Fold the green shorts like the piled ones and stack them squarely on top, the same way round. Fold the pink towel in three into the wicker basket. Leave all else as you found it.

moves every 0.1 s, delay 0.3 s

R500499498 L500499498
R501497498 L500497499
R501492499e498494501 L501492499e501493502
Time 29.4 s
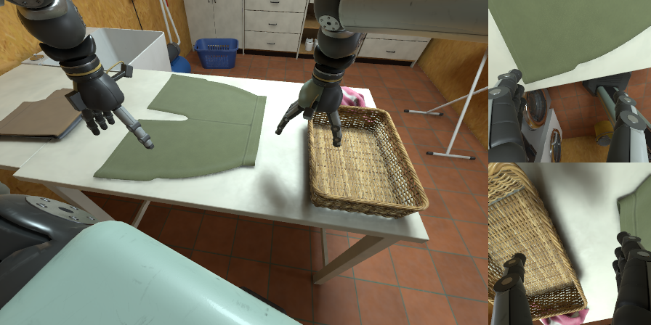C551 R542593346500600499410500544126t500425645i523574647m500574647r477574647e571505277 L427584339500600500589500455126t500576645i523426647m500426647r477426647e385495278 E526551

R501486499e499487502 L501485498e500486503
R500480498e499481502 L500479498e500480502
R500475498e498478501 L500475498e501477501
R500471498e496476500 L501471499e503475500
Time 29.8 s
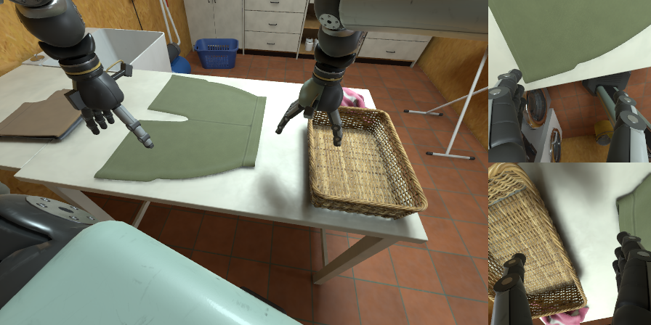C551 R542592346500600499410500544126t500425645i523574647m500574647r477574647e571506277 L427584339500600500589500455126t500576645i523426647m500426647r477426647e386495277 E526551

R501474498e497478500 L501473499e502477501
R501478498e498481501 L501478498e501480502
R501480499e498482502 L501480498e500481502
R500480499e498481502 L500480499e500480502
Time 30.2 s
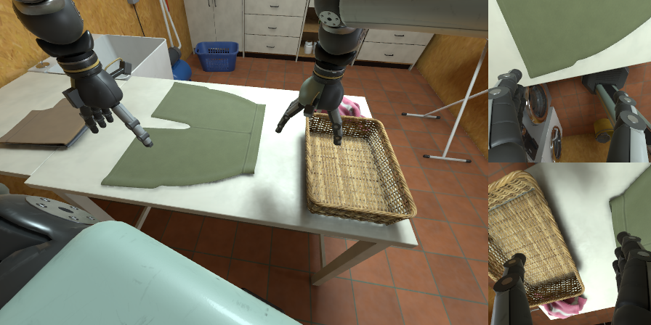C551 R542591346500600499410500544126t500425645i523574647m500574647r477574647e571506276 L427582339500600500589500455126t500576645i523426647m500426647r477426647e386495277 E526551

R500479498e498481501 L500479499e501479502
R500480498e498482501 L501480498e501480502
R501480498e498482501 L501480498e500481502
R501480498e498482501 L500480498e500481503
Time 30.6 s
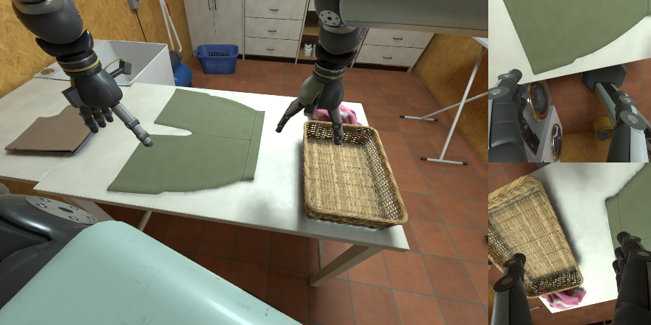C551 R542591346500600499410500544126t500425645i523574647m500574647r477574647e571506276 L427582339500600500589500455126t500576645i523426647m500426647r477426647e386495277 E526551

R501480498e499482501 L500480498e500481502
R500483498e499483502 L501482498e500482503
R500488498e500486503 L501488499e499485505
L500495499
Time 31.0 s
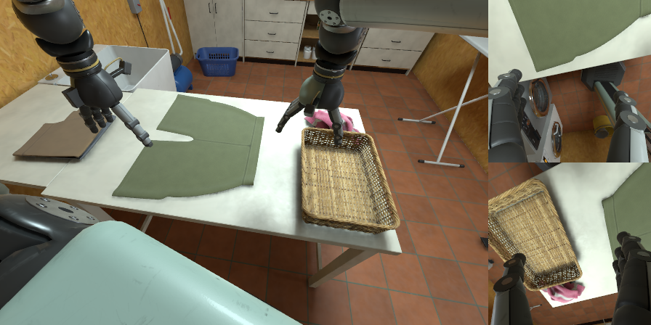C551 R542591346500600499410500544126t500425645i523574647m500574647r477574647e571506276 L427582339500600500589500455126t500576645i523426647m500426647r477426647e386495277 E526551

R501499499
hold
hold
hold
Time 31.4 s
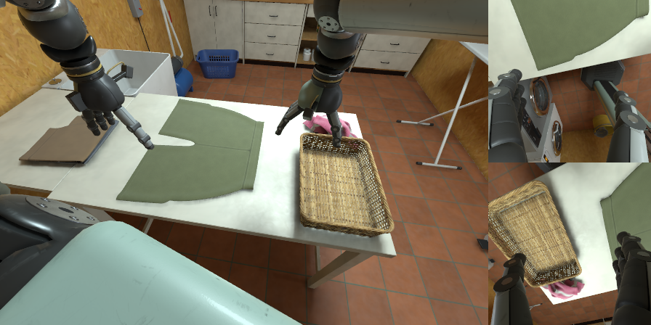C551 R542593346500600499410500544126t500425645i523574647m500574647r477574647e571505277 L427584339500600500589500455126t500576645i523426647m500426647r477426647e385495278 E526551

hold
B501506503
B501515508
B502524514
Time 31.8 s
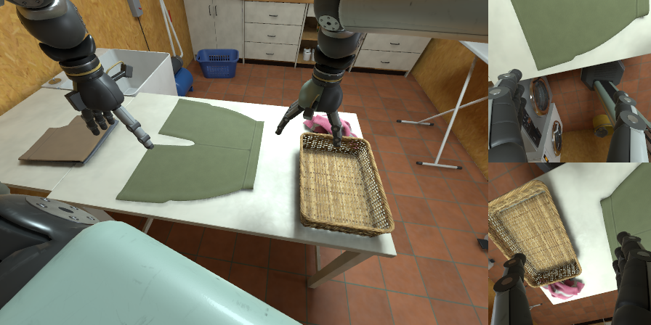C551 R542593346500600499410500544126t500425645i523574647m500574647r477574647e571505277 L427584339500600500589500455126t500576645i523426647m500426647r477426647e386495277 E526551

B503533519
L496501500 B504542524
B503548527
B503552530
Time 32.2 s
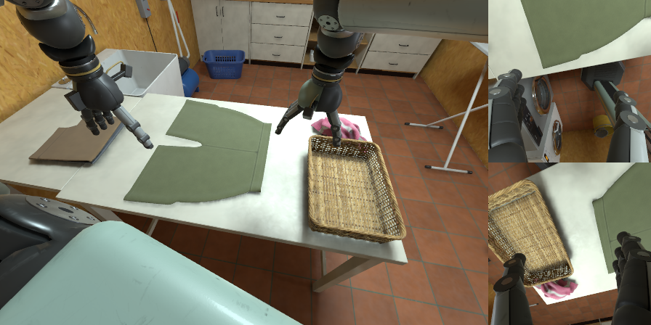C551 R541593346499600499410500544126t500425645i523574647m500574647r477574647e571506276 L426583340500600500589500455126t500576645i523426647m500426647r477426647e386495278 E526551

B504554531
B504557532
B504557532
B504554531
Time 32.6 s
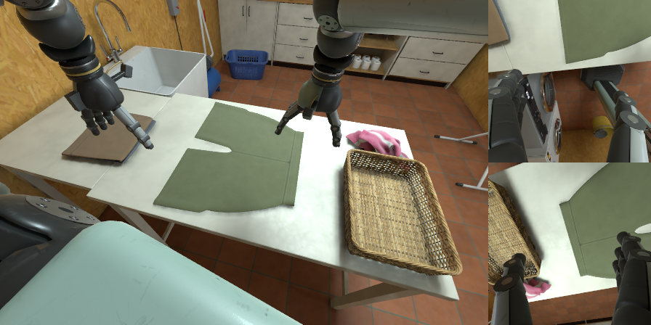C551 R541593346500600499410500544126t500425645i523574647m500574647r477574647e574505274 L427584339500600500589500455126t500576645i523426647m500426647r477426647e389495277 E526551

B504551529
B504546526
B503539523
B502532519
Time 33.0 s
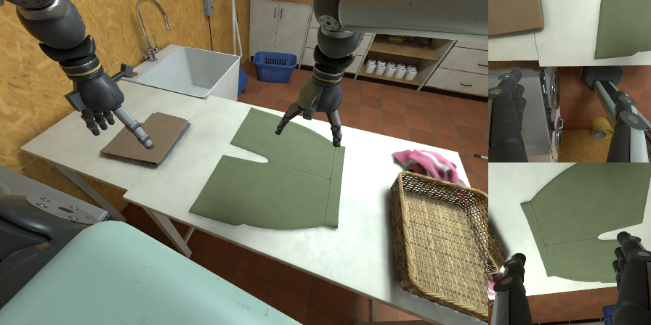C551 R542593346500600499410501544126t500425645i523574647m500574647r477574647e575505274 L427584339500600500590500455126t500576645i523426647m500426647r477426647e389495276 E526551

B502523513
B502514508
hold
hold
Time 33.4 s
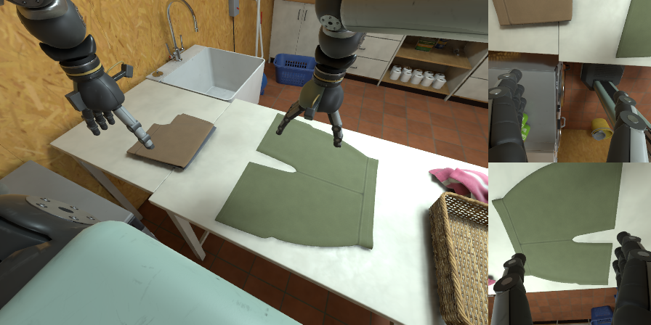C551 R542593346500600499410501544126t500425645i523574647m500574647r477574647e574505275 L428584339500600500589500455126t500576645i523426647m500426647r477426647e388495276 E526551

hold
hold
hold
hold
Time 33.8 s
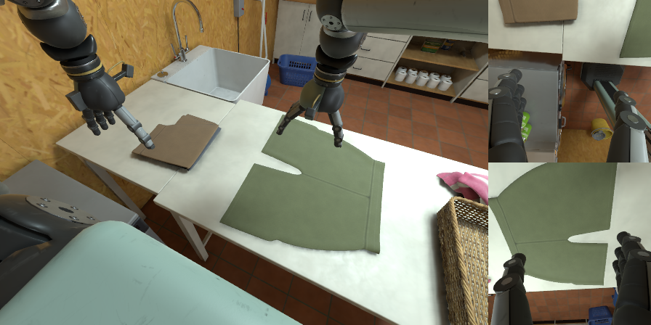C551 R542593346500600499410500544126t500425645i523574647m500574647r477574647e572505276 L428584339500600500589500455126t500576645i523426647m500426647r477426647e386495277 E526551

hold
hold
hold
hold
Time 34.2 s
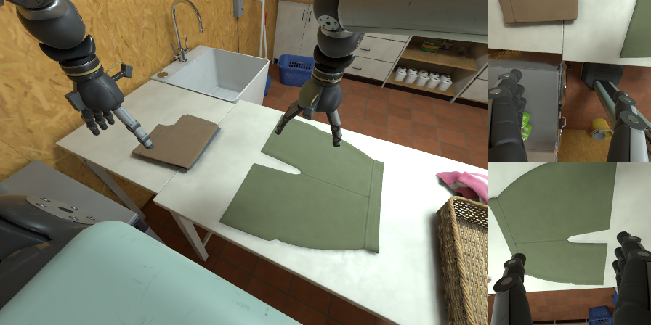C551 R542593346500600499410500544126t500425645i523574647m500574647r477574647e571505277 L427584339500600500589500455126t500576645i523426647m500426647r477426647e386495277 E526551

L500500498500499500500
L498503498500496498500
L498507498500493497500
L499510497499491496500
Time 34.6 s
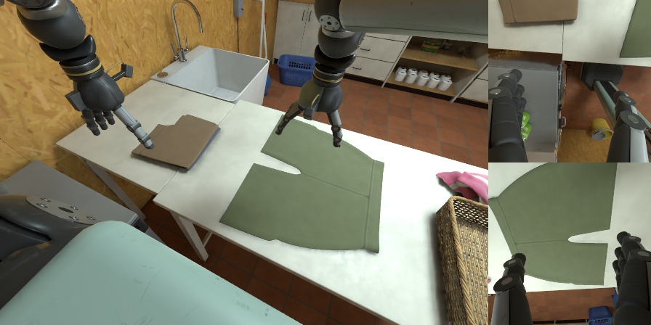C551 R542593346500600499410500544126t500425645i523574647m500574647r477574647e571505277 L427584339500600500590500456126t500576645i523426647m500426647r477426647e385495278 E526551

L500513495499488495500e486519502
L501516494498485494500e483524503
L503520494497483494500e483527505
L507524494496482493500e483531506
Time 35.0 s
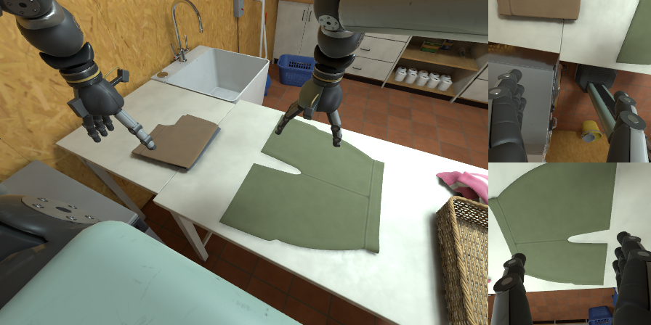C551 R542593346500600499410500544126t500425645i523574647m500574647r477574647e571505277 L427588339505600499594495466126t500576645i523426647m500426647r477426647e383498277 E526551

L512527493495481492500e483536508
L518529492494480492500e484540511
L523530491492480492500e487542515
L530531490491480493500e490545519
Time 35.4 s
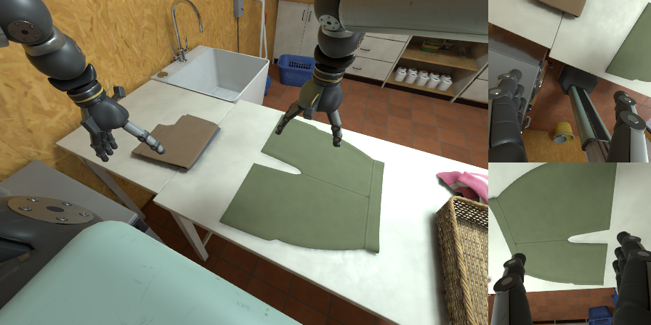C551 R542593346500600499410500544126t500425645i523574647m500574647r477574647e571505277 L429598337517599497598483493126t500576645i523426647m500426647r477426647e375510278 E526551

L536530490490481494500e495545524
L541528488489482495500e500545528
L544525487488483496500e507543531
L548523485488485498500e512540536
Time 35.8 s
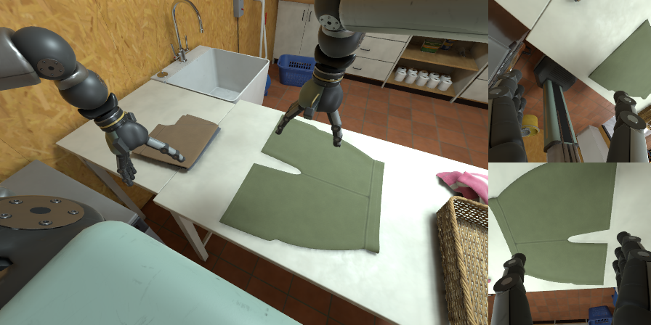C551 R542593346500600499410500544126t500425645i523574647m500574647r477574647e571505277 L440612333530595491593473526126t500576645i523426647m500426647r477426647e369528284 E526551

L548520483489487500500
L548517482489488502500
Re496501502 L544513481491489504500e527521540
L542511481493489507500e531512540
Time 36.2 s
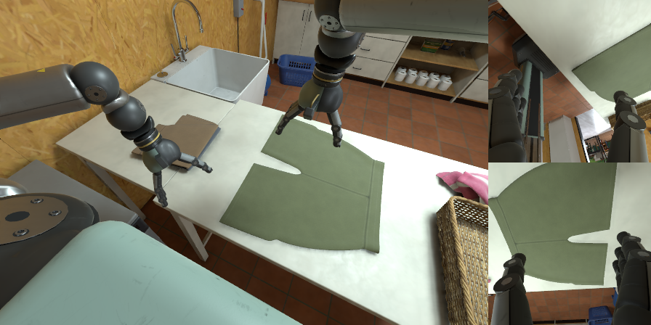C551 R542593346500600499410500544126t500425645i523574647m500574647r477574647e571505277 L460623327537591482582477552126t500576645i523426647m500426647r477426647e371547297 E526551

L538509482495490509500e537505543
L531509482496491510500e538500539
L523508485498491510500e536495533
L517506489501491511500e536489529
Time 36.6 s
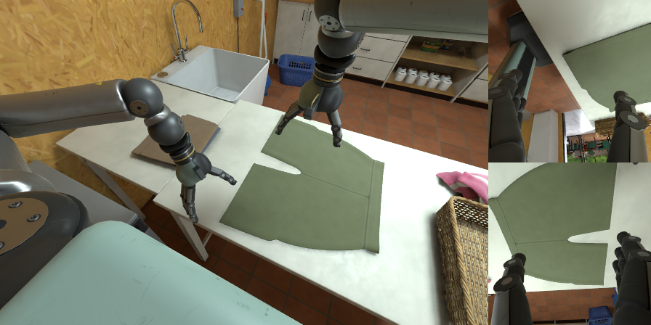C551 R542593346500600499410500544126t500425645i523574647m500574647r477574647e571505276 L479629319534591477573490567126t500576645i523426647m500426647r477426647e383556314 E526551

L511505492503492511500e535484525
L507504495505492511500e533482523
L503504498506492510500e531482517
L500503501506492509500e528479513
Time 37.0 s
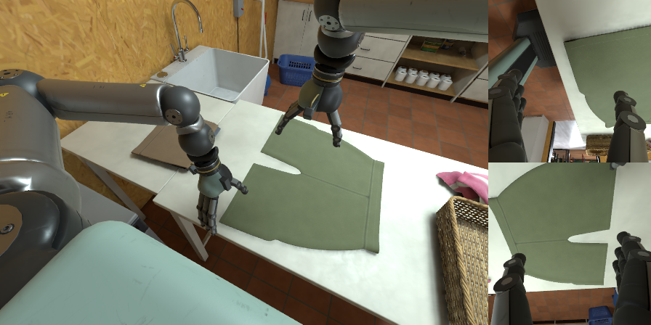C551 R541593346500600499410500544126t500425645i523574647m500574647r477574647e571505276 L488633314522595479564502577126t500576645i523426647m500426647r477426647e399554329 E526551

L498501503506493508500e525480510
L497500504507494507500e522483508
L496500504506494506500e519485505
L497499504505495505500e515486504
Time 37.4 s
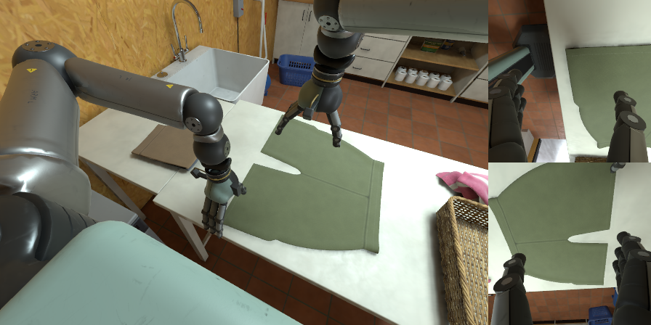C551 R541593346500600499410500544126t500425645i523574647m500574647r477574647e571506276 L489635314509599489554504584126t500576645i523426647m500426647r477426647e413546337 E526551

L497499503504497504500e511490503
L498499501503498502500
hold
L500499499
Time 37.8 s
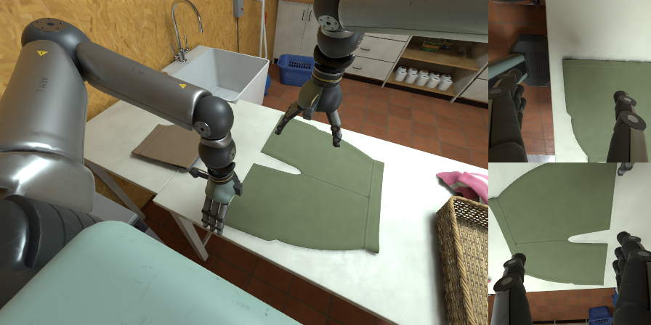C551 R541593346500600499410500544126t500425645i523574647m500574647r477574647e571505276 L487635317501600498546501589126t500576645i523426647m500426647r477426647e421538339 E526551

hold
hold
hold
hold
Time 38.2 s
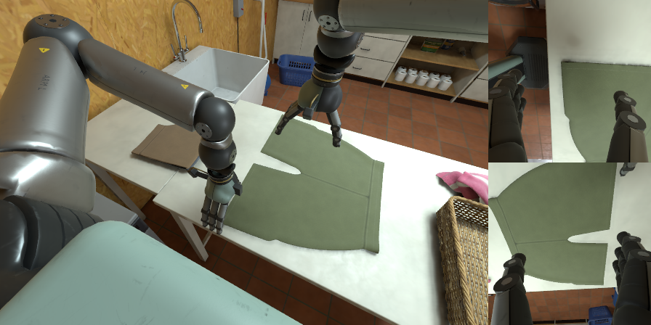C551 R541593346500600499410500544126t500425645i523574647m500574647r477574647e571505276 L486635318500600500545500589126t500576645i523426647m500426647r477426647e422537339 E526551

hold
L501499497
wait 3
R505501494500497500500t500503500i500497500m500497500r500497500 Lt500496500i500504500m500504500r500504500
R509502490500494500500t500507500i500493500m500493500r500493500 L501500498t500493500i500507500m500507500r500507500
R512503487500492500500t500510500i500490500m500490500r500490500 L501501498t500490500i500510500m500510500r500510500
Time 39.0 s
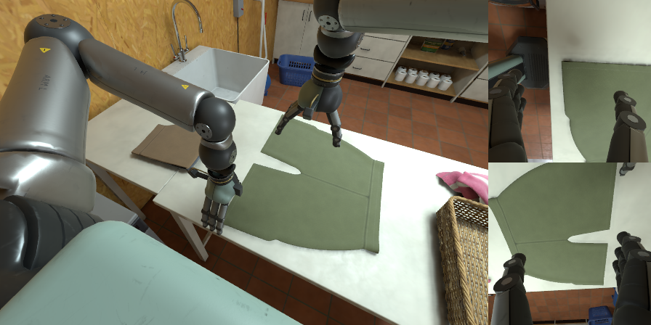C551 R541593346500600499410500544126t500425645i523574647m500574647r477574647e571505276 L486635317500600500545500589126t500576645i523426647m500426647r477426647e423537339 E526551

R514504486500490500500t500511500i500490500m500490500r500490500 L501501498t500489500i500510500m500510500r500510500
R515505485500490500500t500509499i500490499m500490499r500490499 L500502498t500491500i500510500m500510500r500510500
R515506485500489500500t500507500i500490500m500490500r500490500 L500502498t500492500i500511500m500511500r500511500
R515508484500488500500t500506500i500489500m500489500r500489500 L500502498t500494500i500511500m500511500r500511500
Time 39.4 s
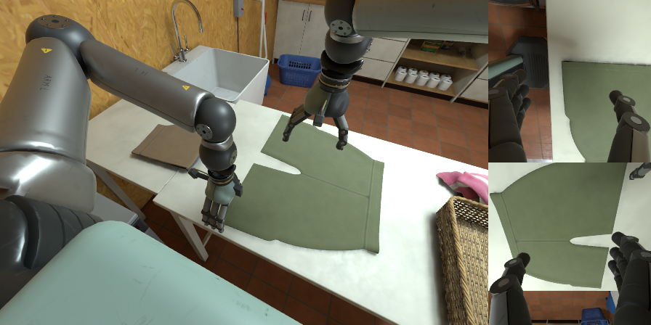C551 R545594342500600499406500535115t500433646i523565647m500565647r477565647e575504275 L487636317500600500545500589115t500568645i523435647m500435647r477435647e423537340 E526551

R516509483500488500500t500506500i500489500m500489500r500489500 L500502498t500494500i500511500m500511500r500511500
R518510482500487500500t500507500i500489500m500489500r500489500 L501503498t500494500i500511500m500511500r500511500
R518511481501486500500t500508499i500489500m500489500r500489500 L501503497t500493499i500511500m500511500r500511500
R519512481500485500500t500508499i500489500m500489500r500489500 L500503497t500492499i500511500m500511500r500511500
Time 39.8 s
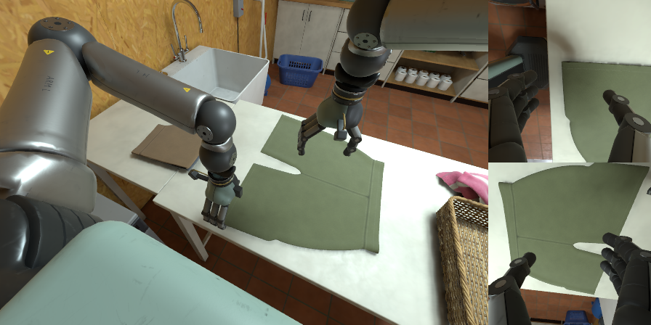C551 R552598336500600499402500518094t500441646i523553647m500553647r477553647e583503271 L486637317500600500545500589093t500559646i523448647m500448647r477448647e423538340 E526551

R519513481500485500500t500509500i500495500m500495500r500495500e515499490 L500502498t500491500i500505500m500505500r500505500
R518515480500485500500t500510500i500495500m500495500r500495500 L500503498t500490500i500505500m500505500r500505500
R518516480500484500500t500510500i500497500m500497500r500497500 L500503498t500489500
R519517480500484500500t500510500 L500503498t500490500
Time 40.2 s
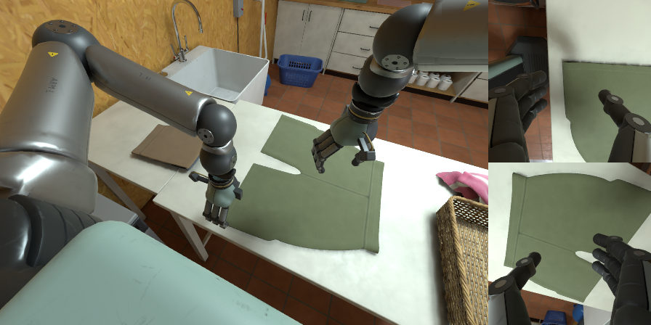C551 R560603328500600499400500496073t500449645i523540647m500540647r477540647e592503266 L486639316500600500545500589073t500551645i523460647m500460647r477460647e423539340 E526551

R519518480500484500500t500507499i500494499m500494499r500494499 L501503498t500493499i500506499m500506499r500506499
R518519481500484500500t500501500i500499500m500499500r500499500e520511492 L501503498t500500499i500501500m500501500r500501500
R518519481500484500500t500502500e522516493 L501503498t500498500
R517519481500484500500e523520493 L500503498
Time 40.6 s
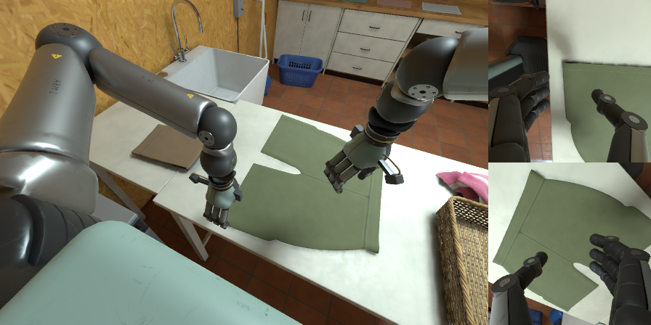C551 R567610320500600500404500473059t500459645i523537647m500537647r477537647e600503261 L486640316500600500545500589059t500541645i523463647m500463647r477463647e424540340 E526551

R517520481500484500500e522520493 L500503498i500499500m500499500r500499500
R516520482500484500500e521522493 L500503498
R515519483500485499500e518520493 L500503498
R513519484501486499500 L500503498e507499500
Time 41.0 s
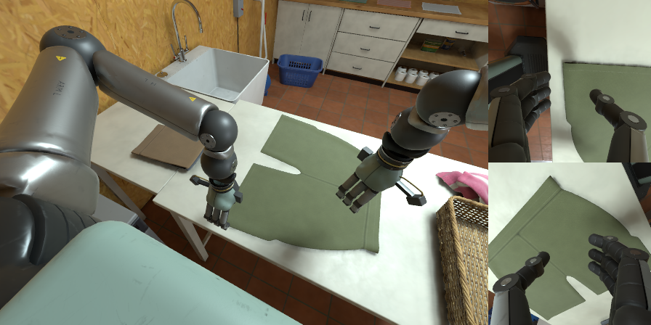C551 R575619312500600500414499449056t500462645i523535647m500535647r477535647e609509257 L486642316500600500545500589056t500539645i523465647m500465647r477465647e424541341 E526551

R513520484500486500500e514516493 L500503498500500501500e506498502
R512520485500487500500e515520493 L500502499
R511520487500488500500e512520495 L500502499
R510520488500489500500e511519495 L500502498
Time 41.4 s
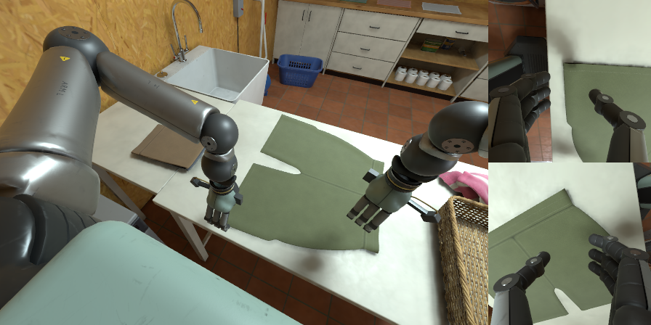C551 R581628305500600500428500431056t500462645i523535647m500535647r477535647e617517252 L486644315500600500545500589056t500538645i523464647m500464647r477464647e425542341 E526551

R508520488500489500500e511521495 L499502498
R507518489500490500500e509517495 L499502498
R506518489500491500500e506514497 L500502498
R505516491500493499500e506516498 L500501498
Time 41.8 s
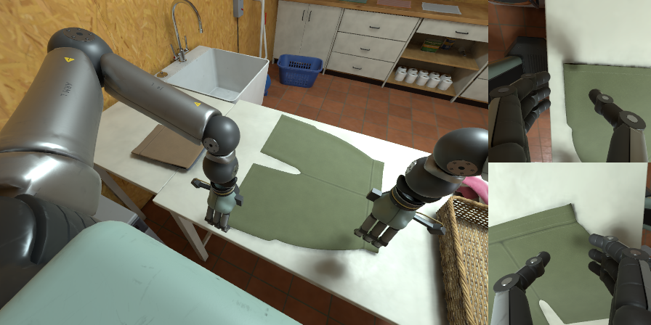C551 R586638300500600500441500419056t500462645i523535647m500535647r477535647e623525249 L486645315499600500545501589056t500538645i523464647m500464647r477464647e426542342 E526551

R505513493500494499500e507517496 L500501499
R503507495500496500500e505511496
hold
hold
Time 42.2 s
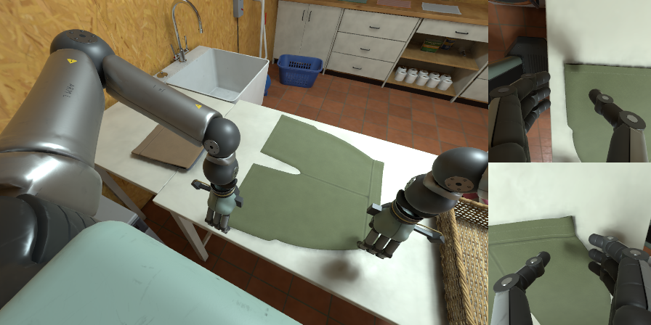C551 R589645296500600500453500412056t500462645i523535647m500535647r477535647e627532247 L486646315499600500545501589056t500538645i523464647m500464647r477464647e427543342 E526551

hold
hold
hold
L499500499
hold
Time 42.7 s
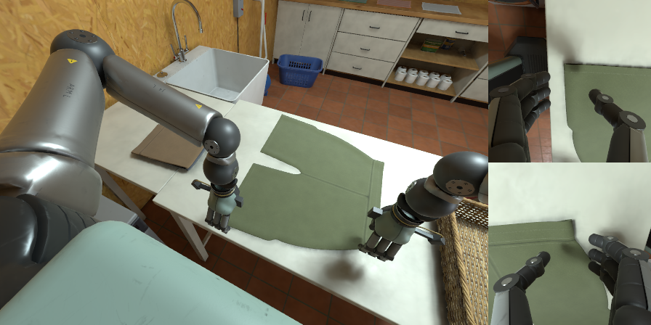C551 R589646295500600500455500411056t500462645i523535647m500535647r477535647e628535246 L487646315499600500545501589056t500538645i523464647m500464647r477464647e427543342 E526551

R499499499
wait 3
R501502498t500504500i500496500m500496500r500496500 L500502500t500496500i500504500m500504500r500504500
R502505497t500505500i500495500m500495500r500495500 L501505500t500495500i500505500m500505500r500505500
R503507496t500505500 L502506500t500495500
R504507495t500508498i500496499m500496499r500496499e505511495 L503507499t500492498i500504499m500504499r500504499
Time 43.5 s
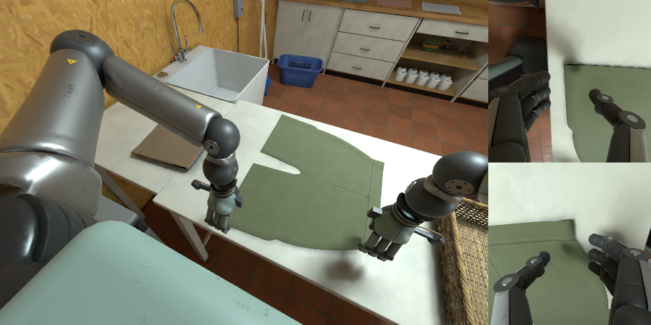C551 R589646295500600500455500411056t500462645i523535647m500535647r477535647e628535246 L486646315499600500545501589056t500538645i523464647m500464647r477464647e427543342 E526551

R504508495t500501500i500499500m500499500r500499500e506514494 L503509499t500499500i500501500m500501500r500501500
R504509496t500501500e504512497 L502509499t500499500
R503509497e503509498 L501508500
R501509498e500507502 L500509500
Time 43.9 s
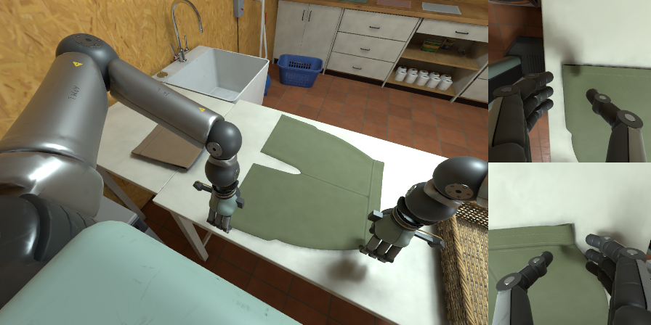C551 R590649294500600500455500411046t500467645i523531647m500531647r477531647e630538245 L487649315499600500545501589046t500533645i523469647m500469647r477469647e428545342 E526551

R500508499 L500509499
R500507499 L500508499
R500508499 L500507499
R499507499 L500506499
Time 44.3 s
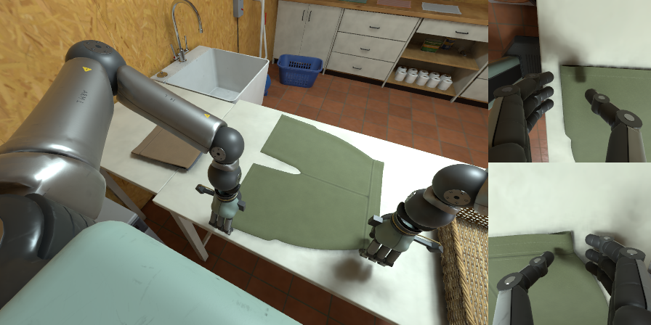C551 R592654293500600500454500411045t500468645i523531647m500531647r477531647e630542244 L488654316499600500545501589045t500532645i523469647m500469647r477469647e429548343 E526551

R499505499 L499505499
R500504499 L499505499
R500504499 L499504499
R499503499 L500502499
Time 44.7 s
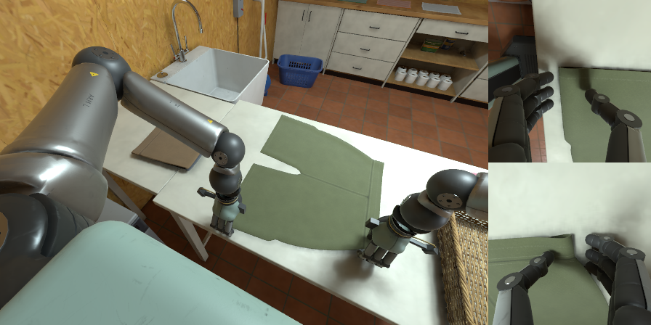C551 R592658293500600500455500411045t500468645i523531647m500531647r477531647e630544245 L488657316499600500545501589045t500532645i523469647m500469647r477469647e430551343 E526551

L500501499
hold
R500500499
L500501499500501500500t500501500
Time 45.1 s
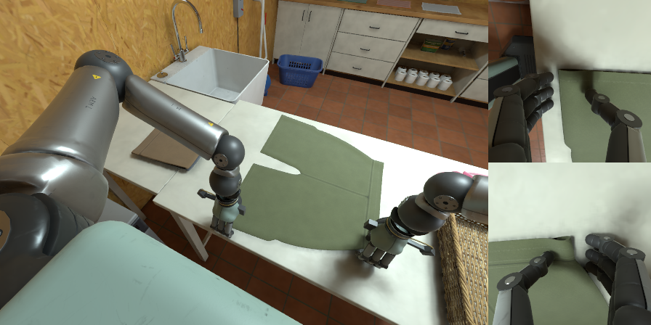C551 R592659293500600500454500411045t500468645i523531647m500531647r477531647e630546245 L488659316499600500545500589045t500532645i523469647m500469647r477469647e431552343 E526551

hold
Rt500501500i500498500m500498500r500498500 Lt500499500i500502500m500502500r500502500
Rt500505500i500495500m500495500r500495500 Lt500496501i500505500m500505500r500505500
Ri500495500m500495500r500495500 Li500505500m500505500r500505500
Ri500495500m500495500r500495500 Lt500496500i500505500m500505500r500505500
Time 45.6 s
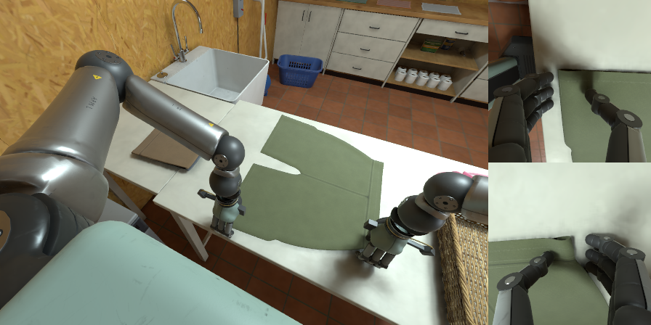C551 R592659293500600500454500411045t500468645i523531647m500531647r477531647e630546245 L488659316500600501546500589045t500532645i523469647m500469647r477469647e431552343 E526551

Rt500505500i500495500m500495500r500495500 Lt500495500i500505500m500505500r500505500
Rt500505500i500495500m500495500r500495500 Lt500494500i500505500m500505500r500505500
Rt500505500i500495500m500495500r500495500 Li500505500m500505500r500505500
Rt500505500i500495500m500495500r500495500 Lt500495500i500505500m500505500r500505500
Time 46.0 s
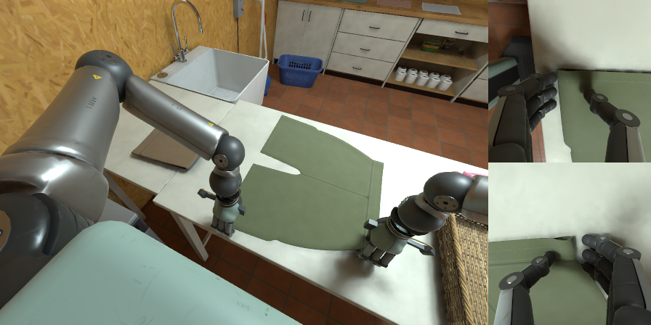C551 R592659293500600500454500411037t500471645i523525647m500525647r477525647e630546245 L488659316500600501546499589037t500530645i523474647m500474647r477474647e431552343 E526551

Rt500505500i500495500m500495500r500495500 Lt500494500i500505500m500505500r500505500
Rt500505500i500495500m500495500r500495500 Li500505500m500505500r500505500
Rt500506500i500495500m500495500r500495500 Lt500494500i500505500m500505500r500505500
Rt500506500i500495500m500495500r500494500 Lt500494500i500505500m500505500r500505500
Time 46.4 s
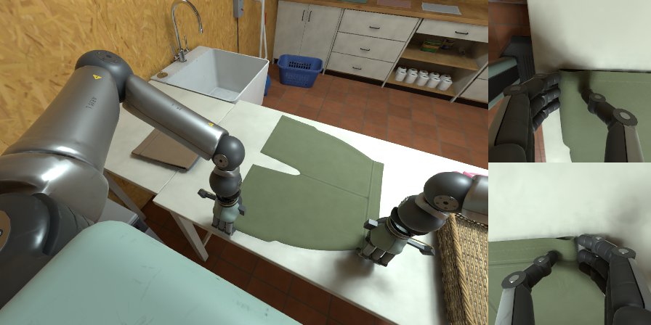C551 R592659293500600500455500411028t500474645i523520647m500520647r477520647e630546245 L488659316500600501546499589028t500526645i523480647m500480647r477480647e431552343 E526551

Rt500506500i500495500m500495500r500494500 Lt500499500i500506500m500505500r500505500
Rt500506500i500495500m500494500r500494500 Li500506500m500506500r500506500
Rt500507500i500494500m500494500r500494500 Li500506500m500506500r500506500
Ri500494500m500494500r500494500 L498501499i500506500m500506500r500506500
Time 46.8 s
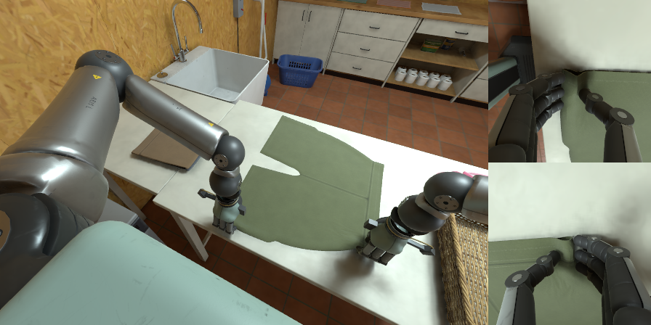C551 R592659293500600500455500411019t500478646i523514647m500514647r477514647e630546245 L488659316500600501546499589019t500522645i523485647m500485647r477485647e431552343 E526551

Rt500502499i500494499m500494499r500494499 Li500506500m500507500r500506500
Ri500494499m500494499r500493499 Li500506499m500507499r500506499
Ri500494500m500494500r500493500 Li500506500m500508499r500506500
Rm500495500r500494500 Lt500499500i500503500m500505499
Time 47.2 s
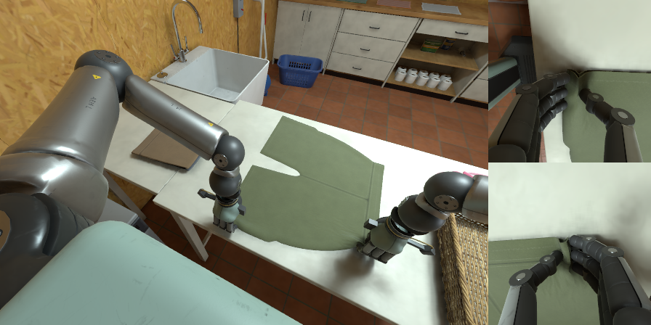C551 R592659293500600501455500411009t500482646i523508647m500509647r477508647e630546245 L488659316500600501546500589015t500523645i523492647m500490648r477491647e431552343 E526551

Rt500502499i500500499m500499500r500499499 Lt500486495i500506497m500508496r500507497
Rt500515495i500494497m500493497r500493496 Lt500473488i500512493m500513493r500513493
R500501499500500500500t500528487i500488494m500487493r500487493 Lt500465482i500516490m500517490r500517490
Rt500535480i500484491m500482490r500482490 Lt500471484i500513493
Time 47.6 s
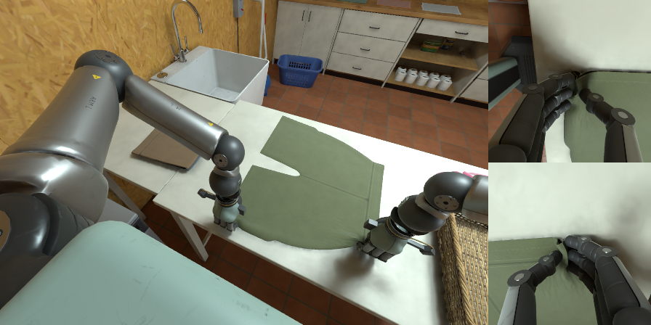C551 R592659293500600500455500411005t500480645i523503647m500504647r477503648e630546245 L488659316500600500546500589009t500523645i523498647m500497647r477497647e431552343 E526551

Rt500532481i500487493 Lm500518490r500508495
Rt500531481r500488493 Lt500474485m500520490
Rt500529482
Ri500499500m500478489
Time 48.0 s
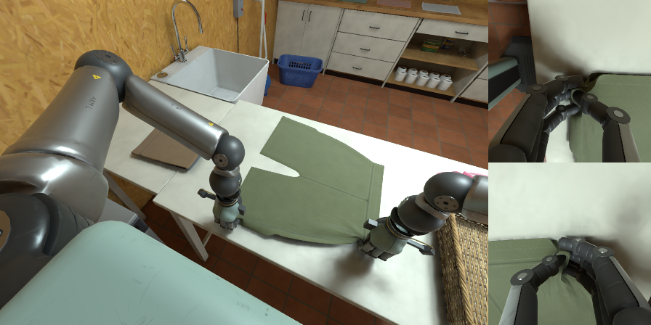C551 R592659293500600501455500411001t500487644i523492641m500506647r477496644e630546245 L488659316500600500546500589000t500513642i523508641m500496646r477509641e431552343 E526551

hold
hold
hold
hold
hold
R500501498
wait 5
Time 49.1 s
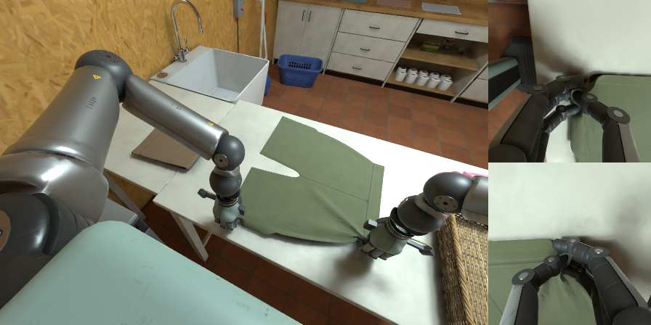C551 R592659293500600500455500411001t500489643i523487639m500508648r477496643e630546245 L488659316500600500546500589000t500513642i523509641m500496646r477509640e431552343 E526551

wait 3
R501497499 L500496501
R502494501 L501490503
R502491502 L502486504r500505497
R502489502r500488494 L502485505i500506497m500521490
R502489503 L502484506
R502488504m500476488 L503483507
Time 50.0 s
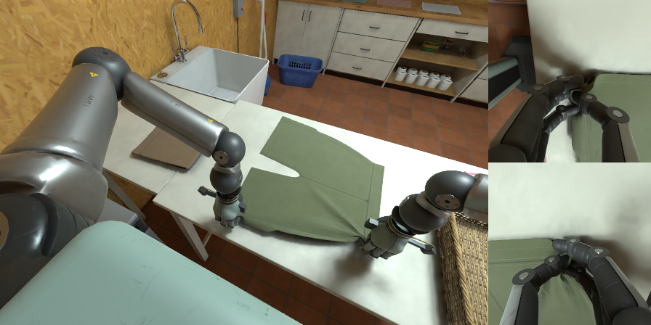C551 R592658293500600500455500411000t500490643i523487639m500508648r477496643e630545245 L489656317500600500546500589000t500512642i523509641m500495647r477509640e430551343 E526551

R503487505i500499499r500488493 L504481508t500475485m500522489r500505498
R503487505 L505481509
R503487505 L505480510
R504487506i500499500 L505480511r500505497
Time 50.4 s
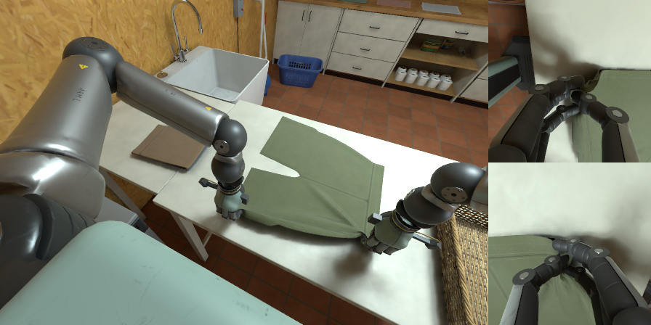C551 R593653295500600500455500411000t500490643i523487639m500508648r477495644e630543244 L490649320500600500546500589000t500511642i523510641m500495647r477510640e429546343 E526551

R504487507m500475488 L507479513i500506497e503485498
R504487508 L507479514e503483498
R504487509 L508478515e505477497
R504487509 L508478516e508477496
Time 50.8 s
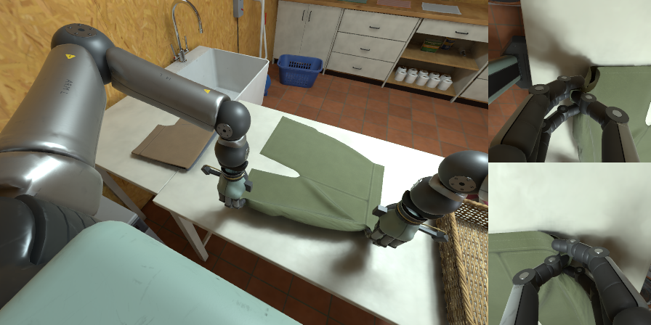C551 R595648298500600500455500411000t500490643i523486638m500509648r477495644e630540244 L493641325500600500546500589000t500511642i523510641m500495647r477511640e429541342 E526551

R505487509t500526484 L509478517e506482497
R506487511 L510478518500499500500
R506487512 L510478519e509485497
R506487512 L510479519e511479495
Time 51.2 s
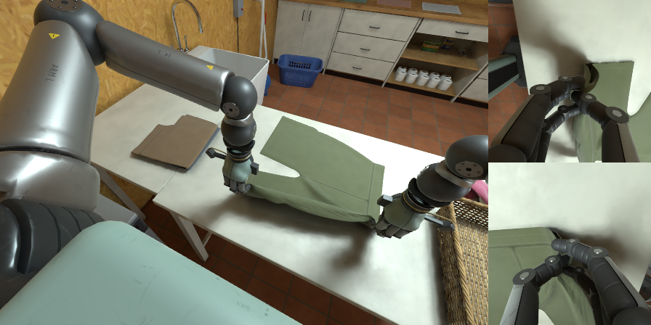C551 R596642302500600500455500411000t500491642i523486638m500509648r477494643e629537245 L497631332500600500546500589000t500511642i523511641m500495647r477512640e430531340 E526551

R506487512e494492507 L510479520e511480495
R506488511e494492508 L511480520e511487497
R506489512 L510481520e511493499
R506490512 L510482520e512494499
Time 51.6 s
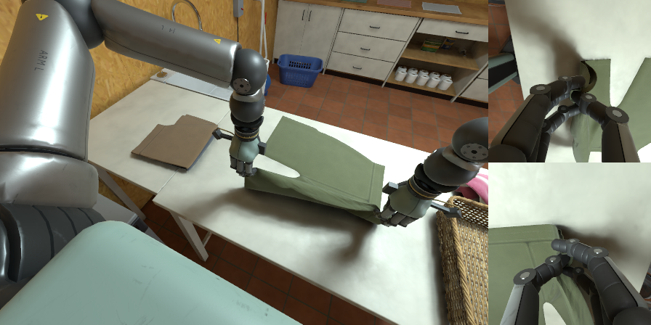C551 R599637308500600500455500411000t500492642i523486638m500509649r477493643e628534246 L502622341500600500546500589000t500511642i523511641m500495647r477512640e433523339 E526551

R505490512m500473487 L510484520
R506490512 L511484520
R506491511 L510484520
R506491511i500499500 L510485519e518489497
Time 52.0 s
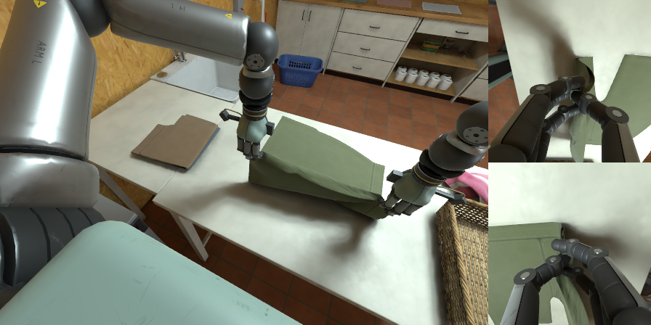C551 R602632314500600500455500411000t500492642i523486638m500510649r477491642e625531249 L507613350500600500546500589000t500511642i523511641m500495647r477512640e437519337 E526551

R506491511 L510486519e520485495
R506493511 L510487519e520489496
R505494510 L509489518
R505494510 L509489517
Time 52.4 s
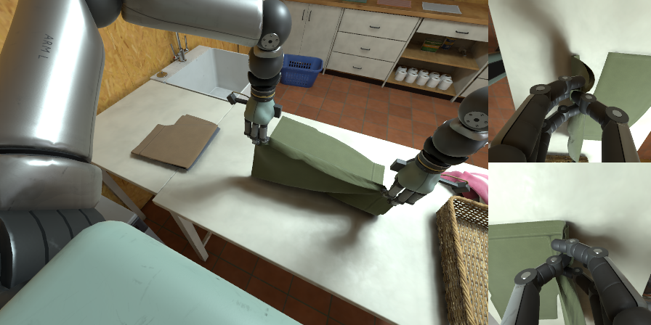C551 R605629319500600500455500411000t500493642i523486638m500510649r477491642e623529252 L512607359500600500546501589000t500511642i523511641m500495647r477512640e443515336 E526551

R505493510 L508490517
R504494509 L508491516
R504495507 L507492514
R504496507 L506492513
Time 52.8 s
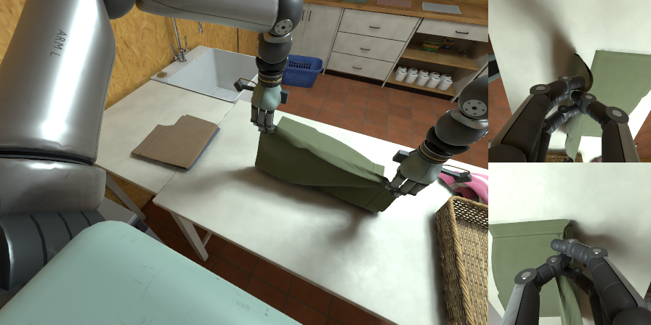C551 R607626325500600500455500411000t500493642i523485638m500510649r477491642e620529255 L516603368500600500546501589000t500511642i523511641m500495647r477512640e450512335 E526551

R504496506 L506493511
R503496505 L505494509
R501497503 L503496506
hold
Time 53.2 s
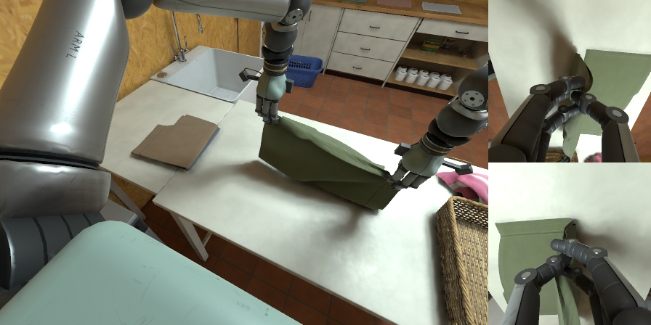C551 R609625329500600500455500411000t500493642i523485638m500510649r477490642e618528258 L519600374500600500546501589000t500511642i523511641m500495647r477512640e457511334 E526551

hold
hold
hold
hold
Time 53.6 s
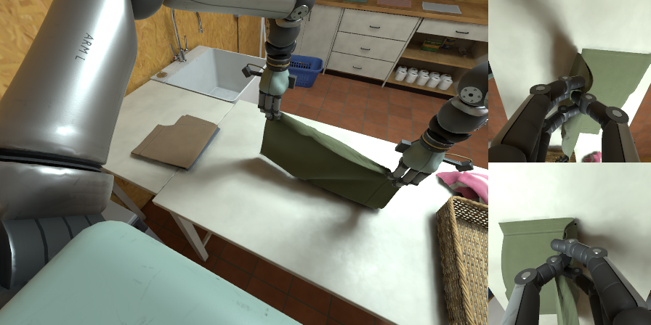C551 R610624330500600500455500411000t500494642i523485638m500510649r477490641e617528259 L521599377500600500546500589000t500511642i523511641m500495647r477512640e461512334 E526551

hold
hold
hold
hold
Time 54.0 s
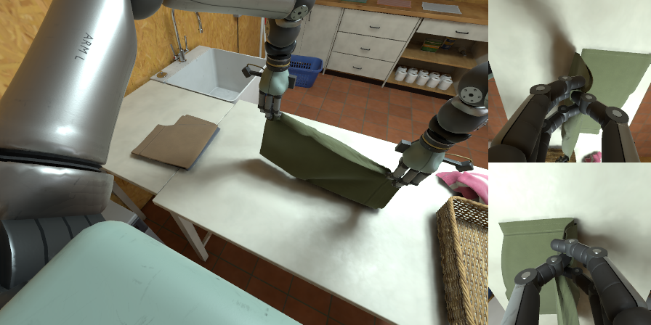C551 R610624330500600500455500411000t500494642i523485638m500510649r477490641e617528259 L521599377500600500546500589000t500511642i523511641m500495647r477512640e461512334 E526551

hold
hold
hold
hold
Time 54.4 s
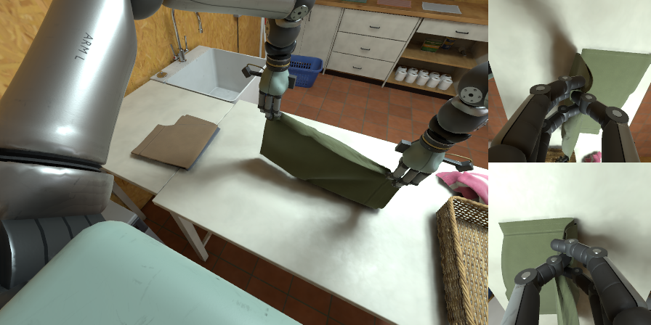C551 R610624330500600500455500411000t500494642i523485638m500510649r477490641e617528259 L521599377500600500546500589000t500511642i523511641m500495647r477512640e461512334 E526551

hold
hold
hold
hold
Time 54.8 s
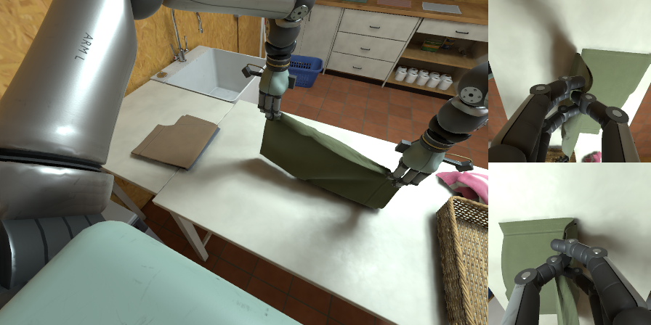C551 R610624330500600500455500411000t500494642i523485638m500510649r477490641e617528259 L521599377500600500546500589000t500511642i523511641m500495647r477512640e460512334 E526551

hold
R500499498 L498499498
R499499497 L498499497 B502500500
R498499496 L497499496 B503500500
R498500495 L497499496 B504500500
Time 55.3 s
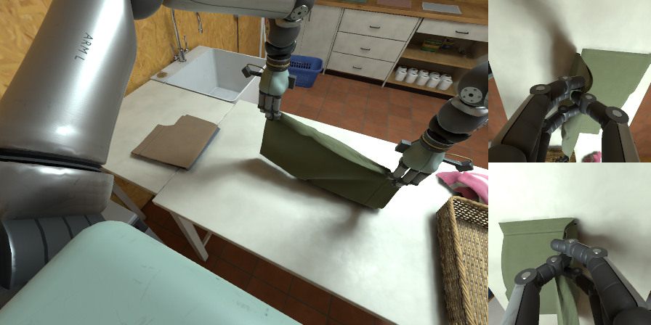C551 R610624330500600500455500411000t500494642i523485638m500510649r477490641e617528259 L521599377500600500546500589000t500511642i523511641m500495647r477512640e460512334 E526551

R498500494 L497500495 B505500500
R497499493 L496499493 B507500500
R496499492 L496499493 B507500500
R496499492 L496499492 B508500500
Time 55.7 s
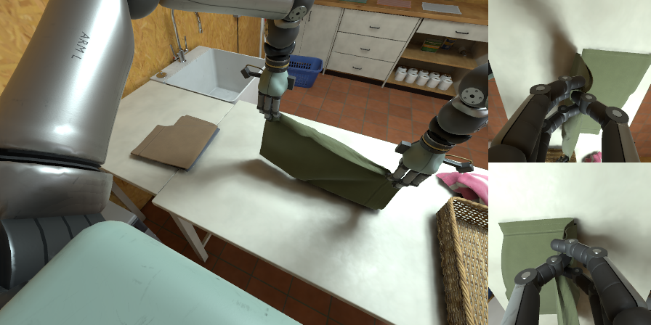C551 R609624329500600500455500411000t500494642i523485638m500510649r477490641e618528258 L520599376500600500546500589000t500511642i523511641m500495647r477512640e459511334 E526551

R496499491 L495499490 B509500500
R495499490 L494498490 B510500500
R495499489 L494499490 B511500500
R495499489 L494499489 B512500500
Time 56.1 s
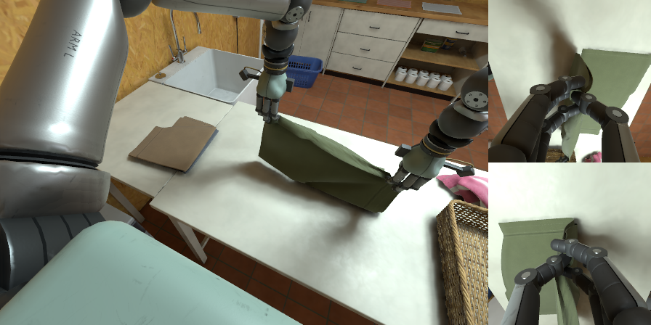C551 R608624326500600500455500411000t500494642i523485638m500510649r477490641e619528256 L519599373500600500546500589000t500511642i523511641m500495647r477512640e456511334 E526551

R494499488 L493499488 B512500500
R494499487 L493499487 B513500500
R493499486 L493499486 B514500500
R493499486 L493499486 B514500500
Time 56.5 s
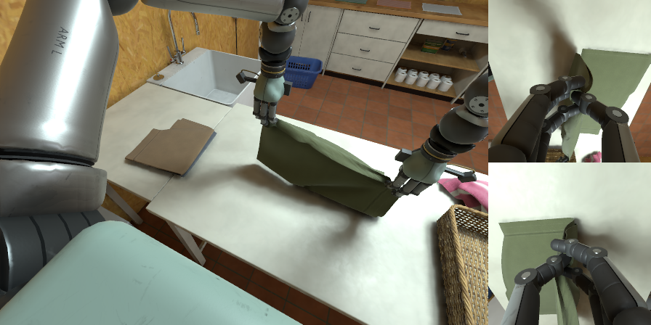C551 R606624322500600500455500411000t500494642i523485638m500510649r477490641e621527253 L517599369500600500546500589000t500511642i523511641m500495647r477512640e452510334 E526551

R493500486 L492499486 B515500500
R493499485e503498494 L492499485e492497498 B515500500
R493499485e503497493 L492499485 B516500500
R492499484 L492499484 B516500500
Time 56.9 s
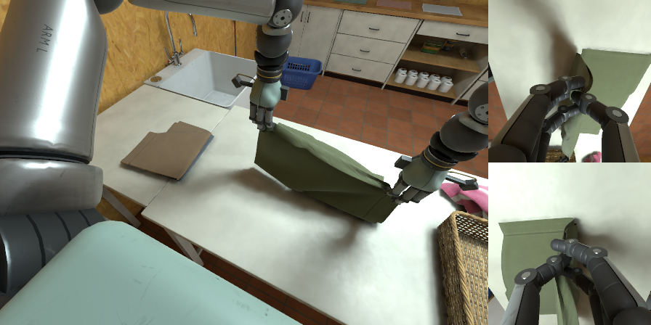C551 R603624316500600500455500411000t500494642i523485638m500510649r477490641e624527249 L514599363500600500546500589000t500511642i523511641m500495647r477512640e447510334 E526551

R492500484 L492499485 B516500500
R492500484 L492499485 B516500500
R492499484 L492499484 B517500500
R493499484 L491499484 B517500500
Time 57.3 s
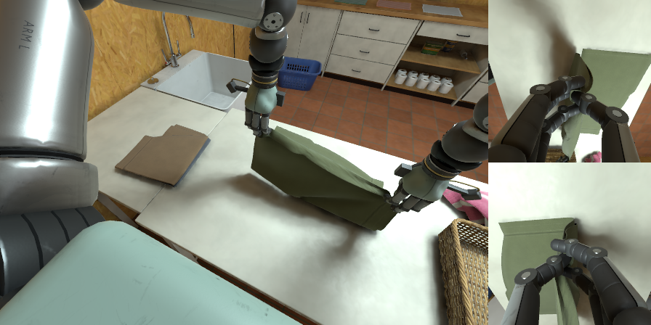C551 R600624310500600500455500411000t500494642i523485638m500510649r477490641e626526245 L511599357500600500546500589000t500511642i523511641m500495647r477512640e442509333 E526551

R493499484 L491499484 B517500500
R492499484 L492499484 B517500501
R492500484 L492499484 B517500501
R492500484 L492499484 B517500500
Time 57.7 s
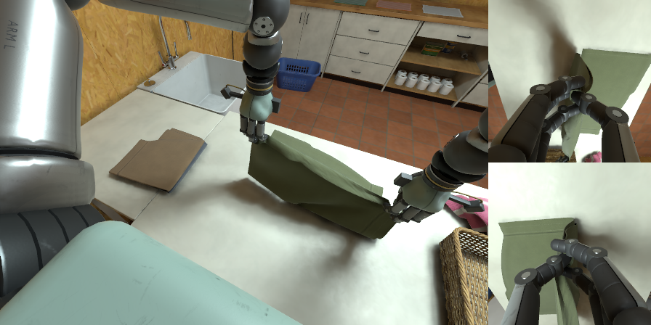C551 R597624304500600500455500411000t500494642i523485638m500510649r477490641e628527241 L508599350500600500546500589000t500511642i523511641m500495647r477512640e438509333 E526551

R493499485 L492499485 B516500499
R493499485 L492499485 B515500500
R493499485 L492499485e495497497 B515500500
R493499485 L493499486 B515500500
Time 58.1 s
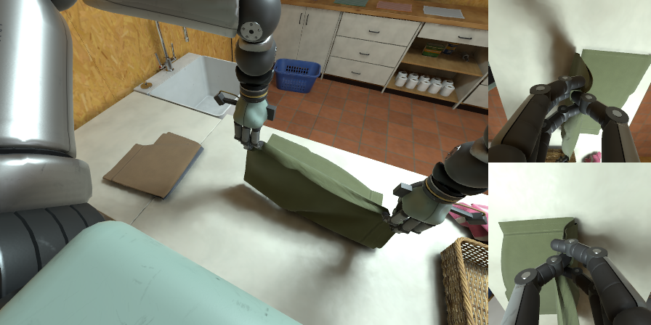C551 R594624297500600500455500411000t500494642i523485638m500510649r477490641e630527238 L504599344500600500546500589000t500511642i523511641m500495647r477512640e433509332 E526551

R493499486e501496495 L493499487 B514500500
R494499488e500497497 L493499487 B514500500
R494499488 L493499487 B513500500
R494500487 L494499488 B512500500
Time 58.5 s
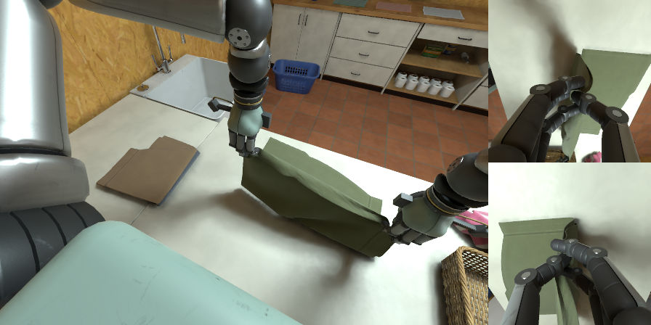C551 R591624291500600500455500411000t500494642i523485638m500510649r477490641e631527235 L501599338500600500546500589000t500511642i523511641m500495647r477512640e430508331 E526551

R495500488 L494499489 B511500500
R495499489 L494498489 B511500500
R495499490 L495499490 B510500500
R495499491 L495499491 B510500500
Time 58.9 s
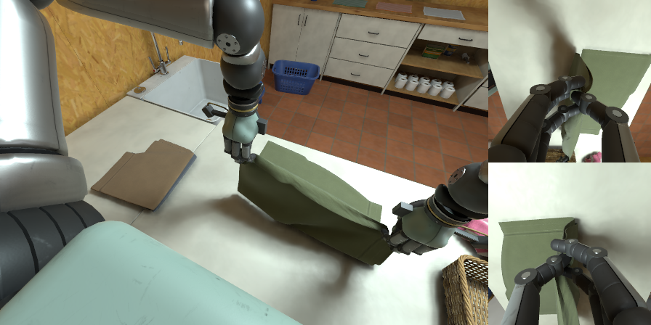C551 R588624286500600500455500411000t500494642i523485638m500510649r477490641e632527232 L499599333500600500546500589000t500511642i523511641m500495647r477512640e427508330 E526551

R496500493 L496499493 B508500500
R497499494 L496499493 B507500500
R497499493 L496499493 B506500500
R497499493 L497499494 B505500500
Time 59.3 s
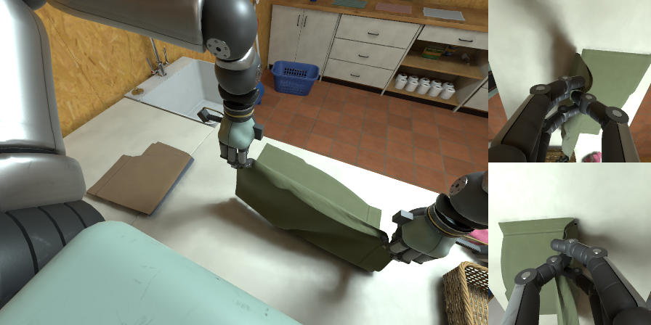C551 R586624282500600500455500411000t500494642i523485638m500510649r477490641e632527231 L497599329500600500546500589000t500511642i523511641m500495647r477512640e425508330 E526551

R498499495 L498499496 B504500500
R498499497 L498499496 B503500500
R499500498
R499500498
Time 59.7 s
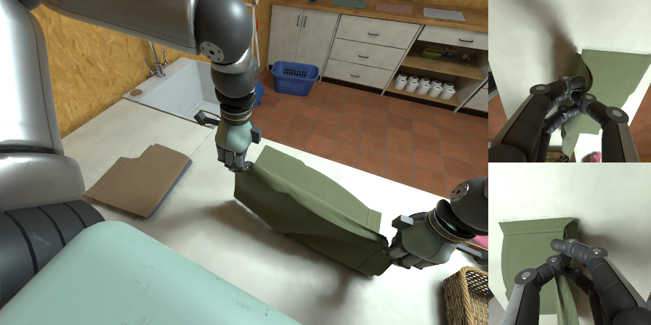C551 R585624280500600500455500411000t500494642i523485638m500510649r477490641e633527230 L496599326500600500546500589000t500511642i523511641m500495647r477512640e424508330 E526551

hold
hold
R500499499
hold
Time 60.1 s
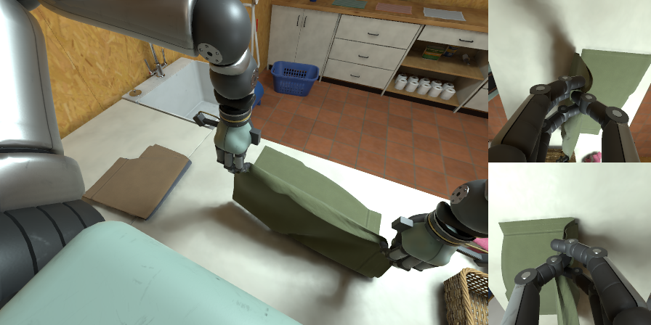C551 R584624279500600500455500411000t500494642i523485638m500510649r477490641e633527230 L495599326500600500546500589000t500511642i523511641m500495647r477512640e424508329 E526551

hold
hold
hold
R500501501 L501502502
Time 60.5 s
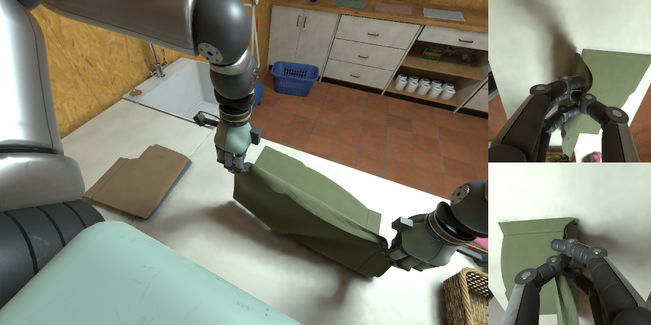C551 R585624279500600500455500411000t500494642i523485638m500510649r477490641e633527230 L495599326500600500546500589000t500511642i523511641m500495647r477512640e424508330 E526551

R502502504 L503505507e506497500
R503503506 L504507510e508494499
R504504506 L505508511e508497501
R504504506 L505509511
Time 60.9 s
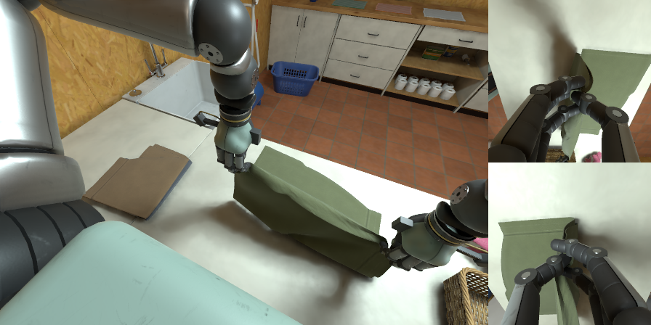C551 R585624279500600500455500411000t500494642i523485638m500510649r477490641e633527230 L496599326500600500546500589000t500511642i523511641m500495647r477512640e425509330 E526551

R504504507 L505510512
R504505508 L506510513
R504506508 L507512515
R505506509 L507513516
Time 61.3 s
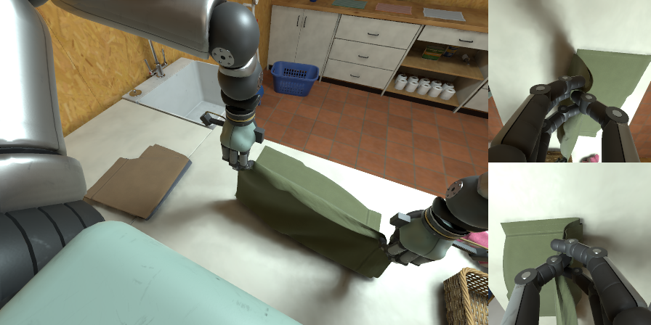C551 R586626282500600500455500411000t500494642i523485638m500510649r477490641e633528232 L498603331499600500546501589000t500511642i523511641m500495647r477512640e428508330 E526551

R506507510 L508514517
R506508510 L509515518
R505508510 L509516518
R505509511 L509516519
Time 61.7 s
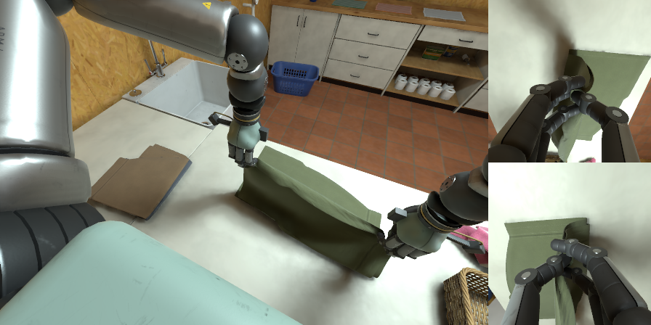C551 R588629287500600500455500411000t500494642i523485638m500510649r477490641e632530234 L501609338499600499546501589000t500511642i523511641m500495647r477512640e432511333 E526551

R506509512 L510517520
R506510512 L510518521m500523489
R506510512 L510518521
R506510511 L510518520
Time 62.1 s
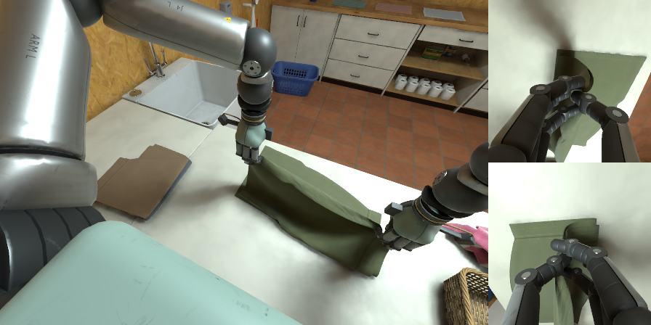C551 R591633292500600500455500411000t500494642i523485638m500510649r477489641e631532237 L506616347499600499546501589000t500511642i523511641m500495647r477512640e438515336 E526551

R507509511 L510518520
R507509511 L510518520
R506509510e494503512 L510517520
R505509510 L509516519
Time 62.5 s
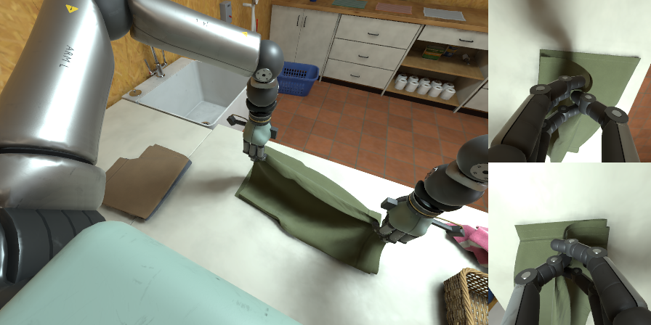C551 R594638297500600500455500411000t500494642i523485638m500510649r477489641e630535241 L511625356499600499546501589000t500511642i523511641m500494648r477512640e445521339 E526551

R505508510 L509515519
R505508509 L508515518e516518503
R505507508 L508515517e515520503
R505507507 L508514516e515519502
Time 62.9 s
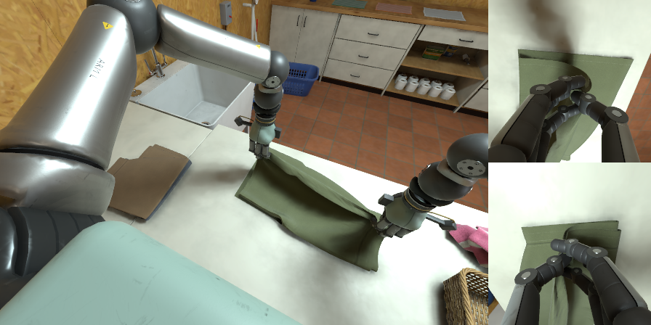C551 R597643302500600500455500411000t500494642i523485638m500510649r477489641e629537245 L515633365499600499546501589000t500511642i523511641m500494648r477512640e453527341 E526551

R504506507 L508513516e514521502
R504506507 L506512514
R504505507 L505511513
R503505505 L505510512
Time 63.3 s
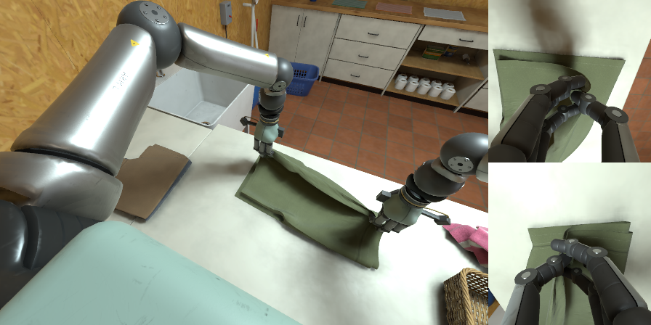C551 R599646307500600500455500411000t500494642i523485638m500510649r477489641e628539248 L519640373500600499546501589000t500511642i523511641m500494648r477512640e460534342 E526551

R503504504 L505509511
R503504503 L504508510
R502503503 L503506508
L501503505
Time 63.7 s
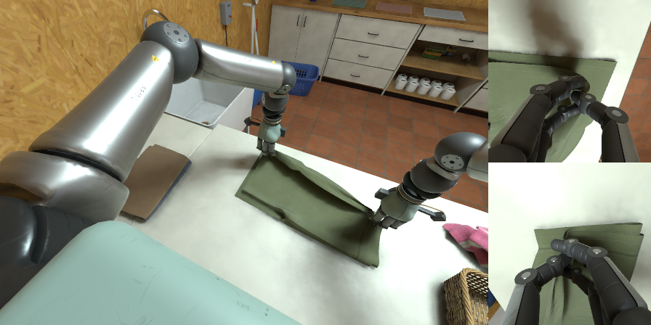C551 R601649310500600500455500411000t500494642i523485638m500510649r477489641e626541250 L523646379500600499546501589000t500511642i523511641m500494648r477511640e466541342 E526551

L499500502
R500499498
hold
hold
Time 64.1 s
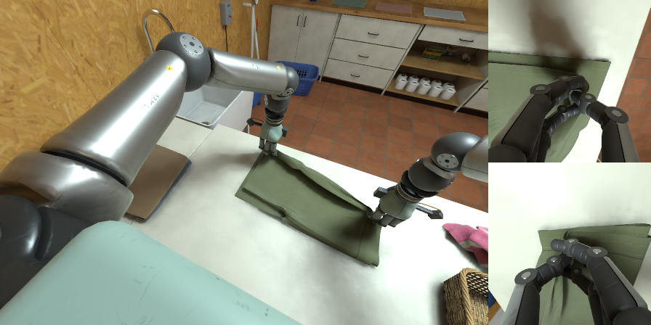C551 R602651312500600500455500411000t500494642i523485638m500510649r477489641e625542251 L525649383500600499546501589000t500511642i523511641m500494648r477511640e471544341 E526551

hold
R498497496 L496494495
R497494494 L493490491
R497492493 L492487489
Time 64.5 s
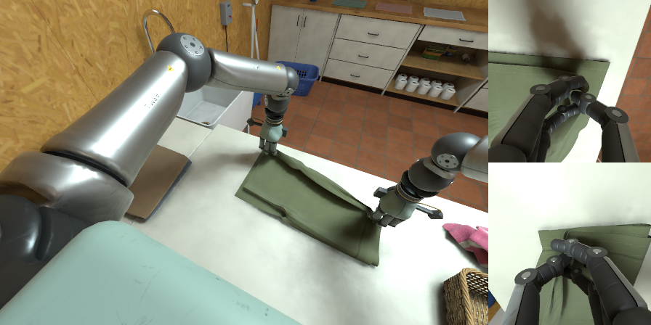C551 R602651312500600500455500411000t500494642i523485638m500510649r477489641e626542252 L525649383500600500546500589000t500511642i523511641m500494648r477511640e471544341 E526551

R496492492 L492486487
R496492491 L491485486
R496492491 L491484485
R495491490 L491484484
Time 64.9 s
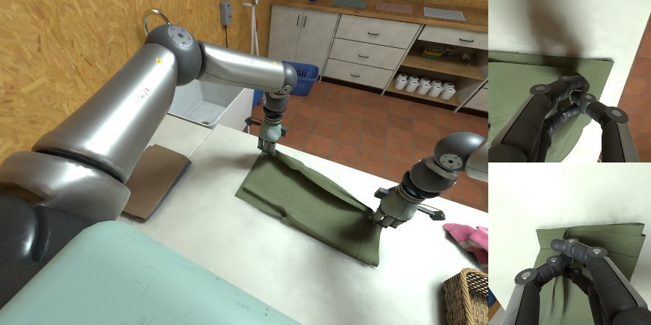C551 R601649310500600500455500411000t500494642i523485638m500510649r477489641e626541250 L523645380500600500546500589000t500511642i523511641m500494648r477511640e467541342 E526551

R495490489 L491483483
R495490489 L490481481
R494490489 L489481481
R494489488 L489481480
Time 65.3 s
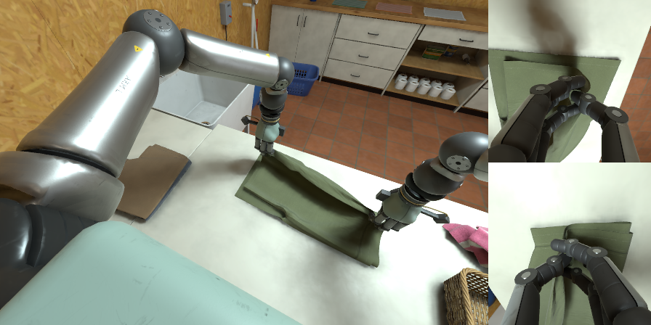C551 R599646307500600500455500411000t500494642i523485638m500510649r477489641e627539248 L520639373500600500546500589000t500511642i523511641m500494648r477511640e460536342 E526551

R494488488 L489479479
R493488487 L489478478e484484496
R493488486 L488478477
R492487485e501491494 L487476476
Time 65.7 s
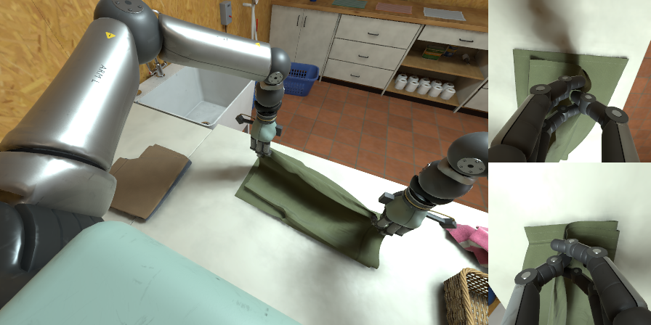C551 R597641302500600500455500411000t500494642i523485638m500510649r477489641e629537244 L515631365500600500546500589000t500511642i523511641m500494648r477511640e452531342 E526551

R491486484 L487475475
R491485484 L486474475e483484493
R492486483 L486475475e485478490
R492487483 L487476474e486479489
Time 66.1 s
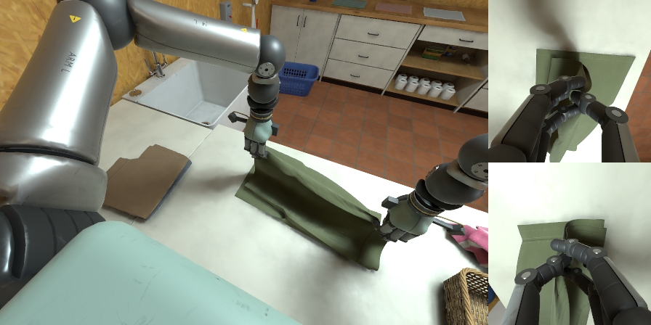C551 R594636297500600500455500411000t500494642i523485638m500510649r477489641e630534241 L510621356500600500546500589000t500511642i523511641m500494648r477512640e443524340 E526551

R491488483 L487478474e485486491
R492490484 L486482474e485491493
R492492485 L486485474e486487491
R492494485 L485488473e487484489
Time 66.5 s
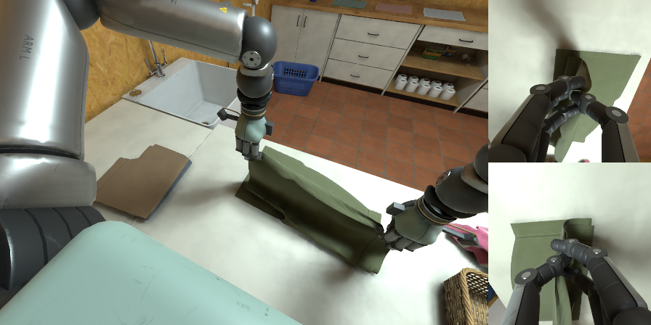C551 R590630290500600500455500411000t500494642i523485638m500510649r477489641e632531236 L505610345500600500546500589000t500511642i523511641m500494648r477512640e436515336 E526551

R492495485 L485490473e487489491
R494496487 L488493478e490495494
R496498491 L492497486
R499502497 L497504495
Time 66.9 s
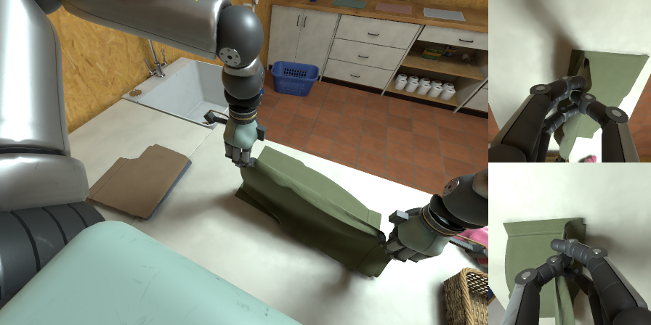C551 R587627283500600500455500411000t500494642i523485638m500510649r477489641e633529233 L498604333500600500546500589000t500511642i523511641m500494648r477512640e429510332 E526551

R501506500 L500511501
R501509502 L501516504
R501509502 L501518505
R502508502 L502517505
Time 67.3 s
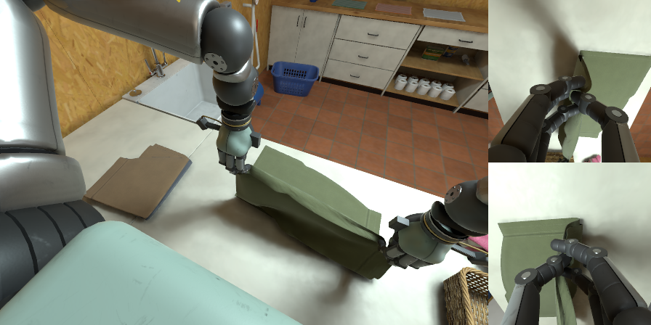C551 R586627281500600500455500411000t500494642i523485638m500510649r477489641e633529232 L496604329500600500546500589000t500511642i523511641m500494648r477512640e426509331 E526551

R502506503 L503515506
R502506504 L503513508
R503506505 L504512510
R503505507 L505511511
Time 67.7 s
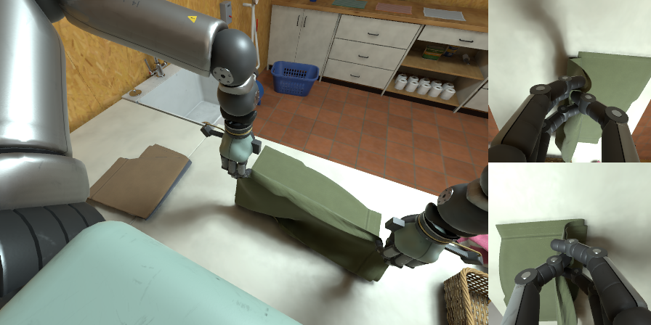C551 R586631282500600500455500411000t500494642i523485638m500510649r477489641e633531233 L497612331499600500546500589000t500511642i523511641m500494648r477512640e428513333 E526551

R503504507 L506511511
R503504507 L506510511
R504503506 L505509511
R504502506 L505507510
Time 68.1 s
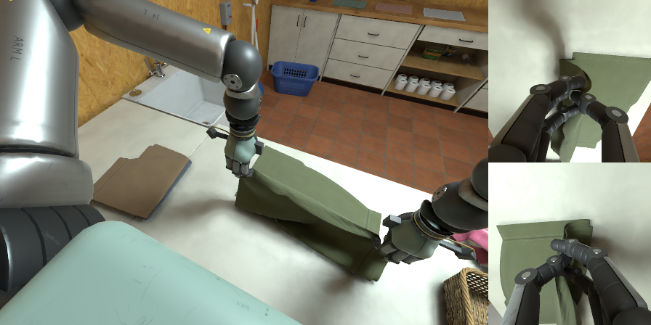C551 R587634285500600500455500411000t500494642i523485638m500510649r477489641e633533235 L499618336499600500546501589000t500511642i523511641m500494648r477512640e431516335 E526551

R502502505 L504506509
R501501503 L502503505
hold
hold
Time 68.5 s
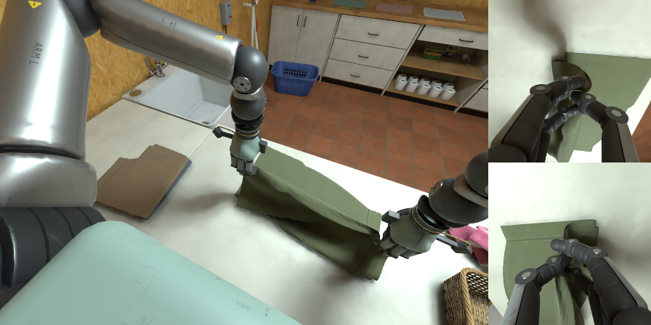C551 R589635288500600500455500411000t500494642i523485638m500510650r477489641e632534236 L502622341499600500546501589000t500511642i523511641m500494648r477512640e434519337 E526551

hold
hold
hold
hold
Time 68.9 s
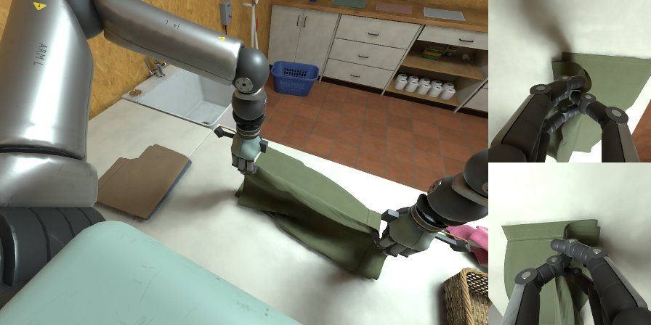C551 R590636289500600500455500411000t500494642i523485638m500510650r477489641e632534237 L502622341500600500546500589000t500511642i523511641m500494648r477512640e435519338 E526551

hold
hold
hold
hold
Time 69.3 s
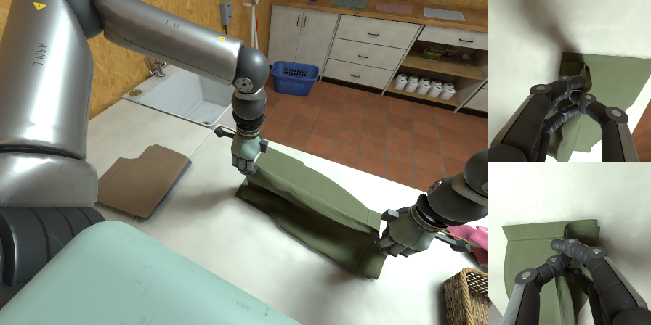C551 R590636289500600500455500411000t500494642i523485638m500510650r477489641e632534237 L502622342500600500546500589000t500511642i523511641m500494648r477512640e435519338 E526551

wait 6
R501501501 L501502503
R502502504 L504504508
R503503506 L505505511
R504503507 L506505512
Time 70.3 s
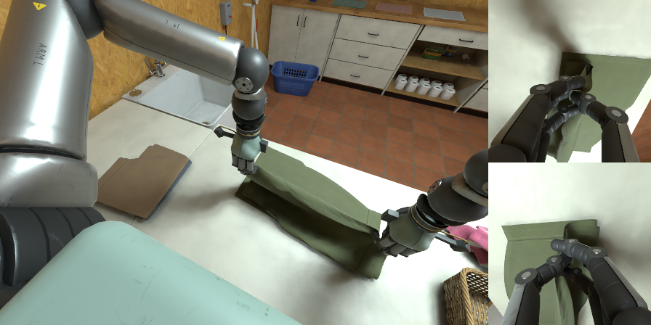C551 R590636289500600500455500411000t500494642i523485638m500510650r477489641e632534237 L502622342500600500546500589000t500511642i523511641m500494648r477512640e435519338 E526551

R504503507e497498506 L506506513
R504503508e497499507 L507507514
R504504508 L507508516
R505505509 L507509517
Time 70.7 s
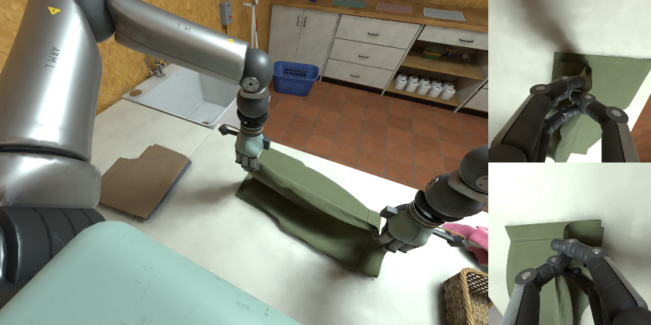C551 R591638292500600500455500411000t500494642i523485638m500510650r477489641e632535238 L505625347499600500546501589000t500511642i523511641m500494648r477512640e438521339 E526551

R505505510 L508510518
R505505510 L509510518
R505506510 L509511519
R505506510 L509511519
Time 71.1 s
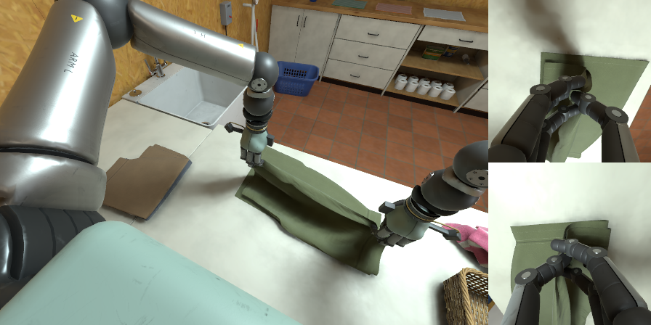C551 R593640296500600500455500411000t500494642i523485638m500510650r477489641e631536241 L509630355499600500546501589000t500511642i523511641m500494648r477512640e443524340 E526551

R505506509 L508512519
R505506509 L509512519
R505506509 L509512518
R505506509 L508512518e514519503
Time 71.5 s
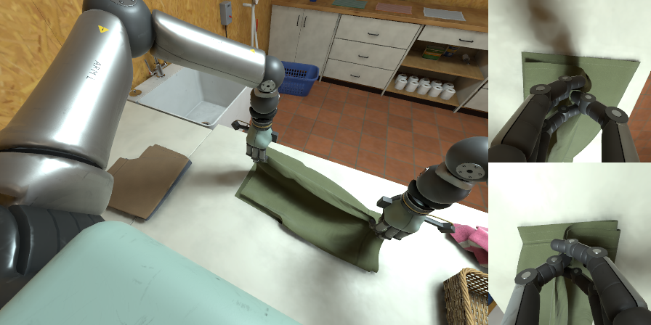C551 R596643301500600500455500411000t500494642i523485638m500510650r477489641e629537244 L513635363499600499546501589000t500511642i523511641m500494648r477512640e449528341 E526551

R505507508 L507512517
R504506508 L507512516
R504506507 L507511516
R505506506 L506510515
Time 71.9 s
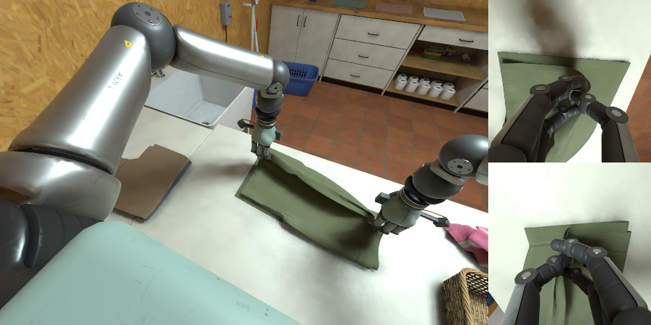C551 R598646306500600500455500411000t500494642i523485638m500510650r477489641e628539247 L517641371500600499546501589000t500511642i523511641m500494648r477512640e456534342 E526551

R504505505 L505509513
R503505505 L504508512
R503504503 L504507510
R503503502 L503506509
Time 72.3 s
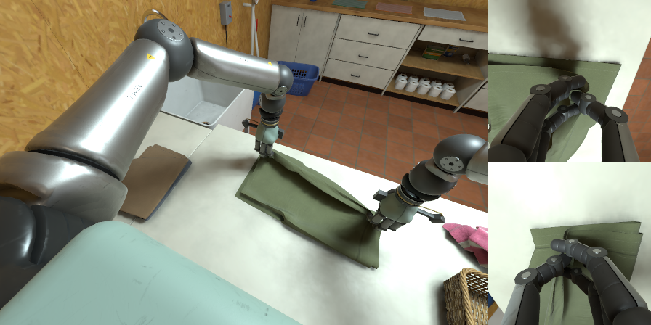C551 R600649309500600500455500411000t500494642i523485638m500510650r477489641e627541249 L521646378500600499546501589000t500511642i523511641m500494648r477511640e463539342 E526551

R502501500r500495497
R501500499 L498500501
hold
hold
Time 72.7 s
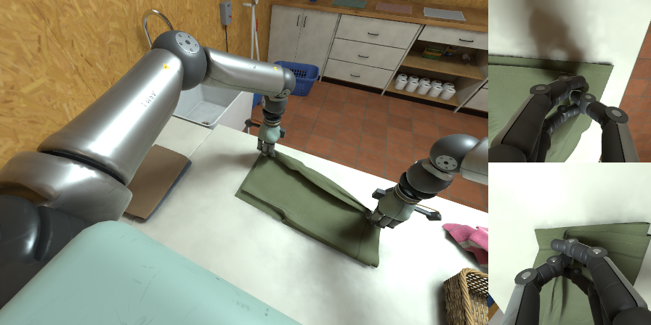C551 R601651311500600500455500411000t500494642i523485638m500510650r477489641e626542251 L523650382500600499546501589000t500511642i523511641m500494648r477511640e469543341 E526551

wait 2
Lt500476486i500504497m500523489r500504498
Rt500511493i500512505m500485492r500508502 Lt500487493i500492502m500511494r500492503
Rt500487502i500535509m500509498r500526506 Lt500510501i500474506m500487499r500474506
Rt500469504i500547508m500523498r500546506 Lt500527503i500454506m500476499r500455506
Rt500464504i500541505m500522498r500542504 Lt500531503i500457504m500470499r500459503
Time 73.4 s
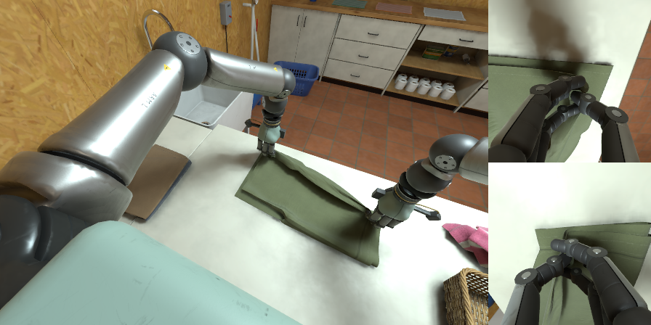C551 R601651312500600500455500411000t500494642i523485638m500511650r477489641e626543251 L523650383500600500546500589000t500510642i523511641m500494648r477511641e469544341 E526551

Rt500473502i500530500m500526498r500526501 Li500472501r500474501
Rt500486500i500515499m500515498r500512499 Lt500512500i500487499r500487499
Rt500495499i500506499m500506499 Lm500495500r500495500
Rt500499500i500501500 Lt500501500
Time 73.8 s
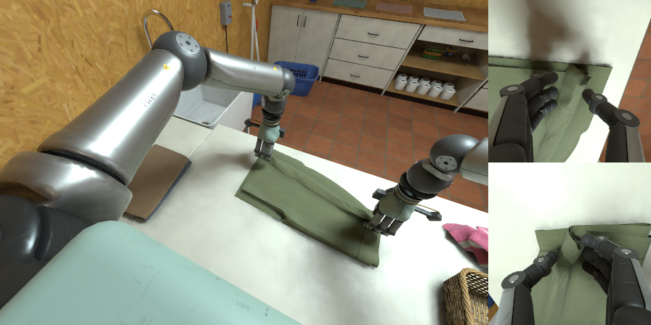C551 R601652311500600500455500411043t500469645i523529647m500530647r477530648e626543251 L523650383500600500546500589043t500532645i523470647m500470647r477470647e469544341 E526551

Ri500499500m500498501
hold
hold
Rm500499500 L499500498
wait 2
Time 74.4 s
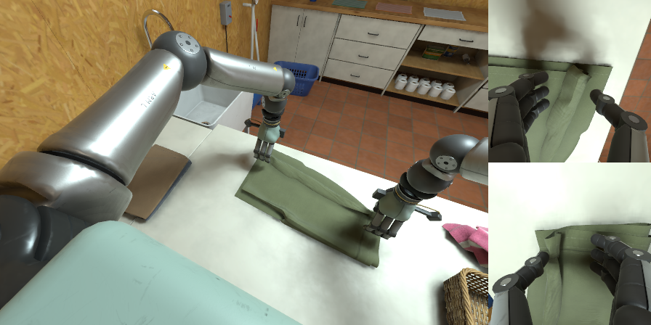C551 R601651311500600500455500411060t500461645i523538646m500538647r477537647e626543251 L523650383500600500546500589059t500539645i523462646m500462647r477462647e469544341 E526551

hold
L499500498
L498500498
L498500498
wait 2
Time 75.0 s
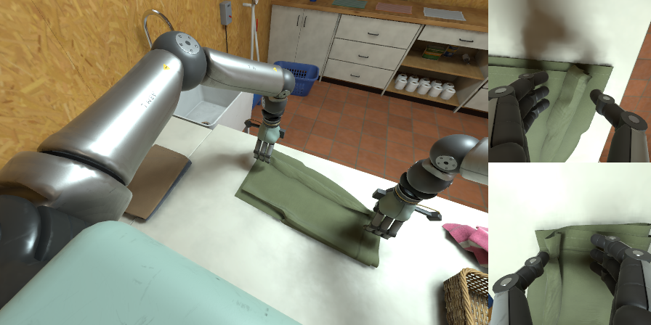C551 R601651311500600500455500411059t500461645i523538646m500538647r477537647e626543251 L523650383500600500546500589059t500539645i523462646m500462647r477462647e469544342 E526551

L499500498
hold
R499500499
hold
L499500498
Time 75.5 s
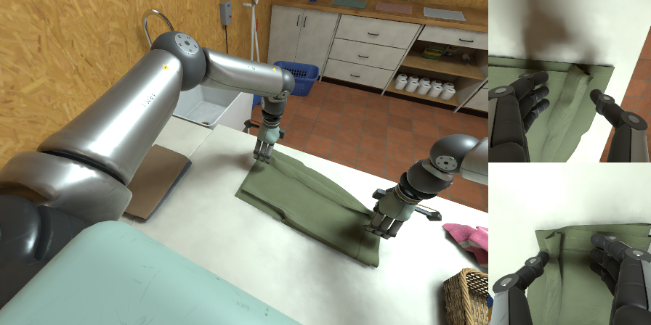C551 R601651311500600500455500411059t500461645i523538646m500538647r477537647e626543251 L522650382500600500545500589059t500539645i523462646m500462647r477462647e468544342 E526551

hold
hold
hold
R498495500501501499500t500496500i500503500m500503500r500504500 L498495498501501499500t500504501i500497501m500497500r500496500
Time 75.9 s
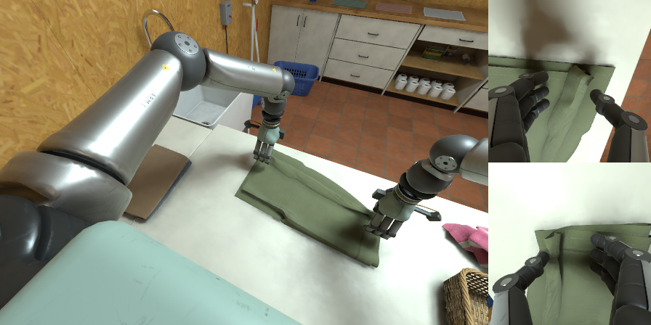C551 R601652311500600500455500411059t500461645i523538646m500538647r477537647e626543251 L522651382500600500545500589059t500539645i523462646m500462647r477462647e468544342 E526551

R497490501502502499500t500493500i500507500m500507500r500507500 L498492497503502498500t500507501i500493501m500493500r500493500
R495487503504503498500t500490500i500510500m500510500r500510500 L499489496504502498500t500510500i500490500m500490500r500490500
R493488504504503498500t500488500i500511500m500512500r500511500 L500489494504503498500t500512500i500489500m500489500r500489500
R492490506504503497500t500488500i500511500m500511500r500511500e496495505 L502491494504504497500t500511500i500489500m500489500r500489500
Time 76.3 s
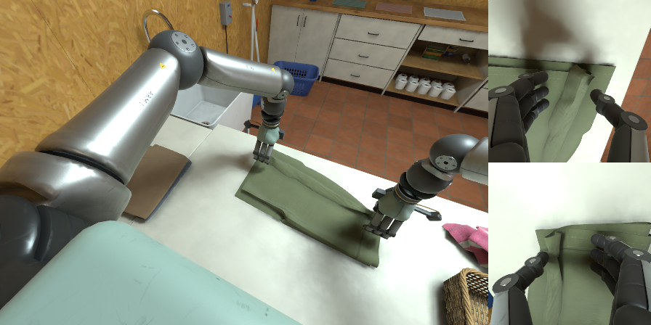C551 R600651312501600501454501411062t500460645i523539646m500539647r477539647e626542251 L522650382500600501546499589062t500541645i523461647m500461647r477461647e467543342 E526551

R490492508505503497500e495494506 L504494494505504497500t500508500i500493500
R487496513506504497500 L506497494506504497500
R482498518506505496500 L509498492506504496500
R478500523506504495500 L513499490506504495500
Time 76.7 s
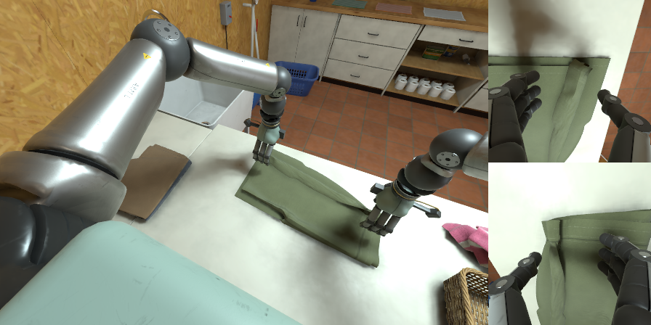C551 R598646314505600507450508414087t500447645i523551647m500552647r477551647e626540251 L523646380505600507551491586086t500552645i523448647m500448647r477448647e461539343 E526551

R476501527507504495500 L516501490506504495500
R475501529507505495500 L518502490507505495500
R477501527507505496500 L517502491507505495500
R482502521507504496500 L513502494506505495500
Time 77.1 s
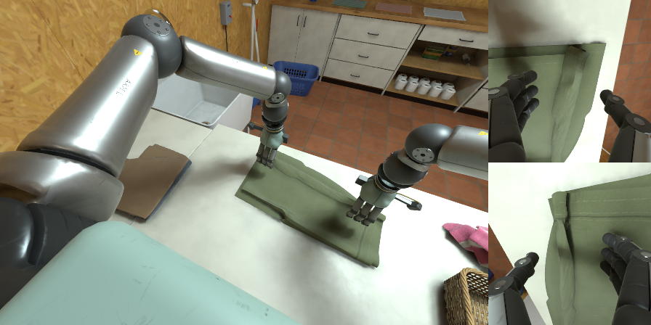C551 R590645324511598516445520419092t500444645i523554647m500554647r477554647e621539258 L528645377511598516555480581091t500555645i523446647m500446647r477446647e458538343 E526551

R489503513507504496500 L509503496506504496500
R495504506504502497500 L504504497504502498500
R499506502 L502506498
R501508500501500500500 L501508499
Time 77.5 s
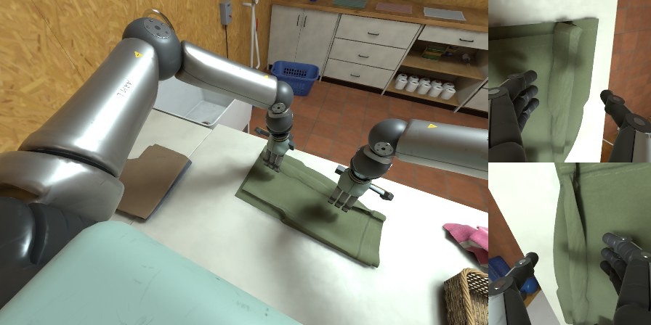C551 R582647335519595524441531425092t500444645i523554647m500554647r477554647e612542268 L535646374520595525559468575091t500555645i523446647m500446647r477446647e458539343 E526551

R501509499 L500509500
R500509499e497504503 L500509500
R500508499 L499508499
R499504499 L499504499
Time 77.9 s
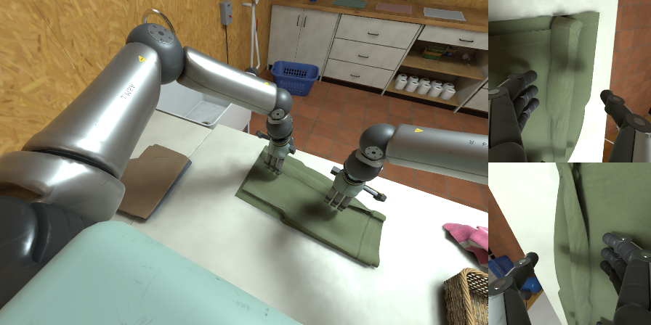C551 R581650336521594527441534427092t500444645i523554647m500554647r477554647e610544270 L536650374521594527559466573091t500555645i523446647m500446647r477446647e459541343 E526551

hold
hold
L499499499
R501499500 L500499500
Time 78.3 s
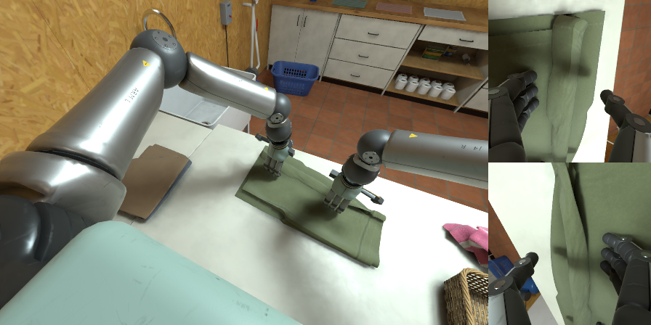C551 R581653336521594527441534427092t500444645i523554647m500554647r477554647e609546271 L536653374521594527559466573091t500555645i523446647m500446647r477446647e459544343 E526551

R503499502 L502499502
R504499504 L505499505
R505499505 L506499506
R505499506 L506499506
R505499506 L505499507
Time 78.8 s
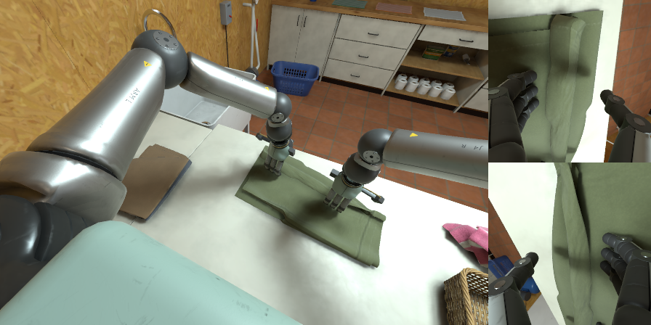C551 R582653337521594527441534427092t500444645i523554647m500554647r477554647e609546271 L537653375521594527559466573092t500555645i523446647m500446647r477446647e460544343 E526551

R504499505 L505499506
R505499505 L505499506
R505499505 L505499506
R505499506 L506499506
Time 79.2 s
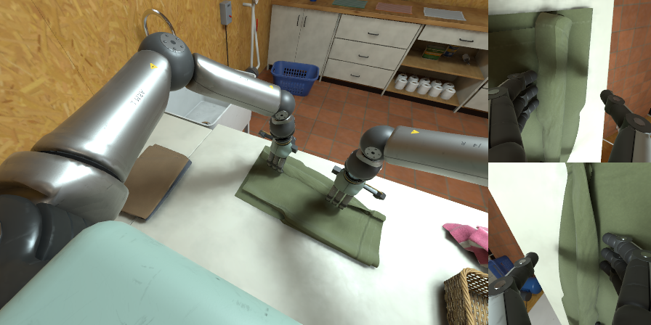C551 R585653340521594527441534427092t500444645i523554647m500554647r477554647e609546271 L540653379521594527559466573092t500555645i523446647m500446647r477446647e462545343 E526551

R505499506 L506499506
R505499505 L506498507
R505498505 L505498507
R505498505 L505498506
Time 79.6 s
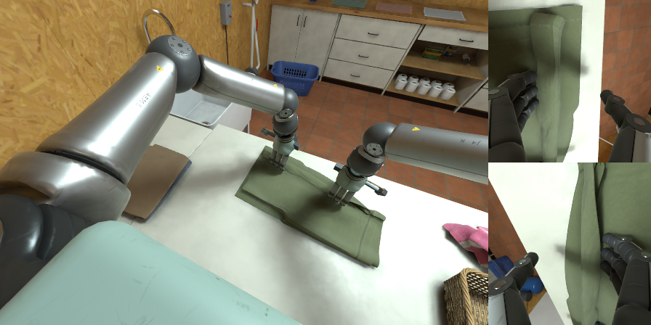C551 R587653343521594527441534427092t500444645i523554647m500554647r477554647e609546271 L542653382521594526559466573092t500555645i523446647m500446647r477446647e465546342 E526551

R505498506 L505498506
R505498505 L505497506
R505497505 L506497506
R504497505 L506498506
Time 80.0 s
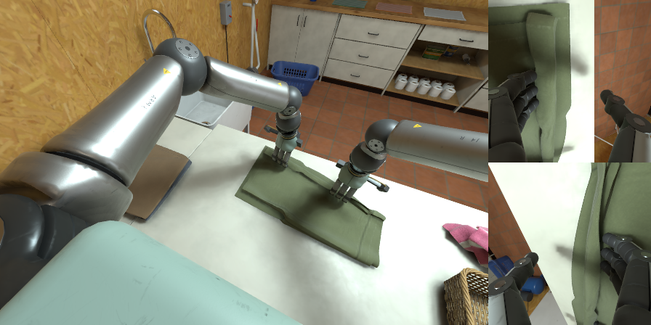C551 R589652346521594527441534427092t500444645i523554647m500554647r477554647e608547272 L545652385521594527559466573092t500555645i523446647m500446647r477446647e469546342 E526551

R504497505 L505498506
R503498503
hold
L499499499
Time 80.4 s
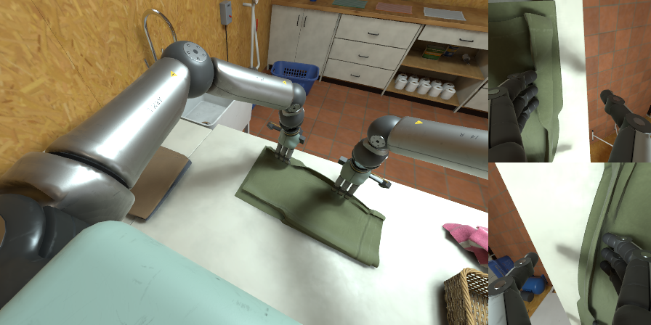C551 R592652349521594527441534427092t500444645i523554647m500554647r477554647e607547272 L548652388521594527559466573092t500555645i523446647m500446647r477446647e472547341 E526551

hold
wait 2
R502499502 L501499503501500499500
R504499504 L503498506502500498500
R504499505 L504498507
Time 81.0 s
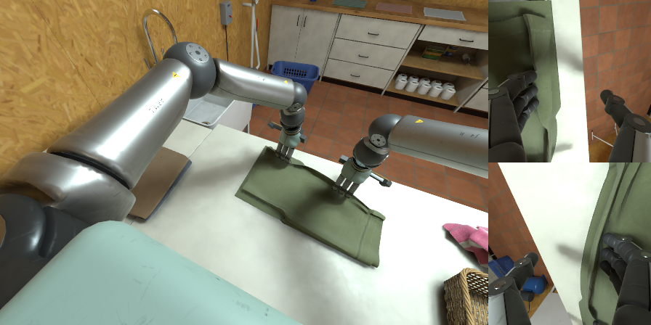C551 R592652349521594527441534427092t500444645i523554647m500554647r477554647e607547272 L548651389521594527559466573092t500555645i523446647m500446647r477446647e473548341 E526551

R504499505 L504498507502501499500
R505499505 L504498507502500499500
R505499505 L504498507502500498500
R505499505 L504499507
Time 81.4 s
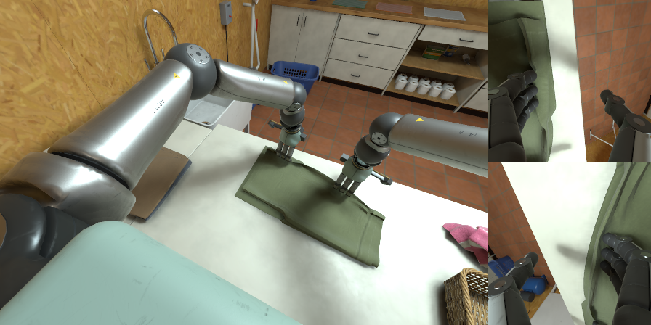C551 R594652351521594527441534427092t500444645i523554647m500554647r477554647e607547273 L549651391523593528558464573092t500555645i523446647m500445647r477445647e474548340 E526551

R504498505 L503499507502500499500
R504498505 L503498506502500498500
R504499505 L503499506502500498500
R504499506 L503499507i500499500
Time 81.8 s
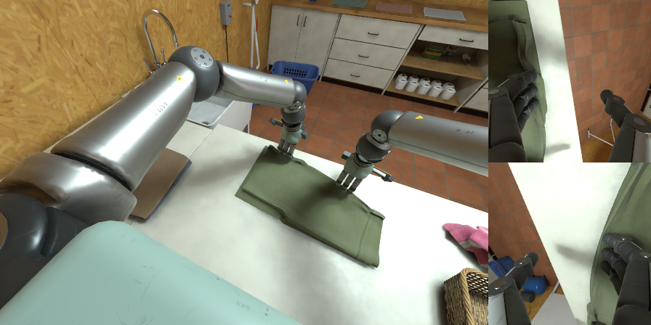C551 R596652354521594527441534427092t500444645i523554647m500554647r477554647e606548274 L551651395524592530558461572092t500555645i523446647m500445647r477446647e475549340 E526551

R504498506 L504498507502500499500
R505498505 L504498507502500498500
R505499504 L504498507502500498500
R504499505 L503497507502500499500
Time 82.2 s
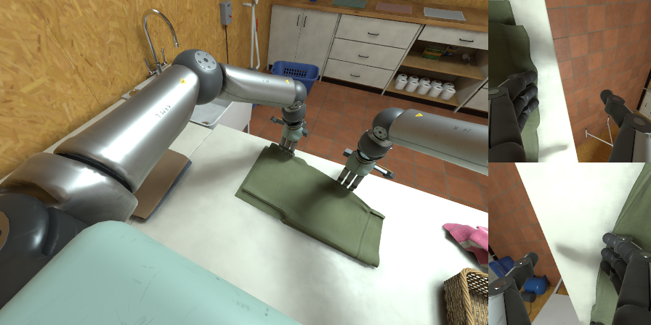C551 R598652357521594527441534427092t500444645i523554647m500554647r477554647e604548275 L553650398526591532557459571092t500555645i523446647m500445647r477446647e476551339 E526551

R504499505 L503498506502500499500
R502499502 L502499502
L500499500
hold
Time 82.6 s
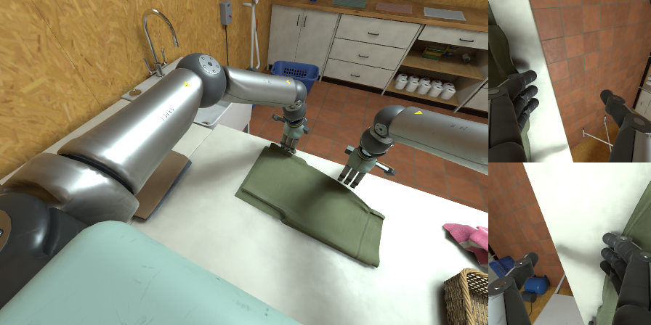C551 R600651359521594527441534427092t500444645i523554647m500554647r477554647e603549276 L555650402528590535556456570092t500555645i523446647m500445647r477446647e478552339 E526551

hold
hold
hold
R500499498
hold
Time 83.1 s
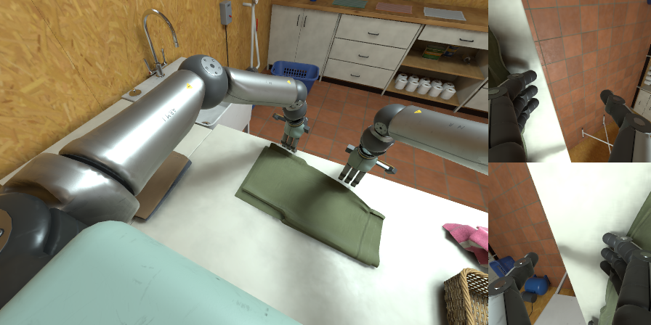C551 R601651360521594527441534427092t500444645i523554647m500554647r477554647e602549276 L556650403528589535556455569092t500555645i523446647m500445647r477446647e478552339 E526551

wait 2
R499494498499499500500t500505500i500496500m500497500r500497500 L498494497499498500500t500497500i500503500m500503500r500503500
R499488497499497500500t500508500i500493500m500494500r500493500 L498488496498497501500t500494500i500506500m500506500r500506500
R499485497499496501500t500511500i500490500m500491500r500490500 L498485495498496501500t500490500i500510500m500509500r500509500
R500484497498495501500t500510500i500489500m500489500r500489500 L498484494498495502500t500490500i500511500m500511500r500511500
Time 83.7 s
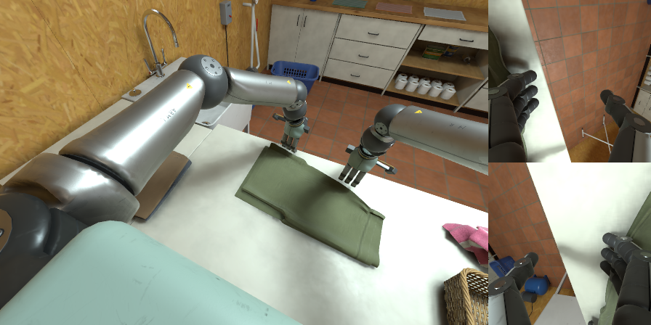C551 R601651360521594527441534427092t500444645i523554647m500554647r477554647e603549276 L556650403528589535556455569092t500555645i523446647m500445647r477446647e478552339 E526551

R500485496498495501500i500488500m500489500r500489500e499490500 L497484494498495502500i500511500m500511500r500512500
R501484495498495501500t500505500i500488500m500488500r500488500e501489498 L498484492498495502500t500495500i500510500m500511500r500510500
R501484494498494502500t500505500i500495500m500490500r500495500e503491497 L497484491497494502500t500495500i500505500m500505500r500505500
R500484494498494502500t500506500i500495500m500495500r500495500 L498485489497494502500t500494500i500504500m500504500r500504500
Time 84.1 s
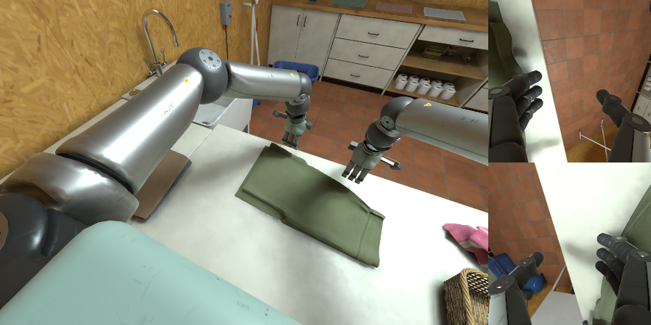C551 R601646359519595526445532423075t500453645i523545646m500546647r477545647e604545275 L555644402525591534552458574076t500548645i523454647m500454647r477454647e479549338 E526551

R501486493498494501500t500508500i500497500m500497500r500496500 L498486487497494502500t500499500i500504500m500504500r500504500
R501488492498493501500t500504500 L497488485497493502500t500489498i500509499m500509499r500509499
R501491491498492502500t500505500i500498500r500498500 L497490483496492501500t500498500i500501500m500501500r500501500
R502492489498490502500t500503500i500498500m500497500r500498500 L497491480496491500500t500496500i500500499m500501500r500501500
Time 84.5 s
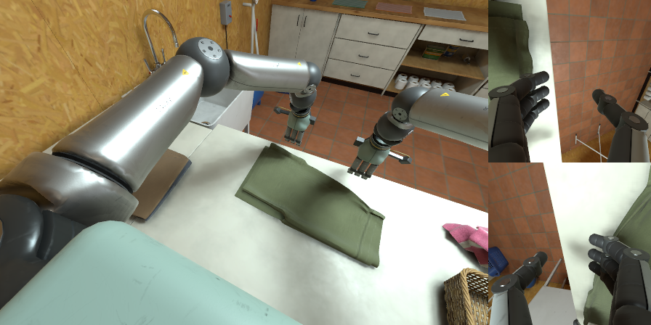C551 R601639358514596524451528417058t500459645i523536647m500534647r477536647e606540272 L554638398519593532547462580062t500542645i523463647m500462647r477463647e480544338 E526551

R504493486498489501500t500508498i500496499m500495499r500496499 L497492476496490500500t500501500i500496500m500496500r500496500
R505493484497489501500t500501500i500499500m500499500r500499500 L498492471496489500500
R507493481497489502500t500501500m500501500r500501500 L499492466496489499500m500498500e501493499
R508494479498489502500 L500493462496489499500
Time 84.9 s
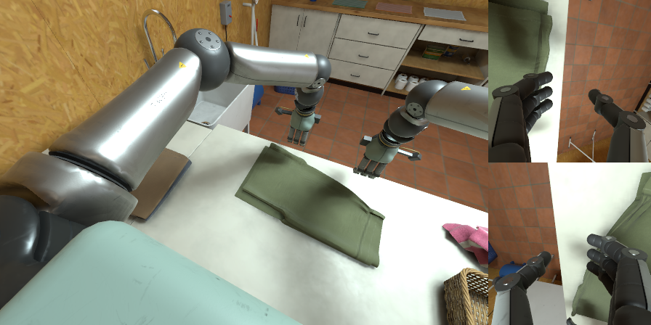C551 R602635354509597523462525411051t500464645i523533647m500533647r477533647e609537269 L553634391514595529537467587053t500537645i523467646m500467647r477467647e480541337 E526551

R509495478498488502500t500499500i500501500 L501493459496489500500
R509494477498488502500 L502494456495488500500
R509495476498488502500 L503495454495488499500e506496497
R508496474498487502500 L503495452496488499500e509488494
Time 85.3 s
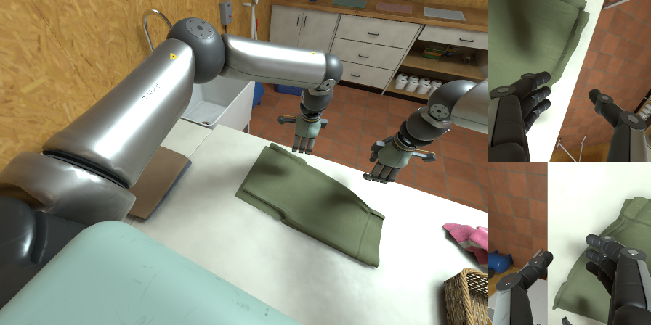C551 R605633346503598521477521405048t500466645i523532646m500532647r477532647e615533262 L553631377511596526522473594055t500538645i523465646m500465647r477464646e478538338 E526551

R507496475497488501500 L504495453496488500500e513484491
R506497475497488501500 L505496453495488500500e515489491
R505498477498488502500 L507498455495488499500e516489490
R503499479498488502500e509504488 L508499458496489499500e517493490
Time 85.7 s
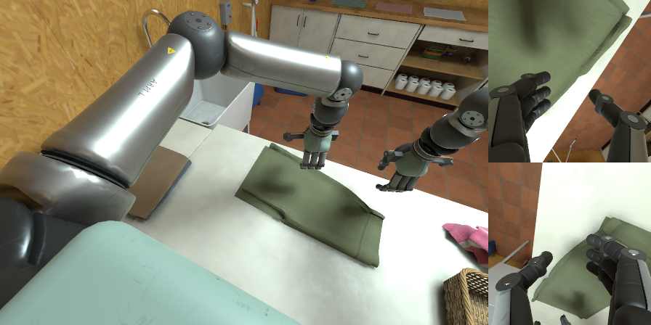C551 R609631336496598518495518402049t500466645i523532646m500532647r477532647e622531254 L554629357508597521504479598055t500538645i523465646m500464647r477464646e479534336 E526551

R501499480498489500500e506505492 L509500461497490499500e518497490
R500500481498490499500 L509501461497490499500e519496488
R499501481498490499500 L510502461498490499500e521498487
R497501482498490499500 L511502462498490499500e521503488
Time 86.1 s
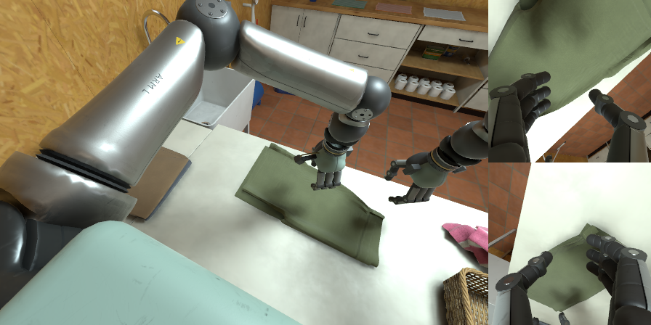C551 R611631326491599513513515402049t500466645i523532646m500532647r477532647e626530247 L558628337505599516487485598055t500538645i523465646m500464647r477464646e486529333 E526551

R497503482498491499500e504504495 L511504463498490499500
R496504483498491499500e506509494 L512505464498491499500e522504485
R496504483498491500500e504507495 L513506465498492499500e523500482
R496504483498491500500 L513506466499492499500e522503483
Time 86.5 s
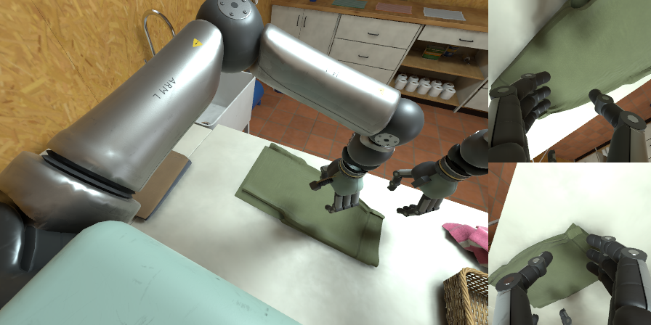C551 R611631318490599509529512405049t500466645i523532646m500532647r477532647e628529243 L563629320504599513472488595055t500538645i523465646m500464647r477464646e494528327 E526551

R495504484498492499500 L513506468499492499500
R495504486499493499500 L513506469499492499500
R495504487499493499500 L512507471499493499500
R495504487499493499500 L512506473499494499500
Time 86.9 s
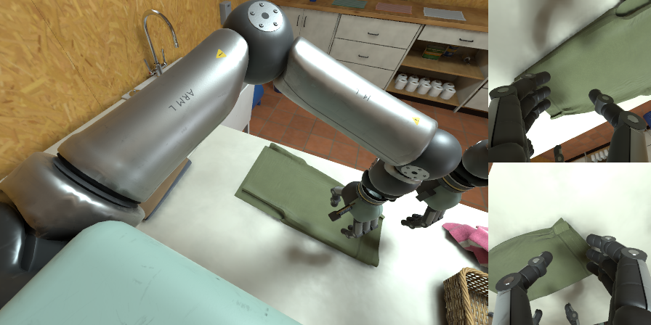C551 R610633311490599505542509410049t500466645i523532646m500532647r477532647e630531239 L569632305503599511459491591055t500538645i523465646m500464647r477464646e504529320 E526551

R494504488499494500500 L511506475498494499500
R494504489499495500500e503508497 L511506476499494500500
R495504490499495499500e503510498 L510505479499495500500
R496504491499495499500e502508499 L509505481499496499500
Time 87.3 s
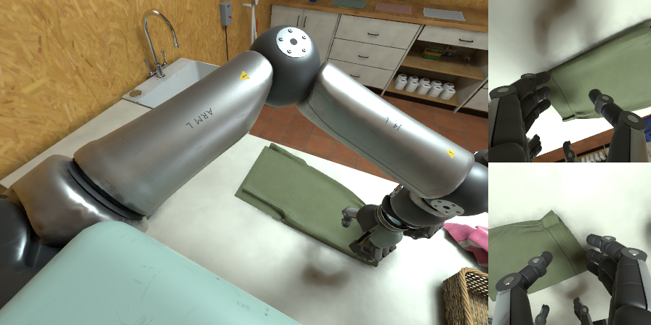C551 R608636305491600503551507415049t500466645i523532646m500532647r477532647e631531237 L575635292503599510449493586055t500538645i523465646m500464647r477464646e512534314 E526551

R496502494499497500500e501505500 L504503488
L500500496500499499500
hold
L498499500500500500500
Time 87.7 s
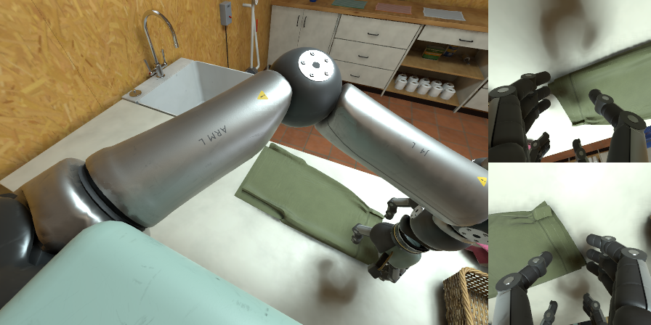C551 R607638300491600501558506419049t500466645i523532646m500532647r477532647e632534236 L580637283502600508442494581055t500538645i523465646m500464647r477464646e517538308 E526551

hold
hold
B499497503
B497489513
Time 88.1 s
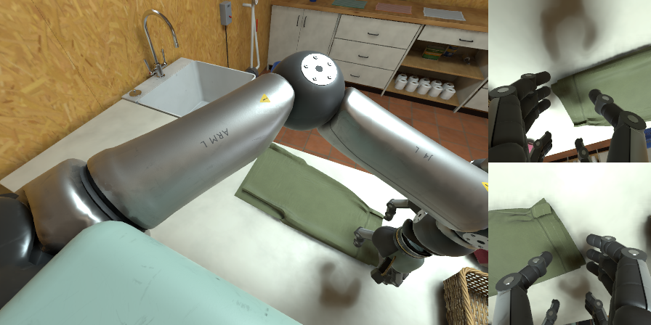C551 R606638300491600500559505419049t500466645i523532646m500532647r477532647e632534235 L580638282503600508441495581055t500538645i523465646m500464647r477464646e518538307 E526551

B495478526
B493467539
B491457549
B490450557
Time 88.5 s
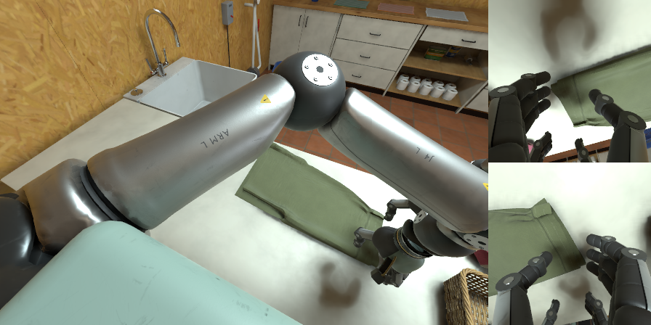C551 R607638300491600500559505419049t500466645i523532646m500532647r477532647e633534235 L580638281503600508441495581055t500538645i523465646m500464647r477464646e519538306 E526551

B490446561
B490445562
B490447561
B491453555
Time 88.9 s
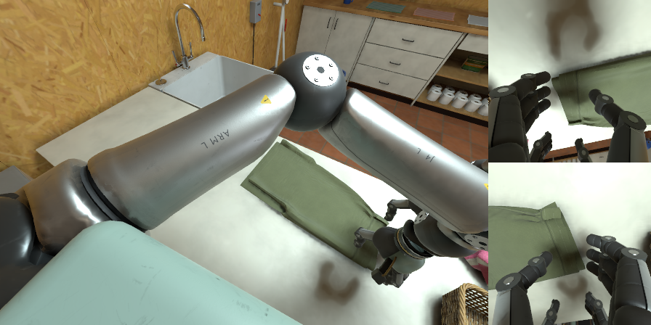C551 R607638300491600500558505419049t500466645i523532646m500532647r477532647e633534235 L580638281503600509442495581055t500538645i523465646m500464647r477464646e519538307 E526551

B493460547
B494468538
B495479525
B498491512
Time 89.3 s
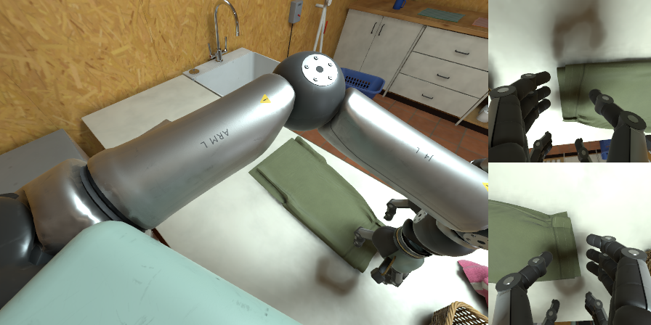C551 R606638300491600500558506419049t500466645i523532646m500532647r477532647e631534236 L580638282502600509442494581055t500538645i523465646m500464647r477464646e517538308 E526551

hold
hold
hold
hold
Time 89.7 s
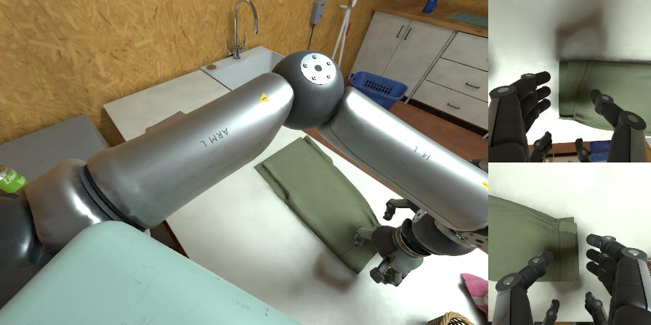C551 R606638301491600500559506419049t500466645i523532646m500532647r477532647e631534237 L579638282502600509442494581055t500538645i523465646m500464647r477464646e516538308 E526551

hold
R499504498 L499504499
R497508499 L498509500e501510501
R496511500 L498512501e502518501
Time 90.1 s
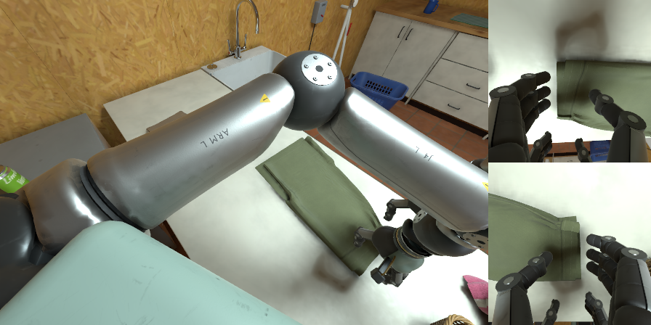C551 R607638300491600500559505419049t500466645i523532646m500532647r477532647e633534235 L580638281503600508442495581055t500538645i523465646m500464647r477464646e518538306 E526551

R497513500500500499500 L498513501e502521501
R497515499 L499514499499500501500e502523501
R497515498501500499500 L500515498e502524500
R498515498 L499516499e502523500
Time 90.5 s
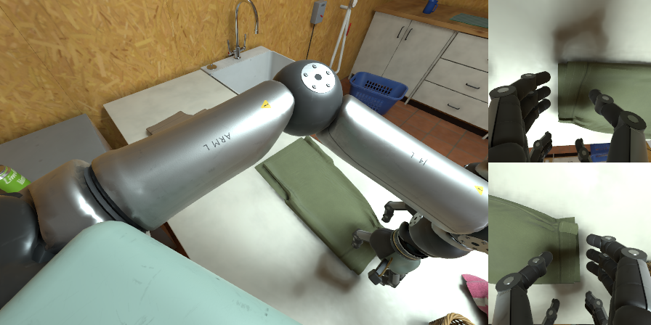C551 R606641300491600500559505419049t500466645i523532646m500532647r477532647e632536236 L580641282502600509442495581055t500538645i523465646m500464647r477464646e518542308 E526551

R498515498 L498515499e500522500
R498514499 L498513500e501520499
R498513500501500499500 L499513500500500500500e500519498
R499512499 L499512499e501516497
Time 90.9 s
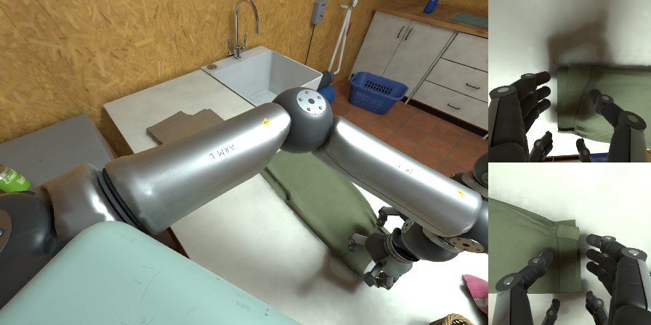C551 R605648299492600501559505419049t500466645i523532646m500532647r477532647e632539238 L580648282501600507442495581055t500538645i523465646m500464647r477464646e519551308 E526551

R499510499 L498510499e500512498
R499509500500500500500 L498508499e500510498
R499507500 L499507499e501509497
R499505500 L499506500e500508498
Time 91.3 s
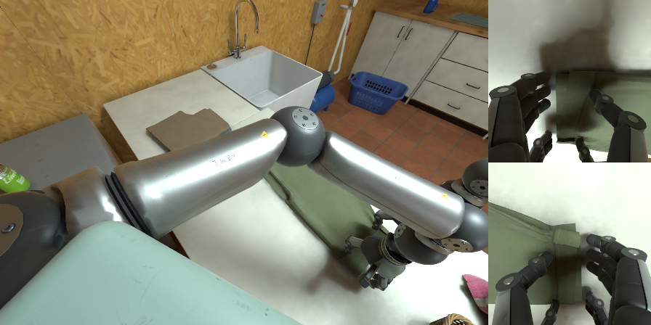C551 R605654299493600501559505419049t500466645i523532646m500532647r477532647e632543239 L580654282501600507441495581055t500538645i523465646m500464647r477464646e518559307 E526551

R498504499 L498504500
L498502500
hold
R499500500 Li500499501
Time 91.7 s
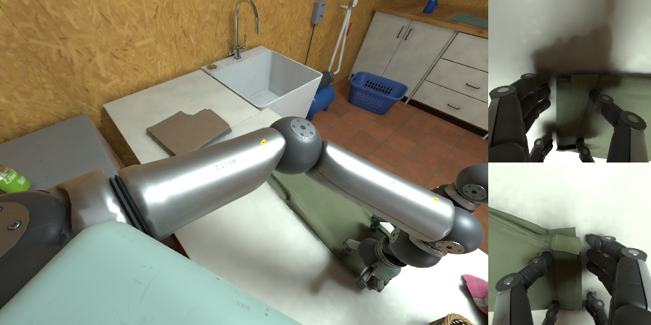C551 R605658299493600501559505419049t500466645i523532646m500532647r477532647e632545240 L580658282501600508442494581055t500538645i523465646m500464647r477464646e518564307 E526551

Lt500499500
Rt500502500i500499501m500498500r500498500 Lt500498500i500501501m500502500r500502500
R498500500t500505500i500496500m500495500r500495500 L498502501t500495500i500504501m500505500r500505500
R497501501m500495500 L497503502e500497500
R497501502t500505500i500495500m500495500r500495500 L496503503t500495500i500504501m500505500r500505500e501494500
R497501502t500505500i500495500m500495500r500495500 L495503504t500495500m500505500r500505500e501494500
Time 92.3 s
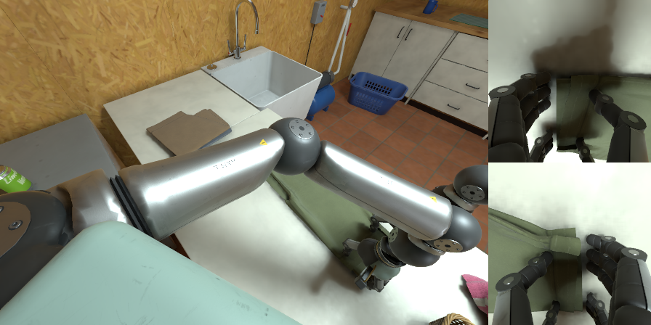C551 R605659300493600501558505419047t500466645i523532646m500531647r477532647e632545241 L580658282501600507441495581054t500537645i523465646m500465647r477465646e518564307 E526551

R497501502t500505500m500495500r500495500 L495503504t500495500m500505500r500505500
R497500502t500505500i500496500m500495500r500495500 L495503505t500495500m500505500r500505500
R497500502t500505500i500496500m500495500r500495500 L495503505t500495500m500505500r500505500
R497501502t500505500i500496500m500494500r500495500 L495503505t500495500m500505500r500505500
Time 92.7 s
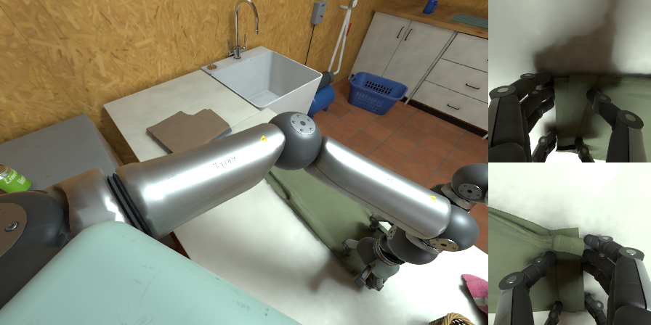C551 R605659301493600501559505419037t500471645i523528646m500525647r477526647e632545242 L580658282501600506441496581044t500533645i523464646m500471647r477471647e518562308 E526551

R497500502t500505500i500496500m500494500r500495500 L495503504t500495500m500505500r500505500
R497500502t500505500i500496501m500494500r500495500 L495503504t500495500i500501500m500505500r500505500
R497501502t500505500i500496501m500494500r500495500 L495503504t500495500m500505500r500505500
R497500502t500505500i500495500m500494500r500494500 L495503504t500495500i500501500m500505500r500505500
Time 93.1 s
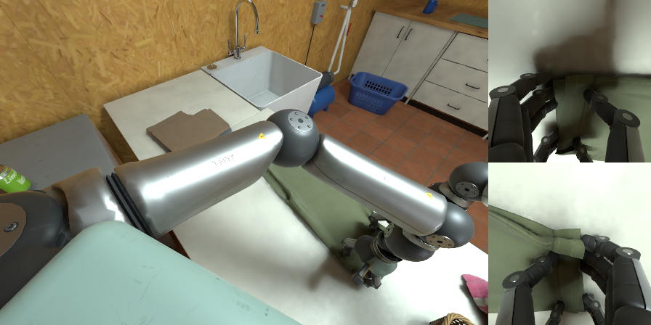C551 R604659302493600502559506419027t500476645i523524646m500520647r477521647e631545243 L579658284501600506441496581034t500529645i523464647m500477647r477476647e517561309 E526551

R497501502t500505500i500494500m500493499r500494500 L495503504t500495500i500501500m500506500r500505500
R497501502t500505500i500494500m500493499r500494500 L495503504t500495500i500500501m500506500r500505500
R497501502t500505500i500494500m500493499r500494499 L495503504t500495500m500506500r500505500
R498501502t500505500i500494499m500494499r500493499 L496503504t500495500i500500501m500506500r500506500
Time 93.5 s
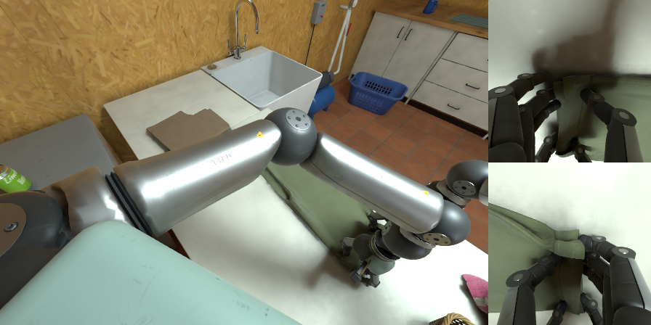C551 R603659303493600501558505419017t500480645i523520647m500515647r477516647e631545244 L578658285501600506441496581025t500524645i523460646m500481647r477481647e517561310 E526551

R498501501t500505500i500494500m500494500r500493500 L496504504t500495500m500507499r500506500
Rt500506500i500494500m500494500r500494500 L496504504t500494500i500501500m500507499r500506500
Rt500501500i500495500m500494500r500494500 Lt500494500i500501500m500507499r500506500
Ri500494499m500498499r500493499 Li500501500m500507499r500507499
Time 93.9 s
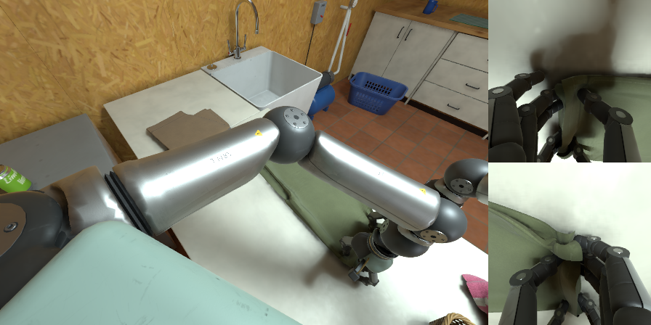C551 R603659304493600501559506419009t500484645i523514647m500510647r477510647e630545245 L578658286502600506442496581016t500520645i523456647m500486648r477486647e516561311 E526551

Ri500494499r500493499 Lt500499499i500501500m500507499r500507499
Rt500501499i500494500 L497504501m500507499r500507499
Ri500495500m500499499r500495499 Lm500502499r500506499
Ri500494500r500497499 Lm500502499r500504500
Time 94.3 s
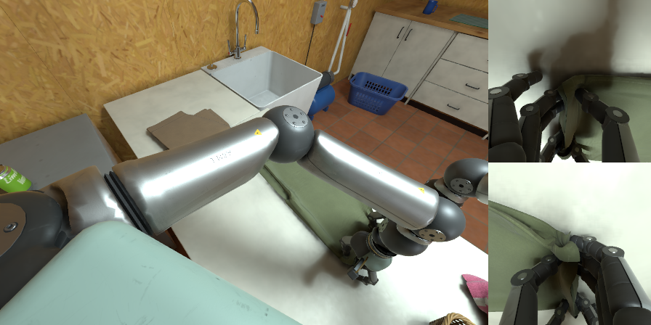C551 R603658304493600501559506419008t500483646i523509647m500509648r477506648e630545245 L578658286501600507442495581008t500517646i523454646m500491648r477492647e516561312 E526551

Rt500505498i500498498m500496498r500496498 Lt500493498i500504501m500505498r500503498
Rt500511496i500496497m500493497r500493496 Lt500487496i500508501m500508497r500505497
Rt500517493i500493496m500491496r500490495 Lt500483493i500510500m500511495r500507495
Rt500517493m500490497r500490496 Lr500507496
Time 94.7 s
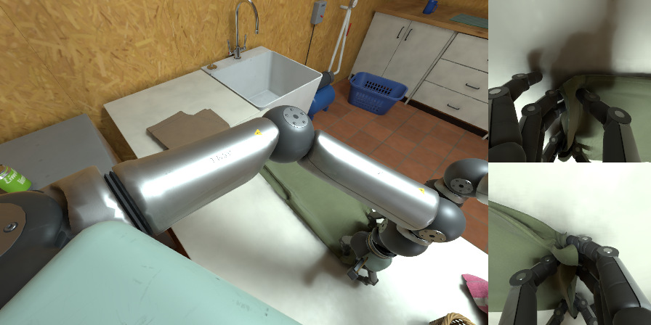C551 R602658304492600501559506419009t500483645i523504648m500509647r477504648e630545245 L578658286502600507442495581008t500518645i523454646m500492647r477496647e516561312 E526551

Ri500494497 Li500509500
hold
Rm500490496 Lm500511496
hold
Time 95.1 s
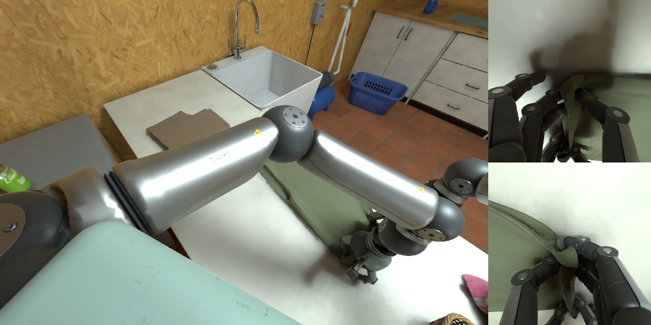C551 R602659303492600501559506419004t500487644i523501645m500508647r477501646e630545245 L578658286501600507442495581004t500515644i523459646m500493647r477498645e516561312 E526551

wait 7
R499497502 L497499500
R499492502 L496494501
R498489503 L496490502t500486494i500503500e498491503
R497486503 L495487502t500486494m500512495r500507497e499486503
R496484504 L494485502501500499500e498482504
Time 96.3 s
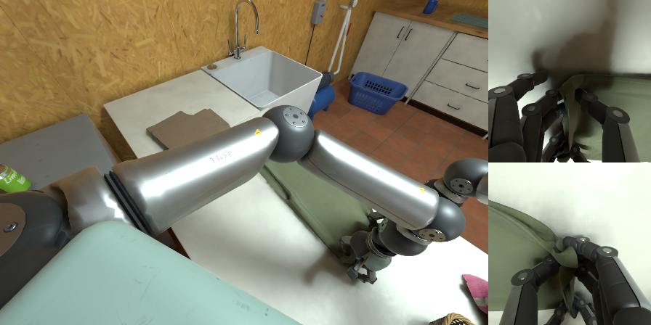C551 R602658304492600501559505419003t500487644i523500644m500508647r477500646e630545245 L577658287501600507442495581004t500514644i523462646m500493647r477498645e516561312 E526551

R496483505 L494484503i500501500m500513495e498482505
R496482506e499497501 L494483505i500501500e496481505
R495481507e496490505 L493482506500500499500e495478505
R494480509 L493481507501500499500t500486495i500501500e494473505
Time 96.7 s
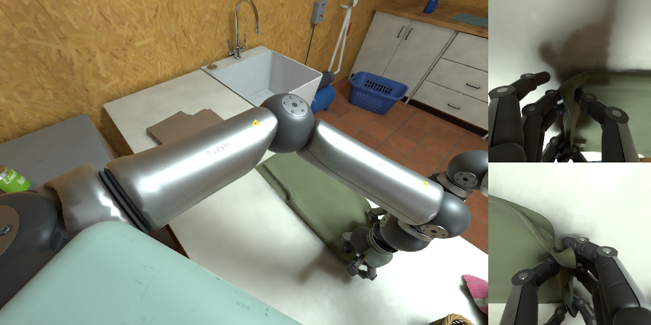C551 R601653304492600501559505419003t500487644i523499644m500508647r477499646e630543244 L576653288502600508442495581003t500513643i523465646m500492648r477498645e514555313 E526551

R492479510500500499500 L491480508501500499500e492474506
R491479511500500498500 L489480510500500498500i500501500r500508498e489481509
R491478513 L489479511t500486494m500515494r500508497e485483512
R490479514 L488480512500500499500i500502500r500509497
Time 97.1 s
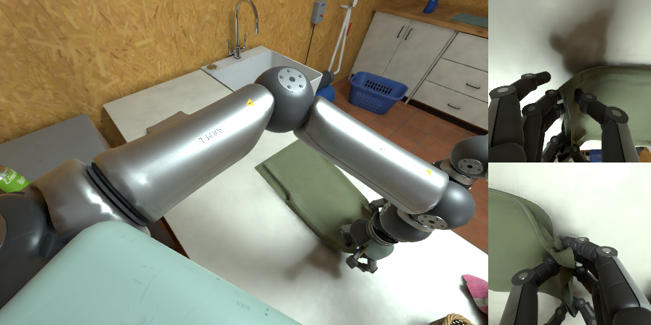C551 R599646308492600501559505419003t500487644i523499644m500508647r477499646e628538246 L574645291503600509442495581003t500512643i523465646m500492648r477498645e512545315 E526551

R489479514 L488480513501500499500t500485493m500516494e486483509
R489479515500501499500 L488481513501500498500r500509496e485476507
R489480515500501498500r500494497 L487481513e484478507
R488481515 L486482514500499499500i500501500r500509496
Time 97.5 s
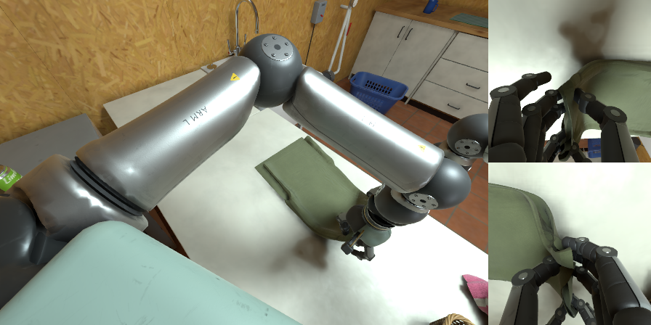C551 R595637313494600501559504419003t500487644i523499644m500508647r477499646e625534249 L570637296506599509442496581003t500512644i523466646m500491648r477498646e506537320 E526551

R488481515500500498500 L487483514499499499500
R489483516 L488484514499500499500
R489484516500500498500 L487485514
R489485514 L487486513500500499500
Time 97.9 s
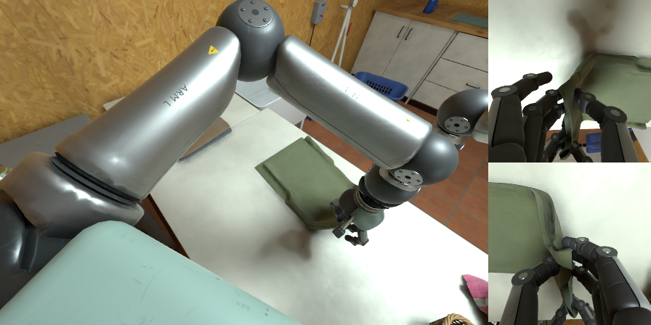C551 R591629319495600500559503419003t500487644i523499644m500508647r477499646e620530255 L566629302508599510441497581002t500512644i523467646m500491649r477499646e499528324 E526551

R489486514501501498500 L488487512m500516494
R490487513 L488488512
R491489512500500499500 L489490511499500499500
R492490511500500499500e484493512 L490491510t500484493i500501500
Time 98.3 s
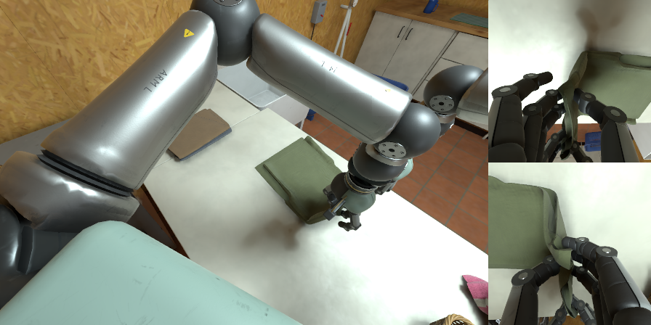C551 R586623325497600500559501420003t500487644i523499644m500508647r477499646e615526260 L561623308510599509441498581002t500512644i523468646m500491649r477499647e491524328 E526551

R492491509e485491510 L491492509m500517493
R495494505 L494495504r500509496
L497498500
hold
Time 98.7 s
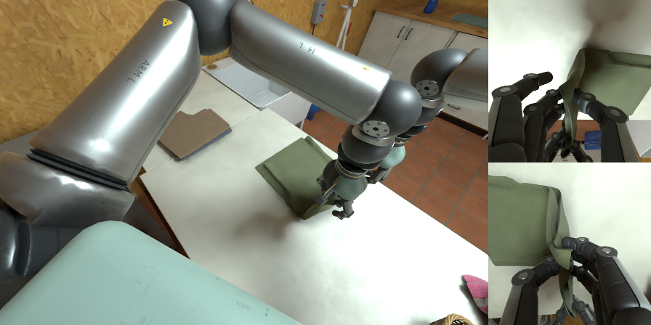C551 R582619331499600500559500419003t500487644i523499644m500508647r477499646e609523265 L557618314511599508442500581002t500512644i523468646m500492649r477499647e484522331 E526551

hold
R501498500 Li500501500
hold
hold
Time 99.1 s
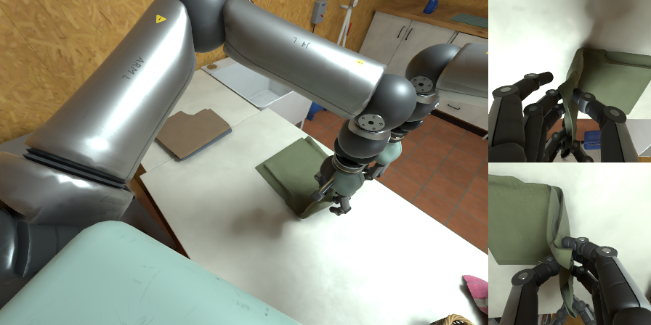C551 R581618332499600500559500419003t500487644i523499644m500508647r477499646e607522266 L556617315511599508442500581002t500511644i523468646m500491649r477500647e483522331 E526551

B501501500
Lt500484493 B504508500
B510521500
B517534500
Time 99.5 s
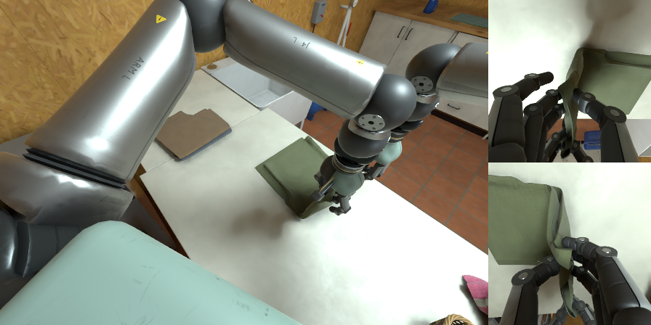C551 R581618332499600500559500419003t500487644i523499644m500508647r477499646e607522266 L556618315511599508442500581002t500511644i523469646m500491649r477500647e483522331 E526551

B522544500
L494500504 B525549500
B524546500
Lt500484493 B519538500
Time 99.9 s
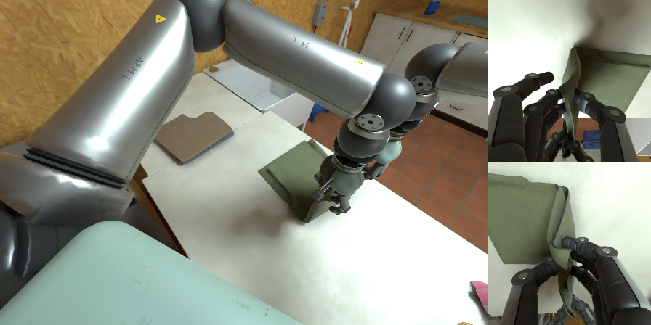C550 R580618333498600500559501419003t500487644i523499644m500508647r477499646e605522269 L556617316511599509442499581002t500511644i523469646m500491650r477499647e481522334 E526551

R506497494501501499500 B514527500
B507513499
hold
Li500501499
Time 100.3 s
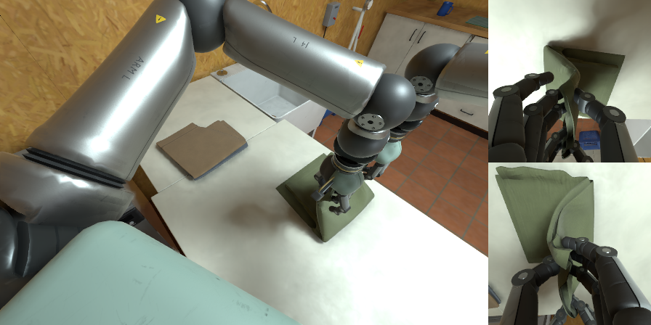C551 R581618331499600499559500419003t500487644i523499644m500508647r477499646e609522264 L557618314512599507442501581002t500511645i523469646m500491650r477499647e484521329 E526551

hold
hold
hold
hold
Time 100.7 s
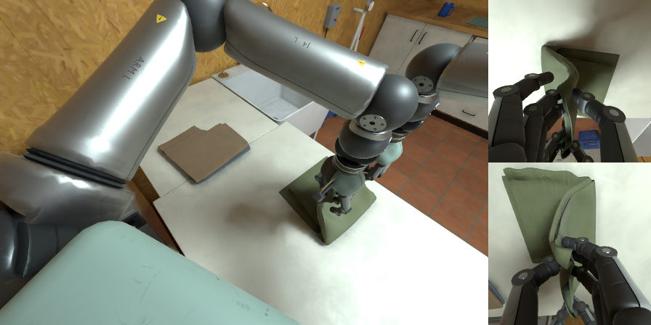C551 R581618332500600500559500419003t500487644i523499644m500508647r477499646e607522266 L556617315511599508442500581002t500511645i523470646m500491650r477499647e483521331 E526551

hold
hold
hold
R499499499500500500500 L499499499
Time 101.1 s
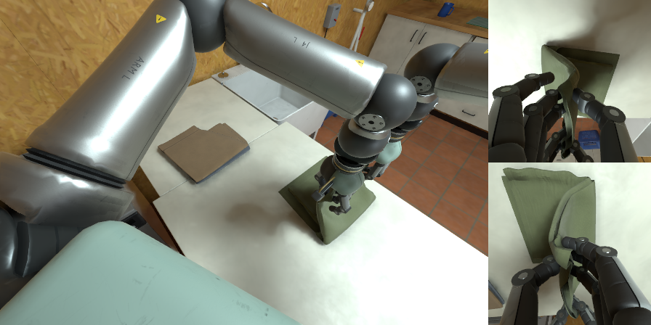C551 R581618332500600500559500419003t500487644i523499644m500508647r477499646e607522266 L556617315511599508442500581002t500511645i523470645m500491650r477499647e483522331 E526551

hold
Lt500484492
hold
hold
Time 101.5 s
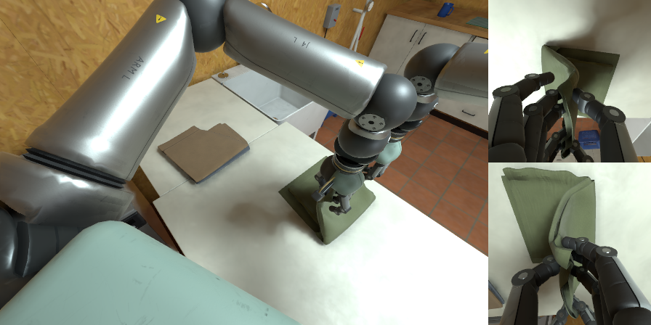C551 R581618332500600500559500419003t500487644i523499644m500508647r477499646e607522267 L556617315511599508442500581002t500511645i523470645m500491650r477499647e483522332 E526551

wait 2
R500499499
R499500500 L498500500
R497502503 L496503502
R495505506 L494506505499500499500
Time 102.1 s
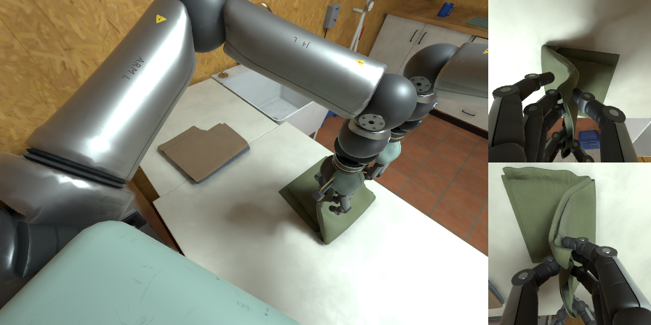C551 R581618332500600499559500419003t500487644i523499644m500508647r477499646e607522266 L556617315511599508442500581002t500511645i523470645m500491650r477500647e483522331 E526551

R494507508 L492507508
R493508509 L491508509
R492509510 L490510509499500499500
R492510511 L490511510
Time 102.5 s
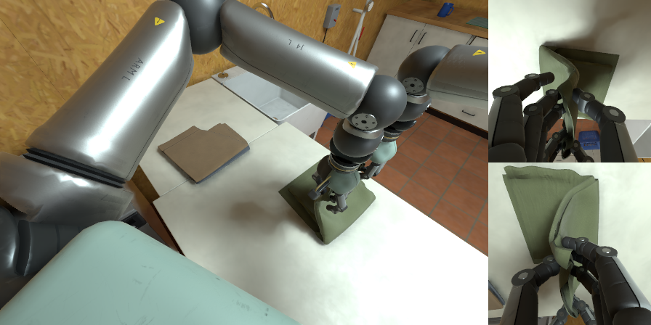C551 R579620334500600499559500419003t500487644i523499644m500508647r477499646e605523268 L555619317512599507442501581002t500511645i523470645m500491650r477500647e481523333 E526551

R491511512 L489512511499499499500
R491513513 L489513512
R491513514501500499500 L488514512499500499500
R491513514 L488514512499500499500
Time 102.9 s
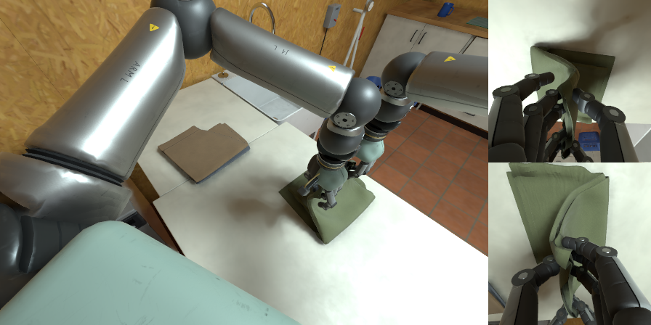C551 R576624339500600499559500419003t500487644i523499644m500508647r477499646e602526272 L552624322513599506442502581002t500511645i523470645m500491650r477500647e477526335 E526551

R490514514 L487514513499499499500
R491514514 L487515513499500499500
R491514514 L488515513499500500500
R491514513 L488515511499500500500
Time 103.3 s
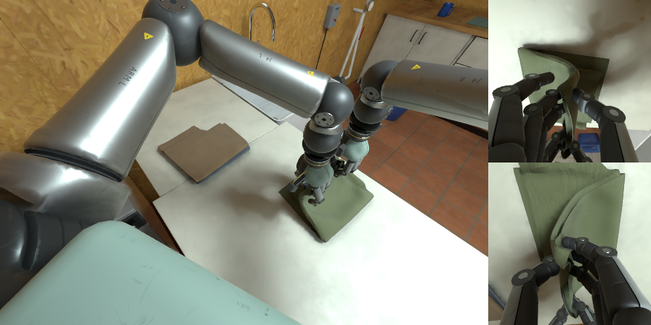C551 R572630345500600499559499419003t500487644i523499644m500508647r477499646e595531278 L547630328514599505441505581002t500511645i523470645m500491650r477500647e471530338 E526551

R492513512502501499500 L488514511e489507504
R492512511 L489513511499500499500e491507503
R493511511 L490513510
R493512511 L490513509
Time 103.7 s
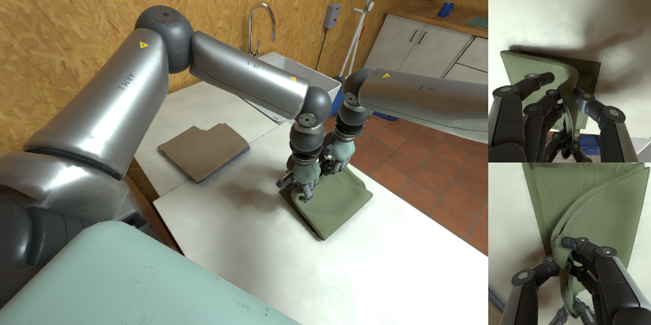C551 R568637351500600499559499419003t500487644i523499644m500508647r477499646e588537283 L543637334515599503442507581002t500511645i523470645m500491650r477500647e466535341 E526551

R494511510501500499500 L491511508500499500500
R496509508 L492510507
R497507506 L492509506499500500500
R497505504 L494507504
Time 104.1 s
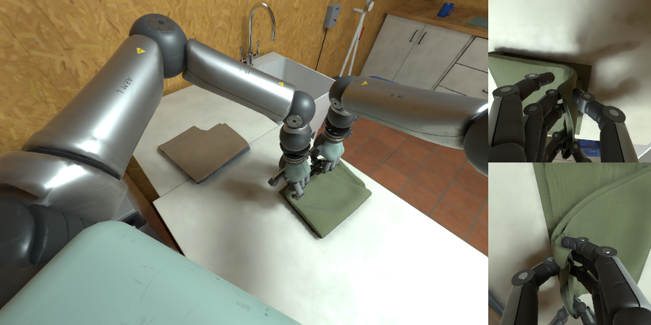C551 R564643356501600500559500419003t500487644i523499644m500508647r477499646e581542287 L540643339516599502442508581002t500511645i523470645m500491650r477500647e462538342 E526551

R499503502
hold
L498499498
hold
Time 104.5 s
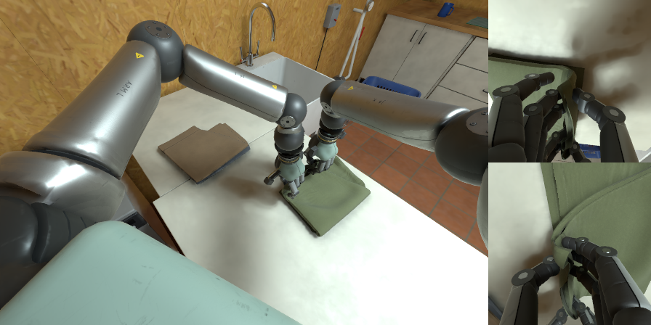C551 R562646359501600501559500419003t500487644i523499644m500508647r477499646e575546288 L537646342517599501442509581002t500511645i523470645m500491650r477500647e460540343 E526551

R502499499t500512495i500499500m500492497r500496498 L498501498t500486493i500499500m500516493r500507496
R502502500501500501500t500499499i500514504m500506500r500511502 L498504499501500501500t500500498i500494501m500500497r500491500
R502505500t500477502i500534505m500521501r500531503 L498506499501500502500t500524502i500488502m500483499r500471502
R502506499501500501500t500466501i500539503m500535500r500543501 L499506499501500502500t500535501i500485501m500469498r500458500
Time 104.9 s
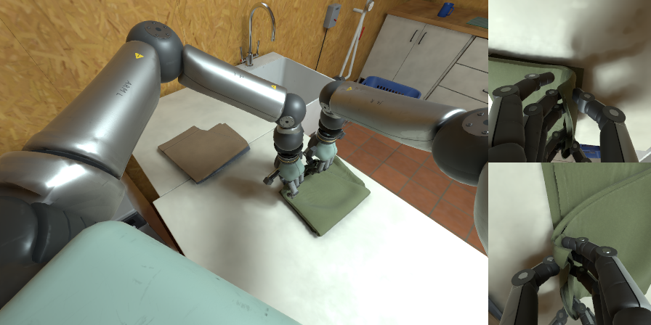C551 R562647359501600501559500419003t500487644i523499644m500508647r477499646e574546289 L537646342517599501442509581002t500511645i523470645m500491650r477500647e459540343 E526551

R500505499502500502500t500466500i500536499m500531499r500536499 L500504500501500502500t500538499m500468498r500464499
R499503499t500479499i500522498m500522498r500523498 L499502500502500502500t500523499m500477498
R499501499501500502500m500510499 L499501500t500511499i500497500m500487498r500489498
R499500499501500502500 L499500500502500502500
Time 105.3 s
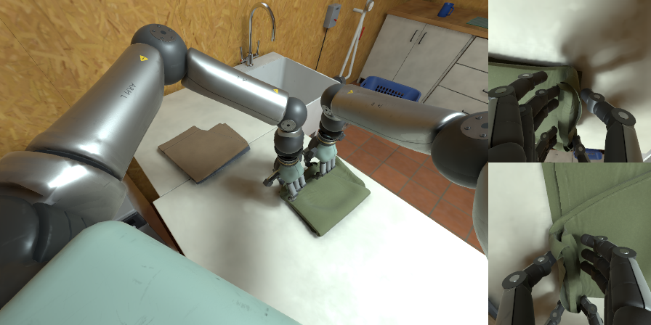C551 R562649359500600502559502419047t500467646i523530648m500531648r477530649e575548289 L537649342514599502442507581042t500532646i523458647m500472649r477470649e461541343 E526551

R499499499502500502500r500502500 Lr500498500
R499499500502500502500 L499499501502499502500m500499500
R499498501502500502500 L498499502502499502500
R498499500 L499499501502500502500
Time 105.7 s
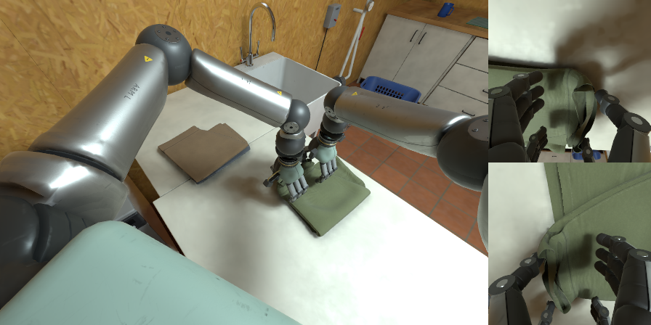C551 R562650360497600504559505419076t500453645i523546647m500546647r477545647e577548288 L536650342512599505442503581075t500548645i523454647m500454646r477454646e463541342 E526551

R498499500501500501500 L498499501
R498499501502500502500 L498499501502500502500
R498499501502500502500 L498499502502500502500
R498499501502500502500 L498499502502500502500
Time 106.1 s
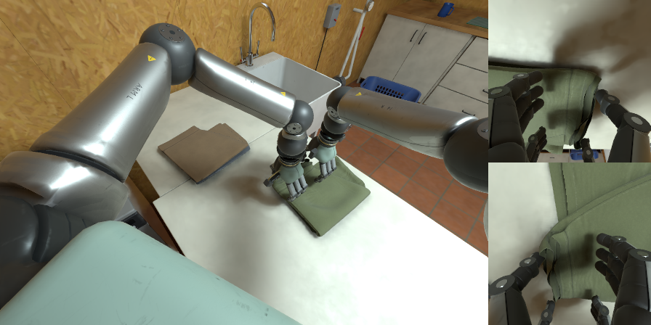C551 R561650361495600506559508420076t500452645i523546647m500546647r477546647e579548287 L535650344509599507441499581076t500548645i523454647m500454646r477454647e465541342 E526551

R497499502502500502500 L497499503502500502500
R497499502 L498499503502500502500
R497499502501500501500 L498499503
R497499502502500502500 L497499502502500501500
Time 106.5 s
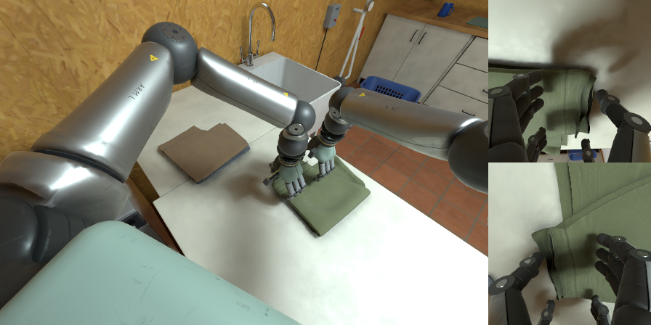C551 R560650362492599509559512420076t500452645i523546647m500546647r477546647e581549287 L534650345506599510441496581076t500548645i523454647m500454646r477454647e466540342 E526551

R497499503502500502500 L496499503502500502500
R497499503502500502500 L497498503502500502500
R497500502 L497499503502500502500
R497500502502500502500 L496499503502500502500
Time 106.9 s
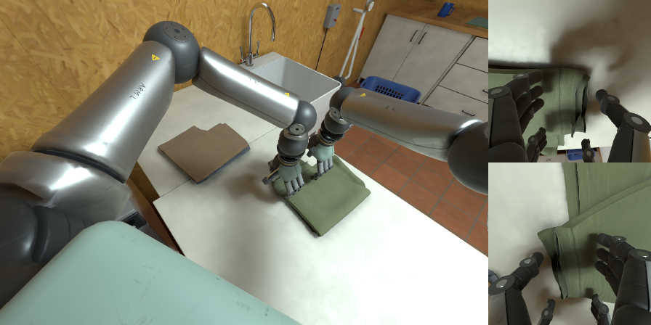C551 R559649364489599511558515420076t500452645i523546647m500546647r477546647e581549287 L533650347504599512441492580076t500548645i523454647m500454646r477454647e467540341 E526551

R496499503 L496499504502500502500e506497498
R497498504502500502500 L496499504502500502500
R496499503 L497499503
R498499501 L498499502
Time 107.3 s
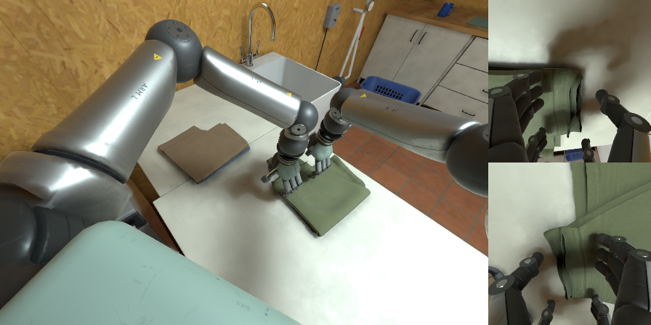C551 R557650366487598513558519421076t500452645i523546647m500546647r477546647e581550287 L531649349501599515441488580076t500548645i523454647m500454646r477454647e468539341 E526551

hold
hold
hold
hold
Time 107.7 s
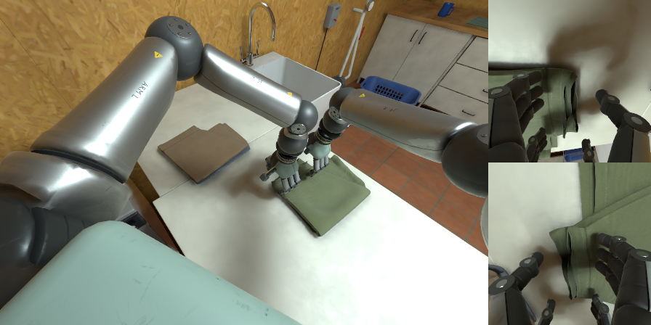C551 R556649368485598515558521421076t500452645i523546647m500546647r477546647e580551287 L530649351500599516442487580076t500548645i523454647m500454646r477454647e469538341 E526551

Le507493497
Le511488495
L500499499501500501500e511489495
R498500501501500500500 L497501501501500502500e512492495
R496502504503500501500 L496503504501500503500
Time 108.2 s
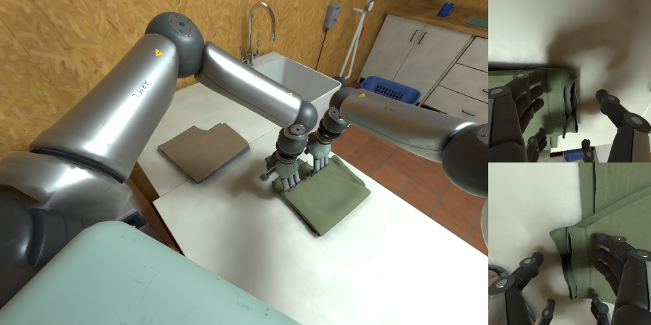C551 R556649368485598515558521421076t500452645i523546647m500546647r477546647e580551287 L530649351499599516442486580076t500548645i523454647m500454646r477454647e470537340 E526551

R494503506503500501500 L495504506501499504500
R495503507503500501500 L495503507501499505500e513501496
R494503506503500501500 L494503507502500504500e512500496
R495502505503500501500 L495502506502500503500
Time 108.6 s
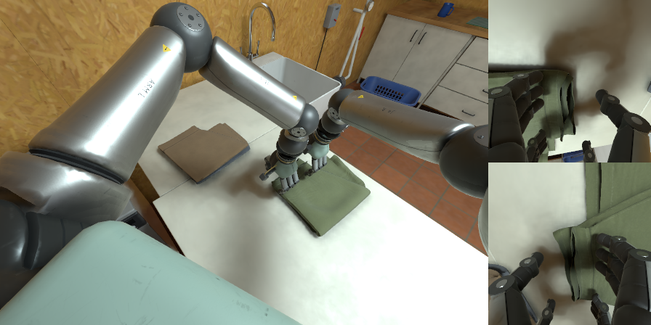C551 R555650370485597517557523421076t500452645i523546647m500546647r477546647e580552287 L529651352496598518442483580076t500548645i523454647m500454646r477454647e473533339 E526551

R494501505503500501500 L495501505501500503500
R494501505503501501500 L494501506501499503500
R495501505503501501500 L494502507502499502500
R495501505503500502500 L495502506502500502500
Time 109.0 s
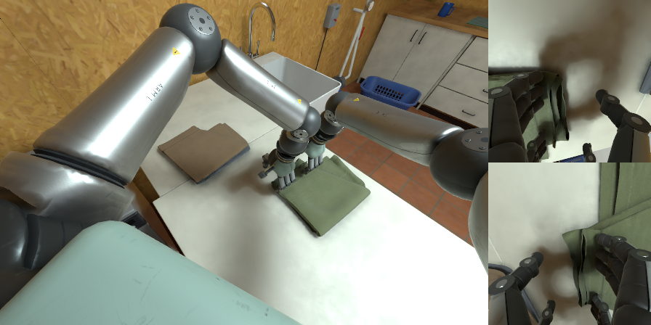C551 R552652373483596521557527422076t500452645i523546647m500546647r477546647e578554288 L527652355490598520443478579076t500548645i523454647m500454646r477454647e477533337 E526551

R494500505503500502500 L495501506502500502500
R494500505503500501500 L495500506
R494499506503500501500 L494499506502500501500
R494499507502500501500 L493499506502500501500
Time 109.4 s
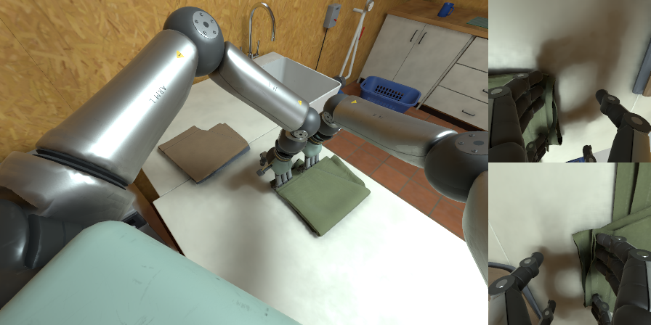C551 R550653376481595525556531423076t500452645i523546647m500546647r477546647e578555288 L525653359487597522443475578076t500548645i523454647m500454646r477454647e478534337 E526551

R494499507502500501500 L494500506502500501500
R493500506502500501500 L495500506502500502500
R495500504502500501500 L495499505
R497498503502500502500e494509501 L496498504502500501500
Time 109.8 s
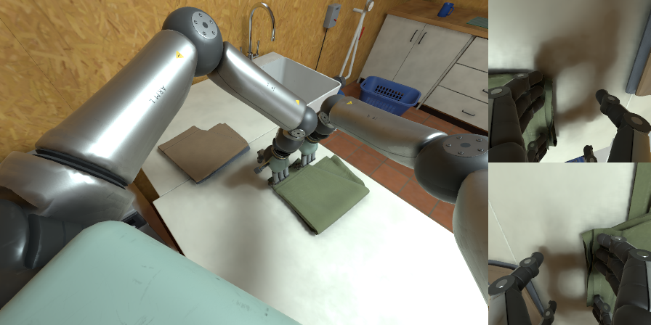C551 R547653380480594528555535424076t500452645i523546647m500546647r477546647e575557289 L522653362485596524443472577077t500548645i523454647m500453646r477454647e478534337 E526551

R497494502 L496494504503500501500e496503502
R498491501501500501500 L496490503m500501500e494504503
R497487501502500501500 L496488502502500500500e492502503
R498484500502500501500 L498486501502501500500e492502503
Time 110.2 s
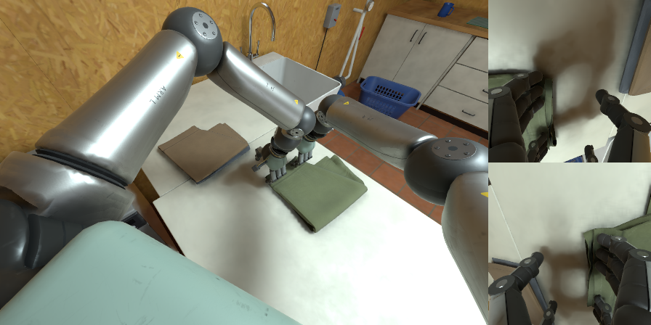C551 R545652383478593531555538425076t500452645i523546647m500546647r477546647e572559289 L520653365483595527444469577077t500548645i523454647m500453646r477454647e478534337 E526551

R501484498 L499485499501501500500e491501503
R502486497499500500500 L501485497500500499500e494496501
R503486496498500499500 L502486496500500498500
R504485495 L503486495500501497500
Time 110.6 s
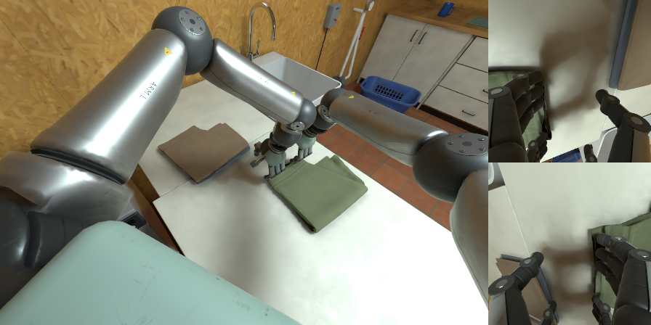C551 R544647384477592533554540426076t500452645i523546647m500546647r477546647e574557289 L519647366483594529444467576076t500548645i523454647m500454646r477454647e473534339 E526551

R506486492498500499500 L503486494499501497500
R508485491498500498500 L504485491499500497500
R509485490498500498500 L506485490499500497500
R510485489498500499500 L507485489499501498500
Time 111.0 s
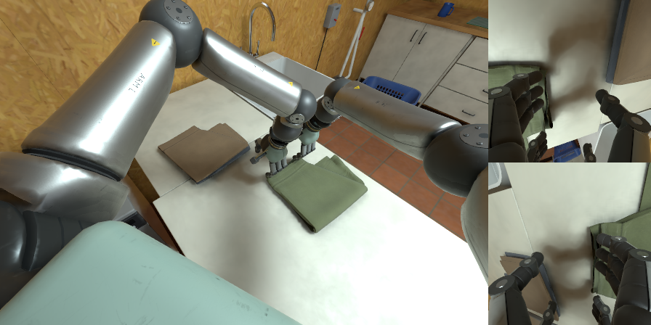C551 R546641383478593531555538425076t500452645i523546647m500546647r477546647e576553288 L520642365487595529444469577076t500548645i523454647m500454646r477454647e470531339 E526551

R506490492 L504490492
L502496496500500499500
hold
hold
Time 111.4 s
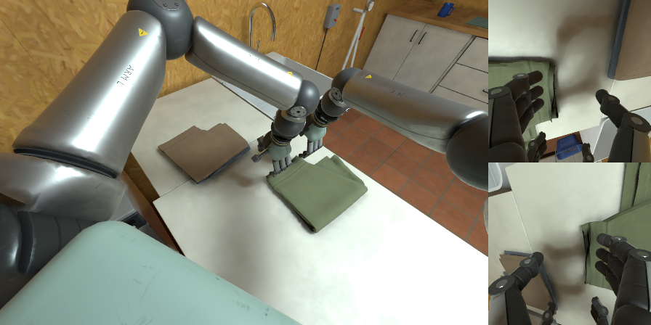C551 R550635380480594528556535424076t500452645i523546647m500546647r477546647e580547287 L522636361491596527444472578076t500548645i523454647m500454646r477454647e467528339 E526551

hold
hold
hold
L500498498
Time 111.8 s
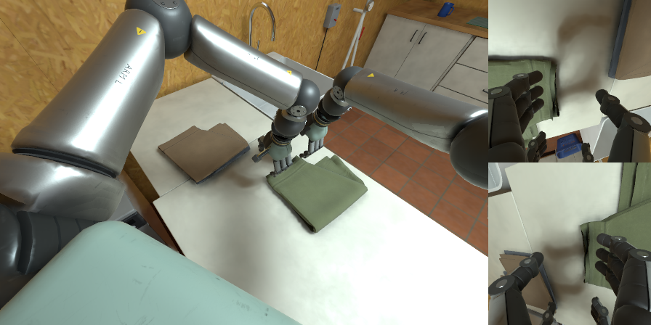C551 R550635379480594528556534424076t500452645i523546647m500546647r477546647e580547287 L522636361491596527443473578076t500548645i523454647m500454646r477454647e466527339 E526551

hold
hold
hold
R506499493t500503500i500497500m500497500r500497500 L505499493t500497500i500503500m500503500r500503500
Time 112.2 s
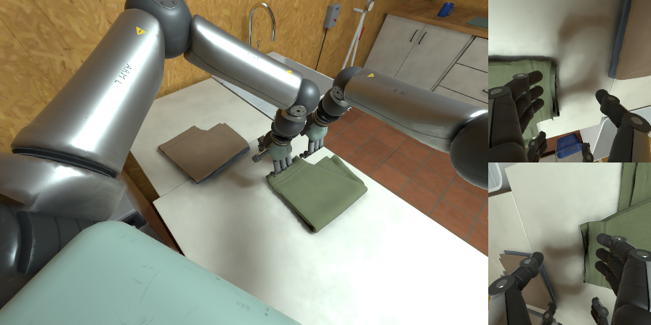C551 R550635379480594528556534424076t500452645i523546647m500546647r477546647e580547287 L522635361491596527443473578076t500548645i523454647m500454646r477454647e466527339 E526551

R512499488499500499500t500507500i500493500m500494500r500494500 L510499487t500494500i500506500m500507500r500506500
R517498485t500510500i500490500m500491500r500491500 L514499483499500501500t500491500i500510500m500510500r500509500
R518499483499501499500t500512500i500489500m500489500r500489500 L515499481t500490500i500511500m500511500r500511500
R521500481498501499500t500507500i500494500m500493500r500494500 L517500480499500500500t500489500i500511500m500510500r500511500
R521500481498500499500m500498500 L517500479498500500500t500496500i500505500m500505500r500505500e519501494
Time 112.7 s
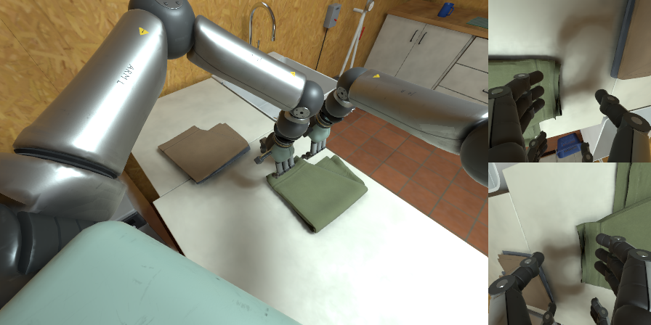C551 R552635377480594527556534424072t500454645i523544647m500544647r477544647e584546286 L525635358492596527443473578072t500546645i523456647m500456646r477456647e469527338 E526551

R523499480498500499500t500501500i500499500m500499500r500499500 L518499477498500500500t500495500i500504500m500504500r500505500
R524499479498500499500t500503500i500496500m500496500r500495500 L520499476498500500500m500501500r500502500
R525500478498500499500t500504500i500498500m500498500r500498500 L521500475t500492498i500504499m500504499r500504499
R526501478498501498500t500510498i500495499m500494499r500495499 L520500475498501500500t500497500i500501500m500501500r500501500
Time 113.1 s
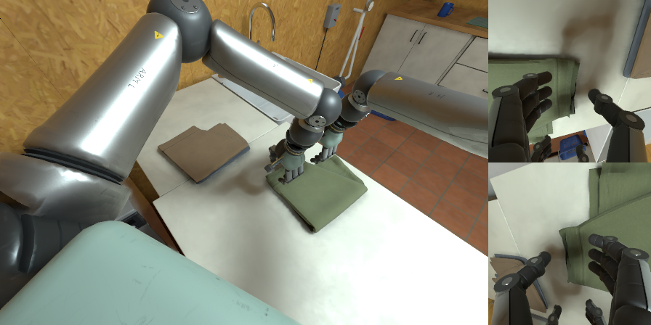C551 R561635370482595525556531423054t500463645i523535647m500535647r477535647e593544281 L531636350491596525443474578051t500536645i523467647m500467647r477467647e476528336 E526551

R526501479498501498500t500502500i500498500m500497500r500498500 L521500475t500499500
R525501479t500504500i500497500m500497500r500497500 L521500475498500499500e524497487
R524501479498500499500t500498500i500499500m500499500r500499500 L520500475e524492484
R525501479498500498500t500499500m500501500 L519500476498500500500e523497485
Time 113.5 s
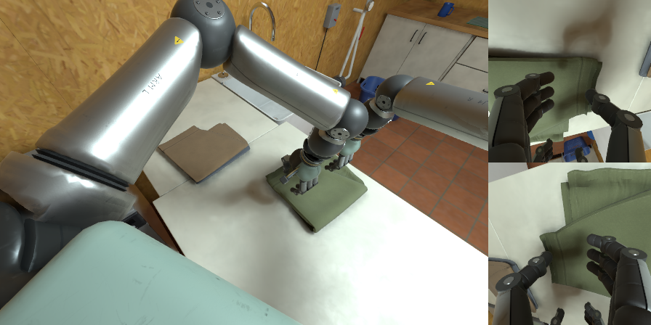C551 R572635361484596523556528422048t500467645i523532646m500533647r477532647e603542275 L540635339491597522444477579043t500531644i523470646m500470646r477470646e484529333 E526551

R523503481498500499500m500501500 L518503478
R522506482498500499500 L517505479499500500500
R520510484498500499500 L515509481499500501500
R519512485 L515512482499500501500
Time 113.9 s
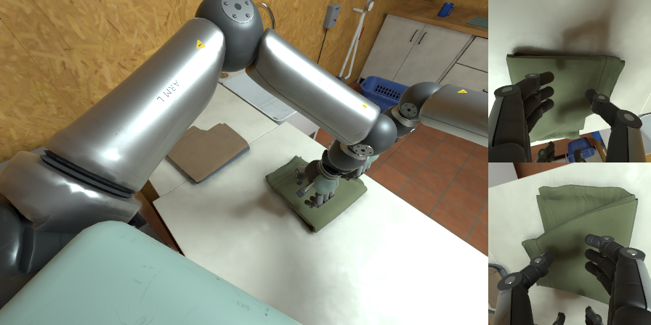C551 R583636352486597521556525421044t500469644i523530646m500530647r477530647e611541269 L549636329491598520444479580045t500532645i523469647m500469647r477469647e494527327 E526551

R516513486499500499500 L513514483
R515512488499500498500 L511513485499500500500
R513511490 L509511487
R509508492499500499500 L507509490499500500500
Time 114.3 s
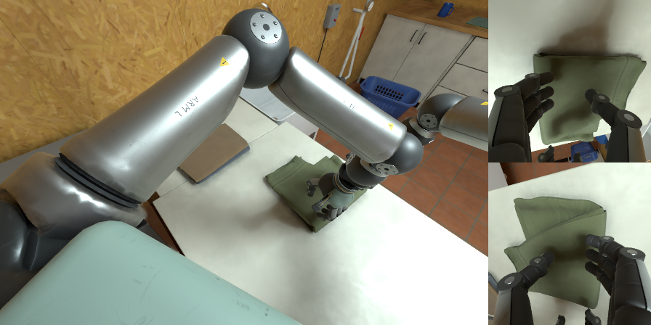C551 R593641345487597518556522420045t500468644i523530646m500531647r477530646e617542263 L557640320490598518444479580045t500532645i523469647m500469647r477469647e503532322 E526551

R505505494 L504505494
L500501498
hold
hold
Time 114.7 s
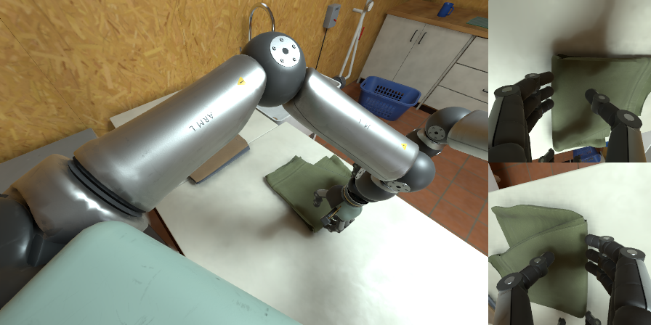C551 R599646341489598517556520420045t500468644i523530646m500531647r477530646e619544261 L562646314489598517444480580045t500532645i523469647m500469647r477469647e508537318 E526551

hold
hold
R498498500 L498499500
L498499501
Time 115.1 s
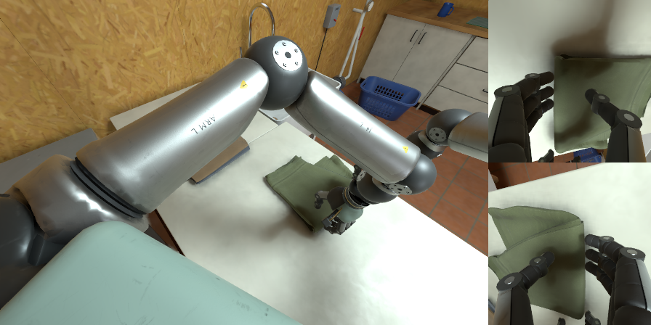C551 R599646340489598517556520420045t500468644i523530646m500531647r477530646e619545260 L562646314489598516444480581045t500532645i523469647m500469647r477469647e509537318 E526551

hold
R498499500
hold
hold
R499502499 L499502499
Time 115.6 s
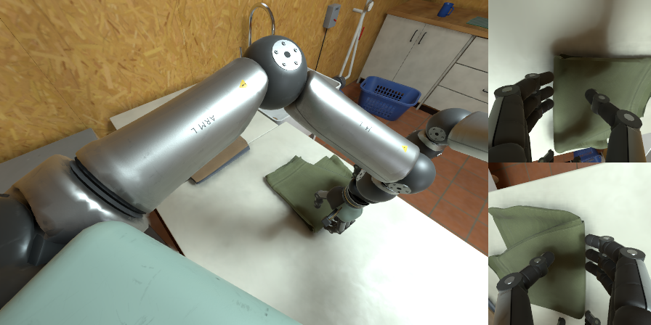C551 R599646340489598517556520420045t500468644i523530646m500531647r477530646e619545261 L562646314489598516444480581045t500532645i523469647m500469647r477469647e509537318 E526551

R499504499 L499505499
R499506499 L499507498
R500508499 L500507498
R500509499 L500508498
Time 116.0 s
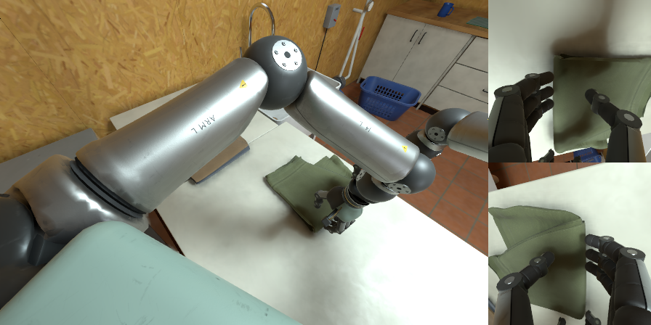C551 R599647341489598517556520420045t500468644i523530646m500531647r477530646e619545261 L562647314489598516444480581045t500532645i523469647m500469647r477469647e509538318 E526551

R499509498 L500510498
R499509498 L500510498
R500510499 L500509499
R499509499 L499509499
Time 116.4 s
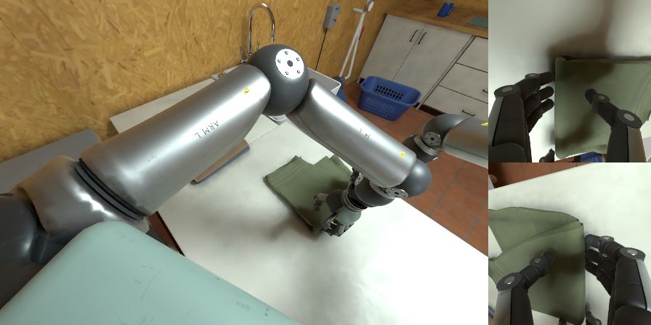C551 R599650340489598517556520420045t500468644i523530646m500531647r477530646e619547261 L563650314489598516444480581045t500532645i523469647m500469647r477469647e510540317 E526551

R499507499 L499508498
R499506499 L500507498
R499505499 L500505498
L499502499
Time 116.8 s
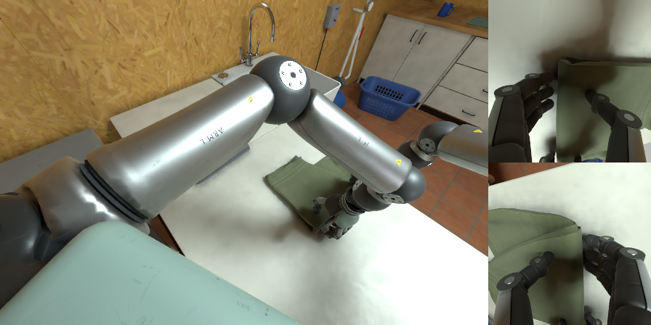C551 R600655340489598517556520420045t500468644i523530646m500531647r477530646e619550262 L563655313489598516444480580045t500532645i523469647m500469647r477469647e511544317 E526551

R499500499
hold
hold
R498499501498500499500t500501500i500499500m500498500r500498500 L498500500498500499500t500498500i500502500m500502500r500502500
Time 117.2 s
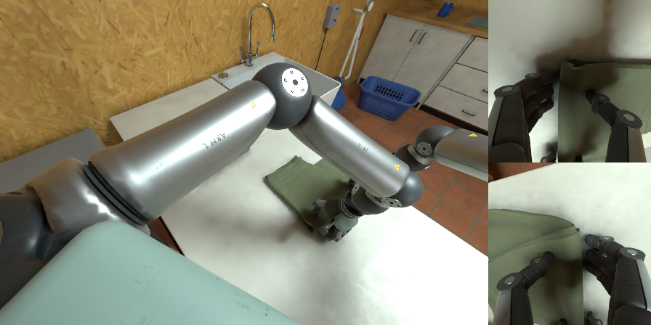C551 R600658340489598517556520420045t500468644i523530646m500531647r477530646e618551262 L563657313489598516444480581045t500532645i523469647m500469647r477469647e512546316 E526551

R497500501496500497500t500504500i500496500m500495500r500495500 L498501501496500497500t500495500i500505500m500505500r500505500
R497500501 L497500502498500498500i500505500r500506500e496499504
R497499501500500500500t500504500i500496500m500495500r500495500 Lt500495500i500505500m500505500r500505500e502498498
R499498500502500501500t500504500i500496500m500495500r500495500 L498499499502500501500t500495500i500505500m500505500r500505500
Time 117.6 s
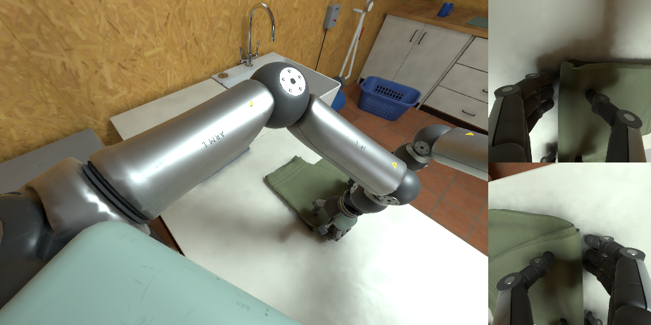C551 R600658340490598515557518420044t500469644i523530646m500530647r477529647e617551263 L563658313490598514444482581044t500532645i523470647m500470647r477470647e511546317 E526551

R500499499503500502500t500504500i500496500m500495500r500495500 L498500499502500502500t500495500i500505500m500505500r500506500
R499499500t500504500i500496500m500495500r500495500 L499500500502500502500t500495500i500505500m500505500r500506500
R497499501502500502500t500504500i500496500m500495500r500495500 L498500500503500502500t500494500i500505500m500505500r500506500
R497499501503500502500t500504500i500496500m500495500r500495500 L497499501503500502500t500494500i500505500m500505500r500506500
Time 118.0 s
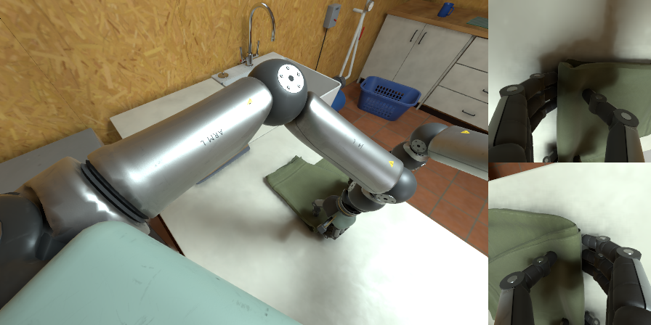C551 R599658341490598515557518420033t500473644i523525646m500524647r477523647e616551264 L563658314490598515444482581033t500527645i523476647m500476647r477476647e510545317 E526551

R498500500504500502500t500504500i500496500m500495500r500495500 L498499501503500502500t500494500i500506500m500505500r500506500
R498500500504500503500t500504501i500496501m500495500r500495500 L498500500504500502500t500493500i500506500m500505500r500506500
R499500500505500503500t500504501i500496501m500495500r500495500 L498500500505500503500t500493499i500506500m500505500r500506499
R499500500505500503500t500504500i500495500m500495500r500495500 L498500501505500503500t500492499i500506500m500505500r500507499
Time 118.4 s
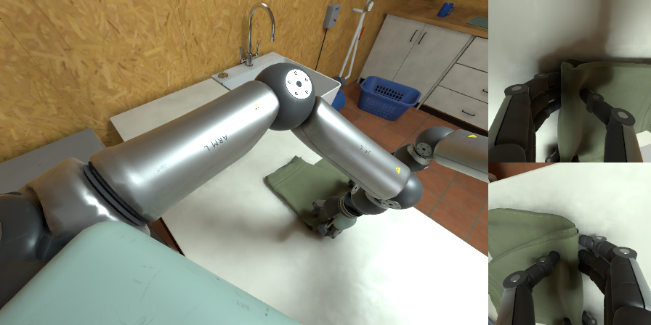C551 R599658341487597519556523420024t500477644i523520646m500519647r477518647e618552262 L563658314487597519445477580024t500523646i523481647m500481647r477482647e513545315 E526551

R499499500504500503500t500506500i500494500m500494500r500494500 L498500500504500503500t500492499i500506499m500506500r500507499
R498499500503500502500t500506500i500494500m500494500r500494500 L498500500503500502500i500507499
Rt500506500i500494500m500494500r500494500 Lt500498499i500506499m500506499r500506499
Rt500506499i500494499m500493499r500493499 Li500506500m500506500r500506500
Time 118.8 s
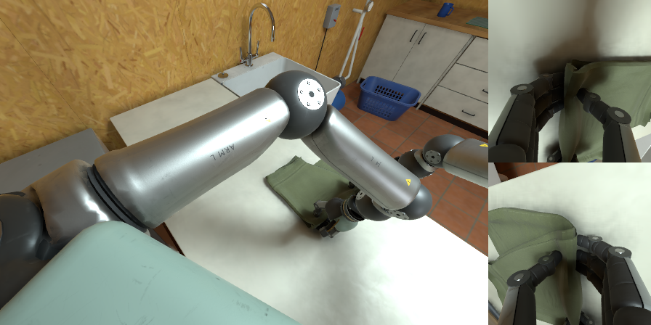C551 R599658342483595525555531422016t500480645i523516647m500514647r477514647e622554258 L562658315483595525446469578015t500519646i523487647m500486647r477488647e516546311 E526551

Rt500507499i500494499m500493499r500493499 Li500506500m500506500
Rt500503499i500494500m500492499r500493499 Li500506500m500506500r500505500
Ri500494500m500495499r500493499 Li500507499m500507499r500506499
Ri500494499m500497498r500493499 Li500507499m500507499r500506499
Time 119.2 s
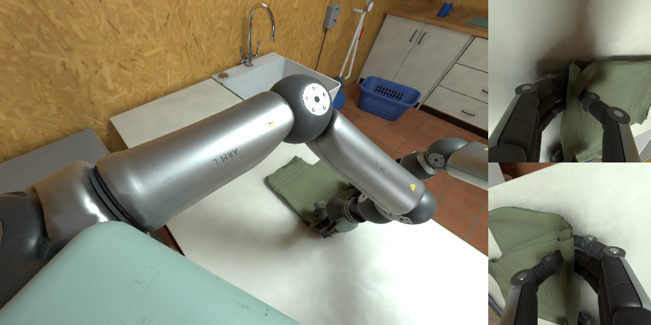C551 R599658342481594527554533423009t500483646i523510647m500510648r477509647e623554256 L562658315482594527446467578011t500519646i523492647m500491647r477493647e518546309 E526551

Ri500493499 Lt500491497i500504498m500504498r500503498
Rt500515495i500494497m500491497r500493497 Lt500480492i500509495m500509495r500507496
Rt500524489i500490495m500486495r500489494 Lt500471487i500513493m500514493r500512494
Rt500532483i500486492m500482492r500484491 Lt500469484i500515492m500515492r500513493
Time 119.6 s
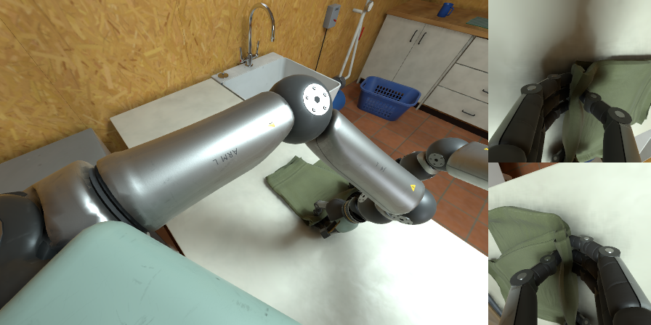C551 R599658342481594527554533423009t500481647i523506647m500508648r477505648e623554256 L562658315481594527446467578008t500521646i523496648m500495648r477497647e518546309 E526551

Lt500471485i500514493
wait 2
R498495501 L498495500
R497491502 L497491501
R497489502 L496489502500499500500
R496487503t500529484 L495488503
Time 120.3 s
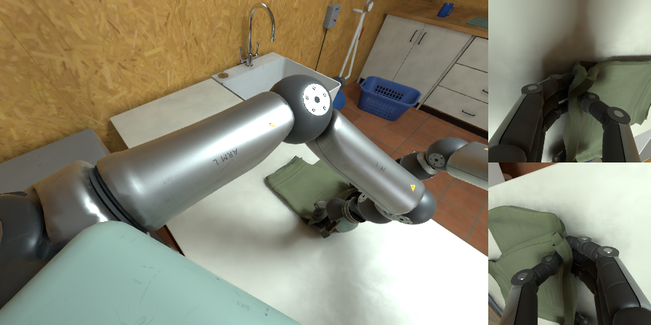C551 R599658342481594527554533423006t500484646i523503646m500507648r477503646e623554256 L562658315481594527446467578005t500518645i523498646m500494647r477498645e518546309 E526551

R496486503 L495487503
R496486503 L495486503501500500500
R496485504501500500500 L495486504
R496484505 L495485505
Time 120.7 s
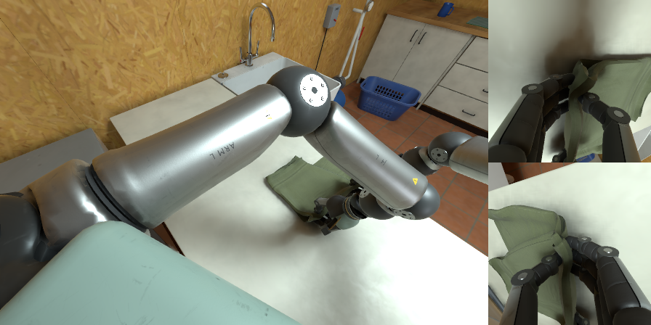C551 R598654343481594527554533423006t500484646i523503646m500508648r477503646e623552256 L561654316481594527446467577005t500517645i523499646m500494647r477498646e516543310 E526551

R495484505501501501500 L494484505501500501500
R494483506 L494483505
R494482506502500501500 L493482506
R493481507503500502500 L492482507501499501500
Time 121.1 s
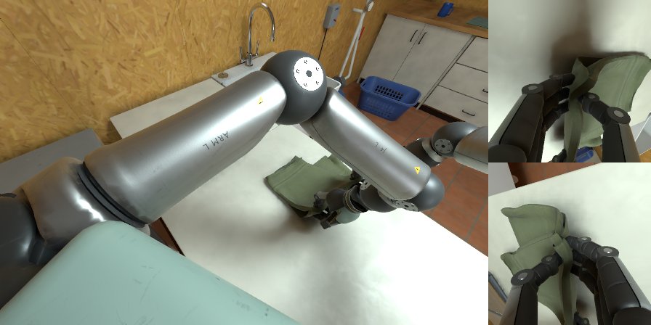C551 R596648345481594528554534423005t500485645i523503646m500508648r477503646e623549256 L560648318481594528446467577005t500517645i523499646m500494647r477498646e514539312 E526551

R492480508503500502500 L491481508502499501500e496486500
R491480509503500502500 L490480508502500501500e496480497
R490480510503500502500m500482492 L489479509501500501500e495476496
R489479511503500502500 L489479511501500501500
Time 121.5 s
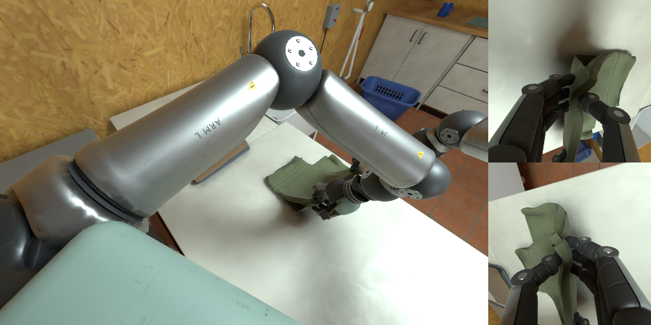C551 R594640348479593531553537424005t500485645i523502646m500508648r477503646e623546256 L558640321480594529446465577005t500517645i523499646m500494647r477498645e512534314 E526551

R489478512503500502500 L489479512502500501500
R489479512503500502500 L488479512502500501500
R489478513503500502500 L489478513502499501500e493482497
R490478513503500502500 L489478513502499502500e495479492
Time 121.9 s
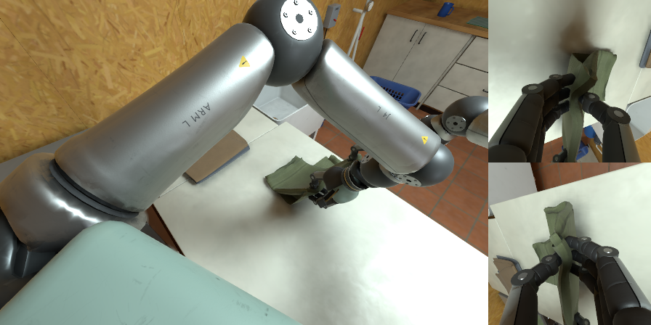C551 R590631353476591535552542426005t500485645i523502646m500508648r477503646e622543257 L554631326479593531447462576005t500517645i523499646m500495647r477499645e508524313 E526551

R491478513504500503500 L490478513r500512494e494482495
R491477514504501503500 L490477514502500501500
R492478515503501502500 L491478515
R492477515503501502500 L491478516501501501500
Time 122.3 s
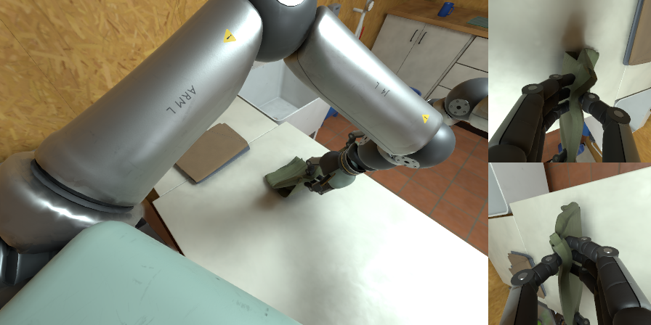C551 R586622358473589538551546428005t500485645i523502646m500508648r477503646e620540258 L550622331477591534448459575005t500518645i523499646m500495647r477499645e505516312 E526551

R492477515503501502500 L490477516501501501500
R492477514503502502500 L491477515501501501500
R492477514504502502500 L491477516502502501500
R492477515504502501500 L491478517
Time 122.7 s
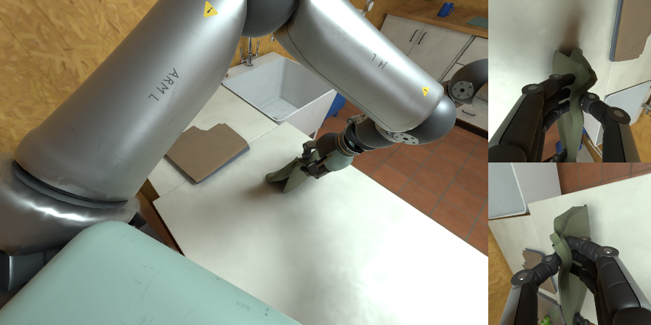C551 R583613365471585543548552430005t500485645i523502646m500508647r477503646e618538261 L547613339476590535449457575005t500518645i523499646m500495647r477499645e500509313 E526551

R492479515503501501500 L491480517501501501500
R491481515503501502500 L490481517501501501500
R492484515503502502500 L490482518502501501500
R492485515503502502500 L490485519502501501500
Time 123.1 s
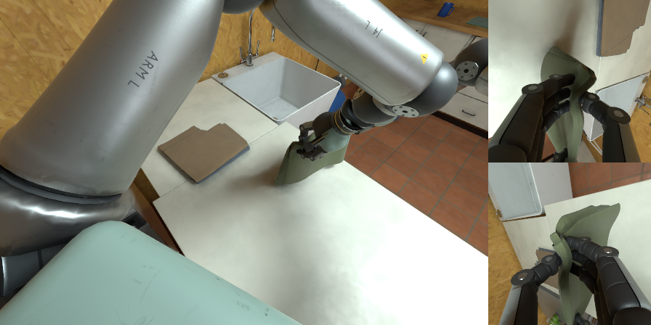C551 R580603372470582548545557431005t500485645i523502646m500508647r477503646e615535263 L543603346476590538451455575005t500518645i523499646m500495647r477499645e495504313 E526551

R492486515503503502500 L490487519501503500500e493494500
R492488515503504501500 L489488519501504500500
R492489515503505501500 L489489520501505500500
R492490514503505501500 L489490521501505501500
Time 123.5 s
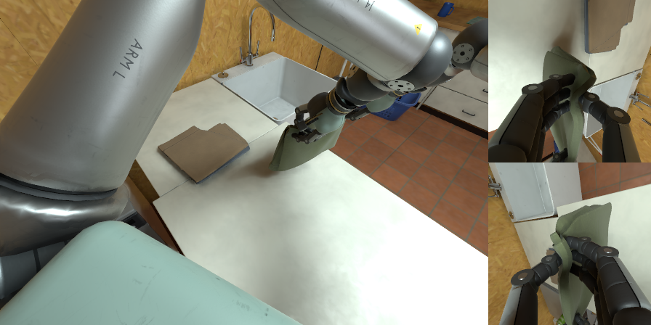C551 R577596379468580551542560432005t500485645i523502646m500508647r477503646e611534267 L540596355475589539453454575005t500518645i523499646m500495647r477499645e491501313 E526551

R494492514503505501500 L490491520501505501500
R494492514503505501500 L491492520501505500500
R494491514503505501500 L491492521501505500500
R494492513503505501500 L490492520501504500500e492504509
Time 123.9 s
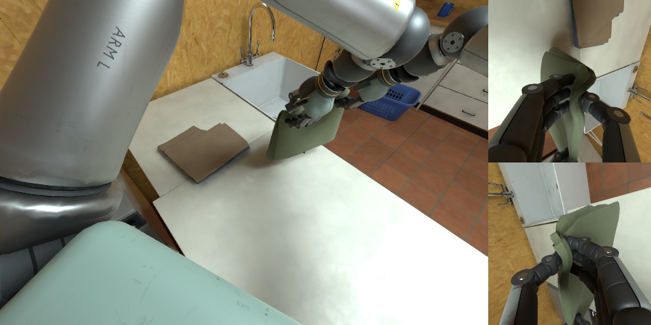C551 R574592387470577556536564432005t500485645i523502646m500507647r477503646e607533270 L536592364478588542459453578005t500518645i523499646m500495647r477499645e486498314 E526551

R495494513502505501500 L491493520501504500500
R495495512502504501500 L491495519501504500500
R496495511502504501500 L491495519501504500500
R496496510502504501500 L492496517501504501500
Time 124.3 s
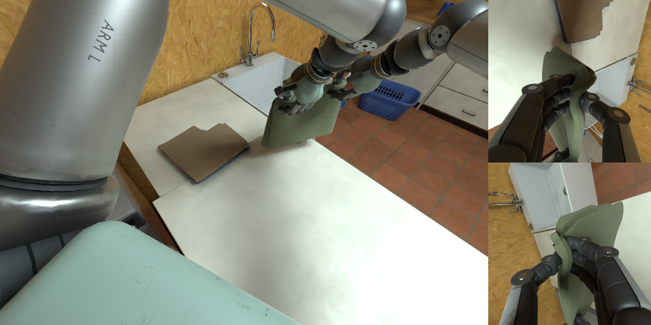C551 R572589394474574562530567432005t500485645i523502646m500507647r477503646e603533274 L532589374481588544465452580005t500517645i523499646m500495647r477499645e481497317 E526551

R496496510502504500500 L493496517501503501500
R497496509502503500500 L494497515501503500500
R497497509502503501500 L493497514501503500500e493510511
R497498507502503501500 L493497513501503500500
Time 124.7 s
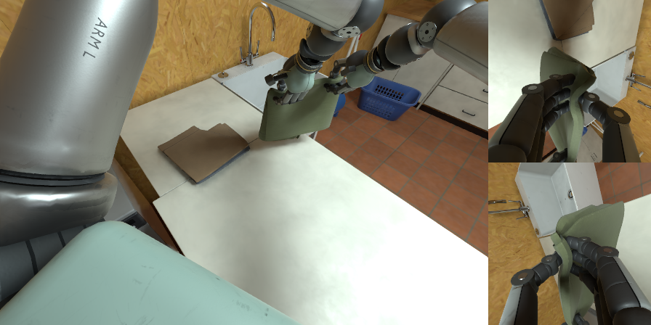C551 R570587399476572565525569432005t500485645i523502646m500507647r477503646e598534277 L529587383483587546470451582005t500517645i523499646m500495647r477499645e478498319 E526551

R498498503 L495498507
hold
hold
hold
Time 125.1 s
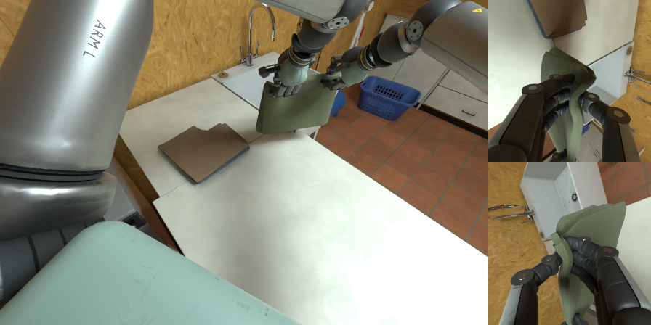C551 R569586404479571567522571433005t500485645i523502646m500507647r477503646e594534279 L527586390485587548474450583005t500517645i523499646m500495647r477499645e475500322 E526551

L500499498
hold
hold
hold
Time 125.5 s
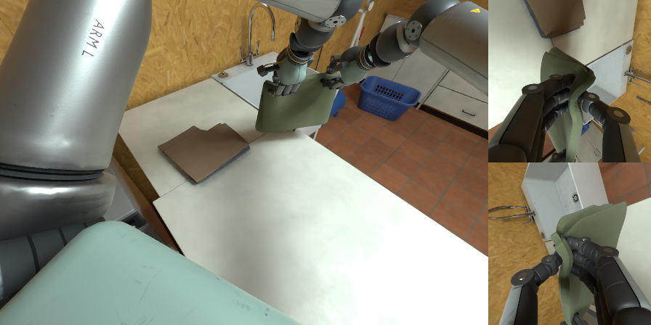C551 R569586404479571568521571433005t500485645i523502646m500507647r477503646e593534280 L526586391486587548474450583005t500517645i523499646m500495647r477499645e474500322 E526551

hold
hold
hold
hold
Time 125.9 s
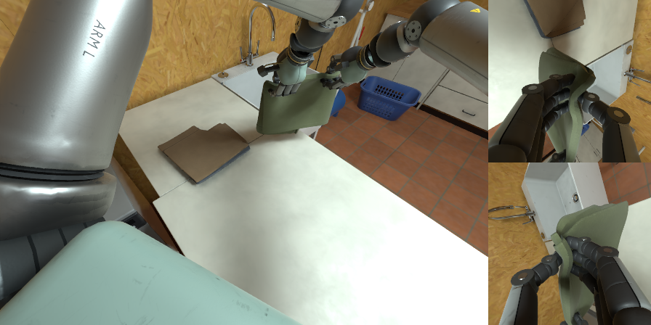C551 R569586404479571568521571433005t500485645i523502646m500507647r477503646e593534279 L526586391486587548474450583005t500517645i523499646m500495646r477499645e474500322 E526551

hold
hold
hold
hold
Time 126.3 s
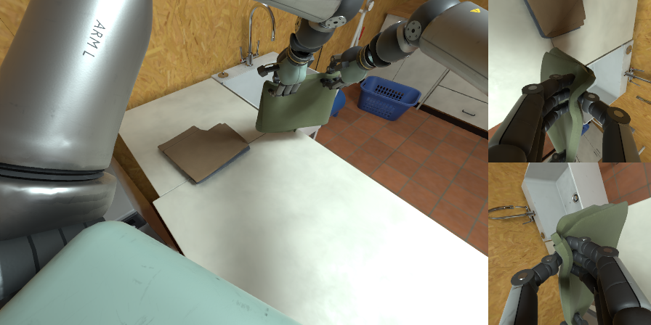C551 R569586404479571568521571433005t500485645i523502646m500507647r477503646e593534280 L526586391486587548474450583005t500517645i523499646m500495647r477499645e474500322 E526551

hold
hold
hold
hold
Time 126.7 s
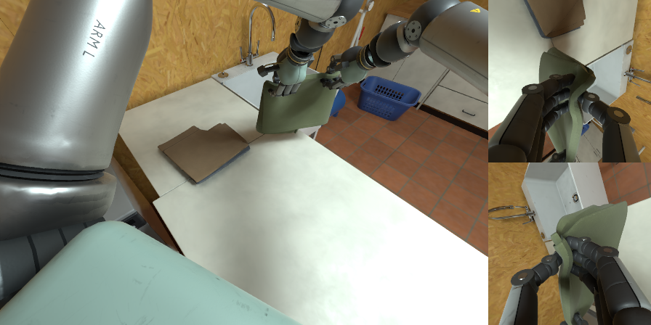C551 R569586404479571568521571433005t500485645i523502646m500507647r477503646e593534280 L526586391486587548474450583005t500517645i523499646m500495646r477499645e474500322 E526551

hold
hold
hold
hold
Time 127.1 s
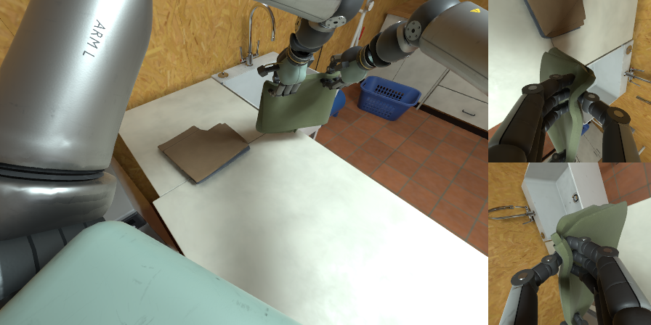C551 R569586404479571568521571433005t500485645i523502646m500507647r477503646e593534280 L526586391486587548474450583005t500517645i523499646m500495646r477499645e474500322 E526551

hold
hold
hold
hold
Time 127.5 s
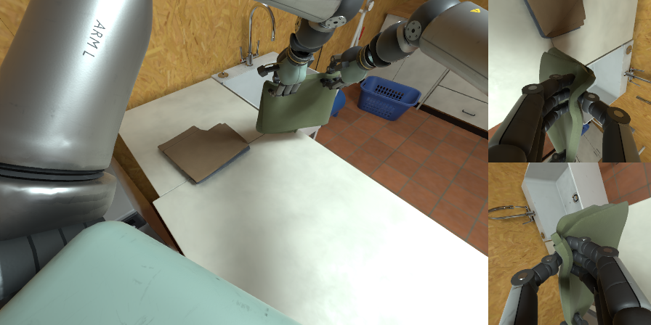C551 R569586404479571568521571433005t500485645i523502646m500507647r477503646e593534280 L526586391486587548474450583005t500517645i523499646m500495646r477499645e474500322 E526551

hold
hold
hold
hold
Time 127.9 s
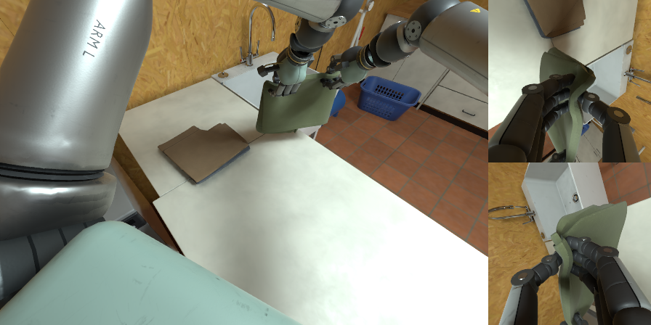C551 R569586404479571568521571433005t500485645i523502646m500507647r477503646e593534280 L526586391486587548474450583005t500517645i523499646m500495646r477499645e474500322 E526551

hold
hold
hold
hold
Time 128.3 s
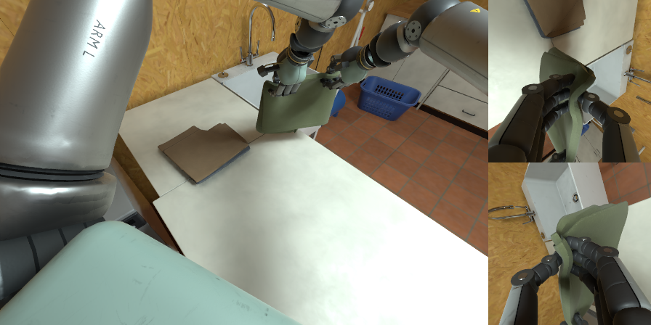C551 R569586404479571568521571433005t500485645i523502646m500507647r477503646e593534280 L526586391486587548474450583005t500517645i523499646m500495646r477499645e474500322 E526551

hold
hold
hold
B500501502
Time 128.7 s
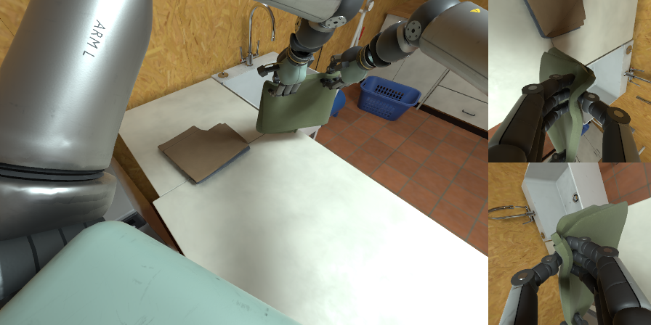C551 R569586404479571568521571433005t500485645i523502646m500507647r477503646e593534280 L526586391486587548474450583005t500517645i523499646m500495646r477499645e474500322 E526551

B502505510
B506513524
B509521539
B511528552
B513533562
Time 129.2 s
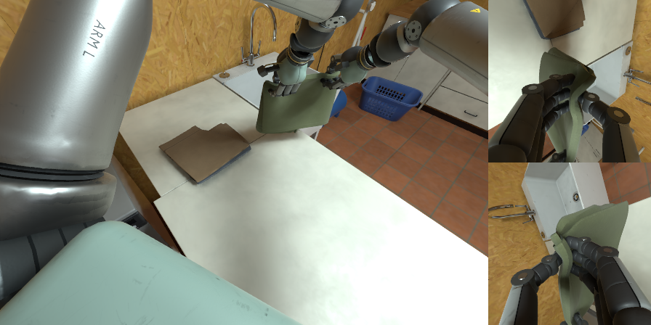C551 R569586405479570568521571433005t500485645i523502646m500507647r477503646e593535280 L526586391485586548474450583005t500517645i523499646m500495646r477499645e474500323 E526551

B514536567
B514536569
B514536569
B513533564
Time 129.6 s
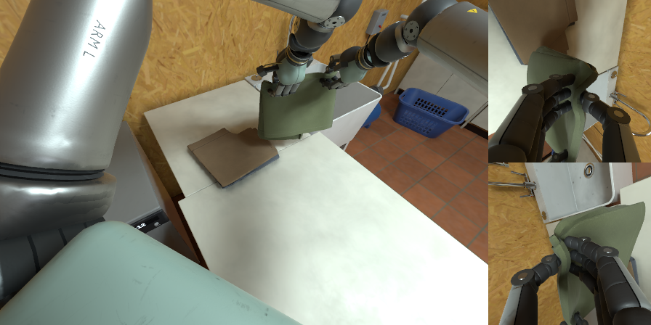C551 R568587405479571567521571433005t500485645i523502646m500507647r477503646e592535280 L526586391485587548474450583005t500518645i523499646m500495646r477499645e473500323 E526551

B512529556
Li500512494 B509524546
B507517533
B504509518
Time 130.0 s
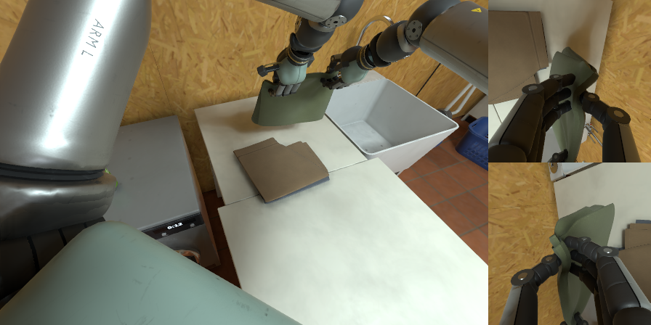C551 R569586404479571568521571433005t500485645i523502646m500507647r477503646e594534279 L526586390486587548474450583005t500517645i523499646m500495646r477499645e474500322 E526551

hold
hold
hold
hold
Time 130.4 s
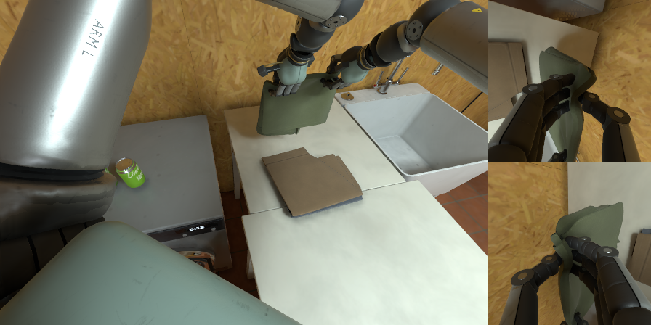C551 R570586404479571567522571432005t500485645i523502646m500507647r477503646e596534278 L527586390486587548474450583005t500517645i523499646m500495646r477499645e476500321 E526551

R496500501
hold
hold
hold
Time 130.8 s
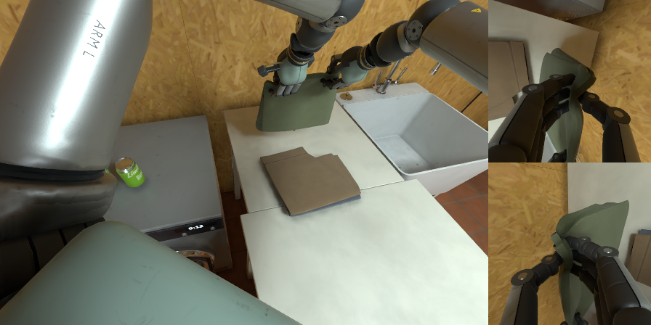C551 R569586405479570568521571433005t500485645i523502646m500507647r477503646e593535280 L526586391485586548474450583005t500517645i523499646m500495646r477499645e474500323 E526551

hold
hold
R499499498
hold
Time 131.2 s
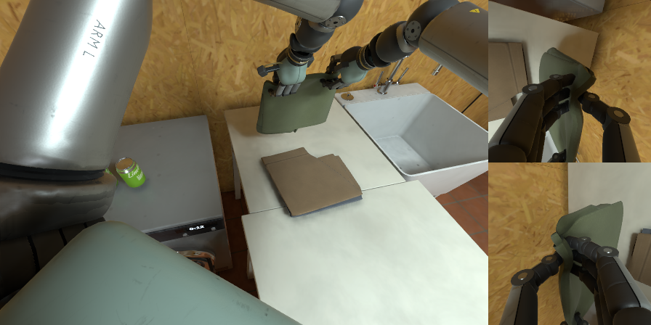C551 R569586404479571568521571433005t500485645i523502646m500507647r477503646e594534279 L527586391486587548474450583005t500517645i523499646m500495646r477499645e475500322 E526551

R499499498
hold
hold
hold
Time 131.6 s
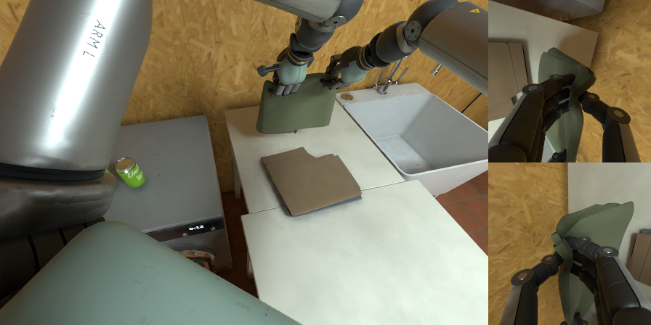C551 R569586405479571568521571433005t500485645i523502646m500507647r477503646e593535280 L526586391485587548474450583005t500517645i523499646m500495646r477499645e474500322 E526551

hold
hold
hold
hold
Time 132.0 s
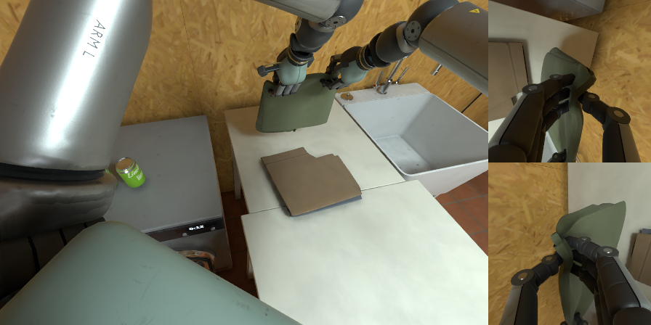C551 R569586404479571568521571433005t500485645i523502646m500507647r477503646e593535280 L526586391485587548474450583005t500517645i523499646m500495646r477499645e474500322 E526551

hold
hold
hold
hold
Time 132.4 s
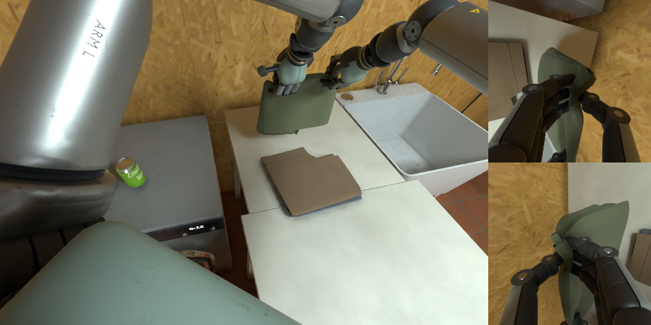C551 R569586404479571568521571433005t500485645i523502646m500507647r477503646e593535280 L526586391485587548474450583005t500517645i523499646m500495646r477499645e474500322 E526551

hold
hold
hold
hold
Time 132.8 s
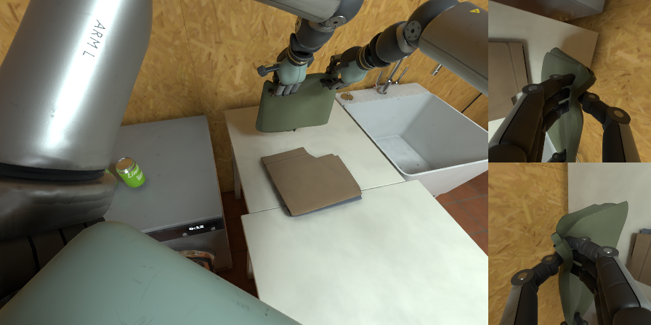C551 R569586404479571568521571433005t500485645i523502646m500507647r477503646e593535280 L526586391485587548474450583005t500517645i523499646m500495646r477499645e474500322 E526551

hold
hold
hold
hold
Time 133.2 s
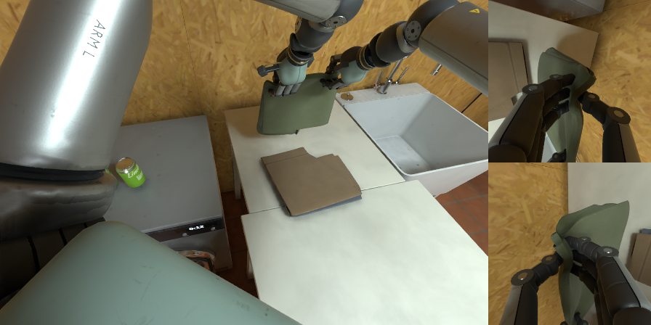C551 R569586404479571568521571433005t500485645i523502646m500507647r477503646e593535280 L526586391485587548474450583005t500517645i523499646m500495646r477499645e474500322 E526551

hold
hold
hold
hold
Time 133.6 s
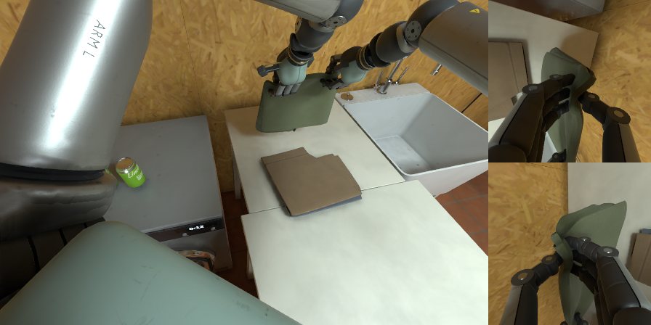C551 R569586404479571568521571433005t500485645i523502646m500507647r477503646e593535280 L526586391485587548474450583005t500517645i523499646m500495646r477499645e474500322 E526551

hold
hold
hold
hold
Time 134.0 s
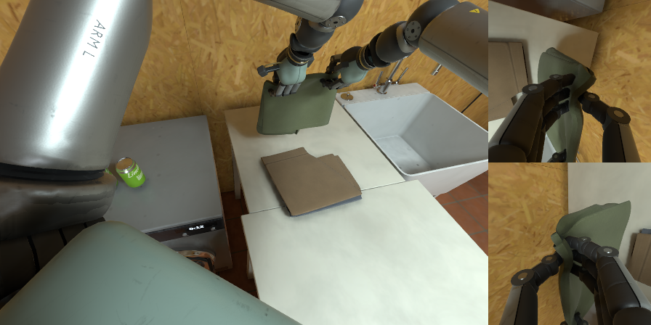C551 R569586404479571568521571433005t500485645i523502646m500507647r477503646e593535280 L526586391485587548474450583005t500517645i523499646m500495646r477499645e474500322 E526551

hold
hold
R501502496 L500502497
R502505494 L501506495500500500500
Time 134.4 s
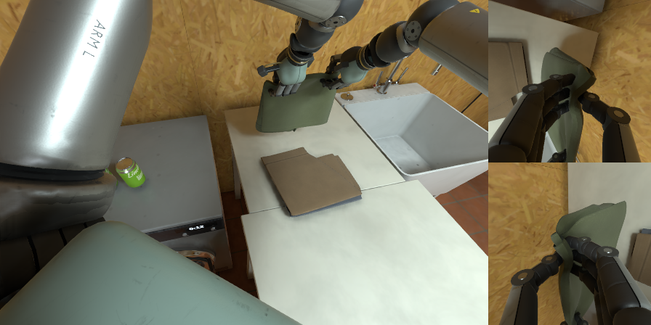C551 R569586404479571568521571433005t500485645i523502646m500507647r477503646e593535280 L526586391485587548474450583005t500517645i523499646m500495646r477499645e474500322 E526551

R502507493500500500500 L502508493
R503508493499500499500 L502508493
R503509492 L501508493500500500500
R502509492499500500500 L501508493
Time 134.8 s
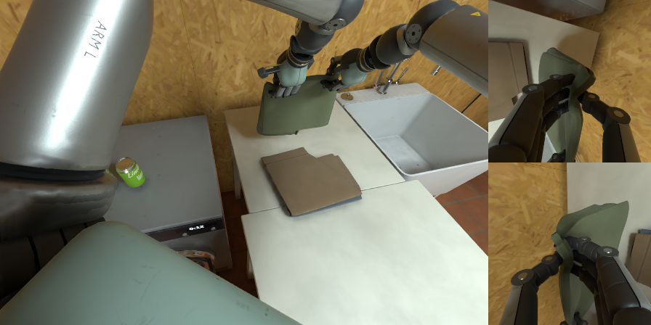C551 R569588404479571568521571433005t500485645i523502646m500507647r477503646e595535279 L527588390486587548474450583005t500517645i523499646m500495646r477499645e475501323 E526551

R503509491 L501509492
R503510490499501500500 L501510491499500500500
R504511490 L502511491
R504510490499500499500 L502510491
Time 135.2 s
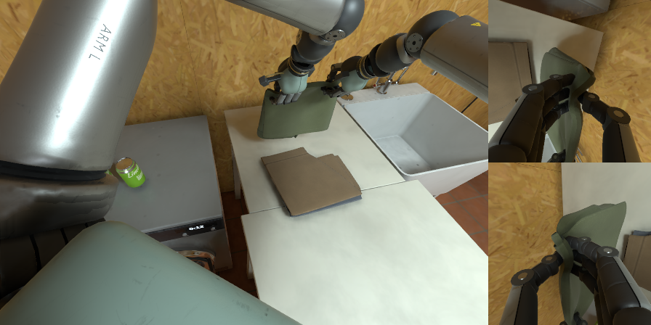C551 R570592401479572566522570432005t500485645i523502646m500508647r477503646e597537278 L528592388486587547474450583005t500517645i523499646m500495646r477499645e475502323 E526551

R504510489 L502511489
R503511488499500499500 L502512488
R504512487498500500500 L502511488
R504512487498500500500 L503511487
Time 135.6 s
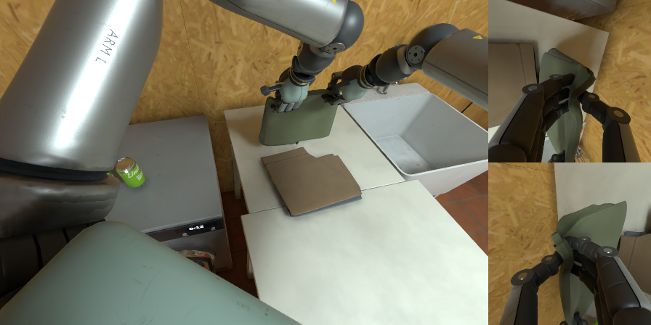C551 R572597397480573566522568430005t500485645i523502646m500507647r477503646e601539276 L529597384486587547475451584005t500517645i523499646m500495646r477499645e476504324 E526551

R504511487498500499500 L503512486499500500500
R504512486 L503512485
R504512485498500499500 L503512485
R504513484 L503512485
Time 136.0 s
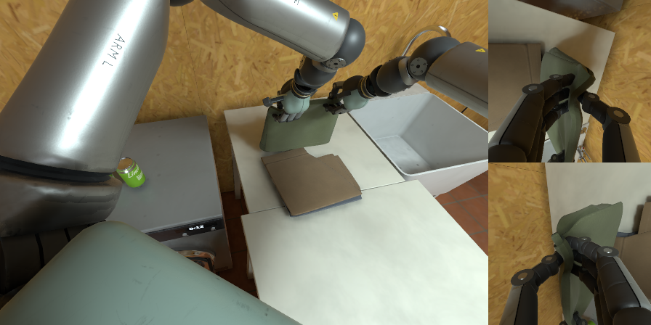C551 R573603393480575564522567429005t500485645i523502646m500508647r477503646e605541273 L531603380486587547475451584005t500517645i523499646m500495646r477499645e478506325 E526551

R504512485498500500500 L503513485499499499500e508506500
R505513485498500500500 L503514484
R504513485498500499500 L503513485
R504514484497500499500 L503514484499500500500
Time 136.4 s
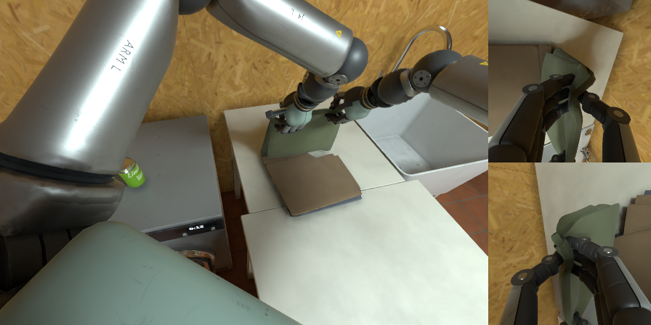C551 R575609387481576562523564427005t500485645i523502646m500508648r477503646e610543270 L532608374486588546475452584005t500517645i523499646m500495646r477499645e480508326 E526551

R504513485497500499500 L503514484
R505514484497500499500 L503514484499500499500
R505514484497500499500 L503514485499500499500
R504514484497500499500 L503514485
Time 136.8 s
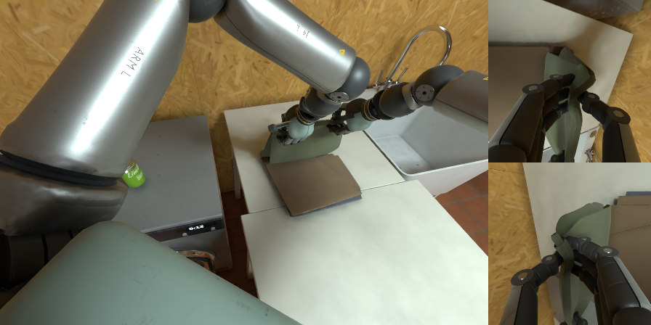C551 R577615381482579559523562425005t500485645i523502646m500508648r477503646e613545267 L534615367486589544474454585005t500517645i523499646m500495646r477499645e483511326 E526551

R505513485497500499500 L504514484499500500500
R505513485497500499500 L504513484
R504513484497500499500 L503513484499500499500
R504513485497501499500 L503513485
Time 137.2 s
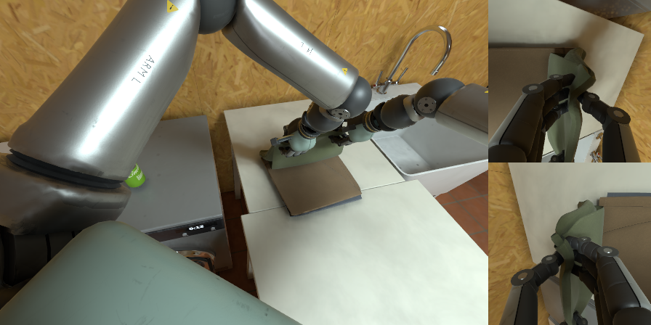C551 R579622374483581555524558422005t500485645i523502646m500508648r477503646e616547264 L536622361487589543474455585005t500517645i523499646m500495646r477499645e486514326 E526551

R504513485497500498500 L503513485499500499500
R504512485497500498500 L503513485498500500500
R505512485 L503513485e509508498
R505512485498500499500 L503511485499499499500e510508497
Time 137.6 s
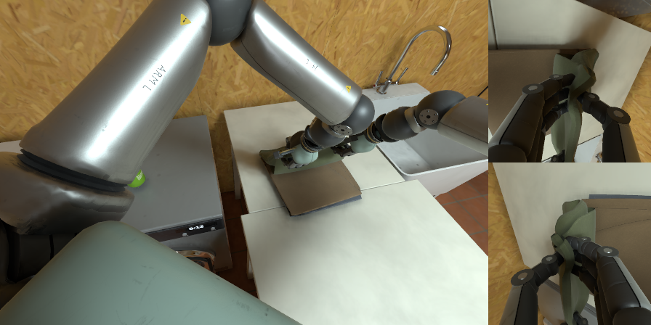C551 R581628368484584552524554420005t500485645i523502646m500508648r477503646e618549262 L538628355487590542474456586005t500517645i523499646m500495647r477499645e489518326 E526551

R504511486497500499500 L503511485
R504510487497500499500 L503511486499500499500
R504510487497500499500 L502510487
R503510487 L502510488499500500500
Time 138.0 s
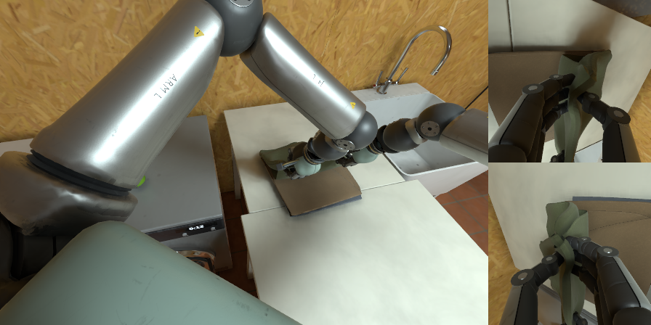C551 R583634361485586549526551418005t500485645i523502646m500508648r477503646e621550259 L540633348488591540473458587005t500517645i523499646m500495647r477499645e493521325 E526551

R503509487498500499500 L502510487
R504509488497500499500 L502508488499500499500
R504508489 L502507488499500499500
R503507489498501499500 L502508489
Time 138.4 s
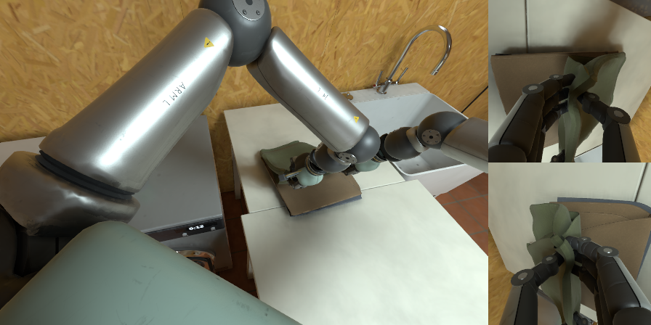C551 R585638356486588546526548416005t500485645i523502646m500508648r477503646e623552257 L542638343488591539473459587005t500517645i523499646m500495647r477499645e496524325 E526551

R502506490 L502508490499500500500
R502507490498500499500 L501507490
R503506491m500481491 L501506491
R502505492498500500500 L501505491
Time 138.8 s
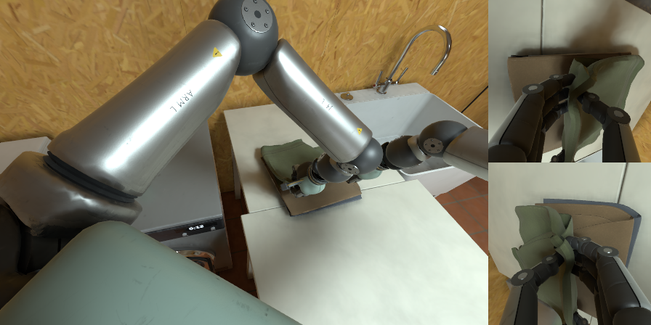C551 R586642351487590543526545414005t500485645i523502646m500508648r477503646e624553255 L544642338489592538473461588005t500517645i523499646m500495647r477499645e498527324 E526551

R502505492 L501505492499499499500
R502505493499500499500 L500504493
R500503495499500499500 L499502495
hold
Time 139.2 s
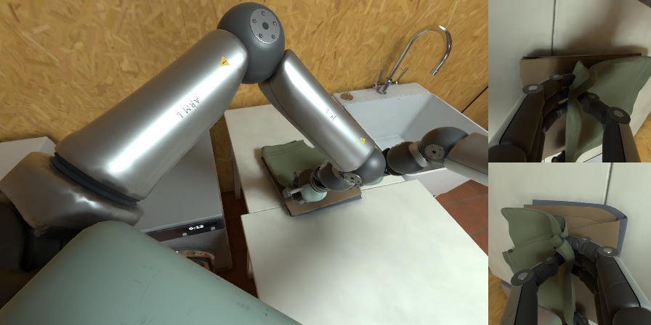C551 R587645347488591540527542413005t500485645i523502646m500508648r477503646e625554254 L545646334488592537473461588005t500517645i523499646m500495647r477499645e501530323 E526551

hold
hold
hold
hold
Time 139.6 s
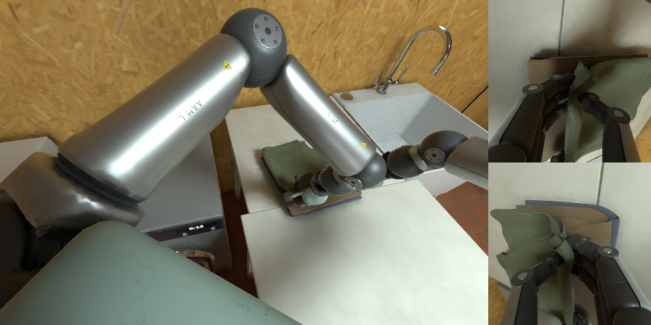C551 R588647345488591539527541413005t500486645i523502646m500508648r477503646e625554253 L545647332489593536472462588005t500517645i523499646m500495647r477499646e501531323 E526551

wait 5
R500500497 L498500497
R500501495499500500500 L498501495499500500500
R500501494498500499500e498497503 L499502494
R500502493e498497504 L499502493
R500502492499500499500 L498503492499500499500
R500503491498500500500 L499503490
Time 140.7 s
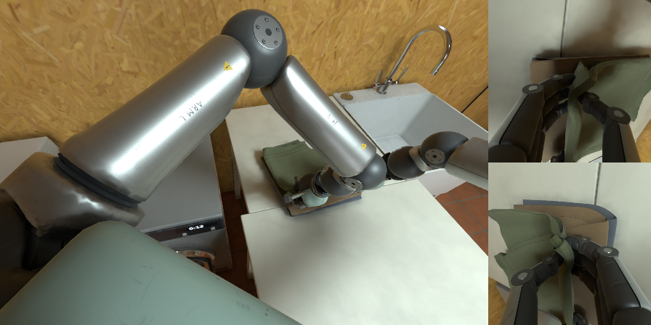C551 R588648344488592538527540413005t500486645i523502646m500508648r477503646e625554253 L545648331489593536473463589005t500517645i523499646m500495647r477499646e501531323 E526551

R500502492498501500500 L499503490499500500500
R500503491498501499500 L499503490499500500500
R500503491498500499500 L499503491e503501498
R500503493498500499500 L499503492498500499500
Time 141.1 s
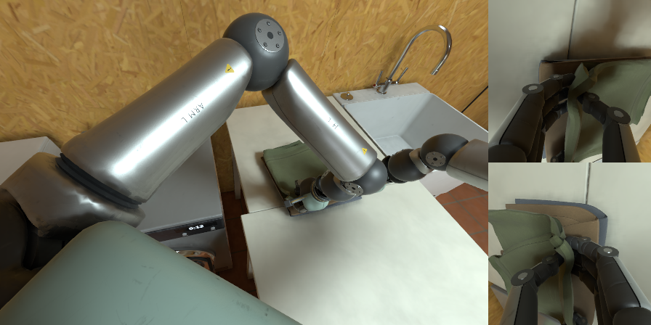C551 R588649341489592536527538412005t500486645i523502646m500508648r477503646e626553252 L546649328489593535473464589005t500517645i523499646m500494647r477499646e502532323 E526551

R500502493 L499503492
R500502494 L499504493e499508503
R500502496499500500500 L499503494e499508503
Le498506503
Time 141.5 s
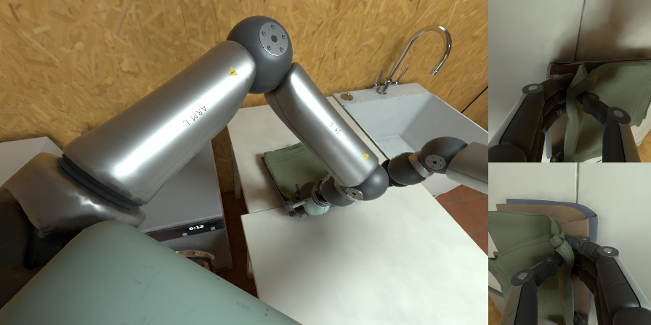C551 R589650338490593534528536411005t500486645i523502646m500508648r477503646e626553252 L546650326490593534472464589005t500517645i523499646m500494647r477499646e503533322 E526551

R499501498
hold
hold
hold
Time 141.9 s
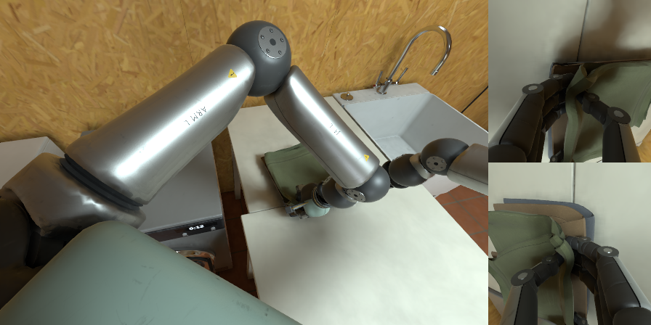C551 R589650338490593534528536411005t500485645i523502646m500508648r477503646e627553251 L546650325490593534472464589005t500517645i523498646m500494647r477499646e503534322 E526551

hold
R500500497498500499500r500487493 L499502495498500500500
R500500496497500499500t500519490i500497497m500490494r500495496 L499502495497500499500t500481491i500504496m500507495r500503497
R500500496497500499500t500499498i500515501m500509499r500514500 L499502495496500499500t500500498i500485500m500489499r500485501
R500500497497500499500t500482500i500528501m500517499r500527500 L499502495496500499500t500515500i500476500m500479500r500471501
R500499497t500478501i500526501m500523499r500526500 L500501495497500499500t500519501i500472500m500479500r500473501
R499498497498500499500t500477501i500522500m500522499r500522500 L500500495497500499500t500520501i500474500m500479501r500474500
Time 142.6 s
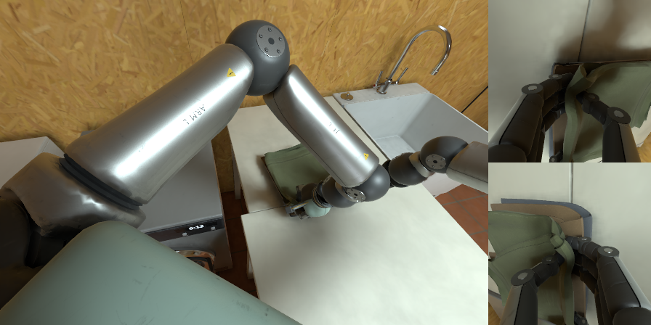C551 R589650337490594532528533410005t500486644i523504646m500509648r477505646e626553252 L546650324490594533472466590006t500517644i523497646m500493647r477497646e503534323 E526551

R499498497498500499500t500482500i500510500m500512500r500510500 L499500497t500516500m500483500r500485500
R499498498498500500500t500491500i500504500m500504500 L499499498498500499500t500512500i500495500m500493500r500495500
R499499498498500500500t500499500 L499499498498500499500t500505500i500501500m500498500r500501500
R499499497498500499500t500504500 L499498498498500499500t500498500i500503500
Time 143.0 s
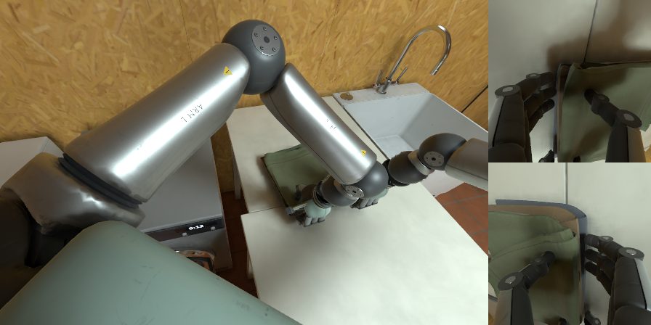C551 R589650336491595529528530409048t500466645i523532647m500532647r477532647e625552253 L546650322491595529472470591045t500533645i523467646m500470647r477467647e501535324 E526551

R499498497498500499500 L499498497498500499500t500495500m500501500r500502500
R498498497498500499500 L500498497498500499500t500495500m500501500
R499498497498500499500 L500499497498500499500
R499498497498500499500 L500499497498500499500
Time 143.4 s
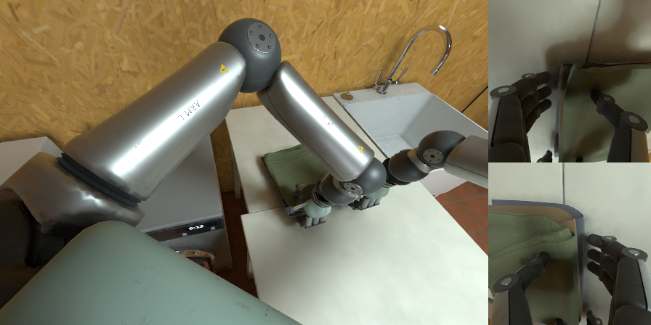C551 R590650335492596526528527408053t500463645i523534647m500534647r477534647e625551254 L547650322492596526472473592056t500539645i523466646m500466647r477466647e500534325 E526551

R500498497498500499500 L499499497498500500500t500498500
R500499498498500499500 L499498498498500500500t500498500
R499498498498500500500 L500498498498500499500t500498500
R499498497498500500500 L499499497498500499500t500498500
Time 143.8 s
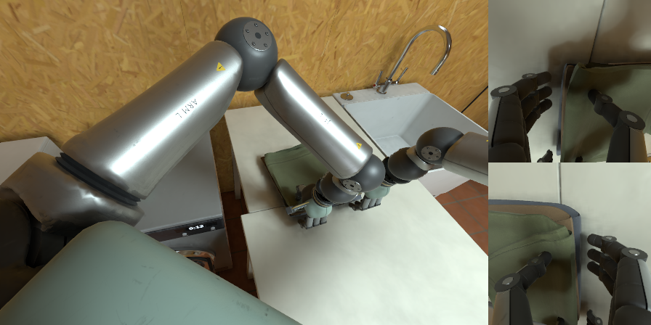C551 R590650334493597523529524407051t500465645i523534647m500534647r477534647e624551255 L547650320493597523471476593052t500536645i523466646m500466647r477467647e499534326 E526551

hold
L499499499
hold
hold
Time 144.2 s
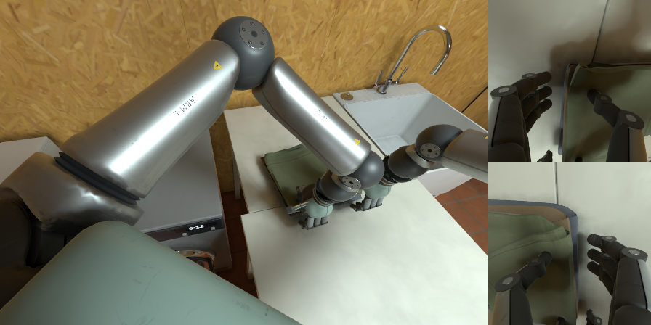C551 R590649333493598520529521407051t500465645i523534647m500534647r477534647e623550256 L547650319494598520471479593051t500535645i523466646m500467647r477467647e498534327 E526551

R499495499 L498496498
R499491499 L498492497
R499489499 L498489496
R499488498 L497488495
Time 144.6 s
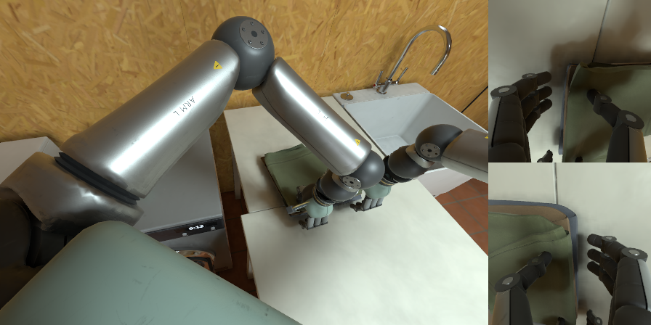C551 R590649333493598520529521407051t500465645i523534647m500534647r477534647e623550256 L547649319494598520471479593050t500535645i523466646m500467647r477467647e498534327 E526551

R499487497 L498487496t500501500
R499486496 L498486497
R500485496 L497486496
R500484495 L497485496
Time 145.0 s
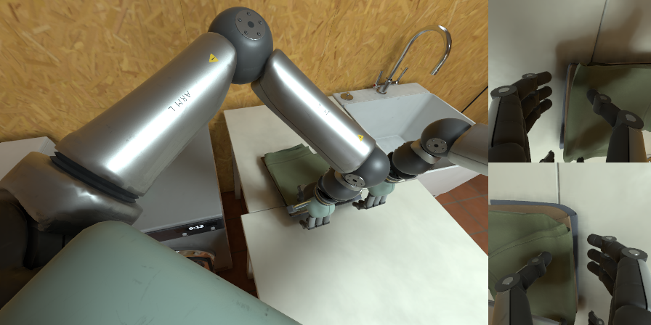C551 R591645332494598520529521407051t500465645i523534647m500534647r477534647e624548255 L547645318494598520471479593050t500534645i523466646m500467647r477467647e497532327 E526551

R500484494 L496484498
R500484493 L496484499
R500484492500504500500 L494484499500504500500e493486500
R500483492499509500500 L492484500499509500500
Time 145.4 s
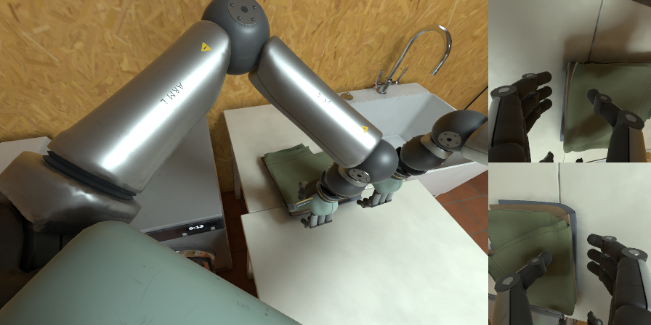C551 R591638330494598520529521407051t500465645i523534647m500534647r477534647e625545253 L546639317494598520471479593050t500535645i523466646m500467647r477467647e495528327 E526551

R500482490499511500500 L488483502499511500500
R500484488499512500500 L484484503499511500500
R501483486500512499500 L480483504499512500500
R501483484500512500500 L476483505499512500500
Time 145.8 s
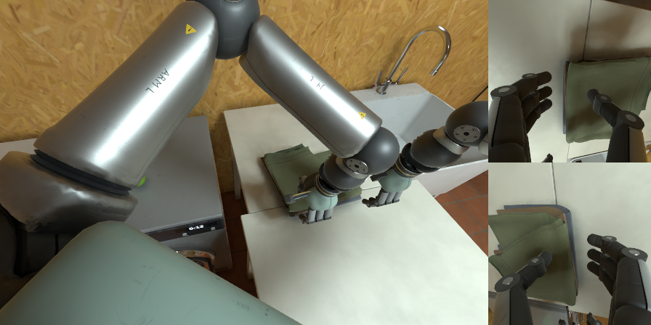C551 R592632327495598520520521404051t500465645i523534647m500534647r477534647e627542250 L544632317496598520480479596050t500535645i523466646m500467647r477467647e491522327 E526551

R501483482499512500500e503486490 L472483507500512500500
R502483480499512500500e501478489 L468484508500512501500
R502484479499512500500e501479488 L465484509499512501500
R501485479499512500500e501482488 L464485510499512500500
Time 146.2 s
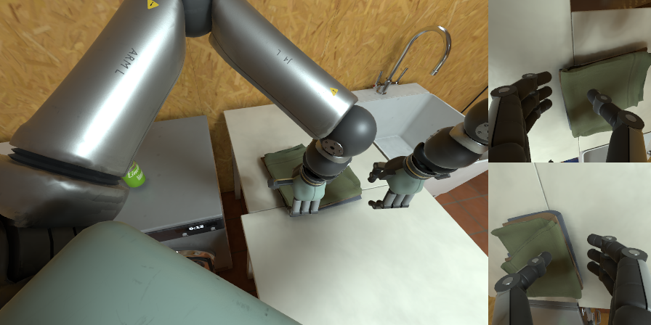C551 R593625321499598520503520402051t500465645i523534647m500534647r477534647e629539245 L535625319500598520497480598050t500535645i523466646m500467647r477467647e480516330 E526551

R502485478499511500500e501481486 L461486512499511500500
R502486477499511500500e501482485 L460487512499510501500
R502487477499510500500e502487485 L460487512499510501500
R502488477499510500500e502489485 L461488511500510500500
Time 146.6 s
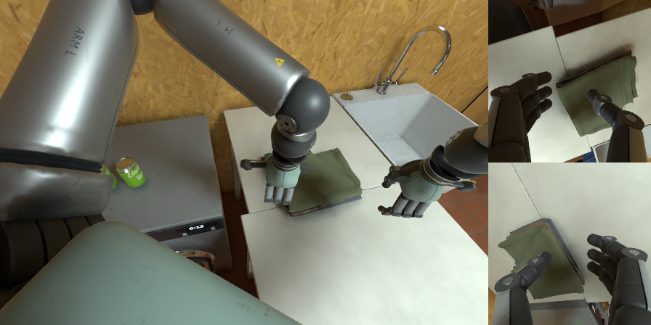C551 R595618312503598519485519403051t500465645i523534647m500534647r477534647e630530239 L520618324503598519516481597050t500535645i523466646m500467647r477467647e462510333 E526551

R502489477499509500500e500486485 L462489511500509500500
R502490479500508500500e501489484 L464490512500508501500
R502491480500508500500e502494486 L466490511499508501500
R502492481499507500500e501493487 L468491510499507500500
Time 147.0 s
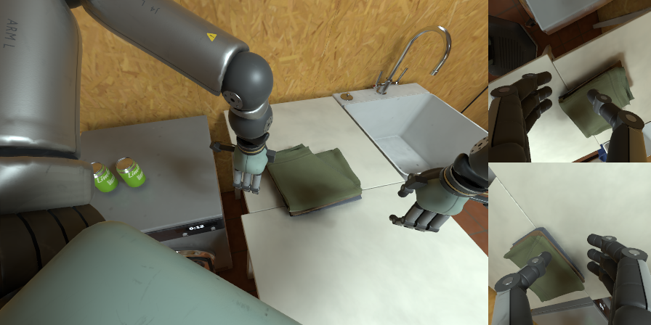C551 R596613302505598518470518407051t500465645i523534647m500534647r477534647e631523231 L503613329506598518530481593050t500535645i523466646m500467647r477467647e439508333 E526551

R502492482499506500500e498489488 L471493510500506500500
R502493485499506500500e499492490 L475494509500505500500
R501496491e500497495 L485496505500503501500
R500499496500501500500
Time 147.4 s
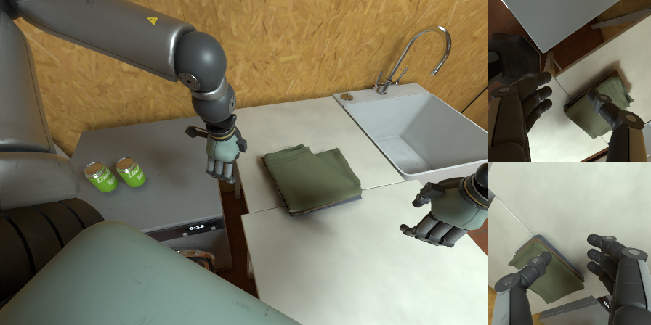C551 R597609293507598516459518410051t500465645i523534647m500534647r477534647e632519224 L489609335508598516541482590050t500535645i523466646m500467647r477467647e417511329 E526551

hold
L501499499
hold
hold
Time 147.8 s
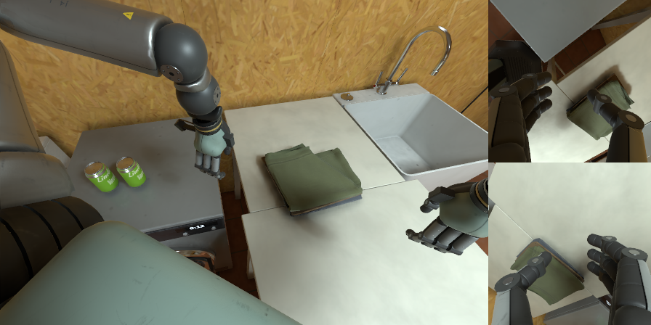C551 R598607290508598516455518412051t500465645i523534647m500534647r477534647e632517221 L484608337508599515545483588050t500535645i523466646m500467647r477467647e409513326 E526551

L499499498
hold
L500499498
hold
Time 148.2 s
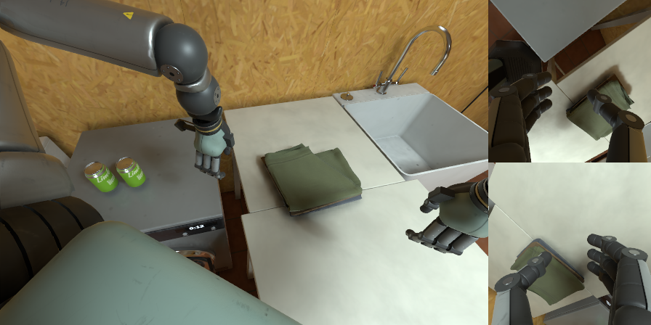C551 R598607290508598516455518412051t500465645i523534647m500534647r477534647e632517221 L484608337507599516544483588050t500535645i523466646m500467647r477467647e409513326 E526551

hold
R499499498
B500499498
B499496492
B497491484
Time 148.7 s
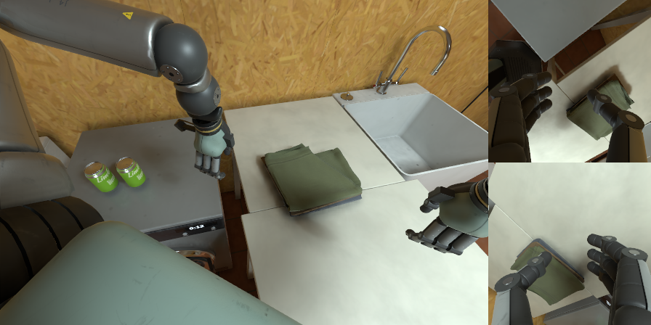C551 R598608290508598516455518412051t500465645i523534647m500534647r477534647e632517221 L484607337507599516544483588050t500535645i523466646m500467647r477467647e409513326 E526551

B495486476
B493482467
B491477458
B490474452
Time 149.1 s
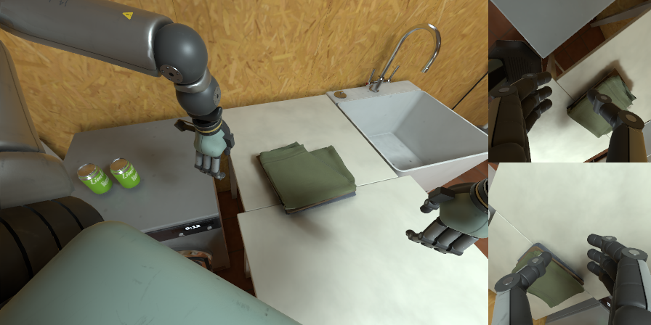C551 R598607290508598515456518412051t500465645i523534647m500534647r477534647e632517221 L484608336508599515544483588050t500535645i523466646m500467647r477467647e408513325 E526551

B488470445
B486467438
B485464434
B484462429
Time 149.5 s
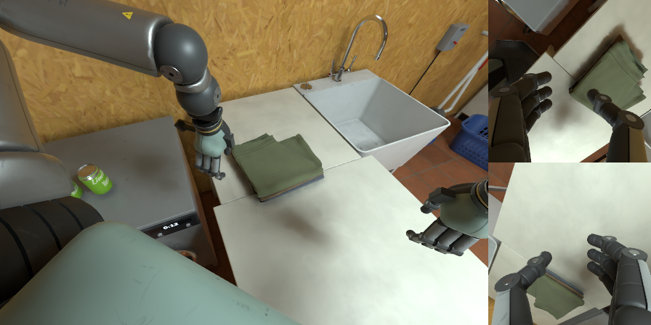C551 R598607290508598516455518412051t500465645i523534647m500534647r477534647e630517224 L484608336507599515544483588050t500535645i523466646m500467647r477467647e405513325 E526551

B484460426
B483458422
B482458421
B481457419
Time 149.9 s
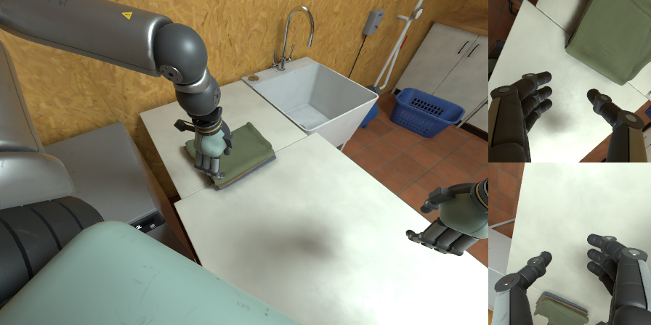C551 R598607290508598516455518412051t500465645i523534647m500534647r477534647e630517226 L484608336507599515544483588050t500535645i523466646m500467647r477467647e404513324 E526551

B481457418
B482458420
R499499499 B482458422
B483459424
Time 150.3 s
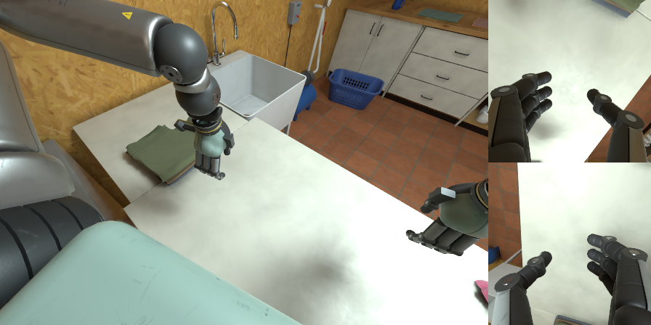C551 R597607290508598516455517412051t500465645i523534647m500534647r477534647e629517226 L484608336507599515544483588050t500535645i523466646m500467647r477467647e403513324 E526551

B484462429
B485464432
B487467439
B489470445
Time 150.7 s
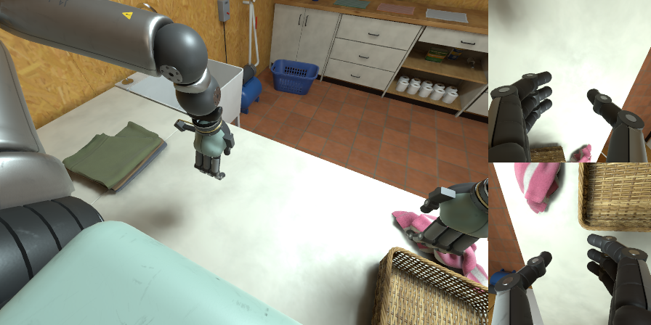C551 R597608290508598516455518412051t500465645i523534647m500534647r477534647e629517226 L484607336507599515544483588050t500535645i523466646m500467647r477467647e403513325 E526551

B490474451
B491477457
B493481465
B495486473
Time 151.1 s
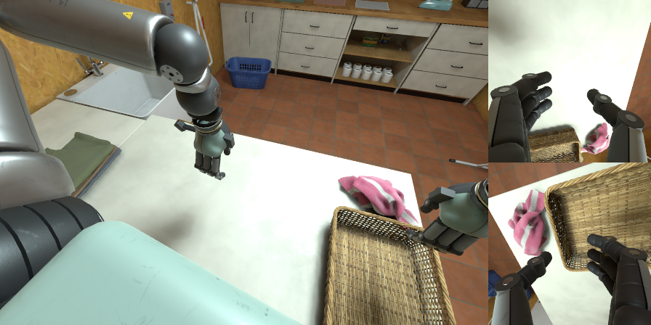C551 R597608290508598516455518412051t500465645i523534647m500534647r477534647e630517224 L484607337507599516544483588050t500535645i523466646m500467647r477467647e405513326 E526551

B496491482
B498495490
hold
hold
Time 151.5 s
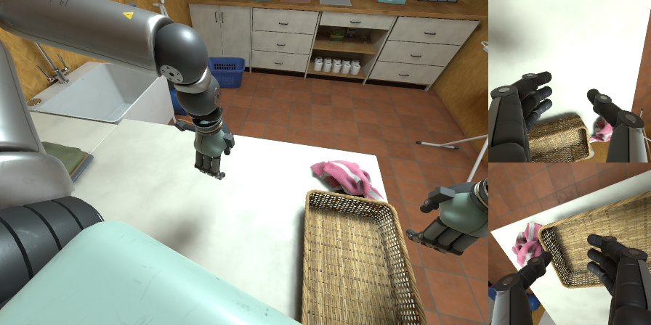C551 R597608291508598516455518412051t500465645i523534647m500534647r477534647e630517223 L484607337507599516544483588050t500535645i523466646m500467647r477467647e407513326 E526551

hold
hold
hold
E498500
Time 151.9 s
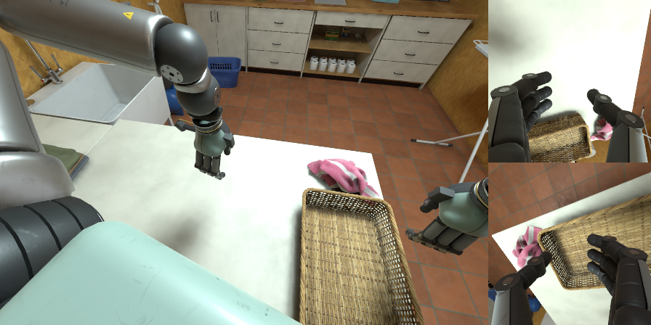C551 R598607290508598516455518412051t500465645i523534647m500534647r477534647e632517220 L484608337507599515544483588050t500535645i523466646m500467647r477467647e409513325 E526551

E482504
E455509
E430514
E422516
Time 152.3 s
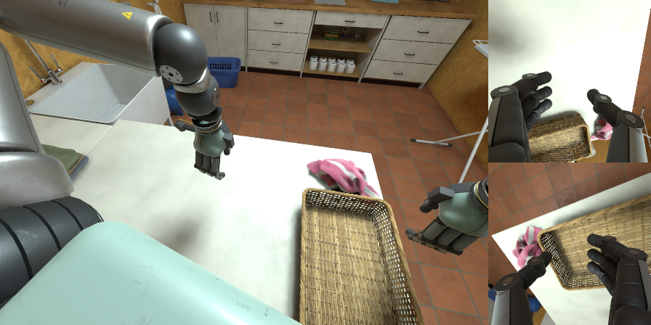C551 R597607291508598516456518412051t500465645i523534647m500534647r477534647e632517221 L483607337507599516544483588050t500535645i523466646m500467647r477467647e408513325 E526551

E438513
hold
hold
hold
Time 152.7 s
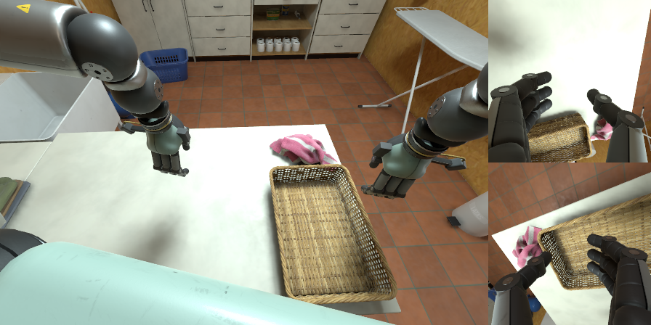C554 R576606316503598517482518403051t500465645i523534647m500534647r477534647e628515259 L454606329503599517518483597050t500535645i523466646m500467647r477467647e385512297 E510554

hold
hold
hold
hold
L504501504500502500500
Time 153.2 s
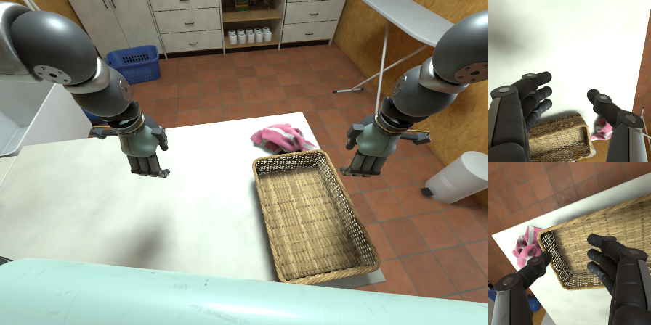C555 R568606323502598518490518402051t500465645i523534647m500534647r477534647e625515270 L446606325501599517510483598050t500535645i523466646m500467647r477467647e380511288 E505555

L508503509500505500500
L511504512500507500500
L513505513500507500500
L514505514500508500500
L515505516500509500500
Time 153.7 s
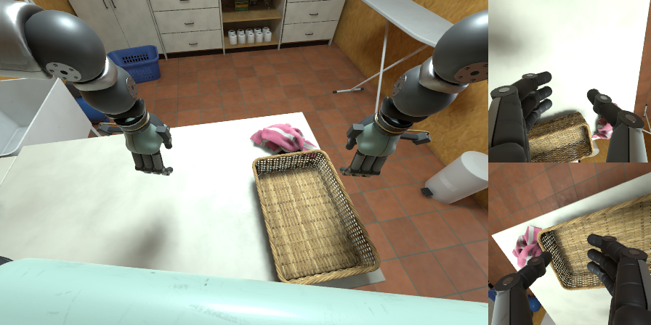C555 R568606323502598518490518402051t500465645i523534647m500534647r477534647e625515270 L448607328502599517515483597050t500535645i523466646m500467647r477467647e382511290 E505555

L515506517500509500500
L516507519500510500500
L517507520500511500500e520499516
L519507521500511500500
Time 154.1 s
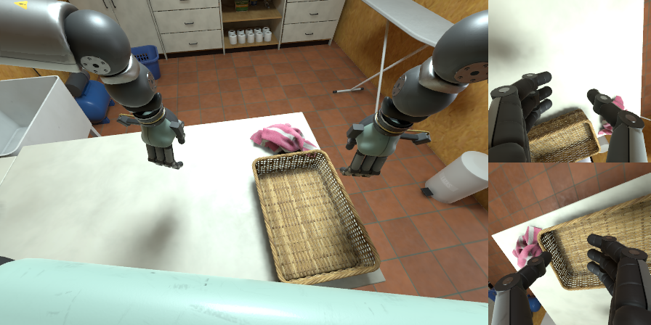C555 R568606323502598518490518402051t500465645i523534647m500534647r477534647e625515270 L454610335504599516527484595050t500535645i523466646m500467647r477467647e387511296 E505555

L519507521500511500500
L520508522500512500500
L520507523500512500500
L521508523500512500500
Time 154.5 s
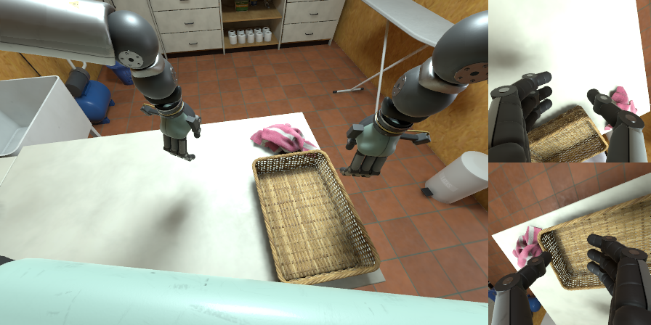C555 R568606323502598518490518402051t500465645i523534647m500534647r477534647e625515270 L463613344506599514542484589050t500535645i523466646m500467647r477467647e396512303 E505555

L521508523500513500500
L521508524501513500500
L520508524500512500500
L520508524500512500500e530506512
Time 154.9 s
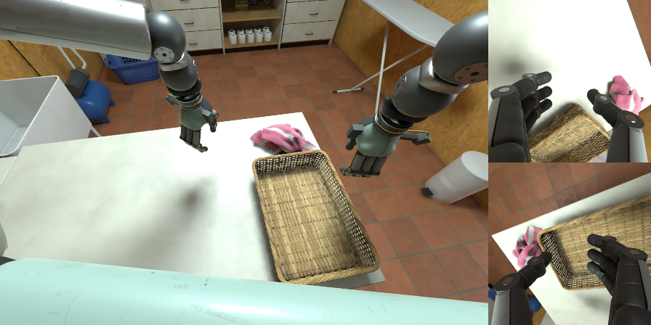C555 R568606323502598518490518402051t500465645i523534647m500534647r477534647e625515270 L472617355508599512558485580050t500535645i523466646m500467647r477467647e406514310 E505555

L520508523500512500500e529509512
L520507522500512500500e524517513
L519507522500512499500
L518508521500511499500
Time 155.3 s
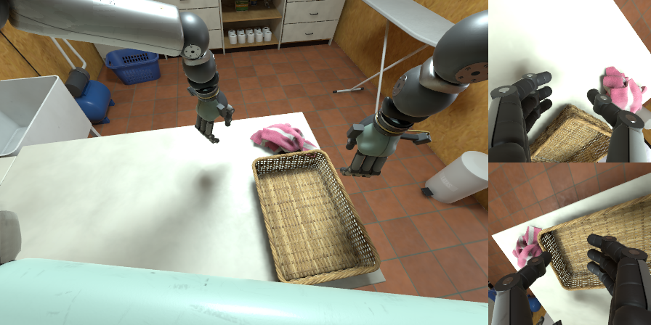C555 R568606323502598518490518402051t500465645i523534647m500534647r477534647e625515270 L481621366510599510573486567050t500535645i523466646m500467647r477467647e418516316 E505555

L518507520501511500500
L517506519501510500500
L516505518500509500500e529516506
L514505516500509500500e527518505
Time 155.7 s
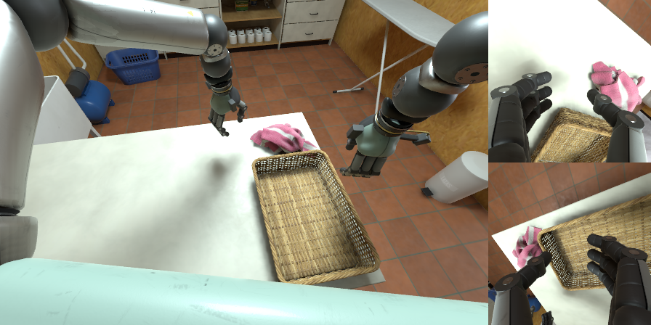C555 R568606323502598518490518402051t500465645i523534647m500534647r477534647e625515270 L490625376512599507583486553050t500535645i523466646m500467647r477467647e430523320 E505555

L513505515500508500500e527516503
L511504514500507500500e528515502
L510504512501507500500e526518502
L509503510501506500500e523518501
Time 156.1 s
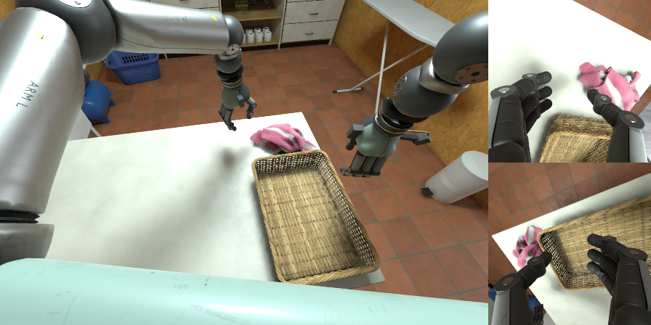C555 R568606323502598518490518402051t500465645i523534647m500534647r477534647e625515270 L497628384513599506590486541050t500535645i523466646m500467647r477467647e442528323 E505555

hold
L500500500
hold
hold
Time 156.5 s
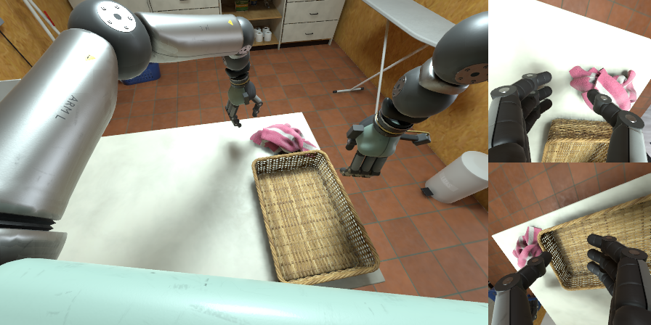C555 R568606323502598518490518402051t500465645i523534647m500534647r477534647e625515270 L502630389513599504594486532050t500535645i523466646m500467647r477467647e452535323 E505555

hold
hold
hold
L498499499
hold
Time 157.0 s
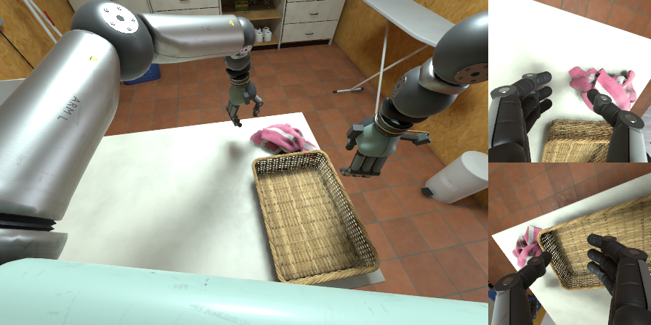C555 R568606323502598518490518402051t500465645i523534647m500534647r477534647e625515270 L502630389513599505594486532050t500535645i523466646m500467647r477467647e453535323 E505555

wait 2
L500503499500501500500
L501506499500502500500
L502508499500503500500
L503509500500504500500
L503511499500505500500
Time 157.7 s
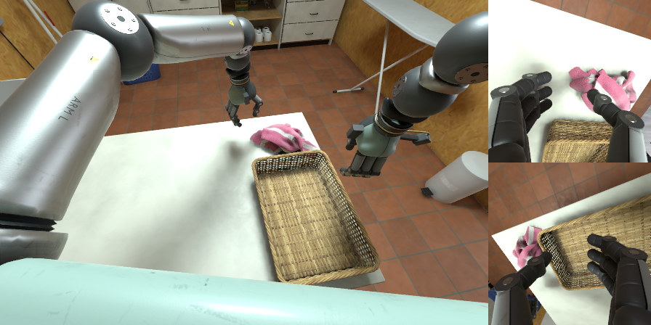C555 R568606323502598518490518402051t500465645i523534647m500534647r477534647e625515270 L502630390513599505594486531050t500535645i523466646m500467647r477467647e453536323 E505555

L503511500500505500500
L503511500500505500500e513518500
L503512499500504500500e513519500
L503512499500504500500e513515499
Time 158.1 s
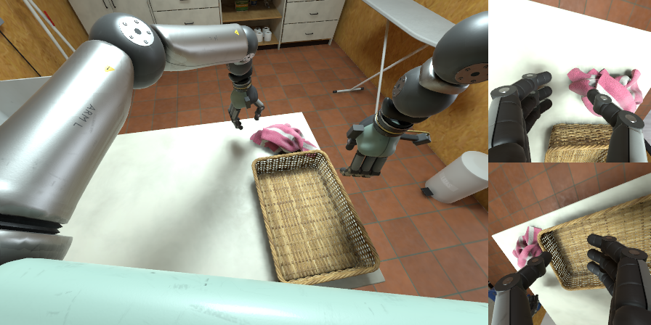C555 R568606323502598518490518402051t500465645i523534647m500534647r477534647e625515270 L503635390513599504596487526050t500535645i523466646m500467647r477467647e456539323 E505555

L503509500501504499500e511514498
L501508499500503499500e509513498
L501507499500503500500
hold
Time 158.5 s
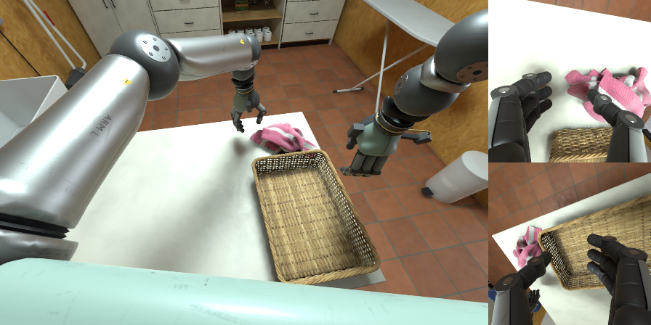C555 R568605323502598518490518402051t500465645i523534647m500534647r477534647e625515269 L506640390513599502597487519050t500535645i523466646m500467647r477467647e461544322 E505555

hold
hold
hold
hold
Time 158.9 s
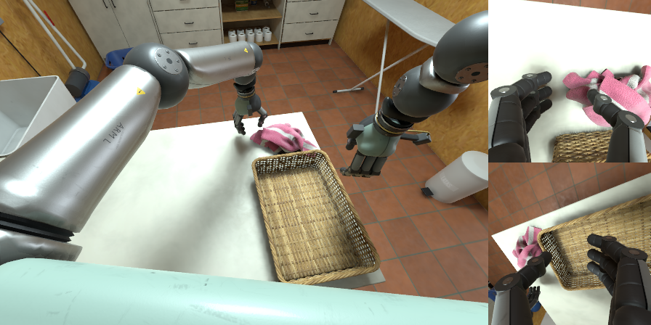C555 R568606323502598518490518402051t500465645i523534647m500534647r477534647e625515269 L507643391513599502598486515050t500535645i523466646m500467647r477467647e463548322 E505555

hold
L500500498500500498500
L502500499501501495500
L503500499501501494500
L504500499501501493500
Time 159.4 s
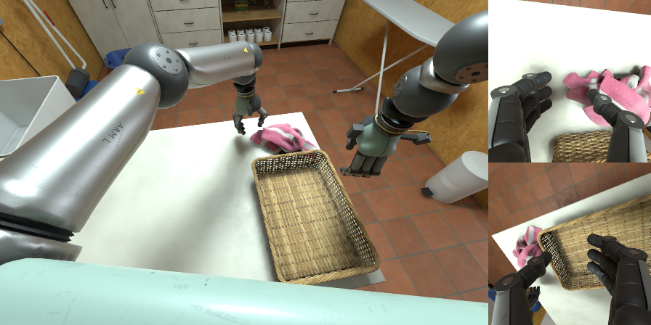C555 R568606323502598518490518402051t500465645i523534647m500534647r477534647e625515270 L507643391514599502598486515050t500535645i523466646m500467647r477467647e463548322 E505555

L505501499501502492500
L507501499501502491500
L508501500501502491500
L508502500502502490500
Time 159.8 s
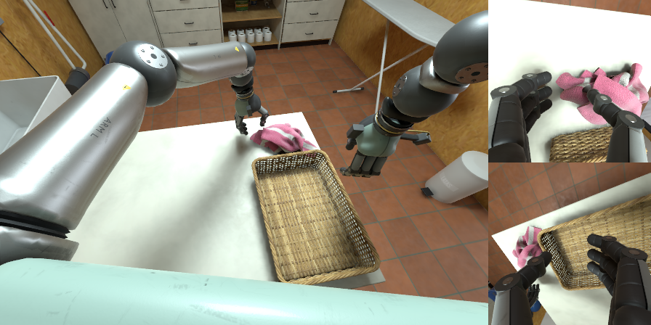C555 R568606323502598518490518402051t500465645i523534647m500534647r477534647e625515270 L509644391523597503596477513050t500535645i523466646m500467647r477467647e458548323 E505555

L509503500502502490500
L510504500501501490500
L511505500501501490500
L511504500501501490500
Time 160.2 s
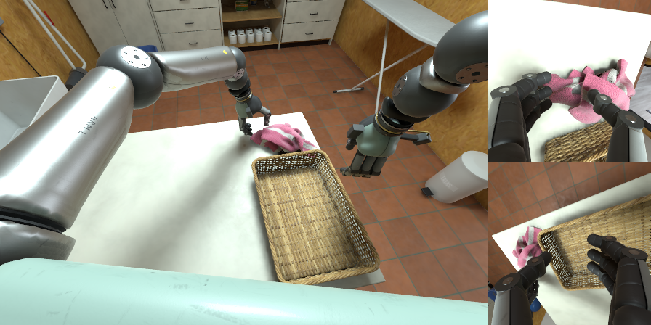C555 R568606323502598518490518402051t500465645i523534647m500534647r477534647e625515270 L513645392537593504592463509050t500535645i523466646m500467647r477467647e451550324 E505555

L510502500
L509500500
L510499499
L509499499
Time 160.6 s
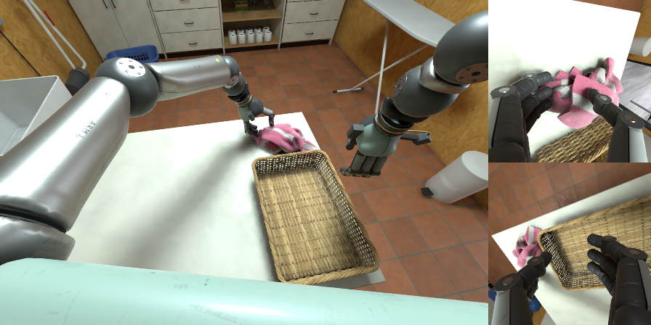C555 R568606323502598518490518402051t500465645i523534647m500534647r477534647e625515269 L519647393549587504587451508050t500535645i523466646m500467647r477467647e448555325 E505555

L507499499
L505499499
hold
hold
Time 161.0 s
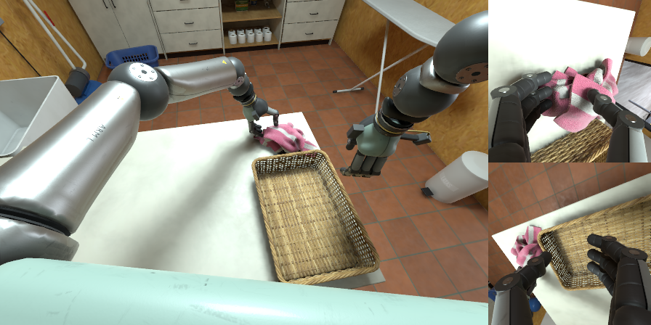C555 R568606323502598518490518402051t500465645i523534647m500534647r477534647e625515270 L523647393549587504587451508050t500535645i523466646m500467647r477467647e452557324 E505555

hold
hold
L501498499500500501500t500497500i500503500m500504500r500504500
L503498500500500502500t500495500i500505500m500505500r500505500
L505498499500500502500m500505500r500505500
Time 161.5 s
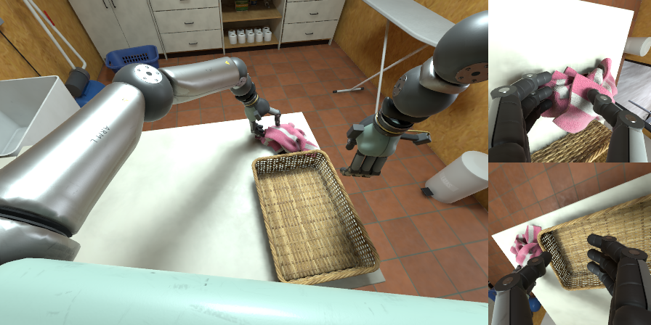C555 R568606323502598518490518402051t500465645i523534647m500534647r477534647e625515270 L525647393549587504587451508050t500535645i523466646m500467647r477467647e454557324 E505555

L504498499500500502500t500495500i500505500m500505500r500505500
L503498499500500503500t500495500i500505500m500505500r500505500
L502498499500500503500t500495500m500505500r500505500
L502498499500500503500t500495500i500505500m500505500r500505500
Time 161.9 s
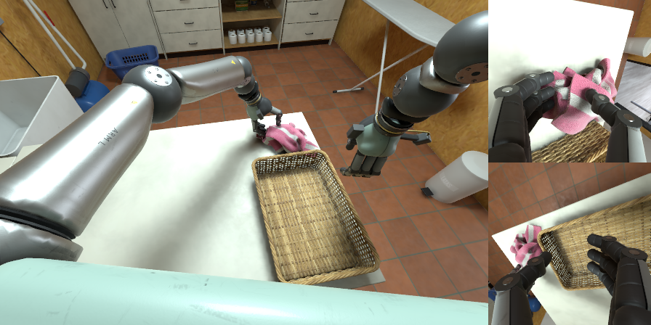C555 R568606323502598518490518402051t500465645i523534647m500534647r477534647e625515270 L526647394547588504588453508043t500531645i523470646m500471647r477471647e458557323 E505555

L501498498500500502500t500495500i500504500m500505500r500505500
L500499498500500501500t500495500i500504500m500505500r500505500
L499499498500500501500t500495500i500504500m500505500r500505500
Lt500495500i500504500m500506500r500506500
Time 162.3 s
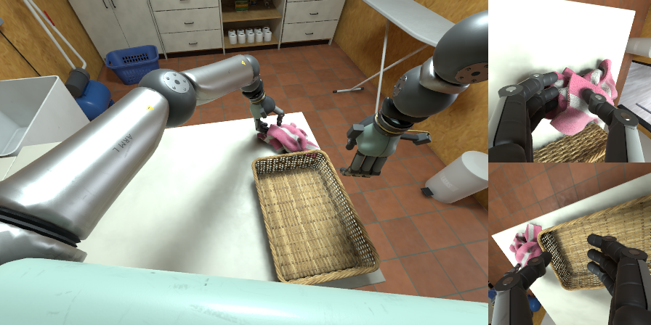C555 R568606323502598518490518402051t500465645i523534647m500534647r477534647e625515270 L528647394543590504590457508032t500526645i523476646m500476647r477476647e465558321 E505555

Lt500495500i500504500m500506500r500506500
Lt500495500i500504500m500506500r500506500
L498499497t500495500i500504501m500506500r500506500
Lt500495500i500504501m500506500r500506500
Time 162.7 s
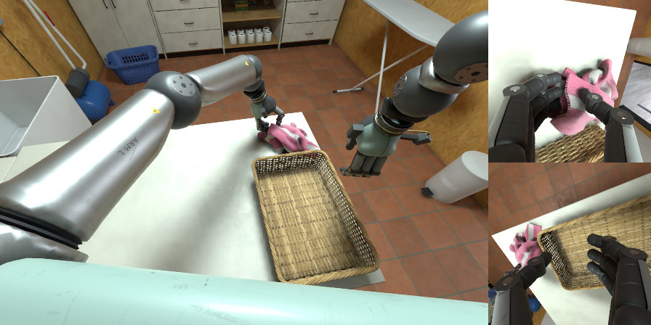C555 R568606323502598518490518402051t500465645i523534647m500534647r477534647e625515270 L528647394542591504590458508021t500521645i523480646m500482647r477481647e467559320 E505555

Lt500495500i500505500m500506499r500507499
Lt500494499i500506499m500506499r500507499
Lt500494499i500506499m500506499r500507499
L498500498t500494500i500506500m500505500r500506500
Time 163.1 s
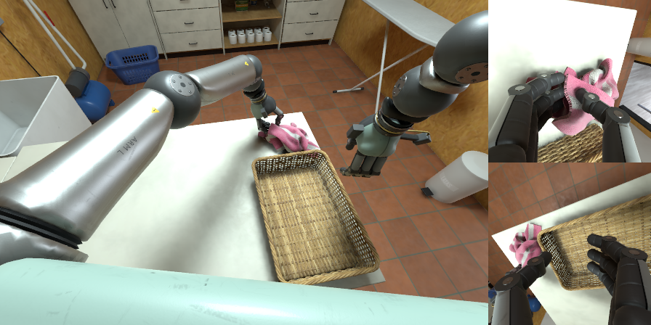C555 R568606323502598518490518402051t500465645i523534647m500534647r477534647e625515270 L528647394542591503590458508011t500517645i523484647m500488647r477486647e467559321 E505555

Lm500505500r500506500
Lt500496499i500505500m500506499r500507499
L499500497t500499499i500505500m500508499r500508499
Li500505500
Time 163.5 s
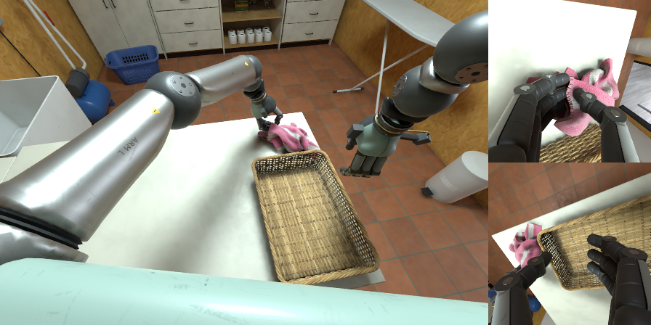C555 R568606323502598518490518402051t500465645i523534647m500534647r477534647e625515270 L528647395542591504590458508004t500514646i523491647m500492647r477491648e467559320 E505555

Li500505500m500503499
L498500497t500492497i500502499m500505498r500504498
Lt500482493i500505497m500509496r500508496
Lt500475488i500509495m500514493r500512494
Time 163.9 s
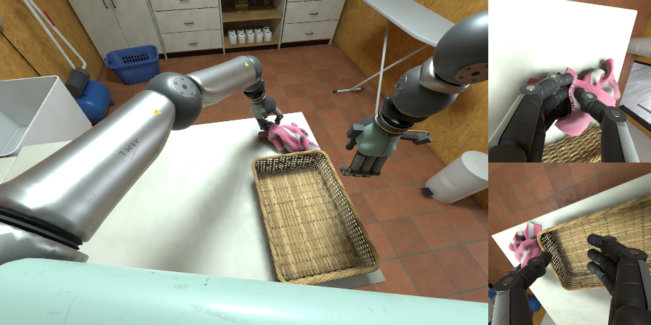C555 R568606323502598518490518402051t500465645i523534647m500534647r477534647e625515270 L528647394542591504590458508003t500516646i523496647m500495648r477497648e467559320 E505555

Lt500474486i500509495m500515492r500513493
Lm500516492
Lt500476487m500517492
L498498497
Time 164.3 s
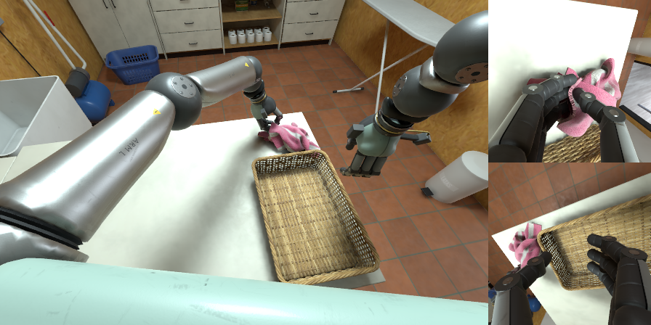C555 R568606323502598518490518402051t500465645i523534647m500534647r477534647e625515270 L528647394542591504590458508001t500512646i523502644m500494648r477500646e467559320 E505555

L498498496r500510495
hold
hold
hold
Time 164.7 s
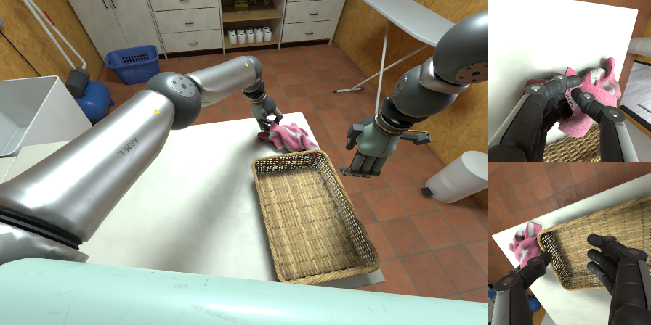C555 R568606323502598518490518402051t500465645i523534647m500534647r477534647e625515270 L528647394542591503590458508000t500511645i523506642m500493648r477501646e467559320 E505555

L498494498
L498488497500499499500
L497485497500498499500
L496484497500498499500
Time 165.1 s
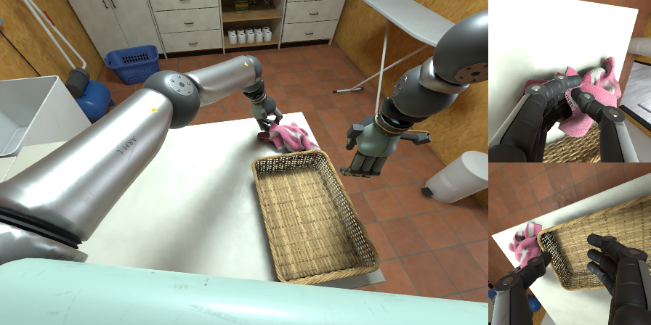C555 R568606323502598518490518402051t500465645i523534647m500534647r477534647e625515270 L528647394542591503590458508000t500511645i523507641m500493648r477500646e466559321 E505555

L496483497
L496482497500499499500
L496481497500498499500
L495481497500498499500
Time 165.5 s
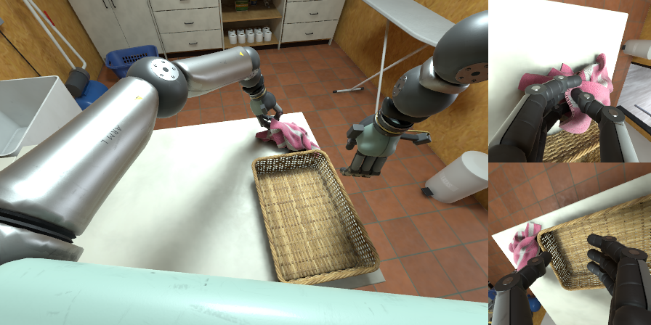C555 R568606323502598518490518402051t500465645i523534647m500534647r477534647e625515270 L528641394543590505590457510000t500510645i523507641m500492648r477500646e462554322 E505555

L494479496500498499500
L494478496500498499500
L494477497500497498500
L493477497500496498500
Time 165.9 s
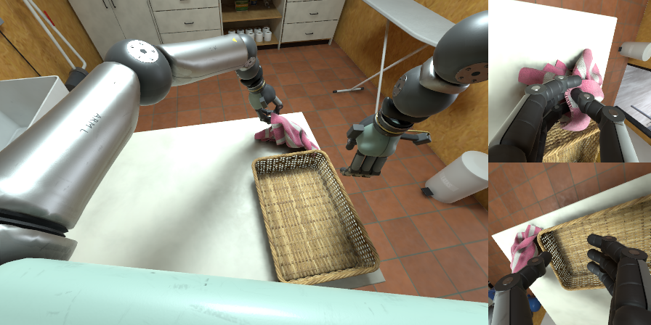C555 R568606323502598518490518402051t500465645i523534647m500534647r477534647e625515270 L526633393544590506589456512000t500510645i523507641m500492648r477500646e456548324 E505555

L492475496501494497500
L490475495501493497500
L487472495501492496500e472491499
L486472494501492496500e471493498
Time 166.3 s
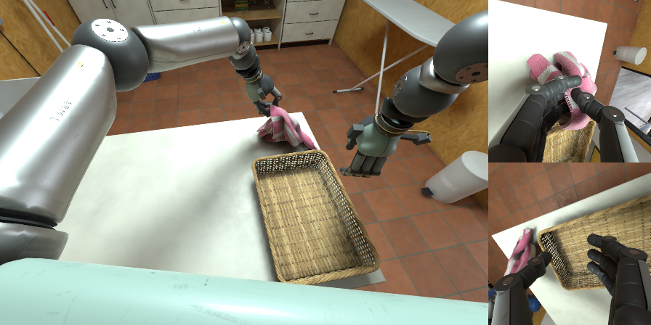C555 R568606323502598518490518402051t500465645i523534647m500534647r477534647e625515269 L524623393545589509587454516000t500510645i523507641m500492648r477500646e448541324 E505555

L485471494501492496500e472493497
L484470494501492496500
L482471494501492497500
L482471494502492497500
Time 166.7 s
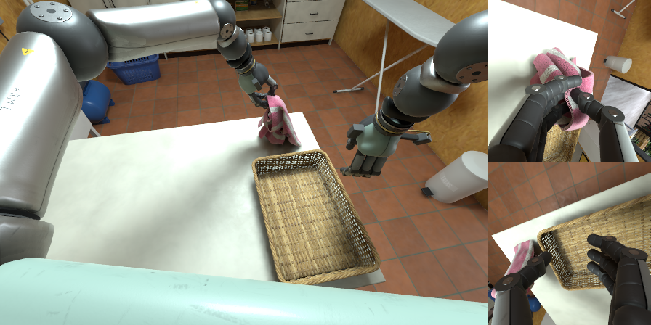C555 R568606323502598518490518402051t500465645i523534647m500534647r477534647e625515269 L519611391549586516582449526000t500510645i523507641m500492648r477500646e434536324 E505555

L481471493502491496500
L480473493501491496500
L479474493501492496500
L480475492501492496500
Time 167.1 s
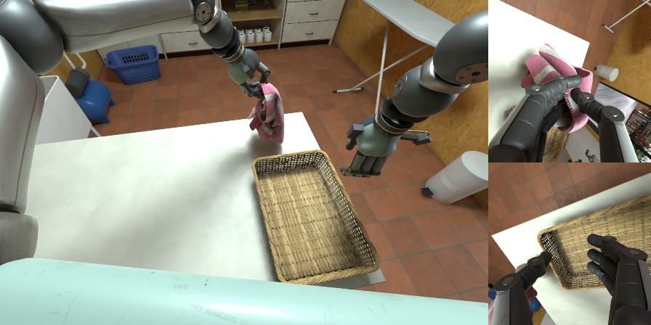C555 R568606323502598518490518402051t500465645i523534647m500534647r477534647e625515269 L512598389550583525575444534000t500510645i523507641m500492648r477500646e421532321 E505555

L480476492501491497500
L480479492502490498500
L480479491502490498500
L480479491502490497500
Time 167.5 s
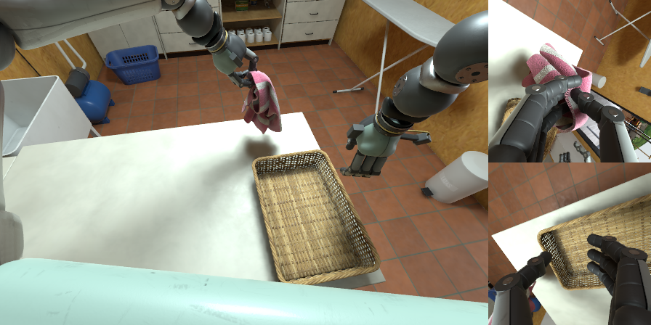C555 R568606323502598518490518402051t500465645i523534647m500534647r477534647e625515270 L503587387551579533567439543000t500510645i523507641m500492648r477500646e408529316 E505555

L479481490502490498500
L479481490503490498500
L479482490503490498500
L478483489502490498500e485494487
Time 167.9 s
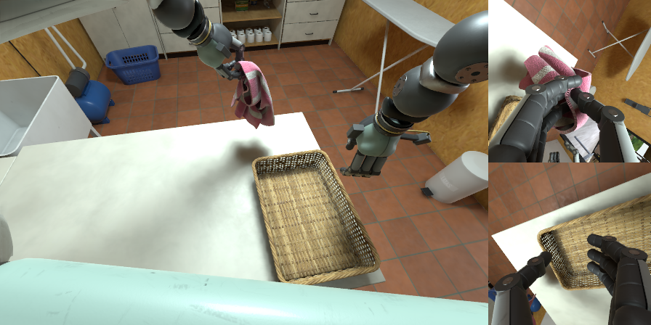C555 R568606323502598518490518402051t500465645i523534647m500534647r477534647e625515270 L494578384548576543557435551000t500510645i523507641m500492648r477500646e399526311 E505555

L478484489502490498500e487492487
L479485489502491499500
L480486490502491499500
L480487490502491498500
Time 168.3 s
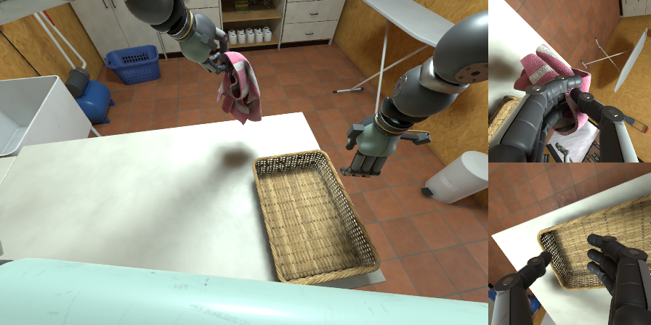C555 R568606323502598517490518402051t500465645i523534647m500534647r477534647e625515270 L484571380543573553547432556000t500510645i523507641m500492648r477500646e391524305 E505555

L480488490502492498500
L481488490501493499500
L482490490501493499500
L484491491502493499500
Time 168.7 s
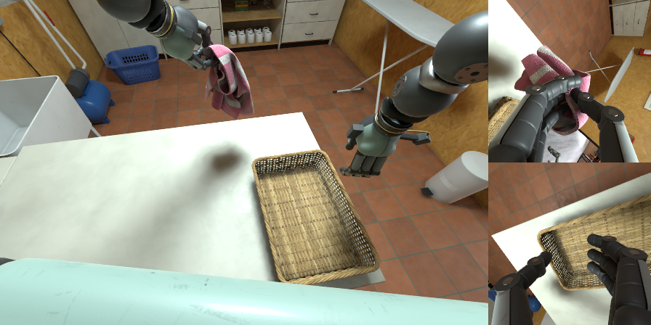C555 R568606323502598518490518402051t500465645i523534647m500534647r477534647e625515270 L475565376537570561538429560000t500510645i523507641m500492648r477500646e385522299 E505555

L485491491502494499500
L485492492501494499500
L486493492501494499500
L487494493501495499500
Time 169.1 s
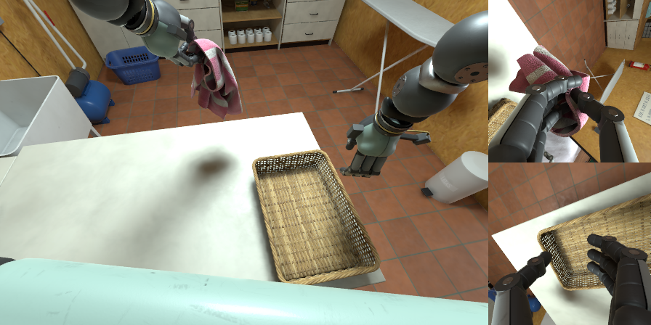C555 R568606323502598518490518402051t500465645i523534647m500534647r477534647e625515270 L468561372531568566530427561000t500510645i523507641m500492648r477500646e380522295 E505555

L493496495
L498498498500499500500
hold
hold
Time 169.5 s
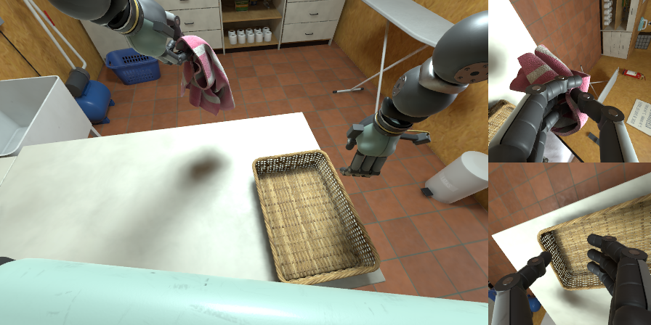C555 R568606323502598518490518402051t500465645i523534647m500534647r477534647e625515270 L462559370527567569524426562000t500510645i523507641m500492648r477500646e377522291 E505555

hold
hold
hold
L501499499
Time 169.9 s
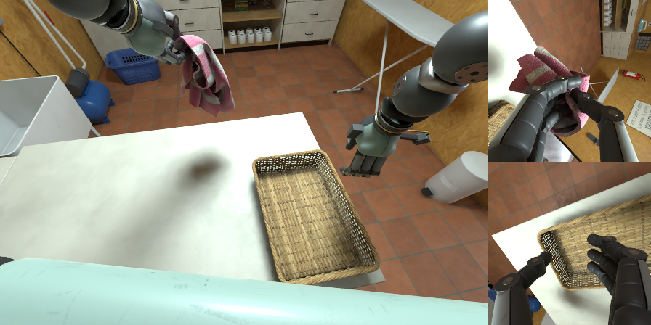C555 R568606323502598517490518402051t500465645i523534647m500534647r477534647e625515270 L462559370527567569524426563000t500510645i523507641m500492648r477500646e377522291 E505555

hold
hold
hold
hold
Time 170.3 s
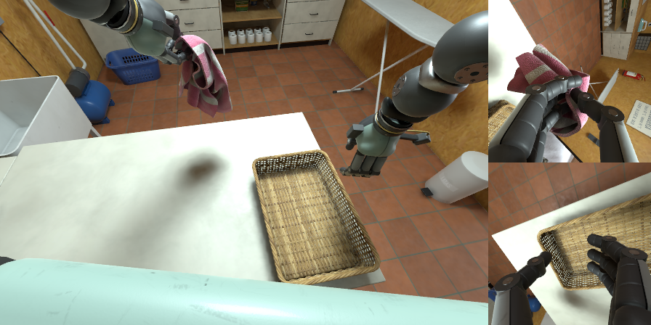C555 R568606323502598518490518402051t500465645i523534647m500534647r477534647e625515270 L462559370527567569524426563000t500510645i523507641m500492648r477500646e377522291 E505555

hold
hold
hold
hold
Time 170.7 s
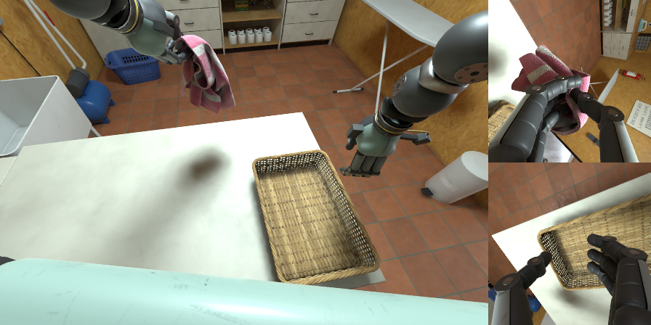C555 R568606323502598518490518402051t500465645i523534647m500534647r477534647e625515270 L462559370527567569524426563000t500510645i523507641m500492648r477500646e377522291 E505555

hold
hold
hold
hold
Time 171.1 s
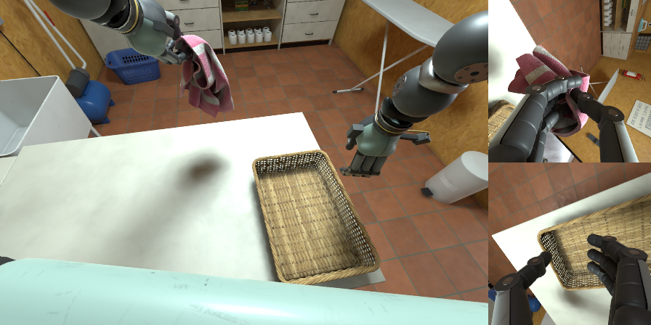C555 R568606323502598518490518402051t500465645i523534647m500534647r477534647e625515270 L462559370527567569524426563000t500510645i523507641m500492648r477500646e377522291 E505555

hold
hold
hold
hold
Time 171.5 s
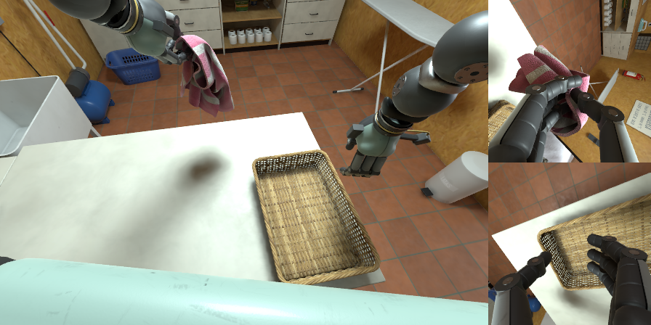C555 R568606323502598518490518402051t500465645i523534647m500534647r477534647e625515270 L462559370527567569524426563000t500510645i523507641m500492648r477500646e377522291 E505555

hold
hold
hold
hold
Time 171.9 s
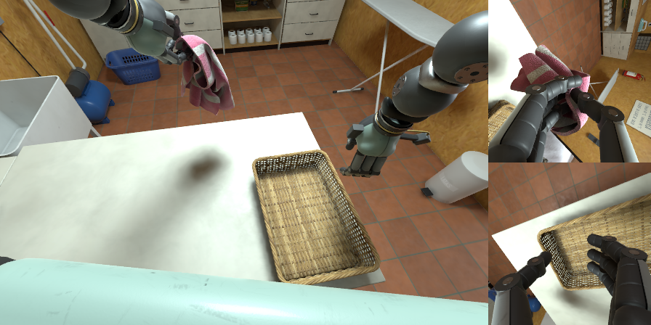C555 R568606323502598518490518402051t500465645i523534647m500534647r477534647e625515270 L462559370527567569524426563000t500510645i523507641m500492648r477500646e377522291 E505555

hold
hold
hold
hold
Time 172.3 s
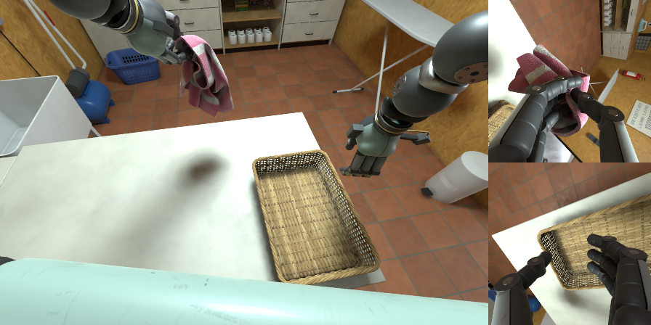C555 R568606323502598518490518402051t500465645i523534647m500534647r477534647e625515270 L462559370527567569524426563000t500510645i523507641m500492648r477500646e377522291 E505555

hold
hold
hold
hold
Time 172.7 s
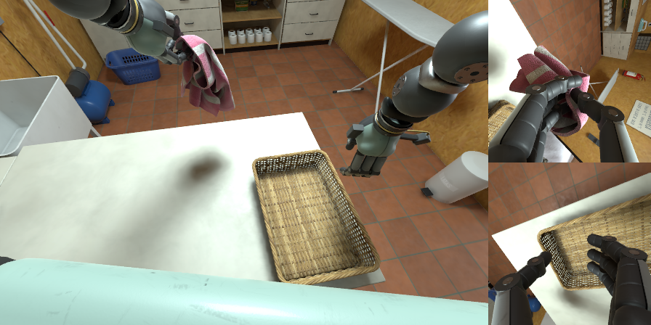C555 R568606323502598518490518402051t500465645i523534647m500534647r477534647e625515270 L462559370527567569524426563000t500510645i523507641m500492648r477500646e377522291 E505555

hold
hold
hold
hold
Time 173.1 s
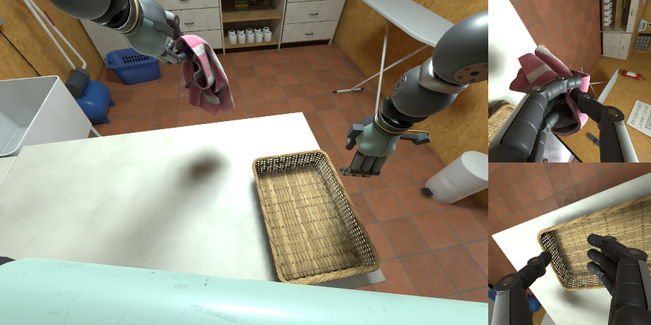C555 R568606323502598518490518402051t500465645i523534647m500534647r477534647e625515270 L462559370527567569524426563000t500510645i523507641m500492648r477500646e377522291 E505555

hold
hold
hold
hold
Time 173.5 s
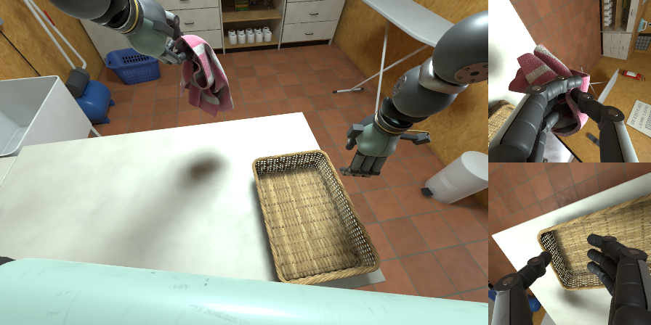C555 R568606323502598518490518402051t500465645i523534647m500534647r477534647e625515270 L462559370527567569524426563000t500510645i523507641m500492648r477500646e377522291 E505555

hold
hold
hold
hold
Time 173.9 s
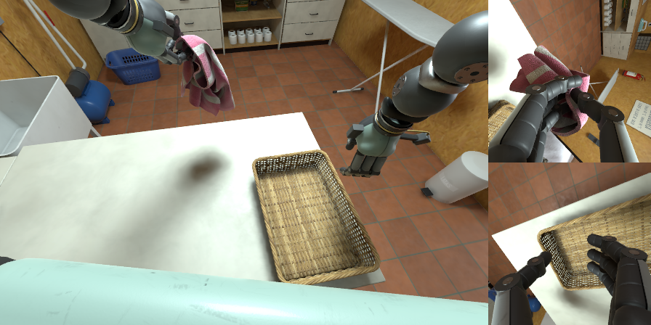C555 R568606323502598518490518402051t500465645i523534647m500534647r477534647e625515270 L462559370527567569524426563000t500510645i523507641m500492648r477500646e377522291 E505555

hold
hold
hold
hold
hold
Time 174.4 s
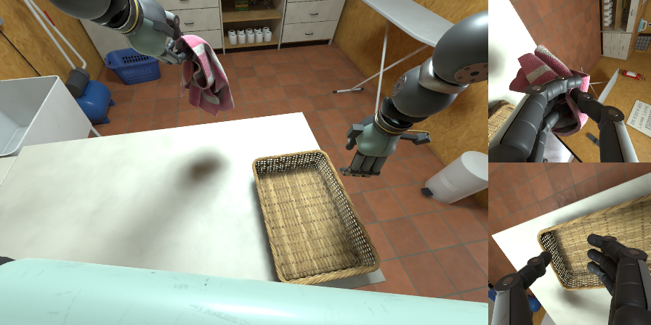C555 R568606323502598518490518402051t500465645i523534647m500534647r477534647e625515270 L462559370527567569524426563000t500510645i523507641m500492648r477500646e377522291 E505555

hold
hold
hold
hold
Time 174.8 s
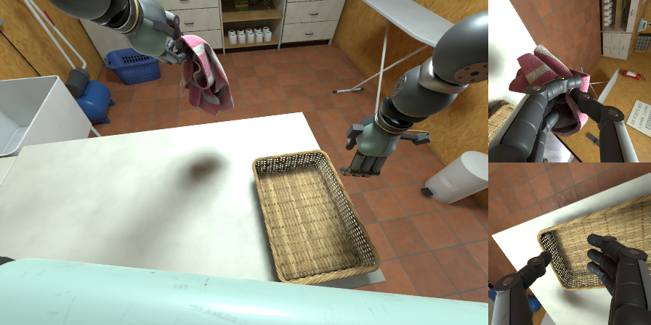C555 R568606323502598518490518402051t500465645i523534647m500534647r477534647e625515270 L462559370527567569524426563000t500510645i523507641m500492648r477500646e377522291 E505555

hold
hold
hold
hold
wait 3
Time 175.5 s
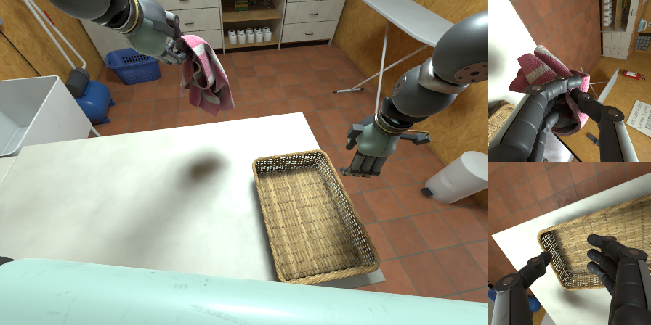C555 R568606323502598518490518402051t500465645i523534647m500534647r477534647e625515270 L462559370527567569524426563000t500510645i523507641m500492648r477500646e377522291 E505555

hold
hold
hold
hold
Lr500494500
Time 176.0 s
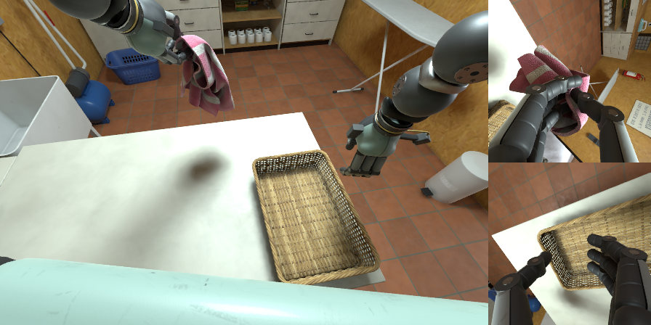C555 R568606323502598518490518402051t500465645i523534647m500534647r477534647e625515270 L462559370527567569524426563000t500510645i523507641m500492648r477500646e377522291 E505555

hold
Lr500489503
Lr500487504
Lr500486504
Lr500486503
Lr500486503
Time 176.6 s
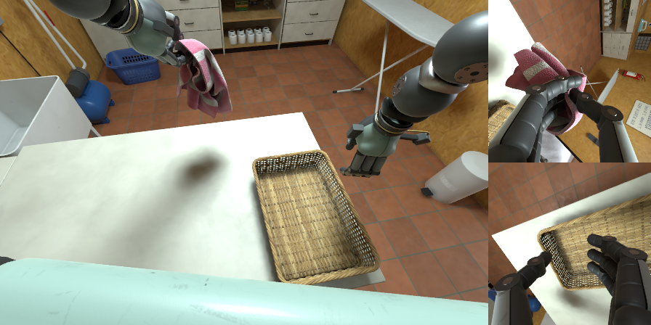C555 R568606323502598518490518402051t500465645i523534647m500534647r477534647e625515270 L462559370527567569524426563000t500507644i523507641m500491648r477491648e377522291 E505555

Lr500486502
Lr500486501
Lr500485500
Lr500485500
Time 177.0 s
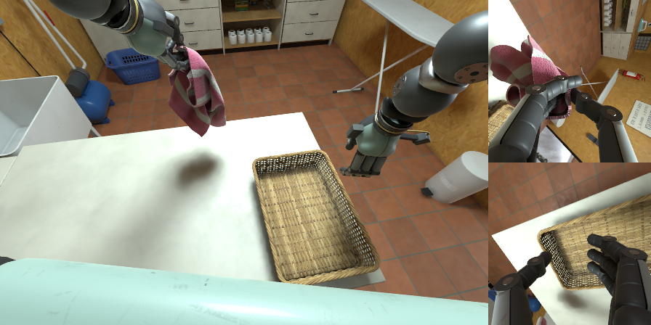C555 R568606323502598518490518402051t500465645i523534647m500534647r477534647e625515270 L462559370527567569524426563000t500506643i523507641m500490649r477473652e377522291 E505555

Lr500485499
Lr500485498
Lr500485497
Lr500486497
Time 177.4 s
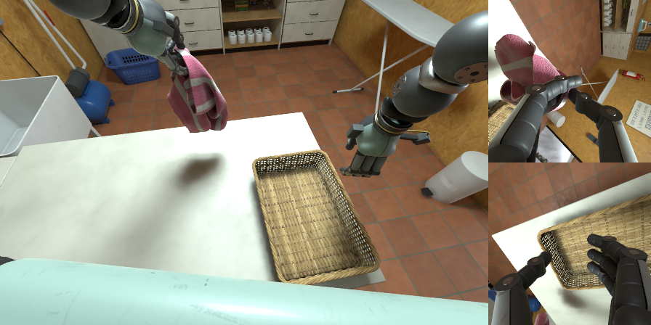C555 R568606323502598518490518402051t500465645i523534647m500534647r477534647e625515270 L462559370527567569524426563000t500506643i523507641m500490649r477456653e377522291 E505555

Lr500486496
Lr500488496
Lr500491497
hold
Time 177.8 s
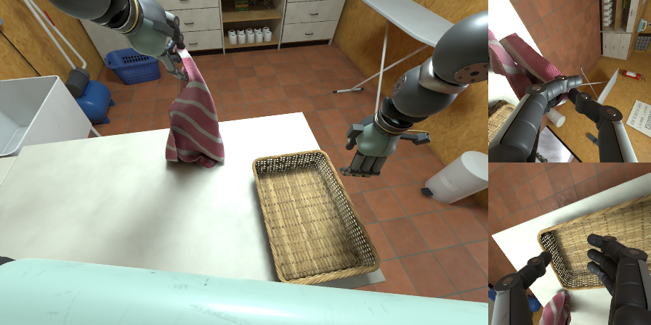C555 R568606323502598518490518402051t500465645i523534647m500534647r477534647e625515270 L462559370527567569524426563000t500506643i523507641m500490649r477439650e377522291 E505555

hold
Lr500497499
Lr500497500
hold
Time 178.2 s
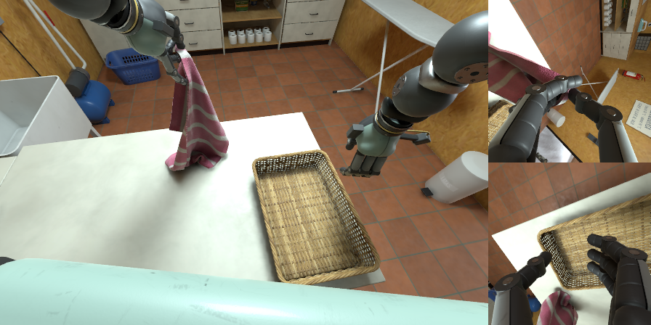C555 R568606323502598518490518402051t500465645i523534647m500534647r477534647e625515270 L462559370527567569524426563000t500506643i523507641m500490649r477429647e377522291 E505555

hold
hold
hold
hold
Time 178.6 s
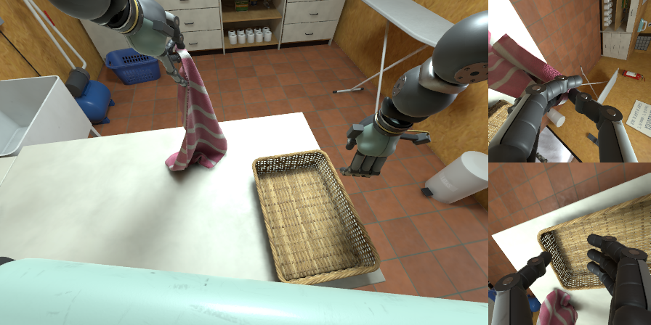C555 R568606323502598518490518402051t500465645i523534647m500534647r477534647e625515270 L462559370527567569524426563000t500506643i523507641m500490649r477426647e377522291 E505555

hold
hold
hold
hold
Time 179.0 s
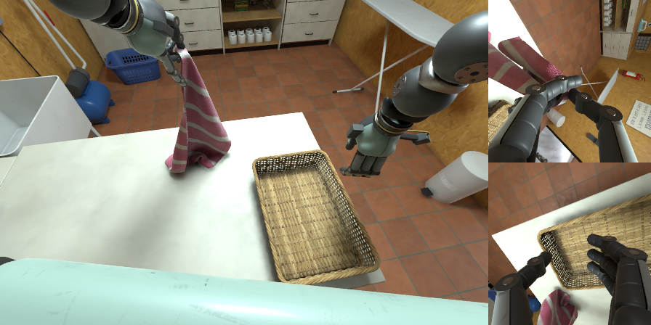C555 R568606323502598518490518402051t500465645i523534647m500534647r477534647e625515270 L462559370527567569524426563000t500506643i523507641m500490649r477426647e377522291 E505555

hold
hold
hold
hold
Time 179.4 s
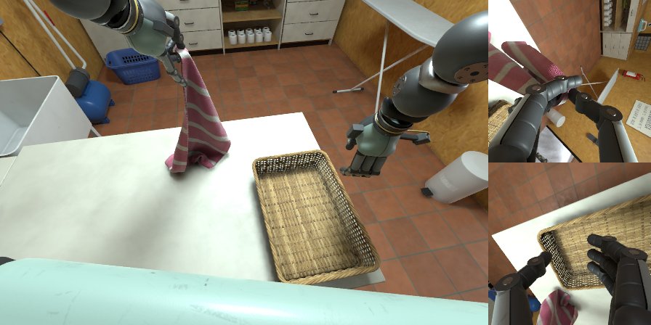C555 R568606323502598518490518402051t500465645i523534647m500534647r477534647e625515270 L462559370527567569524426563000t500506643i523507641m500490649r477426647e377522291 E505555

hold
hold
hold
hold
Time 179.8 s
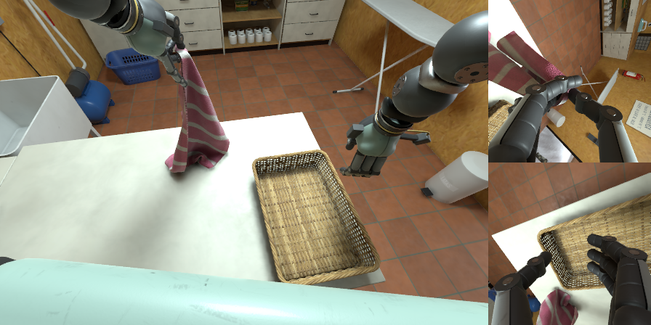C555 R568606323502598518490518402051t500465645i523534647m500534647r477534647e625515270 L462559370527567569524426563000t500506643i523507641m500490649r477426647e377522291 E505555

hold
hold
hold
hold
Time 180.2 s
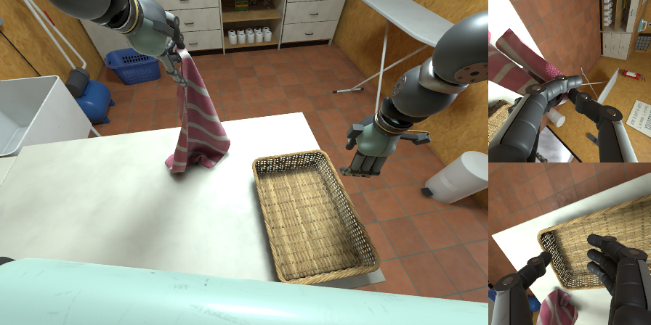C555 R568606323502598518490518402051t500465645i523534647m500534647r477534647e625515270 L462559370527567569524426563000t500506643i523507641m500490649r477426647e377522291 E505555

hold
hold
hold
hold
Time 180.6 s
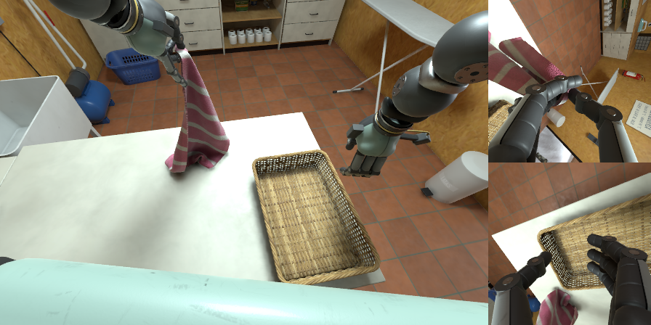C555 R568606323502598518490518402051t500465645i523534647m500534647r477534647e625515270 L462559370527567569524426563000t500506643i523507641m500490649r477426647e377522291 E505555

hold
hold
hold
hold
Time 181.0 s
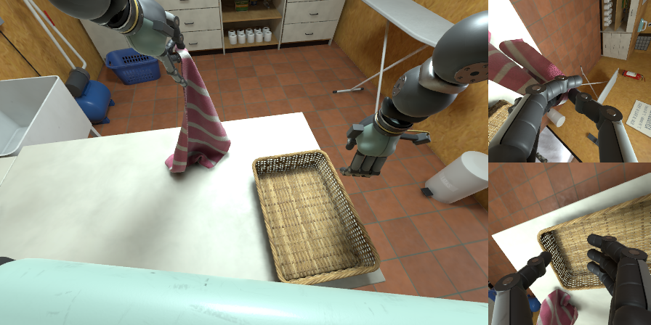C555 R568606323502598518490518402051t500465645i523534647m500534647r477534647e625515270 L462559370527567569524426563000t500506643i523507641m500490649r477426647e377522291 E505555

hold
hold
hold
hold
hold
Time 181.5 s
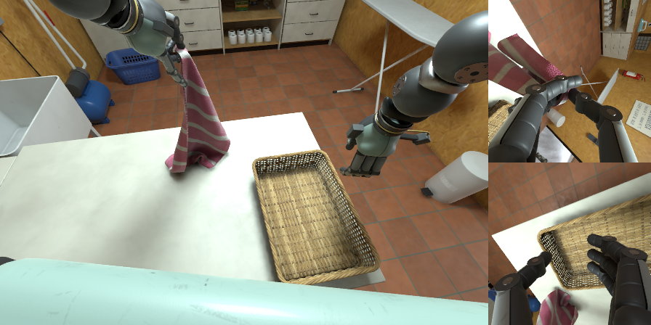C555 R568606323502598518490518402051t500465645i523534647m500534647r477534647e625515270 L462559370527567569524426563000t500506643i523507641m500490649r477426647e377522291 E505555

hold
hold
hold
hold
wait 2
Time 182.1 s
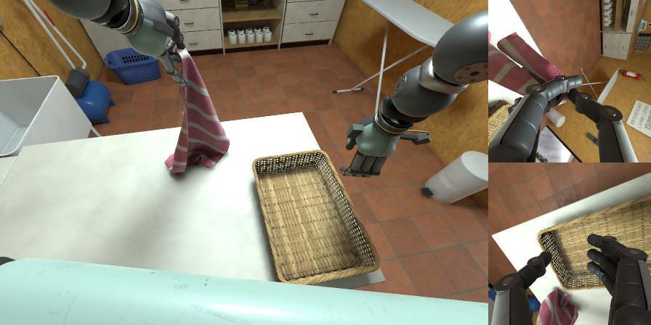C555 R568606323502598518490518402051t500465645i523534647m500534647r477534647e625515270 L462559370527567569524426563000t500506643i523507641m500490649r477426647e377522291 E505555

hold
hold
hold
hold
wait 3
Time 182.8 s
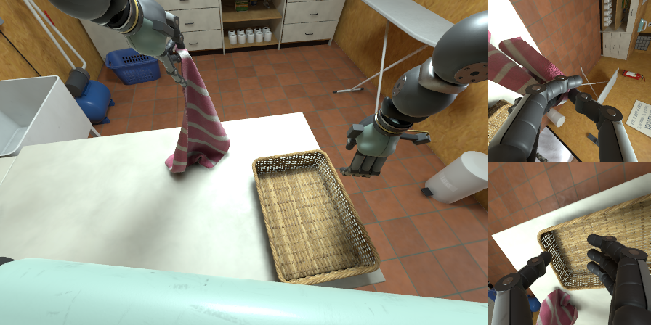C555 R568606323502598518490518402051t500465645i523534647m500534647r477534647e625515270 L462559370527567569524426563000t500506643i523507641m500490649r477426647e377522291 E505555

L501495499501500500500
L502491500502500499500
L503489501503500499500
L502488501503499499500
L503486501504499499500
L503484501504500499500
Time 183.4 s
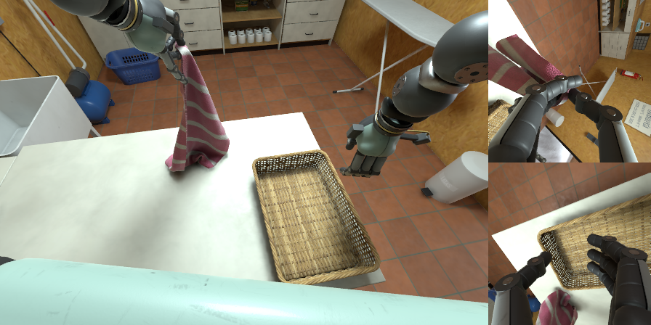C555 R568606323502598518490518402051t500465645i523534647m500534647r477534647e625515270 L462556370527566570524425561000t500506643i523507641m500490649r477426647e377521291 E505555

L504484501504500499500
L504483501504500498500e502495499
L504482501504500498500e502493498
L503481501505499498500
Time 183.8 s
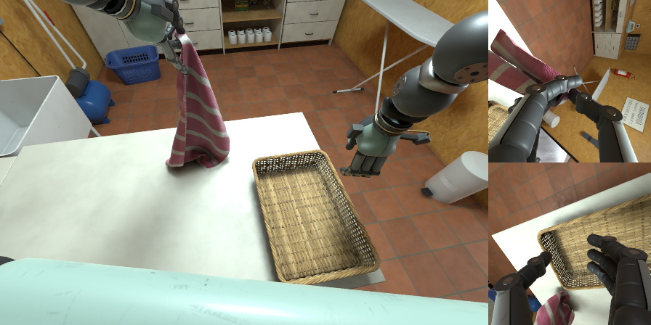C555 R568606323502598518490518402051t500465645i523534647m500534647r477534647e625515270 L464550372528561574522421557000t500506643i523507641m500490649r477426647e378520291 E505555

L504481502505499498500
L504480502505500498500
L504481502504500499500
L504480502505499498500
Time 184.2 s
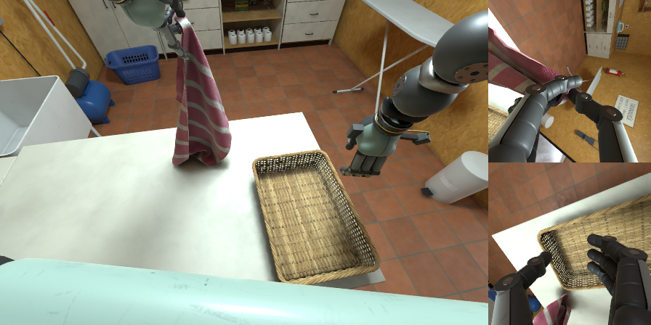C555 R568606323502598518490518402051t500465645i523534647m500534647r477534647e625515270 L465543373529555578519417552000t500506643i523507641m500490649r477426647e378517290 E505555

L504480502505499498500
L504481501505500499500
L504482501504500499500
L503483502504499498500
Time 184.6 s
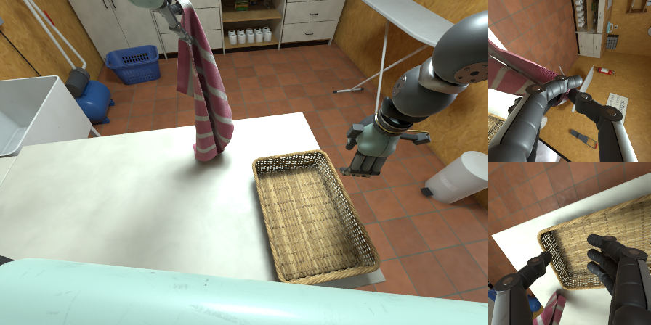C555 R568606323502598518490518402051t500465645i523534647m500534647r477534647e625515270 L467534375529549582516413546000t500506643i523507641m500490649r477426647e380516290 E505555

L503483502504499498500
L503484501504500499500
L503486500504500499500
L503488500503500499500
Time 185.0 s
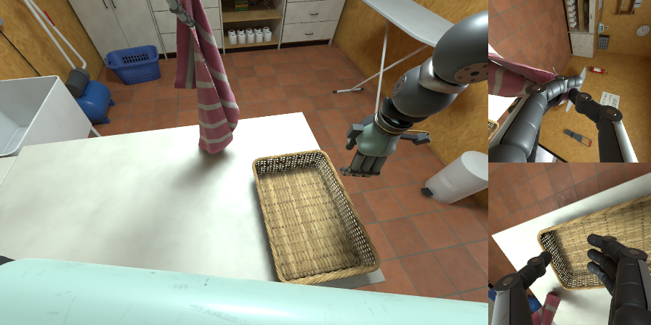C555 R568606323502598518490518402051t500465645i523534647m500534647r477534647e625515270 L469527376530544585514410541000t500506643i523507641m500490649r477426647e381514291 E505555

L502488500503500499500
L501490500e502496499
L501494500501500499500
hold
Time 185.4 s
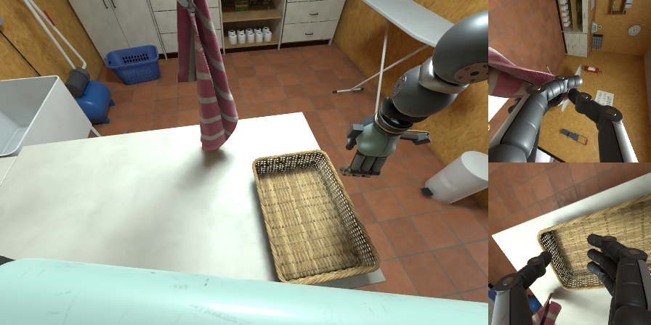C555 R568606323502598518490518402051t500465645i523534647m500534647r477534647e625515270 L470521377530539587513408537000t500506643i523507641m500490649r477426647e382512291 E505555

hold
hold
hold
hold
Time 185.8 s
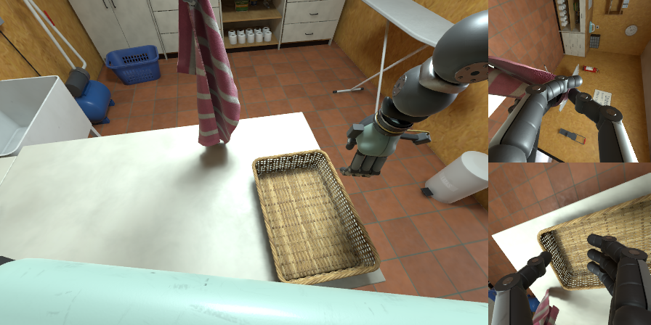C555 R568606323502598518490518402051t500465645i523534647m500534647r477534647e625515270 L471519378531537588512407535000t500506643i523507641m500490649r477426647e382511291 E505555

hold
B497502502
B491508506
B482515511
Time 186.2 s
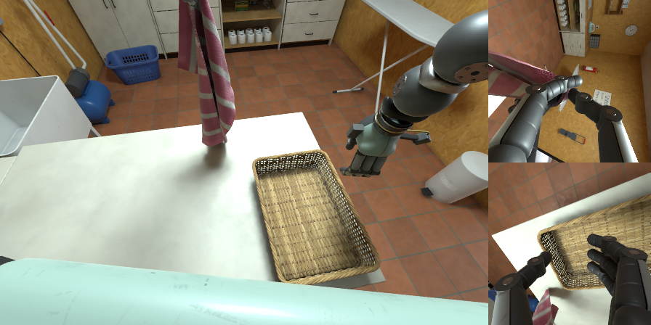C555 R568606323502598518490518402051t500465645i523534647m500534647r477534647e625515270 L471519378531537588512407535000t500506643i523507641m500490649r477426647e382511291 E505555

B472522517
B463528522
B457533526
B454535528
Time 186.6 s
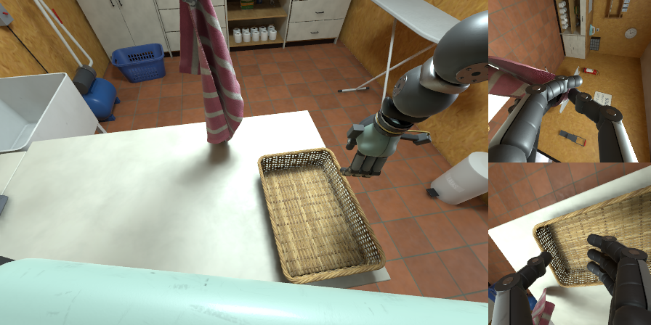C555 R568606322501599517490517402051t500465645i523534647m500534647r477534647e625515269 L470519377530538587513407536000t500506643i523507641m500490649r477426647e382511291 E505555

B449538531
L502501501 B448539532
B449538531
B453536529
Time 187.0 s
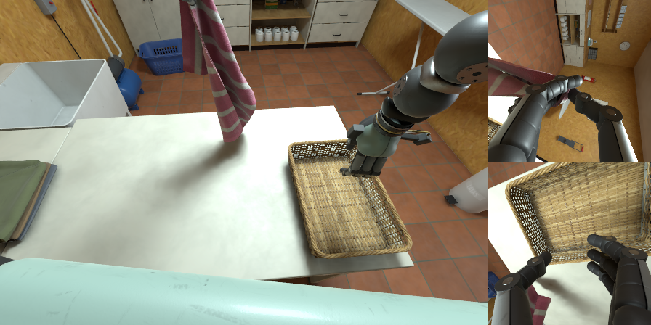C555 R568606322502598518490518402051t500465645i523534647m500534647r477534647e629515271 L471518377531537588512407535000t500506643i523507641m500490649r477426647e386511294 E505555

B457533527
B463528524
B470523519
B478517513
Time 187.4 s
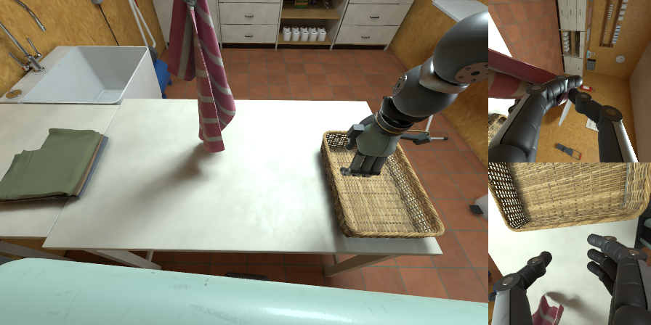C555 R569605323502598518490518402051t500465645i523534647m500534647r477534647e629515271 L471518377531537588512407535000t500506643i523507641m500490649r477426647e386511295 E505555

B487510508
hold
hold
hold
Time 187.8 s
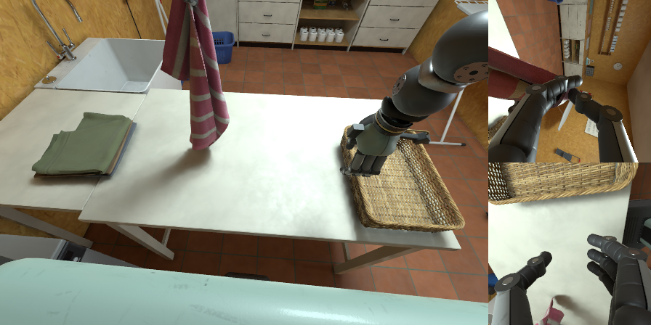C555 R569606324502598518490518402051t500465645i523534647m500534647r477534647e627515271 L471519378531537588512407535000t500506643i523507641m500490649r477426647e385512293 E505555

hold
hold
hold
hold
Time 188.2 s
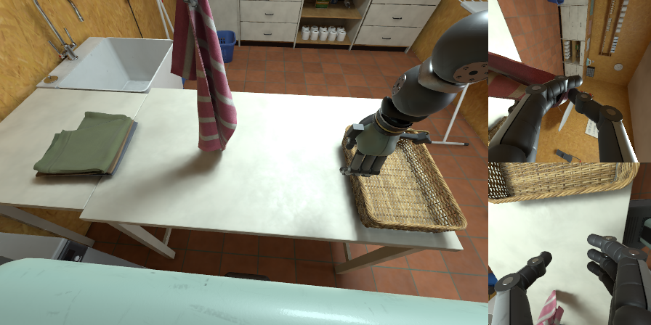C555 R568606323502598517490517402051t500465645i523534647m500534647r477534647e625515270 L471519378531538587512407536000t500506643i523507641m500490649r477426647e382511290 E505555

hold
hold
hold
hold
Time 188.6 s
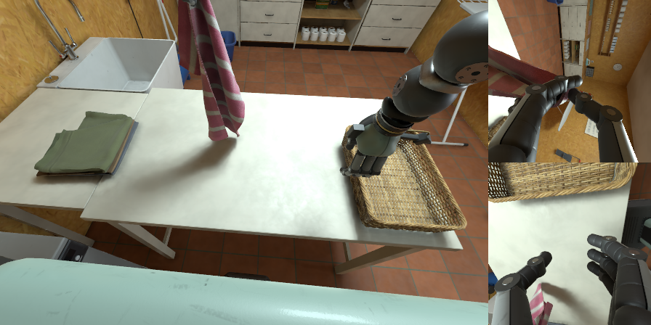C555 R568606323502598518490518402051t500465645i523534647m500534647r477534647e626515270 L471519377531537588512407535000t500506643i523507641m500490649r477426647e382511291 E505555

hold
hold
hold
hold
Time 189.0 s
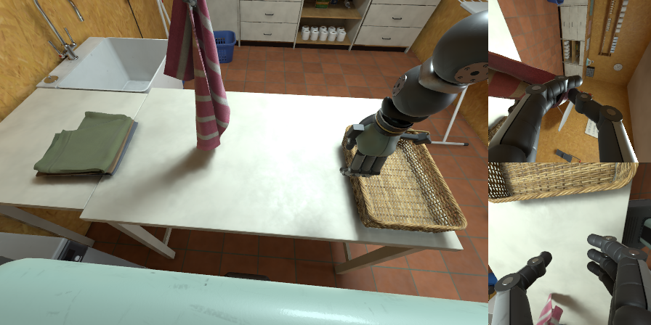C555 R568606323502598517490518402051t500465645i523534647m500534647r477534647e625515270 L471519377531537588512407535000t500506643i523507641m500490649r477426647e382511290 E505555

hold
hold
hold
hold
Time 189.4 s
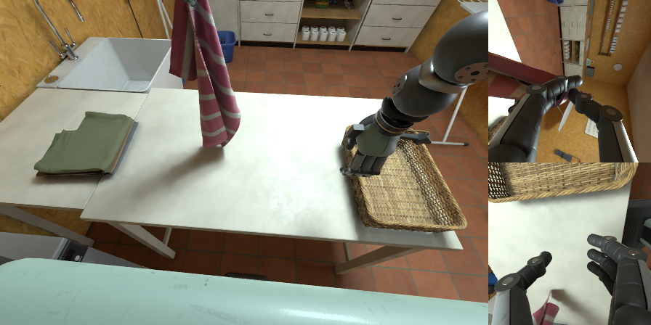C555 R568606323502598518490518402051t500465645i523534647m500534647r477534647e625515270 L471519377531537588512407535000t500506643i523507641m500490649r477426647e382511291 E505555

hold
hold
hold
hold
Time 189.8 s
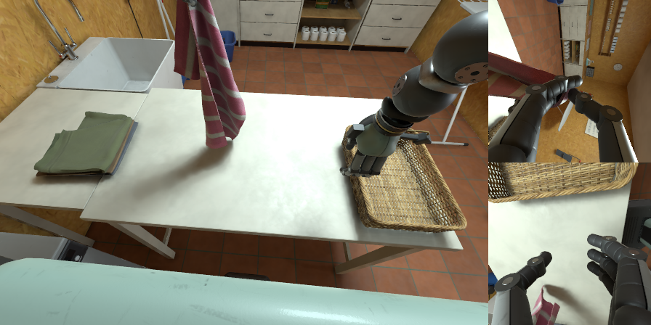C555 R568606323502598518490518402051t500465645i523534647m500534647r477534647e625515270 L471519377531537588512407535000t500506643i523507641m500490649r477426647e382511291 E505555

hold
hold
hold
hold
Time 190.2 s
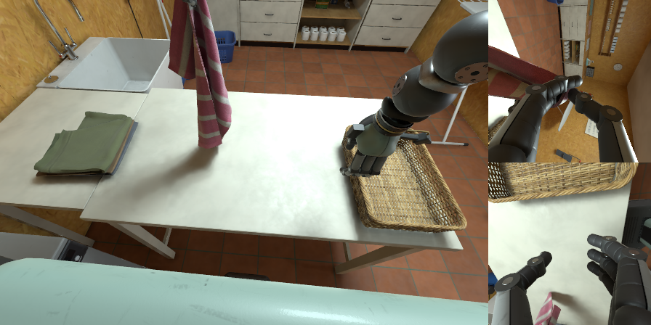C555 R568606323502598518490518402051t500465645i523534647m500534647r477534647e625515270 L471519377531537588512407535000t500506643i523507641m500490649r477426647e382511291 E505555

hold
hold
hold
hold
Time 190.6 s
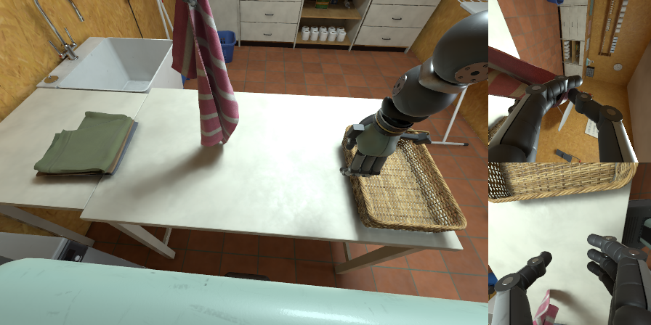C555 R568606323502598518490518402051t500465645i523534647m500534647r477534647e625515270 L471519377531537588512407535000t500506643i523507641m500490649r477426647e382511291 E505555

hold
hold
hold
hold
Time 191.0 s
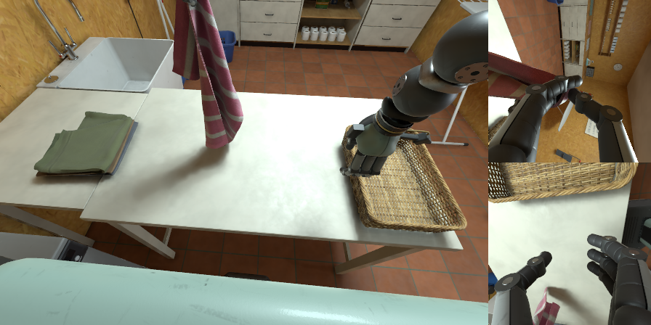C555 R568606323502598518490518402051t500465645i523534647m500534647r477534647e625515270 L471519377531537588512407535000t500506643i523507641m500490649r477426647e382511291 E505555

hold
hold
hold
hold
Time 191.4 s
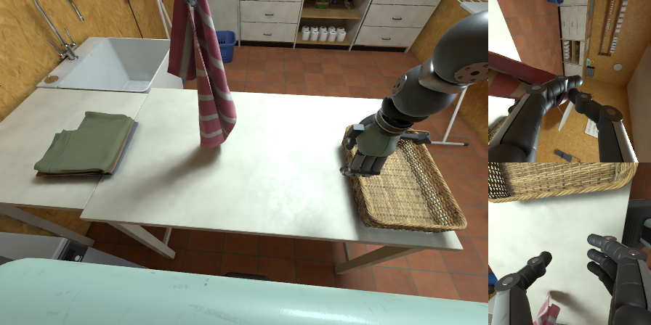C555 R568606323502598518490518402051t500465645i523534647m500534647r477534647e625515270 L471519377531537588512407535000t500506643i523507641m500490649r477426647e382511291 E505555

hold
hold
hold
hold
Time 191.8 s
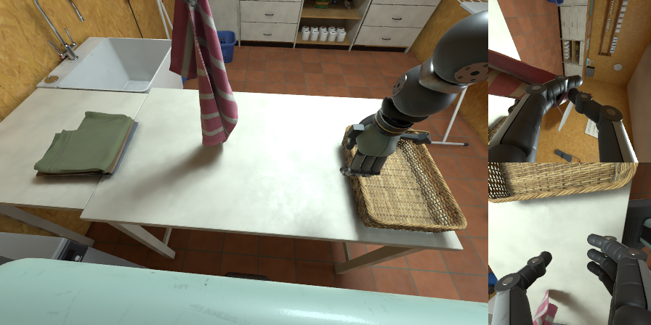C555 R568606323502598518490518402051t500465645i523534647m500534647r477534647e625515270 L471519377531537588512407535000t500506643i523507641m500490649r477426647e382511291 E505555

hold
hold
hold
hold
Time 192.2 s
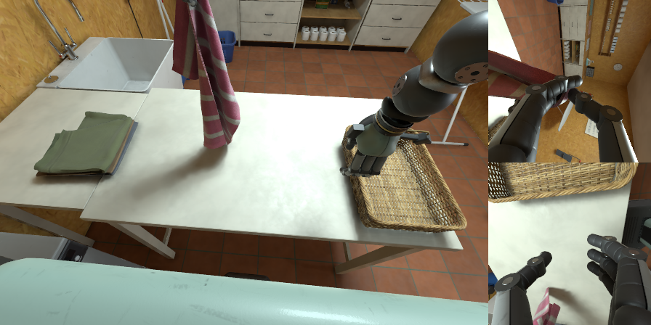C555 R568606323502598518490518402051t500465645i523534647m500534647r477534647e625515270 L471519377531537588512407535000t500506643i523507641m500490649r477426647e382511291 E505555

hold
hold
hold
hold
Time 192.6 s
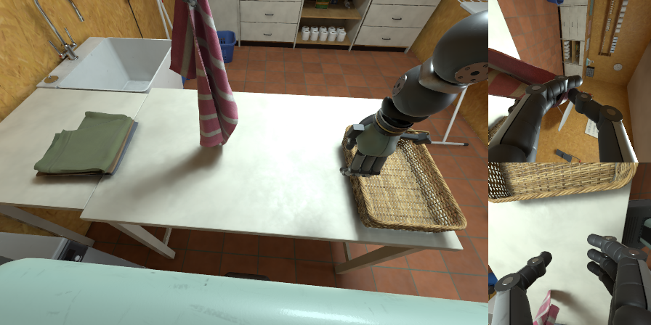C555 R568606323502598518490518402051t500465645i523534647m500534647r477534647e625515270 L471519377531537588512407535000t500506643i523507641m500490649r477426647e382511291 E505555

hold
hold
hold
hold
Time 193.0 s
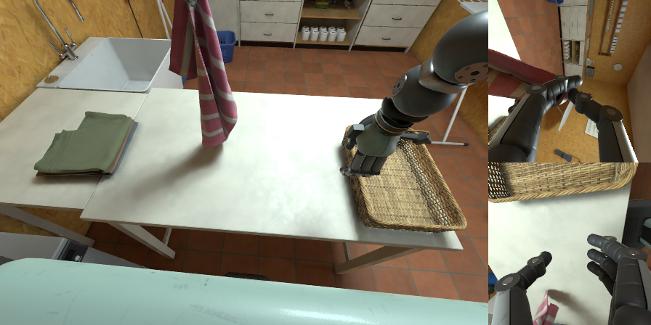C555 R568606323502598518490518402051t500465645i523534647m500534647r477534647e625515270 L471519377531537588512407535000t500506643i523507641m500490649r477426647e382511291 E505555

hold
hold
hold
hold
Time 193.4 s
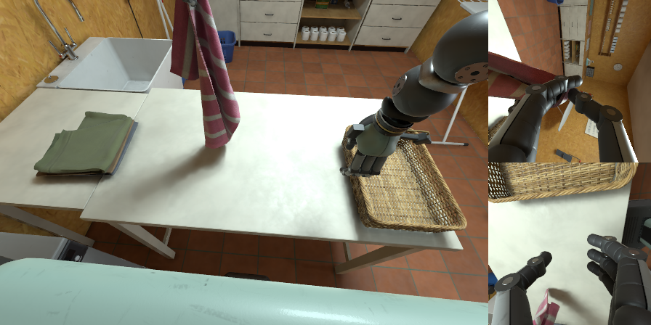C555 R568606323502598518490518402051t500465645i523534647m500534647r477534647e625515270 L471519377531537588512407535000t500506643i523507641m500490649r477426647e382511291 E505555

hold
hold
hold
hold
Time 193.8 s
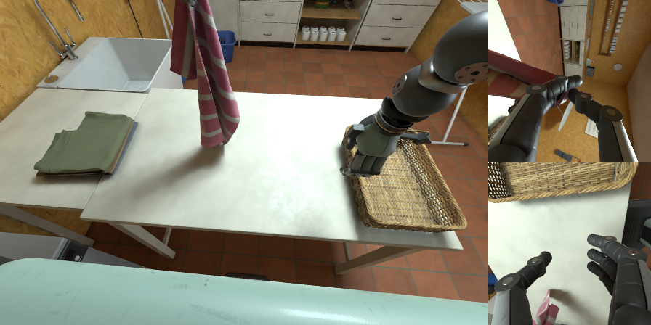C555 R568606323502598518490518402051t500465645i523534647m500534647r477534647e625515270 L471519377531537588512407535000t500506643i523507641m500490649r477426647e382511291 E505555

hold
hold
hold
hold
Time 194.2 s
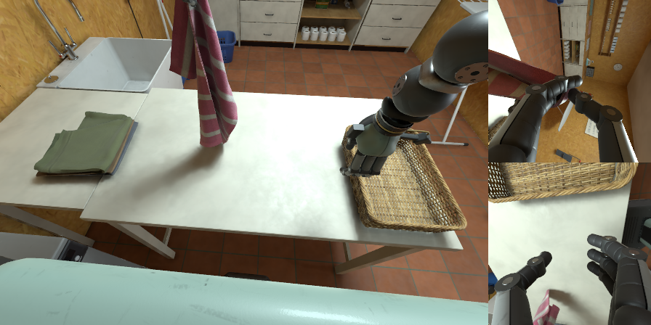C555 R568606323502598518490518402051t500465645i523534647m500534647r477534647e625515270 L471519377531537588512407535000t500506643i523507641m500490649r477426647e382511291 E505555

hold
hold
hold
hold
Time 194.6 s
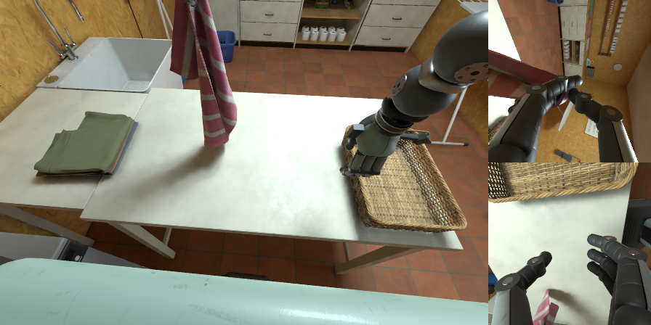C555 R568606323502598518490518402051t500465645i523534647m500534647r477534647e625515270 L471519377531537588512407535000t500506643i523507641m500490649r477426647e382511291 E505555

hold
hold
hold
hold
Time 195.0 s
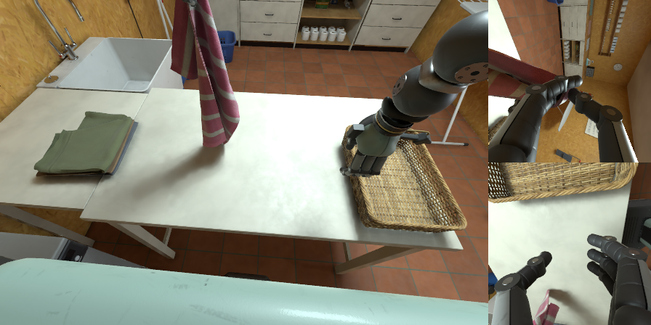C555 R568606323502598518490518402051t500465645i523534647m500534647r477534647e625515270 L471519377531537588512407535000t500506643i523507641m500490649r477426647e382511291 E505555

hold
hold
hold
hold
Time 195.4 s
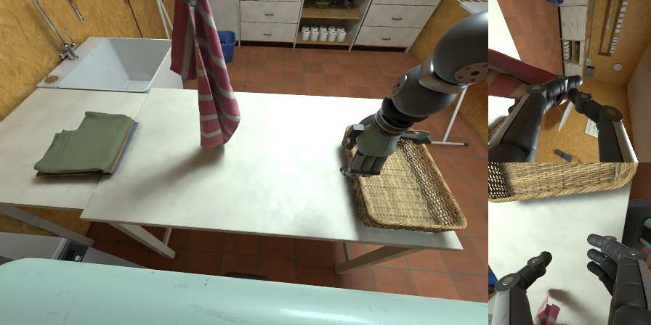C555 R568606323502598518490518402051t500465645i523534647m500534647r477534647e625515270 L471519377531537588512407535000t500506643i523507641m500490649r477426647e382511291 E505555

hold
hold
hold
hold
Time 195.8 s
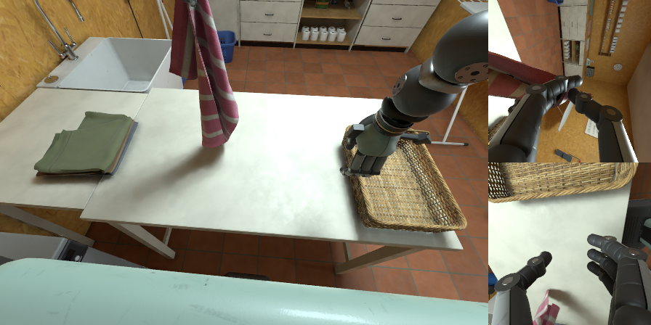C555 R568606323502598518490518402051t500465645i523534647m500534647r477534647e625515270 L471519377531537588512407535000t500506643i523507641m500490649r477426647e382511291 E505555

hold
hold
hold
hold
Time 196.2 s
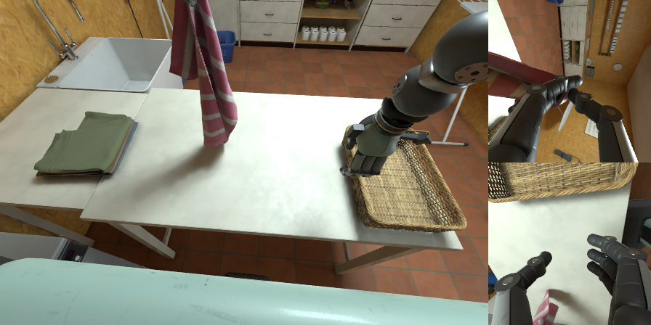C555 R568606323502598518490518402051t500465645i523534647m500534647r477534647e625515270 L471519377531537588512407535000t500506643i523507641m500490649r477426647e382511291 E505555

hold
hold
hold
hold
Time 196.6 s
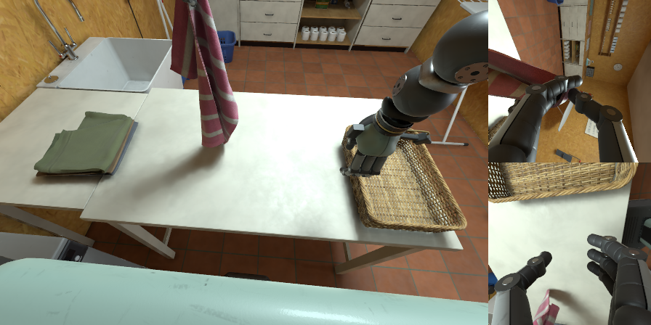C555 R568606323502598518490518402051t500465645i523534647m500534647r477534647e625515270 L471519377531537588512407535000t500506643i523507641m500490649r477426647e382511291 E505555

hold
hold
hold
hold
hold
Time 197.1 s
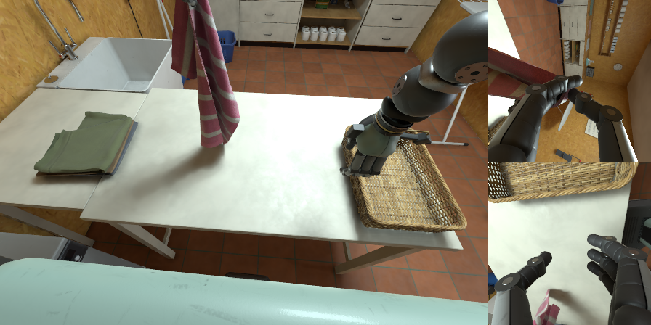C555 R568606323502598518490518402051t500465645i523534647m500534647r477534647e625515270 L471519377531537588512407535000t500506643i523507641m500490649r477426647e382511291 E505555

hold
hold
hold
hold
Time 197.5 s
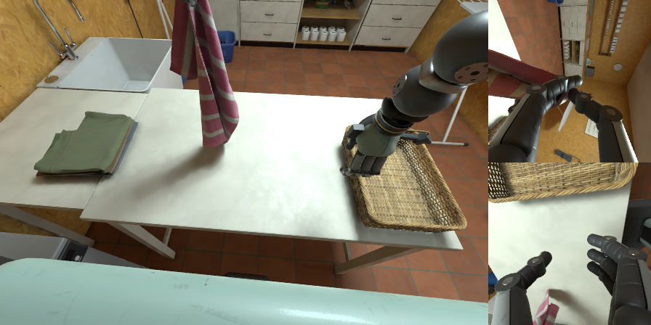C555 R568606323502598518490518402051t500465645i523534647m500534647r477534647e625515270 L471519377531537588512407535000t500506643i523507641m500490649r477426647e382511291 E505555

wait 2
R499498500500500501500t500498500i500502500m500502500r500502500 L500498498499499497500
R498498501501501502500t500494500i500506500m500506500r500506500 L500498498498497494500
R497497501501501503500t500493500i500507500m500507500r500507500 L500497498498496492500
R497497500501501503500i500506500 L501497498498496492500
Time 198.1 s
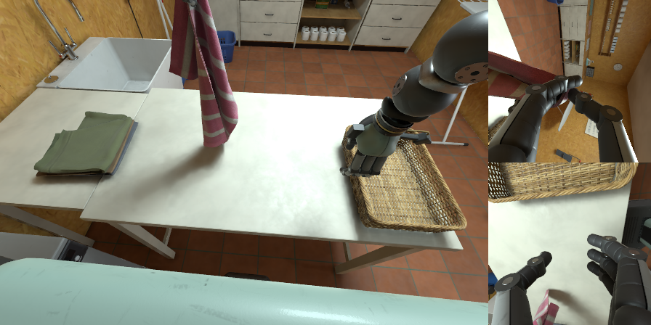C555 R568606323502598518490518402051t500465645i523534647m500534647r477534647e625515270 L471519377531537588512407535000t500506643i523507641m500490649r477426647e382511291 E505555

R497497501501501504500 L501498498497496491500
R497497502501501504500 L501498499497496491500
R497497502501502504500 L501497499497496491500
R496497502501502504500 L500497498497495490500
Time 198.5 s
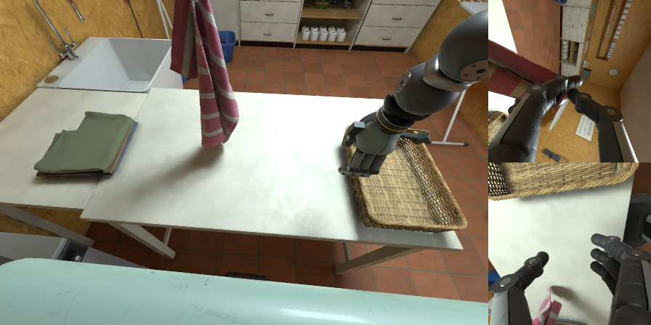C555 R567605324498598519488518402063t500459645i523539647m500539647r477539647e626516269 L471518377530537588500408539000t500506643i523507641m500490649r477426647e383511291 E505555

R496497502501501504500 L500497498497495489500
R496496502501501504500 L501497498497495489500
R496496502501502505500 L501497498496494488500
R496496502501502505500 L501497498496494487500
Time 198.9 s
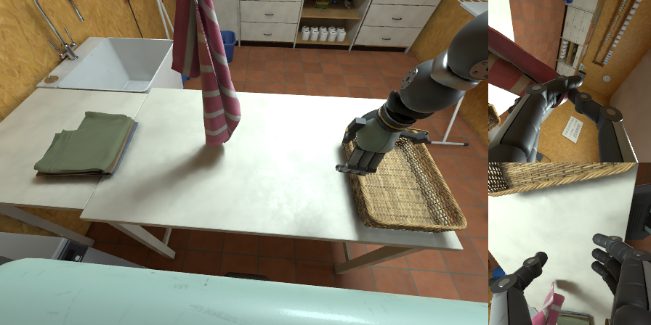C555 R566604325493598520485519403065t500458645i523541647m500540647r477540647e628517267 L471517377530537588484411543000t500506643i523507641m500490649r477426647e383511292 E505555

R496496503501502505500 L501497498496494487500
R495496503502502505500 L501497499496494487500
R495497502502501505500 L501497499496494487500
R495496502501501505500 L501497498496493486500e503497501
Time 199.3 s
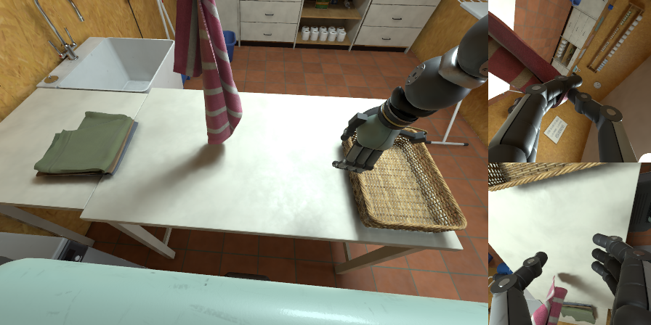C555 R564603327486597522481519404065t500458645i523541647m500540647r477540647e630519265 L471516377529537588465418546000t500505643i523507641m500490649r477426647e384511293 E505555

R495496503501502506500 L501497498496493485500
R495496503502502506500 L501497498496493486500
R495495503502502506500 L501498498495493485500
R495495503501502506500 L501499498495493485500e502495499
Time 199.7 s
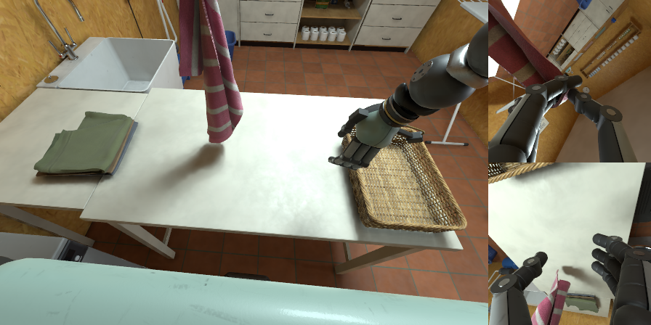C555 R562601328480595524477519405065t500458645i523541647m500540647r477540647e632521263 L472516377528537589444431546000t500505643i523507641m500490649r477426647e386510293 E505555

R494496504501502506500 L501499498495493484500e502492496
R494496504502502506500 L501498497496493484500
R494495503502502506500 L501499497496493484500
R494495503501503507500 L501500498496492484500
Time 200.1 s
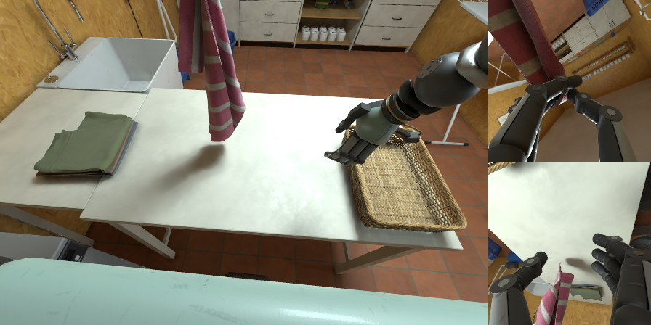C555 R559599330472592527472519406065t500458645i523541647m500540647r477540647e634524261 L473515377527537589426449544000t500505643i523507641m500489649r477426647e387509293 E505555

R494496504501502507500 L501500499496492484500e504496500
R494496504502502506500 L502499498496492484500e503491496
R494495504502502506500 L502498497496493484500
R494495503502502507500 L501498497496493483500
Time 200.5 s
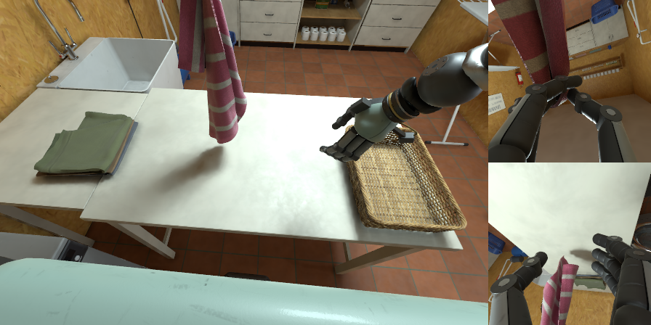C555 R557598333464589530467518407065t500458645i523541647m500540647r477540647e636527259 L473515377526537589411472537000t500505643i523507641m500489649r477426647e388508294 E505555

R494496503502503507500 L500500498495492483500e503498502
R494495504502503506500 L501500499495492484500e504492498
R494495504502502506500 L502499498496492484500e504491496
R494496504501502507500 L501498498496492484500
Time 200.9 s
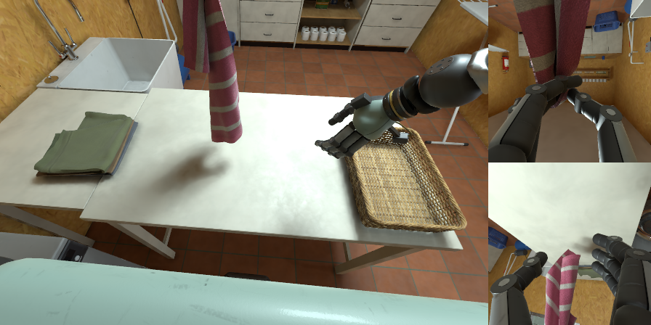C555 R554596335457584533463516409065t500458645i523541647m500540647r477540647e637529257 L474515376525536590404498527000t500505643i523507641m500489649r477426647e388506293 E505555

R494496503501502507500 L501499498496493484500
R494496503502502506500 L501499498496493483500e503499502
R494496504502502506500 L500500498496492483500e503494498
R494495504502502506500 L500499498496493484500e503493496
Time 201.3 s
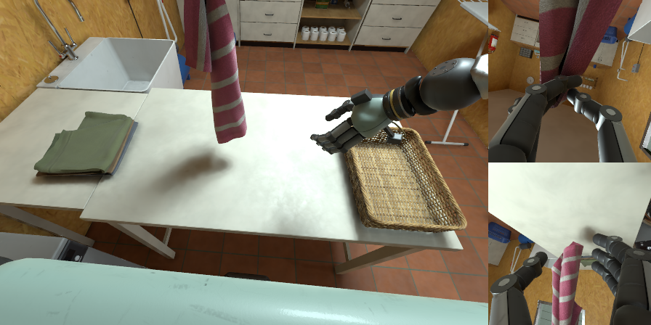C555 R551594337450578537458515411065t500458645i523541647m500540647r477540647e638532255 L475515376523537590404523515000t500504642i523507641m500489649r477426647e390503292 E505555

R494495503502502506500 L501498498496493485500
R494496503501502506500 L501498498497493485500
R494496503501502506500 L501499498497494485500
R494496504502502506500 L501500499497494485500
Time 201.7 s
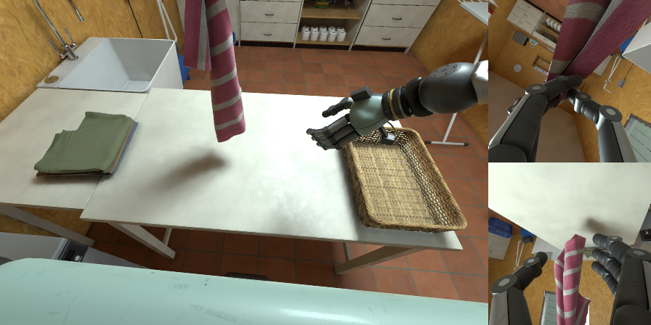C555 R549593340444573540453513412065t500458645i523541647m500540647r477540647e639534254 L476515376522537590412547502000t500504642i523507641m500489649r477426647e391501291 E505555

R494496503502502506500 L500500499497494486500e502500501
R494496502501502506500 L501499498497495486500
R495496502501502505500 L501498497497495486500
R495496503502502505500e500500501 L500499498497494487500e502496499
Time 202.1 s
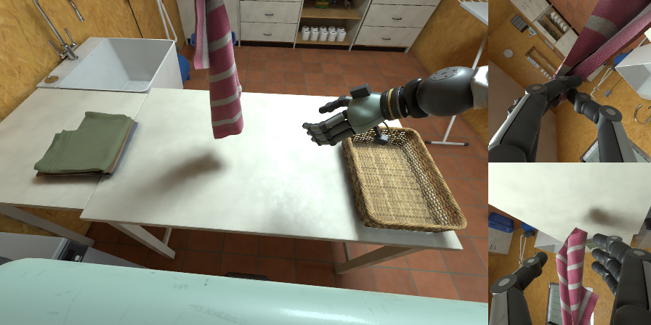C555 R546591342439566543450510414065t500458645i523541647m500540647r477540647e640536253 L476515376522537590425566491000t500504642i523507641m500489649r477426647e392501292 E505555

R495497503502502505500 L500499499497495487500e502492495
R495497502501502505500 L500499498497495488500
R495497501501501505500 L500499498497495488500
R495496502501501504500 L500499499498496489500
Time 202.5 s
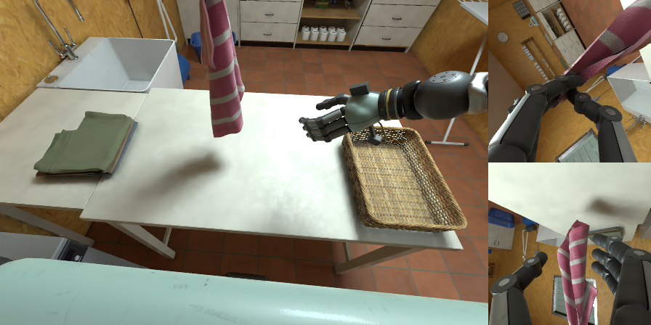C555 R544589343435560547446507416065t500458645i523541647m500540647r477540647e640538252 L477515376522537590442579481000t500504642i523507641m500489649r477426647e392500291 E505555

R495497503501502504500 L500500499498496489500
R495498502501502504500 L500500498497496490500
R496497501501501504500 L500499498498496490500
R496496501501501504500 L500498498498496490500
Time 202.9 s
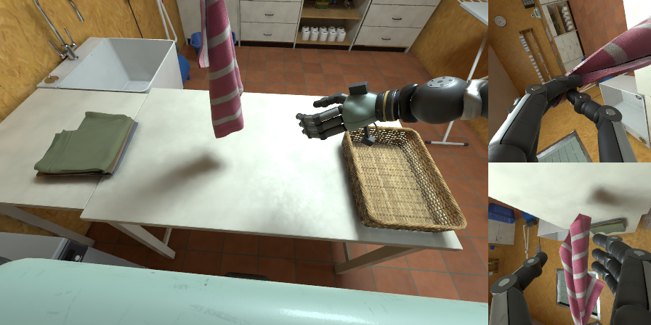C555 R542588345432555549444504417065t500458645i523541647m500540647r477540647e640539252 L477515376522537590459587474000t500504642i523507641m500489649r477426647e392500291 E505555

R496497501501501503500 L500498498498496491500
R496498501501501503500 L500499499498496492500
R497498501501501503500 L500500499498497493500e502499500
R497498501501501503500 L500500498499497494500
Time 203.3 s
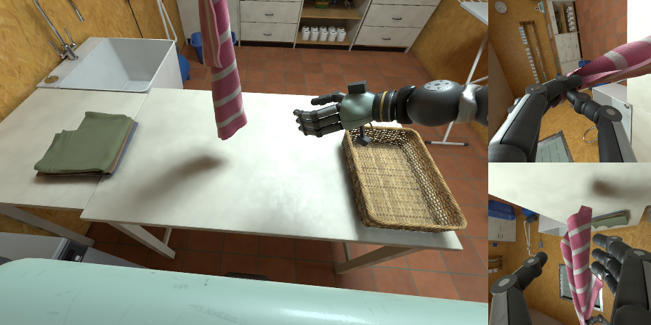C555 R540587346430550551442502419065t500458645i523541647m500540647r477540647e641540252 L478515376522537590474591469000t500504642i523507641m500489649r477426647e393500292 E505555

R498498500 L499499498500498496500
L499498498
hold
hold
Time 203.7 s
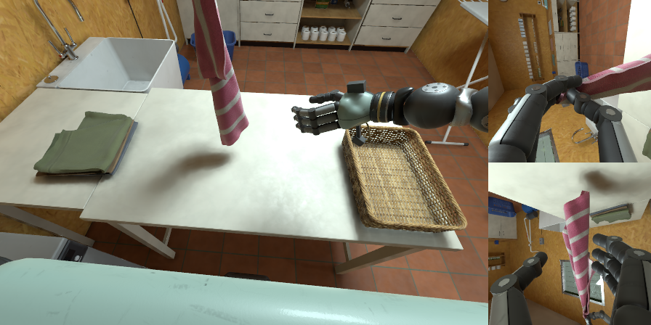C555 R539586347429546553440500420065t500458645i523541647m500540647r477540647e641541252 L478515376522538590486593465000t500504642i523507641m500489649r477426647e393499292 E505555

hold
hold
hold
hold
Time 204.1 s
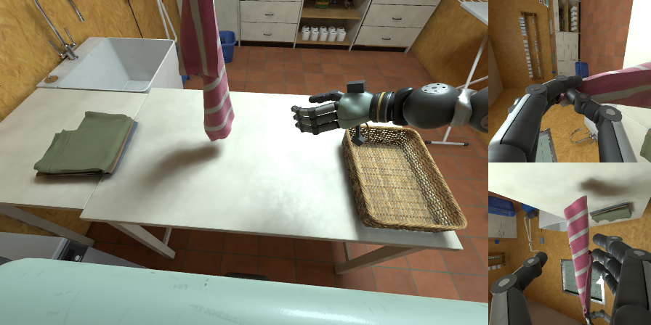C555 R539586347429546553440500420065t500458645i523541647m500540647r477540647e641541252 L478515376522537590488593465000t500504642i523507641m500489649r477426647e393500292 E505555

hold
hold
hold
hold
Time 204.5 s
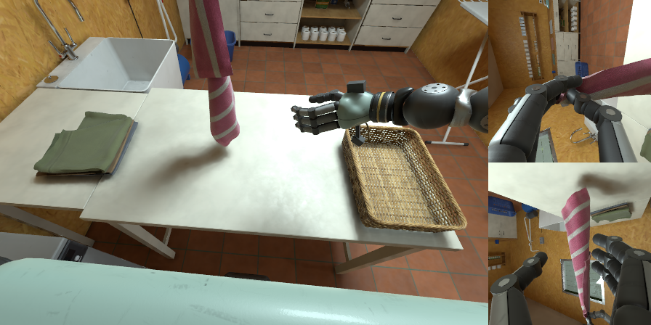C555 R539586347429546553440500420065t500458645i523541647m500540647r477540647e641541252 L478515376522537590487593465000t500504642i523507641m500489649r477426647e393500292 E505555

hold
hold
hold
hold
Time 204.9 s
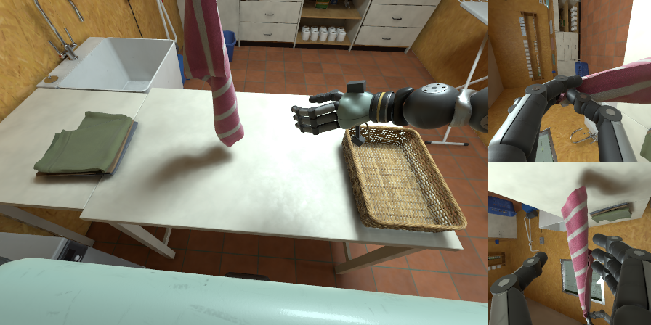C555 R539586347429546553440500420065t500458645i523541647m500540647r477540647e641541252 L478515376522537590487593465000t500504642i523507641m500489649r477426647e393500292 E505555

hold
hold
hold
hold
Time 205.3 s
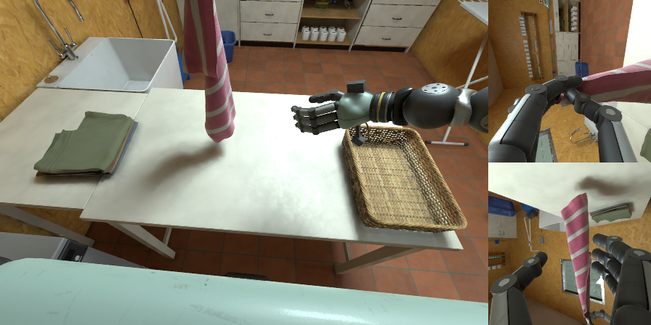C555 R539586347429546553440500420065t500458645i523541647m500540647r477540647e641541252 L478515376522537590487593465000t500504642i523507641m500489649r477426647e393500292 E505555

hold
hold
hold
hold
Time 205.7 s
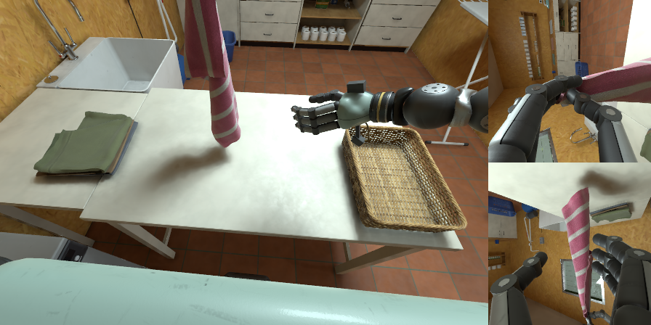C555 R539586347429546553440500420065t500458645i523541647m500540647r477540647e641541252 L478515376522537590487593465000t500504642i523507641m500489649r477426647e393500292 E505555

hold
hold
hold
hold
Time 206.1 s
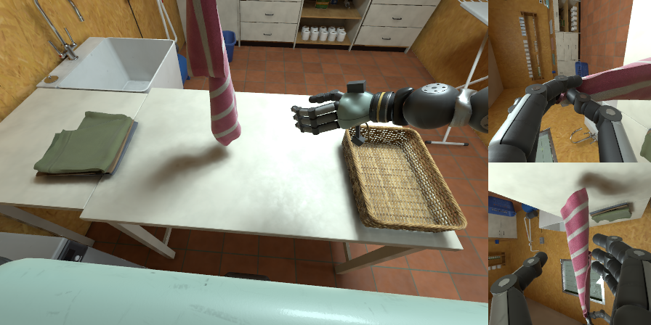C555 R539586347429546553440500420065t500458645i523541647m500540647r477540647e641541252 L478515376522537590487593465000t500504642i523507641m500489649r477426647e393500292 E505555

hold
hold
hold
hold
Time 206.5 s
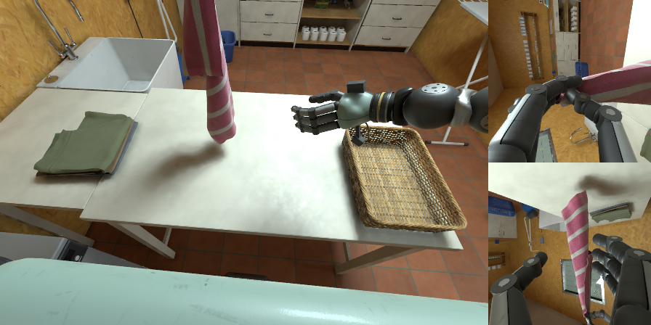C555 R539586347429546553440500420065t500458645i523541647m500540647r477540647e641541252 L478515376522537590487593465000t500504642i523507641m500489649r477426647e393500292 E505555

hold
hold
hold
hold
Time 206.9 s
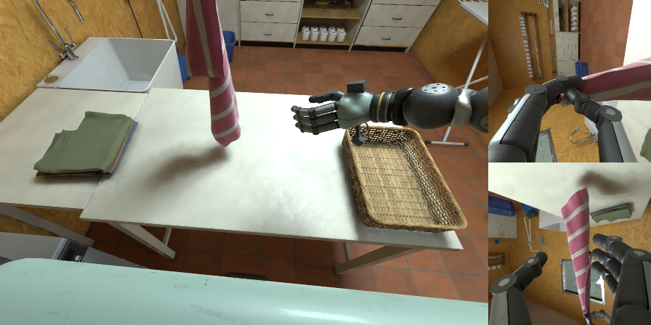C555 R539586347429546553440500420065t500458645i523541647m500540647r477540647e641541252 L478515376522537590487593465000t500504642i523507641m500489649r477426647e393500292 E505555

hold
hold
hold
hold
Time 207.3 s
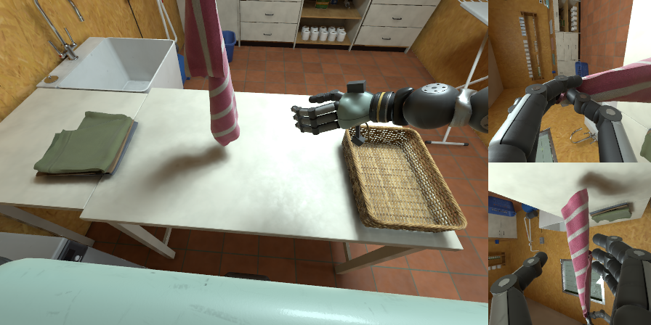C555 R539586347429546553440500420065t500458645i523541647m500540647r477540647e641541252 L478515376522537590487593465000t500504642i523507641m500489649r477426647e393500292 E505555

hold
hold
hold
hold
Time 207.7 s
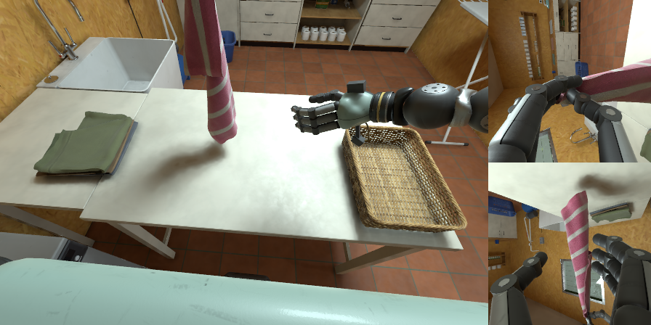C555 R539586347429546553440500420065t500458645i523541647m500540647r477540647e641541252 L478515376522537590487593465000t500504642i523507641m500489649r477426647e393500292 E505555

hold
hold
hold
hold
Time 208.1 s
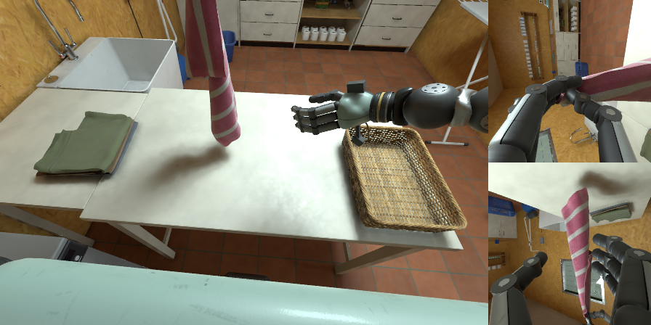C555 R539586347429546553440500420065t500458645i523541647m500540647r477540647e641541252 L478515376522537590487593465000t500504642i523507641m500489649r477426647e393500292 E505555

hold
hold
hold
hold
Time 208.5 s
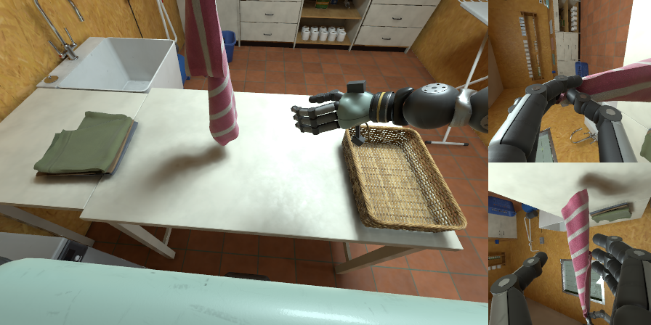C555 R539586347429546553440500420065t500458645i523541647m500540647r477540647e641541252 L478515376522537590487593465000t500504642i523507641m500489649r477426647e393500292 E505555

hold
hold
hold
hold
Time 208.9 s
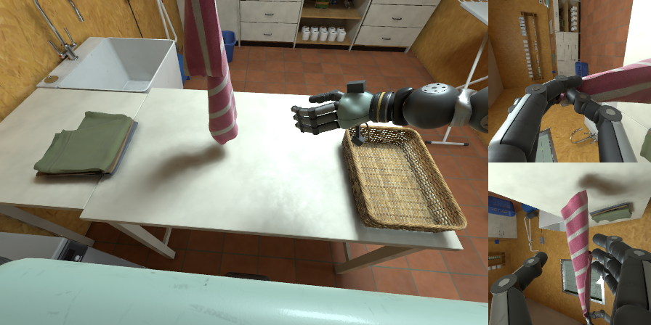C555 R539586347429546553440500420065t500458645i523541647m500540647r477540647e641541252 L478515376522537590487593465000t500504642i523507641m500489649r477426647e393500292 E505555

hold
hold
hold
hold
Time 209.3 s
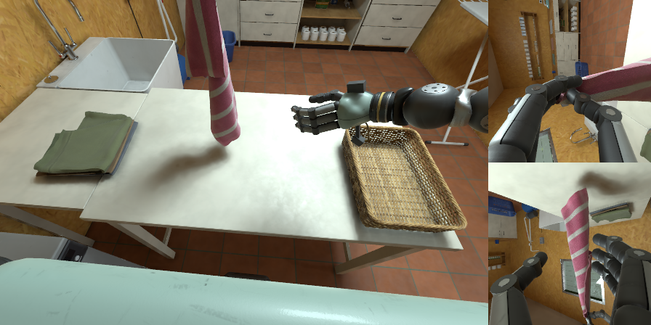C555 R539586347429546553440500420065t500458645i523541647m500540647r477540647e641541252 L478515376522537590487593465000t500504642i523507641m500489649r477426647e393500292 E505555

hold
hold
hold
hold
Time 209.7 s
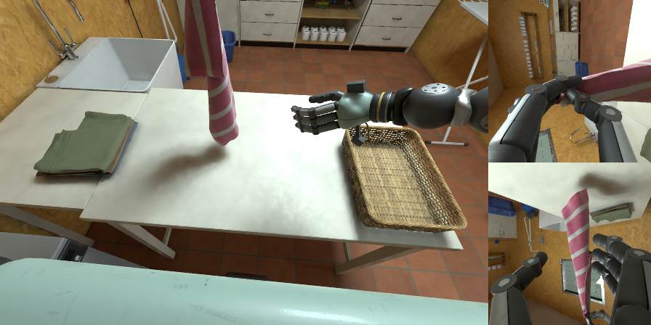C555 R539586347429546553440500420065t500458645i523541647m500540647r477540647e641541252 L478515376522537590487593465000t500504642i523507641m500489649r477426647e393500292 E505555

hold
hold
hold
hold
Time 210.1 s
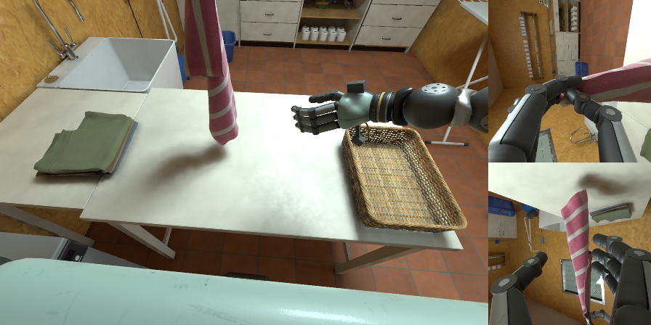C555 R539586347429546553440500420065t500458645i523541647m500540647r477540647e641541252 L478515376522537590487593465000t500504642i523507641m500489649r477426647e393500292 E505555

hold
hold
hold
hold
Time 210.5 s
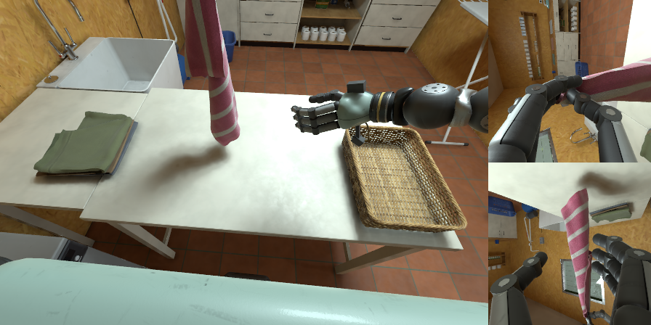C555 R539586347429546553440500420065t500458645i523541647m500540647r477540647e641541252 L478515376522537590487593465000t500504642i523507641m500489649r477426647e393500292 E505555

hold
hold
hold
R492495502501499502500t500504500i500497500m500497500r500496500
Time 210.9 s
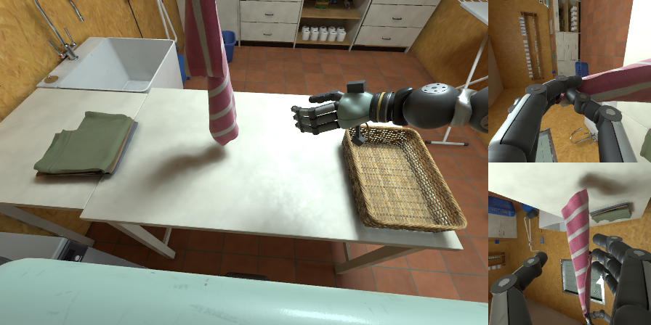C555 R539586347429546553440500420065t500458645i523541647m500540647r477540647e641541252 L478515376522537590487593465000t500504642i523507641m500489649r477426647e393500292 E505555

R485491505502497503500t500507500i500493500m500493500r500493500
R481489508503496504500t500510500i500490500m500490500r500490500
R478487509503496505500t500512500i500488500m500488500r500489500
R476487509503495506500t500503500i500499500m500499500r500499500
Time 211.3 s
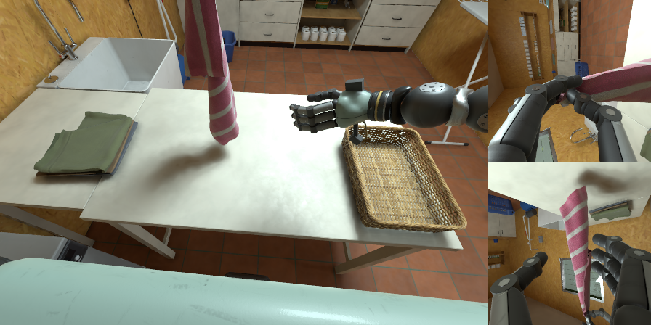C555 R537585348427544553441500419063t500459645i523540647m500539647r477539647e640541254 L478515376522537590487593465000t500504642i523507641m500489649r477426647e393500292 E505555

R475487509504494507500t500512498i500494499m500494499r500494499e490497522
R475487510504494507500t500502500i500498500m500498500r500498500
R473486510504494507500t500504500i500495500m500495500r500495500
R473488509505494508500t500505500i500497500m500497500
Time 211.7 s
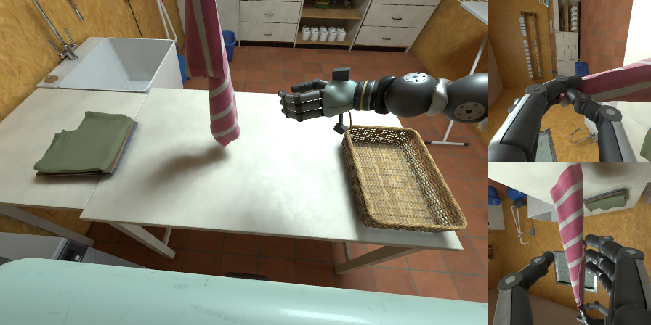C555 R527580353420536549447499415045t500468645i523531647m500531647r477531647e637541261 L478515376522537590487593465000t500504642i523507641m500489649r477426647e393500292 E505555

R473490510505494508500t500515496i500492498m500492498r500492498
R474492510504494508500t500500501i500499500m500499500r500499500
R474493509504494508500t500497501
R476494508504496505500i500502501r500502501
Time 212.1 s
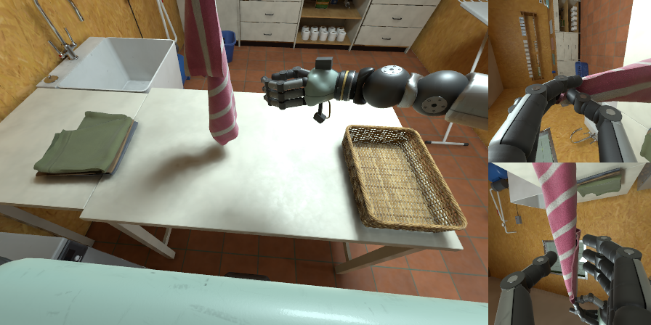C555 R516574358413523543456499410034t500474644i523526647m500526647r477526646e632541271 L478515376522537590487593465000t500504642i523507641m500489649r477426647e393500292 E505555

R478496506502498503500e484501520
R480497504
R481497502
R483498501
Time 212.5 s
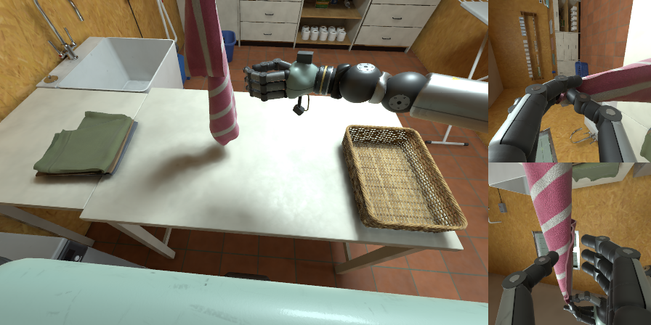C555 R505571362408513537463500407033t500475645i523525647m500525646r477525646e626545281 L478515376522537590487593465000t500504642i523507641m500489649r477426647e393500291 E505555

R485498501
R488498500
R490499499
R494499499
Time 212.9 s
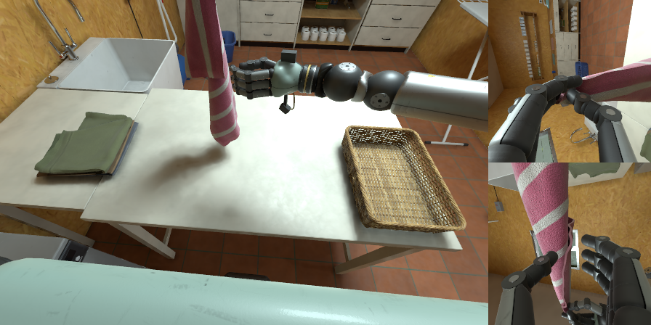C555 R497571364408512537463500407034t500474645i523525647m500525647r477525647e621545287 L478516376522537590487593465000t500504642i523507641m500489649r477426647e393500292 E505555

R498499498
hold
hold
hold
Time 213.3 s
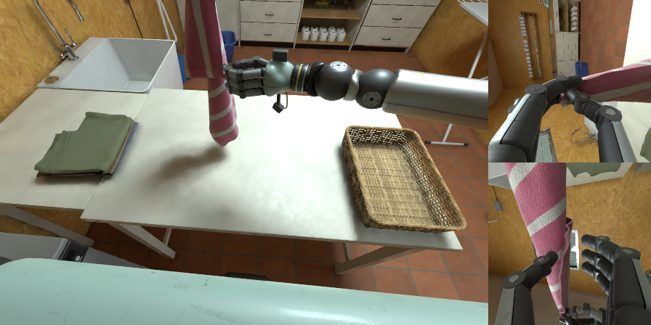C555 R493571364408512537463500407034t500474645i523525647m500525647r477525647e618545290 L478516376522537590488593465000t500504642i523507641m500489649r477426647e393500292 E505555

hold
R500500499
R501500499
hold
hold
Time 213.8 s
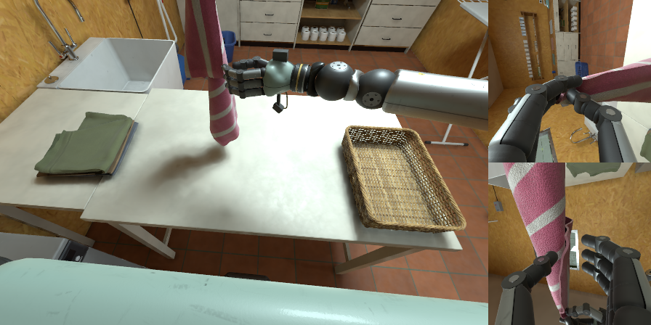C555 R493571364408512537463500407034t500474645i523525647m500525647r477525647e618545290 L478516376522537590487593465000t500504642i523507641m500489649r477426647e393500292 E505555

hold
hold
hold
hold
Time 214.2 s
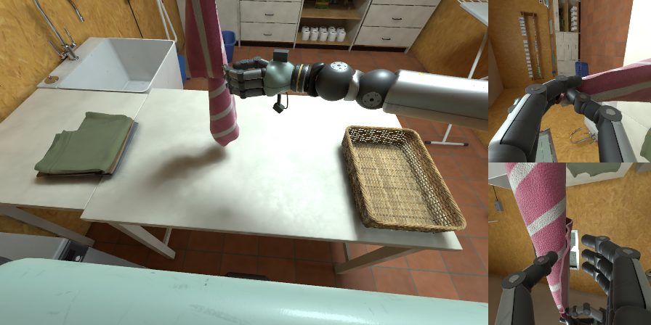C555 R493571364408512537463500407034t500474645i523525647m500525647r477525647e618545290 L478516376522537590488593465000t500504642i523507641m500489649r477426647e393500292 E505555

R498499498
R495499498
R492499497
R491499497
R491499497
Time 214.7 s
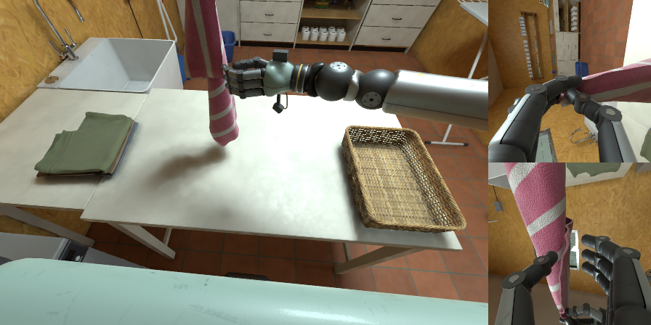C555 R493571364408512537463500407034t500474645i523525647m500525647r477525647e618545290 L478516376522537590487593465000t500504642i523507641m500489649r477426647e393500292 E505555

R491499498
R490499498
R489499499
R490499499e491497507
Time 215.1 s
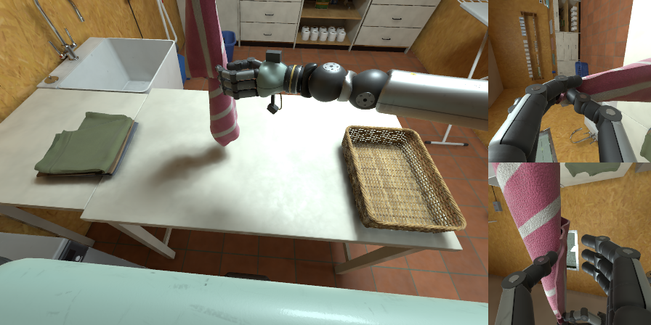C555 R489571363408512537463500407034t500474645i523525647m500525647r477525647e616546292 L478516376522537590488593465000t500504642i523507641m500489649r477426647e393500292 E505555

R490499499
R490498499
R492498500
R493499500
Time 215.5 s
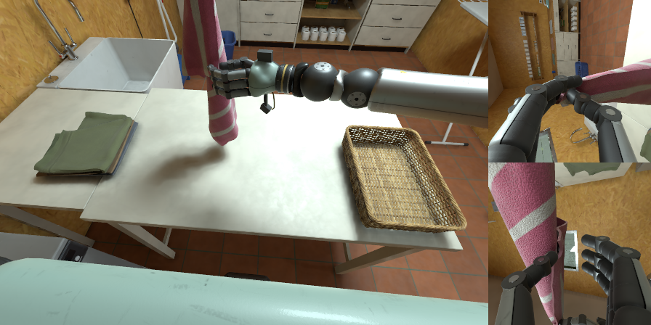C555 R484571363408512537463500407034t500474645i523525647m500525647r477525647e613544294 L478515376522537590488593465000t500504642i523507641m500489649r477426647e393499292 E505555

R494500500
hold
hold
hold
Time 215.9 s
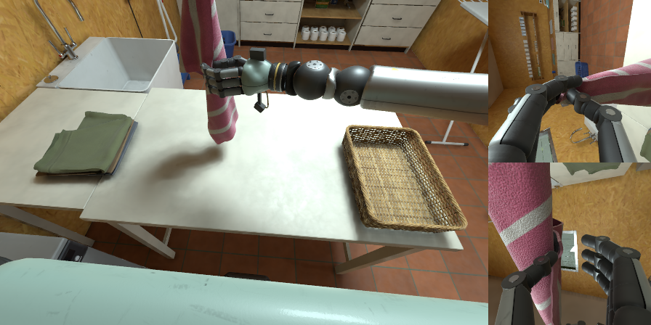C555 R481570364408512537463500407034t500474645i523525647m500525647r477525647e611544296 L478515376522537590488593465000t500504642i523507641m500489649r477426647e393500291 E505555

hold
hold
hold
hold
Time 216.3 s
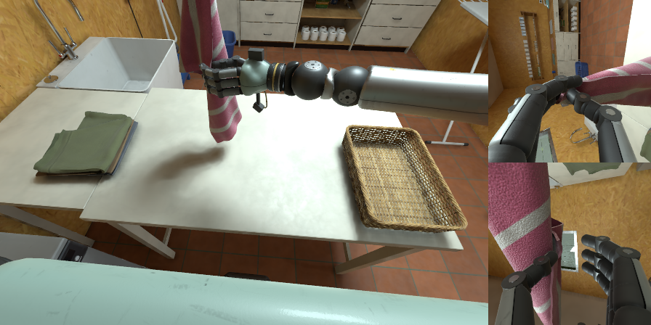C555 R480571364408512537463500407034t500474645i523525647m500525647r477525647e610544297 L478515376522537590488593465000t500504642i523507641m500489649r477426647e393500291 E505555

hold
hold
hold
hold
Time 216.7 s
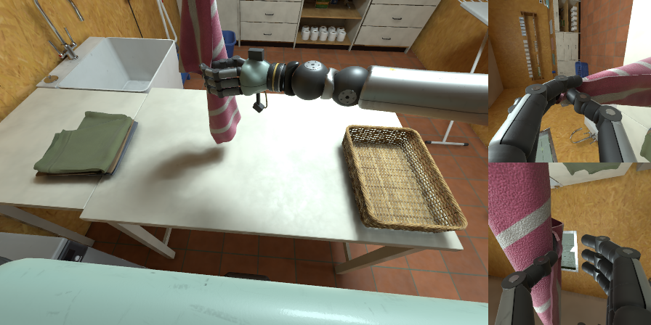C555 R480571364408512537463500407034t500474645i523525647m500525647r477525647e610544297 L478515376522537590488593465000t500504642i523507641m500489649r477426647e393500291 E505555

hold
hold
hold
hold
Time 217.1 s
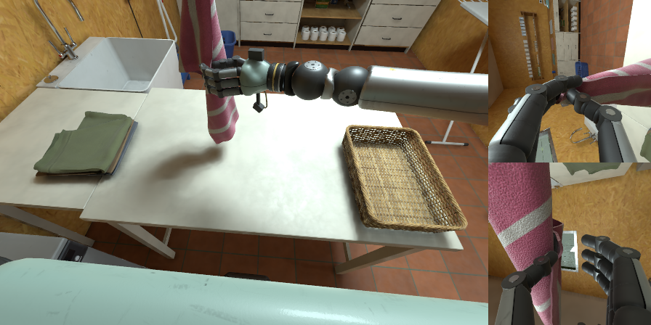C555 R480571364408512537463500407034t500474645i523525647m500525647r477525647e610544297 L478515376522537590488593465000t500504642i523507641m500489649r477426647e393500291 E505555

hold
hold
hold
hold
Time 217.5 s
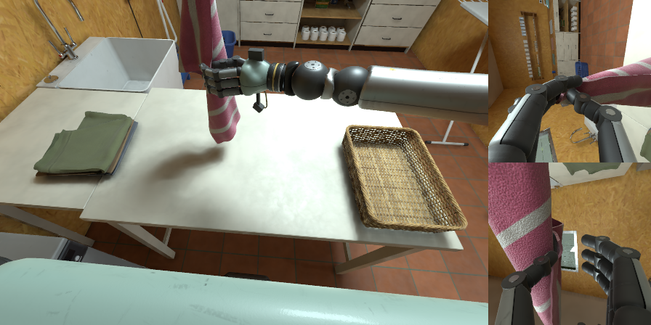C555 R480571364408512537463500407034t500474645i523525647m500525647r477525647e610544297 L478515376522537590488593465000t500504642i523507641m500489649r477426647e393500291 E505555

R501500499
R501501500
R501502502
R502503502
R502503502
R502503503
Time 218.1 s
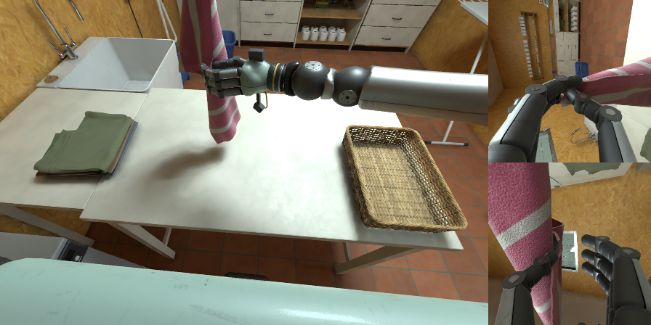C555 R481571364408512537463500407034t500474645i523525647m500525647r477525647e610545297 L478515376522537590488593465000t500504642i523507641m500489649r477426647e393500291 E505555

R502503502
R501502501
hold
hold
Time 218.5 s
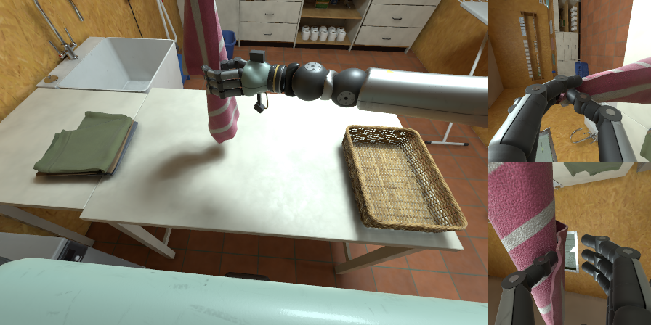C555 R481573366408512537463500407034t500474645i523525647m500525647r477525647e610546297 L478515376522537590488593465000t500504642i523507641m500489649r477426647e393500291 E505555

hold
hold
hold
hold
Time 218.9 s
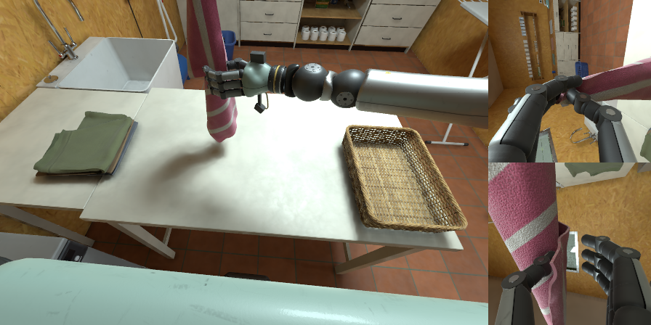C555 R481574366408512537463500407034t500474645i523525647m500525647r477525647e609546297 L478515376522537590488593465000t500504642i523507641m500489649r477426647e393500291 E505555

hold
hold
hold
hold
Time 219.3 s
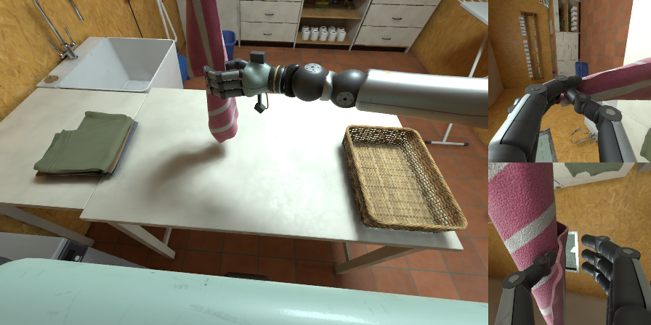C555 R481574366408512537463500407034t500474645i523525647m500525647r477525647e609546297 L478515376522537590488593465000t500504642i523507641m500489649r477426647e393500291 E505555

hold
hold
hold
hold
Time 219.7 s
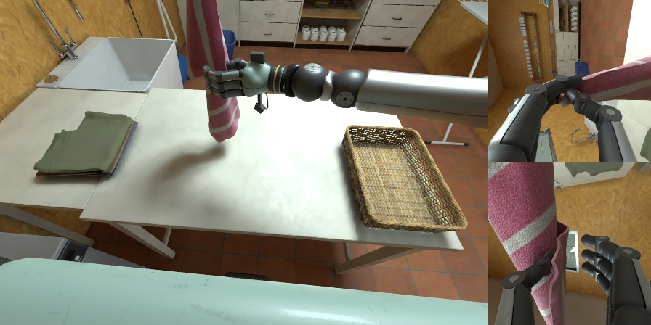C555 R481574366408512537463500407034t500474645i523525647m500525647r477525647e609546297 L478515376522537590488593465000t500504642i523507641m500489649r477426647e393500291 E505555

hold
hold
hold
hold
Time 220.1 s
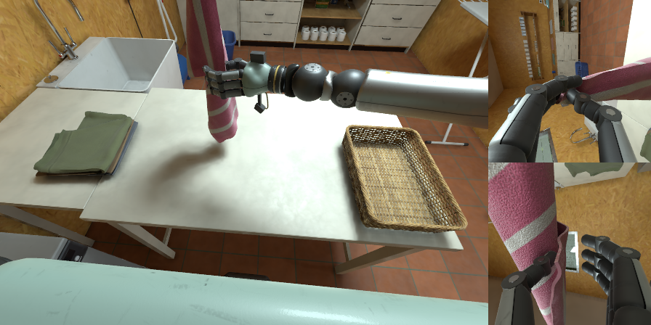C555 R481574366408512537463500407034t500474645i523525647m500525647r477525647e609546297 L478515376522537590488593465000t500504642i523507641m500489649r477426647e393500291 E505555

hold
hold
hold
hold
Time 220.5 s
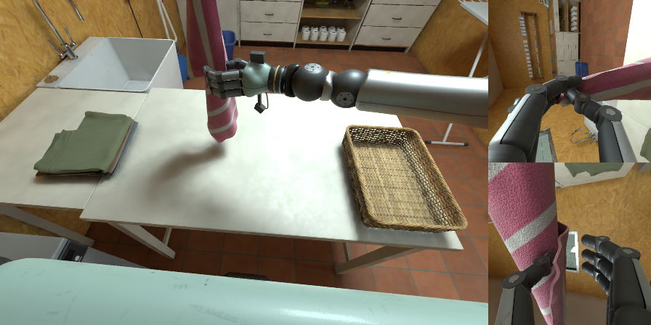C555 R481574366408512537463500407034t500474645i523525647m500525647r477525647e610546297 L478515376522537590488593465000t500504642i523507641m500489649r477426647e393500291 E505555

hold
hold
hold
hold
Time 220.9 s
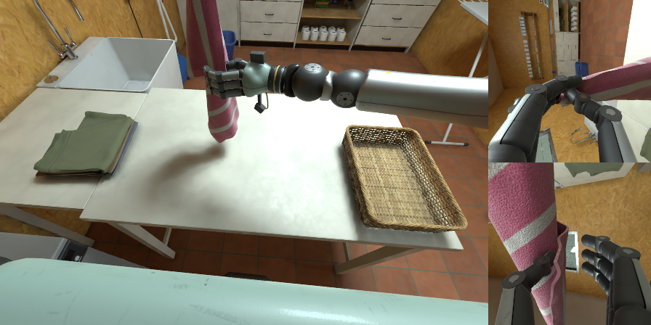C555 R481574366408512537463500407034t500474645i523525647m500525647r477525647e610546297 L478515376522537590488593465000t500504642i523507641m500489649r477426647e393500291 E505555

hold
R501497498t500502500i500498500m500498500r500498500
R501496498t500505500i500495500m500495500r500495500
R501495498
R501495498t500505500i500495500m500495500r500495500
R501495498t500505500i500495500m500495500r500495500
R501496498t500505500i500495500m500495500r500495500
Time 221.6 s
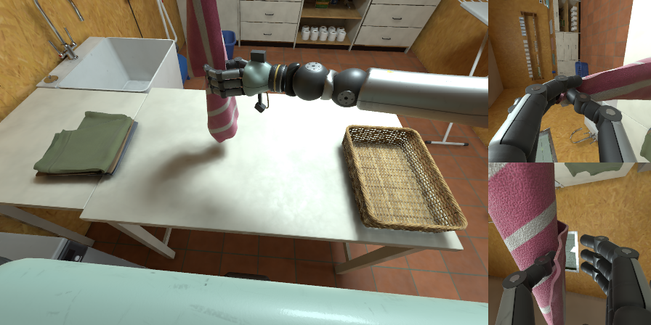C555 R482573366408512537463500407029t500476645i523523647m500523647r477522647e610546297 L478515376522537590488593465000t500504642i523507641m500489649r477426647e393500291 E505555

R501497499t500505500i500495500m500495500r500495500
Rt500505500i500495500m500495500r500495500
Rt500505500i500495500m500495500r500495500
Rt500505500i500495500m500495500r500495500
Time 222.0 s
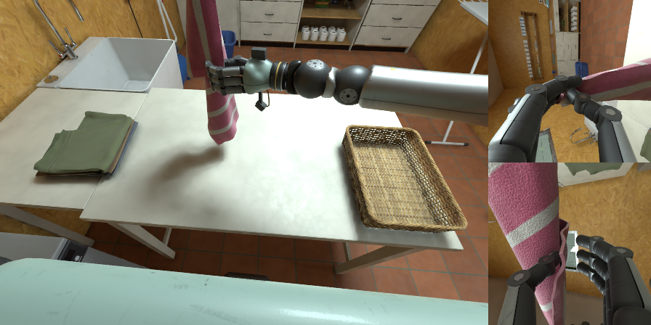C555 R482571366408512537463500407018t500481645i523517647m500517647r477517647e610545297 L478515376522537590488593465000t500504642i523507641m500489649r477426647e393500291 E505555

Rt500505500i500495500m500495500r500495500
Rt500505500i500495500m500495500r500495500
Rt500505500i500495500m500495500r500495500
Rt500505500i500495500m500495500r500495500
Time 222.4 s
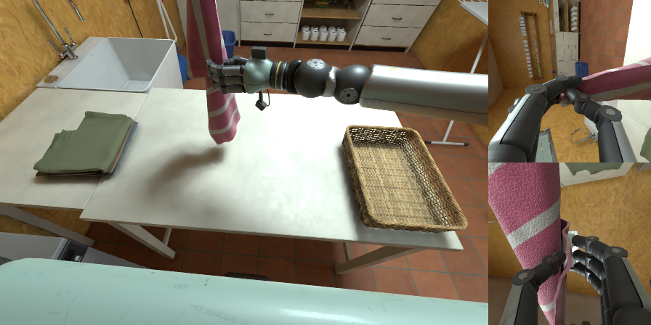C555 R482571366408512537463500407007t500487645i523512647m500511647r477511647e610545296 L478515376522537590488593465000t500504642i523507641m500489649r477426647e393500291 E505555

Rt500506500i500495500m500494500r500495500
Rt500507499i500494500m500493499r500495500
Rt500504498i500499499m500496498r500499499
Rt500512494i500495498m500491496r500495498
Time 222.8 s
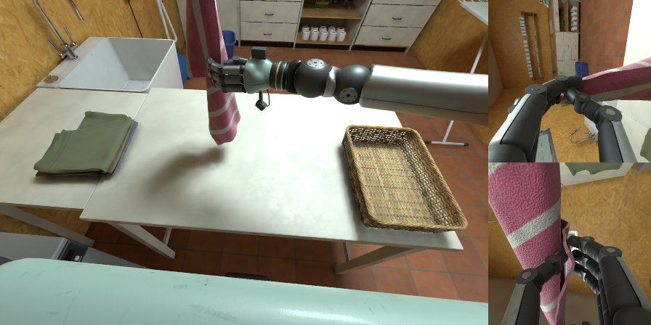C555 R482571366408512537463500407002t500489646i523506647m500509648r477506647e610545297 L478515376522537590488593465000t500504642i523507641m500489649r477426647e393500291 E505555

Rt500520490i500492496m500486494r500491496
Rt500525486i500489495m500483493r500489495
hold
Rt500523487i500496498
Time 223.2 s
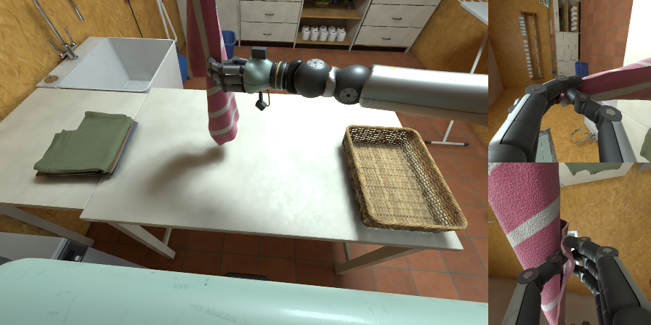C555 R482571366408512537463500407001t500490646i523502646m500509648r477502646e610545297 L478515376522537590488593465000t500504642i523507641m500489649r477426647e393500291 E505555

hold
hold
hold
Rm500481492
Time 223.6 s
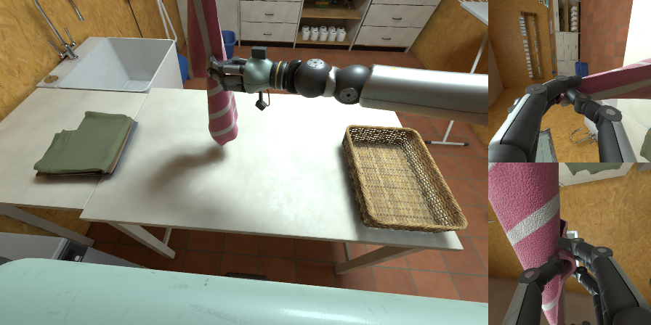C555 R482571366408512537463500407000t500493645i523493642m500511649r477498644e610545297 L478515376522537590488593465000t500504642i523507641m500489649r477426647e393500291 E505555

hold
hold
hold
hold
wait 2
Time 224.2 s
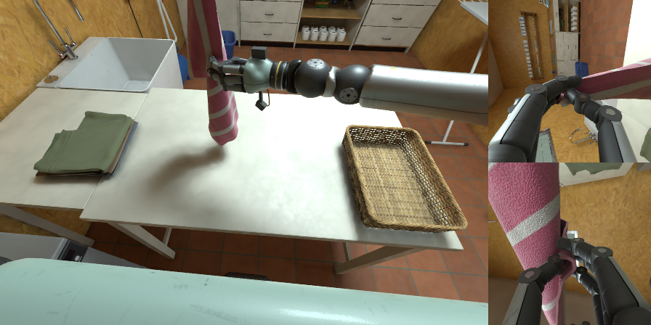C555 R482571366408512537463500407000t500493645i523493642m500511649r477498644e610545297 L478515376522537590488593465000t500504642i523507641m500489649r477426647e393500291 E505555

hold
hold
hold
hold
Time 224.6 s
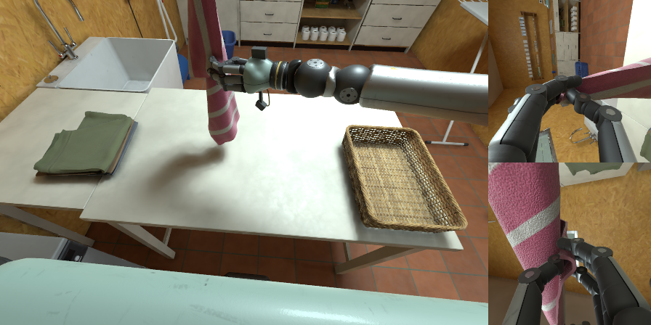C555 R482571366408512537463500407000t500493645i523493642m500511649r477498644e610545297 L478515376522537590488593465000t500504642i523507641m500489649r477426647e393500291 E505555

hold
R505499497501500498500 L501499498
R509498497502501496500 L501500497500501500500
R512498497503502495500 L501501496500501501500
R512497496503502494500 L501501497
R513497496503502494500 L501501497500501501500
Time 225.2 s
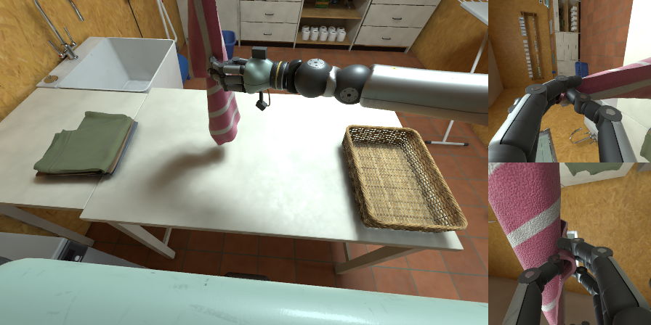C555 R483571366408513537463501407000t500493645i523493642m500511649r477498644e611544296 L478515376522537590488593465000t500504642i523507641m500489649r477426647e394500291 E505555

R514497496503502494500 L501501497
R514497496503502493500e505486493 L501501497499501501500
R515495497503502493500 L501502497
R515494496504502493500 L501502496500501501500
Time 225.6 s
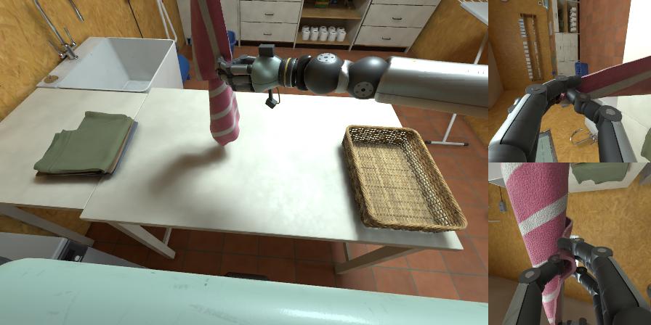C555 R488570365410519540461508408000t500493645i523493642m500511649r477497644e614540293 L479516375523538590486593465000t500504642i523507641m500489649r477426647e393500292 E505555

R516495496504502492500 L501502496500501502500
R516494496504503491500 L501502496500501502500
R517493496504503491500 L501502496500501501500
R517493496504503491500 L501502496500501501500
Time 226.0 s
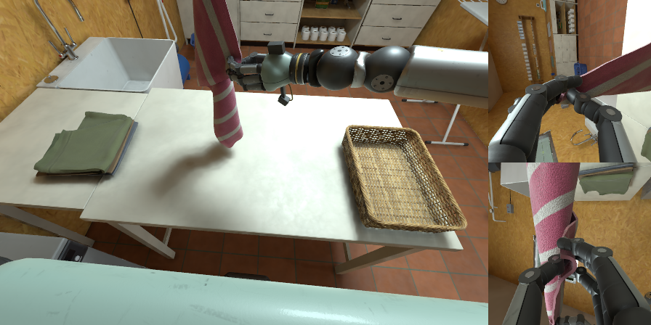C555 R495569364414526544459517410000t500494645i523493642m500511649r477497644e618535288 L479517374524539589484592464000t500504642i523507641m500489649r477426647e393500292 E505555

R517492496504503491500 L501503496500502502500
R517492495504503491500e504485489 L501503496
R517492496505503490500e503484489 L501502496499501501500
R518491496505503490500e503485489 L501503496499501502500
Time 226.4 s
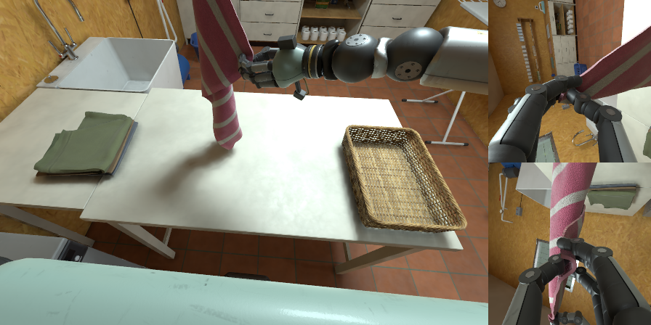C555 R502567363420534549458528413000t500494645i523493642m500511649r477496643e621529283 L480518373524539589481592464000t500504642i523507641m500489649r477426647e393500292 E505555

R518490496504503490500 L501503496500502502500
R517490496505503490500 L502503495500502502500
R516490497505503490500 L501503495
R516489496505503489500 L501502496500501502500
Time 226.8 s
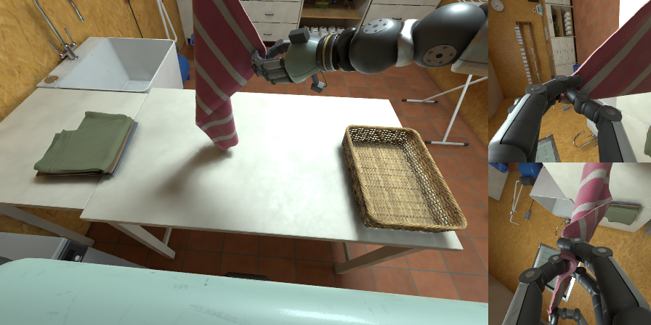C555 R510564362428541555460540418000t500494645i523493642m500512649r477496643e624523277 L480520372525541588478591464000t500504642i523507641m500489649r477426647e392501292 E505555

R516488496505504489500 L501502496500502502500
R515487497505504490500 L501503496500502502500
R514487497505503490500 L501503496
R514487497505503489500 L501503496499501502500
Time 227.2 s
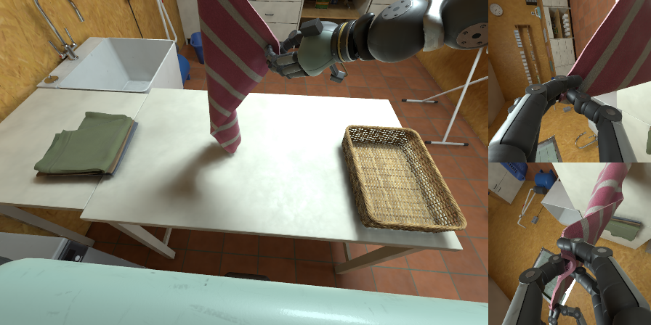C555 R518560361437548562463552423000t500494645i523493642m500512649r477496643e625517272 L481522371526542587475590464000t500504642i523507641m500489649r477426647e392501292 E505555

R513486497505504489500 L501503495499502502500
R512485497505504490500e493482493 L501502495500502502500
R511486497504503490500 L500502496
R511486497504503490500 L501503496500501501500
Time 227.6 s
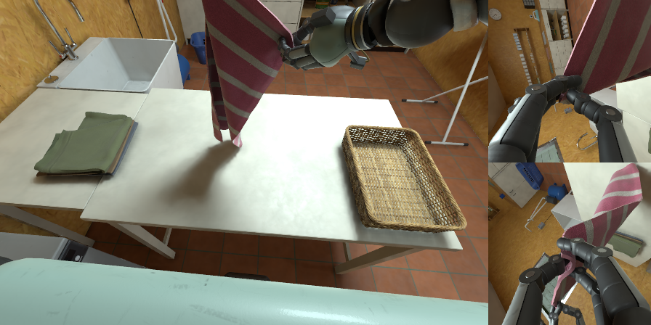C555 R525555360449552568469563429000t500494645i523493642m500512649r477496643e624512269 L482524370527543586472589464000t500504642i523507641m500489649r477426647e392501292 E505555

R511486497505503490500 L501503496499502502500
R510486498505503490500 L501502496
R509486498504503491500 L501502496500501501500
R508486498504503491500 L500502496500501502500
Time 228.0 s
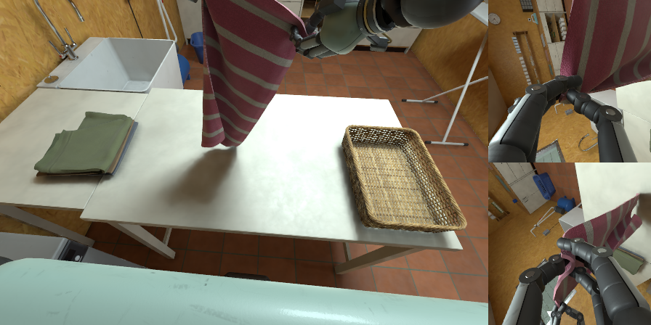C555 R530549360460554574476572435000t500494645i523493642m500512649r477496643e622505265 L483525368528544586469588465000t500504642i523507641m500489649r477426647e392502292 E505555

R507486498505503492500 L500502496500501502500
R506487498504503492500 L500502497500501501500
R506487498504503492500 L500502497500501501500
R506487498504503492500 L499502497500501502500
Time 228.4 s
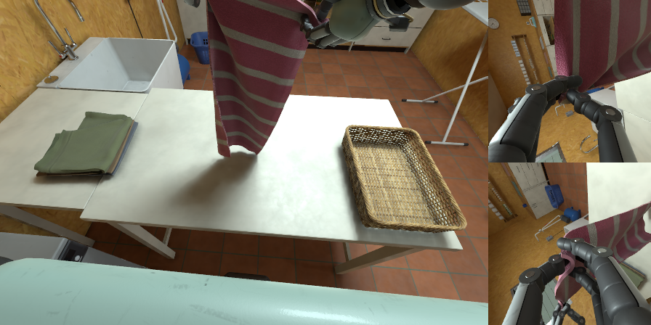C555 R535543359471554579485579441000t500495645i523493642m500512649r477496643e619499263 L483527367529545584466587465000t500504642i523507641m500489649r477426647e392502292 E505555

R505488498503503493500e490488496 L499502497
R505488499503503494500e490488496 L500502497500500501500
R505489499503502494500 L499501497500501501500
R504489499503502494500 L499501497
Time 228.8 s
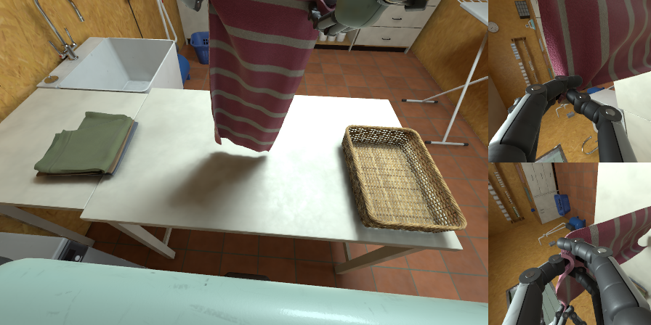C555 R537538359481551584492584447000t500495645i523493642m500512649r477496644e615494262 L484528366530546584463586466000t500504642i523507641m500488650r477426647e392502293 E505555

R503491499503502495500 L499502497500500501500
R502491499503502495500 L499502498500500502500
R503492498502502496500 L499501498
R502495498501501498500 L499500498
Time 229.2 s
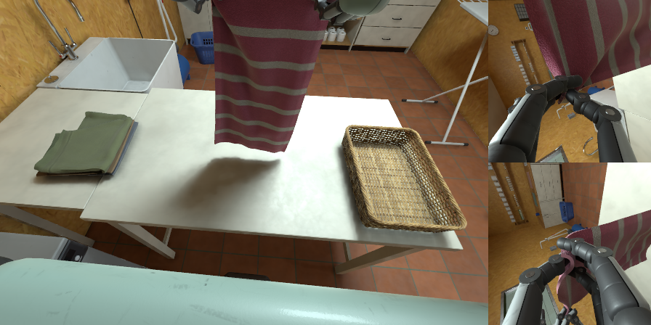C555 R539533360489549586499587450000t500495645i523493642m500512649r477496644e611489260 L484529366530546583462586466000t500503642i523507641m500488650r477426647e391502293 E505555

hold
R501499499
hold
hold
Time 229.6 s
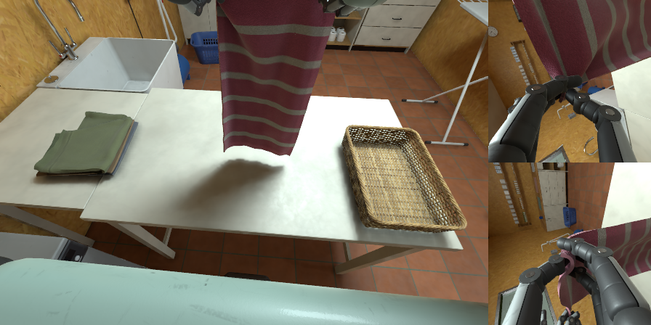C555 R540530360493547588504588453000t500495645i523493642m500512649r477496644e608487260 L485530365530547583461585466000t500503642i523507641m500488650r477426647e392502293 E505555

hold
hold
hold
hold
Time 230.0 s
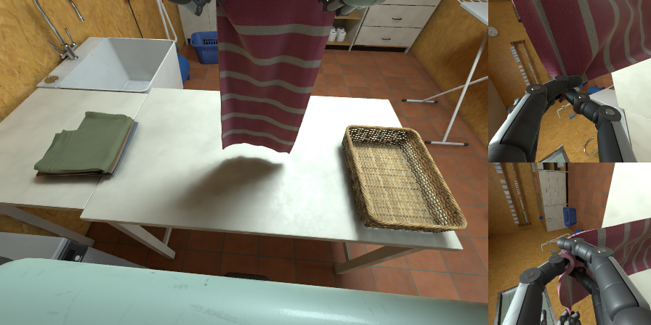C555 R540530360493547588504588453000t500495645i523493642m500512649r477496644e608487260 L485530365530547583460585466000t500503642i523507641m500488650r477426647e392502293 E505555

hold
hold
hold
hold
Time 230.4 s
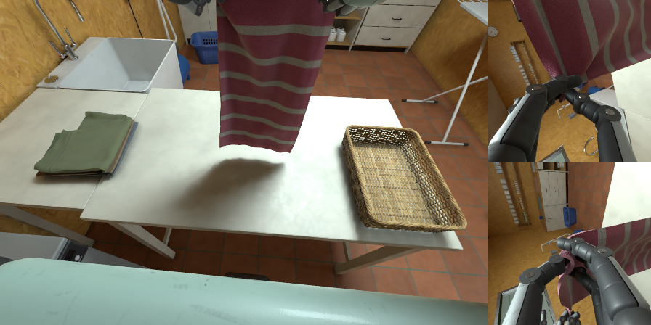C555 R540530360493547588504588453000t500495645i523493642m500512649r477496644e608486260 L485530365530547583460585466000t500503642i523507641m500488650r477426647e392502293 E505555

hold
hold
hold
hold
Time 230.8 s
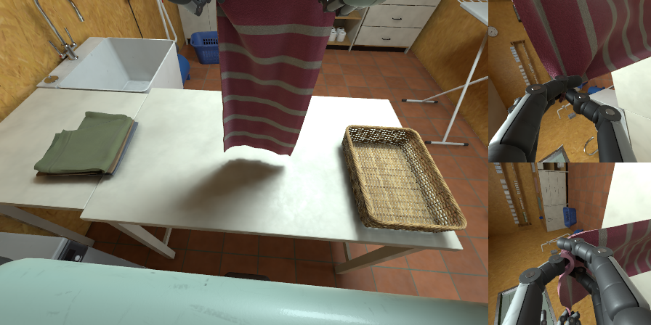C555 R540530360493547588504588453000t500495645i523493642m500512649r477496644e608486260 L485530365530547583460585466000t500503642i523507641m500488650r477426647e392502293 E505555

R501499494 L498500495499500500500e499498497
R500500491 L498500491e498496495
R500500489 L497499489e499495494
R500500489499500500500e503503501 L497499489499499501500e500494494
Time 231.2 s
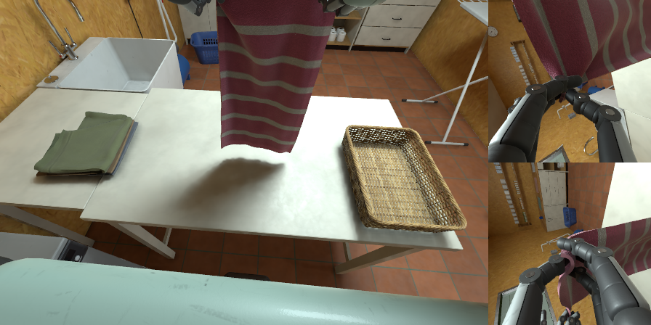C555 R540530360493547588504588453000t500495645i523493642m500512649r477496644e608486260 L485530365530547583460585466000t500503642i523507641m500488650r477426647e392502293 E505555

R500500490e503505504 L498500490e500494493
R501501491e503505504 L498501492e499494493
R500502492499500501500e503503502 L498501492499500500500
R500502492e501501500 L498500492
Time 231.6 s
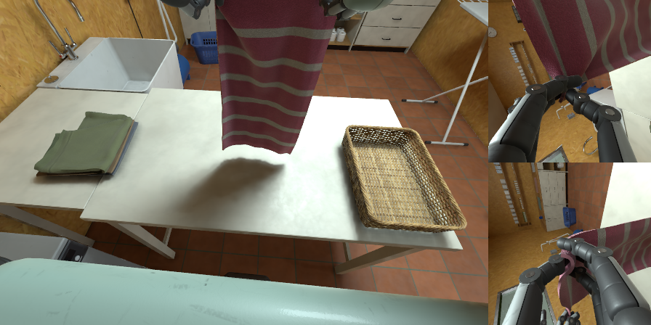C555 R539530356493548588504588453000t500495645i523493642m500512649r477496644e609486259 L484530361530548583460585465000t500502642i523507641m500488650r477426647e391500290 E505555

R500502492499500500500e501501499 L497500492499499501500
R500502492499500500500 L498500492499499501500
R501502492 L499501493
R501502493499501501500 L498501493499500500500
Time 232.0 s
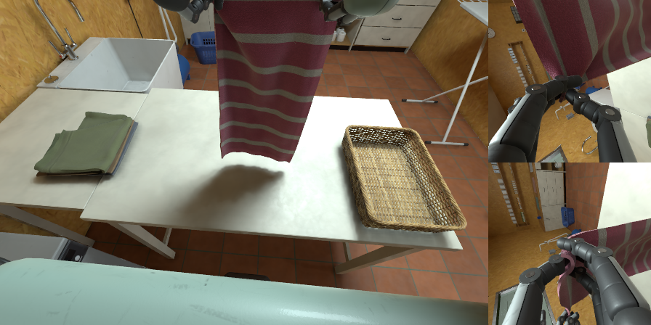C555 R539531353493549587504587451000t500495645i523493642m500512649r477496644e610487259 L484530358530549582460584465000t500503642i523507641m500488650r477426647e391498288 E505555

R500503494498501501500 L498501494
R500503494 L498501495499499501500
R500503495499500500500 L498501495498499501500e501496497
R501503495 L499501495e500495494
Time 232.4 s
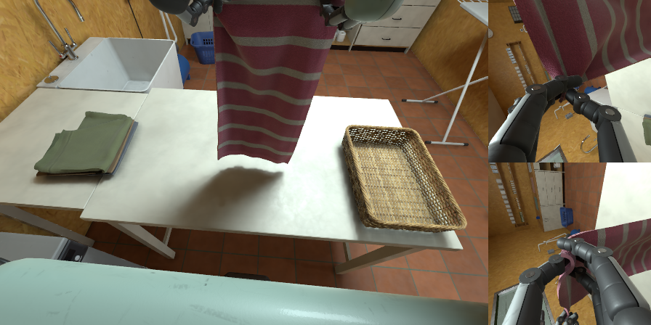C555 R539532350494550587504587450000t500495645i523493642m500512649r477496644e610487258 L484531356530550581459584463000t500503642i523507641m500488650r477426647e391497287 E505555

R501503495499500500500 L498502495499500500500e499496494
R500504495498500500500 L498504496499500501500e500496496
R500506496 L498505496498500501500
R500507497498500501500 L498507497
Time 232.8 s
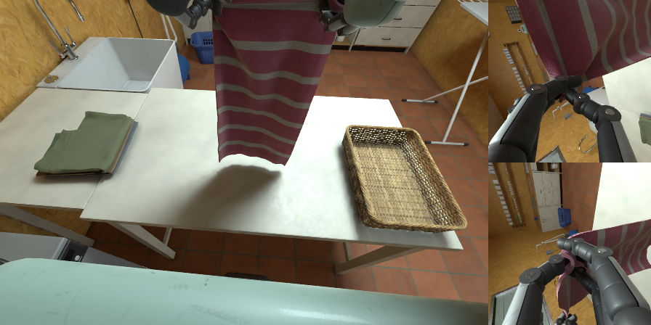C555 R539534349494551586504586449000t500495645i523493642m500512649r477496644e609487258 L484531354529552580459583462000t500503642i523507641m500488650r477426647e391496285 E505555

R501507498498500501500 L499508498498499500500
R501507499 L499508499498499501500
R501509501499500500500 L499509501
R501510504498500500500 L499509504499500501500
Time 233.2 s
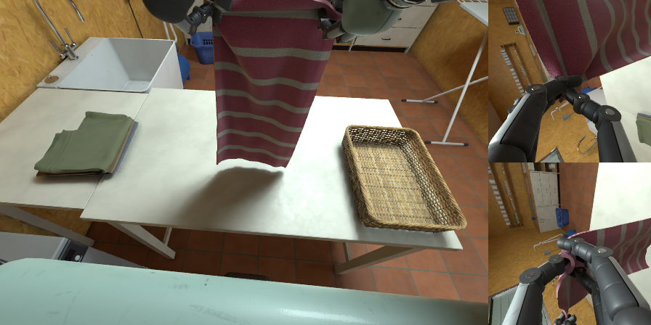C555 R539536348494553584504585447000t500495645i523493642m500512649r477496644e609487259 L483534353529553579458582460000t500503642i523507641m500488650r477426647e391495284 E505555

R501510508 L499510507
R502510510499500501500 L499511510499499500500
R503512512498500500500 L500511512499499500500
R503512513 L501511514499500501500
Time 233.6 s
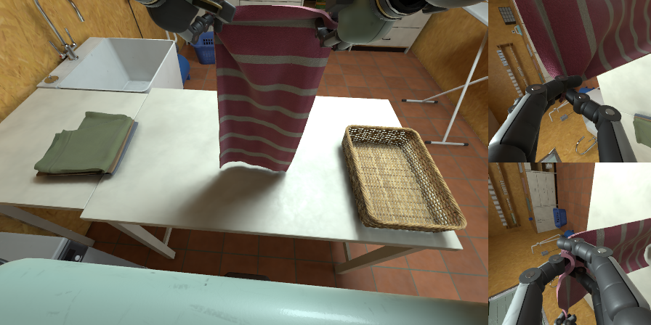C555 R539540349494555583505583445000t500495645i523493642m500512649r477496644e609488261 L484538354529555578457580459000t500503642i523507641m500488650r477426647e391496286 E505555

R502512514 L500512514499500501500
R502513514499500501500 L500513514
R502513514e498506510 L500512514499500500500
R502512514499500500500 L500512514498500501500
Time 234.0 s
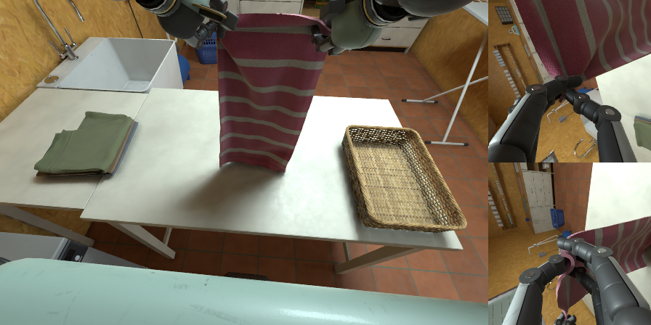C555 R539545354494557582505582443000t500495645i523493642m500512649r477496644e609490265 L484543359528557577457580457000t500503642i523507641m500488650r477426647e393498290 E505555

R502512513498500500500 L500512513
R502512513 L500512513499499500500
R503512512499500501500 L500512512499499500500
R503513512499500500500 L500513512498500501500
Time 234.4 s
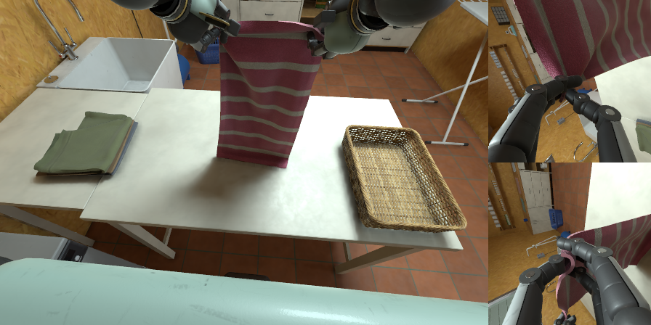C555 R540551361494558581505581442000t500495645i523493642m500512649r477496644e608493269 L485548366528559576456578456000t500503642i523507641m500488650r477426647e394502294 E505555

R503513512498501500500 L500512512
R502513512 L500512513499500501500
R501512513499500500500 L499513513499499501500
R502513513499500500500 L500513513499499500500
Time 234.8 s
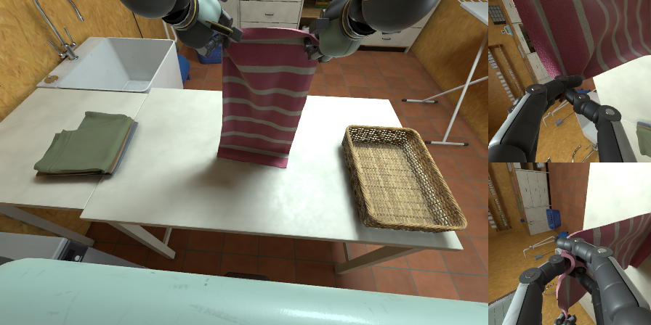C555 R540556367494560580505580440000t500495645i523493642m500512649r477496644e608496274 L485554372527561575456577454000t500503642i523507641m500488650r477426647e395505298 E505555

R503513513498500501500 L500513512498500500500
R503513513498500501500 L500513512498500501500
R502513513 L500513513
R502514513499500500500 L500513513499499501500
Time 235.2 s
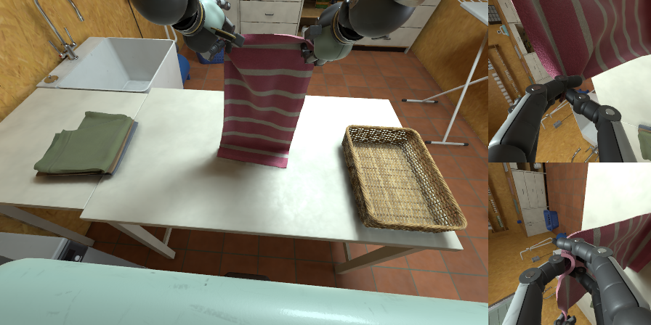C555 R541562373495562578505579438000t500495645i523493642m500512649r477496644e606499278 L486560378527562574456576452000t500503642i523507641m500488650r477426647e397508301 E505555

R502514513498500500500e495506510 L500514514
R503514513 L500513514499500500500
R503513513499500500500 L499514513498500500500e507506507
R502514513498500500500 L500514513498500501500
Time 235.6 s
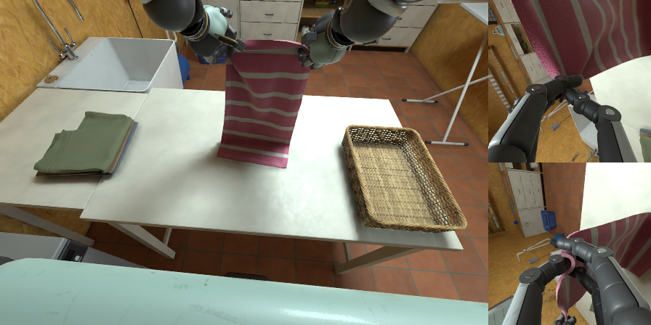C555 R541568379494564577505577436000t500495645i523493642m500512649r477496644e605502283 L487566384526564572455574450000t500503642i523507641m500488650r477426647e400511305 E505555

R502514514 L500513514
R503515514499501501500 L500514514499500501500
R503515514499501501500 L500514514
R503515514499500500500 L500515514498499500500
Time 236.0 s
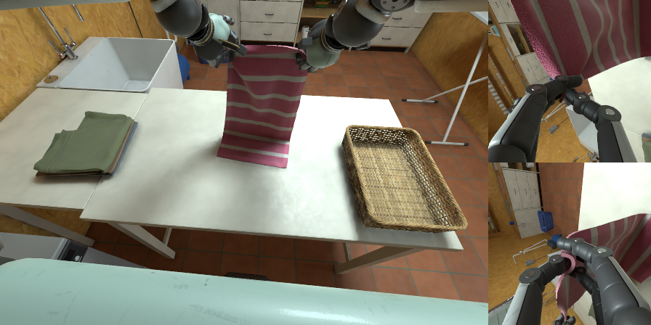C555 R542574385495566575506575434000t500495645i523493642m500512649r477496644e603505286 L487572390526566570454573449000t500503642i523507641m500488650r477426647e402513307 E505555

R503514514499500500500 L500514514
R503514514498500500500 L500514515499500501500
R502515515 L500514515499500501500
R502514514499500501500 L499514513e511507508
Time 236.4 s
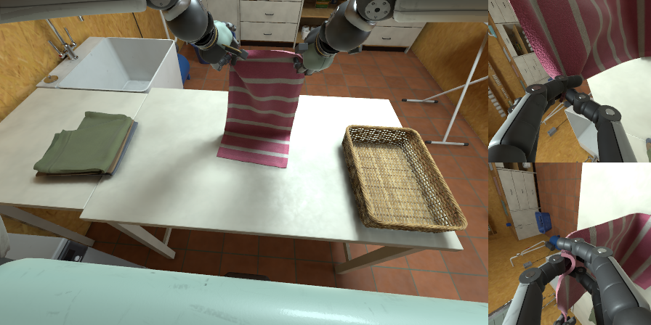C555 R543581392495567574506574433000t500495645i523493642m500512649r477496644e601509291 L488579397525568569454571447000t500503642i523507641m500488650r477426647e405517311 E505555

R502509508 L499509508499499500500
L499503502
hold
hold
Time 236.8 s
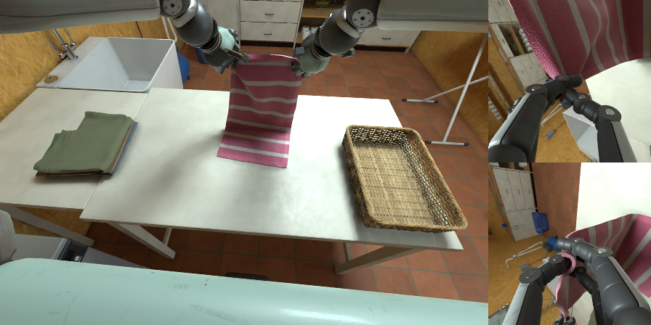C555 R543587398494569572506572431000t500495645i523493642m500512649r477496644e598513295 L489585403525569568453570446000t500503642i523507641m500488650r477426647e409520314 E505555

R501500499500501500500
hold
hold
hold
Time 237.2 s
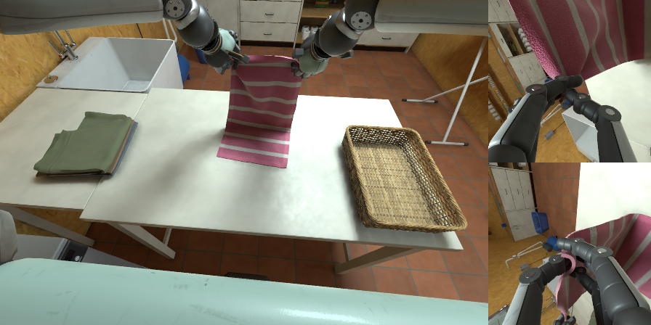C555 R543588399494569572505572431000t500495645i523493642m500512649r477496644e598514295 L489586404525570567453570445000t500503642i523507641m500488650r477426647e410521314 E505555

hold
hold
hold
hold
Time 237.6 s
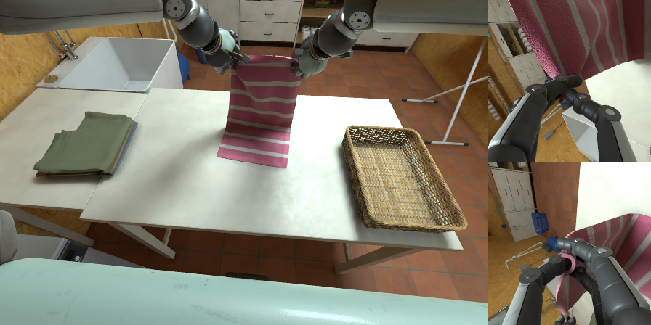C555 R543588399495569572505572431000t500495645i523493642m500512649r477496644e597514295 L489586404525570567453570445000t500503642i523507641m500488650r477426647e410521314 E505555

hold
hold
hold
hold
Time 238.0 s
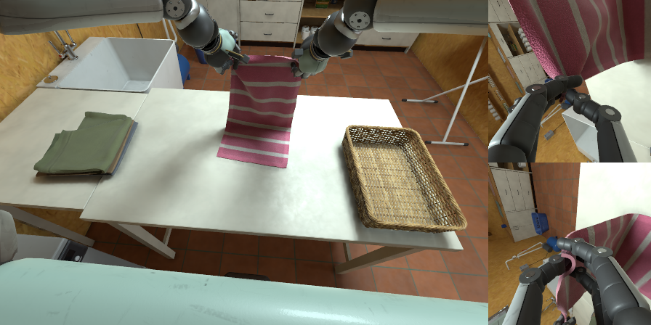C555 R543588399495569572505572431000t500495645i523493642m500512649r477496644e597514296 L489586404525570567453570445000t500503642i523507641m500488650r477426647e410521314 E505555

hold
hold
hold
hold
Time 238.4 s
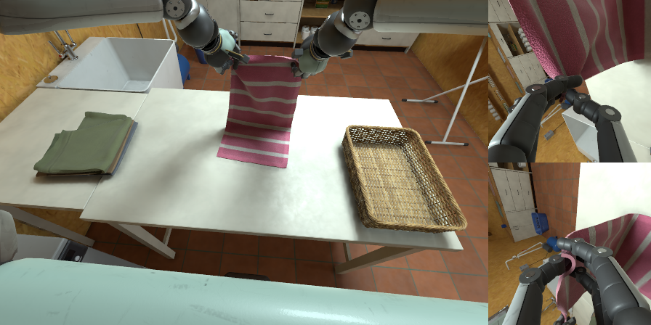C555 R543588399495569572505572431000t500495645i523493642m500512649r477496644e597514296 L489586404525570567453570445000t500503642i523507641m500488650r477426647e410521314 E505555

hold
hold
hold
hold
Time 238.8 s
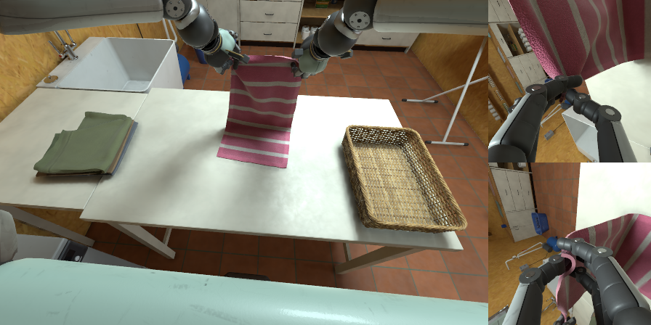C555 R543588399495569572505572431000t500495645i523493642m500512649r477496644e597514296 L489586404525570567453570445000t500503642i523507641m500488650r477426647e410521314 E505555

R502499498
R501499497 L498499497 B502500500
R501500496 L498499495 B503500500
R501500495 L498500495 B504500500
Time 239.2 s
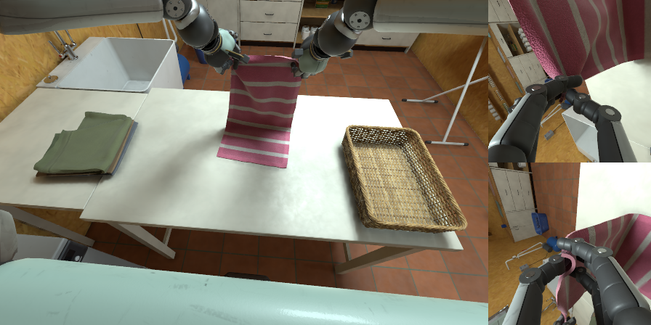C555 R543588399495569572505572431000t500495645i523493642m500512649r477496644e597514296 L489586404525570567453570445000t500503642i523507641m500488650r477426647e410521314 E505555

R501500494 L498501494 B506500500
R501500492 L498499492 B507500500
R501500491e501497498 L498499491 B508500500
R500499489 L497499490 B509500500
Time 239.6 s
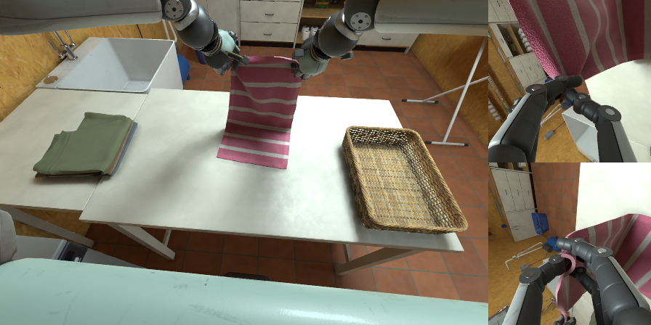C555 R543588398495569572505572431000t500495645i523493642m500512649r477496644e598514295 L489586403525570567453570445000t500503642i523507641m500488650r477426647e409521314 E505555

R500499488 L497499489 B510500500
R500500488 L497500488 B511500500
R500500487 L498499487 B512500500
R500500486 L497499487 B513500500
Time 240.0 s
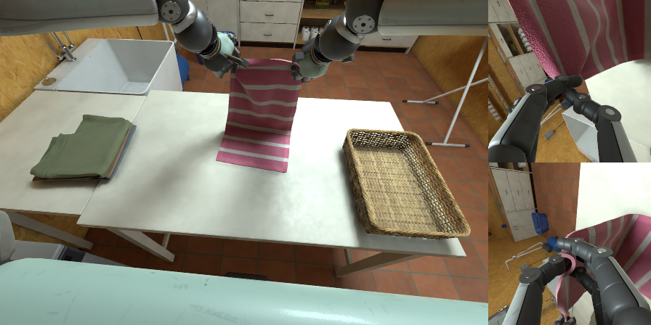C555 R543588394495569572505572431000t500495645i523493642m500512649r477496644e599512293 L488586399525570567453570445000t500503642i523507641m500488650r477426647e407520313 E505555

R500499485 L497499485 B514500500
R500499485 L497499485e497497497 B514500500
R500500484 L497499484e496496496 B514500500
R500500483 L497500483e496498497 B515500500
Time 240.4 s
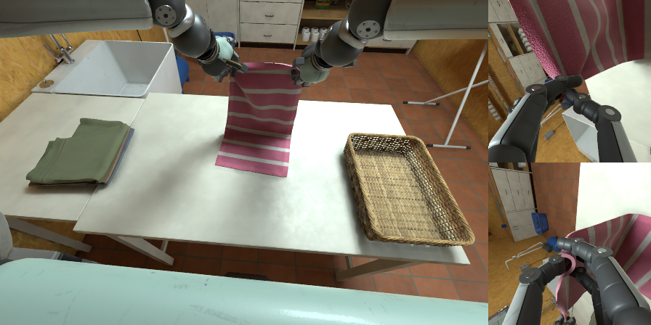C555 R542588388495569572505572431000t500495645i523493642m500512649r477496644e601511291 L488586394525570567453570445000t500503642i523507641m500488650r477426647e405520311 E505555

R500500482 L497499482 B516500500
R499500483 L497499483 B517500500
R499500483 L497500483 B517500500
R499500482 L497500482 B517500500
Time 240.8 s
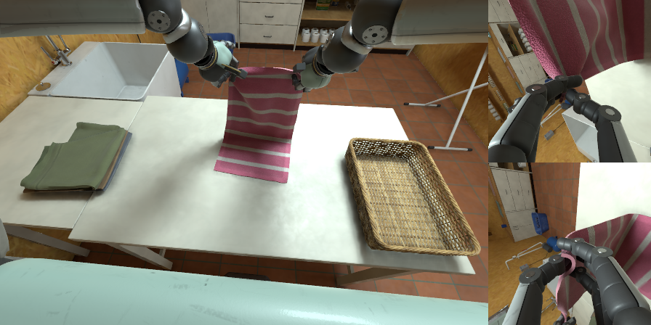C555 R542588382495569572505572431000t500495645i523493642m500512649r477496644e603510289 L487586387525570567453570445000t500503642i523507641m500488650r477426647e403519309 E505555

R499500482e503496495 L497499482 B516500500
R499499481 L497499482 B516500500
R500499482 L497499482 B516500500
R500500482 L497499482e498496497 B516500500
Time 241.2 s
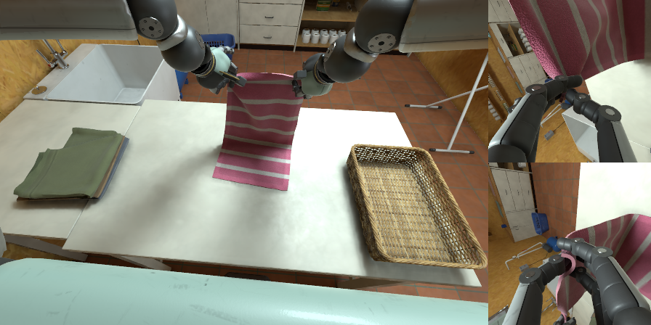C555 R541588375495569572505572431000t500495645i523493642m500512649r477496644e605509287 L487586380525570567453570445000t500503642i523507641m500488650r477426647e400518307 E505555

R499500483 L497500484e498495497 B516500500
R499500484 L497500484 B516500500
R499500485 L497500484 B515500500
R499499484 L497499484 B514500500
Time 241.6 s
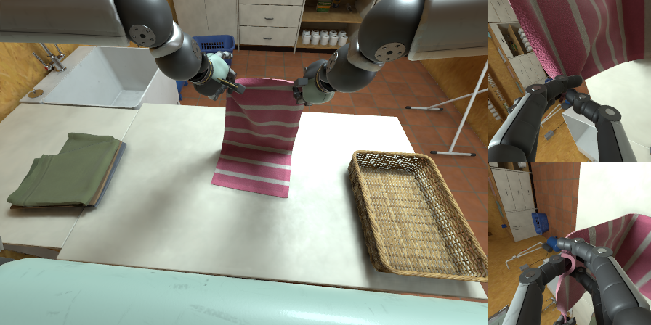C555 R541588368495569572505572431000t500495645i523493642m500512649r477496644e606507285 L486586373525569567453570446000t500503642i523507641m500488650r477426647e398517306 E505555

R499499484 L497499485 B513500500
R500500485 L497499486 B513500500
R500500487 L498499487 B512500500
R500500488 L498499488 B511500500
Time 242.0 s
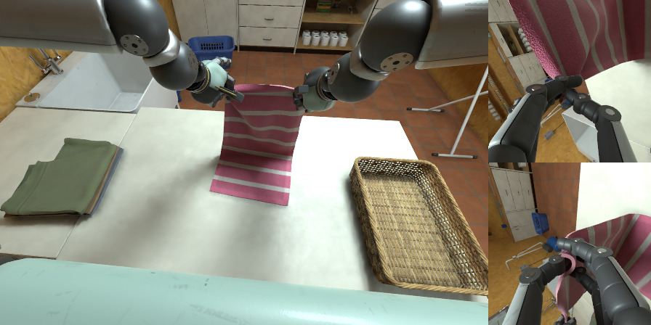C555 R540588361495569572505572431000t500495645i523493642m500512649r477496644e606506284 L485586366525570567453570445000t500503642i523507641m500488650r477426647e397516305 E505555

R500500489 L498500489 B509500500
R499499489 L498499489 B509500500
R500499490 L498499491 B508500500
R500500491 L498499492 B507500500
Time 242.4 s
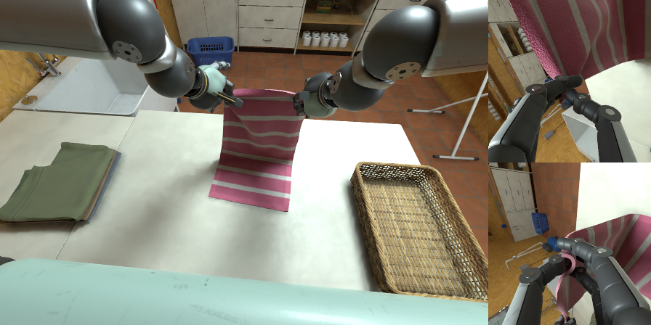C555 R540588356495569572505572431000t500495645i523493642m500512649r477496644e607505283 L485586361525570567453570445000t500503642i523507641m500488650r477426647e396515304 E505555

R500500494e500498498 L498500494 B505500500
R500500495e499498498 L498499495e501497498 B504500500
R500500495 L498499496
B501500500
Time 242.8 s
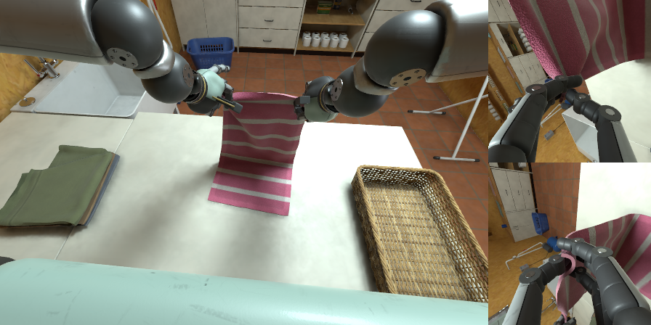C555 R539588353495569572505572431000t500495645i523493642m500512649r477496644e607504283 L484586358525570567453570445000t500503642i523507641m500488650r477426647e396514304 E505555

R501499497 L499499497
hold
hold
R500499499500500500500 L500499499500500500500
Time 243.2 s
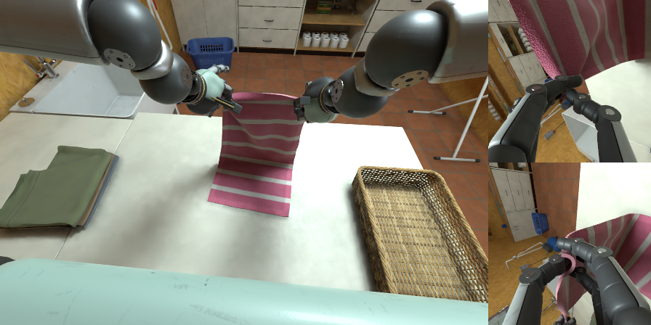C555 R539588352495569572505572431000t500495645i523493642m500512649r477496644e606503283 L484586357525570567453570445000t500503642i523507641m500488650r477426647e396513304 E505555

hold
hold
hold
hold
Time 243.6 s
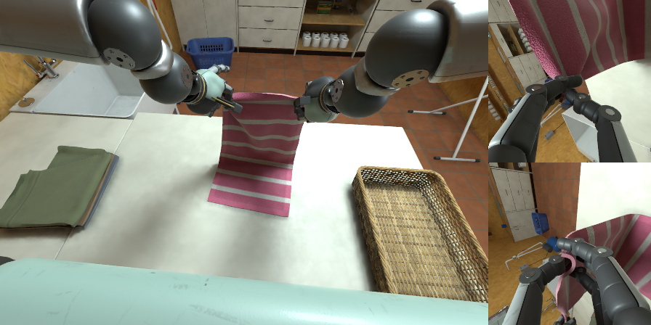C555 R539588352495569572506572431000t500495645i523493642m500512649r477496644e606503282 L484586357525570567453570445000t500503642i523507641m500488650r477426647e396513304 E505555

hold
hold
hold
R501503501500501500500 L500502502
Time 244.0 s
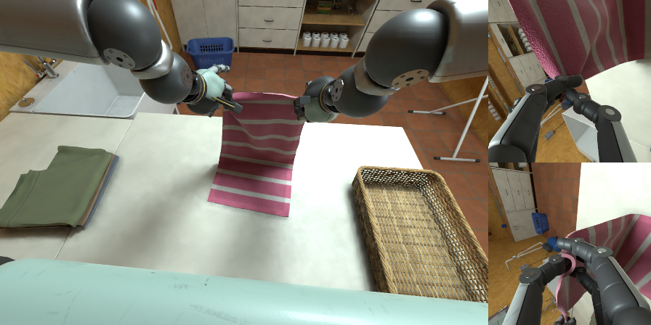C555 R539587352495569572506572431000t500495645i523493642m500512649r477496644e606503282 L484585357525570567453570445000t500503642i523507641m500488650r477426647e396513304 E505555

R501506504499502500500 L500505507
R501508507499502501500 L500506509499499500500
R501508508499502501500 L501506510
R502508507499502500500 L502507510499500500500
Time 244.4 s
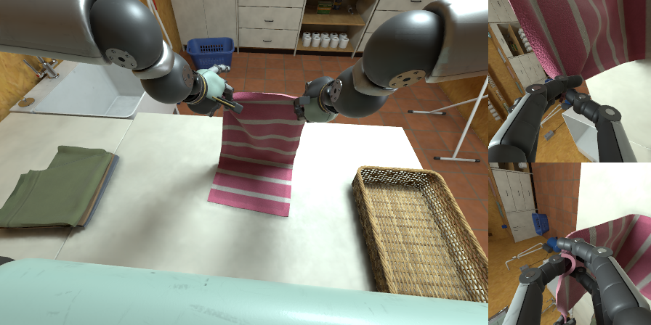C555 R539588353496569572505572431000t500495645i523493642m500512649r477496644e605503283 L485586358525570567453570445000t500503642i523507641m500488650r477426647e397513304 E505555

R502508507499503500500 L501507511499500500500
R501509507499503501500 L500508511499499500500
R502510508499503501500 L501509511499499499500
R502511509499503500500 L502509512
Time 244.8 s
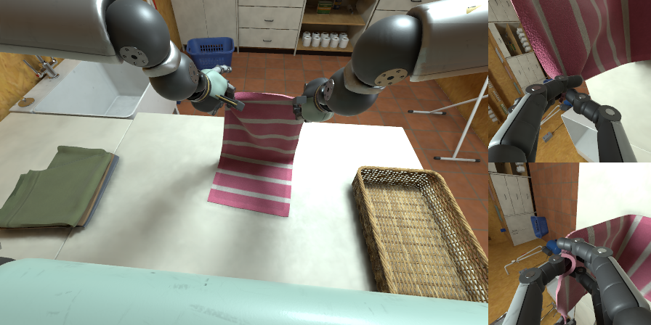C555 R540592357498571571503571430000t500495645i523493642m500512649r477496644e604505286 L486589363525571566454569444000t500503642i523507641m500488650r477426647e397516306 E505555

R502512510499503500500 L501509513499499500500
R502512510499503501500 L501510514498499500500e506505506
R502512510499504501500 L502511514e506506506
R502512510499504501500 L502511513499500500500e505508506
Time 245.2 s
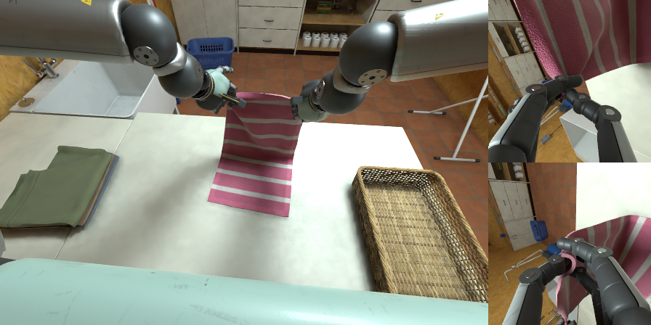C555 R540596361501572570500570428000t500495645i523493642m500512649r477496644e602507289 L486593369525571565455568443000t500503642i523507641m500488650r477426647e398519308 E505555

R502512511499503500500 L501512514498499499500
R502513511499503500500 L501512514
R503514512499504501500 L502513514499499500500
R503515512498504501500 L502513515499500500500
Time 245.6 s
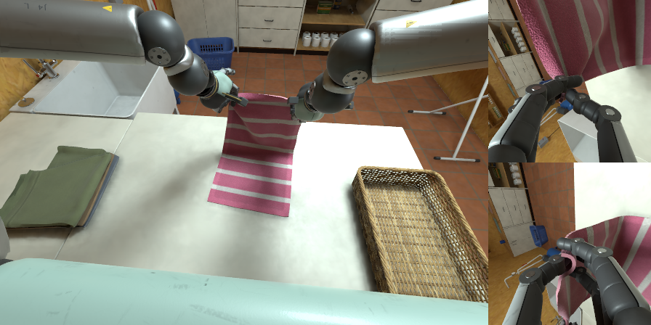C555 R541602366504573568496569427000t500495645i523493642m500512649r477496644e599511293 L488598375525573564455567441000t500503642i523507641m500488650r477426647e401522311 E505555

R503515512498503500500e492509509 L502513514498500500500
R503516513e493510508 L502513515
R503515514499501501500e497512507 L502514516499499500500
R505516514 L502514517
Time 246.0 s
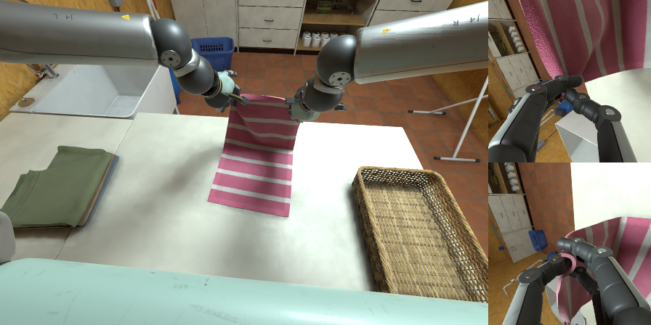C555 R542608372507575566492567426000t500495645i523493642m500512649r477496644e596515297 L489604382525574562456566439000t500503642i523507641m500488650r477426647e403526313 E505555

R505516515499500501500 L503514518499500501500
R504517516498500501500 L503516517498500501500e515508508
R504516515 L502516516
R504516514499500500500e498519507 L501515516499500501500
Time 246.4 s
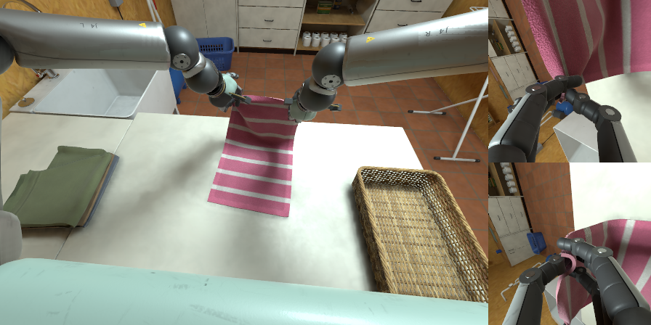C555 R544615379508576565491566425000t500495645i523493642m500512649r477496644e594519300 L490611390524576561456565437000t500503642i523507641m500488650r477426647e407530316 E505555

R503516512498500500500e501525507 L501515514499500501500
R503517510e500522506 L501516511
R504517508499500501500 L500516508499499501500
R502516504498500501500 L500517504498499501500
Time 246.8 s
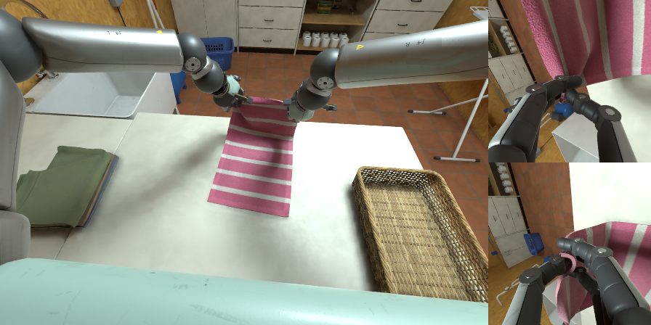C555 R545622386508577563492564423000t500495644i523493642m500512649r477496643e592525303 L492618397524577559455562436000t500503642i523507641m500488650r477426647e413534319 E505555

R502516501 L499516501498500501500
R501516498498501500500 L498518498498500501500
R500515496497501500500 L498518496498500501500
R500515495497500501500 L497517494497500501500e507507503
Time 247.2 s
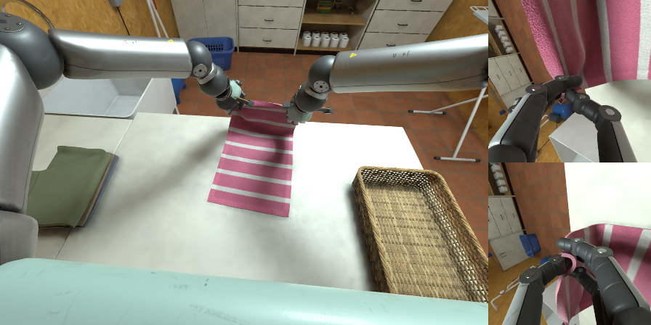C555 R545629389507579561491561421000t500495644i523493642m500512649r477496643e592532305 L492625400523579557455560434000t500503642i523507641m500488650r477426647e417538321 E505555

R500513495498500501500 L497514493497499501500
R501512493498500501500 L498512492498499501500
R500510492 L497511491
R500509491499501500500 L496510490499500501500
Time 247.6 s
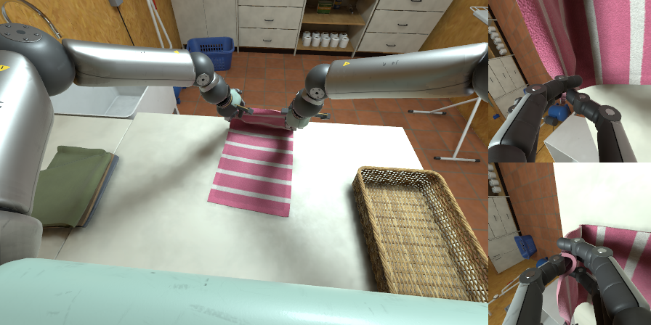C555 R545636388507581558491558419000t500495644i523493642m500512649r477496643e591536306 L492633398522582554454557432000t500503642i523507641m500488650r477426647e419542322 E505555

R499509490499501500500 L495510488498500501500
R499509489 L495509488
R499509488499500501500 L496509487499500501500
R499508487 L496508486498500501500
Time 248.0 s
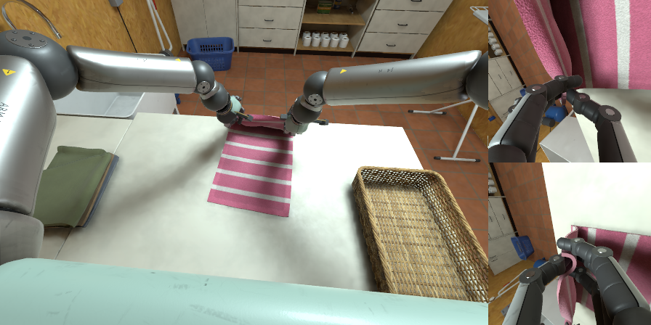C555 R545640385507582556491557418000t500495644i523493642m500512649r477496643e590538307 L491638395521583552453555431000t500503642i523507641m500488650r477426647e418544322 E505555

R499507486499500500500 L496507485498499501500
R499506486 L496506485e498501499
R499505486499501500500 L495506485499500501500e499500500
R498505486e499501500 L495505485499500501500
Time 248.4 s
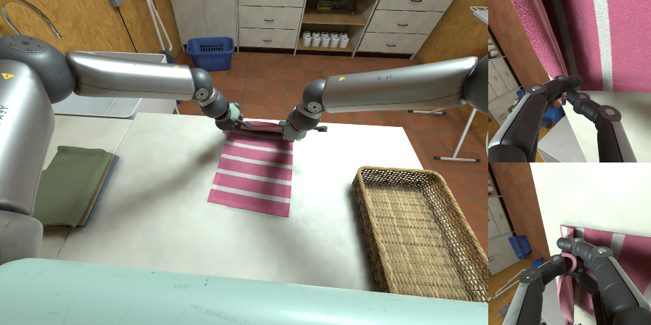C555 R543643380506583555491556417000t500495644i523493642m500512649r477496644e591540306 L490642389520584550453553430000t500503642i523507641m500488650r477426647e416545321 E505555

R498505486e499500500 L495505484
R498503486499500501500 L495503485499499501500
R498503486 L495503486498499501500
R499503487 L495502486
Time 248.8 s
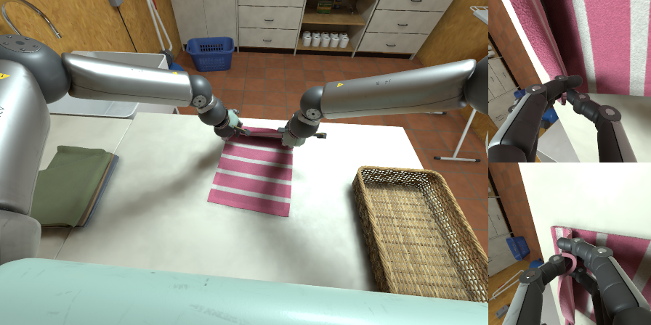C555 R542646375507584554491555417000t500495644i523493642m500512649r477496644e591540306 L489644383520585549452552429000t500503642i523507641m500488650r477426647e415545321 E505555

R499502487499501500500 L495502486499500501500
R499501487 L495502486
R499501489 L496501488
R500501493 L497500492
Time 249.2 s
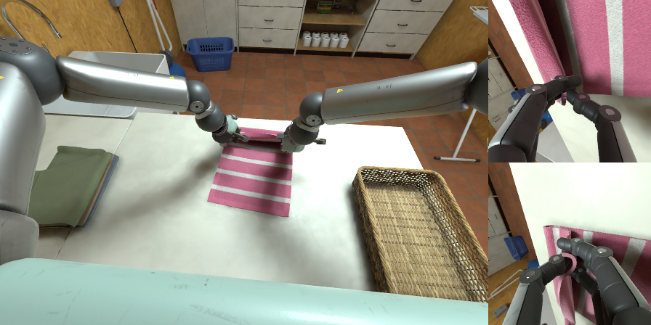C555 R541647369506584553490554416000t500495644i523493642m500512649r477496644e592540306 L487645377519586547453550428000t500502642i523507641m500488650r477426647e413545320 E505555

hold
L498500499
hold
hold
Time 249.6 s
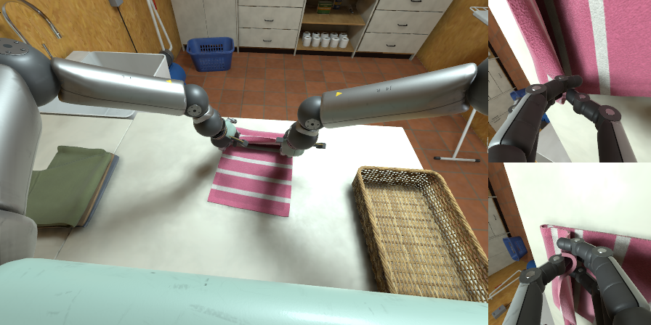C555 R541647366506585553490553416000t500495644i523493642m500512649r477496644e592540306 L487646374519586547452550428000t500502642i523507641m500488650r477426647e411545320 E505555

R501500497501500500500 L498500498
R500500496503500500500 L498501497501500500500
R500501496505500500500 L498502496503500499500
R500501495506500500500 L498502496503499499500
R500501495506501500500 L498501496503499499500
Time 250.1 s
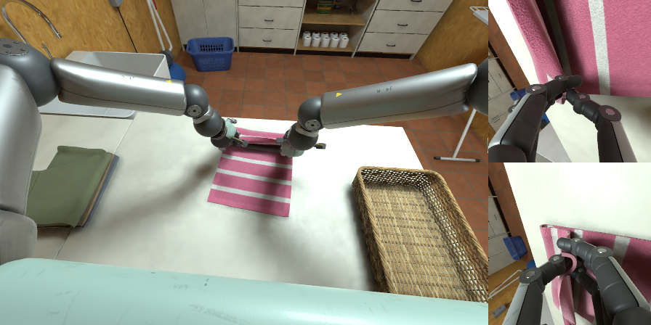C555 R541647366506584554491554416000t500495644i523493642m500512649r477496644e592540306 L487646374519586547452550428000t500502642i523507641m500488650r477426647e411545320 E505555

R500502494506501499500e502512500 L498501495504500499500
R499503494507500499500e504516500 L498502495504500498500
R499502494508500500500e504513499 L499502495504500498500
R499502493508501500500e500511500 L499502495505500498500
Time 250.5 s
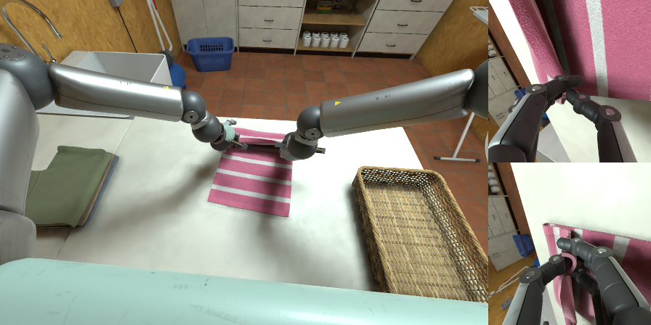C555 R540648365507579561491561421000t500495644i523493642m500512649r477496644e593541306 L486647372520583551453554430000t500502642i523507641m500488650r477426647e409547319 E505555

R499502493508501499500 L499502495505500499500
R498502493508500499500 L499503495505500499500
R499501494508500499500 L499502495505500498500e497503498
R499501495507500499500 L499501495504500498500
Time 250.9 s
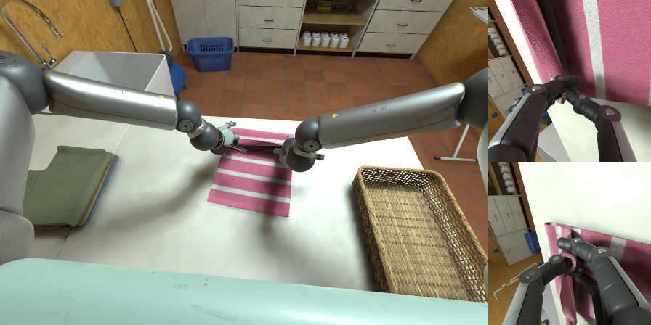C555 R540648363508572569492570429000t500495644i523493642m500512649r477496643e594546306 L486647371523579557455560434000t500502641i523507641m500488650r477426647e406549318 E505555

R499501494507500500500 L499501495504499498500
R499500495506500500500 L500501496504499499500
R499500495506500500500 L500501496503500499500
R499500496505500500500 L500501496503501499500
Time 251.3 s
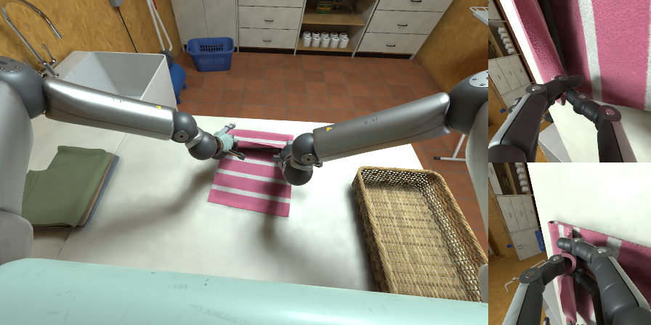C555 R539649361509563577493577437000t500495644i523493642m500512649r477496643e592550307 L486649369525575562456565438000t500502641i523507641m500488650r477426647e404550317 E505555

R499500496504500499500 L500501497502500499500e494509498
L500499498
hold
L500499499501500500500
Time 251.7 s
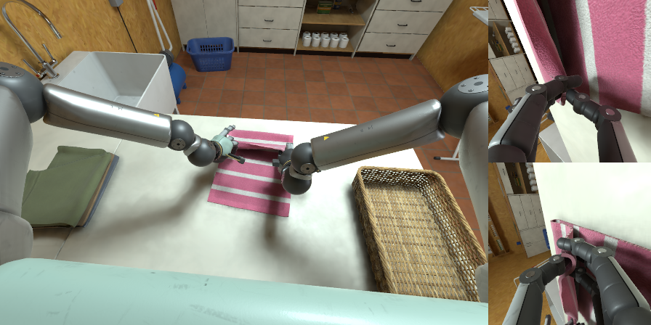C555 R538650359509557582493582443000t500495644i523493642m500512649r477496643e591553307 L486650368526571565457569441000t500502641i523507641m500488650r477426647e403552316 E505555

hold
hold
hold
hold
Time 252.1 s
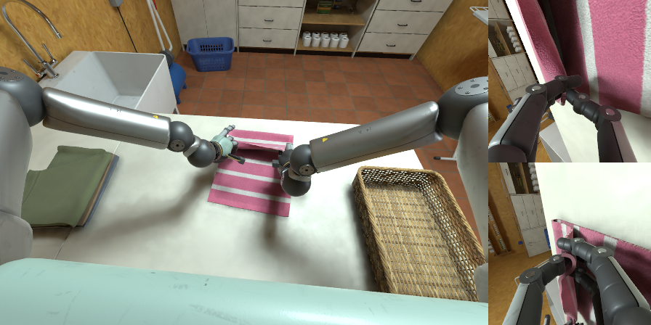C555 R538649359510556582494583444000t500495644i523493642m500512649r477496643e591554308 L486649368526571566458570442000t500502641i523507641m500488650r477426647e401554316 E505555

hold
L501499499
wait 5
R500499498498500501500t500516491i500503501m500483493r500499499 L500499499499500500500t500524504i500472506m500490496r500551502
R500498498497500501500t500501497i500515504m500496496r500512502 L500499499498500501500t500532503i500473505m500485495r500547502
R500498498496500500500t500483500i500526504m500509497r500526503 L500498498497500501500t500538503m500481494r500535499
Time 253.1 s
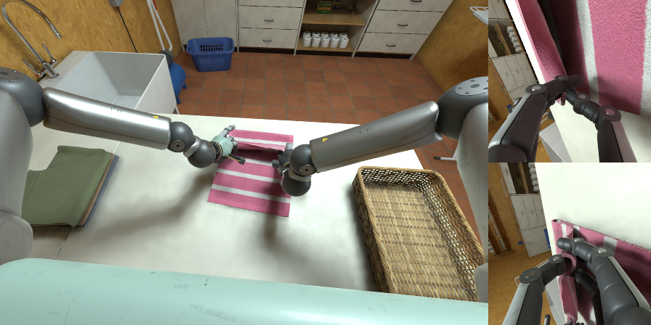C555 R538649359510556582494583444000t500495644i523493642m500512649r477496643e591554308 L486649368526571566458570442000t500502641i523507641m500488650r477426647e402554316 E505555

R499498497495500500500t500477501i500529504m500514498r500522503 L500498497497500501500t500520501i500483501m500487498r500513495
R499498497495500501500t500474501i500522502m500515498r500525502 L499498497497500501500t500504500m500496501r500505497
R499497496496500501500t500485501i500513501m500509500r500514501 L500498497497500501500t500495500m500501502
R499497495495500501500t500494500r500508500 L500498496496500502500
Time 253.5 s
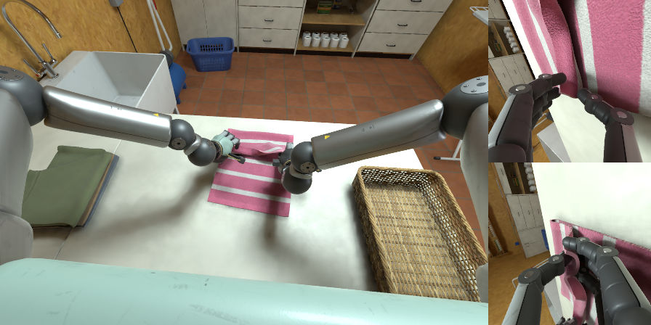C555 R538649359509560580493580441002t500493643i523504645m500514648r477505644e592553307 L486649368525573564457568440031t500526645i523484646m500477645r477469649e402553316 E505555

R499498494494500501500r500502500 L500497495496500502500i500499500m500502501
R499498493493500501500 L499497494496500502500
R499498491493500500500r500499500 L498498492495500502500
R498497490494501500500 L498498490495500502500
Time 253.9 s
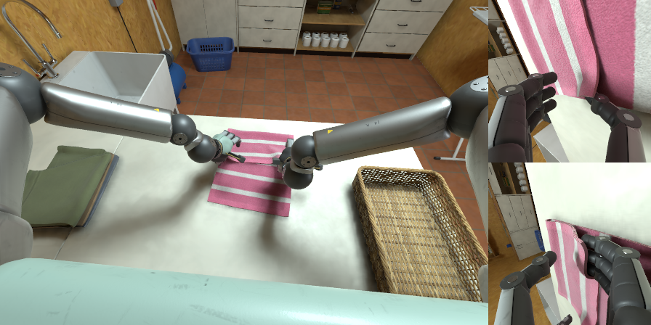C555 R538649358508565575492576435037t500472645i523526647m500527646r477527647e594552306 L486649367524576560456563436040t500530645i523474646m500472646r477474647e403552317 E505555

R498498489494501501500 L498498490495500502500
R497498488493500501500 L497498489495500502500
R498497487493500501500 L497497489495500502500
R498497487494500501500 L498497489495500502500
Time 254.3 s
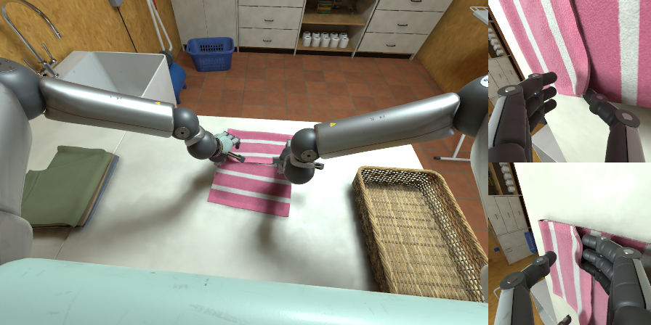C555 R537648354508573568491569428038t500472645i523526647m500527647r477527647e594551306 L485648363522581554454558432037t500529645i523474647m500473647r477474647e403550317 E505555

R498497488494500500500 L498497489495500502500
R498496488493500500500 L497496489496500502500
R498495488493500501500 L496495489496500502500e503491501
R498494487494500501500 L496494489496500502500
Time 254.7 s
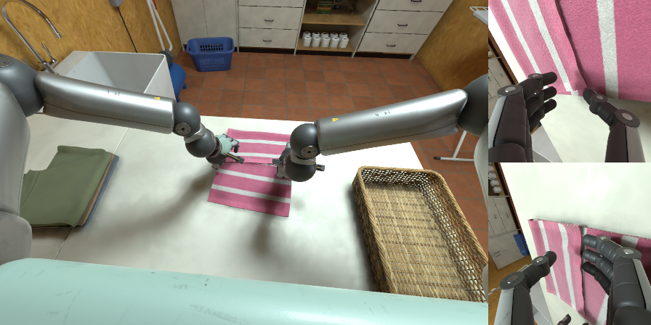C555 R536648349507579561490561421038t500472645i523526647m500527647r477526647e595549306 L484648359519586548453551428037t500529645i523474647m500473647r477474647e404549317 E505555

R498494486494500501500 L498493489496500502500
R498493486493500501500 L497493488496500502500
R497491487493500501500 L496492488496500502500
R497491486494500500500 L496491487496500502500
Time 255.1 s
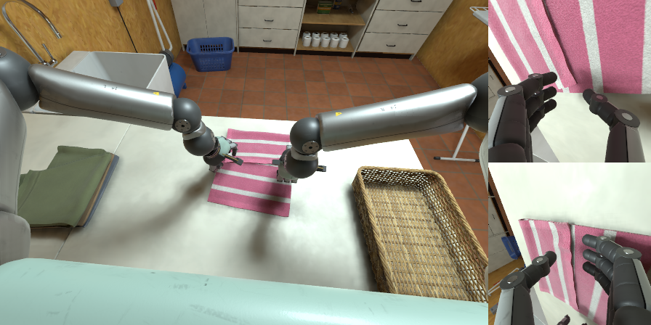C555 R535646344506585552490553416038t500472645i523526647m500527647r477526647e595547306 L482646354517589542451545425037t500529645i523473647m500473647r477474647e404545317 E505555

R497492486494500500500 L496492488496500501500
R498494491 L498494492
L499497497
hold
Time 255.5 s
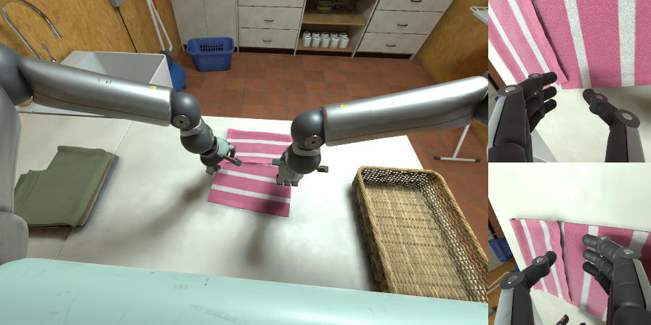C555 R534643338505590544490544411038t500472645i523526647m500527647r477526647e596544305 L480643349514592537450539423037t500529645i523473647m500473647r477474647e404542317 E505555

hold
R500500497499500500500t500502500i500498500m500498500r500498500 L500500498500503502500t500499500i500502500m500502500r500502500
R500500496m500499500r500499500 L500499496500505503500t500498500i500501500m500501500r500501500
R499499496t500508498i500496499m500496499r500496499 L499499496500507503500t500492498i500504499m500504499r500504499
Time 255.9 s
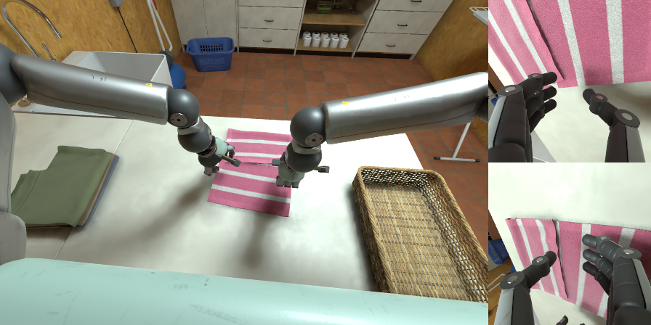C555 R534642336505591541490541409038t500472645i523526647m500527647r477526647e596543305 L480642347514593535450537422037t500529645i523473647m500473647r477474647e403542316 E505555

R499499495499501501500t500501500i500499500m500499500r500499500 L499499495500508503500t500499500i500500501m500501500r500500501
R499499495 L498499495500508503500t500495499i500503500m500503500r500503500
R500499495499500500500 L498499495501508503500t500502501i500500501m500500501r500500501
R500499495499500500500e497495501 L499500495501509504500
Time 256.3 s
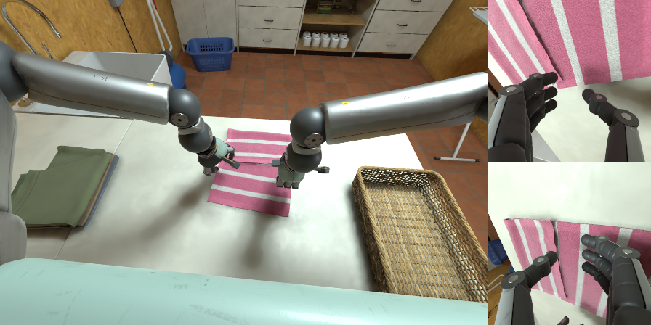C555 R534642335505592540490540409034t500474645i523525647m500525646r477525646e595543305 L479642346514593534443535425034t500527645i523475646m500475646r477475646e404541317 E505555

R500499495499500500500e496491501 L499500495500510504500t500502501i500499500m500499500r500499500
R499500495498500500500e496492501 L498499495500511504500
R499500494498501500500e496492501 L498499495500511504500
R500499494e499494500 L498499495500511504500
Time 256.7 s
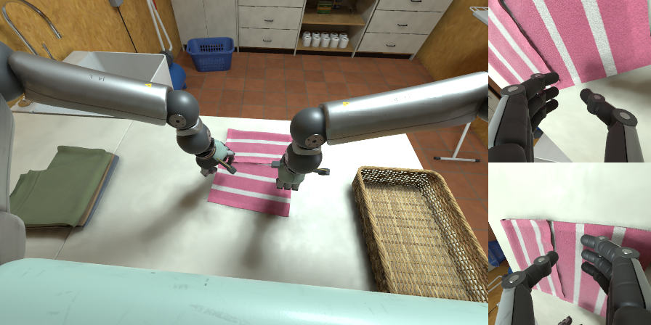C555 R533642333505592538489538408033t500474645i523524647m500525646r477524646e595542305 L479642345513594533432533434031t500525645i523476647m500476647r477476647e404540317 E505555

R500500494499500500500 L498499494500512505500
R499500494498500500500 L498499493500512505500e504494501
R499499494498501501500 L499499493500512505500
R499499494498501501500 L499499494500513505500
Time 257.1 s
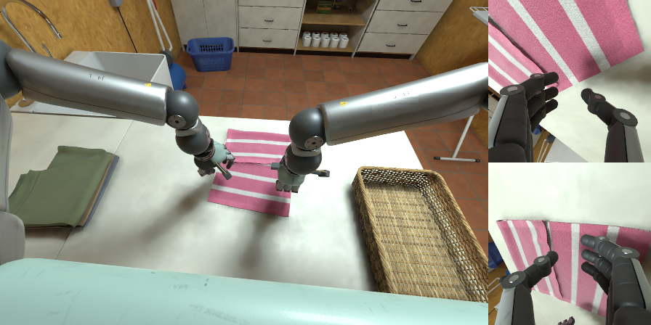C555 R533642331505593536488536408033t500474645i523524647m500525646r477524646e594539306 L478642343513594530420528446032t500526645i523475647m500476647r477476647e404539316 E505555

R499500493 L498499494500513505500
R499500493498500500500 L498499494500514505500
R499500493498500500500 L498499493501514506500
R499500494498501500500 L498499493501514506500
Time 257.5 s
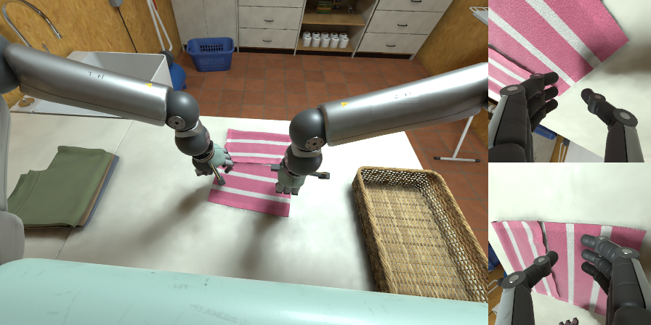C555 R533642329504594533487533407033t500474645i523524647m500525646r477524646e594539306 L477642340511595528410522463032t500526645i523475647m500476647r477476647e405537317 E505555

R499501493498501500500 L498499493500515505500
R499501493498500500500 L498499493499516505500e503495500
R499500493498500500500 L498500493499516505500e502494500
R500500493498501501500 L499500493500516504500e502496500
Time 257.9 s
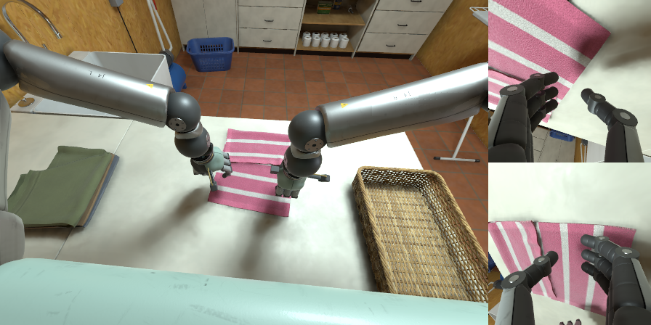C555 R532643326504595530486531406033t500474645i523524647m500525646r477524646e593539306 L476642338509596527402514483033t500526645i523475647m500476647r477476647e406536317 E505555

R499500493498501501500 L499500493500516504500
R499501493498500500500 L500500493499517505500
R499501493498500500500 L500501492499517505500
R499501493498501500500 L499501492499517505500
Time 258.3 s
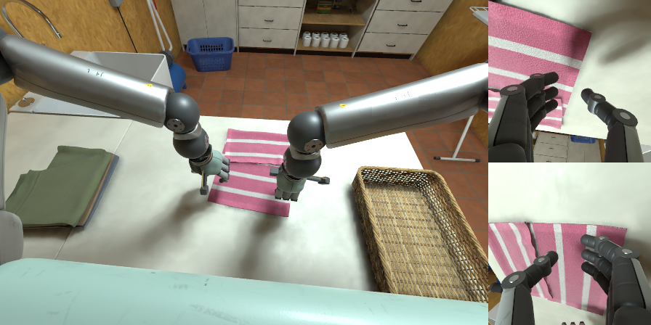C555 R532643324504596527485528405033t500474645i523524647m500525646r477524646e593539306 L475642335509597524401507508033t500526645i523475647m500476647r477476647e406533317 E505555

R499500493498501500500 L499501492499517504500
R499500493498500501500 L500501493500517504500
R499501494498500501500 L500501493500517505500
R499501494498501500500 L500501493499517505500e508496502
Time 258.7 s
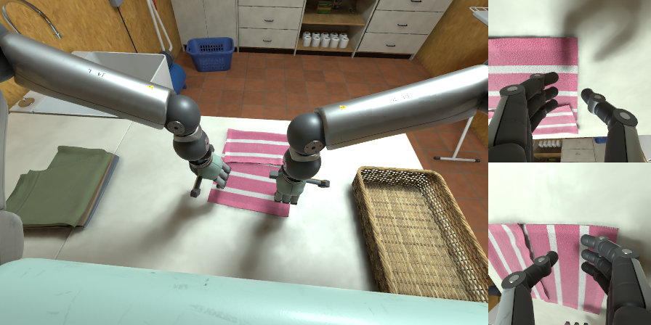C555 R531644321504597524485525404033t500474645i523524647m500525646r477524646e593540306 L475643332507598521406500533033t500526645i523475647m500476647r477476647e408532317 E505555

R499501494498501500500 L501502493499517504500e508497502
R498501494498501501500 L501502493499516504500e506497502
R498501494498501501500 L500501493499516504500
R499501494498500500500 L500501494500516503500
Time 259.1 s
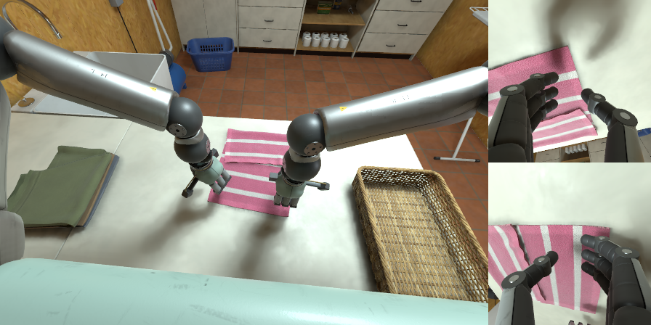C555 R531644318504598521484521404033t500474645i523524647m500525646r477524646e593540306 L475644329506598518418494557033t500526645i523475647m500476647r477476647e410531317 E505555

R500502494498500500500 L500501494499516503500
R499502494498501500500 L500502494499516503500
R499502494498501500500 L501502495499516502500e499506501
R499502495498500501500 L501503495499515502500e495512501
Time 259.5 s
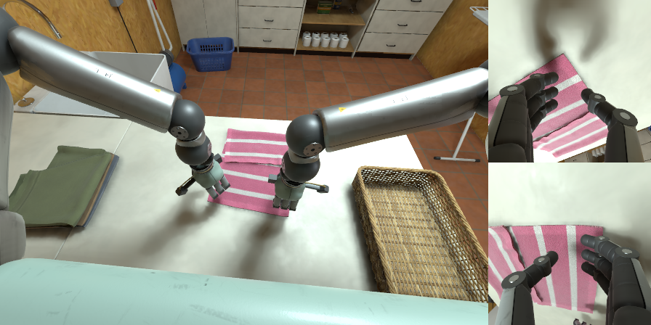C555 R530645316503598518483518403033t500474645i523524647m500525646r477524646e593541306 L475645327505599516435490576033t500526645i523475647m500476647r477476647e411530318 E505555

R499503495498500501500 L500503495499515502500
R499503495498501500500 L500503495499514502500
R499503495 L501502495499514502500
R500502495499500500500 L501502495499514502500
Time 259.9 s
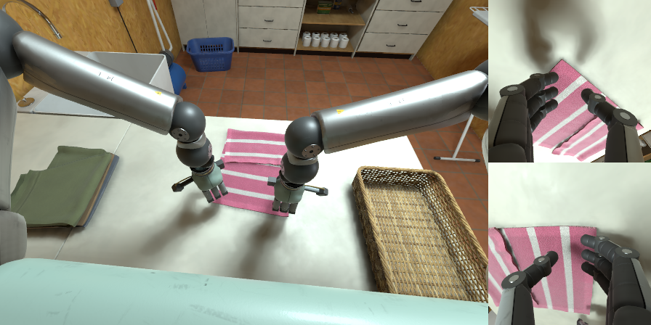C555 R530646314503599515482515403033t500474645i523524647m500525646r477524646e593542307 L475646325505599514456490589033t500526645i523475647m500476647r477476647e411532318 E505555

R500502495498500501500 L500503496499513502500
R499503495498501501500 L500503496499512502500
R499503496 L501503495499512502500
R499502496499500500500 L501502496499512502500
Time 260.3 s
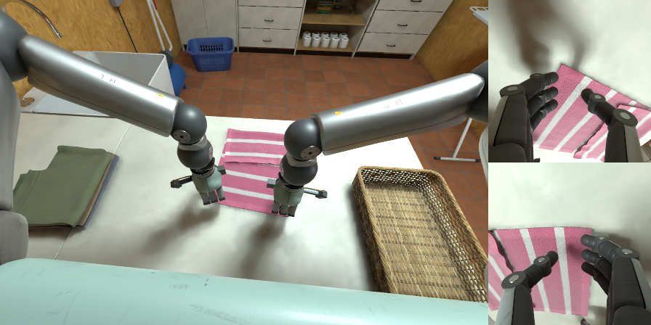C555 R529647312503599512481513403033t500474645i523524647m500525646r477524646e592543307 L475647323504599511477490597033t500526645i523475647m500476647r477476647e412533319 E505555

R499502496499500500500 L501502496500511502500
R499502496499501500500 L501503496500510501500e502506502
R500502496499501500500 L501503496499510501500e496511501
R499502497499500500500 L500502497499509501500e500510501
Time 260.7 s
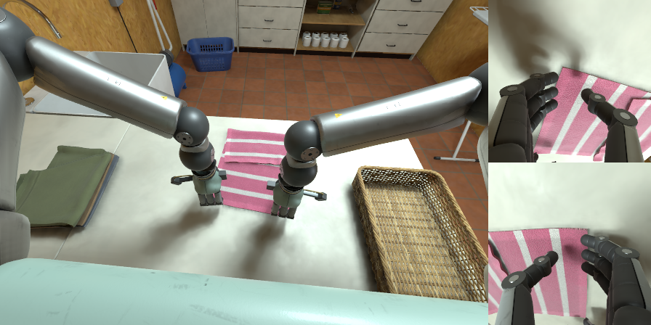C555 R529649311502599510480510402033t500474645i523524647m500525646r477524646e593545307 L475649322503600509495491600033t500526645i523475647m500476647r477476647e413533319 E505555

R499502497499500501500 L500502497499508502500
R499501497499500501500 L501501497500508501500
R500501497499500500500 L501502497500507501500
R500500498 L501500498500504501500
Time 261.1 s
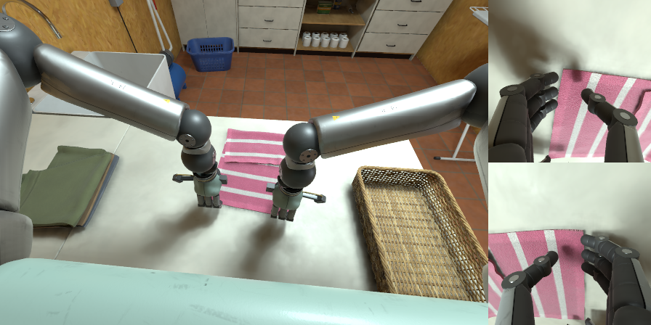C555 R529650309502600508480508402033t500474645i523524647m500525646r477524646e592546307 L475651320502600507511492599033t500526645i523475647m500476647r477476647e413537320 E505555

L500500499
hold
hold
R500502499 L500501500
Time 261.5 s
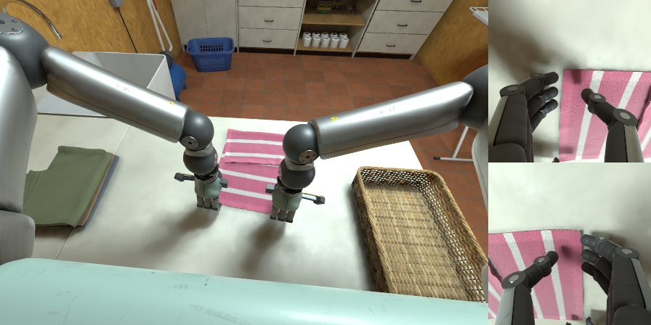C555 R528651309501600507480507402033t500474645i523524647m500525646r477524646e592547307 L476652320501600507521493598033t500526645i523475647m500476647r477476647e415537321 E505555

R500504498 L500503500
R500505498 L500505500
R500506498499500500500 L501506500499500500500
R500507498 L501507500
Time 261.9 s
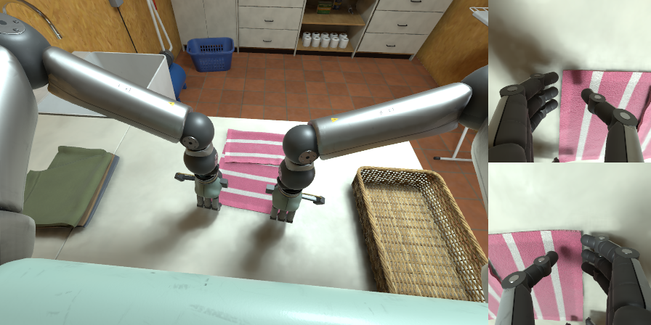C555 R528652309501600507480507402033t500474645i523524647m500525646r477524646e592547307 L476652320501600507521493598033t500526645i523475647m500476647r477476647e415537321 E505555

R501507498 L500507500
R501506498 L500506500
R500505498 L500504500
L500502499
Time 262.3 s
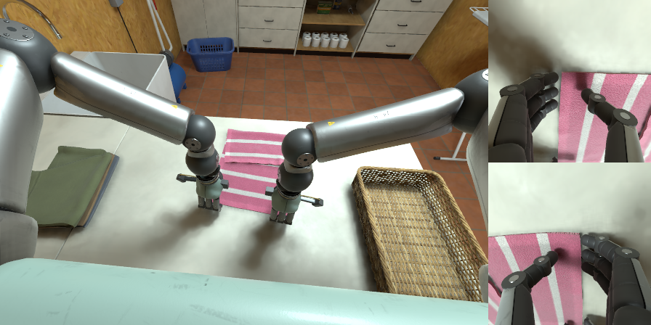C555 R528655308501600506480506402033t500474645i523524647m500525646r477524646e592549307 L476655320501600506521494598033t500526645i523475647m500476647r477476647e416540321 E505555

R500500499
hold
hold
hold
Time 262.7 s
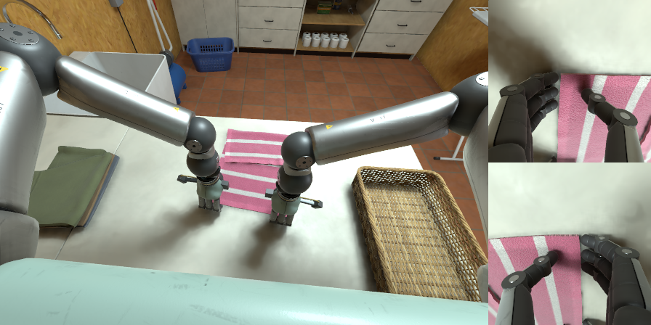C555 R528657308501600506480506402033t500474645i523524647m500525646r477524646e592551307 L476657321501600506521494598032t500526645i523476647m500476647r477476646e416541321 E505555

Rt500502500i500498500m500499500r500499500 Lt500498500i500502500m500502500r500501500
Rt500505500i500495500m500495500r500495500 L500500500t500495500i500505500m500505500r500505500
R500499500501500500500i500495500 L500500500501500500500
R500499501t500505500i500495500m500495500 L500500501t500495500i500505500m500505500r500505500
R501500500501500500500t500505500i500495500m500495500r500495500 L500500500501500500500t500495500i500505500m500505500r500505500
R501500500502500500500t500505500i500495500m500495500 L500500500502500500500t500495500i500505500m500505500r500505500
R500499500t500505500i500495500m500495500r500495500 L500500500502500500500t500495500i500505500m500505500r500505500
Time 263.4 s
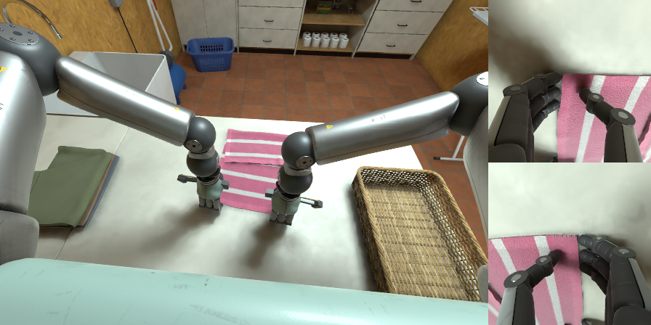C555 R528657308501600507480507402026t500477645i523520647m500521646r477520646e592551307 L476657321501600507521493598025t500523645i523480647m500480647r477479646e416541321 E505555

R500499500502500499500t500505500i500495500m500495500r500495500 L500500500502500499500t500494500i500505500m500505500r500505500
R500499501503500499500t500505500i500495500m500495500r500495500 L500501500502500499500t500494500i500505500m500506500r500505500
R500500500503500500500t500505500i500495500m500495500r500495500 L500501500503500500500t500493499i500505500m500507499r500505500
R500500500503500500500t500505500i500495500m500495500r500495500e497496502 L500501501504500500500t500498499i500506500r500505500
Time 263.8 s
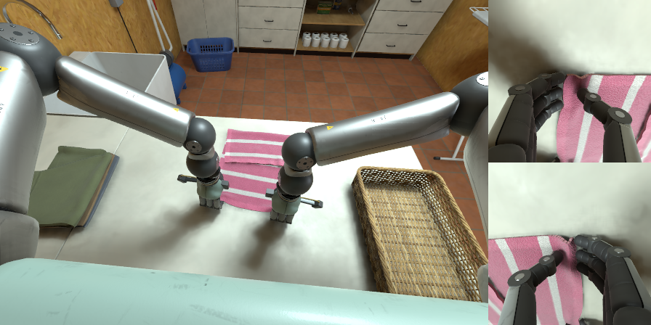C555 R529657309502600509479509403016t500482645i523515647m500516646r477516646e592551307 L476657322502600509521491597019t500520646i523485647m500483647r477484647e416541321 E505555

R500500500503500499500t500505500i500494500m500495500r500495500e494497503 L501501501504500499500i500506500m500507499r500505500
R500499499502500499500t500505500i500494500m500495500r500495500 Li500506500m500505500r500505500
Rt500506500i500494500m500495500r500495500 Li500506500m500505500r500505500
Ri500494500m500494500r500495500 L500500499i500506500m500505500r500505500
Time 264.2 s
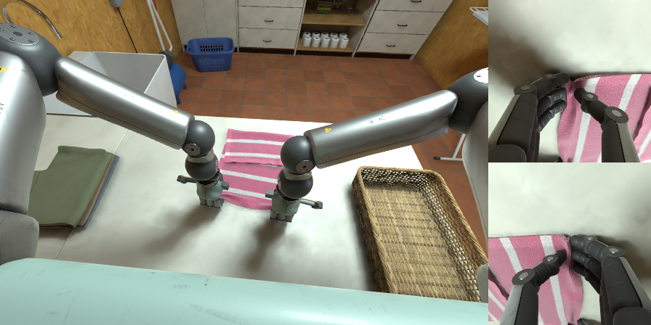C555 R529657310502599513480514403005t500487645i523509647m500510647r477510647e590550308 L476657322502599513521486597009t500516645i523491647m500488647r477490647e416541321 E505555

Rt500502499i500495500m500493499r500495500 Lm500505500r500505500
Rm500497498r500494499 Lm500506500r500506500
Rt500512495i500495498m500492497r500496498 Lm500506500
Rt500521491i500492496m500489495r500493496 Lt500495498i500504498m500503498r500503498
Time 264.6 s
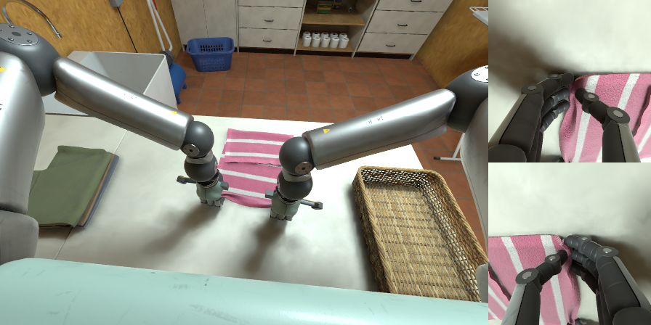C555 R529656309503599514480515403003t500488647i523503647m500509648r477506647e590549308 L476657323503599515521485597006t500517645i523497647m500493647r477495647e415541321 E505555

Rt500526487i500490494m500485494r500491495 Lt500486495i500507497m500506497r500506497
Lt500479491i500511495m500510495r500509495
Rm500484493 Lt500479490i500510494m500511494r500509495
Li500508495
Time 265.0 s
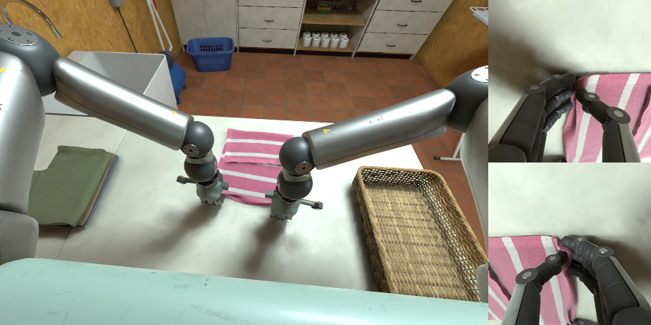C555 R529656310503599515480515403002t500490646i523497645m500509648r477501646e590549308 L476657323503599515521485597002t500517645i523500647m500497647r477499646e415541321 E505555

Li500505497r500506497
Lt500488494
R500499500 Lt500489495
R501497501 L500497501
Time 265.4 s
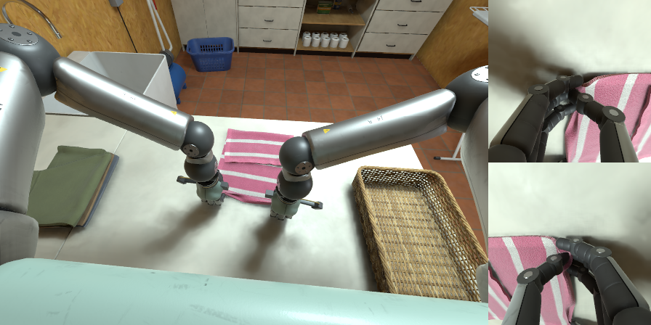C555 R529656310503599514480515403002t500491646i523491641m500511648r477500645e590549308 L476657323503599515521485597000t500506641i523509641m500496647r477506643e415541321 E505555

R501494503 L501494502m500514494
R501491504 L501492504
R502490505 L501491505
R501490505 L501491505m500516493
R501490506m500481493 L502491505r500501500
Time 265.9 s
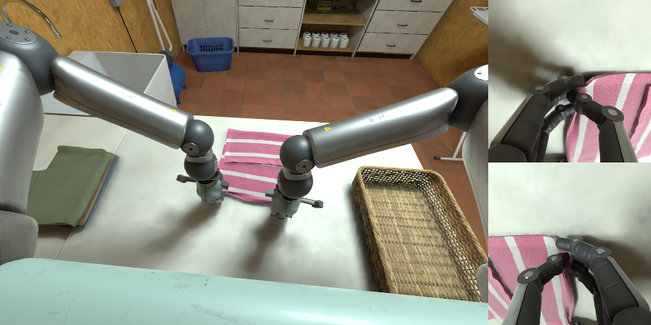C555 R529655310503599514480515403002t500492645i523491641m500511648r477499645e590549308 L476655323503599515521485597000t500504641i523510641m500493647r477508642e415540321 E505555

R501490507 L502490505m500516493
R501490507 L502490506
R502490507 L502490507499500500500t500490495
R502490508499500500500 L502490507i500496501m500514493r500497500
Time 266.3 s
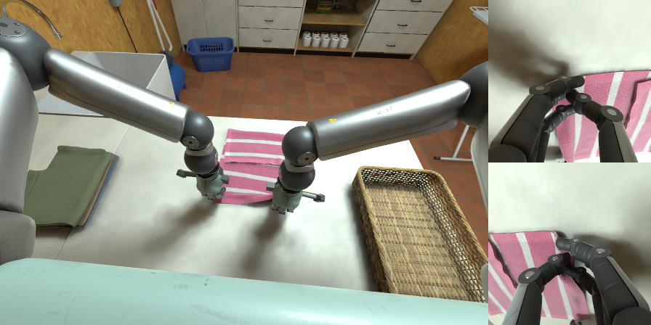C555 R529651313503599514480515403001t500493645i523491641m500512648r477496643e591546307 L477652326503599515521485597000t500503641i523510641m500493648r477509642e415538321 E505555

R502489509 L502490508e502490499
R502489510 L502490509t500493496i500495501m500513494r500496501e502490499
R502490510 L502490509t500499499i500494502m500509496r500494502e501493499
R502489511 L502490510t500506502i500492504m500506498r500492504e501495499
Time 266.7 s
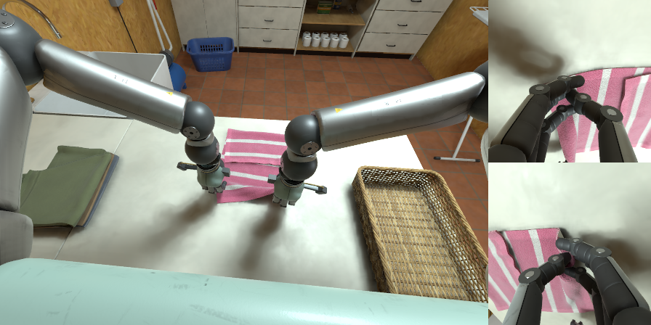C555 R530647317503599514480514403001t500494645i523491641m500513649r477495643e593543307 L478648329503599514521486597000t500503641i523510641m500493648r477509642e414535320 E505555

R502488512 L502489511t500508503i500492504m500504499r500492504e502494499
R503488513 L503489511e503496500
R503488514 L503488513t500504501
R503489515 L502489513t500499499i500501499m500504498r500501499
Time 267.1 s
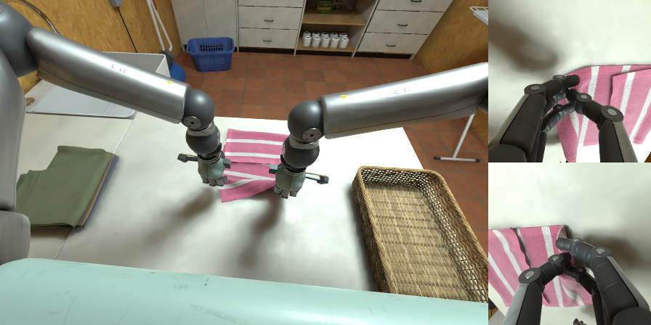C555 R531642322503599513480514403001t500494645i523491641m500513649r477495643e594539306 L478643334503599514521486597000t500505641i523503644m500493648r477503643e415531319 E505555

R503489514 L502489514t500490495i500505497m500508496r500505497
R503489515 L503489514t500483491i500509495m500511494r500509495
R503490516 L503490515t500487493i500506497m500509495r500506497
R503491517 L503492514t500496498i500500501m500506497r500500501
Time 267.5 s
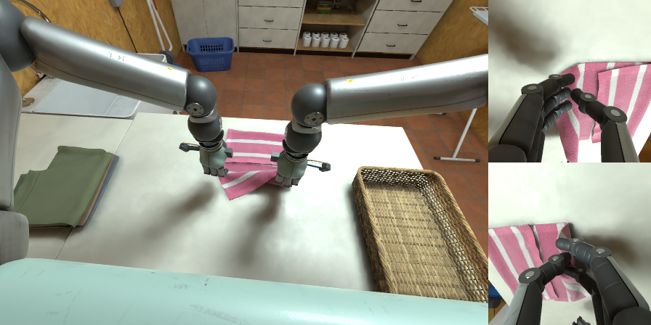C555 R532638329503599513480514403001t500494645i523491641m500513649r477495643e595536305 L480639340503599514521486597000t500511643i523498646m500495647r477498646e415529319 E505555

R503492517 L503493515t500504501i500494503m500503498r500494503
R503494517 L503494516t500507502i500493503m500502499r500493503
R504496516 L503496516r500495502
R504498516501500500500e497498501 L503498515
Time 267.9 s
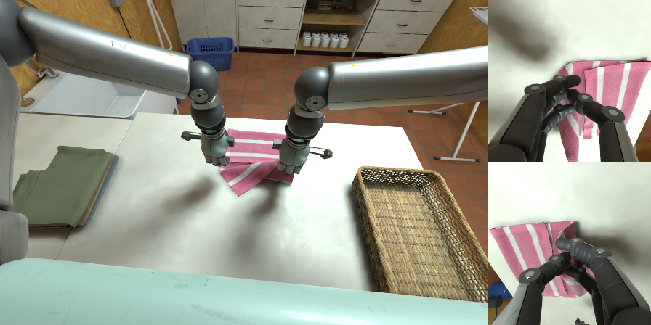C555 R534634336503599513480514403001t500494645i523491641m500513649r477495643e595534304 L481635346503599513521486597000t500505641i523505643m500494647r477505642e417527319 E505555

R504500517502501500500e495499502 L503499515501500500500t500495498i500502499m500505498r500502499
R503501518502500500500 L503501515502500500500t500505502i500498501m500500501r500497501
R503503517502500500500 L503503516502500500500t500502502
R504504517502500500500 L503504516502500500500t500502502
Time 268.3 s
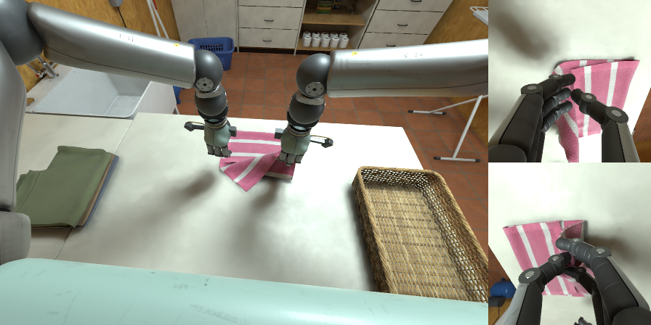C555 R535632344503599514480514403001t500494645i523491641m500513649r477495643e594533304 L482633354503599513521486597000t500511642i523498645m500495647r477499645e419527319 E505555

R504504517502500499500 L503504516502500500500r500499501
R503505518502500499500 L504504516502500499500t500498501
R503505517502500500500 L503505516502500499500m500501499e510504503
R503505516502500500500 L502506515502500500500t500497501
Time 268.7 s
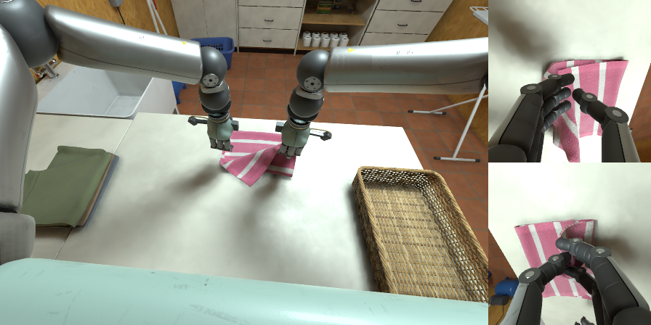C555 R537634352503599516480516403001t500494645i523491641m500513649r477495643e593534305 L484635361503599516521484597001t500513644i523497646m500495647r477496646e422529321 E505555

R503506516502500500500 L503505515502500500500t500496500m500501499
R503506514502500500500 L503505513502500499500t500495500
R502503507 L502503507t500498499i500501500m500502499r500501499
L500501501501500500500t500490495i500505498m500507497r500505497
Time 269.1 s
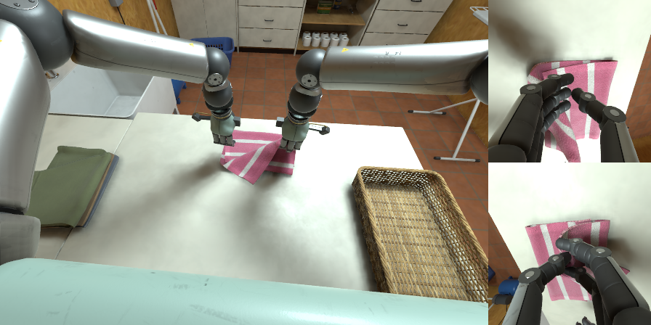C555 R538636360504598518480519404001t500494645i523491641m500513649r477495643e590536307 L485637369504598518521482596000t500512645i523497646m500495647r477496647e426531322 E505555

R500498499 Lt500496498i500502499m500505498r500502499
Lt500498499i500500499m500503499
Li500498501r500499501
L500499499
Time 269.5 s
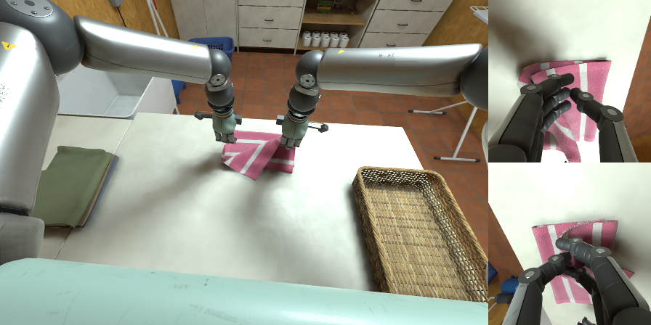C555 R539639364504598520480520404001t500494645i523491641m500513649r477495643e589538307 L486639373504598520520480596000t500508645i523498646m500494647r477498646e428532322 E505555

hold
hold
R499497495 L499497496t500500499i500498500m500501499r500497501
R499495492 L498495493t500509501i500488501m500491500r500487501
R499493490 L497493491499500500500t500519501i500482501m500481500r500482501
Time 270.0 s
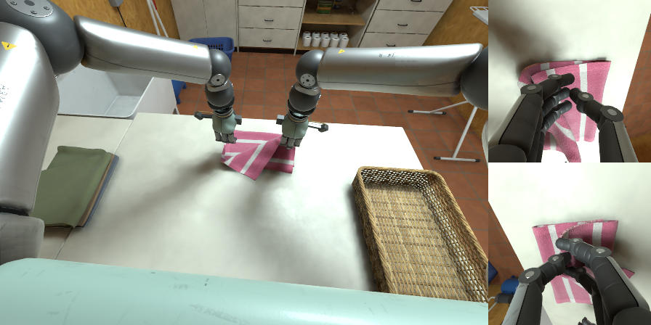C555 R539638365504598520480520404001t500494645i523491641m500513649r477495643e589538307 L486639373504598520520480596000t500508644i523497646m500494647r477498646e428532322 E505555

R499493489499500500500 L496493491t500521500i500478500m500482499r500478500
R498494488 L496493491499500500500t500516500i500482500m500484500r500482500
R498494488499500500500 L497494490
R498494487499500500500 L497494490499500501500
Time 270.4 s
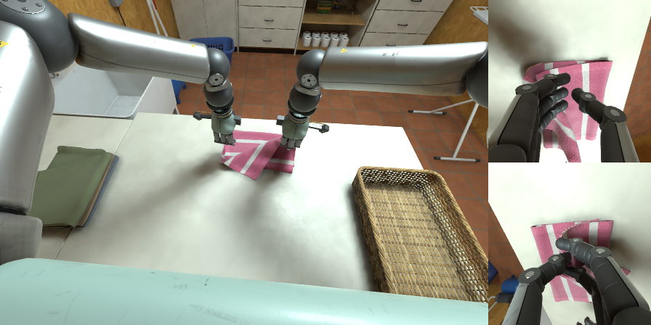C555 R539637362504598520480520404001t500494645i523491641m500513649r477495643e590537307 L485638370504598519521480596010t500515645i523489647m500487647r477489647e426531322 E505555

R498494486498500500500 L496493489
R498494486 L495493488499500500500
R498494485499500500500e502495498 L495493487499500500500
R497495485e502495498 L495494487498500500500
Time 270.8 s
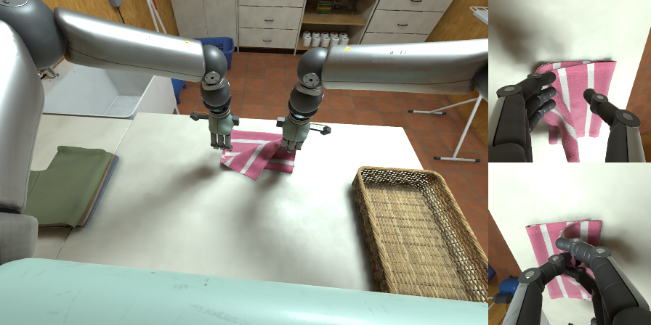C555 R538634357504598518480519404001t500494645i523491641m500513649r477495643e592535306 L484635367504598518521481596040t500530645i523471647m500472647r477472647e424529321 E505555

R497496484499500501500 L495494487
R497497484498500501500 L495495486499500501500
R498498483498500500500 L495496485499500501500
R498498483 L495497486499500500500
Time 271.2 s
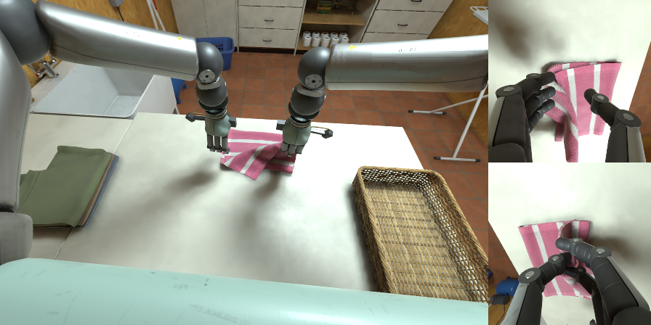C555 R537632351504599517480517404001t500494645i523491641m500513649r477495643e593533305 L482632362504599516521483596041t500531645i523471647m500472647r477471647e420527320 E505555

R497498483499500500500 L495498485498500500500
R496500482 L495499484
R496502481 L494499483
R497504481 L495500483499500500500e496498498
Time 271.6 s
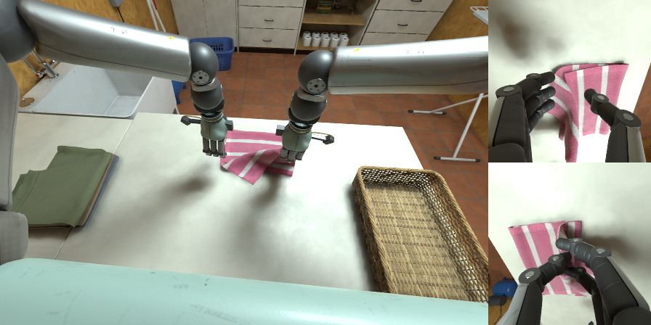C555 R536631344503599514480515403001t500494645i523491641m500513649r477495643e595533304 L479631356503599515521485597041t500531645i523471647m500472647r477471647e417526318 E505555

R497505482 L496501482
R497506481 L496501482
R496507481 L496501482499500501500
R496508482 L496502482
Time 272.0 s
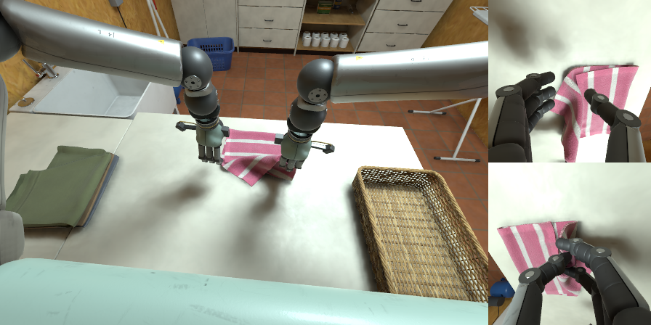C555 R535632337503599514480514403001t500494645i523491641m500513649r477495643e596533304 L477631349503599513521487597041t500531645i523471647m500472647r477471647e414525317 E505555

R497510482 L497503482499500500500
R497510482e497504502 L498503483
R496509483 L498503484499500500500
R497508485 L498503484
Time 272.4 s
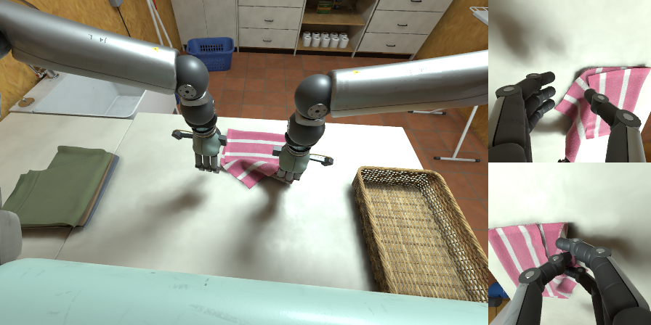C555 R533636329503599514480514403001t500494645i523491641m500513649r477495642e596536304 L475632342502599512521488597041t500531645i523471647m500472647r477471647e411525316 E505555

R498509486 L498503484
R498509486 L498504486499500500500
R498509487 L499504487
R498509488 L499505487499500501500e503501502
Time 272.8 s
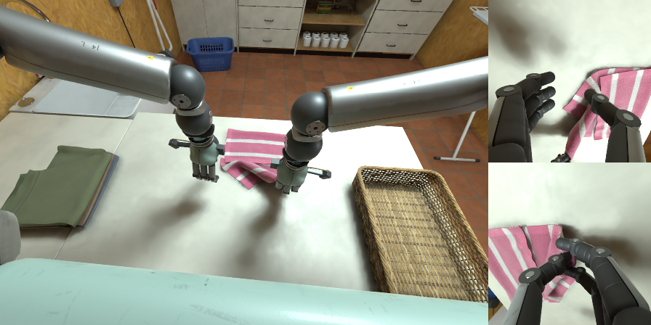C555 R532640322503599514480514403001t500494645i523491641m500513649r477495642e595537305 L474633335502599511521489597041t500531645i523471647m500472647r477471647e409526316 E505555

R498509489 L500506488e504502503
R498510490 L501506489499500500500e503504502
R499510490 L501507490
R499509491 L500507490499500500500
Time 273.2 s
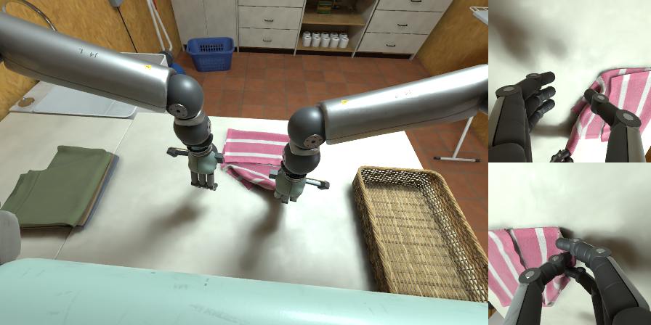C555 R531644317503599513480514403001t500494645i523491641m500513649r477495642e594541306 L474636329502600510521490597041t500531645i523471647m500472647r477471647e409527316 E505555

R499508492 L500507491
R499508492 L501507492
R499508493 L501506492499500500500
R499508494 L501506493
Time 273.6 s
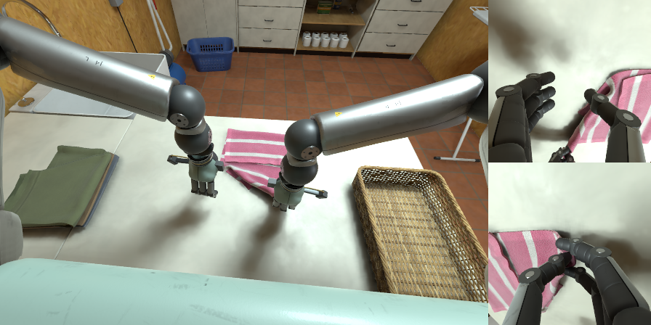C555 R530649313503599513479514403001t500494645i523491641m500513649r477495642e592544307 L474639325502600508521492597041t500531645i523471647m500472647r477471647e410528317 E505555

R499506495 L501505494
R499503496 L500503496
R500501497
hold
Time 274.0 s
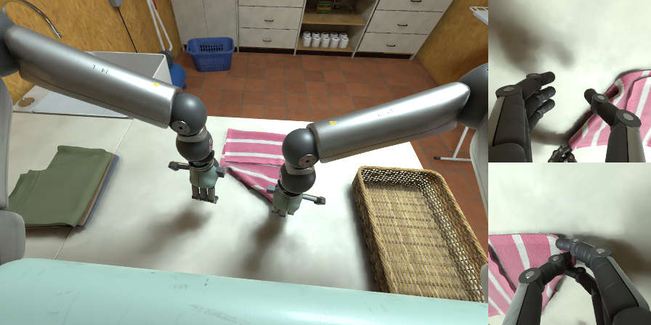C555 R529652310503599514480514403001t500494645i523491641m500513649r477495642e591547308 L474642322502600507521493598041t500531645i523471647m500472647r477471647e411531318 E505555

R500499499
hold
hold
hold
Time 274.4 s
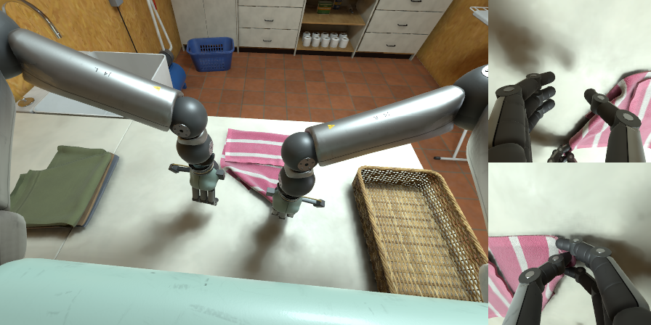C555 R529653310503599513479514403001t500494645i523491641m500513649r477495642e591548308 L474643321502600507521493598041t500531645i523471647m500472647r477471647e411532318 E505555

R500499500
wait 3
R501496501500500501500 L502499499500498500500
R502493503501500502500 L504499500500497500500
R502491504501500502500 L505499501500496500500
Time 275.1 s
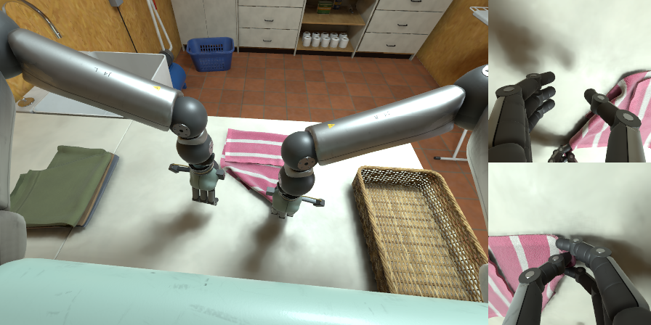C555 R529653310503599513479514403001t500494645i523491641m500513649r477495642e591548308 L474643321502600507521493598041t500531645i523471647m500472647r477471647e411532318 E505555

R503490505501499503500 L505499501500495501500
R503489506501499503500 L506500501500495501500
R503489507501500503500 L507500502500495500500
R502488508500500504500 L507499502500494499500
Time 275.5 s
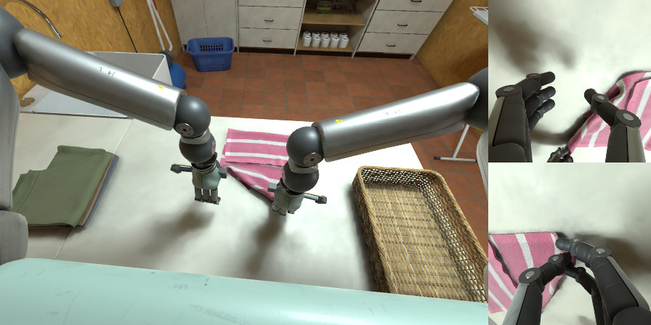C555 R530651312500599514479514403001t500494645i523491641m500513649r477495642e594546306 L476643322501600507516493598041t500531645i523471647m500472647r477471647e412532319 E505555

R503488509501499504500 L507499502500493500500
R504488510501499504500e514492491 L507499502500493500500
R504488510501500504500 L507499502501493500500
R504489511501500504500 L508499502501493500500
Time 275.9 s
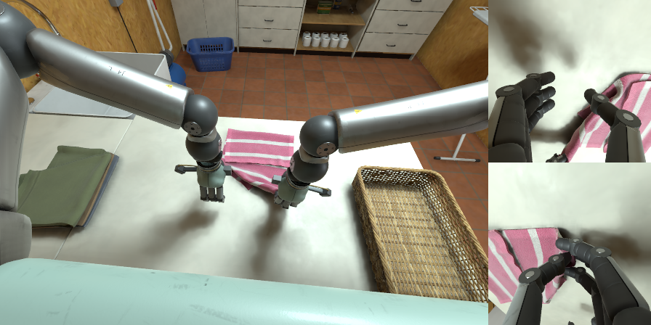C555 R531646315494599515479514403001t500494645i523491641m500513649r477495642e600544303 L478643323500600507507493600041t500531645i523471647m500472647r477471647e415532320 E505555

R504489512501499504500 L508500502500493500500
R504489513501499503500 L508499503500493500500
R504490512501500503500 L508499503500492500500
R504491512501500503500 L507499502500492500500
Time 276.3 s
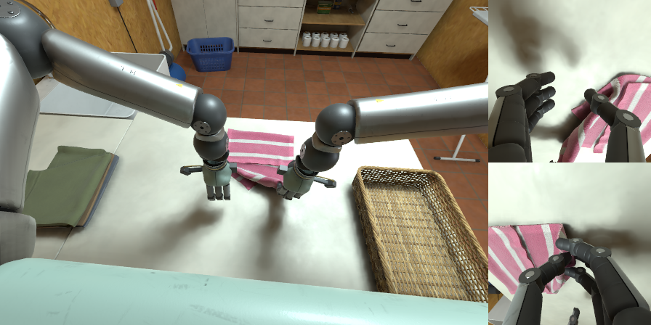C555 R532641321488598516479514403001t500494645i523491641m500513649r477495642e606541299 L482643325500600507496493600041t500531645i523471647m500472647r477471647e419533321 E505555

R504491513501500503500 L507499502500493500500
R504491513501500503500 L507499502501494500500e509500502
R504492512501499503500 L507500502501493500500e509499502
R504493512501499503500 L507500502500494500500
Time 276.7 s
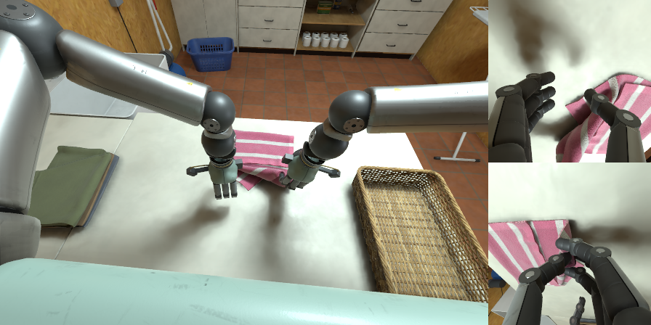C555 R534637327484597517479514403001t500494645i523491641m500513649r477495642e611540295 L485643326499600507484493599041t500531645i523471647m500472647r477471647e423534322 E505555

R504494511501500503500 L506499502500494500500
R504494510500500502500 L505499502500495500500
R503495510500500502500 L504499501500495500500
R502496509501500502500 L504499501500496500500
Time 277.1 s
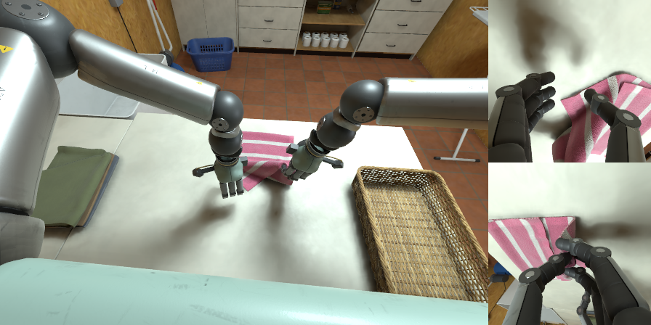C555 R536634333479596518480514403001t500495645i523491641m500513649r477495642e614540292 L489643327498600507475493597041t500531645i523471647m500472647r477471647e427534323 E505555

R502497507501500502500 L503500500500497499500
L502500500
L500499499501499500500
R499499499
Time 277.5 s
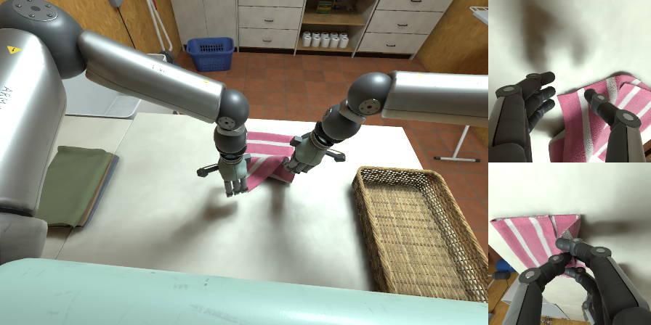C555 R537633337476595519479514403001t500495645i523491641m500513649r477495642e616540291 L491643328497600506469493595041t500531645i523471647m500472647r477471647e429535323 E505555

L499499499500500500500
hold
hold
hold
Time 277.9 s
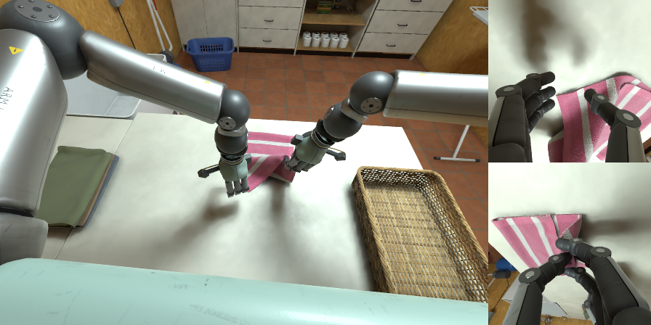C555 R538632338476595519479514403001t500495645i523491641m500513649r477495642e617540290 L491643328497600507467493594041t500531645i523471647m500472647r477471647e429535323 E505555

hold
R499499498
L498499499
R499499499
hold
L500500499
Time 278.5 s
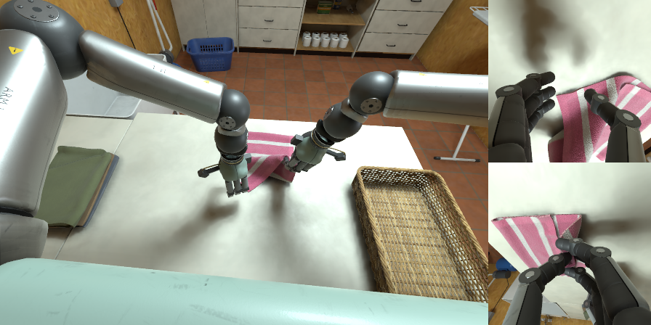C555 R538632338476595519479514403001t500495645i523491641m500513649r477495642e617540290 L491643328498600507467493594041t500531645i523471647m500472647r477471647e429535323 E505555

hold
hold
L503499501500499500500
L507499503500497500500
L510500505499496499500
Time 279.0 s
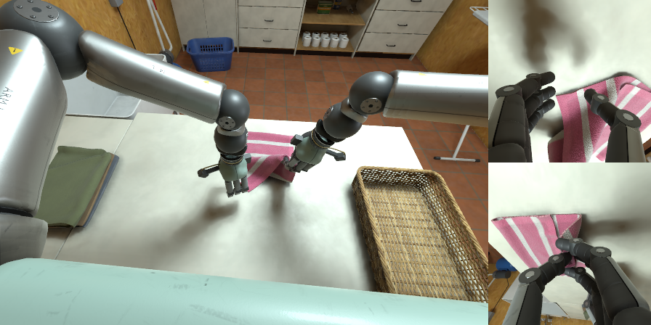C555 R537632338476595519479514403001t500495645i523491641m500513649r477495642e617540290 L491643328498600507467493594041t500531645i523471647m500472647r477471647e429535323 E505555

L512501505499495499500
L512501506500495500500
L513502506500495500500
L512503505499494499500
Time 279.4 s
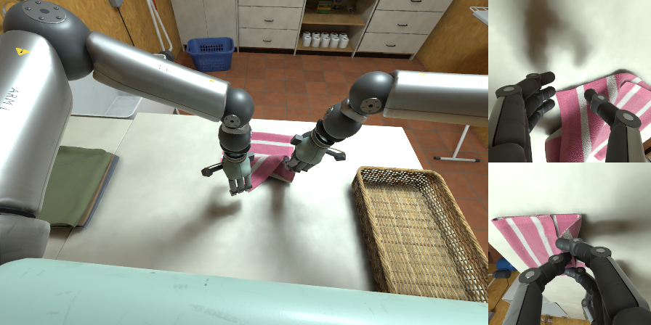C555 R537632338476595519479514403001t500495645i523491641m500513649r477495642e617540290 L494644330498600506464494593041t500531645i523471647m500472647r477471647e431536324 E505555

L511503505499493499500
L511504505499493499500
L509505504499494499500
L507506503499493499500
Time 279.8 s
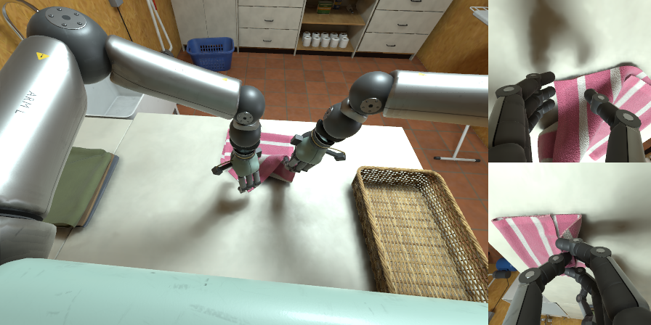C555 R537632338476595519479514403001t500495645i523491641m500513649r477495642e617540290 L499645333498600504456495590041t500531645i523471647m500472647r477471647e436538324 E505555

L505506502499493499500
L503506500500495500500
L502507499500497500500
L501509499
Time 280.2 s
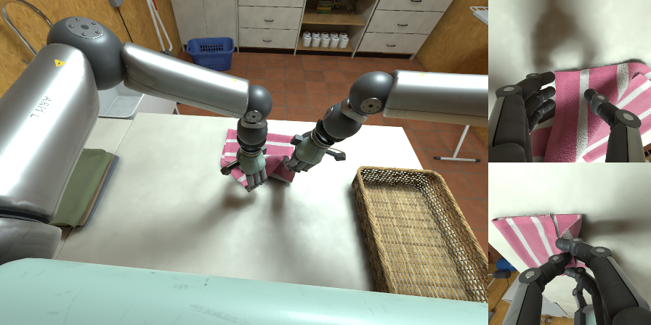C555 R537632338476595519479514403001t500495645i523491641m500513649r477495642e617540290 L504647335498600502446497584041t500531645i523471647m500472647r477471647e440541325 E505555

L501511500
L500512499
L500511498e505505500
L499510499
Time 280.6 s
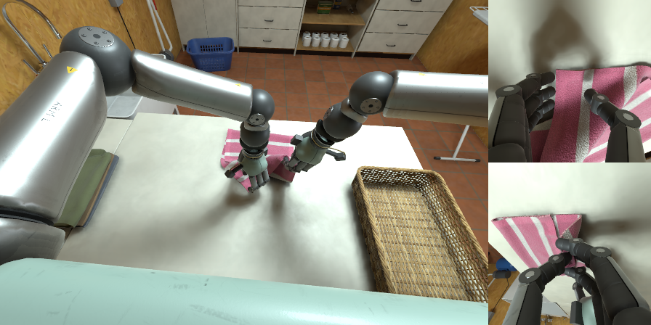C555 R537632338476595519479514403001t500495645i523491641m500513649r477495642e617540290 L505651335498600501442498581041t500531645i523471647m500472647r477471647e442544325 E505555

L499507500
L499504499
Lm500499500
hold
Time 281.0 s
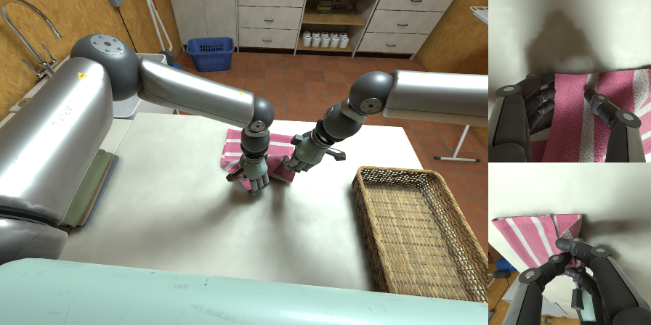C555 R537632338476595519479514403001t500495645i523491641m500513649r477495642e617540290 L506656335498600501442498582041t500531645i523471647m500472647r477471647e444547325 E505555

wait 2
Lt500497500i500504500m500504500r500503500
Lt500495500i500506500m500505500r500505500
L499502499m500505500
Lt500495500i500506500m500505500r500505500
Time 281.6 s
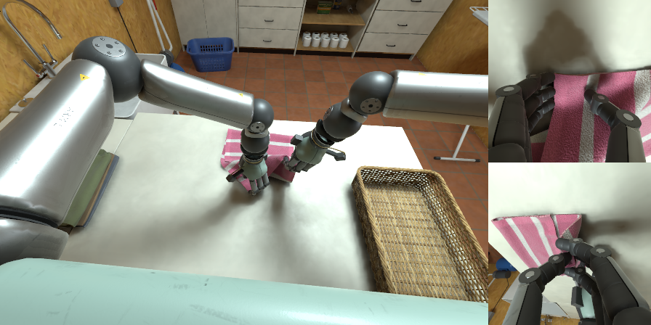C555 R537632338476595519479514403001t500495645i523491641m500513649r477495642e617540290 L506657336499600501442498581041t500530645i523471647m500472647r477471647e444547325 E505555

Lt500495500i500506500m500505500r500505500
Li500506500m500505500r500505500
Lt500495500i500506500m500505500r500505500
Lt500495500i500506500m500505500r500505500
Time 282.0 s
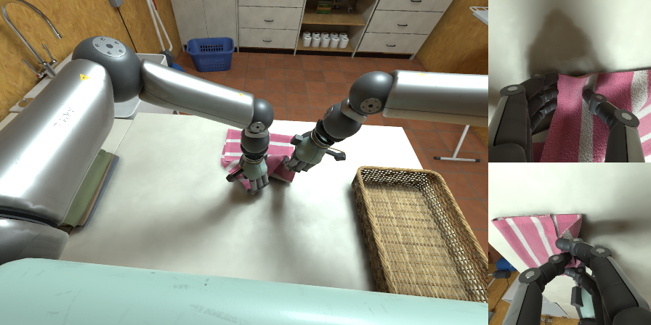C555 R537632338476595519479514403001t500495645i523491641m500513649r477495642e617540290 L506657336498600502442498581033t500528645i523476647m500477647r477475647e444547325 E505555

Li500506500m500505500r500505500
Lt500495500i500506500m500505500r500505500
Lt500495500i500506500m500505500r500505500
Li500506500m500505500r500505500
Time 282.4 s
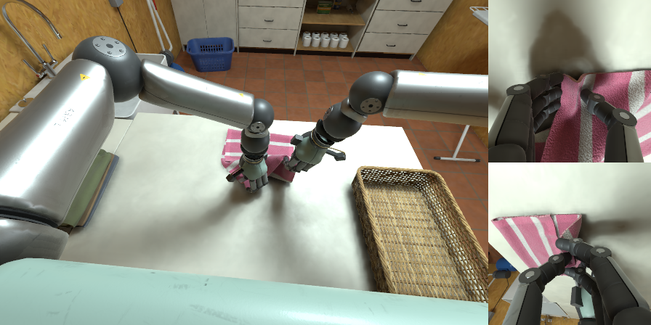C555 R537632338476595519479514403001t500495645i523491641m500513649r477495642e617540290 L506657336498600502442497581024t500524645i523483647m500482646r477481647e444547325 E505555

Lt500495500i500506500m500505500r500505500
Lt500495500i500506500m500505500r500505500
Lt500501500i500506500m500505500r500505500
Lt500501500i500506500m500505500r500505500
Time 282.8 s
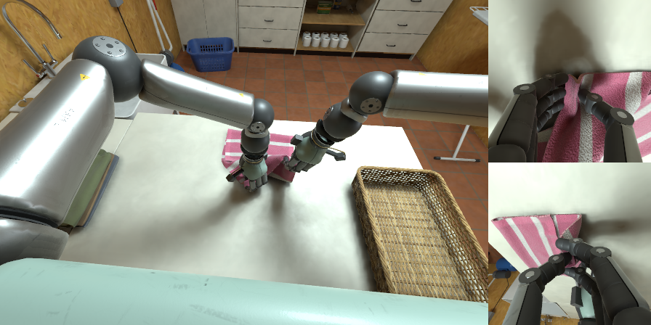C555 R537632338476595519479514403001t500495645i523491641m500513649r477495642e617540290 L506657336498600502442497581015t500521645i523490647m500488647r477486647e444547325 E505555

Lm500506500r500505500
Li500504499m500506499r500506500
Lm500507499r500506500
Lm500504499r500503499
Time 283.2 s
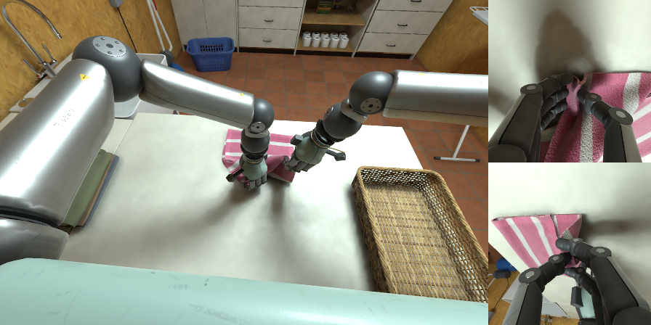C555 R537632338476595519479514403001t500495645i523491641m500513649r477495642e617540290 L506657336498600502442497581010t500520645i523496647m500492647r477492647e444547325 E505555

Lt500491497i500505497m500506497r500504497
Lt500482493i500509495m500511494r500508495
Lt500476490i500512494m500514493r500510495
hold
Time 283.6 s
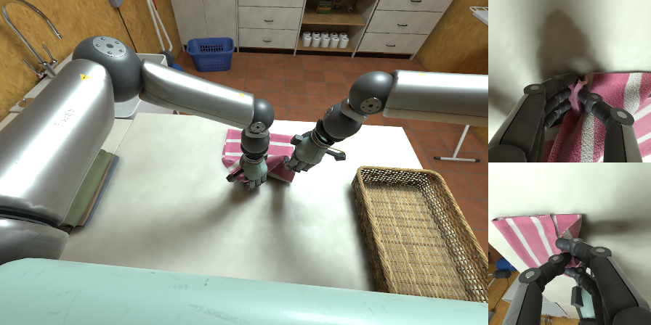C555 R537632338476595519479514403001t500495645i523491641m500513649r477495642e617540290 L506657336498600502442498581008t500521645i523500647m500495648r477497647e444547325 E505555

hold
hold
L498502499i500505497
Lr500506497
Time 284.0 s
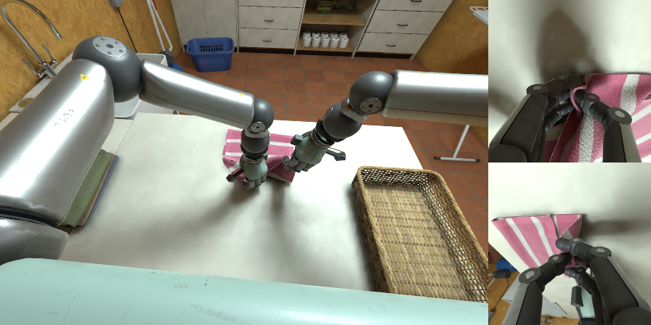C555 R537632338476595519479514403001t500495645i523491641m500513649r477495643e617540290 L506657336499600502442498582002t500516643i523506643m500495647r477502644e444547325 E505555

L498502499
L498502499501500500500
hold
L497502500
hold
L497502500500500501500
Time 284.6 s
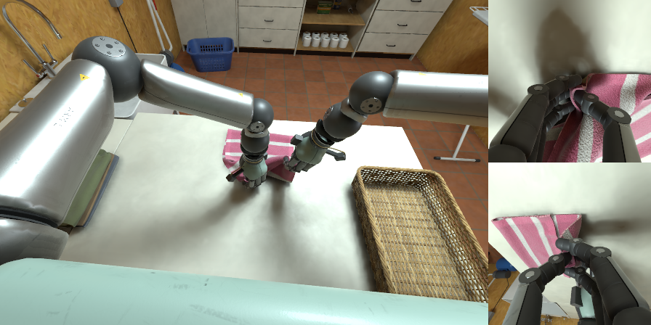C555 R537632338476595519479514403001t500495645i523491641m500513649r477495643e617540290 L506657336499600502442498582002t500515643i523507643m500495647r477502644e444547325 E505555

L497502500501500501500
hold
L497502500501500501500
hold
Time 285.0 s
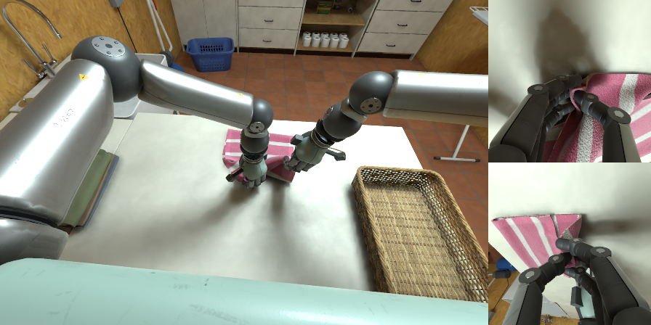C555 R537632338476595519479514403001t500495645i523491641m500513649r477495643e617540291 L505657336498600502442497582002t500515643i523507643m500495647r477502644e444547325 E505555

hold
hold
hold
hold
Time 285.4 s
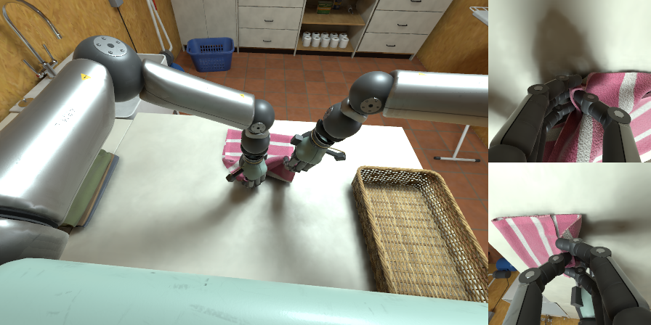C555 R537632338476595519479514403001t500495645i523491641m500513649r477495643e617540291 L505657337497600504442495582002t500515643i523507643m500495647r477502644e444547325 E505555

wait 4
R499499499500500499500 L496499498500502500500
L493496497501503500500
R498499500500500499500 L491494496501504500500
R498499499500500499500 L491492496500505500500m500515493
R498498498500500498500 L492491496500505501500
L492491495500505501500
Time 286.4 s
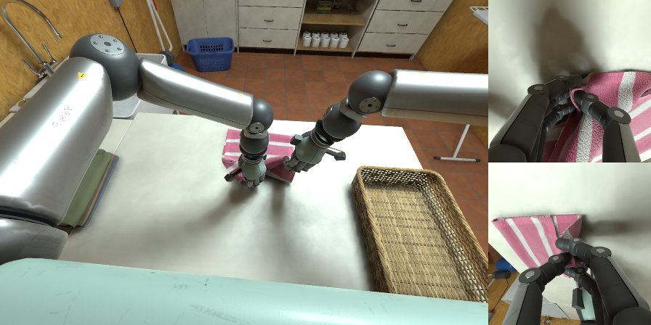C555 R537632338476595519479514403001t500495645i523491641m500513649r477495643e616540291 L504656336497600504444495583002t500515643i523507643m500495647r477503644e443546325 E505555

R498499499500500499500 L491491496500505500500
R498500500500501498500 L490490497500506500500
R498499500499501498500 L489490497501507500500
R498499499499500498500 L489490498501507500500
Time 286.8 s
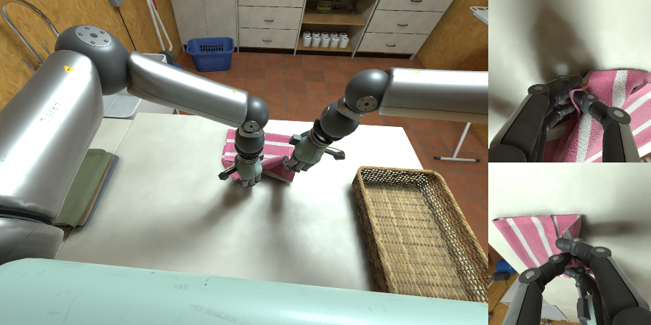C555 R537632338478596519480514403001t500495645i523491641m500513649r477495642e615539292 L501653335497600505451494587002t500515643i523508643m500495647r477503644e440543325 E505555

R498499499500500498500 L489489499500507500500
R498499499500500498500 L489489499500507501500
R498498499500500498500 L489489501501508501500
R498498499500501497500 L489489502501509500500
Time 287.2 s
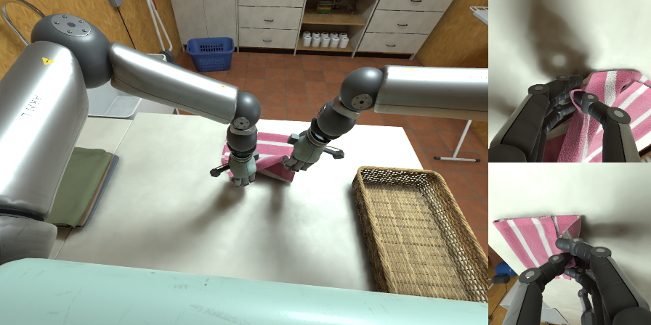C555 R537632338481597518479514403001t500495645i523491641m500513649r477495642e613539293 L497649334498600506460493591002t500515643i523508642m500495647r477503643e435539324 E505555

R498499500500501497500 L488489503501510500500
R497499500499500497500 L487490504501511500500
R498498500499500496500 L486490505501511500500e489487495
R498498500500501496500e488494507 L486489506501511501500e489487495
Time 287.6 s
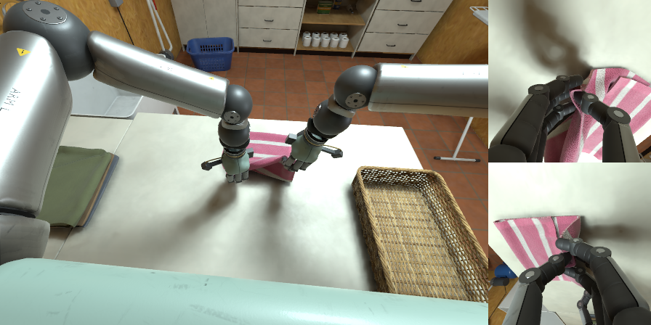C555 R536632338484597517479514403001t500495645i523491641m500513649r477495642e610537295 L492644335498600507471492595002t500515643i523508642m500495647r477504643e430535323 E505555

R499498500500501497500 L486489507501512501500
R499499501499501496500 L487490507502512500500
R500499501499501496500 L488492507502512500500m500516493
R500499502500501496500 L489493507501511501500
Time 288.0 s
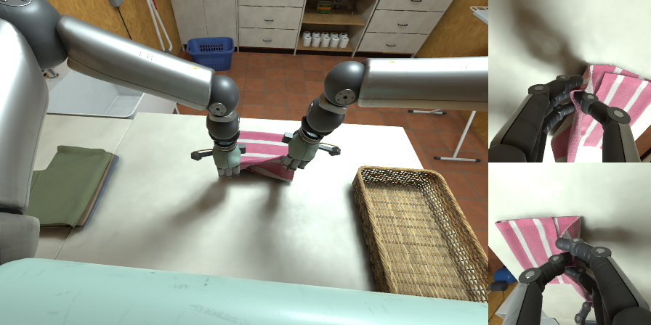C555 R535631338489598516480514403001t500495645i523491641m500513649r477496643e606535298 L487639337499600509488491599002t500514643i523508642m500494647r477504643e425529321 E505555

R501499502500501496500 L491493508501509501500
R502499502499501497500 L493494508501506500500
R502499503499501497500 L495495510501505500500r500506497
R502499505500501497500 L497495512501504501500
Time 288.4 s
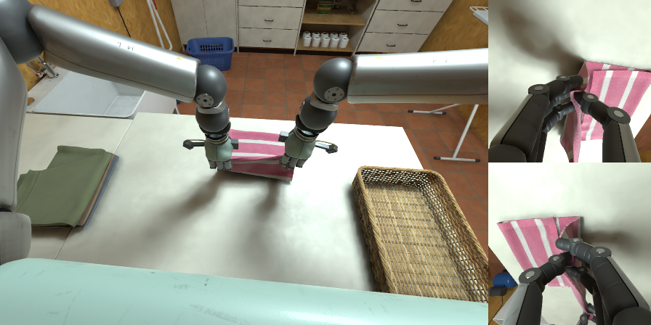C555 R535631339494599516480514403001t500495644i523491641m500513649r477498644e602534301 L482635341501599511507488599002t500514643i523508642m500494648r477503644e419526319 E505555

R503499506500501497500 L498496514501503501500
R504499506499501497500 L499497515501503500500
R504499507499501497500 L500497515501503500500
R504500508500501497500 L500498514501503500500
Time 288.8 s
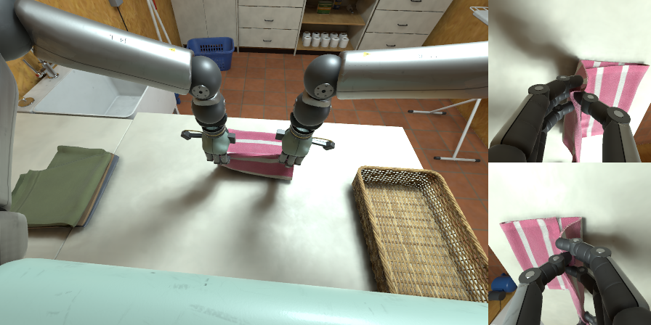C555 R534631341498599515480514403001t500495645i523491641m500513649r477498644e598533303 L481633346502599513515487598002t500514643i523509642m500494648r477502644e418525319 E505555

R504501508 L500500513
R504501508501501499500 L500501513
R505502509 L500501512501499500500e507500502
R505502510501500499500 L500502511
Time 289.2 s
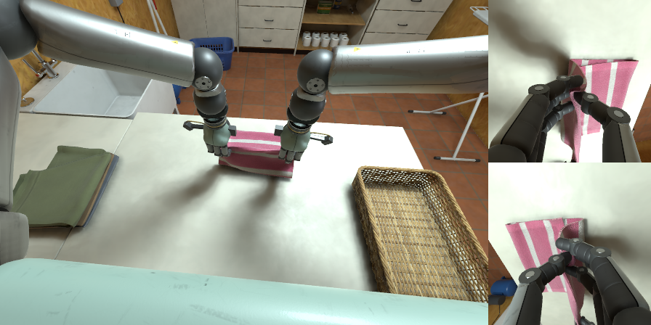C555 R535631345502599514480514403001t500495644i523491641m500513649r477498644e594532304 L482632353503599514521486597002t500514643i523509642m500494648r477502644e419525319 E505555

R505503510 L500503511502499500500
R505504510501501499500 L500504510
R505503511502501500500 L500503510
R505503510 L500503510501500500500
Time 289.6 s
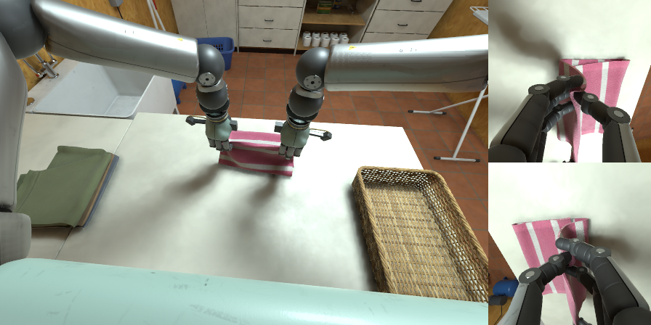C555 R535632349503599515480515403001t500495645i523491641m500513649r477498644e593533305 L483632358503599515521485597002t500514643i523509642m500494648r477502644e422525319 E505555

R506503509 L501503508
R505503508 L500503507501499500500
R504502504501500499500 L499502504
hold
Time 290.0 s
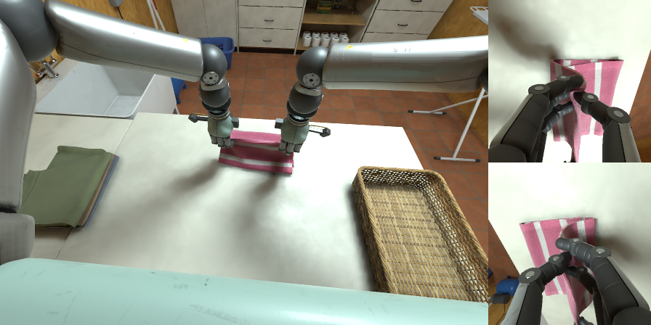C555 R536633355503599517480517404001t500495645i523491641m500513649r477498644e592534305 L484634363504599516521484596002t500514643i523509642m500494648r477502644e424527320 E505555

hold
hold
hold
hold
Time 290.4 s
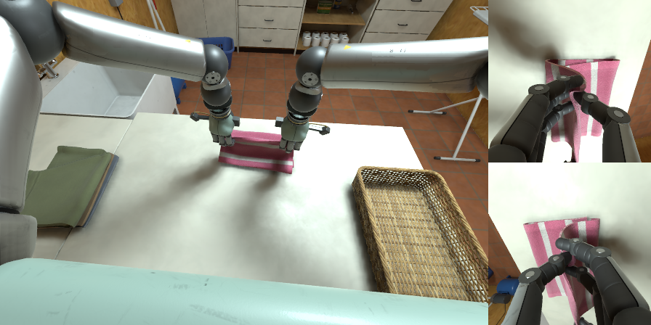C555 R537634357503598517480518404001t500495645i523491641m500513649r477498644e591535306 L485635365504599517521483596002t500514643i523509642m500494648r477502644e425528321 E505555

R503501502 L499501502
R503502506 L500503505
R504504508 L500504506501499500500
R504504509 L500504507
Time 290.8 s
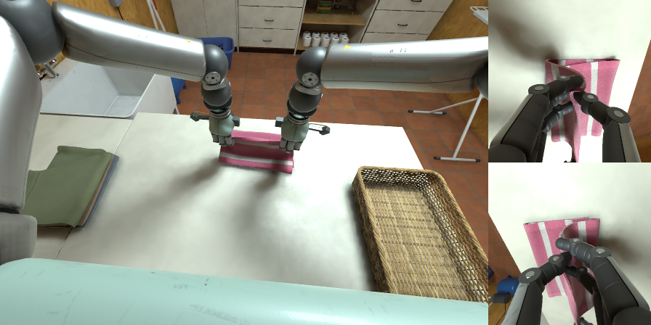C555 R537634357503598517480518404001t500495645i523491641m500513649r477498644e591535306 L485635365504598517521483596002t500514643i523509642m500494648r477502644e425528321 E505555

R503504510501501499500 L500505509
R504505510 L501506509501500500500
R504507511 L501506510
R504507512501500500500 L501506510502499500500
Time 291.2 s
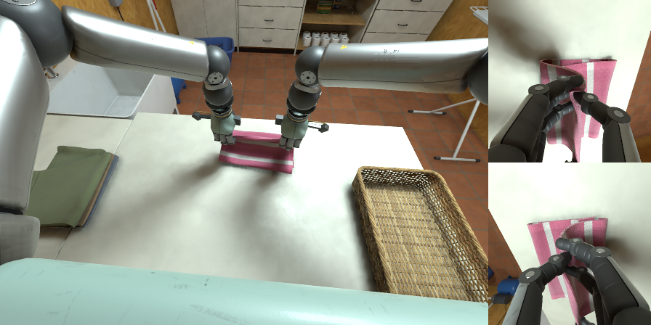C555 R538635361503598517480518404001t500495645i523491641m500513649r477498644e590536307 L485636369504598517521482596002t500514643i523509642m500494648r477502644e426529321 E505555

R504508513502500500500 L502507511
R504508513 L502508511
R504508512 L502509511501499500500
R503508512501500499500e489505504 L502509511
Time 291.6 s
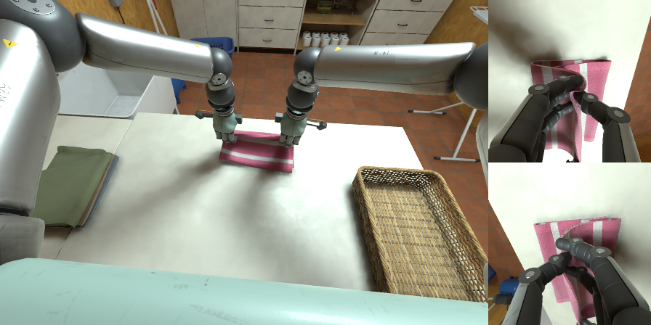C555 R539638367504598519480519404001t500495645i523491641m500513649r477498644e587538308 L486639373504598519521480596002t500514643i523509642m500494648r477502644e429531322 E505555

R503509512502500499500e489506504 L501508511502500500500
R504509512e492508503 L501509510502500499500
R503509511502501500500e490510504 L502509510
R503510510 L501509510
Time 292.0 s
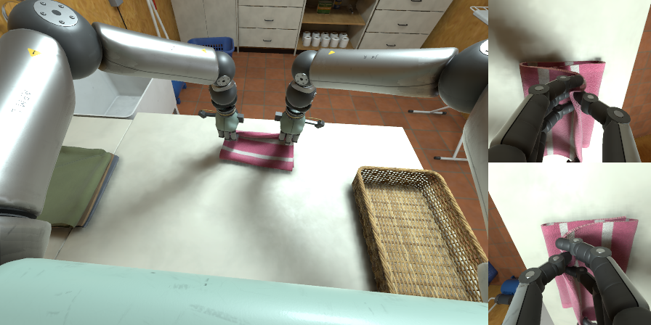C555 R539642373504598520480520404001t500495645i523491641m500513649r477498644e584541309 L488643379504598520521480596002t500514643i523509642m500494648r477502644e433535323 E505555

R504510509501500499500 L501509508502499500500
R503508509 L501508508
R503508508502500500500 L501508507
R503508506 L500507506501500500500
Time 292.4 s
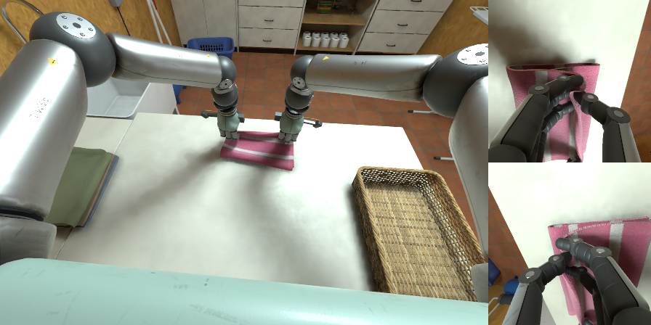C555 R540647378504598522480522405001t500495645i523491641m500513649r477497644e581544310 L488647384505598521521478595002t500514643i523509642m500494648r477502644e436539324 E505555

R503506505 L500505504
R502505504 L500505503
R502503501 L500503502
hold
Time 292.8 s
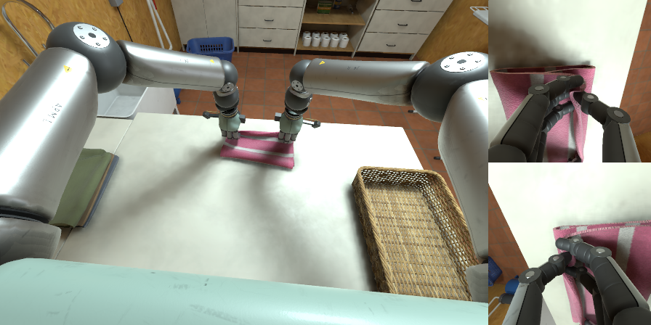C555 R541651382504597523480524405001t500495645i523491641m500513649r477497644e578547311 L489651387505597523521476595002t500514643i523509642m500494648r477502644e439542325 E505555

hold
hold
R502500499t500515491i500503501m500483493r500499499 L499500499501500499500t500485493i500499500m500512494r500503498
R502500500501500499500t500500497i500517505m500496497r500512502 Lt500497498i500484504m500498498r500489501
R501500501t500481500i500530505m500511498r500526503 L499500501501499500500t500511501i500471504m500483499r500474502
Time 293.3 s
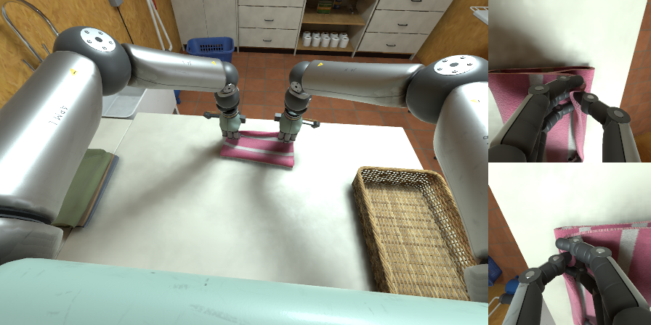C555 R541652383504597523480524405001t500495645i523491641m500513649r477497644e577548311 L489652388505597523521476595002t500514643i523509642m500494648r477502644e440544325 E505555

R502499503501501500500t500475501i500532504m500516498r500523502 L500499503501499500500t500516502i500467504m500479499r500471502
R502499504501501500500t500473500i500525501m500517498r500525501 L502499504t500519502i500475501m500478499
R501498505501500500500t500485500i500515500m500510499r500515500 L503498505501500500500t500511501i500484500m500487500r500488500
R501498505t500494500i500507500m500504500r500508500 L502498506i500493500m500495500r500495500
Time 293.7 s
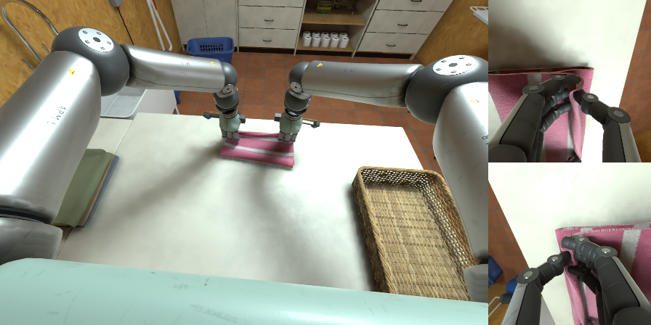C555 R541652384505597524480525405005t500492644i523504645m500515648r477507645e577548312 L489652389505597524520475595007t500515643i523497645m500490647r477493645e439544325 E505555

R502498505501500500500 L502498506501500499500t500501500
R501499505m500499500r500499500 L502498505e505510500
R501498506501500500500m500499500 L501499505501500500500e504510501
R501498506501500499500 L501499506502500500500
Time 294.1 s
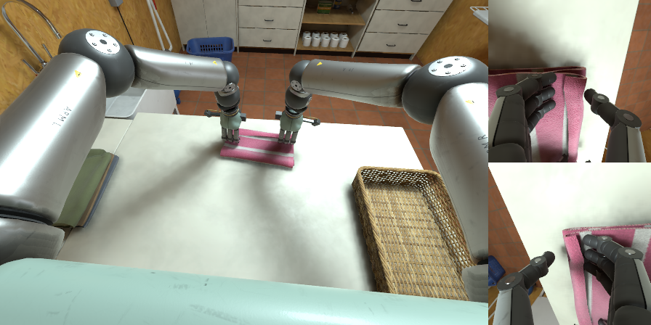C555 R542652386505597525480526405043t500469645i523528646m500530646r477530646e576549312 L490652391505597525520474595042t500531645i523472646m500471646r477472646e441545325 E505555

R502498505502500499500 L502498506
R502498504 L502498505
R502497505 L502498505501500500500
R502498505501500500500 L501498506
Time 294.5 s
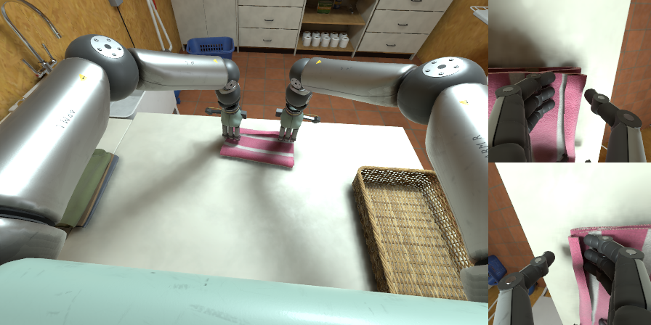C555 R543651390506596526480527406043t500469645i523529646m500529646r477529646e574549312 L491651394506596527520473594042t500531645i523471646m500471646r477471647e442547325 E505555

R501498505 L501498506501500500500
R501498505501500500500 L501498505
R501498504 L501498504501500499500
R502498503501500500500 L501498503
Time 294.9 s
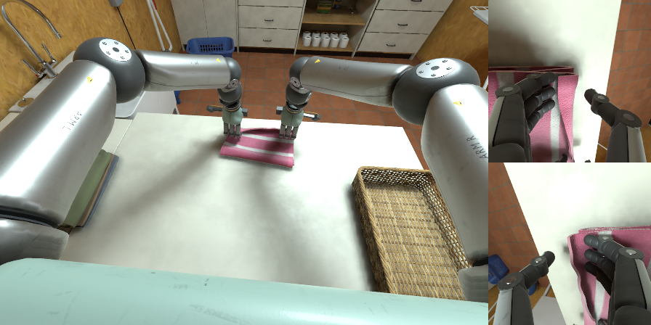C555 R544651392506596528480528406042t500469645i523529646m500529646r477529646e573550312 L491651398506596528520472594042t500531645i523471646m500471646r477471647e445548325 E505555

R501499502 L501499503501500500500
R501499502501500499500 L501499503
R501498503 L501498502501500500500
R501496503501500500500 L500496502
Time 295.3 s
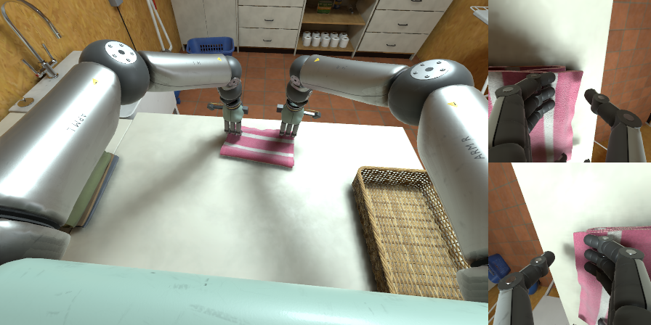C555 R544650395506596529480529407042t500469645i523529646m500529646r477529646e571550313 L492651400506596529520471593042t500531645i523471646m500471646r477471647e446548325 E505555

R500493502 L500493503
R501489501 L500489502
R500486499 L500486499
R500483497 L499483497
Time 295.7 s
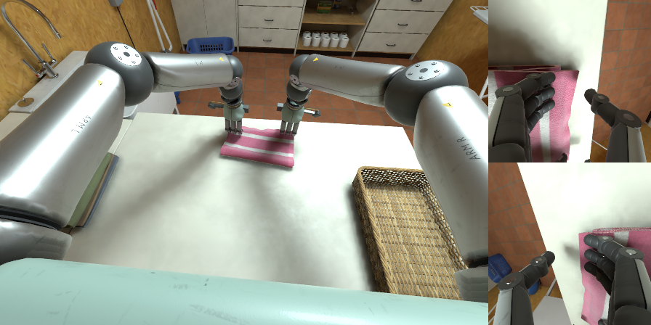C555 R545650397506595530480531407042t500469645i523529646m500529646r477529646e570550313 L493650402506595530520470593042t500531645i523471646m500471646r477471647e448549324 E505555

R500482495 L499481496
R499482493 L498482494
R499484493 L499485492
R499490495 L499490494
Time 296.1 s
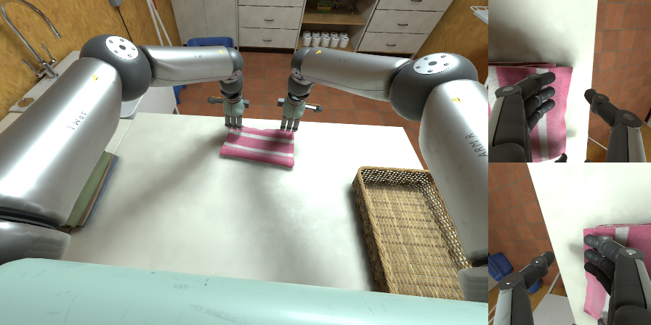C555 R545644397506595530480531407042t500469645i523529646m500529646r477529646e571547313 L493645403506595530520469593042t500531645i523471646m500471646r477471647e447546324 E505555

hold
hold
hold
hold
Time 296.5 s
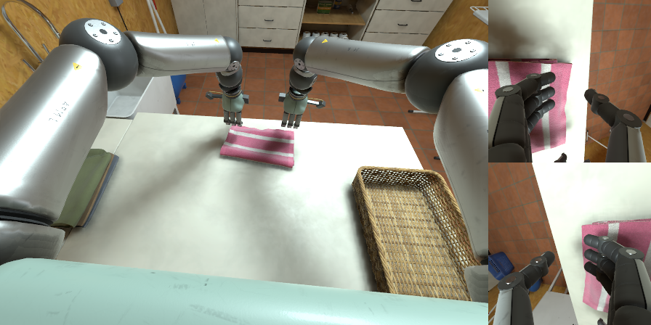C555 R545638396506595530480531407042t500469645i523529646m500529646r477529646e574543312 L493638401506595530520469593042t500531645i523471646m500471646r477471647e444541324 E505555

hold
R501499497
L500498498
hold
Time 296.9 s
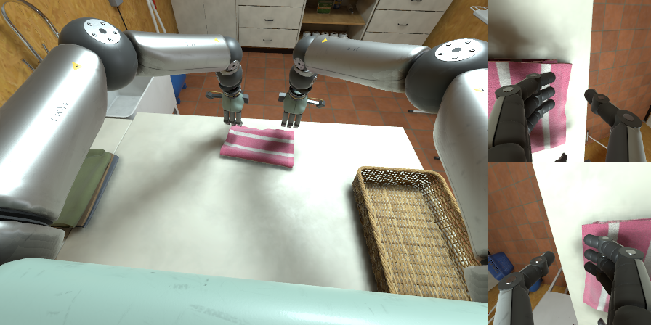C555 R544638395506595530480531407042t500469645i523529646m500529646r477529646e573543312 L492639401506595530520470593042t500531645i523471646m500471646r477471647e444541324 E505555

R500498498
hold
hold
R499499494t500498500i500502500m500502500r500502500 L499499494t500502500i500497500m500498500r500498500
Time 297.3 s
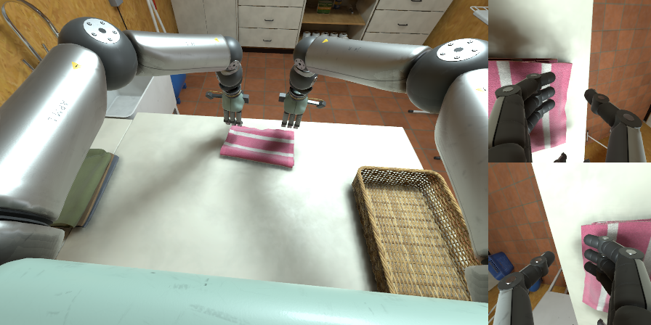C555 R545638395506595530480531407042t500469645i523529646m500529646r477529646e574543312 L493638401506595530520469593042t500531645i523471646m500471646r477471647e444541324 E505555

R498499489499500500500 L499499490499500500500
R497499486498500500500 L498499487i500498500
R496499485498500501500 L498499486499500500500
R496500484498500501500 L498499485498500501500
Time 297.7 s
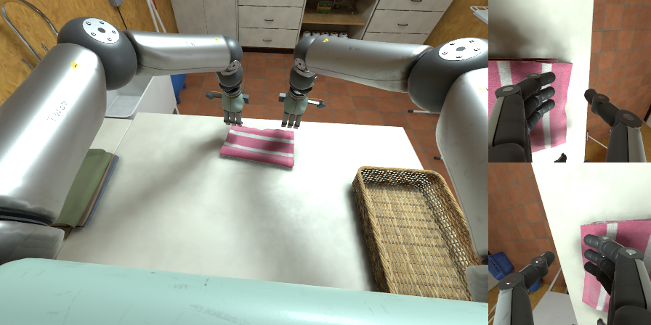C555 R545638394506595530480531407043t500469645i523529646m500529646r477529646e575542312 L492638400506595530520470593042t500531645i523471646m500471646r477471647e443540324 E505555

R496500482 L499499484497500501500
R495499481498500500500e502495499 L499500483
R496499481497500500500 L498500482498500500500
R495500480497500501500 L497499481497500500500
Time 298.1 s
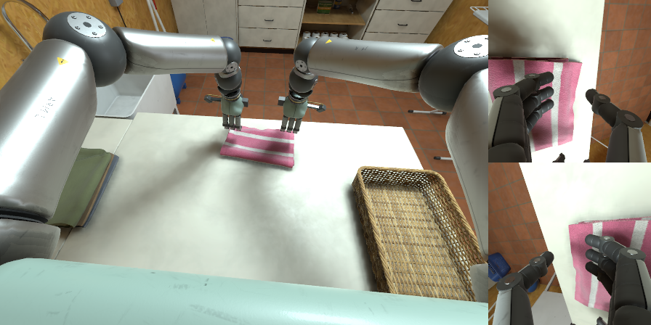C555 R543638388506596527480528406046t500467645i523530646m500531646r477531646e578541311 L492638394506596528520472594046t500533645i523469646m500469646r477469647e440539324 E505555

R495500479497500501500 L497500481497500501500
R495500478 L498500480497500501500
R495500479498500500500 L499500480497500501500
R494500479497500501500 L498500481497500501500
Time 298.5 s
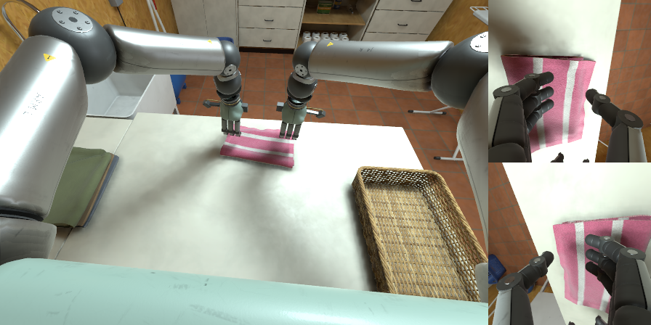C555 R541639380505597524480525405046t500467645i523530646m500531646r477531646e581539310 L491639387505597524520475595046t500533645i523469646m500469646r477469647e437537324 E505555

R494500479497500501500 L497501481497500500500
R495502479497500500500 L498502481497500500500
R495503481497500500500 L499503482
R496505482497500501500 L498505483498500501500e500500500
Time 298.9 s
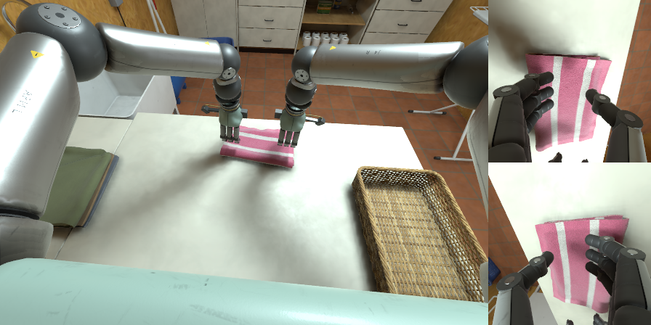C555 R538639371504598521480521404046t500467645i523530646m500531646r477531646e584539309 L490639379504598520521480596046t500533645i523469646m500469646r477469647e434536324 E505555

R496507482498500501500 L498507484497500501500
R496508483498500501500 L499507486
R496508484498500500500 L498508486498500500500
R496508486498500500500 L498507487
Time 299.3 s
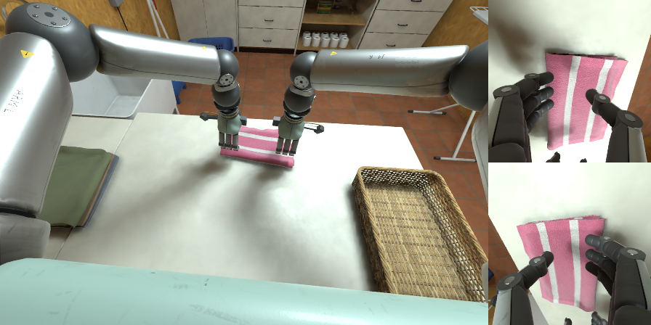C555 R537641363503599516480517404046t500467645i523530646m500531646r477531646e587539308 L490641371503599517521483596046t500533645i523469646m500469646r477469647e431536323 E505555

R496507488498500500500 L499507488498500500500
R497506489 L499506490
R498506490499500501500 L499505491
hold
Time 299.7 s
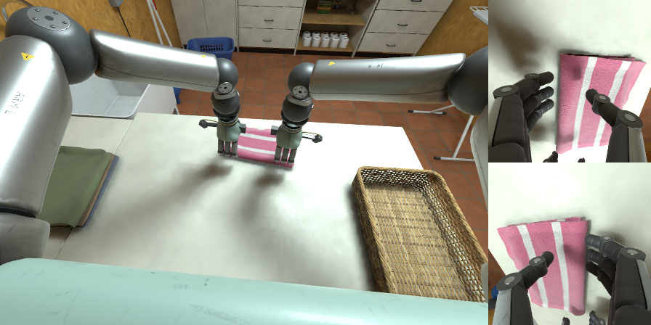C555 R535644356503599514479514403046t500467645i523530646m500531646r477531646e587541308 L489645366503599514521486597046t500533645i523469646m500469646r477469647e430537323 E505555

L500500498
hold
hold
hold
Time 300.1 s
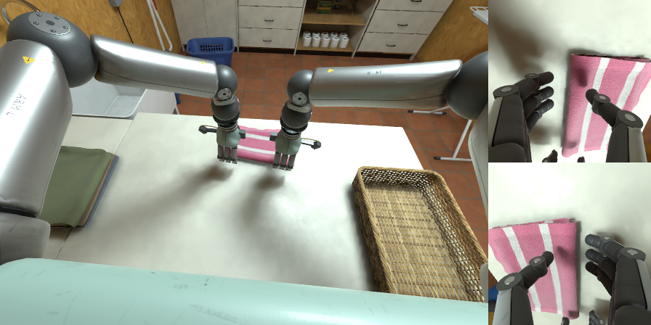C555 R534647353502599512479512403046t500467645i523530646m500531646r477531646e588543308 L489647362503599512521487597046t500533645i523469646m500469646r477469647e429539324 E505555

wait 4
R500502500 L500502500
R500504500 L500504501499500501500
R500505501 L500505502
R500506501 L500506502
R500507501 L500507502
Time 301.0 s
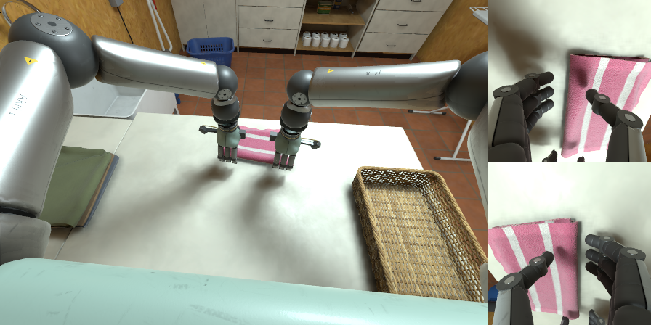C555 R534648353502599512479512403046t500467645i523530646m500531646r477531646e588543308 L489648363503599512521488597046t500533645i523469646m500469646r477469647e429539324 E505555

R500508501499500500500 L501507503
R500508501 L501507503
R500507501 L500508503
R500507501 L500507503
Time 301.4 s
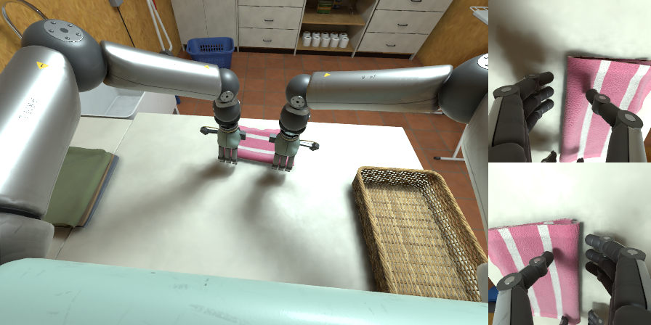C555 R534651354502599512479512403046t500467645i523530646m500531646r477531646e587545309 L489651364502599511521489597046t500533645i523469646m500469646r477469647e431541324 E505555

R500507501 L500506503
R500506500 L500505502
R500504500 L500504501
L500502500
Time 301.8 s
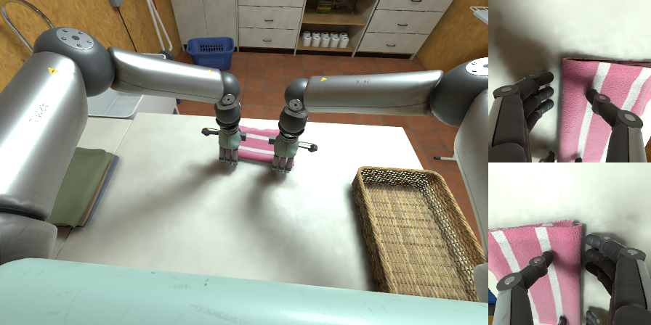C555 R534655355502599511479511403046t500467645i523530646m500531646r477531646e586548309 L489655366502599511521489597046t500533645i523469646m500469646r477469647e433544324 E505555

hold
hold
Rt500503500i500497500m500497500r500497500 Lt500497500i500503500m500503500r500503500
Rt500505500i500496500m500495500r500496500 L500500500t500496500i500504500m500504500r500505500
R500500501501500499500i500496500 Li500504500m500504500
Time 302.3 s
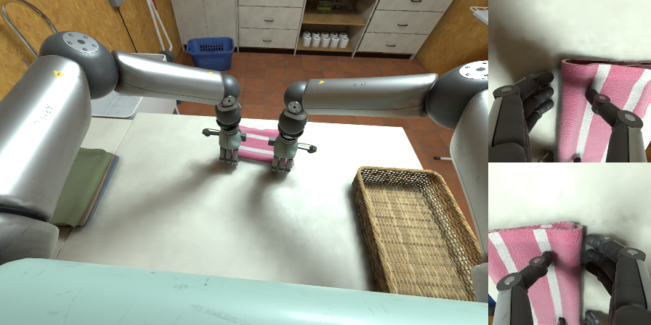C555 R534656356502599511479511403046t500467645i523530646m500531646r477531646e585549310 L489656367502599512521488597045t500532644i523469646m500469646r477469646e434545325 E505555

Rt500505500i500496500m500495500r500496500 L500500500501500499500t500496500i500504500m500504500r500505500
R500499500502500500500t500505500i500496500m500495500r500496500e499497501 L500500500502500499500t500496500i500504500m500504500r500505500
R501499500502500500500t500505500i500496500r500496500 L500500500502500500500t500496500i500504500m500504500r500505500
R500499500502500500500t500505500i500496500m500495500r500496500 L500500500502500500500t500496500i500504500m500504500r500505500
R500500500502500499500t500505500i500496500m500495500r500496500 L500500500502500500500t500496500i500504500m500504500r500505500
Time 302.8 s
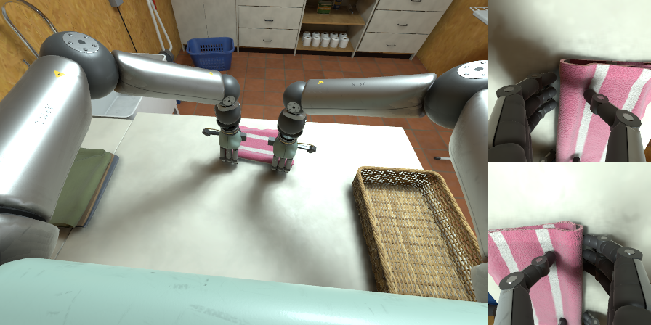C555 R534656356503599512479512403037t500471645i523526646m500526646r477527646e584549310 L489656368503599512521487597038t500529644i523473646m500473646r477474646e433545325 E505555

R500499501503500499500t500505500i500496500r500496500 L500500501503500499500t500496500i500504500m500504500r500505500
R500499500503500499500t500505500i500496500m500495500r500496500 L500500501503500499500t500496500i500504500m500504500r500505500
R501500500504500500500t500505500i500496500m500495500r500496500 L500499500503500499500t500496500i500504500m500504500r500505500
R501500501504500500500t500505500i500496500m500495500r500496500 L500500500504500499500t500496500i500504500m500504500r500505500
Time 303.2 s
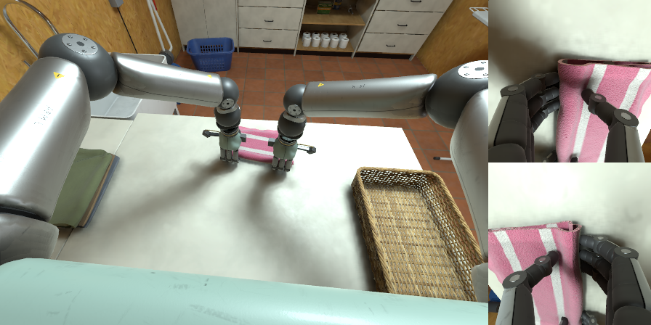C555 R534657357503599515479516403027t500476645i523522646m500521646r477522646e585549310 L489657368503599515521484597030t500526645i523478646m500478646r477480646e433546325 E505555

R500500500505500499500t500506500i500496501m500495500r500496501 L500500500505500499500t500496500i500504500m500504500r500505500
R500499500506500498500t500506500i500496501m500494500r500496501 L500500500506500499500t500496500i500504500m500504500r500505500
R500499500505500499500t500506500i500495500m500494500r500495500 L500500501505500499500t500495500i500504500m500504500r500506500
R500500500504500499500t500506499i500494499m500494499r500494499 L500500500504500499500t500495500i500505500m500504500r500506500
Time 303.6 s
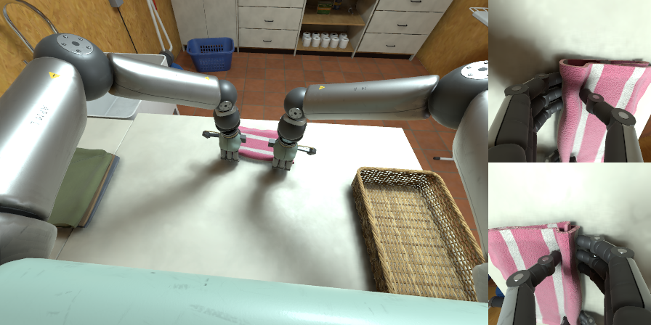C555 R534657358504598521479521404019t500480645i523518646m500517647r477518646e586549309 L490657369505598521520479596023t500523645i523482646m500482646r477485647e431546325 E505555

Rt500507499i500493499m500493499r500494499 Lt500494500i500505500m500505500r500506499
Rt500507499r500494499 Lt500499499i500505500m500505500r500507499
Rt500502499i500495500m500494499r500495500 Lt500499499i500505500m500505500r500508499
Ri500495500m500493499r500495500 Li500506500m500506500
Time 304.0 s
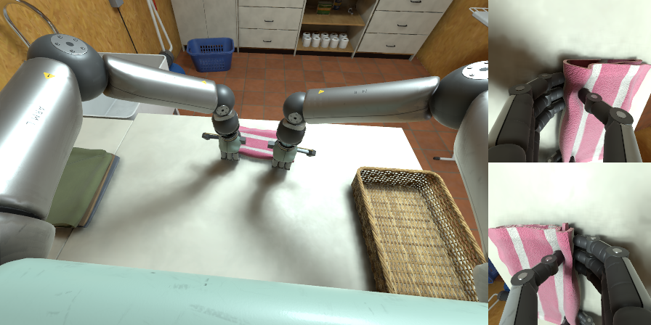C555 R534657358506596528480529406010t500485646i523513647m500512647r477514647e586549309 L490657370506596528520472594019t500521645i523485647m500484647r477488648e429546324 E505555

Ri500494500m500497499r500495500 Li500506499m500506499r500508498
Ri500494500r500494500 Lt500498499i500507499m500507499
Ri500493500m500499499r500494500 Li500507499m500507499r500506499
Rt500503499i500494499r500494499 Lm500507499
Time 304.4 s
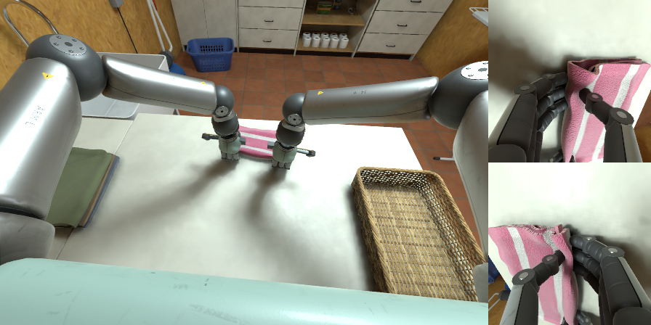C555 R534657358506596528480529406008t500484646i523508647m500510648r477509647e586549309 L490657370506596528520471594017t500523646i523490647m500487647r477493648e429546324 E505555

Rt500508497i500496498m500495498r500497498 Lt500498499i500506499m500507499r500505499
Rt500517493i500492495m500490496r500493496 Lm500508499
Rt500525488i500489494m500486494r500489494
Rt500526487i500488494m500485494r500488494 Lt500488496i500505497m500507496r500508496
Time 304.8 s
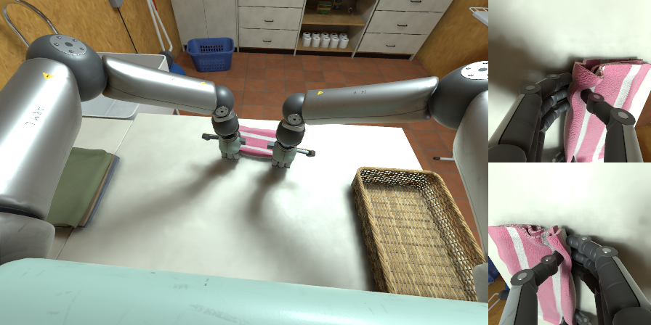C555 R534657358506596528480529406009t500483646i523503648m500510647r477505648e586549309 L490657370506596528520471594015t500525646i523495647m500491648r477495648e429546324 E505555

Ri500490495 Lt500479492i500509495m500510494r500512494
Lt500473489i500512494m500513493r500514493
Rt500523488 Li500510495m500512494
hold
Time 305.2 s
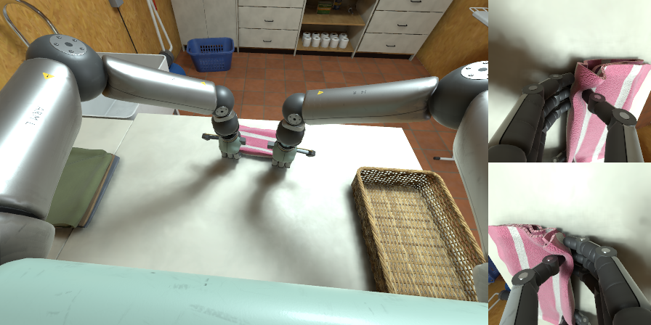C555 R534657358506596528480529406005t500486645i523500646m500509647r477502646e586549309 L490657370506596528520471594013t500526646i523498647m500495648r477497648e429546324 E505555

hold
R501496499499500500500 L499496499
R501493499 L499493500499500501500
R500491500498500501500 L499491500497500501500
R500489500497500501500 L500489500
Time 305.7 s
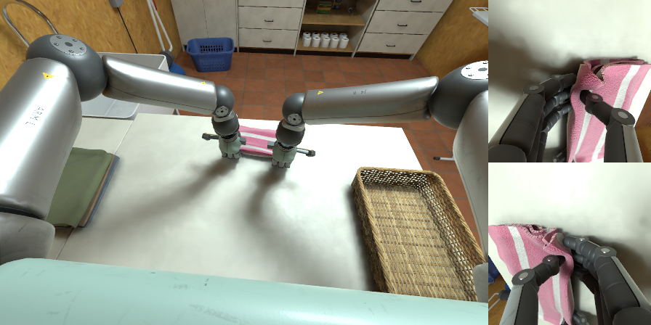C555 R534657358506596528480529406005t500486645i523500645m500509647r477502646e586549309 L490657370506596528520471594008t500522644i523501645m500496647r477501646e429546324 E505555

R501487500497500501500 L500487500497499501500
R500486500497500501500 L500486500497499501500
R500485501497501500500 L500485501497500501500
R500485502497501500500 L500486501497500500500
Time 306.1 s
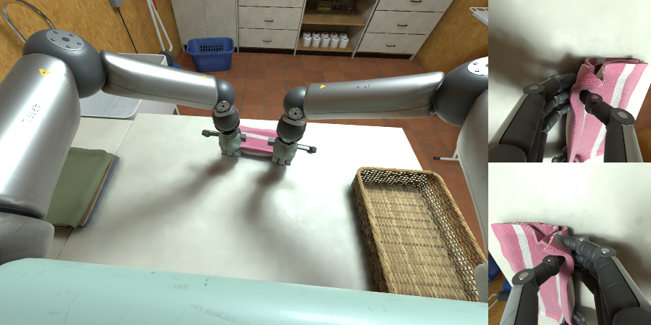C555 R534654358505597525480526405005t500487645i523499645m500509647r477502645e586547309 L490654370506596526521474594008t500521644i523501645m500496647r477501646e429544324 E505555

R500485502497500501500 L500485502497500500500
R500484502498500501500 L500484502498500501500
R501484503498500500500 L501484502498500501500
R501484503498500500500 L501484502
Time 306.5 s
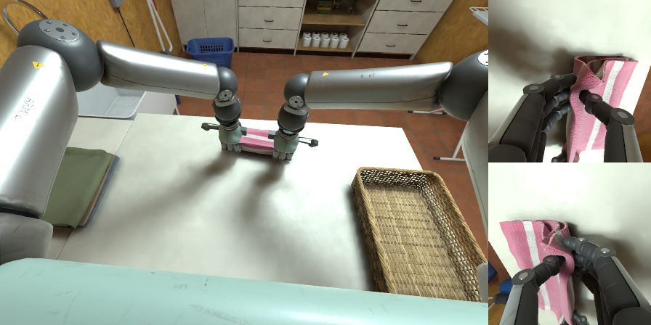C555 R534648359505598521480521404005t500487645i523499645m500509647r477501645e586544309 L490648370504598521520479595008t500521644i523501645m500495647r477501646e430541324 E505555

R501485503 L501484503498500500500
R501486503499500501500 L501486503
R501486504498500501500 L501487503499500500500
R501487504 L501487503498499501500
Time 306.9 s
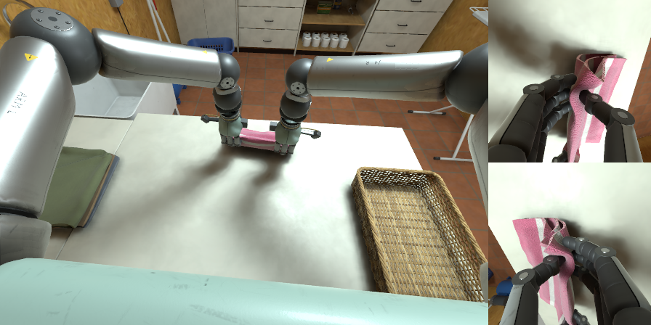C555 R534641361504598517480518404005t500487645i523499645m500509647r477501645e586540309 L491641372504598518521482596008t500521644i523501645m500495647r477501646e431537324 E505555

R500488503499500500500 L500488503
R501489503 L501489502499500500500
R501490503499500500500 L500490502
R500492502 L500492502
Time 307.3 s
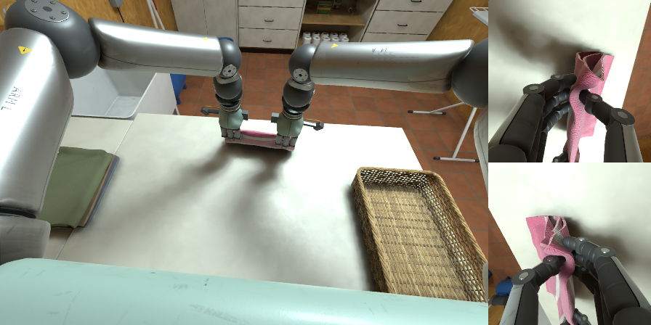C555 R535636363503599515480516403005t500487645i523499645m500509647r477501645e586537308 L491636374503599515521485597008t500521644i523500645m500495647r477501646e433534323 E505555

hold
R501498499 L500498500
hold
hold
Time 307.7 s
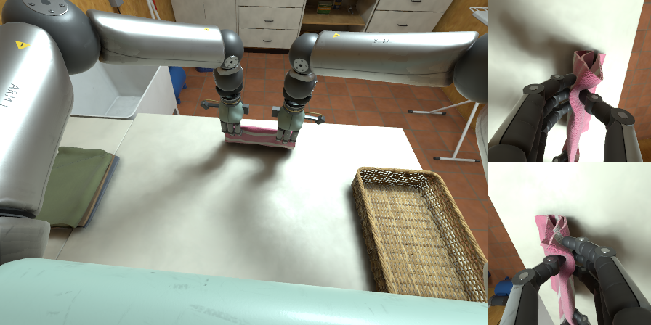C555 R535632365503599514480514403005t500487645i523499645m500509647r477501645e585535308 L491632375503599514521486597008t500521644i523500645m500495647r477501646e434533323 E505555

R500499499
hold
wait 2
R500496499 L500496499
R500493499500501500500 L500493499
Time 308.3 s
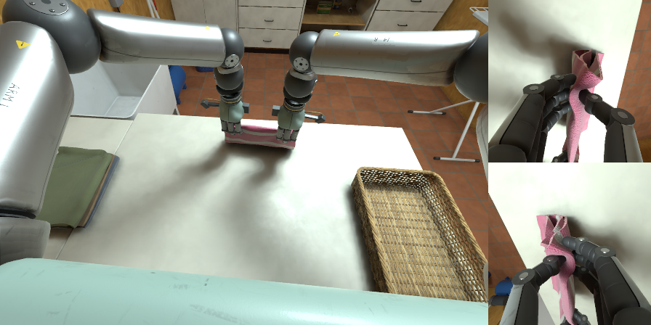C555 R535631365503599514480514403005t500487645i523499645m500509647r477501645e585535308 L491632375503599514521486597008t500521644i523500645m500495647r477501646e434532323 E505555

R501491499 L500492499
R501491499 L499492499499501500500
R500491499 L499491499
R500490500500501500500e495493500 L500490499
R500489500e496490499 L500489499
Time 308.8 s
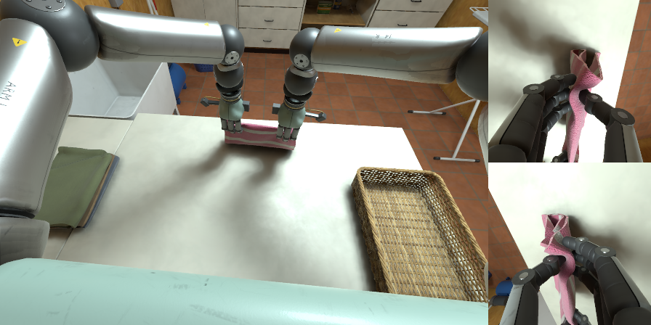C555 R535629365503599514479514403005t500487645i523499645m500509647r477501645e585534308 L492629375503599514521485597008t500521644i523500645m500495647r477501646e434531323 E505555

R500488499e496490499 L499488499500501500500
R500489498500501500500e495490499 L499488499t500479491
R499488499e495490499 L499488499
R499487498500502500500 L499487499501501500500
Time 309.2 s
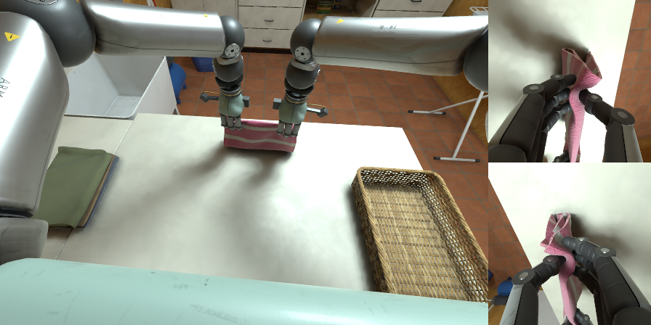C555 R535625366503599513478514403005t500487645i523499645m500509647r477501645e584531307 L492625375503599513522487597008t500521644i523500645m500495647r477501646e434529322 E505555

R499486497500503500500 L499486498501502500500
R498485495500503500500 L498486496500503501500
R496484492500503500500e496488497 L496485495500504501500
R494484489500504500500e494483496 L495484494500504500500e496489496
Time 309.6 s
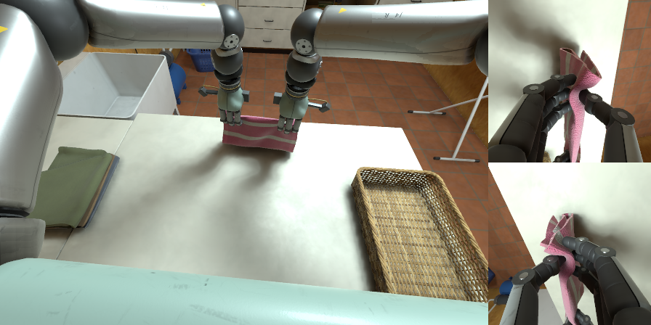C555 R535621365503599513476514404005t500487645i523499645m500509647r477501645e583526307 L491621376504599514523486596008t500521644i523500645m500495647r477501646e433526321 E505555

R492484486500505500500e494484496 L493483493500504500500
R490484484500504500500e494484495 L493484491500505500500
R490484483500504500500e494483494 L493485490500505500500
R490484483500505500500e495487495 L492484491500504500500
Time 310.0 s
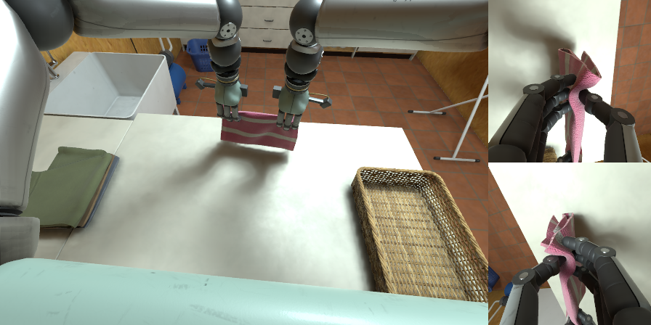C555 R533614363504599513472514405004t500487645i523499645m500509647r477501645e582520305 L490614374504599514528486595008t500521644i523500645m500495647r477501646e431522320 E505555

R490485482500505500500e496490496 L492485491499504500500
R491486483500504500500e494488496 L493486492499504500500
R490486484500505500500e492484494 L493487492500505500500
R490488485500505500500e492487495 L493487492500505500500
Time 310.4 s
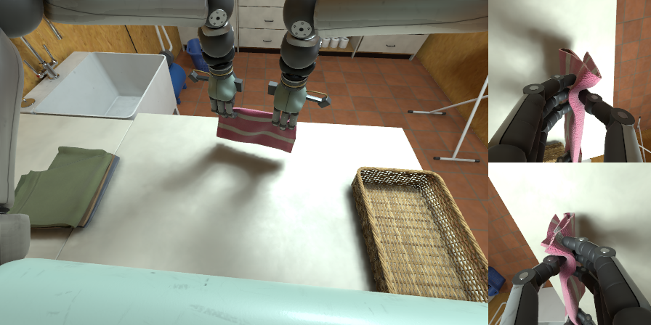C555 R529607356505599513465514407004t500487645i523499645m500509647r477501645e581513302 L487607371505599513535486593007t500520644i523500645m500495647r477501646e426517317 E505555

R490488485500505500500 L493488492500505500500
R490488485500505500500e493490496 L494489491500505500500
R490489484500505500500e491486494 L493489491500505500500
R491490485500505500500e492489495 L493490492500505500500
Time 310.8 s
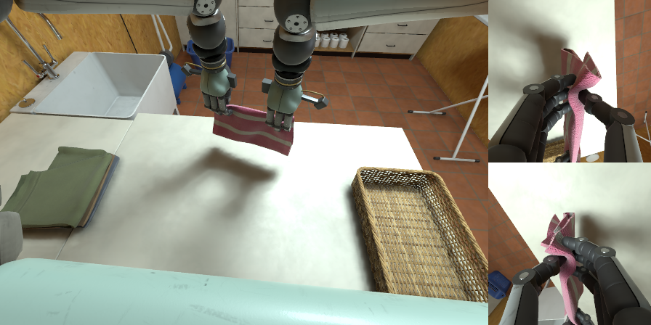C555 R525602349506599513459514410004t500487645i523499645m500509647r477501645e578506300 L484602368506599512541486590007t500520644i523500645m500495647r477501646e422513315 E505555

R491491485500505500500e494494497 L494491492500505500500
R491492486500505501500e494496498 L494492492500505500500
R491493486500505501500 L495493493500504500500
R491494487500505500500e492493497 L495494493500504500500
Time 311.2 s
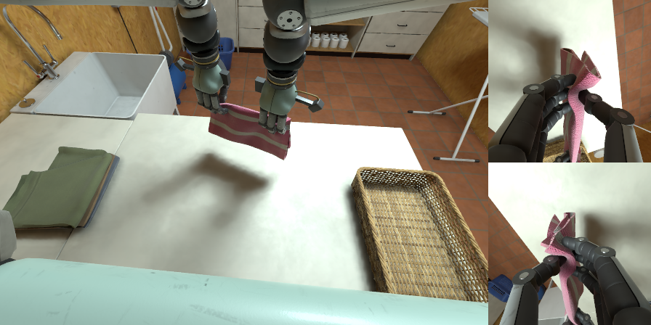C555 R520597343507599512452514413004t500488645i523499645m500510647r477500645e576501297 L481597365507599512548486587007t500520644i523500645m500495647r477501646e417511312 E505555

R492494488500504500500e489489494 L496494493500504500500
R492495488500504500500e491492495 L496494493500504500500
R493495488500504500500 L496495494500504501500
R494496489500504500500 L496496494500504501500
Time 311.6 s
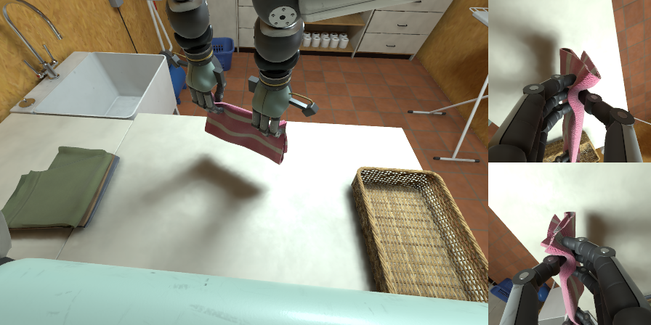C555 R516594338507599512446514417004t500488645i523499645m500510648r477500645e573498296 L478594362508599512554486583007t500520644i523500645m500495647r477501646e414509310 E505555

R494496490500503500500 L497496495500504500500
R495497491500503500500 L498497495500503500500
R495497491500503500500 L497497495500503500500
R495497492500503501500 L497497495
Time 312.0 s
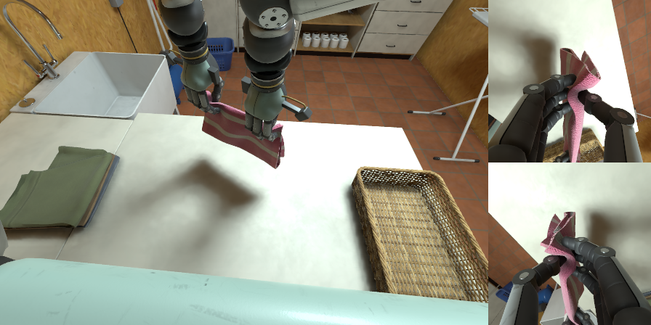C555 R513592334508599511441514421004t500488645i523498645m500510648r477500645e570495294 L477592360508599511559486580007t500520643i523500645m500495647r477501646e412508309 E505555

R496498493 L498498495500502500500
R499499495500501500500 Li500509495
hold
R501499499500501500500
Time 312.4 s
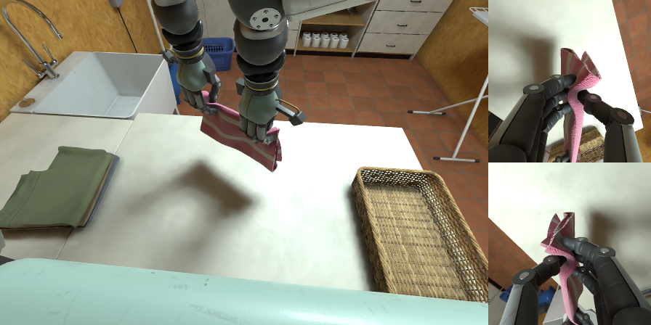C555 R510591330509599511438514423004t500488645i523498645m500510648r477500645e569495294 L475591358509599511562486577006t500519643i523501645m500495647r477501646e409508307 E505555

hold
hold
hold
hold
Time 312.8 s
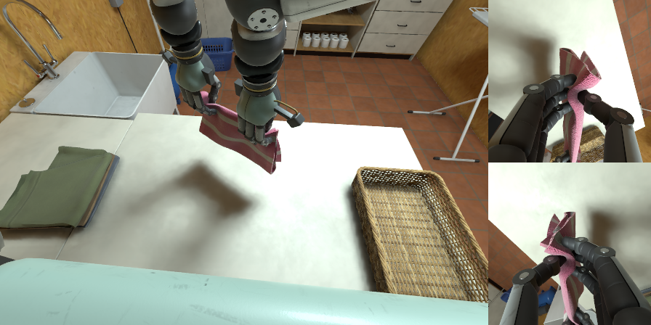C555 R509591329509599511437514424004t500488645i523498645m500510648r477500645e568495294 L475591358509599511563486576006t500519643i523501645m500495647r477501646e409507307 E505555

R501499498 L501499499
hold
hold
hold
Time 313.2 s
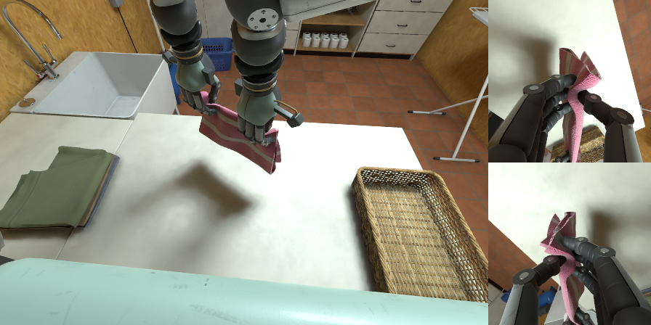C555 R509591329509599510437514424004t500488645i523498645m500510648r477500645e568495294 L475591358509599511563486576006t500519643i523501645m500495647r477501646e409507307 E505555

hold
hold
hold
B501499496
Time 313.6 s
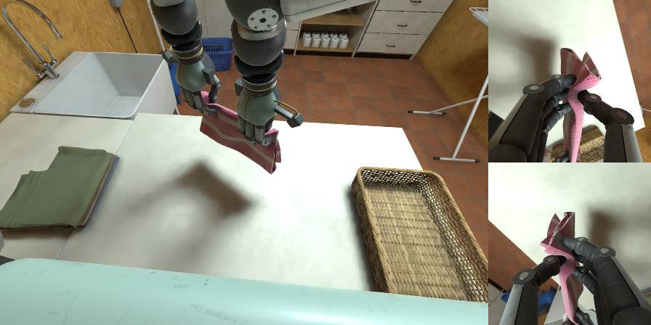C555 R509591329509599510437514424004t500488645i523498645m500510648r477500645e568495294 L475591358509599511563486576006t500519643i523501645m500495647r477501646e409507307 E505555

B501497487
L502499499 B502495477
B503494468
B505492458
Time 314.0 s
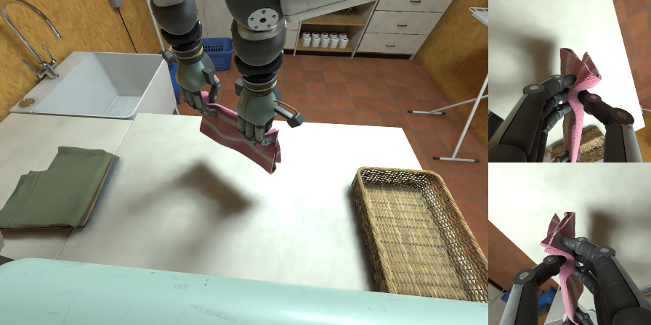C555 R510591329509599510437514424004t500488645i523498645m500510648r477500645e569495294 L475591358509599511563486576006t500519643i523501645m500495647r477501646e409508308 E505555

B505490450
B506488443
B506487437
B507486431
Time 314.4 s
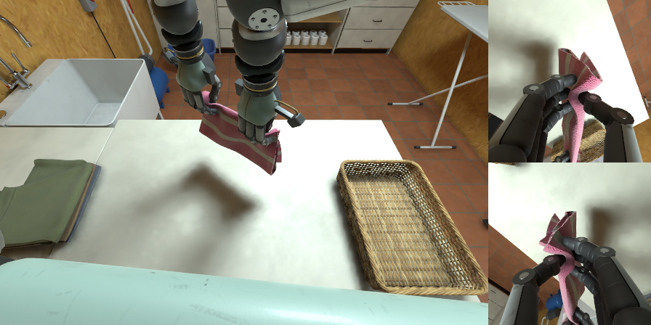C555 R510591329509599510437514424004t500488645i523498645m500510648r477500645e569495294 L475591358509599511563486576006t500519643i523501645m500495647r477502646e410507308 E505555

B507485426
B507484423
B507483421
B507483421
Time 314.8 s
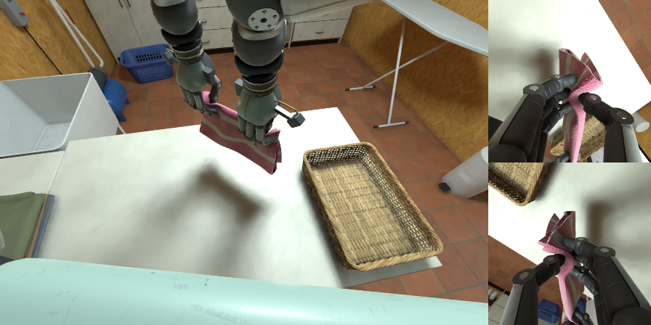C555 R510591329509599510437514424004t500488645i523498645m500510648r477500645e569495294 L475591357509599510563486576006t500518643i523501645m500495647r477502646e410507307 E505555

B508484421
B508484422
B507485426
B506485430
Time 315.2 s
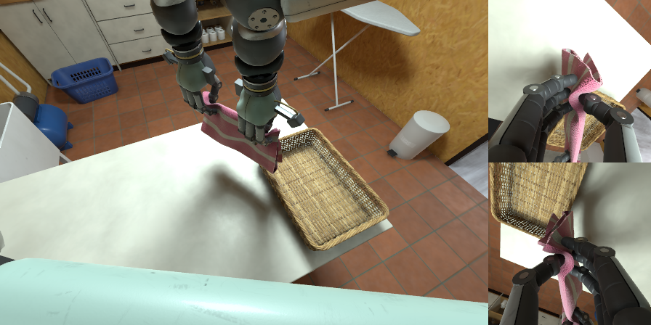C555 R510591329509599510437514424004t500488644i523498645m500510648r477500645e569495293 L475591357509599510563486576006t500518643i523501645m500495647r477502646e409507307 E505555

B506487436
B506488443
B505489448
B504492458
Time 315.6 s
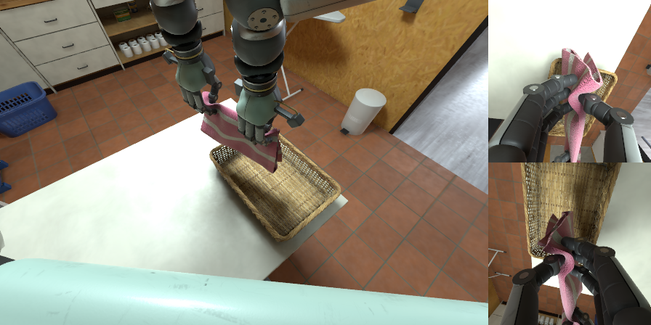C555 R509591329509599510437514424004t500488644i523498645m500510648r477500645e568495293 L475591357509599510563487576006t500518643i523501645m500495647r477502646e409507307 E505555

B503494466
B503495475
B502497486
hold
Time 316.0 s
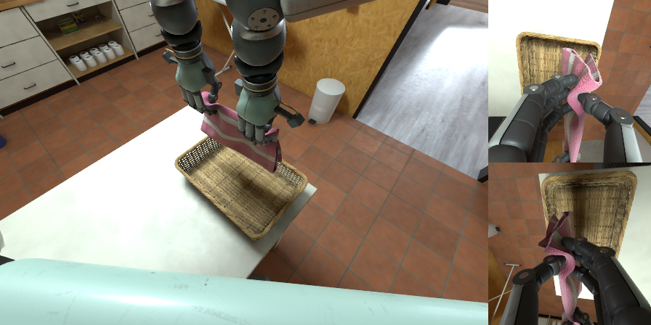C555 R509591329509599510437513424004t500488644i523498644m500510648r477500645e568495294 L475591357508599510563487576006t500518643i523501645m500495647r477502646e408507307 E505555

hold
hold
hold
hold
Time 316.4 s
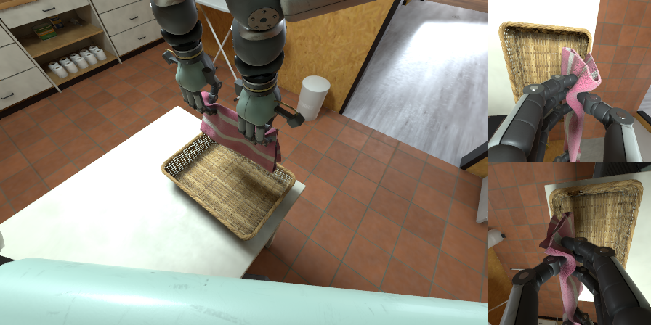C555 R509591329509599510437514424004t500488644i523498644m500510648r477500645e568495294 L475591357508599510563487576006t500518643i523501645m500494647r477502646e408507307 E505555

hold
hold
hold
hold
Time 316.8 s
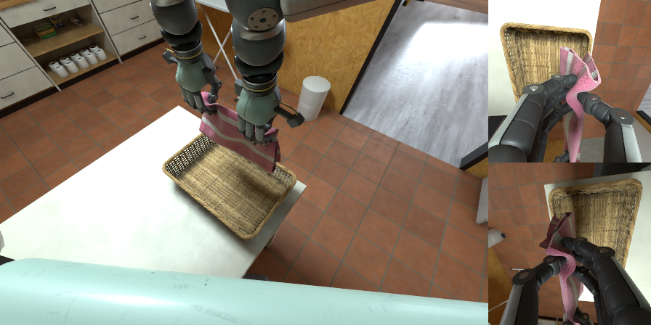C555 R510591329509599510437514424004t500488644i523498644m500510648r477500645e569495294 L475591358509599511563486576006t500518643i523501645m500494647r477502646e409507307 E505555

hold
hold
hold
hold
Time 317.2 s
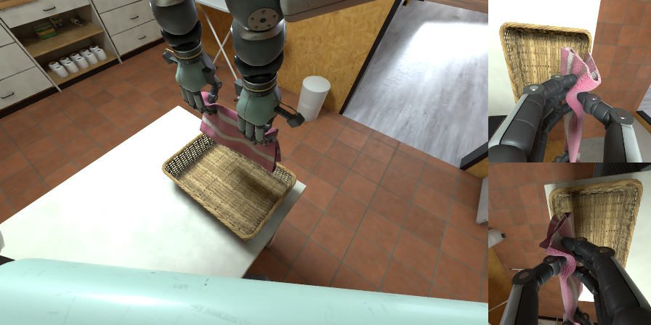C555 R509591329509599510437514424004t500488644i523498644m500510648r477500645e568495294 L475591358509599511563486576006t500518643i523501645m500494647r477502646e409507307 E505555

hold
hold
hold
hold
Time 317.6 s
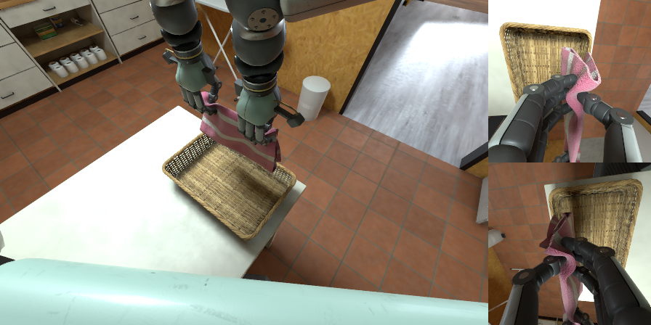C555 R509591329509599510437514424004t500488644i523498644m500510648r477500645e568495294 L475591358509599511563486576006t500518643i523501645m500494647r477502646e409507307 E505555

R501503498 L501502498
R501506498 L501506498
R502508498 L501508498
R502509498 L501508499
R502509498499500501500 L501508499
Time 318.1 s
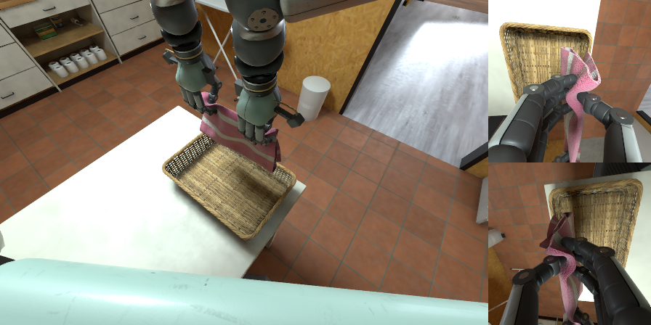C555 R509592329509599510437514424004t500488644i523498644m500510648r477500645e569495294 L475592357509599511563486576006t500518643i523501645m500494647r477502646e409508308 E505555

R502509498 L502509498499500501500
R502510498 L502510498
R502510498 L502510498
R502510498 L501510499
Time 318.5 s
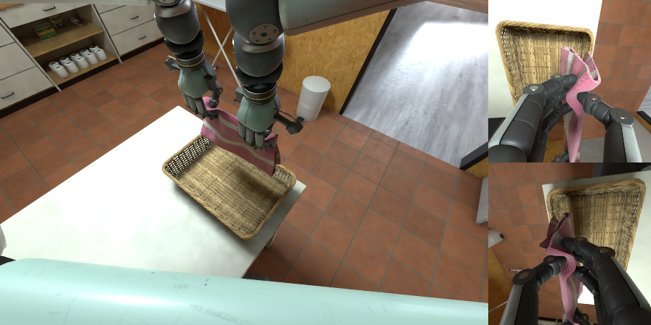C555 R510596329508599510437513424004t500488644i523498644m500510648r477500645e569498296 L475596357509599511563486576006t500518643i523501645m500494647r477502646e409510309 E505555

R502511498 L501510499
R502512498 L502511499
R502512499499501501500 L502512499499501501500
R503512499 L502512499
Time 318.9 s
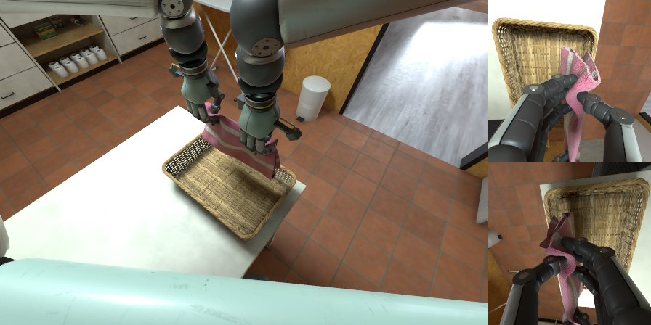C555 R510601329508599510437512424004t500488644i523498644m500510648r477500645e569500298 L476601357508599509563488577006t500518643i523501645m500494647r477502646e410512310 E505555

R503513499 L502512499
R503513499 L502512499
R502512499500500501500 L502512500
R502513500e500507504 L502513500500500501500
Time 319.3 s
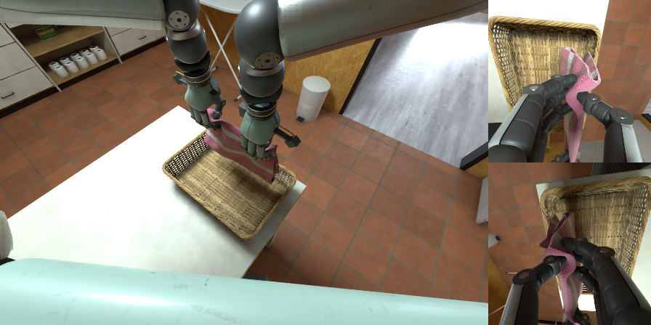C555 R511606329507599508436511424004t500488644i523498644m500510648r477500645e570504300 L477606357507599508564489576006t500518643i523501645m500494647r477502646e411515312 E505555

R503513501 L503513501499500501500
R504513501499500500500 L503513502
R504514502499500501500 L503514502
R504515503 L503514503500500501500
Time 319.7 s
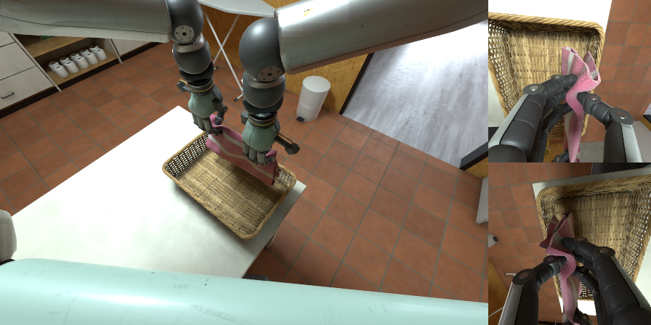C555 R511612329506599508436510424004t500488644i523498644m500510648r477500645e570507302 L477612358507599508564490576006t500518643i523501645m500494647r477502646e413518314 E505555

R504514503 L504514503
R504513502499500501500 L504513503499500501500e510505505
R504513502 L503513502
R503512502 L502512501
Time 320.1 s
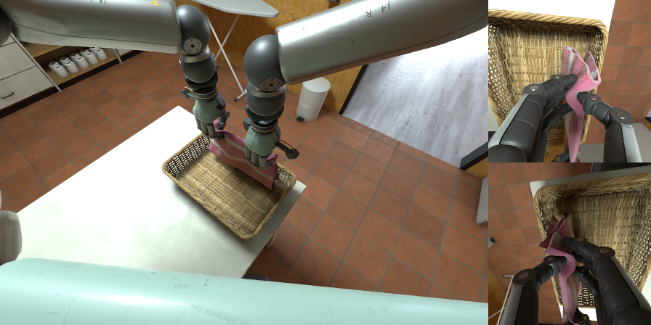C555 R513619330506600507436509423004t500488644i523498644m500510648r477500645e571511304 L478619359506600507564491577006t500518643i523501645m500494647r477502646e416521316 E505555

R502511501 L501511500
R500510498500501501500 L500509499499500500500
R499509496 L498508497499500501500
R497507494499500500500 L496507494
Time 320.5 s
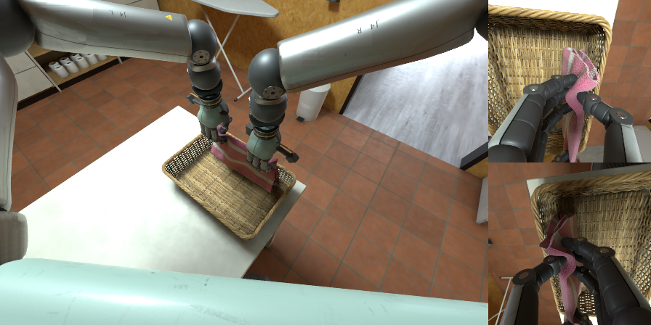C555 R514625332505600506436507423004t500488644i523498645m500510648r477500645e571515306 L480625360505600506564493577006t500518643i523501645m500494647r477502646e419524318 E505555

R494507491 L494507491
R493507490500500501500 L492506490
R492507489 L492506489499501501500
R493506490499500501500 L493507490
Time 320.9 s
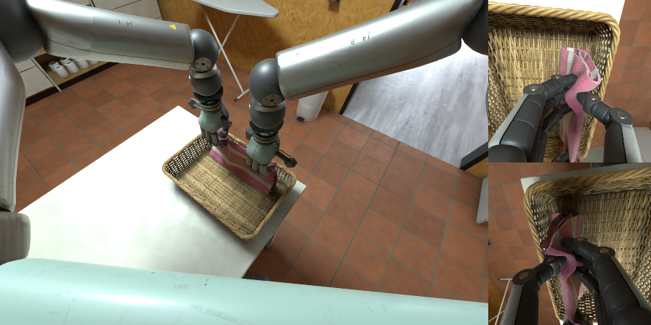C555 R513630331504600505436506423004t500488644i523498645m500510648r477500645e570518307 L479629359504600505564494577006t500518643i523501645m500494647r477502646e419526319 E505555

R494507490 L493508490499500501500
R494508490499501501500e494505502 L493508490
R493508490499501501500 L493507490499500501500
R493507490499500501500 L493507490498500501500
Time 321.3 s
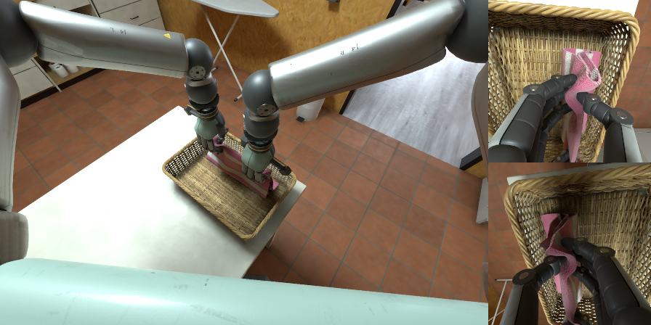C555 R510633327503600504436505423004t500488644i523498645m500510648r477500645e569521308 L476633356503600504564495576006t500518643i523501645m500494647r477502646e416528319 E505555

R494507490499500501500 L494507491
R497504494499500501500 L497504494
R499501497 L499500497500500501500
L500499499
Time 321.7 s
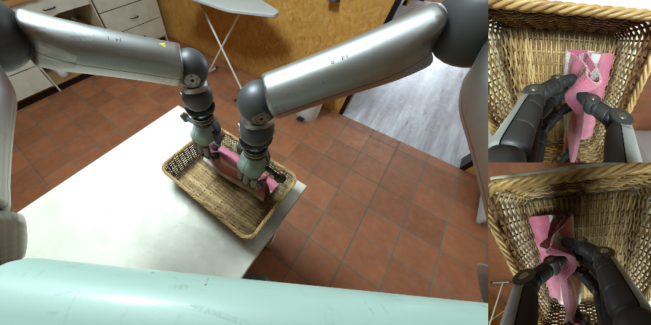C555 R507636323502600502436503423004t500488644i523498645m500510648r477500645e566523309 L472636352502600502564497577006t500518643i523501645m500494647r477502646e413530318 E505555

hold
hold
hold
hold
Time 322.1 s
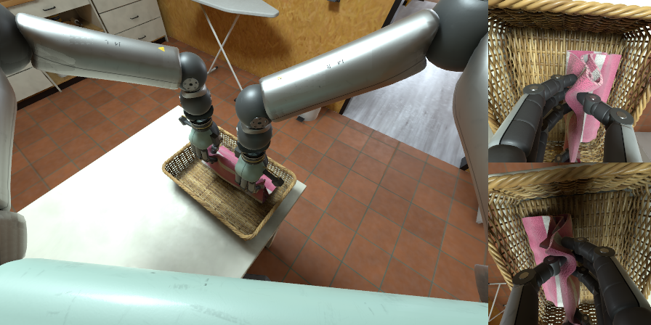C555 R505638322501600501436502423004t500488644i523498645m500510648r477500645e566524310 L471638350501600501564498577006t500518643i523501645m500494647r477502646e413530318 E505555

L501499499
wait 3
R500501497 L499501497
R498503495 L497503495499500501500
R497505494499500501500 L496504494
R496505494 L496504494499500501500
R496505493499501501500 L496505493
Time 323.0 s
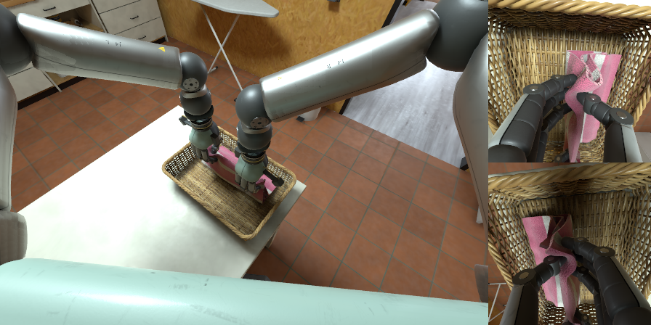C555 R505638321501600501436502423004t500488644i523498645m500510648r477500645e566524310 L471638350501600501564498577006t500518643i523501645m500494647r477502646e413530318 E505555

R496507492499500501500 L495507492499500501500
R496508492499500501500 L495507492499501501500
R495508492499500502500 L495507493498501502500
R495508493498500502500 L495508493
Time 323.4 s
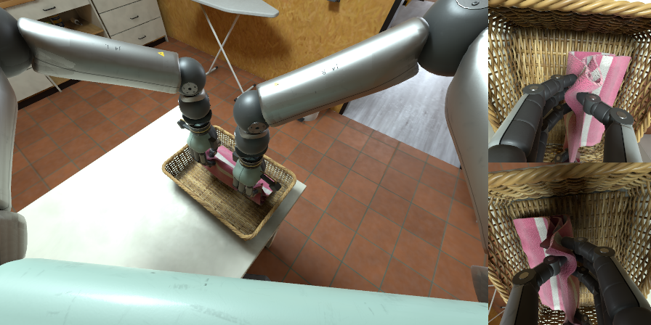C555 R503640319500600500436500423004t500488644i523498645m500510648r477500645e565526311 L469640348500600500564500577006t500518643i523501645m500494647r477502646e412531318 E505555

R496509492 L495509493499500501500
R496509492499501501500 L495509492499500501500
R495509493499501501500 L495509492498500502500e503502502
R496509494499500501500 L496508493
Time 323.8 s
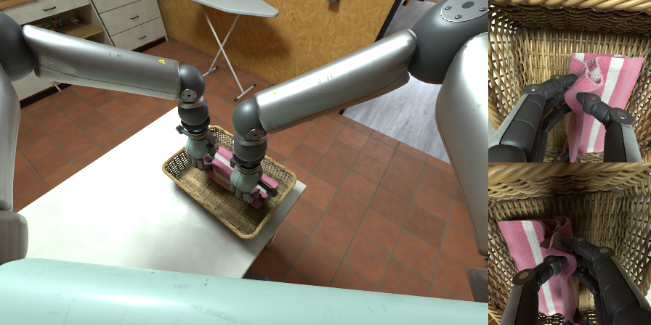C555 R501644316498600497436497423004t500488644i523498645m500510648r477500645e564530312 L467644345498600497564503576005t500518643i523501645m500494647r477502646e411533318 E505555

R497508494499500501500 L497507495499500501500
R497507494499500502500 L497508495499500501500
R497507494 L497507495499500501500
R498506495499500501500 L497506495499500501500
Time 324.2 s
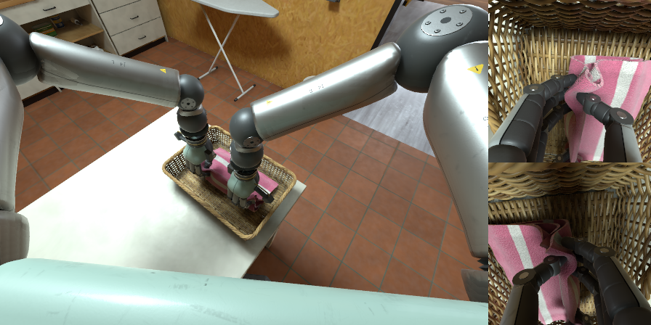C555 R499649314496600496436494423004t500488644i523498645m500510648r477500645e562534313 L464648342496600495564506576005t500517643i523501645m500494647r477502646e412535319 E505555

R499505496 L498505496499500501500
R500503498
Lt500482493
hold
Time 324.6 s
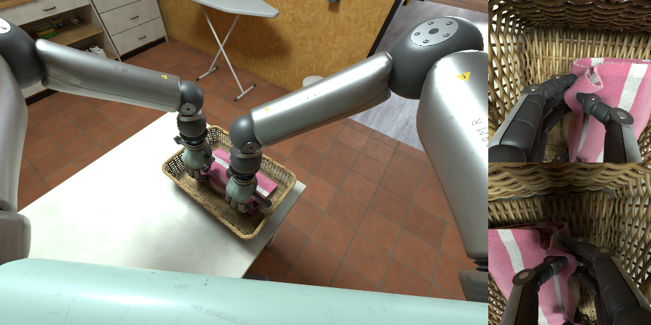C555 R497652312495600494436492423004t500488644i523498645m500510648r477500645e562537313 L463652340495600494564508576005t500517643i523501645m500494647r477502646e411537319 E505555

hold
R501498499498500502500t500518491i500496497m500487494r500495497 L500498500498500502500t500484494i500506497m500511494r500506496
R501497499496500504500t500506496i500508500m500498497r500506500 L500496500496500504500t500494498i500493500m500500497r500493499
R501498499495500504500t500491500i500522502m500510498r500519501 L501496499495500504500t500505501i500482501m500487499r500484500
R500498498495501504500t500485501i500520502m500513499r500519501 L500497498496500504500t500509502i500477501m500483499r500480500
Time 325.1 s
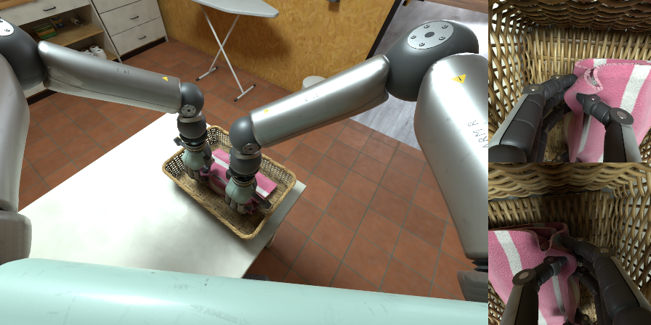C555 R497653311494600494436492423004t500488644i523498645m500510648r477500645e562538313 L463653340495600493564509576005t500517643i523501645m500494647r477502646e412538319 E505555

R498498496495500504500t500483502i500523502m500513499r500521501e508501500 L499497496496500504500t500511503i500478501m500484499r500477501
R498498496496500504500i500513501m500508500r500512501 L498497495495500504500t500510503i500487501m500490500r500482501
R497497495496500504500t500495500i500507500m500503500r500506500 L498498495495500504500t500505501i500495500m500497500r500492500
R498498495495500504500t500498500i500501500r500501500 L497498495496500504500t500501500r500499500
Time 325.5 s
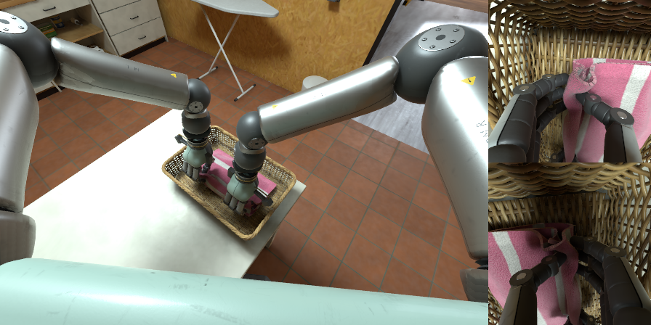C555 R496652311489599487437483424016t500484644i523513646m500518646r477514646e566539313 L462651340489599487563517576018t500520643i523487646m500483647r477489646e416537321 E505555

R497498495495500504500t500499500 L498498496496500504500i500501500r500502500
R497497495496500504500t500500501 L498498496495500504500
R497497495496500504500 L498498496495500504500t500499500
R498498496495500504500t500501500 L498498496496500504500
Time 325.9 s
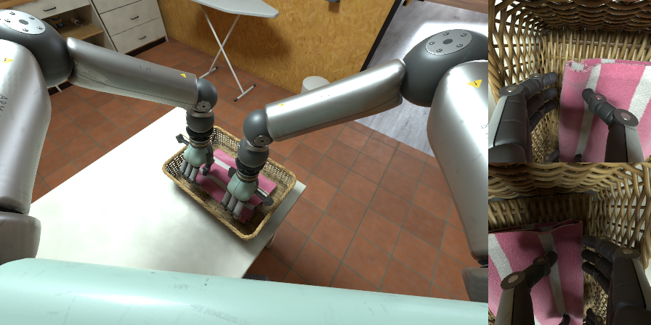C555 R495652309483597480438474426034t500473645i523525647m500525646r477525646e570540313 L461651338483597480562526574035t500528645i523475646m500475646r477474646e421537322 E505555

R498498496495500504500 L498498495496500504500t500498500
R498498496496500504500 L498498496495500504500
R499498497496500503500 L498498496495500504500
R499498497496500503500 L498498496496500504500
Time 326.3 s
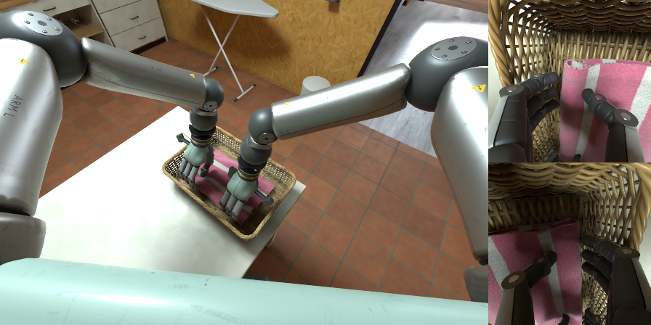C555 R494651307477594473440465428035t500473645i523525647m500525646r477525646e573543312 L460650337478594473560535572034t500527645i523476647m500475646r477475647e426538323 E505555

R498499497497500502500 L497498496
R498499496 L498499496
R498499496 L498499497500500500500
R498499496 L498499497
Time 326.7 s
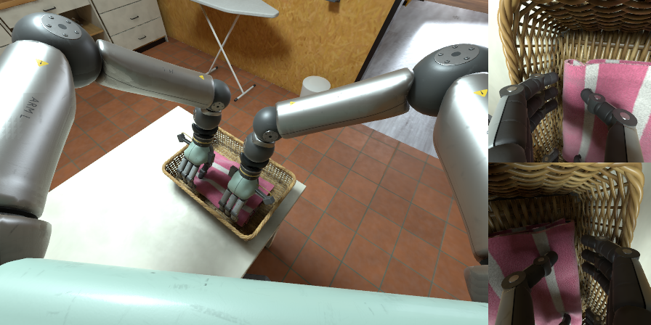C555 R493650306473591467442458431034t500474645i523525647m500525646r477525646e575545312 L458650335472590467558543569032t500526645i523476647m500475646r477475647e431539324 E505555

R499497497 L499496497t500500499
R501493499 L500493498t500501500
R501489500501500500500 L501489499
R501487500502500499500 L501487500501500499500
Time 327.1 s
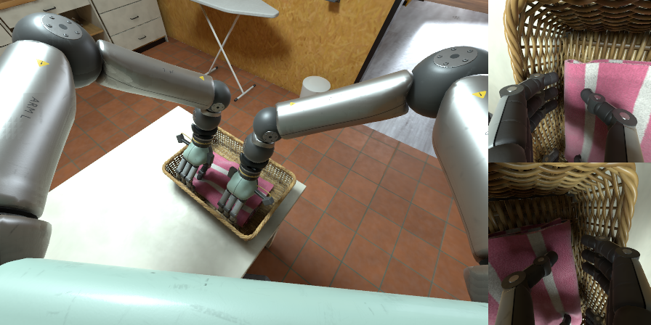C555 R492650305472590466442456431034t500474645i523525647m500525646r477525646e575545312 L458650334472590467558544569032t500525645i523476647m500475646r477475647e431539324 E505555

R502484501503500498500 L501483501503500498500
R502480500503500497500 L501480501504500497500e493481495
R501477500504500497500 L502478500504500496500e493475493
R502477500505500496500 L502477499505500496500e489477492
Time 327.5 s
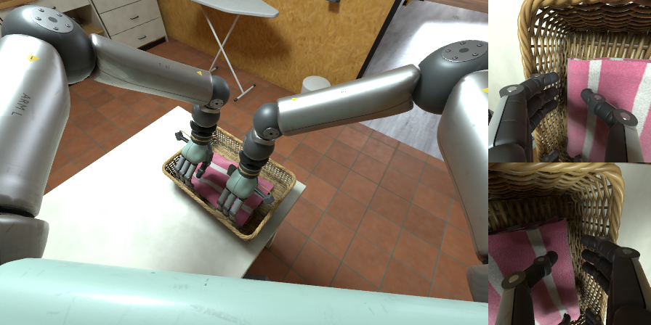C555 R492646305473591468442458430034t500474645i523525647m500525646r477525646e575542312 L458646334472590467558543569033t500526645i523476647m500475646r477475647e429536323 E505555

R501475501505500496500 L501475500505500496500e485481491
R501474500505500495500e492474496 L501474501505500496500e484482490
R501474500505500495500 L501474501505500496500
R501475500505500496500 L502476500505500496500
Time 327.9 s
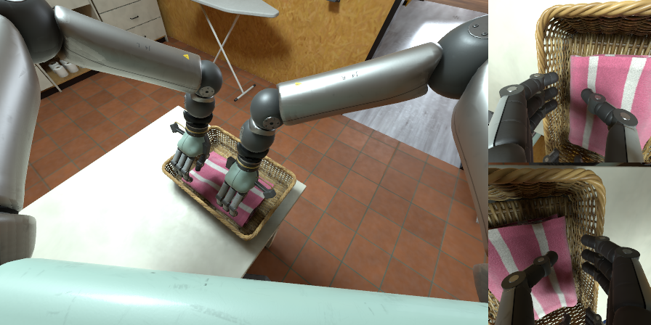C555 R493636306477594473440465428034t500474645i523525647m500525646r477525646e575534311 L458636335477594473560535572033t500526645i523476647m500475646r477475647e424526320 E505555

R502478500505500497500 L502478500504500496500
R502479500504500497500 L502479500504500497500
R501483500503500497500 L502482499504500497500
R501486499503500497500 L501486499503500497500
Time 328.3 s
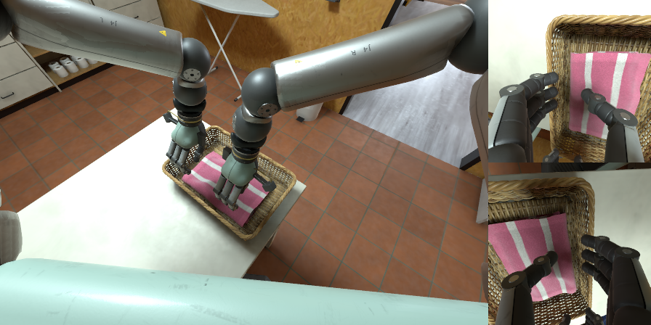C555 R493626307484597481438475426034t500474645i523525647m500525646r477525646e573523309 L459625336483597481562525574033t500526645i523476647m500475646r477475647e416518316 E505555

R500489499502500498500 L500490499
R501492499 L500492499
R501496499 L501495499
hold
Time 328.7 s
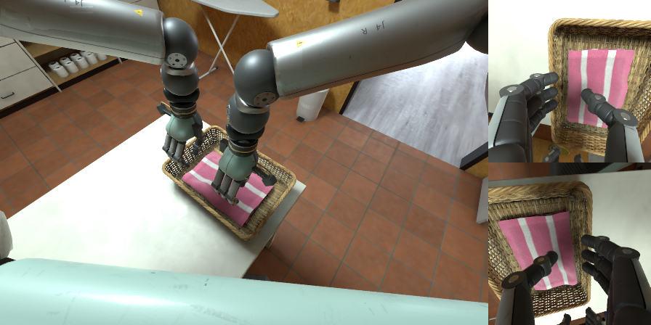C555 R494618308488598486437482425034t500474645i523525647m500525646r477525646e571517307 L460618337488598486563518575033t500526645i523476647m500475646r477475647e410514312 E505555

hold
hold
R504498499501499500500t500498500i500502500m500502500r500502500 L499499498501499500500t500502500i500498500m500498500r500498500
R508497499501498500500t500495500i500505500m500505500r500505500 L497498498501498499500t500506500i500494500m500495500r500495500
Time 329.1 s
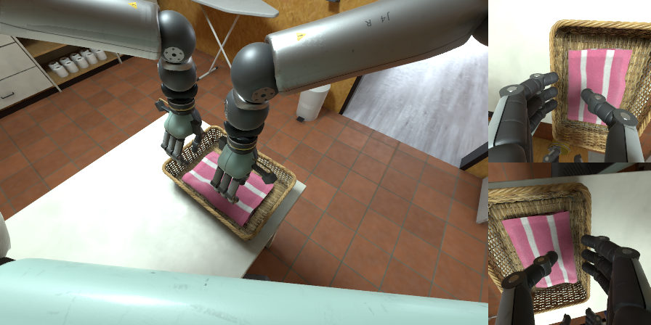C555 R494616308489598487437483425034t500474645i523525647m500525646r477525646e571516306 L460616337489598487563518575033t500526645i523476647m500475646r477475647e410513311 E505555

R511496500501498499500t500491500i500509500m500508500r500508500 L497496498501498499500t500509500i500491500m500492500r500491500
R512497499501498499500t500489500i500511500m500511500r500511500 L496496498502498500500t500511500i500489500m500489500r500489500
R513497499502497499500t500488500i500512500m500512500r500512500 L495496498502498500500t500512500i500489500m500488500r500488500
R515496500502497499500t500487500i500512500m500512500r500512500e509492495 L495495498502498499500t500512500i500488500m500488500r500488500
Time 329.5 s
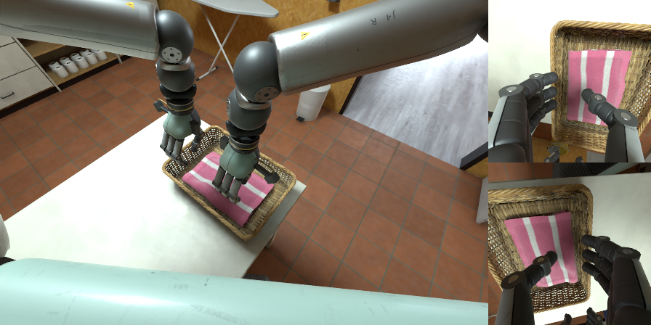C555 R495616308489599487438483423037t500472645i523526647m500527647r477527646e572515306 L459616336490599487562517576036t500528645i523474647m500474646r477474647e409513310 E505555

R516495500502497499500t500487500i500512500m500512500r500512500 L495495498502498499500t500513500i500488500m500488500r500488500
R516495499502497499500t500487500i500512500m500512500r500512500 L494495498502497499500t500513500i500488500m500488500r500488500
R517495499502496499500t500487500i500512500m500512500r500512500 L494495498502497499500t500513500i500488500m500488500r500488500
R518495500502496499500t500487500i500512500m500512500r500512500 L494495498502497499500t500513500i500488500m500488500r500488500
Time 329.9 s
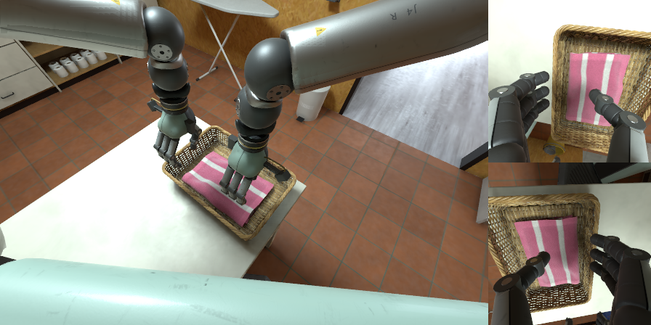C555 R501614308491599489441486421061t500460645i523539647m500539647r477539646e575513304 L457614336491599489560514579061t500540645i523461647m500461647r477461647e405513308 E505555

R518495500502496499500t500487500i500512500m500512500r500512500 L493495498502497499500t500513500i500488500m500488500r500488500
R519495500502496498500t500487500i500512500m500512500r500512500 L493494498502497499500t500513500i500488500m500488500r500489500
R520494500502496498500t500488500i500510500m500510500r500510500 L493494497502497499500t500512500i500489500m500490500r500490500
R520494499502496499500 L493494497502496498500m500493500
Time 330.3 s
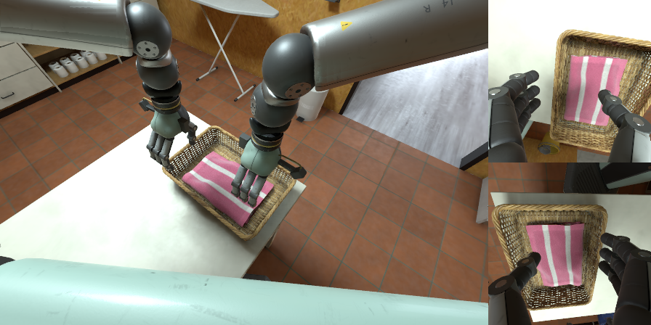C555 R508613309493599492445489417090t500446645i523553647m500553647r477553647e581510301 L454612336493599492557511582089t500554645i523447647m500447647r477447647e400513306 E505555

R520494499503496499500 L492494498502496498500
R520494500503495499500r500501500e512492489 L492494498503497499500
R521494500502495498500 L492494498503497499500
R521494500502496498500 L493494497502496499500
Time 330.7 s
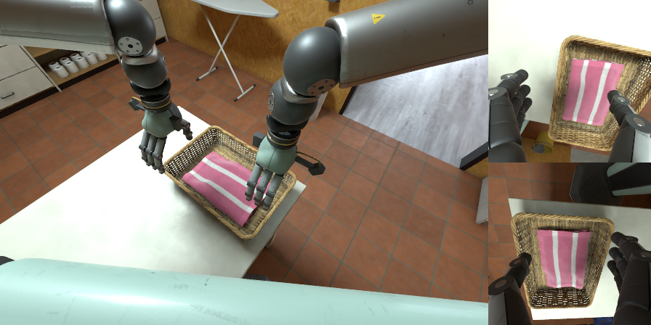C555 R517610309495600495450493414116t500432646i523566647m500566647r477566647e587508298 L450610336496600495553507585116t500567645i523433647m500434647r477434647e395513302 E505555

R521494500503496499500 L492494497502496499500
R520494500503496499500 L493494498502497499500
R519495500502496498500 L493494498502497499500
R519495499502496498500 L493494497503497499500e492499491
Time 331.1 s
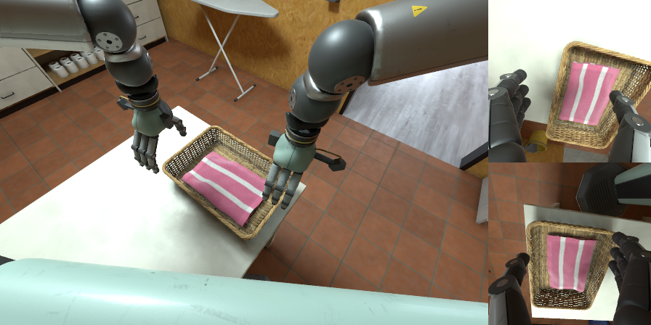C555 R526608310498600498456497410119t500430645i523567647m500567647r477567647e593505293 L446608335498600498548503588119t500569645i523432647m500432647r477433647e389513298 E505555

R519494500502496499500 L493495498503497499500e492499491
R517495500502496499500 L493495498502497499500
R517495499502496499500 L493495498502497499500
R517495500502497499500 L494495498502497499500
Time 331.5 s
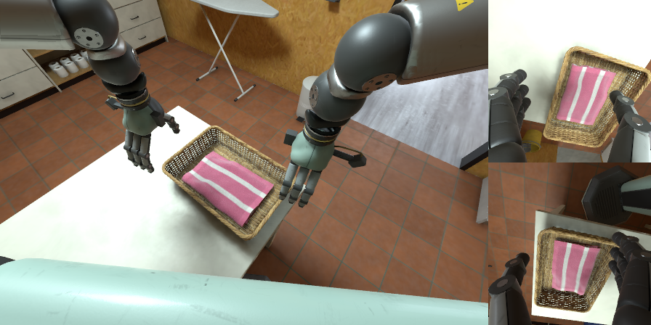C555 R534606310500600502462502407119t500430645i523567647m500567647r477567647e600503288 L443605335500600502544498590119t500569645i523432647m500432647r477433647e384513294 E505555

R516496500502497499500 L495495497502497499500
R514496499502497499500 L495495498502498499500
R513496499502497499500 L495496498501498499500
R512496499501497499500e505497492 L496496498501498500500
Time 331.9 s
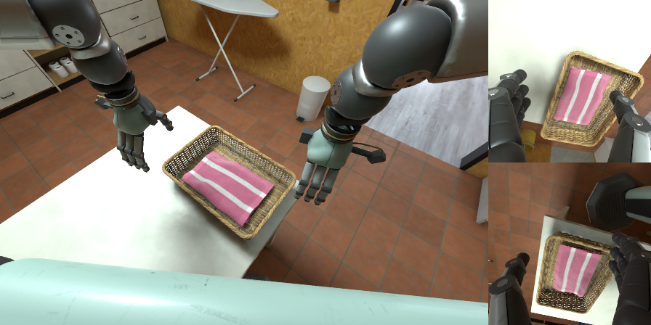C555 R542603311500600505468505406119t500430645i523567647m500567647r477567647e606503283 L440603335502600505539495592119t500570645i523432647m500432647r477433647e380514290 E505555

R511497500501498499500 L496497498501498500500
R509497500501499499500 L496497499501498499500
R505498499501499499500 L498498499
hold
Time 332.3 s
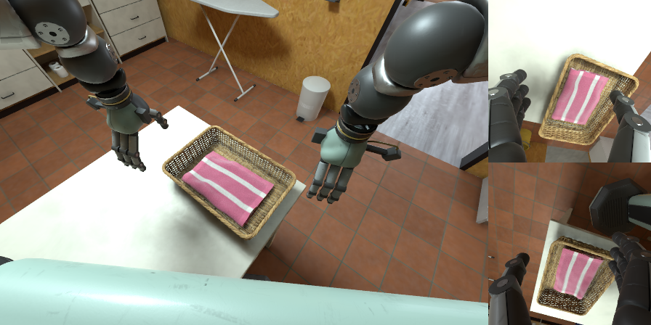C555 R547602311501600507472507404119t500430645i523567647m500567647r477567647e610503279 L438602334503600507536492593119t500570645i523432647m500432647r477433647e377515287 E505555

hold
hold
hold
hold
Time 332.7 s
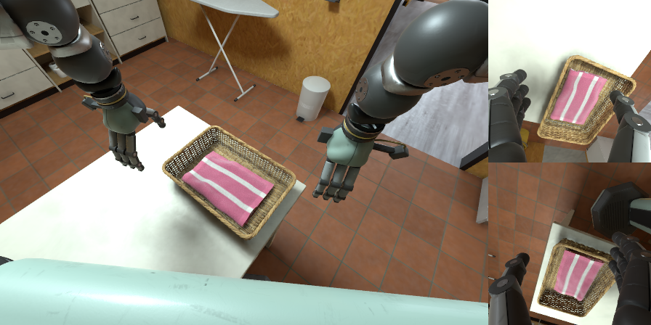C555 R550601311502600508474509404119t500430645i523567647m500567647r477567647e612502277 L436601334503600508534491593119t500570645i523432647m500432647r477433647e376516286 E505555

hold
hold
hold
hold
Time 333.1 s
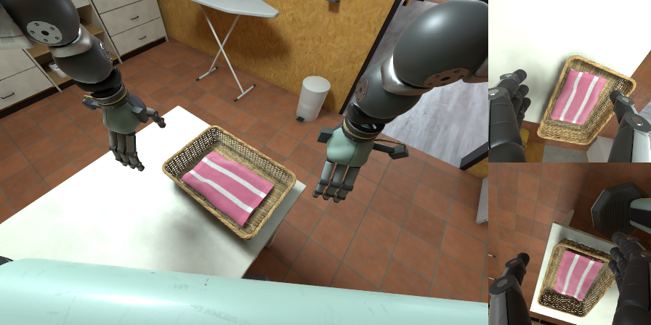C555 R550601311502600508474509404119t500430645i523567647m500567647r477567647e611502277 L436601334503600508534491593119t500570645i523432647m500432647r477433647e376516286 E505555

hold
hold
hold
hold
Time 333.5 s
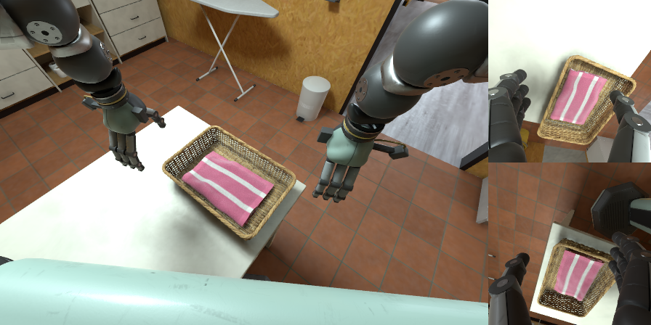C555 R550601311502600508474509404119t500430645i523567647m500567647r477567647e611502277 L436601334503600508534491593119t500570645i523432647m500432647r477433647e376516286 E505555

done
